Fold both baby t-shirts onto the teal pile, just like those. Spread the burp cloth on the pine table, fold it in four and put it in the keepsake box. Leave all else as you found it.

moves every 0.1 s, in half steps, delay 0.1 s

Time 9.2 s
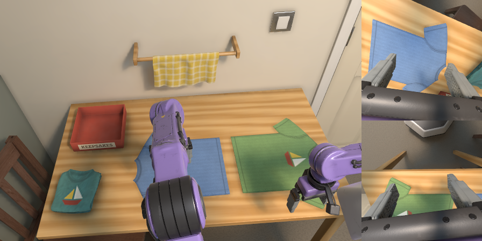C547 R585713359500600500403500477094e661628341 L486700390500600500403500478094e493618311

hold
B500500504
B500500515
B500500530
L497500498 B500500545
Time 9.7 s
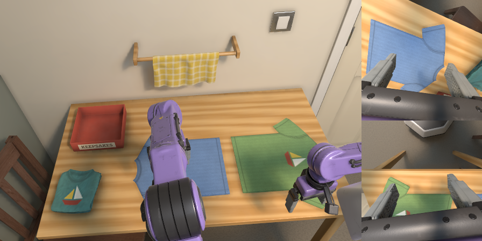C547 R582713360500600500404500474094e658628345 L481700387500600500404500474094e492618308

R496500500 B500500558
L495500497 B500500568
B500500574
B500500577
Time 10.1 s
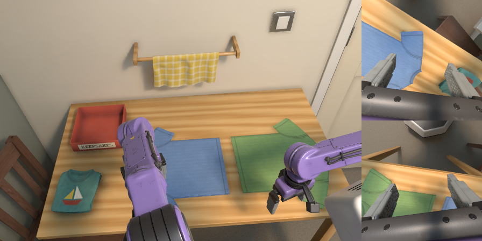C547 R565713360500600500410500457094e643628359 L461700368500600500410500457094e486618293

B500500576
B500500572
B500500565
B500500556
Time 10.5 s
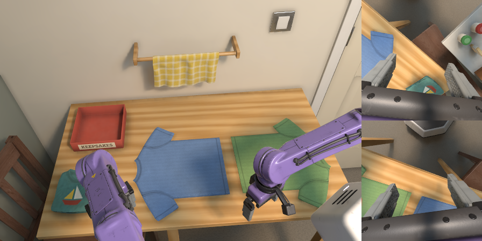C547 R546713357500600500421500439094e623628372 L443700343500600500421500439094e484618275

B500500543
B500500529
L502500504
R503500502 L504500505 B507500503
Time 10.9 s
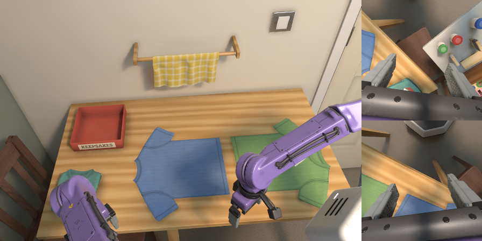C547 R538713354500600500427500432094e614628377 L437700331500600500427500432094e484618266

B519500499
B535500499
B548500499
L491506506 B557500499
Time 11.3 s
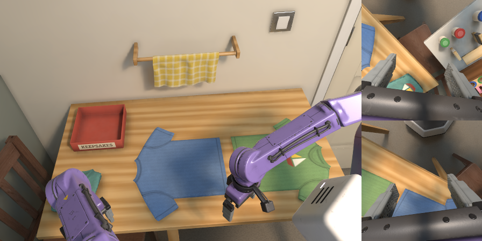C547 R531713363500600500427500432094e606628386 L430700340500600500427500432094e475618276

B562500500
B562500500
B559500500
B550500500
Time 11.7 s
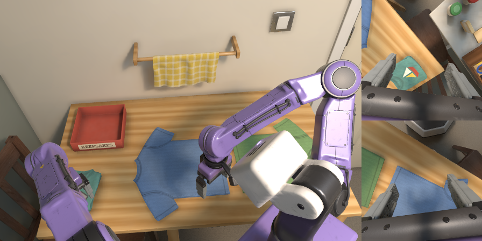C547 R514713382500600500427500432094e589628404 L412700359500600500427500432094e458618294

B539500500
B524500500
B510500498
B501500491
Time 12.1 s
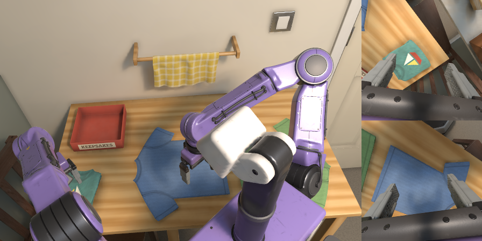C547 R505714391500600500427500432094e581628412 L404701368500600500427500432094e451618303

B499500478
B500500463
L500502507 B500500449
B500500439
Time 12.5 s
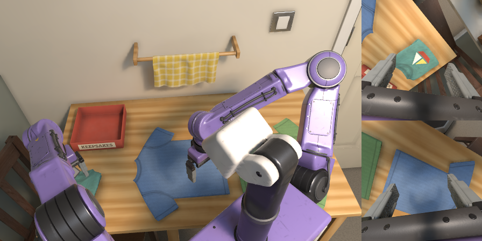C547 R514713393500600500421500439094e591628408 L411700379500600500421500439094e451618311

R504500500 B500500430
L506496499 B500500425
L503498499 B500500421
B500500422
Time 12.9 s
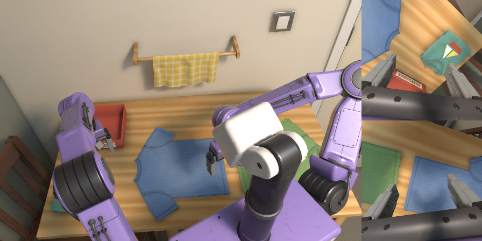C547 R533713396500600500410500457094e611628394 L429700405500600500410500457094e454618329

B500500424
B500500430
B500500439
B500500450
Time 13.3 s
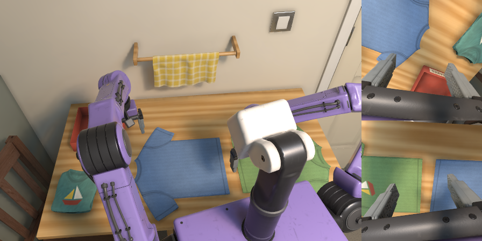C547 R551713395500600500403500476094e627628378 L452700425500600500403500476094e460618346

B500500462
R497498501 L497500498 B500500476
hold
R496498500 L495500497
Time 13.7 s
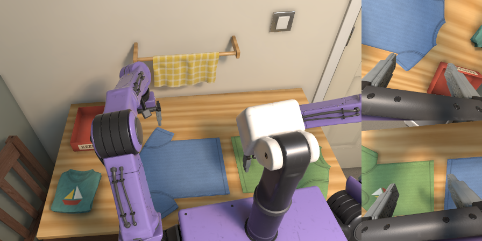C547 R558713394500600500401500484094e633628371 L461700431500600500401500484094e463618352

hold
hold
hold
hold
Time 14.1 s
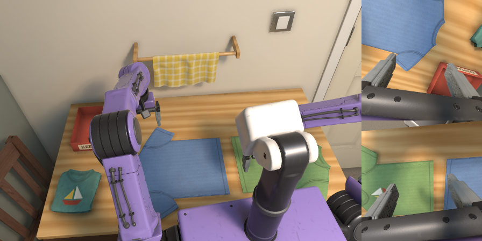C547 R557713394500600500401500484094e632628371 L460700431500600500401500484094e463618351

R496500507500496500460 L501502503500506500460
R491500513500492500460 L500504507500512500460
R487500520500488500460 L500508514500518500460
R485502524500488500472 L501508517500522500474
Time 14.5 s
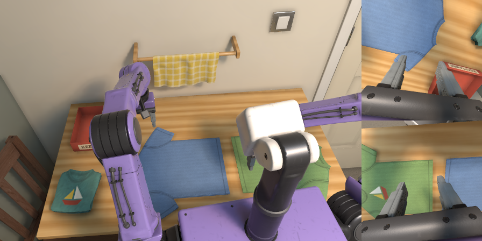C547 R556713396500600500402500480048e631628372 L460701431500600500401500489048e462619352

R484502528500486500500 L503510518500526500500
R483502530500484500500 L503512518500528500500
R482502531500482500500 L501512520500530500500
R481504533500482500500 L503514521500530500500
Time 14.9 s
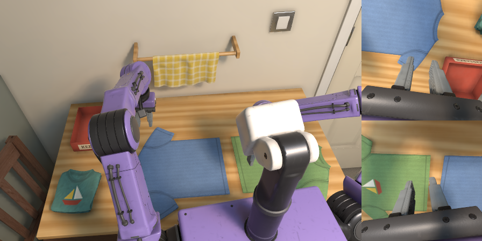C547 R553713400500600500404500471030e628629376 L460703435500600500400500505032e461621355

R479506536500480500500 L502514523500532500500
R479508536502480501500e482518531 L505518522500534500500
R478508538502478501500 L504518524500536500500
R478510538502478501500 L504520524500538500500
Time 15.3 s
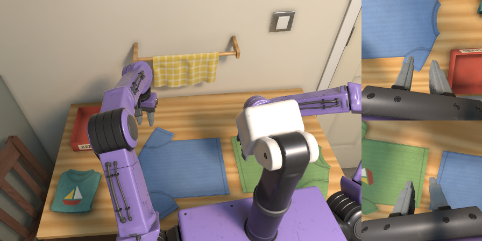C547 R549715406500600500408500460030e624631381 L461705439500600499403500524032e459624359

R477510540500476500500 L505520525500538500500
R477512540500476500500 L505520525501540498500
R476512541500476500500 L504522524501540498500
R477514543502476501500 L504524527503542499500
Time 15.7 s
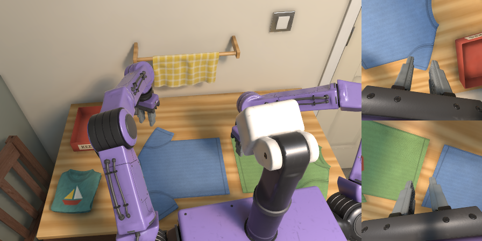C547 R545717413500600500415500447030e620634386 L462709443500600499411501546032e457629363

R477514543502476501500 L504526527502542501500
R477516543502474501500e479528529 L507526526502544501500
R477516543500474500500e478532531 L505526525500544500500
R477518543500474500500 L507528526500544500500
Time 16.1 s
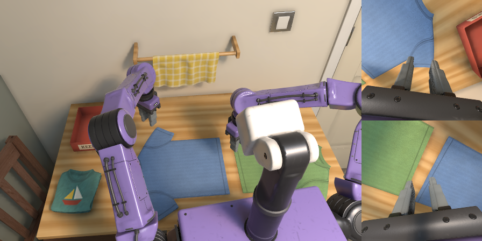C547 R541719420500600500424500435030e615638391 L463713447500600500426500567032e456634367

R479518544500474500500 L505530525500544500500
R480520542502474501500 L507530526500544500500
R480520542502472501500 L505530525500546500500
R481520540502472501500 L506530523500546500500
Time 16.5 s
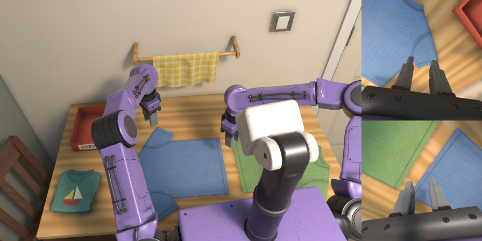C547 R538722428500600500435500424030e611643395 L463718452500600499446501584032e455640372

R481520540500474500500 L506530523502544501500
R482520539500474500500 L506530523503544499500
R482522539500472500500 L506530523503542499500
R483522537502468501500 L508532522500542500500
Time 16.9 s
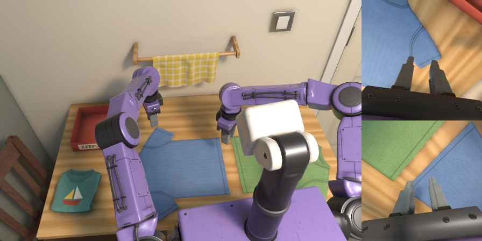C547 R534726434500600500448500415030e607648399 L464724456500600500470500595032e455646375

R484524535502468501500e483538520 L509532520500542500500
R486526534502468501500 L509534520500542500500
R486528534500470500500 L509534520500540500500
R487528532500470500500 L507534519500538500500
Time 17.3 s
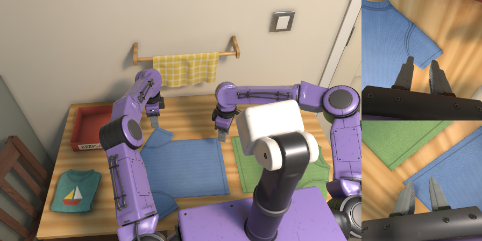C547 R532730440500600500465500406030e603654402 L466729459500600500494500600032e456653379

R485528531500470500500 L508532517500538500500
R488528530502472501500 L506532516502536501500
R490530527502472501500 L507530514503534499500
R491530525502474501500 L507530514502532501500
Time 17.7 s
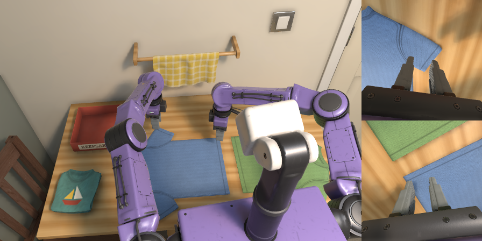C547 R529735446500600500481500402030e599660404 L467735462500600500516500599032e458659381

R492528523500476500500 L509530513500532500500
R490526522500478500500 L509528513500530500500
R491524521500480500500 L507526512500528500500
R493522519502480501500 L505524510500524500500
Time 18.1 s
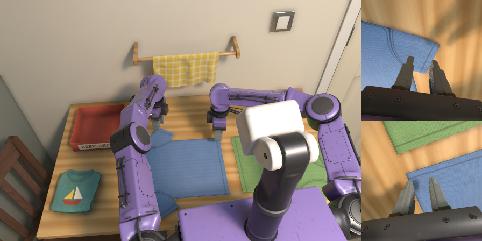C547 R528740450500600499495499400030e596664405 L468740464500600500534500594032e460665383

R495520516502482501500 L505522508500522500500
R496518514502484501500e491526506 L505518508501518498500
L502512504501512498500
R500506504
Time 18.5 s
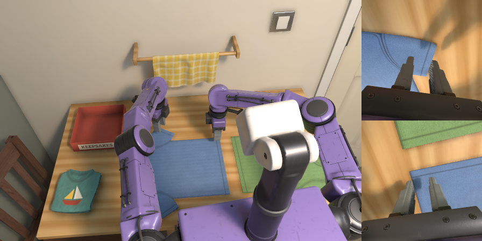C547 R527743452500600500505500400030e594668406 L469743466500600500544500590032e461669384

L500502500
L500500500
R500500500
hold
R500506500 L500504500
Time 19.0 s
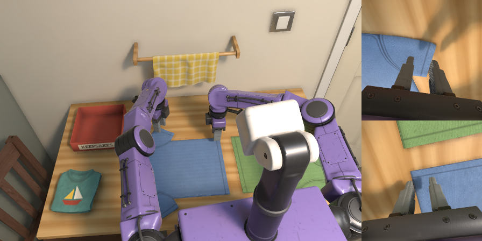C547 R527743452500600500505500400030e594668406 L469743466500600500545500589032e461669384

R500514500 L501512498
R501524498 L503524499
R501532498498498499500 L504532498501502503500
R499534497 L504536498
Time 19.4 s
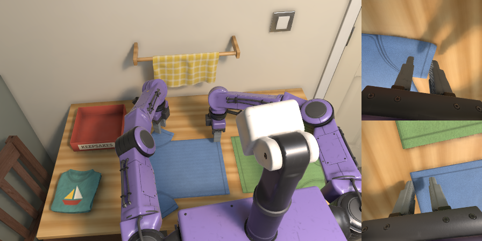C547 R527747452500600500505500400030e594670406 L469746466500600500545500589032e462671385

R498532499 L504534498
R498524499 L501524498500500500500
R500514500 L501512498
hold
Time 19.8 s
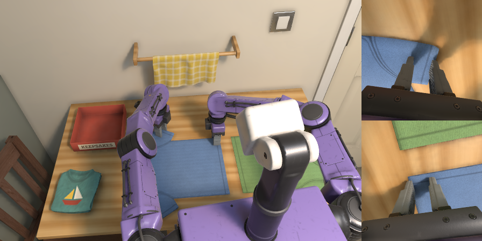C547 R527751452500600499506499400030e593672406 L469751465499600500545500589032e462673385

hold
L500500500
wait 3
R500502500 L500502500
R500504500 L500504500
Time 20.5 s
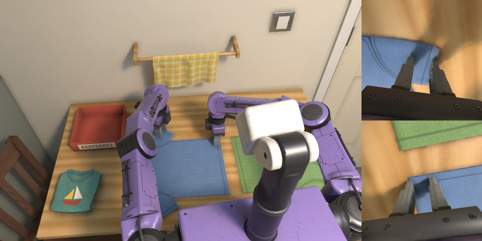C547 R527751452500600499506499400030e593672406 L469751465500600500545500589032e462673385

R500506500 L500508500
R500508500 L500508500
R500508500 L500508500
R501508498 L500508500
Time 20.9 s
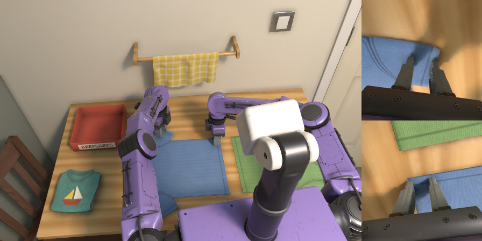C547 R527753452500600499506499400030e592673406 L470753465500600500545500589032e463674385

R500508500 L500508500
hold
hold
R500506500
hold
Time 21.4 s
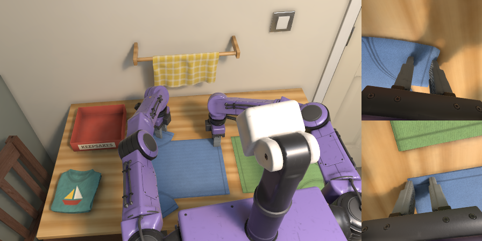C547 R527753452500600500506500400030e592673406 L470753465499600500545500589032e463674385

hold
R500506500500500500497 L500508500500500500497
L500506500500500500508
R500506500500500500497 L498506499498500499497
hold
R499508502500500500497 L500508500
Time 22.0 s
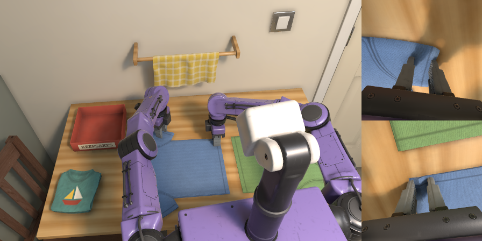C547 R527753452500600500506500400024e592673406 L470753465500600501545500589026e463674385

L500508500499500502497
R499506502500500500497
L500508500499500502497
R501506503500500500497
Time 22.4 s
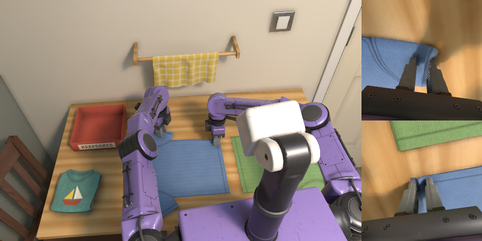C547 R527753452500600500506500400019e592673406 L470753465499600501545500589020e463674385

R501508503 L500508500498500499497
R502508501500500500497
L498508499498500499497
R502506501500500500497
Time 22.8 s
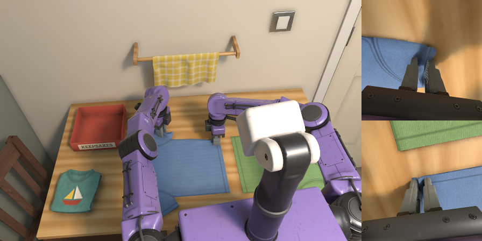C547 R527753452500600500506500400013e592673406 L470753465500600500545500589015e463674385

L498508499499500502497
R501508503500500500497
L499508502500500500497
R499508502500500500497
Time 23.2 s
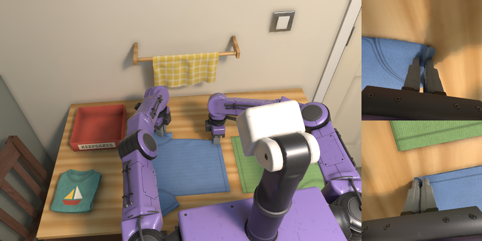C547 R527753452500600500506500400006e592673406 L470753465499600501545500589009e463674385

L499508502498500499497
hold
hold
hold
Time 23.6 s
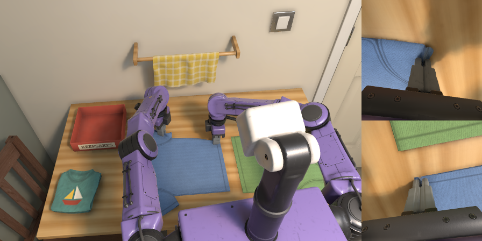C547 R527753452500600500506500400004e592673406 L470753465500600500545500589005e463675385

R500506500500500500508
hold
R502508501500500500508
L498508499
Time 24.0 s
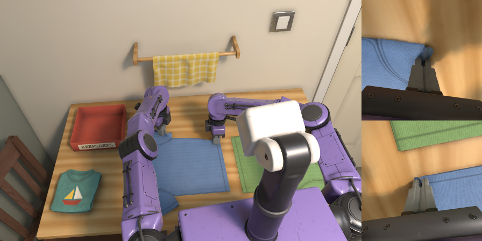C547 R527753452500600500506500400005e593673406 L470753465500600500545500589005e463675385

hold
hold
hold
hold
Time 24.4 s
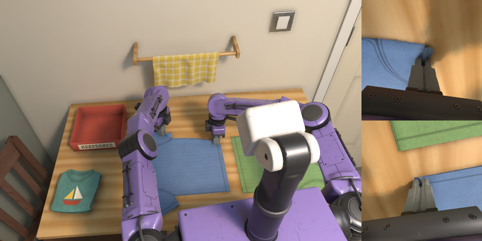C547 R527753452500600500506500400005e593673406 L470753465500600500545500589005e463674385

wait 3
R499506502498500499505 L500508500499500502497
Le489512498
hold
Le483516496
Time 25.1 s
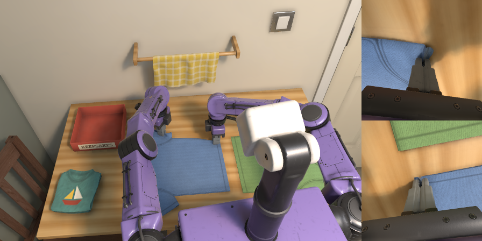C547 R527753452500600500506500400004e592673406 L470753465499600500545500589003e462675385

L498506499
R500504500502502501500 L498500499501498498505e479500496
R500500500504502500500 L498492499503496499500e474488493
R500496500507500500500 L498484496506492499500e468474491
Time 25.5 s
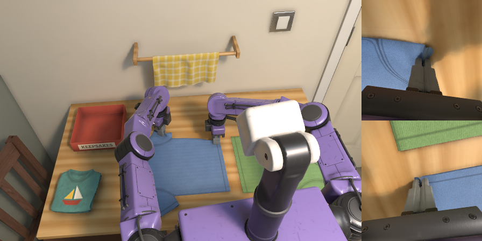C547 R527753452500600501506501400004e593672406 L470752465500600501544499590004e459675384

R501494498509500501500 L499478494507492500500
R499490497509500501500 L498474492510490499500
R500486496509500501500 L499470490510490499500
R500486496510500499500 L497468486510490499500
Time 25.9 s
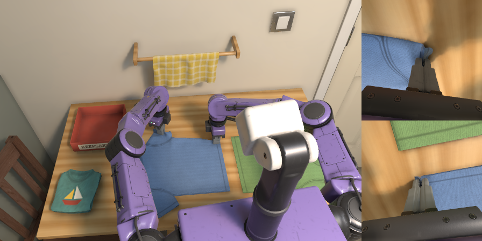C547 R527751451500600506506506400004e594670406 L470748464499600506539494592004e453668382

R500486496512500500500 L496468483510488499500
R500486496512502500500 L499468480511488498500
R502486494513502501500 L500468478513484499500
R500484493516500501500 L500468474517480496500
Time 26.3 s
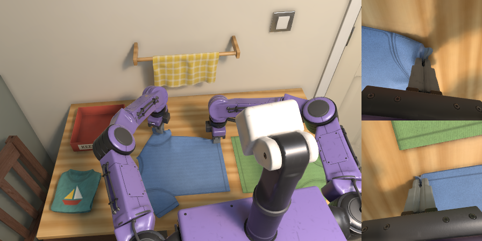C547 R527749451500599512505512401004e597666405 L469743461499599513533488594004e448660378

R500484493519500500500 L500466471519476496500
R501484491522500500500 L498464463522472492500
R500484488523500501500 L499464457522470492500
R501484487523500501500 L501466451522470492500
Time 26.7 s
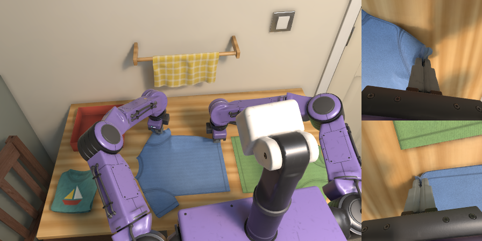C547 R527746449499597524505524403004e599661404 L469737455499597525517475595004e442648371

R501486484523500501500e512476493 L502470449522470492500
R500490486523500501500 L500476448523470491500
R500494486523500501500 L500484448522470492500
R501498487523500501500 L500494448521470497500e539432461
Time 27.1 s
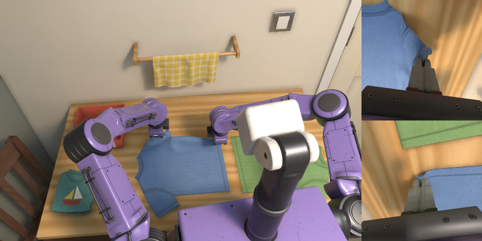C547 R527744447498593537505537407004e600657403 L469733447498592538499462592004e441636362

R501500487522500500500 L502502449521470501500e569432471
R501502487521500501500 L502506449521470504500e595434478
R501504487521500501500 L502510449521470504500e612442482
R500504486521500501500 L499514450518470505500
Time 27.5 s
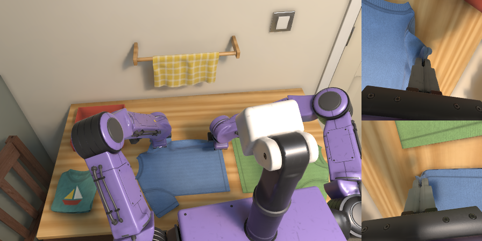C547 R527745445498587549505549413004e600655402 L470733438489587548484450585004e455624358

R500506486521500501500 L499518450518470505500
R499506487519500500500 L499520454517472504500
R500506488519500500500 L501520458519474503500
R499506490516500501500 L502520463517476504500
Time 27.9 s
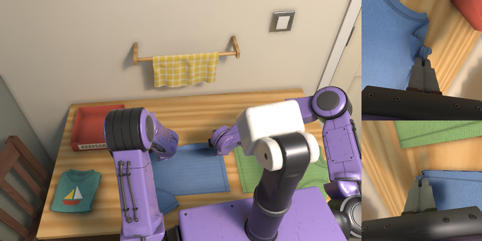C547 R528746442497581558504558419004e598653402 L470736430478581554473442576004e469621357

R499508490514498500500 L502522468515480503500
R501508491512498500500 L501526469511482505500
R503510492512500500500 L501530472509484504500
R502510494510500499500 L503532473508486505500
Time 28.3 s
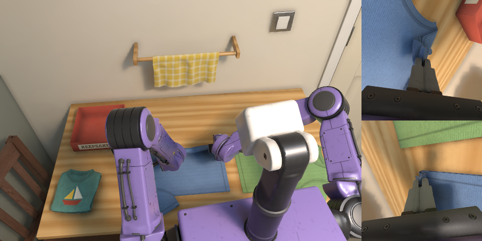C547 R528747441496576564504565424004e596653402 L470741425470576557466435568004e470623360

R499510494509500501500 L501532477509486504500
R499510494507500500500 L501532479507488504500
R500510493507500500500 L500530481507488504500
R502510494507500500500 L501528484505490503500
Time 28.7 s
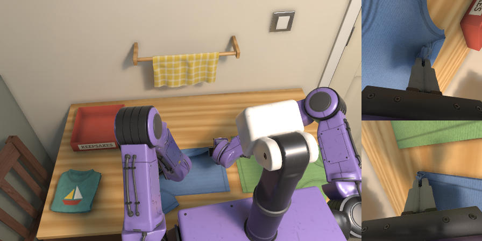C547 R528749440496573568504568427004e594654402 L470746421464573558463431563004e473627365

R500508496507500500500 L501524487506492502500
hold
hold
hold
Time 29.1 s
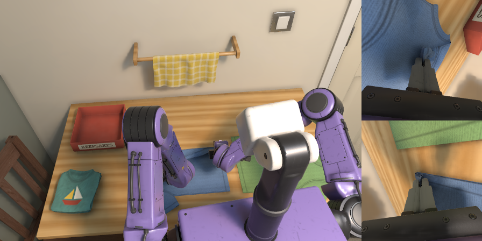C547 R528750439496571570504570429004e592655402 L471749419461571559461430560004e475630367

hold
R500496500500500500521 L500498504500500500523
R500494500 L499496509
R501494498 L499494509
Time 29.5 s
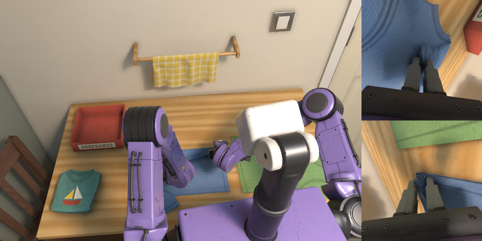C547 R528749439496571570504571429025e593654402 L470749420461571559461429559026e475630367

R501492498 L500494504
R501490498 L500490500
R499490497 L500488496
L502490494
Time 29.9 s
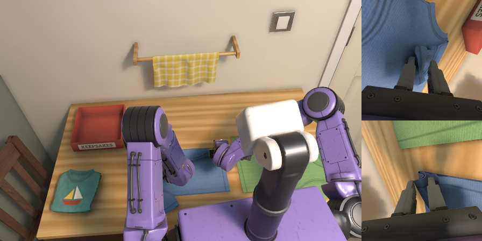C547 R528748439496571570504570429025e593653402 L470747420461571559461430560027e475629366

R499496497
hold
hold
hold
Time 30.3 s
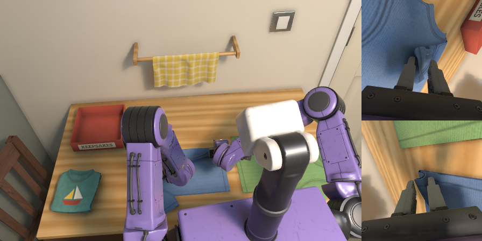C547 R528747439496571570504570429025e593653402 L471747420461571559461430560027e475628365

R500494496 L505494496
R499486490 L508486491
R501480484 L513478484
R501476479 L514474478
R502474475e509484494 L515472474
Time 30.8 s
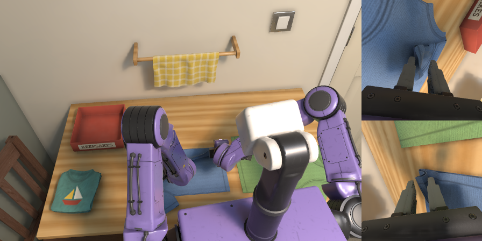C547 R528745437496571570504570429025e593651401 L472744418461571559461430559027e476626363

R502474471 L514472471
R502476468496500500500 L510476466496500500500
R502480463490500501500 L506478461492500497500
R500486455478500500500 L501484453483498489500
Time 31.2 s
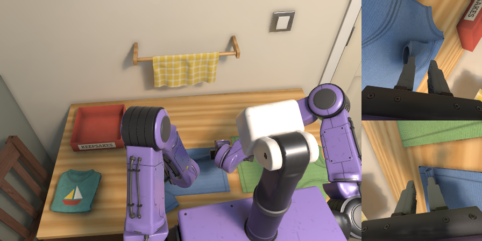C547 R528741432496572570504570428025e595647399 L474740413462572558461430560027e477621357

R503490447468500498500 L500490445473498483500e441470455
R502492442459500497500 L498494440465498477500
R504494438454500497500e535498497 L497496434461500475500
R503496436453500499500e536504499 L497498434461500475500
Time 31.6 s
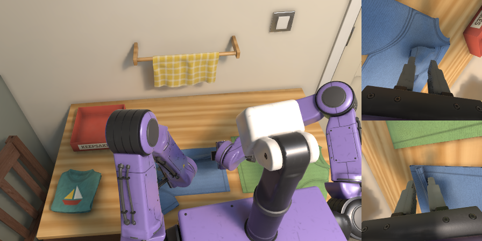C547 R529739423497583555505555417025e600645398 L474738404469583546455444569027e466616349

R503498436455500500500 L499498435461500475500
R502502437455500500500 L500502438463500476500
R502506442458500499500 L500508441465500477500
R500512445461500498500 L501516446466500478500
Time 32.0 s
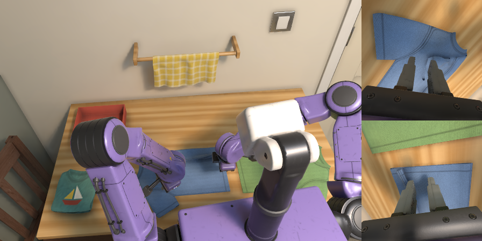C547 R530739412498595532505532405025e605646398 L474738393482594527448467579027e451617342

R502518449465500499500 L502522449470500481500
R501522453468500498500e509530513 L502526456471500482500
R503522459469500499500 L502526461474500485500
R502522463474500500500 L501526465477500488500
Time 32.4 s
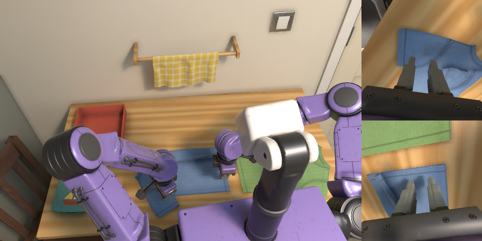C547 R530741404499599512506512401025e606650400 L475741384493599510446488583027e439622342

R501520469478500500500 L501522469481500488500
R501514479487500499500 L501516479488500492500
hold
hold
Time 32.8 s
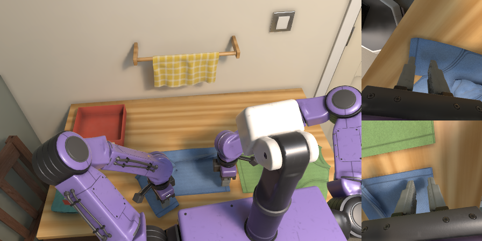C547 R530745399500600500506500400025e606653401 L475745380500600500445500584027e435626343

hold
hold
hold
R500512500 L500512500
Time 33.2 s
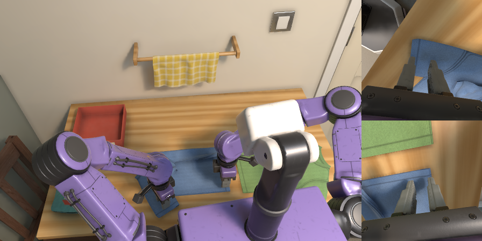C547 R530745399500600500506500400025e606653401 L475745380500600500445500584027e435626343

R500526500 L499526497
R501538498 L499536497e508514531
R501540498 L499538497
R498528499 L499526497
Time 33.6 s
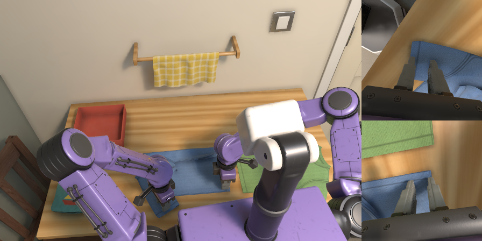C547 R530750399500600500506500400025e604656402 L475750379500600500445500584027e436628348

R498514499499502502500
L500502500
hold
hold
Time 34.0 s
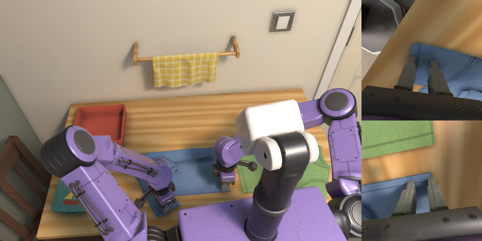C547 R530752399500600500505500400025e604657402 L475751379500600500445500584027e437628349

hold
L500502500
R500502500
R500504500 L500504500
R500506500 L500506500
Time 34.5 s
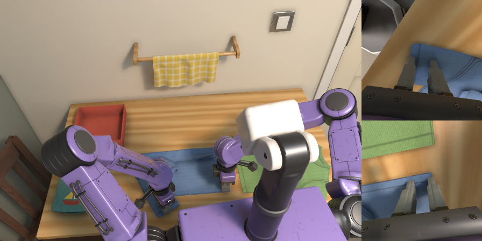C547 R530752399499600500505500400025e604657403 L475752379500600500445500584027e437628350

R500508500 L500506500
L500506500
R500506500 L500506500
L500506500
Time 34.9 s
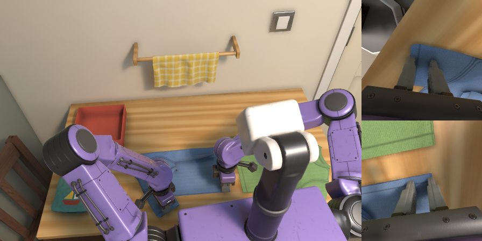C547 R530753399500600500505500400025e604657403 L475753379500600500445500584027e437629350

L500506500
R500504500
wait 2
R500504500500498500497 L500506500500498500497
R500504500500498500508 L500504500
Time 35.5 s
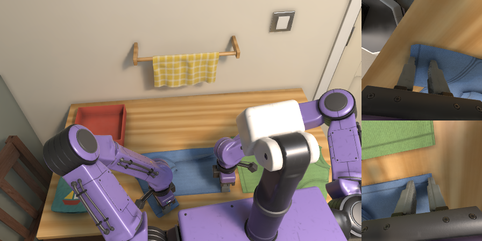C547 R530753399499600500505500400022e604657403 L475753379500600500445500584024e437629351

R500504500498500499497 L500504500500500500497
R500504500498500499500
R500504500498500499497 L499504502500500500497
hold
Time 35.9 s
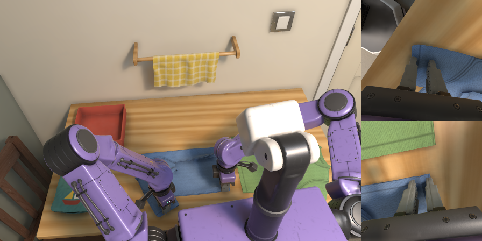C547 R530753399500600500505500400017e604657403 L475753379500600500445500583019e437629350

R500506500500500500497 L499504502500500500497
hold
R500504500500500500497 L499504502500500500497
hold
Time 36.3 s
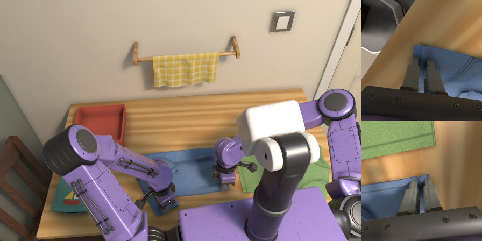C547 R530753399500600500505500400012e603657403 L475753379500600500445500583013e437629350

R501504498497500501497 L499504502500500500497
hold
R500506500500500500497 L500504500500500500497
R500506500500500500500
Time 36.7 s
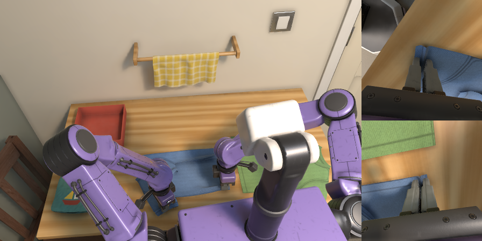C547 R530753399500600500505500400004e604657403 L475753379500600500445500583006e437629350

L500504500500500500497
R500504500
hold
R500504500500500500508
hold
R500506500 L499504502500500500508
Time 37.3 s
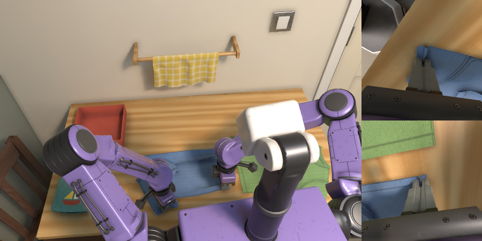C547 R530753399500600500505500400005e604657403 L475753379500600500445500583004e437629350

hold
L499504502500500500508
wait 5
R500502500496500500505 L499498502498502499505
R500500500494500498500 L499490502496506500500
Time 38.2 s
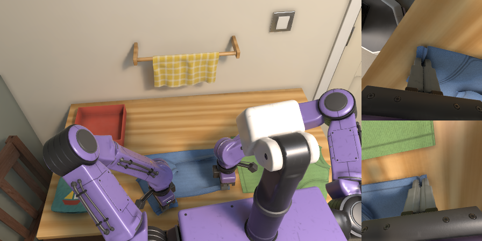C547 R530753399500600500505500400004e604657403 L475753379500600500445500583005e437629350

R499496502491500499500 L498484503494508501500
R499492502491500499500 L500478504493508500500
R499488502490498501500 L498476506491508499500
R501486503490498501500 L499472509491510499500
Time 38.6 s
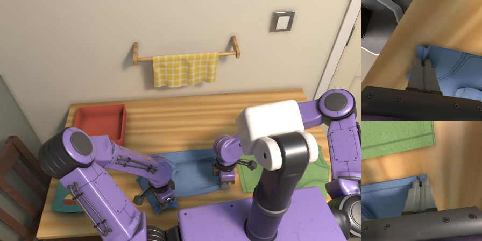C547 R530752399500600495505495400004e604657403 L475749380500600496449504586005e434629348

R501486503490498501500 L500472512489512498500
R500486504488500500500 L499472513488512500500
R500486507488500500500 L499472516487512499500
R500486507487500499500 L498470518487514499500
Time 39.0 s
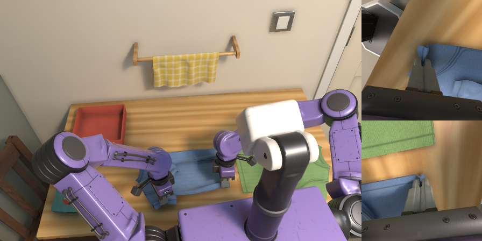C547 R530749400500599489506489401004e606658403 L475744382500599489455510589005e432631347

R499486509484500499500 L499468523484520495500
R499484509481500497500 L499468528483524494500
R500484512478500498500 L499468535479528491500
R500484514478500498500 L497468541479528491505
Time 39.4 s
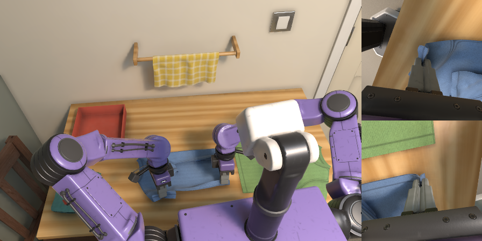C547 R530747401502598478506478403004e605659403 L474739387502598480467520592005e430633348

R499484516477500499500 L496468547479530491500
R498484518477500499500 L496472550480530490500
R498488518477500499500 L498478551479532489500
R500492519477500499500 L498484551478532490500
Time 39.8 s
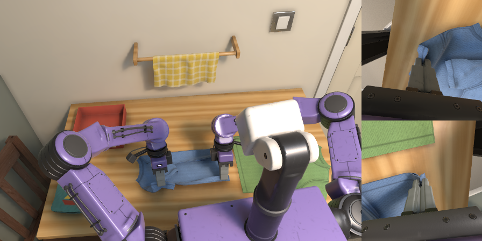C547 R530744404502594465506465406004e604662404 L473734395503595468485532593004e431637354

R501496517477500499500e490530508 L496492550479530496500
R501500517478500500500e487532509 L497500548481530500500
R501504517478500500500 L499506547482530503500
R498506518479500499500 L499510547482530503500
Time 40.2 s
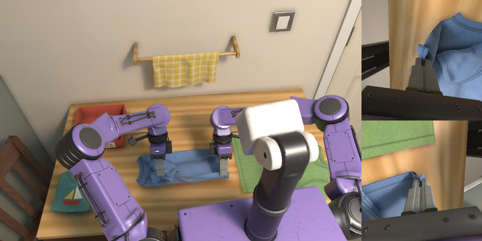C547 R530743407503588453505453412004e602666405 L473733403498590456502544590004e438642364

R499508516479500499500 L498514544482528503500
R499508516481500500500 L498516544482528503500
R500508514481500500500 L498516539482528503500
R499508513481500500500 L500518538484528502500
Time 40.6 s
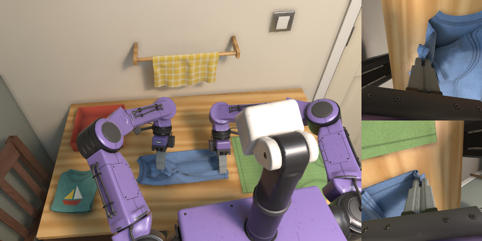C547 R530745410503582443505443418004e598671406 L472735411488584447516554582004e447649374

R499508513484500499500 L500520533486524503500
R498510511486500500500 L498522529488520504500
R501510510488500500500 L499524528490516505500
R500510507488500500500 L498524525491516503500
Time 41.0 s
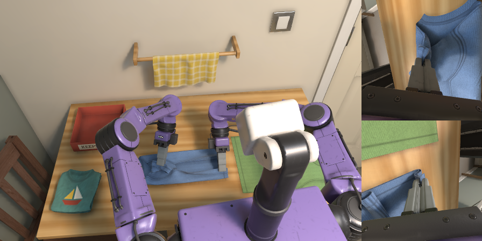C547 R529746412504577436505436424004e594674406 L472739416480579442525561575004e455656379

R501510510491500499500 L500526522492514505500
R500512507491500499500 L500528519492514505500
R498512506491500499500 L498528518493512503500
R498510506493500500500 L499528516493512503500
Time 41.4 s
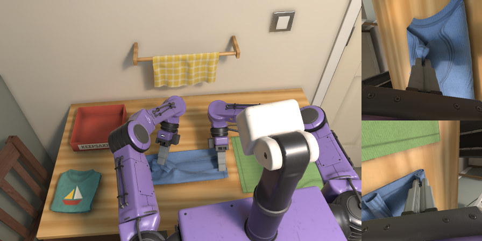C547 R529748414504573432504432427004e591677406 L472744420474576440530565570004e460663383

R500508504493500500500 L500526514493510503500
R500508504 L501522510495510504500
R501504503496500500500 L500514507
hold
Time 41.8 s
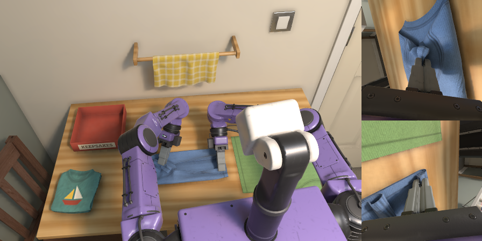C547 R529750415504571429504429430004e589680406 L472747422469573439532568566004e465669385

hold
hold
hold
R501498498500500500527 L500498500498500499527
R501494498 L500494500
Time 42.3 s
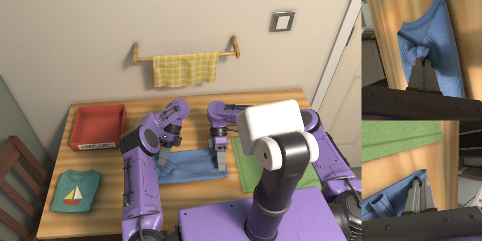C547 R529750415504570429504429430004e589680406 L472748422469573440533568566004e465669385

R500490500 L500492500
R501496503 L501492503
R500494504 L501492506
R501492503 L501492506
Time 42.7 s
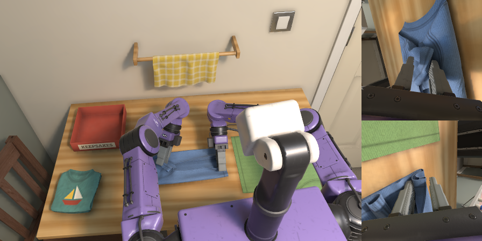C547 R529748415504570429504429430031e589679406 L472746422469573439533568565031e465668385

hold
hold
hold
hold
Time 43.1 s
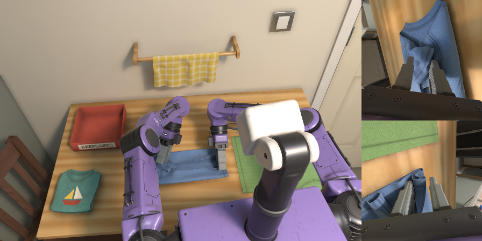C547 R529747415504570429504429430031e589678406 L472746423469573439533568565031e465668385

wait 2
Re506510502
Re512526500 Le498500499
Re516544501 L500498500
Re517552499
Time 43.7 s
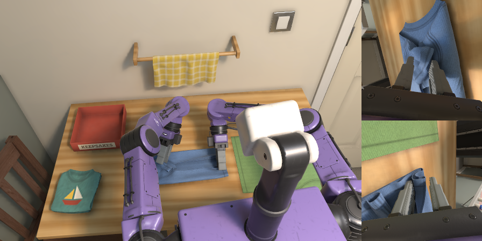C547 R529747415504570429504429430031e591682406 L472746423469573439533568565031e465668385

Re520558494
Re513558494
Re510554492
R500498504 L503496502
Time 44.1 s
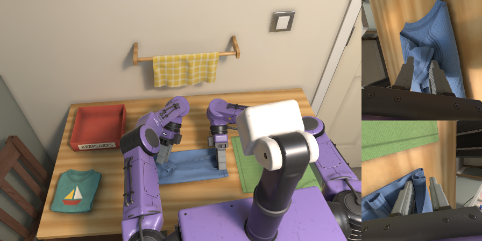C547 R529747415504570429504429430031e593691405 L472745423469573439533568565031e465668385

R500492512 L507490507
R499488516 L509486513
R498486518 L509482515502500501500
R500486519 L509482515
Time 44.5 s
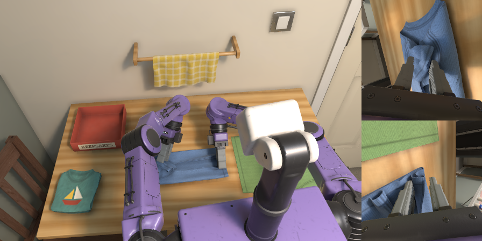C547 R529746417504570429504429430031e592692405 L473744424469573439533568565031e467669385

R500484519 L509480515
R500484519 L508480517
R498482518 L508478517
R499482516 L508480517
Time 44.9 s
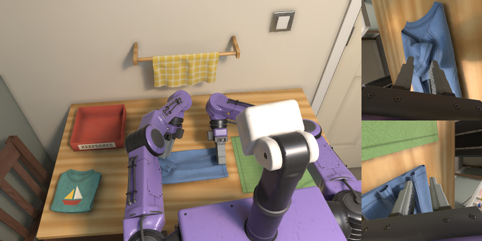C547 R529743420504570429504429430031e589690405 L474740427469573440533568566031e470670385

R500480514 L505480518
R501482510 L504482517
R498482506503502499500 L502484516501502498500
R493484503510508495500 L500488514503506492500
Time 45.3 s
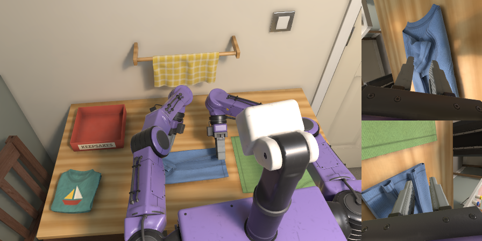C547 R529740422504570429504429430031e588688405 L475737430469573440533568566031e473672386

R488484500522516492500 L497490515505512484500
R477484495528522490500 L493492515508518477500
R467482488533526490500e539484502 L489492514510520473500
R454482482533526490500e522484502 L483492515511522472500e445472493
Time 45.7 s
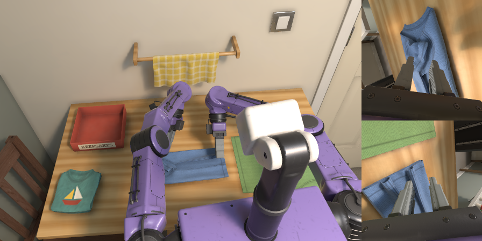C547 R527738422502578437494438422031e593684406 L474736433472578444543562565031e469668385

R445482479534526488500e509480501 L479494515510520470500e446478491
R437484476534528488500e494474501 L476494515510522470500e443484489
R431484475534528488500e482468503 L475494513510522470500
R427484472534528488500e469468499 L475494510510522470500
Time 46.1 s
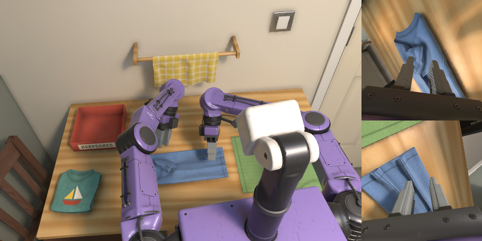C547 R517735418498589454478455413031e593680406 L471735435479585452561550562031e460665383

R425486473535528489500 L475496510510522470500
R425488476535528489500 L476498508510520470500
R428492480535526489500 L478498508510520470500
R432494484531526492500 L481500504509522475500
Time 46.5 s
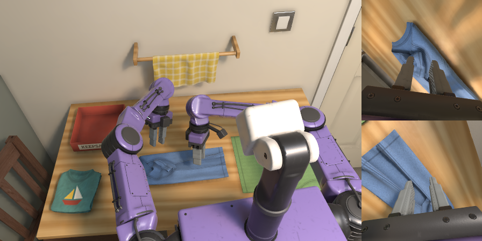C547 R505733414499597474461476411031e585674405 L467734437489591459576534555031e450663380

R435498487528524497500e445478489 L482500503510522480500
R437500490524522503500e459492490 L483502501510522485500
R439504492519520507500 L486504500510522488500
R439504492517518511500 L487506499509522489500
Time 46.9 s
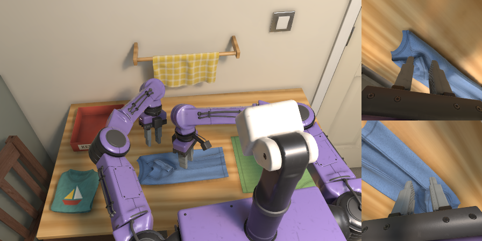C547 R494732412498600490448491415031e577671403 L464734437494594466586522546031e443663377

R437508490516518513500 L488508497510522492500
R439508492516518513500 L486508496510522492500
R441510493517518511500e463502488 L487510494510522492500
R442510494517518511500 L487510494510520492500
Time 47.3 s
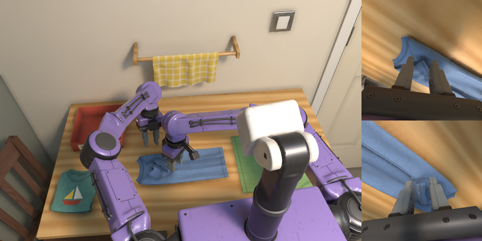C547 R483734410491600500440494420031e570670401 L461736437495596472592515536031e438663374

R445514493515516510500 L490512494508520491500
R447514494514516511500 L491512492508518491500
R448516495514514511500e464512486 L492512490507518493500
R450516496513514509500e465520484 L492512490509518494500
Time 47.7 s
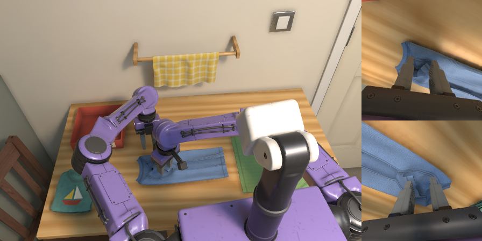C547 R474736409486598510432498426031e564670398 L460738435497597477596509525031e433663371

R452516497513514509500 L492514490509518494500
R455516500512514508500 L494514491507516493500
R457516501512512508500 L495514490506514494500
R461516501512512508500 L495512490506514494500e476514485
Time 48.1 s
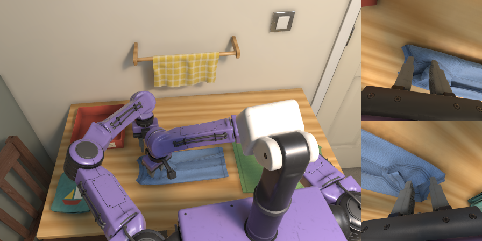C547 R465739408482597518427499432031e557673395 L458740434499598482599504515031e429664368

R465516499510510506500 L495512490505512496500
R468514498509510508500 L497512491505512496500
R471514500507508507500 L498510492505510496500
R481510500 L499508494
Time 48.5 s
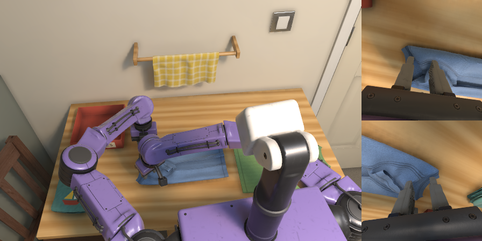C547 R459741408480595525422500437031e552674392 L457742432500599485600501508031e425666365

R490504501503502502500
hold
hold
hold
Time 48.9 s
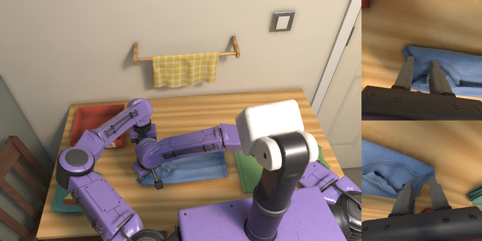C547 R457742408479594527421500438031e551674391 L457743432501599487600500506031e424667365

R502508501500502500500 L501508498
R501516503 L501516498
R502524504502504501500 L501526498
R502528504502504501500e502518501 L502530501498502499500
R502528504502504501500 L502530501
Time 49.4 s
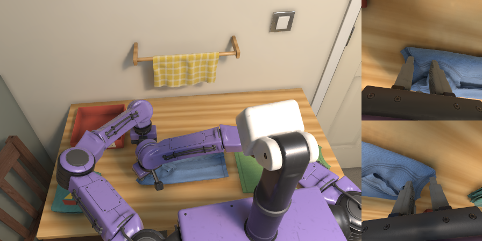C547 R458745409479594528421500439031e551676391 L458746431501599486600500506031e425668365

R502524504502504501500 L502526501
R501516503 L501518498
hold
hold
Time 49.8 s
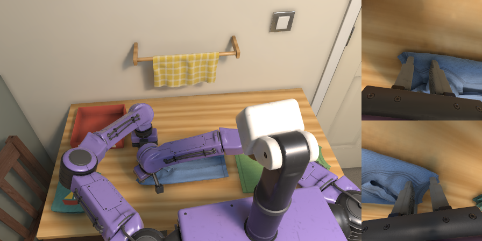C547 R458749409479593529419500441031e551678391 L458750432501599486600500505031e425670366

L500500500
hold
hold
L500502500
R500502500 L501504498
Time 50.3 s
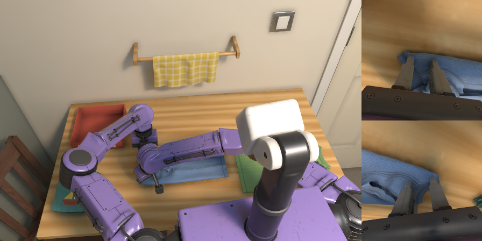C547 R458749409479593529419500441031e551678391 L458750432501599486600500505031e425670366

R500504500 L501508498
R499508502 L501508498
R499508502 L501510498
R499508502 L501510498
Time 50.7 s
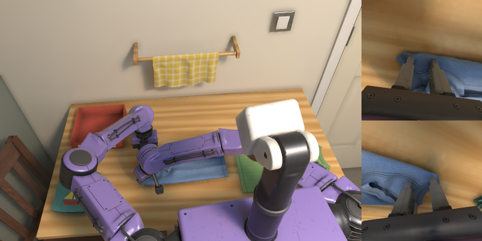C547 R458750410479593529419500441031e550678390 L458751431501599486600500505031e425670366

R499506502 L499510497
R499506502 L498510499
R499506502 L498510499
R499506502
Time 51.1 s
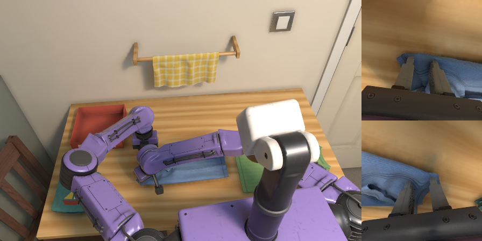C547 R457751410479593529419500441031e550679390 L458752431501599486600500505031e425670366

hold
hold
hold
Re503514502
R498504503
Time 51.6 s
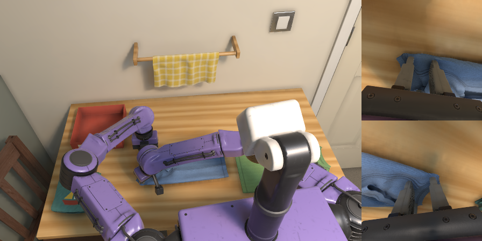C547 R457751410479593529419500441031e550679390 L458752431501599487600500505031e425670366

hold
hold
L498508499
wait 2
R499506502500500500497 L498508499499500502497
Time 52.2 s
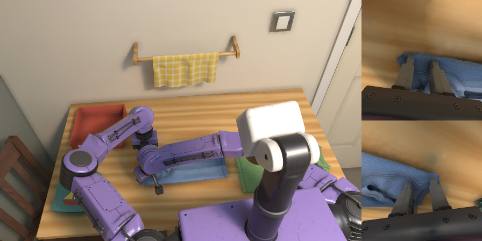C547 R457751410479593529419500441031e550681390 L458752431501599487600500505031e425671366

hold
R499506502500500500497 L498508499499500502497
hold
R501506503500500500497 L498508499498500499497
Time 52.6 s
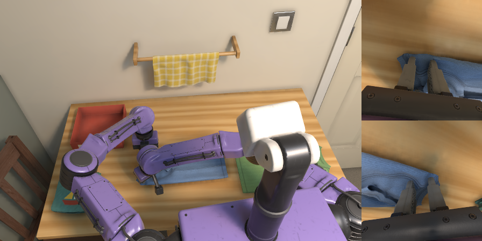C547 R457751410479593529419500441025e550681390 L458752431500599487600500505026e425671366

hold
R500506504500500500497 L498508499498500499497
hold
R499506502500500500497 L498510499499500502497
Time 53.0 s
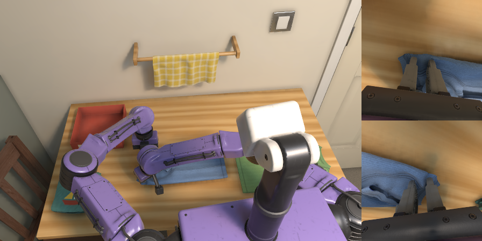C547 R457751410479593529419500441020e550681390 L458752431501599487600500505021e425671366

hold
R499508502500500500497 L498508499499500502497
hold
R499508502498500499497 L497510501498500499497
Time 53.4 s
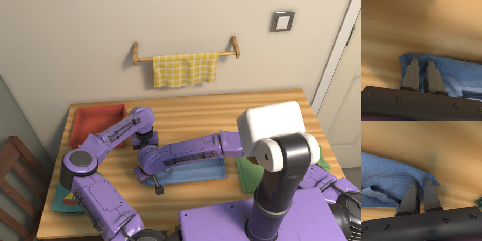C547 R457751410478593529419500441015e550681390 L458752431500599487600500505016e425671366

hold
R499506502498500499497 L497508501498500499497
hold
R499508502500500500497 L497510501499500502497
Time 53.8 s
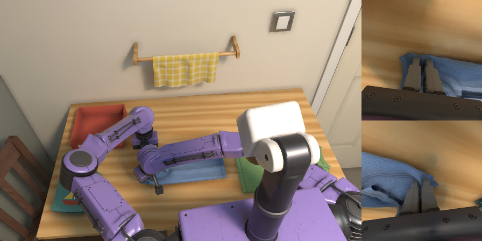C547 R457751410479593529419500441008e550681390 L458752431501599487600500505011e425671366

hold
hold
L498508499
hold
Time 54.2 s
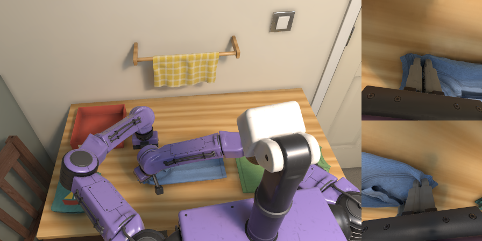C547 R457751410478593529419500441004e550681390 L458752431500599487600500505008e425671366

R501508503500500500496 L498510499
L497510501498500499497
hold
R499508502498500499508
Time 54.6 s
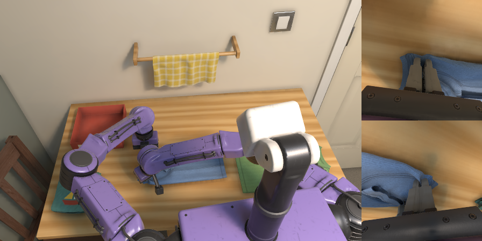C547 R457751410478593529419500441003e551681391 L458752431501599487600500505003e425671366

hold
hold
hold
hold
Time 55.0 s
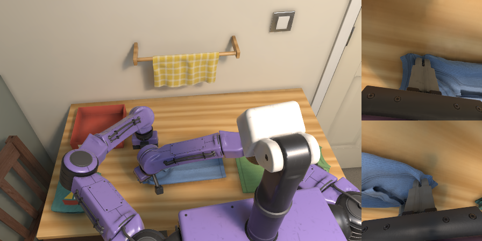C547 R457751410478593529419499441003e550681390 L458752431501599486600500505003e425671366

hold
hold
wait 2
R501498503500502500504e503506502 L500500500499498502497
R503488502e508498505 L500488500
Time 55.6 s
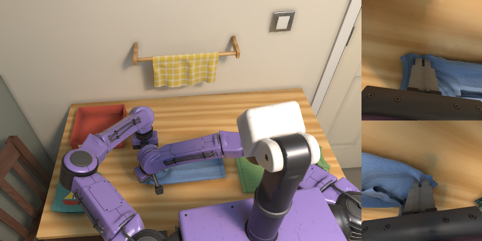C547 R457751410478593529419499441003e550681390 L458752431501599486600500505002e425671366

R506474502501504503500e514490511 L504476500500500504500
R509462501501506506500 L508464503500500504504
R514456500500508507500 L513456501498500506500
R516454501500508507500 L516454501498500506500
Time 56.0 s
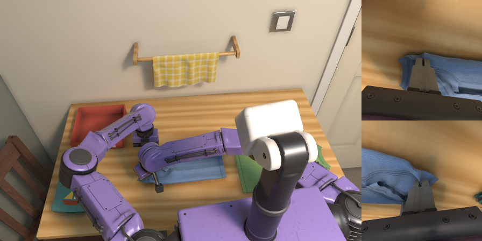C547 R458746410477593530417497444003e553678393 L459747431499599486600502506002e426668366

R518458502498508506500 L518458502
R519462500500506504500 L518462502500500504500
R519468500500506504500 L516468501500500504500
R517476499e523490512 L516476501
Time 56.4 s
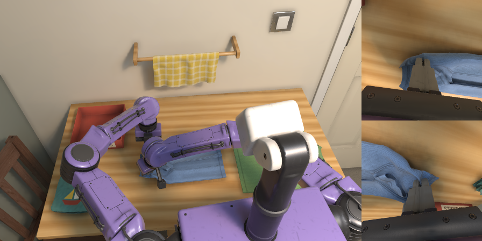C547 R461739410475592530415494447003e558673395 L462740432496599485600505506002e428664367

R511484502499504502500e515494507 L509486501
R504494500e505504503 L504494500
hold
hold
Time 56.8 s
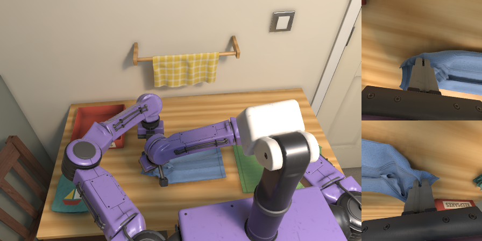C547 R463737411475592530415493449003e559673396 L463738432495599485600506506002e429662368

hold
hold
hold
R509492501500504504500 L509492501501498503500
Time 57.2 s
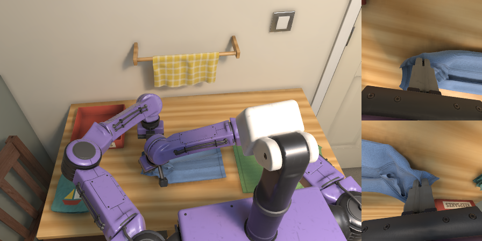C547 R463737411475592530415494449003e559673396 L463738432495599485600506506002e429662368

R518486502498506506500 L516484501500498507500
R529476502498510511500 L527476503501500510500
R534474503497512512500 L532474502501500510500
R537472502496514514500 L534472503501500510500
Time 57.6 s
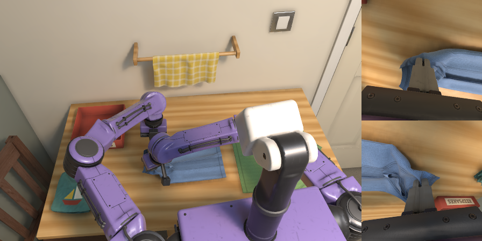C547 R467734411471591531413489453003e565670399 L466735432491598485599510506002e432660369

R538472503495514516500 L537472502501500510500
R542472501495516516500 L540472504500500512500
R546472503494518517500e565486518 L543472504500500514500e540484519
R548474503494518517500e566490516 L547474504500500514500
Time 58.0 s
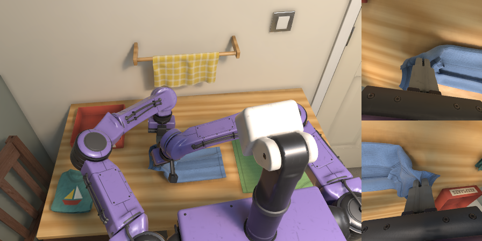C547 R473729412466589531410479461003e575666402 L473730433484598485598517506002e438656372

R550476504493518519500e567494514 L548474503500500514500
R553480503493520519500e573492512 L550480504500502514500
R556484502494520520500e573494509 L552484505502500516500
R557490504494520520500e577498507 L553490503501500517500
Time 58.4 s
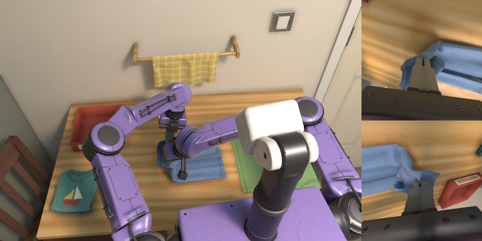C547 R482726412460586532409467473003e587665405 L481727434476596486597525506002e447654376

R557494504493520522500e576504504 L554494504501500517500
R559500505491518521500e580510501 L557498504501502517500
R560506503491516521500e579518499 L559504505502502516500
R562512504491514518500e583526496 L560510503502502516500
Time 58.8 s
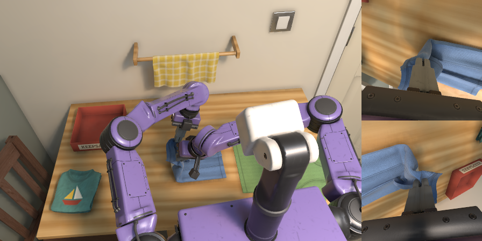C547 R492725413453582533412455484003e600666405 L491726434466593486594535506002e458653379

R562516504491512518500 L559514505502500516500
R560520503491512518500 L559518505504502517500
R560522503493512519500 L559522505504502517500
R557524504493512519500 L557524504504502517500
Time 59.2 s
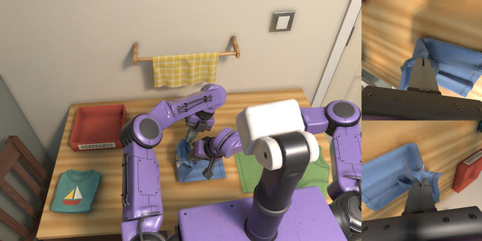C547 R502728414446578532417445493003e614671404 L501729436457590487590544505002e471655382

R554524501491512518500 L553524503502500516500
R548526503491512518500 L548524503500500514500
R544526502492510516500 L543524504501502513500
R538528503494508513500 L538526503501502510500
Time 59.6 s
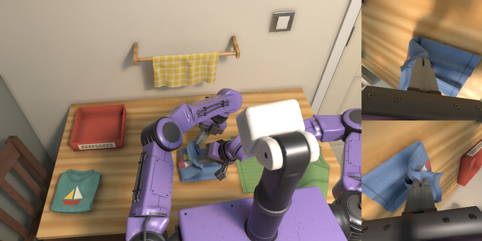C547 R511732415441574532423437502003e626677400 L509733436450585487586551505002e484661383

R537528502495506511500 L534526503502500508500
R532528502496504509500 L529528502500500507500
R529530502496504507500 L527528503500500507500
R525530502496504507500 L527530503e535546497
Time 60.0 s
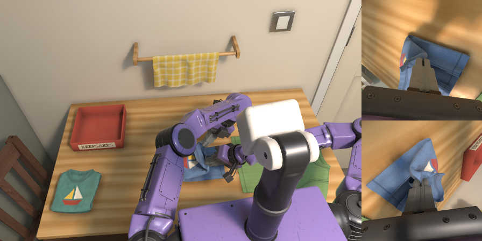C547 R517737415437571532426432506003e633681396 L515738437446583488583555505002e492667383

R523530501496504507500 L523530501501500506500e527552498
R521528501 L521528501501500506500e523556498
R517528499498502506500 L518526502e521554497
R514524500497502505500e513514487 L516524501500502504500e519556496
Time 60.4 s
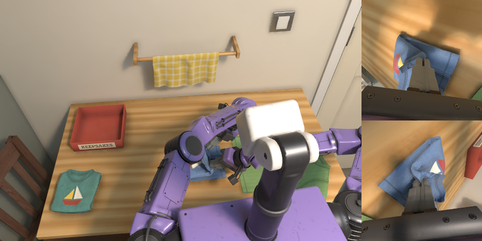C547 R521742415436569532429430508003e637684393 L519742437443581488581558505002e497676383

R512522500497502505500e516522486 L511522502e512556496
R509514501498502503500e511516490 L504516500501500503500e507542497
R504508500
hold
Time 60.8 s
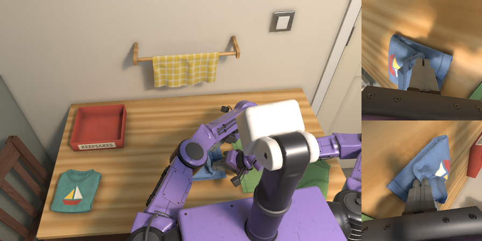C547 R522745416434568532431429510003e640687391 L520745438442580488581559505002e498683382

hold
hold
hold
R504500500500500500520 L506500499500500500522e506512499
R509498501 L507500500e505522496
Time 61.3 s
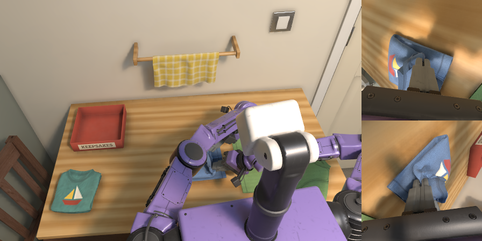C547 R522745416434568532431429510003e640687391 L520745438442580488581559505005e498684382

R514496500 Le505522496
R514494500
R510494499
hold
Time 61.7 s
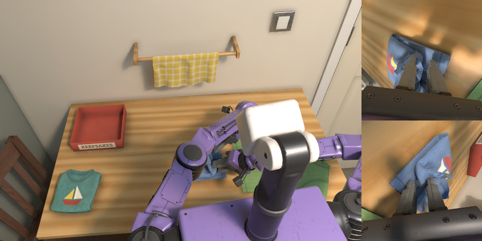C547 R525745416434568532431429510023e642686390 L521745438442580488581559505024e499687381

hold
R500500500
hold
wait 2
R506492499500500500507 L500500500500500500518
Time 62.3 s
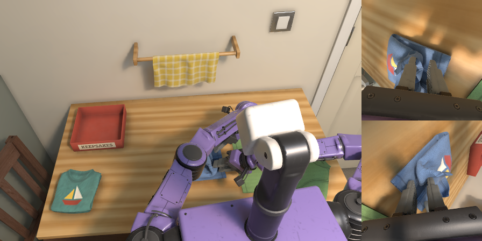C547 R525744416434568532431429510023e642686390 L521746438442580488580559505024e499687381

R510486499
R510484499
hold
hold
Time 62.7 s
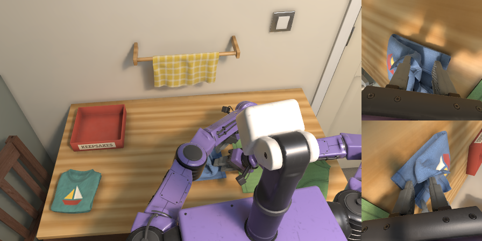C547 R526742416434568532431429510030e643685389 L521746438442580488580559505042e499687381

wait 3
R506496499 L506496499499500497500
R510492499 L512494500500500493500
R516486498 L516492501500502488500
R517484499 L519492500501502487500
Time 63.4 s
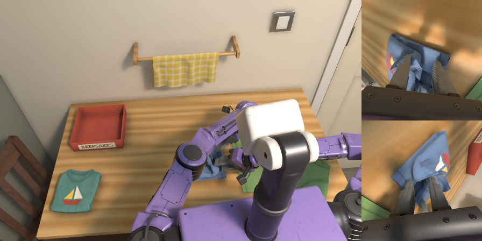C547 R527741416434568532431429510030e645684388 L522745438444582488582557505042e499686382

R519482496 L519490500501502484500
R520482494 L520488499502500482500
R523480494 L519486500501500479500
R524478492 L517484499501500479500
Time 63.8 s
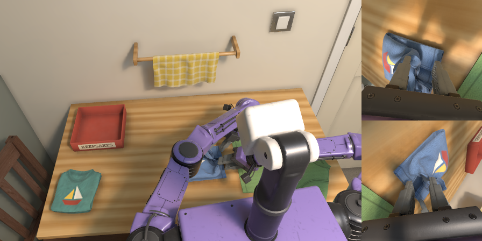C547 R531738415434568532431429510030e648682384 L525743438451587489587549505042e494683383

R527480491499498497500 L514482500502502478500
R528480490500496493500 L511478498502502478500
R531482485497492482500 L506472494502502478500
R532482480497486472500 L500466493501500479500
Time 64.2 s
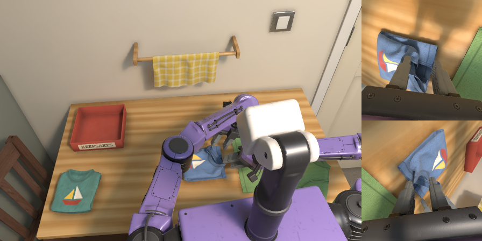C547 R536735414435570531429430509030e652679380 L528740438462592491592538505042e487680385

R533484474494482465500 L494460491501500479500e432486509
R533484471493480462500 L489458488501500477500
R535486468493480460500 L485458486501500477500
R535488468493480460500 L484462485501500479500
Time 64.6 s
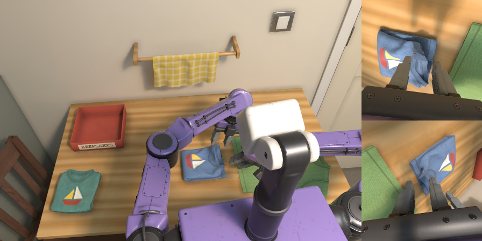C547 R541732409447582523416445503030e651673381 L527734436475596493597526505042e475678386

R536490471493482460500 L484468485501500479500
R536492473492484461500 L484474485502500482500
R536496478489488465500e479478518 L481478485503500485500
R534498481487494468500 L478482486503500488500
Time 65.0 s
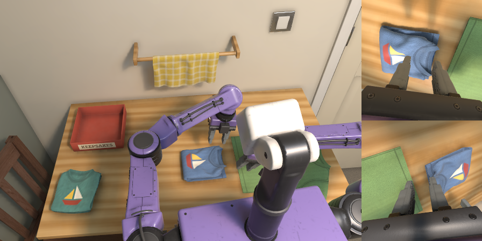C547 R548730405465592516406465496030e648668383 L524728433486599494599514505042e464676385

R532498483486496470500 L478484486503500488500
R530498483488498471500 L476488485502500489500
R529498485488498474500 L475490487504500491500
R526498486490498475500 L475492487504500491500
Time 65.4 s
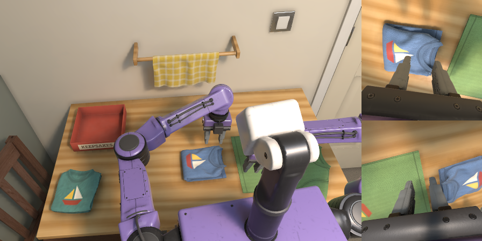C547 R553730402481598508402482495030e645664385 L521726431493600497600507505042e455676383

R524498489491498477500 L477494488503500492500
R523498491490498479500 L479496489503500492500
R520500491490498482500 L479496491502500494500
R516500494494500484500 L481498493502500494500
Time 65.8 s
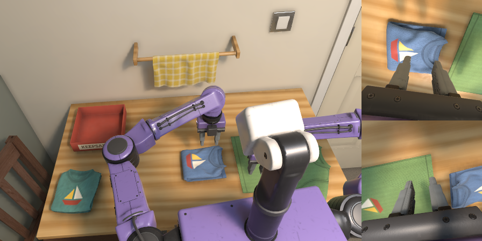C547 R557730400494600503400494495030e642661387 L517725429498600499600502506042e448677381

R510500495
R506500499499500494500
R503500499
L501500498
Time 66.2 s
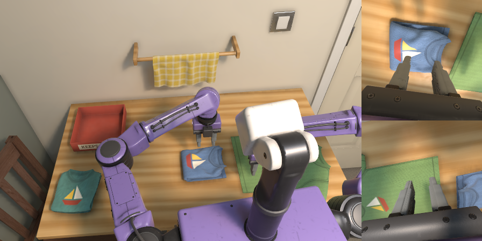C547 R559730399500600501400500494030e641659388 L515724428500600500600500505042e446677380

hold
hold
L482504495501500498497e483512494
L464510493501498498500e465516487
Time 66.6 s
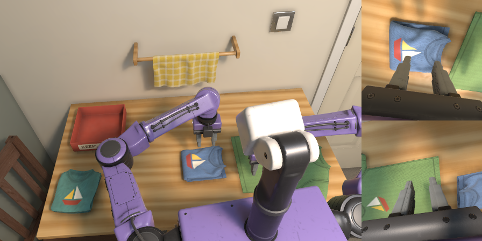C547 R559730399500600501400500494030e641659388 L515724428500600500600500505042e446677380

L445522489499498497500e449522476
L437530488500498496500e445524472
L435538487500498496500e442532465
Re498502503 L439546487500498496500
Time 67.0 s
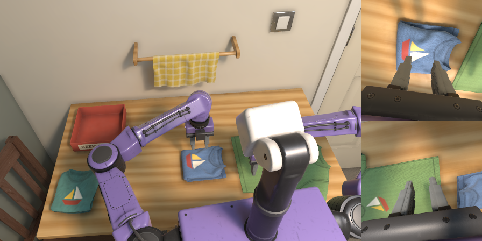C547 R559730399500600501400500494030e641660387 L506728426502600500600498507039e436682375

L448554485499498494500
L457562486499498494500
L467556488499498494500
L478550490500500496500
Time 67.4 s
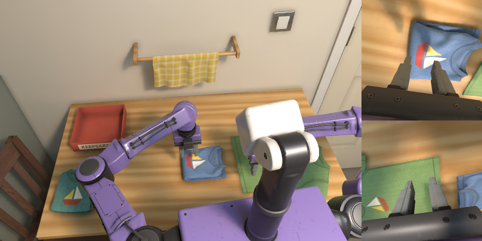C547 R559730399500600501400500494030e641660388 L497737424505600500600495508039e429689369

L487534494
hold
hold
hold
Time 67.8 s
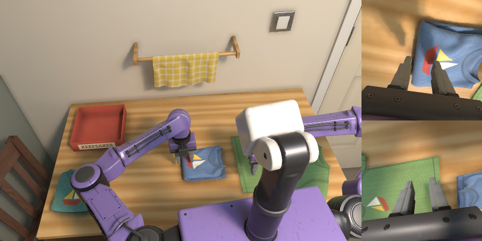C547 R559730399500600501400500494030e641660388 L495743423507600500599493508039e428691368

hold
L500506500
L500512500
L500520500500498500500
L503524499
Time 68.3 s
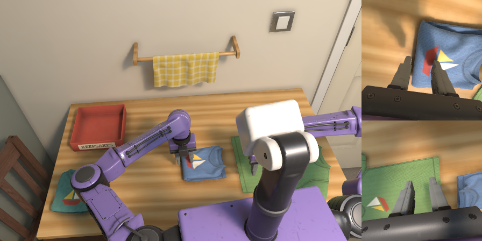C547 R559730399500600501400500494030e641660388 L495744423507600500599493508039e428692368

L503526499
L502526501500498500500
L502524501
L500520500
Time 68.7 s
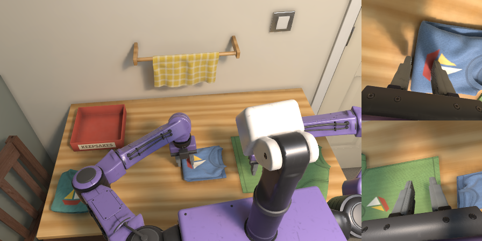C547 R559730399500600501400500494030e641660388 L495748423507600500599493509039e428693367

L500514500
hold
L500502500
hold
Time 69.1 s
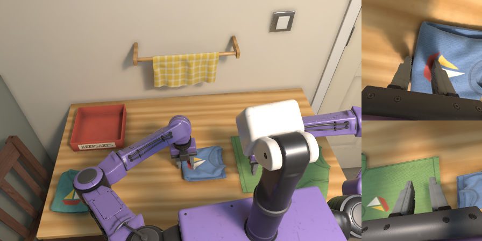C547 R559730399500600501400500494030e641660388 L495751423507600500599493509039e428694367

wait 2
L500502500
L500506500
hold
L500508500
hold
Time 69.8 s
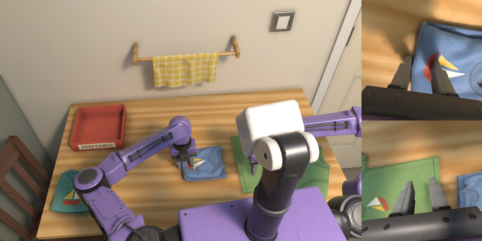C547 R559730399500600501400500494030e641660388 L495751423507600500599493509039e428694367

hold
hold
L500504500
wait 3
L500504500500500500497
L501504498500500500496
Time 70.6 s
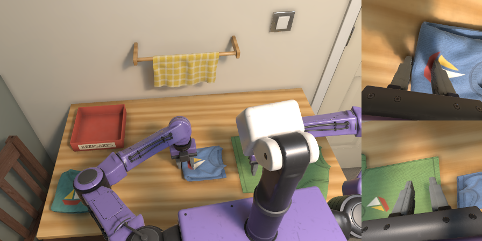C547 R559730399500600501400500494030e641660388 L495752423507600501599493509037e428695367

L503504499
L500504500500500500497
hold
L498506499499500502497
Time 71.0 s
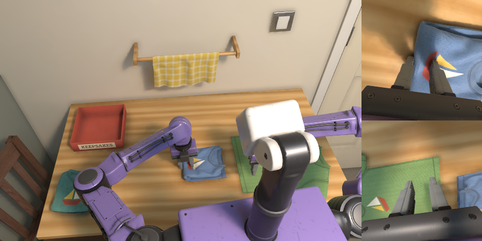C547 R559730399500600501400500494030e641660388 L496752423508600501599492509032e428695367

hold
L498506499499500502497
hold
L497504501500500500497
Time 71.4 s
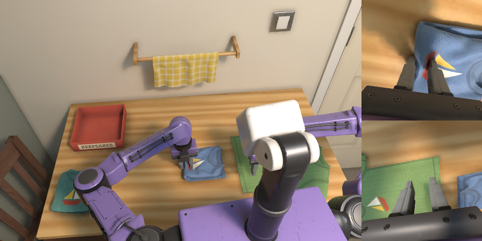C547 R559730399500600501400500494030e641660388 L496752423507600501599492509027e428695367

L497506501
L497506501499498502497
hold
L498506499499500502497
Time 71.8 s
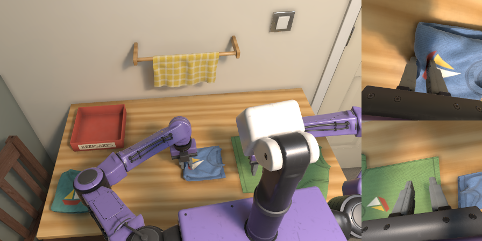C547 R559730399500600501400500494030e641660388 L496752423508600501599492509022e428695367

hold
L498506499499500502497
hold
L497506501499500502497
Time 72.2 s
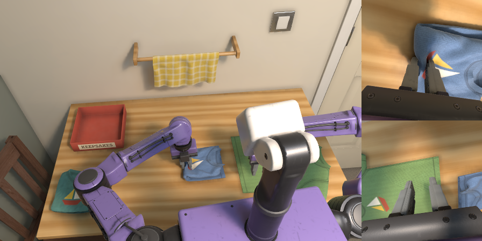C547 R559730399500600501400500494030e641660388 L496752423508600501599492509017e428695367

hold
L496506500500500500497
hold
L496506500499500502497
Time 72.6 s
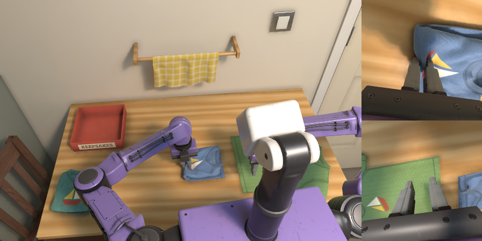C547 R559730399500600501400500494030e641660388 L496752423508600501599492509013e428695367

L498506499499500502500
L498506499499500502497
hold
hold
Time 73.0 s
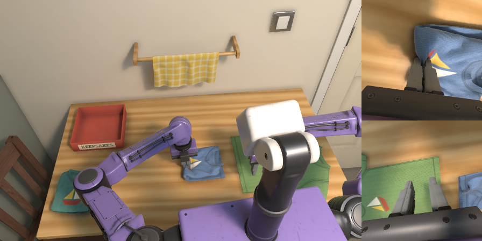C547 R559730399500600501400500494030e641660388 L496752423508600501599492509007e428695367

hold
L500506500
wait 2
L500504500
L502506501
hold
L503504499
L503504499
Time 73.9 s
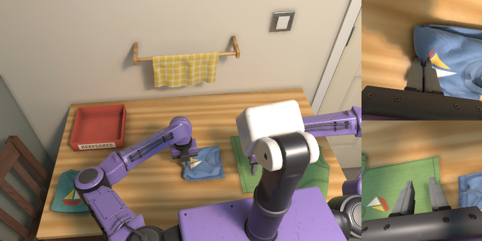C547 R559730399500600501400500494030e641660388 L496752423507600500599493509007e429694368

hold
L504506500
hold
hold
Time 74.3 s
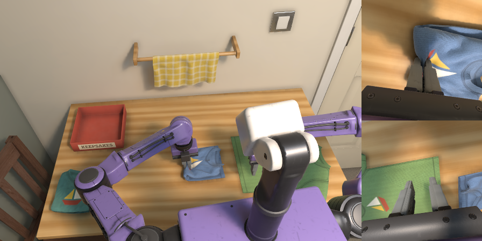C547 R559730399500600501400500494030e641660388 L497752423507600500599493509007e429694368

L503504499
hold
L504506500
hold
L504504500
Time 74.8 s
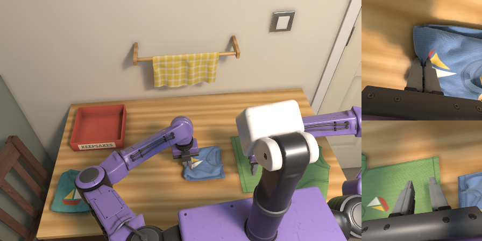C547 R559730399500600501400500494030e641660388 L497752423507600500599493509007e429694368

hold
L504504500
L504506500
hold
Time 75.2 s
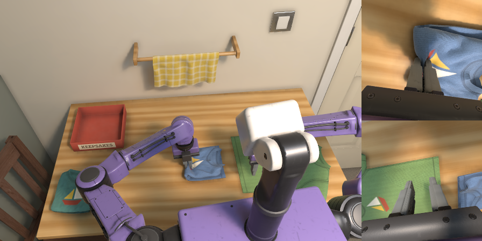C547 R559730399500600501400500494030e641660388 L498752423507600500599493509007e430694369

L503504499
L503504499
L506506499
hold
hold
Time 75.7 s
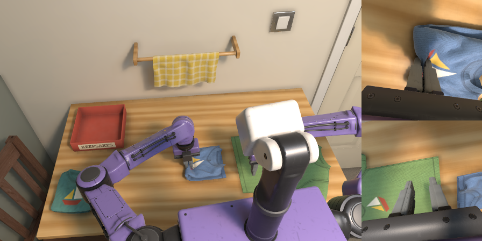C547 R559730399500600501400500494030e641660388 L498752423507600500599493509007e430694369

L503504499
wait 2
L504496500500500500497
L507486500499500502500
L510474499
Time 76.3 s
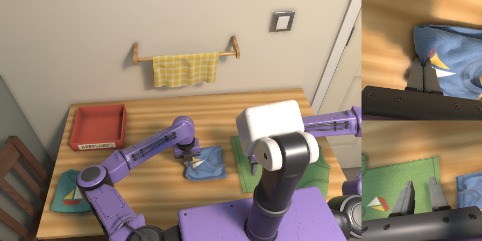C547 R559730399500600501400500494030e641660388 L499751423507600500599493509005e431694369

L513464499500500504500
L514456500501500503497
L514452500500500504500
L513448499e511474512
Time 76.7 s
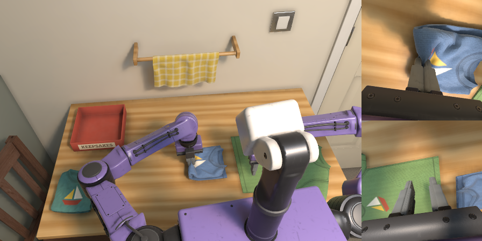C547 R559730399500600501400500494030e641660388 L501745423505600500599495509005e432689372

L512444500500500504500e513470513
L510440499e511466512
L507434500500498504500e511460509
L507432500500496504500e509460508
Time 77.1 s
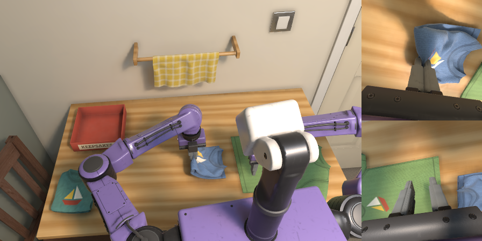C547 R559730399500600501400500494030e641661388 L503736423503600500599497509005e434684373

L506428502500496504500
L504436500500496504500
L502436501500496504500
L496446500499490502500
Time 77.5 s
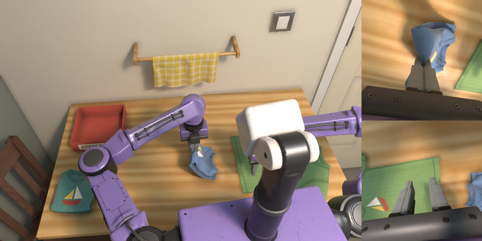C547 R559730399500600501400500494030e641660388 L504724423501600500599499512005e435676375

L488452500499486502500
L477458499500482500500
L467460500500480500500e483480486
L455464500500480500500
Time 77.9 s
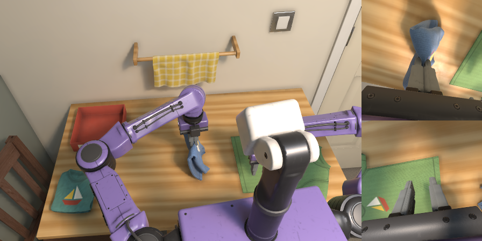C547 R559730399500600501400500494030e641660388 L502716423500600500598500520005e434670373

L446468499500482500500
L442472498499484502500
L440478497499484502500
L441482500499484502500
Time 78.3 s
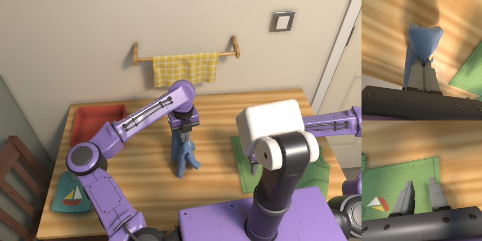C547 R559730399500600501400500494030e641660388 L493710423500600500595500530005e429668369

L442486498500486500500
L446488499500488500500
L453492499500490500500
L469496499
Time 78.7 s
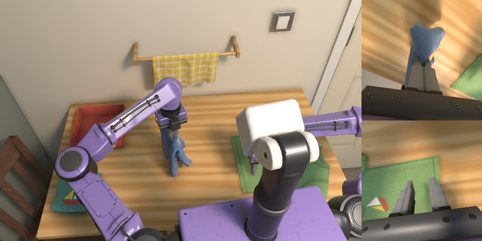C547 R559730399500600501400500494030e641660388 L483708422500600500593500537005e424666364

hold
L496498500
hold
L500498500500498500500
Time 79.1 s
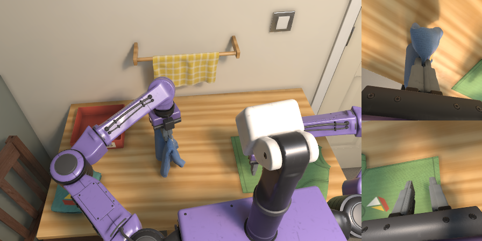C547 R559730399500600501400500494030e641660388 L480708422500600500592500539005e423666363

L500500500e501510503
Le501510503
hold
hold
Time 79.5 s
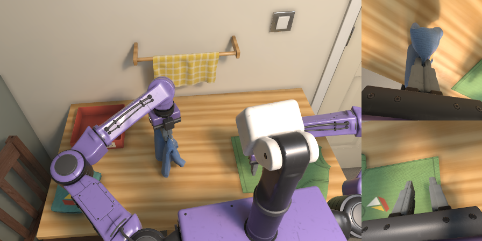C547 R559730399500600501400500494030e641660388 L480708422500600500592500540005e423667363

hold
hold
hold
hold
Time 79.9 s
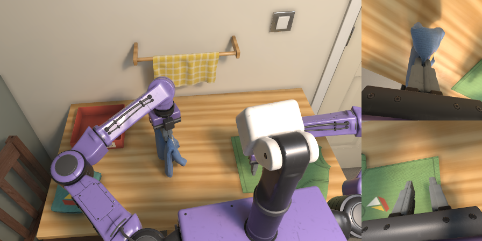C547 R559730399500600501400500494030e641660388 L480708422500600500592500540005e423667363

hold
hold
hold
hold
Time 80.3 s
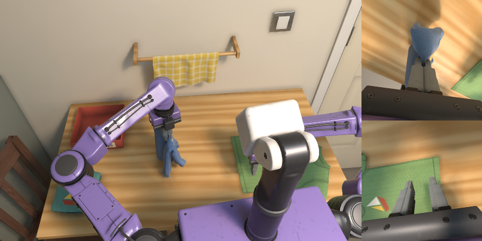C547 R559730399500600501400500494030e641660388 L480708422500600500592500540005e423667363

hold
hold
hold
hold
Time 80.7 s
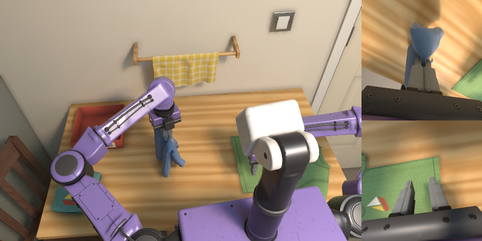C547 R559730399500600501400500494030e641660388 L480708422500600500592500540005e423667363

hold
hold
hold
hold
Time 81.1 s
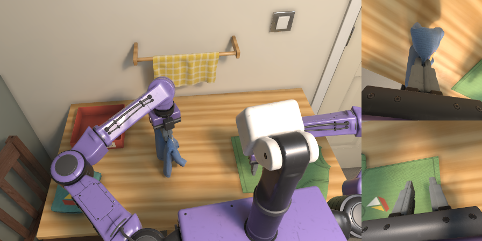C547 R559730399500600501400500494030e641660388 L480708422500600500592500540005e423667363

hold
hold
hold
hold
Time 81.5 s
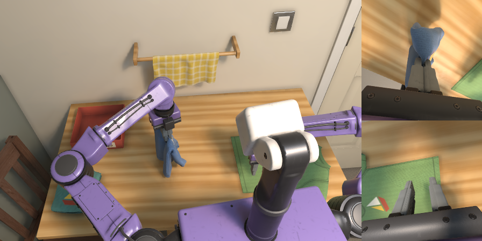C547 R559730399500600501400500494030e641660388 L480708422500600500592500540005e423667363

hold
hold
hold
hold
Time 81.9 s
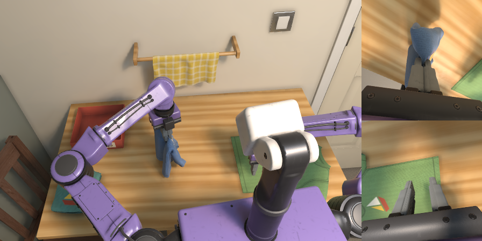C547 R559730399500600501400500494030e641660388 L480708422500600500592500540005e423667363

hold
hold
hold
hold
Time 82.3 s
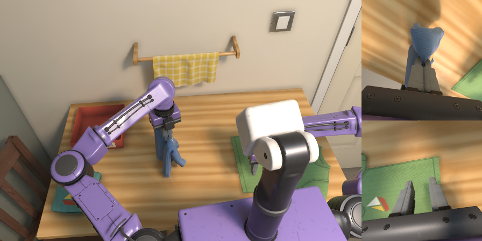C547 R559730399500600501400500494030e641660388 L480708422500600500592500540005e423667363

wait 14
L487496499500494500500
L474494500500490500500
L458492499500484500500
L450490501500482500500
L442490501500478500500
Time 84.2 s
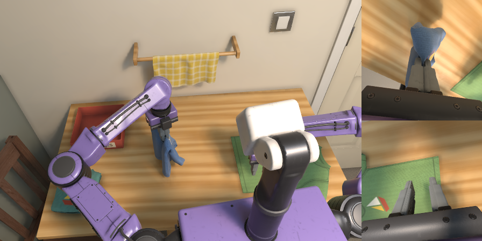C547 R559730399500600501400500494030e641660388 L476707422500600500589500545005e420667360

L437488502500476500500
L431488501499474502500
L426488500499472502500
L422486500500470500500e477500469
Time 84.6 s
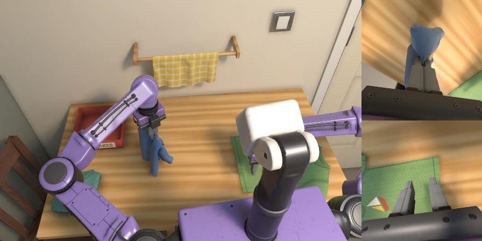C547 R559730399500600501400500494030e641660388 L465705422500600500582500557004e416666355

L419488500500468500500e475506465
L416490501500468500500
L413490501499468502500
L411492502501466503500
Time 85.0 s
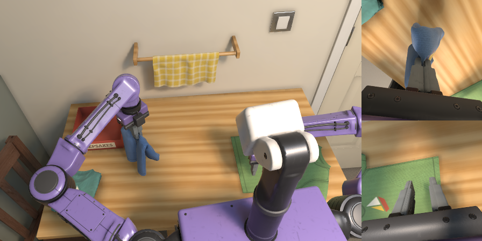C547 R559730399500600501400500494030e641660388 L451703422500600500570500571004e412666349

L409492501501466503500
L409494501502464501500
L406496502500464500500
L406496502500462500500
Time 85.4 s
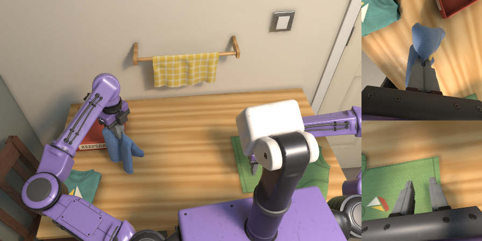C547 R559730399500600501400500494030e641660388 L436702422500600500555500584004e410666344

L406498502500462500500e491508485
L408496503500462500500
L411496502500464500500
L416498501499466502500
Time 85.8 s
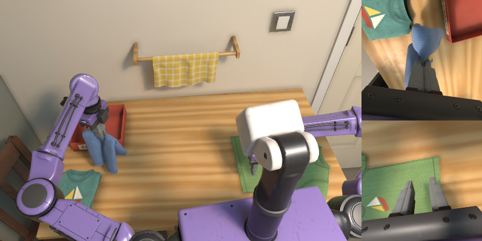C547 R559730399500600501400500494030e641660388 L420701422501600500535500594004e409667341

L422498500501466503500
L429498499501468503500
L435500498502470501500
L441504495500474500500
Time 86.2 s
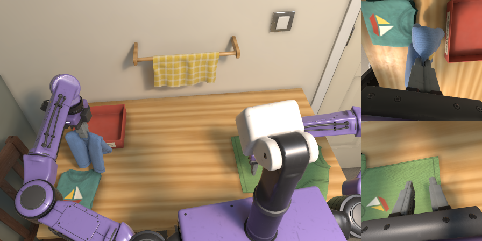C547 R559730399500600501400500494030e641660388 L406701422500600500516500599004e408666341

L448508493500478500500
L458514487500484500500
L468518484502486501500
L478516486
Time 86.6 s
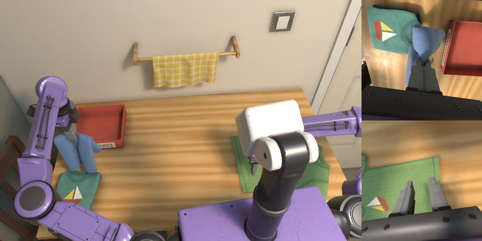C547 R559730399500600501400500494030e641660388 L398703420500600500504500600004e407667339

hold
hold
hold
hold
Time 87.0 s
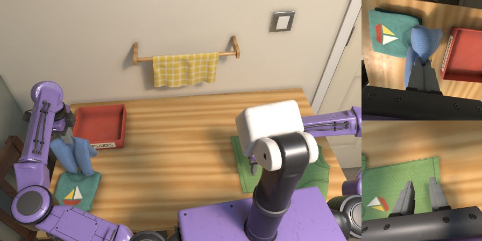C547 R559730399500600501400500494030e641660388 L396705419500600500501500600004e407668338

hold
hold
hold
hold
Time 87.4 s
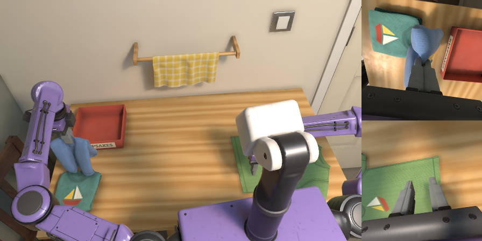C547 R559730399500600501400500494030e641660388 L396704419500600500502500600004e407668338

hold
hold
hold
L500504496
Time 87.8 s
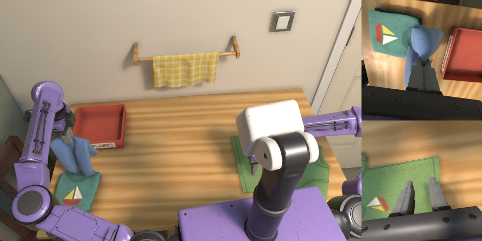C547 R559730399500600501400500494030e641660388 L396704419500600500502500600004e407668338

L501508491503500499500
L500512486
L499514483506498499500
L500516481506498499500
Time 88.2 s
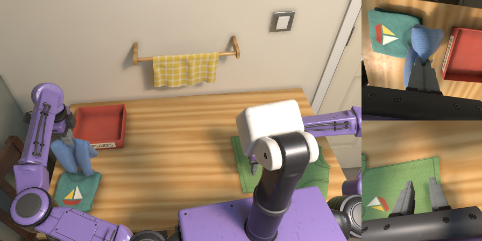C547 R559730399500600501400500494030e641660388 L396706418500600502502498600004e406669335

L500518481507498500500
L500518478507500500500
L501520477508500498500
L499522476508500498500
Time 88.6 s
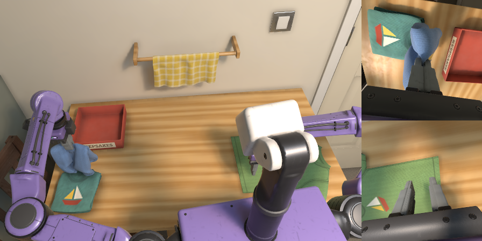C547 R559730399500600501400500494030e641660388 L396709414500600506501494600004e404671328

L499524476510500499500
L498524473510500499500
L500524471512500500500
L500524471513500499500
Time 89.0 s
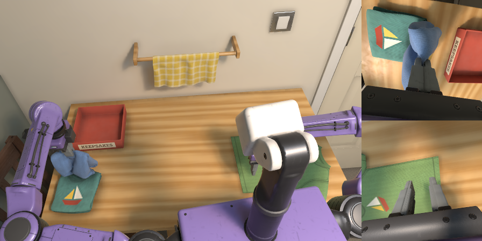C547 R559730399500600501400500494030e641660388 L396713410500599511501489599004e402674320

L500524471513500499500
L500526471513500499500
L500528471513500499500
L498528470514500500500
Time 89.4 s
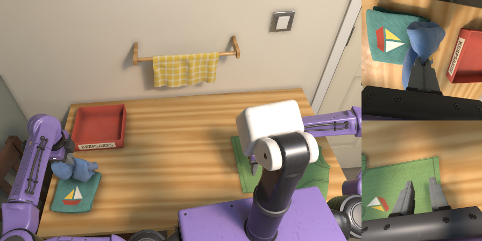C547 R559730399500600501400500494030e641660388 L396717405500598519502481598004e402677311

L499528468514498500500
L499526468516498498500
L499526468516500498500
L498526470516500498500e508510439
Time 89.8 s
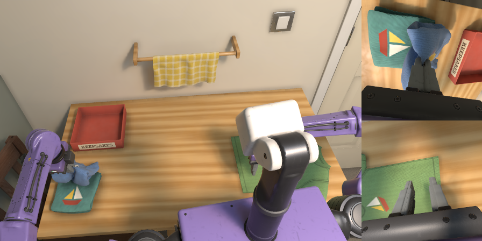C547 R559730399500600501400500494030e641660388 L396722400500596527501473596004e403680301

L500528471514500500500
L500528471514500500500
L498526473514500500500
L497526472514500500500
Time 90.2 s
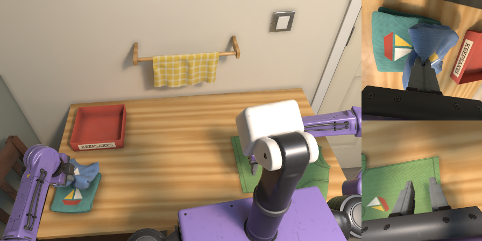C547 R559730399500600501400500494030e641660388 L395727395500594535501465594004e405682291

L497526472514500500500
L498524473514500500500
L500522474513500499500
L500522474513500499500
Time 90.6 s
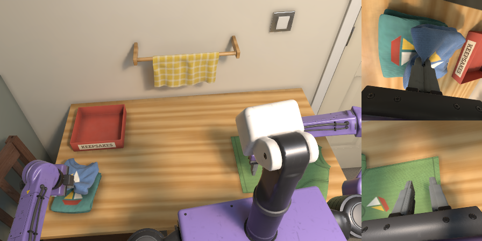C547 R559730399500600501400500494030e641660388 L395731390500590543501457590004e409684283

L499522476510500499500
L499520476510500499500
L500518478510500499500
L499516480510500499500
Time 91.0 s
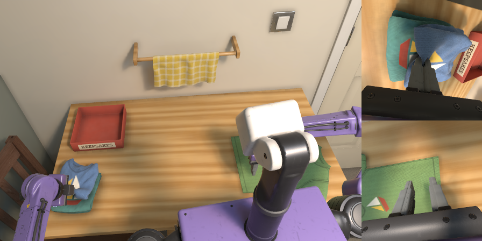C547 R559730399500600501400500494030e641660388 L395735386501587548501452587004e412686277

L499514483510500499500
L498514484509500501500
L500512486507500500500
hold
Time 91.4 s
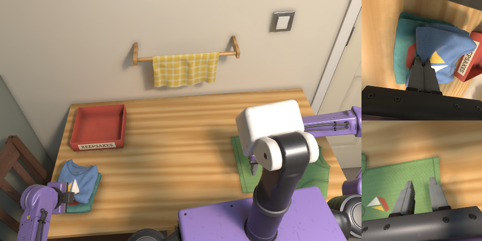C547 R559730399500600501400500494030e641660388 L395737383501585553501447585004e415688272

hold
hold
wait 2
L499500497
L499500494
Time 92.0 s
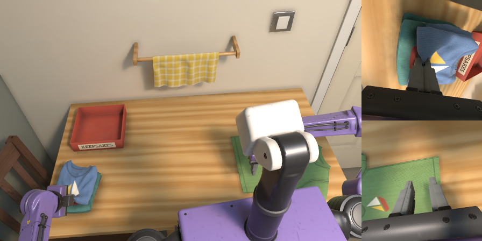C547 R559730399500600501400500494030e641660388 L395738382501584554501446584004e416688271

L500500493
L501500491
hold
hold
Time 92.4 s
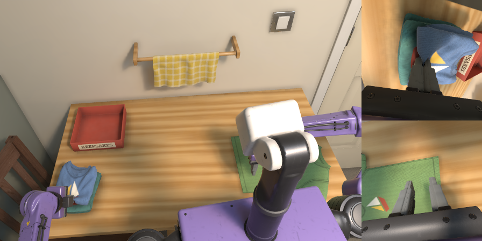C547 R559730399500600501400500494030e641660388 L395738381501584554501446584004e417689270

hold
hold
L500496500500500500531
L499494497
L499490497
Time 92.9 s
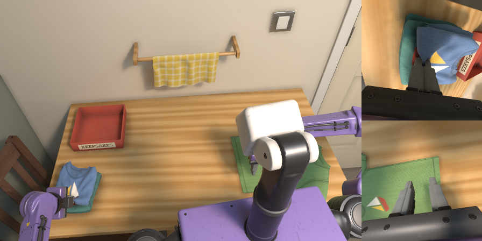C547 R559730399500600501400500494030e641660388 L395738381501584554501446584031e417689270

L500488496
L500488496
L500490496
hold
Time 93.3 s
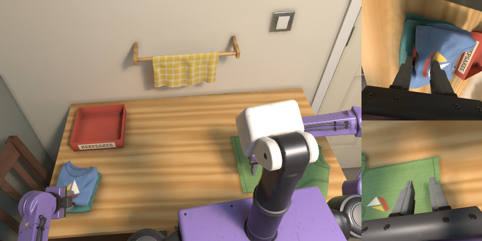C547 R559730399500600501400500494030e641660388 L395736380501584554501446584035e417688269

hold
hold
hold
L501496498500500500493
L501486491
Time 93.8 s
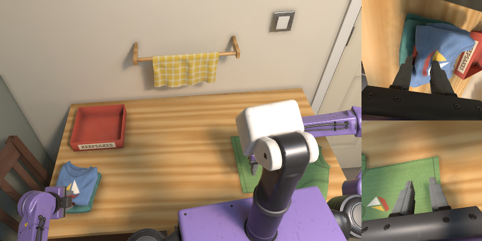C547 R559730399500600501400500494030e641660388 L395736380501584554501446584030e417688269

L501472484
L502458478
L502450475
L505448482496496500500
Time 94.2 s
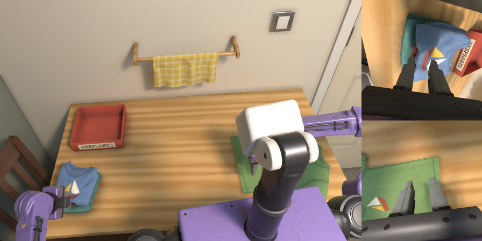C547 R559730399500600501400500494030e641660388 L395730377501584554501446584028e419688267

L509450489491492499500
L523452498483488496500
L540452504477484495500
L561452508474480493500
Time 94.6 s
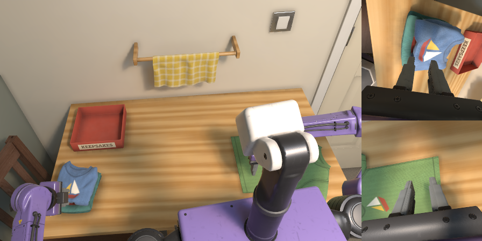C547 R559730399500600501400500494030e641660388 L398721376499588548495452588028e418684268

L580456513471478493500
L590462515469478492500
L593470517469478492500
L592478516471478493500
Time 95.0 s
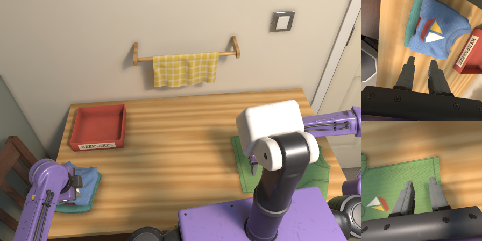C547 R559730399500600501400500494030e641660388 L412714378498595532481468593028e411677278

L587486516475476494500
L585490516479476496500
L583492515482476495500
L582492517482476495500
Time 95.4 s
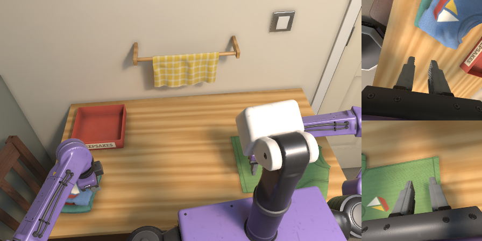C547 R559730399500600501400500494030e641660388 L427712381497598519467481593028e405675292

L580494516482476495500
L577496516483478496500
L573496516486480496500
L568498513486480496500
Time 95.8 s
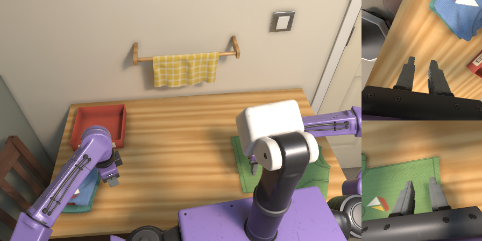C547 R559730399500600501400500494030e641660388 L440711384498600509455491589028e402677308

L562498511488482497500
L556500510488484497500
L547500511489488498500
L531498508494492498500
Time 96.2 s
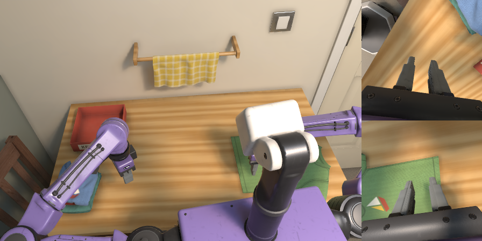C547 R559730399500600501400500494030e641660388 L450711386499600501446499584028e402678320

L517498504
hold
L501500498
hold
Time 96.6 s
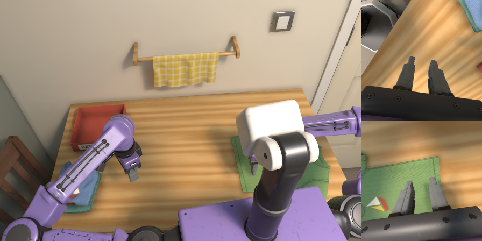C547 R559730399500600501400500494030e641660388 L452711387499600500445500583028e402678323

hold
R500500500500500500496 L509500508500506500497
R497502501 L520502517500512500497
L529502526500520500500
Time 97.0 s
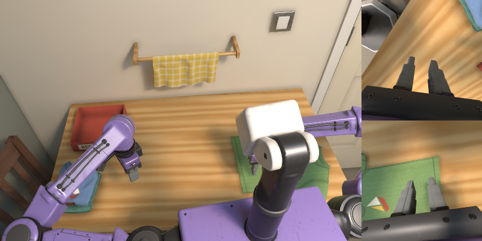C547 R559730399500600501400500494026e641660388 L453711388500600500447500585028e403678325

R496504502 L534504532500522500500
R496502502e498502503 L538504534501524498500e515514555
R494502501e495498504 L541506536501526498500
R494502501 L544508538501530498500
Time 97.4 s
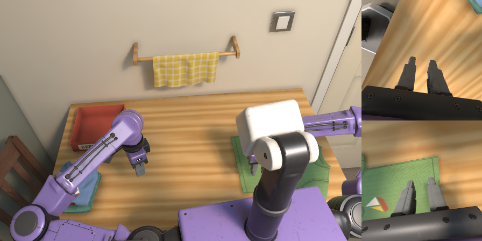C547 R558730399500600501400500494026e640660388 L459712393500600500459500591025e405680334

R493504503 L546508539500532500500
R493506503 L549508541500534500500
R493506503 L553508544502534501500
R494506501502500501500 L557510544502536501500
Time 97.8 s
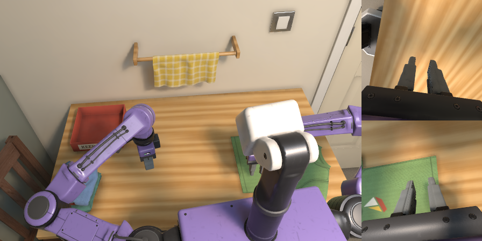C547 R557731400500600501400500494026e639660389 L467713401500600500478500598025e409682345

R494506501 L559512545501538498500e542524568
R494506501 L561514546501540498500e544528564
R493506503 L561514546501540498500e548530562
R493506503 L562516547500542500500e552528560
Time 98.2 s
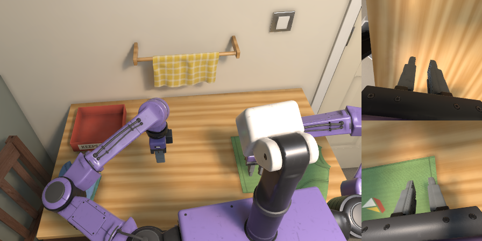C547 R556732400500600501400500494026e638660390 L477715409500600500501500600025e416685357

R493508503501500498500 L565516547500542500500
R494508501 L568518546501544498500
R496510502503500499500 L568518546503544499500e557514551
R494510501 L567520543503544499500
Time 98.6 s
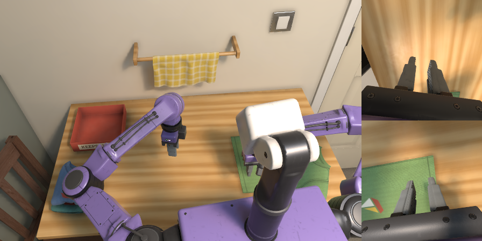C547 R555734401500600502400500494026e636660391 L488718417500600499526501597025e426689367

R494510501 L569520544503544499500
R494508501 L570520543501544498500
R496508502 L571522541501546498500e566514538
R496508502502500501500 L569522540503544499500
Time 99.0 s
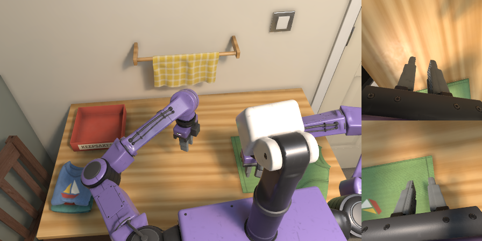C547 R554735401500600503400500494026e635661392 L500722424500600499550500586025e437692375

R496510500 L571522538506544502500
R496510500 L569524537508540503500
R496512500 L569524537508540503500
R496512502503500499500 L567526536508538503500e576534518
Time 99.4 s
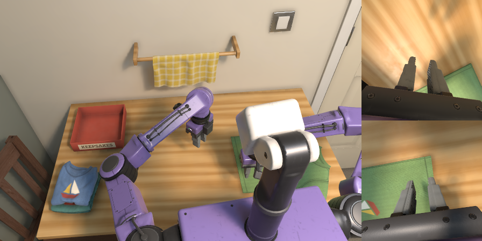C547 R553737401500600503400500494026e635661393 L512726431499600502570499571025e449694380

R496512500 L567526536509538504500
R496510500 L564528534509536504500
R497510501 L564528534509536504500
R497512501502500501500 L562530530508536503500e568526501
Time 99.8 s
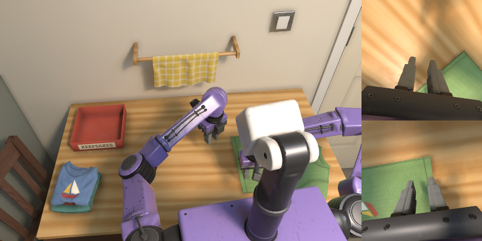C547 R553739401500600504400500494026e633662394 L523730437498600506584499554025e462699382

R497512501 L562530530508534503500e570526498
R497512501 L559530526508532503500
R497512501 L558528525508532503500
R498512499 L554528523509530501500
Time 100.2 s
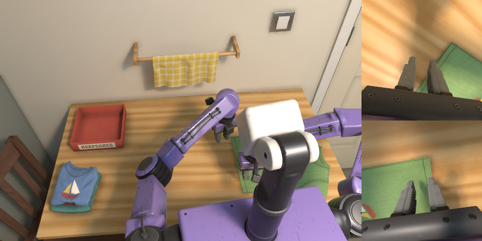C547 R552741401500600505400500494026e633663394 L533735442497599510593499536025e474702382

R498510499503500499500 L551528524509530501500e550506496
R497510501 L548526521508528503500e548502495
R497510501 L545524519506526502500e547502494
R498510499 L541522517506524502500
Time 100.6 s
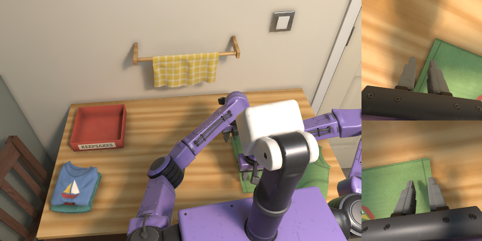C547 R552743401500600506400500494026e632664395 L542740446498599514598499520025e483702382

R500508500 L540522516506522502500
R500506500 L535520516506520502500
R500506500 L530516512504516500500
L518510509504510500500
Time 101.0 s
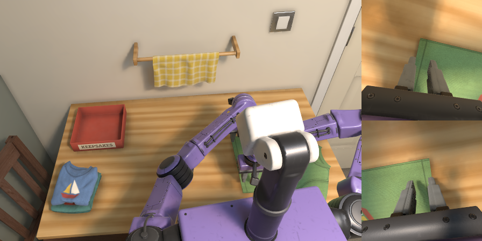C547 R552744401500600506400500494026e632664395 L548744448499599516600500508025e489701381

hold
hold
R498500499 L500500500
hold
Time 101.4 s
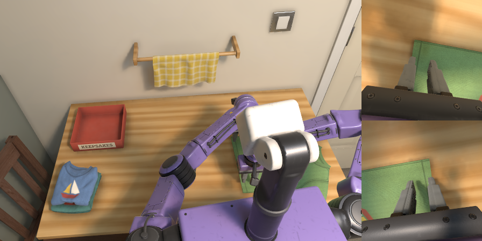C547 R552745401500600506400500494026e632664395 L549744449499598518600500506025e490700381

hold
R500514500502500501500e499512502 L501512503498500499500
R500526500e500522504 L501526506
R500538500 L502538508496500500500
R501538503502500501500 L503538507
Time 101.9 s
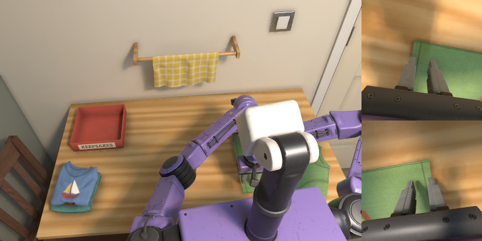C547 R552747401500600507400500494026e632667396 L549747449499599517600500506025e491701381

R500528500 L500526504
R500514500 L499512502
hold
hold
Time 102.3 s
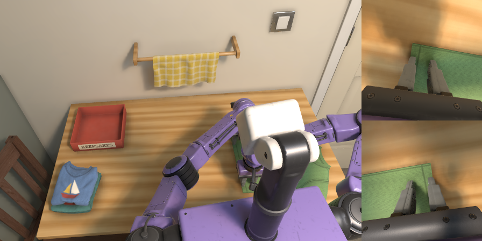C547 R552752401499600507400500494026e631669397 L549751450499599516600500506025e492701380

L500500500
R500500500 L500502500
R500502500 L500504500
R500504500 L500504500
R500506500 L500504500
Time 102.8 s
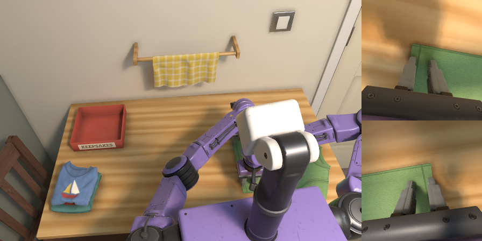C547 R552752401499600507400500494026e631669397 L549752450499599516600500506025e492701380

L500504500
hold
R500502500 L500502500
L500502500
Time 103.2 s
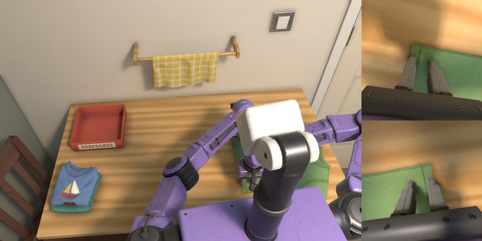C547 R552752401499600507400500494026e631669397 L549752450499599516600500506025e492701380

R499504502 L501504503
hold
hold
R500504500 L500504500
hold
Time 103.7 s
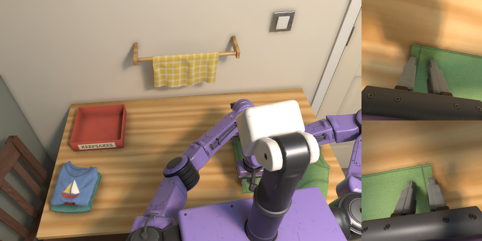C547 R552753401499600507400500494026e631669397 L549752450499599516600500506025e493701380

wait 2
R500504500500500500497 L499504502498500499497
hold
L499506502498500499497
R500504500500500500497
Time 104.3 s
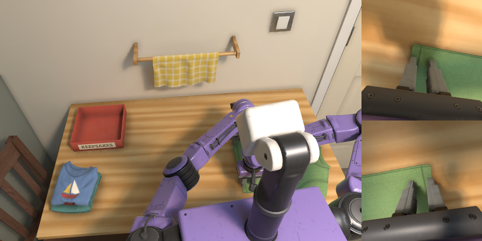C547 R552753401499600507400500494023e631669397 L549752450499599515600500506020e493701380

L502506501500500500497
R500504500500500500497
L502504501500500500497
R502504501500500500497
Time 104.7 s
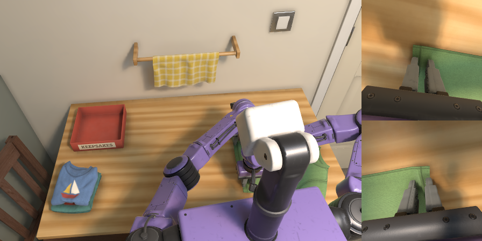C547 R552753401499600508400499494018e631669397 L549752450499599515600500505014e493700380

L499506502501500498497
R502504501500500500497
L499506502500500500497
R500506500500500500497
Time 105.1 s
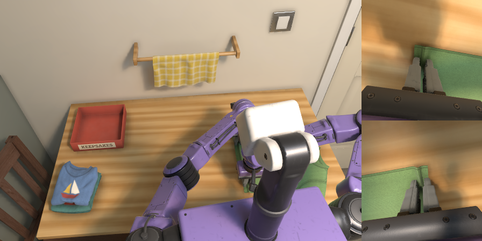C547 R552753401499600508400499494012e631669397 L549752450500599516600499505007e493701380

L500506500500500500497
R500504500498500499497
L499508502
hold
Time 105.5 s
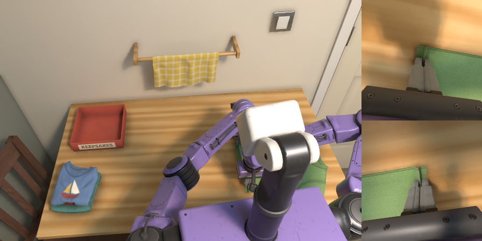C547 R552753401499600507400499494005e631669397 L549752450500599516600500505004e492701380

L499506502
L500506500500498500508
R500506500500500500508
hold
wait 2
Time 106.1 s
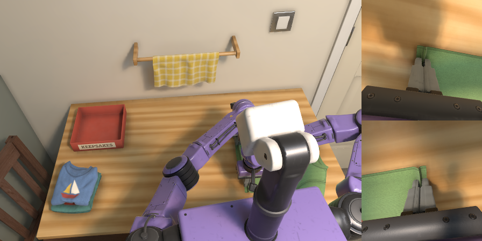C547 R552753401499600507400500494005e631669397 L549752450499599516600500506005e492701380

hold
hold
L499506502
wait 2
R490498501500500500504 L490498501499500502504
R481488500 L480490501
R471480500501500503500 L469482499
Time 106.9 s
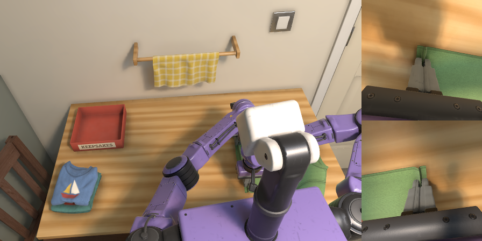C547 R551752401499600507400500494004e630668397 L548752450499599515600500506004e491701381

R465472499 L463474498499500502500
R462468497500500504500 L462468497500500504500
R462464497500500504500 L461466498
R458462499500500504500e476486508 L457464501500500504500e468500506
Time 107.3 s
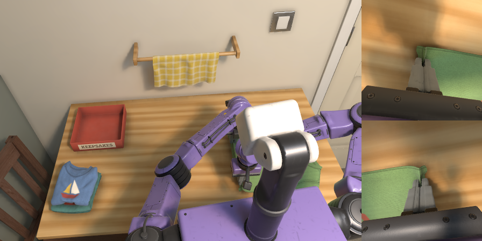C547 R545747401497600507400498494004e625665399 L542747450497599515600502506004e485701382

R456460498500500504500 L455462500500500504500e466502504
R452460497498500506500 L452460497498500506500e466498504
R452456497500500507500 L450458496498500506500e463492505
R449454498498500511500 L449454498500500507500e465488506
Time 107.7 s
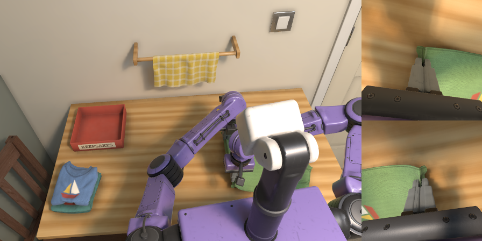C547 R537740401494600507400495494004e621663400 L534740450495599515600505506004e479701383

R449452498500500512500 L448452500499500509500e466484504
R447450497499500513500 L446450499499500509500e468482506
R446448496499500516500 L446450496499500509500e465480506
R444446495499500516500 L444446498499500509500e462472507
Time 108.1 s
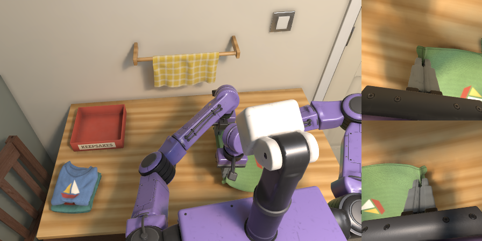C547 R528732400487599506401488495004e617660401 L525732449490598515599509506004e473698384

R443444496501500517500 L443444496499500509500e456454510
R443444496499500516500 L443444496499500509500
R443444496499500516500 L443442496499500509500
R443442496498500518500 L443442496499500509500e457442503
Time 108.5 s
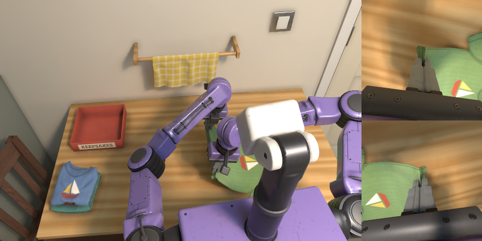C547 R518722399478597506402478495004e613657401 L516722448485598515599514505004e465691384

R441442495500498519500 L441440495498500511500e457436501
R441440495500500519500 L440440497498500511500e454428497
R439440494500500519500 L439440494498500511500e458434492
R439440494500500519500 L438440496499500509500e460426491
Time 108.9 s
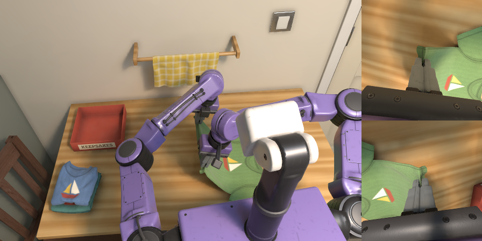C547 R508712399468595505405468495004e609655401 L506712448480597514598520505004e457680384

R439440494500500519500 L439440494499500509500
R439440494499500521500e475492503 L438440496498498511500
R439440494499500521500e475498503 L439438494499500513500e473434483
R439438494499500523500e477500502 L438438496500500514500e476430482
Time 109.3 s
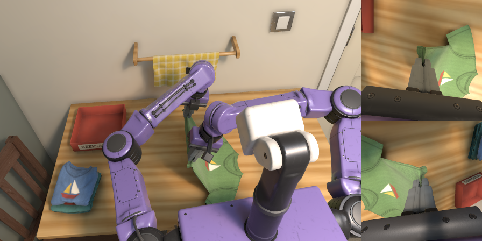C547 R498702397458591505409458495004e605653401 L495702447474596514597525505004e451669382

R439436494499500523500e477496502 L441436495500500514500e479424477
R439436494499500523500e477496502 L439436494499500513500
R441436493499500523500e476496501 L439436494499500513500e486438477
R442440494499500523500 L441438495499500513500e487444475
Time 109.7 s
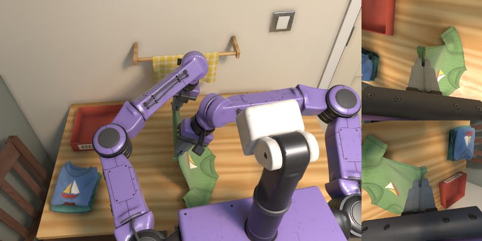C547 R488691396447584504415447495004e600652401 L485691445467593513594533505004e448658378

R443442496499500523500 L443442496500500514500e490442472
R444446495499500523504 L444446495500500514500e491448473
R444450495500500522500 L441450495500500512500e488456474
R443456496500500522500 L443456496500498512500e489464476
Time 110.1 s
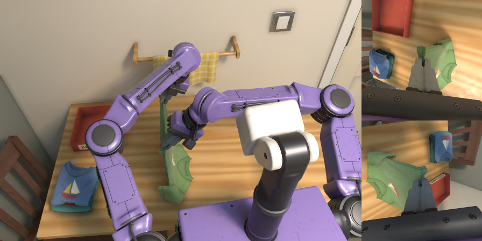C547 R478682395436577503423436496004e596652401 L475682445459590513591540505004e446649373

R443462496500500519500 L443460496500498512500e488470478
R443468496499500516500 L443466496e486476481
R446472496499500513500 L444470498499500509500
R446474496500500512500 L446476499
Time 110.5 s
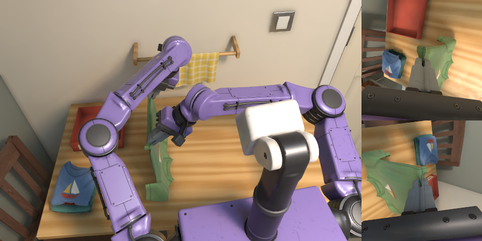C547 R468676395429571503429429496004e589652401 L465676444455588513589545505004e443645369

R447476497501500510500 L446478499500500507500
R449480498500500507500 L449482498e481486481
R451482499500500507500 L452482497500500504500
R453484499500500507500e461506494 L454484497500500504500
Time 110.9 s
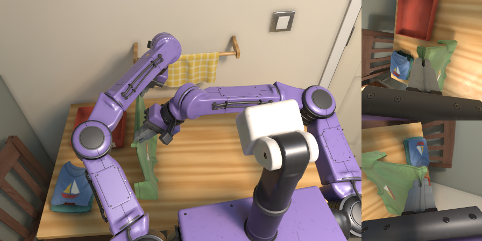C547 R459672394426567503432426496004e582651399 L456673443452587512588548505004e440643366

R456486498500500507500e466508494 L456486498
R461490498500500507500e466508494 L461490498501500503500
R465492499e471504493 L465492499501500503500
R478496498 L477496499
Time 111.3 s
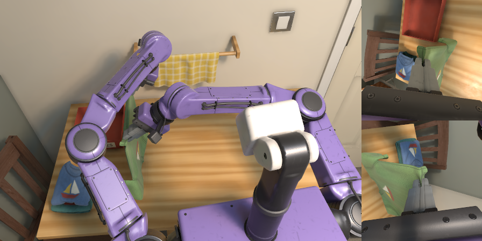C547 R452671394424565502435424496004e576652398 L450671443451586512587549505004e438643365

hold
R498498499
hold
hold
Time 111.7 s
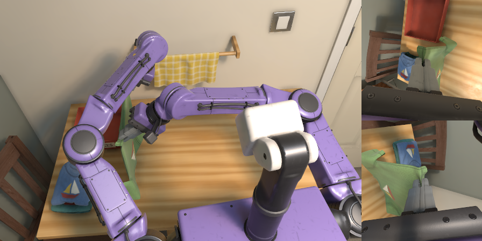C547 R451670394424564503436424496004e575652398 L448670443450586512587550505004e437643364

hold
hold
hold
hold
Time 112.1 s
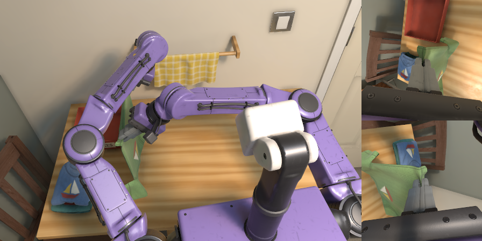C547 R451670394424564503436424496004e575652398 L448670443450586512587550505004e437643364

hold
hold
hold
hold
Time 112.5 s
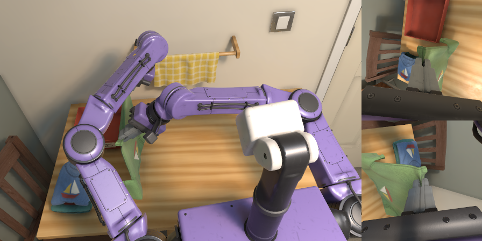C547 R451670394424564503436424496004e575652398 L448670443450586512587550505004e437643364

hold
hold
hold
hold
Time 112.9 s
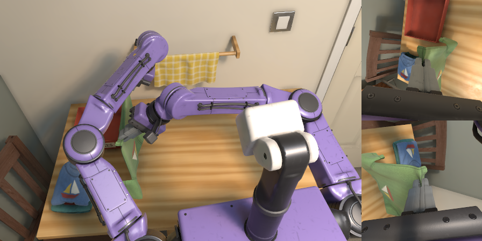C547 R451670394424564503436424496004e575652398 L448670443450586512587550505004e437643364

hold
hold
hold
hold
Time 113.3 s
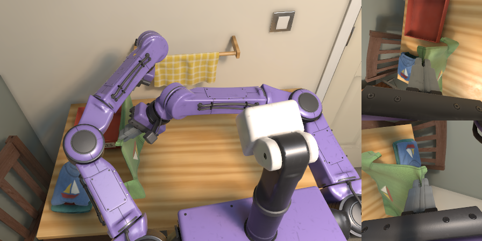C547 R451670394424564503436424496004e575652398 L448670443450586512587550505004e437643364

hold
hold
hold
hold
hold
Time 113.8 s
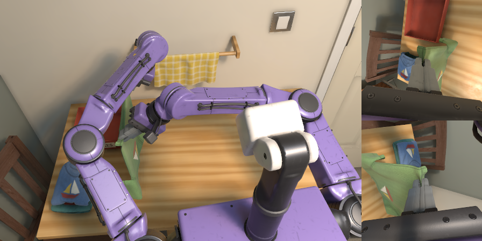C547 R451670394424564503436424496004e575652398 L448670443450586512587550505004e437643364

hold
hold
hold
hold
hold
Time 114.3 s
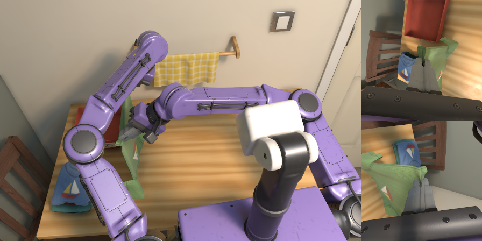C547 R451670394424564503436424496004e575652398 L448670443450586512587550505004e437643364

hold
hold
hold
R506504499 L506504499
R510510499 L511510498
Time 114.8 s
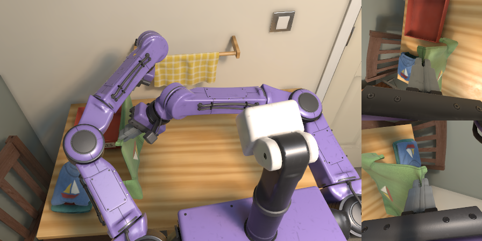C547 R451670394424564503436424496004e575652398 L448671443450586512587550505004e437643364

R516518501 L518516497
R519520500 L520520499
R522524500 L523522498
R524524499 L524524499
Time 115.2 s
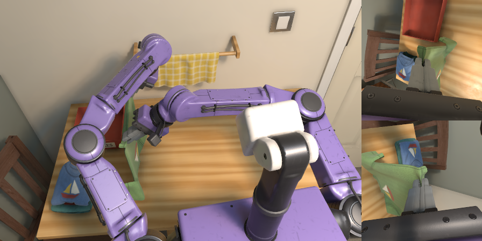C547 R454674394423564503436424496004e578652399 L451674443450586512587550505004e437644365

R526526500 L527526498502502501500
R528528501e530516512 L529528500
R531532501 L531530501
R532534502 L532532502
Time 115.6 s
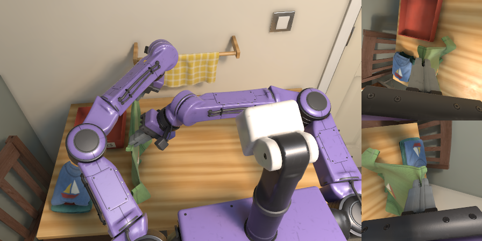C547 R458678394423564503436423496004e583655401 L456678443450585513586550505004e438644366

R535536501 L535534501
R535536501499500497500 L538536500
R538538500 L539538502
R541540503e538518508 L539540502
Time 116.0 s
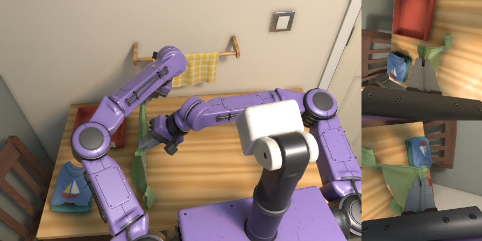C547 R464684394424565503435424496004e589656402 L462684443449585513586550505004e440646368

R542542501e540522509 L542542501
R544542502499500497500e541522507 L542542501
R544542502e542520505 L545542500
R545544500e543520504 L545544500499500502500
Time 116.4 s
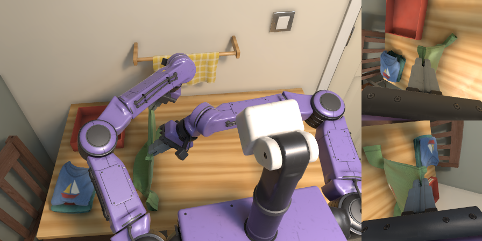C547 R472692395425566503434425497004e596660404 L469692443449585513586550505004e444647371

R545546500501500498500e544520502 L547546501
R547546501e547522501 L547546501
R547546501499500497500e545522500 L547546501
R547546501e542520498 L547546501
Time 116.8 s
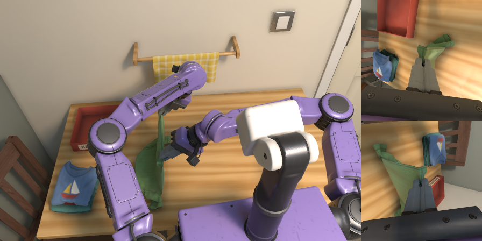C547 R480699395425566503434425496004e604663404 L477699444449585513586551504004e448650375

R547548501500500496500e544522498 L547548501
R547548501 L547548501
R548548503 L548548503502500501500e532526521
R549550501499500497500 L549548501e535526520
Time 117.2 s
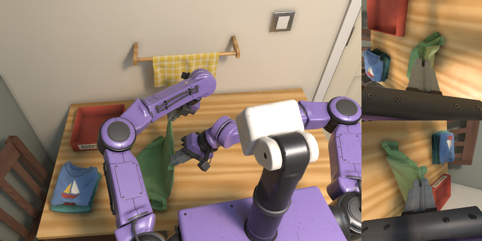C547 R488708396426567503433426496004e611667404 L485708444449585513586551505004e454653378

R549548501 L549548501e535530520
R547548501499500497500 L548548500
R545548500499498497500 L547548501
R547548501 L547546501
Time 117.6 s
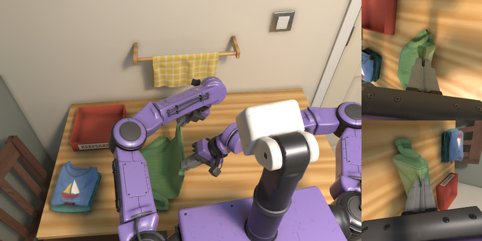C547 R496716396427568503432427496004e619671402 L493716445448585513585552505004e460658382

R547548501499500497500 L547546501499500502500
R547546501499500497500 L547546501
R544546502e537526483 L545546500
R542546501500500496500e539528484 L542546501
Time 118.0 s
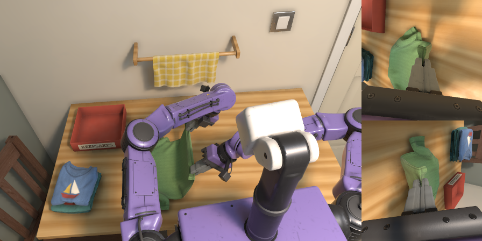C547 R504724397428569502431428496004e626675400 L501724445447584512585552505004e468663384

R542546501 L542544501e538532508
R542544501 L542544501e541530507
R542544501 L542544501e542534505
R539540502501500498500 L539540502502500501500e543530504
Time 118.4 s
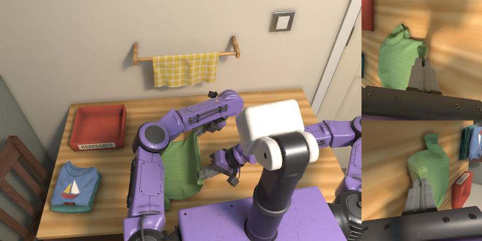C547 R511731397429570503430429496004e633680397 L508731446447584512585552505004e475668385

R538540500 L538540500e541532503
R535540501499500497500 L538538500
R535536501 L536536499
R535536501499500497500 L535534501
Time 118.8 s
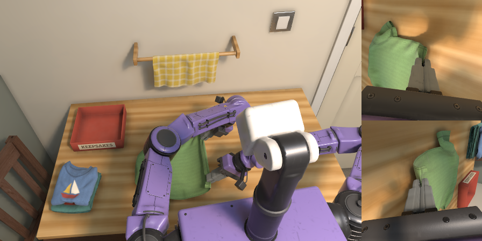C547 R517738397430571503429430496004e638683393 L514738446447584512585553505004e482673386

R535532501 L532534502
R532530502 L532532502
R529528500 L531530501
R528528501 L528526501
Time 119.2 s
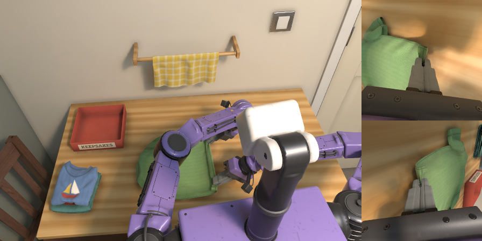C547 R523744398430572503428430496004e642685390 L520744446447584512585553505004e489678385

R526526500 L526524500
R523524501 L523520501
R522520500 L522520500
R519516500 L519516500
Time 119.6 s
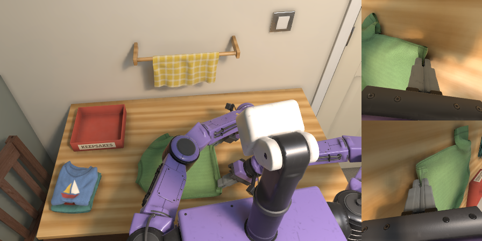C547 R527748398430572503428430496004e645686387 L524748446447584512585553505004e494681383

R513512501 L514512500
hold
R502502501
hold
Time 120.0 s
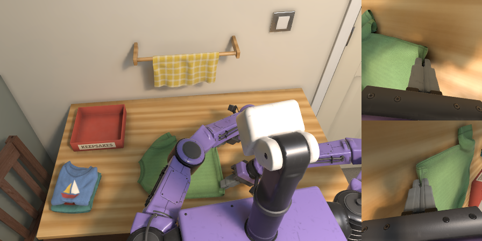C547 R529749398430572503428431496004e646686386 L526749446447584513585553505004e497683383

hold
hold
hold
hold
hold
hold
L500500500500500500504
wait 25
R503496499500500500521 L502496501499500497522
R507492500 L503492502500500493500
R510488499 L508488503500500488500
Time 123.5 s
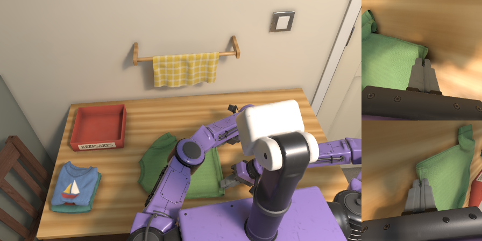C547 R529749398430572503428430496025e647686385 L526749447448584513585552505023e496682383

R512488500 L511486502500500486500
R512490500 L514486500500500486500
R512490500 L514486500501500487500
L510490499501500491500
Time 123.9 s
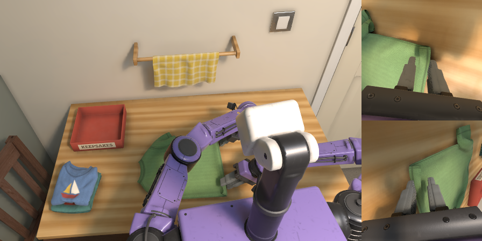C547 R531747398430572503428430496025e649684383 L528747447454588513589545505026e493680384

L504494500
hold
hold
hold
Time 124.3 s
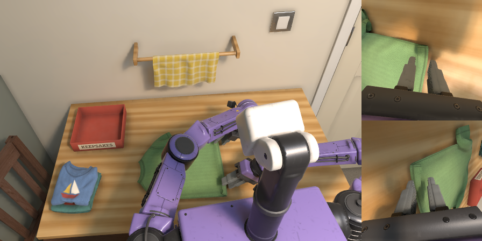C547 R531746398430572503428430496025e649684383 L529746447457589513590543505026e492679384

R503496499501500498500 L501496498499500497500
R504494500 L503492499500500496500e488500504
R507490500500500496500 L503488499500500493500
R509488501500500493500 L504488500500500493500
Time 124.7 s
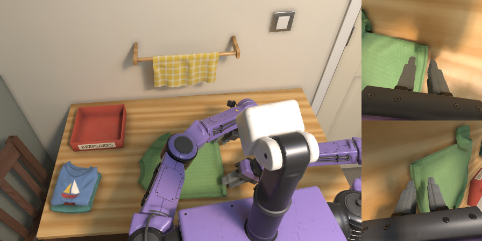C547 R532746398431572503428431496025e650684383 L529745447459590513591541505026e491679384

R509486501500500493500 L504486500501500491500
R509486501500500493500 L504486500501500491500
R510486499500500493500 L503482499501500491500
R510486499501500491500 L504482498499500490500
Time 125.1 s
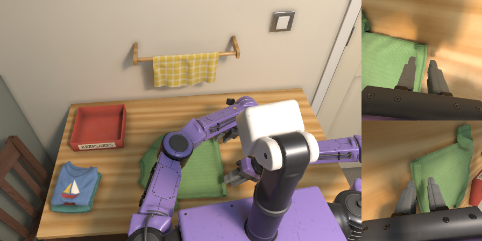C547 R534743398434575503425434496025e650682382 L530742447463592514593536505026e488677385

R510484499501500491500 L503482499500500488500
R510484499499500490500 L506484499500500488500
R512484500499500490500 L502482501500500488500
R512486500500500488500 L504482500499500487500
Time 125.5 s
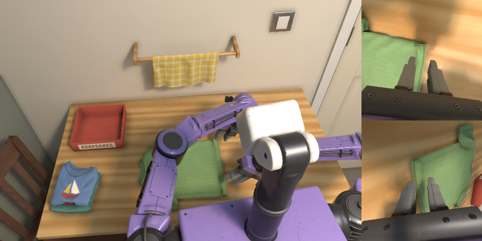C547 R536741398439579503421439496025e650679382 L531739447470594514595530505026e484675385

R513486501501496487500 L502482501500496486500
R512488503504488483500 L498484499499492487500
R513488506506480480500 L490484501499486487500
R515488510506474475500 L483484501497482486500
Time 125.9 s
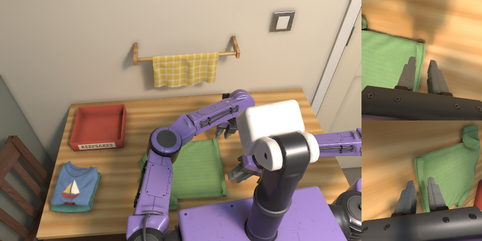C547 R538738399446584502416446490025e649676384 L531736447476596513597523509026e480673386

R515488517508470472500e477480525 L472484506497478486500
R515488521507468471500 L461484508494476487500
R515488529508466469500 L450484511494476487500
R516488534508466469500 L442484513494476487500e448498500
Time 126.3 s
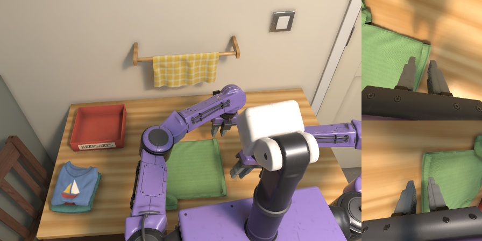C547 R541736402460592497412461472025e644673388 L525734448483598508596515522026e474671386

R517488540510466470500 L436486514497476486500e441502500
R515488543510466470500 L434486514497476486500
R516490546510466470500 L431488515496476488500
R513490546508466469500e450480530 L430488517494474487500
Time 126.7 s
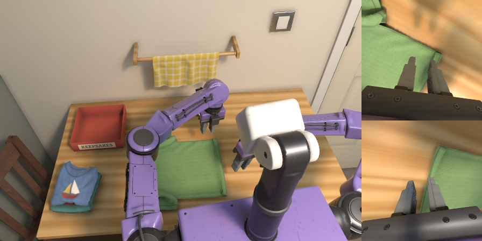C547 R543734409477597496415478452025e637667393 L514731450490599504593508535026e464671385

R512492548508466469500 L433490516494474487500
R509494549508466469500 L437492517495474485500
R507496548509466475500 L445494515496476488500
R505498544507466481500 L449498512498476492500
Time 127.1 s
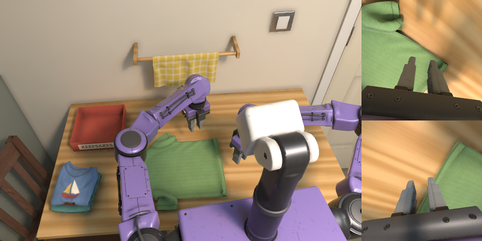C547 R545733418494600498424495435025e628664397 L503730453498600500587501548026e457671383

R502502542505464489500 L455500511499478494500
R497504541502464494500 L457502511499478497500
R493506541501464498500e482520512 L459504512500478500500
R490506541501466498500e482522512 L459506512500478500500
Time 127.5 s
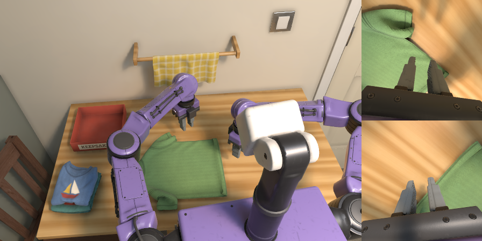C547 R544734425500600499439499421025e623665400 L495730455500600500580500560026e453671382

R488508540503466499500 L460506510500480500500
R487508539502466501500 L463508509500480500500
R483510537502466501500 L465510511499480502500
R482510539500468500500 L465510511499480502500
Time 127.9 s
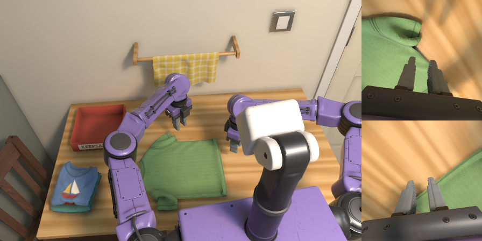C547 R542735431500600500456500410025e620669402 L489732456500600500572500569026e451671382

R482514539500468500500 L467510510500480500500e493510500
R481514537500470500500 L469512508500482500500e487512494
R479516536502470501500 L471512508500482500500
R479514536502472501500 L474514507500484500500
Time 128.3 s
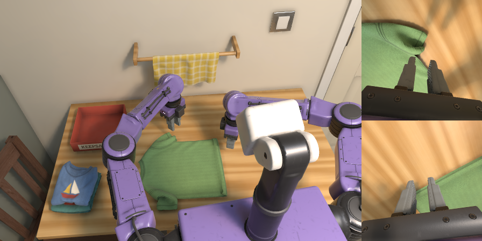C547 R539738438500600499474499404025e615672404 L483733458500600500564500577026e449673381

R480516535502474501500e473524509 L476514508500484500500
R481516533500474500500e471522508 L477514506500484500500
R481516530500476500500e469524508 L478514508500486500500
R481514530502478501500 L480514506502486501500
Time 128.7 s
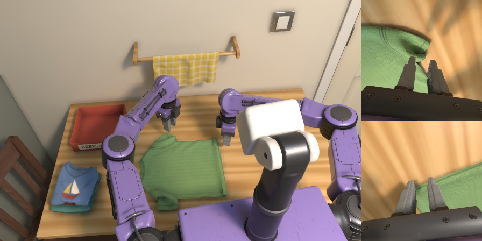C547 R535740444500600499489499401025e609675405 L479736459501600499557500582026e449674381

R483514527502480501500 L481512504502488501500
R482514524502480501500 L483512504500488500500
R483512522501482498500 L486512503500490500500
R485512519501484498500 L488512504500490500500
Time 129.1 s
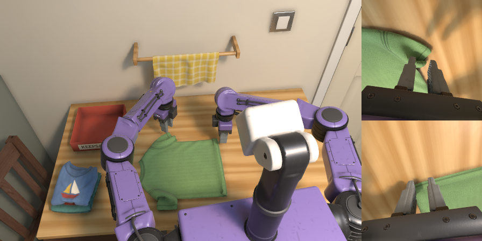C547 R532743448500600500501500400025e604678406 L476738460500600500551500586026e448675381

R490508515
R496504507502494501500
hold
hold
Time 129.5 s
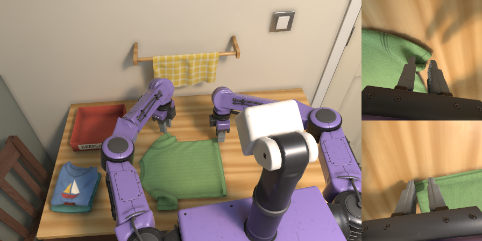C547 R531744450500600500506500400025e602679406 L475739460500600500548500587026e448675381

hold
hold
R491500492500500500540
R480500483500500500540 L500500500
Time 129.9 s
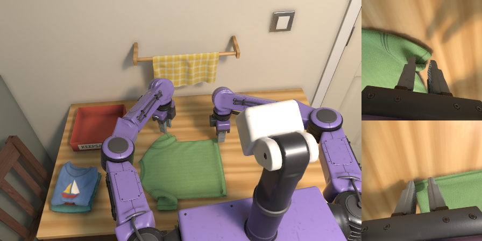C547 R531744450500600500506500400043e602679406 L475739460500600500549500587026e448675381

R471500472500500500540
R465500466500500500529e483502504
R462500459e484502502
R463500455e484502502
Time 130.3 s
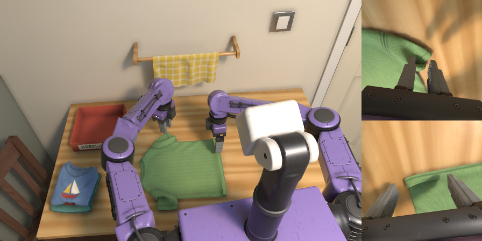C547 R525744444500600500506500400094e600679406 L475739460500600500549500587026e448675381

R463502450
R465504447
R472506444
R477508443498502499500
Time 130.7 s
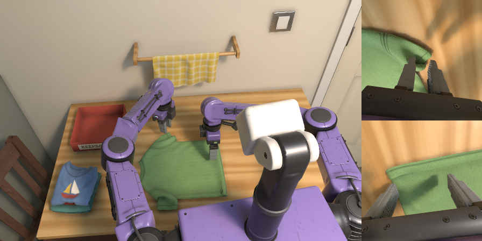C547 R520745435500600501506501400094e598678406 L475739460500600500549500587026e448675381

R484514440e500502500
R487520439e503506499
R490526446e502512501
R494528458
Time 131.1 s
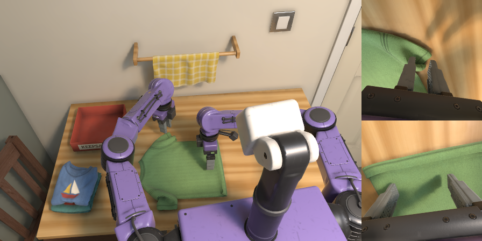C547 R517747425500600500505500400094e598678406 L475739460500600500549500587026e448675381

R503528473
R510526485
R510518495
hold
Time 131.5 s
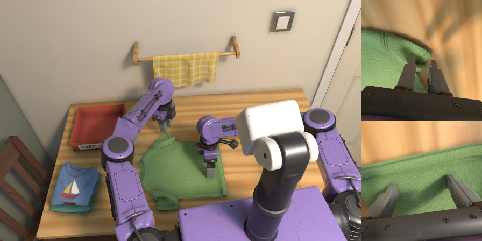C547 R518752422500600500505500400094e599680406 L475739460500600500549500587026e448675381

hold
hold
R507500500
R514500500
R523500501
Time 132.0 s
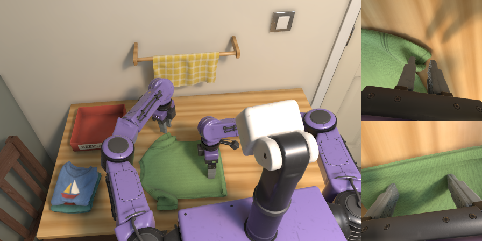C547 R519752422500600500505500400094e600680406 L475739460500600500549500587026e448675381

R526502500502498501500
R531502501e531508496
R533502500
R538500503
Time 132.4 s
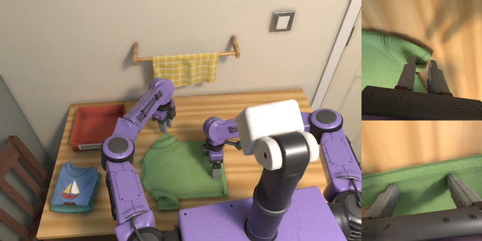C547 R524752422500600500506500400094e605681406 L475739460500600500549500587026e448675381

R541500503
R544500502
R544500502
R544500502
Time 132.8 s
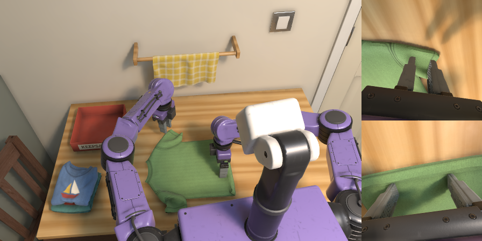C547 R531753423500600501506501400094e612680405 L475739460500600500549500587026e448675381

R539500502
R535498501e535504489
R528496504
R523490508
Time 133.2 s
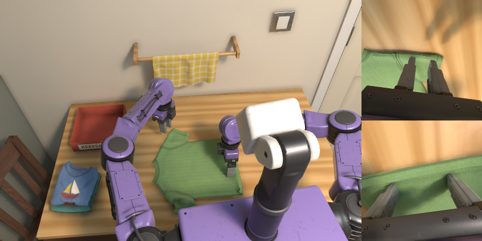C547 R537752423500600500506500400094e617680403 L475739460500600500549500587026e448675381

R519484512
R513478513
R510480511
R506486509
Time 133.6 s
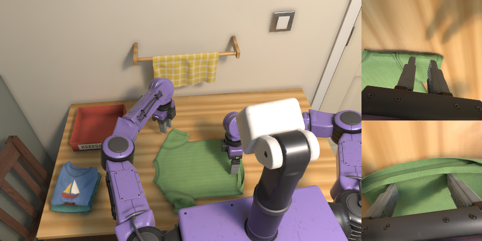C547 R540749425500600500506500400094e619678403 L475739460500600500549500587026e448675381

hold
hold
hold
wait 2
R496490514499500502494
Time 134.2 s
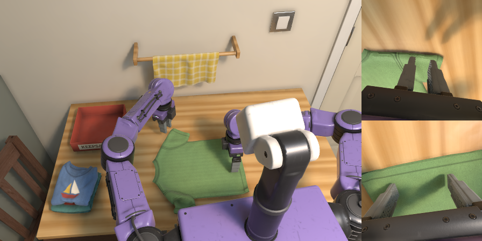C547 R540748426500600500506500400094e620678403 L475739460500600500549500587026e448675381

R493482529
R489474547500500500494
R485474557e470496509
R478478564498500499494e459500512
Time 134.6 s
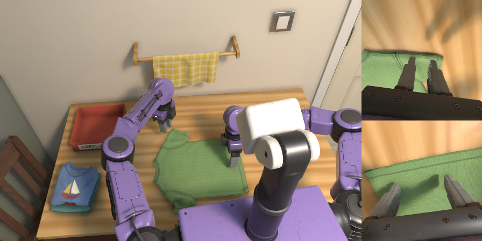C547 R539746431500600500506500400082e617677403 L475739460500600500549500587026e448675381

R476484568e451506514
R473492568500500500494e446504513
R472500565e447512511
R473506556502500501494
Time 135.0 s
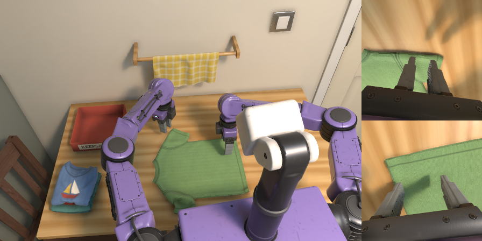C547 R535743442500600499506499400070e608678406 L475739460500600500549500587026e448676381

R475508546
R483508530502500501494
hold
R498502503500502500494
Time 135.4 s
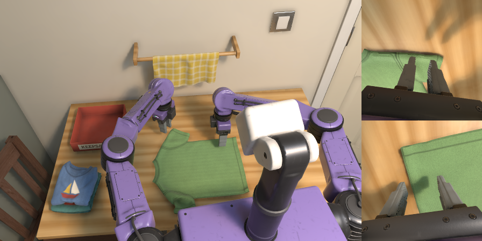C547 R531744450500600499506499400058e602679406 L475739460500600500549500587026e448675381

R500500500500500500500
R500500500500500500494
R500500500
R500500500500500500494
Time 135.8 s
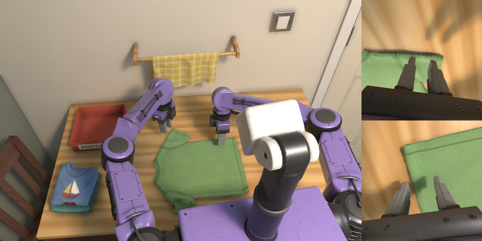C547 R531744450500600499506499400046e602679406 L475739460500600500549500587026e448675381

hold
R501500498500500500494
hold
R500500500500500500494
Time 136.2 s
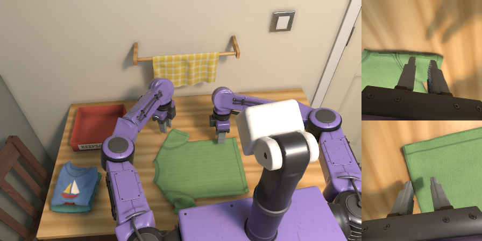C547 R531744450500600499506499400034e602679406 L475739460500600500549500587026e448675381

hold
hold
R513500499501500498497 L512502503500498500500
R528502501 L525504506
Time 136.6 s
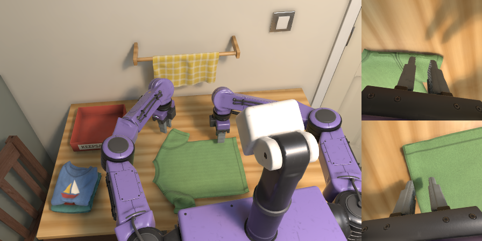C547 R531744450500600499506499400025e602679406 L475739460500600500549500587026e449675381

R542504501 L538510510500496500500
R550506504502500501500 L545516512500496500500
R547508501 L540522512500494500500
R541512503 L534528510
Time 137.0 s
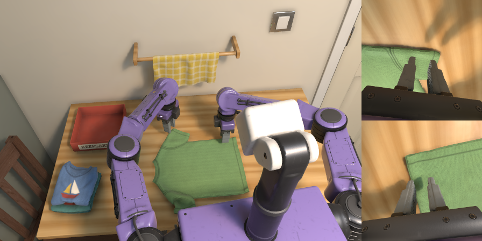C547 R537745450500600500506500400025e609679405 L481741462500600500547500588026e455677383

R531518501e525514495 L523534508e523514505
R522524502e518518495 L517538506e524528503
R515528503e509520497 L509540504e517526504
R511526502 L507536504
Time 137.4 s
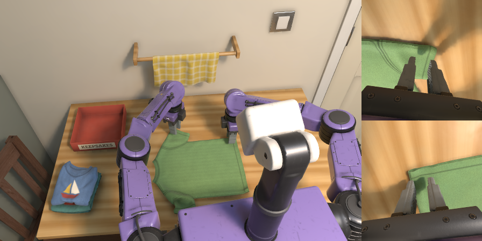C547 R543748451500600500506500400025e612681405 L486747463500600500545500589026e460681385

R506518502 L502524501
hold
hold
L500500500
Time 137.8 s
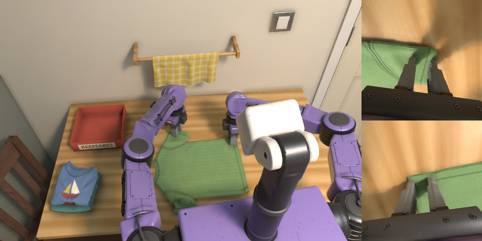C547 R544751451500600500506500400025e612682405 L486751464500600500545500589026e461682385

hold
hold
hold
R498500499 L500502500
R498504499 L500504500
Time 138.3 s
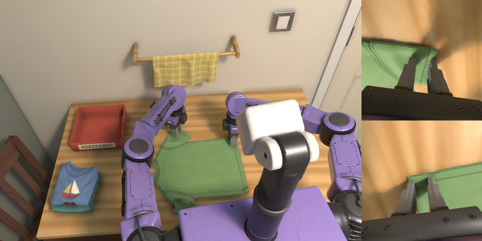C547 R544751451500600500506500400025e612682405 L486751464500600500545500589026e461682385

R500506500 L500506500
R500508500 L500508500
R500508500 L500508500
R500508500 L500508500
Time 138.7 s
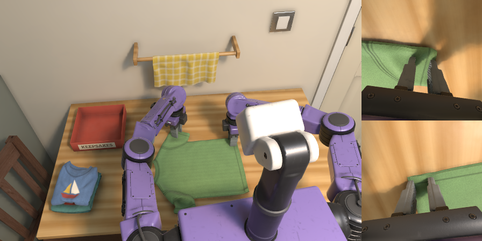C547 R544753451500600500506500400025e612683405 L486752464500600500545500589026e461683385

R500508500 L498508499
L498508499
L500510500
hold
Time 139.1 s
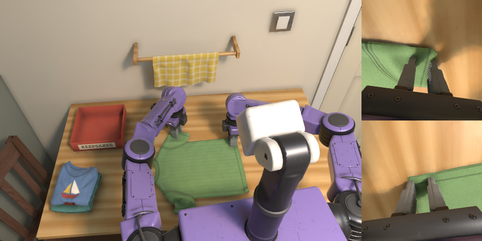C547 R544753451500600500506500400025e612683405 L486753464500600500545500589026e462683385

hold
hold
R500508500500500500497 L500508500499498502497
hold
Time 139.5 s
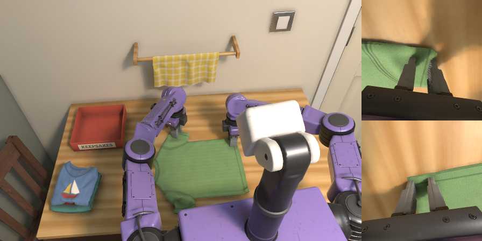C547 R544753451500600500506500400022e612683405 L486753464500600500545500589023e462683385

R502506501500500500497 L500508500500500500497
hold
R501508503500500500497 L500508500498500499497
hold
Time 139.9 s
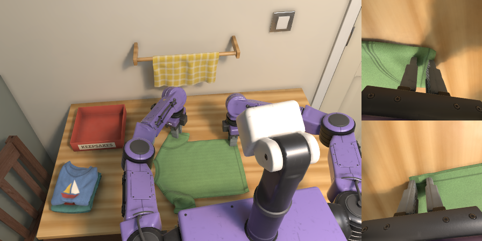C547 R544753451500600501506501400017e612683405 L486753464500600501545499589017e461683385

R502506501500500500497 L500508500497500501497
hold
R502508501500500500497 L499508502500500500497
L500508500500500500500
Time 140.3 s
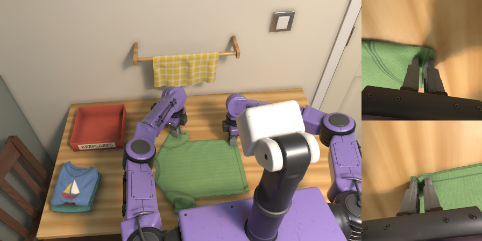C547 R544753451499600501506501400012e612683405 L486753464500600500545500589012e462683385

R501506503499500497497 L498508499500500500497
hold
R501508503498500499497 L499508502499500502497
hold
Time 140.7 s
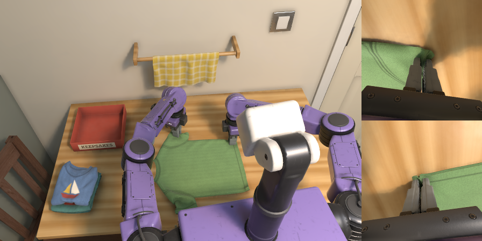C547 R544753451500600501506501400003e612683405 L486753464500600501545500589004e461683385

L499508502498500499497
L499508502498500499500
hold
hold
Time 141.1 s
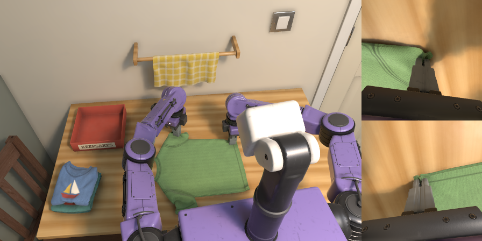C547 R544753451500600500506500400003e612683405 L486753464500600500545500590002e462683385

hold
L498508499500500500508
hold
L498508499500500500508
L499508502
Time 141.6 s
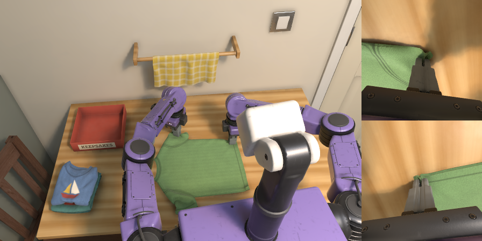C547 R544753451500600500506500400003e612683405 L486753464500600501545499589003e461683385

hold
hold
hold
hold
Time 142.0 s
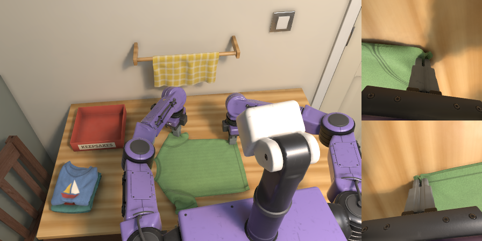C547 R544753451500600500506500400003e612683405 L486753464500600500545499590003e461683385

hold
R500504500503500499497 L498502499500498500504
R500502500 L498496499502496501500
R501498498506500499500 L498490499504494500500
R501496498507502500504 L499484497507494500500
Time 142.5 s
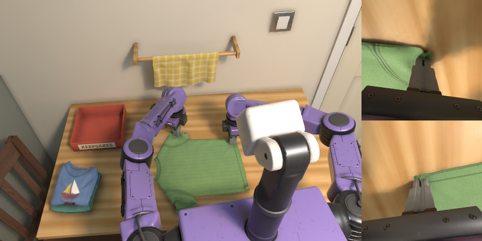C547 R544753451500600502506502400003e612682405 L486752464500600501543499590002e460682384

R501492498509502501500 L499478494509492501500
R500490496509500501500 L500474493509492501500
R502488497509500501500 L499474490509490501500
R500488496510500499500 L500474488510490499500
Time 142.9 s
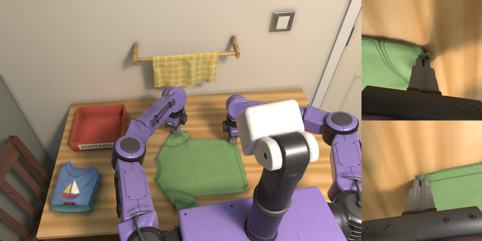C547 R544751450500600507506507400003e615681404 L486748463499600507539494592002e454678383

R500486496512500500500 L500474486510490499500
R499486494512500500500 L499474483511488498500
R500486496513500501500 L499474480514484497500
R502486494516500501500 L500472478515480495500
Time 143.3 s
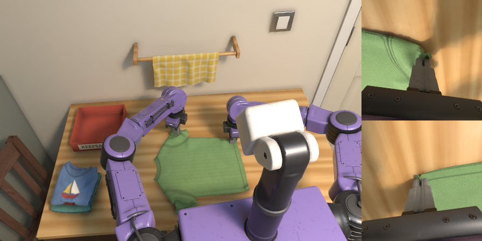C547 R544749450499599514505514401003e617679403 L486744460499599514532487594002e447673380

R501486491519500500500 L501470472518476495500e448474474
R500484488522500500500 L500470467519474493500e445468467
R500486488522500500500 L500468460522472492500e444466464
R499486487522500500500 L499470457522472492500e448464462
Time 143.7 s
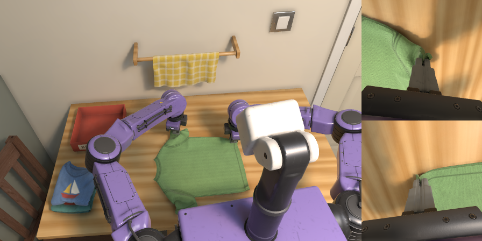C547 R544746448499597526506526403003e621678402 L486739455499597525517475595002e438667375

R501488487521500501500 L501474453522472492500e453470462
R501488487522500502500 L500480452522470492500e457472463
R501494487523500501500 L503486452520470494500e466476468
R501496487522500500500 L501494453519470496500
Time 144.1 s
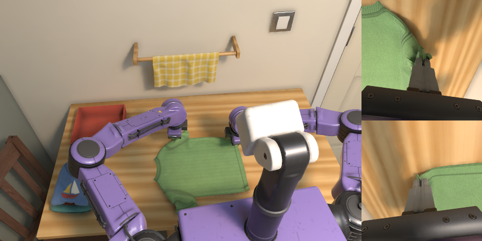C547 R544744446498593538505538408003e624676401 L486735447498593537500462593002e430662369

R500500486522500500500 L500500455520472499500
R500502486519500500500e509510497 L499506457519472503500
R501504487519500500500e507510497 L501508458519472503500
R501504487519500500500 L501510458518472505500
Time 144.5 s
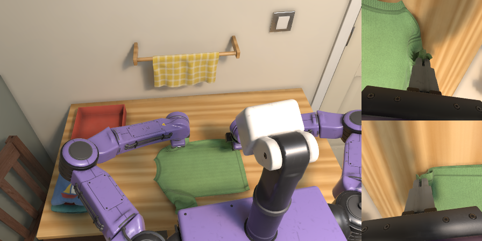C547 R544745443498588548505548413003e625677400 L486735439490588547485452586002e428659366

R500506488521500501500 L501512458518474505500
R499506487521500501500 L502514461518474505500
R500506488518500502500 L502516463518474505500
R500506488516500501500 L502516468517476504500e524498515
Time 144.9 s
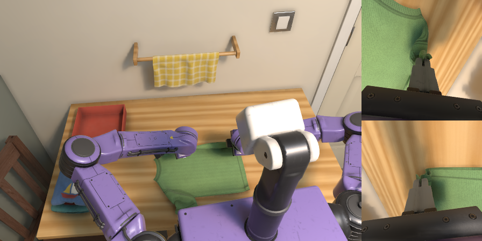C547 R544746441497581558505558419003e626678400 L487737433480582554474442577002e431657367

R501506491514500500500 L501518469514478504500e521504516
R499508490514500500500 L500520471511482505500e522504517
R500508493512500500500 L500522474508484505500
R500510493512500500500 L501524477508486505500
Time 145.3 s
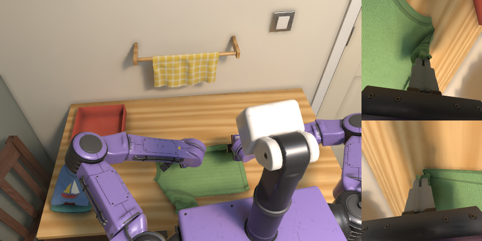C547 R544747440497576565504565424003e626680400 L487741428472577557467436569002e434657370

R500510493511500502500 L501524479508486505500
R500510493512500500500 L500524481507488504500
R500508496509500501500 L502524482508490503500
R500508496507500500500 L501524484505490503500
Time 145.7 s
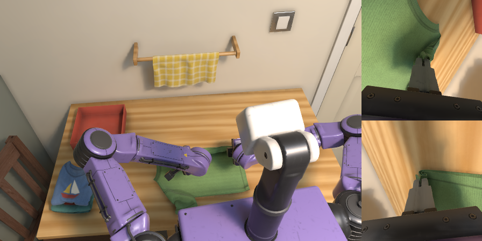C547 R544748439496572569504569428003e626681400 L487745424465573558464432564002e439658373

R500508496507500500500 L500524486505490503500
R500508496507500500500 L500520488505492503500
hold
hold
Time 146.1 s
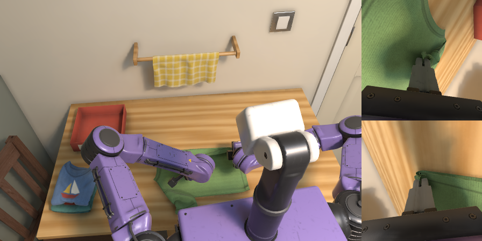C547 R544750438496569572504572431003e625683400 L487748422461571559462430560002e443659376

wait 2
L500500500
L501500498500498500500
R500500500 L500500496
L501500491
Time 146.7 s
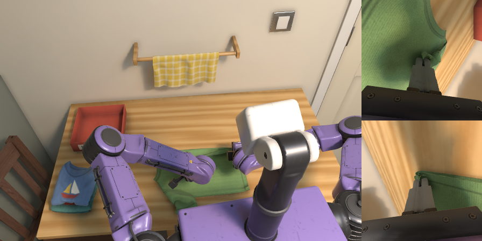C547 R544750438496569572504572431003e625683400 L487749422461571559462429560002e443659376

R501500498 L502500489e496504500
L501500491
hold
R500500500
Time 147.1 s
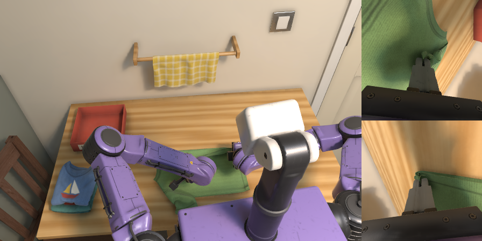C547 R545750438496569572504572431003e625683400 L488748421461571559462429560002e443659376

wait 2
R498498499500500500525 L501498498500502500525
R499494497 L500494496
R499490494 L502490494
R500496493 L503488492
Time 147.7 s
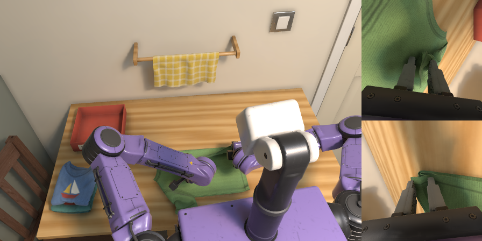C547 R544749438496569572504572431027e625682400 L488748420461571559462429560027e443659376

R502494494 L504488493
R500492496 L504488493
R500492496
R499496497 L502496497
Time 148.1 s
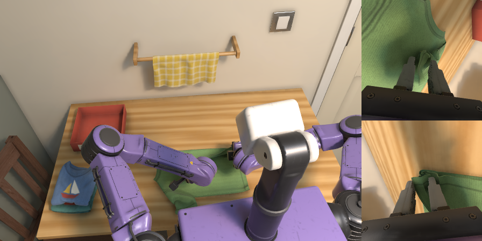C547 R545748437496569572504572431028e626681400 L488746419461571559462429560027e443657375

hold
hold
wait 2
R500494496 L504494498
R499488490 L507488493
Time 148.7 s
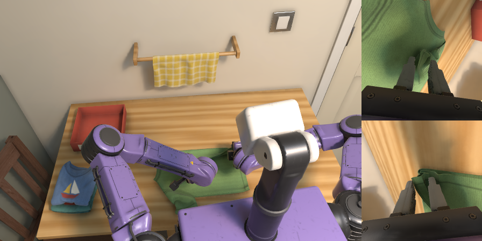C547 R544747437496569572504572431028e626681400 L488746419461571559462429560027e443657375

R500480486 L512480489
R500476481e504496498 L511476486
R502476478 L511474483
R502476475 L510476480
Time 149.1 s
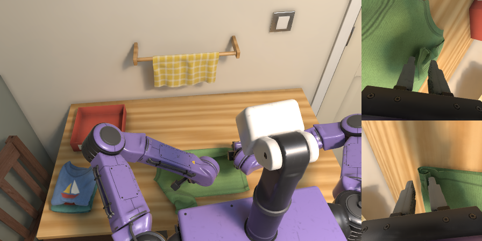C547 R545744434496569572504572431028e627680400 L490743417461571559462429560027e444654375

R500476474 L509476475
R502478471498500499500 L508478472498500499500e500484493
R503484466487500499500 L506482466490502494500e479490484
R504488460475500498500 L502486461479504489500e454498475
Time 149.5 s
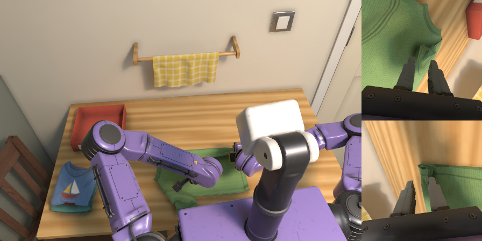C547 R545740429496570572504572430028e627678399 L492739413462571559462430560027e444651373

R503492454463500498500 L495490452469504485500
R503494452458500499500 L492494445464504482500
R503496447456500498500e509486494 L490496441463504481500
R503496447456500498500 L491496440463504481500
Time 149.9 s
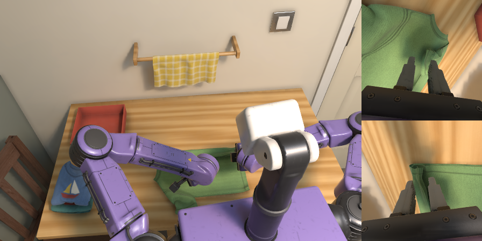C547 R546739422497583556505556417028e629675398 L491737404470583546458445572027e433651367

R504498446456500498500 L493496441464504479500
R503500447456500498500 L496498443465504480500
R504504450460500500500 L500504445465504480500e451526466
R504508450462500500500 L502508449469506482500
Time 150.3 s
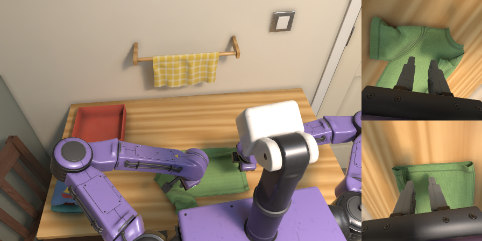C547 R547739413499594534506534406028e630673398 L491736394482594529454466582027e424654359

R503514454467500500500e506508499 L503514452470506483500
R502518456468500498500e502512501 L502516456474506485500
R502520461471500498500e496516502 L503518459475506487500
R502522463475500498500 L503520462477506488500
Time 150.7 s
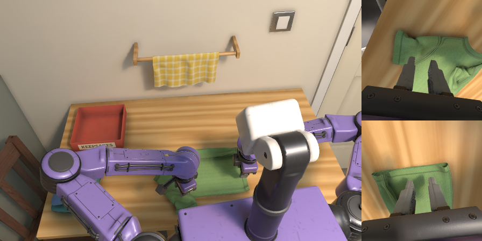C547 R547741405499599515506515401028e631675398 L491739386492599513455485588027e419659355

R502520468477500499500 L503518466479506489500
R501518472481500500500 L501516472482504491500
R502512482 L502510482
L501506491
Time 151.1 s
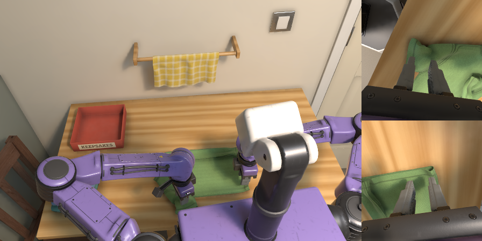C547 R548744400500600502506502400028e630676398 L492742381499600501457499590027e416662353

R500502496497500501500
R501500498
hold
hold
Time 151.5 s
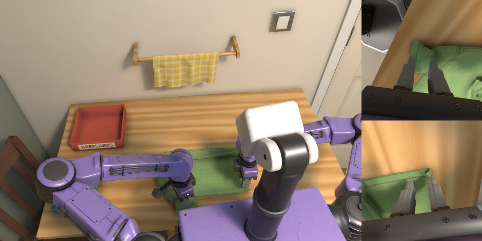C547 R548745399500600500506500400028e631677398 L492742380500600500457500590027e416662353

R499504502500500500504 L500506500500500500505
R498510499 L502514501
R498516499 L502524501
R498520499 L502528501
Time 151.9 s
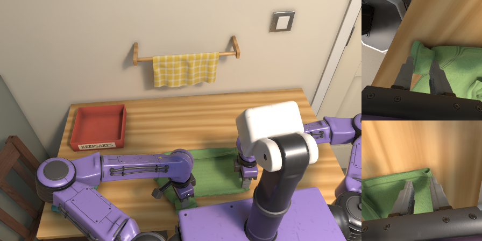C547 R548746399500600500506500400032e630677398 L492743380500600500457500590032e417663354

R498522499501500498500 L502532501
R498524499 L503532499
R498522499 L502528501
R498518499 L502522501
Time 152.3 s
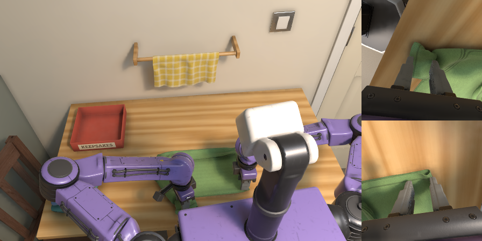C547 R547749399501600500506500400032e629679398 L492749380500600500457500590032e417665356

L502514501
R500504500
hold
hold
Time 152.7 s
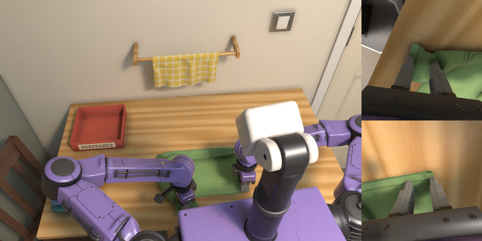C547 R547751399501600500506500400032e629679399 L492751381500600500457500590032e418666357

hold
R500502500 L500502500
R500504500 L500504500
R500508500 L500506500
R500508500 L500508500
R500508500 L500508500
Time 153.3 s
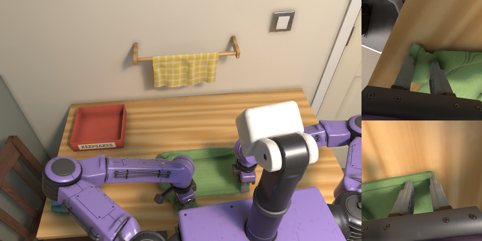C547 R547752399501600500506500400032e629680399 L492752381500600500457500590032e418667357

R500506500 L500508500
R500506500 L500506500
R500506500 L500508500
R500506500 L500506500
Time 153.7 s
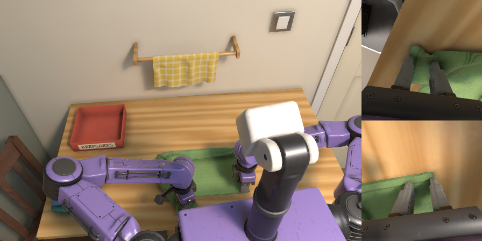C547 R547753399501600500506500400032e629680399 L492753381500600500457500590032e418667357

hold
R500506500
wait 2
R500506500500500500497 L500504500498500499497
R500506500500500500496
L500506500498500499497
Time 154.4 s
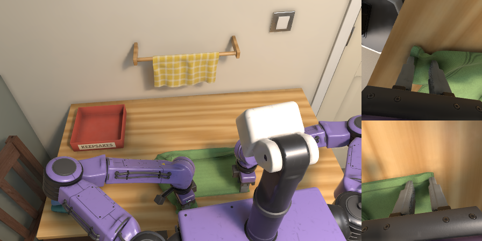C547 R547753399500600501506501400028e629680399 L492753381500600500457500590030e418667357

R500506500497500501497
L500504500500500500497
R500504500500500500497
R500506500500500500500 L500506500500500500497
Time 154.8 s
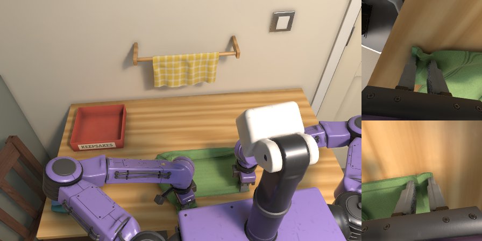C547 R547753399500600500506500400023e629680399 L492753381500600500457500590024e418667357

R500506500500500500497
L500506500498500499497
R500504500498500499497
L500504500498500499497
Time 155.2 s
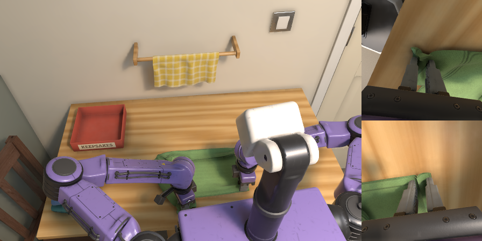C547 R547753399500600500506500400017e629680399 L492753381500600500458500591019e418667357

R500506500500500500497
L500506500500500500497
R500506500500500500497
L500506500500500500497
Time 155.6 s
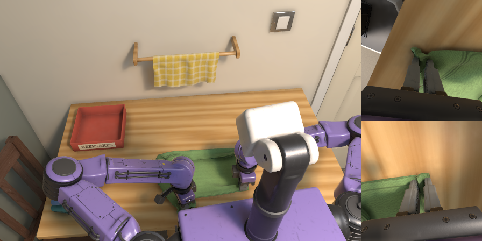C547 R547753399500600501506501400012e629680399 L492753381500600500458500591014e418667357

R502506501498500499497
L500504500498500499497
R502506501500500500497 L500506500
hold
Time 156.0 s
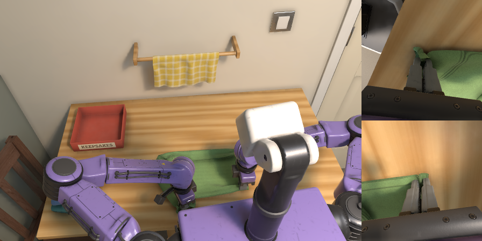C547 R547753399501600500506500400005e629680399 L492753380500600500458500591008e418667357

L500506500500500500497
R500506500
hold
hold
hold
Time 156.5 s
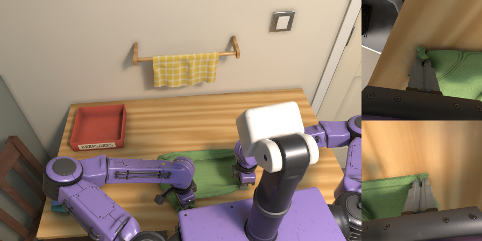C547 R547753399500600501506501400005e629680399 L492753380500600500458500591004e418667357

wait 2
R500504500497500501497 L499500502498500499497
R500500500494500501500 L499494502497502498500
R500498500493502500500 L499488502494504498500
R502494501491502499504 L499482502494504498504
R502492501491500499500 L500480504491506499500
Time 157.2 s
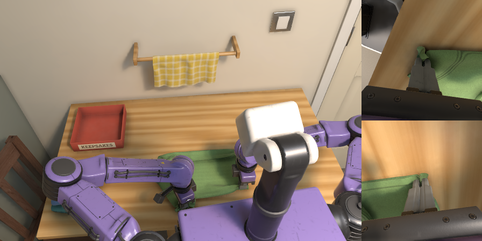C547 R547753399500600498506498400004e629680399 L492751381501600498459502591003e418666357

R501490503491500499500 L498478506491506499500
R501488503490500501500 L499476509491506499500
R500488504490500501500 L499476509491506499500
R500488504490500501500 L498476511489506498500
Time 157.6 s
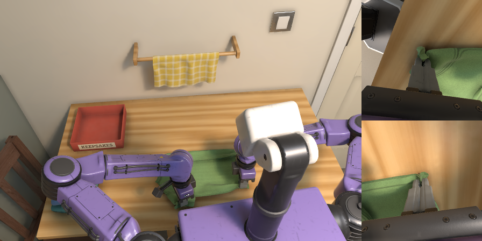C547 R547751399501600492506492400004e629679399 L492748382501600493462507592004e418664356

R500488504490500501500 L499476513488508500500
R500488504488500500500 L497474515487510499500
R500486504484500499500 L498474518485514497500
R500486507482500498500 L498472522484516495500
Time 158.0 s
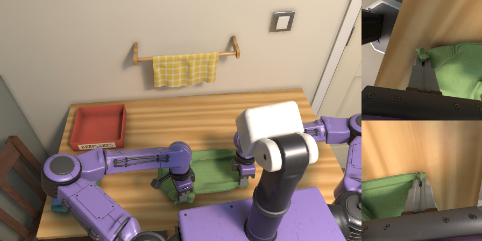C547 R547749400501599486506486401004e629678399 L492743384501599486467514593004e419662357

R499486509481500500500 L498470529483518494500
R500488512481500500500 L497470534483518494500
R500488512479500499500 L498470539483520494500
R501488513479502499500 L498472544483520494500
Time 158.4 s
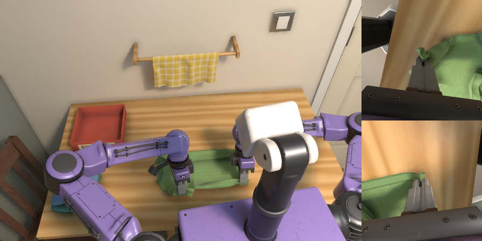C547 R547746401501597475506475403004e627677399 L491738389503597476477524594004e421661360

R500488514479500499500 L497476546480520494500e525506531
R500490514478500500500e486508507 L496482547480520494500
R499494513478500500500 L497486546480520494500
R499498513478500500500 L498494544482520495500
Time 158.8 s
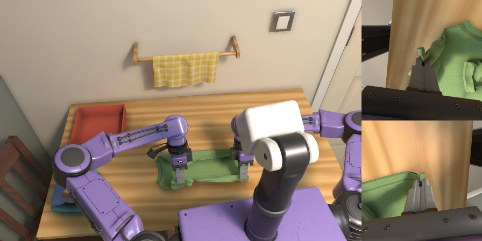C547 R547744404502593463505463407004e625678401 L490734397503593465490535593003e426662365

R500500512481500500500 L497500541481520500500
R500502512481500500500 L497504541483520501500
R500502512482500498500 L497508541483520504500
R500504512482500498500 L498510539483520504500
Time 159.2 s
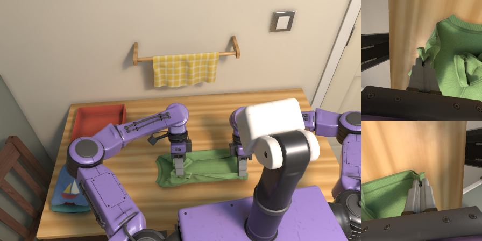C547 R547744406502588453505453412004e622679402 L490734404500589454501546589003e434663372

R500506512481500500500 L500510538483520504500
R500506512481500500500 L499512535482520503500
R500506512481500500500 L497512534484520502500e556526531
R499506509484500499500 L498514532484518502500
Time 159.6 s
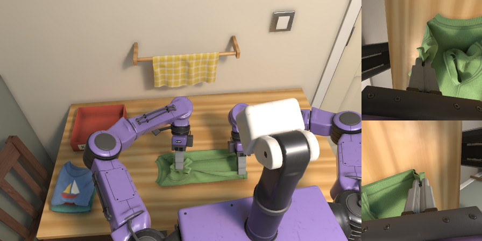C547 R547745408503582443505443418004e618680403 L489736410492583445510555583003e444666378

R499506509487500499500 L498514529486516503500
R500506507487500499500 L497516527489514502500
R500508507488500500500 L499518523489512502500
R500510507488500500500 L500522522492512502500
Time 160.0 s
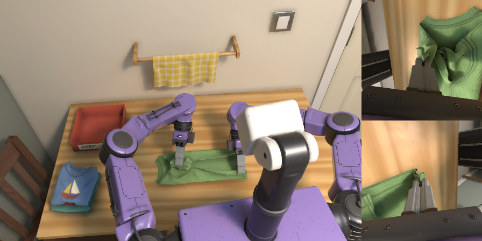C547 R547746410503577436504436423004e614682404 L489738415486579440517562577003e453670382

R500510507490500501500 L499522521492512502500
R501510506491500499500 L498524518492510502500
R500508504491500499500 L499522516492508502500
R498508503491500499500 L500522514494508501500
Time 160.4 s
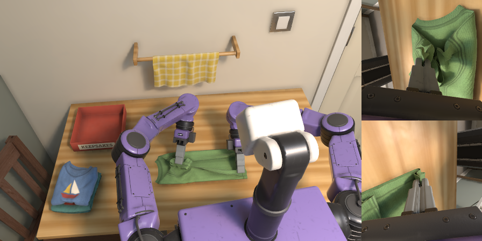C547 R547748411503573432504432427004e612684405 L489742419482575436521566572003e461675385

R500508504493500500500 L501522513494508501500
R501508503493500500500 L500520512494508501500
R501508503 L499518509
R502504501496500500500 L500512504497504501500
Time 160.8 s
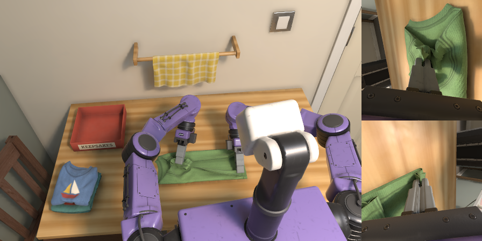C547 R546749412504570429504429430004e610685405 L489746421478572435524569568003e466679386

R500502500 L501506503
hold
hold
hold
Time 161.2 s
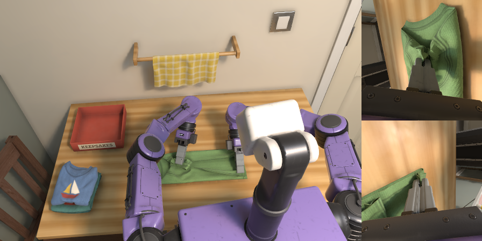C547 R547750412504569428504428431004e609685405 L489747422477572434524569568003e468680386

R499498502500500500528 L501498503500500500528
R500494504 L501496506
R500490507 L502494508
R502498508 L502492511
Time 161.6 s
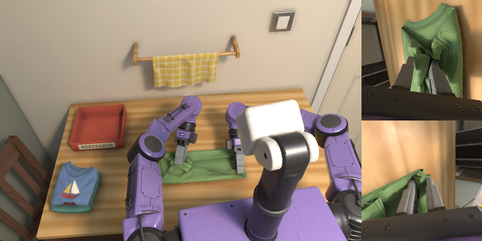C547 R546748412504569428504428431031e609684405 L489746422477572434525569568031e469680386

R501496510 L504492512
R500494507 L503490509
R500494504
hold
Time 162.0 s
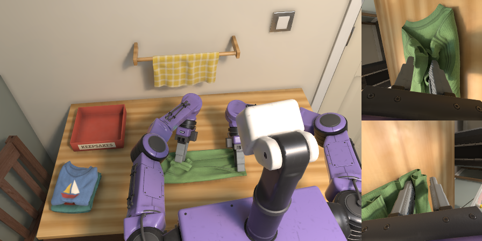C547 R546748413504569428504428431032e608684405 L489745424477572434525569568031e471680386

R500498500
hold
hold
hold
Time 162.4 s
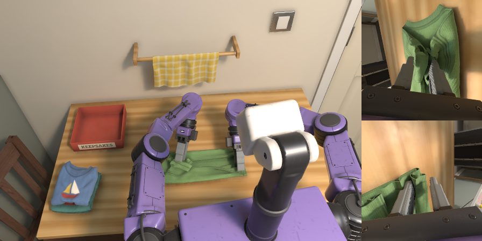C547 R546747413504569428504428431032e608684405 L489745424477572434524569568031e471680386

Le507488500
Re500506500 Le517480499
Le524472499
Le529474500
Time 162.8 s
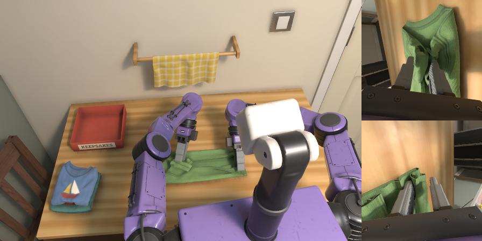C547 R546747413504569428504428431032e608684405 L489745424477572434524570568031e473678386

Le530474498
Le534478498
Le537480498
Le537482495
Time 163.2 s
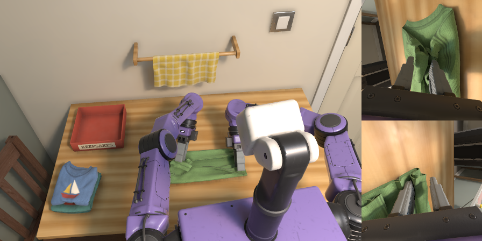C547 R546747413504569428504428431032e609684405 L489745424477572434524570568031e479673386

R501498503 L501496503
R500494507 L503492507
R500490512 L505490508
R499488513 L505488510
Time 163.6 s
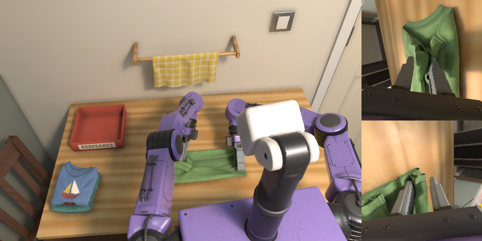C547 R546746414504569428504428431032e608684405 L490744425477572434525569568031e482673385

R499488516 L505486510
R499486516 L507484512
R499486516 L507484512
R499484516 L506484513
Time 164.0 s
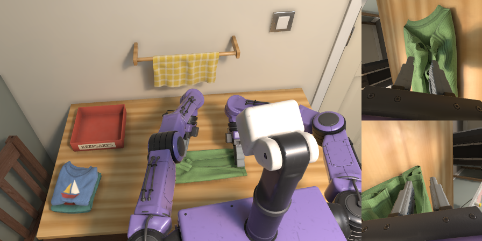C547 R546744417504569428504428431032e606682406 L491741427477572434525569568031e484675385

R500484514 L504482512
R500482514 L503482514
R500484512 L501486510
R499484509 L499486509
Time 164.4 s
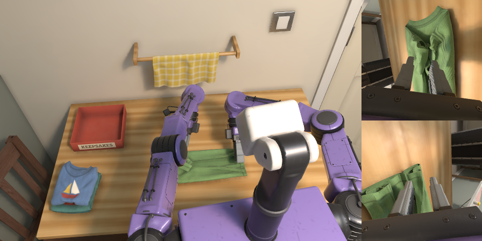C547 R546741420504569428504428431032e605681406 L491738429478572434525569568031e485680385

R498484506503502499500 L501486510501502498500
R498484503508508495500 L501486513503506495500
R493484500516514494500 L503488514505510489500
R485484497523520491500 L499490513506516483500
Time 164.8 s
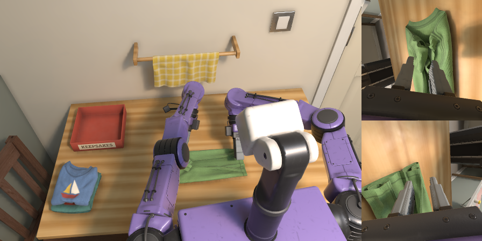C547 R546739420502572430500430428032e606678406 L492736431478574436528568568031e487682385

R475484494526524488500 L493492515510520478500
R466484490529528488500e525478495 L487492513512524477500e518406495
R457486486530528486500e518484495 L481494514515524476500e515404488
R449484484532528487500e508482495 L478492516516524475500e516422486
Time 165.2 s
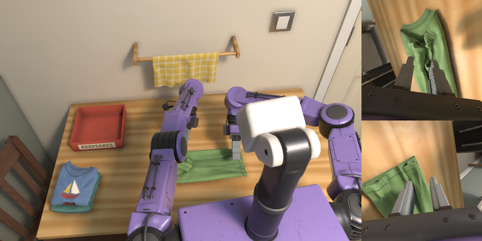C547 R540737419498582443484444419032e610674405 L491736432479579442544560566031e487671385

R443480482532528487500 L474482522516524472500e490426486
R436484478532530487500 L475492513513526473500e472440492
R431486477533530486500 L476494511512526474500e463446491
R432488480533530486500 L479494510512526474500e455450492
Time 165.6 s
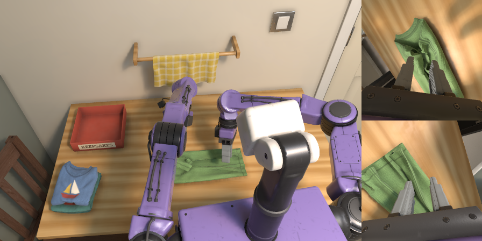C547 R530734415497592460466462414032e608668405 L486734435485586452562546563031e484660383

R434488481532530487500 L482496510513524475500e453454491
R434490484532530487500 L483496508513524475500e457458489
R435494487531530489500 L484498506512524477500e465462487
R440496490527528491500 L485498505511524479500e473466487
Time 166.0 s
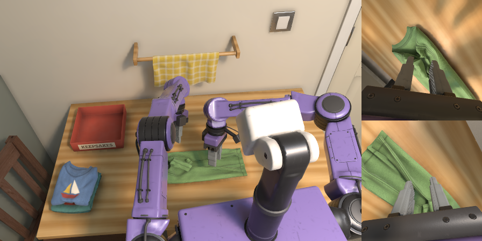C547 R519732412499598479448482416032e599660404 L483733437491591460576532556031e477653381

R443500492524528496500 L486500503511524483500
R444502495519528500500 L487502501511522486500
R444502495517528504500 L488504500509522489500
R444504495516526505500 L489504498510522492500
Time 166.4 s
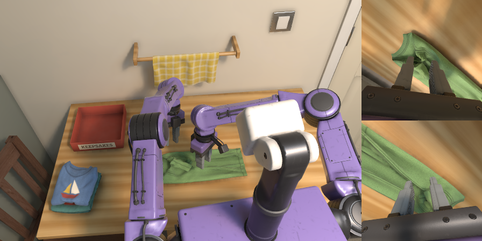C547 R509732411498600491435492425032e590656402 L481734437495594467586521547031e473648379

R444504495516526505500e459492493 L488506497510522492500
R446506496515526507500e458492492 L491506496510522492500
R447508494513526506500e456494491 L489508495508520491500
R448510495513524506500e453492489 L492510495508520491500
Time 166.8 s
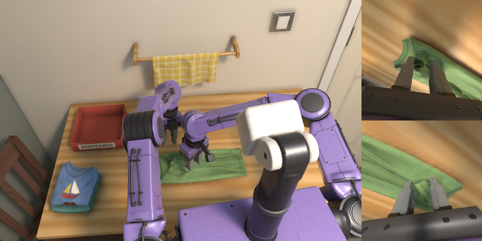C547 R500733410494600500424496435032e583654401 L479735436495596473592515536031e470644377

R450510496514522504500e451494487 L490512494509520494500
R450512496514522504500 L493512493509520494500
R452512497513522506500 L493510493509518494500
R453512499511522505500 L494510491507518493500
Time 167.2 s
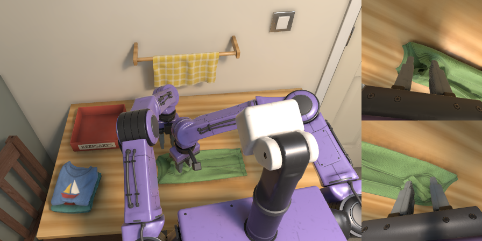C547 R491735409493599509416499446032e574653398 L477737435496598478596509526031e468641375

R456512498511522505500 L494512491507516493500
R458514499511520505500 L494512491507516493500
R461514498511518505500 L494512491508514495500
R462514500509516504500 L497512491506514494500
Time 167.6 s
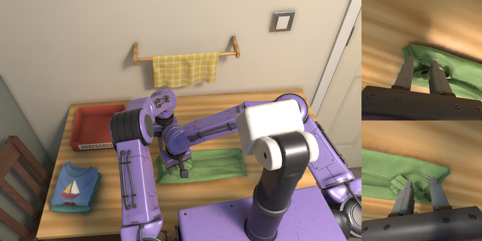C547 R484738409492598516410500456032e566652395 L476739434498599483599505517031e464639374

R465514499509516504500e460510484 L497512491506514494500
R467512500508516503500 L498510492506512494500
R469512499508514503500 L495510492505512496500
R473510502508512503500 L497508493505510496500
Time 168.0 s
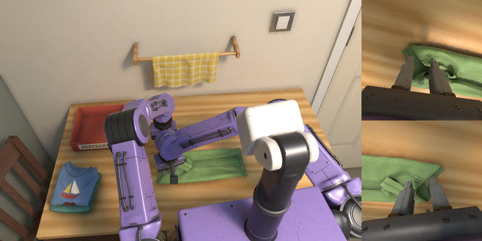C547 R478740409492597522406500465032e560654392 L476741432500599487600501509031e462638372

R481510500506508502500 L499508494504508498500
R488506500
R496502500502502501500
L501500498
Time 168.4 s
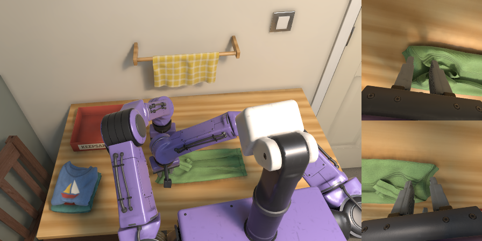C547 R476741409492597525405500468032e557655390 L476742432501599488600500506031e461638372

hold
hold
R500506500 L500506500
R500514500 L500514500
R500524500e498518506 L500522500
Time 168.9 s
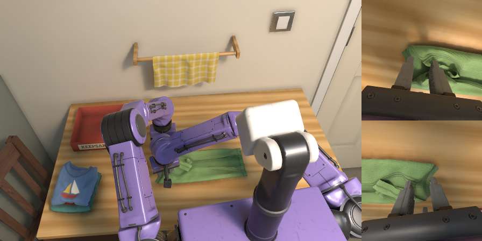C547 R476742409492597525405500468032e557655390 L476742432501599488600500506031e461638372

R502528501e501524510 L502528501
R502530501e503530514 L501530503
R502530501e502528511 L502530501
R500526500e502524508 L502528501
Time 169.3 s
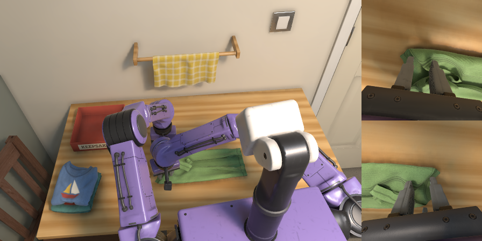C547 R476746409492597525405500468032e557659392 L476747432501599488600500506031e461641374

R500522500 L502522501500500500500
R501514498 L500514500
hold
hold
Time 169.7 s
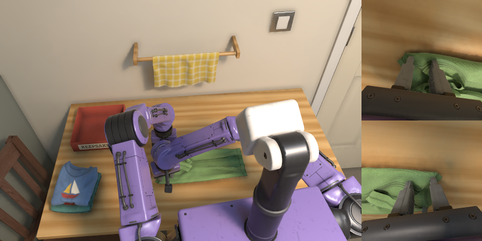C547 R476750409492597525405500468032e556661392 L476750432501599488600500506031e461643375

L500500500
R500500500
hold
L500502500
R500502500 L500504500
R500504500 L501508498
R499506502 L501510498
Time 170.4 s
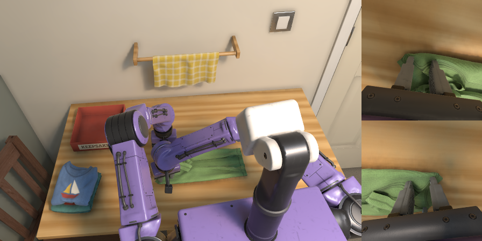C547 R476750409492597525405500468032e556662392 L476751432501599488600500506031e461643375

R499506502 L501510498
R501506503 L500510500
L499510497
hold
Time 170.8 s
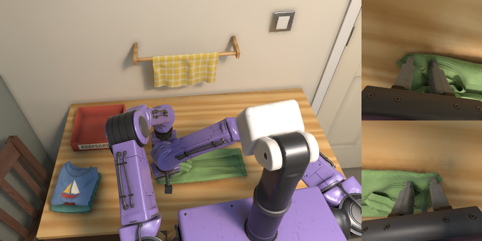C547 R476751409492597525405500468032e556662392 L476752432501599488600500506031e461644376

R499502502 L499508497
R499504502
hold
R499504502
hold
R499504502
hold
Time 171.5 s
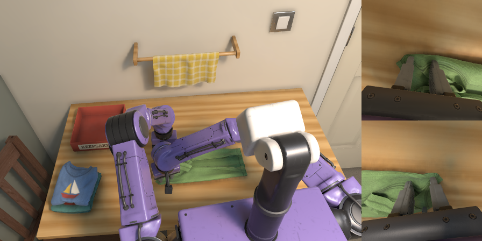C547 R476751409492597525405500468032e556663392 L476752432501599489600500506031e461644376

hold
R499504502500500500497 L498508499497500501497
hold
R501506503500500500497
L498508499498500499497
R501506503498500499497
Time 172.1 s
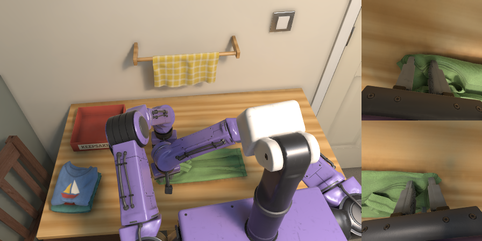C547 R476751409492597525405500468027e556663392 L476752432501599488600500506026e461644376

L498508499498500499497
R499506502500500500497
L498510499499500502497
R499506502500500500497
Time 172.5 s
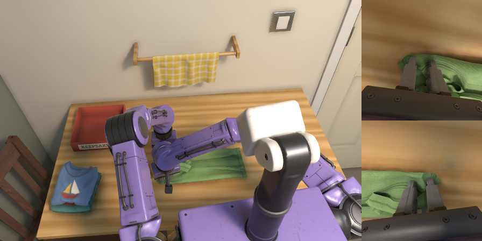C547 R476752409492597524405500468021e556663392 L476752432501599488600499506021e461644376

L498508499499500502497
R499506502498500499497
L498508499497500501497
R499506502500500500497
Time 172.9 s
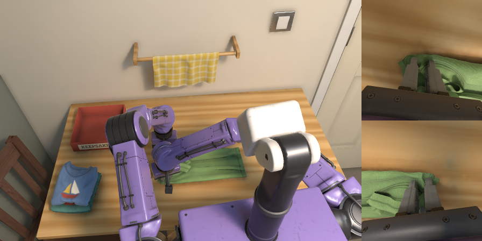C547 R476752410492597524405500468016e556663392 L476752432501599488600500506017e461644376

L498510499498500499497
R501508503500500500497
L498508499500500500497
R499506502500500500497
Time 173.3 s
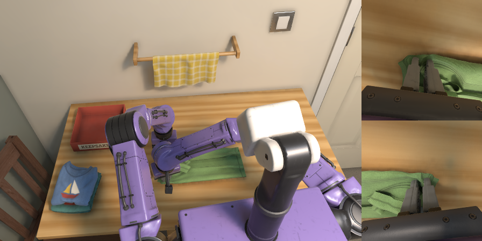C547 R476752410491597524405500468011e556663392 L476752432501599488600499506012e461644376

L498508499497500501497
R501506503500500500497 L498508499497500501500
R501508503 L498510499497500501497
hold
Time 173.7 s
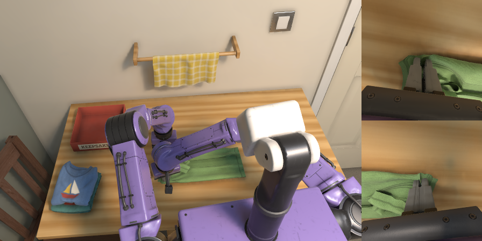C547 R476752410491597524405499468003e556663392 L476752432501599488600500506004e461644376

R501506503
L501508498
hold
hold
R501508503
L500510500
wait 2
R494504501502500501497 L494506498499500502497
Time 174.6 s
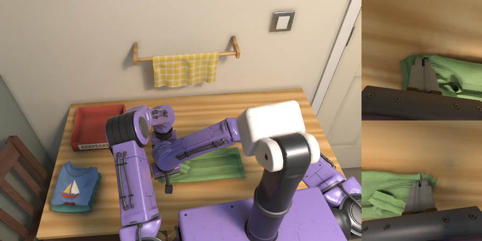C547 R476752410491597524405499468003e556663392 L476752432501599488600500506003e461644376

R486498500502502504500e499510502 L485500497
R477492499503502507500e501512503 L475494498498500503500
R469486499503502509504e501512503 L468488498498500503500
R465478499504500512500e500504500 L465480499500500504500
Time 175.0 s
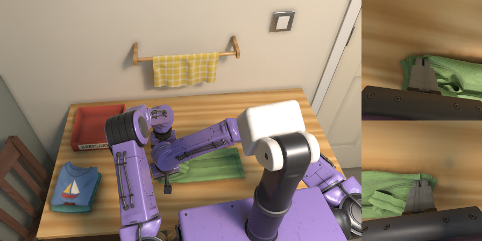C547 R473751410489596525405497469003e556664393 L474752432499599487600501506002e460643375

R463474498505500515500 L463474498498500506504
R463470498503504518500 L463468498500500507500
R463468498501506520500 L462468500499500509500
R463468498501506520500 L462468500499500509500
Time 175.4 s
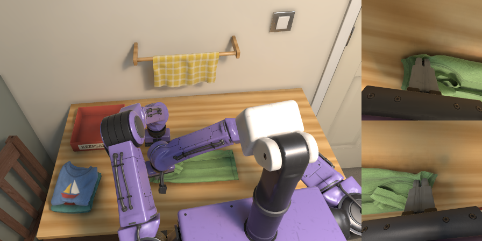C547 R467746409481594527405490470003e556663392 L467747431496599487600504506002e459640373

R465468499501506520500 L463470498499500509500
R469470499501504517500 L468472498500500507500
R475474498500504514500 L475474498
R484484499 L484484499500500504500
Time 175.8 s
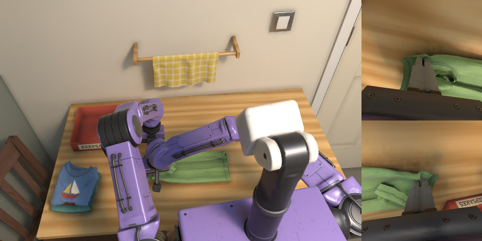C547 R462741409472592529406480473003e556661391 L461742431492599487599509506002e458638371

hold
hold
hold
hold
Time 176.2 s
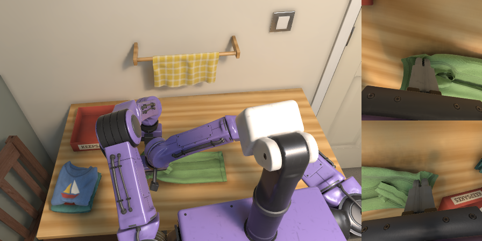C547 R460740409470591529406477474003e555661391 L460741431490599487599511506002e458637370

Le474508500
Le446518496
Le425530495
Le419540493
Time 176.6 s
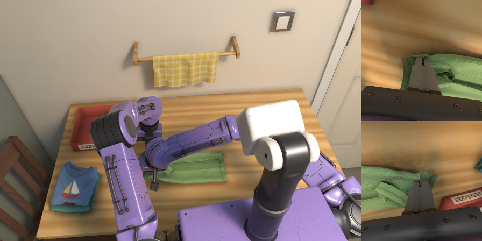C547 R460740409470591529406477474003e555661391 L460741431490599487599511506002e451639370

Le421548494
Re502506504 Le423554493
Le431560493
R501498498 L502500501e441560493
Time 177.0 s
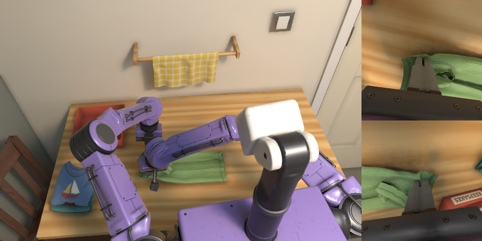C547 R460740409470591529406477474003e556661392 L460740431490599487599511506002e438648368

R509492501499502502500 L507492500e466540497
R517484499500502504500 L516484501500500504500e492516502
R528476501498504506500 L526476500500500507500e513492506
R534472498497504508500 L533474500499500509500e525482509
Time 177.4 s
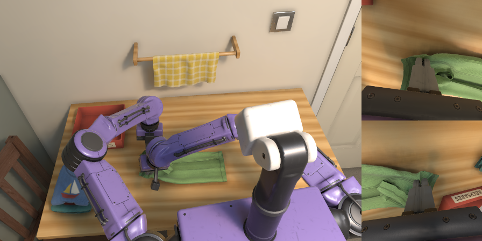C547 R462738409469590529406475475003e559659393 L462739431489598487599512506002e435653368

R538470500497504508500 L536472499499500509500
R539472499496504509500 L538470500499500509500
R542470498496504509500 L540470500499500509500
R546470499496506509500 L545470500501500510500
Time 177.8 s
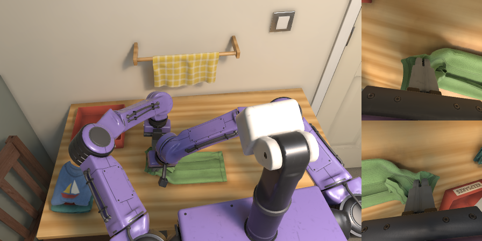C547 R469733409464589528407470478003e567653395 L468734431484598486598517506002e440649370

R549470498496506509500e562474511 L547470501501500510500
R552474500495506511500 L549472501500500512500
R552476500495506511500 L549474501500500512500
R554478501495506511500 L552476500499500513500
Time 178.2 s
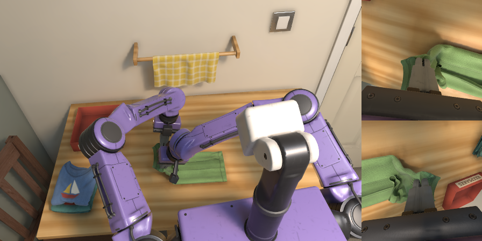C547 R477728409460587527409464482003e577649397 L476729432477596486597524506002e448645372

R555482500495506511500 L555480500500500512500
R558486499495506511500e571486505 L555486500500500514500
R559492500496508514500e572494506 L557490501500502514500
R559498500495508516500 L557496501502502516500
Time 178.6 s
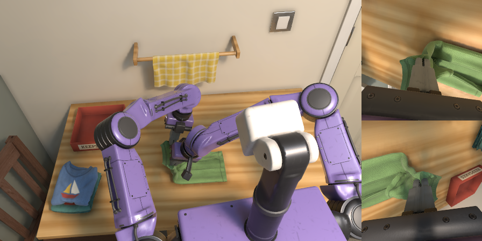C547 R487725409455585527411457486003e589646398 L485726432470594486595531505002e458644375

R561504501495508516500 L559502500502502516500
R561506501492506516500 L561508501504502517500
R562510500492508516500 L562512500504502517500
R564516501492508516500e585528500 L561514501504502517500e570522514
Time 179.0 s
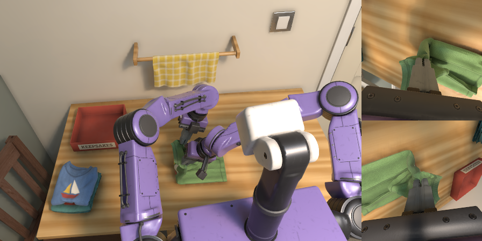C547 R497726410448581526415448492003e602647399 L496727432461591487591540505002e470645377

R562520500494508517500 L561518501504502517500e564532515
R559522500494506517500 L559520500504502517500e563536512
R555524500494506517500 L557524501504502517500
R552524500492506516500 L552524500504502517500
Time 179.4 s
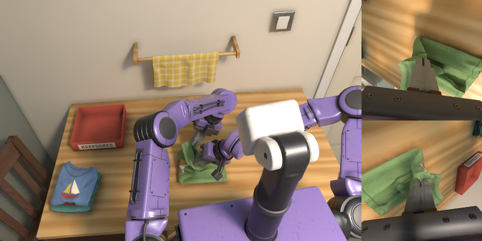C547 R508730410441577525420439498003e617653398 L506730433452587489587549505002e481650380

R548524500492506516500 L548524500505502515500e559540507
R545524500493506515500 L543522499503502514500e545546508
R540526500495506511500 L539524502502502511500e534552510
R536528499496504509500 L535526501501502510500e530556510
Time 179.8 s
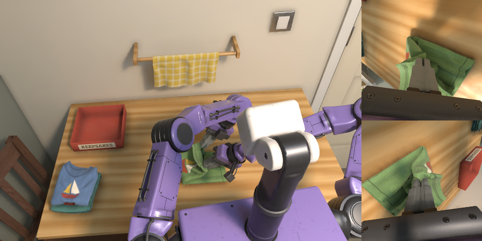C547 R516734410435572524426433503003e628661396 L514734433444583491583556505002e490658381

R532528502496504509500 L531528501500500507500e526554507
R529530500497502508500 L529530500500500507500e526556505
R526530500497502508500 L526530500501500506500e526554505
R524530499498502506500 L524530499501502506500e522552502
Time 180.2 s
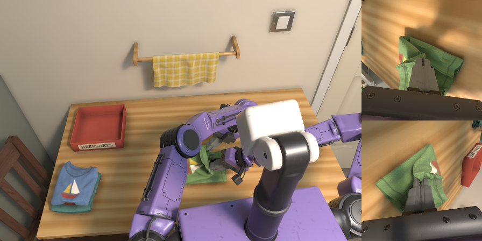C547 R521739410432570523429429505003e635667394 L519739433441580491580560504002e495667382

R521528501497504508500 L521528501501500506500e519556500
R519528500 L517526499501500506500e514554500
R514524500497502505500 L514524500500500504500e513554499
R512522500498502503500e510512495 L512522500500500504500e511552498
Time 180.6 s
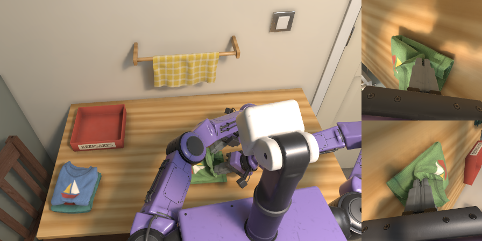C547 R524743410430568524432427508003e639673392 L522743433439578491578562505002e498676382

R507514500e509514494 Le508542495
Re507506497 L503508499
hold
hold
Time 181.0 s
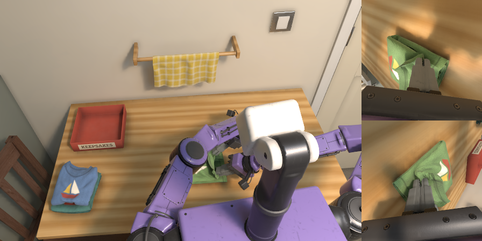C547 R525745410430567524433426508003e640674391 L523745433438578491578563505002e498682382

hold
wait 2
R504500500499500502516 L504498500500500496517
R509500501 L509496501501502491500
R513498501 L513496501500502488500
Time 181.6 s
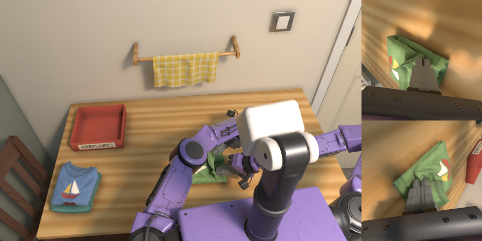C547 R525745410429567524433426509019e641674391 L523745433439578491578562504019e498681382

R514496500 L514496500501500487500
R514494500 L512496500501500487500
R512492500 L510496499501500487500
R507494500
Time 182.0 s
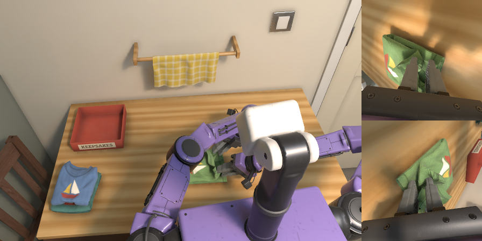C547 R528745410429567523433426509019e643673389 L526744433445583492583556505019e495679383

hold
L500500500499500497500
hold
hold
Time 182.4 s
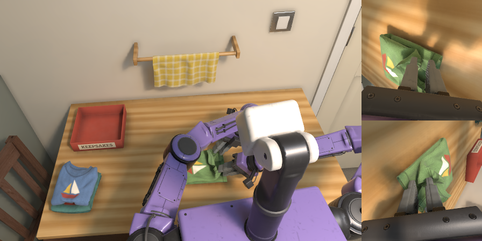C547 R529744410429567523433426509019e643672389 L526744433447585492585553505019e494679384

hold
R503496499 L506498499499500497500
R506492499 L512498500500500496500
R511490498 L517496499501500491500
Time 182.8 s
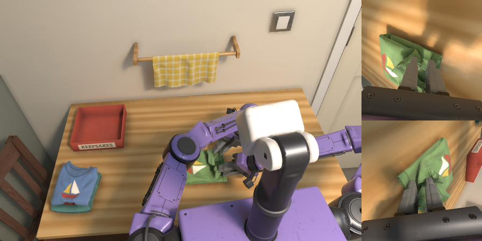C547 R529744410429567523433426509019e644672388 L527744433449585492585552504019e494679384

R512488496501500498500 L519494500500500488500
R514486497 L519490500500498488500
R515484495 L519488500500498486500
R519484496 L519486500500498486500
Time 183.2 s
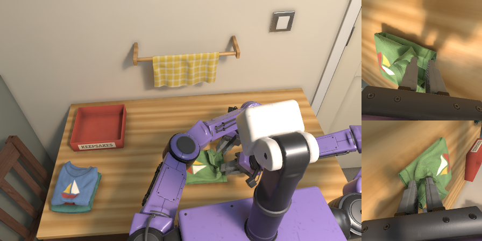C547 R531741410430567524433426509019e646670386 L530743433454589492589546505019e493678384

R522482495 L516486501501500484500
R523480494500498496500 L513484501501500484500
R524480492501496491500 L510480499500500481500
R529478488501494479500 L504472498500500481500
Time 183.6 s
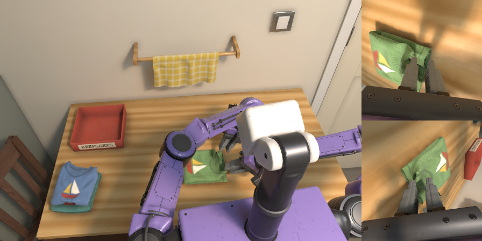C547 R535738409431568523431428508019e649666382 L533740434463593493593537506019e489675384

R535478487501490469500 L499462494500500481500
R540476483499488461500 L491456492500500481500
R542476482498486458500 L488452490501500479500
R544476480499486457500 L483452486501500479500e428478504
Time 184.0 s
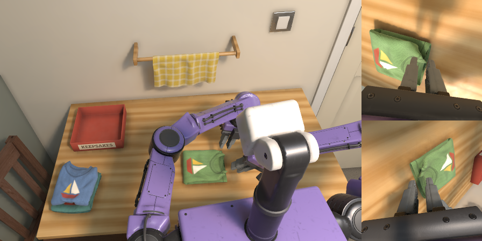C547 R542734407443580520419442503019e647655379 L532734432474596493596527506019e480670385

R544478480499486457500 L481456485501500479500e428484501
R542480482497486457500 L478468486500500481500e432490499
R540482485495488459500 L475482487499500483500
R539484487492490464500 L471492486500500486500
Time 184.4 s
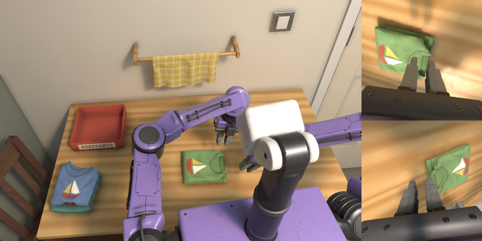C547 R549730404463591516407463496019e644645377 L529727430485599495599515506019e468668385

R536486488490494467500 L465498484501500487500
R534488488488496471500 L458498485505500489500
R530490491488498471500 L454500482505500489500
R527492491487498472500 L450500482504500491500
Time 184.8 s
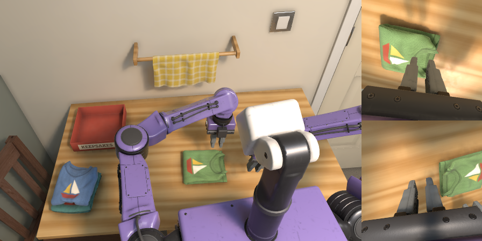C547 R555728402479597509402479495019e640640376 L522727427492600497600508506019e456668383

R526494493488498474500 L449500484503500492500e432510480
R523494494489498476500 L450500485503500492500
R522494495491498480500 L452500486503500492500
R519496496493498481500 L457500486502500494500
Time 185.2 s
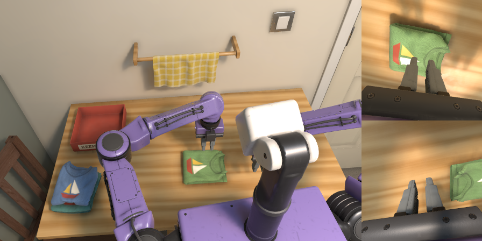C547 R559727401493600503400493495019e635636377 L514727424497600499600503506019e445669379

R515498495494498484500 L463500488502500494500
L477500492
L488500497
R502500501
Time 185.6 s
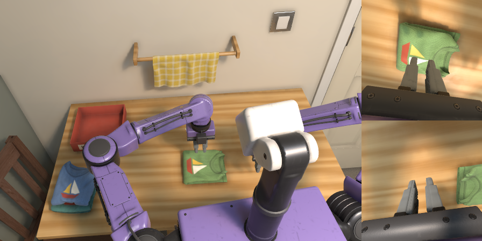C547 R561727400500600501400500494019e633634378 L509727423500600500600500506019e439670376

hold
hold
hold
L484506495500500500524
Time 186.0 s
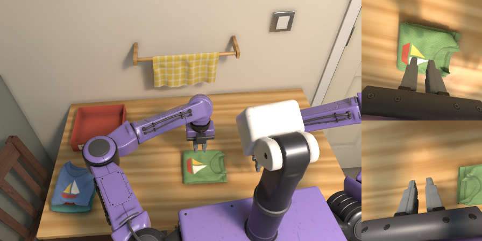C547 R561727401500600500400500494019e633634378 L509727423500600500600500506019e439670376

L470516490499500497500
L457528486500502496500e456526476
L452538486499502494500e452538474
L455548488500502493500e457542475
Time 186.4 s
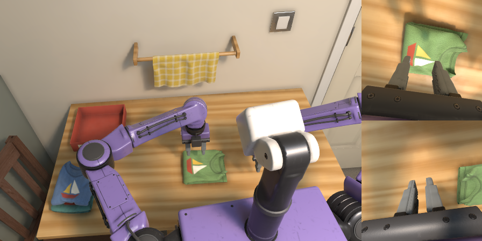C547 R561727401500600500400500494019e633634378 L503731421502600500600498505043e433673373

Re499500502 L463554491500502493500
L474558493500502493500
L483552494
L491532496
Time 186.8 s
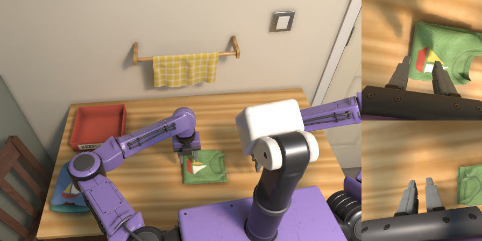C547 R561727401500600500400500494019e633634378 L498740420506600500600494504043e428680369

L497516498501500498500
L498504499
hold
hold
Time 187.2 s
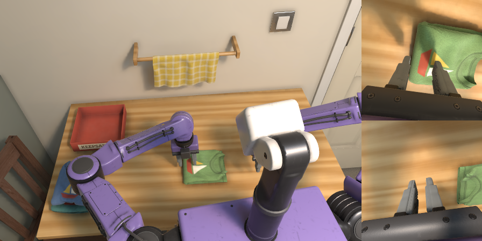C547 R561727401500600500400500494019e633634378 L497742419507600500600493504043e427681368

L500506500
L500514500
L500522500499500497500
L500526500
L500526500
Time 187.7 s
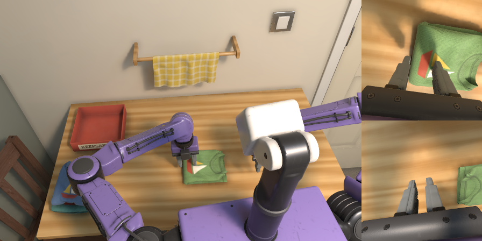C547 R561727401500600500400500494019e633634378 L497745419507600500600493504043e427682368

L500528500
L500524500501500498500
L500520500
L500512500
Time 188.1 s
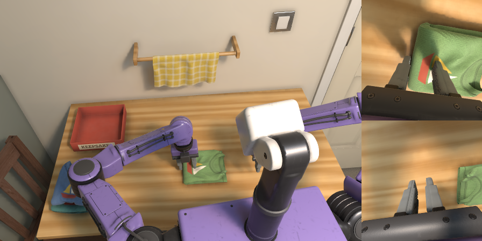C547 R561727401500600500400500494019e633634378 L497749419508600500600492504043e427684368

hold
hold
hold
hold
L500502500
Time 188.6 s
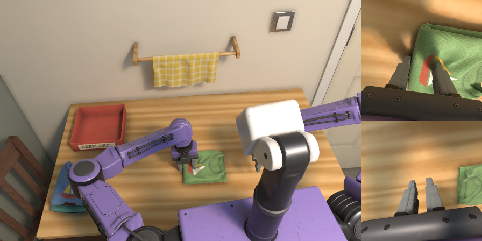C547 R561727401500600500400500494019e633634378 L497750419509600501600491504043e427685368

hold
L500504500
hold
L500504500
hold
L500504500
hold
L500504500
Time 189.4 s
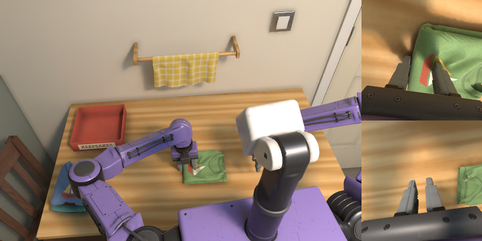C547 R561727400500600500400500494019e633634378 L497751419509600501600491504043e427685368

L500504500
hold
L500504500
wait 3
L500504500500500500497
L500504500500500500496
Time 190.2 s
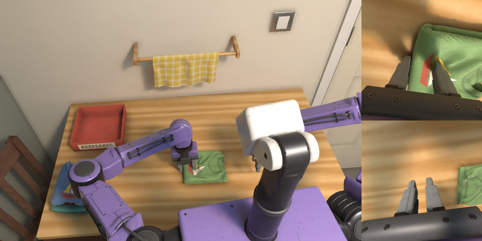C547 R561727400500600501400500494019e633634378 L497751419509600501599491504040e427685368

hold
L500502500500500500497
L500504500
L500504500499500502497
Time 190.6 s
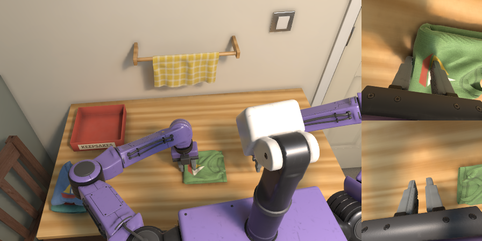C547 R561727400500600501400500494019e633634378 L498751419510600501599490504036e427685368

hold
L497506501501500503497
L497506501
L497506501500500500497
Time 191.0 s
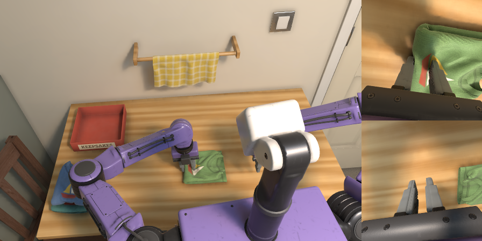C547 R561727400500600501400500494019e633634378 L498751419509600501599491504031e427685368

hold
L497506501499500502497
hold
L498504499501500503497
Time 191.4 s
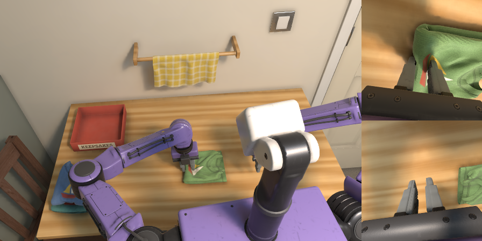C547 R561727400500600501400500494019e633634378 L498751419510600500599490504026e427685368

hold
L497506501500500500497
L497506501
L497506501499500502497
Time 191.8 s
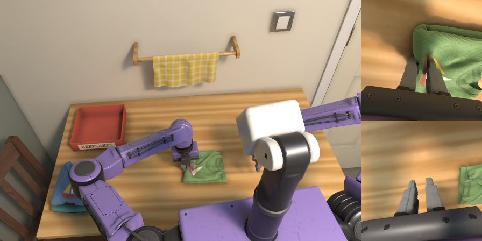C547 R561727400500600501400500494019e633634378 L498751419510600500599490504021e427685368

hold
L497506501501500503497
R500500500
L497506501500500500497
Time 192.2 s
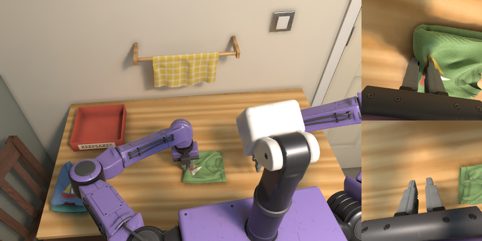C547 R561727400500600501400500494019e633634378 L498751419509600501599491504016e427685368

hold
L497504501499500502497
hold
L497506501501500503497
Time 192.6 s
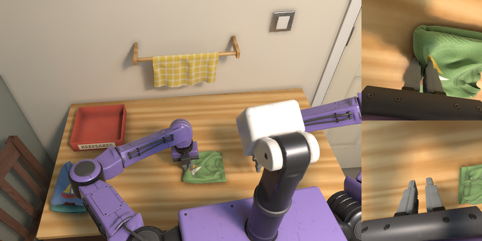C547 R561727400500600501400500494019e633634378 L498751419509600500599491504012e427685368

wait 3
L498504499
L498506499
L500506500
L500506500500500500497
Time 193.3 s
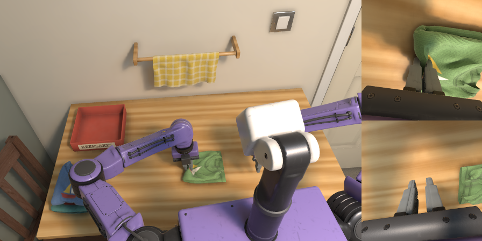C547 R561727400500600501400500494019e633634378 L498751419509600501599491504009e427685368

L500506500500500500508
L500506500500500500497
hold
L503504499
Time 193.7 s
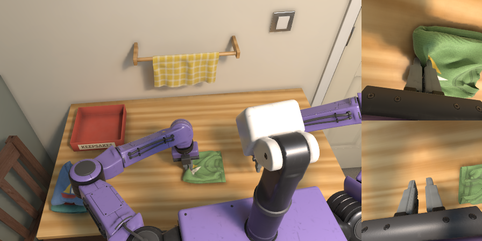C547 R561727400500600501400500494019e633634378 L498751419509600501599491504006e427685368

L503506499499500502508
L503506499
L503506499499500502508
L503504499
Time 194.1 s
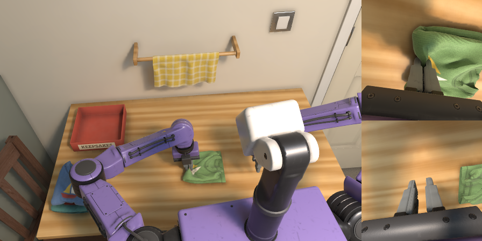C547 R561727400500600501400500494019e633634378 L498751419509600501600491504007e428685369

L504504500
hold
L506506499
hold
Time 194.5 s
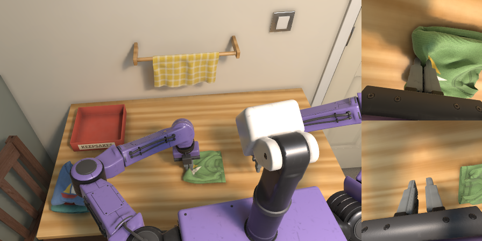C547 R561727400500600501400500494019e633634378 L499751420509600500600491504007e428685369

hold
L504504500
hold
L504504500
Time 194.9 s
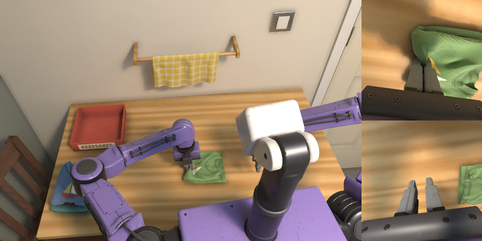C547 R561727400500600501400500494019e633634378 L499751419509600500600491504007e428685369

L504506500
hold
L503504499
L503504499
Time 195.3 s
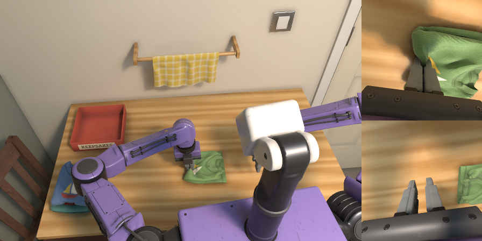C547 R561727400500600501400500494019e633634378 L500751420509600500600491504007e429685369

hold
L506506499
hold
L504504500
L504504500
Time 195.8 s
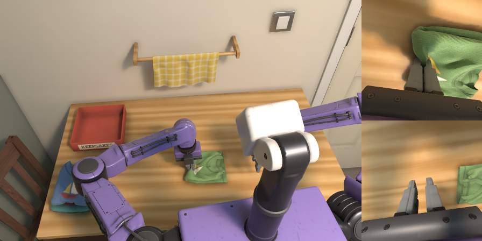C547 R561727400500600501400500494019e633634378 L500751419509600500600491504007e429685370

hold
hold
hold
L504496500500500500492
L507486500
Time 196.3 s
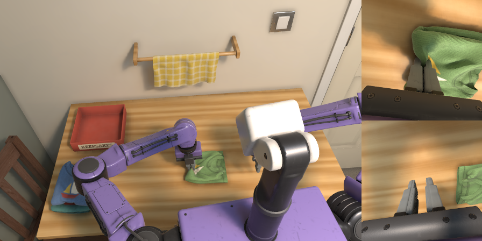C547 R561727400500600501400500494019e633634378 L501751420509600500600491504007e429684370

L512474500501500503497
L514466500
L516458501500500504500
L514454500500500504500
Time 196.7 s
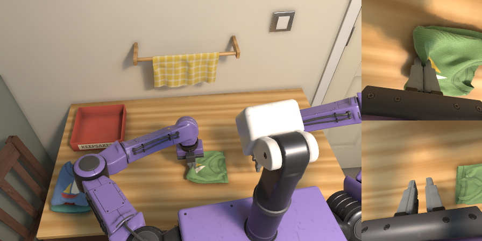C547 R561727400500600500400500494019e633634378 L502747420507600501600493504005e431681371

L512450500498500506500e514474511
L510446499
L507442500500500504500
L504438500500498504500
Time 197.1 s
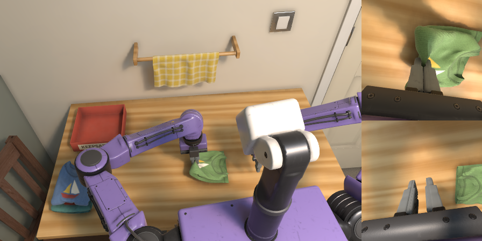C547 R561727400500600500400500494019e632633378 L505738420505600500600495504005e433676373

L502434501500498504500
L502430501500496504500
L502432501500496504500e510460499
L502434501500494504500e510464499
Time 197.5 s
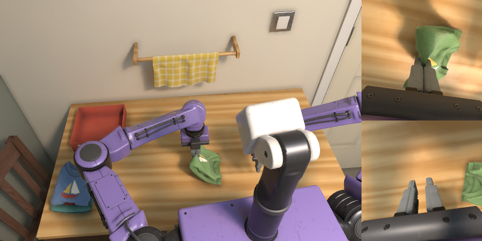C547 R561727400500600500400500494019e632633378 L505727420502600500600498505005e434668373

L497440501501492503500
L494444501501488503500
L484450502499484502500
L475452503499482502500
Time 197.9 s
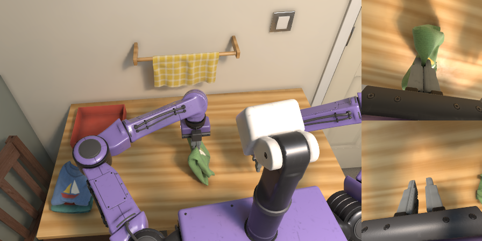C547 R561727400500600501400500494019e633634378 L505717420501600501599499511005e435663372

L463454502500482500500
L457458501500482500500
L451462499500484500500
L447466501499484502500e473492475
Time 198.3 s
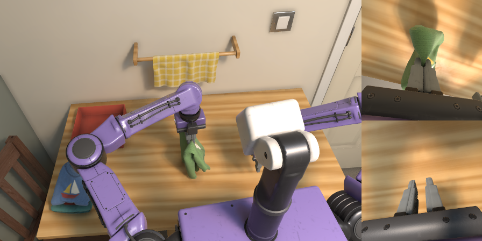C547 R561727400500600500400500494019e633634378 L499709420501600501598499521005e431658368

L444470502499484502500e471496474
L444474502500484500500e471494472
L444478502500486500500e472494473
L445480500500488500500
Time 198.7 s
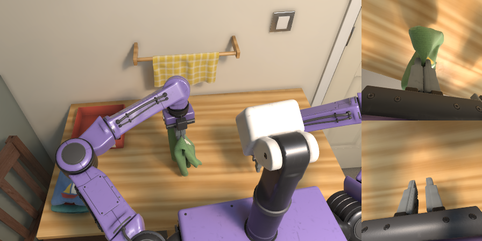C547 R561727400500600500400500494019e633634378 L489704420501600500596499530005e426657363

L451484502499490502500
L458488502499490502500
L471492500
hold
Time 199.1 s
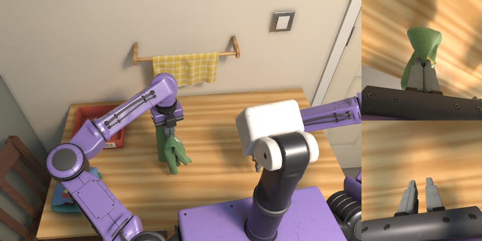C547 R561727400500600500400500494019e633634378 L481702420500600500594500535005e423657360

hold
hold
hold
hold
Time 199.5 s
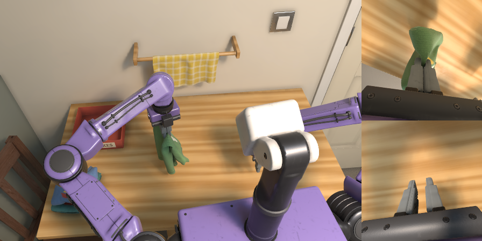C547 R561727400500600500400500494019e633634378 L480701420500600500593500536005e423657359

hold
hold
hold
hold
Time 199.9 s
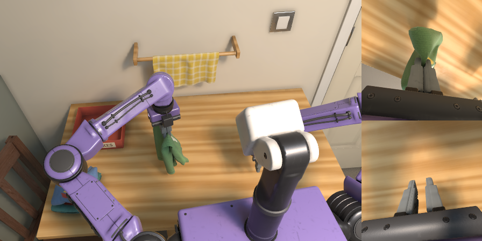C547 R561727400500600500400500494019e633634378 L480701420500600500593500536005e423657359

hold
L500500500
L494498501500496500500
L483496501500492500500
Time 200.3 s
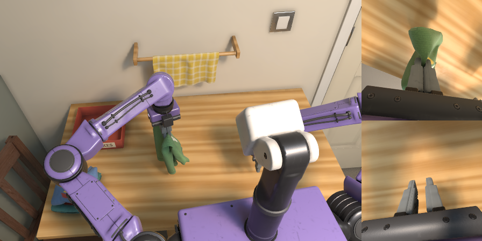C547 R561727400500600500400500494019e633634378 L480701420500600500593500536005e423657359

L468490501500486500500
L456488502500482500500
L447486501500478500500
L440484502500476500500
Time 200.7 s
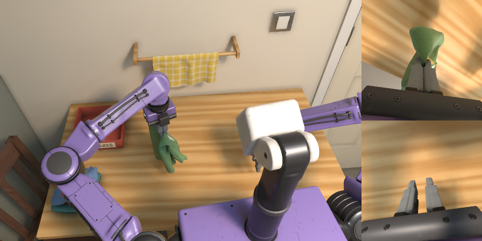C547 R561727400500600500400500494019e633634378 L475700421500600500590500543005e420656356

L434484503500474500500
L431482503500470500500
L426482505499468502500e480504473
L421484504499468502500
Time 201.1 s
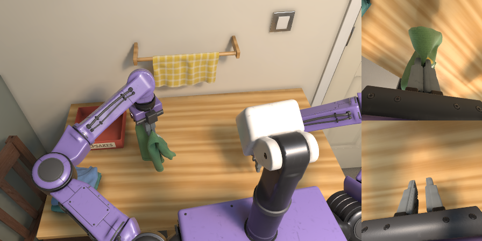C547 R561727400500600500400500494019e633634378 L463697421501600500582499557005e417656351

L417484504499468502500
L415486502500466500500
L413486501500464500500
L411490502500462500500
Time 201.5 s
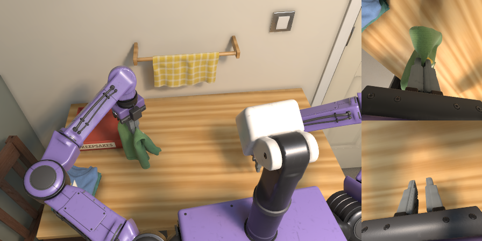C547 R561727400500600500400500494019e633634378 L449695421501600500570500572005e414656346

L410492504499464502500
L407494504499462502500
L407494504499462502500
L408496503502462501500e488510485
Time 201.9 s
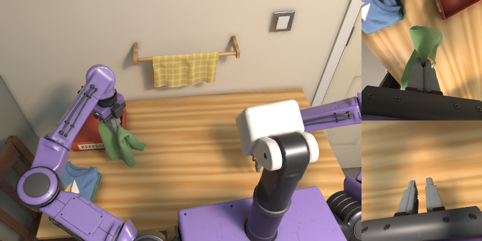C547 R561727400500600500400500494019e633634378 L434693422500600500553500585005e412656342

L408498503502462501500e490512489
L411498502502464501500
L412498503499464502500
L418496502499466502500
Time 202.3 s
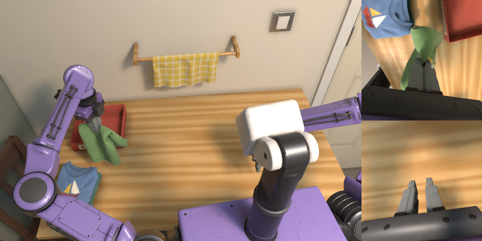C547 R561727400500600500400500494019e633634378 L418693422501600500533500594005e410658340

L423498501499468502500
L429498499500470500500
L437500498500472500500
L444504495502476501500
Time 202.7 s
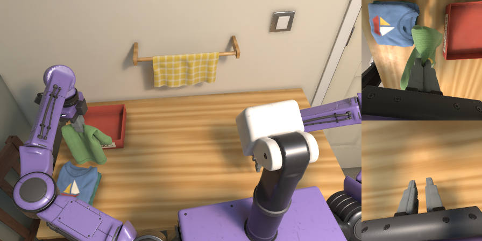C547 R561727400500600501400500494019e633634378 L405693422501600500515500599005e410658340

L453512491501480503500
L459518486502484501500
L471518486500488500500
L483512489
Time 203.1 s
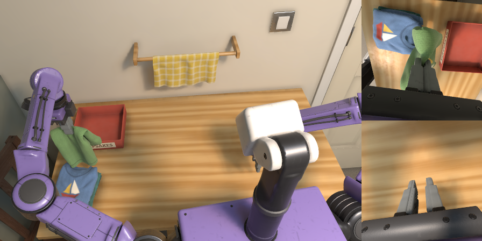C547 R561727400500600500400500494019e633634378 L397695420500600500503500600005e409659338

hold
hold
hold
hold
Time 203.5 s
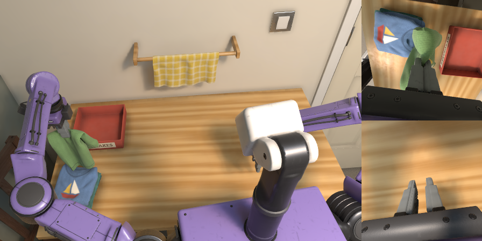C547 R561727400500600500400500494019e633634378 L396696419500600500501500600005e409659338

hold
L499504494
L499508490503500499500
L500512486504498500500
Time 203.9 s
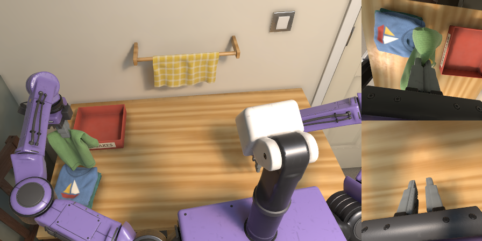C547 R561727400500600500400500494019e633634378 L396697418500600500501500600005e409660337

L499512483507498500500
L500514481507500500500
L499516480507500500500
L500520478508500498500
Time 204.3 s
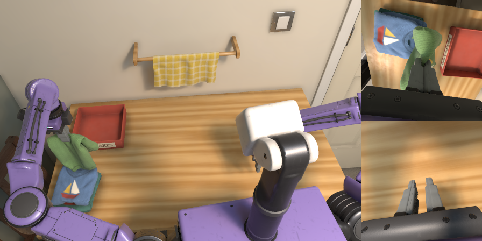C547 R561727400500600500400500494019e633634378 L396699415500600504501496600005e406663332

L498520477508500498500
L499522476510500499500
L499522476510500499500
L500524474512500500500
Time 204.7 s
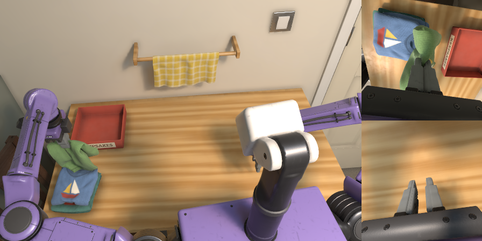C547 R561727400500600500400500494019e633634378 L395703411500600510501490599005e404667324

L500524474512500500500
L500524471512500500500
L500524471513500499500
L500526471513500499500
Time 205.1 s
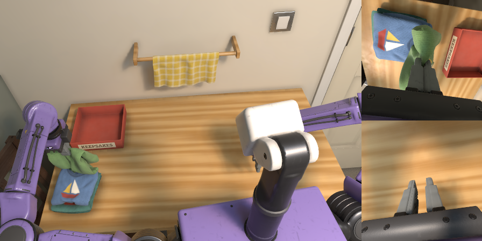C547 R561727400500600500400500494019e633634378 L396707407500599517501483599005e402672316

L500528471513498499500
L501528469513498499500
L499528468514500500500
L499526468516500498500
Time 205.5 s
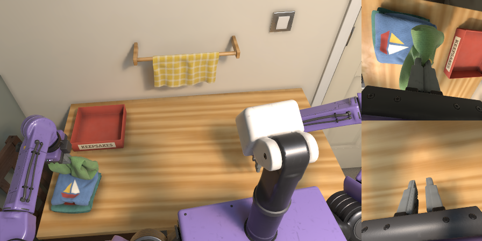C547 R561727400500600500400500494019e633634378 L396712402500597525501475597005e402679307

L498528470516500498500
L498528470516500498500e510530444
L500528471514500500500e512528444
L500526471514500500500e515528443
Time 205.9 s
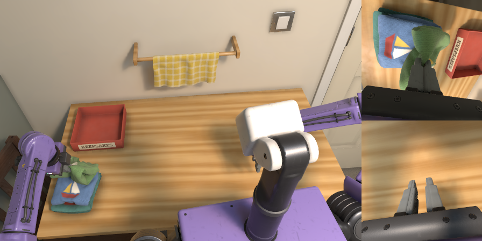C547 R561727400500600500400500494019e633634378 L395717397501594533501467594005e404684297

L500526471514500500500e517536447
L497526472514500500500
L498526473514500500500
L498524473513500499500
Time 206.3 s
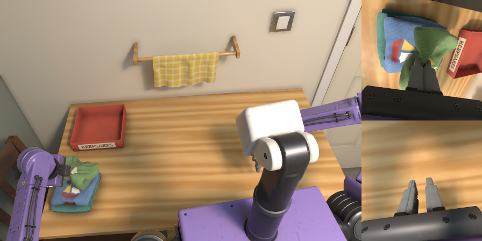C547 R561727400500600500400500494019e633634378 L395721392500591541501459591005e407690289

L500522474513500499500
L498522473512500500500
L499520476512500500500
L499520476510500499500
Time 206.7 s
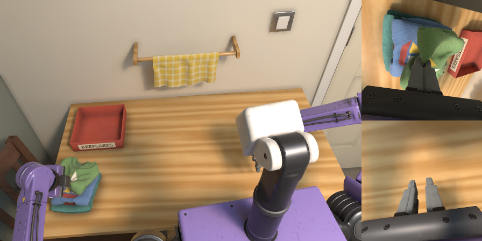C547 R561727400500600500400500494019e633634378 L395725387500588547501453588005e411696281

L500518478510500499500
L500516481510500499500
L500514481509500501500
L499512483507500500500
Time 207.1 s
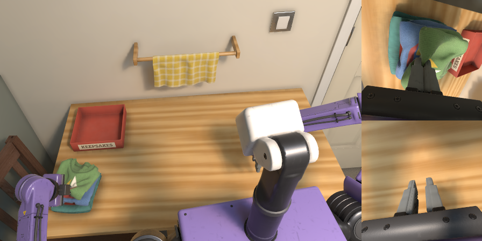C547 R561727400500600500400500494019e633634378 L395728384500585552501448585005e416700276

L500512486507500500500
L499508490
hold
hold
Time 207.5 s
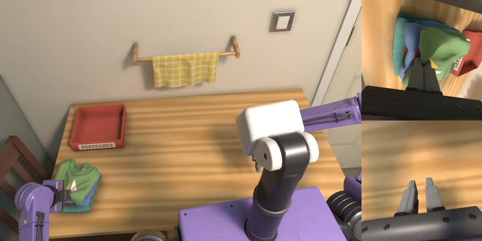C547 R561727400500600500400500494019e633634378 L395729382500584555501445584005e418702274

hold
L500500500500496500500
L500500500500492500500
L501500498500488500500
L503500499500486500500
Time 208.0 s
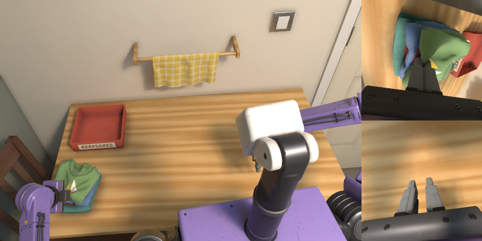C547 R561727400500600500400500494019e633634378 L395729382498584554498446584005e418702273

L503500499500486500500
L500500500500486500500
hold
L500500500
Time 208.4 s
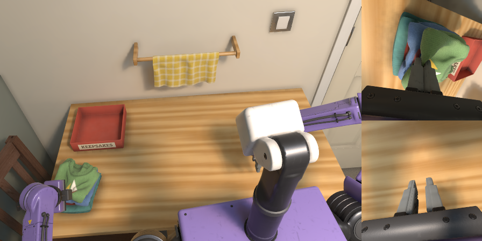C547 R561727400500600500400500494019e633634378 L395730382494584554491446584005e419702273

hold
hold
L501496498500500500535
L502494497
L502492494
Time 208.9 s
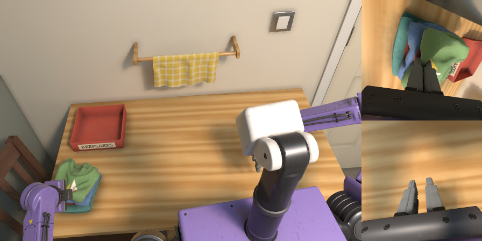C547 R561727400500600500400500494019e633634378 L395729382494584554491446584035e419702273

L502490494
L502490494
L500490496
hold
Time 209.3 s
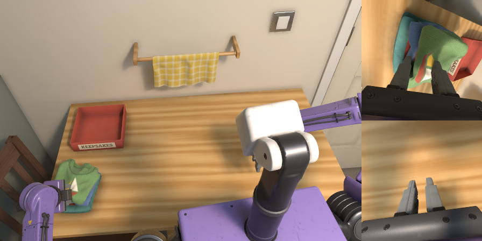C547 R561727400500600500400500494019e633634378 L395728381494584554491446583040e419702272

hold
L500498500
hold
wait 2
L501480491
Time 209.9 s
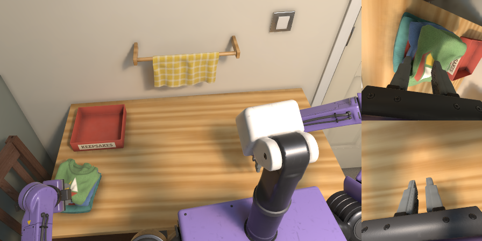C547 R561727400500600500400500494019e633634378 L395727380494584554491446583040e419701272

L501462484e504504498
L501446477501498498500e505502496
L501444477e503498495
L499460483
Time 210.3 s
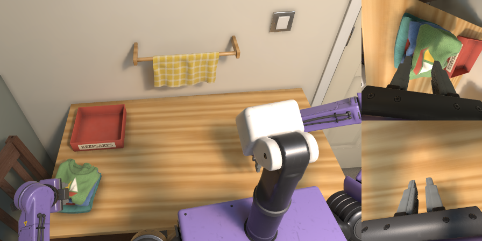C547 R561727400500600500400500494019e633634378 L395720377494584554490445583040e420702271

hold
L499494497
hold
hold
hold
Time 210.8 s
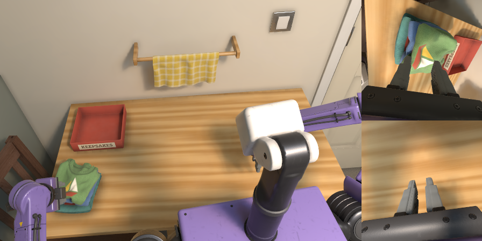C547 R561727400500600500400500494019e633634378 L395717376494584554490445583040e420701271

L497498512494504498540
L491496525487508494540
L484496540479512491540
L479496548474514488511
L476498551471518486500
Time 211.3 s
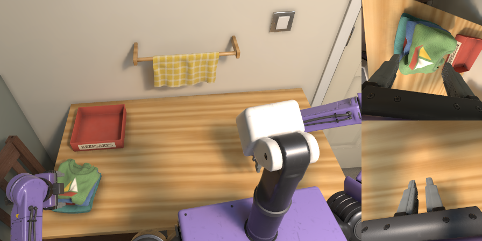C547 R561727400500600501400500494019e633634378 L394717380500588548492452588084e412694279

L477498554469518485500
L475502553465518487500
L476504551463516488500
L478510545462516490500
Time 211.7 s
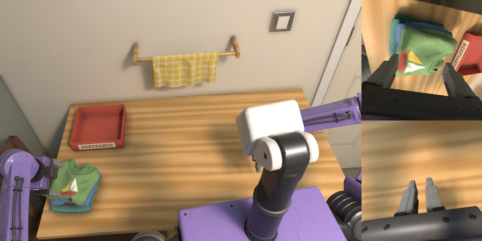C547 R561727400500600501400500494019e633634378 L389717389512595530498470595084e404683297

L480516542463514491500
L483518534466510494500
L487518527472508496500
L492512516482504498500
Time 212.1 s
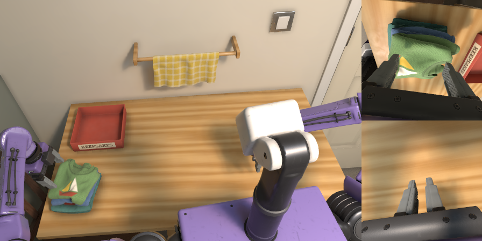C547 R561727400500600501400500494019e633634378 L386719396520598507505492600084e402675315

L496506507491502499500
hold
hold
hold
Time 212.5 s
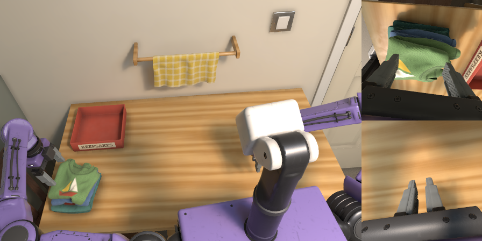C547 R561727400500600501400500494019e633634378 L385720397521598501506498600084e402674318

hold
L502502501500500500491
L500508500
L501512498
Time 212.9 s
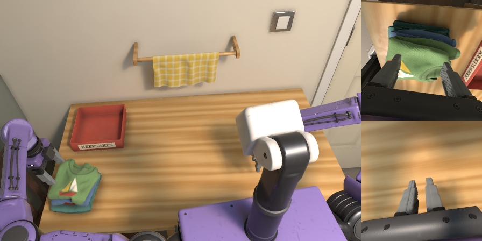C547 R561727400500600500400500494019e633634378 L385721397521598501506498600075e402674318

L501514498501500503500
L503514499
L502514501
L502514501
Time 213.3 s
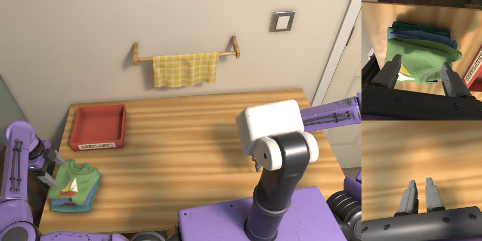C547 R561727400500600500400500494019e633634378 L385723397520598501506497600075e402675318

L502516501499500502500
L502514501
L503514499501500503500
L501514498
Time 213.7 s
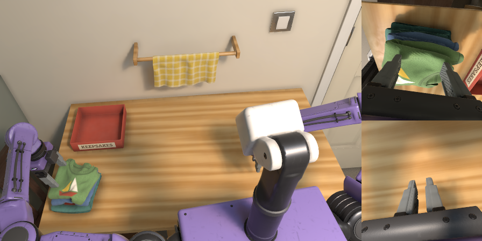C547 R561727400500600500400500494019e633634378 L385726398519598501506498600075e402675318

L501514498
L502514501
L502514501
L502514501499500502500
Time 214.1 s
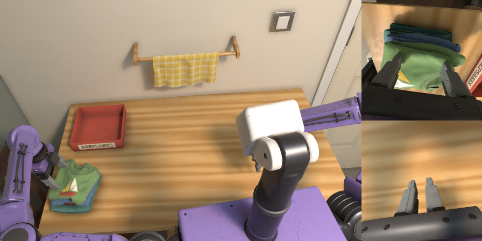C547 R561727400500600500400500494019e633634378 L386728398518598501506498600075e402676317

L502514501
L502514501501500503500
L501516498
L501514498
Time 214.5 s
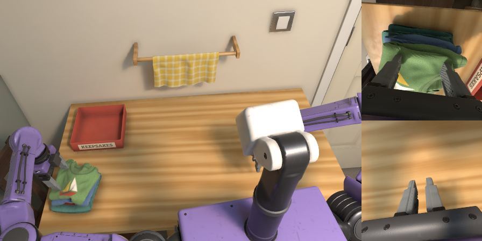C547 R561727400500600500400500494019e633634378 L386731398517599501506498600075e402676317

L501514498499500502500
L502514501
L502514501501500503500
L502514501
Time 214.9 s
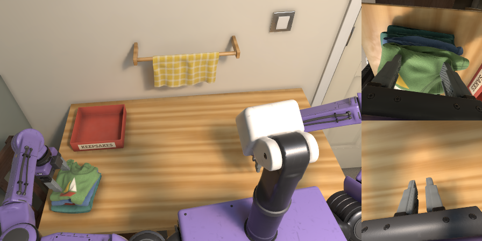C547 R561727400500600500400500494019e633634378 L386733398516599501506498600075e402676317

L500514500
L500516500
L502516501499500502500
L502516501
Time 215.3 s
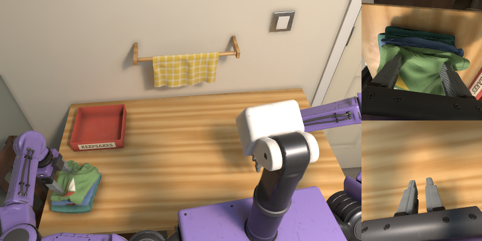C547 R561727400500600501400500494019e633634378 L386736398515599501506498600075e402677317

L503516499
L503516499501500503500
L501516498
L500500500500500500500
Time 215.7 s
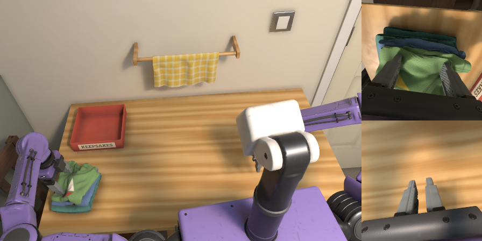C547 R561727400500600501400500494019e633634378 L386738398514599501507498600075e402677317

hold
hold
hold
hold
hold
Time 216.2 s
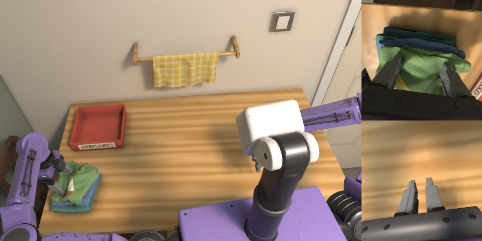C547 R561727400500600501400500494019e633634378 L386737398514599501506498600075e402677317

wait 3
L497492501
L497484501
L497472501
L498464499501500503500
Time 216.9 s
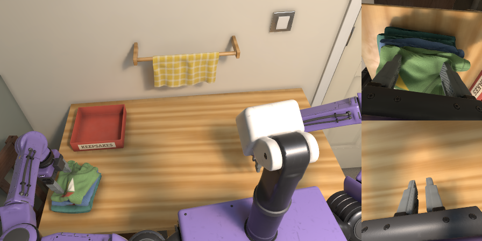C547 R561727400500600500400500494019e633634378 L386735398514599501506498600075e402677317

L498458499
L500454500
L502452501499500497500
L503450499
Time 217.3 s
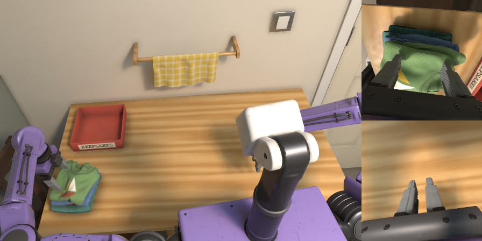C547 R561727400500600500400500494019e633634378 L386727398514599501506498600075e402676316

L506454499499500494500
L507456500500500493500
L507462500
L507470500499502494500
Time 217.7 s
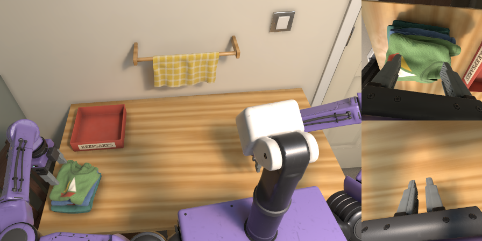C547 R561727400500600500400500494019e633634378 L387720398517599501506498600075e402674317

L504480498
L503492499499500497500
hold
L500500500
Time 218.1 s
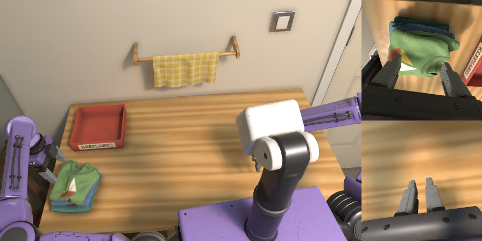C547 R561727400500600500400500494019e633634378 L387717398519598501507498600075e402674318

hold
hold
L512500493501500506500
L521500485501500510500
L533500478499500516500
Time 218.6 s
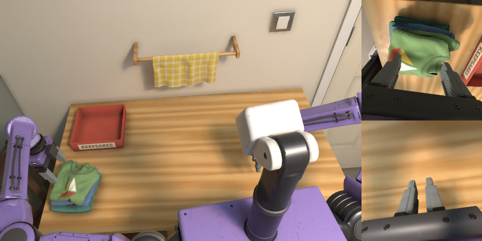C547 R561727401500600500400500494019e633634378 L389718397516599501506498600075e402675316

L538502474500500519500
L538510474499500521500
L536520478498500518500
L530528483499500513500
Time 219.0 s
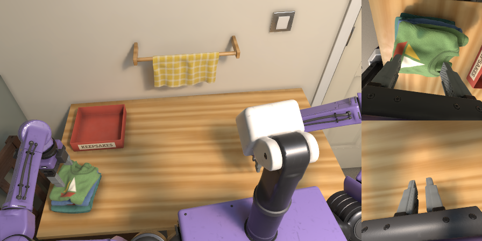C547 R561727400500600500400500494019e633634378 L395719393505600501507499600075e402677310

L522532488498500511500
L513524491
L508514495501500503500
hold
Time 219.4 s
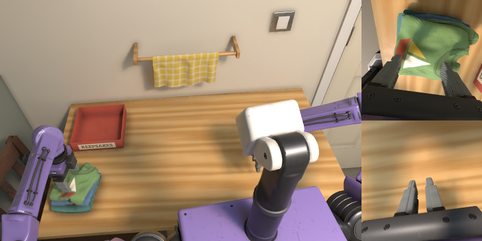C547 R561727400500600500400500494019e633634378 L398723391500600500507500600075e402678308

hold
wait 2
L500504500
L500508500
L500514500
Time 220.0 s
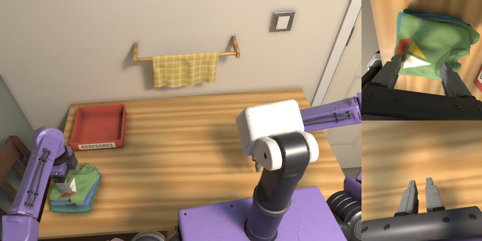C547 R561727400500600500400500494019e633634378 L398724391500600500507500600075e402679307

L500514500
L500514500
L498514499
L500514500
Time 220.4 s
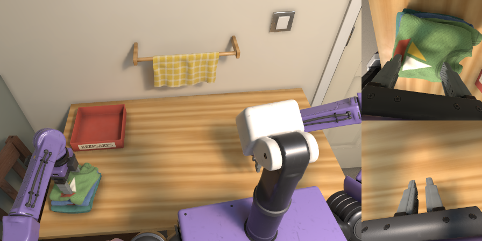C547 R561727400500600500400500494019e633634378 L398726391500600500507500600075e402679307

L500514500
L500514500
L500514500
L500514500
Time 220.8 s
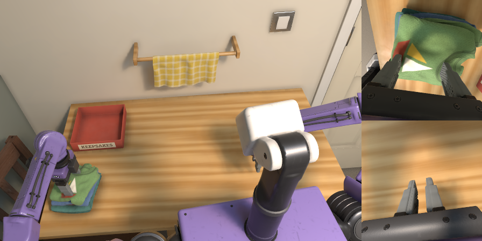C547 R561727400500600500400500494019e633634378 L398729391500600500507500600075e402679307

L500514500
L500514500
L500516500
L500516500
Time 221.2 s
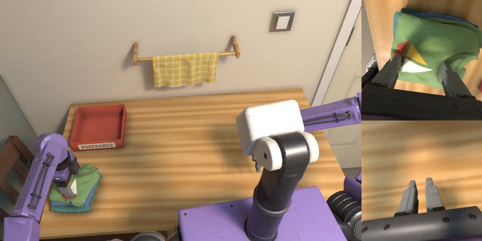C547 R561727400500600500400500494019e633634378 L398731391500600500507500600075e402680307

L500516500
L500514500
L500514500
L500514500499500502500
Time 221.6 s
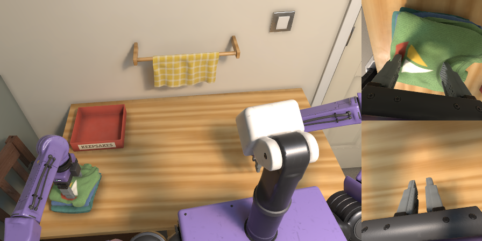C547 R561727400500600500400500494019e633634378 L398733391500600500507500600075e402680307

L500516500
L500514500
L500510500
hold
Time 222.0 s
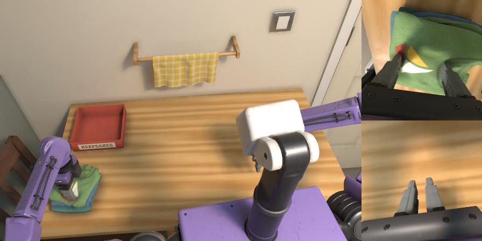C547 R561727400500600500400500494019e633634378 L398736391500600500507500600075e402680307

hold
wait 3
L500494500
L500482500
L500468500
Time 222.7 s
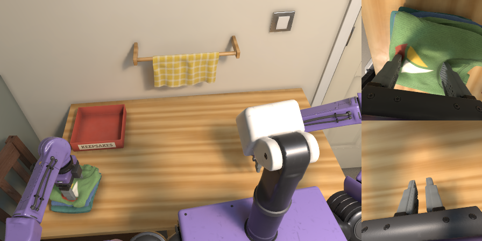C547 R561727400500600500400500494019e633634378 L398735391500600500507500600075e402680307

L500458500498500499500
L500452500
L500448500
L500446500
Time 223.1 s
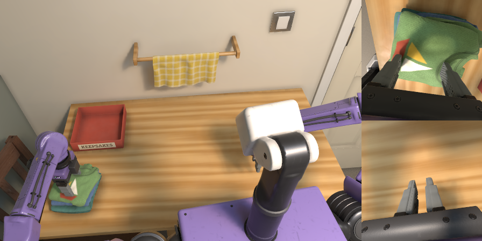C547 R561727400500600500400500494019e633634378 L398727391500600500507500600075e402679308

L502444501
L506448502
L511452502
L511460502
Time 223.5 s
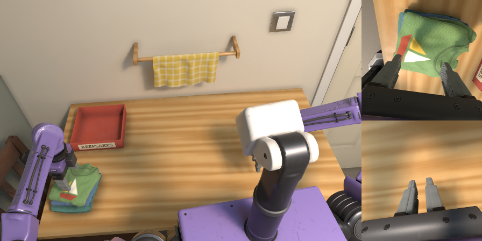C547 R561727400500600500400500494019e633634378 L399718391500600500507500600075e402678309

L511466502
L506478502
hold
hold
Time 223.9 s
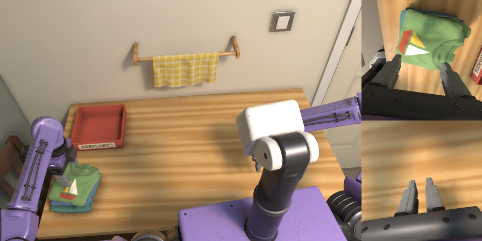C547 R561727400500600500400500494019e633634378 L400714392500600499507501600075e402677310

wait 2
B501500500
B503500500
B504500500
B506500500
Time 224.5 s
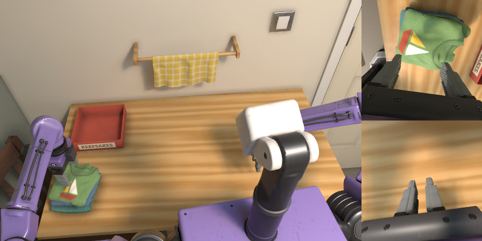C547 R561727401500600501400500494019e633634379 L400714392500600499507501600075e402677311

B508500500
B509500500
B510500500
B510500500
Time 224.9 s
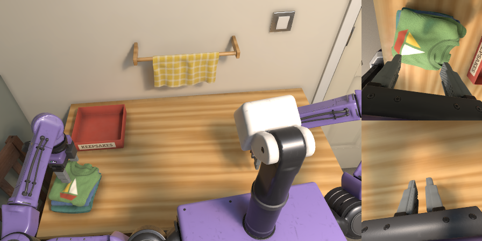C547 R561727404500600500400500494019e632634382 L399714396500600499507501600075e401677314

B511500500
B510500500
B510500500
B509500500
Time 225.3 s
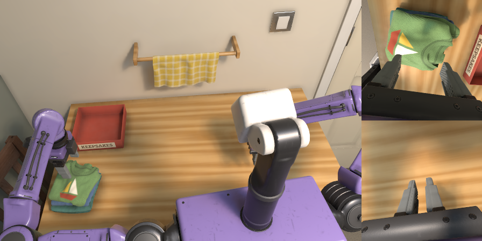C547 R560727409500600500400500494019e631634386 L399714400500600499507501600075e400677318

B508500500
B507500500
B505500500
B503500500
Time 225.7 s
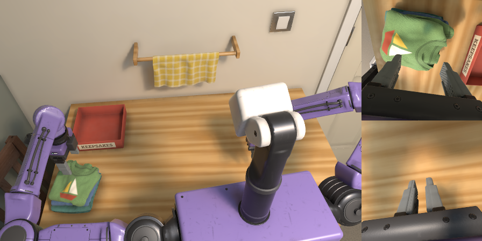C547 R559727412500600500400500494019e631634389 L398714403500600499507501600075e400677321

hold
hold
hold
hold
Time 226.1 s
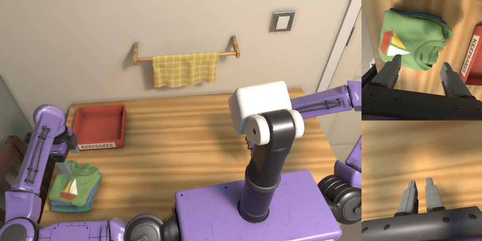C547 R559727412500600500400500494019e631634389 L398714403500600499507501600075e400677322

hold
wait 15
R501498503504498500507 L509494504500498496460
R504494505508494503500 L519490507501496491460
R505490508512490503500 L527486513500492488460
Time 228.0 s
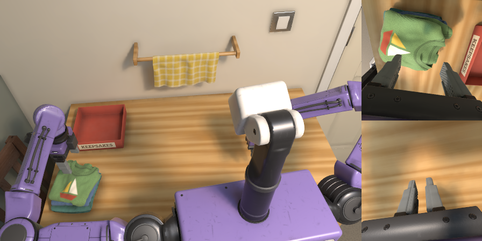C547 R559727412500600502400500493026e631634389 L399714404501600499506500600057e400676322

R505490510514488504500 L531484515501492487484
R506488513515488503500 L536482518501490484500
R505488515517488504500 L537480519502490482500
R505486518517486504500 L541478522502488482500
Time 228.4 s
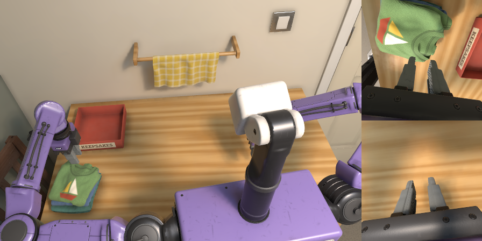C547 R560725414497600509401498487026e635634386 L404711406509600500501499600026e400674325

R506486520518486505500 L541478524502488482500
R506486523520484506500 L545478526501488479500
R505486525521484504500 L545480529502488478500
R503486528523482505500e530520486 L546480532502486475500
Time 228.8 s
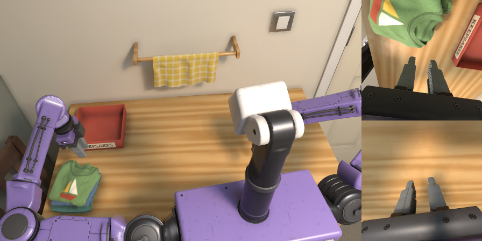C547 R561723418493598520403497478026e639636383 L411707411520598503494499600026e400672328

R501484532523482505500e529524488 L547482535502486475500
R502484534525482506500e532528487 L546482536502484475500
R501482536526482505500e532526487 L548484540502486475500
R500482538526482505500e531528489 L547486542503484473500
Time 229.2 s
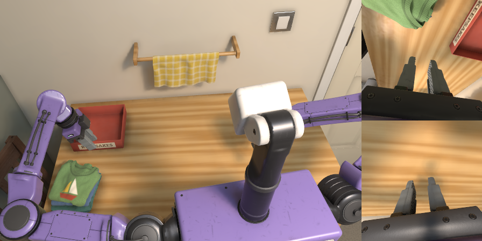C547 R561720423487594532406498467026e644640381 L419704417534594506485499599026e401670332

R498482539526480507500e529532488 L547490545503484473500
R496482543528478511500e539544484 L545494548507484471500
R493482548530478517500e545556482 L545494553512484467500
R490480553531478522500 L544496557514484464500
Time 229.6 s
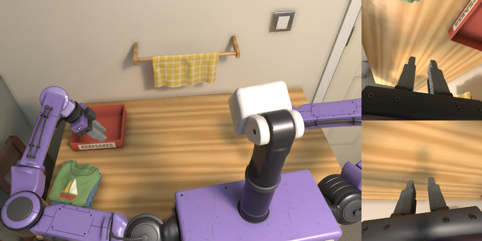C547 R561717430477587544410499456026e650647379 L427702425548587512476500597026e401669336

R488480559530476524500 L545496560514482464500
R489478565531476525500 L544496564514482464500
R489478569533476523500 L540498566516482465500
R490478572533476523500 L538498570517482463500
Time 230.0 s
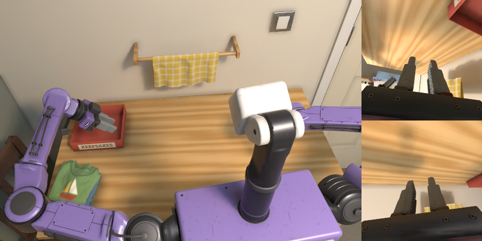C547 R558714440459574553418496443026e657658376 L434702435563574524466498594026e402670339

R488478573533476523500 L537498572517482463500
R487480575531476525500 L534498572515482462500
R487480575531476525500 L534498572515482462500
R488482573531476525500 L533498571514482464500
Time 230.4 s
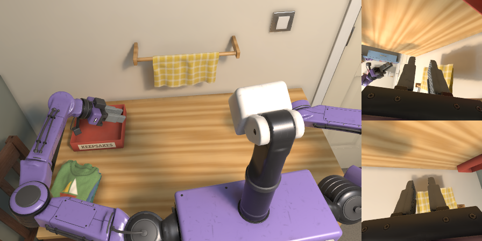C547 R556710452442557558427496431026e658663377 L440701447574557537457498590026e403672344

R489482569531478525500 L531498567516484465500
R489486565526480522500 L528500563515486469500
R487488561522484521500 L526502559515490474500
R488490559516488520500 L524502558514492478500
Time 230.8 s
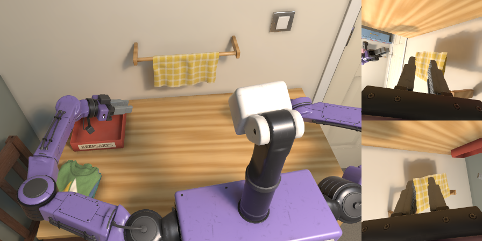C547 R554708464428538558437499422026e655663382 L446701459580538547449500586026e404675350

R488492556514490519500 L524502556513494480500
R488492556512490518500 L524504556512494481500
R485492552512490518500 L521504552511496483500
R484492551511492516500e483506530 L520506551511496483500e522532540
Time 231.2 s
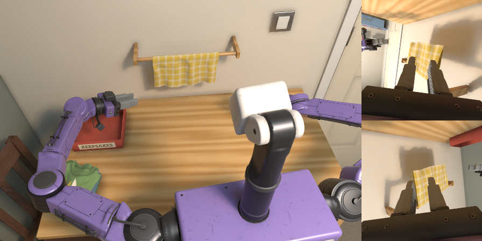C547 R551706474421526556442499418026e651665388 L449702469582525552446500584026e408678358

R483492549511492516500 L517504547510496485500
R485494545511494516500 L517506544510496485500
R485494542509492515500 L515504543510496485500
R486496541510494514500 L515504540509496487500
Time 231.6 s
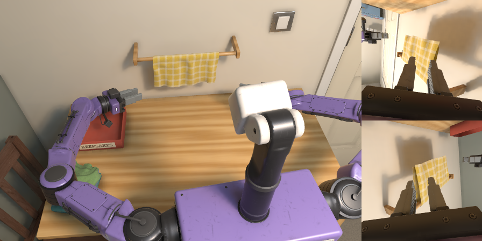C547 R548705482416514553446499416026e646667395 L452702477582514555445500583026e412683364

R485494538509494513500 L514504537509496487500
R487496535509494513500 L512504534508496488500
R488496533507494512500 L511504531508496488500
R489496528506496509500 L509504530506498490500
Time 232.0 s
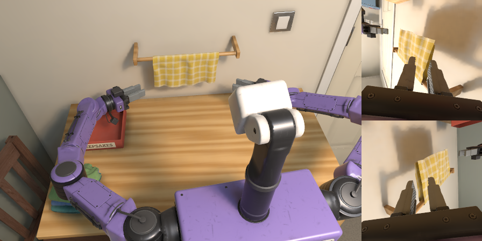C547 R546704488414505550450499413026e640668401 L454703483582506557443500582026e416687370

R489496524506496509500 L508504524505498492500
R493496515 L505502518
hold
hold
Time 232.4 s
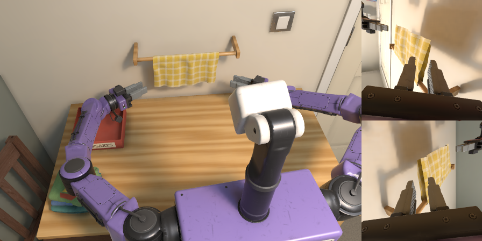C547 R544704492412500548452500412026e637669403 L456704487582500558442500582026e419689373

hold
R491496503 L506496502
R480492509 L513492506
R468486513 L521486511
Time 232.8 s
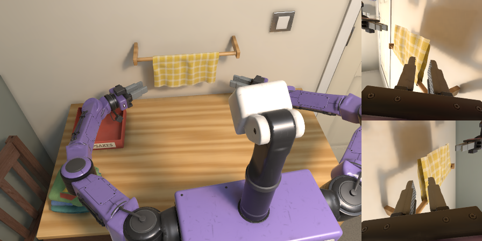C547 R543704492412500548452500412026e636669404 L456703487582500558442500582026e419689373

R461482513e479500515 L525482516
R456480512e475500517 L527480517
R456480512e477500514 L528480516
R462482511 L525482513
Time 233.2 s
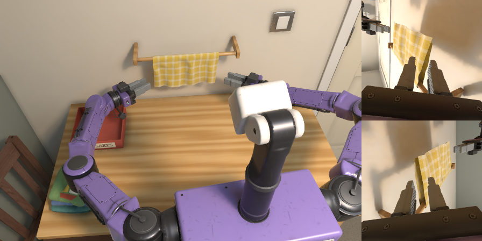C547 R537701494412500548452500412026e632669407 L460701490582500558442500582026e421688376

R467484510 L521486511
R480490506 L512490508
hold
L502498501
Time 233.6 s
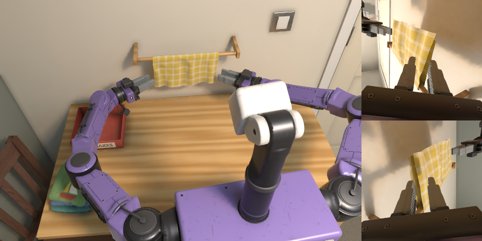C547 R532698496412500548452500412026e629669408 L463698492582500558442500582026e422687377

hold
hold
R496500502 L503500502
R492500505 L507500504
R487500506 L512500508
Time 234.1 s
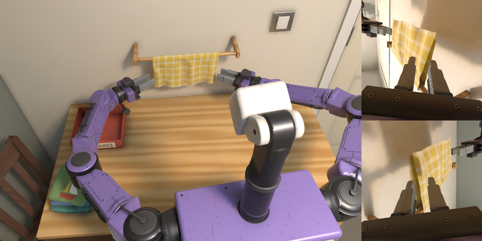C547 R531698496412500548452500412026e628669409 L464698492582500558442500582026e423687377

R486500507 L513500509
R483500508 L515500510
R483500508 L517500511
R480500509 L519500512
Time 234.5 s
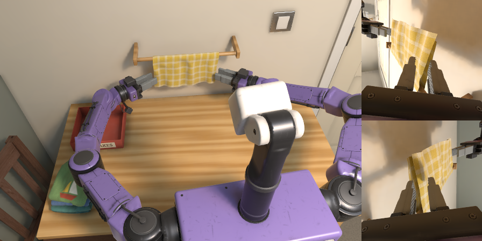C547 R528698497412500548452500412026e626669410 L466698494582500558442500582026e425687379

R482500510 L519500512
R481502511 L519502515
R481506511 L520506513
R481510511 L519510512
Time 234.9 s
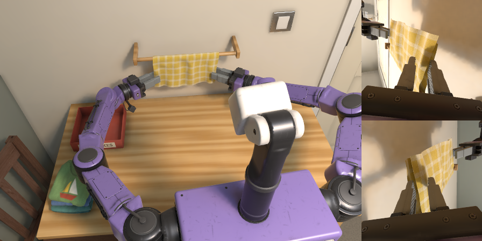C547 R525699499412500548452500412026e622669412 L470699496582500558442500582026e428687382

R485514509 L515514510
R490516505 L509514508
R494516501 L506516506
R497518501 L502518504
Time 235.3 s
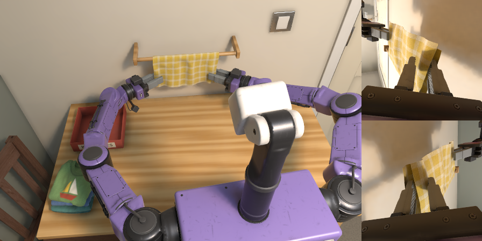C547 R523701500412500548452500412026e620671413 L472701498582500558442500582026e430689383

R499520502 L503522502
R499522502 L502522501
R500524500 L502522501
R498524499 L500522500
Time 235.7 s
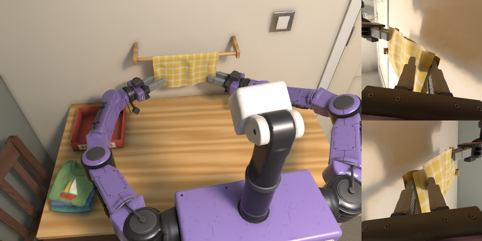C547 R523705501412500548452500412026e619673413 L472705498582500558442500582026e431690384

R498522499 L500522500
R500520500e499516502 L500520500
R500516500e499514502 L500518500
Re504510498
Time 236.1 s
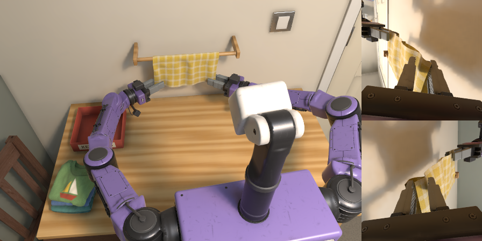C547 R522709501412500548452500412026e619675414 L472708498582500558442500582026e433692384

R500504500
L500500500
hold
hold
R501500498500500500494 L500500500500500500494
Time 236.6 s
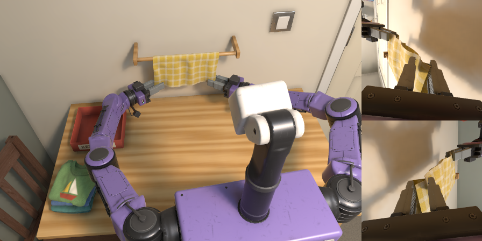C547 R522709501412500548452500412026e619676414 L472709498582500558442500582026e433692385

hold
R501500498501500498494 L500500500500500500494
R500500500
R500500500500500500495 L500500500500500500495
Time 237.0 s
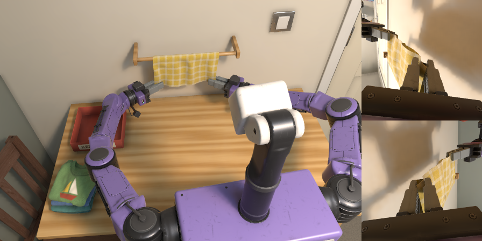C547 R523709500412500548452500412014e619676414 L472709498582500558442500582015e433692385

hold
R500500500500500500497 L500498500500500500497
hold
R500500500500500500497 L500498500500500500497
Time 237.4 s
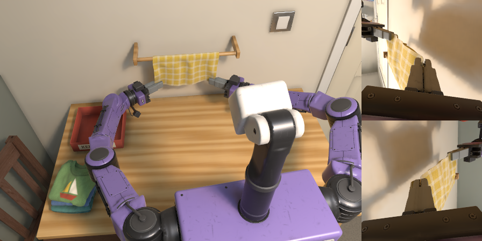C547 R523709501412500548452500412002e619676414 L472709499582500558442500582006e433692385

hold
hold
R500500500500500500504 L501500498500500500504
hold
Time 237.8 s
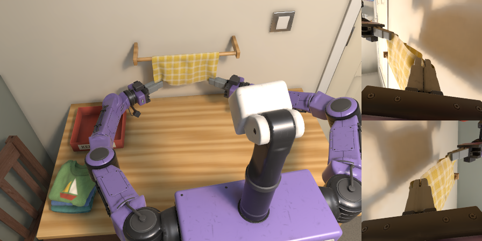C547 R522709501412500548452500412002e619676414 L472709499582500558442500582006e433692385

hold
hold
hold
hold
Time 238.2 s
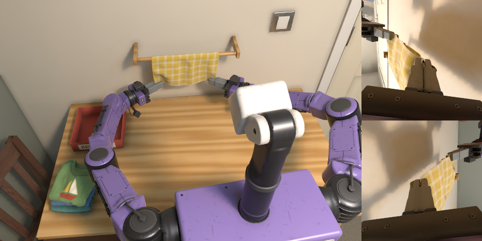C547 R522709501412500548452500412002e619676414 L472709498582500558442500582006e433692384

hold
hold
hold
hold
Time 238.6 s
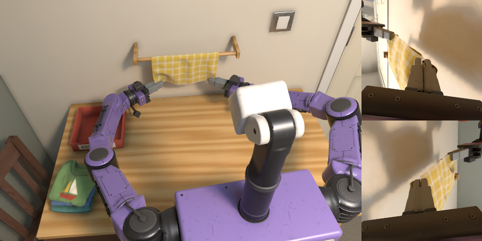C547 R522709501412500548452500412002e619676414 L472709498582500558442500582006e433692384

hold
hold
L500500500
hold
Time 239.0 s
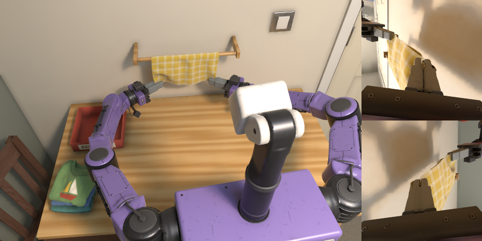C547 R522709501412500548452500412002e619676414 L472709498582500558442500582006e433692385

hold
hold
hold
hold
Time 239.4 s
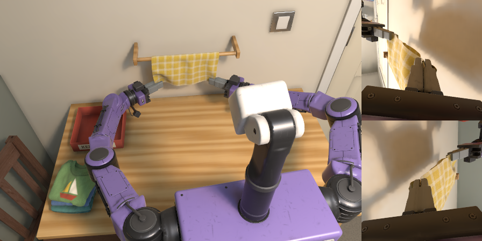C547 R522709501412500548452500412002e619676414 L472709498582500558442500582006e433692385

hold
hold
hold
hold
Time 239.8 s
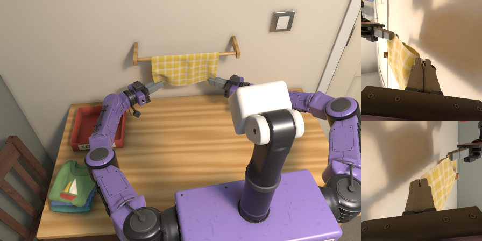C547 R522709501412500548452500412002e619676414 L472709498582500558442500582006e433692385

hold
hold
hold
hold
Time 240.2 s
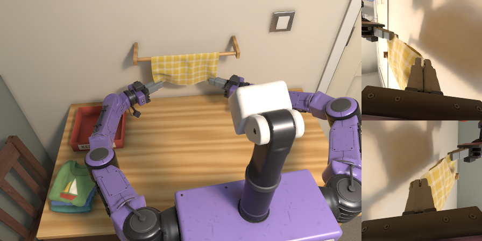C547 R522709501412500548452500412002e619676414 L472709498582500558442500582006e433692385

hold
hold
hold
hold
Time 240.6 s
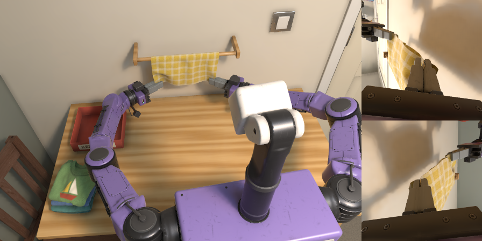C547 R522709501412500548452500412002e619676414 L472709498582500558442500582006e433692385

hold
hold
hold
hold
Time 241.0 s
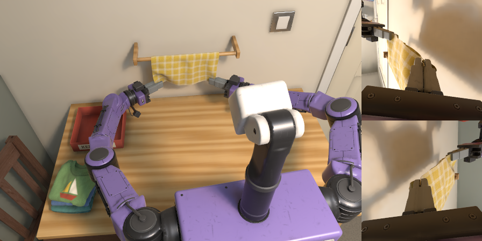C547 R522709501412500548452500412002e619676414 L472709498582500558442500582006e433692385

hold
hold
hold
hold
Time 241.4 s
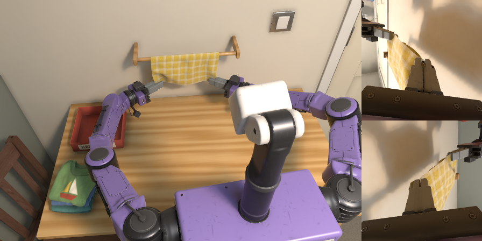C547 R522709501412500548452500412002e619676414 L472709498582500558442500582006e433692385

hold
hold
hold
hold
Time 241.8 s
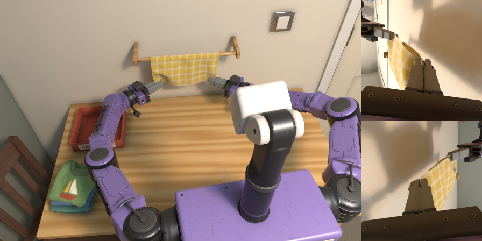C547 R522709501412500548452500412002e619676414 L472709498582500558442500582006e433692385

hold
hold
hold
hold
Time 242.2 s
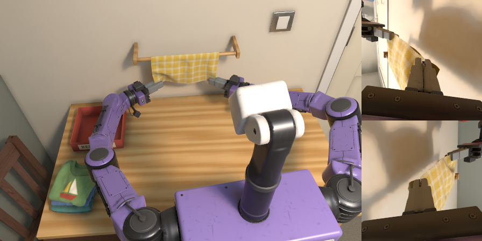C547 R522709501412500548452500412002e619676414 L472709498582500558442500582006e433692385

hold
hold
hold
hold
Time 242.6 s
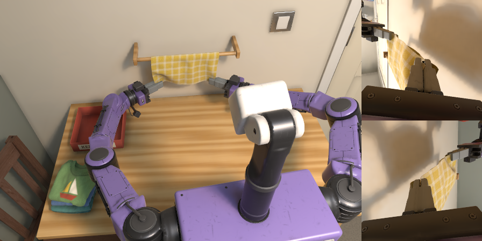C547 R522709501412500548452500412002e619676414 L472709498582500558442500582006e433692385

hold
hold
hold
hold
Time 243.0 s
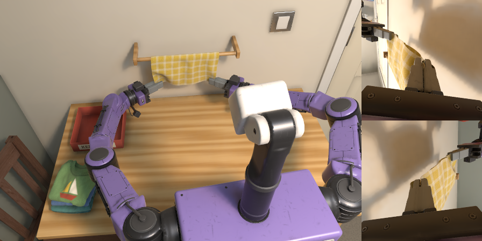C547 R522709501412500548452500412002e619676414 L472709498582500558442500582006e433692385

hold
hold
hold
hold
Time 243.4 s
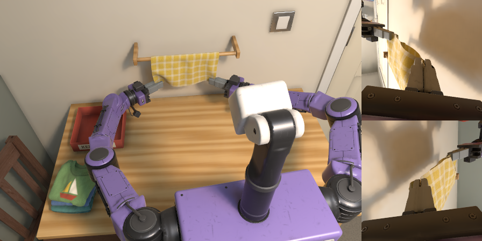C547 R522709501412500548452500412002e619676414 L472709498582500558442500582006e433692385

hold
hold
hold
hold
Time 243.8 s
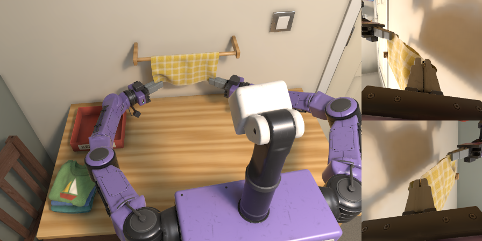C547 R522709501412500548452500412002e619676414 L472709498582500558442500582006e433692385

hold
hold
hold
hold
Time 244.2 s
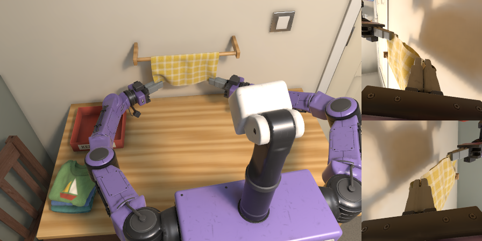C547 R522709501412500548452500412002e619676414 L472709498582500558442500582006e433692385

hold
hold
hold
hold
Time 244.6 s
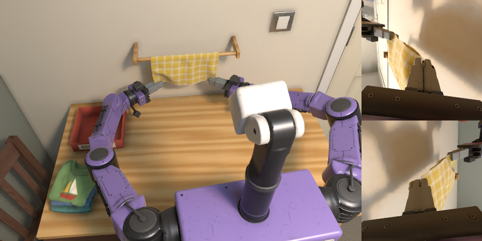C547 R522709501412500548452500412002e619676414 L472709498582500558442500582006e433692385

hold
hold
hold
hold
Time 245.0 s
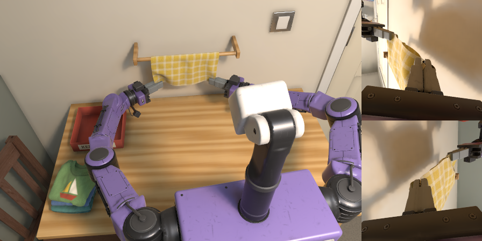C547 R522709501412500548452500412002e619676414 L472709498582500558442500582006e433692385

hold
hold
hold
hold
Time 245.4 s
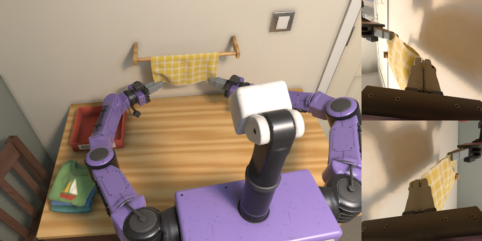C547 R522709501412500548452500412002e619676414 L472709498582500558442500582006e433692385

hold
hold
hold
hold
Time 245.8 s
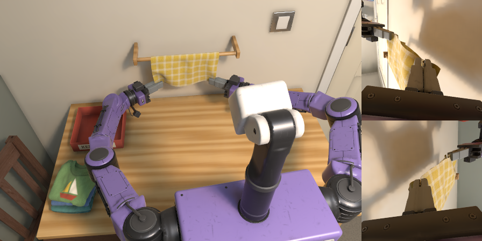C547 R522709501412500548452500412002e619676414 L472709498582500558442500582006e433692385

hold
hold
hold
hold
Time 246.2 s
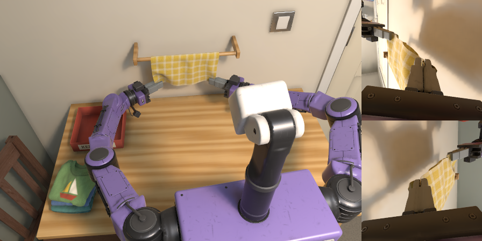C547 R522709501412500548452500412002e619676414 L472709498582500558442500582006e433692385

hold
hold
hold
hold
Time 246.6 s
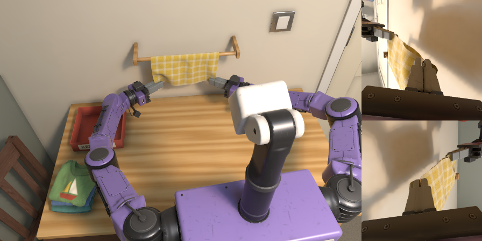C547 R522709501412500548452500412002e619676414 L472709498582500558442500582006e433692385

hold
hold
hold
hold
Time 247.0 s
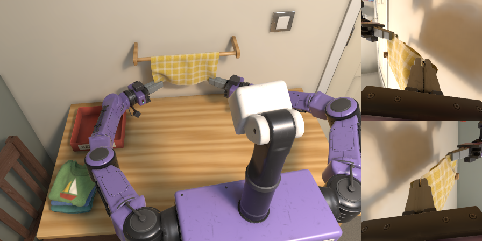C547 R522709501412500548452500412002e619676414 L472709498582500558442500582006e433692385

hold
hold
hold
hold
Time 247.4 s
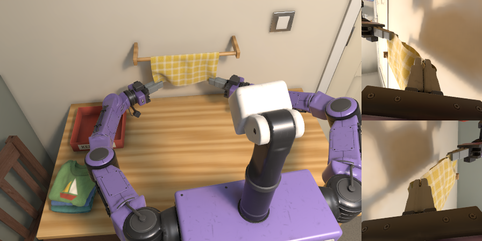C547 R522709501412500548452500412002e619676414 L472709498582500558442500582006e433692385

hold
hold
hold
hold
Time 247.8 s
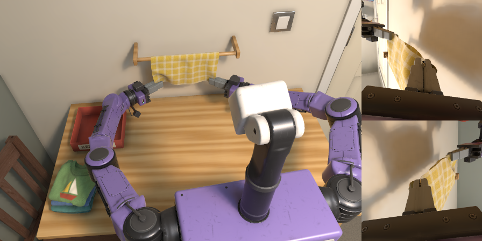C547 R522709501412500548452500412002e619676414 L472709498582500558442500582006e433692385

hold
hold
hold
hold
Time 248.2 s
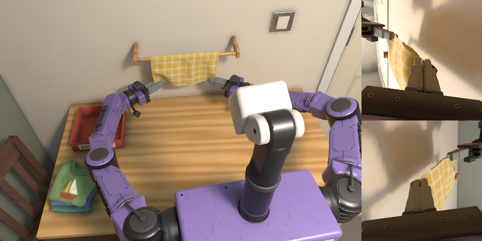C547 R522709501412500548452500412002e619676414 L472709498582500558442500582006e433692385

hold
hold
hold
hold
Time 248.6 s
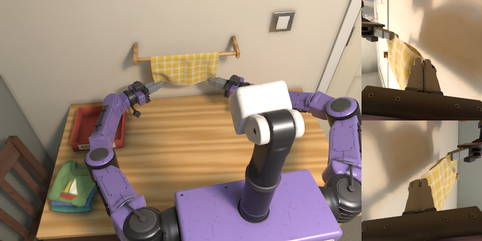C547 R522709501412500548452500412002e619676414 L472709498582500558442500582006e433692385

hold
hold
hold
hold
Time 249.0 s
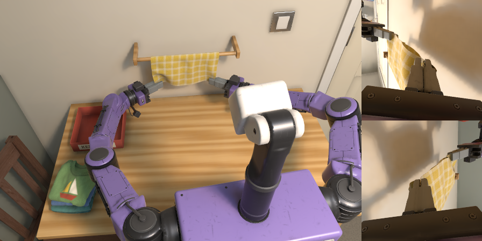C547 R522709501412500548452500412002e619676414 L472709498582500558442500582006e433692385

hold
hold
hold
hold
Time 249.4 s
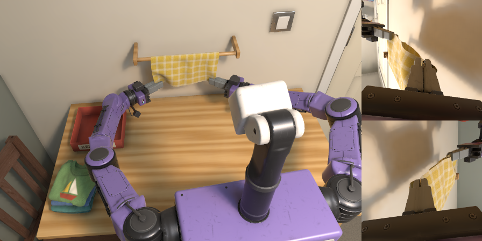C547 R522709501412500548452500412002e619676414 L472709498582500558442500582006e433692385

hold
hold
hold
hold
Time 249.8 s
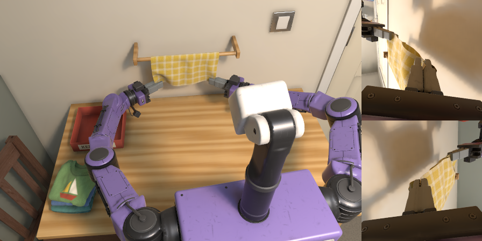C547 R522709501412500548452500412002e619676414 L472709498582500558442500582006e433692385

hold
hold
hold
hold
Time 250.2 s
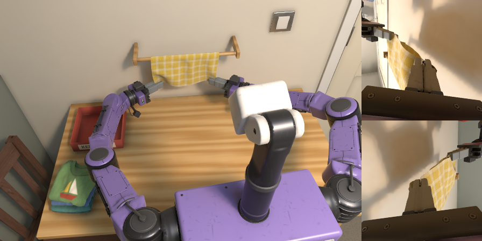C547 R522709501412500548452500412002e619676414 L472709498582500558442500582006e433692385

hold
hold
hold
hold
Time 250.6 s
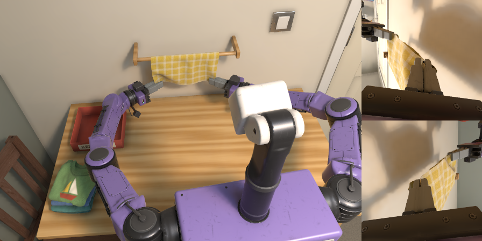C547 R522709501412500548452500412002e619676414 L472709498582500558442500582006e433692385

hold
R500498493494502501500 L499498494497500498500
R500498488489502502500 L500498488491500496500
R501496484486504503500 L499498483486502496500
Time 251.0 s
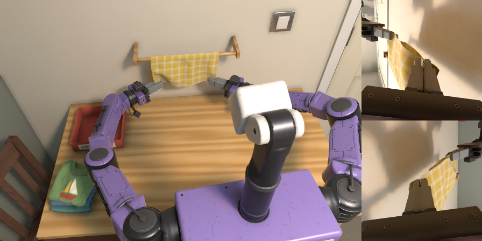C547 R522709500413501549451498413002e619676413 L472709498582500558442502582006e432692384

R500496481485504505500 L501496479484502495500
R501494479482504505500 L500496478482502495500
R501494479481504507500 L501494477480502494500
R502492478480504506500 L499494476480504494500
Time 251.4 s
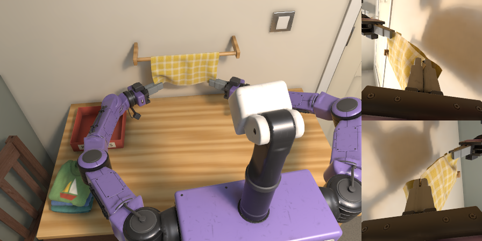C547 R523708497414503551449488415002e623674412 L472709494582504557443512581006e427690381

R500492474478504508500 L501492472478504493500
R501490472477504506500 L501490472477504492500
R500490471474506507500 L501490469475504491500
R501488469474506507500 L501486469475504491500
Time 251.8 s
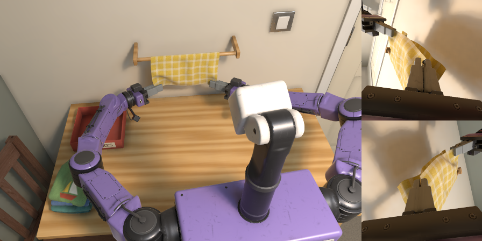C547 R523707492415507553448475419002e627673410 L472707490584507554446526580006e423687378

R499486468473506509500e530508483 L502488468474504493500
R501484469470508509500e531506482 L502484468470502495500
R499482468467510510500e525490483 L503484466466502494500
R498478466463512509500e511450486 L500478467463500495500
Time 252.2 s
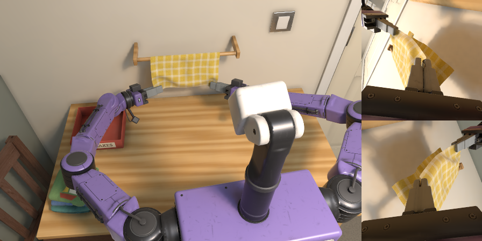C547 R523705487417512555445458427002e632673407 L473705484585513552448541575006e419682374

R499476464461512508500 L501476465460500496500
R499474464460514510500 L501472465460500496500
R502472463459514509500 L502470463459502497500
R502468463457516511500 L503468462459502497500
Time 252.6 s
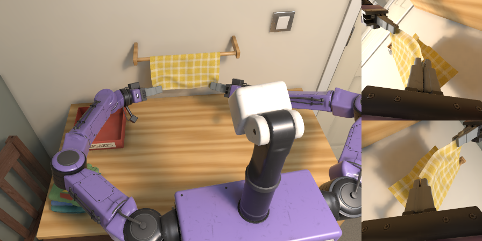C547 R523700481421520557443440443002e631659405 L473700479585522548450559563006e416674370

R502466463457516511500 L503466462457500496500
R502466463457518511500 L500466462457498496500
R502466463457518511500 L502466461456498498500
R500464462459520512500 L502464461458498499500
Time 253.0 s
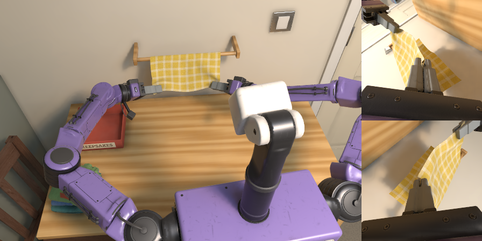C547 R524694475425530558443425465002e628643399 L473695472585531542451574546006e414667367

R500462462462520511500 L502462461460496500500
R502460461462522511500 L500460462461494501500
R502460461462522511500 L502458461460494503500
R502460461462522511500 L502458461458494502500
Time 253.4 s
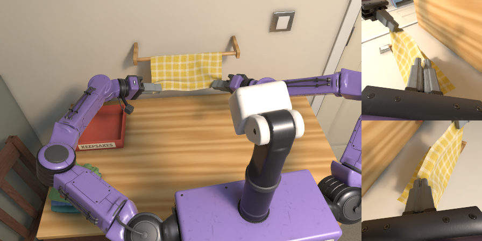C547 R524688468430539559446416491002e622629390 L474688466584540536450583525006e414659363

R502460461462522511500 L504458460458496502500
R502460461465520511500 L503460459463496502500
R501460458469516508500 L503460459467496503500
R502462456475510505500 L502462456476498504500
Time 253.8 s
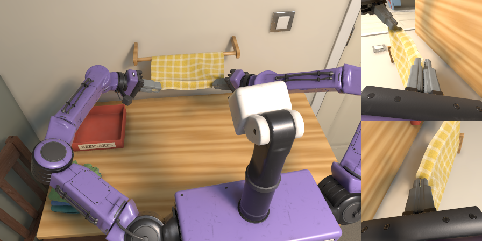C547 R525681461434547558451414515002e616618378 L474681459583548529449586505006e415652360

R501462458480506501500 L503462459481500504500
R502468463486502500500 L504468464488502504500e496486481
R500476471490500501500 L504474472491502503500e497490486
R497482475492498502500e514498483 L501482477493502503500e496494488
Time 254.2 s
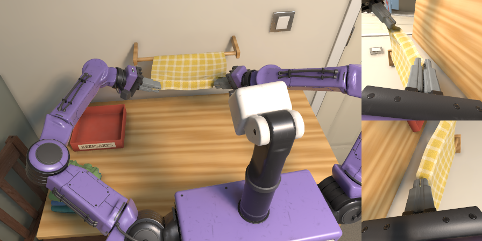C547 R525675455435552555453415524002e614613369 L475676452582552524447585497006e414649356

R500484478493500500500e531510496 L501482479493502503500e499492490
R502478475491500499500e548518503 L502478475492502505500
R505472470488502500500e556522502 L504472467491502506500
R507468464488502500500e555524500 L504470460490502505500
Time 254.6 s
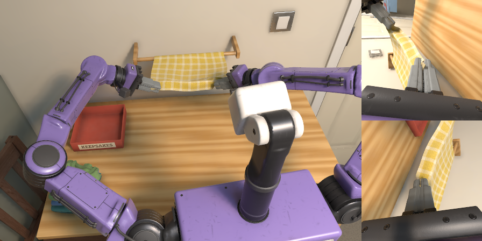C547 R525672450435555552452417528002e620615368 L475672448581555521445583494006e414647354

R506468461488502500500e550522499 L504470457490502505500
R504472460488500500500e544522498 L503474459490504505500
R503476462489496498500e538520500 L503476462491504506500
R502480463492492497500e537524505 L502480463494504506500
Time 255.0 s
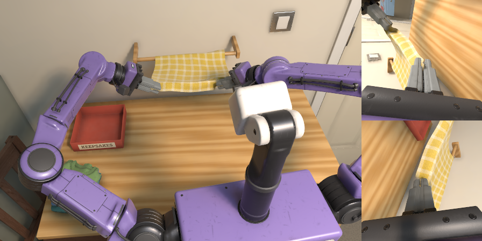C547 R526667444435559548452419534002e628619368 L476667441579558517442581490006e414644350

R504482464495488497500e541530514 L504480464497506505500
R503484466495486497500e540534519 L503482466498506506500
R503484466496486495500e536534518 L503484466498506506500
R503484469496486495500e531530515 L503486469498506506500
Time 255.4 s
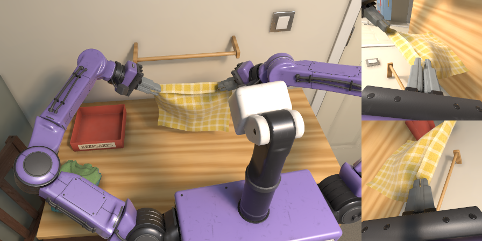C547 R527664438433561542448421532002e634624370 L476664435578561514439579490006e414643347

R502486471498486496500e525526513 L502488471
R503488473498488496500e523524512 L503488473500506504500
R503490473498488496500e520522513 L503490473
R503492476498490496500e517522514 L502492475500504504500
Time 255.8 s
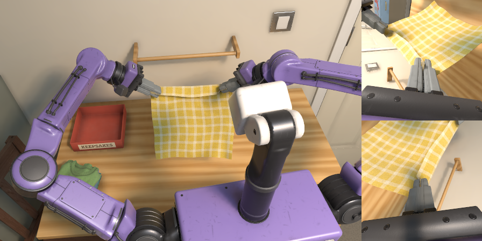C547 R527662433432564536444423529002e638628373 L477662430577563511437577492006e413642345

R505494477497490498500e516522513 L502492478500504504500
R503494481497490498500e512518510 L501494479
R502494482497492498500e510518511 L502494482498504503500
R501496487499494497500e506512509 L501496487
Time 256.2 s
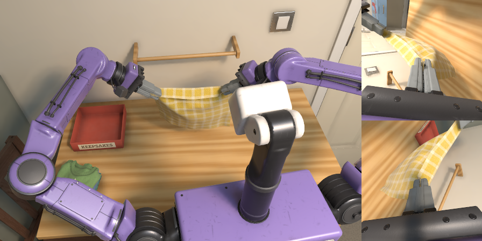C547 R528661430431565531441424527002e641631375 L477661427575565509435576493006e413642343

L500498493499502502500
hold
hold
L500500500
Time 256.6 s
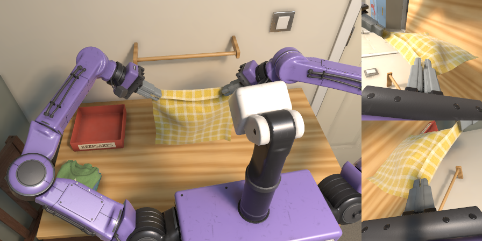C547 R528661428431566531440424526002e641632375 L477661426575566508435575493006e413642342

hold
hold
hold
hold
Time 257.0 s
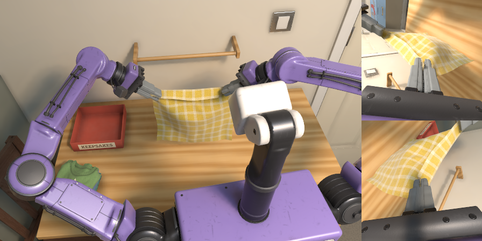C547 R528661429431566531440424526002e641632375 L477661426575566508435575493006e413642342

hold
hold
hold
hold
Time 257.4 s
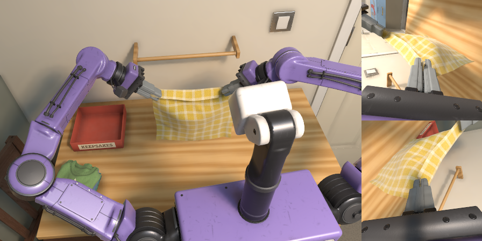C547 R528661429431566531440424526002e641632375 L477661426575566508435575493006e413642342

hold
hold
hold
hold
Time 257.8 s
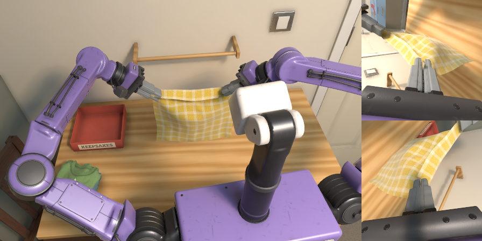C547 R528661429431566531440424526002e641632375 L477661426575566508435575493006e413642342

hold
hold
hold
hold
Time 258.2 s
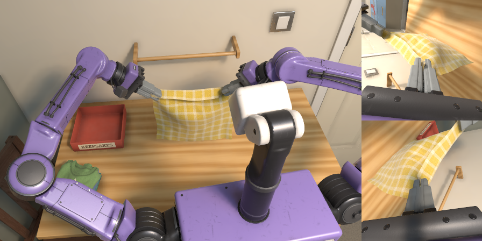C547 R528661429431566531440424526002e641632375 L477661426575566508435575493006e413642342

hold
hold
hold
hold
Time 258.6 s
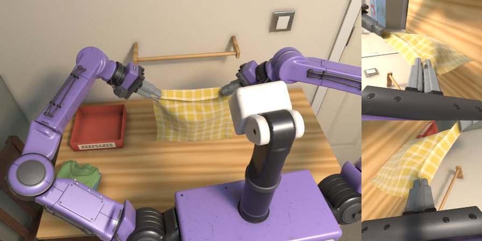C547 R528661429431566531440424526002e641632375 L477661426575566508435575493006e413642343

hold
hold
hold
hold
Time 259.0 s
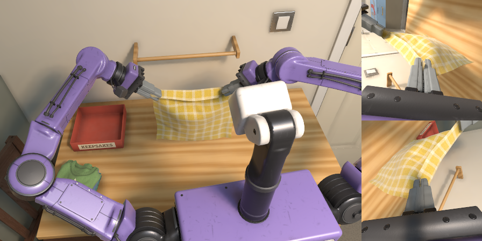C547 R528661429431566531440424526002e641632375 L477661426575566508435575493006e413642342

hold
hold
hold
hold
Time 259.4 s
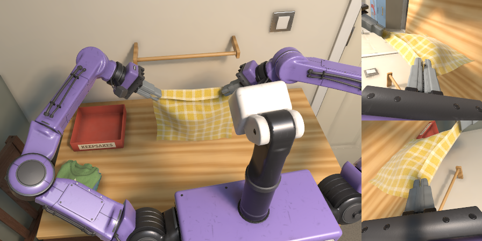C547 R528661429431566531440424526002e641632375 L477661426575566508435575493006e413642342

hold
hold
hold
hold
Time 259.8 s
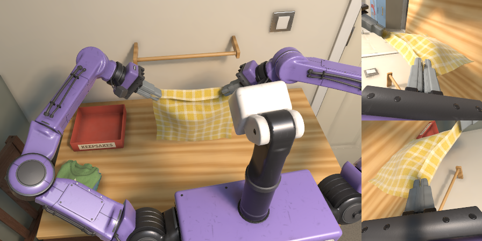C547 R528661429431566531440424526002e641632375 L477661426575566508435575493006e413642342

hold
hold
hold
hold
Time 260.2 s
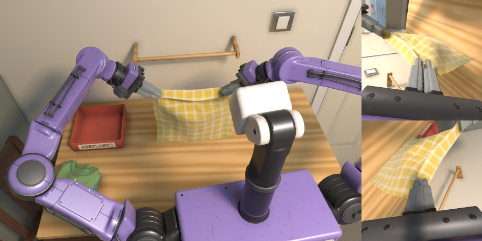C547 R528661429431566531440424526002e641632375 L477661426575566508435575493006e413642342

hold
hold
hold
hold
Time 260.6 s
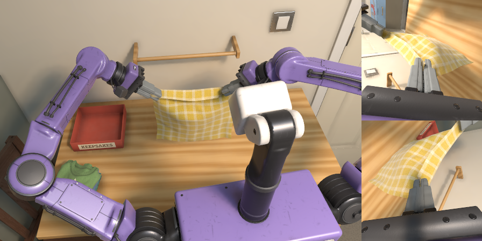C547 R528661429431566531440424526002e641632375 L477661426575566508435575493006e413642342

hold
hold
hold
hold
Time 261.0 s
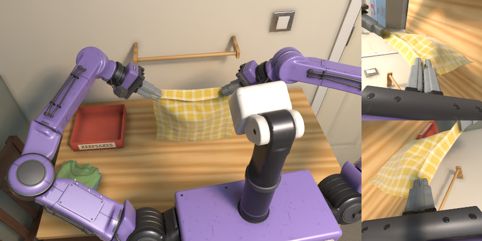C547 R528661429431566531440424526002e641632375 L477661426575566508435575493006e413642342

hold
hold
hold
hold
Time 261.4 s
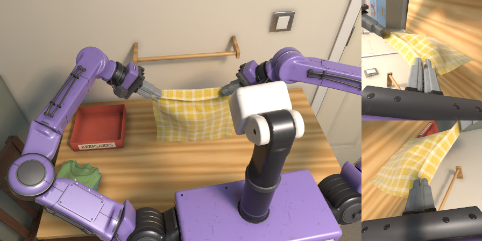C547 R528661429431566531440424526002e641632375 L477661426575566508435575493006e413642342

hold
hold
hold
hold
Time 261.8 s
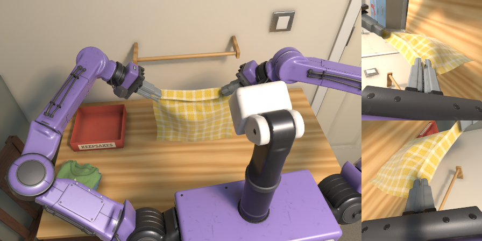C547 R528661429431566531440424526002e641632375 L477661426575566508435575493006e413642342

hold
hold
hold
hold
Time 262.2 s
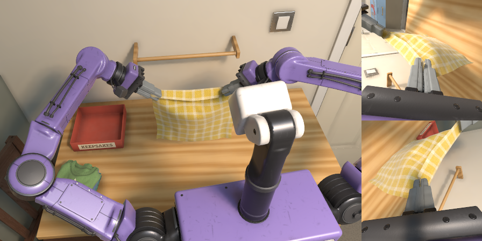C547 R528661429431566531440424526002e641632375 L477661426575566508435575493006e413642342

hold
hold
hold
hold
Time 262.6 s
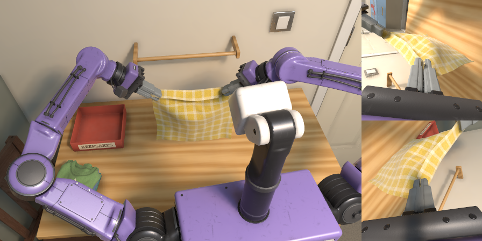C547 R528661429431566531440424526002e641632375 L477661426575566508435575493006e413642342

hold
hold
hold
hold
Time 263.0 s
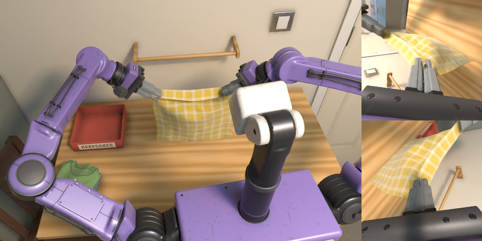C547 R528661429431566531440424526002e641632375 L477661426575566508435575493006e413642342

hold
hold
hold
hold
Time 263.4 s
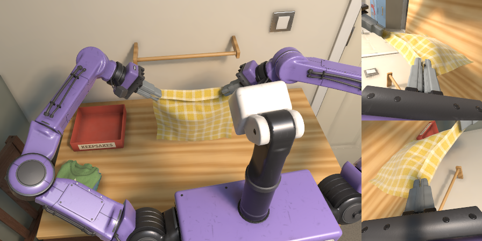C547 R528661429431566531440424526002e641632375 L477661426575565508435576493006e413642342

hold
hold
hold
hold
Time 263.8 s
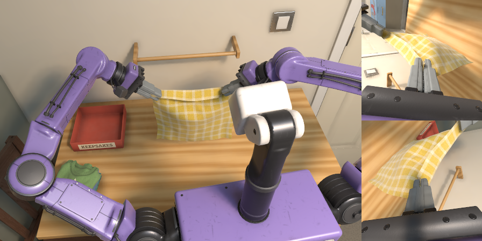C547 R528661429431566531440424526002e641632375 L477661426575566508435575493006e413642342

hold
hold
hold
hold
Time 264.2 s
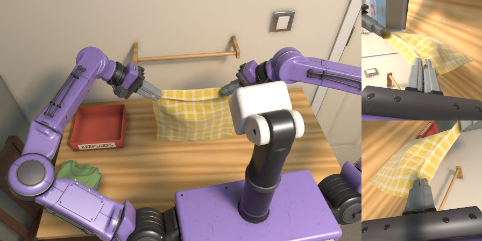C547 R528661429431566531440424526002e641632375 L477661426575566508435575493006e413642342

hold
hold
hold
hold
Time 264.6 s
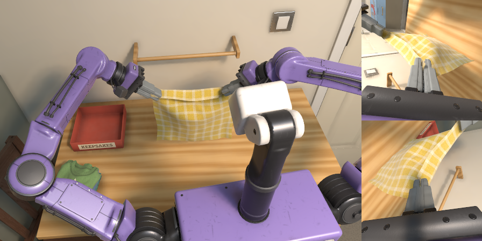C547 R528661429431566531440424526002e641632375 L477661426575566508435575493006e413642342

hold
hold
hold
hold
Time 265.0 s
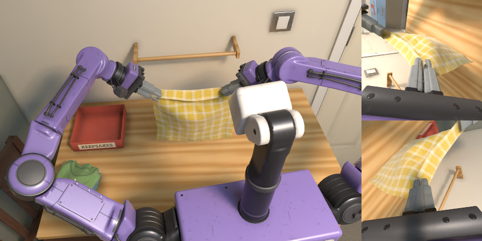C547 R528661429431566531440424526002e641632375 L477661426575566508435575493006e413642342

hold
hold
hold
hold
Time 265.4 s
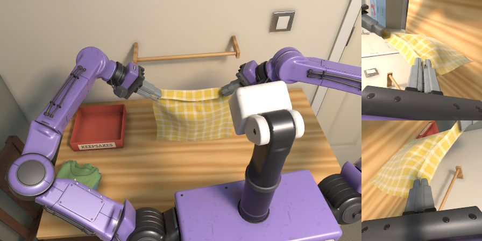C547 R528661429431566531440424526002e641632375 L477661426575566508435575493006e413642343

hold
hold
hold
hold
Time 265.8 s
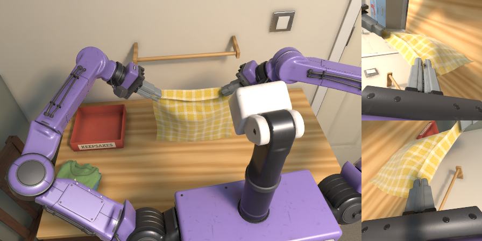C547 R528661429431566531440424526002e641632375 L477661426575566508435575493005e413642342

hold
hold
hold
hold
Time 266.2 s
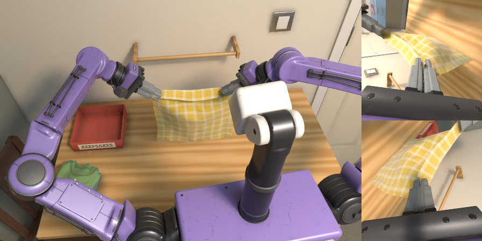C547 R528661429431566531440424526002e641632375 L477661426575566508435575493006e413642342

hold
hold
hold
hold
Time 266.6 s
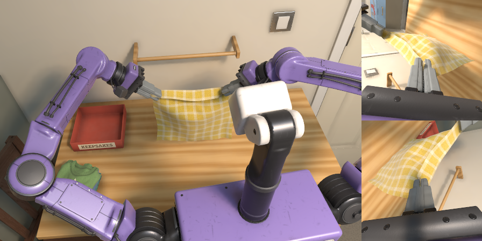C547 R528661429431566531440424526002e641632375 L477661426575566508435575493006e413642342

hold
hold
hold
hold
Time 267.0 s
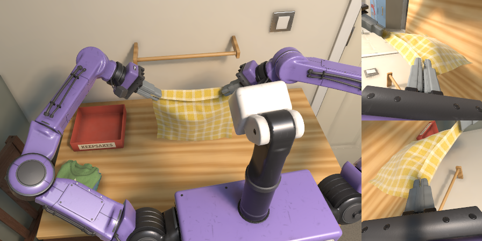C547 R528661429431566531440424526002e641632375 L477661426575566508435575493006e413642342

hold
hold
hold
hold
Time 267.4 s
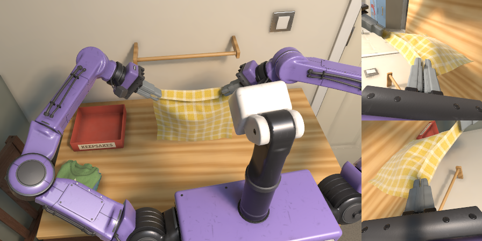C547 R528661429431566531440424526002e641632375 L477661426575566508435575493006e413642342

hold
hold
hold
hold
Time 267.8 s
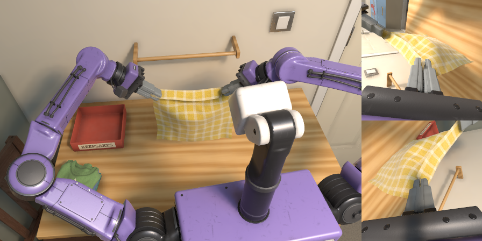C547 R528661429431566531440424526002e641632375 L477661426575566508435575493006e413642342

hold
hold
hold
hold
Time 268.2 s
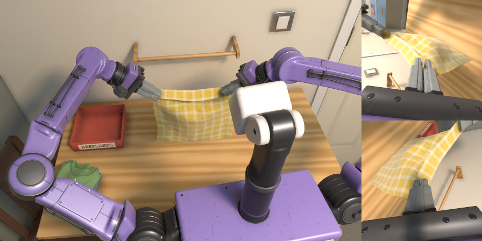C547 R528661429431566531440424526002e641632375 L477661426575566508435575493006e413642342

R501502510498498499500 L501502510
R501504520499496497500e499514523 L501504520
R502508530499494497500e497522534 L502508530501502503500
R503510535499492497500 L503510535
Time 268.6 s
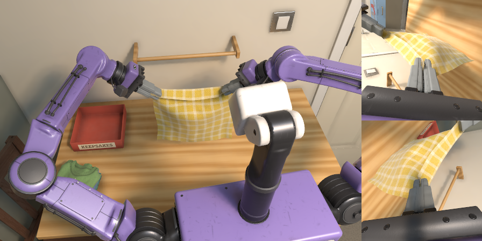C547 R528661431431566529439425525002e641634378 L477661428575566508434575493006e414641345

R504512538498492499500 L502510537501502503500
R504510538499490497500 L502510537501502503500
R503512540499490497500 L501510539501502503500
R503514543498490496500 L502512542501502503500
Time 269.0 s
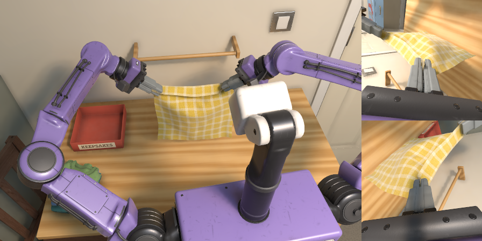C547 R529663437431568525436426522002e639636383 L478663435574567507433574494006e417640351

R504516545498490496500 L502516544500502504500
R505518548498490496500 L503516547500502504500
R503518547500490496500 L503518547500502504500
R503518547499490497500 L503518547500502504500
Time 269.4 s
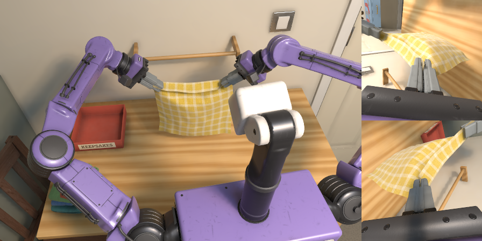C547 R529666445431569520433428519002e636638388 L478666443572569505431572495006e422639358

R504518550499488497500 L502520549501502503500
R505520551499486497500 L503520552501502503500
R505522555499484497500 L502524556
R504524560501482498500 L504524560
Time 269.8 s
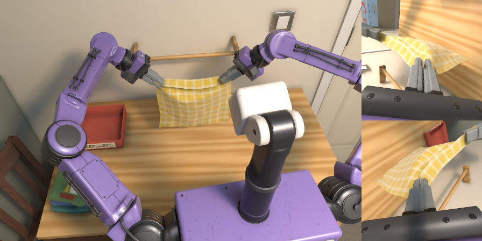C547 R530669454431571514431429514002e632641394 L478669451571570504430571496006e427640366

R504526564500480500500 L505526563502500501500
R504528564500480500500 L504526564
R504530560500480500500 L503528559
R504532553500480500500 L503532552
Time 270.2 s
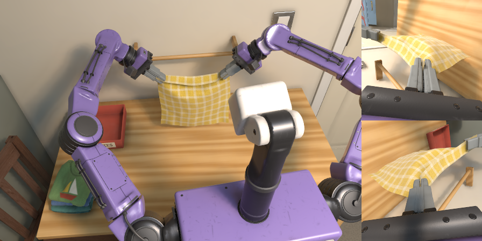C547 R530674465430571505429430506002e626645401 L478674462571571504429571496006e434644376

R504534538500482500500 L502534537
R503536521502484501500 L501538524
R501540506502488501500 L499542509
R503546495500492500500 L499546497
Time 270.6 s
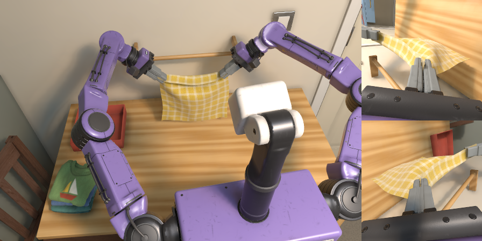C547 R530680470429571498429429499002e622650406 L479680467571571504429571496006e438648381

R503550488500494500500 L499550487
R503554485500494500500e517524504 L499552483
R501556479e522524500 L499554480e466510483
R500556474e524522496 L500554474
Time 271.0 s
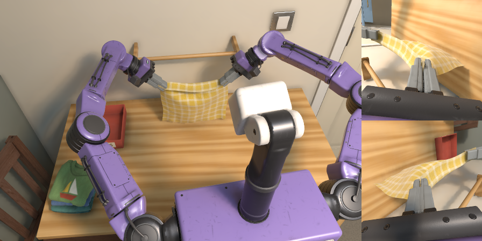C547 R531689468429571496430429496002e624654406 L479689465571571505429571496006e433649378

R504556464e530518491 L501556465
R503556454 L500554455
R504554446 L501556443
R504554438 L501556436
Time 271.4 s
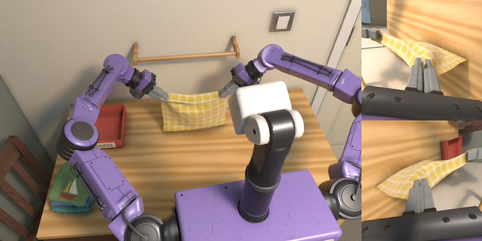C547 R531699461429571496430429496002e630656404 L479699458571571505429571496006e426650373

R503556433 L503556433
R503556428 L502558430
R504558427 L502556430
R503556428e532516480 L501556429
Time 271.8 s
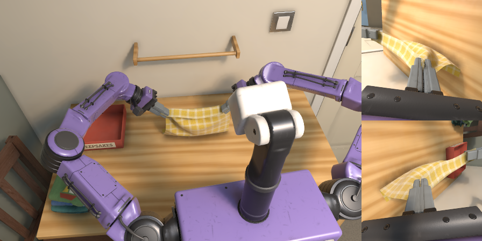C547 R532709449429571496430429496002e637658400 L479709446571571505429571496006e419651365

R504556431e532518480 L503554433
R503554436e524518485 L502554435
R504554438e522512484 L502554437
R505552441e519512486 L502554442
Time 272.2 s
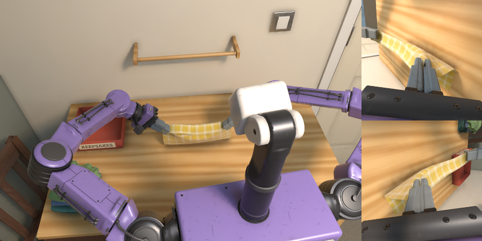C547 R533718438429571496430429496002e641661397 L480718435571571505430571496006e413653358

R505552441e515512488 L502554442
R504552443e516514489 L501554443
R504552443e514512490 L501552443
R502552444e513510491 L502550444
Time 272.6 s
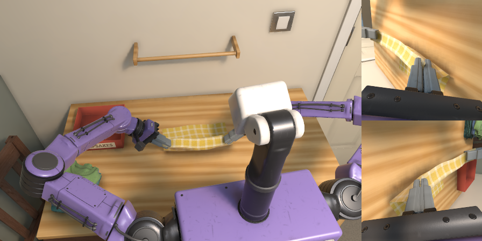C547 R534727428429571496430429496002e644663395 L480727426571571505430571496006e409656352

R502548444e510506492 L501548446
R503546447e509506494 L500546448
R504544450e505506496 L501544451
R503542454e500504500 L503540452
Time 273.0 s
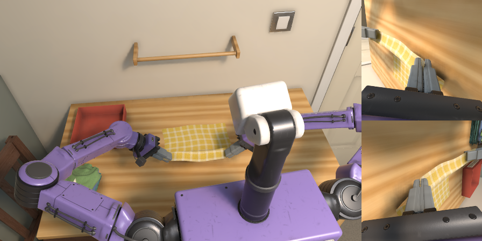C547 R534735419429570496430429496002e646664394 L481735417571571505430571496006e406660348

R502538456e503502499 L503538454
R502534456 L501534458
R503530459 L502532461
R502528463 L500528462
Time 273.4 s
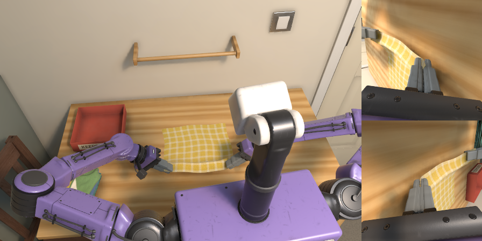C547 R535741412429570496430429496002e646664394 L481741409571571505430571496006e404663344

R503524466 L501524465
R502522468 L501522469
R501520469e494496506 L501520472
R501520472e494500506 L501518472e493516481
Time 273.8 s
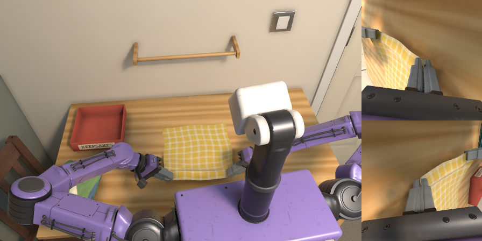C547 R535745406429571496430429496002e644663395 L482745404571571505430571496006e403664340

R502518475e498504503 L502516475
R501514477 L501516477
R501512479 L501514479
R500510481 L500512481
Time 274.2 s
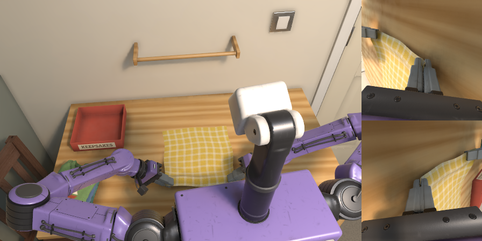C547 R535748402429570496430429496002e644663396 L482748400571571505430571496006e402667338

hold
R500504493
hold
hold
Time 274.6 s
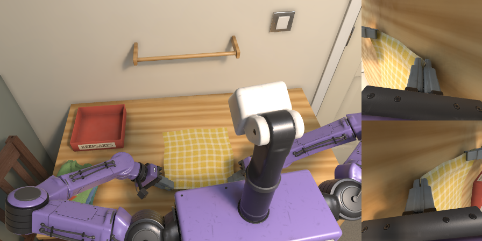C547 R535749401429571496430429496002e643663396 L482749398571571504429571496006e402667337

hold
hold
hold
hold
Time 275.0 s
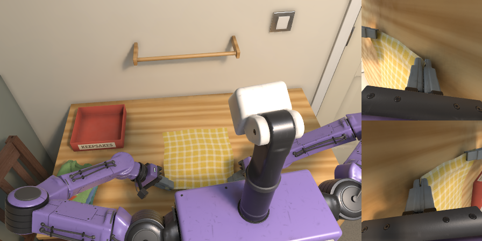C547 R535749401429571496430429496002e643663396 L482749398571571504429571496006e402667337

hold
hold
hold
hold
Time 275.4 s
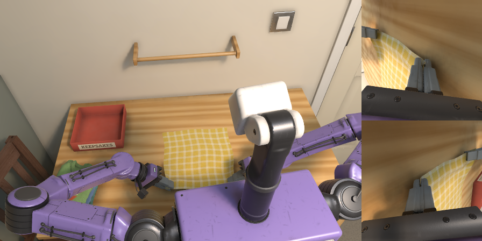C547 R535749401429571496430429496002e643663396 L482749398571571504430571496006e402667337

hold
hold
hold
hold
hold
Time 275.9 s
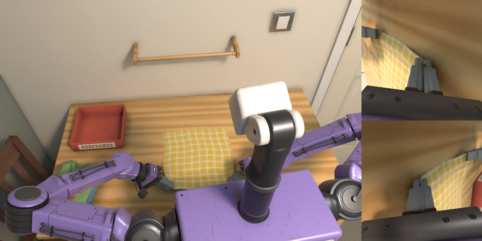C547 R535749401429571496430429496002e643663396 L482749398571571504430571496006e402667337

hold
hold
hold
hold
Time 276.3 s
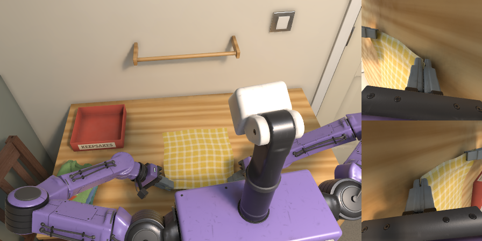C547 R535749401429571496430429496002e643663396 L482749398571571504429571496006e402667337

hold
hold
hold
hold
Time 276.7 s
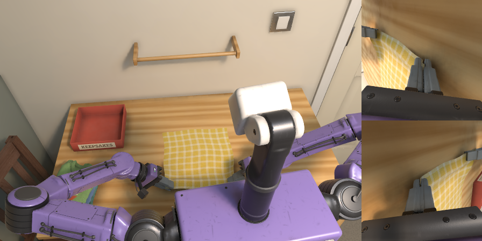C547 R535749401429571496430429496002e643663396 L482749398571571504429571496006e402667337

hold
hold
hold
hold
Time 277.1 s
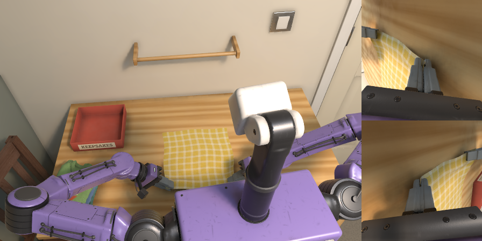C547 R535749401429571496430429496002e643663396 L482749398571571504429571496006e402667337

hold
hold
hold
hold
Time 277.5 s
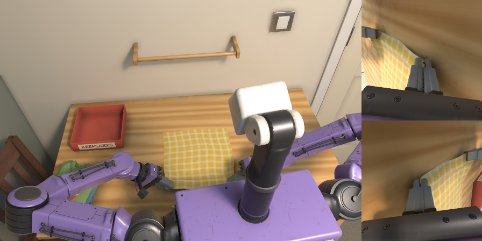C547 R535749401429571496430429496002e643663396 L482749398571571504429571496006e402667337

hold
hold
hold
hold
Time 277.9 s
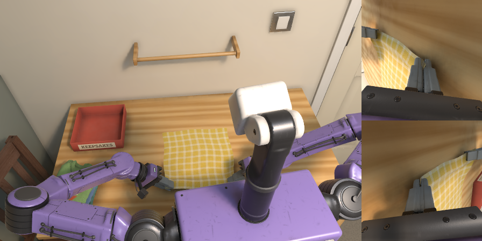C547 R535749401429571496430429496002e643663396 L482749398571571504430571496006e402667337

hold
hold
hold
hold
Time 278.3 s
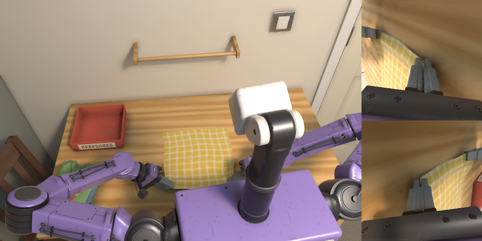C547 R535749401429571496430429496002e643663396 L482749398571571504430571496006e402667337

hold
hold
hold
hold
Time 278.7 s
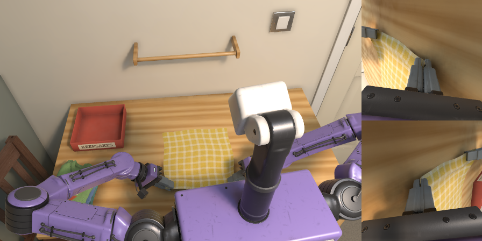C547 R535749401429571496430429496002e643663396 L482749398571571504429571496006e402667337

hold
hold
hold
hold
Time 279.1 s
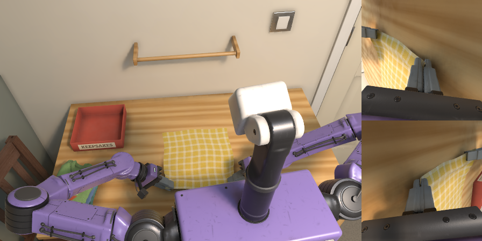C547 R535749401429571496430429496002e643663396 L482749398571571504429571496006e402667337

hold
hold
R500500500500500500521 L500500500500500500517
R502500501 L498500499
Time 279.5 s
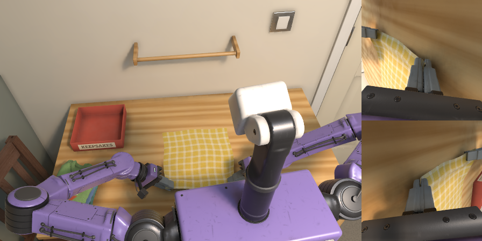C547 R535749401429571496430429496005e643663396 L482749398571571504429571496006e402667337

hold
R504500500 L497500498
R504500500501500498500 L494500498
R506500502 L494500498
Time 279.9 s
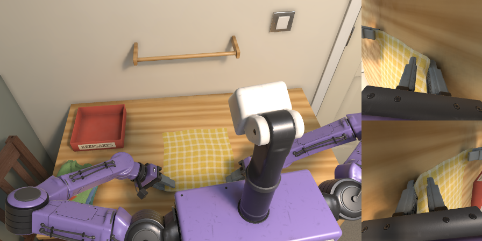C547 R536749401429571496430429496023e644663396 L482749398571571504430571496023e402668336

R506500502 L491500499
R507500500 L491500499
R509500501 L489500498
R511500502 L488500500
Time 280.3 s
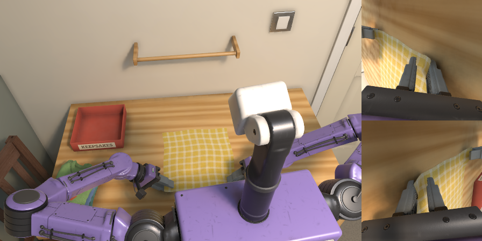C547 R537749401430571496429430496023e645663395 L480749398571571504430571496023e401669334

R511500502 L488500500
R513500501 L486500500497500501500
R516500501 L484500499
R522498502 L479498499499500502500
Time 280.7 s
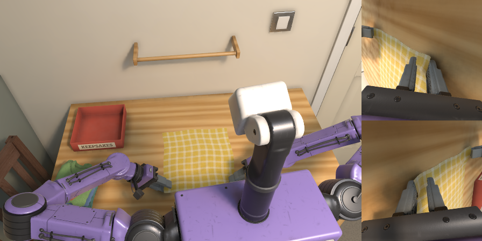C547 R539749401430571496429430496023e647664393 L478749398571571504429571496023e401669333

R525498502501500498500 L475498498
R529496502 L471496500
R529496502499500497500 L470496502
R528494504 L472496503499500502500
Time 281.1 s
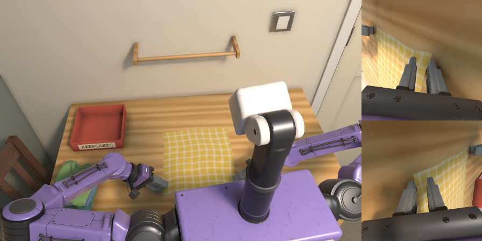C547 R543749402430572496429430496023e652666387 L474749398570571504429570496023e400672329

R526494505499498497500 L475494503501502503500
R522492507504494493500 L478490505503506507500
R518488509508490491500 L481486507508512510500
R514480516513486487500 L483480515510516514500
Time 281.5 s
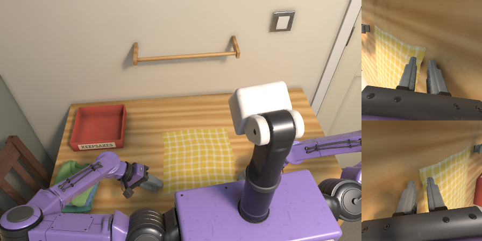C547 R547747403432573496427432494023e656668382 L469747398569573504428569498023e400672327

R514472523514482485500 L484474521514518516500
R512464529515482484500 L486466529514518516500e504468519
R511462535514480485500 L487460535515518517500
R507460538514482485500e489474510 L490460538514518516500
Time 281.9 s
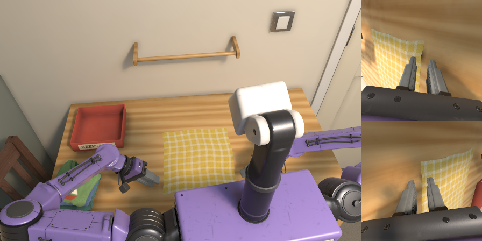C547 R550743407439579496423439481023e655664382 L466743402562578502422562510023e401667330

R506464542514480485500 L490462541515520517500
R503468543515478484500 L493470543515522517500
R501474546516474482500 L496474543514526519500
R496478547516470482500 L500478548514530519500
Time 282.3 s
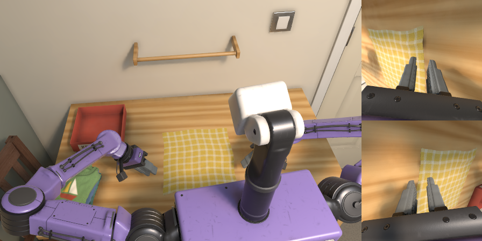C547 R551737414446584496421448466023e651659386 L465737409554584502418552525023e404660337

R491480554516464482500 L503480554514534519500
R488482559516462482500 L507482559514538519500
R484482561516460482500 L509484563515540521500
R481484564516460482500 L513484565516540520500
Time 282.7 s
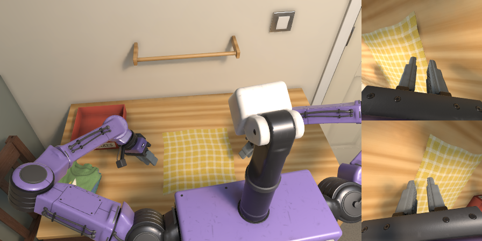C547 R549733423457590495426461446023e642653393 L465733418544590499420540545023e410652349

R479486565515460481500e435482549 L515486569516538520500
R478488567516462479500e434488548 L516488567516538520500
R478488567517462480500 L517488570516538520500
R479490565516462482500 L517490566516538520500
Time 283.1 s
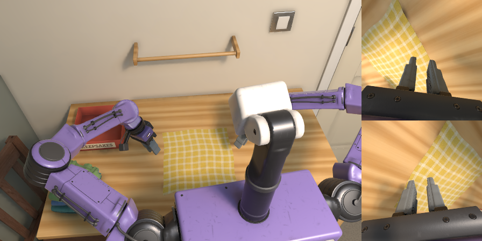C547 R545731434469595494437475427023e631650401 L467731430533594498429526566023e418648361

R482492562516462482500 L517492563514538519500
R483494556515464484500 L514496556514536519500e541500548
R484496551515466484500 L513496554512534518500e537504543
R485498545511470486500 L510500547509530515500
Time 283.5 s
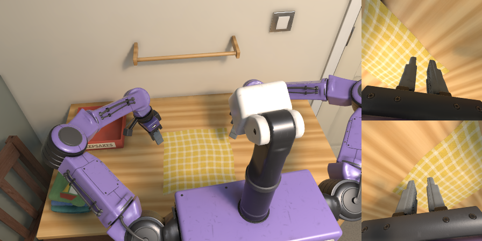C547 R542730444479598497453488412023e621649406 L470730440521598499444513582023e425648370

R487502542508472488500 L511502543507528512500
R488506540504476491500 L510506540503524509500
R490510538503478492500 L511510538503524509500
R491512537503478492500 L509512537502522508500
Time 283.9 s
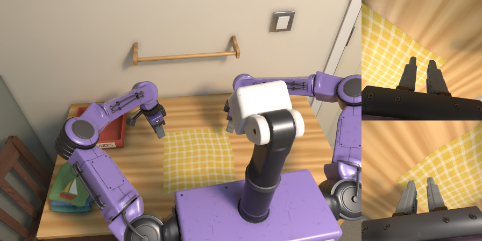C547 R540730452487599498468494406023e614651410 L471730448514599499457507590023e431649377

R493516533503478492500 L509514534503522507500
R492518531503478492500 L508516531503520507500
R492520528502480494500e473526516 L509518530503520507500
R492520528503482495500 L508520529503520507500
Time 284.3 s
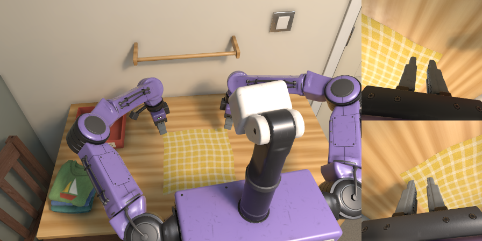C547 R538733457491600498480496402023e608654412 L473733453510600499469504595023e436652382

R493520526503482495500 L507522526503518507500
R494522525504482493500 L506522523503518507500
R494520520503482492500 L506522520503516507500
R495522518502484494500 L506522520503516507500
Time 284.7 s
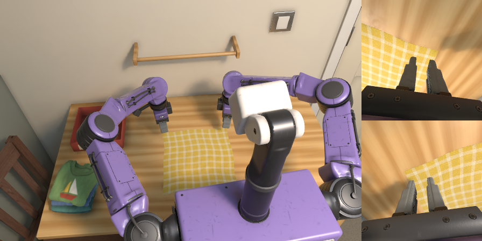C547 R537736462495600499491498400023e603658414 L474737458506600499479502598023e440655386

R495520518502484494500 L507522519501516506500
R496522517502486497500 L506520516501514506500
R496520514502486497500 L505520515501514506500
R497518512502488497500 L504518512501512506500
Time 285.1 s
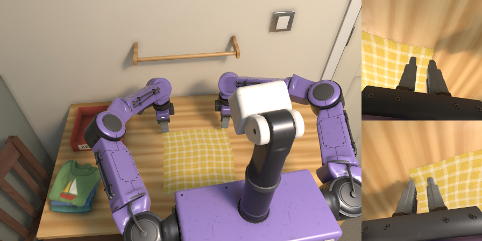C547 R536740465498600499500499400023e600661416 L475740461502600499488501599023e443659388

R497516512502490497500 L504516512502512504500
hold
R500506504501496498500 L502506504
hold
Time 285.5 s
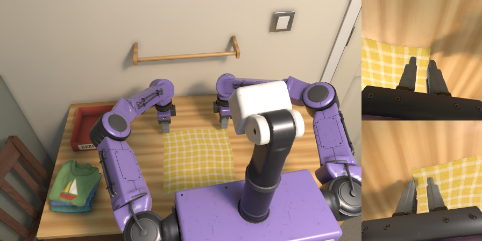C547 R536743467500600500505500400023e598662416 L475743463500600500494500600023e445660390

hold
hold
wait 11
R500506500 L500506500
R500512500 L500512500
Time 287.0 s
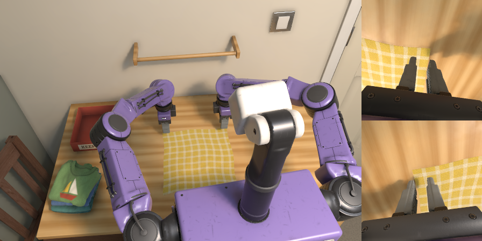C547 R536743467500600500506500400023e597662416 L475743463500600500494500600023e445660390

R501522498 L498520499
R501526498 L499526497
R501530498 L499530497
R501528498e501520503 L499530497e497520505
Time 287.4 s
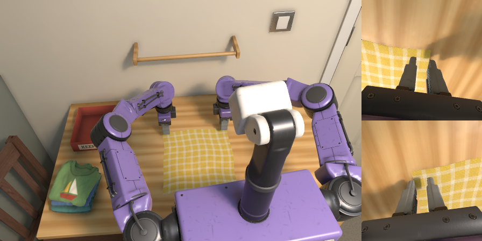C547 R536746466500600500506500400023e597664417 L475747463500600500495500600023e445662390

R500526500 L498526499
R500522500 L498520499
R500514500500502500500 L500512500
hold
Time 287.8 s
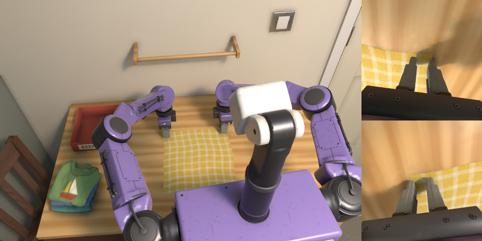C547 R536751466500600500506500400023e597667417 L475751463500600500495500600023e445665391

hold
hold
R500500500 L500500500
R500502500 L500504500
R500504500 L498506499
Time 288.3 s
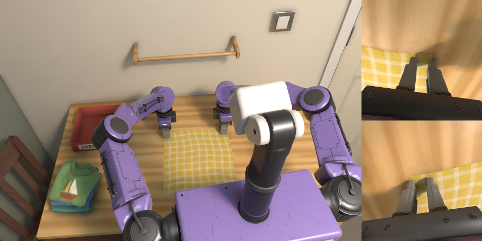C547 R536751466500600500505500400023e597667417 L475751463500600500495500600023e445665391

R500508500 L498508499
R500508500 L500508500
R500508500 L500508500
R500506500 L501508498
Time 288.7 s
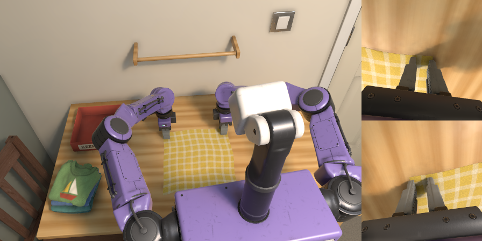C547 R536753466501600500505500400023e597668417 L475753463500600500495500600023e445666391

R500506500 L500508500
R500506500 L500510500
R500506500
L500508500
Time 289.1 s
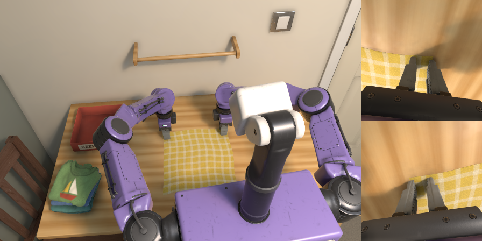C547 R536753466500600500505500400023e596668417 L475753463500600500495500600023e445666391

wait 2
R500506500500500500497 L500508500499498502497
L500508500500498500496
R500506500500500500497 L500508500500500500508
L500508500498500499497
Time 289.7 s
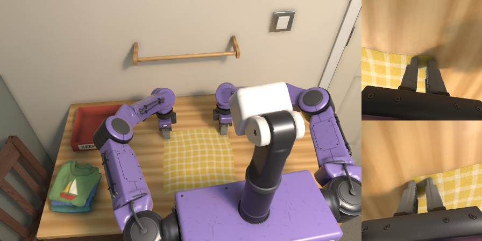C547 R536753466500600500505500400017e596668417 L475753463500600500494500600020e445666391

R499506502500500500497
L500508500498500499497
R499506502499500502497
L498508499500500500497
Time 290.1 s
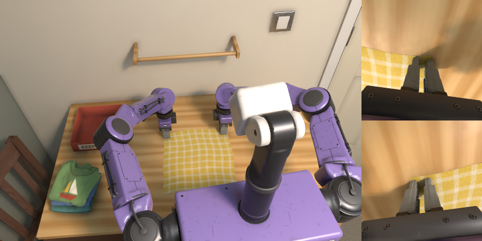C547 R536753466500600500505500400012e596668417 L475753463500600500494500600014e446666391

R502506501500500500497
L500508500500500500497
R502506501500500500497
L500508500500500500497
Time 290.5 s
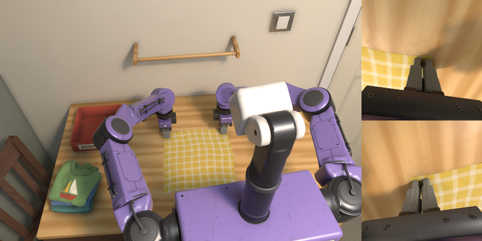C547 R536753466500600501505501400003e597668417 L475753462500600500494500600008e445666391

R501506503498500499497
hold
hold
R499508502
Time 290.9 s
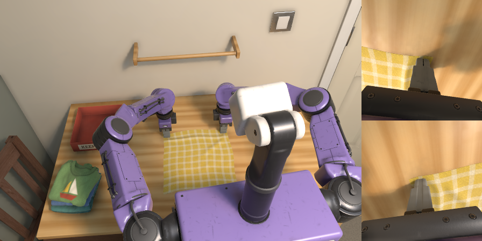C547 R536753466500600500505500400000e596668417 L475753462500600501494499600000e445665391

L499510502
hold
hold
R499506502
L499508502
hold
R502508501 L499510502
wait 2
R499506502
L499508502
R499508502
hold
L500510500
hold
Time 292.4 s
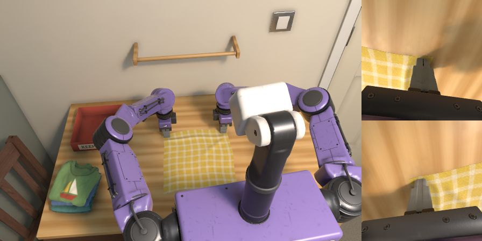C547 R536753466500600500505500400000e596668417 L475753462500600501494499600000e445666391

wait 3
R501506503
hold
L499508502
R500508500
L499510502
hold
hold
R499506502
hold
R499508502
L499508502
hold
hold
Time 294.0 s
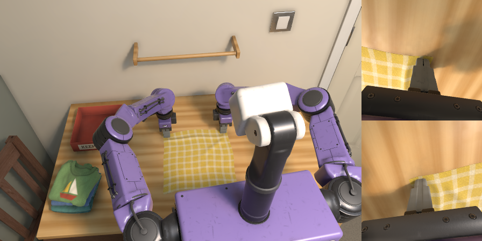C547 R536753466500600500505500400000e596668417 L475753462500600501494499600000e445666391

L499510502
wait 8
R500504500 L500506500
R500500500499498502500 L498502499497500501500
R501494498 L499496497
R501490498 L499492497
R502486497 L500488496500502500500
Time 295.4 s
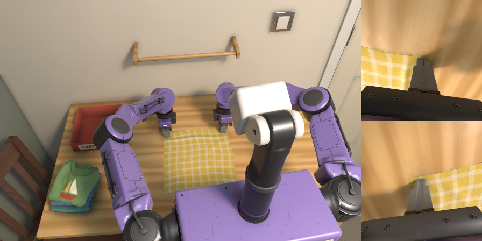C547 R536753466500600500506500400000e597667417 L475753462500600499494501600000e445665391

R500486496 L500488496
L499492497
hold
hold
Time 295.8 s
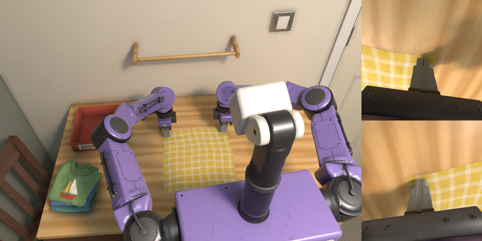C547 R536751465500600500506500400000e597666417 L475751462500600500495500600000e445664391

L500500500
hold
hold
R500500500500500500540 L499500497500500500540
R499500497
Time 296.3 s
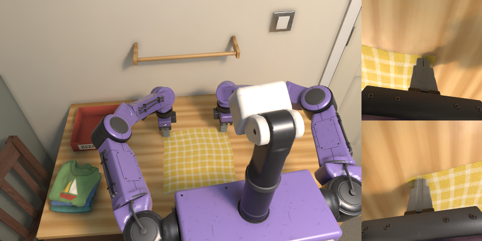C547 R536751466500600500506500400016e597666417 L475751462500600500495500600005e445664391

L500500496
R500502496 L502500494
R500502496 L502500494
L502502494
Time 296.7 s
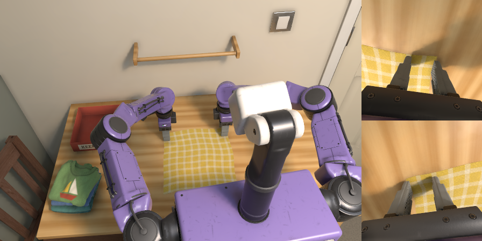C547 R536751465500600500506500400040e598666417 L475751461500600500495500600040e444663390

R498502496 L500502496
R499502497501500498500 L500502496
hold
hold
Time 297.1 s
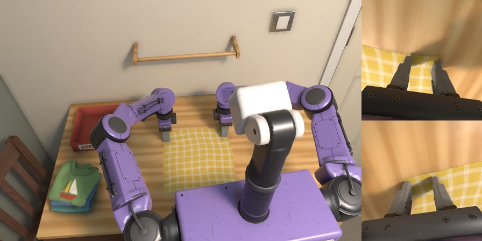C547 R536751465500600500506500400040e598666417 L475751460500600500495500600040e444663390

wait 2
R498502499 L500502500
R498506499 L500506500
R500508500 L500508500
R500508500 L500510500
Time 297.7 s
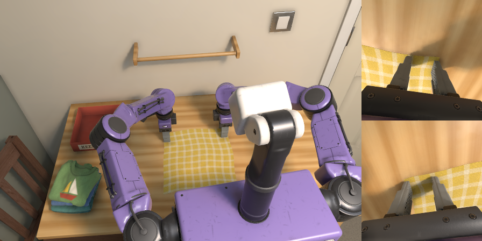C547 R536752464500600500506500400040e597666417 L475752460500600500495500600040e444663390

R500508500 L500510500
R500508500 L500510500
R501508498 L500510500
R500510500
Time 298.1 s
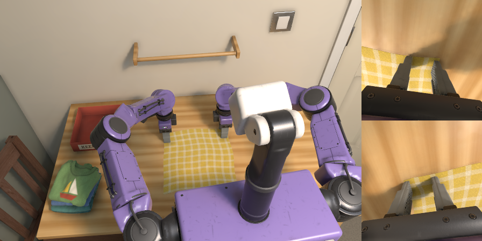C547 R536753464500600500506500400040e597667417 L475753460500600500495500600040e444664390

hold
hold
hold
R500510500500500500497 L500510500498500499497
R500508500
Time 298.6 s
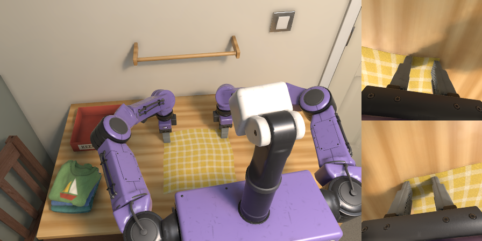C547 R536753464500600500506500400037e597667417 L475753460500600500495500600038e444664390

R502508501500500500497 L500508500498500499497
hold
R501508503500500500497 L500510500500500500497
hold
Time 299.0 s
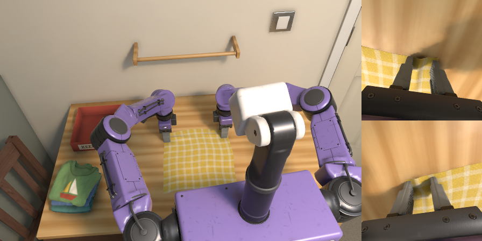C547 R536753464500600500506500400032e597667417 L475753460500600500494500600032e444664390

R501508503500500500497 L498508499500500500497
hold
R501508503500500500497 L500508500498500499497
L500510500
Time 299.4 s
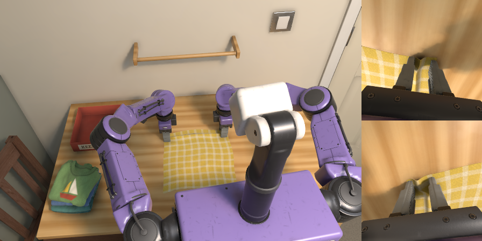C547 R536753464500600500506500400026e597667417 L475753460500600500494500600026e444664390

R502508501500500500497 L500510500499500502497
hold
R501508503500500500497 L500510500500500500497
L499510502498500499500
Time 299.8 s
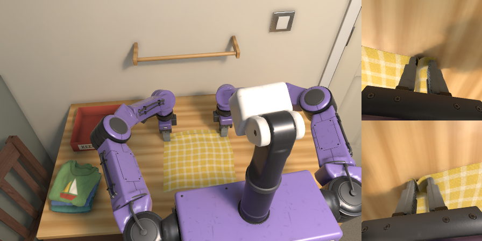C547 R536753464500600500506500400021e597667417 L475753460500600500494500600021e444664390

R501508503500500500497 L499508502498500499497
hold
R501508503500500500497 L500510500500500500497
hold
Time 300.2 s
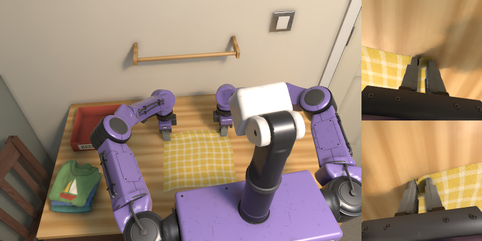C547 R536753464500600500506500400016e597667417 L475753460500600500494500600015e444664390

R499508502500500500497 L500510500500500500497
hold
R501508503500500500497 L499510502498500499497
hold
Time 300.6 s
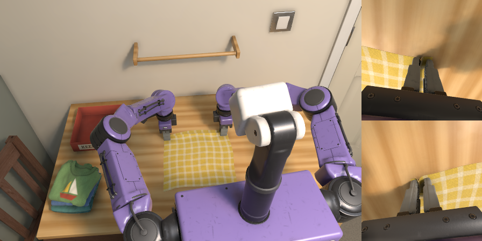C547 R536753464500600500506500400010e597667417 L476753460500600500494500600011e444664390

R501508503500500500497 L499510502498500499497
hold
R502508501498500499497
hold
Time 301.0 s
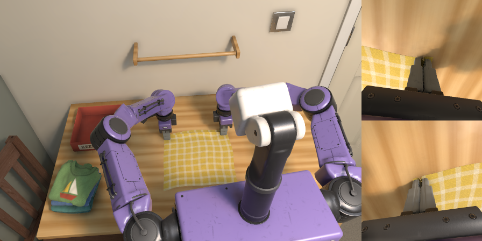C547 R536753464500600501506501400002e597667417 L476753460500600500494500600006e444664390

hold
R501508503500500500500
hold
R501510503500500500508
hold
R502508501
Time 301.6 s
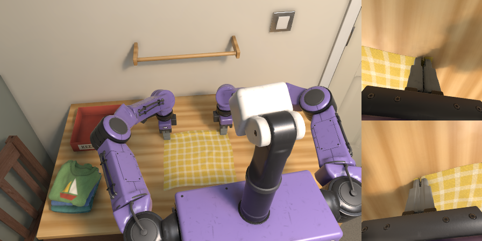C547 R536753464500600500506500400002e597667417 L476753460500600500494500600006e444664390

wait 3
R501504503 L499504502
R501490503e499486502 L499492502e500484500
R501472503e499466502 L499472502500500500497e500466500
R500450500e500448500 L500450500e500448500
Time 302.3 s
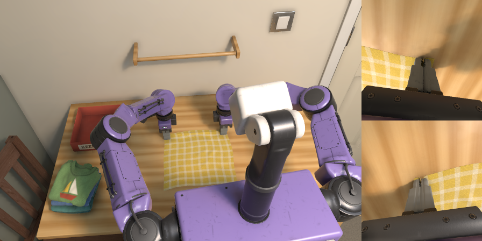C547 R536752465500600500506500400002e597664417 L475752460500600499494501600002e444662390

R499440497e501442498 L501438498e498442499
R499440497e500444500 L499440497e500444500
R500452500e499450502 L500454500e502450501
L500474500
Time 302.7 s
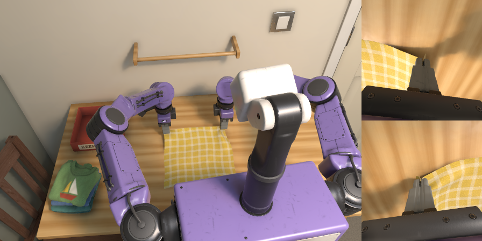C547 R536742464500600500506500400002e597655417 L475742460500600500494500600002e444652390

R500490500
hold
hold
hold
hold
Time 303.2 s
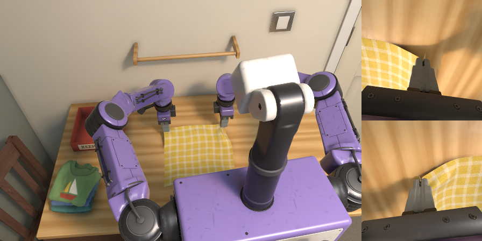C547 R536740464500600500506500400002e597653417 L475740460500600500494500600002e444650390

R500496496503500499505 L499496494503500502500
R500492488507500500500 L499492490506500502500
R502486482512500500500 L499486483512500500500
R501484477513500501500 L501484479514500500500
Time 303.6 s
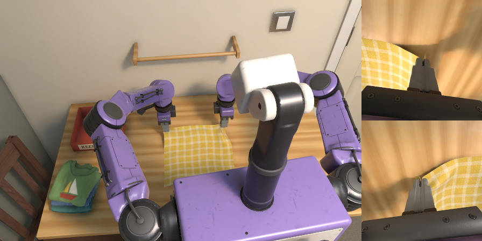C547 R536739463500600504506504400002e599651416 L475739459500600503494497600002e443648389

R500482474516500501500 L501482477516500501500
R500484471516500501500 L502482475516502501500
R502484471518500502500 L501484472518500502500
R502484468518500502500 L501484469519500500500
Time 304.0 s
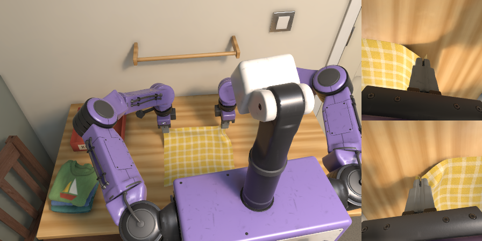C547 R536737459499599513506513401002e602645415 L476737455499599513495487599002e439641385

R501486465521500501500 L500486467521500501500
R501488465522500500500 L501488465522500500500e477464469
R500490462522500500500 L502490463523500501500e482462469
R500490462523500501500e504466486 L502490463523500501500e485462469
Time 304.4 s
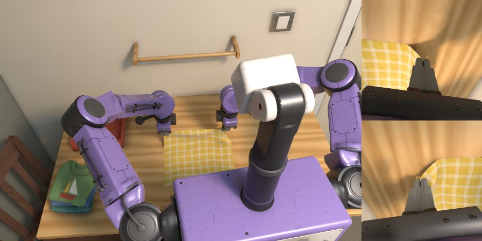C547 R536734453498597526506526403002e604638412 L476734449498597525495475597002e435635379

R502490461523500501500 L502490461523500501500e492460469
R502490461525500502500 L501492458525500502500e495462471
R503492459525500502500 L502492456525500502500
R501496458526500500500 L502494456525500502500
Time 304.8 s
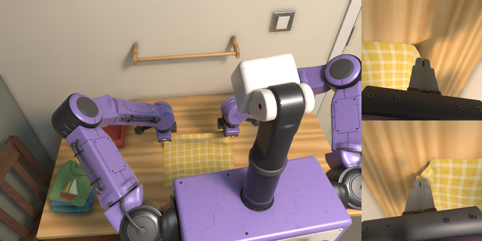C547 R537733446497592539505539408002e604632409 L476733442497592539495461592002e434628374

R500500460523500501500 L501498458523502501500
R500504460523500501500 L501504458523502501500
R500508460522500500500 L500510460522500500500
R500514460522500500500 L502516461521500501500
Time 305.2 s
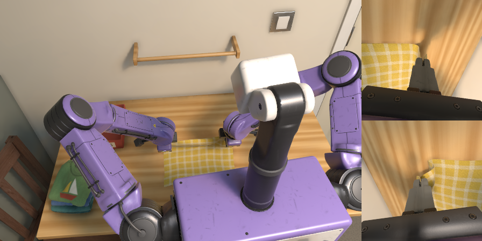C547 R537733439497586552505552415002e599628408 L476733435497586552496448586002e431627371

R502518461522500500500 L502520461521500501500
R502522461521500501500e461512508 L503522462521500501500
R500522462521500501500e460518510 L502522463522500500500
R501524465521500501500 L504522464521500501500
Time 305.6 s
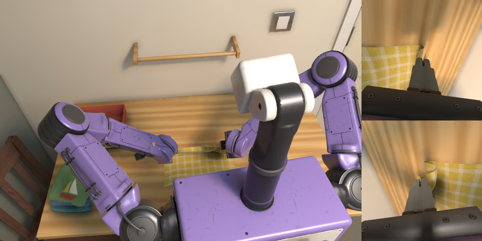C547 R537736432496579562505562421002e593629409 L477737428496579561496439579002e425633370

R501524465516500501500 L503522466517500499500
R502524468513500501500 L503522466514500500500
R501524469512500500500 L501522469512500500500
R501524472510500499500 L501524469509500501500
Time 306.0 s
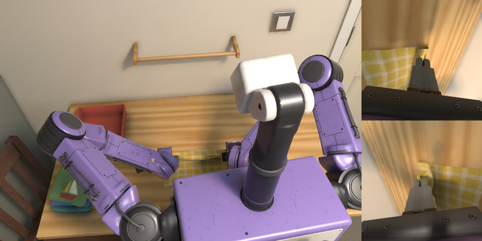C547 R538741427496573568504569427002e585633410 L477740423496573568496431573002e422641371

R501524472509500501500 L500524474509500501500
R502524475507500500500 L500524474507500500500
R501522477507500500500 L501524477507500500500
R500520478507500500500 L500522478507500500500
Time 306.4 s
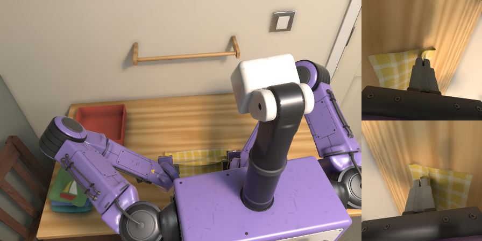C547 R538745422496569572504572431002e578637410 L478745418496570572496428570002e421646373

R500518481 L500520481507500500500
R501518484504500500500 L501516484
L502510489504500500500
hold
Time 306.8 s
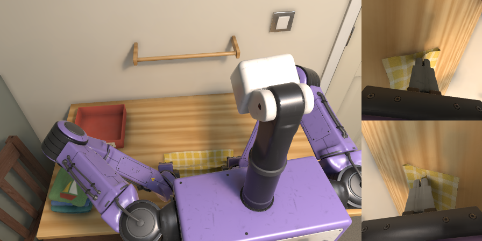C547 R538748420496567574504574433002e574640411 L478747415496567574496426567002e421651374

hold
L500500500
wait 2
R500500500500500500524 L500500500498500499524
hold
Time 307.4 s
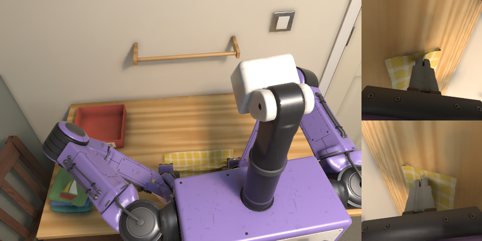C547 R538748420495567574504574433002e573640411 L478748415496567574497426567005e421652374

R501498498498500499500 L499498497497500501500
R500498496 L499498497496500500500
R500496496496502500500 L500496496
R500496493 L500496496496500500500
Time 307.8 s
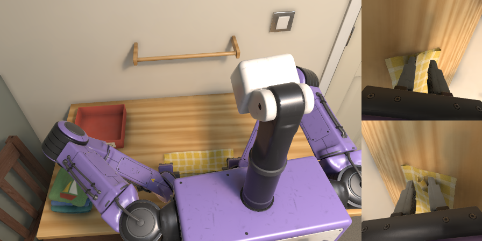C547 R538747419496568573504573432026e574640410 L478747415496568573496427568026e420650374

R500496493491500499500 L501496491491500499500
R500498488486500500500 L500496488486500500500
R501498484481500500500 L501498484481500500500
R501498479478500500500 L501496479478500500500
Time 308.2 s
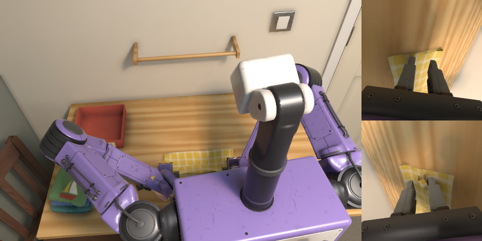C547 R538747417496573568504568427026e577638411 L478747413496573568496432573026e421647373

R502496475477500499500e540488504 L502496475477500499500
R501496472474500500500 L501496472475500498500
R501494472472500499500 L501496472472498499500
R502492475469500499500 L500492474469498499500
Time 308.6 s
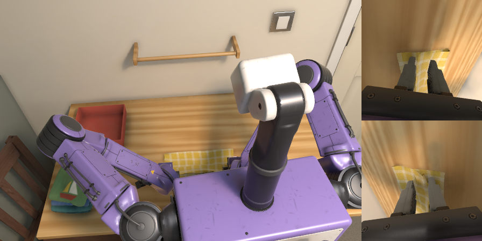C547 R538746413497582557504557418026e584636411 L478746409497582557495443582026e422641371

R501488477468500498500 L501488477468500498500
R501484477468500498500 L501482477468500498500e517444480
R501480479469500499500 L501480479468500498500e522444481
R501476484469500499500 L501476484469500499500e526444481
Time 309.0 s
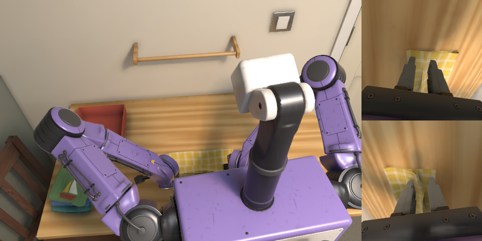C547 R539744409498591541505541409026e592633411 L478744405498591541495459591026e425632368

R499472490471500500500 L501472491469500499500e529444481
R500468493472500499500 L502468494472500499500
R499466494474500500500 L500466496474500500500
R500466496477500499500 L500464496477500499500
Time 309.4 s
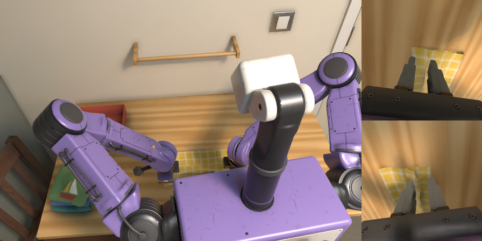C547 R539739407499597526505526403026e601631409 L478739403498597525494475597026e429623365

R499466497479500499500 L499466497479500499500
R500470500482500498500 L501470498482500498500
R500480500 L501480498
L500490500493500500500
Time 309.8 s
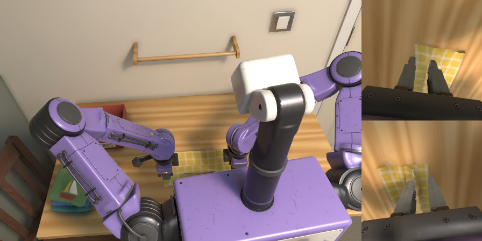C547 R539734407499599515505515401026e606629407 L478733403499599515494485599026e429620362

hold
L500500500
hold
hold
R497502508497500501474 L503502509500500500474
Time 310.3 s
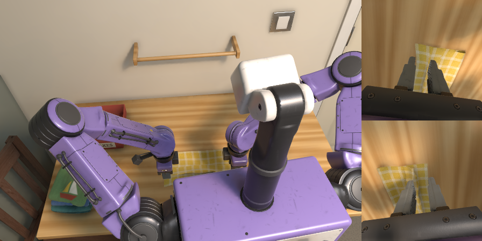C547 R539733407500599515506515401026e606629407 L478733403499599513494487599026e429620362

R494502517494500501500 L507502519497500501500
R490504527493500500500e505522510 L512506529496500500500
R487508535493500500500 L515508536493500500500
R486512536493500500500 L516512539491500499500
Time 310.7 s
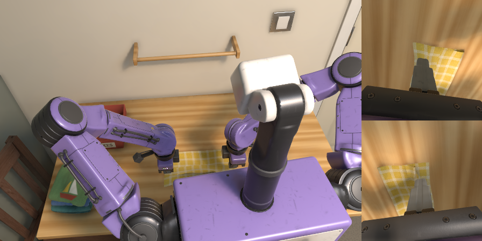C547 R537734410500599512505512401000e607632409 L480734406499599512494488599000e431622365

R484514540490500501500 L515512543491500499500
R484516540490500501500 L515516543491500499500
R484520540490500501500 L515520543491500499500
R485522538490500501500 L515524540491500499500
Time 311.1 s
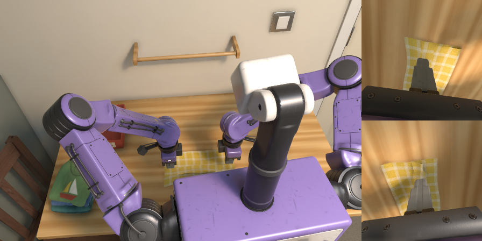C547 R535736417500600506506506400000e605637411 L482736413500600506494494600000e434626372

R486526536490500501500 L515524540491500499500
R486526534491500499500 L512526536491500499500
R487530532493500500500e487536516 L512528534
R489532528e489536514 L509532530496500500500
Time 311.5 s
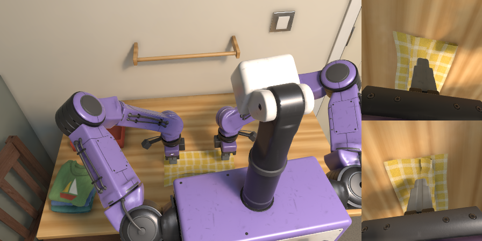C547 R532741423500600500506500400000e602642414 L484740420500600500494500600000e437631378

R491534525497500501500 L509536527
R494536520 L508536522498500499500
R494534517498500499500 L507534519498500499500
R495532516 L505530515e507530519
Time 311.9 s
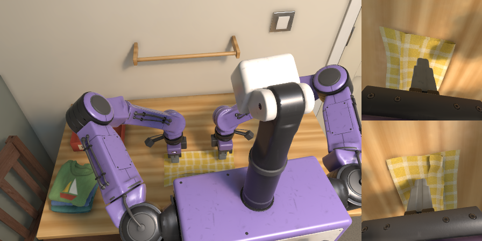C547 R531747427500600498506498400000e600648416 L486746424500600498494502600000e440636383

R495526511 L504526512
R497518508499500502500 L502518508500500500500
hold
hold
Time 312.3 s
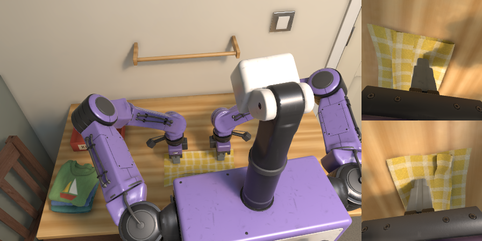C547 R530751429500600497506497400000e599650416 L486751426500600498494502600000e441639385

hold
hold
L500502500
R500502500
R501504498 L500504500
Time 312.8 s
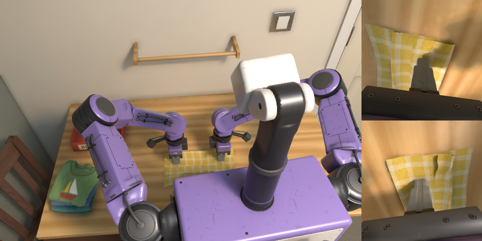C547 R530751429500600497505497400000e599650416 L486751427500600498494502600000e441640385

L500504500
R501504498
R500504500 L501504498
R500504500 L501504498
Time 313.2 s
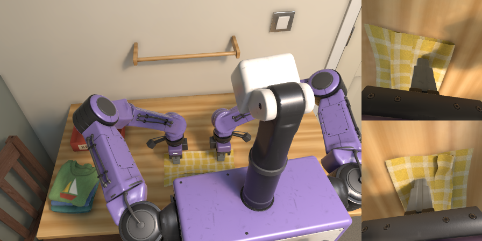C547 R530752429500600497505497400000e599651417 L486752427500600498494502600000e441640385

R500504500 L501506498
R500504500
L500504500
hold
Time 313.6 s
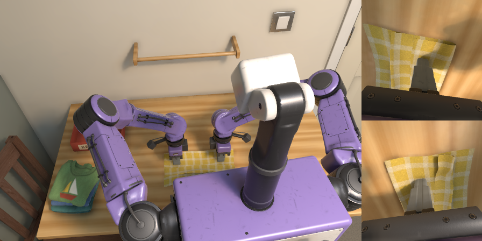C547 R530752429500600497505497400000e599651417 L486752427500600498494502600000e441640386

hold
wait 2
R500502500 L500502500
R500506500503500499500 L500504500
R500508500 L500506500
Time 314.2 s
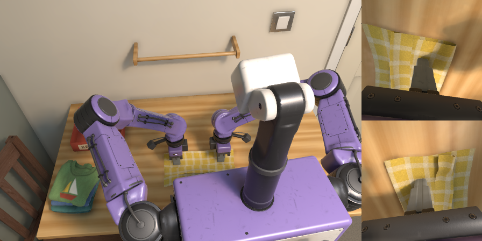C547 R530753429500600497505497400000e598651417 L486753427500600498494502600000e441641386

R500508500503500499500 L498508499502500501500
hold
L500506500
R500504500
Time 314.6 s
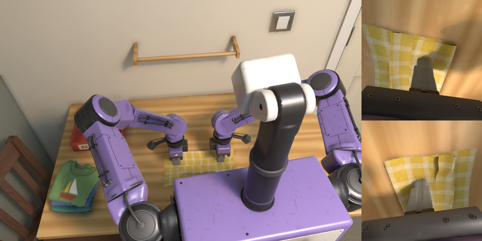C547 R530753429500600499505499400000e598651417 L486753427500600499494501600000e442640386

L500504500
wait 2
R499504497500500500524 L499504497498500499524
R501504491 L499504490
R501504487 L500504486
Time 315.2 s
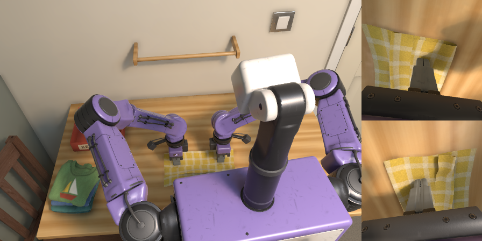C547 R530753428500600499505499400024e598651417 L486753426500600498494502600024e441640386

R503504485 L501504484500500500500
R503504485500500500497 L500504486500500500497
R500504488 L500504488
L499504494499500502496
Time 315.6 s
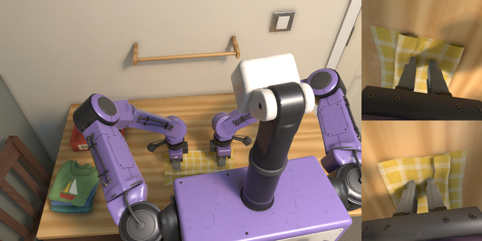C547 R530753426500600500505500400021e598650416 L486753424500600499494501600021e441639385

hold
L498504499497500501503
L498504499498500499500
R501504498498500499503
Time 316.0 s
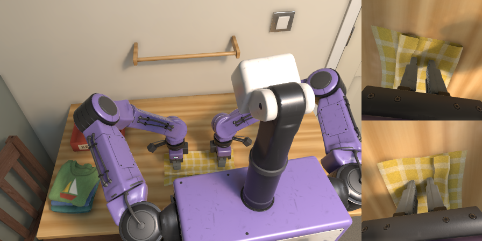C547 R530753426500600500505500400021e598650416 L486753424500600499494501600023e441639385

hold
hold
R500504500498500499497
hold
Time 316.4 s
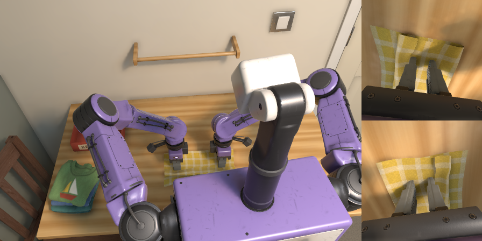C547 R530753426500600499505499400021e597650416 L486753424500600499494501600023e441639385

hold
hold
R499504497499500502526 L499504497500500500524
R501504491 L499504490
R501504487 L500506486
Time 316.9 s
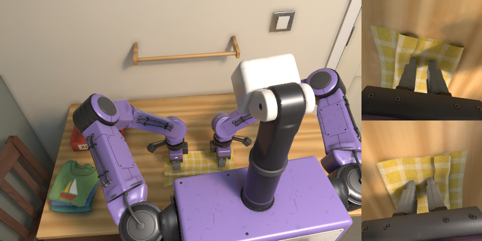C547 R530753425500600499505499400047e598649416 L486753423500600499494501600046e441639385

R501504484 L499506483
R501504484 L501504484
L499504487497500501500
hold
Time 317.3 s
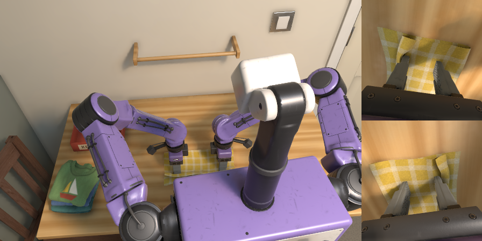C547 R530753423500600499505499400047e598649416 L487753421500600500494500600047e441637385

L499504497
hold
hold
R500504496498500499523 L500504496497500501523
R500504488 L499504490
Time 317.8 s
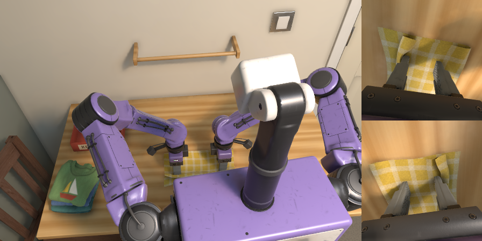C547 R530753423500600499505499400050e598649416 L487753421500600499494501600050e441637385

R501504484 L500504486
R502504482 L499506483
R501504484 L501506484
hold
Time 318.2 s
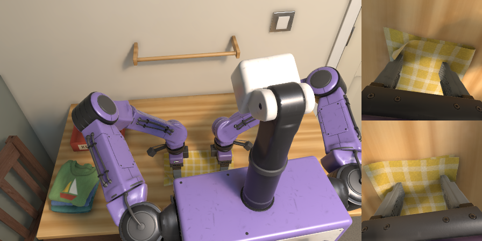C547 R530753420500600499505499400070e597648416 L487753418500600499494501600070e441636384

hold
L498504496
hold
hold
R502504497498500499524 L499506497498500499524
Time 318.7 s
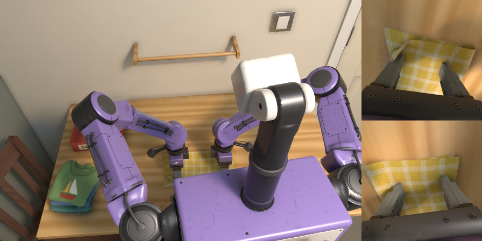C547 R530753420500600499505499400070e597648416 L487753418500600499494501600070e441636384

R501504491 L498506492
R501504487 L499504487
R501504484497500501500 L499504483497500501500
R502504482 L500504481
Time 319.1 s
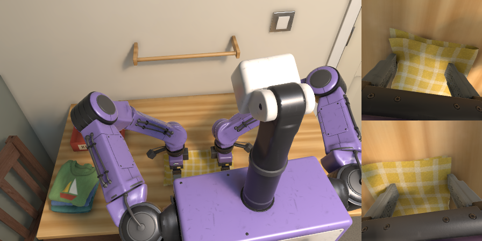C547 R530753418500600499505499400094e597647416 L487753416500600499494501600094e441635384

R501504487
hold
L500504496
hold
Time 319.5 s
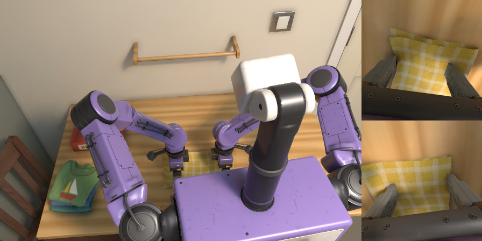C547 R530753417500600499505499400094e597647416 L487753415500600499494501600094e442635384

hold
R499500497 L499502497
R501496498 L499498497
R501492498 L499494497
R501488498 L501490498498498499500
R501486498 L502486501500498500500
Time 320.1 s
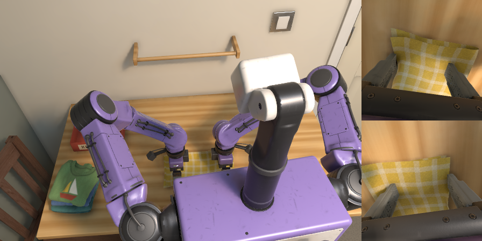C547 R531752417500600498505498400094e597646415 L487752415500600498494502600094e441634383

R503484499 L502484501
R502482501501498498500 L500482500500498500500
R503480502 L500482500500496500500
R504478500 L502482501
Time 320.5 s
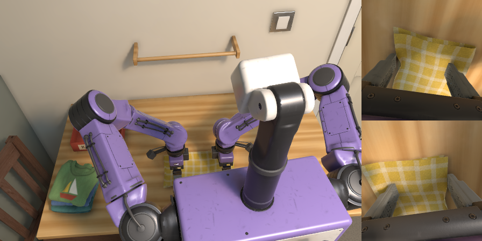C547 R531749417500600499506499400094e598644415 L487750415500600498493502600094e441633382

R506476499500502500500 L503480499502492501500
R513476499500506500500e523488494 L506478502502484501500
R521472501500508500500 L509476501500476500500
R534470503500510500500 L515474503500470500500
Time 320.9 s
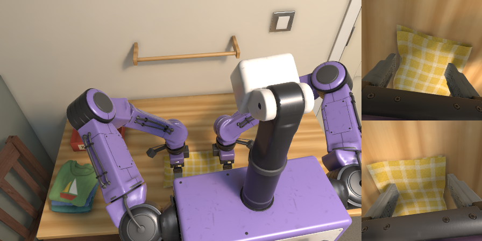C547 R532745417500600499504499400094e601641414 L487746415500600499487501599094e442630381

R545466500500512500500 L521472504500466500500
R559466500500514500500 L528472504500464500500e524480499
R571464501500514500500 L534470506500462500500e529480500
R579464503500514500500 L539472506499462502500e532482502
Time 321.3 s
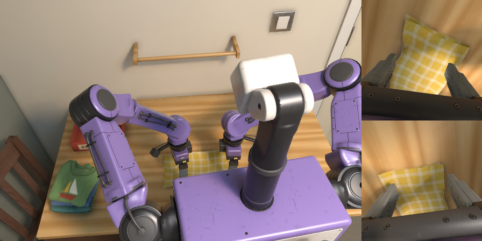C547 R540740417500600499497499400094e611637410 L491741415500600499467501594094e446626380

R583464504498514499500 L542474508499462502500
R584466502499514497500 L543480507500462500500
R584468499499514497500e584492451 L543486507500462500500
R579470499499514497500 L543492507500460500500
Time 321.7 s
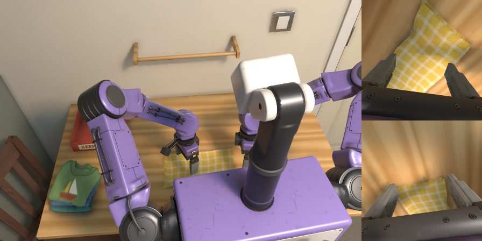C547 R554734418500600499489499401094e625633403 L498737417500600499447501585094e453623381

R578474498498516499500 L546496506500458500500
R579476499498518499500 L550498508500456500500
R580476497501518498500 L552500507500456500500
R580476497501518498500e575516434 L555500507500456500500
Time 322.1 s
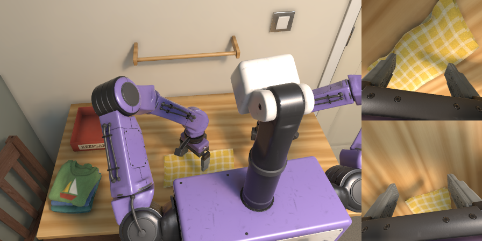C547 R567729418500600499480499402094e639634393 L506737418500600499427501569094e462621382

R580476494499518497500e572524432 L555500507500456500500
R577480495498518499500 L555500507500456500500
R574482493499516497500 L555500507500456500500
R568484494499516497500 L552500507500456500500
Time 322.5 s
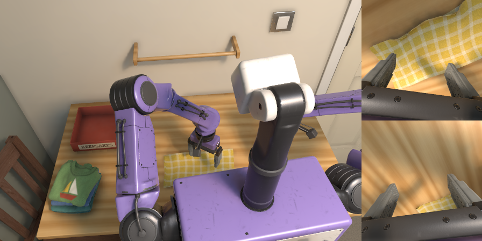C547 R581725417499600499469499405094e652639381 L515737420500600498412501547094e472621383

R564486493499516497500 L550498508500458500500
R558488495499516497500e548570443 L543500507500462500500
R550492496499514497500e544584450 L539500506500466500500
R543494497499512497500 L536504504502470501500
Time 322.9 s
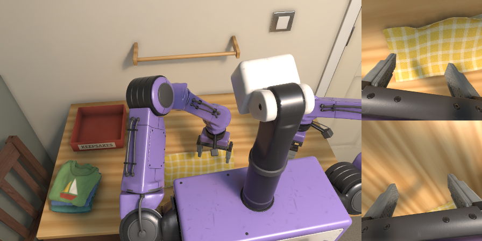C547 R591722416500600499461499408094e660650371 L524737421500600498403500525094e481622383

R540496497 L531508503500476500500e528510501
R534496498499506497500 L527512503500480500500e520514506
R530496498500506500500 L525516502500482500500e512518510
R527496498 L522518502500482500500e512520510
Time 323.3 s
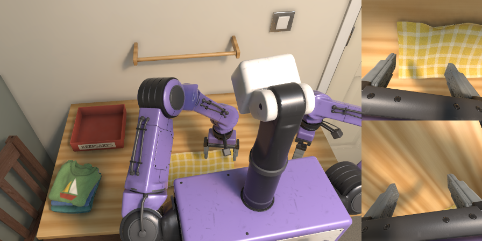C547 R597722416500600499456499410094e664664365 L529738422500600498401500510094e485624384

R524498496500504500500e505550477 L521520501500484500500e511520512
R523498498499504497500e501528484 L518518502501486498500e510518511
R518498497499504497500e501512487 L516518501501486498500e508518510
R513498499499504497500 L513516501501488498500e505518510
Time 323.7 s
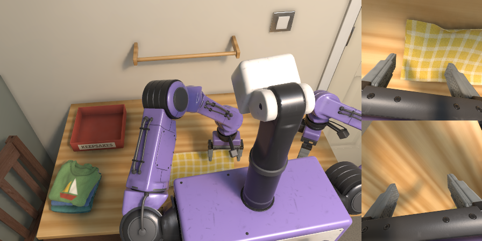C547 R601721416500600499454499411094e665671361 L533741422500600498400500501094e487627386

R510500499 L512516500500490500500e503518509
R507500500500502500500 Le503512507
R504500500500502500500 L504506500502496501500
hold
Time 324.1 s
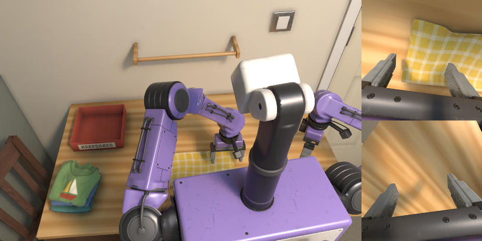C547 R603721416500600499453499412094e665673360 L534744422500600498400500495094e487629387

L500500500
hold
hold
L499508502500500500460e493510507
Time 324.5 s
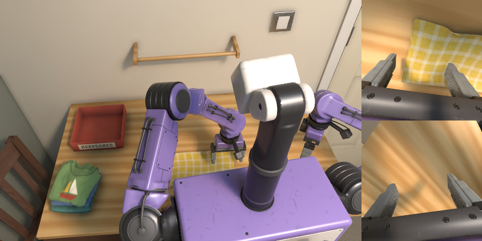C547 R603721416500600499452499412094e665673360 L534744422500600499400500494094e488629386

L499518502500502500460e491520513
L501528503500502500460e488528519
L500532504500502500489e487532520
L500534504e488532519
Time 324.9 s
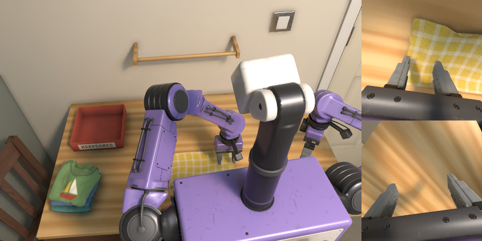C547 R603721416500600499452499412094e665673360 L534747423500600499400500495044e486633389

L501530503501502498500e490528515
L501520503e495518508
Le498508503
hold
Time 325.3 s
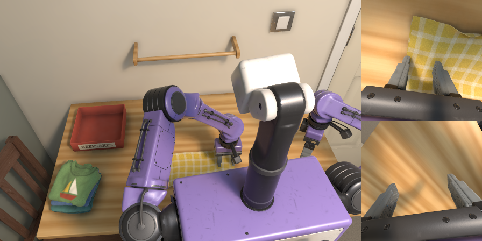C547 R603721416500600499452499412094e665673360 L534752423500600499400500496044e485637391

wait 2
L498502499
L498504499
L498508499
L500508500
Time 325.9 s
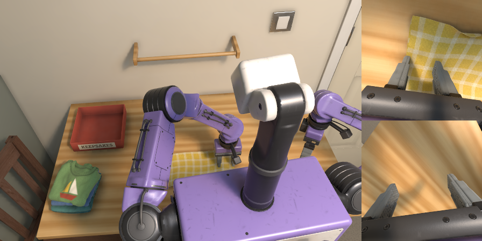C547 R603721416500600499452499412094e665673360 L534752423500600499400500496044e485637391

L500508500
L500508500
L500508500
hold
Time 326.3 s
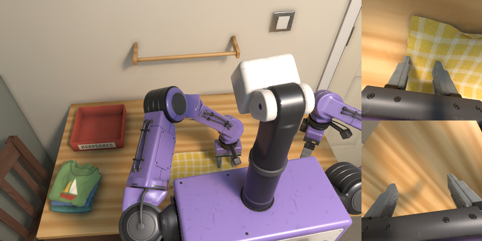C547 R603721416500600499452499412094e665673360 L534753423501600500400501496044e485638391

hold
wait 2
L500508500499500502497
L500506500
L498506499499500502497
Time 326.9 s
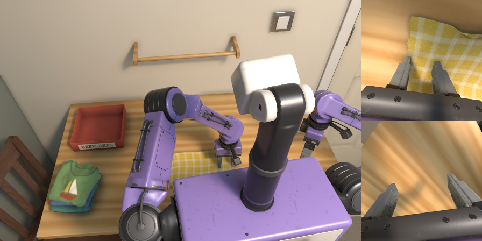C547 R603721416500600499452499412094e665673360 L534753423500600500400500496041e485638391

hold
L498506499500500500497
hold
L498508499500500500497
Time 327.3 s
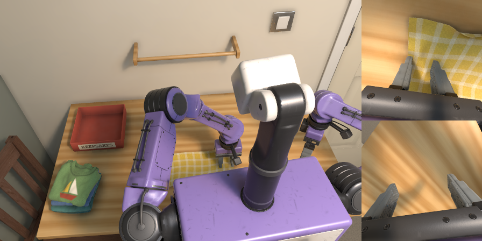C547 R603721416500600499452499412094e665673360 L535753423501600500400501496036e485638391

hold
L498506499499500502497
hold
L498506499499500502497
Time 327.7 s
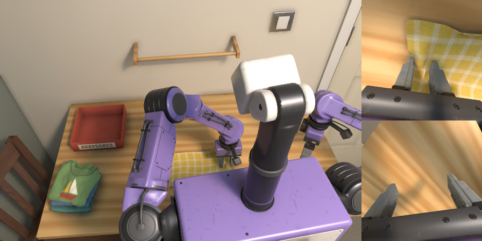C547 R603721416500600499452499412094e665673360 L535753423500600500400500496030e485638391

hold
L496508500500500500497
hold
L496506500499500502497
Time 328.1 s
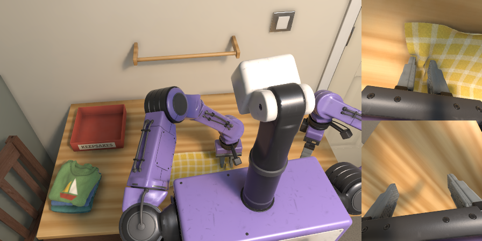C547 R603721416500600499452499412094e665673360 L535753423501600500400501496025e485638391

hold
L498508499499500502497
hold
L498506499500498500497
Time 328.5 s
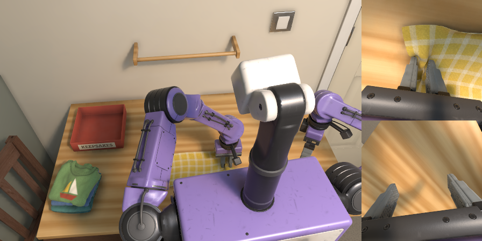C547 R603721416500600499452499412094e665673360 L535753423500600500400500496020e486638391

hold
L498506499499500502497
L498508499
L498508499499500502497
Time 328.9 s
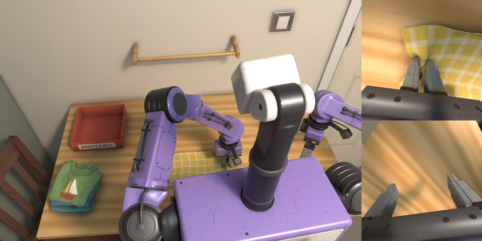C547 R603721416500600499452499412094e665673360 L535753423500600500400500496015e486638391

hold
L496506500500500500497
hold
L496508500500500500497
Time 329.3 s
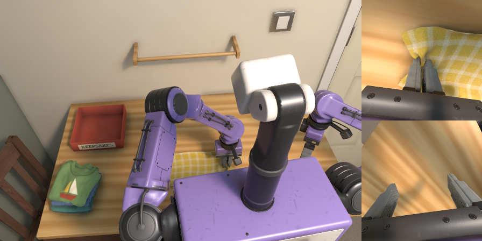C547 R603721416500600499452499412094e665673360 L535753423500600500400500496010e486638391

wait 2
L498506499
hold
L498508499
hold
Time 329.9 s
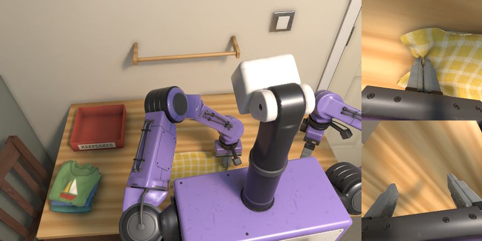C547 R603721416500600499452499412094e665673360 L535753423500600500400500496005e486637391

hold
L494502498498500499497
L491496499498500496500
L488490500498500492500
L487484499499500490505
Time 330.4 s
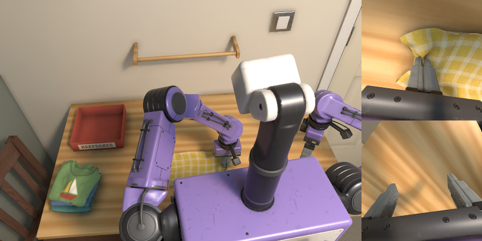C547 R603721416500600499452499412094e665673360 L534752423502600500400502496004e484637391

L485480497500498488505
L485478497500498488505
L482478498499498487500
L481476500500500486500
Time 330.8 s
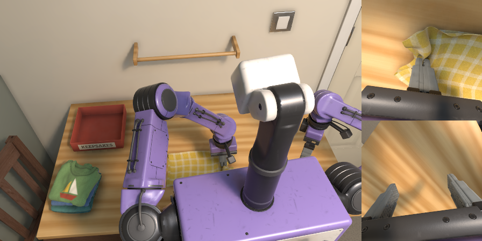C547 R603721416500600499452499412094e665673360 L531749423509600500401509495002e477634390

L479476499500500486500
L478474498501498484500
L475474498499498483500
L474474500500498481500
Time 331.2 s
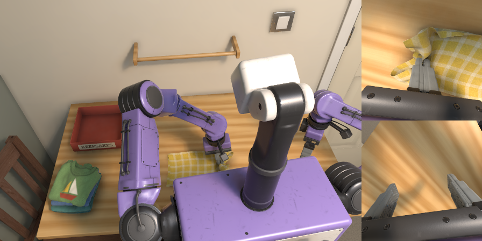C547 R603721416500600499452499412094e665673360 L527744423518598501402518494002e468631389

L472474499500500481500
L469474497500500481500
L466472497500500481500
L465472499500500481500
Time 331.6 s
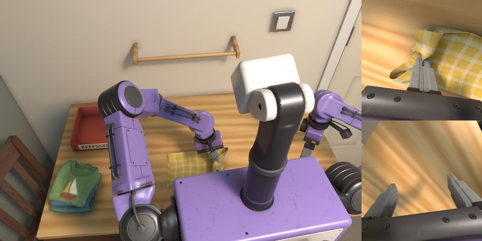C547 R603721416500600499452499412094e665673360 L522740422529596501405529494002e455631387

L465474499501500479500
L463478498500500478500
L463484498500500478500e410532473
L463488498500500478500e413540473
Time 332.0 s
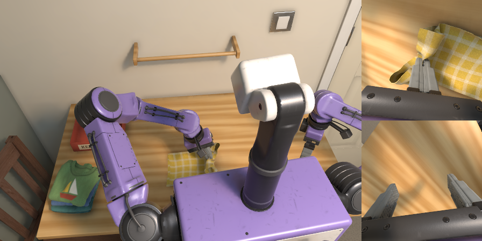C547 R603721416500600499452499412094e665673360 L516736422541591502409541495002e441633382

L463494498501500479500
L463500498500500481500
L463506498500500481500
L463510498500500481500
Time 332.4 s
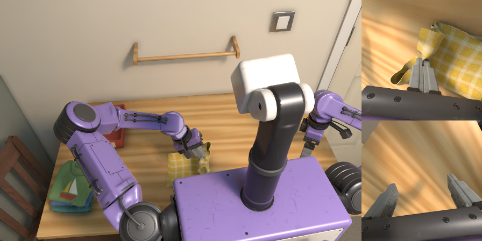C547 R603721416500600499452499412094e665673360 L510735421551586502414551495002e428640377

L463514498500500481500
L466516497500500481500
L466516497499500483500
L468518498501500484500
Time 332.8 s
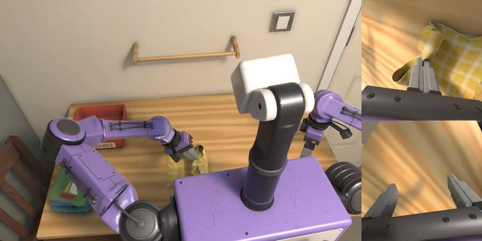C547 R603721416500600499452499412094e665673360 L504738421560580503420560495002e419649371

L468518498501500484500
L469518499501500487500
L471518498500500488500
L473518497501500491500
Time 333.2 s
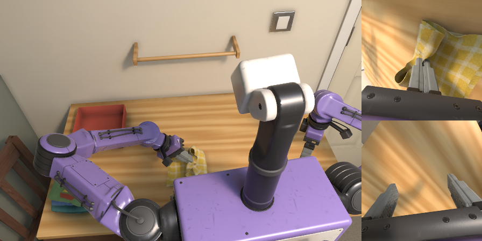C547 R603721416500600499452499412094e665673360 L499741421567574503426567496002e413656366

L475518498500498493500
L477520499500498493500
L477520499500500493500
L479520499
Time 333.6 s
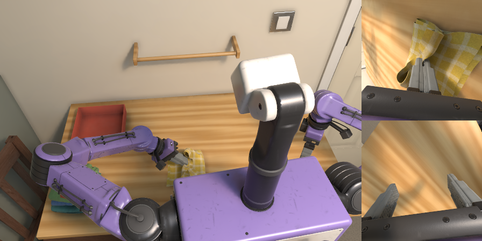C547 R603721416500600499452499412094e665673360 L495744420570571503429570495002e411661363

L481518497500500496500
L484516499500500496500
L487516499500500496500
L487514499500500496500
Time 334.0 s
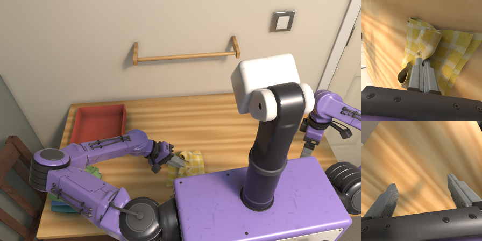C547 R603721416500600499452499412094e665673360 L492747420572569503431572496002e410664361

L491510499
hold
hold
hold
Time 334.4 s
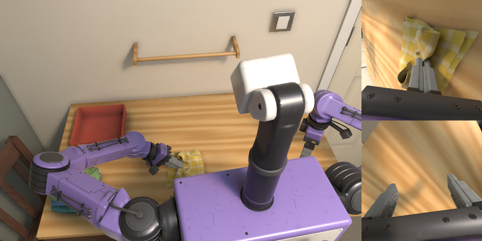C547 R603721416500600499452499412094e665673360 L491748420573568504432573496002e409665361

L500500500500500500526
hold
L498498499
L498498499501500503500
L498498499
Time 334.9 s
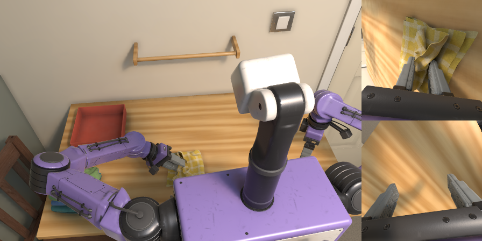C547 R603721416500600499452499412094e665673360 L490748420573568504432573496028e409665361

L496498500
L493498500500500507500
L490498501500500512500e500486500
L486498500500500519500
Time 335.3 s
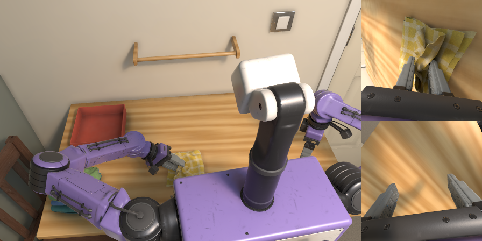C547 R603721416500600499452499412094e665673360 L490748420571571504430571496028e409663361

L479498499500500522500
L474498500499500523500
L472498499498500525500
L472498499499500528500
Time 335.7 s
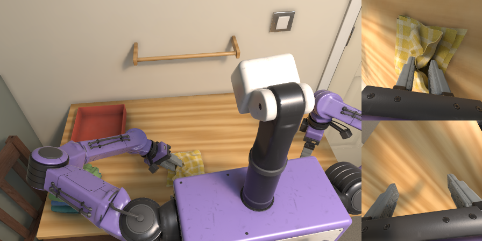C547 R603721416500600499452499412094e665673360 L486748420562579504422562496028e410658362

L472496499499500531500
L472490499498500532500
L472486499498500532500
L477482499498500532500
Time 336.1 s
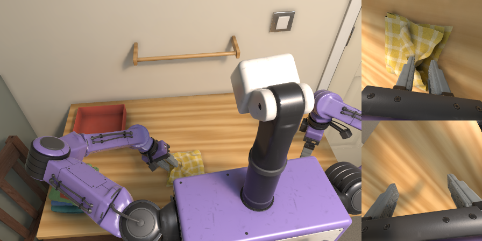C547 R603721416500600499452499412094e665673360 L481747419547588503412547495028e414649364

L481480500498500532500e535446520
L488474500498502532500
L493468500498502532500
L494462498499500531500
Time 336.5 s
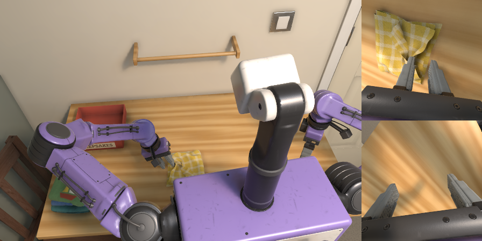C547 R603721416500600499452499412094e665673360 L478743419530595501405530495028e420639367

L496458500499500528500
L496458500499500523500
L498462499499500521500
L500476500
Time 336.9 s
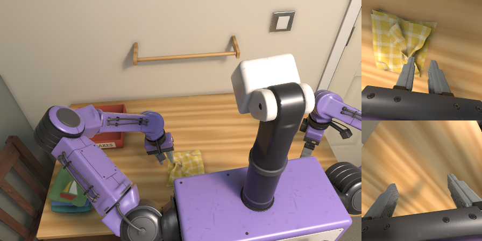C547 R603721416500600499452499412094e665673360 L478736419515599501401515494028e427629369

L500488500
hold
hold
hold
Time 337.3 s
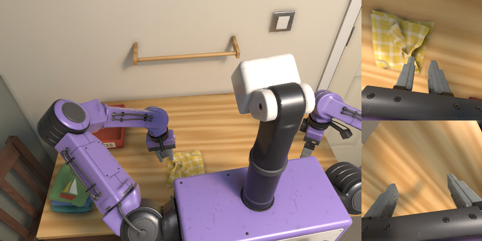C547 R603721416500600499452499412094e665673360 L478734419510599501401510494028e428628369

hold
L513500499499500502472
L525500497501498503500e519496515
L540502497500496504500
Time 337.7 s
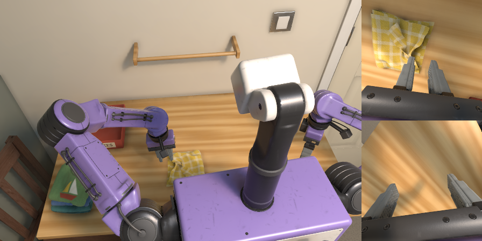C547 R603721416500600499452499412094e665673360 L478734419510599500401510494007e430627370

L547504497500494504500
L553506496500494507500
L554506497500494507500
L555508495500492507500
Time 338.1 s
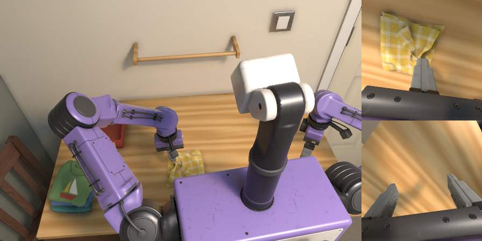C547 R603721416500600499452499412094e665673360 L486735419507600500401507491000e438625375

L554510494500492507500e558494528
L551514495500492507500
L548516495500492507500
L543520497498492506500
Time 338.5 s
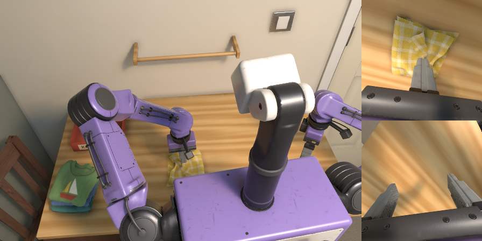C547 R603721416500600499452499412094e665673360 L495736418502600500401502486000e448624380

L539524494500494504500
L534532496499494502500
L529540495500494500500
L524544496500494500500
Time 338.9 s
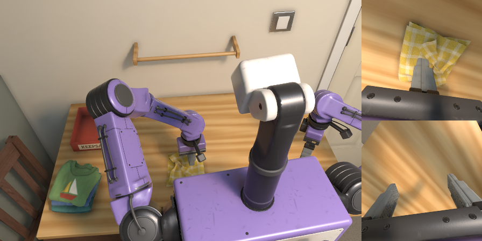C547 R603721416500600499452499412094e665673360 L502741417499600500402499482000e456626384

L519546496e531526522
L516542498502496501500e528526520
L513536499
L508524498
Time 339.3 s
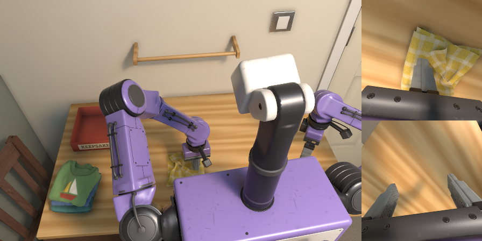C547 R603721416500600499452499412094e665673360 L506749417499600500402499480000e461630388

hold
hold
hold
hold
L498502499
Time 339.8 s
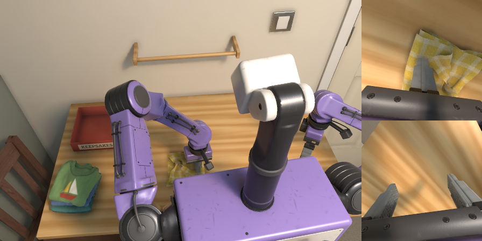C547 R603721416500600499452499412094e665673360 L506751417499600500402499479000e463631388

L498504499
L498506499
L500506500
hold
L500504500
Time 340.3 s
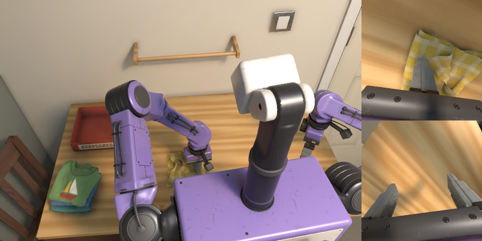C547 R603721416500600499452499412094e665673360 L506752417499600500402499479000e463631389

L500504500
L500506500
L500506500
L500506500
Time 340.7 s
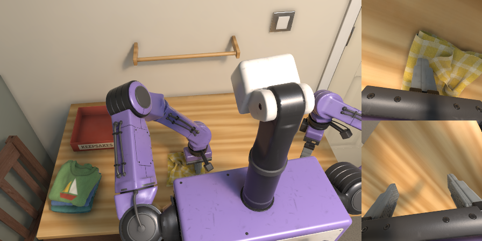C547 R603721416500600499452499412094e665673360 L506753417499600500402499479000e463632389

L500506500
hold
L500504500
hold
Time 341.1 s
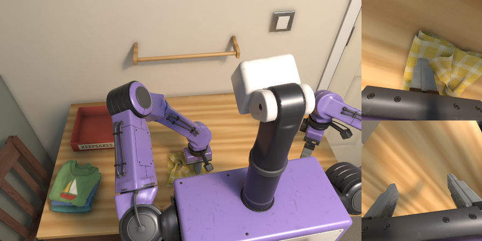C547 R603721416500600499452499412094e665673360 L506753417499600500402499479000e463632389

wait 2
L496504500500500500524
R500500500 L491504499
L485504497
L483504496
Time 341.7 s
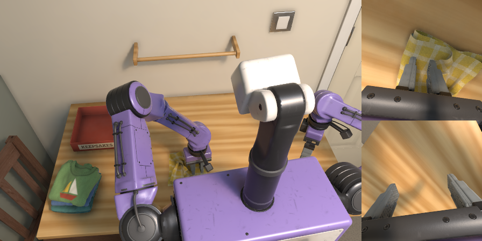C547 R603721416500600499452499412094e665673360 L506753417499600500402499479024e463631389

L483504496
hold
hold
hold
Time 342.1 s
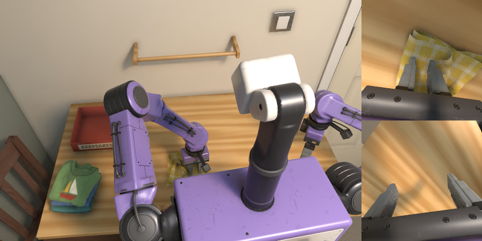C547 R603721416500600499452499412094e665673360 L504753416499600500402499479024e461631388

hold
L494504498499500502523
L488504497
L483504496
L482504495
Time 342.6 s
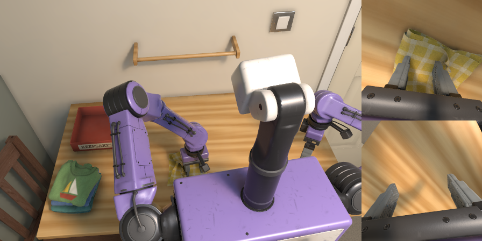C547 R603721416500600499452499412094e665673360 L503753416499600500402499479047e461631388

L483504496
hold
hold
hold
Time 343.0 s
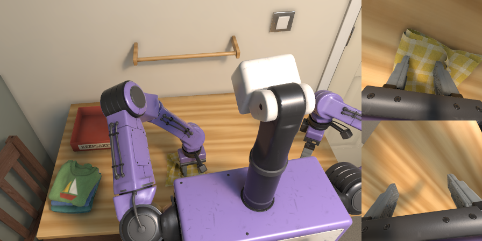C547 R603721416500600499452499412094e665673360 L501753416499600500402499479047e460630388

hold
L494504498499500502524
L489504498
L483504496
L482504495
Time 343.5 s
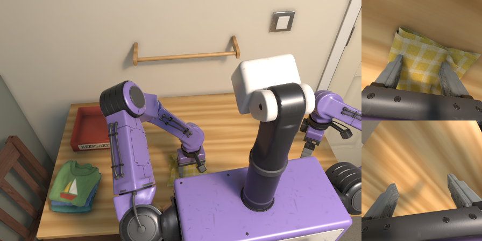C547 R603721416500600499452499412094e665673360 L500753415499600500402499479071e459630387

L483504496499500502497
hold
hold
hold
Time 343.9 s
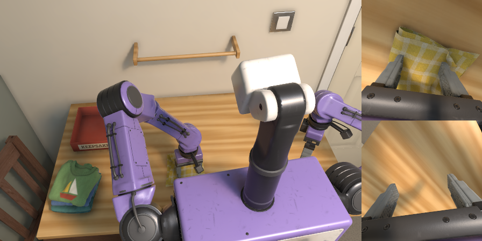C547 R603721416500600499452499412094e665673360 L498753415499600500402499479068e458630387

hold
hold
L496504500501500503503
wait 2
L498504499499500502497
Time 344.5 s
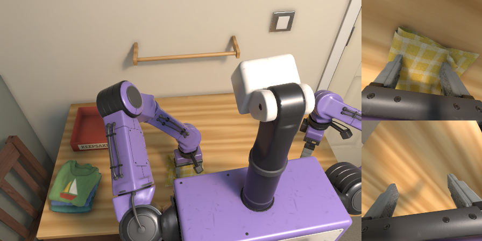C547 R603721416500600499452499412094e665673360 L497753415499600500402499479071e458630387

hold
hold
hold
L498504499499500502526
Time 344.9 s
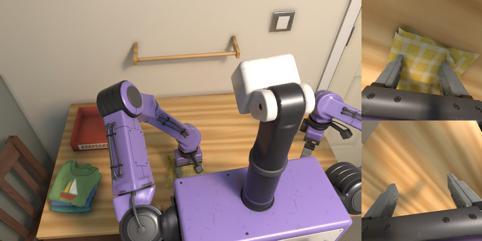C547 R603721416500600499452499412094e665673360 L498753415499600500402499479068e458630387

L492504497
L488504497
L483504496
L481504497
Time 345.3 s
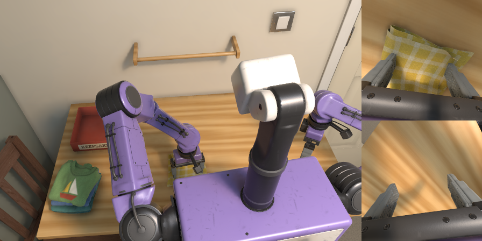C547 R603721416500600499452499412094e665673360 L496753415499600500402499479094e457629386

hold
L489504498
hold
hold
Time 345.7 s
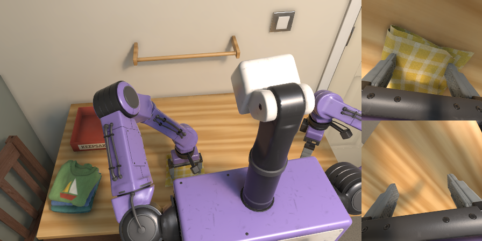C547 R603721416500600499452499412094e665673360 L495753414499600500402499479094e456629386

hold
L497496498
L498490499501502503500
L498480499
L503474499500504500500
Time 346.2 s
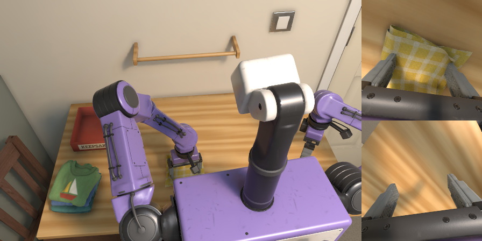C547 R603721416500600499452499412094e665673360 L494751414498600500402498479094e456628385

L504470500
L506472502501504498500
L515472507501506498500
L526472512500508500500
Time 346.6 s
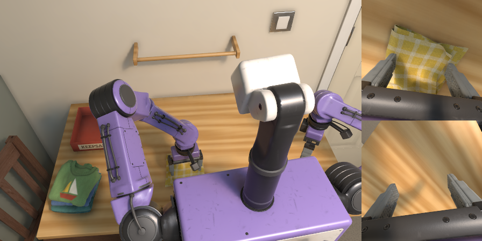C547 R603721416500600499452499412094e665673360 L495746415499600500402499482094e455625383

L536474518500510500500e505504503
L541480522500510500500
L541488522499510502500
L539496518499510502500
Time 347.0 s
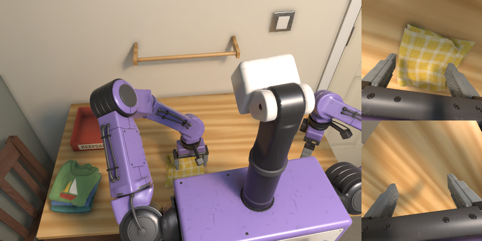C547 R603721416500600499452499412094e665673360 L502743418499600500401499487094e457626384

L534502514499510502500
L531506511501510503500
L525508509501508503500
L522508507501506503500
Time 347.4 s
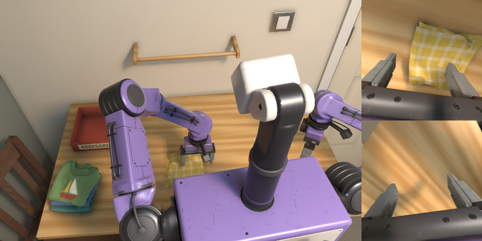C547 R603721416500600499452499412094e665673360 L507743420497600500400497493094e461628386

hold
L506502502500502500500
L502500501
hold
hold
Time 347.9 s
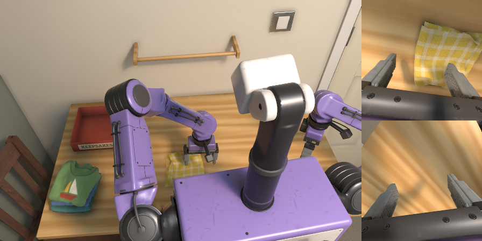C547 R603721416500600499452499412094e665673360 L509744421496600500400496495094e463629387

L500504500500500500460
L500510500500500500460
L502516501500500500460
L502518501500500500477
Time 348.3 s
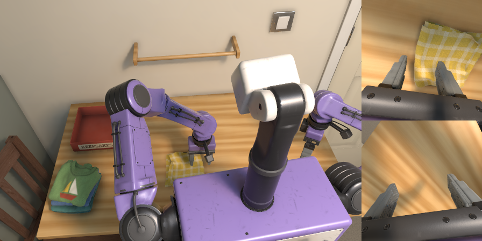C547 R603721416500600499452499412094e665673360 L509745421496600500400496495045e463630388

L502518504501500498500
L503520502
L503520502e498518511
L503520502e499518509
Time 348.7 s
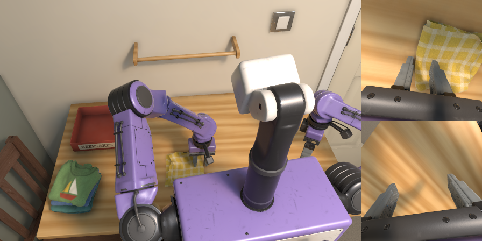C547 R603721416500600499452499412094e665673360 L510749422497600500400497495032e464632389

L501518503e499516509
L502516501e504510505
Le502506504
L500504500499500497500
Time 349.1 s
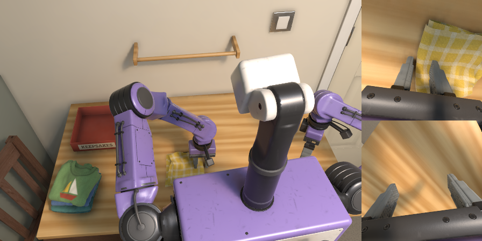C547 R603721416500600499452499412094e665673360 L510751422497600500400497495032e465634390

L500500500
hold
L500500500500500500500
hold
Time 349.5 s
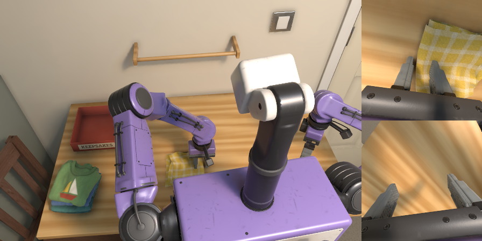C547 R603721416500600499452499412094e665673360 L510751422498600500400498495032e464635390

hold
L500502500
L500506500
L500508500
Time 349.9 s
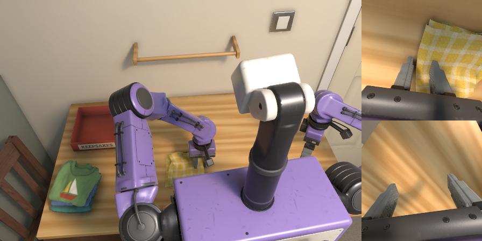C547 R603721416500600499452499412094e665673360 L510752422498600500400498495032e464635391

L500508500
L500506500
L498506499
L498506499
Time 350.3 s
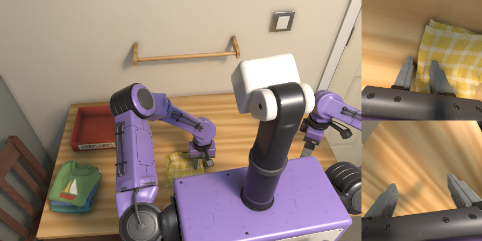C547 R603721416500600499452499412094e665673360 L510753422498600500400498495032e464635391

L498506499
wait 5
L498504499500500500497
hold
L497504498500498500497
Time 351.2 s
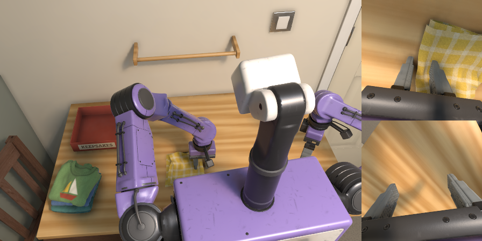C547 R603721416500600499452499412094e665673360 L510753422497600500400497495029e465635391

hold
L496504500498500499497
hold
L496506500498500499497
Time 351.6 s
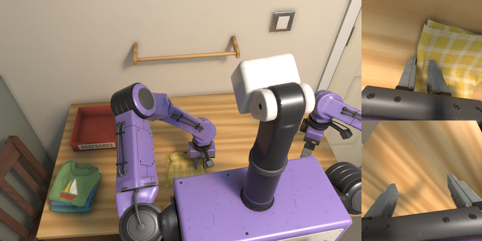C547 R603721416500600499452499412094e665673360 L509753422497600500400497494023e464635391

hold
L496504500500500500497
hold
L496504500501500498497
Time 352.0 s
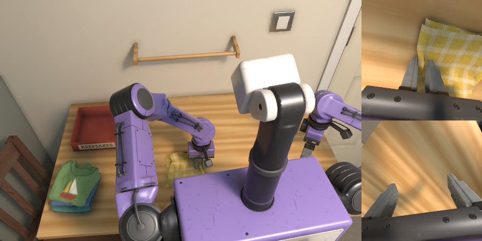C547 R603721416500600499452499412094e665673360 L509753422497600500400497494018e464635391

hold
L496506500500500500497
L496506500
L496504500500500500497
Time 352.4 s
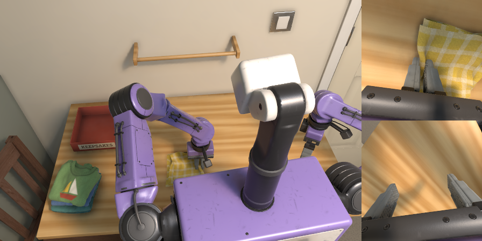C547 R603721416500600499452499412094e665673360 L508753422498600500400498494013e464635391

L496504500
L494506498
L494506498
L494504498
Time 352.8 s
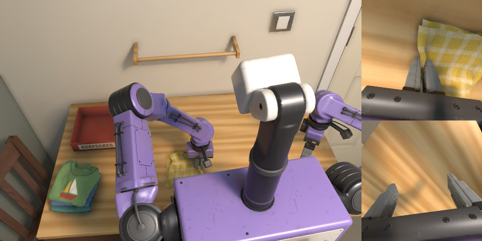C547 R603721416500600499452499412094e665673360 L508753422498600500400498494011e463635390

hold
L493506500
hold
hold
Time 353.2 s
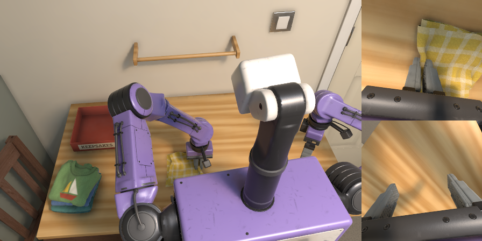C547 R603721416500600499452499412094e665673360 L507753422498600500400498494011e463635390

L496504500
hold
L496506500
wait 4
L497504501498500499497
hold
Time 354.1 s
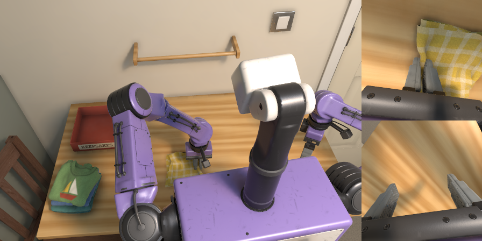C547 R603721416500600499452499412094e665673360 L507753422498600500400498494010e463635390

hold
hold
hold
hold
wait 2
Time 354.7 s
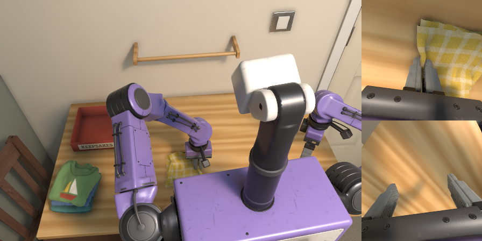C547 R603721416500600499452499412094e665673360 L507753422498600500400498494010e462635390

L498500499500500504500
L496496500500500507500
L496488500499500509500
L494482501501500510500
L493476500501500510500
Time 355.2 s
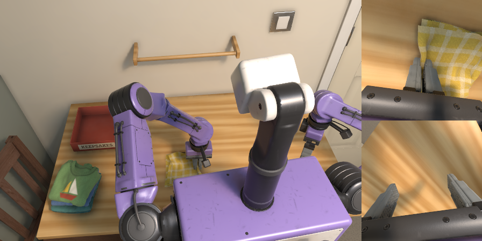C547 R603721416500600499452499412094e665673360 L506752422495600499400495494009e464633390

L491472499500500512500
L489470498499502513500
L487466499499502513500
L484466499499502513500
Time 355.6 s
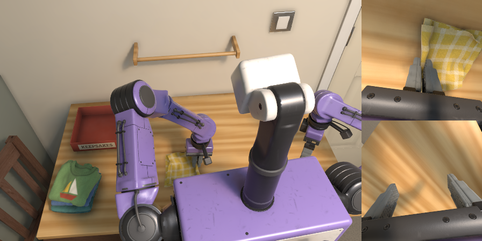C547 R603721416500600499452499412094e665673360 L505747422488599499401488495009e467630388

L483462501500502512500
L481462500498502511500e494480487
L478462500499504509500e490480486
L478464500499504509500e488480485
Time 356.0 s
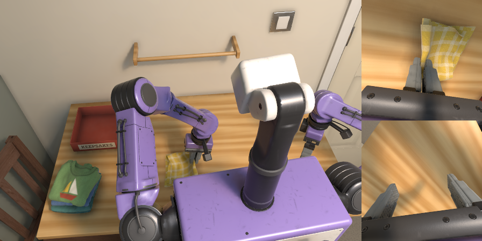C547 R603721416500600499452499412094e665673360 L502741422481598499402481496009e466626386

L477466502499504509500
L480468501
L483472501498500506500
L490482501500500504500
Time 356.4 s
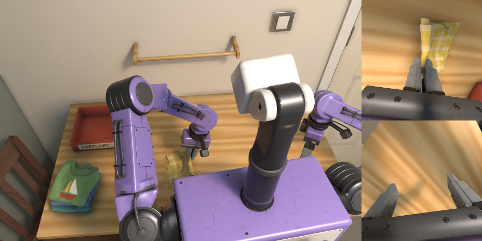C547 R603721416500600499452499412094e665673360 L498735422477597499403477498009e465622383

L496492500
hold
hold
L496492500500502500500
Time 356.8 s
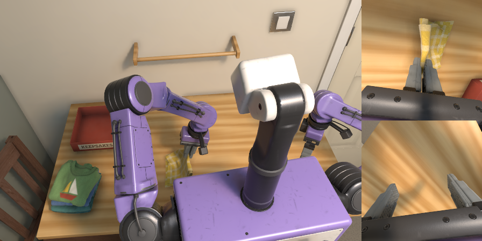C547 R603721416500600499452499412094e665673360 L497733422475597499403475498009e465622383

L493484500
L490478501500504500500
L491476499499504502500
L490472501
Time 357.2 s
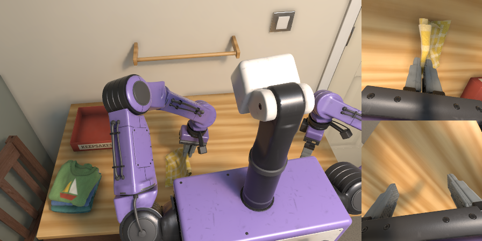C547 R603721416500600499452499412094e665673360 L496731422475597499403475499009e464620381

L487470501501504503500
L484468502501504503500
L482468503501506503500e478486483
L482466503
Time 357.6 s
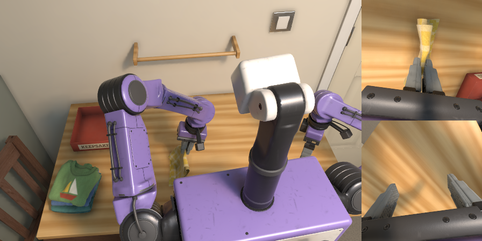C547 R603721416500600499452499412094e665673360 L494726422474597500403474502009e462617378

L478466505500506500500
L478464505500506500500
L475466505501506503500
L473464504501506503500
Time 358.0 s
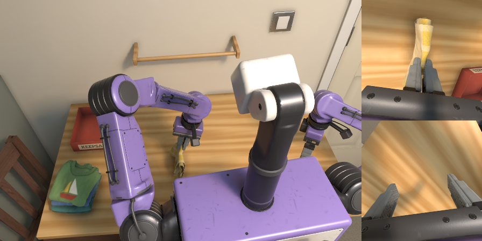C547 R603721416500600499452499412094e665673360 L491720423474597501404474505009e457615375

L471466505501508503500
L467466507499512502500
L465466511501518503500
L461466513501522503500e458496480
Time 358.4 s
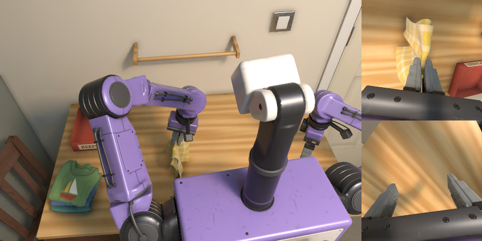C547 R603721416500600499452499412094e665673360 L486714423473596503404473510009e453613371

L459464516501524503500
L455464518499526502500
L450464522501526503500
L446466525501528503500
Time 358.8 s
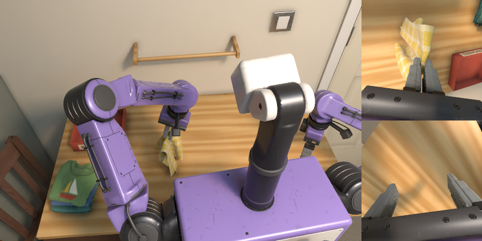C547 R603721416500600499452499412094e665673360 L478708426472596507407472524009e445612367

L444466528502528501500
L443468530502528501500
L439470532501528503500e449520479
L438474534501528503500
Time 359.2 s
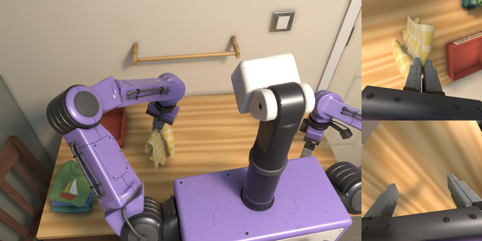C547 R603721416500600499452499412094e665673360 L469702431473596512413471539009e437614363

L438478534501528503500
L440484535501528503500
L440488535502528504500
L438492537503530502500
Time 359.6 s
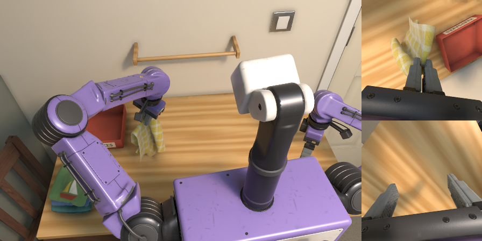C547 R603721416500600499452499412094e665673360 L458699436474595517421470553009e430618360

L437494538503530502500
L435494539503530502500e455538488
L434496540505532503500
L434496543505532503500
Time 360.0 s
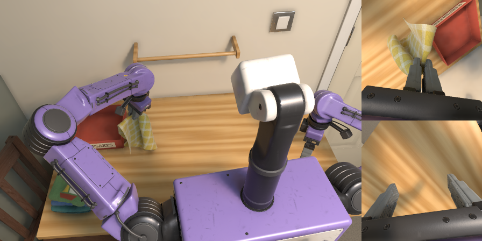C547 R603721416500600499452499412094e665673360 L447698443477595522432468566009e422624358

L434496543505532503500
L436496544503530502500
L437496543503530502500
L439496544503530502500
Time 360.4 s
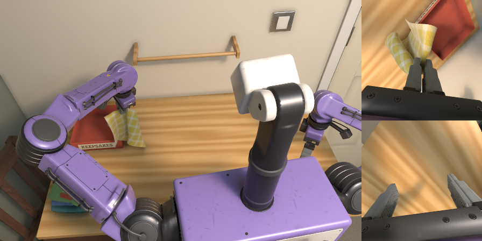C547 R603721416500600499452499412094e665673360 L436697450480594528446466577009e418630357

L439498544505530503500
L443498544505530503500
L447498542505528503500
L451498540503528502500
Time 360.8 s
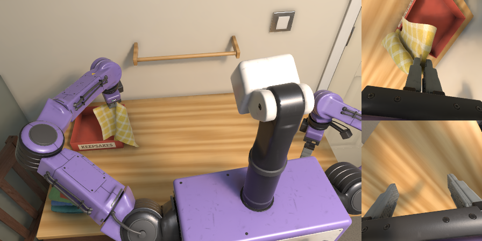C547 R603721416500600499452499412094e665673360 L426697457485593533461463584009e415635358

L453498539503526502500
L457500537506522502500
L462502537506520502500e496526514
L466504535506516502500e497526515
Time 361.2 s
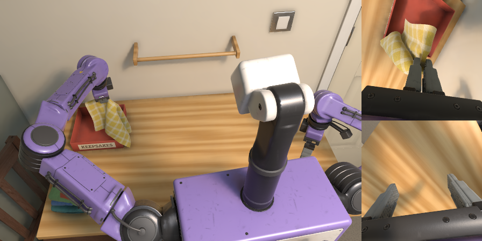C547 R603721416500600499452499412094e665673360 L418697464489592537474461588009e415639360

L467506533506514502500
L469508530506514502500
L472510529506514502500
L474510529506512502500
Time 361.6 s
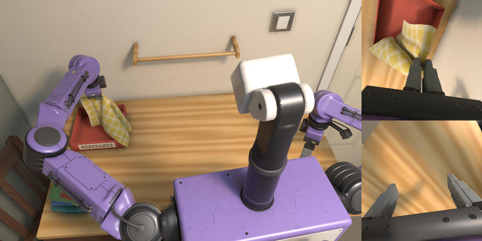C547 R603721416500600499452499412094e665673360 L412698469492591541482458589009e415642363

L474512529504512500500
L477510528504510500500
L479512525504510500500
L481512521504510500500
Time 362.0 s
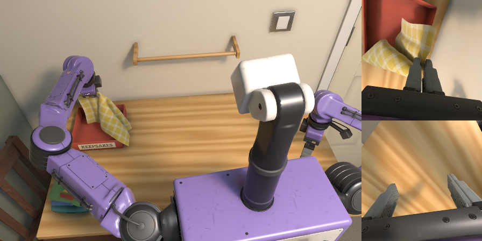C547 R603721416500600499452499412094e665673360 L408700474494590543488456589009e416645367

L484510521504510500500
L485510519504508500500
L486510517504508500500
hold
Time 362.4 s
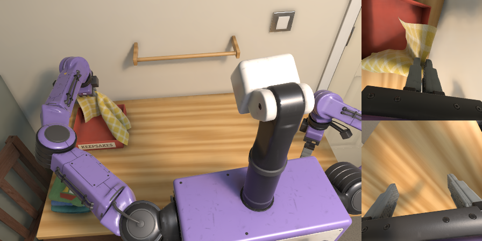C547 R603721416500600499452499412094e665673360 L405702477497589546494454589009e417648369

L496502507
L499500502
hold
hold
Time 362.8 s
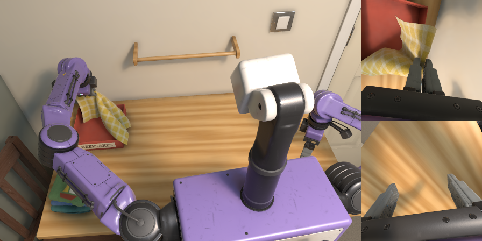C547 R603721416500600499452499412094e665673360 L404702478497588547495453588009e418649370

hold
hold
hold
hold
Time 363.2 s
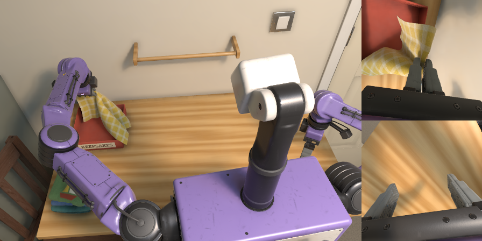C547 R603721416500600499452499412094e665673360 L404702478497588547495453588009e418649370

hold
hold
hold
hold
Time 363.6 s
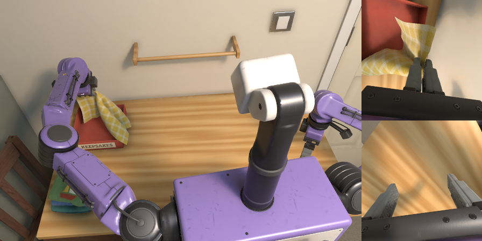C547 R603721416500600499452499412094e665673360 L404702478497588547495453588009e418649370

hold
hold
hold
hold
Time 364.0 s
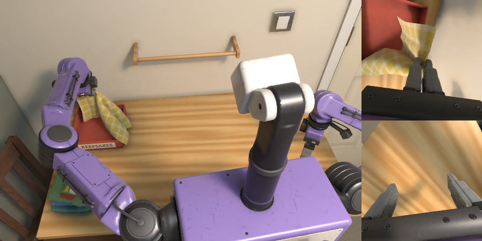C547 R603721416500600499452499412094e665673360 L404702478497588547495453588009e418649370

hold
hold
hold
L500498500
L500490500
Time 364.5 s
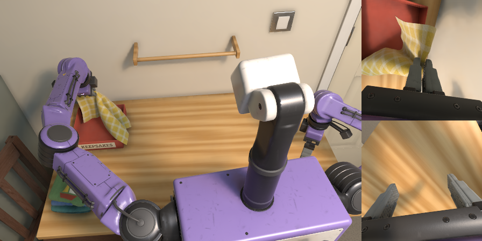C547 R603721416500600499452499412094e665673360 L404702478497588547495453588009e418649370

L500482500500498500500
L501474498
L501472498498496499500
L504468498
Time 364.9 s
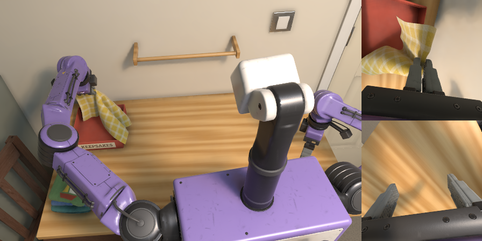C547 R603721416500600499452499412094e665673360 L404699478497588547494453588009e418647370

L504466498497496501500
L505464496499496502500
L505464496499496502500
L508462495500496500500
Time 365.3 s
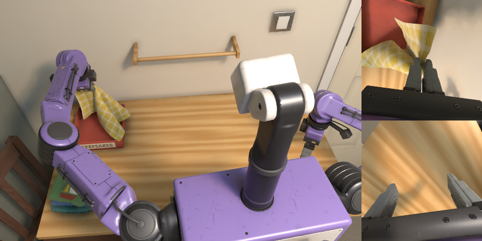C547 R603721416500600499452499412094e665673360 L405694478496589546492454589009e419644369

L510462495498496499500
L510462495498494499500
L512462493
L514464493498494499500
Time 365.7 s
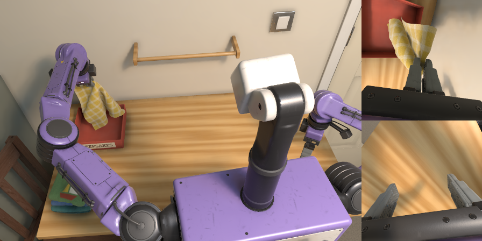C547 R603721416500600499452499412094e665673360 L406687477495589545490455589009e420641369

L515466491497494501500e502488497
L515468491497494501500
L516470489498494499500
L519474489500488496500
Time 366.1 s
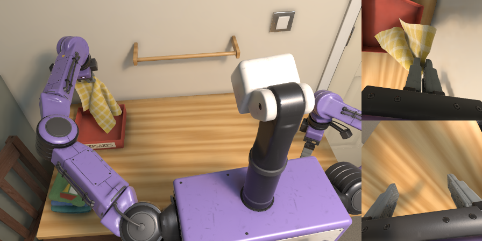C547 R603721416500600499452499412094e665673360 L409682476493590544487456589009e420639368

L525476487500482493500
L531478485500478488500
L540478483500474488500
L547480478501472487500
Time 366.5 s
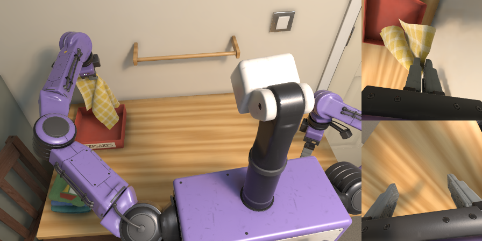C547 R603721416500600499452499412094e665673360 L414677474493590543476456587009e420636366

L554480475501472487500
L562480471501472487500
L567480469503472485500
L572482470501472484500
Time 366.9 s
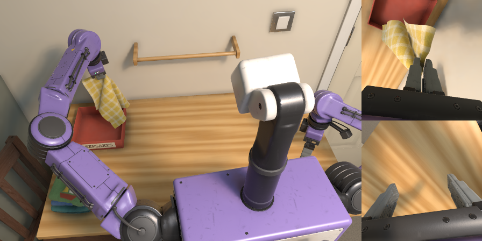C547 R603721416500600499452499412094e665673360 L423674470492590544459457580009e420631362

L576484470501472484500e506476483
L579486470500472486500e509476487
L581488471501472487500
L579490473501472487500
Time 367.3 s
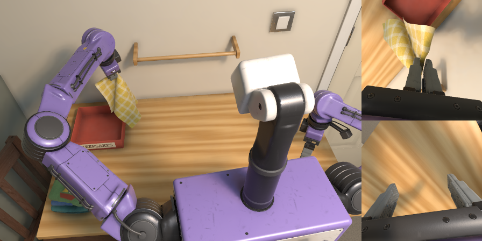C547 R603721416500600499452499412094e665673360 L436672465493590543442461571009e421626359

L577494476501472487500
L573496478501472484500
L572498480501472484500
L571500482501472484500
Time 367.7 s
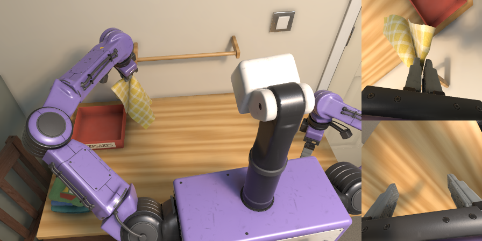C547 R603721416500600499452499412094e665673360 L449670461493590543428465560009e425621358

L570502483501472484500e527478503
L570502483501472484500e526480505
L569502485501472484500
L568504487501472484500
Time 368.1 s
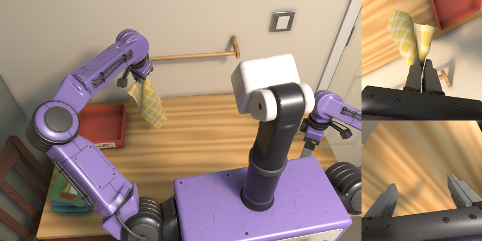C547 R603721416500600499452499412094e665673360 L461671458494590543416472546009e430617359

L567506488501472484500
L567506488501474484500
L567506488501476487500
L564508489501476487500e533482507
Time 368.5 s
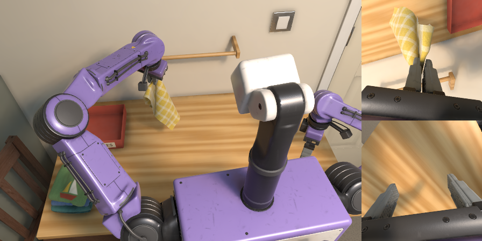C547 R603721416500600499452499412094e665673360 L473672457495590543407480532009e436613360

L562508488501476487500e533484507
L561510490501476487500e532486509
L558510492501478487500
L556510494500480488500
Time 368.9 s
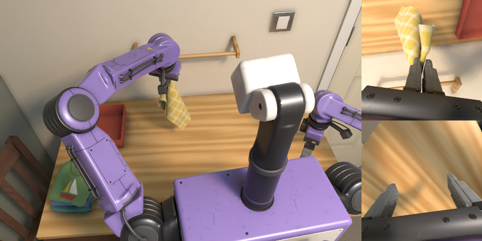C547 R603721416500600499452499412094e665673360 L483673455496590543403487518009e442610361

L554510494500480488500
L554510494500482488500
L551510495502482489500
L545510496502484489500
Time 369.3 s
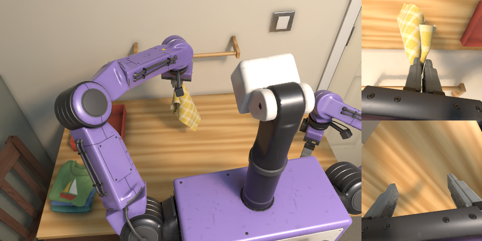C547 R603721416500600499452499412094e665673360 L493675454497590543400493506009e449608363

L541510495501484491500
L538510496501486491500
L535508497500488493500
L524506499500492496500
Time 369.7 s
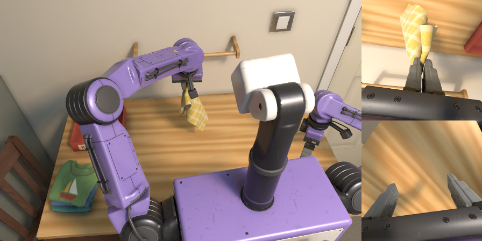C547 R603721416500600499452499412094e665673360 L500677454497590544400498497009e454606364

hold
hold
hold
hold
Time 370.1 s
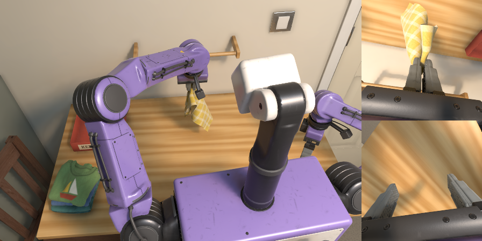C547 R603721416500600499452499412094e665673360 L502677454497590544400500494009e456606364

hold
hold
hold
hold
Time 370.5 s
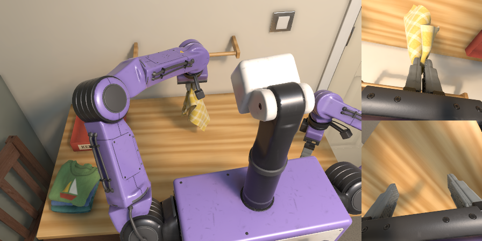C547 R603721416500600499452499412094e665673360 L502677454497590544400500494009e456606364

hold
hold
hold
hold
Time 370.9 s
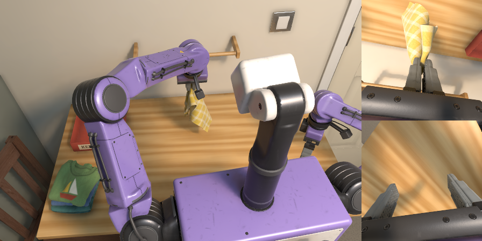C547 R603721416500600499452499412094e665673360 L502677454497590544400500494009e456606364

hold
hold
hold
hold
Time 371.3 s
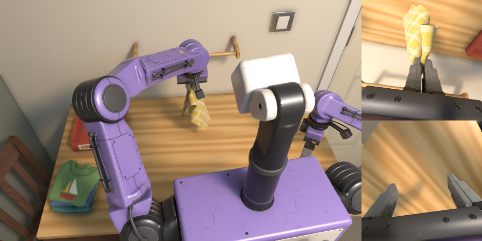C547 R603721416500600499452499412094e665673360 L502677454497590544400500494009e456606364

hold
hold
hold
hold
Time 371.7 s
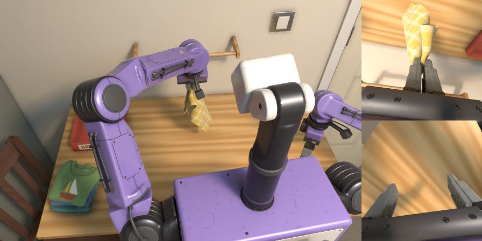C547 R603721416500600499452499412094e665673360 L502677454497590544400500494009e456606364

hold
hold
hold
hold
R492498505503498507460 L501496498500504500500
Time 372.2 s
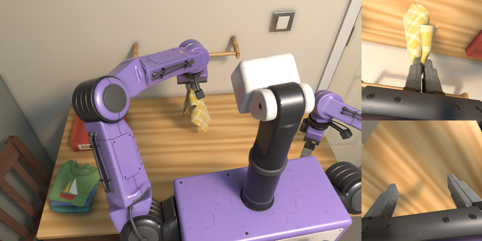C547 R603721416500600499452499412094e665673360 L502677454497590544400500494009e456606364

R482496510504494512460 L501492498501506498500
R473494516507492519473 L499490497501510498500e479508499
R469492518509490520500e500500496 L498488499503512499500e477508499
R465492521509490523500 L498488499502514501500
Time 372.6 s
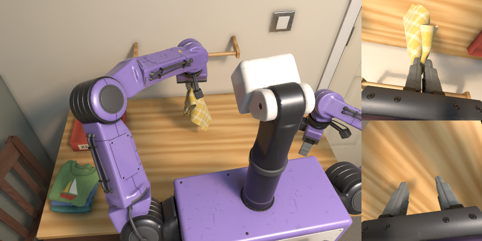C547 R599720418492600502456498410052e665674360 L502676453500590544400500499009e453607364

R463490521510488525500 L500486500502516501500
R459490523511488531500 L501486498501518498500
R456490524513486532500 L501484498501518498500
R452490526512486534500 L501484498501520498500
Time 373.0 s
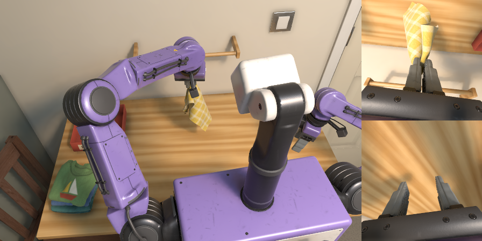C547 R593719422475597506463496407052e665675359 L502673453504589545400500509009e449608363

R450488525513486535500e500502496 L499482497501520498500
R449488527512486536500e499504497 L498482499501522498500
R448490526514484537500e499506497 L499480497501522498500
R445488526516484539500e499500502 L501480498503522499500
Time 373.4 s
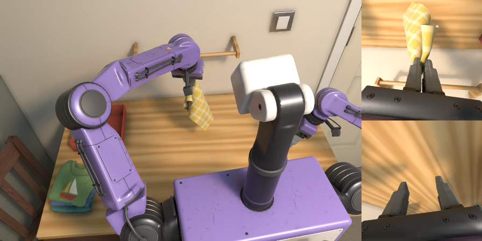C547 R584717426455589509472496404052e665675359 L502670453511589545402501521009e445610363

R445490526516482539500e501490506 L501480498503522499500
R443488525515482540500e500484512 L501480498503524499500
R442488524513482542500e501474517 L498480499500524500500
R442488524511486543500e497460524 L501480498501524498500
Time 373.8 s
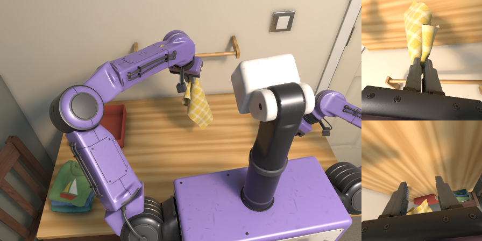C547 R574715430435576510483498401052e665672361 L503667453517588544406501535009e441612363

R443490523508488543500e493440536 L498480499501524498500
R444488524505490541500e490426548 L501480498503524499500
R447490523505490541500e479428558 L498480499503524499500
R445492522503492540500 L501480498503522499500
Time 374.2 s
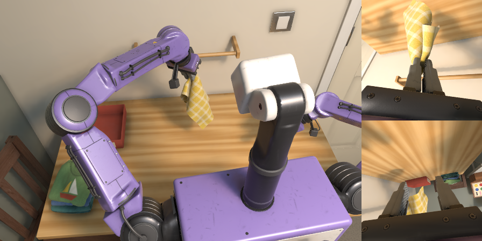C547 R565713433418558506491498400052e663661368 L503663452523588542412501548009e437614364

R445492522503492540500 L501482498501522498500
R447490520502492537500 L501480498501522498500
R448490519502492537500 L499482497500522500500
R450490515502492537500 L501482498501520498500
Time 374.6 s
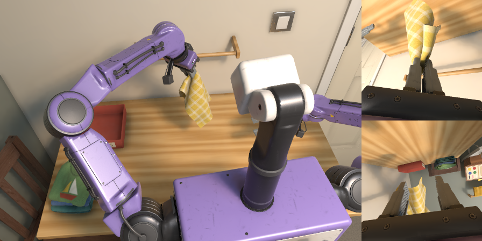C547 R556712437408539503496498400052e658657378 L503660452529587539419501559009e435617364

R453492515503492535500 L499482497503520499500
R455492514503492533500 L501484498503518499500
R457492511501492532500 L501484498502518501500
R461492508500494529500 L501488498500516500500
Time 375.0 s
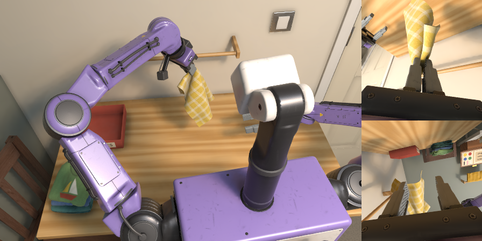C547 R548711439402520498502499400052e654661387 L503658452533587537426500567009e434619365

R466494509502494527500 L501488498500514500500
R470496507502494523500 L500488500501512498500
R474496507501496520500 L500490500501510498500
R483496504501498513500
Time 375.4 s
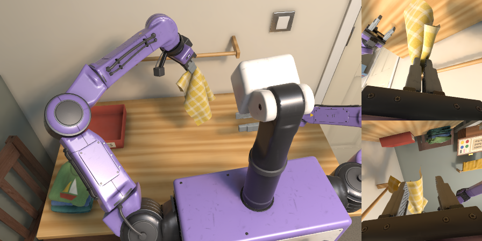C547 R542710441400506495505500400052e649665393 L503656452537586534431500573009e433620366

R492498502 L498496499500504500500
L501498498
L501498498
hold
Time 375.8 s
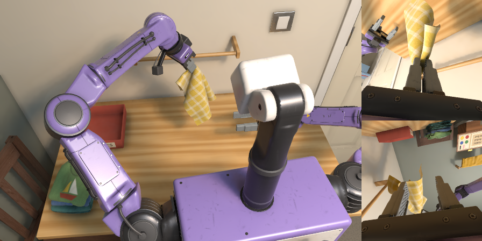C547 R542710441400503494506500400052e649666394 L503655452537586534433500574009e433620366

hold
hold
hold
hold
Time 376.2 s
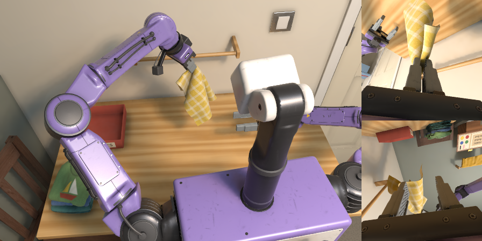C547 R541710441400504494506500400052e649666393 L503655452537586534433500574009e433620366

hold
hold
hold
hold
hold
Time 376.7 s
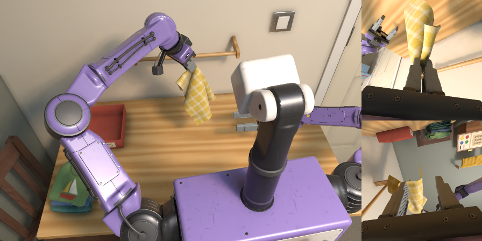C547 R541710441400504494506500400052e649665393 L503655452537586534433500574009e433620366

hold
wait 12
R490498501
R481498500
R469496499
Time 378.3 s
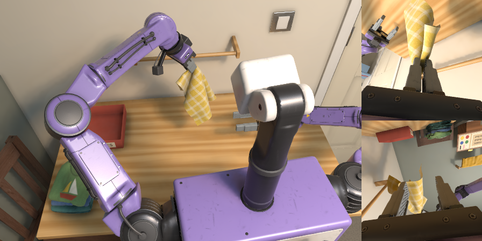C547 R540709441400504494506500400052e648665394 L503655452537586534433500574009e433620366

R462496500
R456496498
R452496497
R447496497
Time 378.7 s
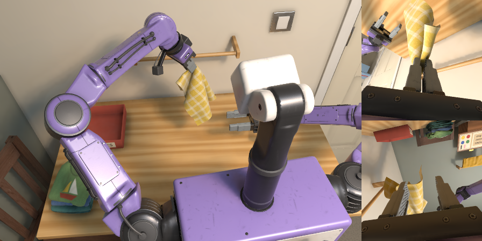C547 R533709441400504494506500400052e645666397 L503655452537586534433500574009e433620366

R443496499
R439496499
R439496499498500499500
R438496496
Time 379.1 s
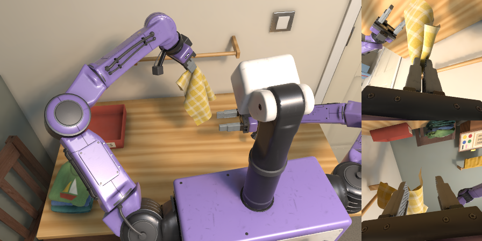C547 R523708440400504494506500400052e640667402 L503655452537586534433500574009e433620366

R438496496
R440496497
R442498498
R446498499
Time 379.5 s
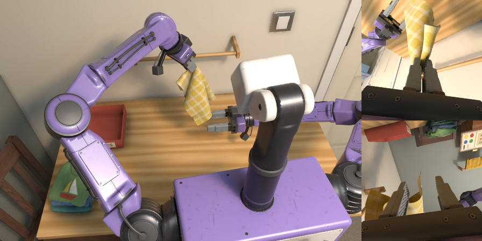C547 R513708439400504494506500400052e633668407 L503655452537586534433500574009e433620366

R449498498
R456498498
R463498498
R477498499
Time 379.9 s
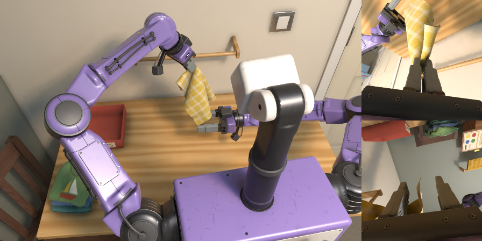C547 R505707439400504494506500400052e628670409 L503655452537586534433500574009e433620366

hold
R498500499
hold
hold
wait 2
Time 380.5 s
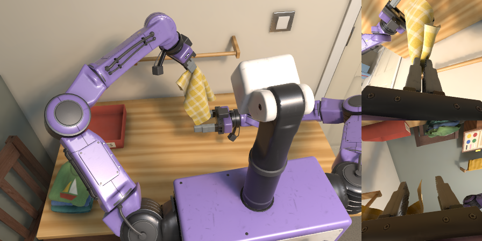C547 R504707439400504494506500400052e627670410 L503655452537586534433500574009e433620366

hold
hold
hold
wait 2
R500500500500500500494
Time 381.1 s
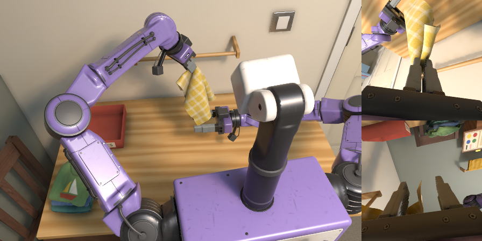C547 R504707439400504494506500400052e627670410 L503655452537586534433500574009e433620366

hold
R500500500500500500494
hold
R500500500500500500494
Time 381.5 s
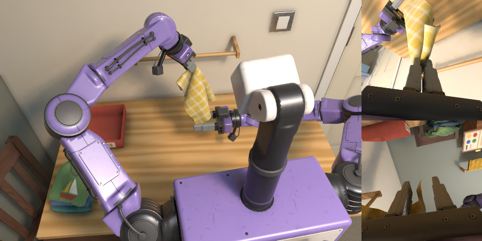C547 R504707439400504494506500400040e627670410 L503655452537586534433500574009e433620366

hold
R500500500500500500494
hold
R500498500500500500494
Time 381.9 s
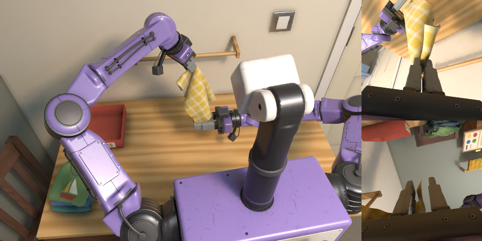C547 R504707439400504494506500400028e627670410 L503655452537586534433500574009e433620366

hold
R500498500500500500494
hold
R500500500500500500494
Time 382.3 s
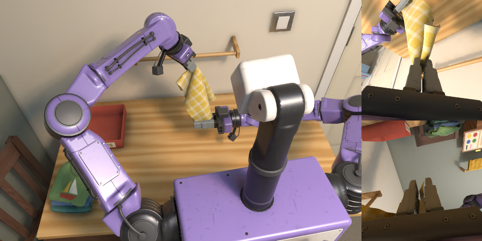C547 R504707439400504494506500400016e627670410 L503655452537586534433500574009e433620366

hold
R500500500500500500497
hold
R499500497500500500497
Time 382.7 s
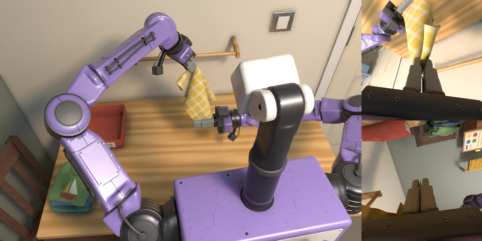C547 R504707439400504494506500400006e627670410 L503655452537586534433500574009e433620366

hold
hold
R500500500500500500504
hold
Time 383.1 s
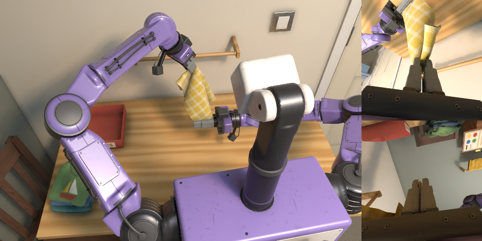C547 R503707439400504494506499400006e627670410 L503655452537586534433500574009e433620366

hold
hold
hold
hold
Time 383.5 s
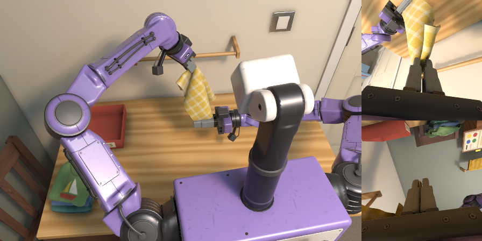C547 R503707439400504494506499400006e627670410 L503655452537586534433500574009e433620366

hold
hold
hold
hold
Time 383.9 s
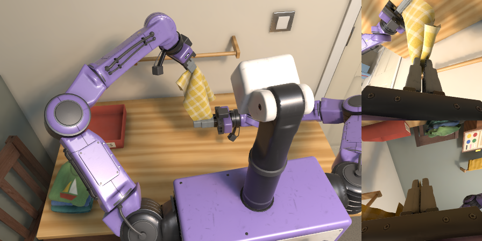C547 R503707439400504494506499400006e627670410 L503655452537586534433500574009e433620366

hold
hold
hold
hold
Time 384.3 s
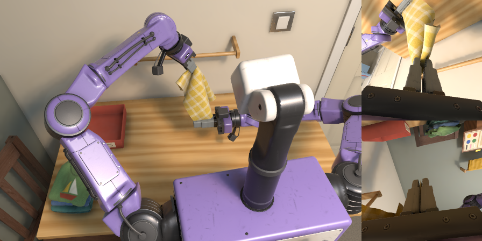C547 R503707439400504494506499400006e627670410 L503655452537586534433500574009e433620366

hold
hold
hold
hold
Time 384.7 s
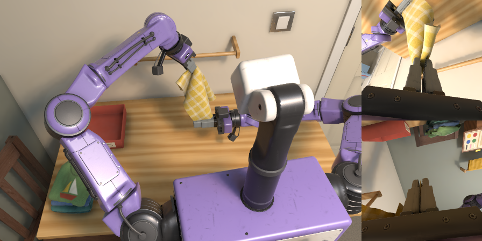C547 R503707439400504494506499400006e627670410 L503655452537586534433500574009e433620366

hold
hold
hold
hold
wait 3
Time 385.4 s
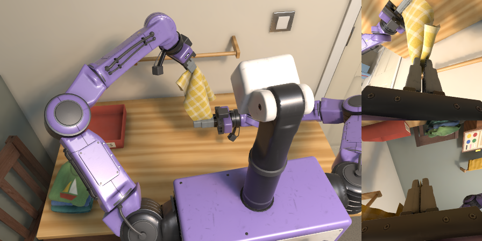C547 R503707439400504494506499400006e627670410 L503655452537586534433500574009e433620366

hold
hold
hold
hold
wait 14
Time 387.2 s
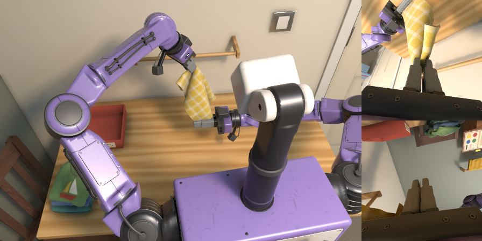C547 R503707439400504494506499400006e627670410 L503655452537586534433500574009e433620366

hold
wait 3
R503494499494500501500 L496502500
R506490499488502500500 L493502500
R511484498481502497500 L488504500500502500500
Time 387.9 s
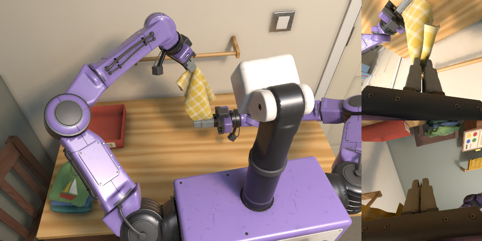C547 R504707439400504494506497400006e628670410 L502655452537586534433500574009e433620366

R512482496476504497500 L488504500
R513478494472504496500 L486506500
R513478494469504497500 L486508500500502500500
R515476495467504496500 L483508501
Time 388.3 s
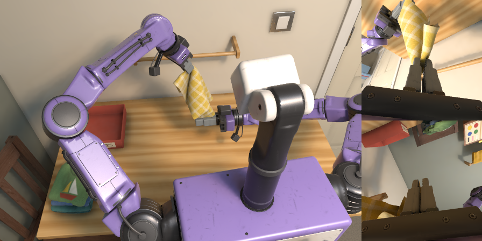C547 R506703438400505496503481402006e630666408 L500656452538586533434500575009e432621365

R515474495467502496500 L481508500501504498500
R516474494464502496500 L481508500
R519472493462504497500 L479510499501504498500
R519470493460504496500e513456487 L478510500
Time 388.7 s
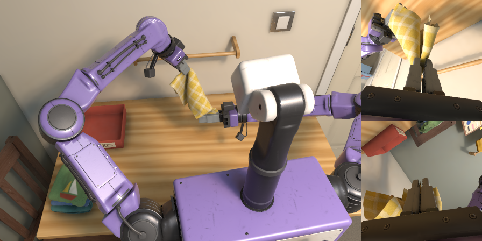C547 R509699437400507497500461408006e633661407 L497658452539586533435500576009e429623365

R520468491458506495500 L478510500500504500500e482516498
R519468493458504495500 L478510500e484516499
R519468493457506493500 L478510500500504500500
R519468493457504493500 L477508502
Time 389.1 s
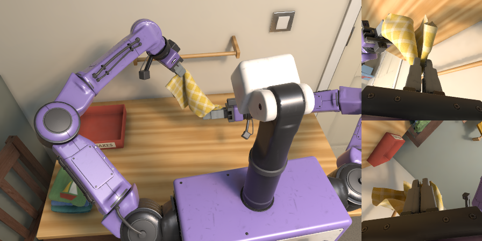C547 R512694436401510498496440420006e635653404 L493660452540586532437500577009e426625364

R522468492457506493500 L476510501500504500500
R522468492456504495500 L476510501
R522466492456506495500 L477510499501504498500
R519466493456504495500 L478510500
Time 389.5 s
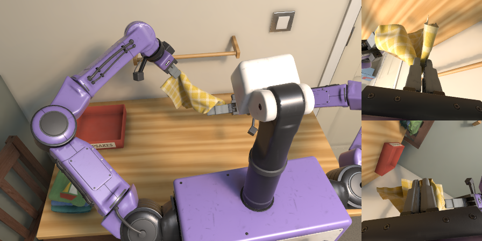C547 R516688435401513498491422439006e638646400 L489661452541586532438500579009e424627363

R519468493458504495500 L478510500501504498500
R519470493458504495500 L478510500
R519472493461504494500 L478510500500504500500
R519472493461504494500 L480510501
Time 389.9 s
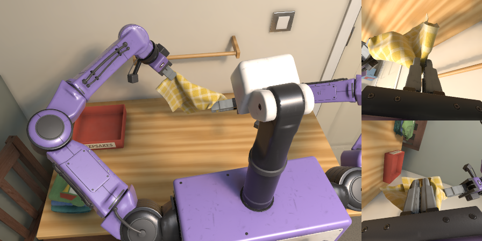C547 R519683434401516497486409460006e639639396 L485663452542585531440500580009e422629362

R516472494463504495500 L480508501502502501500
R516474494464504496500 L481508500502502501500
R513474494467504496500 L484508499
R513478494469504497500 L486506500500502500500
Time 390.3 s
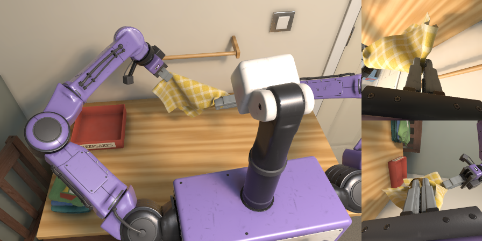C547 R522679433402519496482404480006e639633392 L482665452542585531441500581009e420630361

R513480494472504496500 L486506500501502498500
R512482496476504497500 L486504500
R509484497481502497500 L488504500501502498500
R507490497487502499500 L493502500500502500500
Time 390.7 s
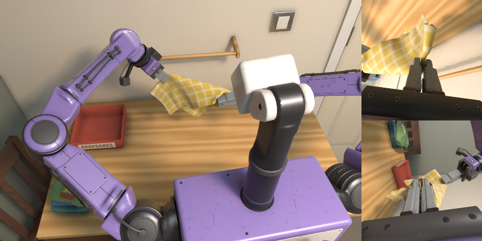C547 R524675432402521495480402496006e639629389 L480666452543585531442500581009e419631361

hold
hold
hold
hold
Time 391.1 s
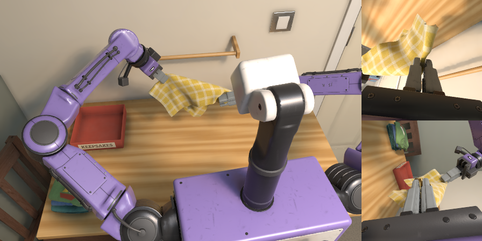C547 R525675432402521495480402499006e639629389 L480666452543585531442500582009e419631361

hold
hold
hold
hold
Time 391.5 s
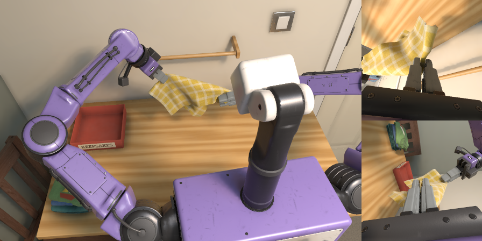C547 R525675432402521495479402499006e639629389 L479666452543585531442500582009e419631361

hold
hold
hold
hold
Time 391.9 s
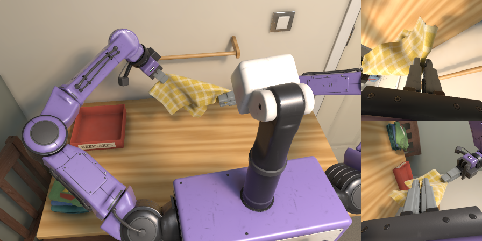C547 R525675432402521495480402499006e639629389 L480666452543585531442500582009e419631361

L500500500500500500540
L500500500500500500540
L500500500500500500524
hold
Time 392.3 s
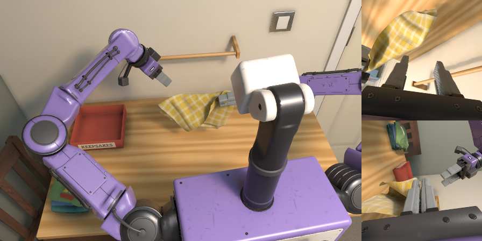C547 R525675432402520495480402499006e639629389 L479666452543585531442500582051e419631361

hold
hold
hold
hold
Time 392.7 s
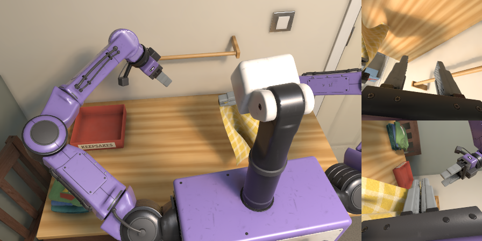C547 R525675432402520495480402499006e639629389 L479666452543585531442500582051e419631361

R501496498 L496494500
R503492499 L489486498501502498500
R504488498499500497500e497482491 L485480497
R505486496 L482480495501502498500
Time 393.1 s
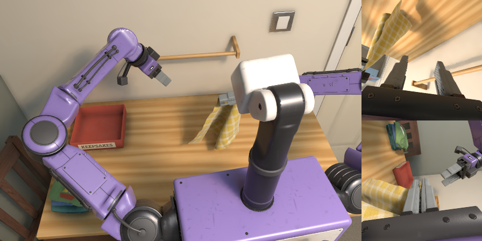C547 R525674432402521495479402499006e640628388 L478664452544584531443500582051e419631360

R506484494500498496500 L480482494501502498500
R506482494 L480484494502502497500
R508478495500498496500 L481488493502504497500
R508476498500500496500 L482492491502504497500
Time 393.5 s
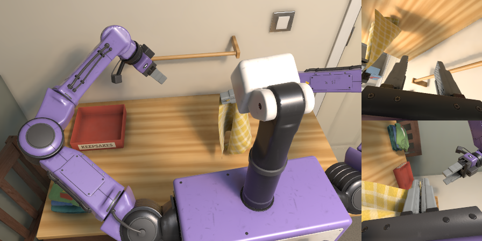C547 R526671431403523494477403498006e639625386 L475661451546583531444500583051e417632358

R508472498 L483500489505510489500e477528488
R508470498500500496500 L485508486507514481500
R508466498 L485522483511520472500
R507466500500500496500 L485536479513522468500
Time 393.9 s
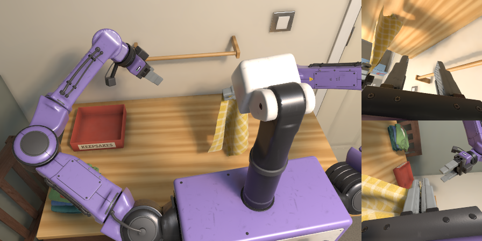C547 R528666431403525494475403498006e639622382 L473662449555578531450501587051e413637355

R507462500500500496500 L486548474514524466500
R507460500499500494500 L488556471514526466500
R509458501 L492560471516526465500
R509456501500500496500 L494564472516526465500
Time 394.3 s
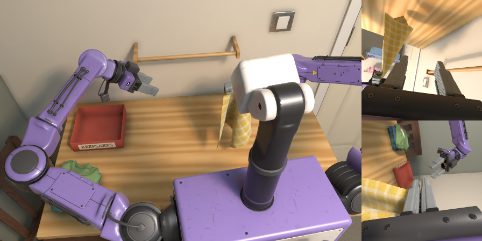C547 R529659431404528494472404498006e639618378 L470671444573562527464501593051e406649350

R509456501500500496500 L497562479513524465500
R509454501500500496500 L499560483510520466500
R508452503500500496500 L504556486507518467500
R508452503 L511556486506516466500
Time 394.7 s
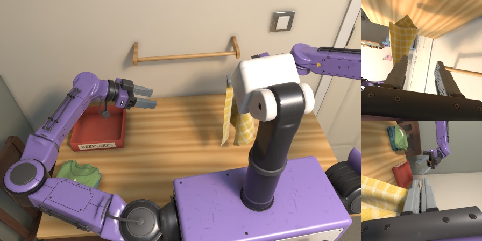C547 R531652432405530495470405498006e638615374 L470681441587544521476501597051e404657347

R508452503499500497500e501496487 L516554489504516467500
R508454503499500497500e509506494 L520554491503514469500
R508456503e511510498 L522552492504514472500
R508456503499500497500e512510500 L523550494505512474500
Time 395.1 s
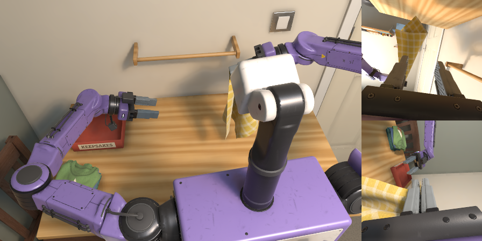C547 R532644432405532495468405498006e639615372 L473691439595527514485501599051e404663350

R506458502e511510502 L523546494503512476500
R503460502500500496500e509510504 L524542496502510478500
R503466502e507510504 L522538495503510481500
R505470503e505506503 L520532499504508483500
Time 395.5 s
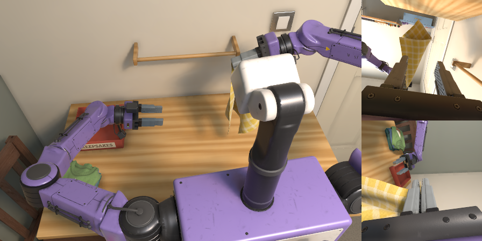C547 R533637432406534495466406498006e640616373 L477698438599514508492501600051e406669355

Re502504501 L513522499502504489500
R502490501
hold
hold
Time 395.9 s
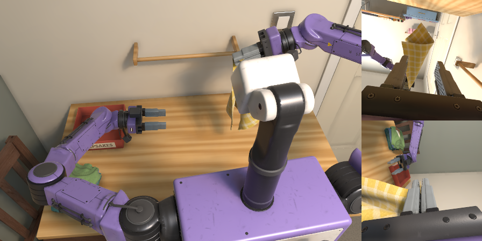C547 R533635433406534495466406498006e640617373 L479701438599509506494500600051e407671357

hold
hold
hold
hold
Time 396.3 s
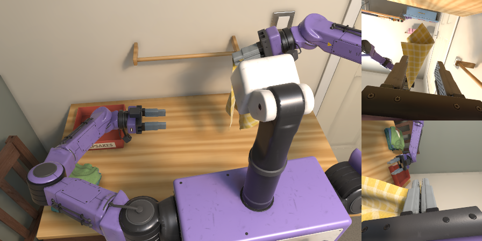C547 R533635433406534495466406498006e640617373 L479701438599509506494500600051e407671357

hold
hold
hold
hold
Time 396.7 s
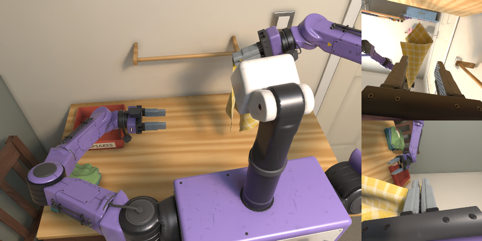C547 R533635433406534495466406498006e640617373 L479701438599509506494500600051e407671357

hold
hold
hold
hold
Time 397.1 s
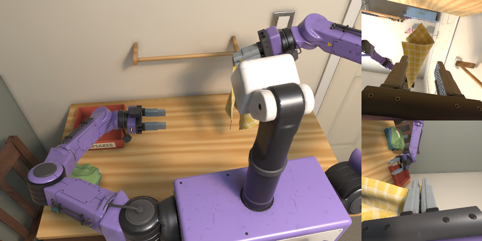C547 R533635433406534495466406498006e640617373 L479701438599509506494500600051e407671357

hold
hold
hold
hold
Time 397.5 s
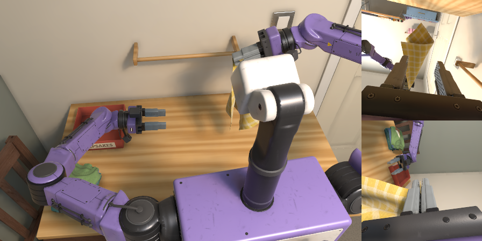C547 R533635433406534495466406498006e640617373 L479701438599509506494500600051e407671357

hold
hold
hold
hold
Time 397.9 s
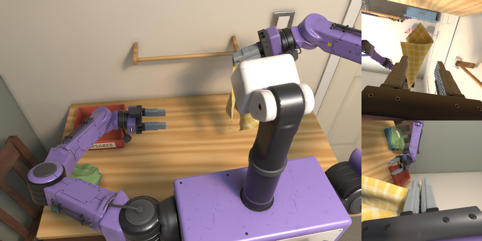C547 R533635433406534495466406498006e640617373 L479701438599509506494500600051e407671357

hold
hold
hold
hold
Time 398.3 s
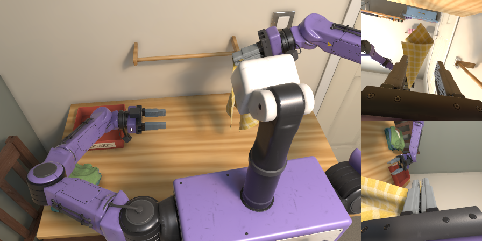C547 R533635433406534495466406498006e640617373 L479701438599509506494500600051e407671357

hold
hold
hold
hold
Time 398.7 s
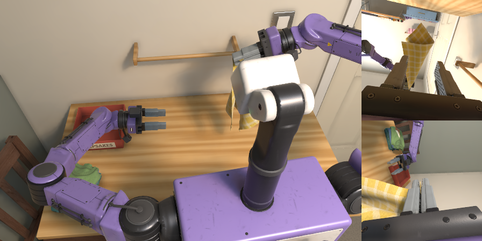C547 R533635433406534495466406498006e640617373 L479701438599509506494500600051e407671357

hold
hold
hold
hold
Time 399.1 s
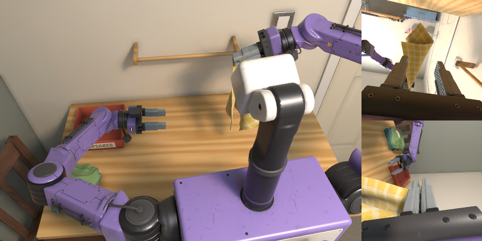C547 R533635433406534495466406498006e640617373 L479701438599509506494500600051e407671357

hold
hold
hold
hold
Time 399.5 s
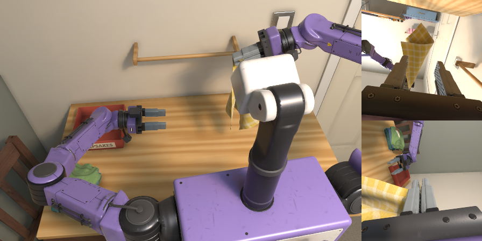C547 R533635433406534495466406498006e640617373 L479701438599509506494500600051e407671357

hold
hold
hold
hold
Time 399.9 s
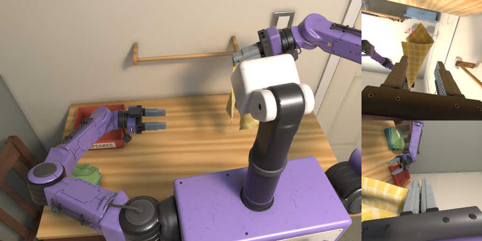C547 R533635433406534495466406498006e640617373 L479701438599509506494500600051e407671357

hold
hold
hold
hold
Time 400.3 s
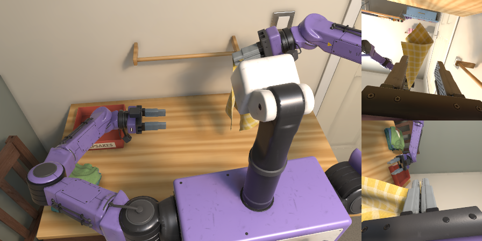C547 R533635433406534495466406498006e640617373 L479701438599509506494500600051e407671357

hold
hold
hold
hold
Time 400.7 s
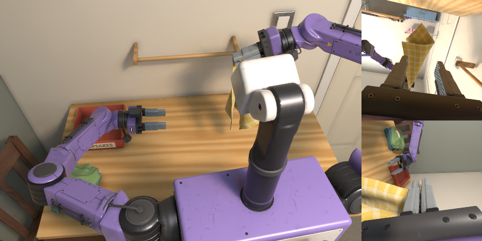C547 R533635433406534495466406498006e640617373 L479701438599509506494500600051e407671357

hold
hold
hold
hold
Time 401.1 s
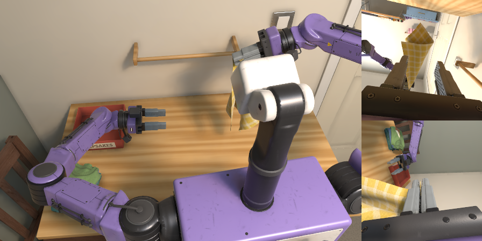C547 R533635433406534495466406498006e640617373 L479701438599509506494500600051e407671357

hold
hold
hold
hold
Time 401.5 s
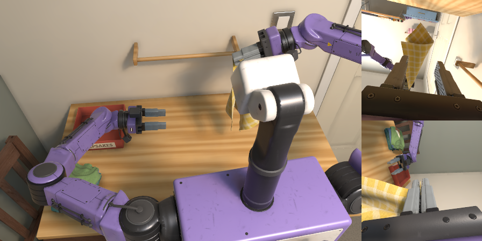C547 R533635433406534495466406498006e640617373 L479701438599509506494500600051e407671357

hold
hold
hold
hold
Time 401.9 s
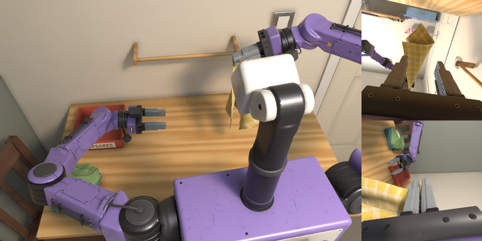C547 R533635433406534495466406498006e640617373 L479701438599509506494500600051e407671357

hold
hold
hold
hold
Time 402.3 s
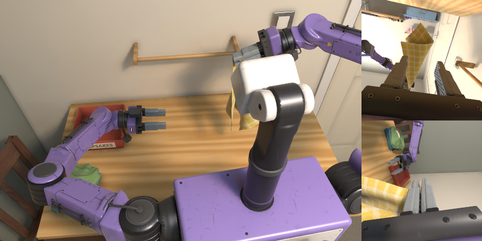C547 R533635433406534495466406498006e640617373 L479701438599509506494500600051e407671357

hold
hold
hold
hold
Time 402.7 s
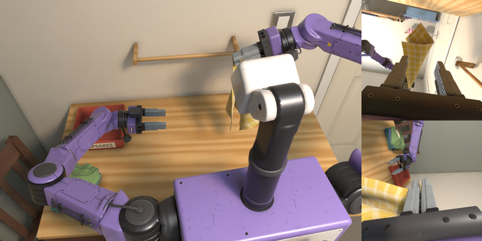C547 R533635433406534495466406498006e640617373 L479701438599509506494500600051e407671357

hold
hold
hold
hold
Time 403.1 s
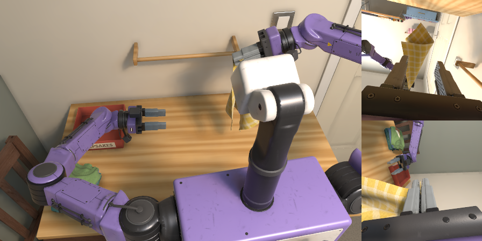C547 R533635433406534495466406498006e640617373 L479701438599509506494500600051e407671357

hold
hold
hold
hold
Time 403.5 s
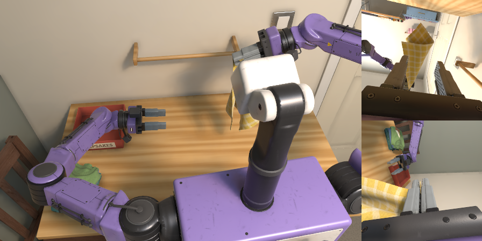C547 R533635433406534495466406498006e640617373 L479701438599509506494500600051e407671357

hold
hold
hold
hold
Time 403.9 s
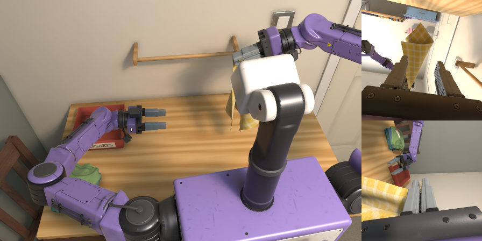C547 R533635433406534495466406498006e640617373 L479701438599509506494500600051e407671357

hold
hold
hold
hold
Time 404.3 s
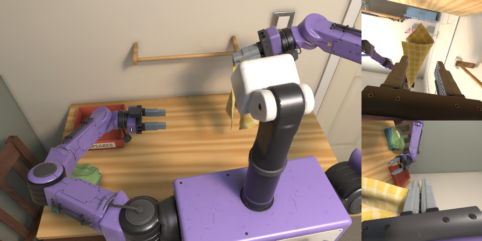C547 R533635433406534495466406498006e640617373 L479701438599509506494500600051e407671357

hold
hold
hold
hold
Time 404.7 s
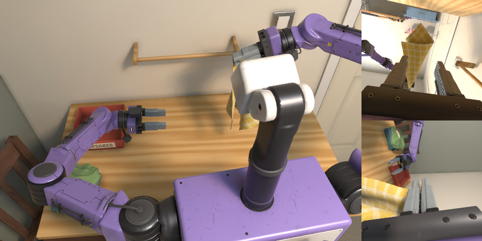C547 R533635433406534495466406498006e640617373 L479701438599509506494500600051e407671357

hold
hold
hold
hold
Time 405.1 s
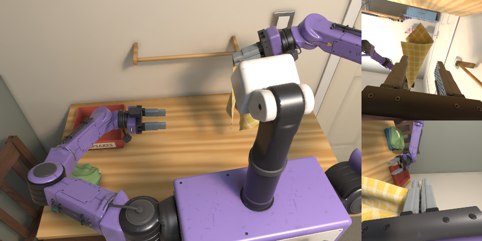C547 R533635433406534495466406498006e640617373 L479701438599509506494500600051e407671357

hold
hold
hold
hold
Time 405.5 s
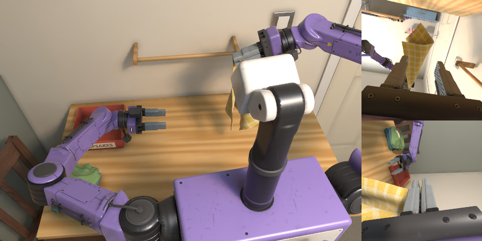C547 R533635433406534495466406498006e640617373 L479701438599509506494500600051e407671357

hold
hold
hold
hold
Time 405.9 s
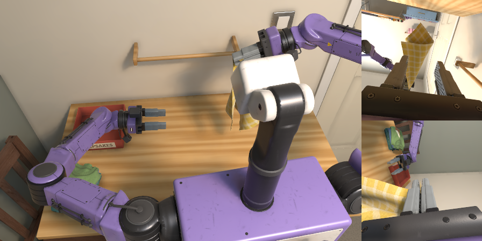C547 R533635433406534495466406498006e640617373 L479701438599509506494500600051e407671357

hold
hold
hold
hold
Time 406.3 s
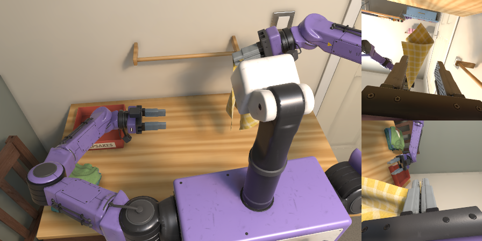C547 R533635433406534495466406498006e640617373 L479701438599509506494500600051e407671357

hold
hold
hold
hold
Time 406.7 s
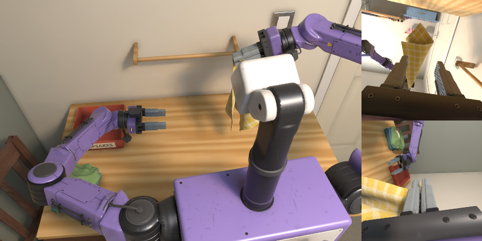C547 R533635433406534495466406498006e640617373 L479701438599509506494500600051e407671357

hold
hold
hold
hold
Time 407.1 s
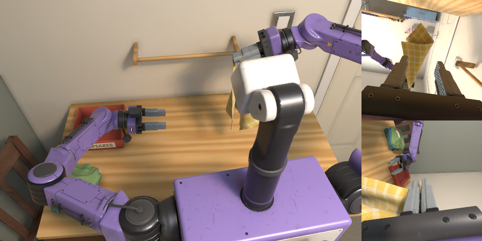C547 R533635433406534495466406498006e640617373 L479701438599509506494500600051e407671357

R500500500500502500500 L504500498500498500500
R499500502500506500500e508506498 L507500497500496500500
R498502503500510500500e511508498 L510500495500494500500
R497502505500514500500e512508496 L512500493500494500500
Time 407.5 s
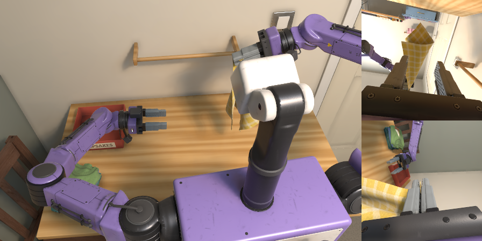C547 R533635433406534497466406499006e641617373 L480701438599509508492500600051e407671356

R496504507500516500500 L514500493500492500500
R494504506502518501500e508504491 L514500493500492500500
R493504507502518501500e508504491 L515500491500490500500
R493504507500518500500e506502490 L515500491500488500500
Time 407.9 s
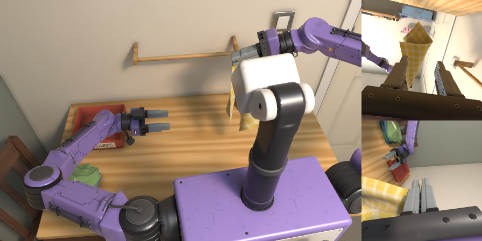C547 R532635434406534506466406502006e643618371 L482701437599509513487500599051e406671353

R495502508500520500500e503498488 L518498490501488498500
R493504507500522500500e501494484 L518500490501488498500
R493506507500524500500e501496487 L518500490500488500500
R492506509500524500500e505502492 L519500489500488500500
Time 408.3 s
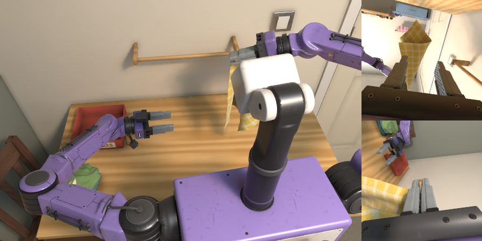C547 R531636436408534518467406506006e643618369 L485701435598508520480500598051e404671349

R492506509502524501500e507504497 L521500490500486500500
R494504510502524501500e506506499 L522500488500486500500
R492504509502524501500e504502498 L521500490500486500500
R494504510500524500500e499500497 L522500488500486500500
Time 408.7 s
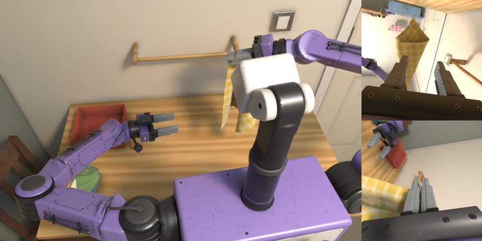C547 R529637437411533531468406510006e645618369 L489701434596508528472500596051e403671346

R492504509500526500500e497496498 L522500488498486499500
R492506509500526500500e494494498 L522500488500486500500
R492504509502524501500e491490499 L521498490501488498500
R492506509502524501500e488488500 L521498490501486498500
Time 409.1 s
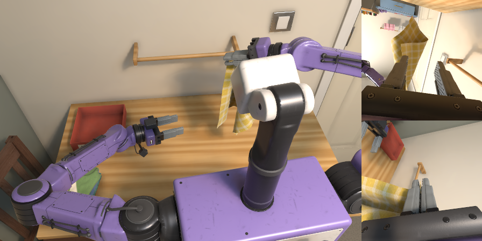C547 R528638439416533544470406515006e644618369 L493701432593508535465500594051e402671343

R492506509502524501500e487484499 L521498490501486498500
R492506509500524500500e484482499 L521500490500486500500
R492504509499524502500e481480497 L521500490500488500500
R494502510501524503500e479480499 L521500490500488500500
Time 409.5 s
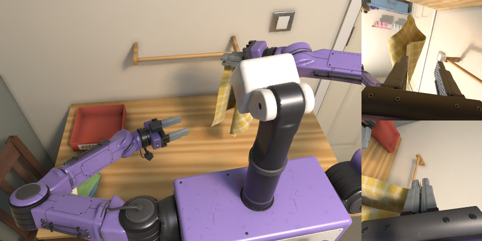C547 R526639440423533555473406518006e641615369 L496701430590507542457500590051e402672341

R494504510501522503500e478482500 L518500490500488500500
R494502510502520501500e482486505 L517500492500488500500
R493502507502520501500e489502521 L515502491500490500500
R491504506502518501500e499522542 L517500492500490500500
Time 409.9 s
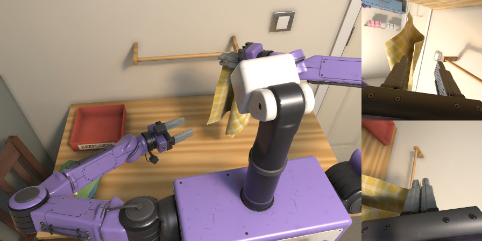C547 R525640442430532564476405521006e638613370 L499701429587507549451500587051e402673339

R486506503500516500500e512558581 L515500491500492500500
R491504503499514502500e521596608 L513500494500492500500
R492502505500512500500e515624624 L510500495500492500500
R503500509501512503500e508640617 L509500497
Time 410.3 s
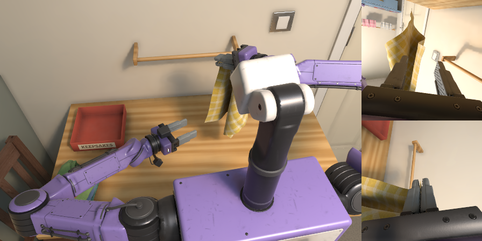C547 R523641442436532570477405523006e640625385 L502701428585507553447500585051e402675338

R508496510501510503500e499608583 L508500495498496499500
R509496508e501566543
hold
hold
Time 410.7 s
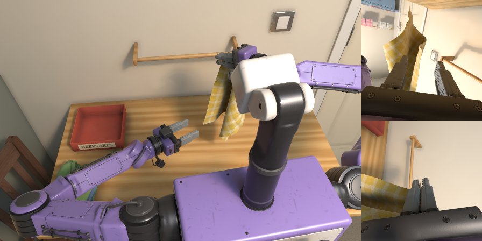C547 R524640444439531573480405524006e640639396 L503701427584507554445501584051e402675338

hold
hold
hold
hold
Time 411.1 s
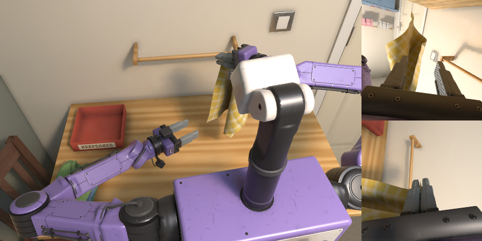C547 R524640444439531573480405524006e640639396 L503701427584507554446501584051e402675338

hold
hold
hold
hold
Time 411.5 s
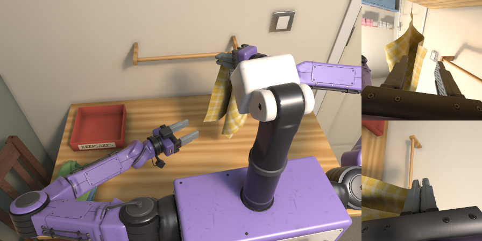C547 R524640443439531573480405524006e640639396 L503701427584507554446501584051e402675338

hold
hold
hold
hold
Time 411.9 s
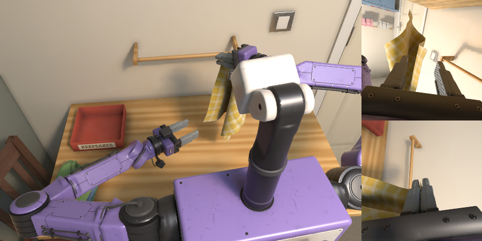C547 R524640443439531572480405524006e640639396 L503701427584507554446501584051e402675338

hold
hold
hold
hold
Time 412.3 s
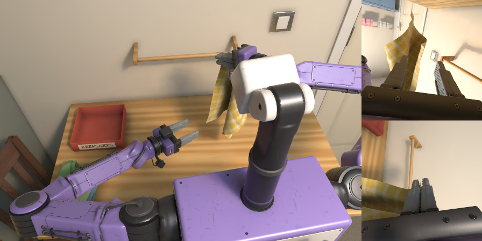C547 R524640443439531573480405524006e640639396 L503701427584507554446501584051e402675338

hold
hold
hold
hold
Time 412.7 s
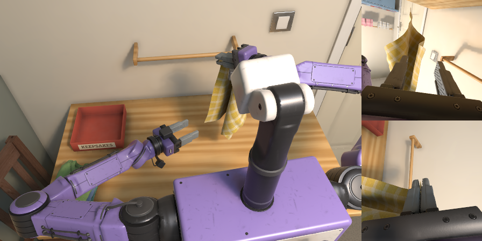C547 R524640443439531572480405524006e640639396 L503701427584507554446501584051e402675338

hold
hold
hold
hold
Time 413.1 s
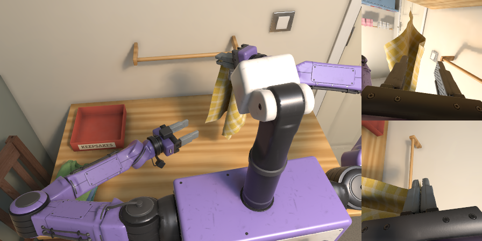C547 R524640443439531572480405524006e640639396 L503701427584507554446501584051e402675338

hold
hold
hold
hold
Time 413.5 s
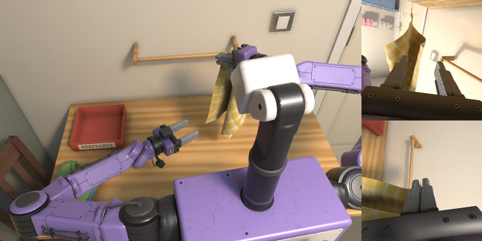C547 R524640443439531572480405524006e640639396 L503701427584507554446501584051e402675338

hold
hold
hold
hold
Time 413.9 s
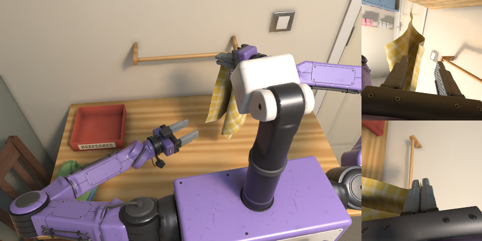C547 R524640443439531573480405524006e640639396 L503701427584507554446501584051e402675338

hold
hold
hold
hold
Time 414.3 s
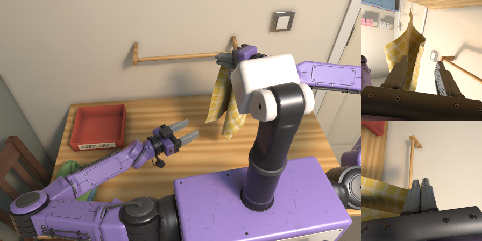C547 R524640443439531572480405524006e640639396 L503701427584507554446501584051e402675338

hold
hold
hold
hold
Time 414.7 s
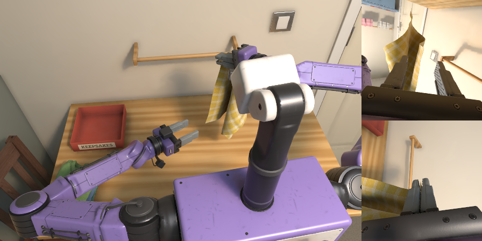C547 R524640443439531572480405524006e640639396 L503701427584507554446501584051e402675338

hold
hold
hold
hold
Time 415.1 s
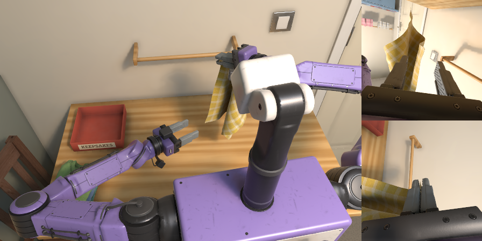C547 R524640443439531573480405524006e640639396 L503701427584507554446501584051e402675338

hold
hold
hold
hold
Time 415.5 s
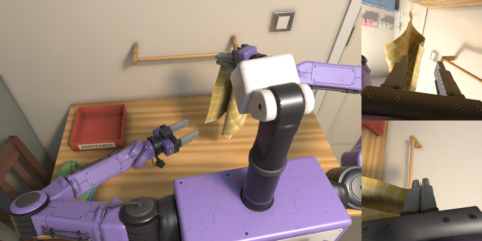C547 R524640443439531572480405524006e640639396 L503701427584507554446501584051e402675338

hold
hold
hold
hold
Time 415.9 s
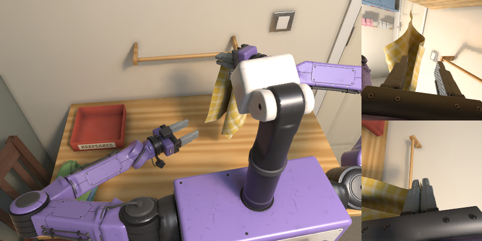C547 R524640443439531572480405524006e640639396 L503701427584507554446501584051e402675338

hold
hold
hold
hold
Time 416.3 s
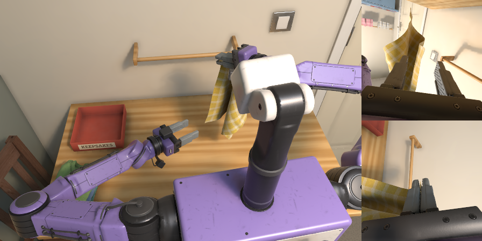C547 R524640443439531572480405524006e640639396 L503701427584507554446501584051e402675338

hold
hold
hold
hold
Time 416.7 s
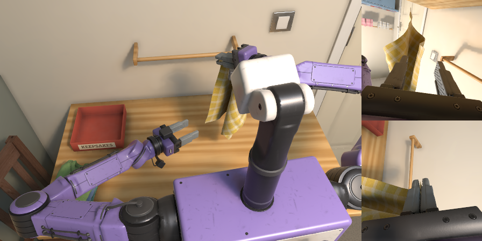C547 R524640443439531572480405524006e640639396 L503701427584507554446501584051e402675338

hold
hold
hold
hold
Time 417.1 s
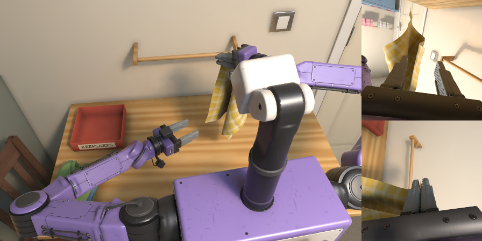C547 R524640443439531572480405524006e640639396 L503701427584507554446501584051e402675338

hold
hold
hold
hold
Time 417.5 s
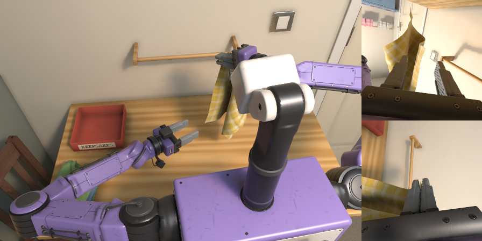C547 R524640443439531572480405524006e640639396 L503701427584507554446501584051e402675338

hold
hold
hold
hold
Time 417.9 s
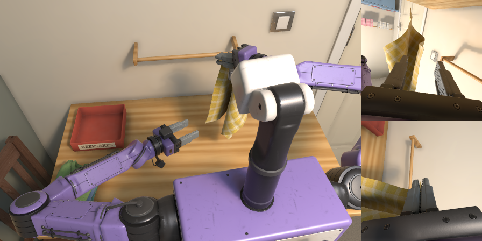C547 R524640443439531573480405524006e640639396 L503701427584507554446501584051e402675338

hold
hold
hold
hold
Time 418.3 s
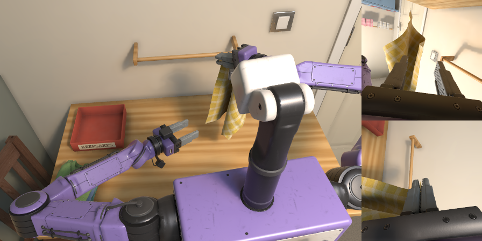C547 R524640443439531572480405524006e640639396 L503701427584507554446501584051e402675338

hold
hold
hold
hold
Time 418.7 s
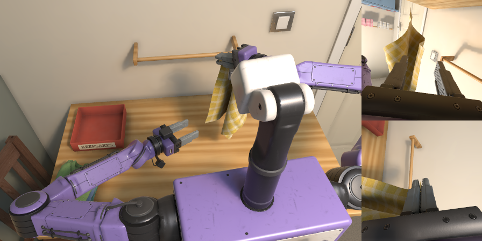C547 R524640443439531572480405524006e640639396 L503701427584507554446501584051e402675338

hold
hold
hold
hold
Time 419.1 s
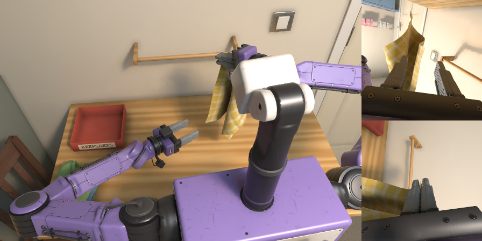C547 R524640443439531572480405524006e640639396 L503701427584507554446501584051e402675338

hold
hold
hold
hold
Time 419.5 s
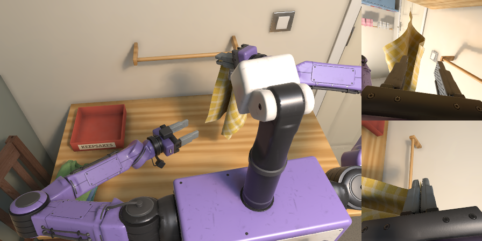C547 R524640443439531572480405524006e640639396 L503701427584507554446501584051e402675338

hold
hold
hold
hold
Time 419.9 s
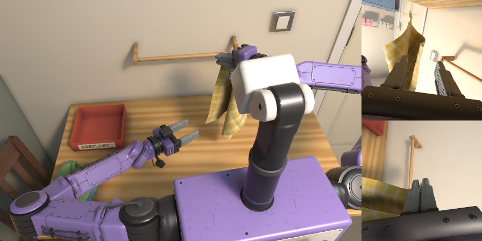C547 R524640443439531572480405524006e640639396 L503701427584507554446501584051e402675338

hold
hold
hold
hold
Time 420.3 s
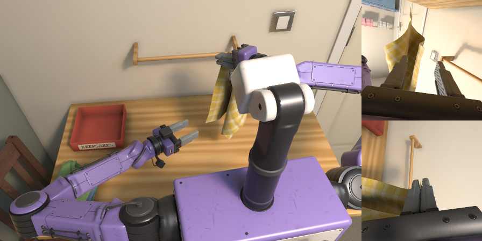C547 R524640443439531572480405524006e640639396 L503701427584507554446501584051e402675338

hold
hold
hold
hold
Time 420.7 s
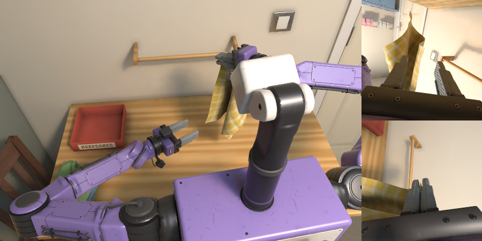C547 R524640443439531572480405524006e640639396 L503701427584507554446501584051e402675338

hold
hold
hold
hold
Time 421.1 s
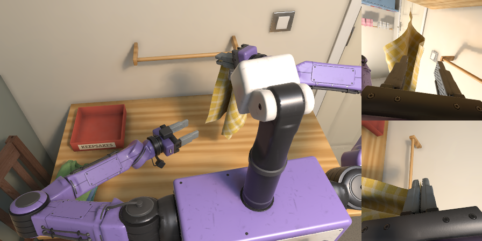C547 R524640443439531572480405524006e640639396 L503701427584507554446501584051e402675338

hold
hold
hold
hold
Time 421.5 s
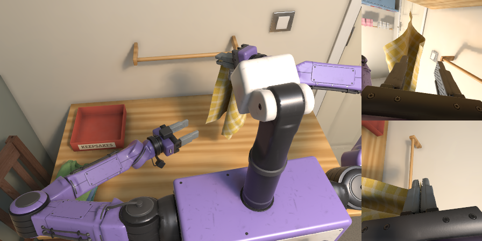C547 R524640443439531572480405524006e640639396 L503701427584507554446501584051e402675338

hold
hold
hold
hold
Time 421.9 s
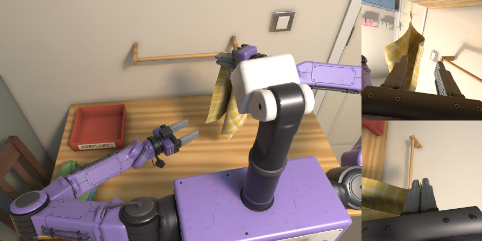C547 R524640443439531572480405524006e640639396 L503701427584507554446501584051e402675338

hold
hold
hold
hold
hold
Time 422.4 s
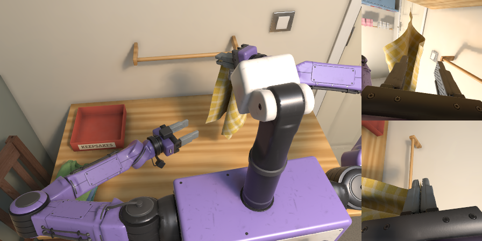C547 R524640443439531572480405524006e640639396 L503701427584507554446501584051e402675338

hold
hold
hold
hold
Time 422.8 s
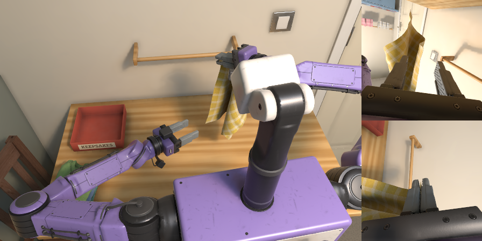C547 R524640443439531572480405524006e640639396 L503701427584507554446501584051e402675338

hold
L506500506502502501500
L511500512502506501500
L519500519502510501500
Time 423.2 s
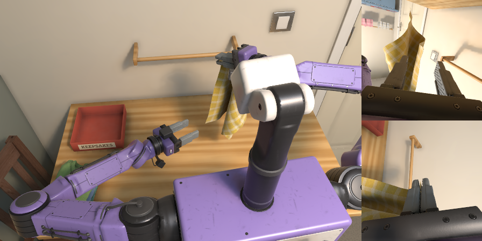C547 R524640443439531573480405524006e640639396 L503701428584507553446500584051e402676339

L523498524500514500500
L529500526500516500500
L533500526500516500500
L537500524500512500500
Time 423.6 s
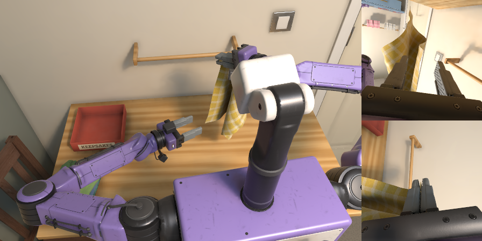C547 R524640443439531573480405524006e639639396 L508701432589507546454500589051e404675348

L537500524500508500500
L538500522
L539500520
L539500518
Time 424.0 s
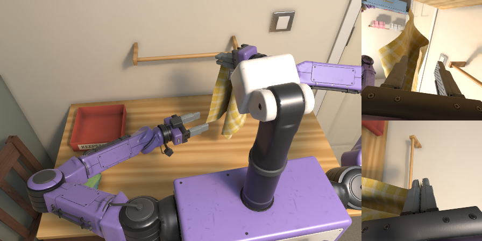C547 R524640443439531573480405524006e639639396 L514701436590507542457500590051e407676355

L536500514
L533500512
L528500508
hold
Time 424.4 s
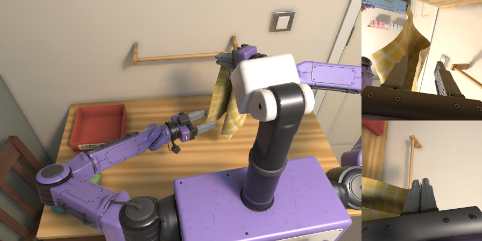C547 R524640443439531573480405524006e639639396 L520701439590507543457500590051e410678360

L509500501
hold
hold
hold
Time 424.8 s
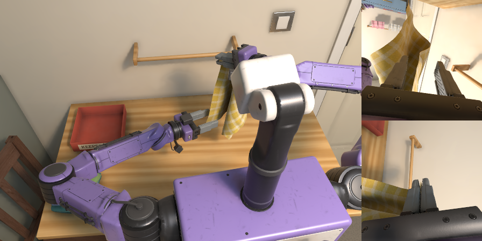C547 R524640443439531573480405524006e640639396 L521701439590507543457500590051e411678361

hold
hold
hold
hold
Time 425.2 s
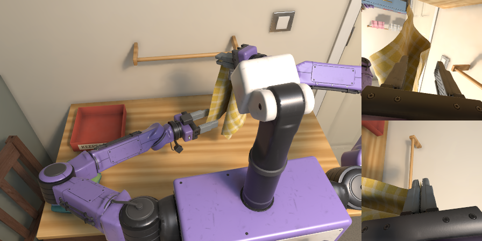C547 R524640443439531573480405524006e640639396 L521701439590507543457500590051e411678361

hold
hold
L500500500500500500494
hold
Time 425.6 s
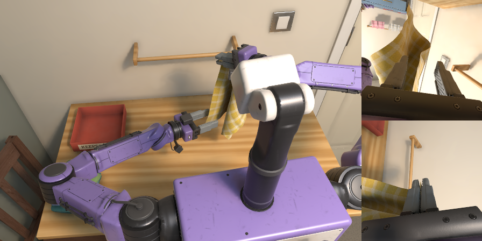C547 R524640443439531573480405524006e640639396 L521701439590507543457500590047e411678361

L500500500500500500494
hold
L500500500500500500494
hold
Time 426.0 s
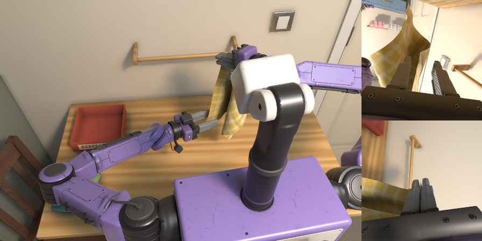C547 R524640443439531573480405524006e639639396 L521701439590507543457500590035e411678361

L500500500500500500494
hold
L500500500500500500494
hold
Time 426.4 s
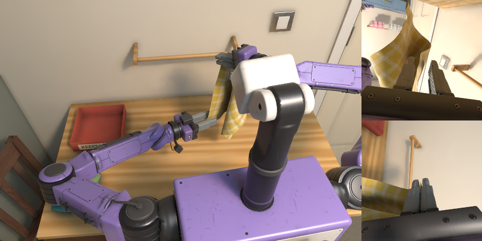C547 R524640443439531573480405524006e639639396 L521701439590507543457500590023e411678361

L500498500500500500494
hold
L500500500500500500494
hold
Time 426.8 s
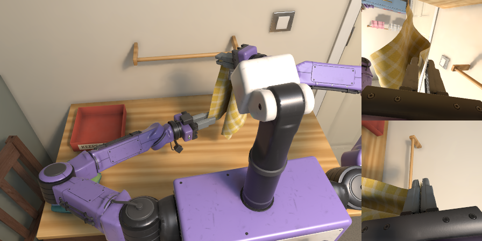C547 R524640443439531573480405524006e639639396 L521701439590507543457500590011e411678361

L500500500500500500497
hold
L501498498500500500497
L501500498
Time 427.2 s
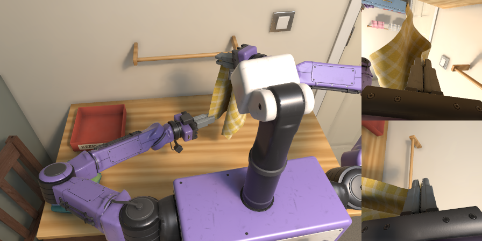C547 R524640443439531573480405524006e640639396 L521701439590507543457500590004e411678361

hold
hold
hold
L500500500500500500504
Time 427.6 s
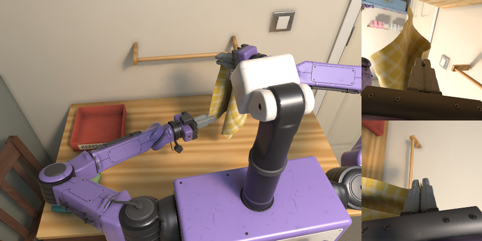C547 R524640443439531573480405524006e640639396 L521701439590507543457500590004e411678361

hold
hold
hold
hold
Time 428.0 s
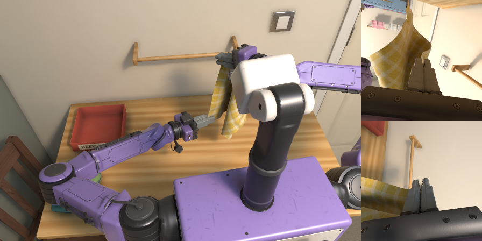C547 R524640443439531573480405524006e640639396 L521701439590507543457500590004e411678361

hold
hold
hold
hold
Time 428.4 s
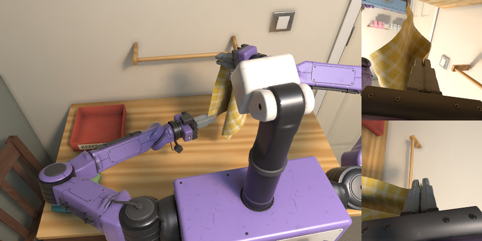C547 R524640443439531573480405524006e640639396 L521701439590507543457500590004e411678361

hold
hold
hold
hold
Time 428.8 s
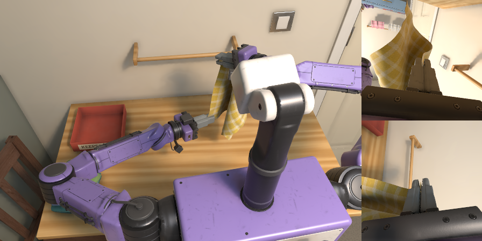C547 R524640443439531573480405524006e640639396 L521701439590507543457500590004e411678361

hold
hold
hold
hold
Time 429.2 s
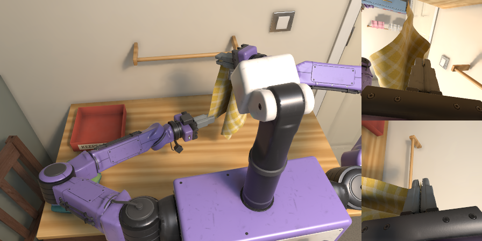C547 R524640443439531573480405524006e640639396 L521701439590507543457500590004e411678361

hold
hold
hold
hold
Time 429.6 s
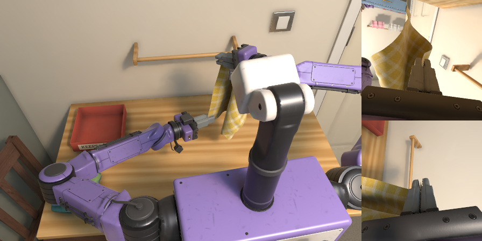C547 R524640443439531573480405524006e640639396 L521701439590507543457500590004e411678361

hold
hold
hold
hold
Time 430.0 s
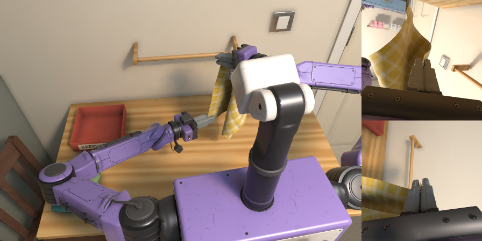C547 R524640443439531573480405524006e640639396 L521701439590507543457500590004e411678361

hold
hold
hold
hold
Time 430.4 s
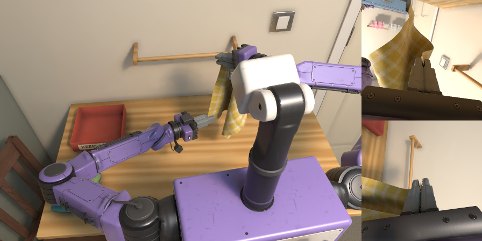C547 R524640443439531573480405524006e640639396 L521701439590507543457500590004e411678361

hold
hold
hold
hold
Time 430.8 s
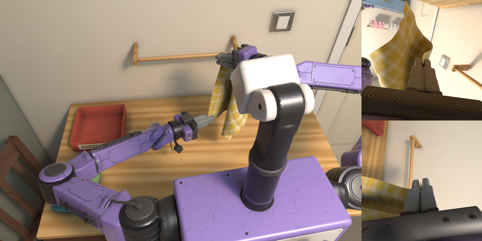C547 R524640443439531573480405524006e640639396 L521701439590507543457500590004e411678361

hold
hold
hold
hold
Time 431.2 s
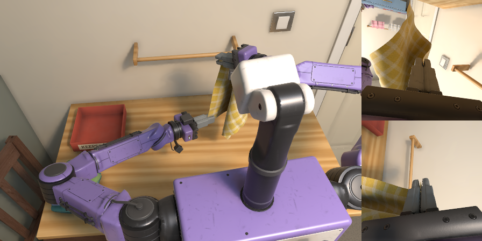C547 R524640443439531573480405524006e640639396 L521701439590507543457500590004e411678361

hold
hold
hold
hold
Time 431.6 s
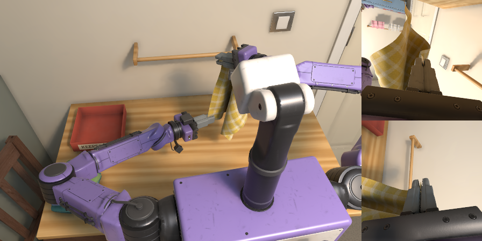C547 R524640443439531573480405524006e640639396 L521701439590507543457500590004e411678361

hold
hold
hold
hold
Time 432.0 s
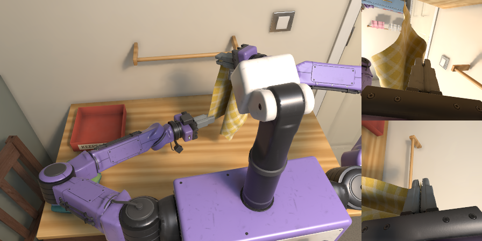C547 R524640443439531573480405524006e640639396 L521701439590507543457500590004e411678361

hold
hold
hold
R502502497500498500500 L494500498501502503500
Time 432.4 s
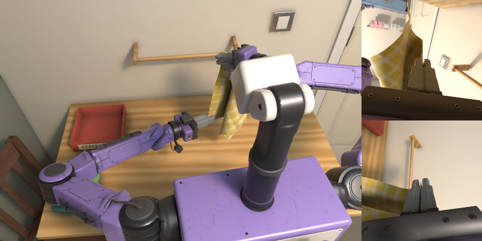C547 R524640443439531573480405524006e640639396 L521701439590507543457500590004e411678361

R503504495500494500500 L486500496498502506500
R504506493498492499500 L479498496498502511500
R505508492498490499500 L475498494497504512500
R506510490498490499500 L474498493496504514500
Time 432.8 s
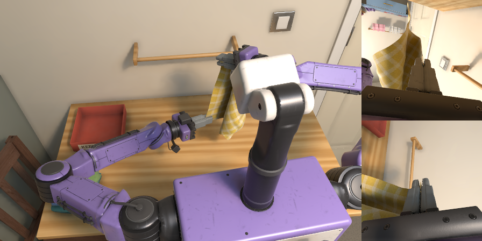C547 R524641443436532570478405523006e641641395 L518701438590512542458499591004e409673360

R508510491499490497500 L472498492493504515500
R508510491499488497500 L472498492495504516500
R506512490499488497500 L469496492494504517500
R508514488498486499500 L468496491494506517500
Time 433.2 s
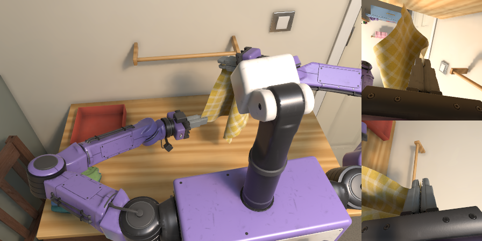C547 R526643441432533566476406522006e644643393 L514701437590521539461498592004e408664358

R508514488497486498500 L466494490493506519500
R509516487497484498500 L464494489493506519500
R509516487498484496500 L464494489493506522500
R509518487498484496500 L464492489493506522500
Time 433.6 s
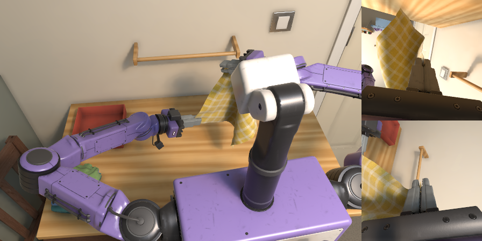C547 R527646439427535559473406521006e647646391 L507700435588532535464498593004e408653356

R510518485498484496500 L464492489492506523500
R510518485498484496500 L465490487492506523500
R510520485498484496500 L465490487492506523500
R510520485497482498500 L466490486492506523500
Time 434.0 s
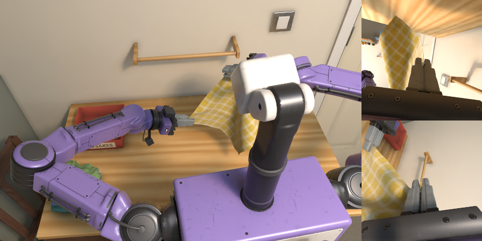C547 R529649436423537552469407519006e650649388 L501698432584545530467498594004e409643353

R509520482497482498500 L466490486491506525500
R509522482497482498500 L466490486491506525500
R509522482498482496500 L469488485491508525500
R511522483498482496500 L469486485491508525500
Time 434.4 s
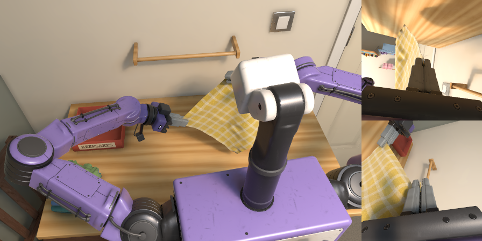C547 R530653434418539543466408517006e653652386 L496696430578558525471499596004e412634350

R509522482498482496500 L472486484491508525500
R509524482496480495500 L472486484494506527500
R509524482497480493500 L475486484499504531500
R511524483498478492500 L476484482504504531500
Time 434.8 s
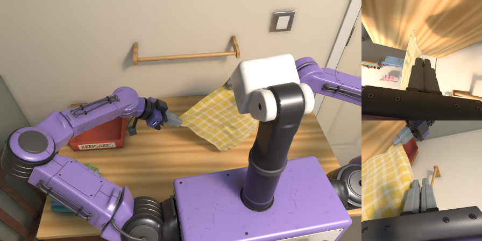C547 R532657431415541533461409515006e655654384 L491694427569570520474498597004e416625347

R510524480500478493500 L479484481504504531500
R510524480500478493500 L479482481504504531500
R507524481498480492500 L478482483504504531500
R509524482498480492500 L479478481504504531500
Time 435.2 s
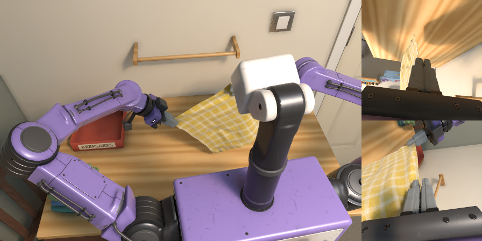C547 R534661427413545522456411510006e656656383 L487691424556581520477491597004e421617343

R509526482498480492500 L479478481503504528500
R509526482500480493500 L480476483503504528500
R507526481500480493500 L483478482503504528500
R507524481500482493500 L483478482503504528500e531468475
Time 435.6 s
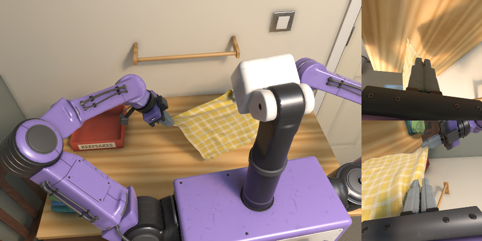C547 R535665424413549511451413505006e656657382 L484687421542588521481486597004e427610338

R507522481499482494500 L485478483502504527500e509488479
R509522482499482494500 L485476483503504525500e488506485
R506522483497482493500 L485476483504504524500e480514490
R507522485498484492500 L486478484504502524500e481512493
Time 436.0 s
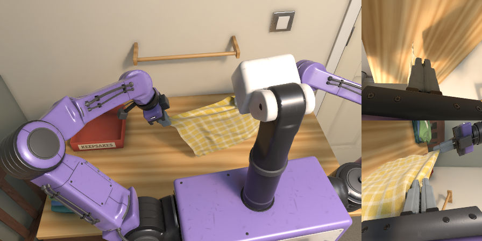C547 R537669421414552502448414500006e656659382 L481683418528593522486482597004e428609335

R507522485500484493500 L488478485502502523500e486510496
R507522485500486493500 L490480486503502521500e491508496
R507520485499486494500 L491480487501502520500e495504497
R506518487499488494500 L493480488503502518500e497502498
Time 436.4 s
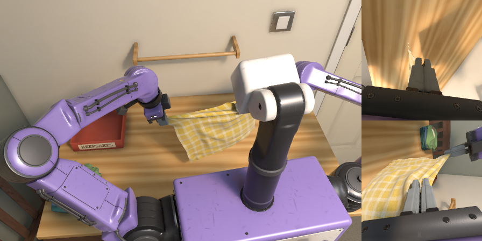C547 R538673419417555494445416496006e656659383 L480679416517596523490479597004e426610334

R505516489500488496500 L493480488503502518500e499500497
R505516492500490496500 L492484490502502516500e499500497
R505514492500492496500 L494486491503502514500e501500498
L497490493
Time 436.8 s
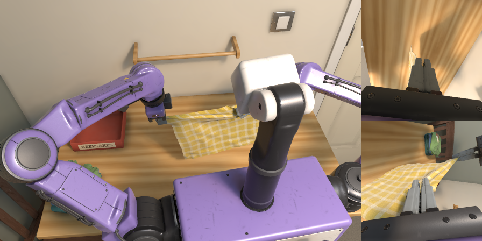C547 R538675417418557489444418492006e656660384 L478676414508597524493477597004e425611334

hold
L499498497499500502500
R500500500
L500500500
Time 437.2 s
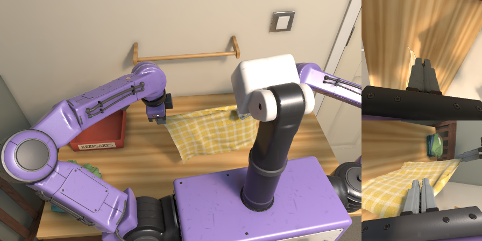C547 R539676417419557489443418491006e656660384 L478676413506597524493476597004e426610333

hold
hold
hold
hold
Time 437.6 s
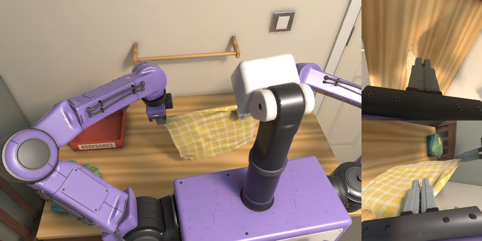C547 R539676417419557489443418491006e656660384 L478676413506597524494476597004e426610334

hold
hold
hold
hold
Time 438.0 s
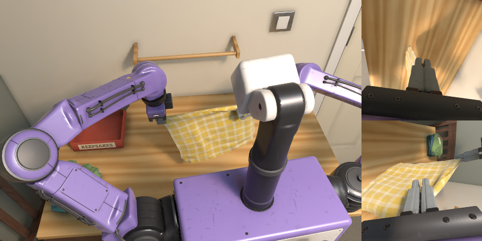C547 R539676417419557489443418492006e656660384 L478676413506597524494476597004e426610334

hold
hold
hold
hold
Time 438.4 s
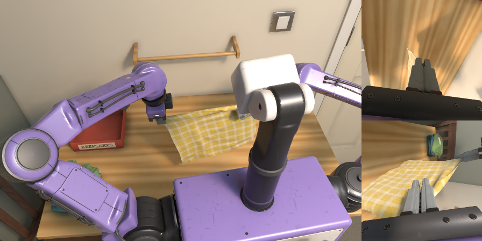C547 R539676417419557489443418492006e656660384 L478676413506597524494476597004e426610334

hold
hold
hold
hold
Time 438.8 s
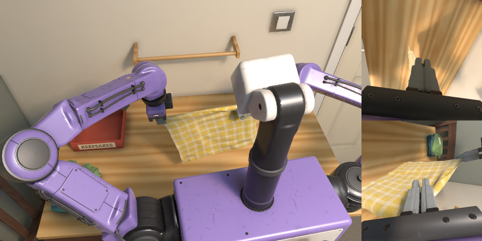C547 R539676417419557489443418491006e656660384 L478676413506597524494476597004e426610334

hold
hold
hold
hold
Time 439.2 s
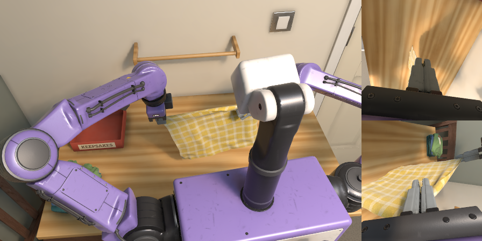C547 R539676417419557489443418491006e656660384 L478676413506597524494476597004e426610334

hold
hold
hold
hold
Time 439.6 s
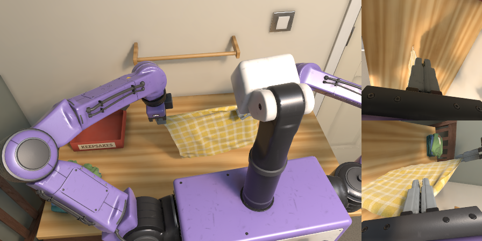C547 R539676417419557489443418491006e656660384 L478676413506597524494476597004e426610334

hold
hold
hold
hold
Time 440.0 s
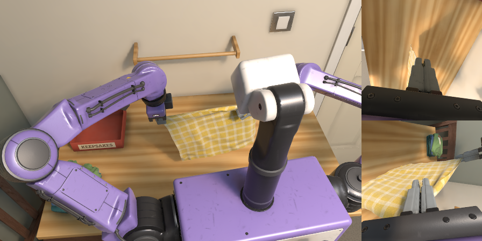C547 R539676417419557489443418492006e656660384 L478676413506597524494476597004e426610334

hold
hold
hold
hold
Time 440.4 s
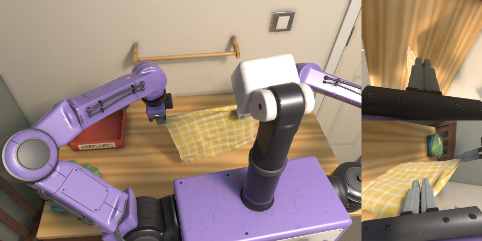C547 R539676417419557489443418491006e656660384 L478676413506597524494476597004e426610334

hold
hold
hold
hold
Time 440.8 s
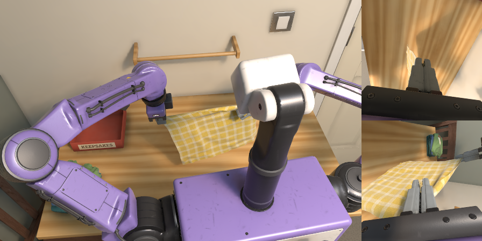C547 R539676417419557489443418491006e656660384 L478676413506597524494476597004e426610334

hold
hold
hold
hold
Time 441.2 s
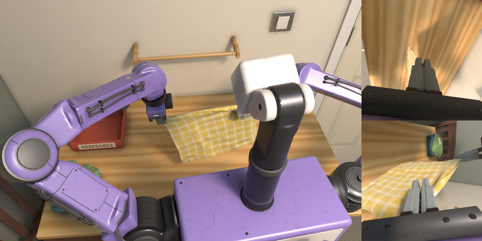C547 R539676417419557489443418491006e656660384 L478676413506597524494476597004e426610334

hold
hold
hold
hold
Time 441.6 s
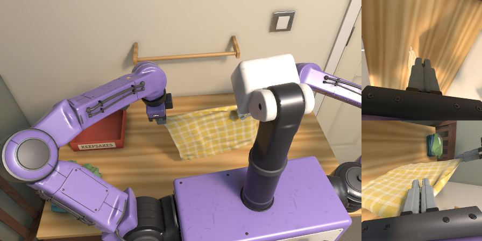C547 R539676417419557489443418491006e656660384 L478676413506597524494476597004e426610334

hold
hold
hold
hold
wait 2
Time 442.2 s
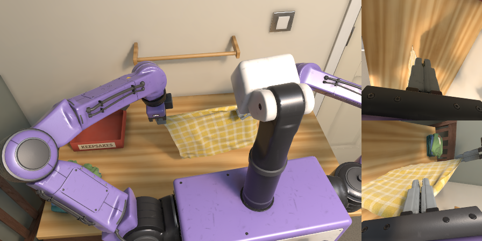C547 R539676417419557489443418491006e656660384 L478676413506597524494476597004e426610334

hold
hold
hold
hold
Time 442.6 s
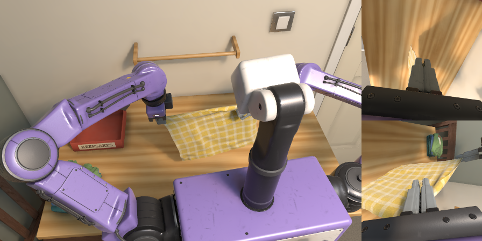C547 R539676417419557489443418491006e656660384 L478676413506597524494476597004e426610334

hold
hold
hold
hold
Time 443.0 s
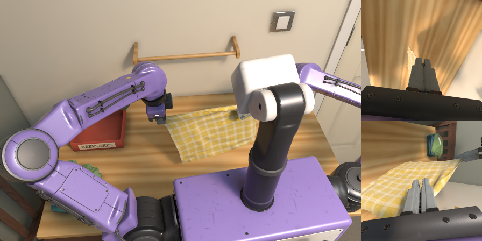C547 R539676417419557489443418491006e656660384 L478676413506597524494476597004e426610334

hold
hold
hold
hold
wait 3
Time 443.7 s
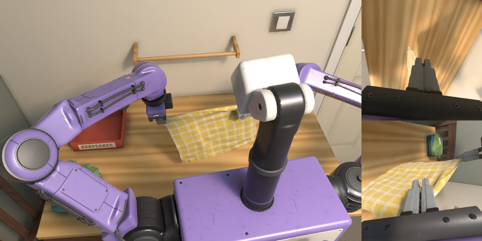C547 R539676417419557489443418491006e656660384 L478676413506597524494476597004e426610334

hold
hold
hold
hold
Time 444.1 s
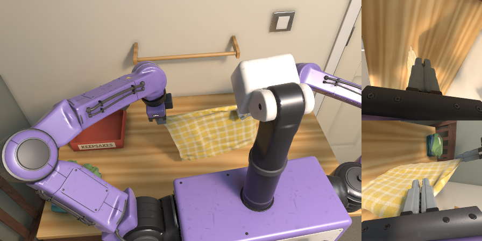C547 R539676417419557489443418491006e656660384 L478676413506597524494476597004e426610334

hold
hold
hold
hold
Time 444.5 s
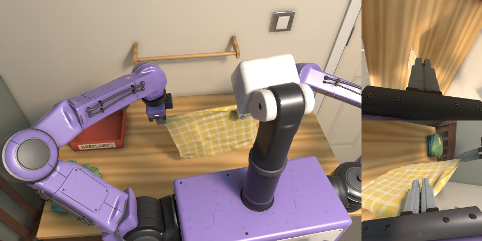C547 R539676417419557489443418491006e656660384 L478676413506597524494476597004e426610334

hold
hold
hold
hold
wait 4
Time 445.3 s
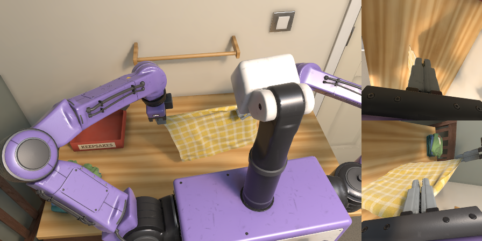C547 R539676417419557489443418492006e656660384 L478676413506597524494476597004e426610334

hold
hold
hold
hold
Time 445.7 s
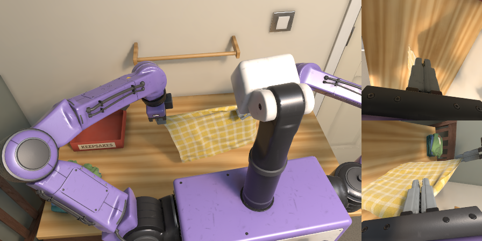C547 R539676417419557489443418491006e656660384 L478676413506597524494476597004e426610334

hold
hold
hold
hold
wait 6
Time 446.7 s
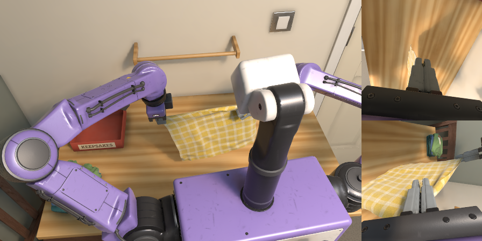C547 R539676417419557489443418491006e656660384 L478676413506597524494476597004e426610334

hold
hold
hold
hold
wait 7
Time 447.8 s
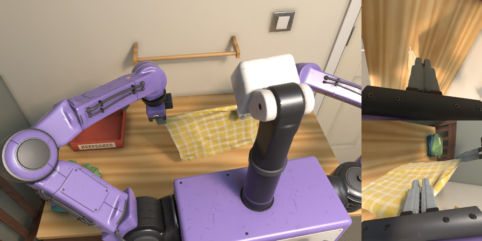C547 R539676417419557489443418492006e656660384 L478676413506597524494476597004e426610334

hold
hold
hold
hold
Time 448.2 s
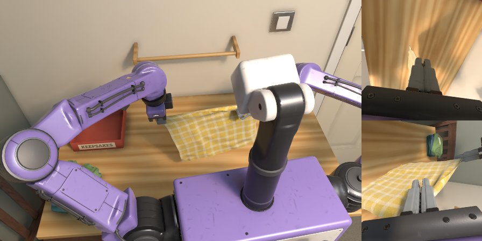C547 R539676417419557489443418491006e656660384 L478676413506597524494476597004e426610334

hold
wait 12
R502500504499498502500 L500500504
R502500508498494503500 L499500509e492508512
R501500513497492505500 L499500513e491512518
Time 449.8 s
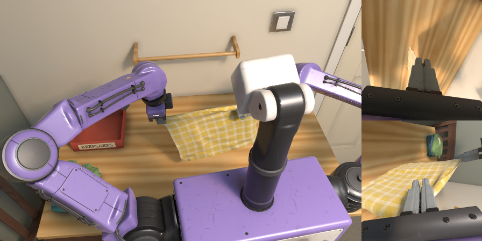C547 R539676417418557487444417491006e656660384 L478676414506597524494477597004e426610334

R502500516497492508500 L499500516502500501500e489514521
R501502517497492508500 L498502518e491512521
R503502518497490508500 L500500519e494510520
R503500521496490509500 L499500521502500501500e496510521
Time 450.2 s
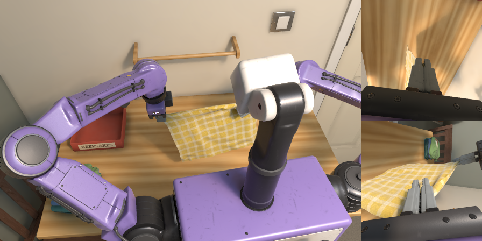C547 R539676420417553482448415490006e655661386 L478676417505597524494476597004e424613338

R502500523496488509500 L499500523e498510522
R504500524495488511500 L498502525503500502500e497510524
R504502524495488511500 L497502527e497510524
R503502525495488511500 L497500527e498510525
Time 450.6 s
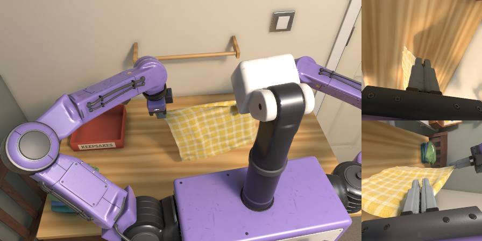C547 R539676424415547475454412489006e653662388 L478676421504597525494475597004e423614342

R503502525495486511500 L499500528502500501500e500510526
R502500527495486511500 L499500528503500502500e504506524
R503500528495486511500e478518526 L498502529e508502522
R503500528495486511500 L498500529503500502500e510500521
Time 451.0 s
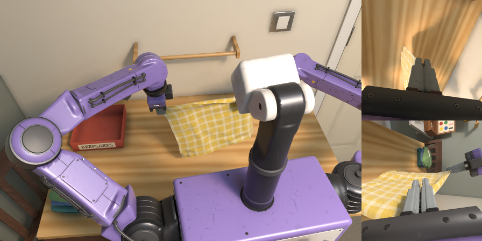C547 R540676429415541466461409488006e649664393 L478676426503596527494474596004e424615346

R503502528494484513500 L498500529e511500519
R503502528494484513500 L499500531501500503500e513500520
R503502528494484513500 L499502531
R503500528494486513500 L498502529503498502500
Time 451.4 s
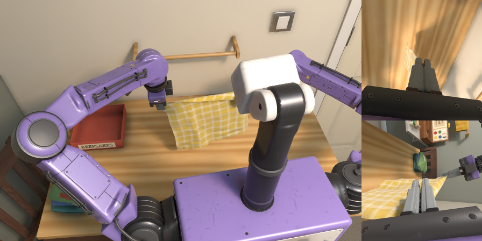C547 R540677433416533457469406488006e645667397 L477677431502596527495473596004e426615349

R503500528494486513500 L499502528
R502500527494486513500 L499500528503500502500
R503502525495486511500 L499500528
R503502525497486512500 L498500529503500502500
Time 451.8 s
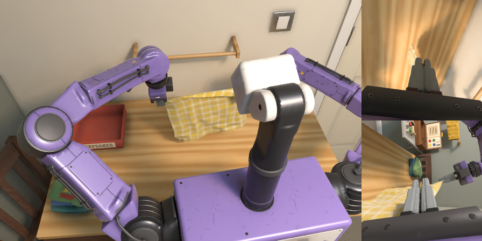C547 R541677438418525449477403490006e639669402 L477677436501596528495472596004e428615352

R503502525497488512500 L499500528
R501500524495488511500 L498500525
R502500523495488511500 L499500523502500501500
R500502522495488508500 L498500522
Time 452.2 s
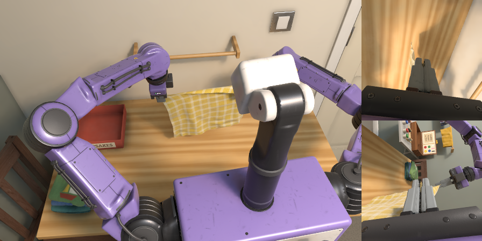C547 R541677442421519442484402490006e634671406 L477677440500596530494470595004e430615355

R501502520496490509500 L498502522501500503500
R503502518497490508500 L499500521
R504500517497492508500 L498500518502500501500
R502500516496492507500 L499498516503500502500
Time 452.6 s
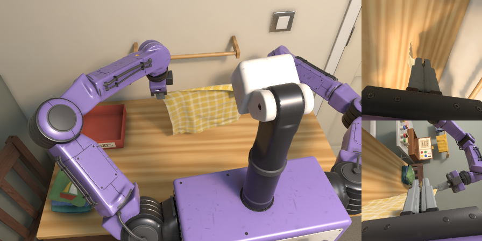C547 R541677446423513437490401492006e628672409 L477677444499595530495470595004e431615358

R501500513497494505500 L499500513
R499500509498496503500
hold
hold
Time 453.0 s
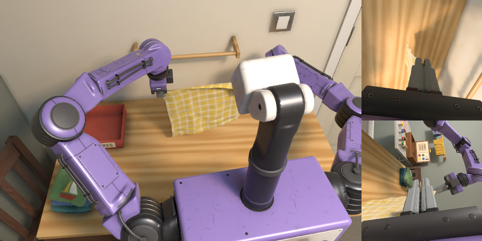C547 R541677448425510435492401493006e625673411 L476677446498595531495469595004e432615359

hold
hold
hold
hold
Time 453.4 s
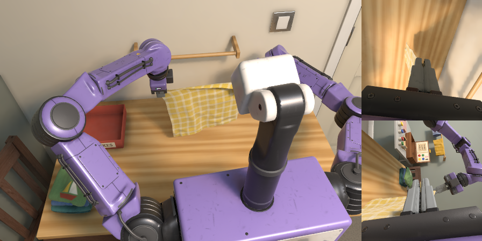C547 R541677447425510435492401493006e625673411 L476677446498595531495469595004e432615359

hold
hold
hold
hold
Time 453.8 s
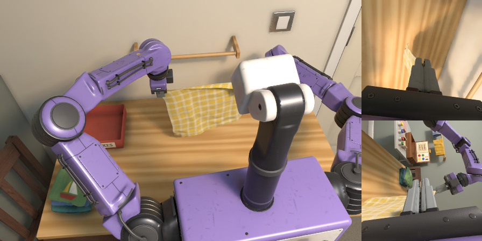C547 R541677447425510435492401493006e625673411 L476677446498595531495469595004e432615359

hold
hold
hold
hold
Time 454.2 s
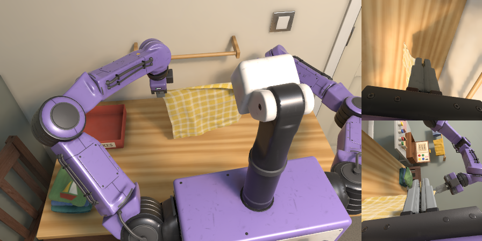C547 R541677447425510435492401493006e625673411 L476677446498595531495469595004e432615359

hold
hold
hold
hold
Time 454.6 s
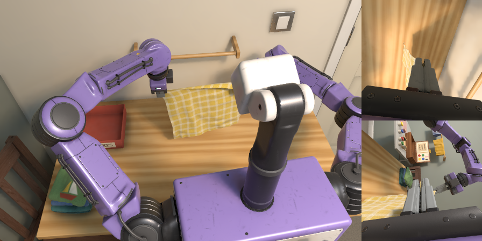C547 R541677447425510435492401493006e625673411 L476677446498595531495469595004e432615359

hold
hold
hold
hold
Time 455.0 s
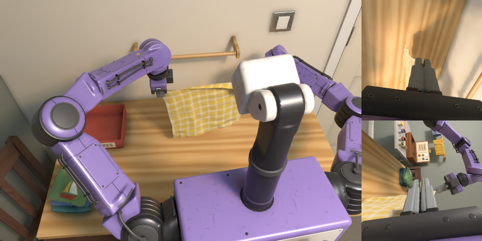C547 R541677447425510435492401493006e625673411 L476677446498595531495469595004e432615359

hold
hold
hold
hold
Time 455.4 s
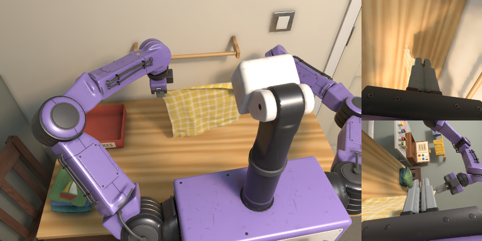C547 R541677447425510435492401493006e625673411 L476677446498595531495469595004e432615359

hold
hold
hold
hold
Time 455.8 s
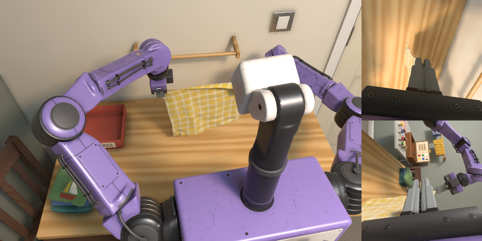C547 R541677447425510435492401493006e625673411 L476677446498595531495469595004e432615359

hold
hold
hold
hold
hold
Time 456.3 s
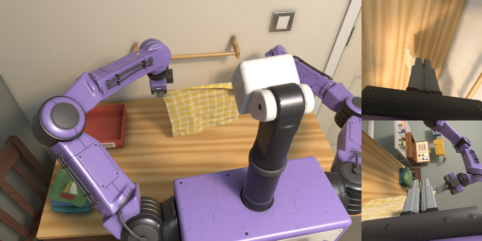C547 R541677447425510435492401493006e625673411 L476677446498595531495469595004e432615359

hold
hold
hold
hold
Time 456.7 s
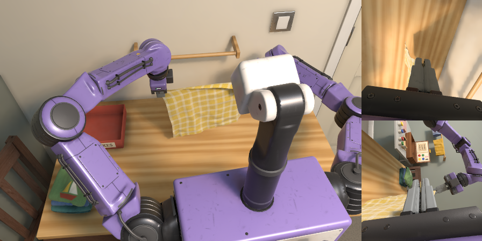C547 R541677447425510435492401493006e625673411 L476677446498595531495469595004e432615359

hold
hold
hold
hold
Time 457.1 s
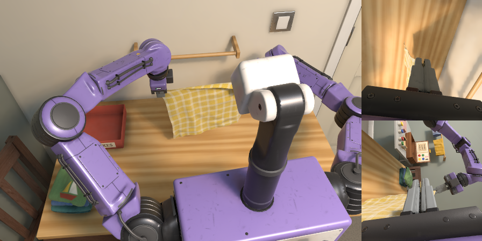C547 R541677447425510435492401493006e625673411 L476677446498595531495469595004e432615359

hold
hold
hold
hold
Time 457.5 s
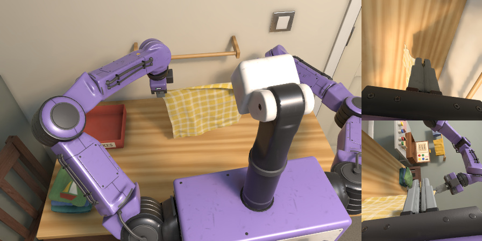C547 R541677447425510435492401493006e625673411 L476677446498595531495469595004e432615359

hold
hold
hold
hold
hold
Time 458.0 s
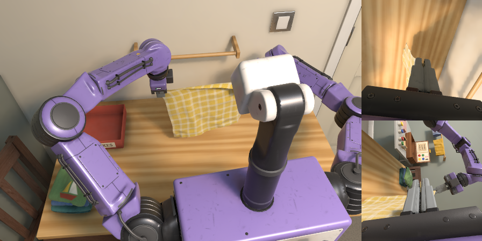C547 R541677447425510435492401493006e625673411 L476677446498595531495469595004e432615359

hold
hold
hold
hold
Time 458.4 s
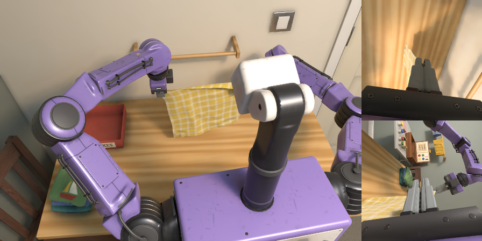C547 R541677447425510435492401493006e625673411 L476677446498595531495469595004e432615359

hold
hold
hold
hold
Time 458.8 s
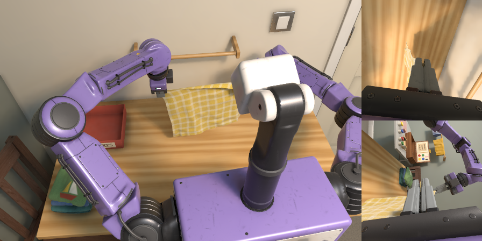C547 R541677447425510435492401493006e625673411 L476677446498595531495469595004e432615359

hold
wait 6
R501506506 L498500511
R500512512500502500500 L499502521
R498518518 L498504529503500499500
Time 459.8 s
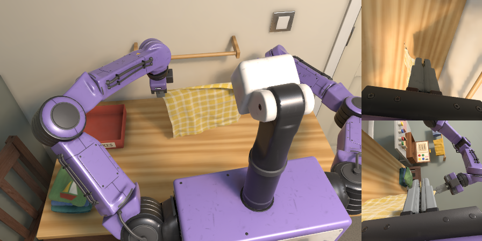C547 R541678448425511435492401493006e624673411 L476677447498595531495469595004e433615360

R498520522500504500500 L499506535
R498522522501506498500 L499506535e505512522
R498524522 L497508534503500499500
R498526522501506498500 L498510532504498500500
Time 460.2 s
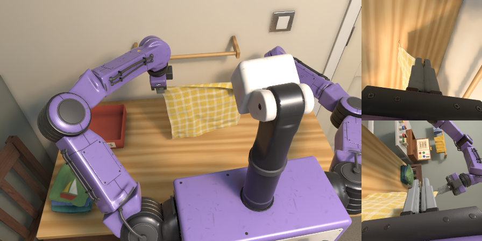C547 R541682452423511437491401493006e622674412 L476678453499595532495468595004e434617364

R499528521501506498500 L497512534504498500500
R498530518501508498500 L497516531504498500500
R498532518503508499500 L498516529504500500500
R497532515503508499500 L499518523504500500500
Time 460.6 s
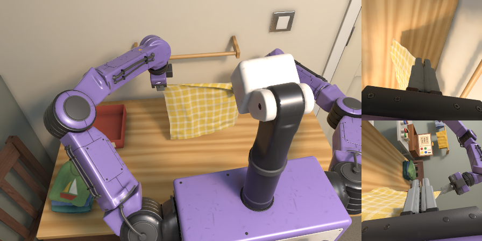C547 R540687455421512440490401493006e620675413 L475681458498594534494466594004e436619367

R499532513501506498500 L499520521504500500500
R499534509501506498500 L499522513506500499500
R500536504501506498500 L499526509506500499500
R500536500502504497500 L499530502
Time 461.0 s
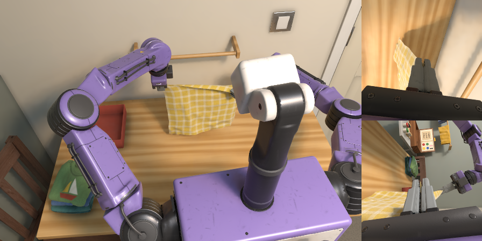C547 R540693457419513443489401492006e619677413 L475685461498593537494463593004e436620369

R502536497502500497500 L499534494504500500500
R503536492503496495500e497516498 L500538488504500500500e488508497
R500538488 L500544486504500500500e484508495
R500538486503494495500 L499546483504500500500e486508496
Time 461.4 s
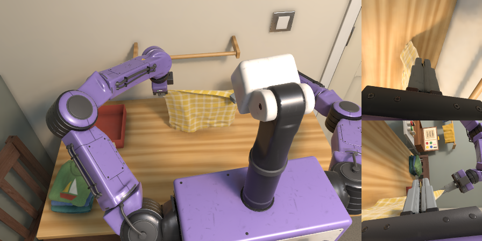C547 R540699456420516442487401491006e619679412 L475691460498592539494461592004e434621369

R502540482503494495500 L500546478
R504540479506492494500 L502544475
R503540473506492494500 L501544469
R502538471507492493500 L501544465
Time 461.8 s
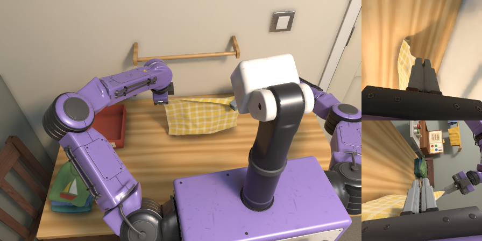C547 R540706453423520439485402487006e619681412 L476699456498591540495460591004e433622368

R503538466507492493500 L500544460
R503538462507492493500 L502546456
R504540457507492493500 L503546452e488502490
R505540456505492492500 L504546450e486502489
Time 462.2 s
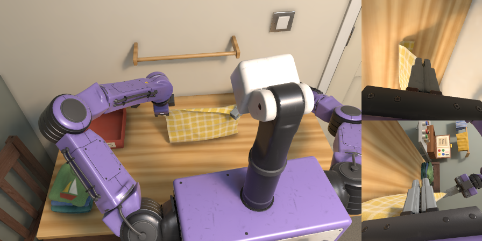C547 R541712446427525437481403483006e623682410 L476707449498591540495460591004e431622366

R505540456505490492500 L503544447
R505538456505490492500 L502544449
R504538453507490493500 L502544449
R503538454507492493500 L502546449
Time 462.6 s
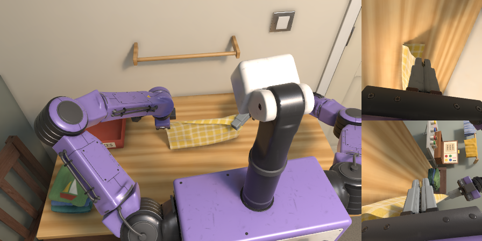C547 R542719439432531434478405478006e626682408 L476715441498591540495460591004e430621364

R505538456507494493500e521510485 L502546449
R504540457508494491500e520512484 L503544452
R504540457508496491500 L501544453498500499500e493508503
R501538458511496490500 L501544453e493510503
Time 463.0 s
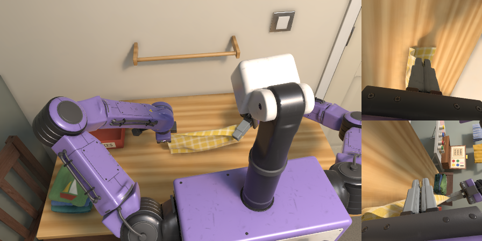C547 R542726431435537433474407473006e630684406 L477722432498592540495460591004e429621364

R504538457511498490500 L503546452497500501500e494512506
R501536458511498490500 L503544452497500501500
R504536457511498490500 L501542453
R503536459508496491500 L502540456
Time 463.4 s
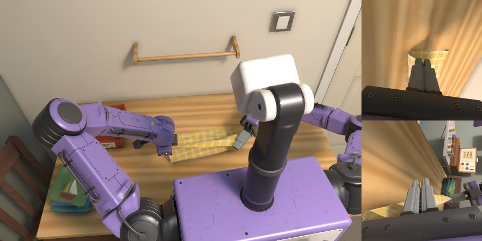C547 R543732424438545435470411467006e634685403 L478730424498592539495461592004e429623365

R503536459508496491500 L500540455498500499500
R502534461508496491500 L502538456
R502530461510498492500 L501536458497500501500
R502528463510498492500 L503534459497500501500
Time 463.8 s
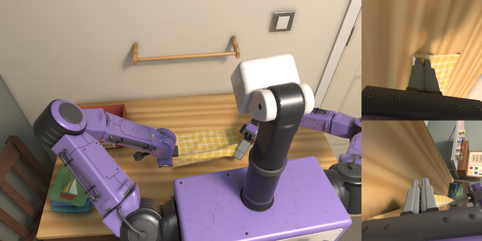C547 R543738417442551436466414462006e637685401 L478736417498592538495462592004e428626367

R502528463508498491500 L503532462
R502526468508498491500 L502528463
R501524469508498491500 L500526467
R502522471510498492500 L502524468
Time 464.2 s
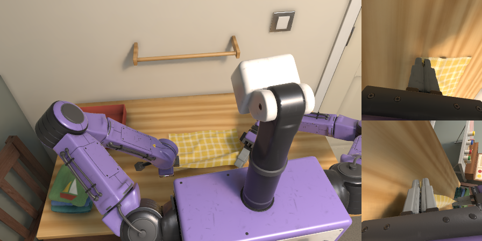C547 R544743411445557438462418457006e639684400 L478742411498593537495462593004e427629368

R501518472510500492500 L501524469
R503516473509500494500 L502522471
R502516475507500493500 L501520472
R501516477507500493500 L501518477
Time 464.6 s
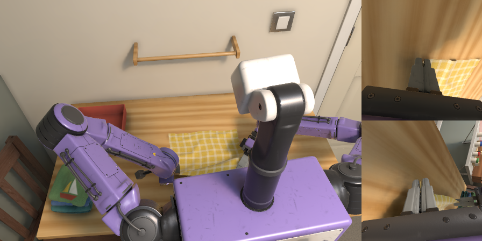C547 R544746407448562441459422453006e640684398 L479746406498593538495462593004e426632370

R500514478507500493500e508504491 L501516477
R500512481506500494500 L501514479
R501510484505500496500 L500512481
R502506489
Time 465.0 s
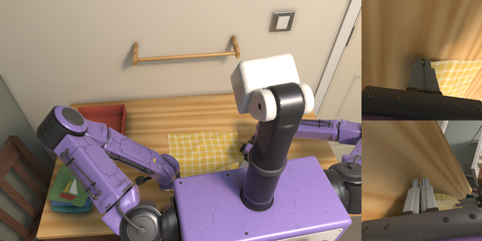C547 R544748404450566444457425450006e641684397 L479748402498593538495462593004e425635371

R502504494
hold
hold
hold
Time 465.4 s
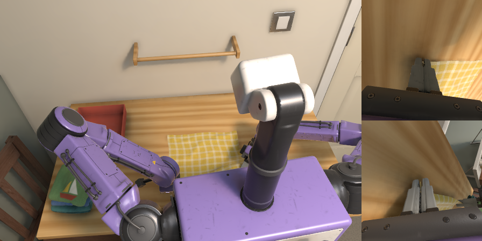C547 R544748403450567444456425450006e642684397 L479749401498593537495462593004e425635371

hold
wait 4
R505500496 L507500497496500500500
R510502495501500498500 L512502496493500500500
R517502492 L516502494491500499500e514498511
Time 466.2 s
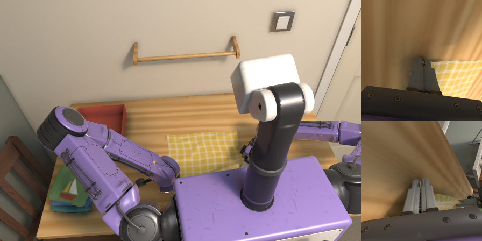C547 R545748402451567444456425450006e642684396 L480749401498593536495464593004e426635372

R517502492 L516502494491500499500e512500510
L512502496
hold
hold
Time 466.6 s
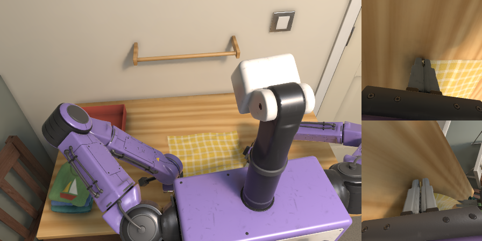C547 R547749401451567444456426450006e644684395 L482749401498595532494468594004e427635373

hold
R500500500500502500500
hold
hold
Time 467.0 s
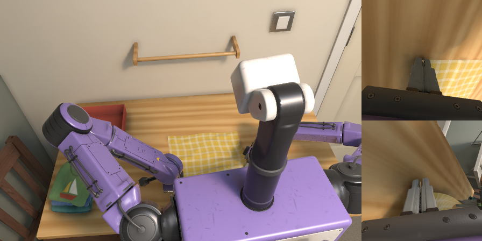C547 R547749401451567445455426450006e644684395 L482749401499595532494468595004e427635373

hold
R502500501500500500516 L498500499499500502521
R503500499 L498500499497500501500
R504500500 L498500499
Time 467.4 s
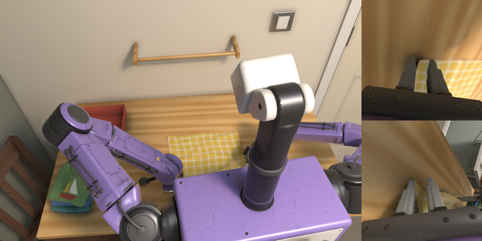C547 R547749401450567445455426450022e644684395 L482749400498595532495468595025e428634373

R506500499 L497498498496500500500
R507498500 L496498495494500501500
R510498499 L497498493493500500500
R513498501498502499500 L497498491490500501500
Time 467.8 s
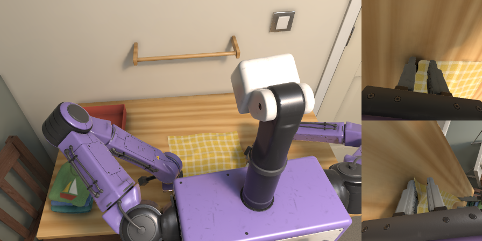C547 R548749401450567445455426450022e645683394 L481749400498596529495471596025e428633373

R517500499501504498500 L496498488488500500500
R523498501501504498500 L492496483486500500500
R529498500502504497500 L492496478484500499500
R535496501502506497500 L490494475483500501500
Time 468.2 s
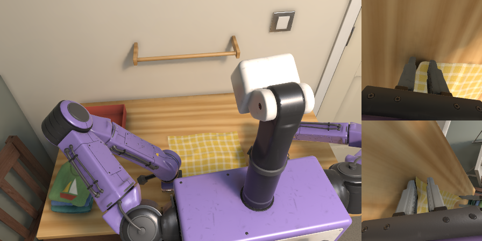C547 R552748402450568446454427451022e647682392 L480748397498598521494479598025e428631372

R538494500504506498500 L490492475481500500500
R535490501507504497500 L489490481481500500500
R531484503514502497500 L490486489484500499500
R525472509522500495500 L492476495487500499500
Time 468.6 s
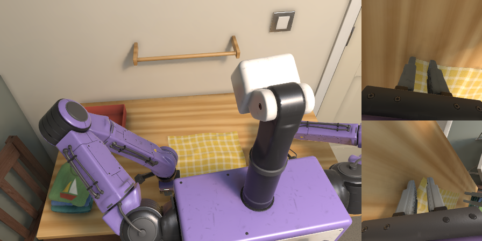C547 R558747402450571450451429449022e652679387 L479747394499599511494489599025e429628369

R524460515529500495500 L491464499487500499500
R519450522533498493500 L490454501488500500500
R517446525535496494500 L491452503488500500500
R511452531536494492500 L494456506490500501500
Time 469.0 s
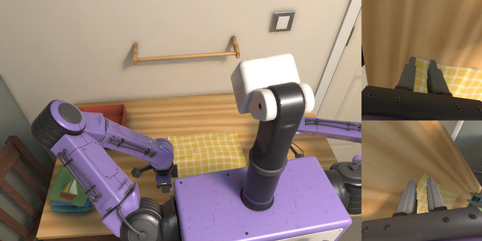C547 R561739405452580464449441437022e656673382 L477740394499600504494496600025e427624364

R505460537534490491500 L496464509491500499500
R498470544529484488500e491498518 L499470523
R491476551524478485500 L502476542
R485482560522476484500 L503478562e506508516
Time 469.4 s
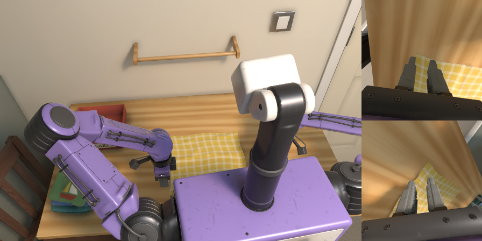C547 R562733412459588476452457423022e655672384 L477734397500600501494499600025e426623361

R481484566522476484500 L504482579e512514526
R480486572522476484500 L504482593e516518534
R477486573522476484500 L506484601e523520541
R477488573522476484500 L507486604500500500500e526520545
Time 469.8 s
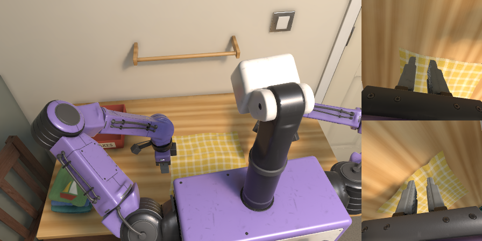C547 R558731424471594483461472412022e648672394 L477731412500600500494500600025e428625366

R477490573522476484500 L508490603e529522547
R478494567521476485500 L506492594e528524544
R481496564520476484500 L507496585e527524539
R480500556516478486500 L507500574e525524535
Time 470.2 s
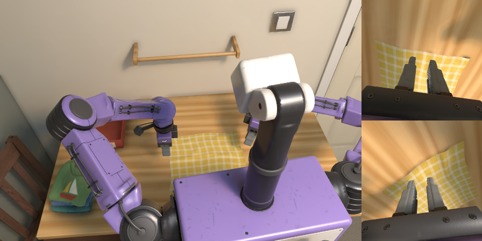C547 R554730436482598491472486405022e639671402 L478730428500600499495501600025e433629374

R483504553512480489500 L506504565
R483510549508480491500 L504510560
R484516547505482492500 L505514555
R486520543505482492500 L506520554
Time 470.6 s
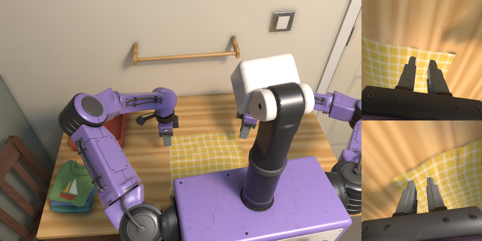C547 R551731444489599495483493402022e631671408 L479731439500600499494500600025e437633380

R487524542505482492500 L508522550
R488526537505484492500 L506526547
R486526536505484492500 L506526542
R488526533504486493500 L506528539
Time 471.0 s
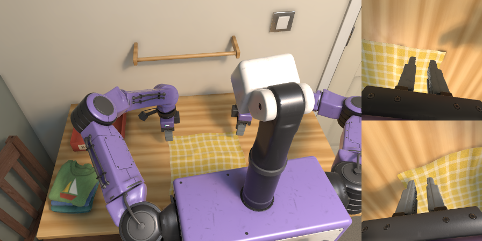C547 R549735451494600497493496400022e624672411 L480735447500600499494501600025e442639385

R489528531504486493500e469520511 L505528537
R490528527504488493500 L506526532
R489528524503488495500 L505526529
R490522522503490495500 L505524525
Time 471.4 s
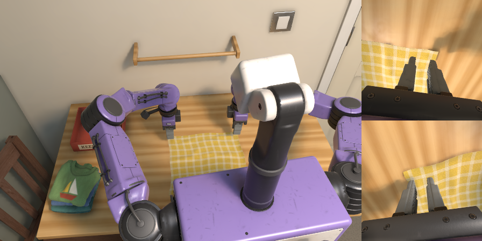C547 R547740456498600498501498400022e619675413 L480740453500600500495500600025e445644389

R494522517503490495500 L503522521
R495514511 L503514514
hold
hold
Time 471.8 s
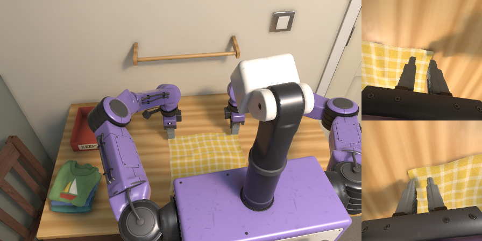C547 R546743459501600500505500400022e616676414 L481743456500600500494500600025e447647391

hold
R500506500500500500518 L499506497500500500516
R500514500 L499514497
R501522498 L500522496
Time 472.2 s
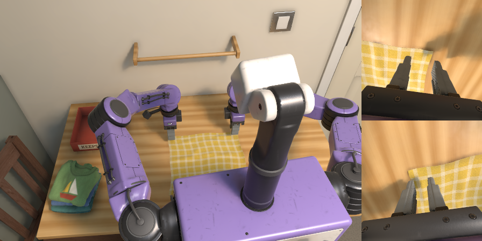C547 R546744458501600500505500400040e615676414 L481744456500600500494500600041e447647391

R502526497502498501500 L503526495
R502528497 L503530492e498518503
R502530497 L503530492
R502528497 L503526492
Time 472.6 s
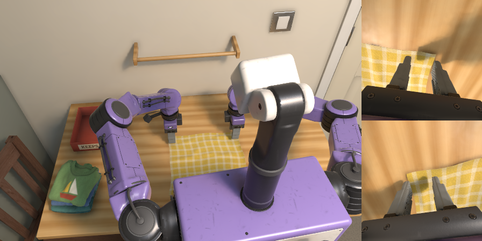C547 R546749458500600500506500400040e616678414 L481749455500600500494500600041e447650391

R501522498 L502522494
R501514498 L502514497
L501506498501498498500
hold
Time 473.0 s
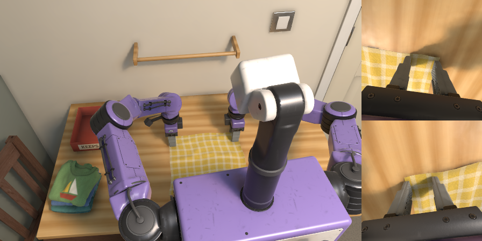C547 R546752458500600500506500400040e616680413 L482751454500600500494500600041e447651392

L500500500
L500500500500500500500
hold
L500502500
R500502500 L500504500
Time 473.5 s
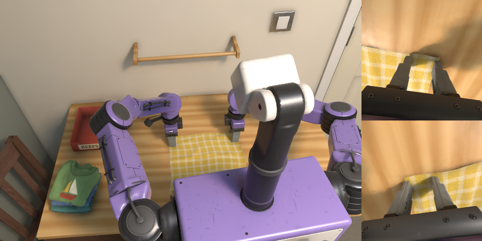C547 R546752458500600500506500400040e616680413 L482752454500600500494500600041e447651392

R500506500 L500506500
R500508500 L500508500
R500508500 L500510500
R500506500 L500510500
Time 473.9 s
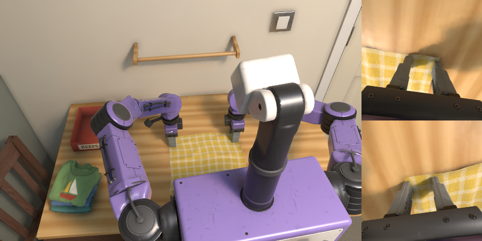C547 R546753458500600500506500400040e615680413 L482753454500600500494500600041e448652392

R500506500 L500510500
R500508500 L501512498
R500510500 L501510498500500500497
L500510500500500500490
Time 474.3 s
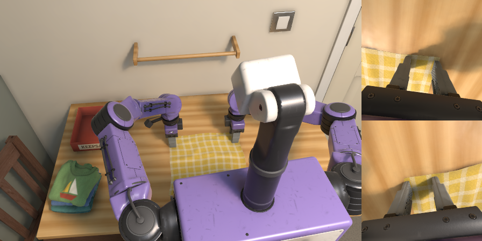C547 R546753458500600501506501400040e615680413 L482753454500600500494500600039e448653392

hold
L500510500500500500509
hold
hold
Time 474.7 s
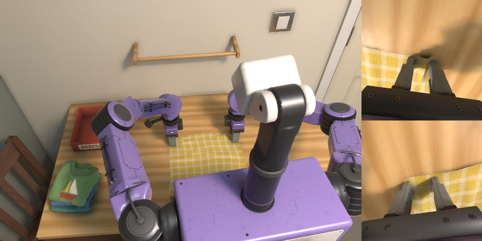C547 R546753458500600500506500400040e615680413 L482753454500600500494500600040e448652392

hold
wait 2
R500508500499500502497 L500510500500500500497
hold
R499508502500500500497 L500508500500500500497
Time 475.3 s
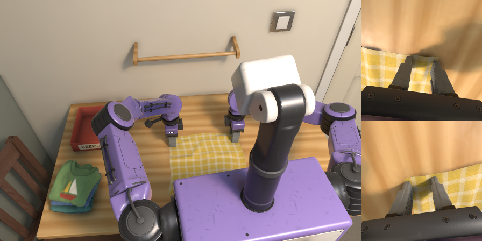C547 R546753458500600500506500400037e615680413 L482753454500600500494500600037e448652392

hold
R499506502500500500497 L499510502500500500497
hold
R502508501500500500497 L499510502500500500497
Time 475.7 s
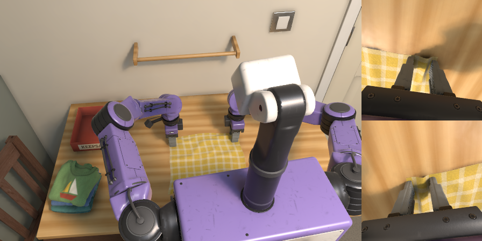C547 R546753458500600500506500400032e615680413 L482753454500600500494500600032e448652392

hold
R502508501500500500497 L500508500500500500497
hold
R501506503500500500497 L499510502500500500497
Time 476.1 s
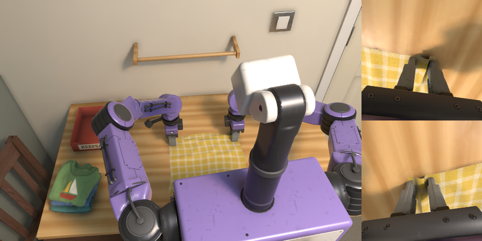C547 R546753457500600500506500400026e615680413 L482753454500600500493500600026e448652392

hold
R501508503500500500497 L499510502498500499497
hold
R499508502500500500497 L500510500500500500497
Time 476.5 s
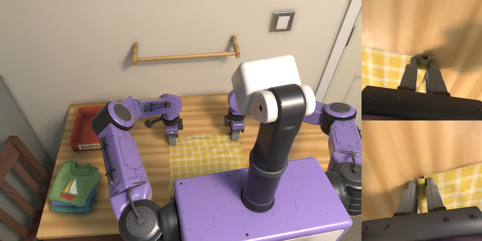C547 R546753458500600500506500400021e615680413 L482753454500600500493500600020e448653392

hold
R502508501500500500497 L500510500500502500497
hold
R502508501500500500497 L500510500498500499497
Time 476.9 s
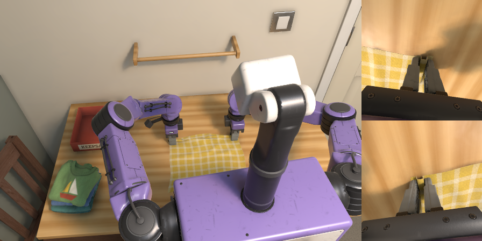C547 R546753458500600500505501400015e615680413 L482753454500600500494500600015e448652392

hold
R501508503500500500497 L500510500500500500497
hold
hold
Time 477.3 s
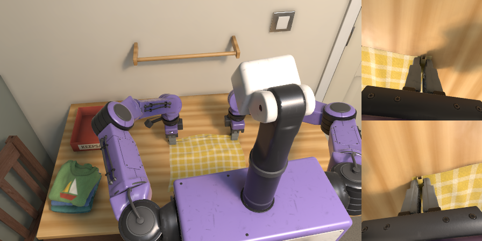C547 R546753458500600501505501400011e615680413 L482753454500600501494499600010e448652392

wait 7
R501502498503498499500 L499504497503500499497
R500496496504498500500 L500500493504500500500
R501490491507500500500 L499492490507500500500
R499484487509500501500 L499486487509500501500
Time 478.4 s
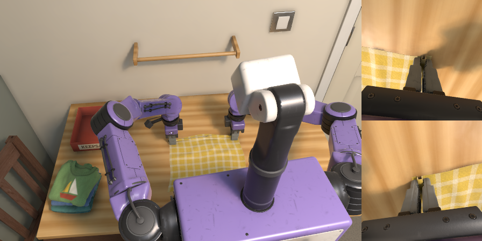C547 R546753457500600502506502400011e617679413 L482753453500600502494498600009e447650392

R501478484512500500500 L498480484512500500500
R499476483512500500500 L499478483512500500500
R499476483513500501500 L499478483512500500500
R500478481513500501500 L500478481512500500500
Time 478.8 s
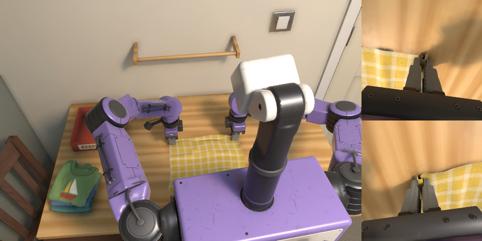C547 R546749455499600508506509401011e620677412 L482750451499600509494491599009e445644389

R500476478514500500500 L500476478514500500500
R501474477514500500500 L499474476514500500500
R499474476514500500500 L500474474516500501500
R500474474517500499500e520492491 L498474473516500501500
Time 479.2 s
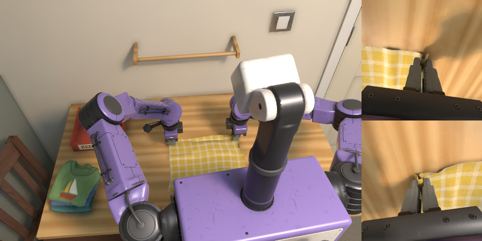C547 R546745451499599517506517402011e624675411 L482746447499599517494483598009e444637385

R500472471517500499500e524494489 L500472471517500499500
R501470469519500500500 L501470469519500500500e502448471
R500470467519500500500 L500468467519500500500
R498470466519500500500 L501470465518500502500
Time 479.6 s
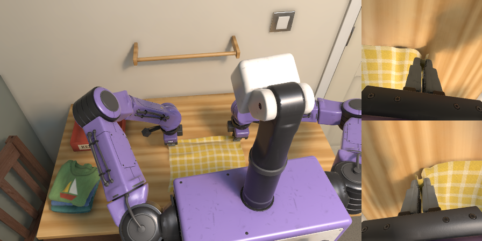C547 R546740446498596527506527404011e628673409 L482741442499596527494473596009e444628381

R499472464519500500500 L499472464518500502500
R499476464521500501500 L499476464521500501500
R502480463521500501500 L500482462521500501500
R500486462521500501500 L499488461521500501500
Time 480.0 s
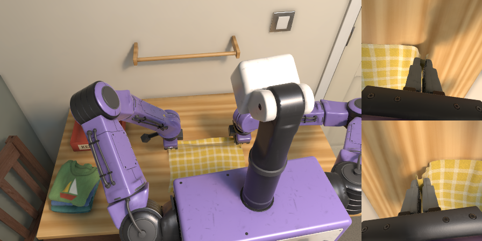C547 R546736440498592539506539408011e630671408 L482736437498592538495461592009e448619376

R499494464519500500500 L500494462519500500500
R499502464519500500500 L499500464519500500500
R498508466519500500500 L500506467519500500500
R499512464519500500500e498522499 L500512467519500500500
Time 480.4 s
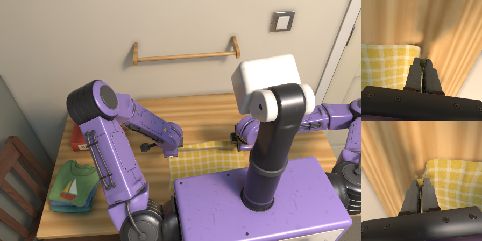C547 R547735434497587549505549413011e631672408 L482735430497587549495451587009e444619373

R501514465519500500500e496524500 L501516465519500500500
R501516465517500499500 L503516466519500500500
R500518467519500500500 L502518468519500500500
R499520468516500501500 L501518469516500501500
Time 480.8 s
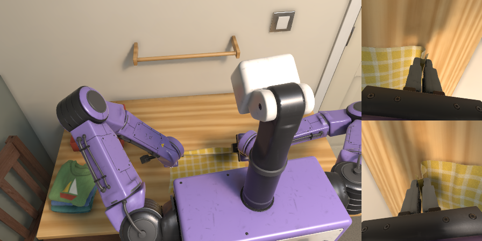C547 R547737428497581558505558419011e630675408 L482737424497581558495442581009e438625375

R500520471516500501500 L501520469516500501500
R500518471514500500500 L501518469514500500500
R500518471512500500500 L500518471513500501500
R500518474509500501500 L498518473510500499500
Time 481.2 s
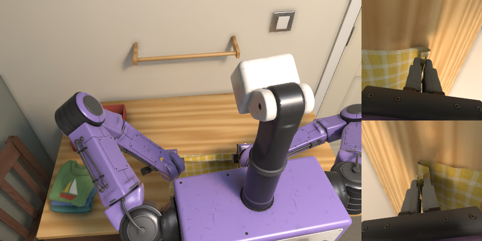C547 R547740423496575566505566425011e627679409 L482741419497576565496435575009e435632378

R500520474507500500500 L499520476509500501500
R501520477507500500500 L501522477507500500500
R500520478507500500500e488530497 L500520478506500502500
R500520478507500500500 L499520480507500500500
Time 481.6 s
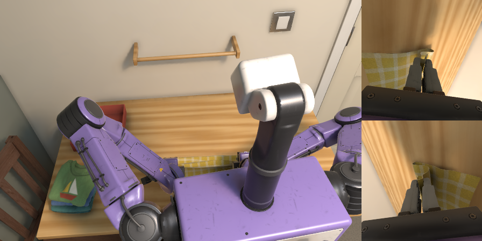C547 R547743419496572569505569428011e625683409 L482744415496572569496431572009e434638380

R499520480 L500518481
R499518483506500502500 L500518481506500499500
R500516486504500500500 L500516486504500500500
R500514488504500500500 L499514487504500500500
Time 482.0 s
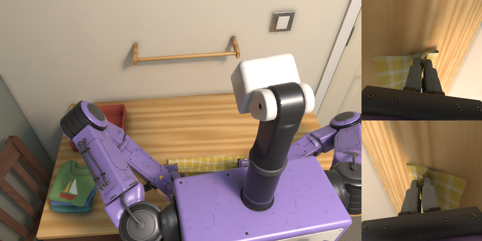C547 R547747416496570572504572430011e623687408 L482747412496570572496428570009e433643382

R499508490
L500504496
hold
R500500500
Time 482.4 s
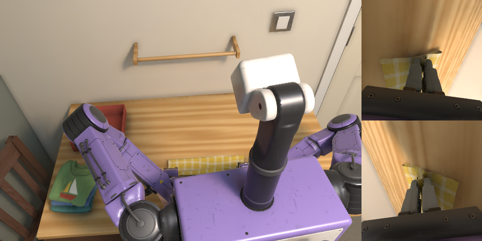C547 R547748414496569573504573431011e623688408 L482749410496569573496427569009e433645383

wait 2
R500500496497500501500 L500498493493500500500
R502498494496500500500 L499496487487500501500
R502498494496500500500 L500496488
L501498491493500500500
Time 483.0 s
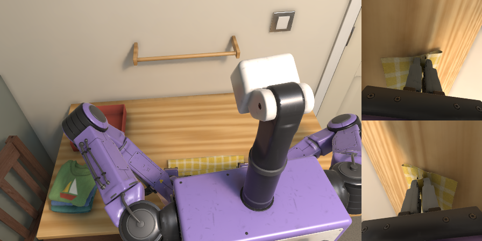C547 R547748414496570572504572430011e623688408 L482748409496572570496430572009e434642382

hold
hold
hold
hold
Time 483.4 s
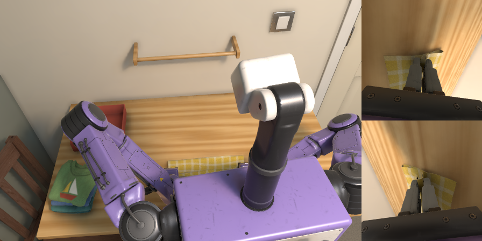C547 R547748413496570571504571430011e623688408 L482748409496573568496432573009e434642382

hold
R500500500497500501516 L500500500497500501517
R498498499493500500500 L500498500494500498500
R499498497491500499500 L500498500489500498500
R499496497490500501500 L500496500487500499500
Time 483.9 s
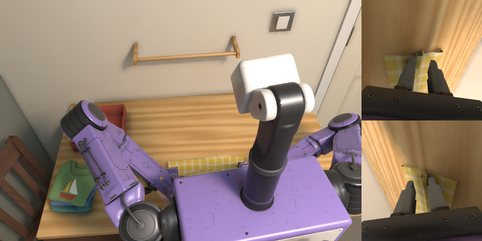C547 R547748413496572569504569428027e623687408 L482748409496575566496434575026e434640381

R500498496488500500500 L499498497486500500500
R500496496486502500500 L500496496483500501500
R502498494482502498500 L500498493478500500500
R501496491478500500500 L501496491474500500500
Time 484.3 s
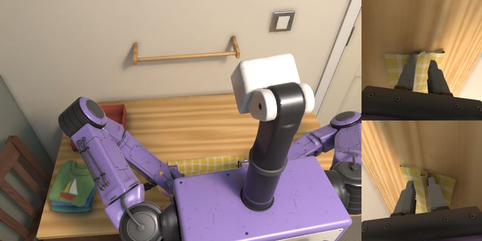C547 R547747412496578563504563423027e624685409 L482748408496581558495442581026e435635379

R501498487474500500500e515488495 L500498486469500499500
R501498479471500500500 L501498479466500497500
R501498477468500498500 L501498477463500498500
R500496474468500498500 L502496475463500498500
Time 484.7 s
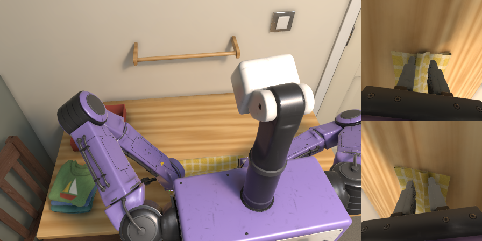C547 R547747409497587550504550414027e627682408 L482747405497591542495458591026e438627376

R500494474468500498500 L502492475465500499500
R502490475467500500500 L502490475468500498500
R501484479467500500500e513484494 L502486478469500499500
R500482481465500499500e510488495 L501482484472500499500
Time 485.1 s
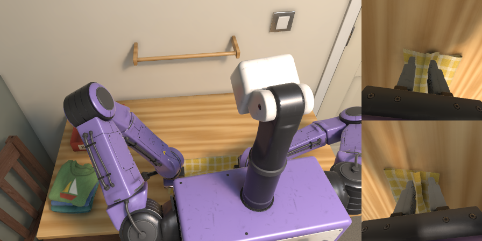C547 R547746405498595532505532406027e629679408 L483746401498597524495476597026e447618374

R499478487468500498500e508484498 L499476490477500499500
R499474494472500499500e508480498 L500472496479500499500e507476478
R500468500477500499500e507478500 L501468498482500498500e481488478
R499466502479500499500 L503466499484500499500
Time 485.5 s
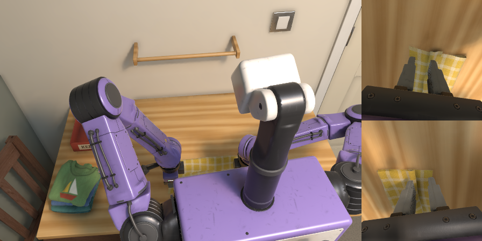C547 R547741404499599516505516401027e630676407 L483741400499599511494489599026e449613371

R501466503479500499500 L502466501487500499500
R501468503484500499500 L499468502488500500500
R501478503488500500500 L499478502
L500488500496500500500
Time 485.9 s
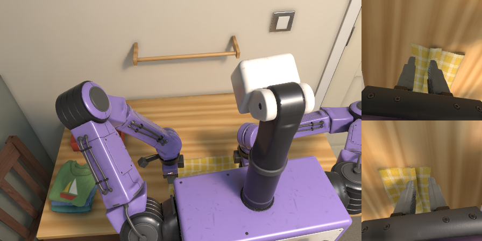C547 R547736404500600506505506400027e631673408 L483736400500600505494495600026e443614367

hold
L500500500
hold
hold
R496500507500500500474 L505502508500500500474
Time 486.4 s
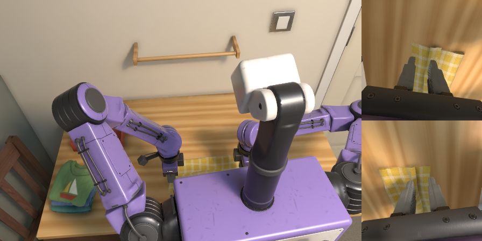C547 R547736404499600505505505400027e631672408 L483736400500600504494496600026e442614367

R490502515 L511502516
R485504524498500499500 L516504527497500501500
R481506530 L518506535
R478510534496500500500e479514510 L518510538
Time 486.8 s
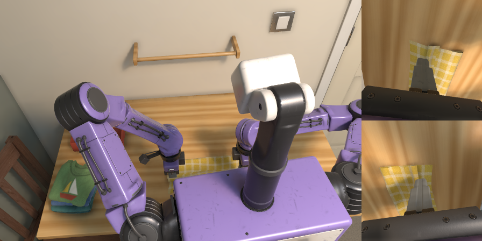C547 R546736407500600504505504400000e629673409 L485736403500600503494497600000e444616370

R479514536 L519514541498500499500
R480518535496500500500 L520518539498500499500
R482520536497500501500 L518522538497500501500
R481524533497500501500 L518524535497500501500
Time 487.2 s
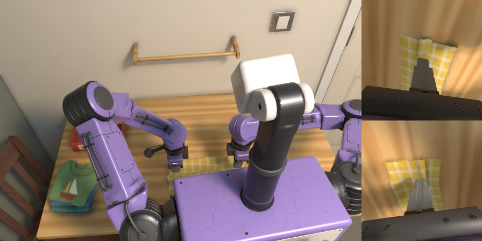C547 R542738413500600502505502400000e625675411 L488739410500600501494499600000e446620375

R484528532497498501500 L516526534
R486532529 L513530532498500499500
R487534527497500501500 L512534529498500499500
R488536523e484524502 L510538525
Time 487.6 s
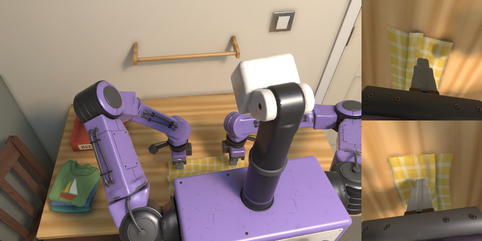C547 R539743418500600500506500400000e622678412 L490743415500600500494500600000e449625381

R490538520e486526500 L509538520
R494534517e488522500 L506536516500500500500
R496530514e491520499 L504530512
R497520508 L503520507
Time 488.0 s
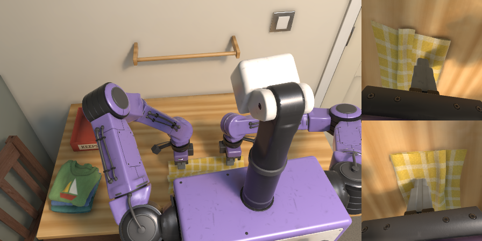C547 R538749422500600499506499400000e619681412 L491750419500600499494501600000e451631385

hold
hold
hold
hold
L500502500
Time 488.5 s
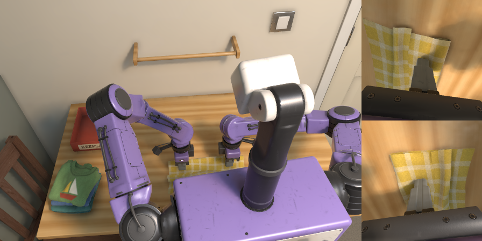C547 R537751422500600499506499400000e619682411 L492752420500600499494501600000e451631386

R500502500
L500504500
R500502500 L500504500
R500502500 L500506500
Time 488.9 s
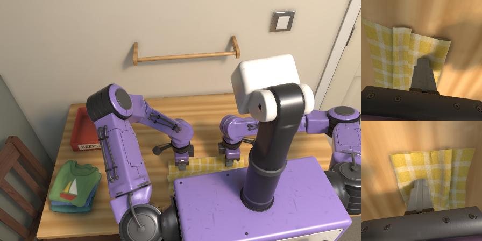C547 R537752422500600499506499400000e619682411 L492752420500600499494501600000e452632386

L500506500
R500502500 L500506500
R500502500 L500506500
R500502500
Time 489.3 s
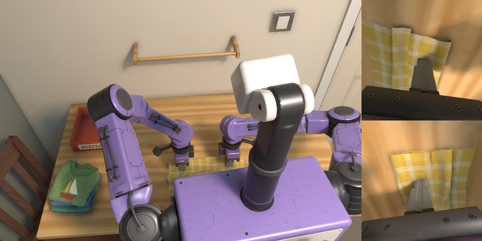C547 R537752422500600499506499400000e619683411 L492753420500600499494501600000e452632386

L500506500
R500502500
L500504500
R499504502
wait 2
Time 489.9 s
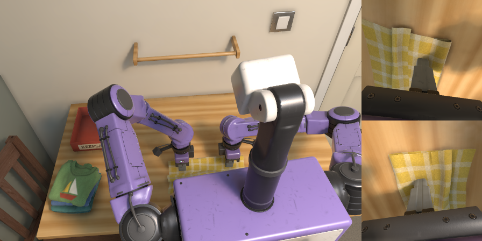C547 R537753422500600499506499400000e619683411 L492753420500600499494501600000e452632386

R500500500
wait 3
R500504500498500499500 L500504500498500499500
hold
hold
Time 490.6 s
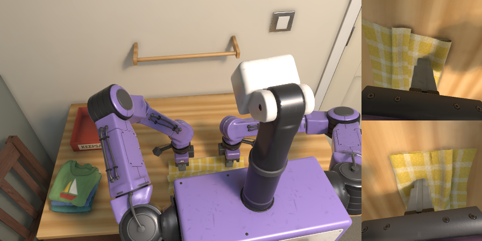C547 R537753422500600499506499400000e619683411 L492753420500600499494501600000e452633386

hold
R500502500
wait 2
R499502497499500502524 L500502496500500500524
R501502491 L499502490
R501502487 L500502486
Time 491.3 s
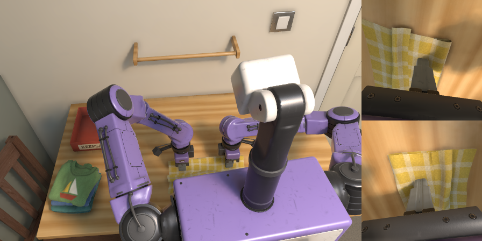C547 R537753422500600499506499400024e619683411 L492753419500600499494501600023e452632386

R501504484500500500497 L501504484500500500497
R501502487 L501502484
hold
R500502496 L499502494497500501500
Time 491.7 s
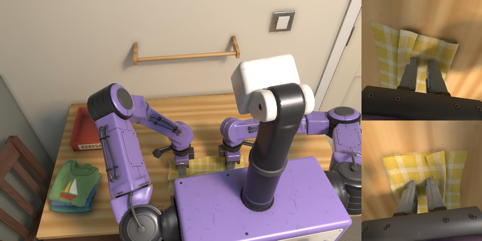C547 R538753420500600499506499400021e620683411 L492753417500600499494501600021e452631386

hold
hold
R499502497498500499503
L501504498500500500503
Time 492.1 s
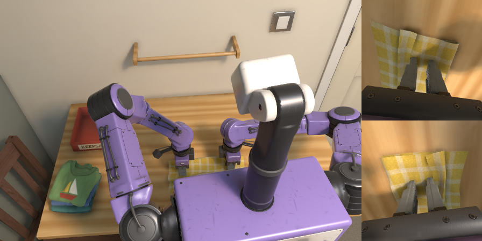C547 R538753419500600499506499400021e620683411 L492753417500600498494502600021e452631386

R500502500
R499502502500500500497
L500502500498500499497
hold
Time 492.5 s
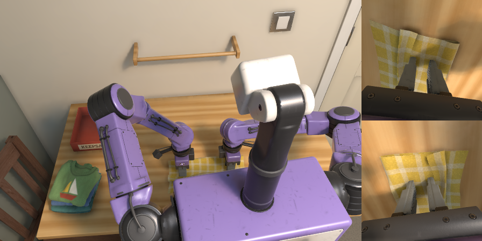C547 R537753419500600499506499400021e619683411 L492753417500600499494501600023e452631386

R500502500
hold
R499502497500500500526 L500504496500500500526
R501504491 L499504490
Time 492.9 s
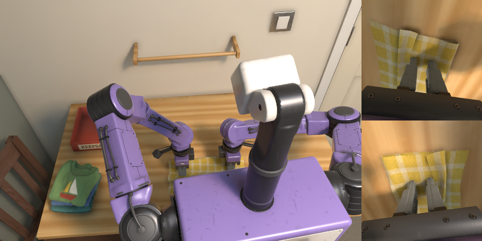C547 R538753419500600499506499400021e619683411 L492753417500600498494502600024e452631386

R501502487 L500504486
R501502484497500501500 L499504483
R500502486 L501504484497500501500
hold
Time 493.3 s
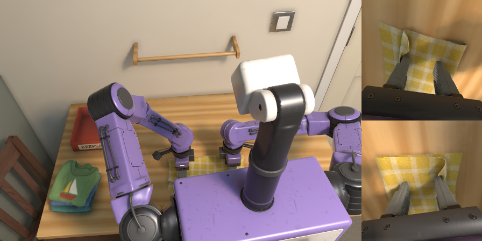C547 R538753417500600499506499400047e620682411 L492753415500600499494501600047e453630385

hold
hold
hold
R500504496498500499523 L499504494498500499523
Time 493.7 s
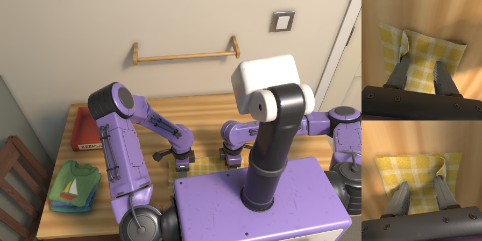C547 R538753417500600498506498400047e620682411 L492753414500600499494501600047e453630385

R500504488 L500504488
R501504487 L500504486
R501504484 L499504483497500501500
R501504484 L499504483
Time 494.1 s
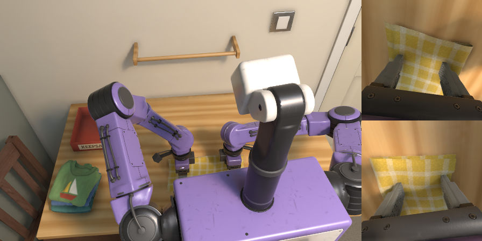C547 R538753415500600499506499400071e620682411 L492753412500600499495501600070e453629385

hold
hold
L499504497
hold
hold
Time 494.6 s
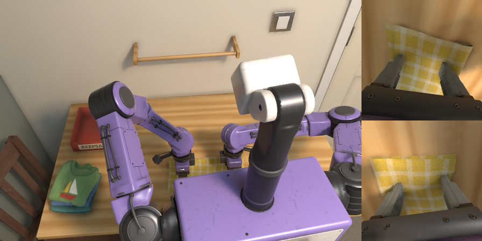C547 R538753414500600499506499400071e620682411 L492753411500600499495501600070e454628385

R500502496497500501524 L499504494497500501524
R500502488 L500504488
R501504487 L500504486
R501504484 L499504483
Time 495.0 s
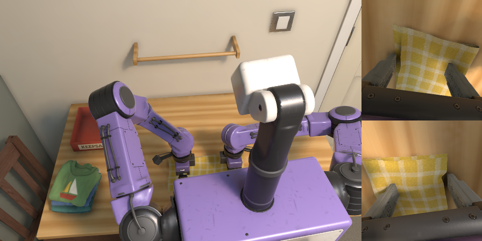C547 R538753412500600498506498400094e620682411 L492753410500600499495501600094e454628384

R501504484 L499504483
hold
hold
hold
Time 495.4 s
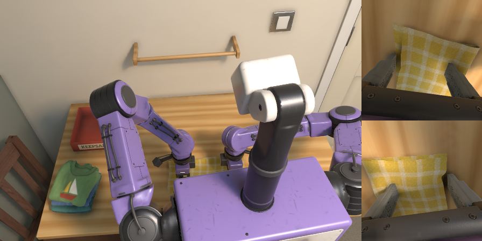C547 R538753410500600499506499400094e620682411 L492753408500600499495501600094e455627384

hold
R501498498 L499500497
R501494498 L499496497497498501500
R500490500 L501490498498496499500
R500486500 L501486498498494499500
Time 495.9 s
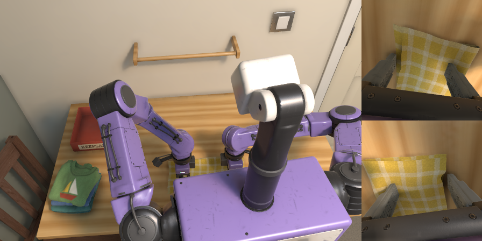C547 R538752410500600498506498400094e621681411 L492752408500600498494502600094e455626384

R502482501 L500482500
R503482499 L500482500500494500500
R503480502503502499500 L502482501500494500500
R504480500 L502482501502492501500
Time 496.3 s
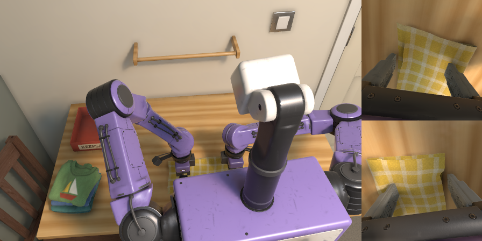C547 R538749410500600498506498400094e621679411 L492749408500600498490502600094e454624382

R506476502 L502482501500488500500
R511476502500502500500e512490496 L502482501500484500500
R519474503500506500500e520492491 L505482503500476500500
R528472504500508500500 L509482504500470500500
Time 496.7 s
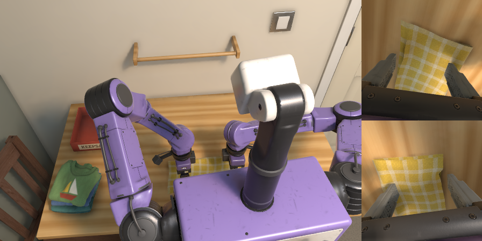C547 R540745411500600499504499400094e623677411 L493746408500600498482502598094e454622381

R542470505500510500500 L514482504500464500500
R553468506500510500500 L517480506500462500500
R564468508500510500500 L519482507501460503500
R571468508498510499500 L522482507499460502500
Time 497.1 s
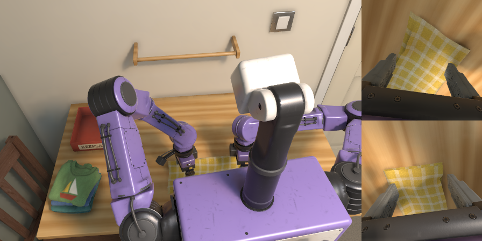C547 R548740412500600499498499400094e631673407 L495743409501600498460502592094e458619379

R576468508498510499500e569484452 L525484509499458502500
R578470508499512497500 L526486507500458500500
R577474509501512498500 L526490507500458500500
R573476509501512498500 L526492507500458500500
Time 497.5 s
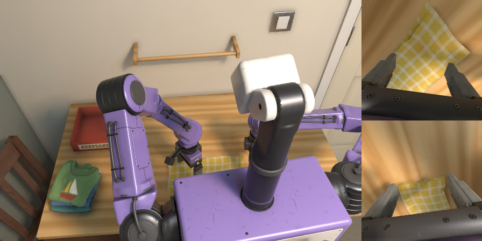C547 R561735414500600499492499400094e643670399 L500741410500600498439501579094e464617379

R568480508500512500500 L523496508500458500500e528496501
R562484507498512499500 L523498508500456500500e531498501
R557486508498512499500 L522500507500456500500e531498501
R555486507499512497500 L522502507500456500500e536498499
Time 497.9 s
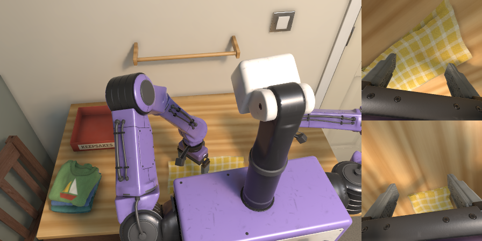C547 R572731415500600499485499401094e652668390 L504740412500600498421501561094e469616379

R552486507501514498500 L522502507500456500500e536500499
R551488506501514498500 L522504507500456500500e536502499
R549490505500512500500 L523504505500458500500e533502500
R546490506500512500500 L522506507502460501500e533504500
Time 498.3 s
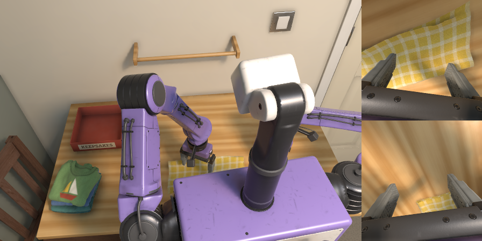C547 R581729417500600499477499403094e657667382 L507741413501600498408501539094e475616379

R543492507500510500500 L520506506502462501500
R542492505500510500500 L521508504499464502500
R539494506498510499500 L518506505500466500500
R536496504498510499500 L518508505500468500500
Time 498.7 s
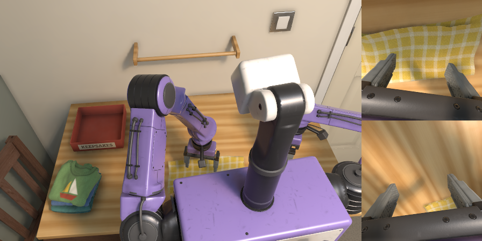C547 R588728418500600499471499404094e660666376 L511742414500600498402500518094e481617379

R531498503498510499500 L517508504500470500500
R529498502501508498500 L517510504500472500500
R527498503501508498500 L514508504500476500500
R522498502 L512508503500478500500
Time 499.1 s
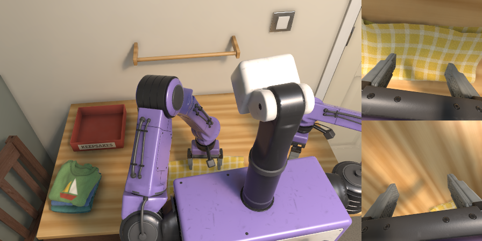C547 R594728418500600499466499406094e662666371 L514743415500600499400500501094e485618379

R515498503500504500500
hold
R502500501
hold
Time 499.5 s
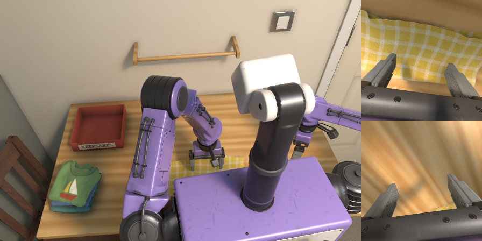C547 R595727419500600499465499407094e663666370 L515744415500600498400500494094e486619379

hold
L500510500500500500460
L500518500502502501460e500514512
L500530500502504501466e498520518
L502532501e500522519
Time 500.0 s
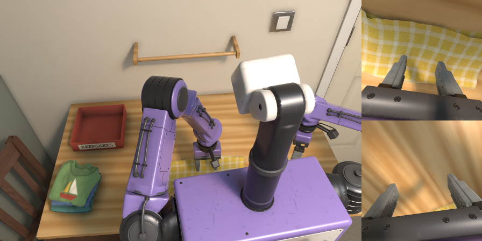C547 R595727419500600499465499407094e663666370 L515746415500600499400500495051e486621381

L502532501503504499500e504522517
L502528501503504499500e503520514
L501520498
hold
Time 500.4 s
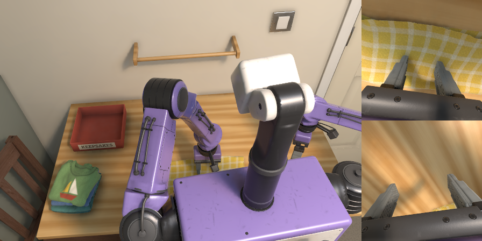C547 R595727419500600499465499407094e663666370 L515751415500600500400500498051e487624383

hold
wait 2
L500502500
L500504500
L500506500
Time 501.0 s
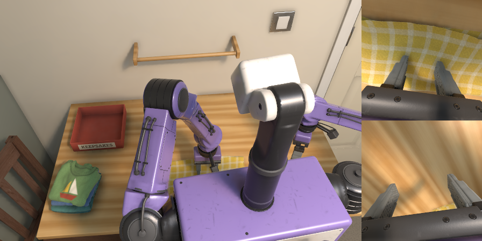C547 R595727419500600499465499407094e663666370 L515752415500600500400500498051e487624384

L500508500
L500508500
L500508500
L498508499
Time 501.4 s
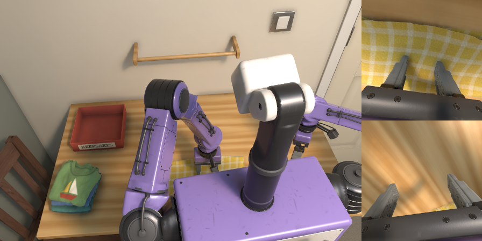C547 R595727419500600499465499407094e662666370 L515753415500600500400500498051e487625384

hold
L500506500
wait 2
L498504499500500500497
hold
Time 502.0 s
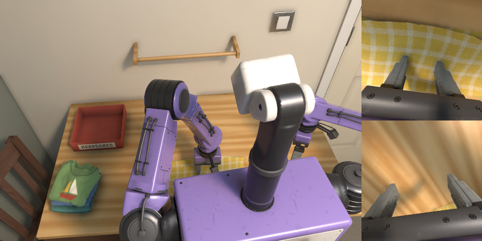C547 R595727419500600499465499407094e662666370 L515753415500600500400500498050e487625384

hold
L500506500500500500497
hold
L500504500500500500497
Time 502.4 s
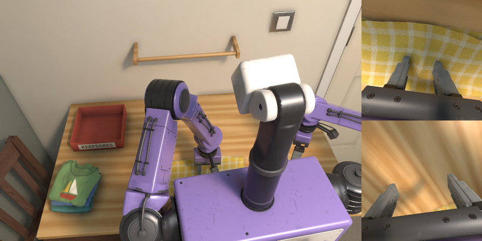C547 R595727419500600499465499407094e663666370 L515753415500600500400500498045e487625384

hold
L499506502500500500497
hold
L498506499500500500497
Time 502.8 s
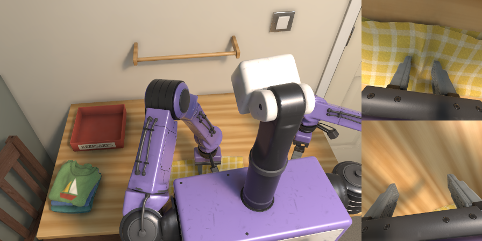C547 R595727419500600499465499407094e663666370 L515753415500600500400500498040e487625384

L498504499
L498504499500500500497
hold
L500506500500500500497
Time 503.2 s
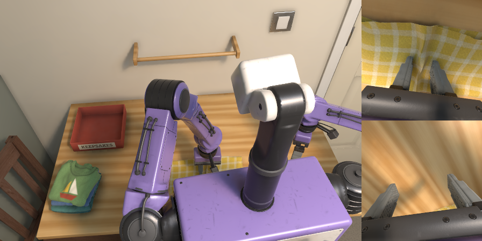C547 R595727419500600499465499407094e663666370 L515753415500600500400500498035e487625384

hold
L500506500498500499497
hold
L498504499500500500497
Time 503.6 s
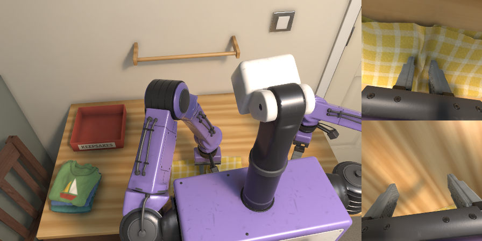C547 R595727419500600499465499407094e662666370 L515753415500600500400500498029e487625384

hold
L500506500500500500497
hold
L500506500500500500497
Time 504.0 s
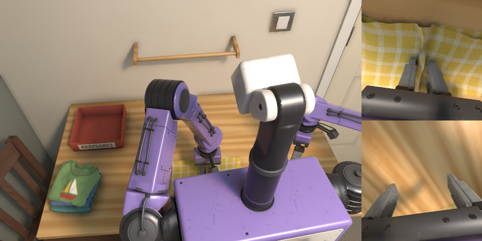C547 R595727419500600499465499407094e662666370 L515753415500600500400500498024e487625384

L500506500500500500500
L500506500500500500497
hold
L498506499500500500497
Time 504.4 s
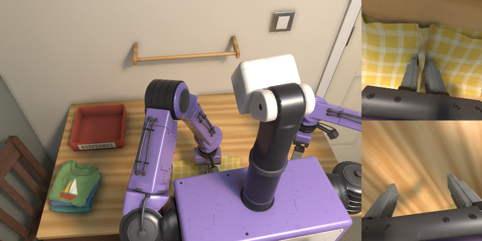C547 R595727419500600499465499407094e662666370 L515753415500600500400500498018e487625384

hold
L498506499500500500497
hold
L500504500498500499497
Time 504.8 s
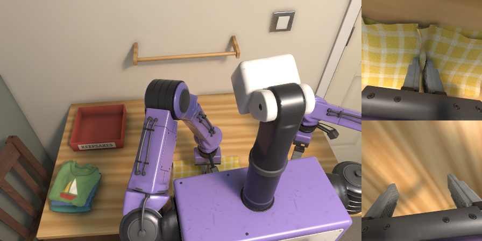C547 R595727419500600499465499407094e663666370 L515753415500600501400500498014e488625384

hold
L500506500500500500497
hold
hold
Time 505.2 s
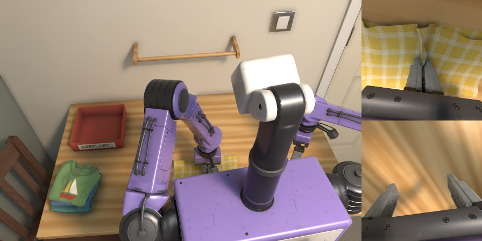C547 R595727419500600499465499407094e662666370 L515753415500600500400500498008e487625384

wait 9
L499504502
hold
hold
hold
hold
hold
hold
L500504500500500500497
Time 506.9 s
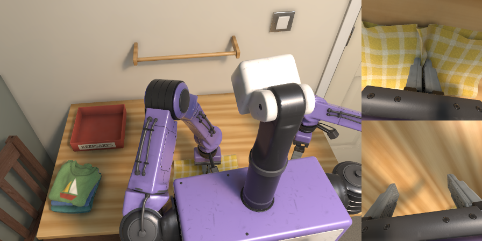C547 R595727419500600499465499407094e663666370 L515753415500600500400500498008e487625384

hold
L500502500500500500497
hold
hold
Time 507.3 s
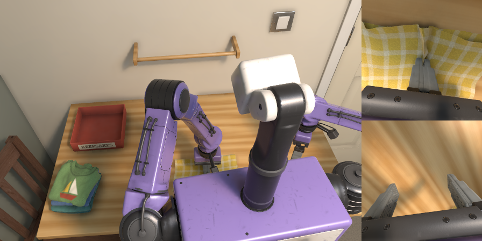C547 R595727419500600499465499407094e663666370 L515753415500600500400500498002e487625384

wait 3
L499498502
L499492502e487496501
L500486500e481494500
L498480499
L498476499
L500474500
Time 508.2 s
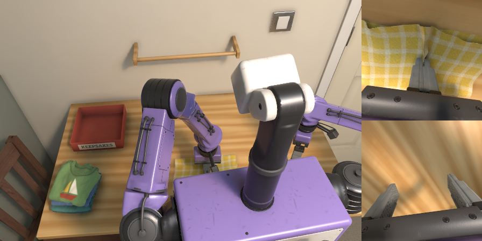C547 R595727419500600499465499407094e663666370 L515751415500600500400500498002e485623383

L500472500
L500470500
L500468500498498499500
L500468500
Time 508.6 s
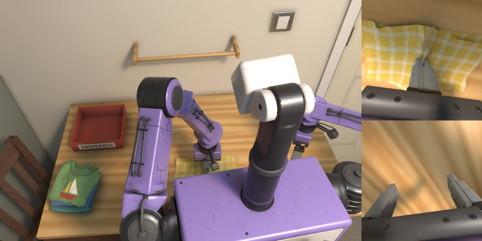C547 R595727419500600499465499407094e663666370 L515746415500600500400500498002e483620381

L500468500
L499466502
L497464501
L498466499
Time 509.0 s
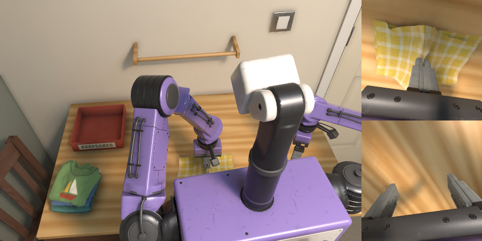C547 R595727419500600499465499407094e663666370 L515740415500600500400500497002e480617379

L498466499
L500466500
L500464500
L500466500
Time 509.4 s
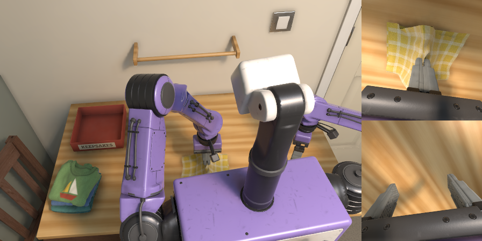C547 R595727419500600499465499407094e663666370 L515734415500600500400500497002e478614376

L499466502
L499468502e480488490
L497470501
L497470501
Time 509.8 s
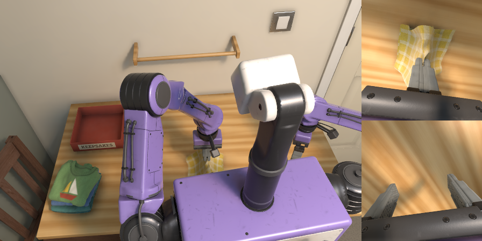C547 R595727419500600499465499407094e663666370 L515728415500600500400500497002e475611374

L498472499
L500474500
L500476500
L499478502
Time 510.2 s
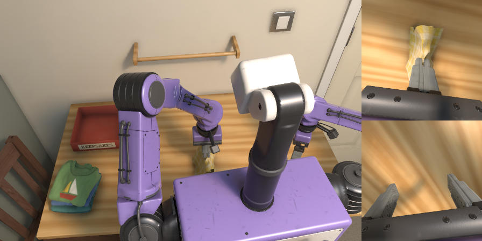C547 R595727419500600499465499407094e663666370 L514724415500600500400500497002e474609371

L499480502
L498484499
L500490500
hold
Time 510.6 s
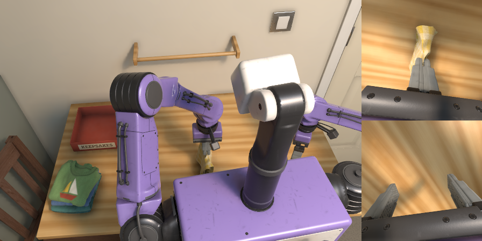C547 R595727419500600499465499407094e663666370 L514720416500600500400500497002e473608370

hold
hold
hold
hold
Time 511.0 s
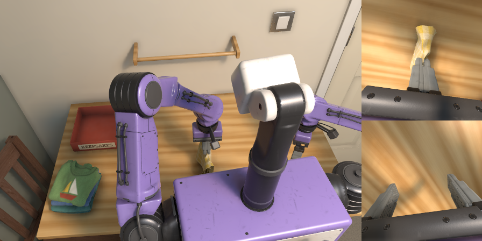C547 R595727419500600499465499407094e663666370 L514720416500600500400500497002e473608370

hold
hold
hold
hold
hold
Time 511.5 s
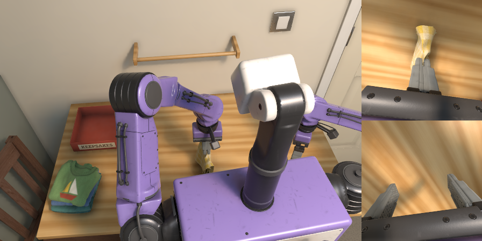C547 R595727419500600499465499407094e663666370 L514720416500600500400500497002e473608370

hold
hold
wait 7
L493494500500502500500
L488488500499504502500
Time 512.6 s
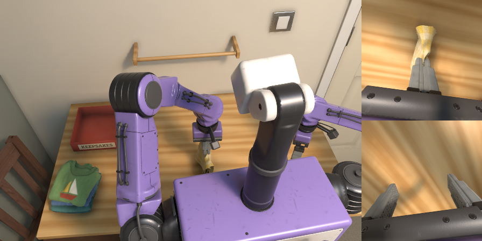C547 R595727419500600499465499407094e663666370 L514720416500600500400500497002e473608370

L481482500501506503500
L478482500501506503500
L476480504501506503500
L475480505501506503500
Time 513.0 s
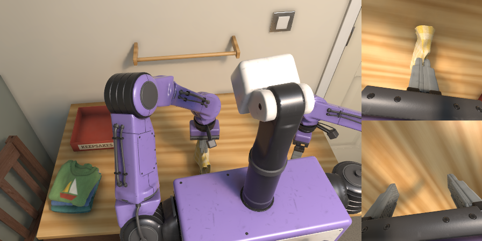C547 R595727419500600499465499407094e663666370 L511717416499600500400499501002e470607368

L472478506501506503500
L471478505500508504500
L468476506500508504500
L467476507500508504500
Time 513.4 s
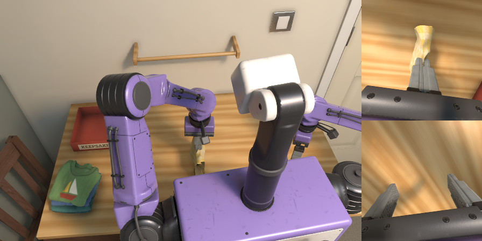C547 R595727419500600499465499407094e663666370 L506713417497600500400497505002e467605366

L466476509501510503500
L463476509500510504500
L460478510500510504500
L456478512501510506500
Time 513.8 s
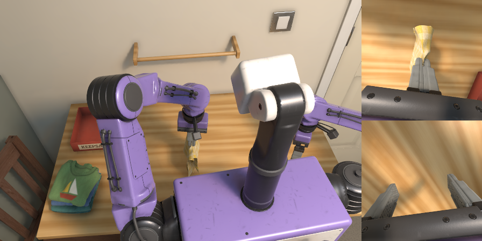C547 R595727419500600499465499407094e663666370 L500709418495600500401495511002e463604363

L455478514501512506500
L453478515501514506500e466500490
L451480516501516506500
L448480519502520504500
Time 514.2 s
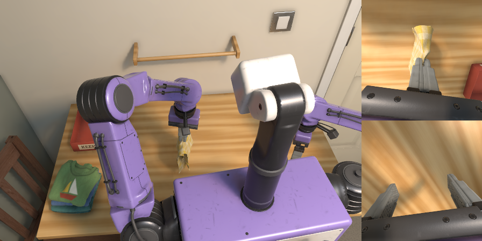C547 R595727419500600499465499407094e663666370 L492705420492600501402492518002e457604361

L444480524504522505500
L441480526503522507500
L439480528503522507500
L437482531503524507500
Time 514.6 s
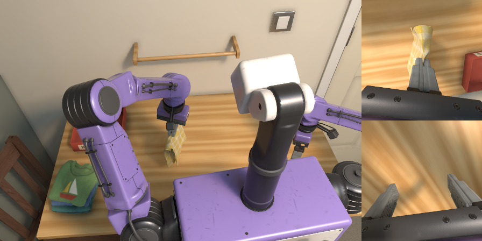C547 R595727419500600499465499407094e663666370 L482702424490599504405489531002e451605360

L438482534503524507500
L434484536503524507500
L433484538501524506500e460518500
L432486539503524507500e458522502
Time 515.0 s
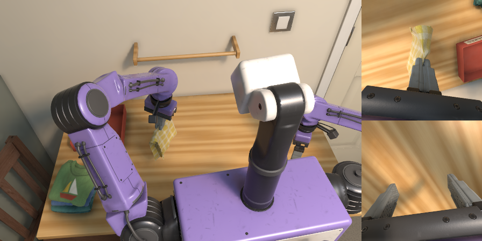C547 R595727419500600499465499407094e663666370 L471699430487599507411486544002e445607359

L432488539503524507500
L434490540503524507500
L434492540503526507500
L435492542506528506500
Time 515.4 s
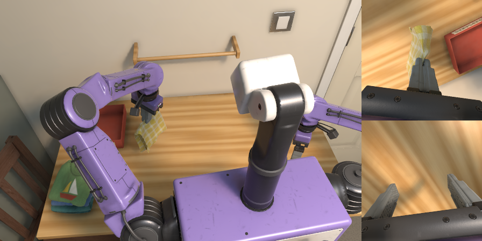C547 R595727419500600499465499407094e663666370 L460697437485598510419482556002e439611359

L434494540506528506500
L434496540508528505500
L432496542508530505500
L431498544508530505500
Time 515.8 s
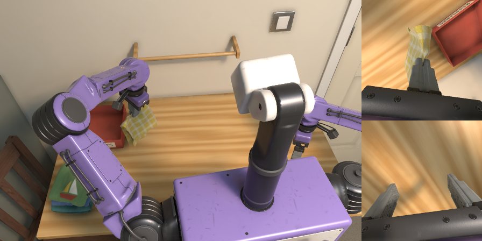C547 R595727419500600499465499407094e663666370 L448697444485597516430478568002e433615359

L433496545508530505500e461534501
L433498545508530505500e463536502
L435496546510530506500e465536503
L435498546508528505500
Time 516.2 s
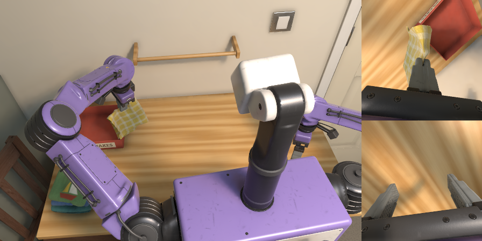C547 R595727419500600499465499407094e663666370 L436696451485596523444473578002e426621359

L439496546508528505500
L442498546508528505500
L446498544508528505500
L449498543508528505500
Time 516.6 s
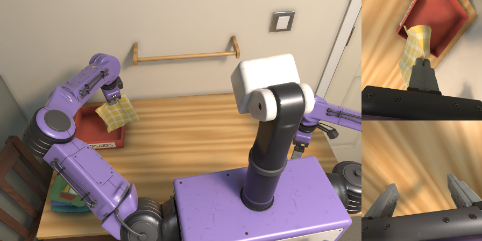C547 R595727419500600499465499407094e663666370 L426696459487595530459468585002e423627361

L452498541508526505500
L458500540508524505500
L462502537508522505500
L466500538509518504500
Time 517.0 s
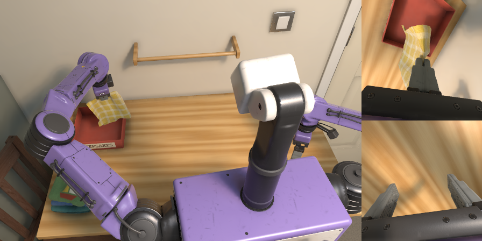C547 R595727419500600499465499407094e663666370 L419696465489593535472463589002e421631363

L469502537509514501500
L470502535509512501500
L471504534509512501500
L474504533508512503500
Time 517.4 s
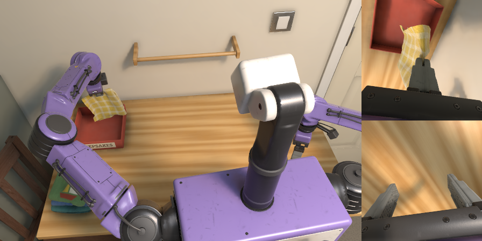C547 R595727419500600499465499407094e663666370 L413696471491591541480459589002e420635366

L475504531506512502500
L478506531506512502500
L481506530507510500500
L483506527507510500500
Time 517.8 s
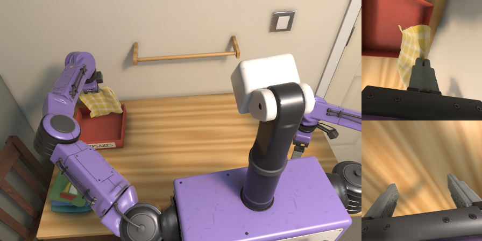C547 R595727419500600499465499407094e663666370 L409697477493590544487455588002e421639369

L484506525506510502500
L483506522506510502500
L486506522506508502500
L489506521506508502500
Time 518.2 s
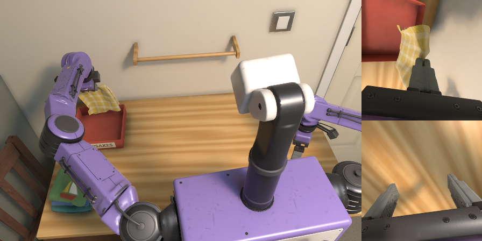C547 R595727419500600499465499407094e663666370 L406698481496588547492452588002e422643372

L491504521504506500500
L492502516504506500500
L494502510
hold
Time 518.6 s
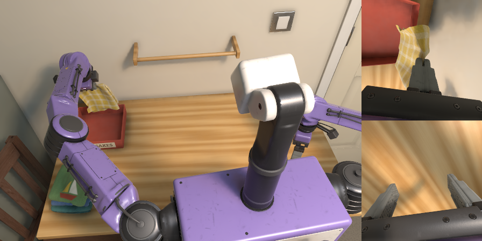C547 R595727419500600499465499407094e663666370 L405699484497587550495450587002e423645374

L499500502
hold
hold
hold
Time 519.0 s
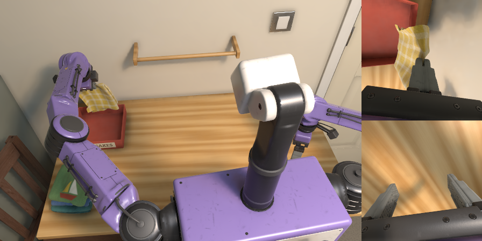C547 R595727419500600499465499407094e662666370 L405699484497587550495450586002e423646375

hold
hold
hold
hold
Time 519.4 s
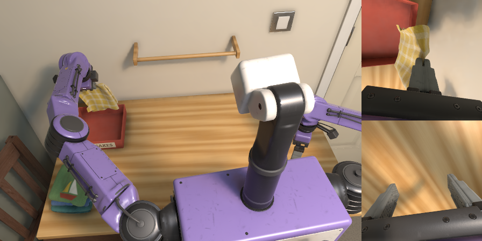C547 R595727419500600499465499407094e662666370 L405699484497587550495450587002e423646375

hold
hold
hold
hold
hold
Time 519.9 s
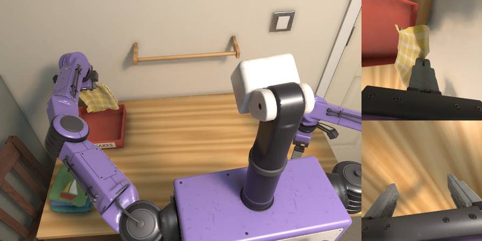C547 R595727419500600499465499407094e662666370 L405699484497587550495450587002e423646375

hold
hold
L498504499502502501500
L497508501
L496514500
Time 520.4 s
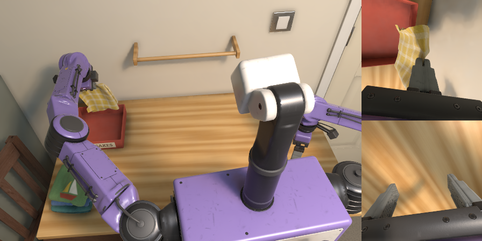C547 R595727419500600499465499407094e662666370 L405700484497586550496450586002e423646374

L493516500503500499500
L493516500504500500500
L493516500504500500500
L494518501504500500500
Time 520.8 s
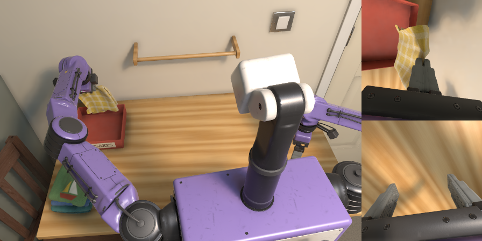C547 R595727419500600499465499407094e662666370 L403703484497586552496448585002e422647374

L494520501504500500500
L495522504506500499500
L493524503506500499500
L495524504507500500500
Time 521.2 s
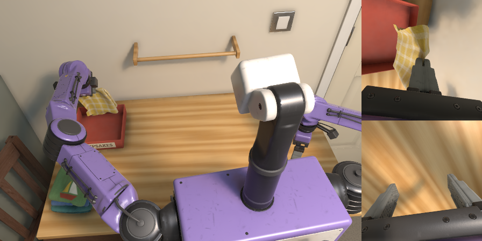C547 R595727419500600499465499407094e663666370 L403706485497584554495446584002e421648373

L495524504
L497524508506500502500e493522500
L497526512506500502500e498522506
L497528519507500500500
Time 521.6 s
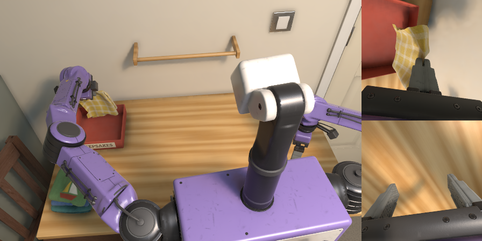C547 R595727419500600499465499407094e663666370 L402711486497582557496443582002e420651373

L495528523509500501500
L499528521509500501500
L497528515509500501500
L500526507
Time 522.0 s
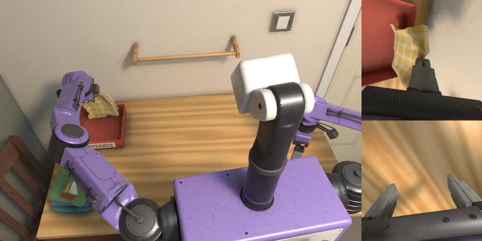C547 R595727419500600499465499407094e663666370 L401715489496580560496439579002e421655376

L499528497
L500528488498500499500
L500530481
L501528477496500500500
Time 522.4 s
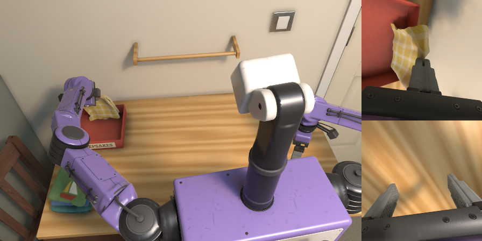C547 R595727419500600499465499407094e663666370 L401720488497579561495439579002e420656375

L500528474494500501500
L501528472493502500500
L502528471493502500500
L503528469493500500500
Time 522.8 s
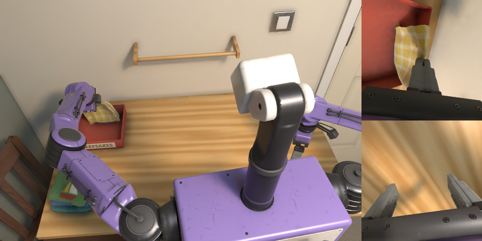C547 R595727419500600499465499407094e662666370 L401725483497581558496442581002e418656373

L503528469493500500500
L504528467493500500500
L502528468491500499500
L503528469491500499500
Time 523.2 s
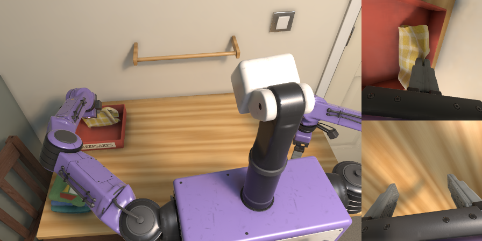C547 R595727419500600499465499407094e662666370 L402730478497584555496445584002e416655370

L502528471491500499500
L502528471488500500500
L502528471488500500500
L502528471486500500500
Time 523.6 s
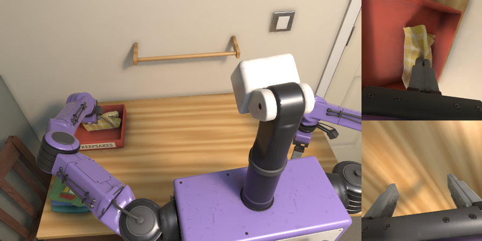C547 R595727419500600499465499407094e662666370 L403735473497587549495451587002e416655369

L502526471486500500500
L501524472486500500500
L503524473487500499500
L502524475487500499500
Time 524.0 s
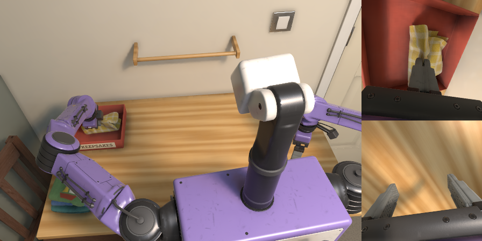C547 R595727419500600499465499407094e662666370 L403739468497591542495458590002e416655369

L501522477487500499500
L501520479487500499500
L501518479486500500500
L503518481486502500500
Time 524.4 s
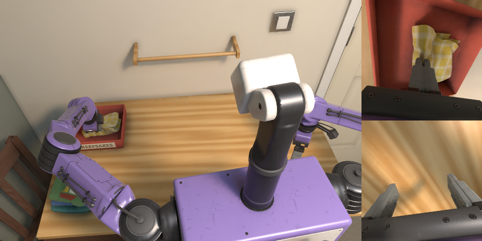C547 R595727419500600499465499407094e662666370 L403743465498594535495465593002e416656370

L502516482486502500500
L502516482486500500500
L501514484488500500500
L503514485488500500500e504510505
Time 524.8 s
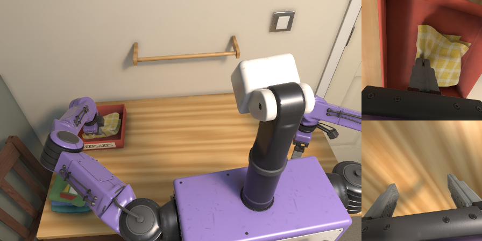C547 R595727419500600499465499407094e662666370 L404746462498596527495472596002e417657372

L501512487488500500500e504512505
L500510488488500500500
L500510488488500500500
L501508491490500501500
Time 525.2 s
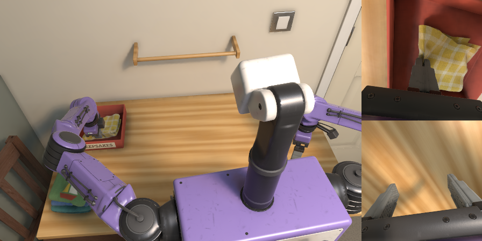C547 R595727419500600499465499407094e663666370 L404748459499598521495479598002e418659373

L501506491491500499500
hold
hold
L500502500
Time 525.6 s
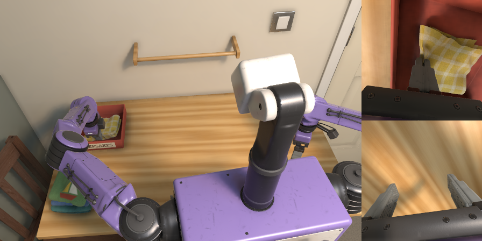C547 R595727419500600499465499407094e663666370 L404748458499598517495483598002e419660374

hold
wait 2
L501500498
L500500496497496501500
L500500493494494501500
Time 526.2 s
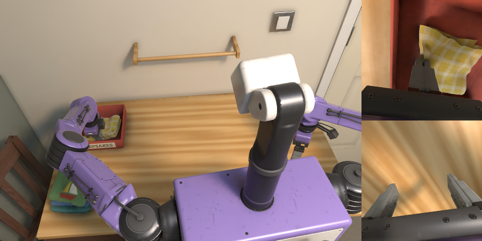C547 R595727419500600499465499407094e662666370 L404749458499598517495483598002e419660374

L501500491493492500500
L499502490493490500500
L500502488491488499500
L500504488491488499500
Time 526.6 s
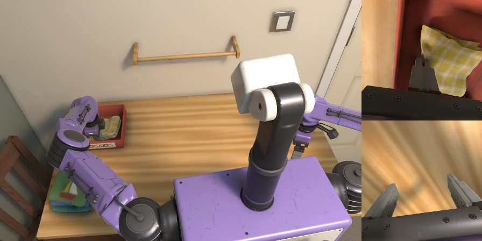C547 R595727419500600499465499407094e662666370 L404749457498599514490486599002e420659375

L501504487491488499500
L500504488491490499500
L499502490493490500500
L500500493
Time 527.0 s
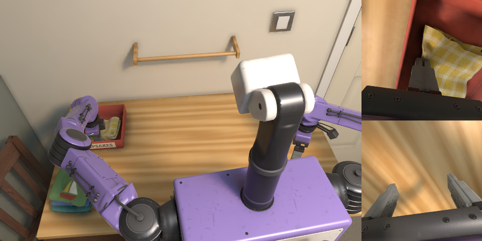C547 R595727419500600499465499407094e662666370 L404750455498600509483491598002e421660376

L500500496497496501500
hold
hold
hold
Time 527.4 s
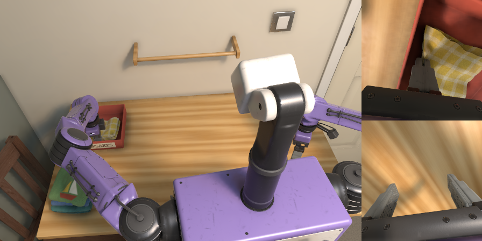C547 R595727419500600499465499407094e662666370 L404750454498600507481493598002e421659376

L500500500500500500512
L501500503
L501500503498502499500
L500500504
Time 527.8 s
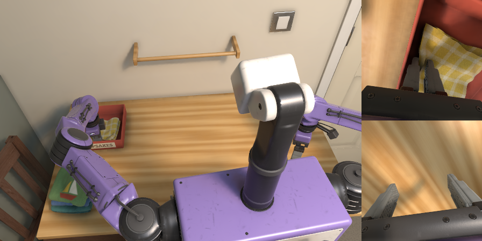C547 R595727419500600499465499407094e662666370 L404750455498600507481493598014e421660376

hold
L501496503501502498500
L502492501
L500488500
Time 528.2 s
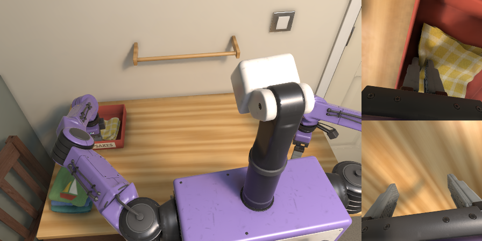C547 R595727419500600499465499407094e662666370 L404749455499600507482493598014e422660377

L500480500500502500500
L500474500
L500468500500504500500
L500464500502504501500
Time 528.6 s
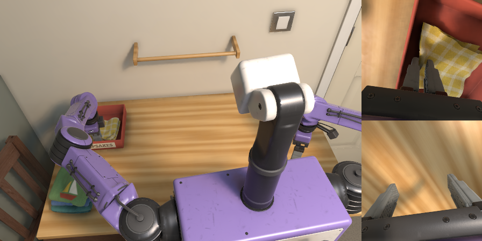C547 R595727419500600499465499407094e662666370 L404745455499600507483493598014e421658376

L501462503504506500500
L500462504507506500500
L499460509509506501500
L497458512509506501500
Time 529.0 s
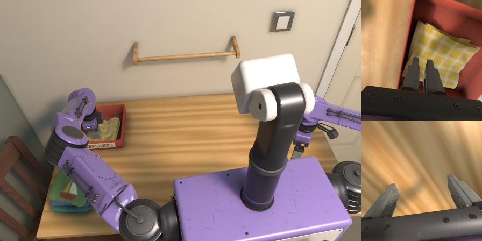C547 R595727419500600499465499407094e662666370 L404739456499599510486490599014e419654373

L500460514509506501500
L500460514509506501500
L501466513507504500500
L500470512507504500500
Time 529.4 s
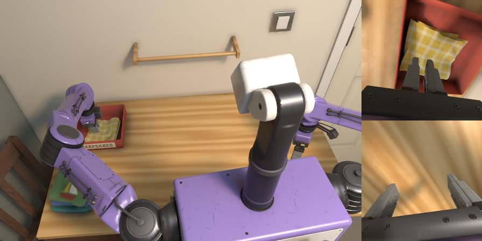C547 R595727419500600499465499407094e662666370 L404732458499599515490484598014e418651371

L498480506
hold
hold
hold
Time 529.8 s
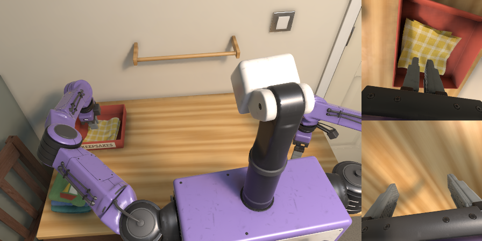C547 R595727419500600499465499407094e662666370 L404730459499598517491483598014e418650371

hold
L508492498500498500540
L518484497500498500540
L528474494500496500540e496482488
L535470489499496502540e495478485
L542468487499494502531
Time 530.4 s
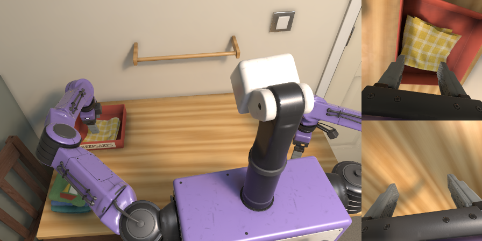C547 R595727419500600499465499407094e662666370 L407727459498598517490482598078e418647369

L549466484500494500500
L555470481500494500500
L562472478498492499500
L568480472496490500500
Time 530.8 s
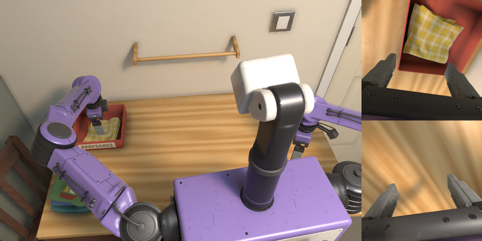C547 R595727419500600499465499407094e662666370 L415721456497598518486482597094e417641366

L573484468494486498500
L579490463492484497500
L583490460491482496500
L586492455489482495500e516470498
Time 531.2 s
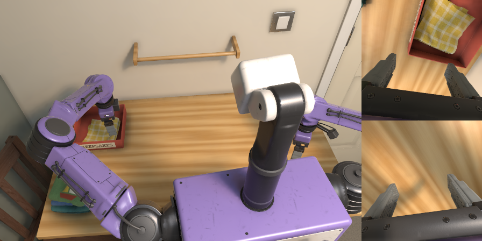C547 R595727419500600499465499407094e662666370 L428719451497599514478485596094e420635365

L588494452489482495500e516472498
L591494447488482497500e518470497
L591496444489484498500
L589496443489484498500
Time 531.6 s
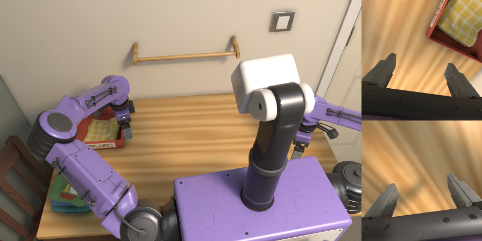C547 R595727419500600499465499407094e662666370 L443718443498600508467492594094e423630364

L586496444491484496500
L582498446491486496500
L577498450493486496500
L569498456492490497500
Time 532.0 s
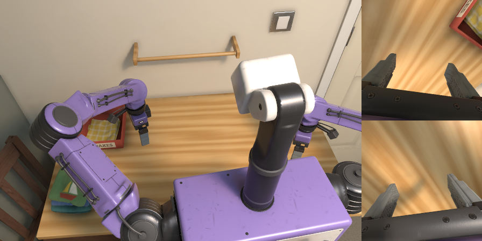C547 R595727419500600499465499407094e662666370 L458717434499600503459497591094e427624364

L558500461494490498500
L538500474
hold
hold
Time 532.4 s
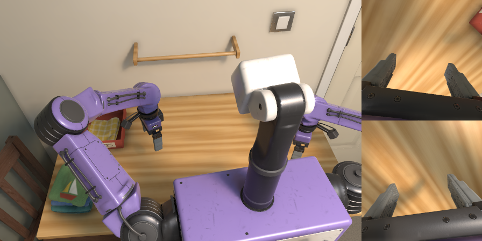C547 R595727419500600499465499407094e662666370 L467717428499600500454500589094e431621365

hold
hold
hold
hold
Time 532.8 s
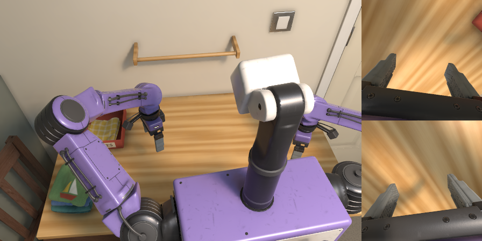C547 R595727419500600499465499407094e662666370 L467717428499600500454500589094e431621365

hold
hold
hold
hold
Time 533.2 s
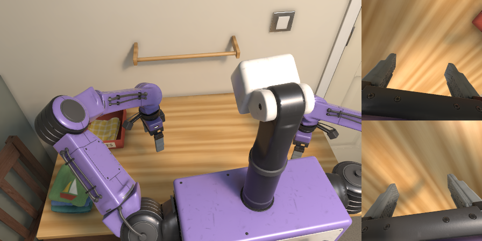C547 R595727419500600499465499407094e663666370 L467717428499600500454500589094e431621365

hold
hold
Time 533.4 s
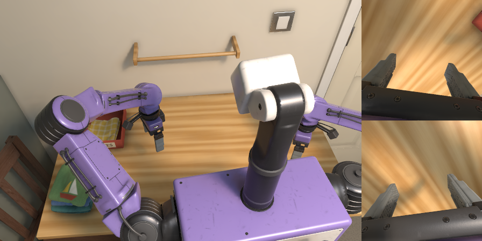C547 R595727419500600499465499407094e663666370 L467717428499600500454500589094e431621365

hold
hold
hold
hold
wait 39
done
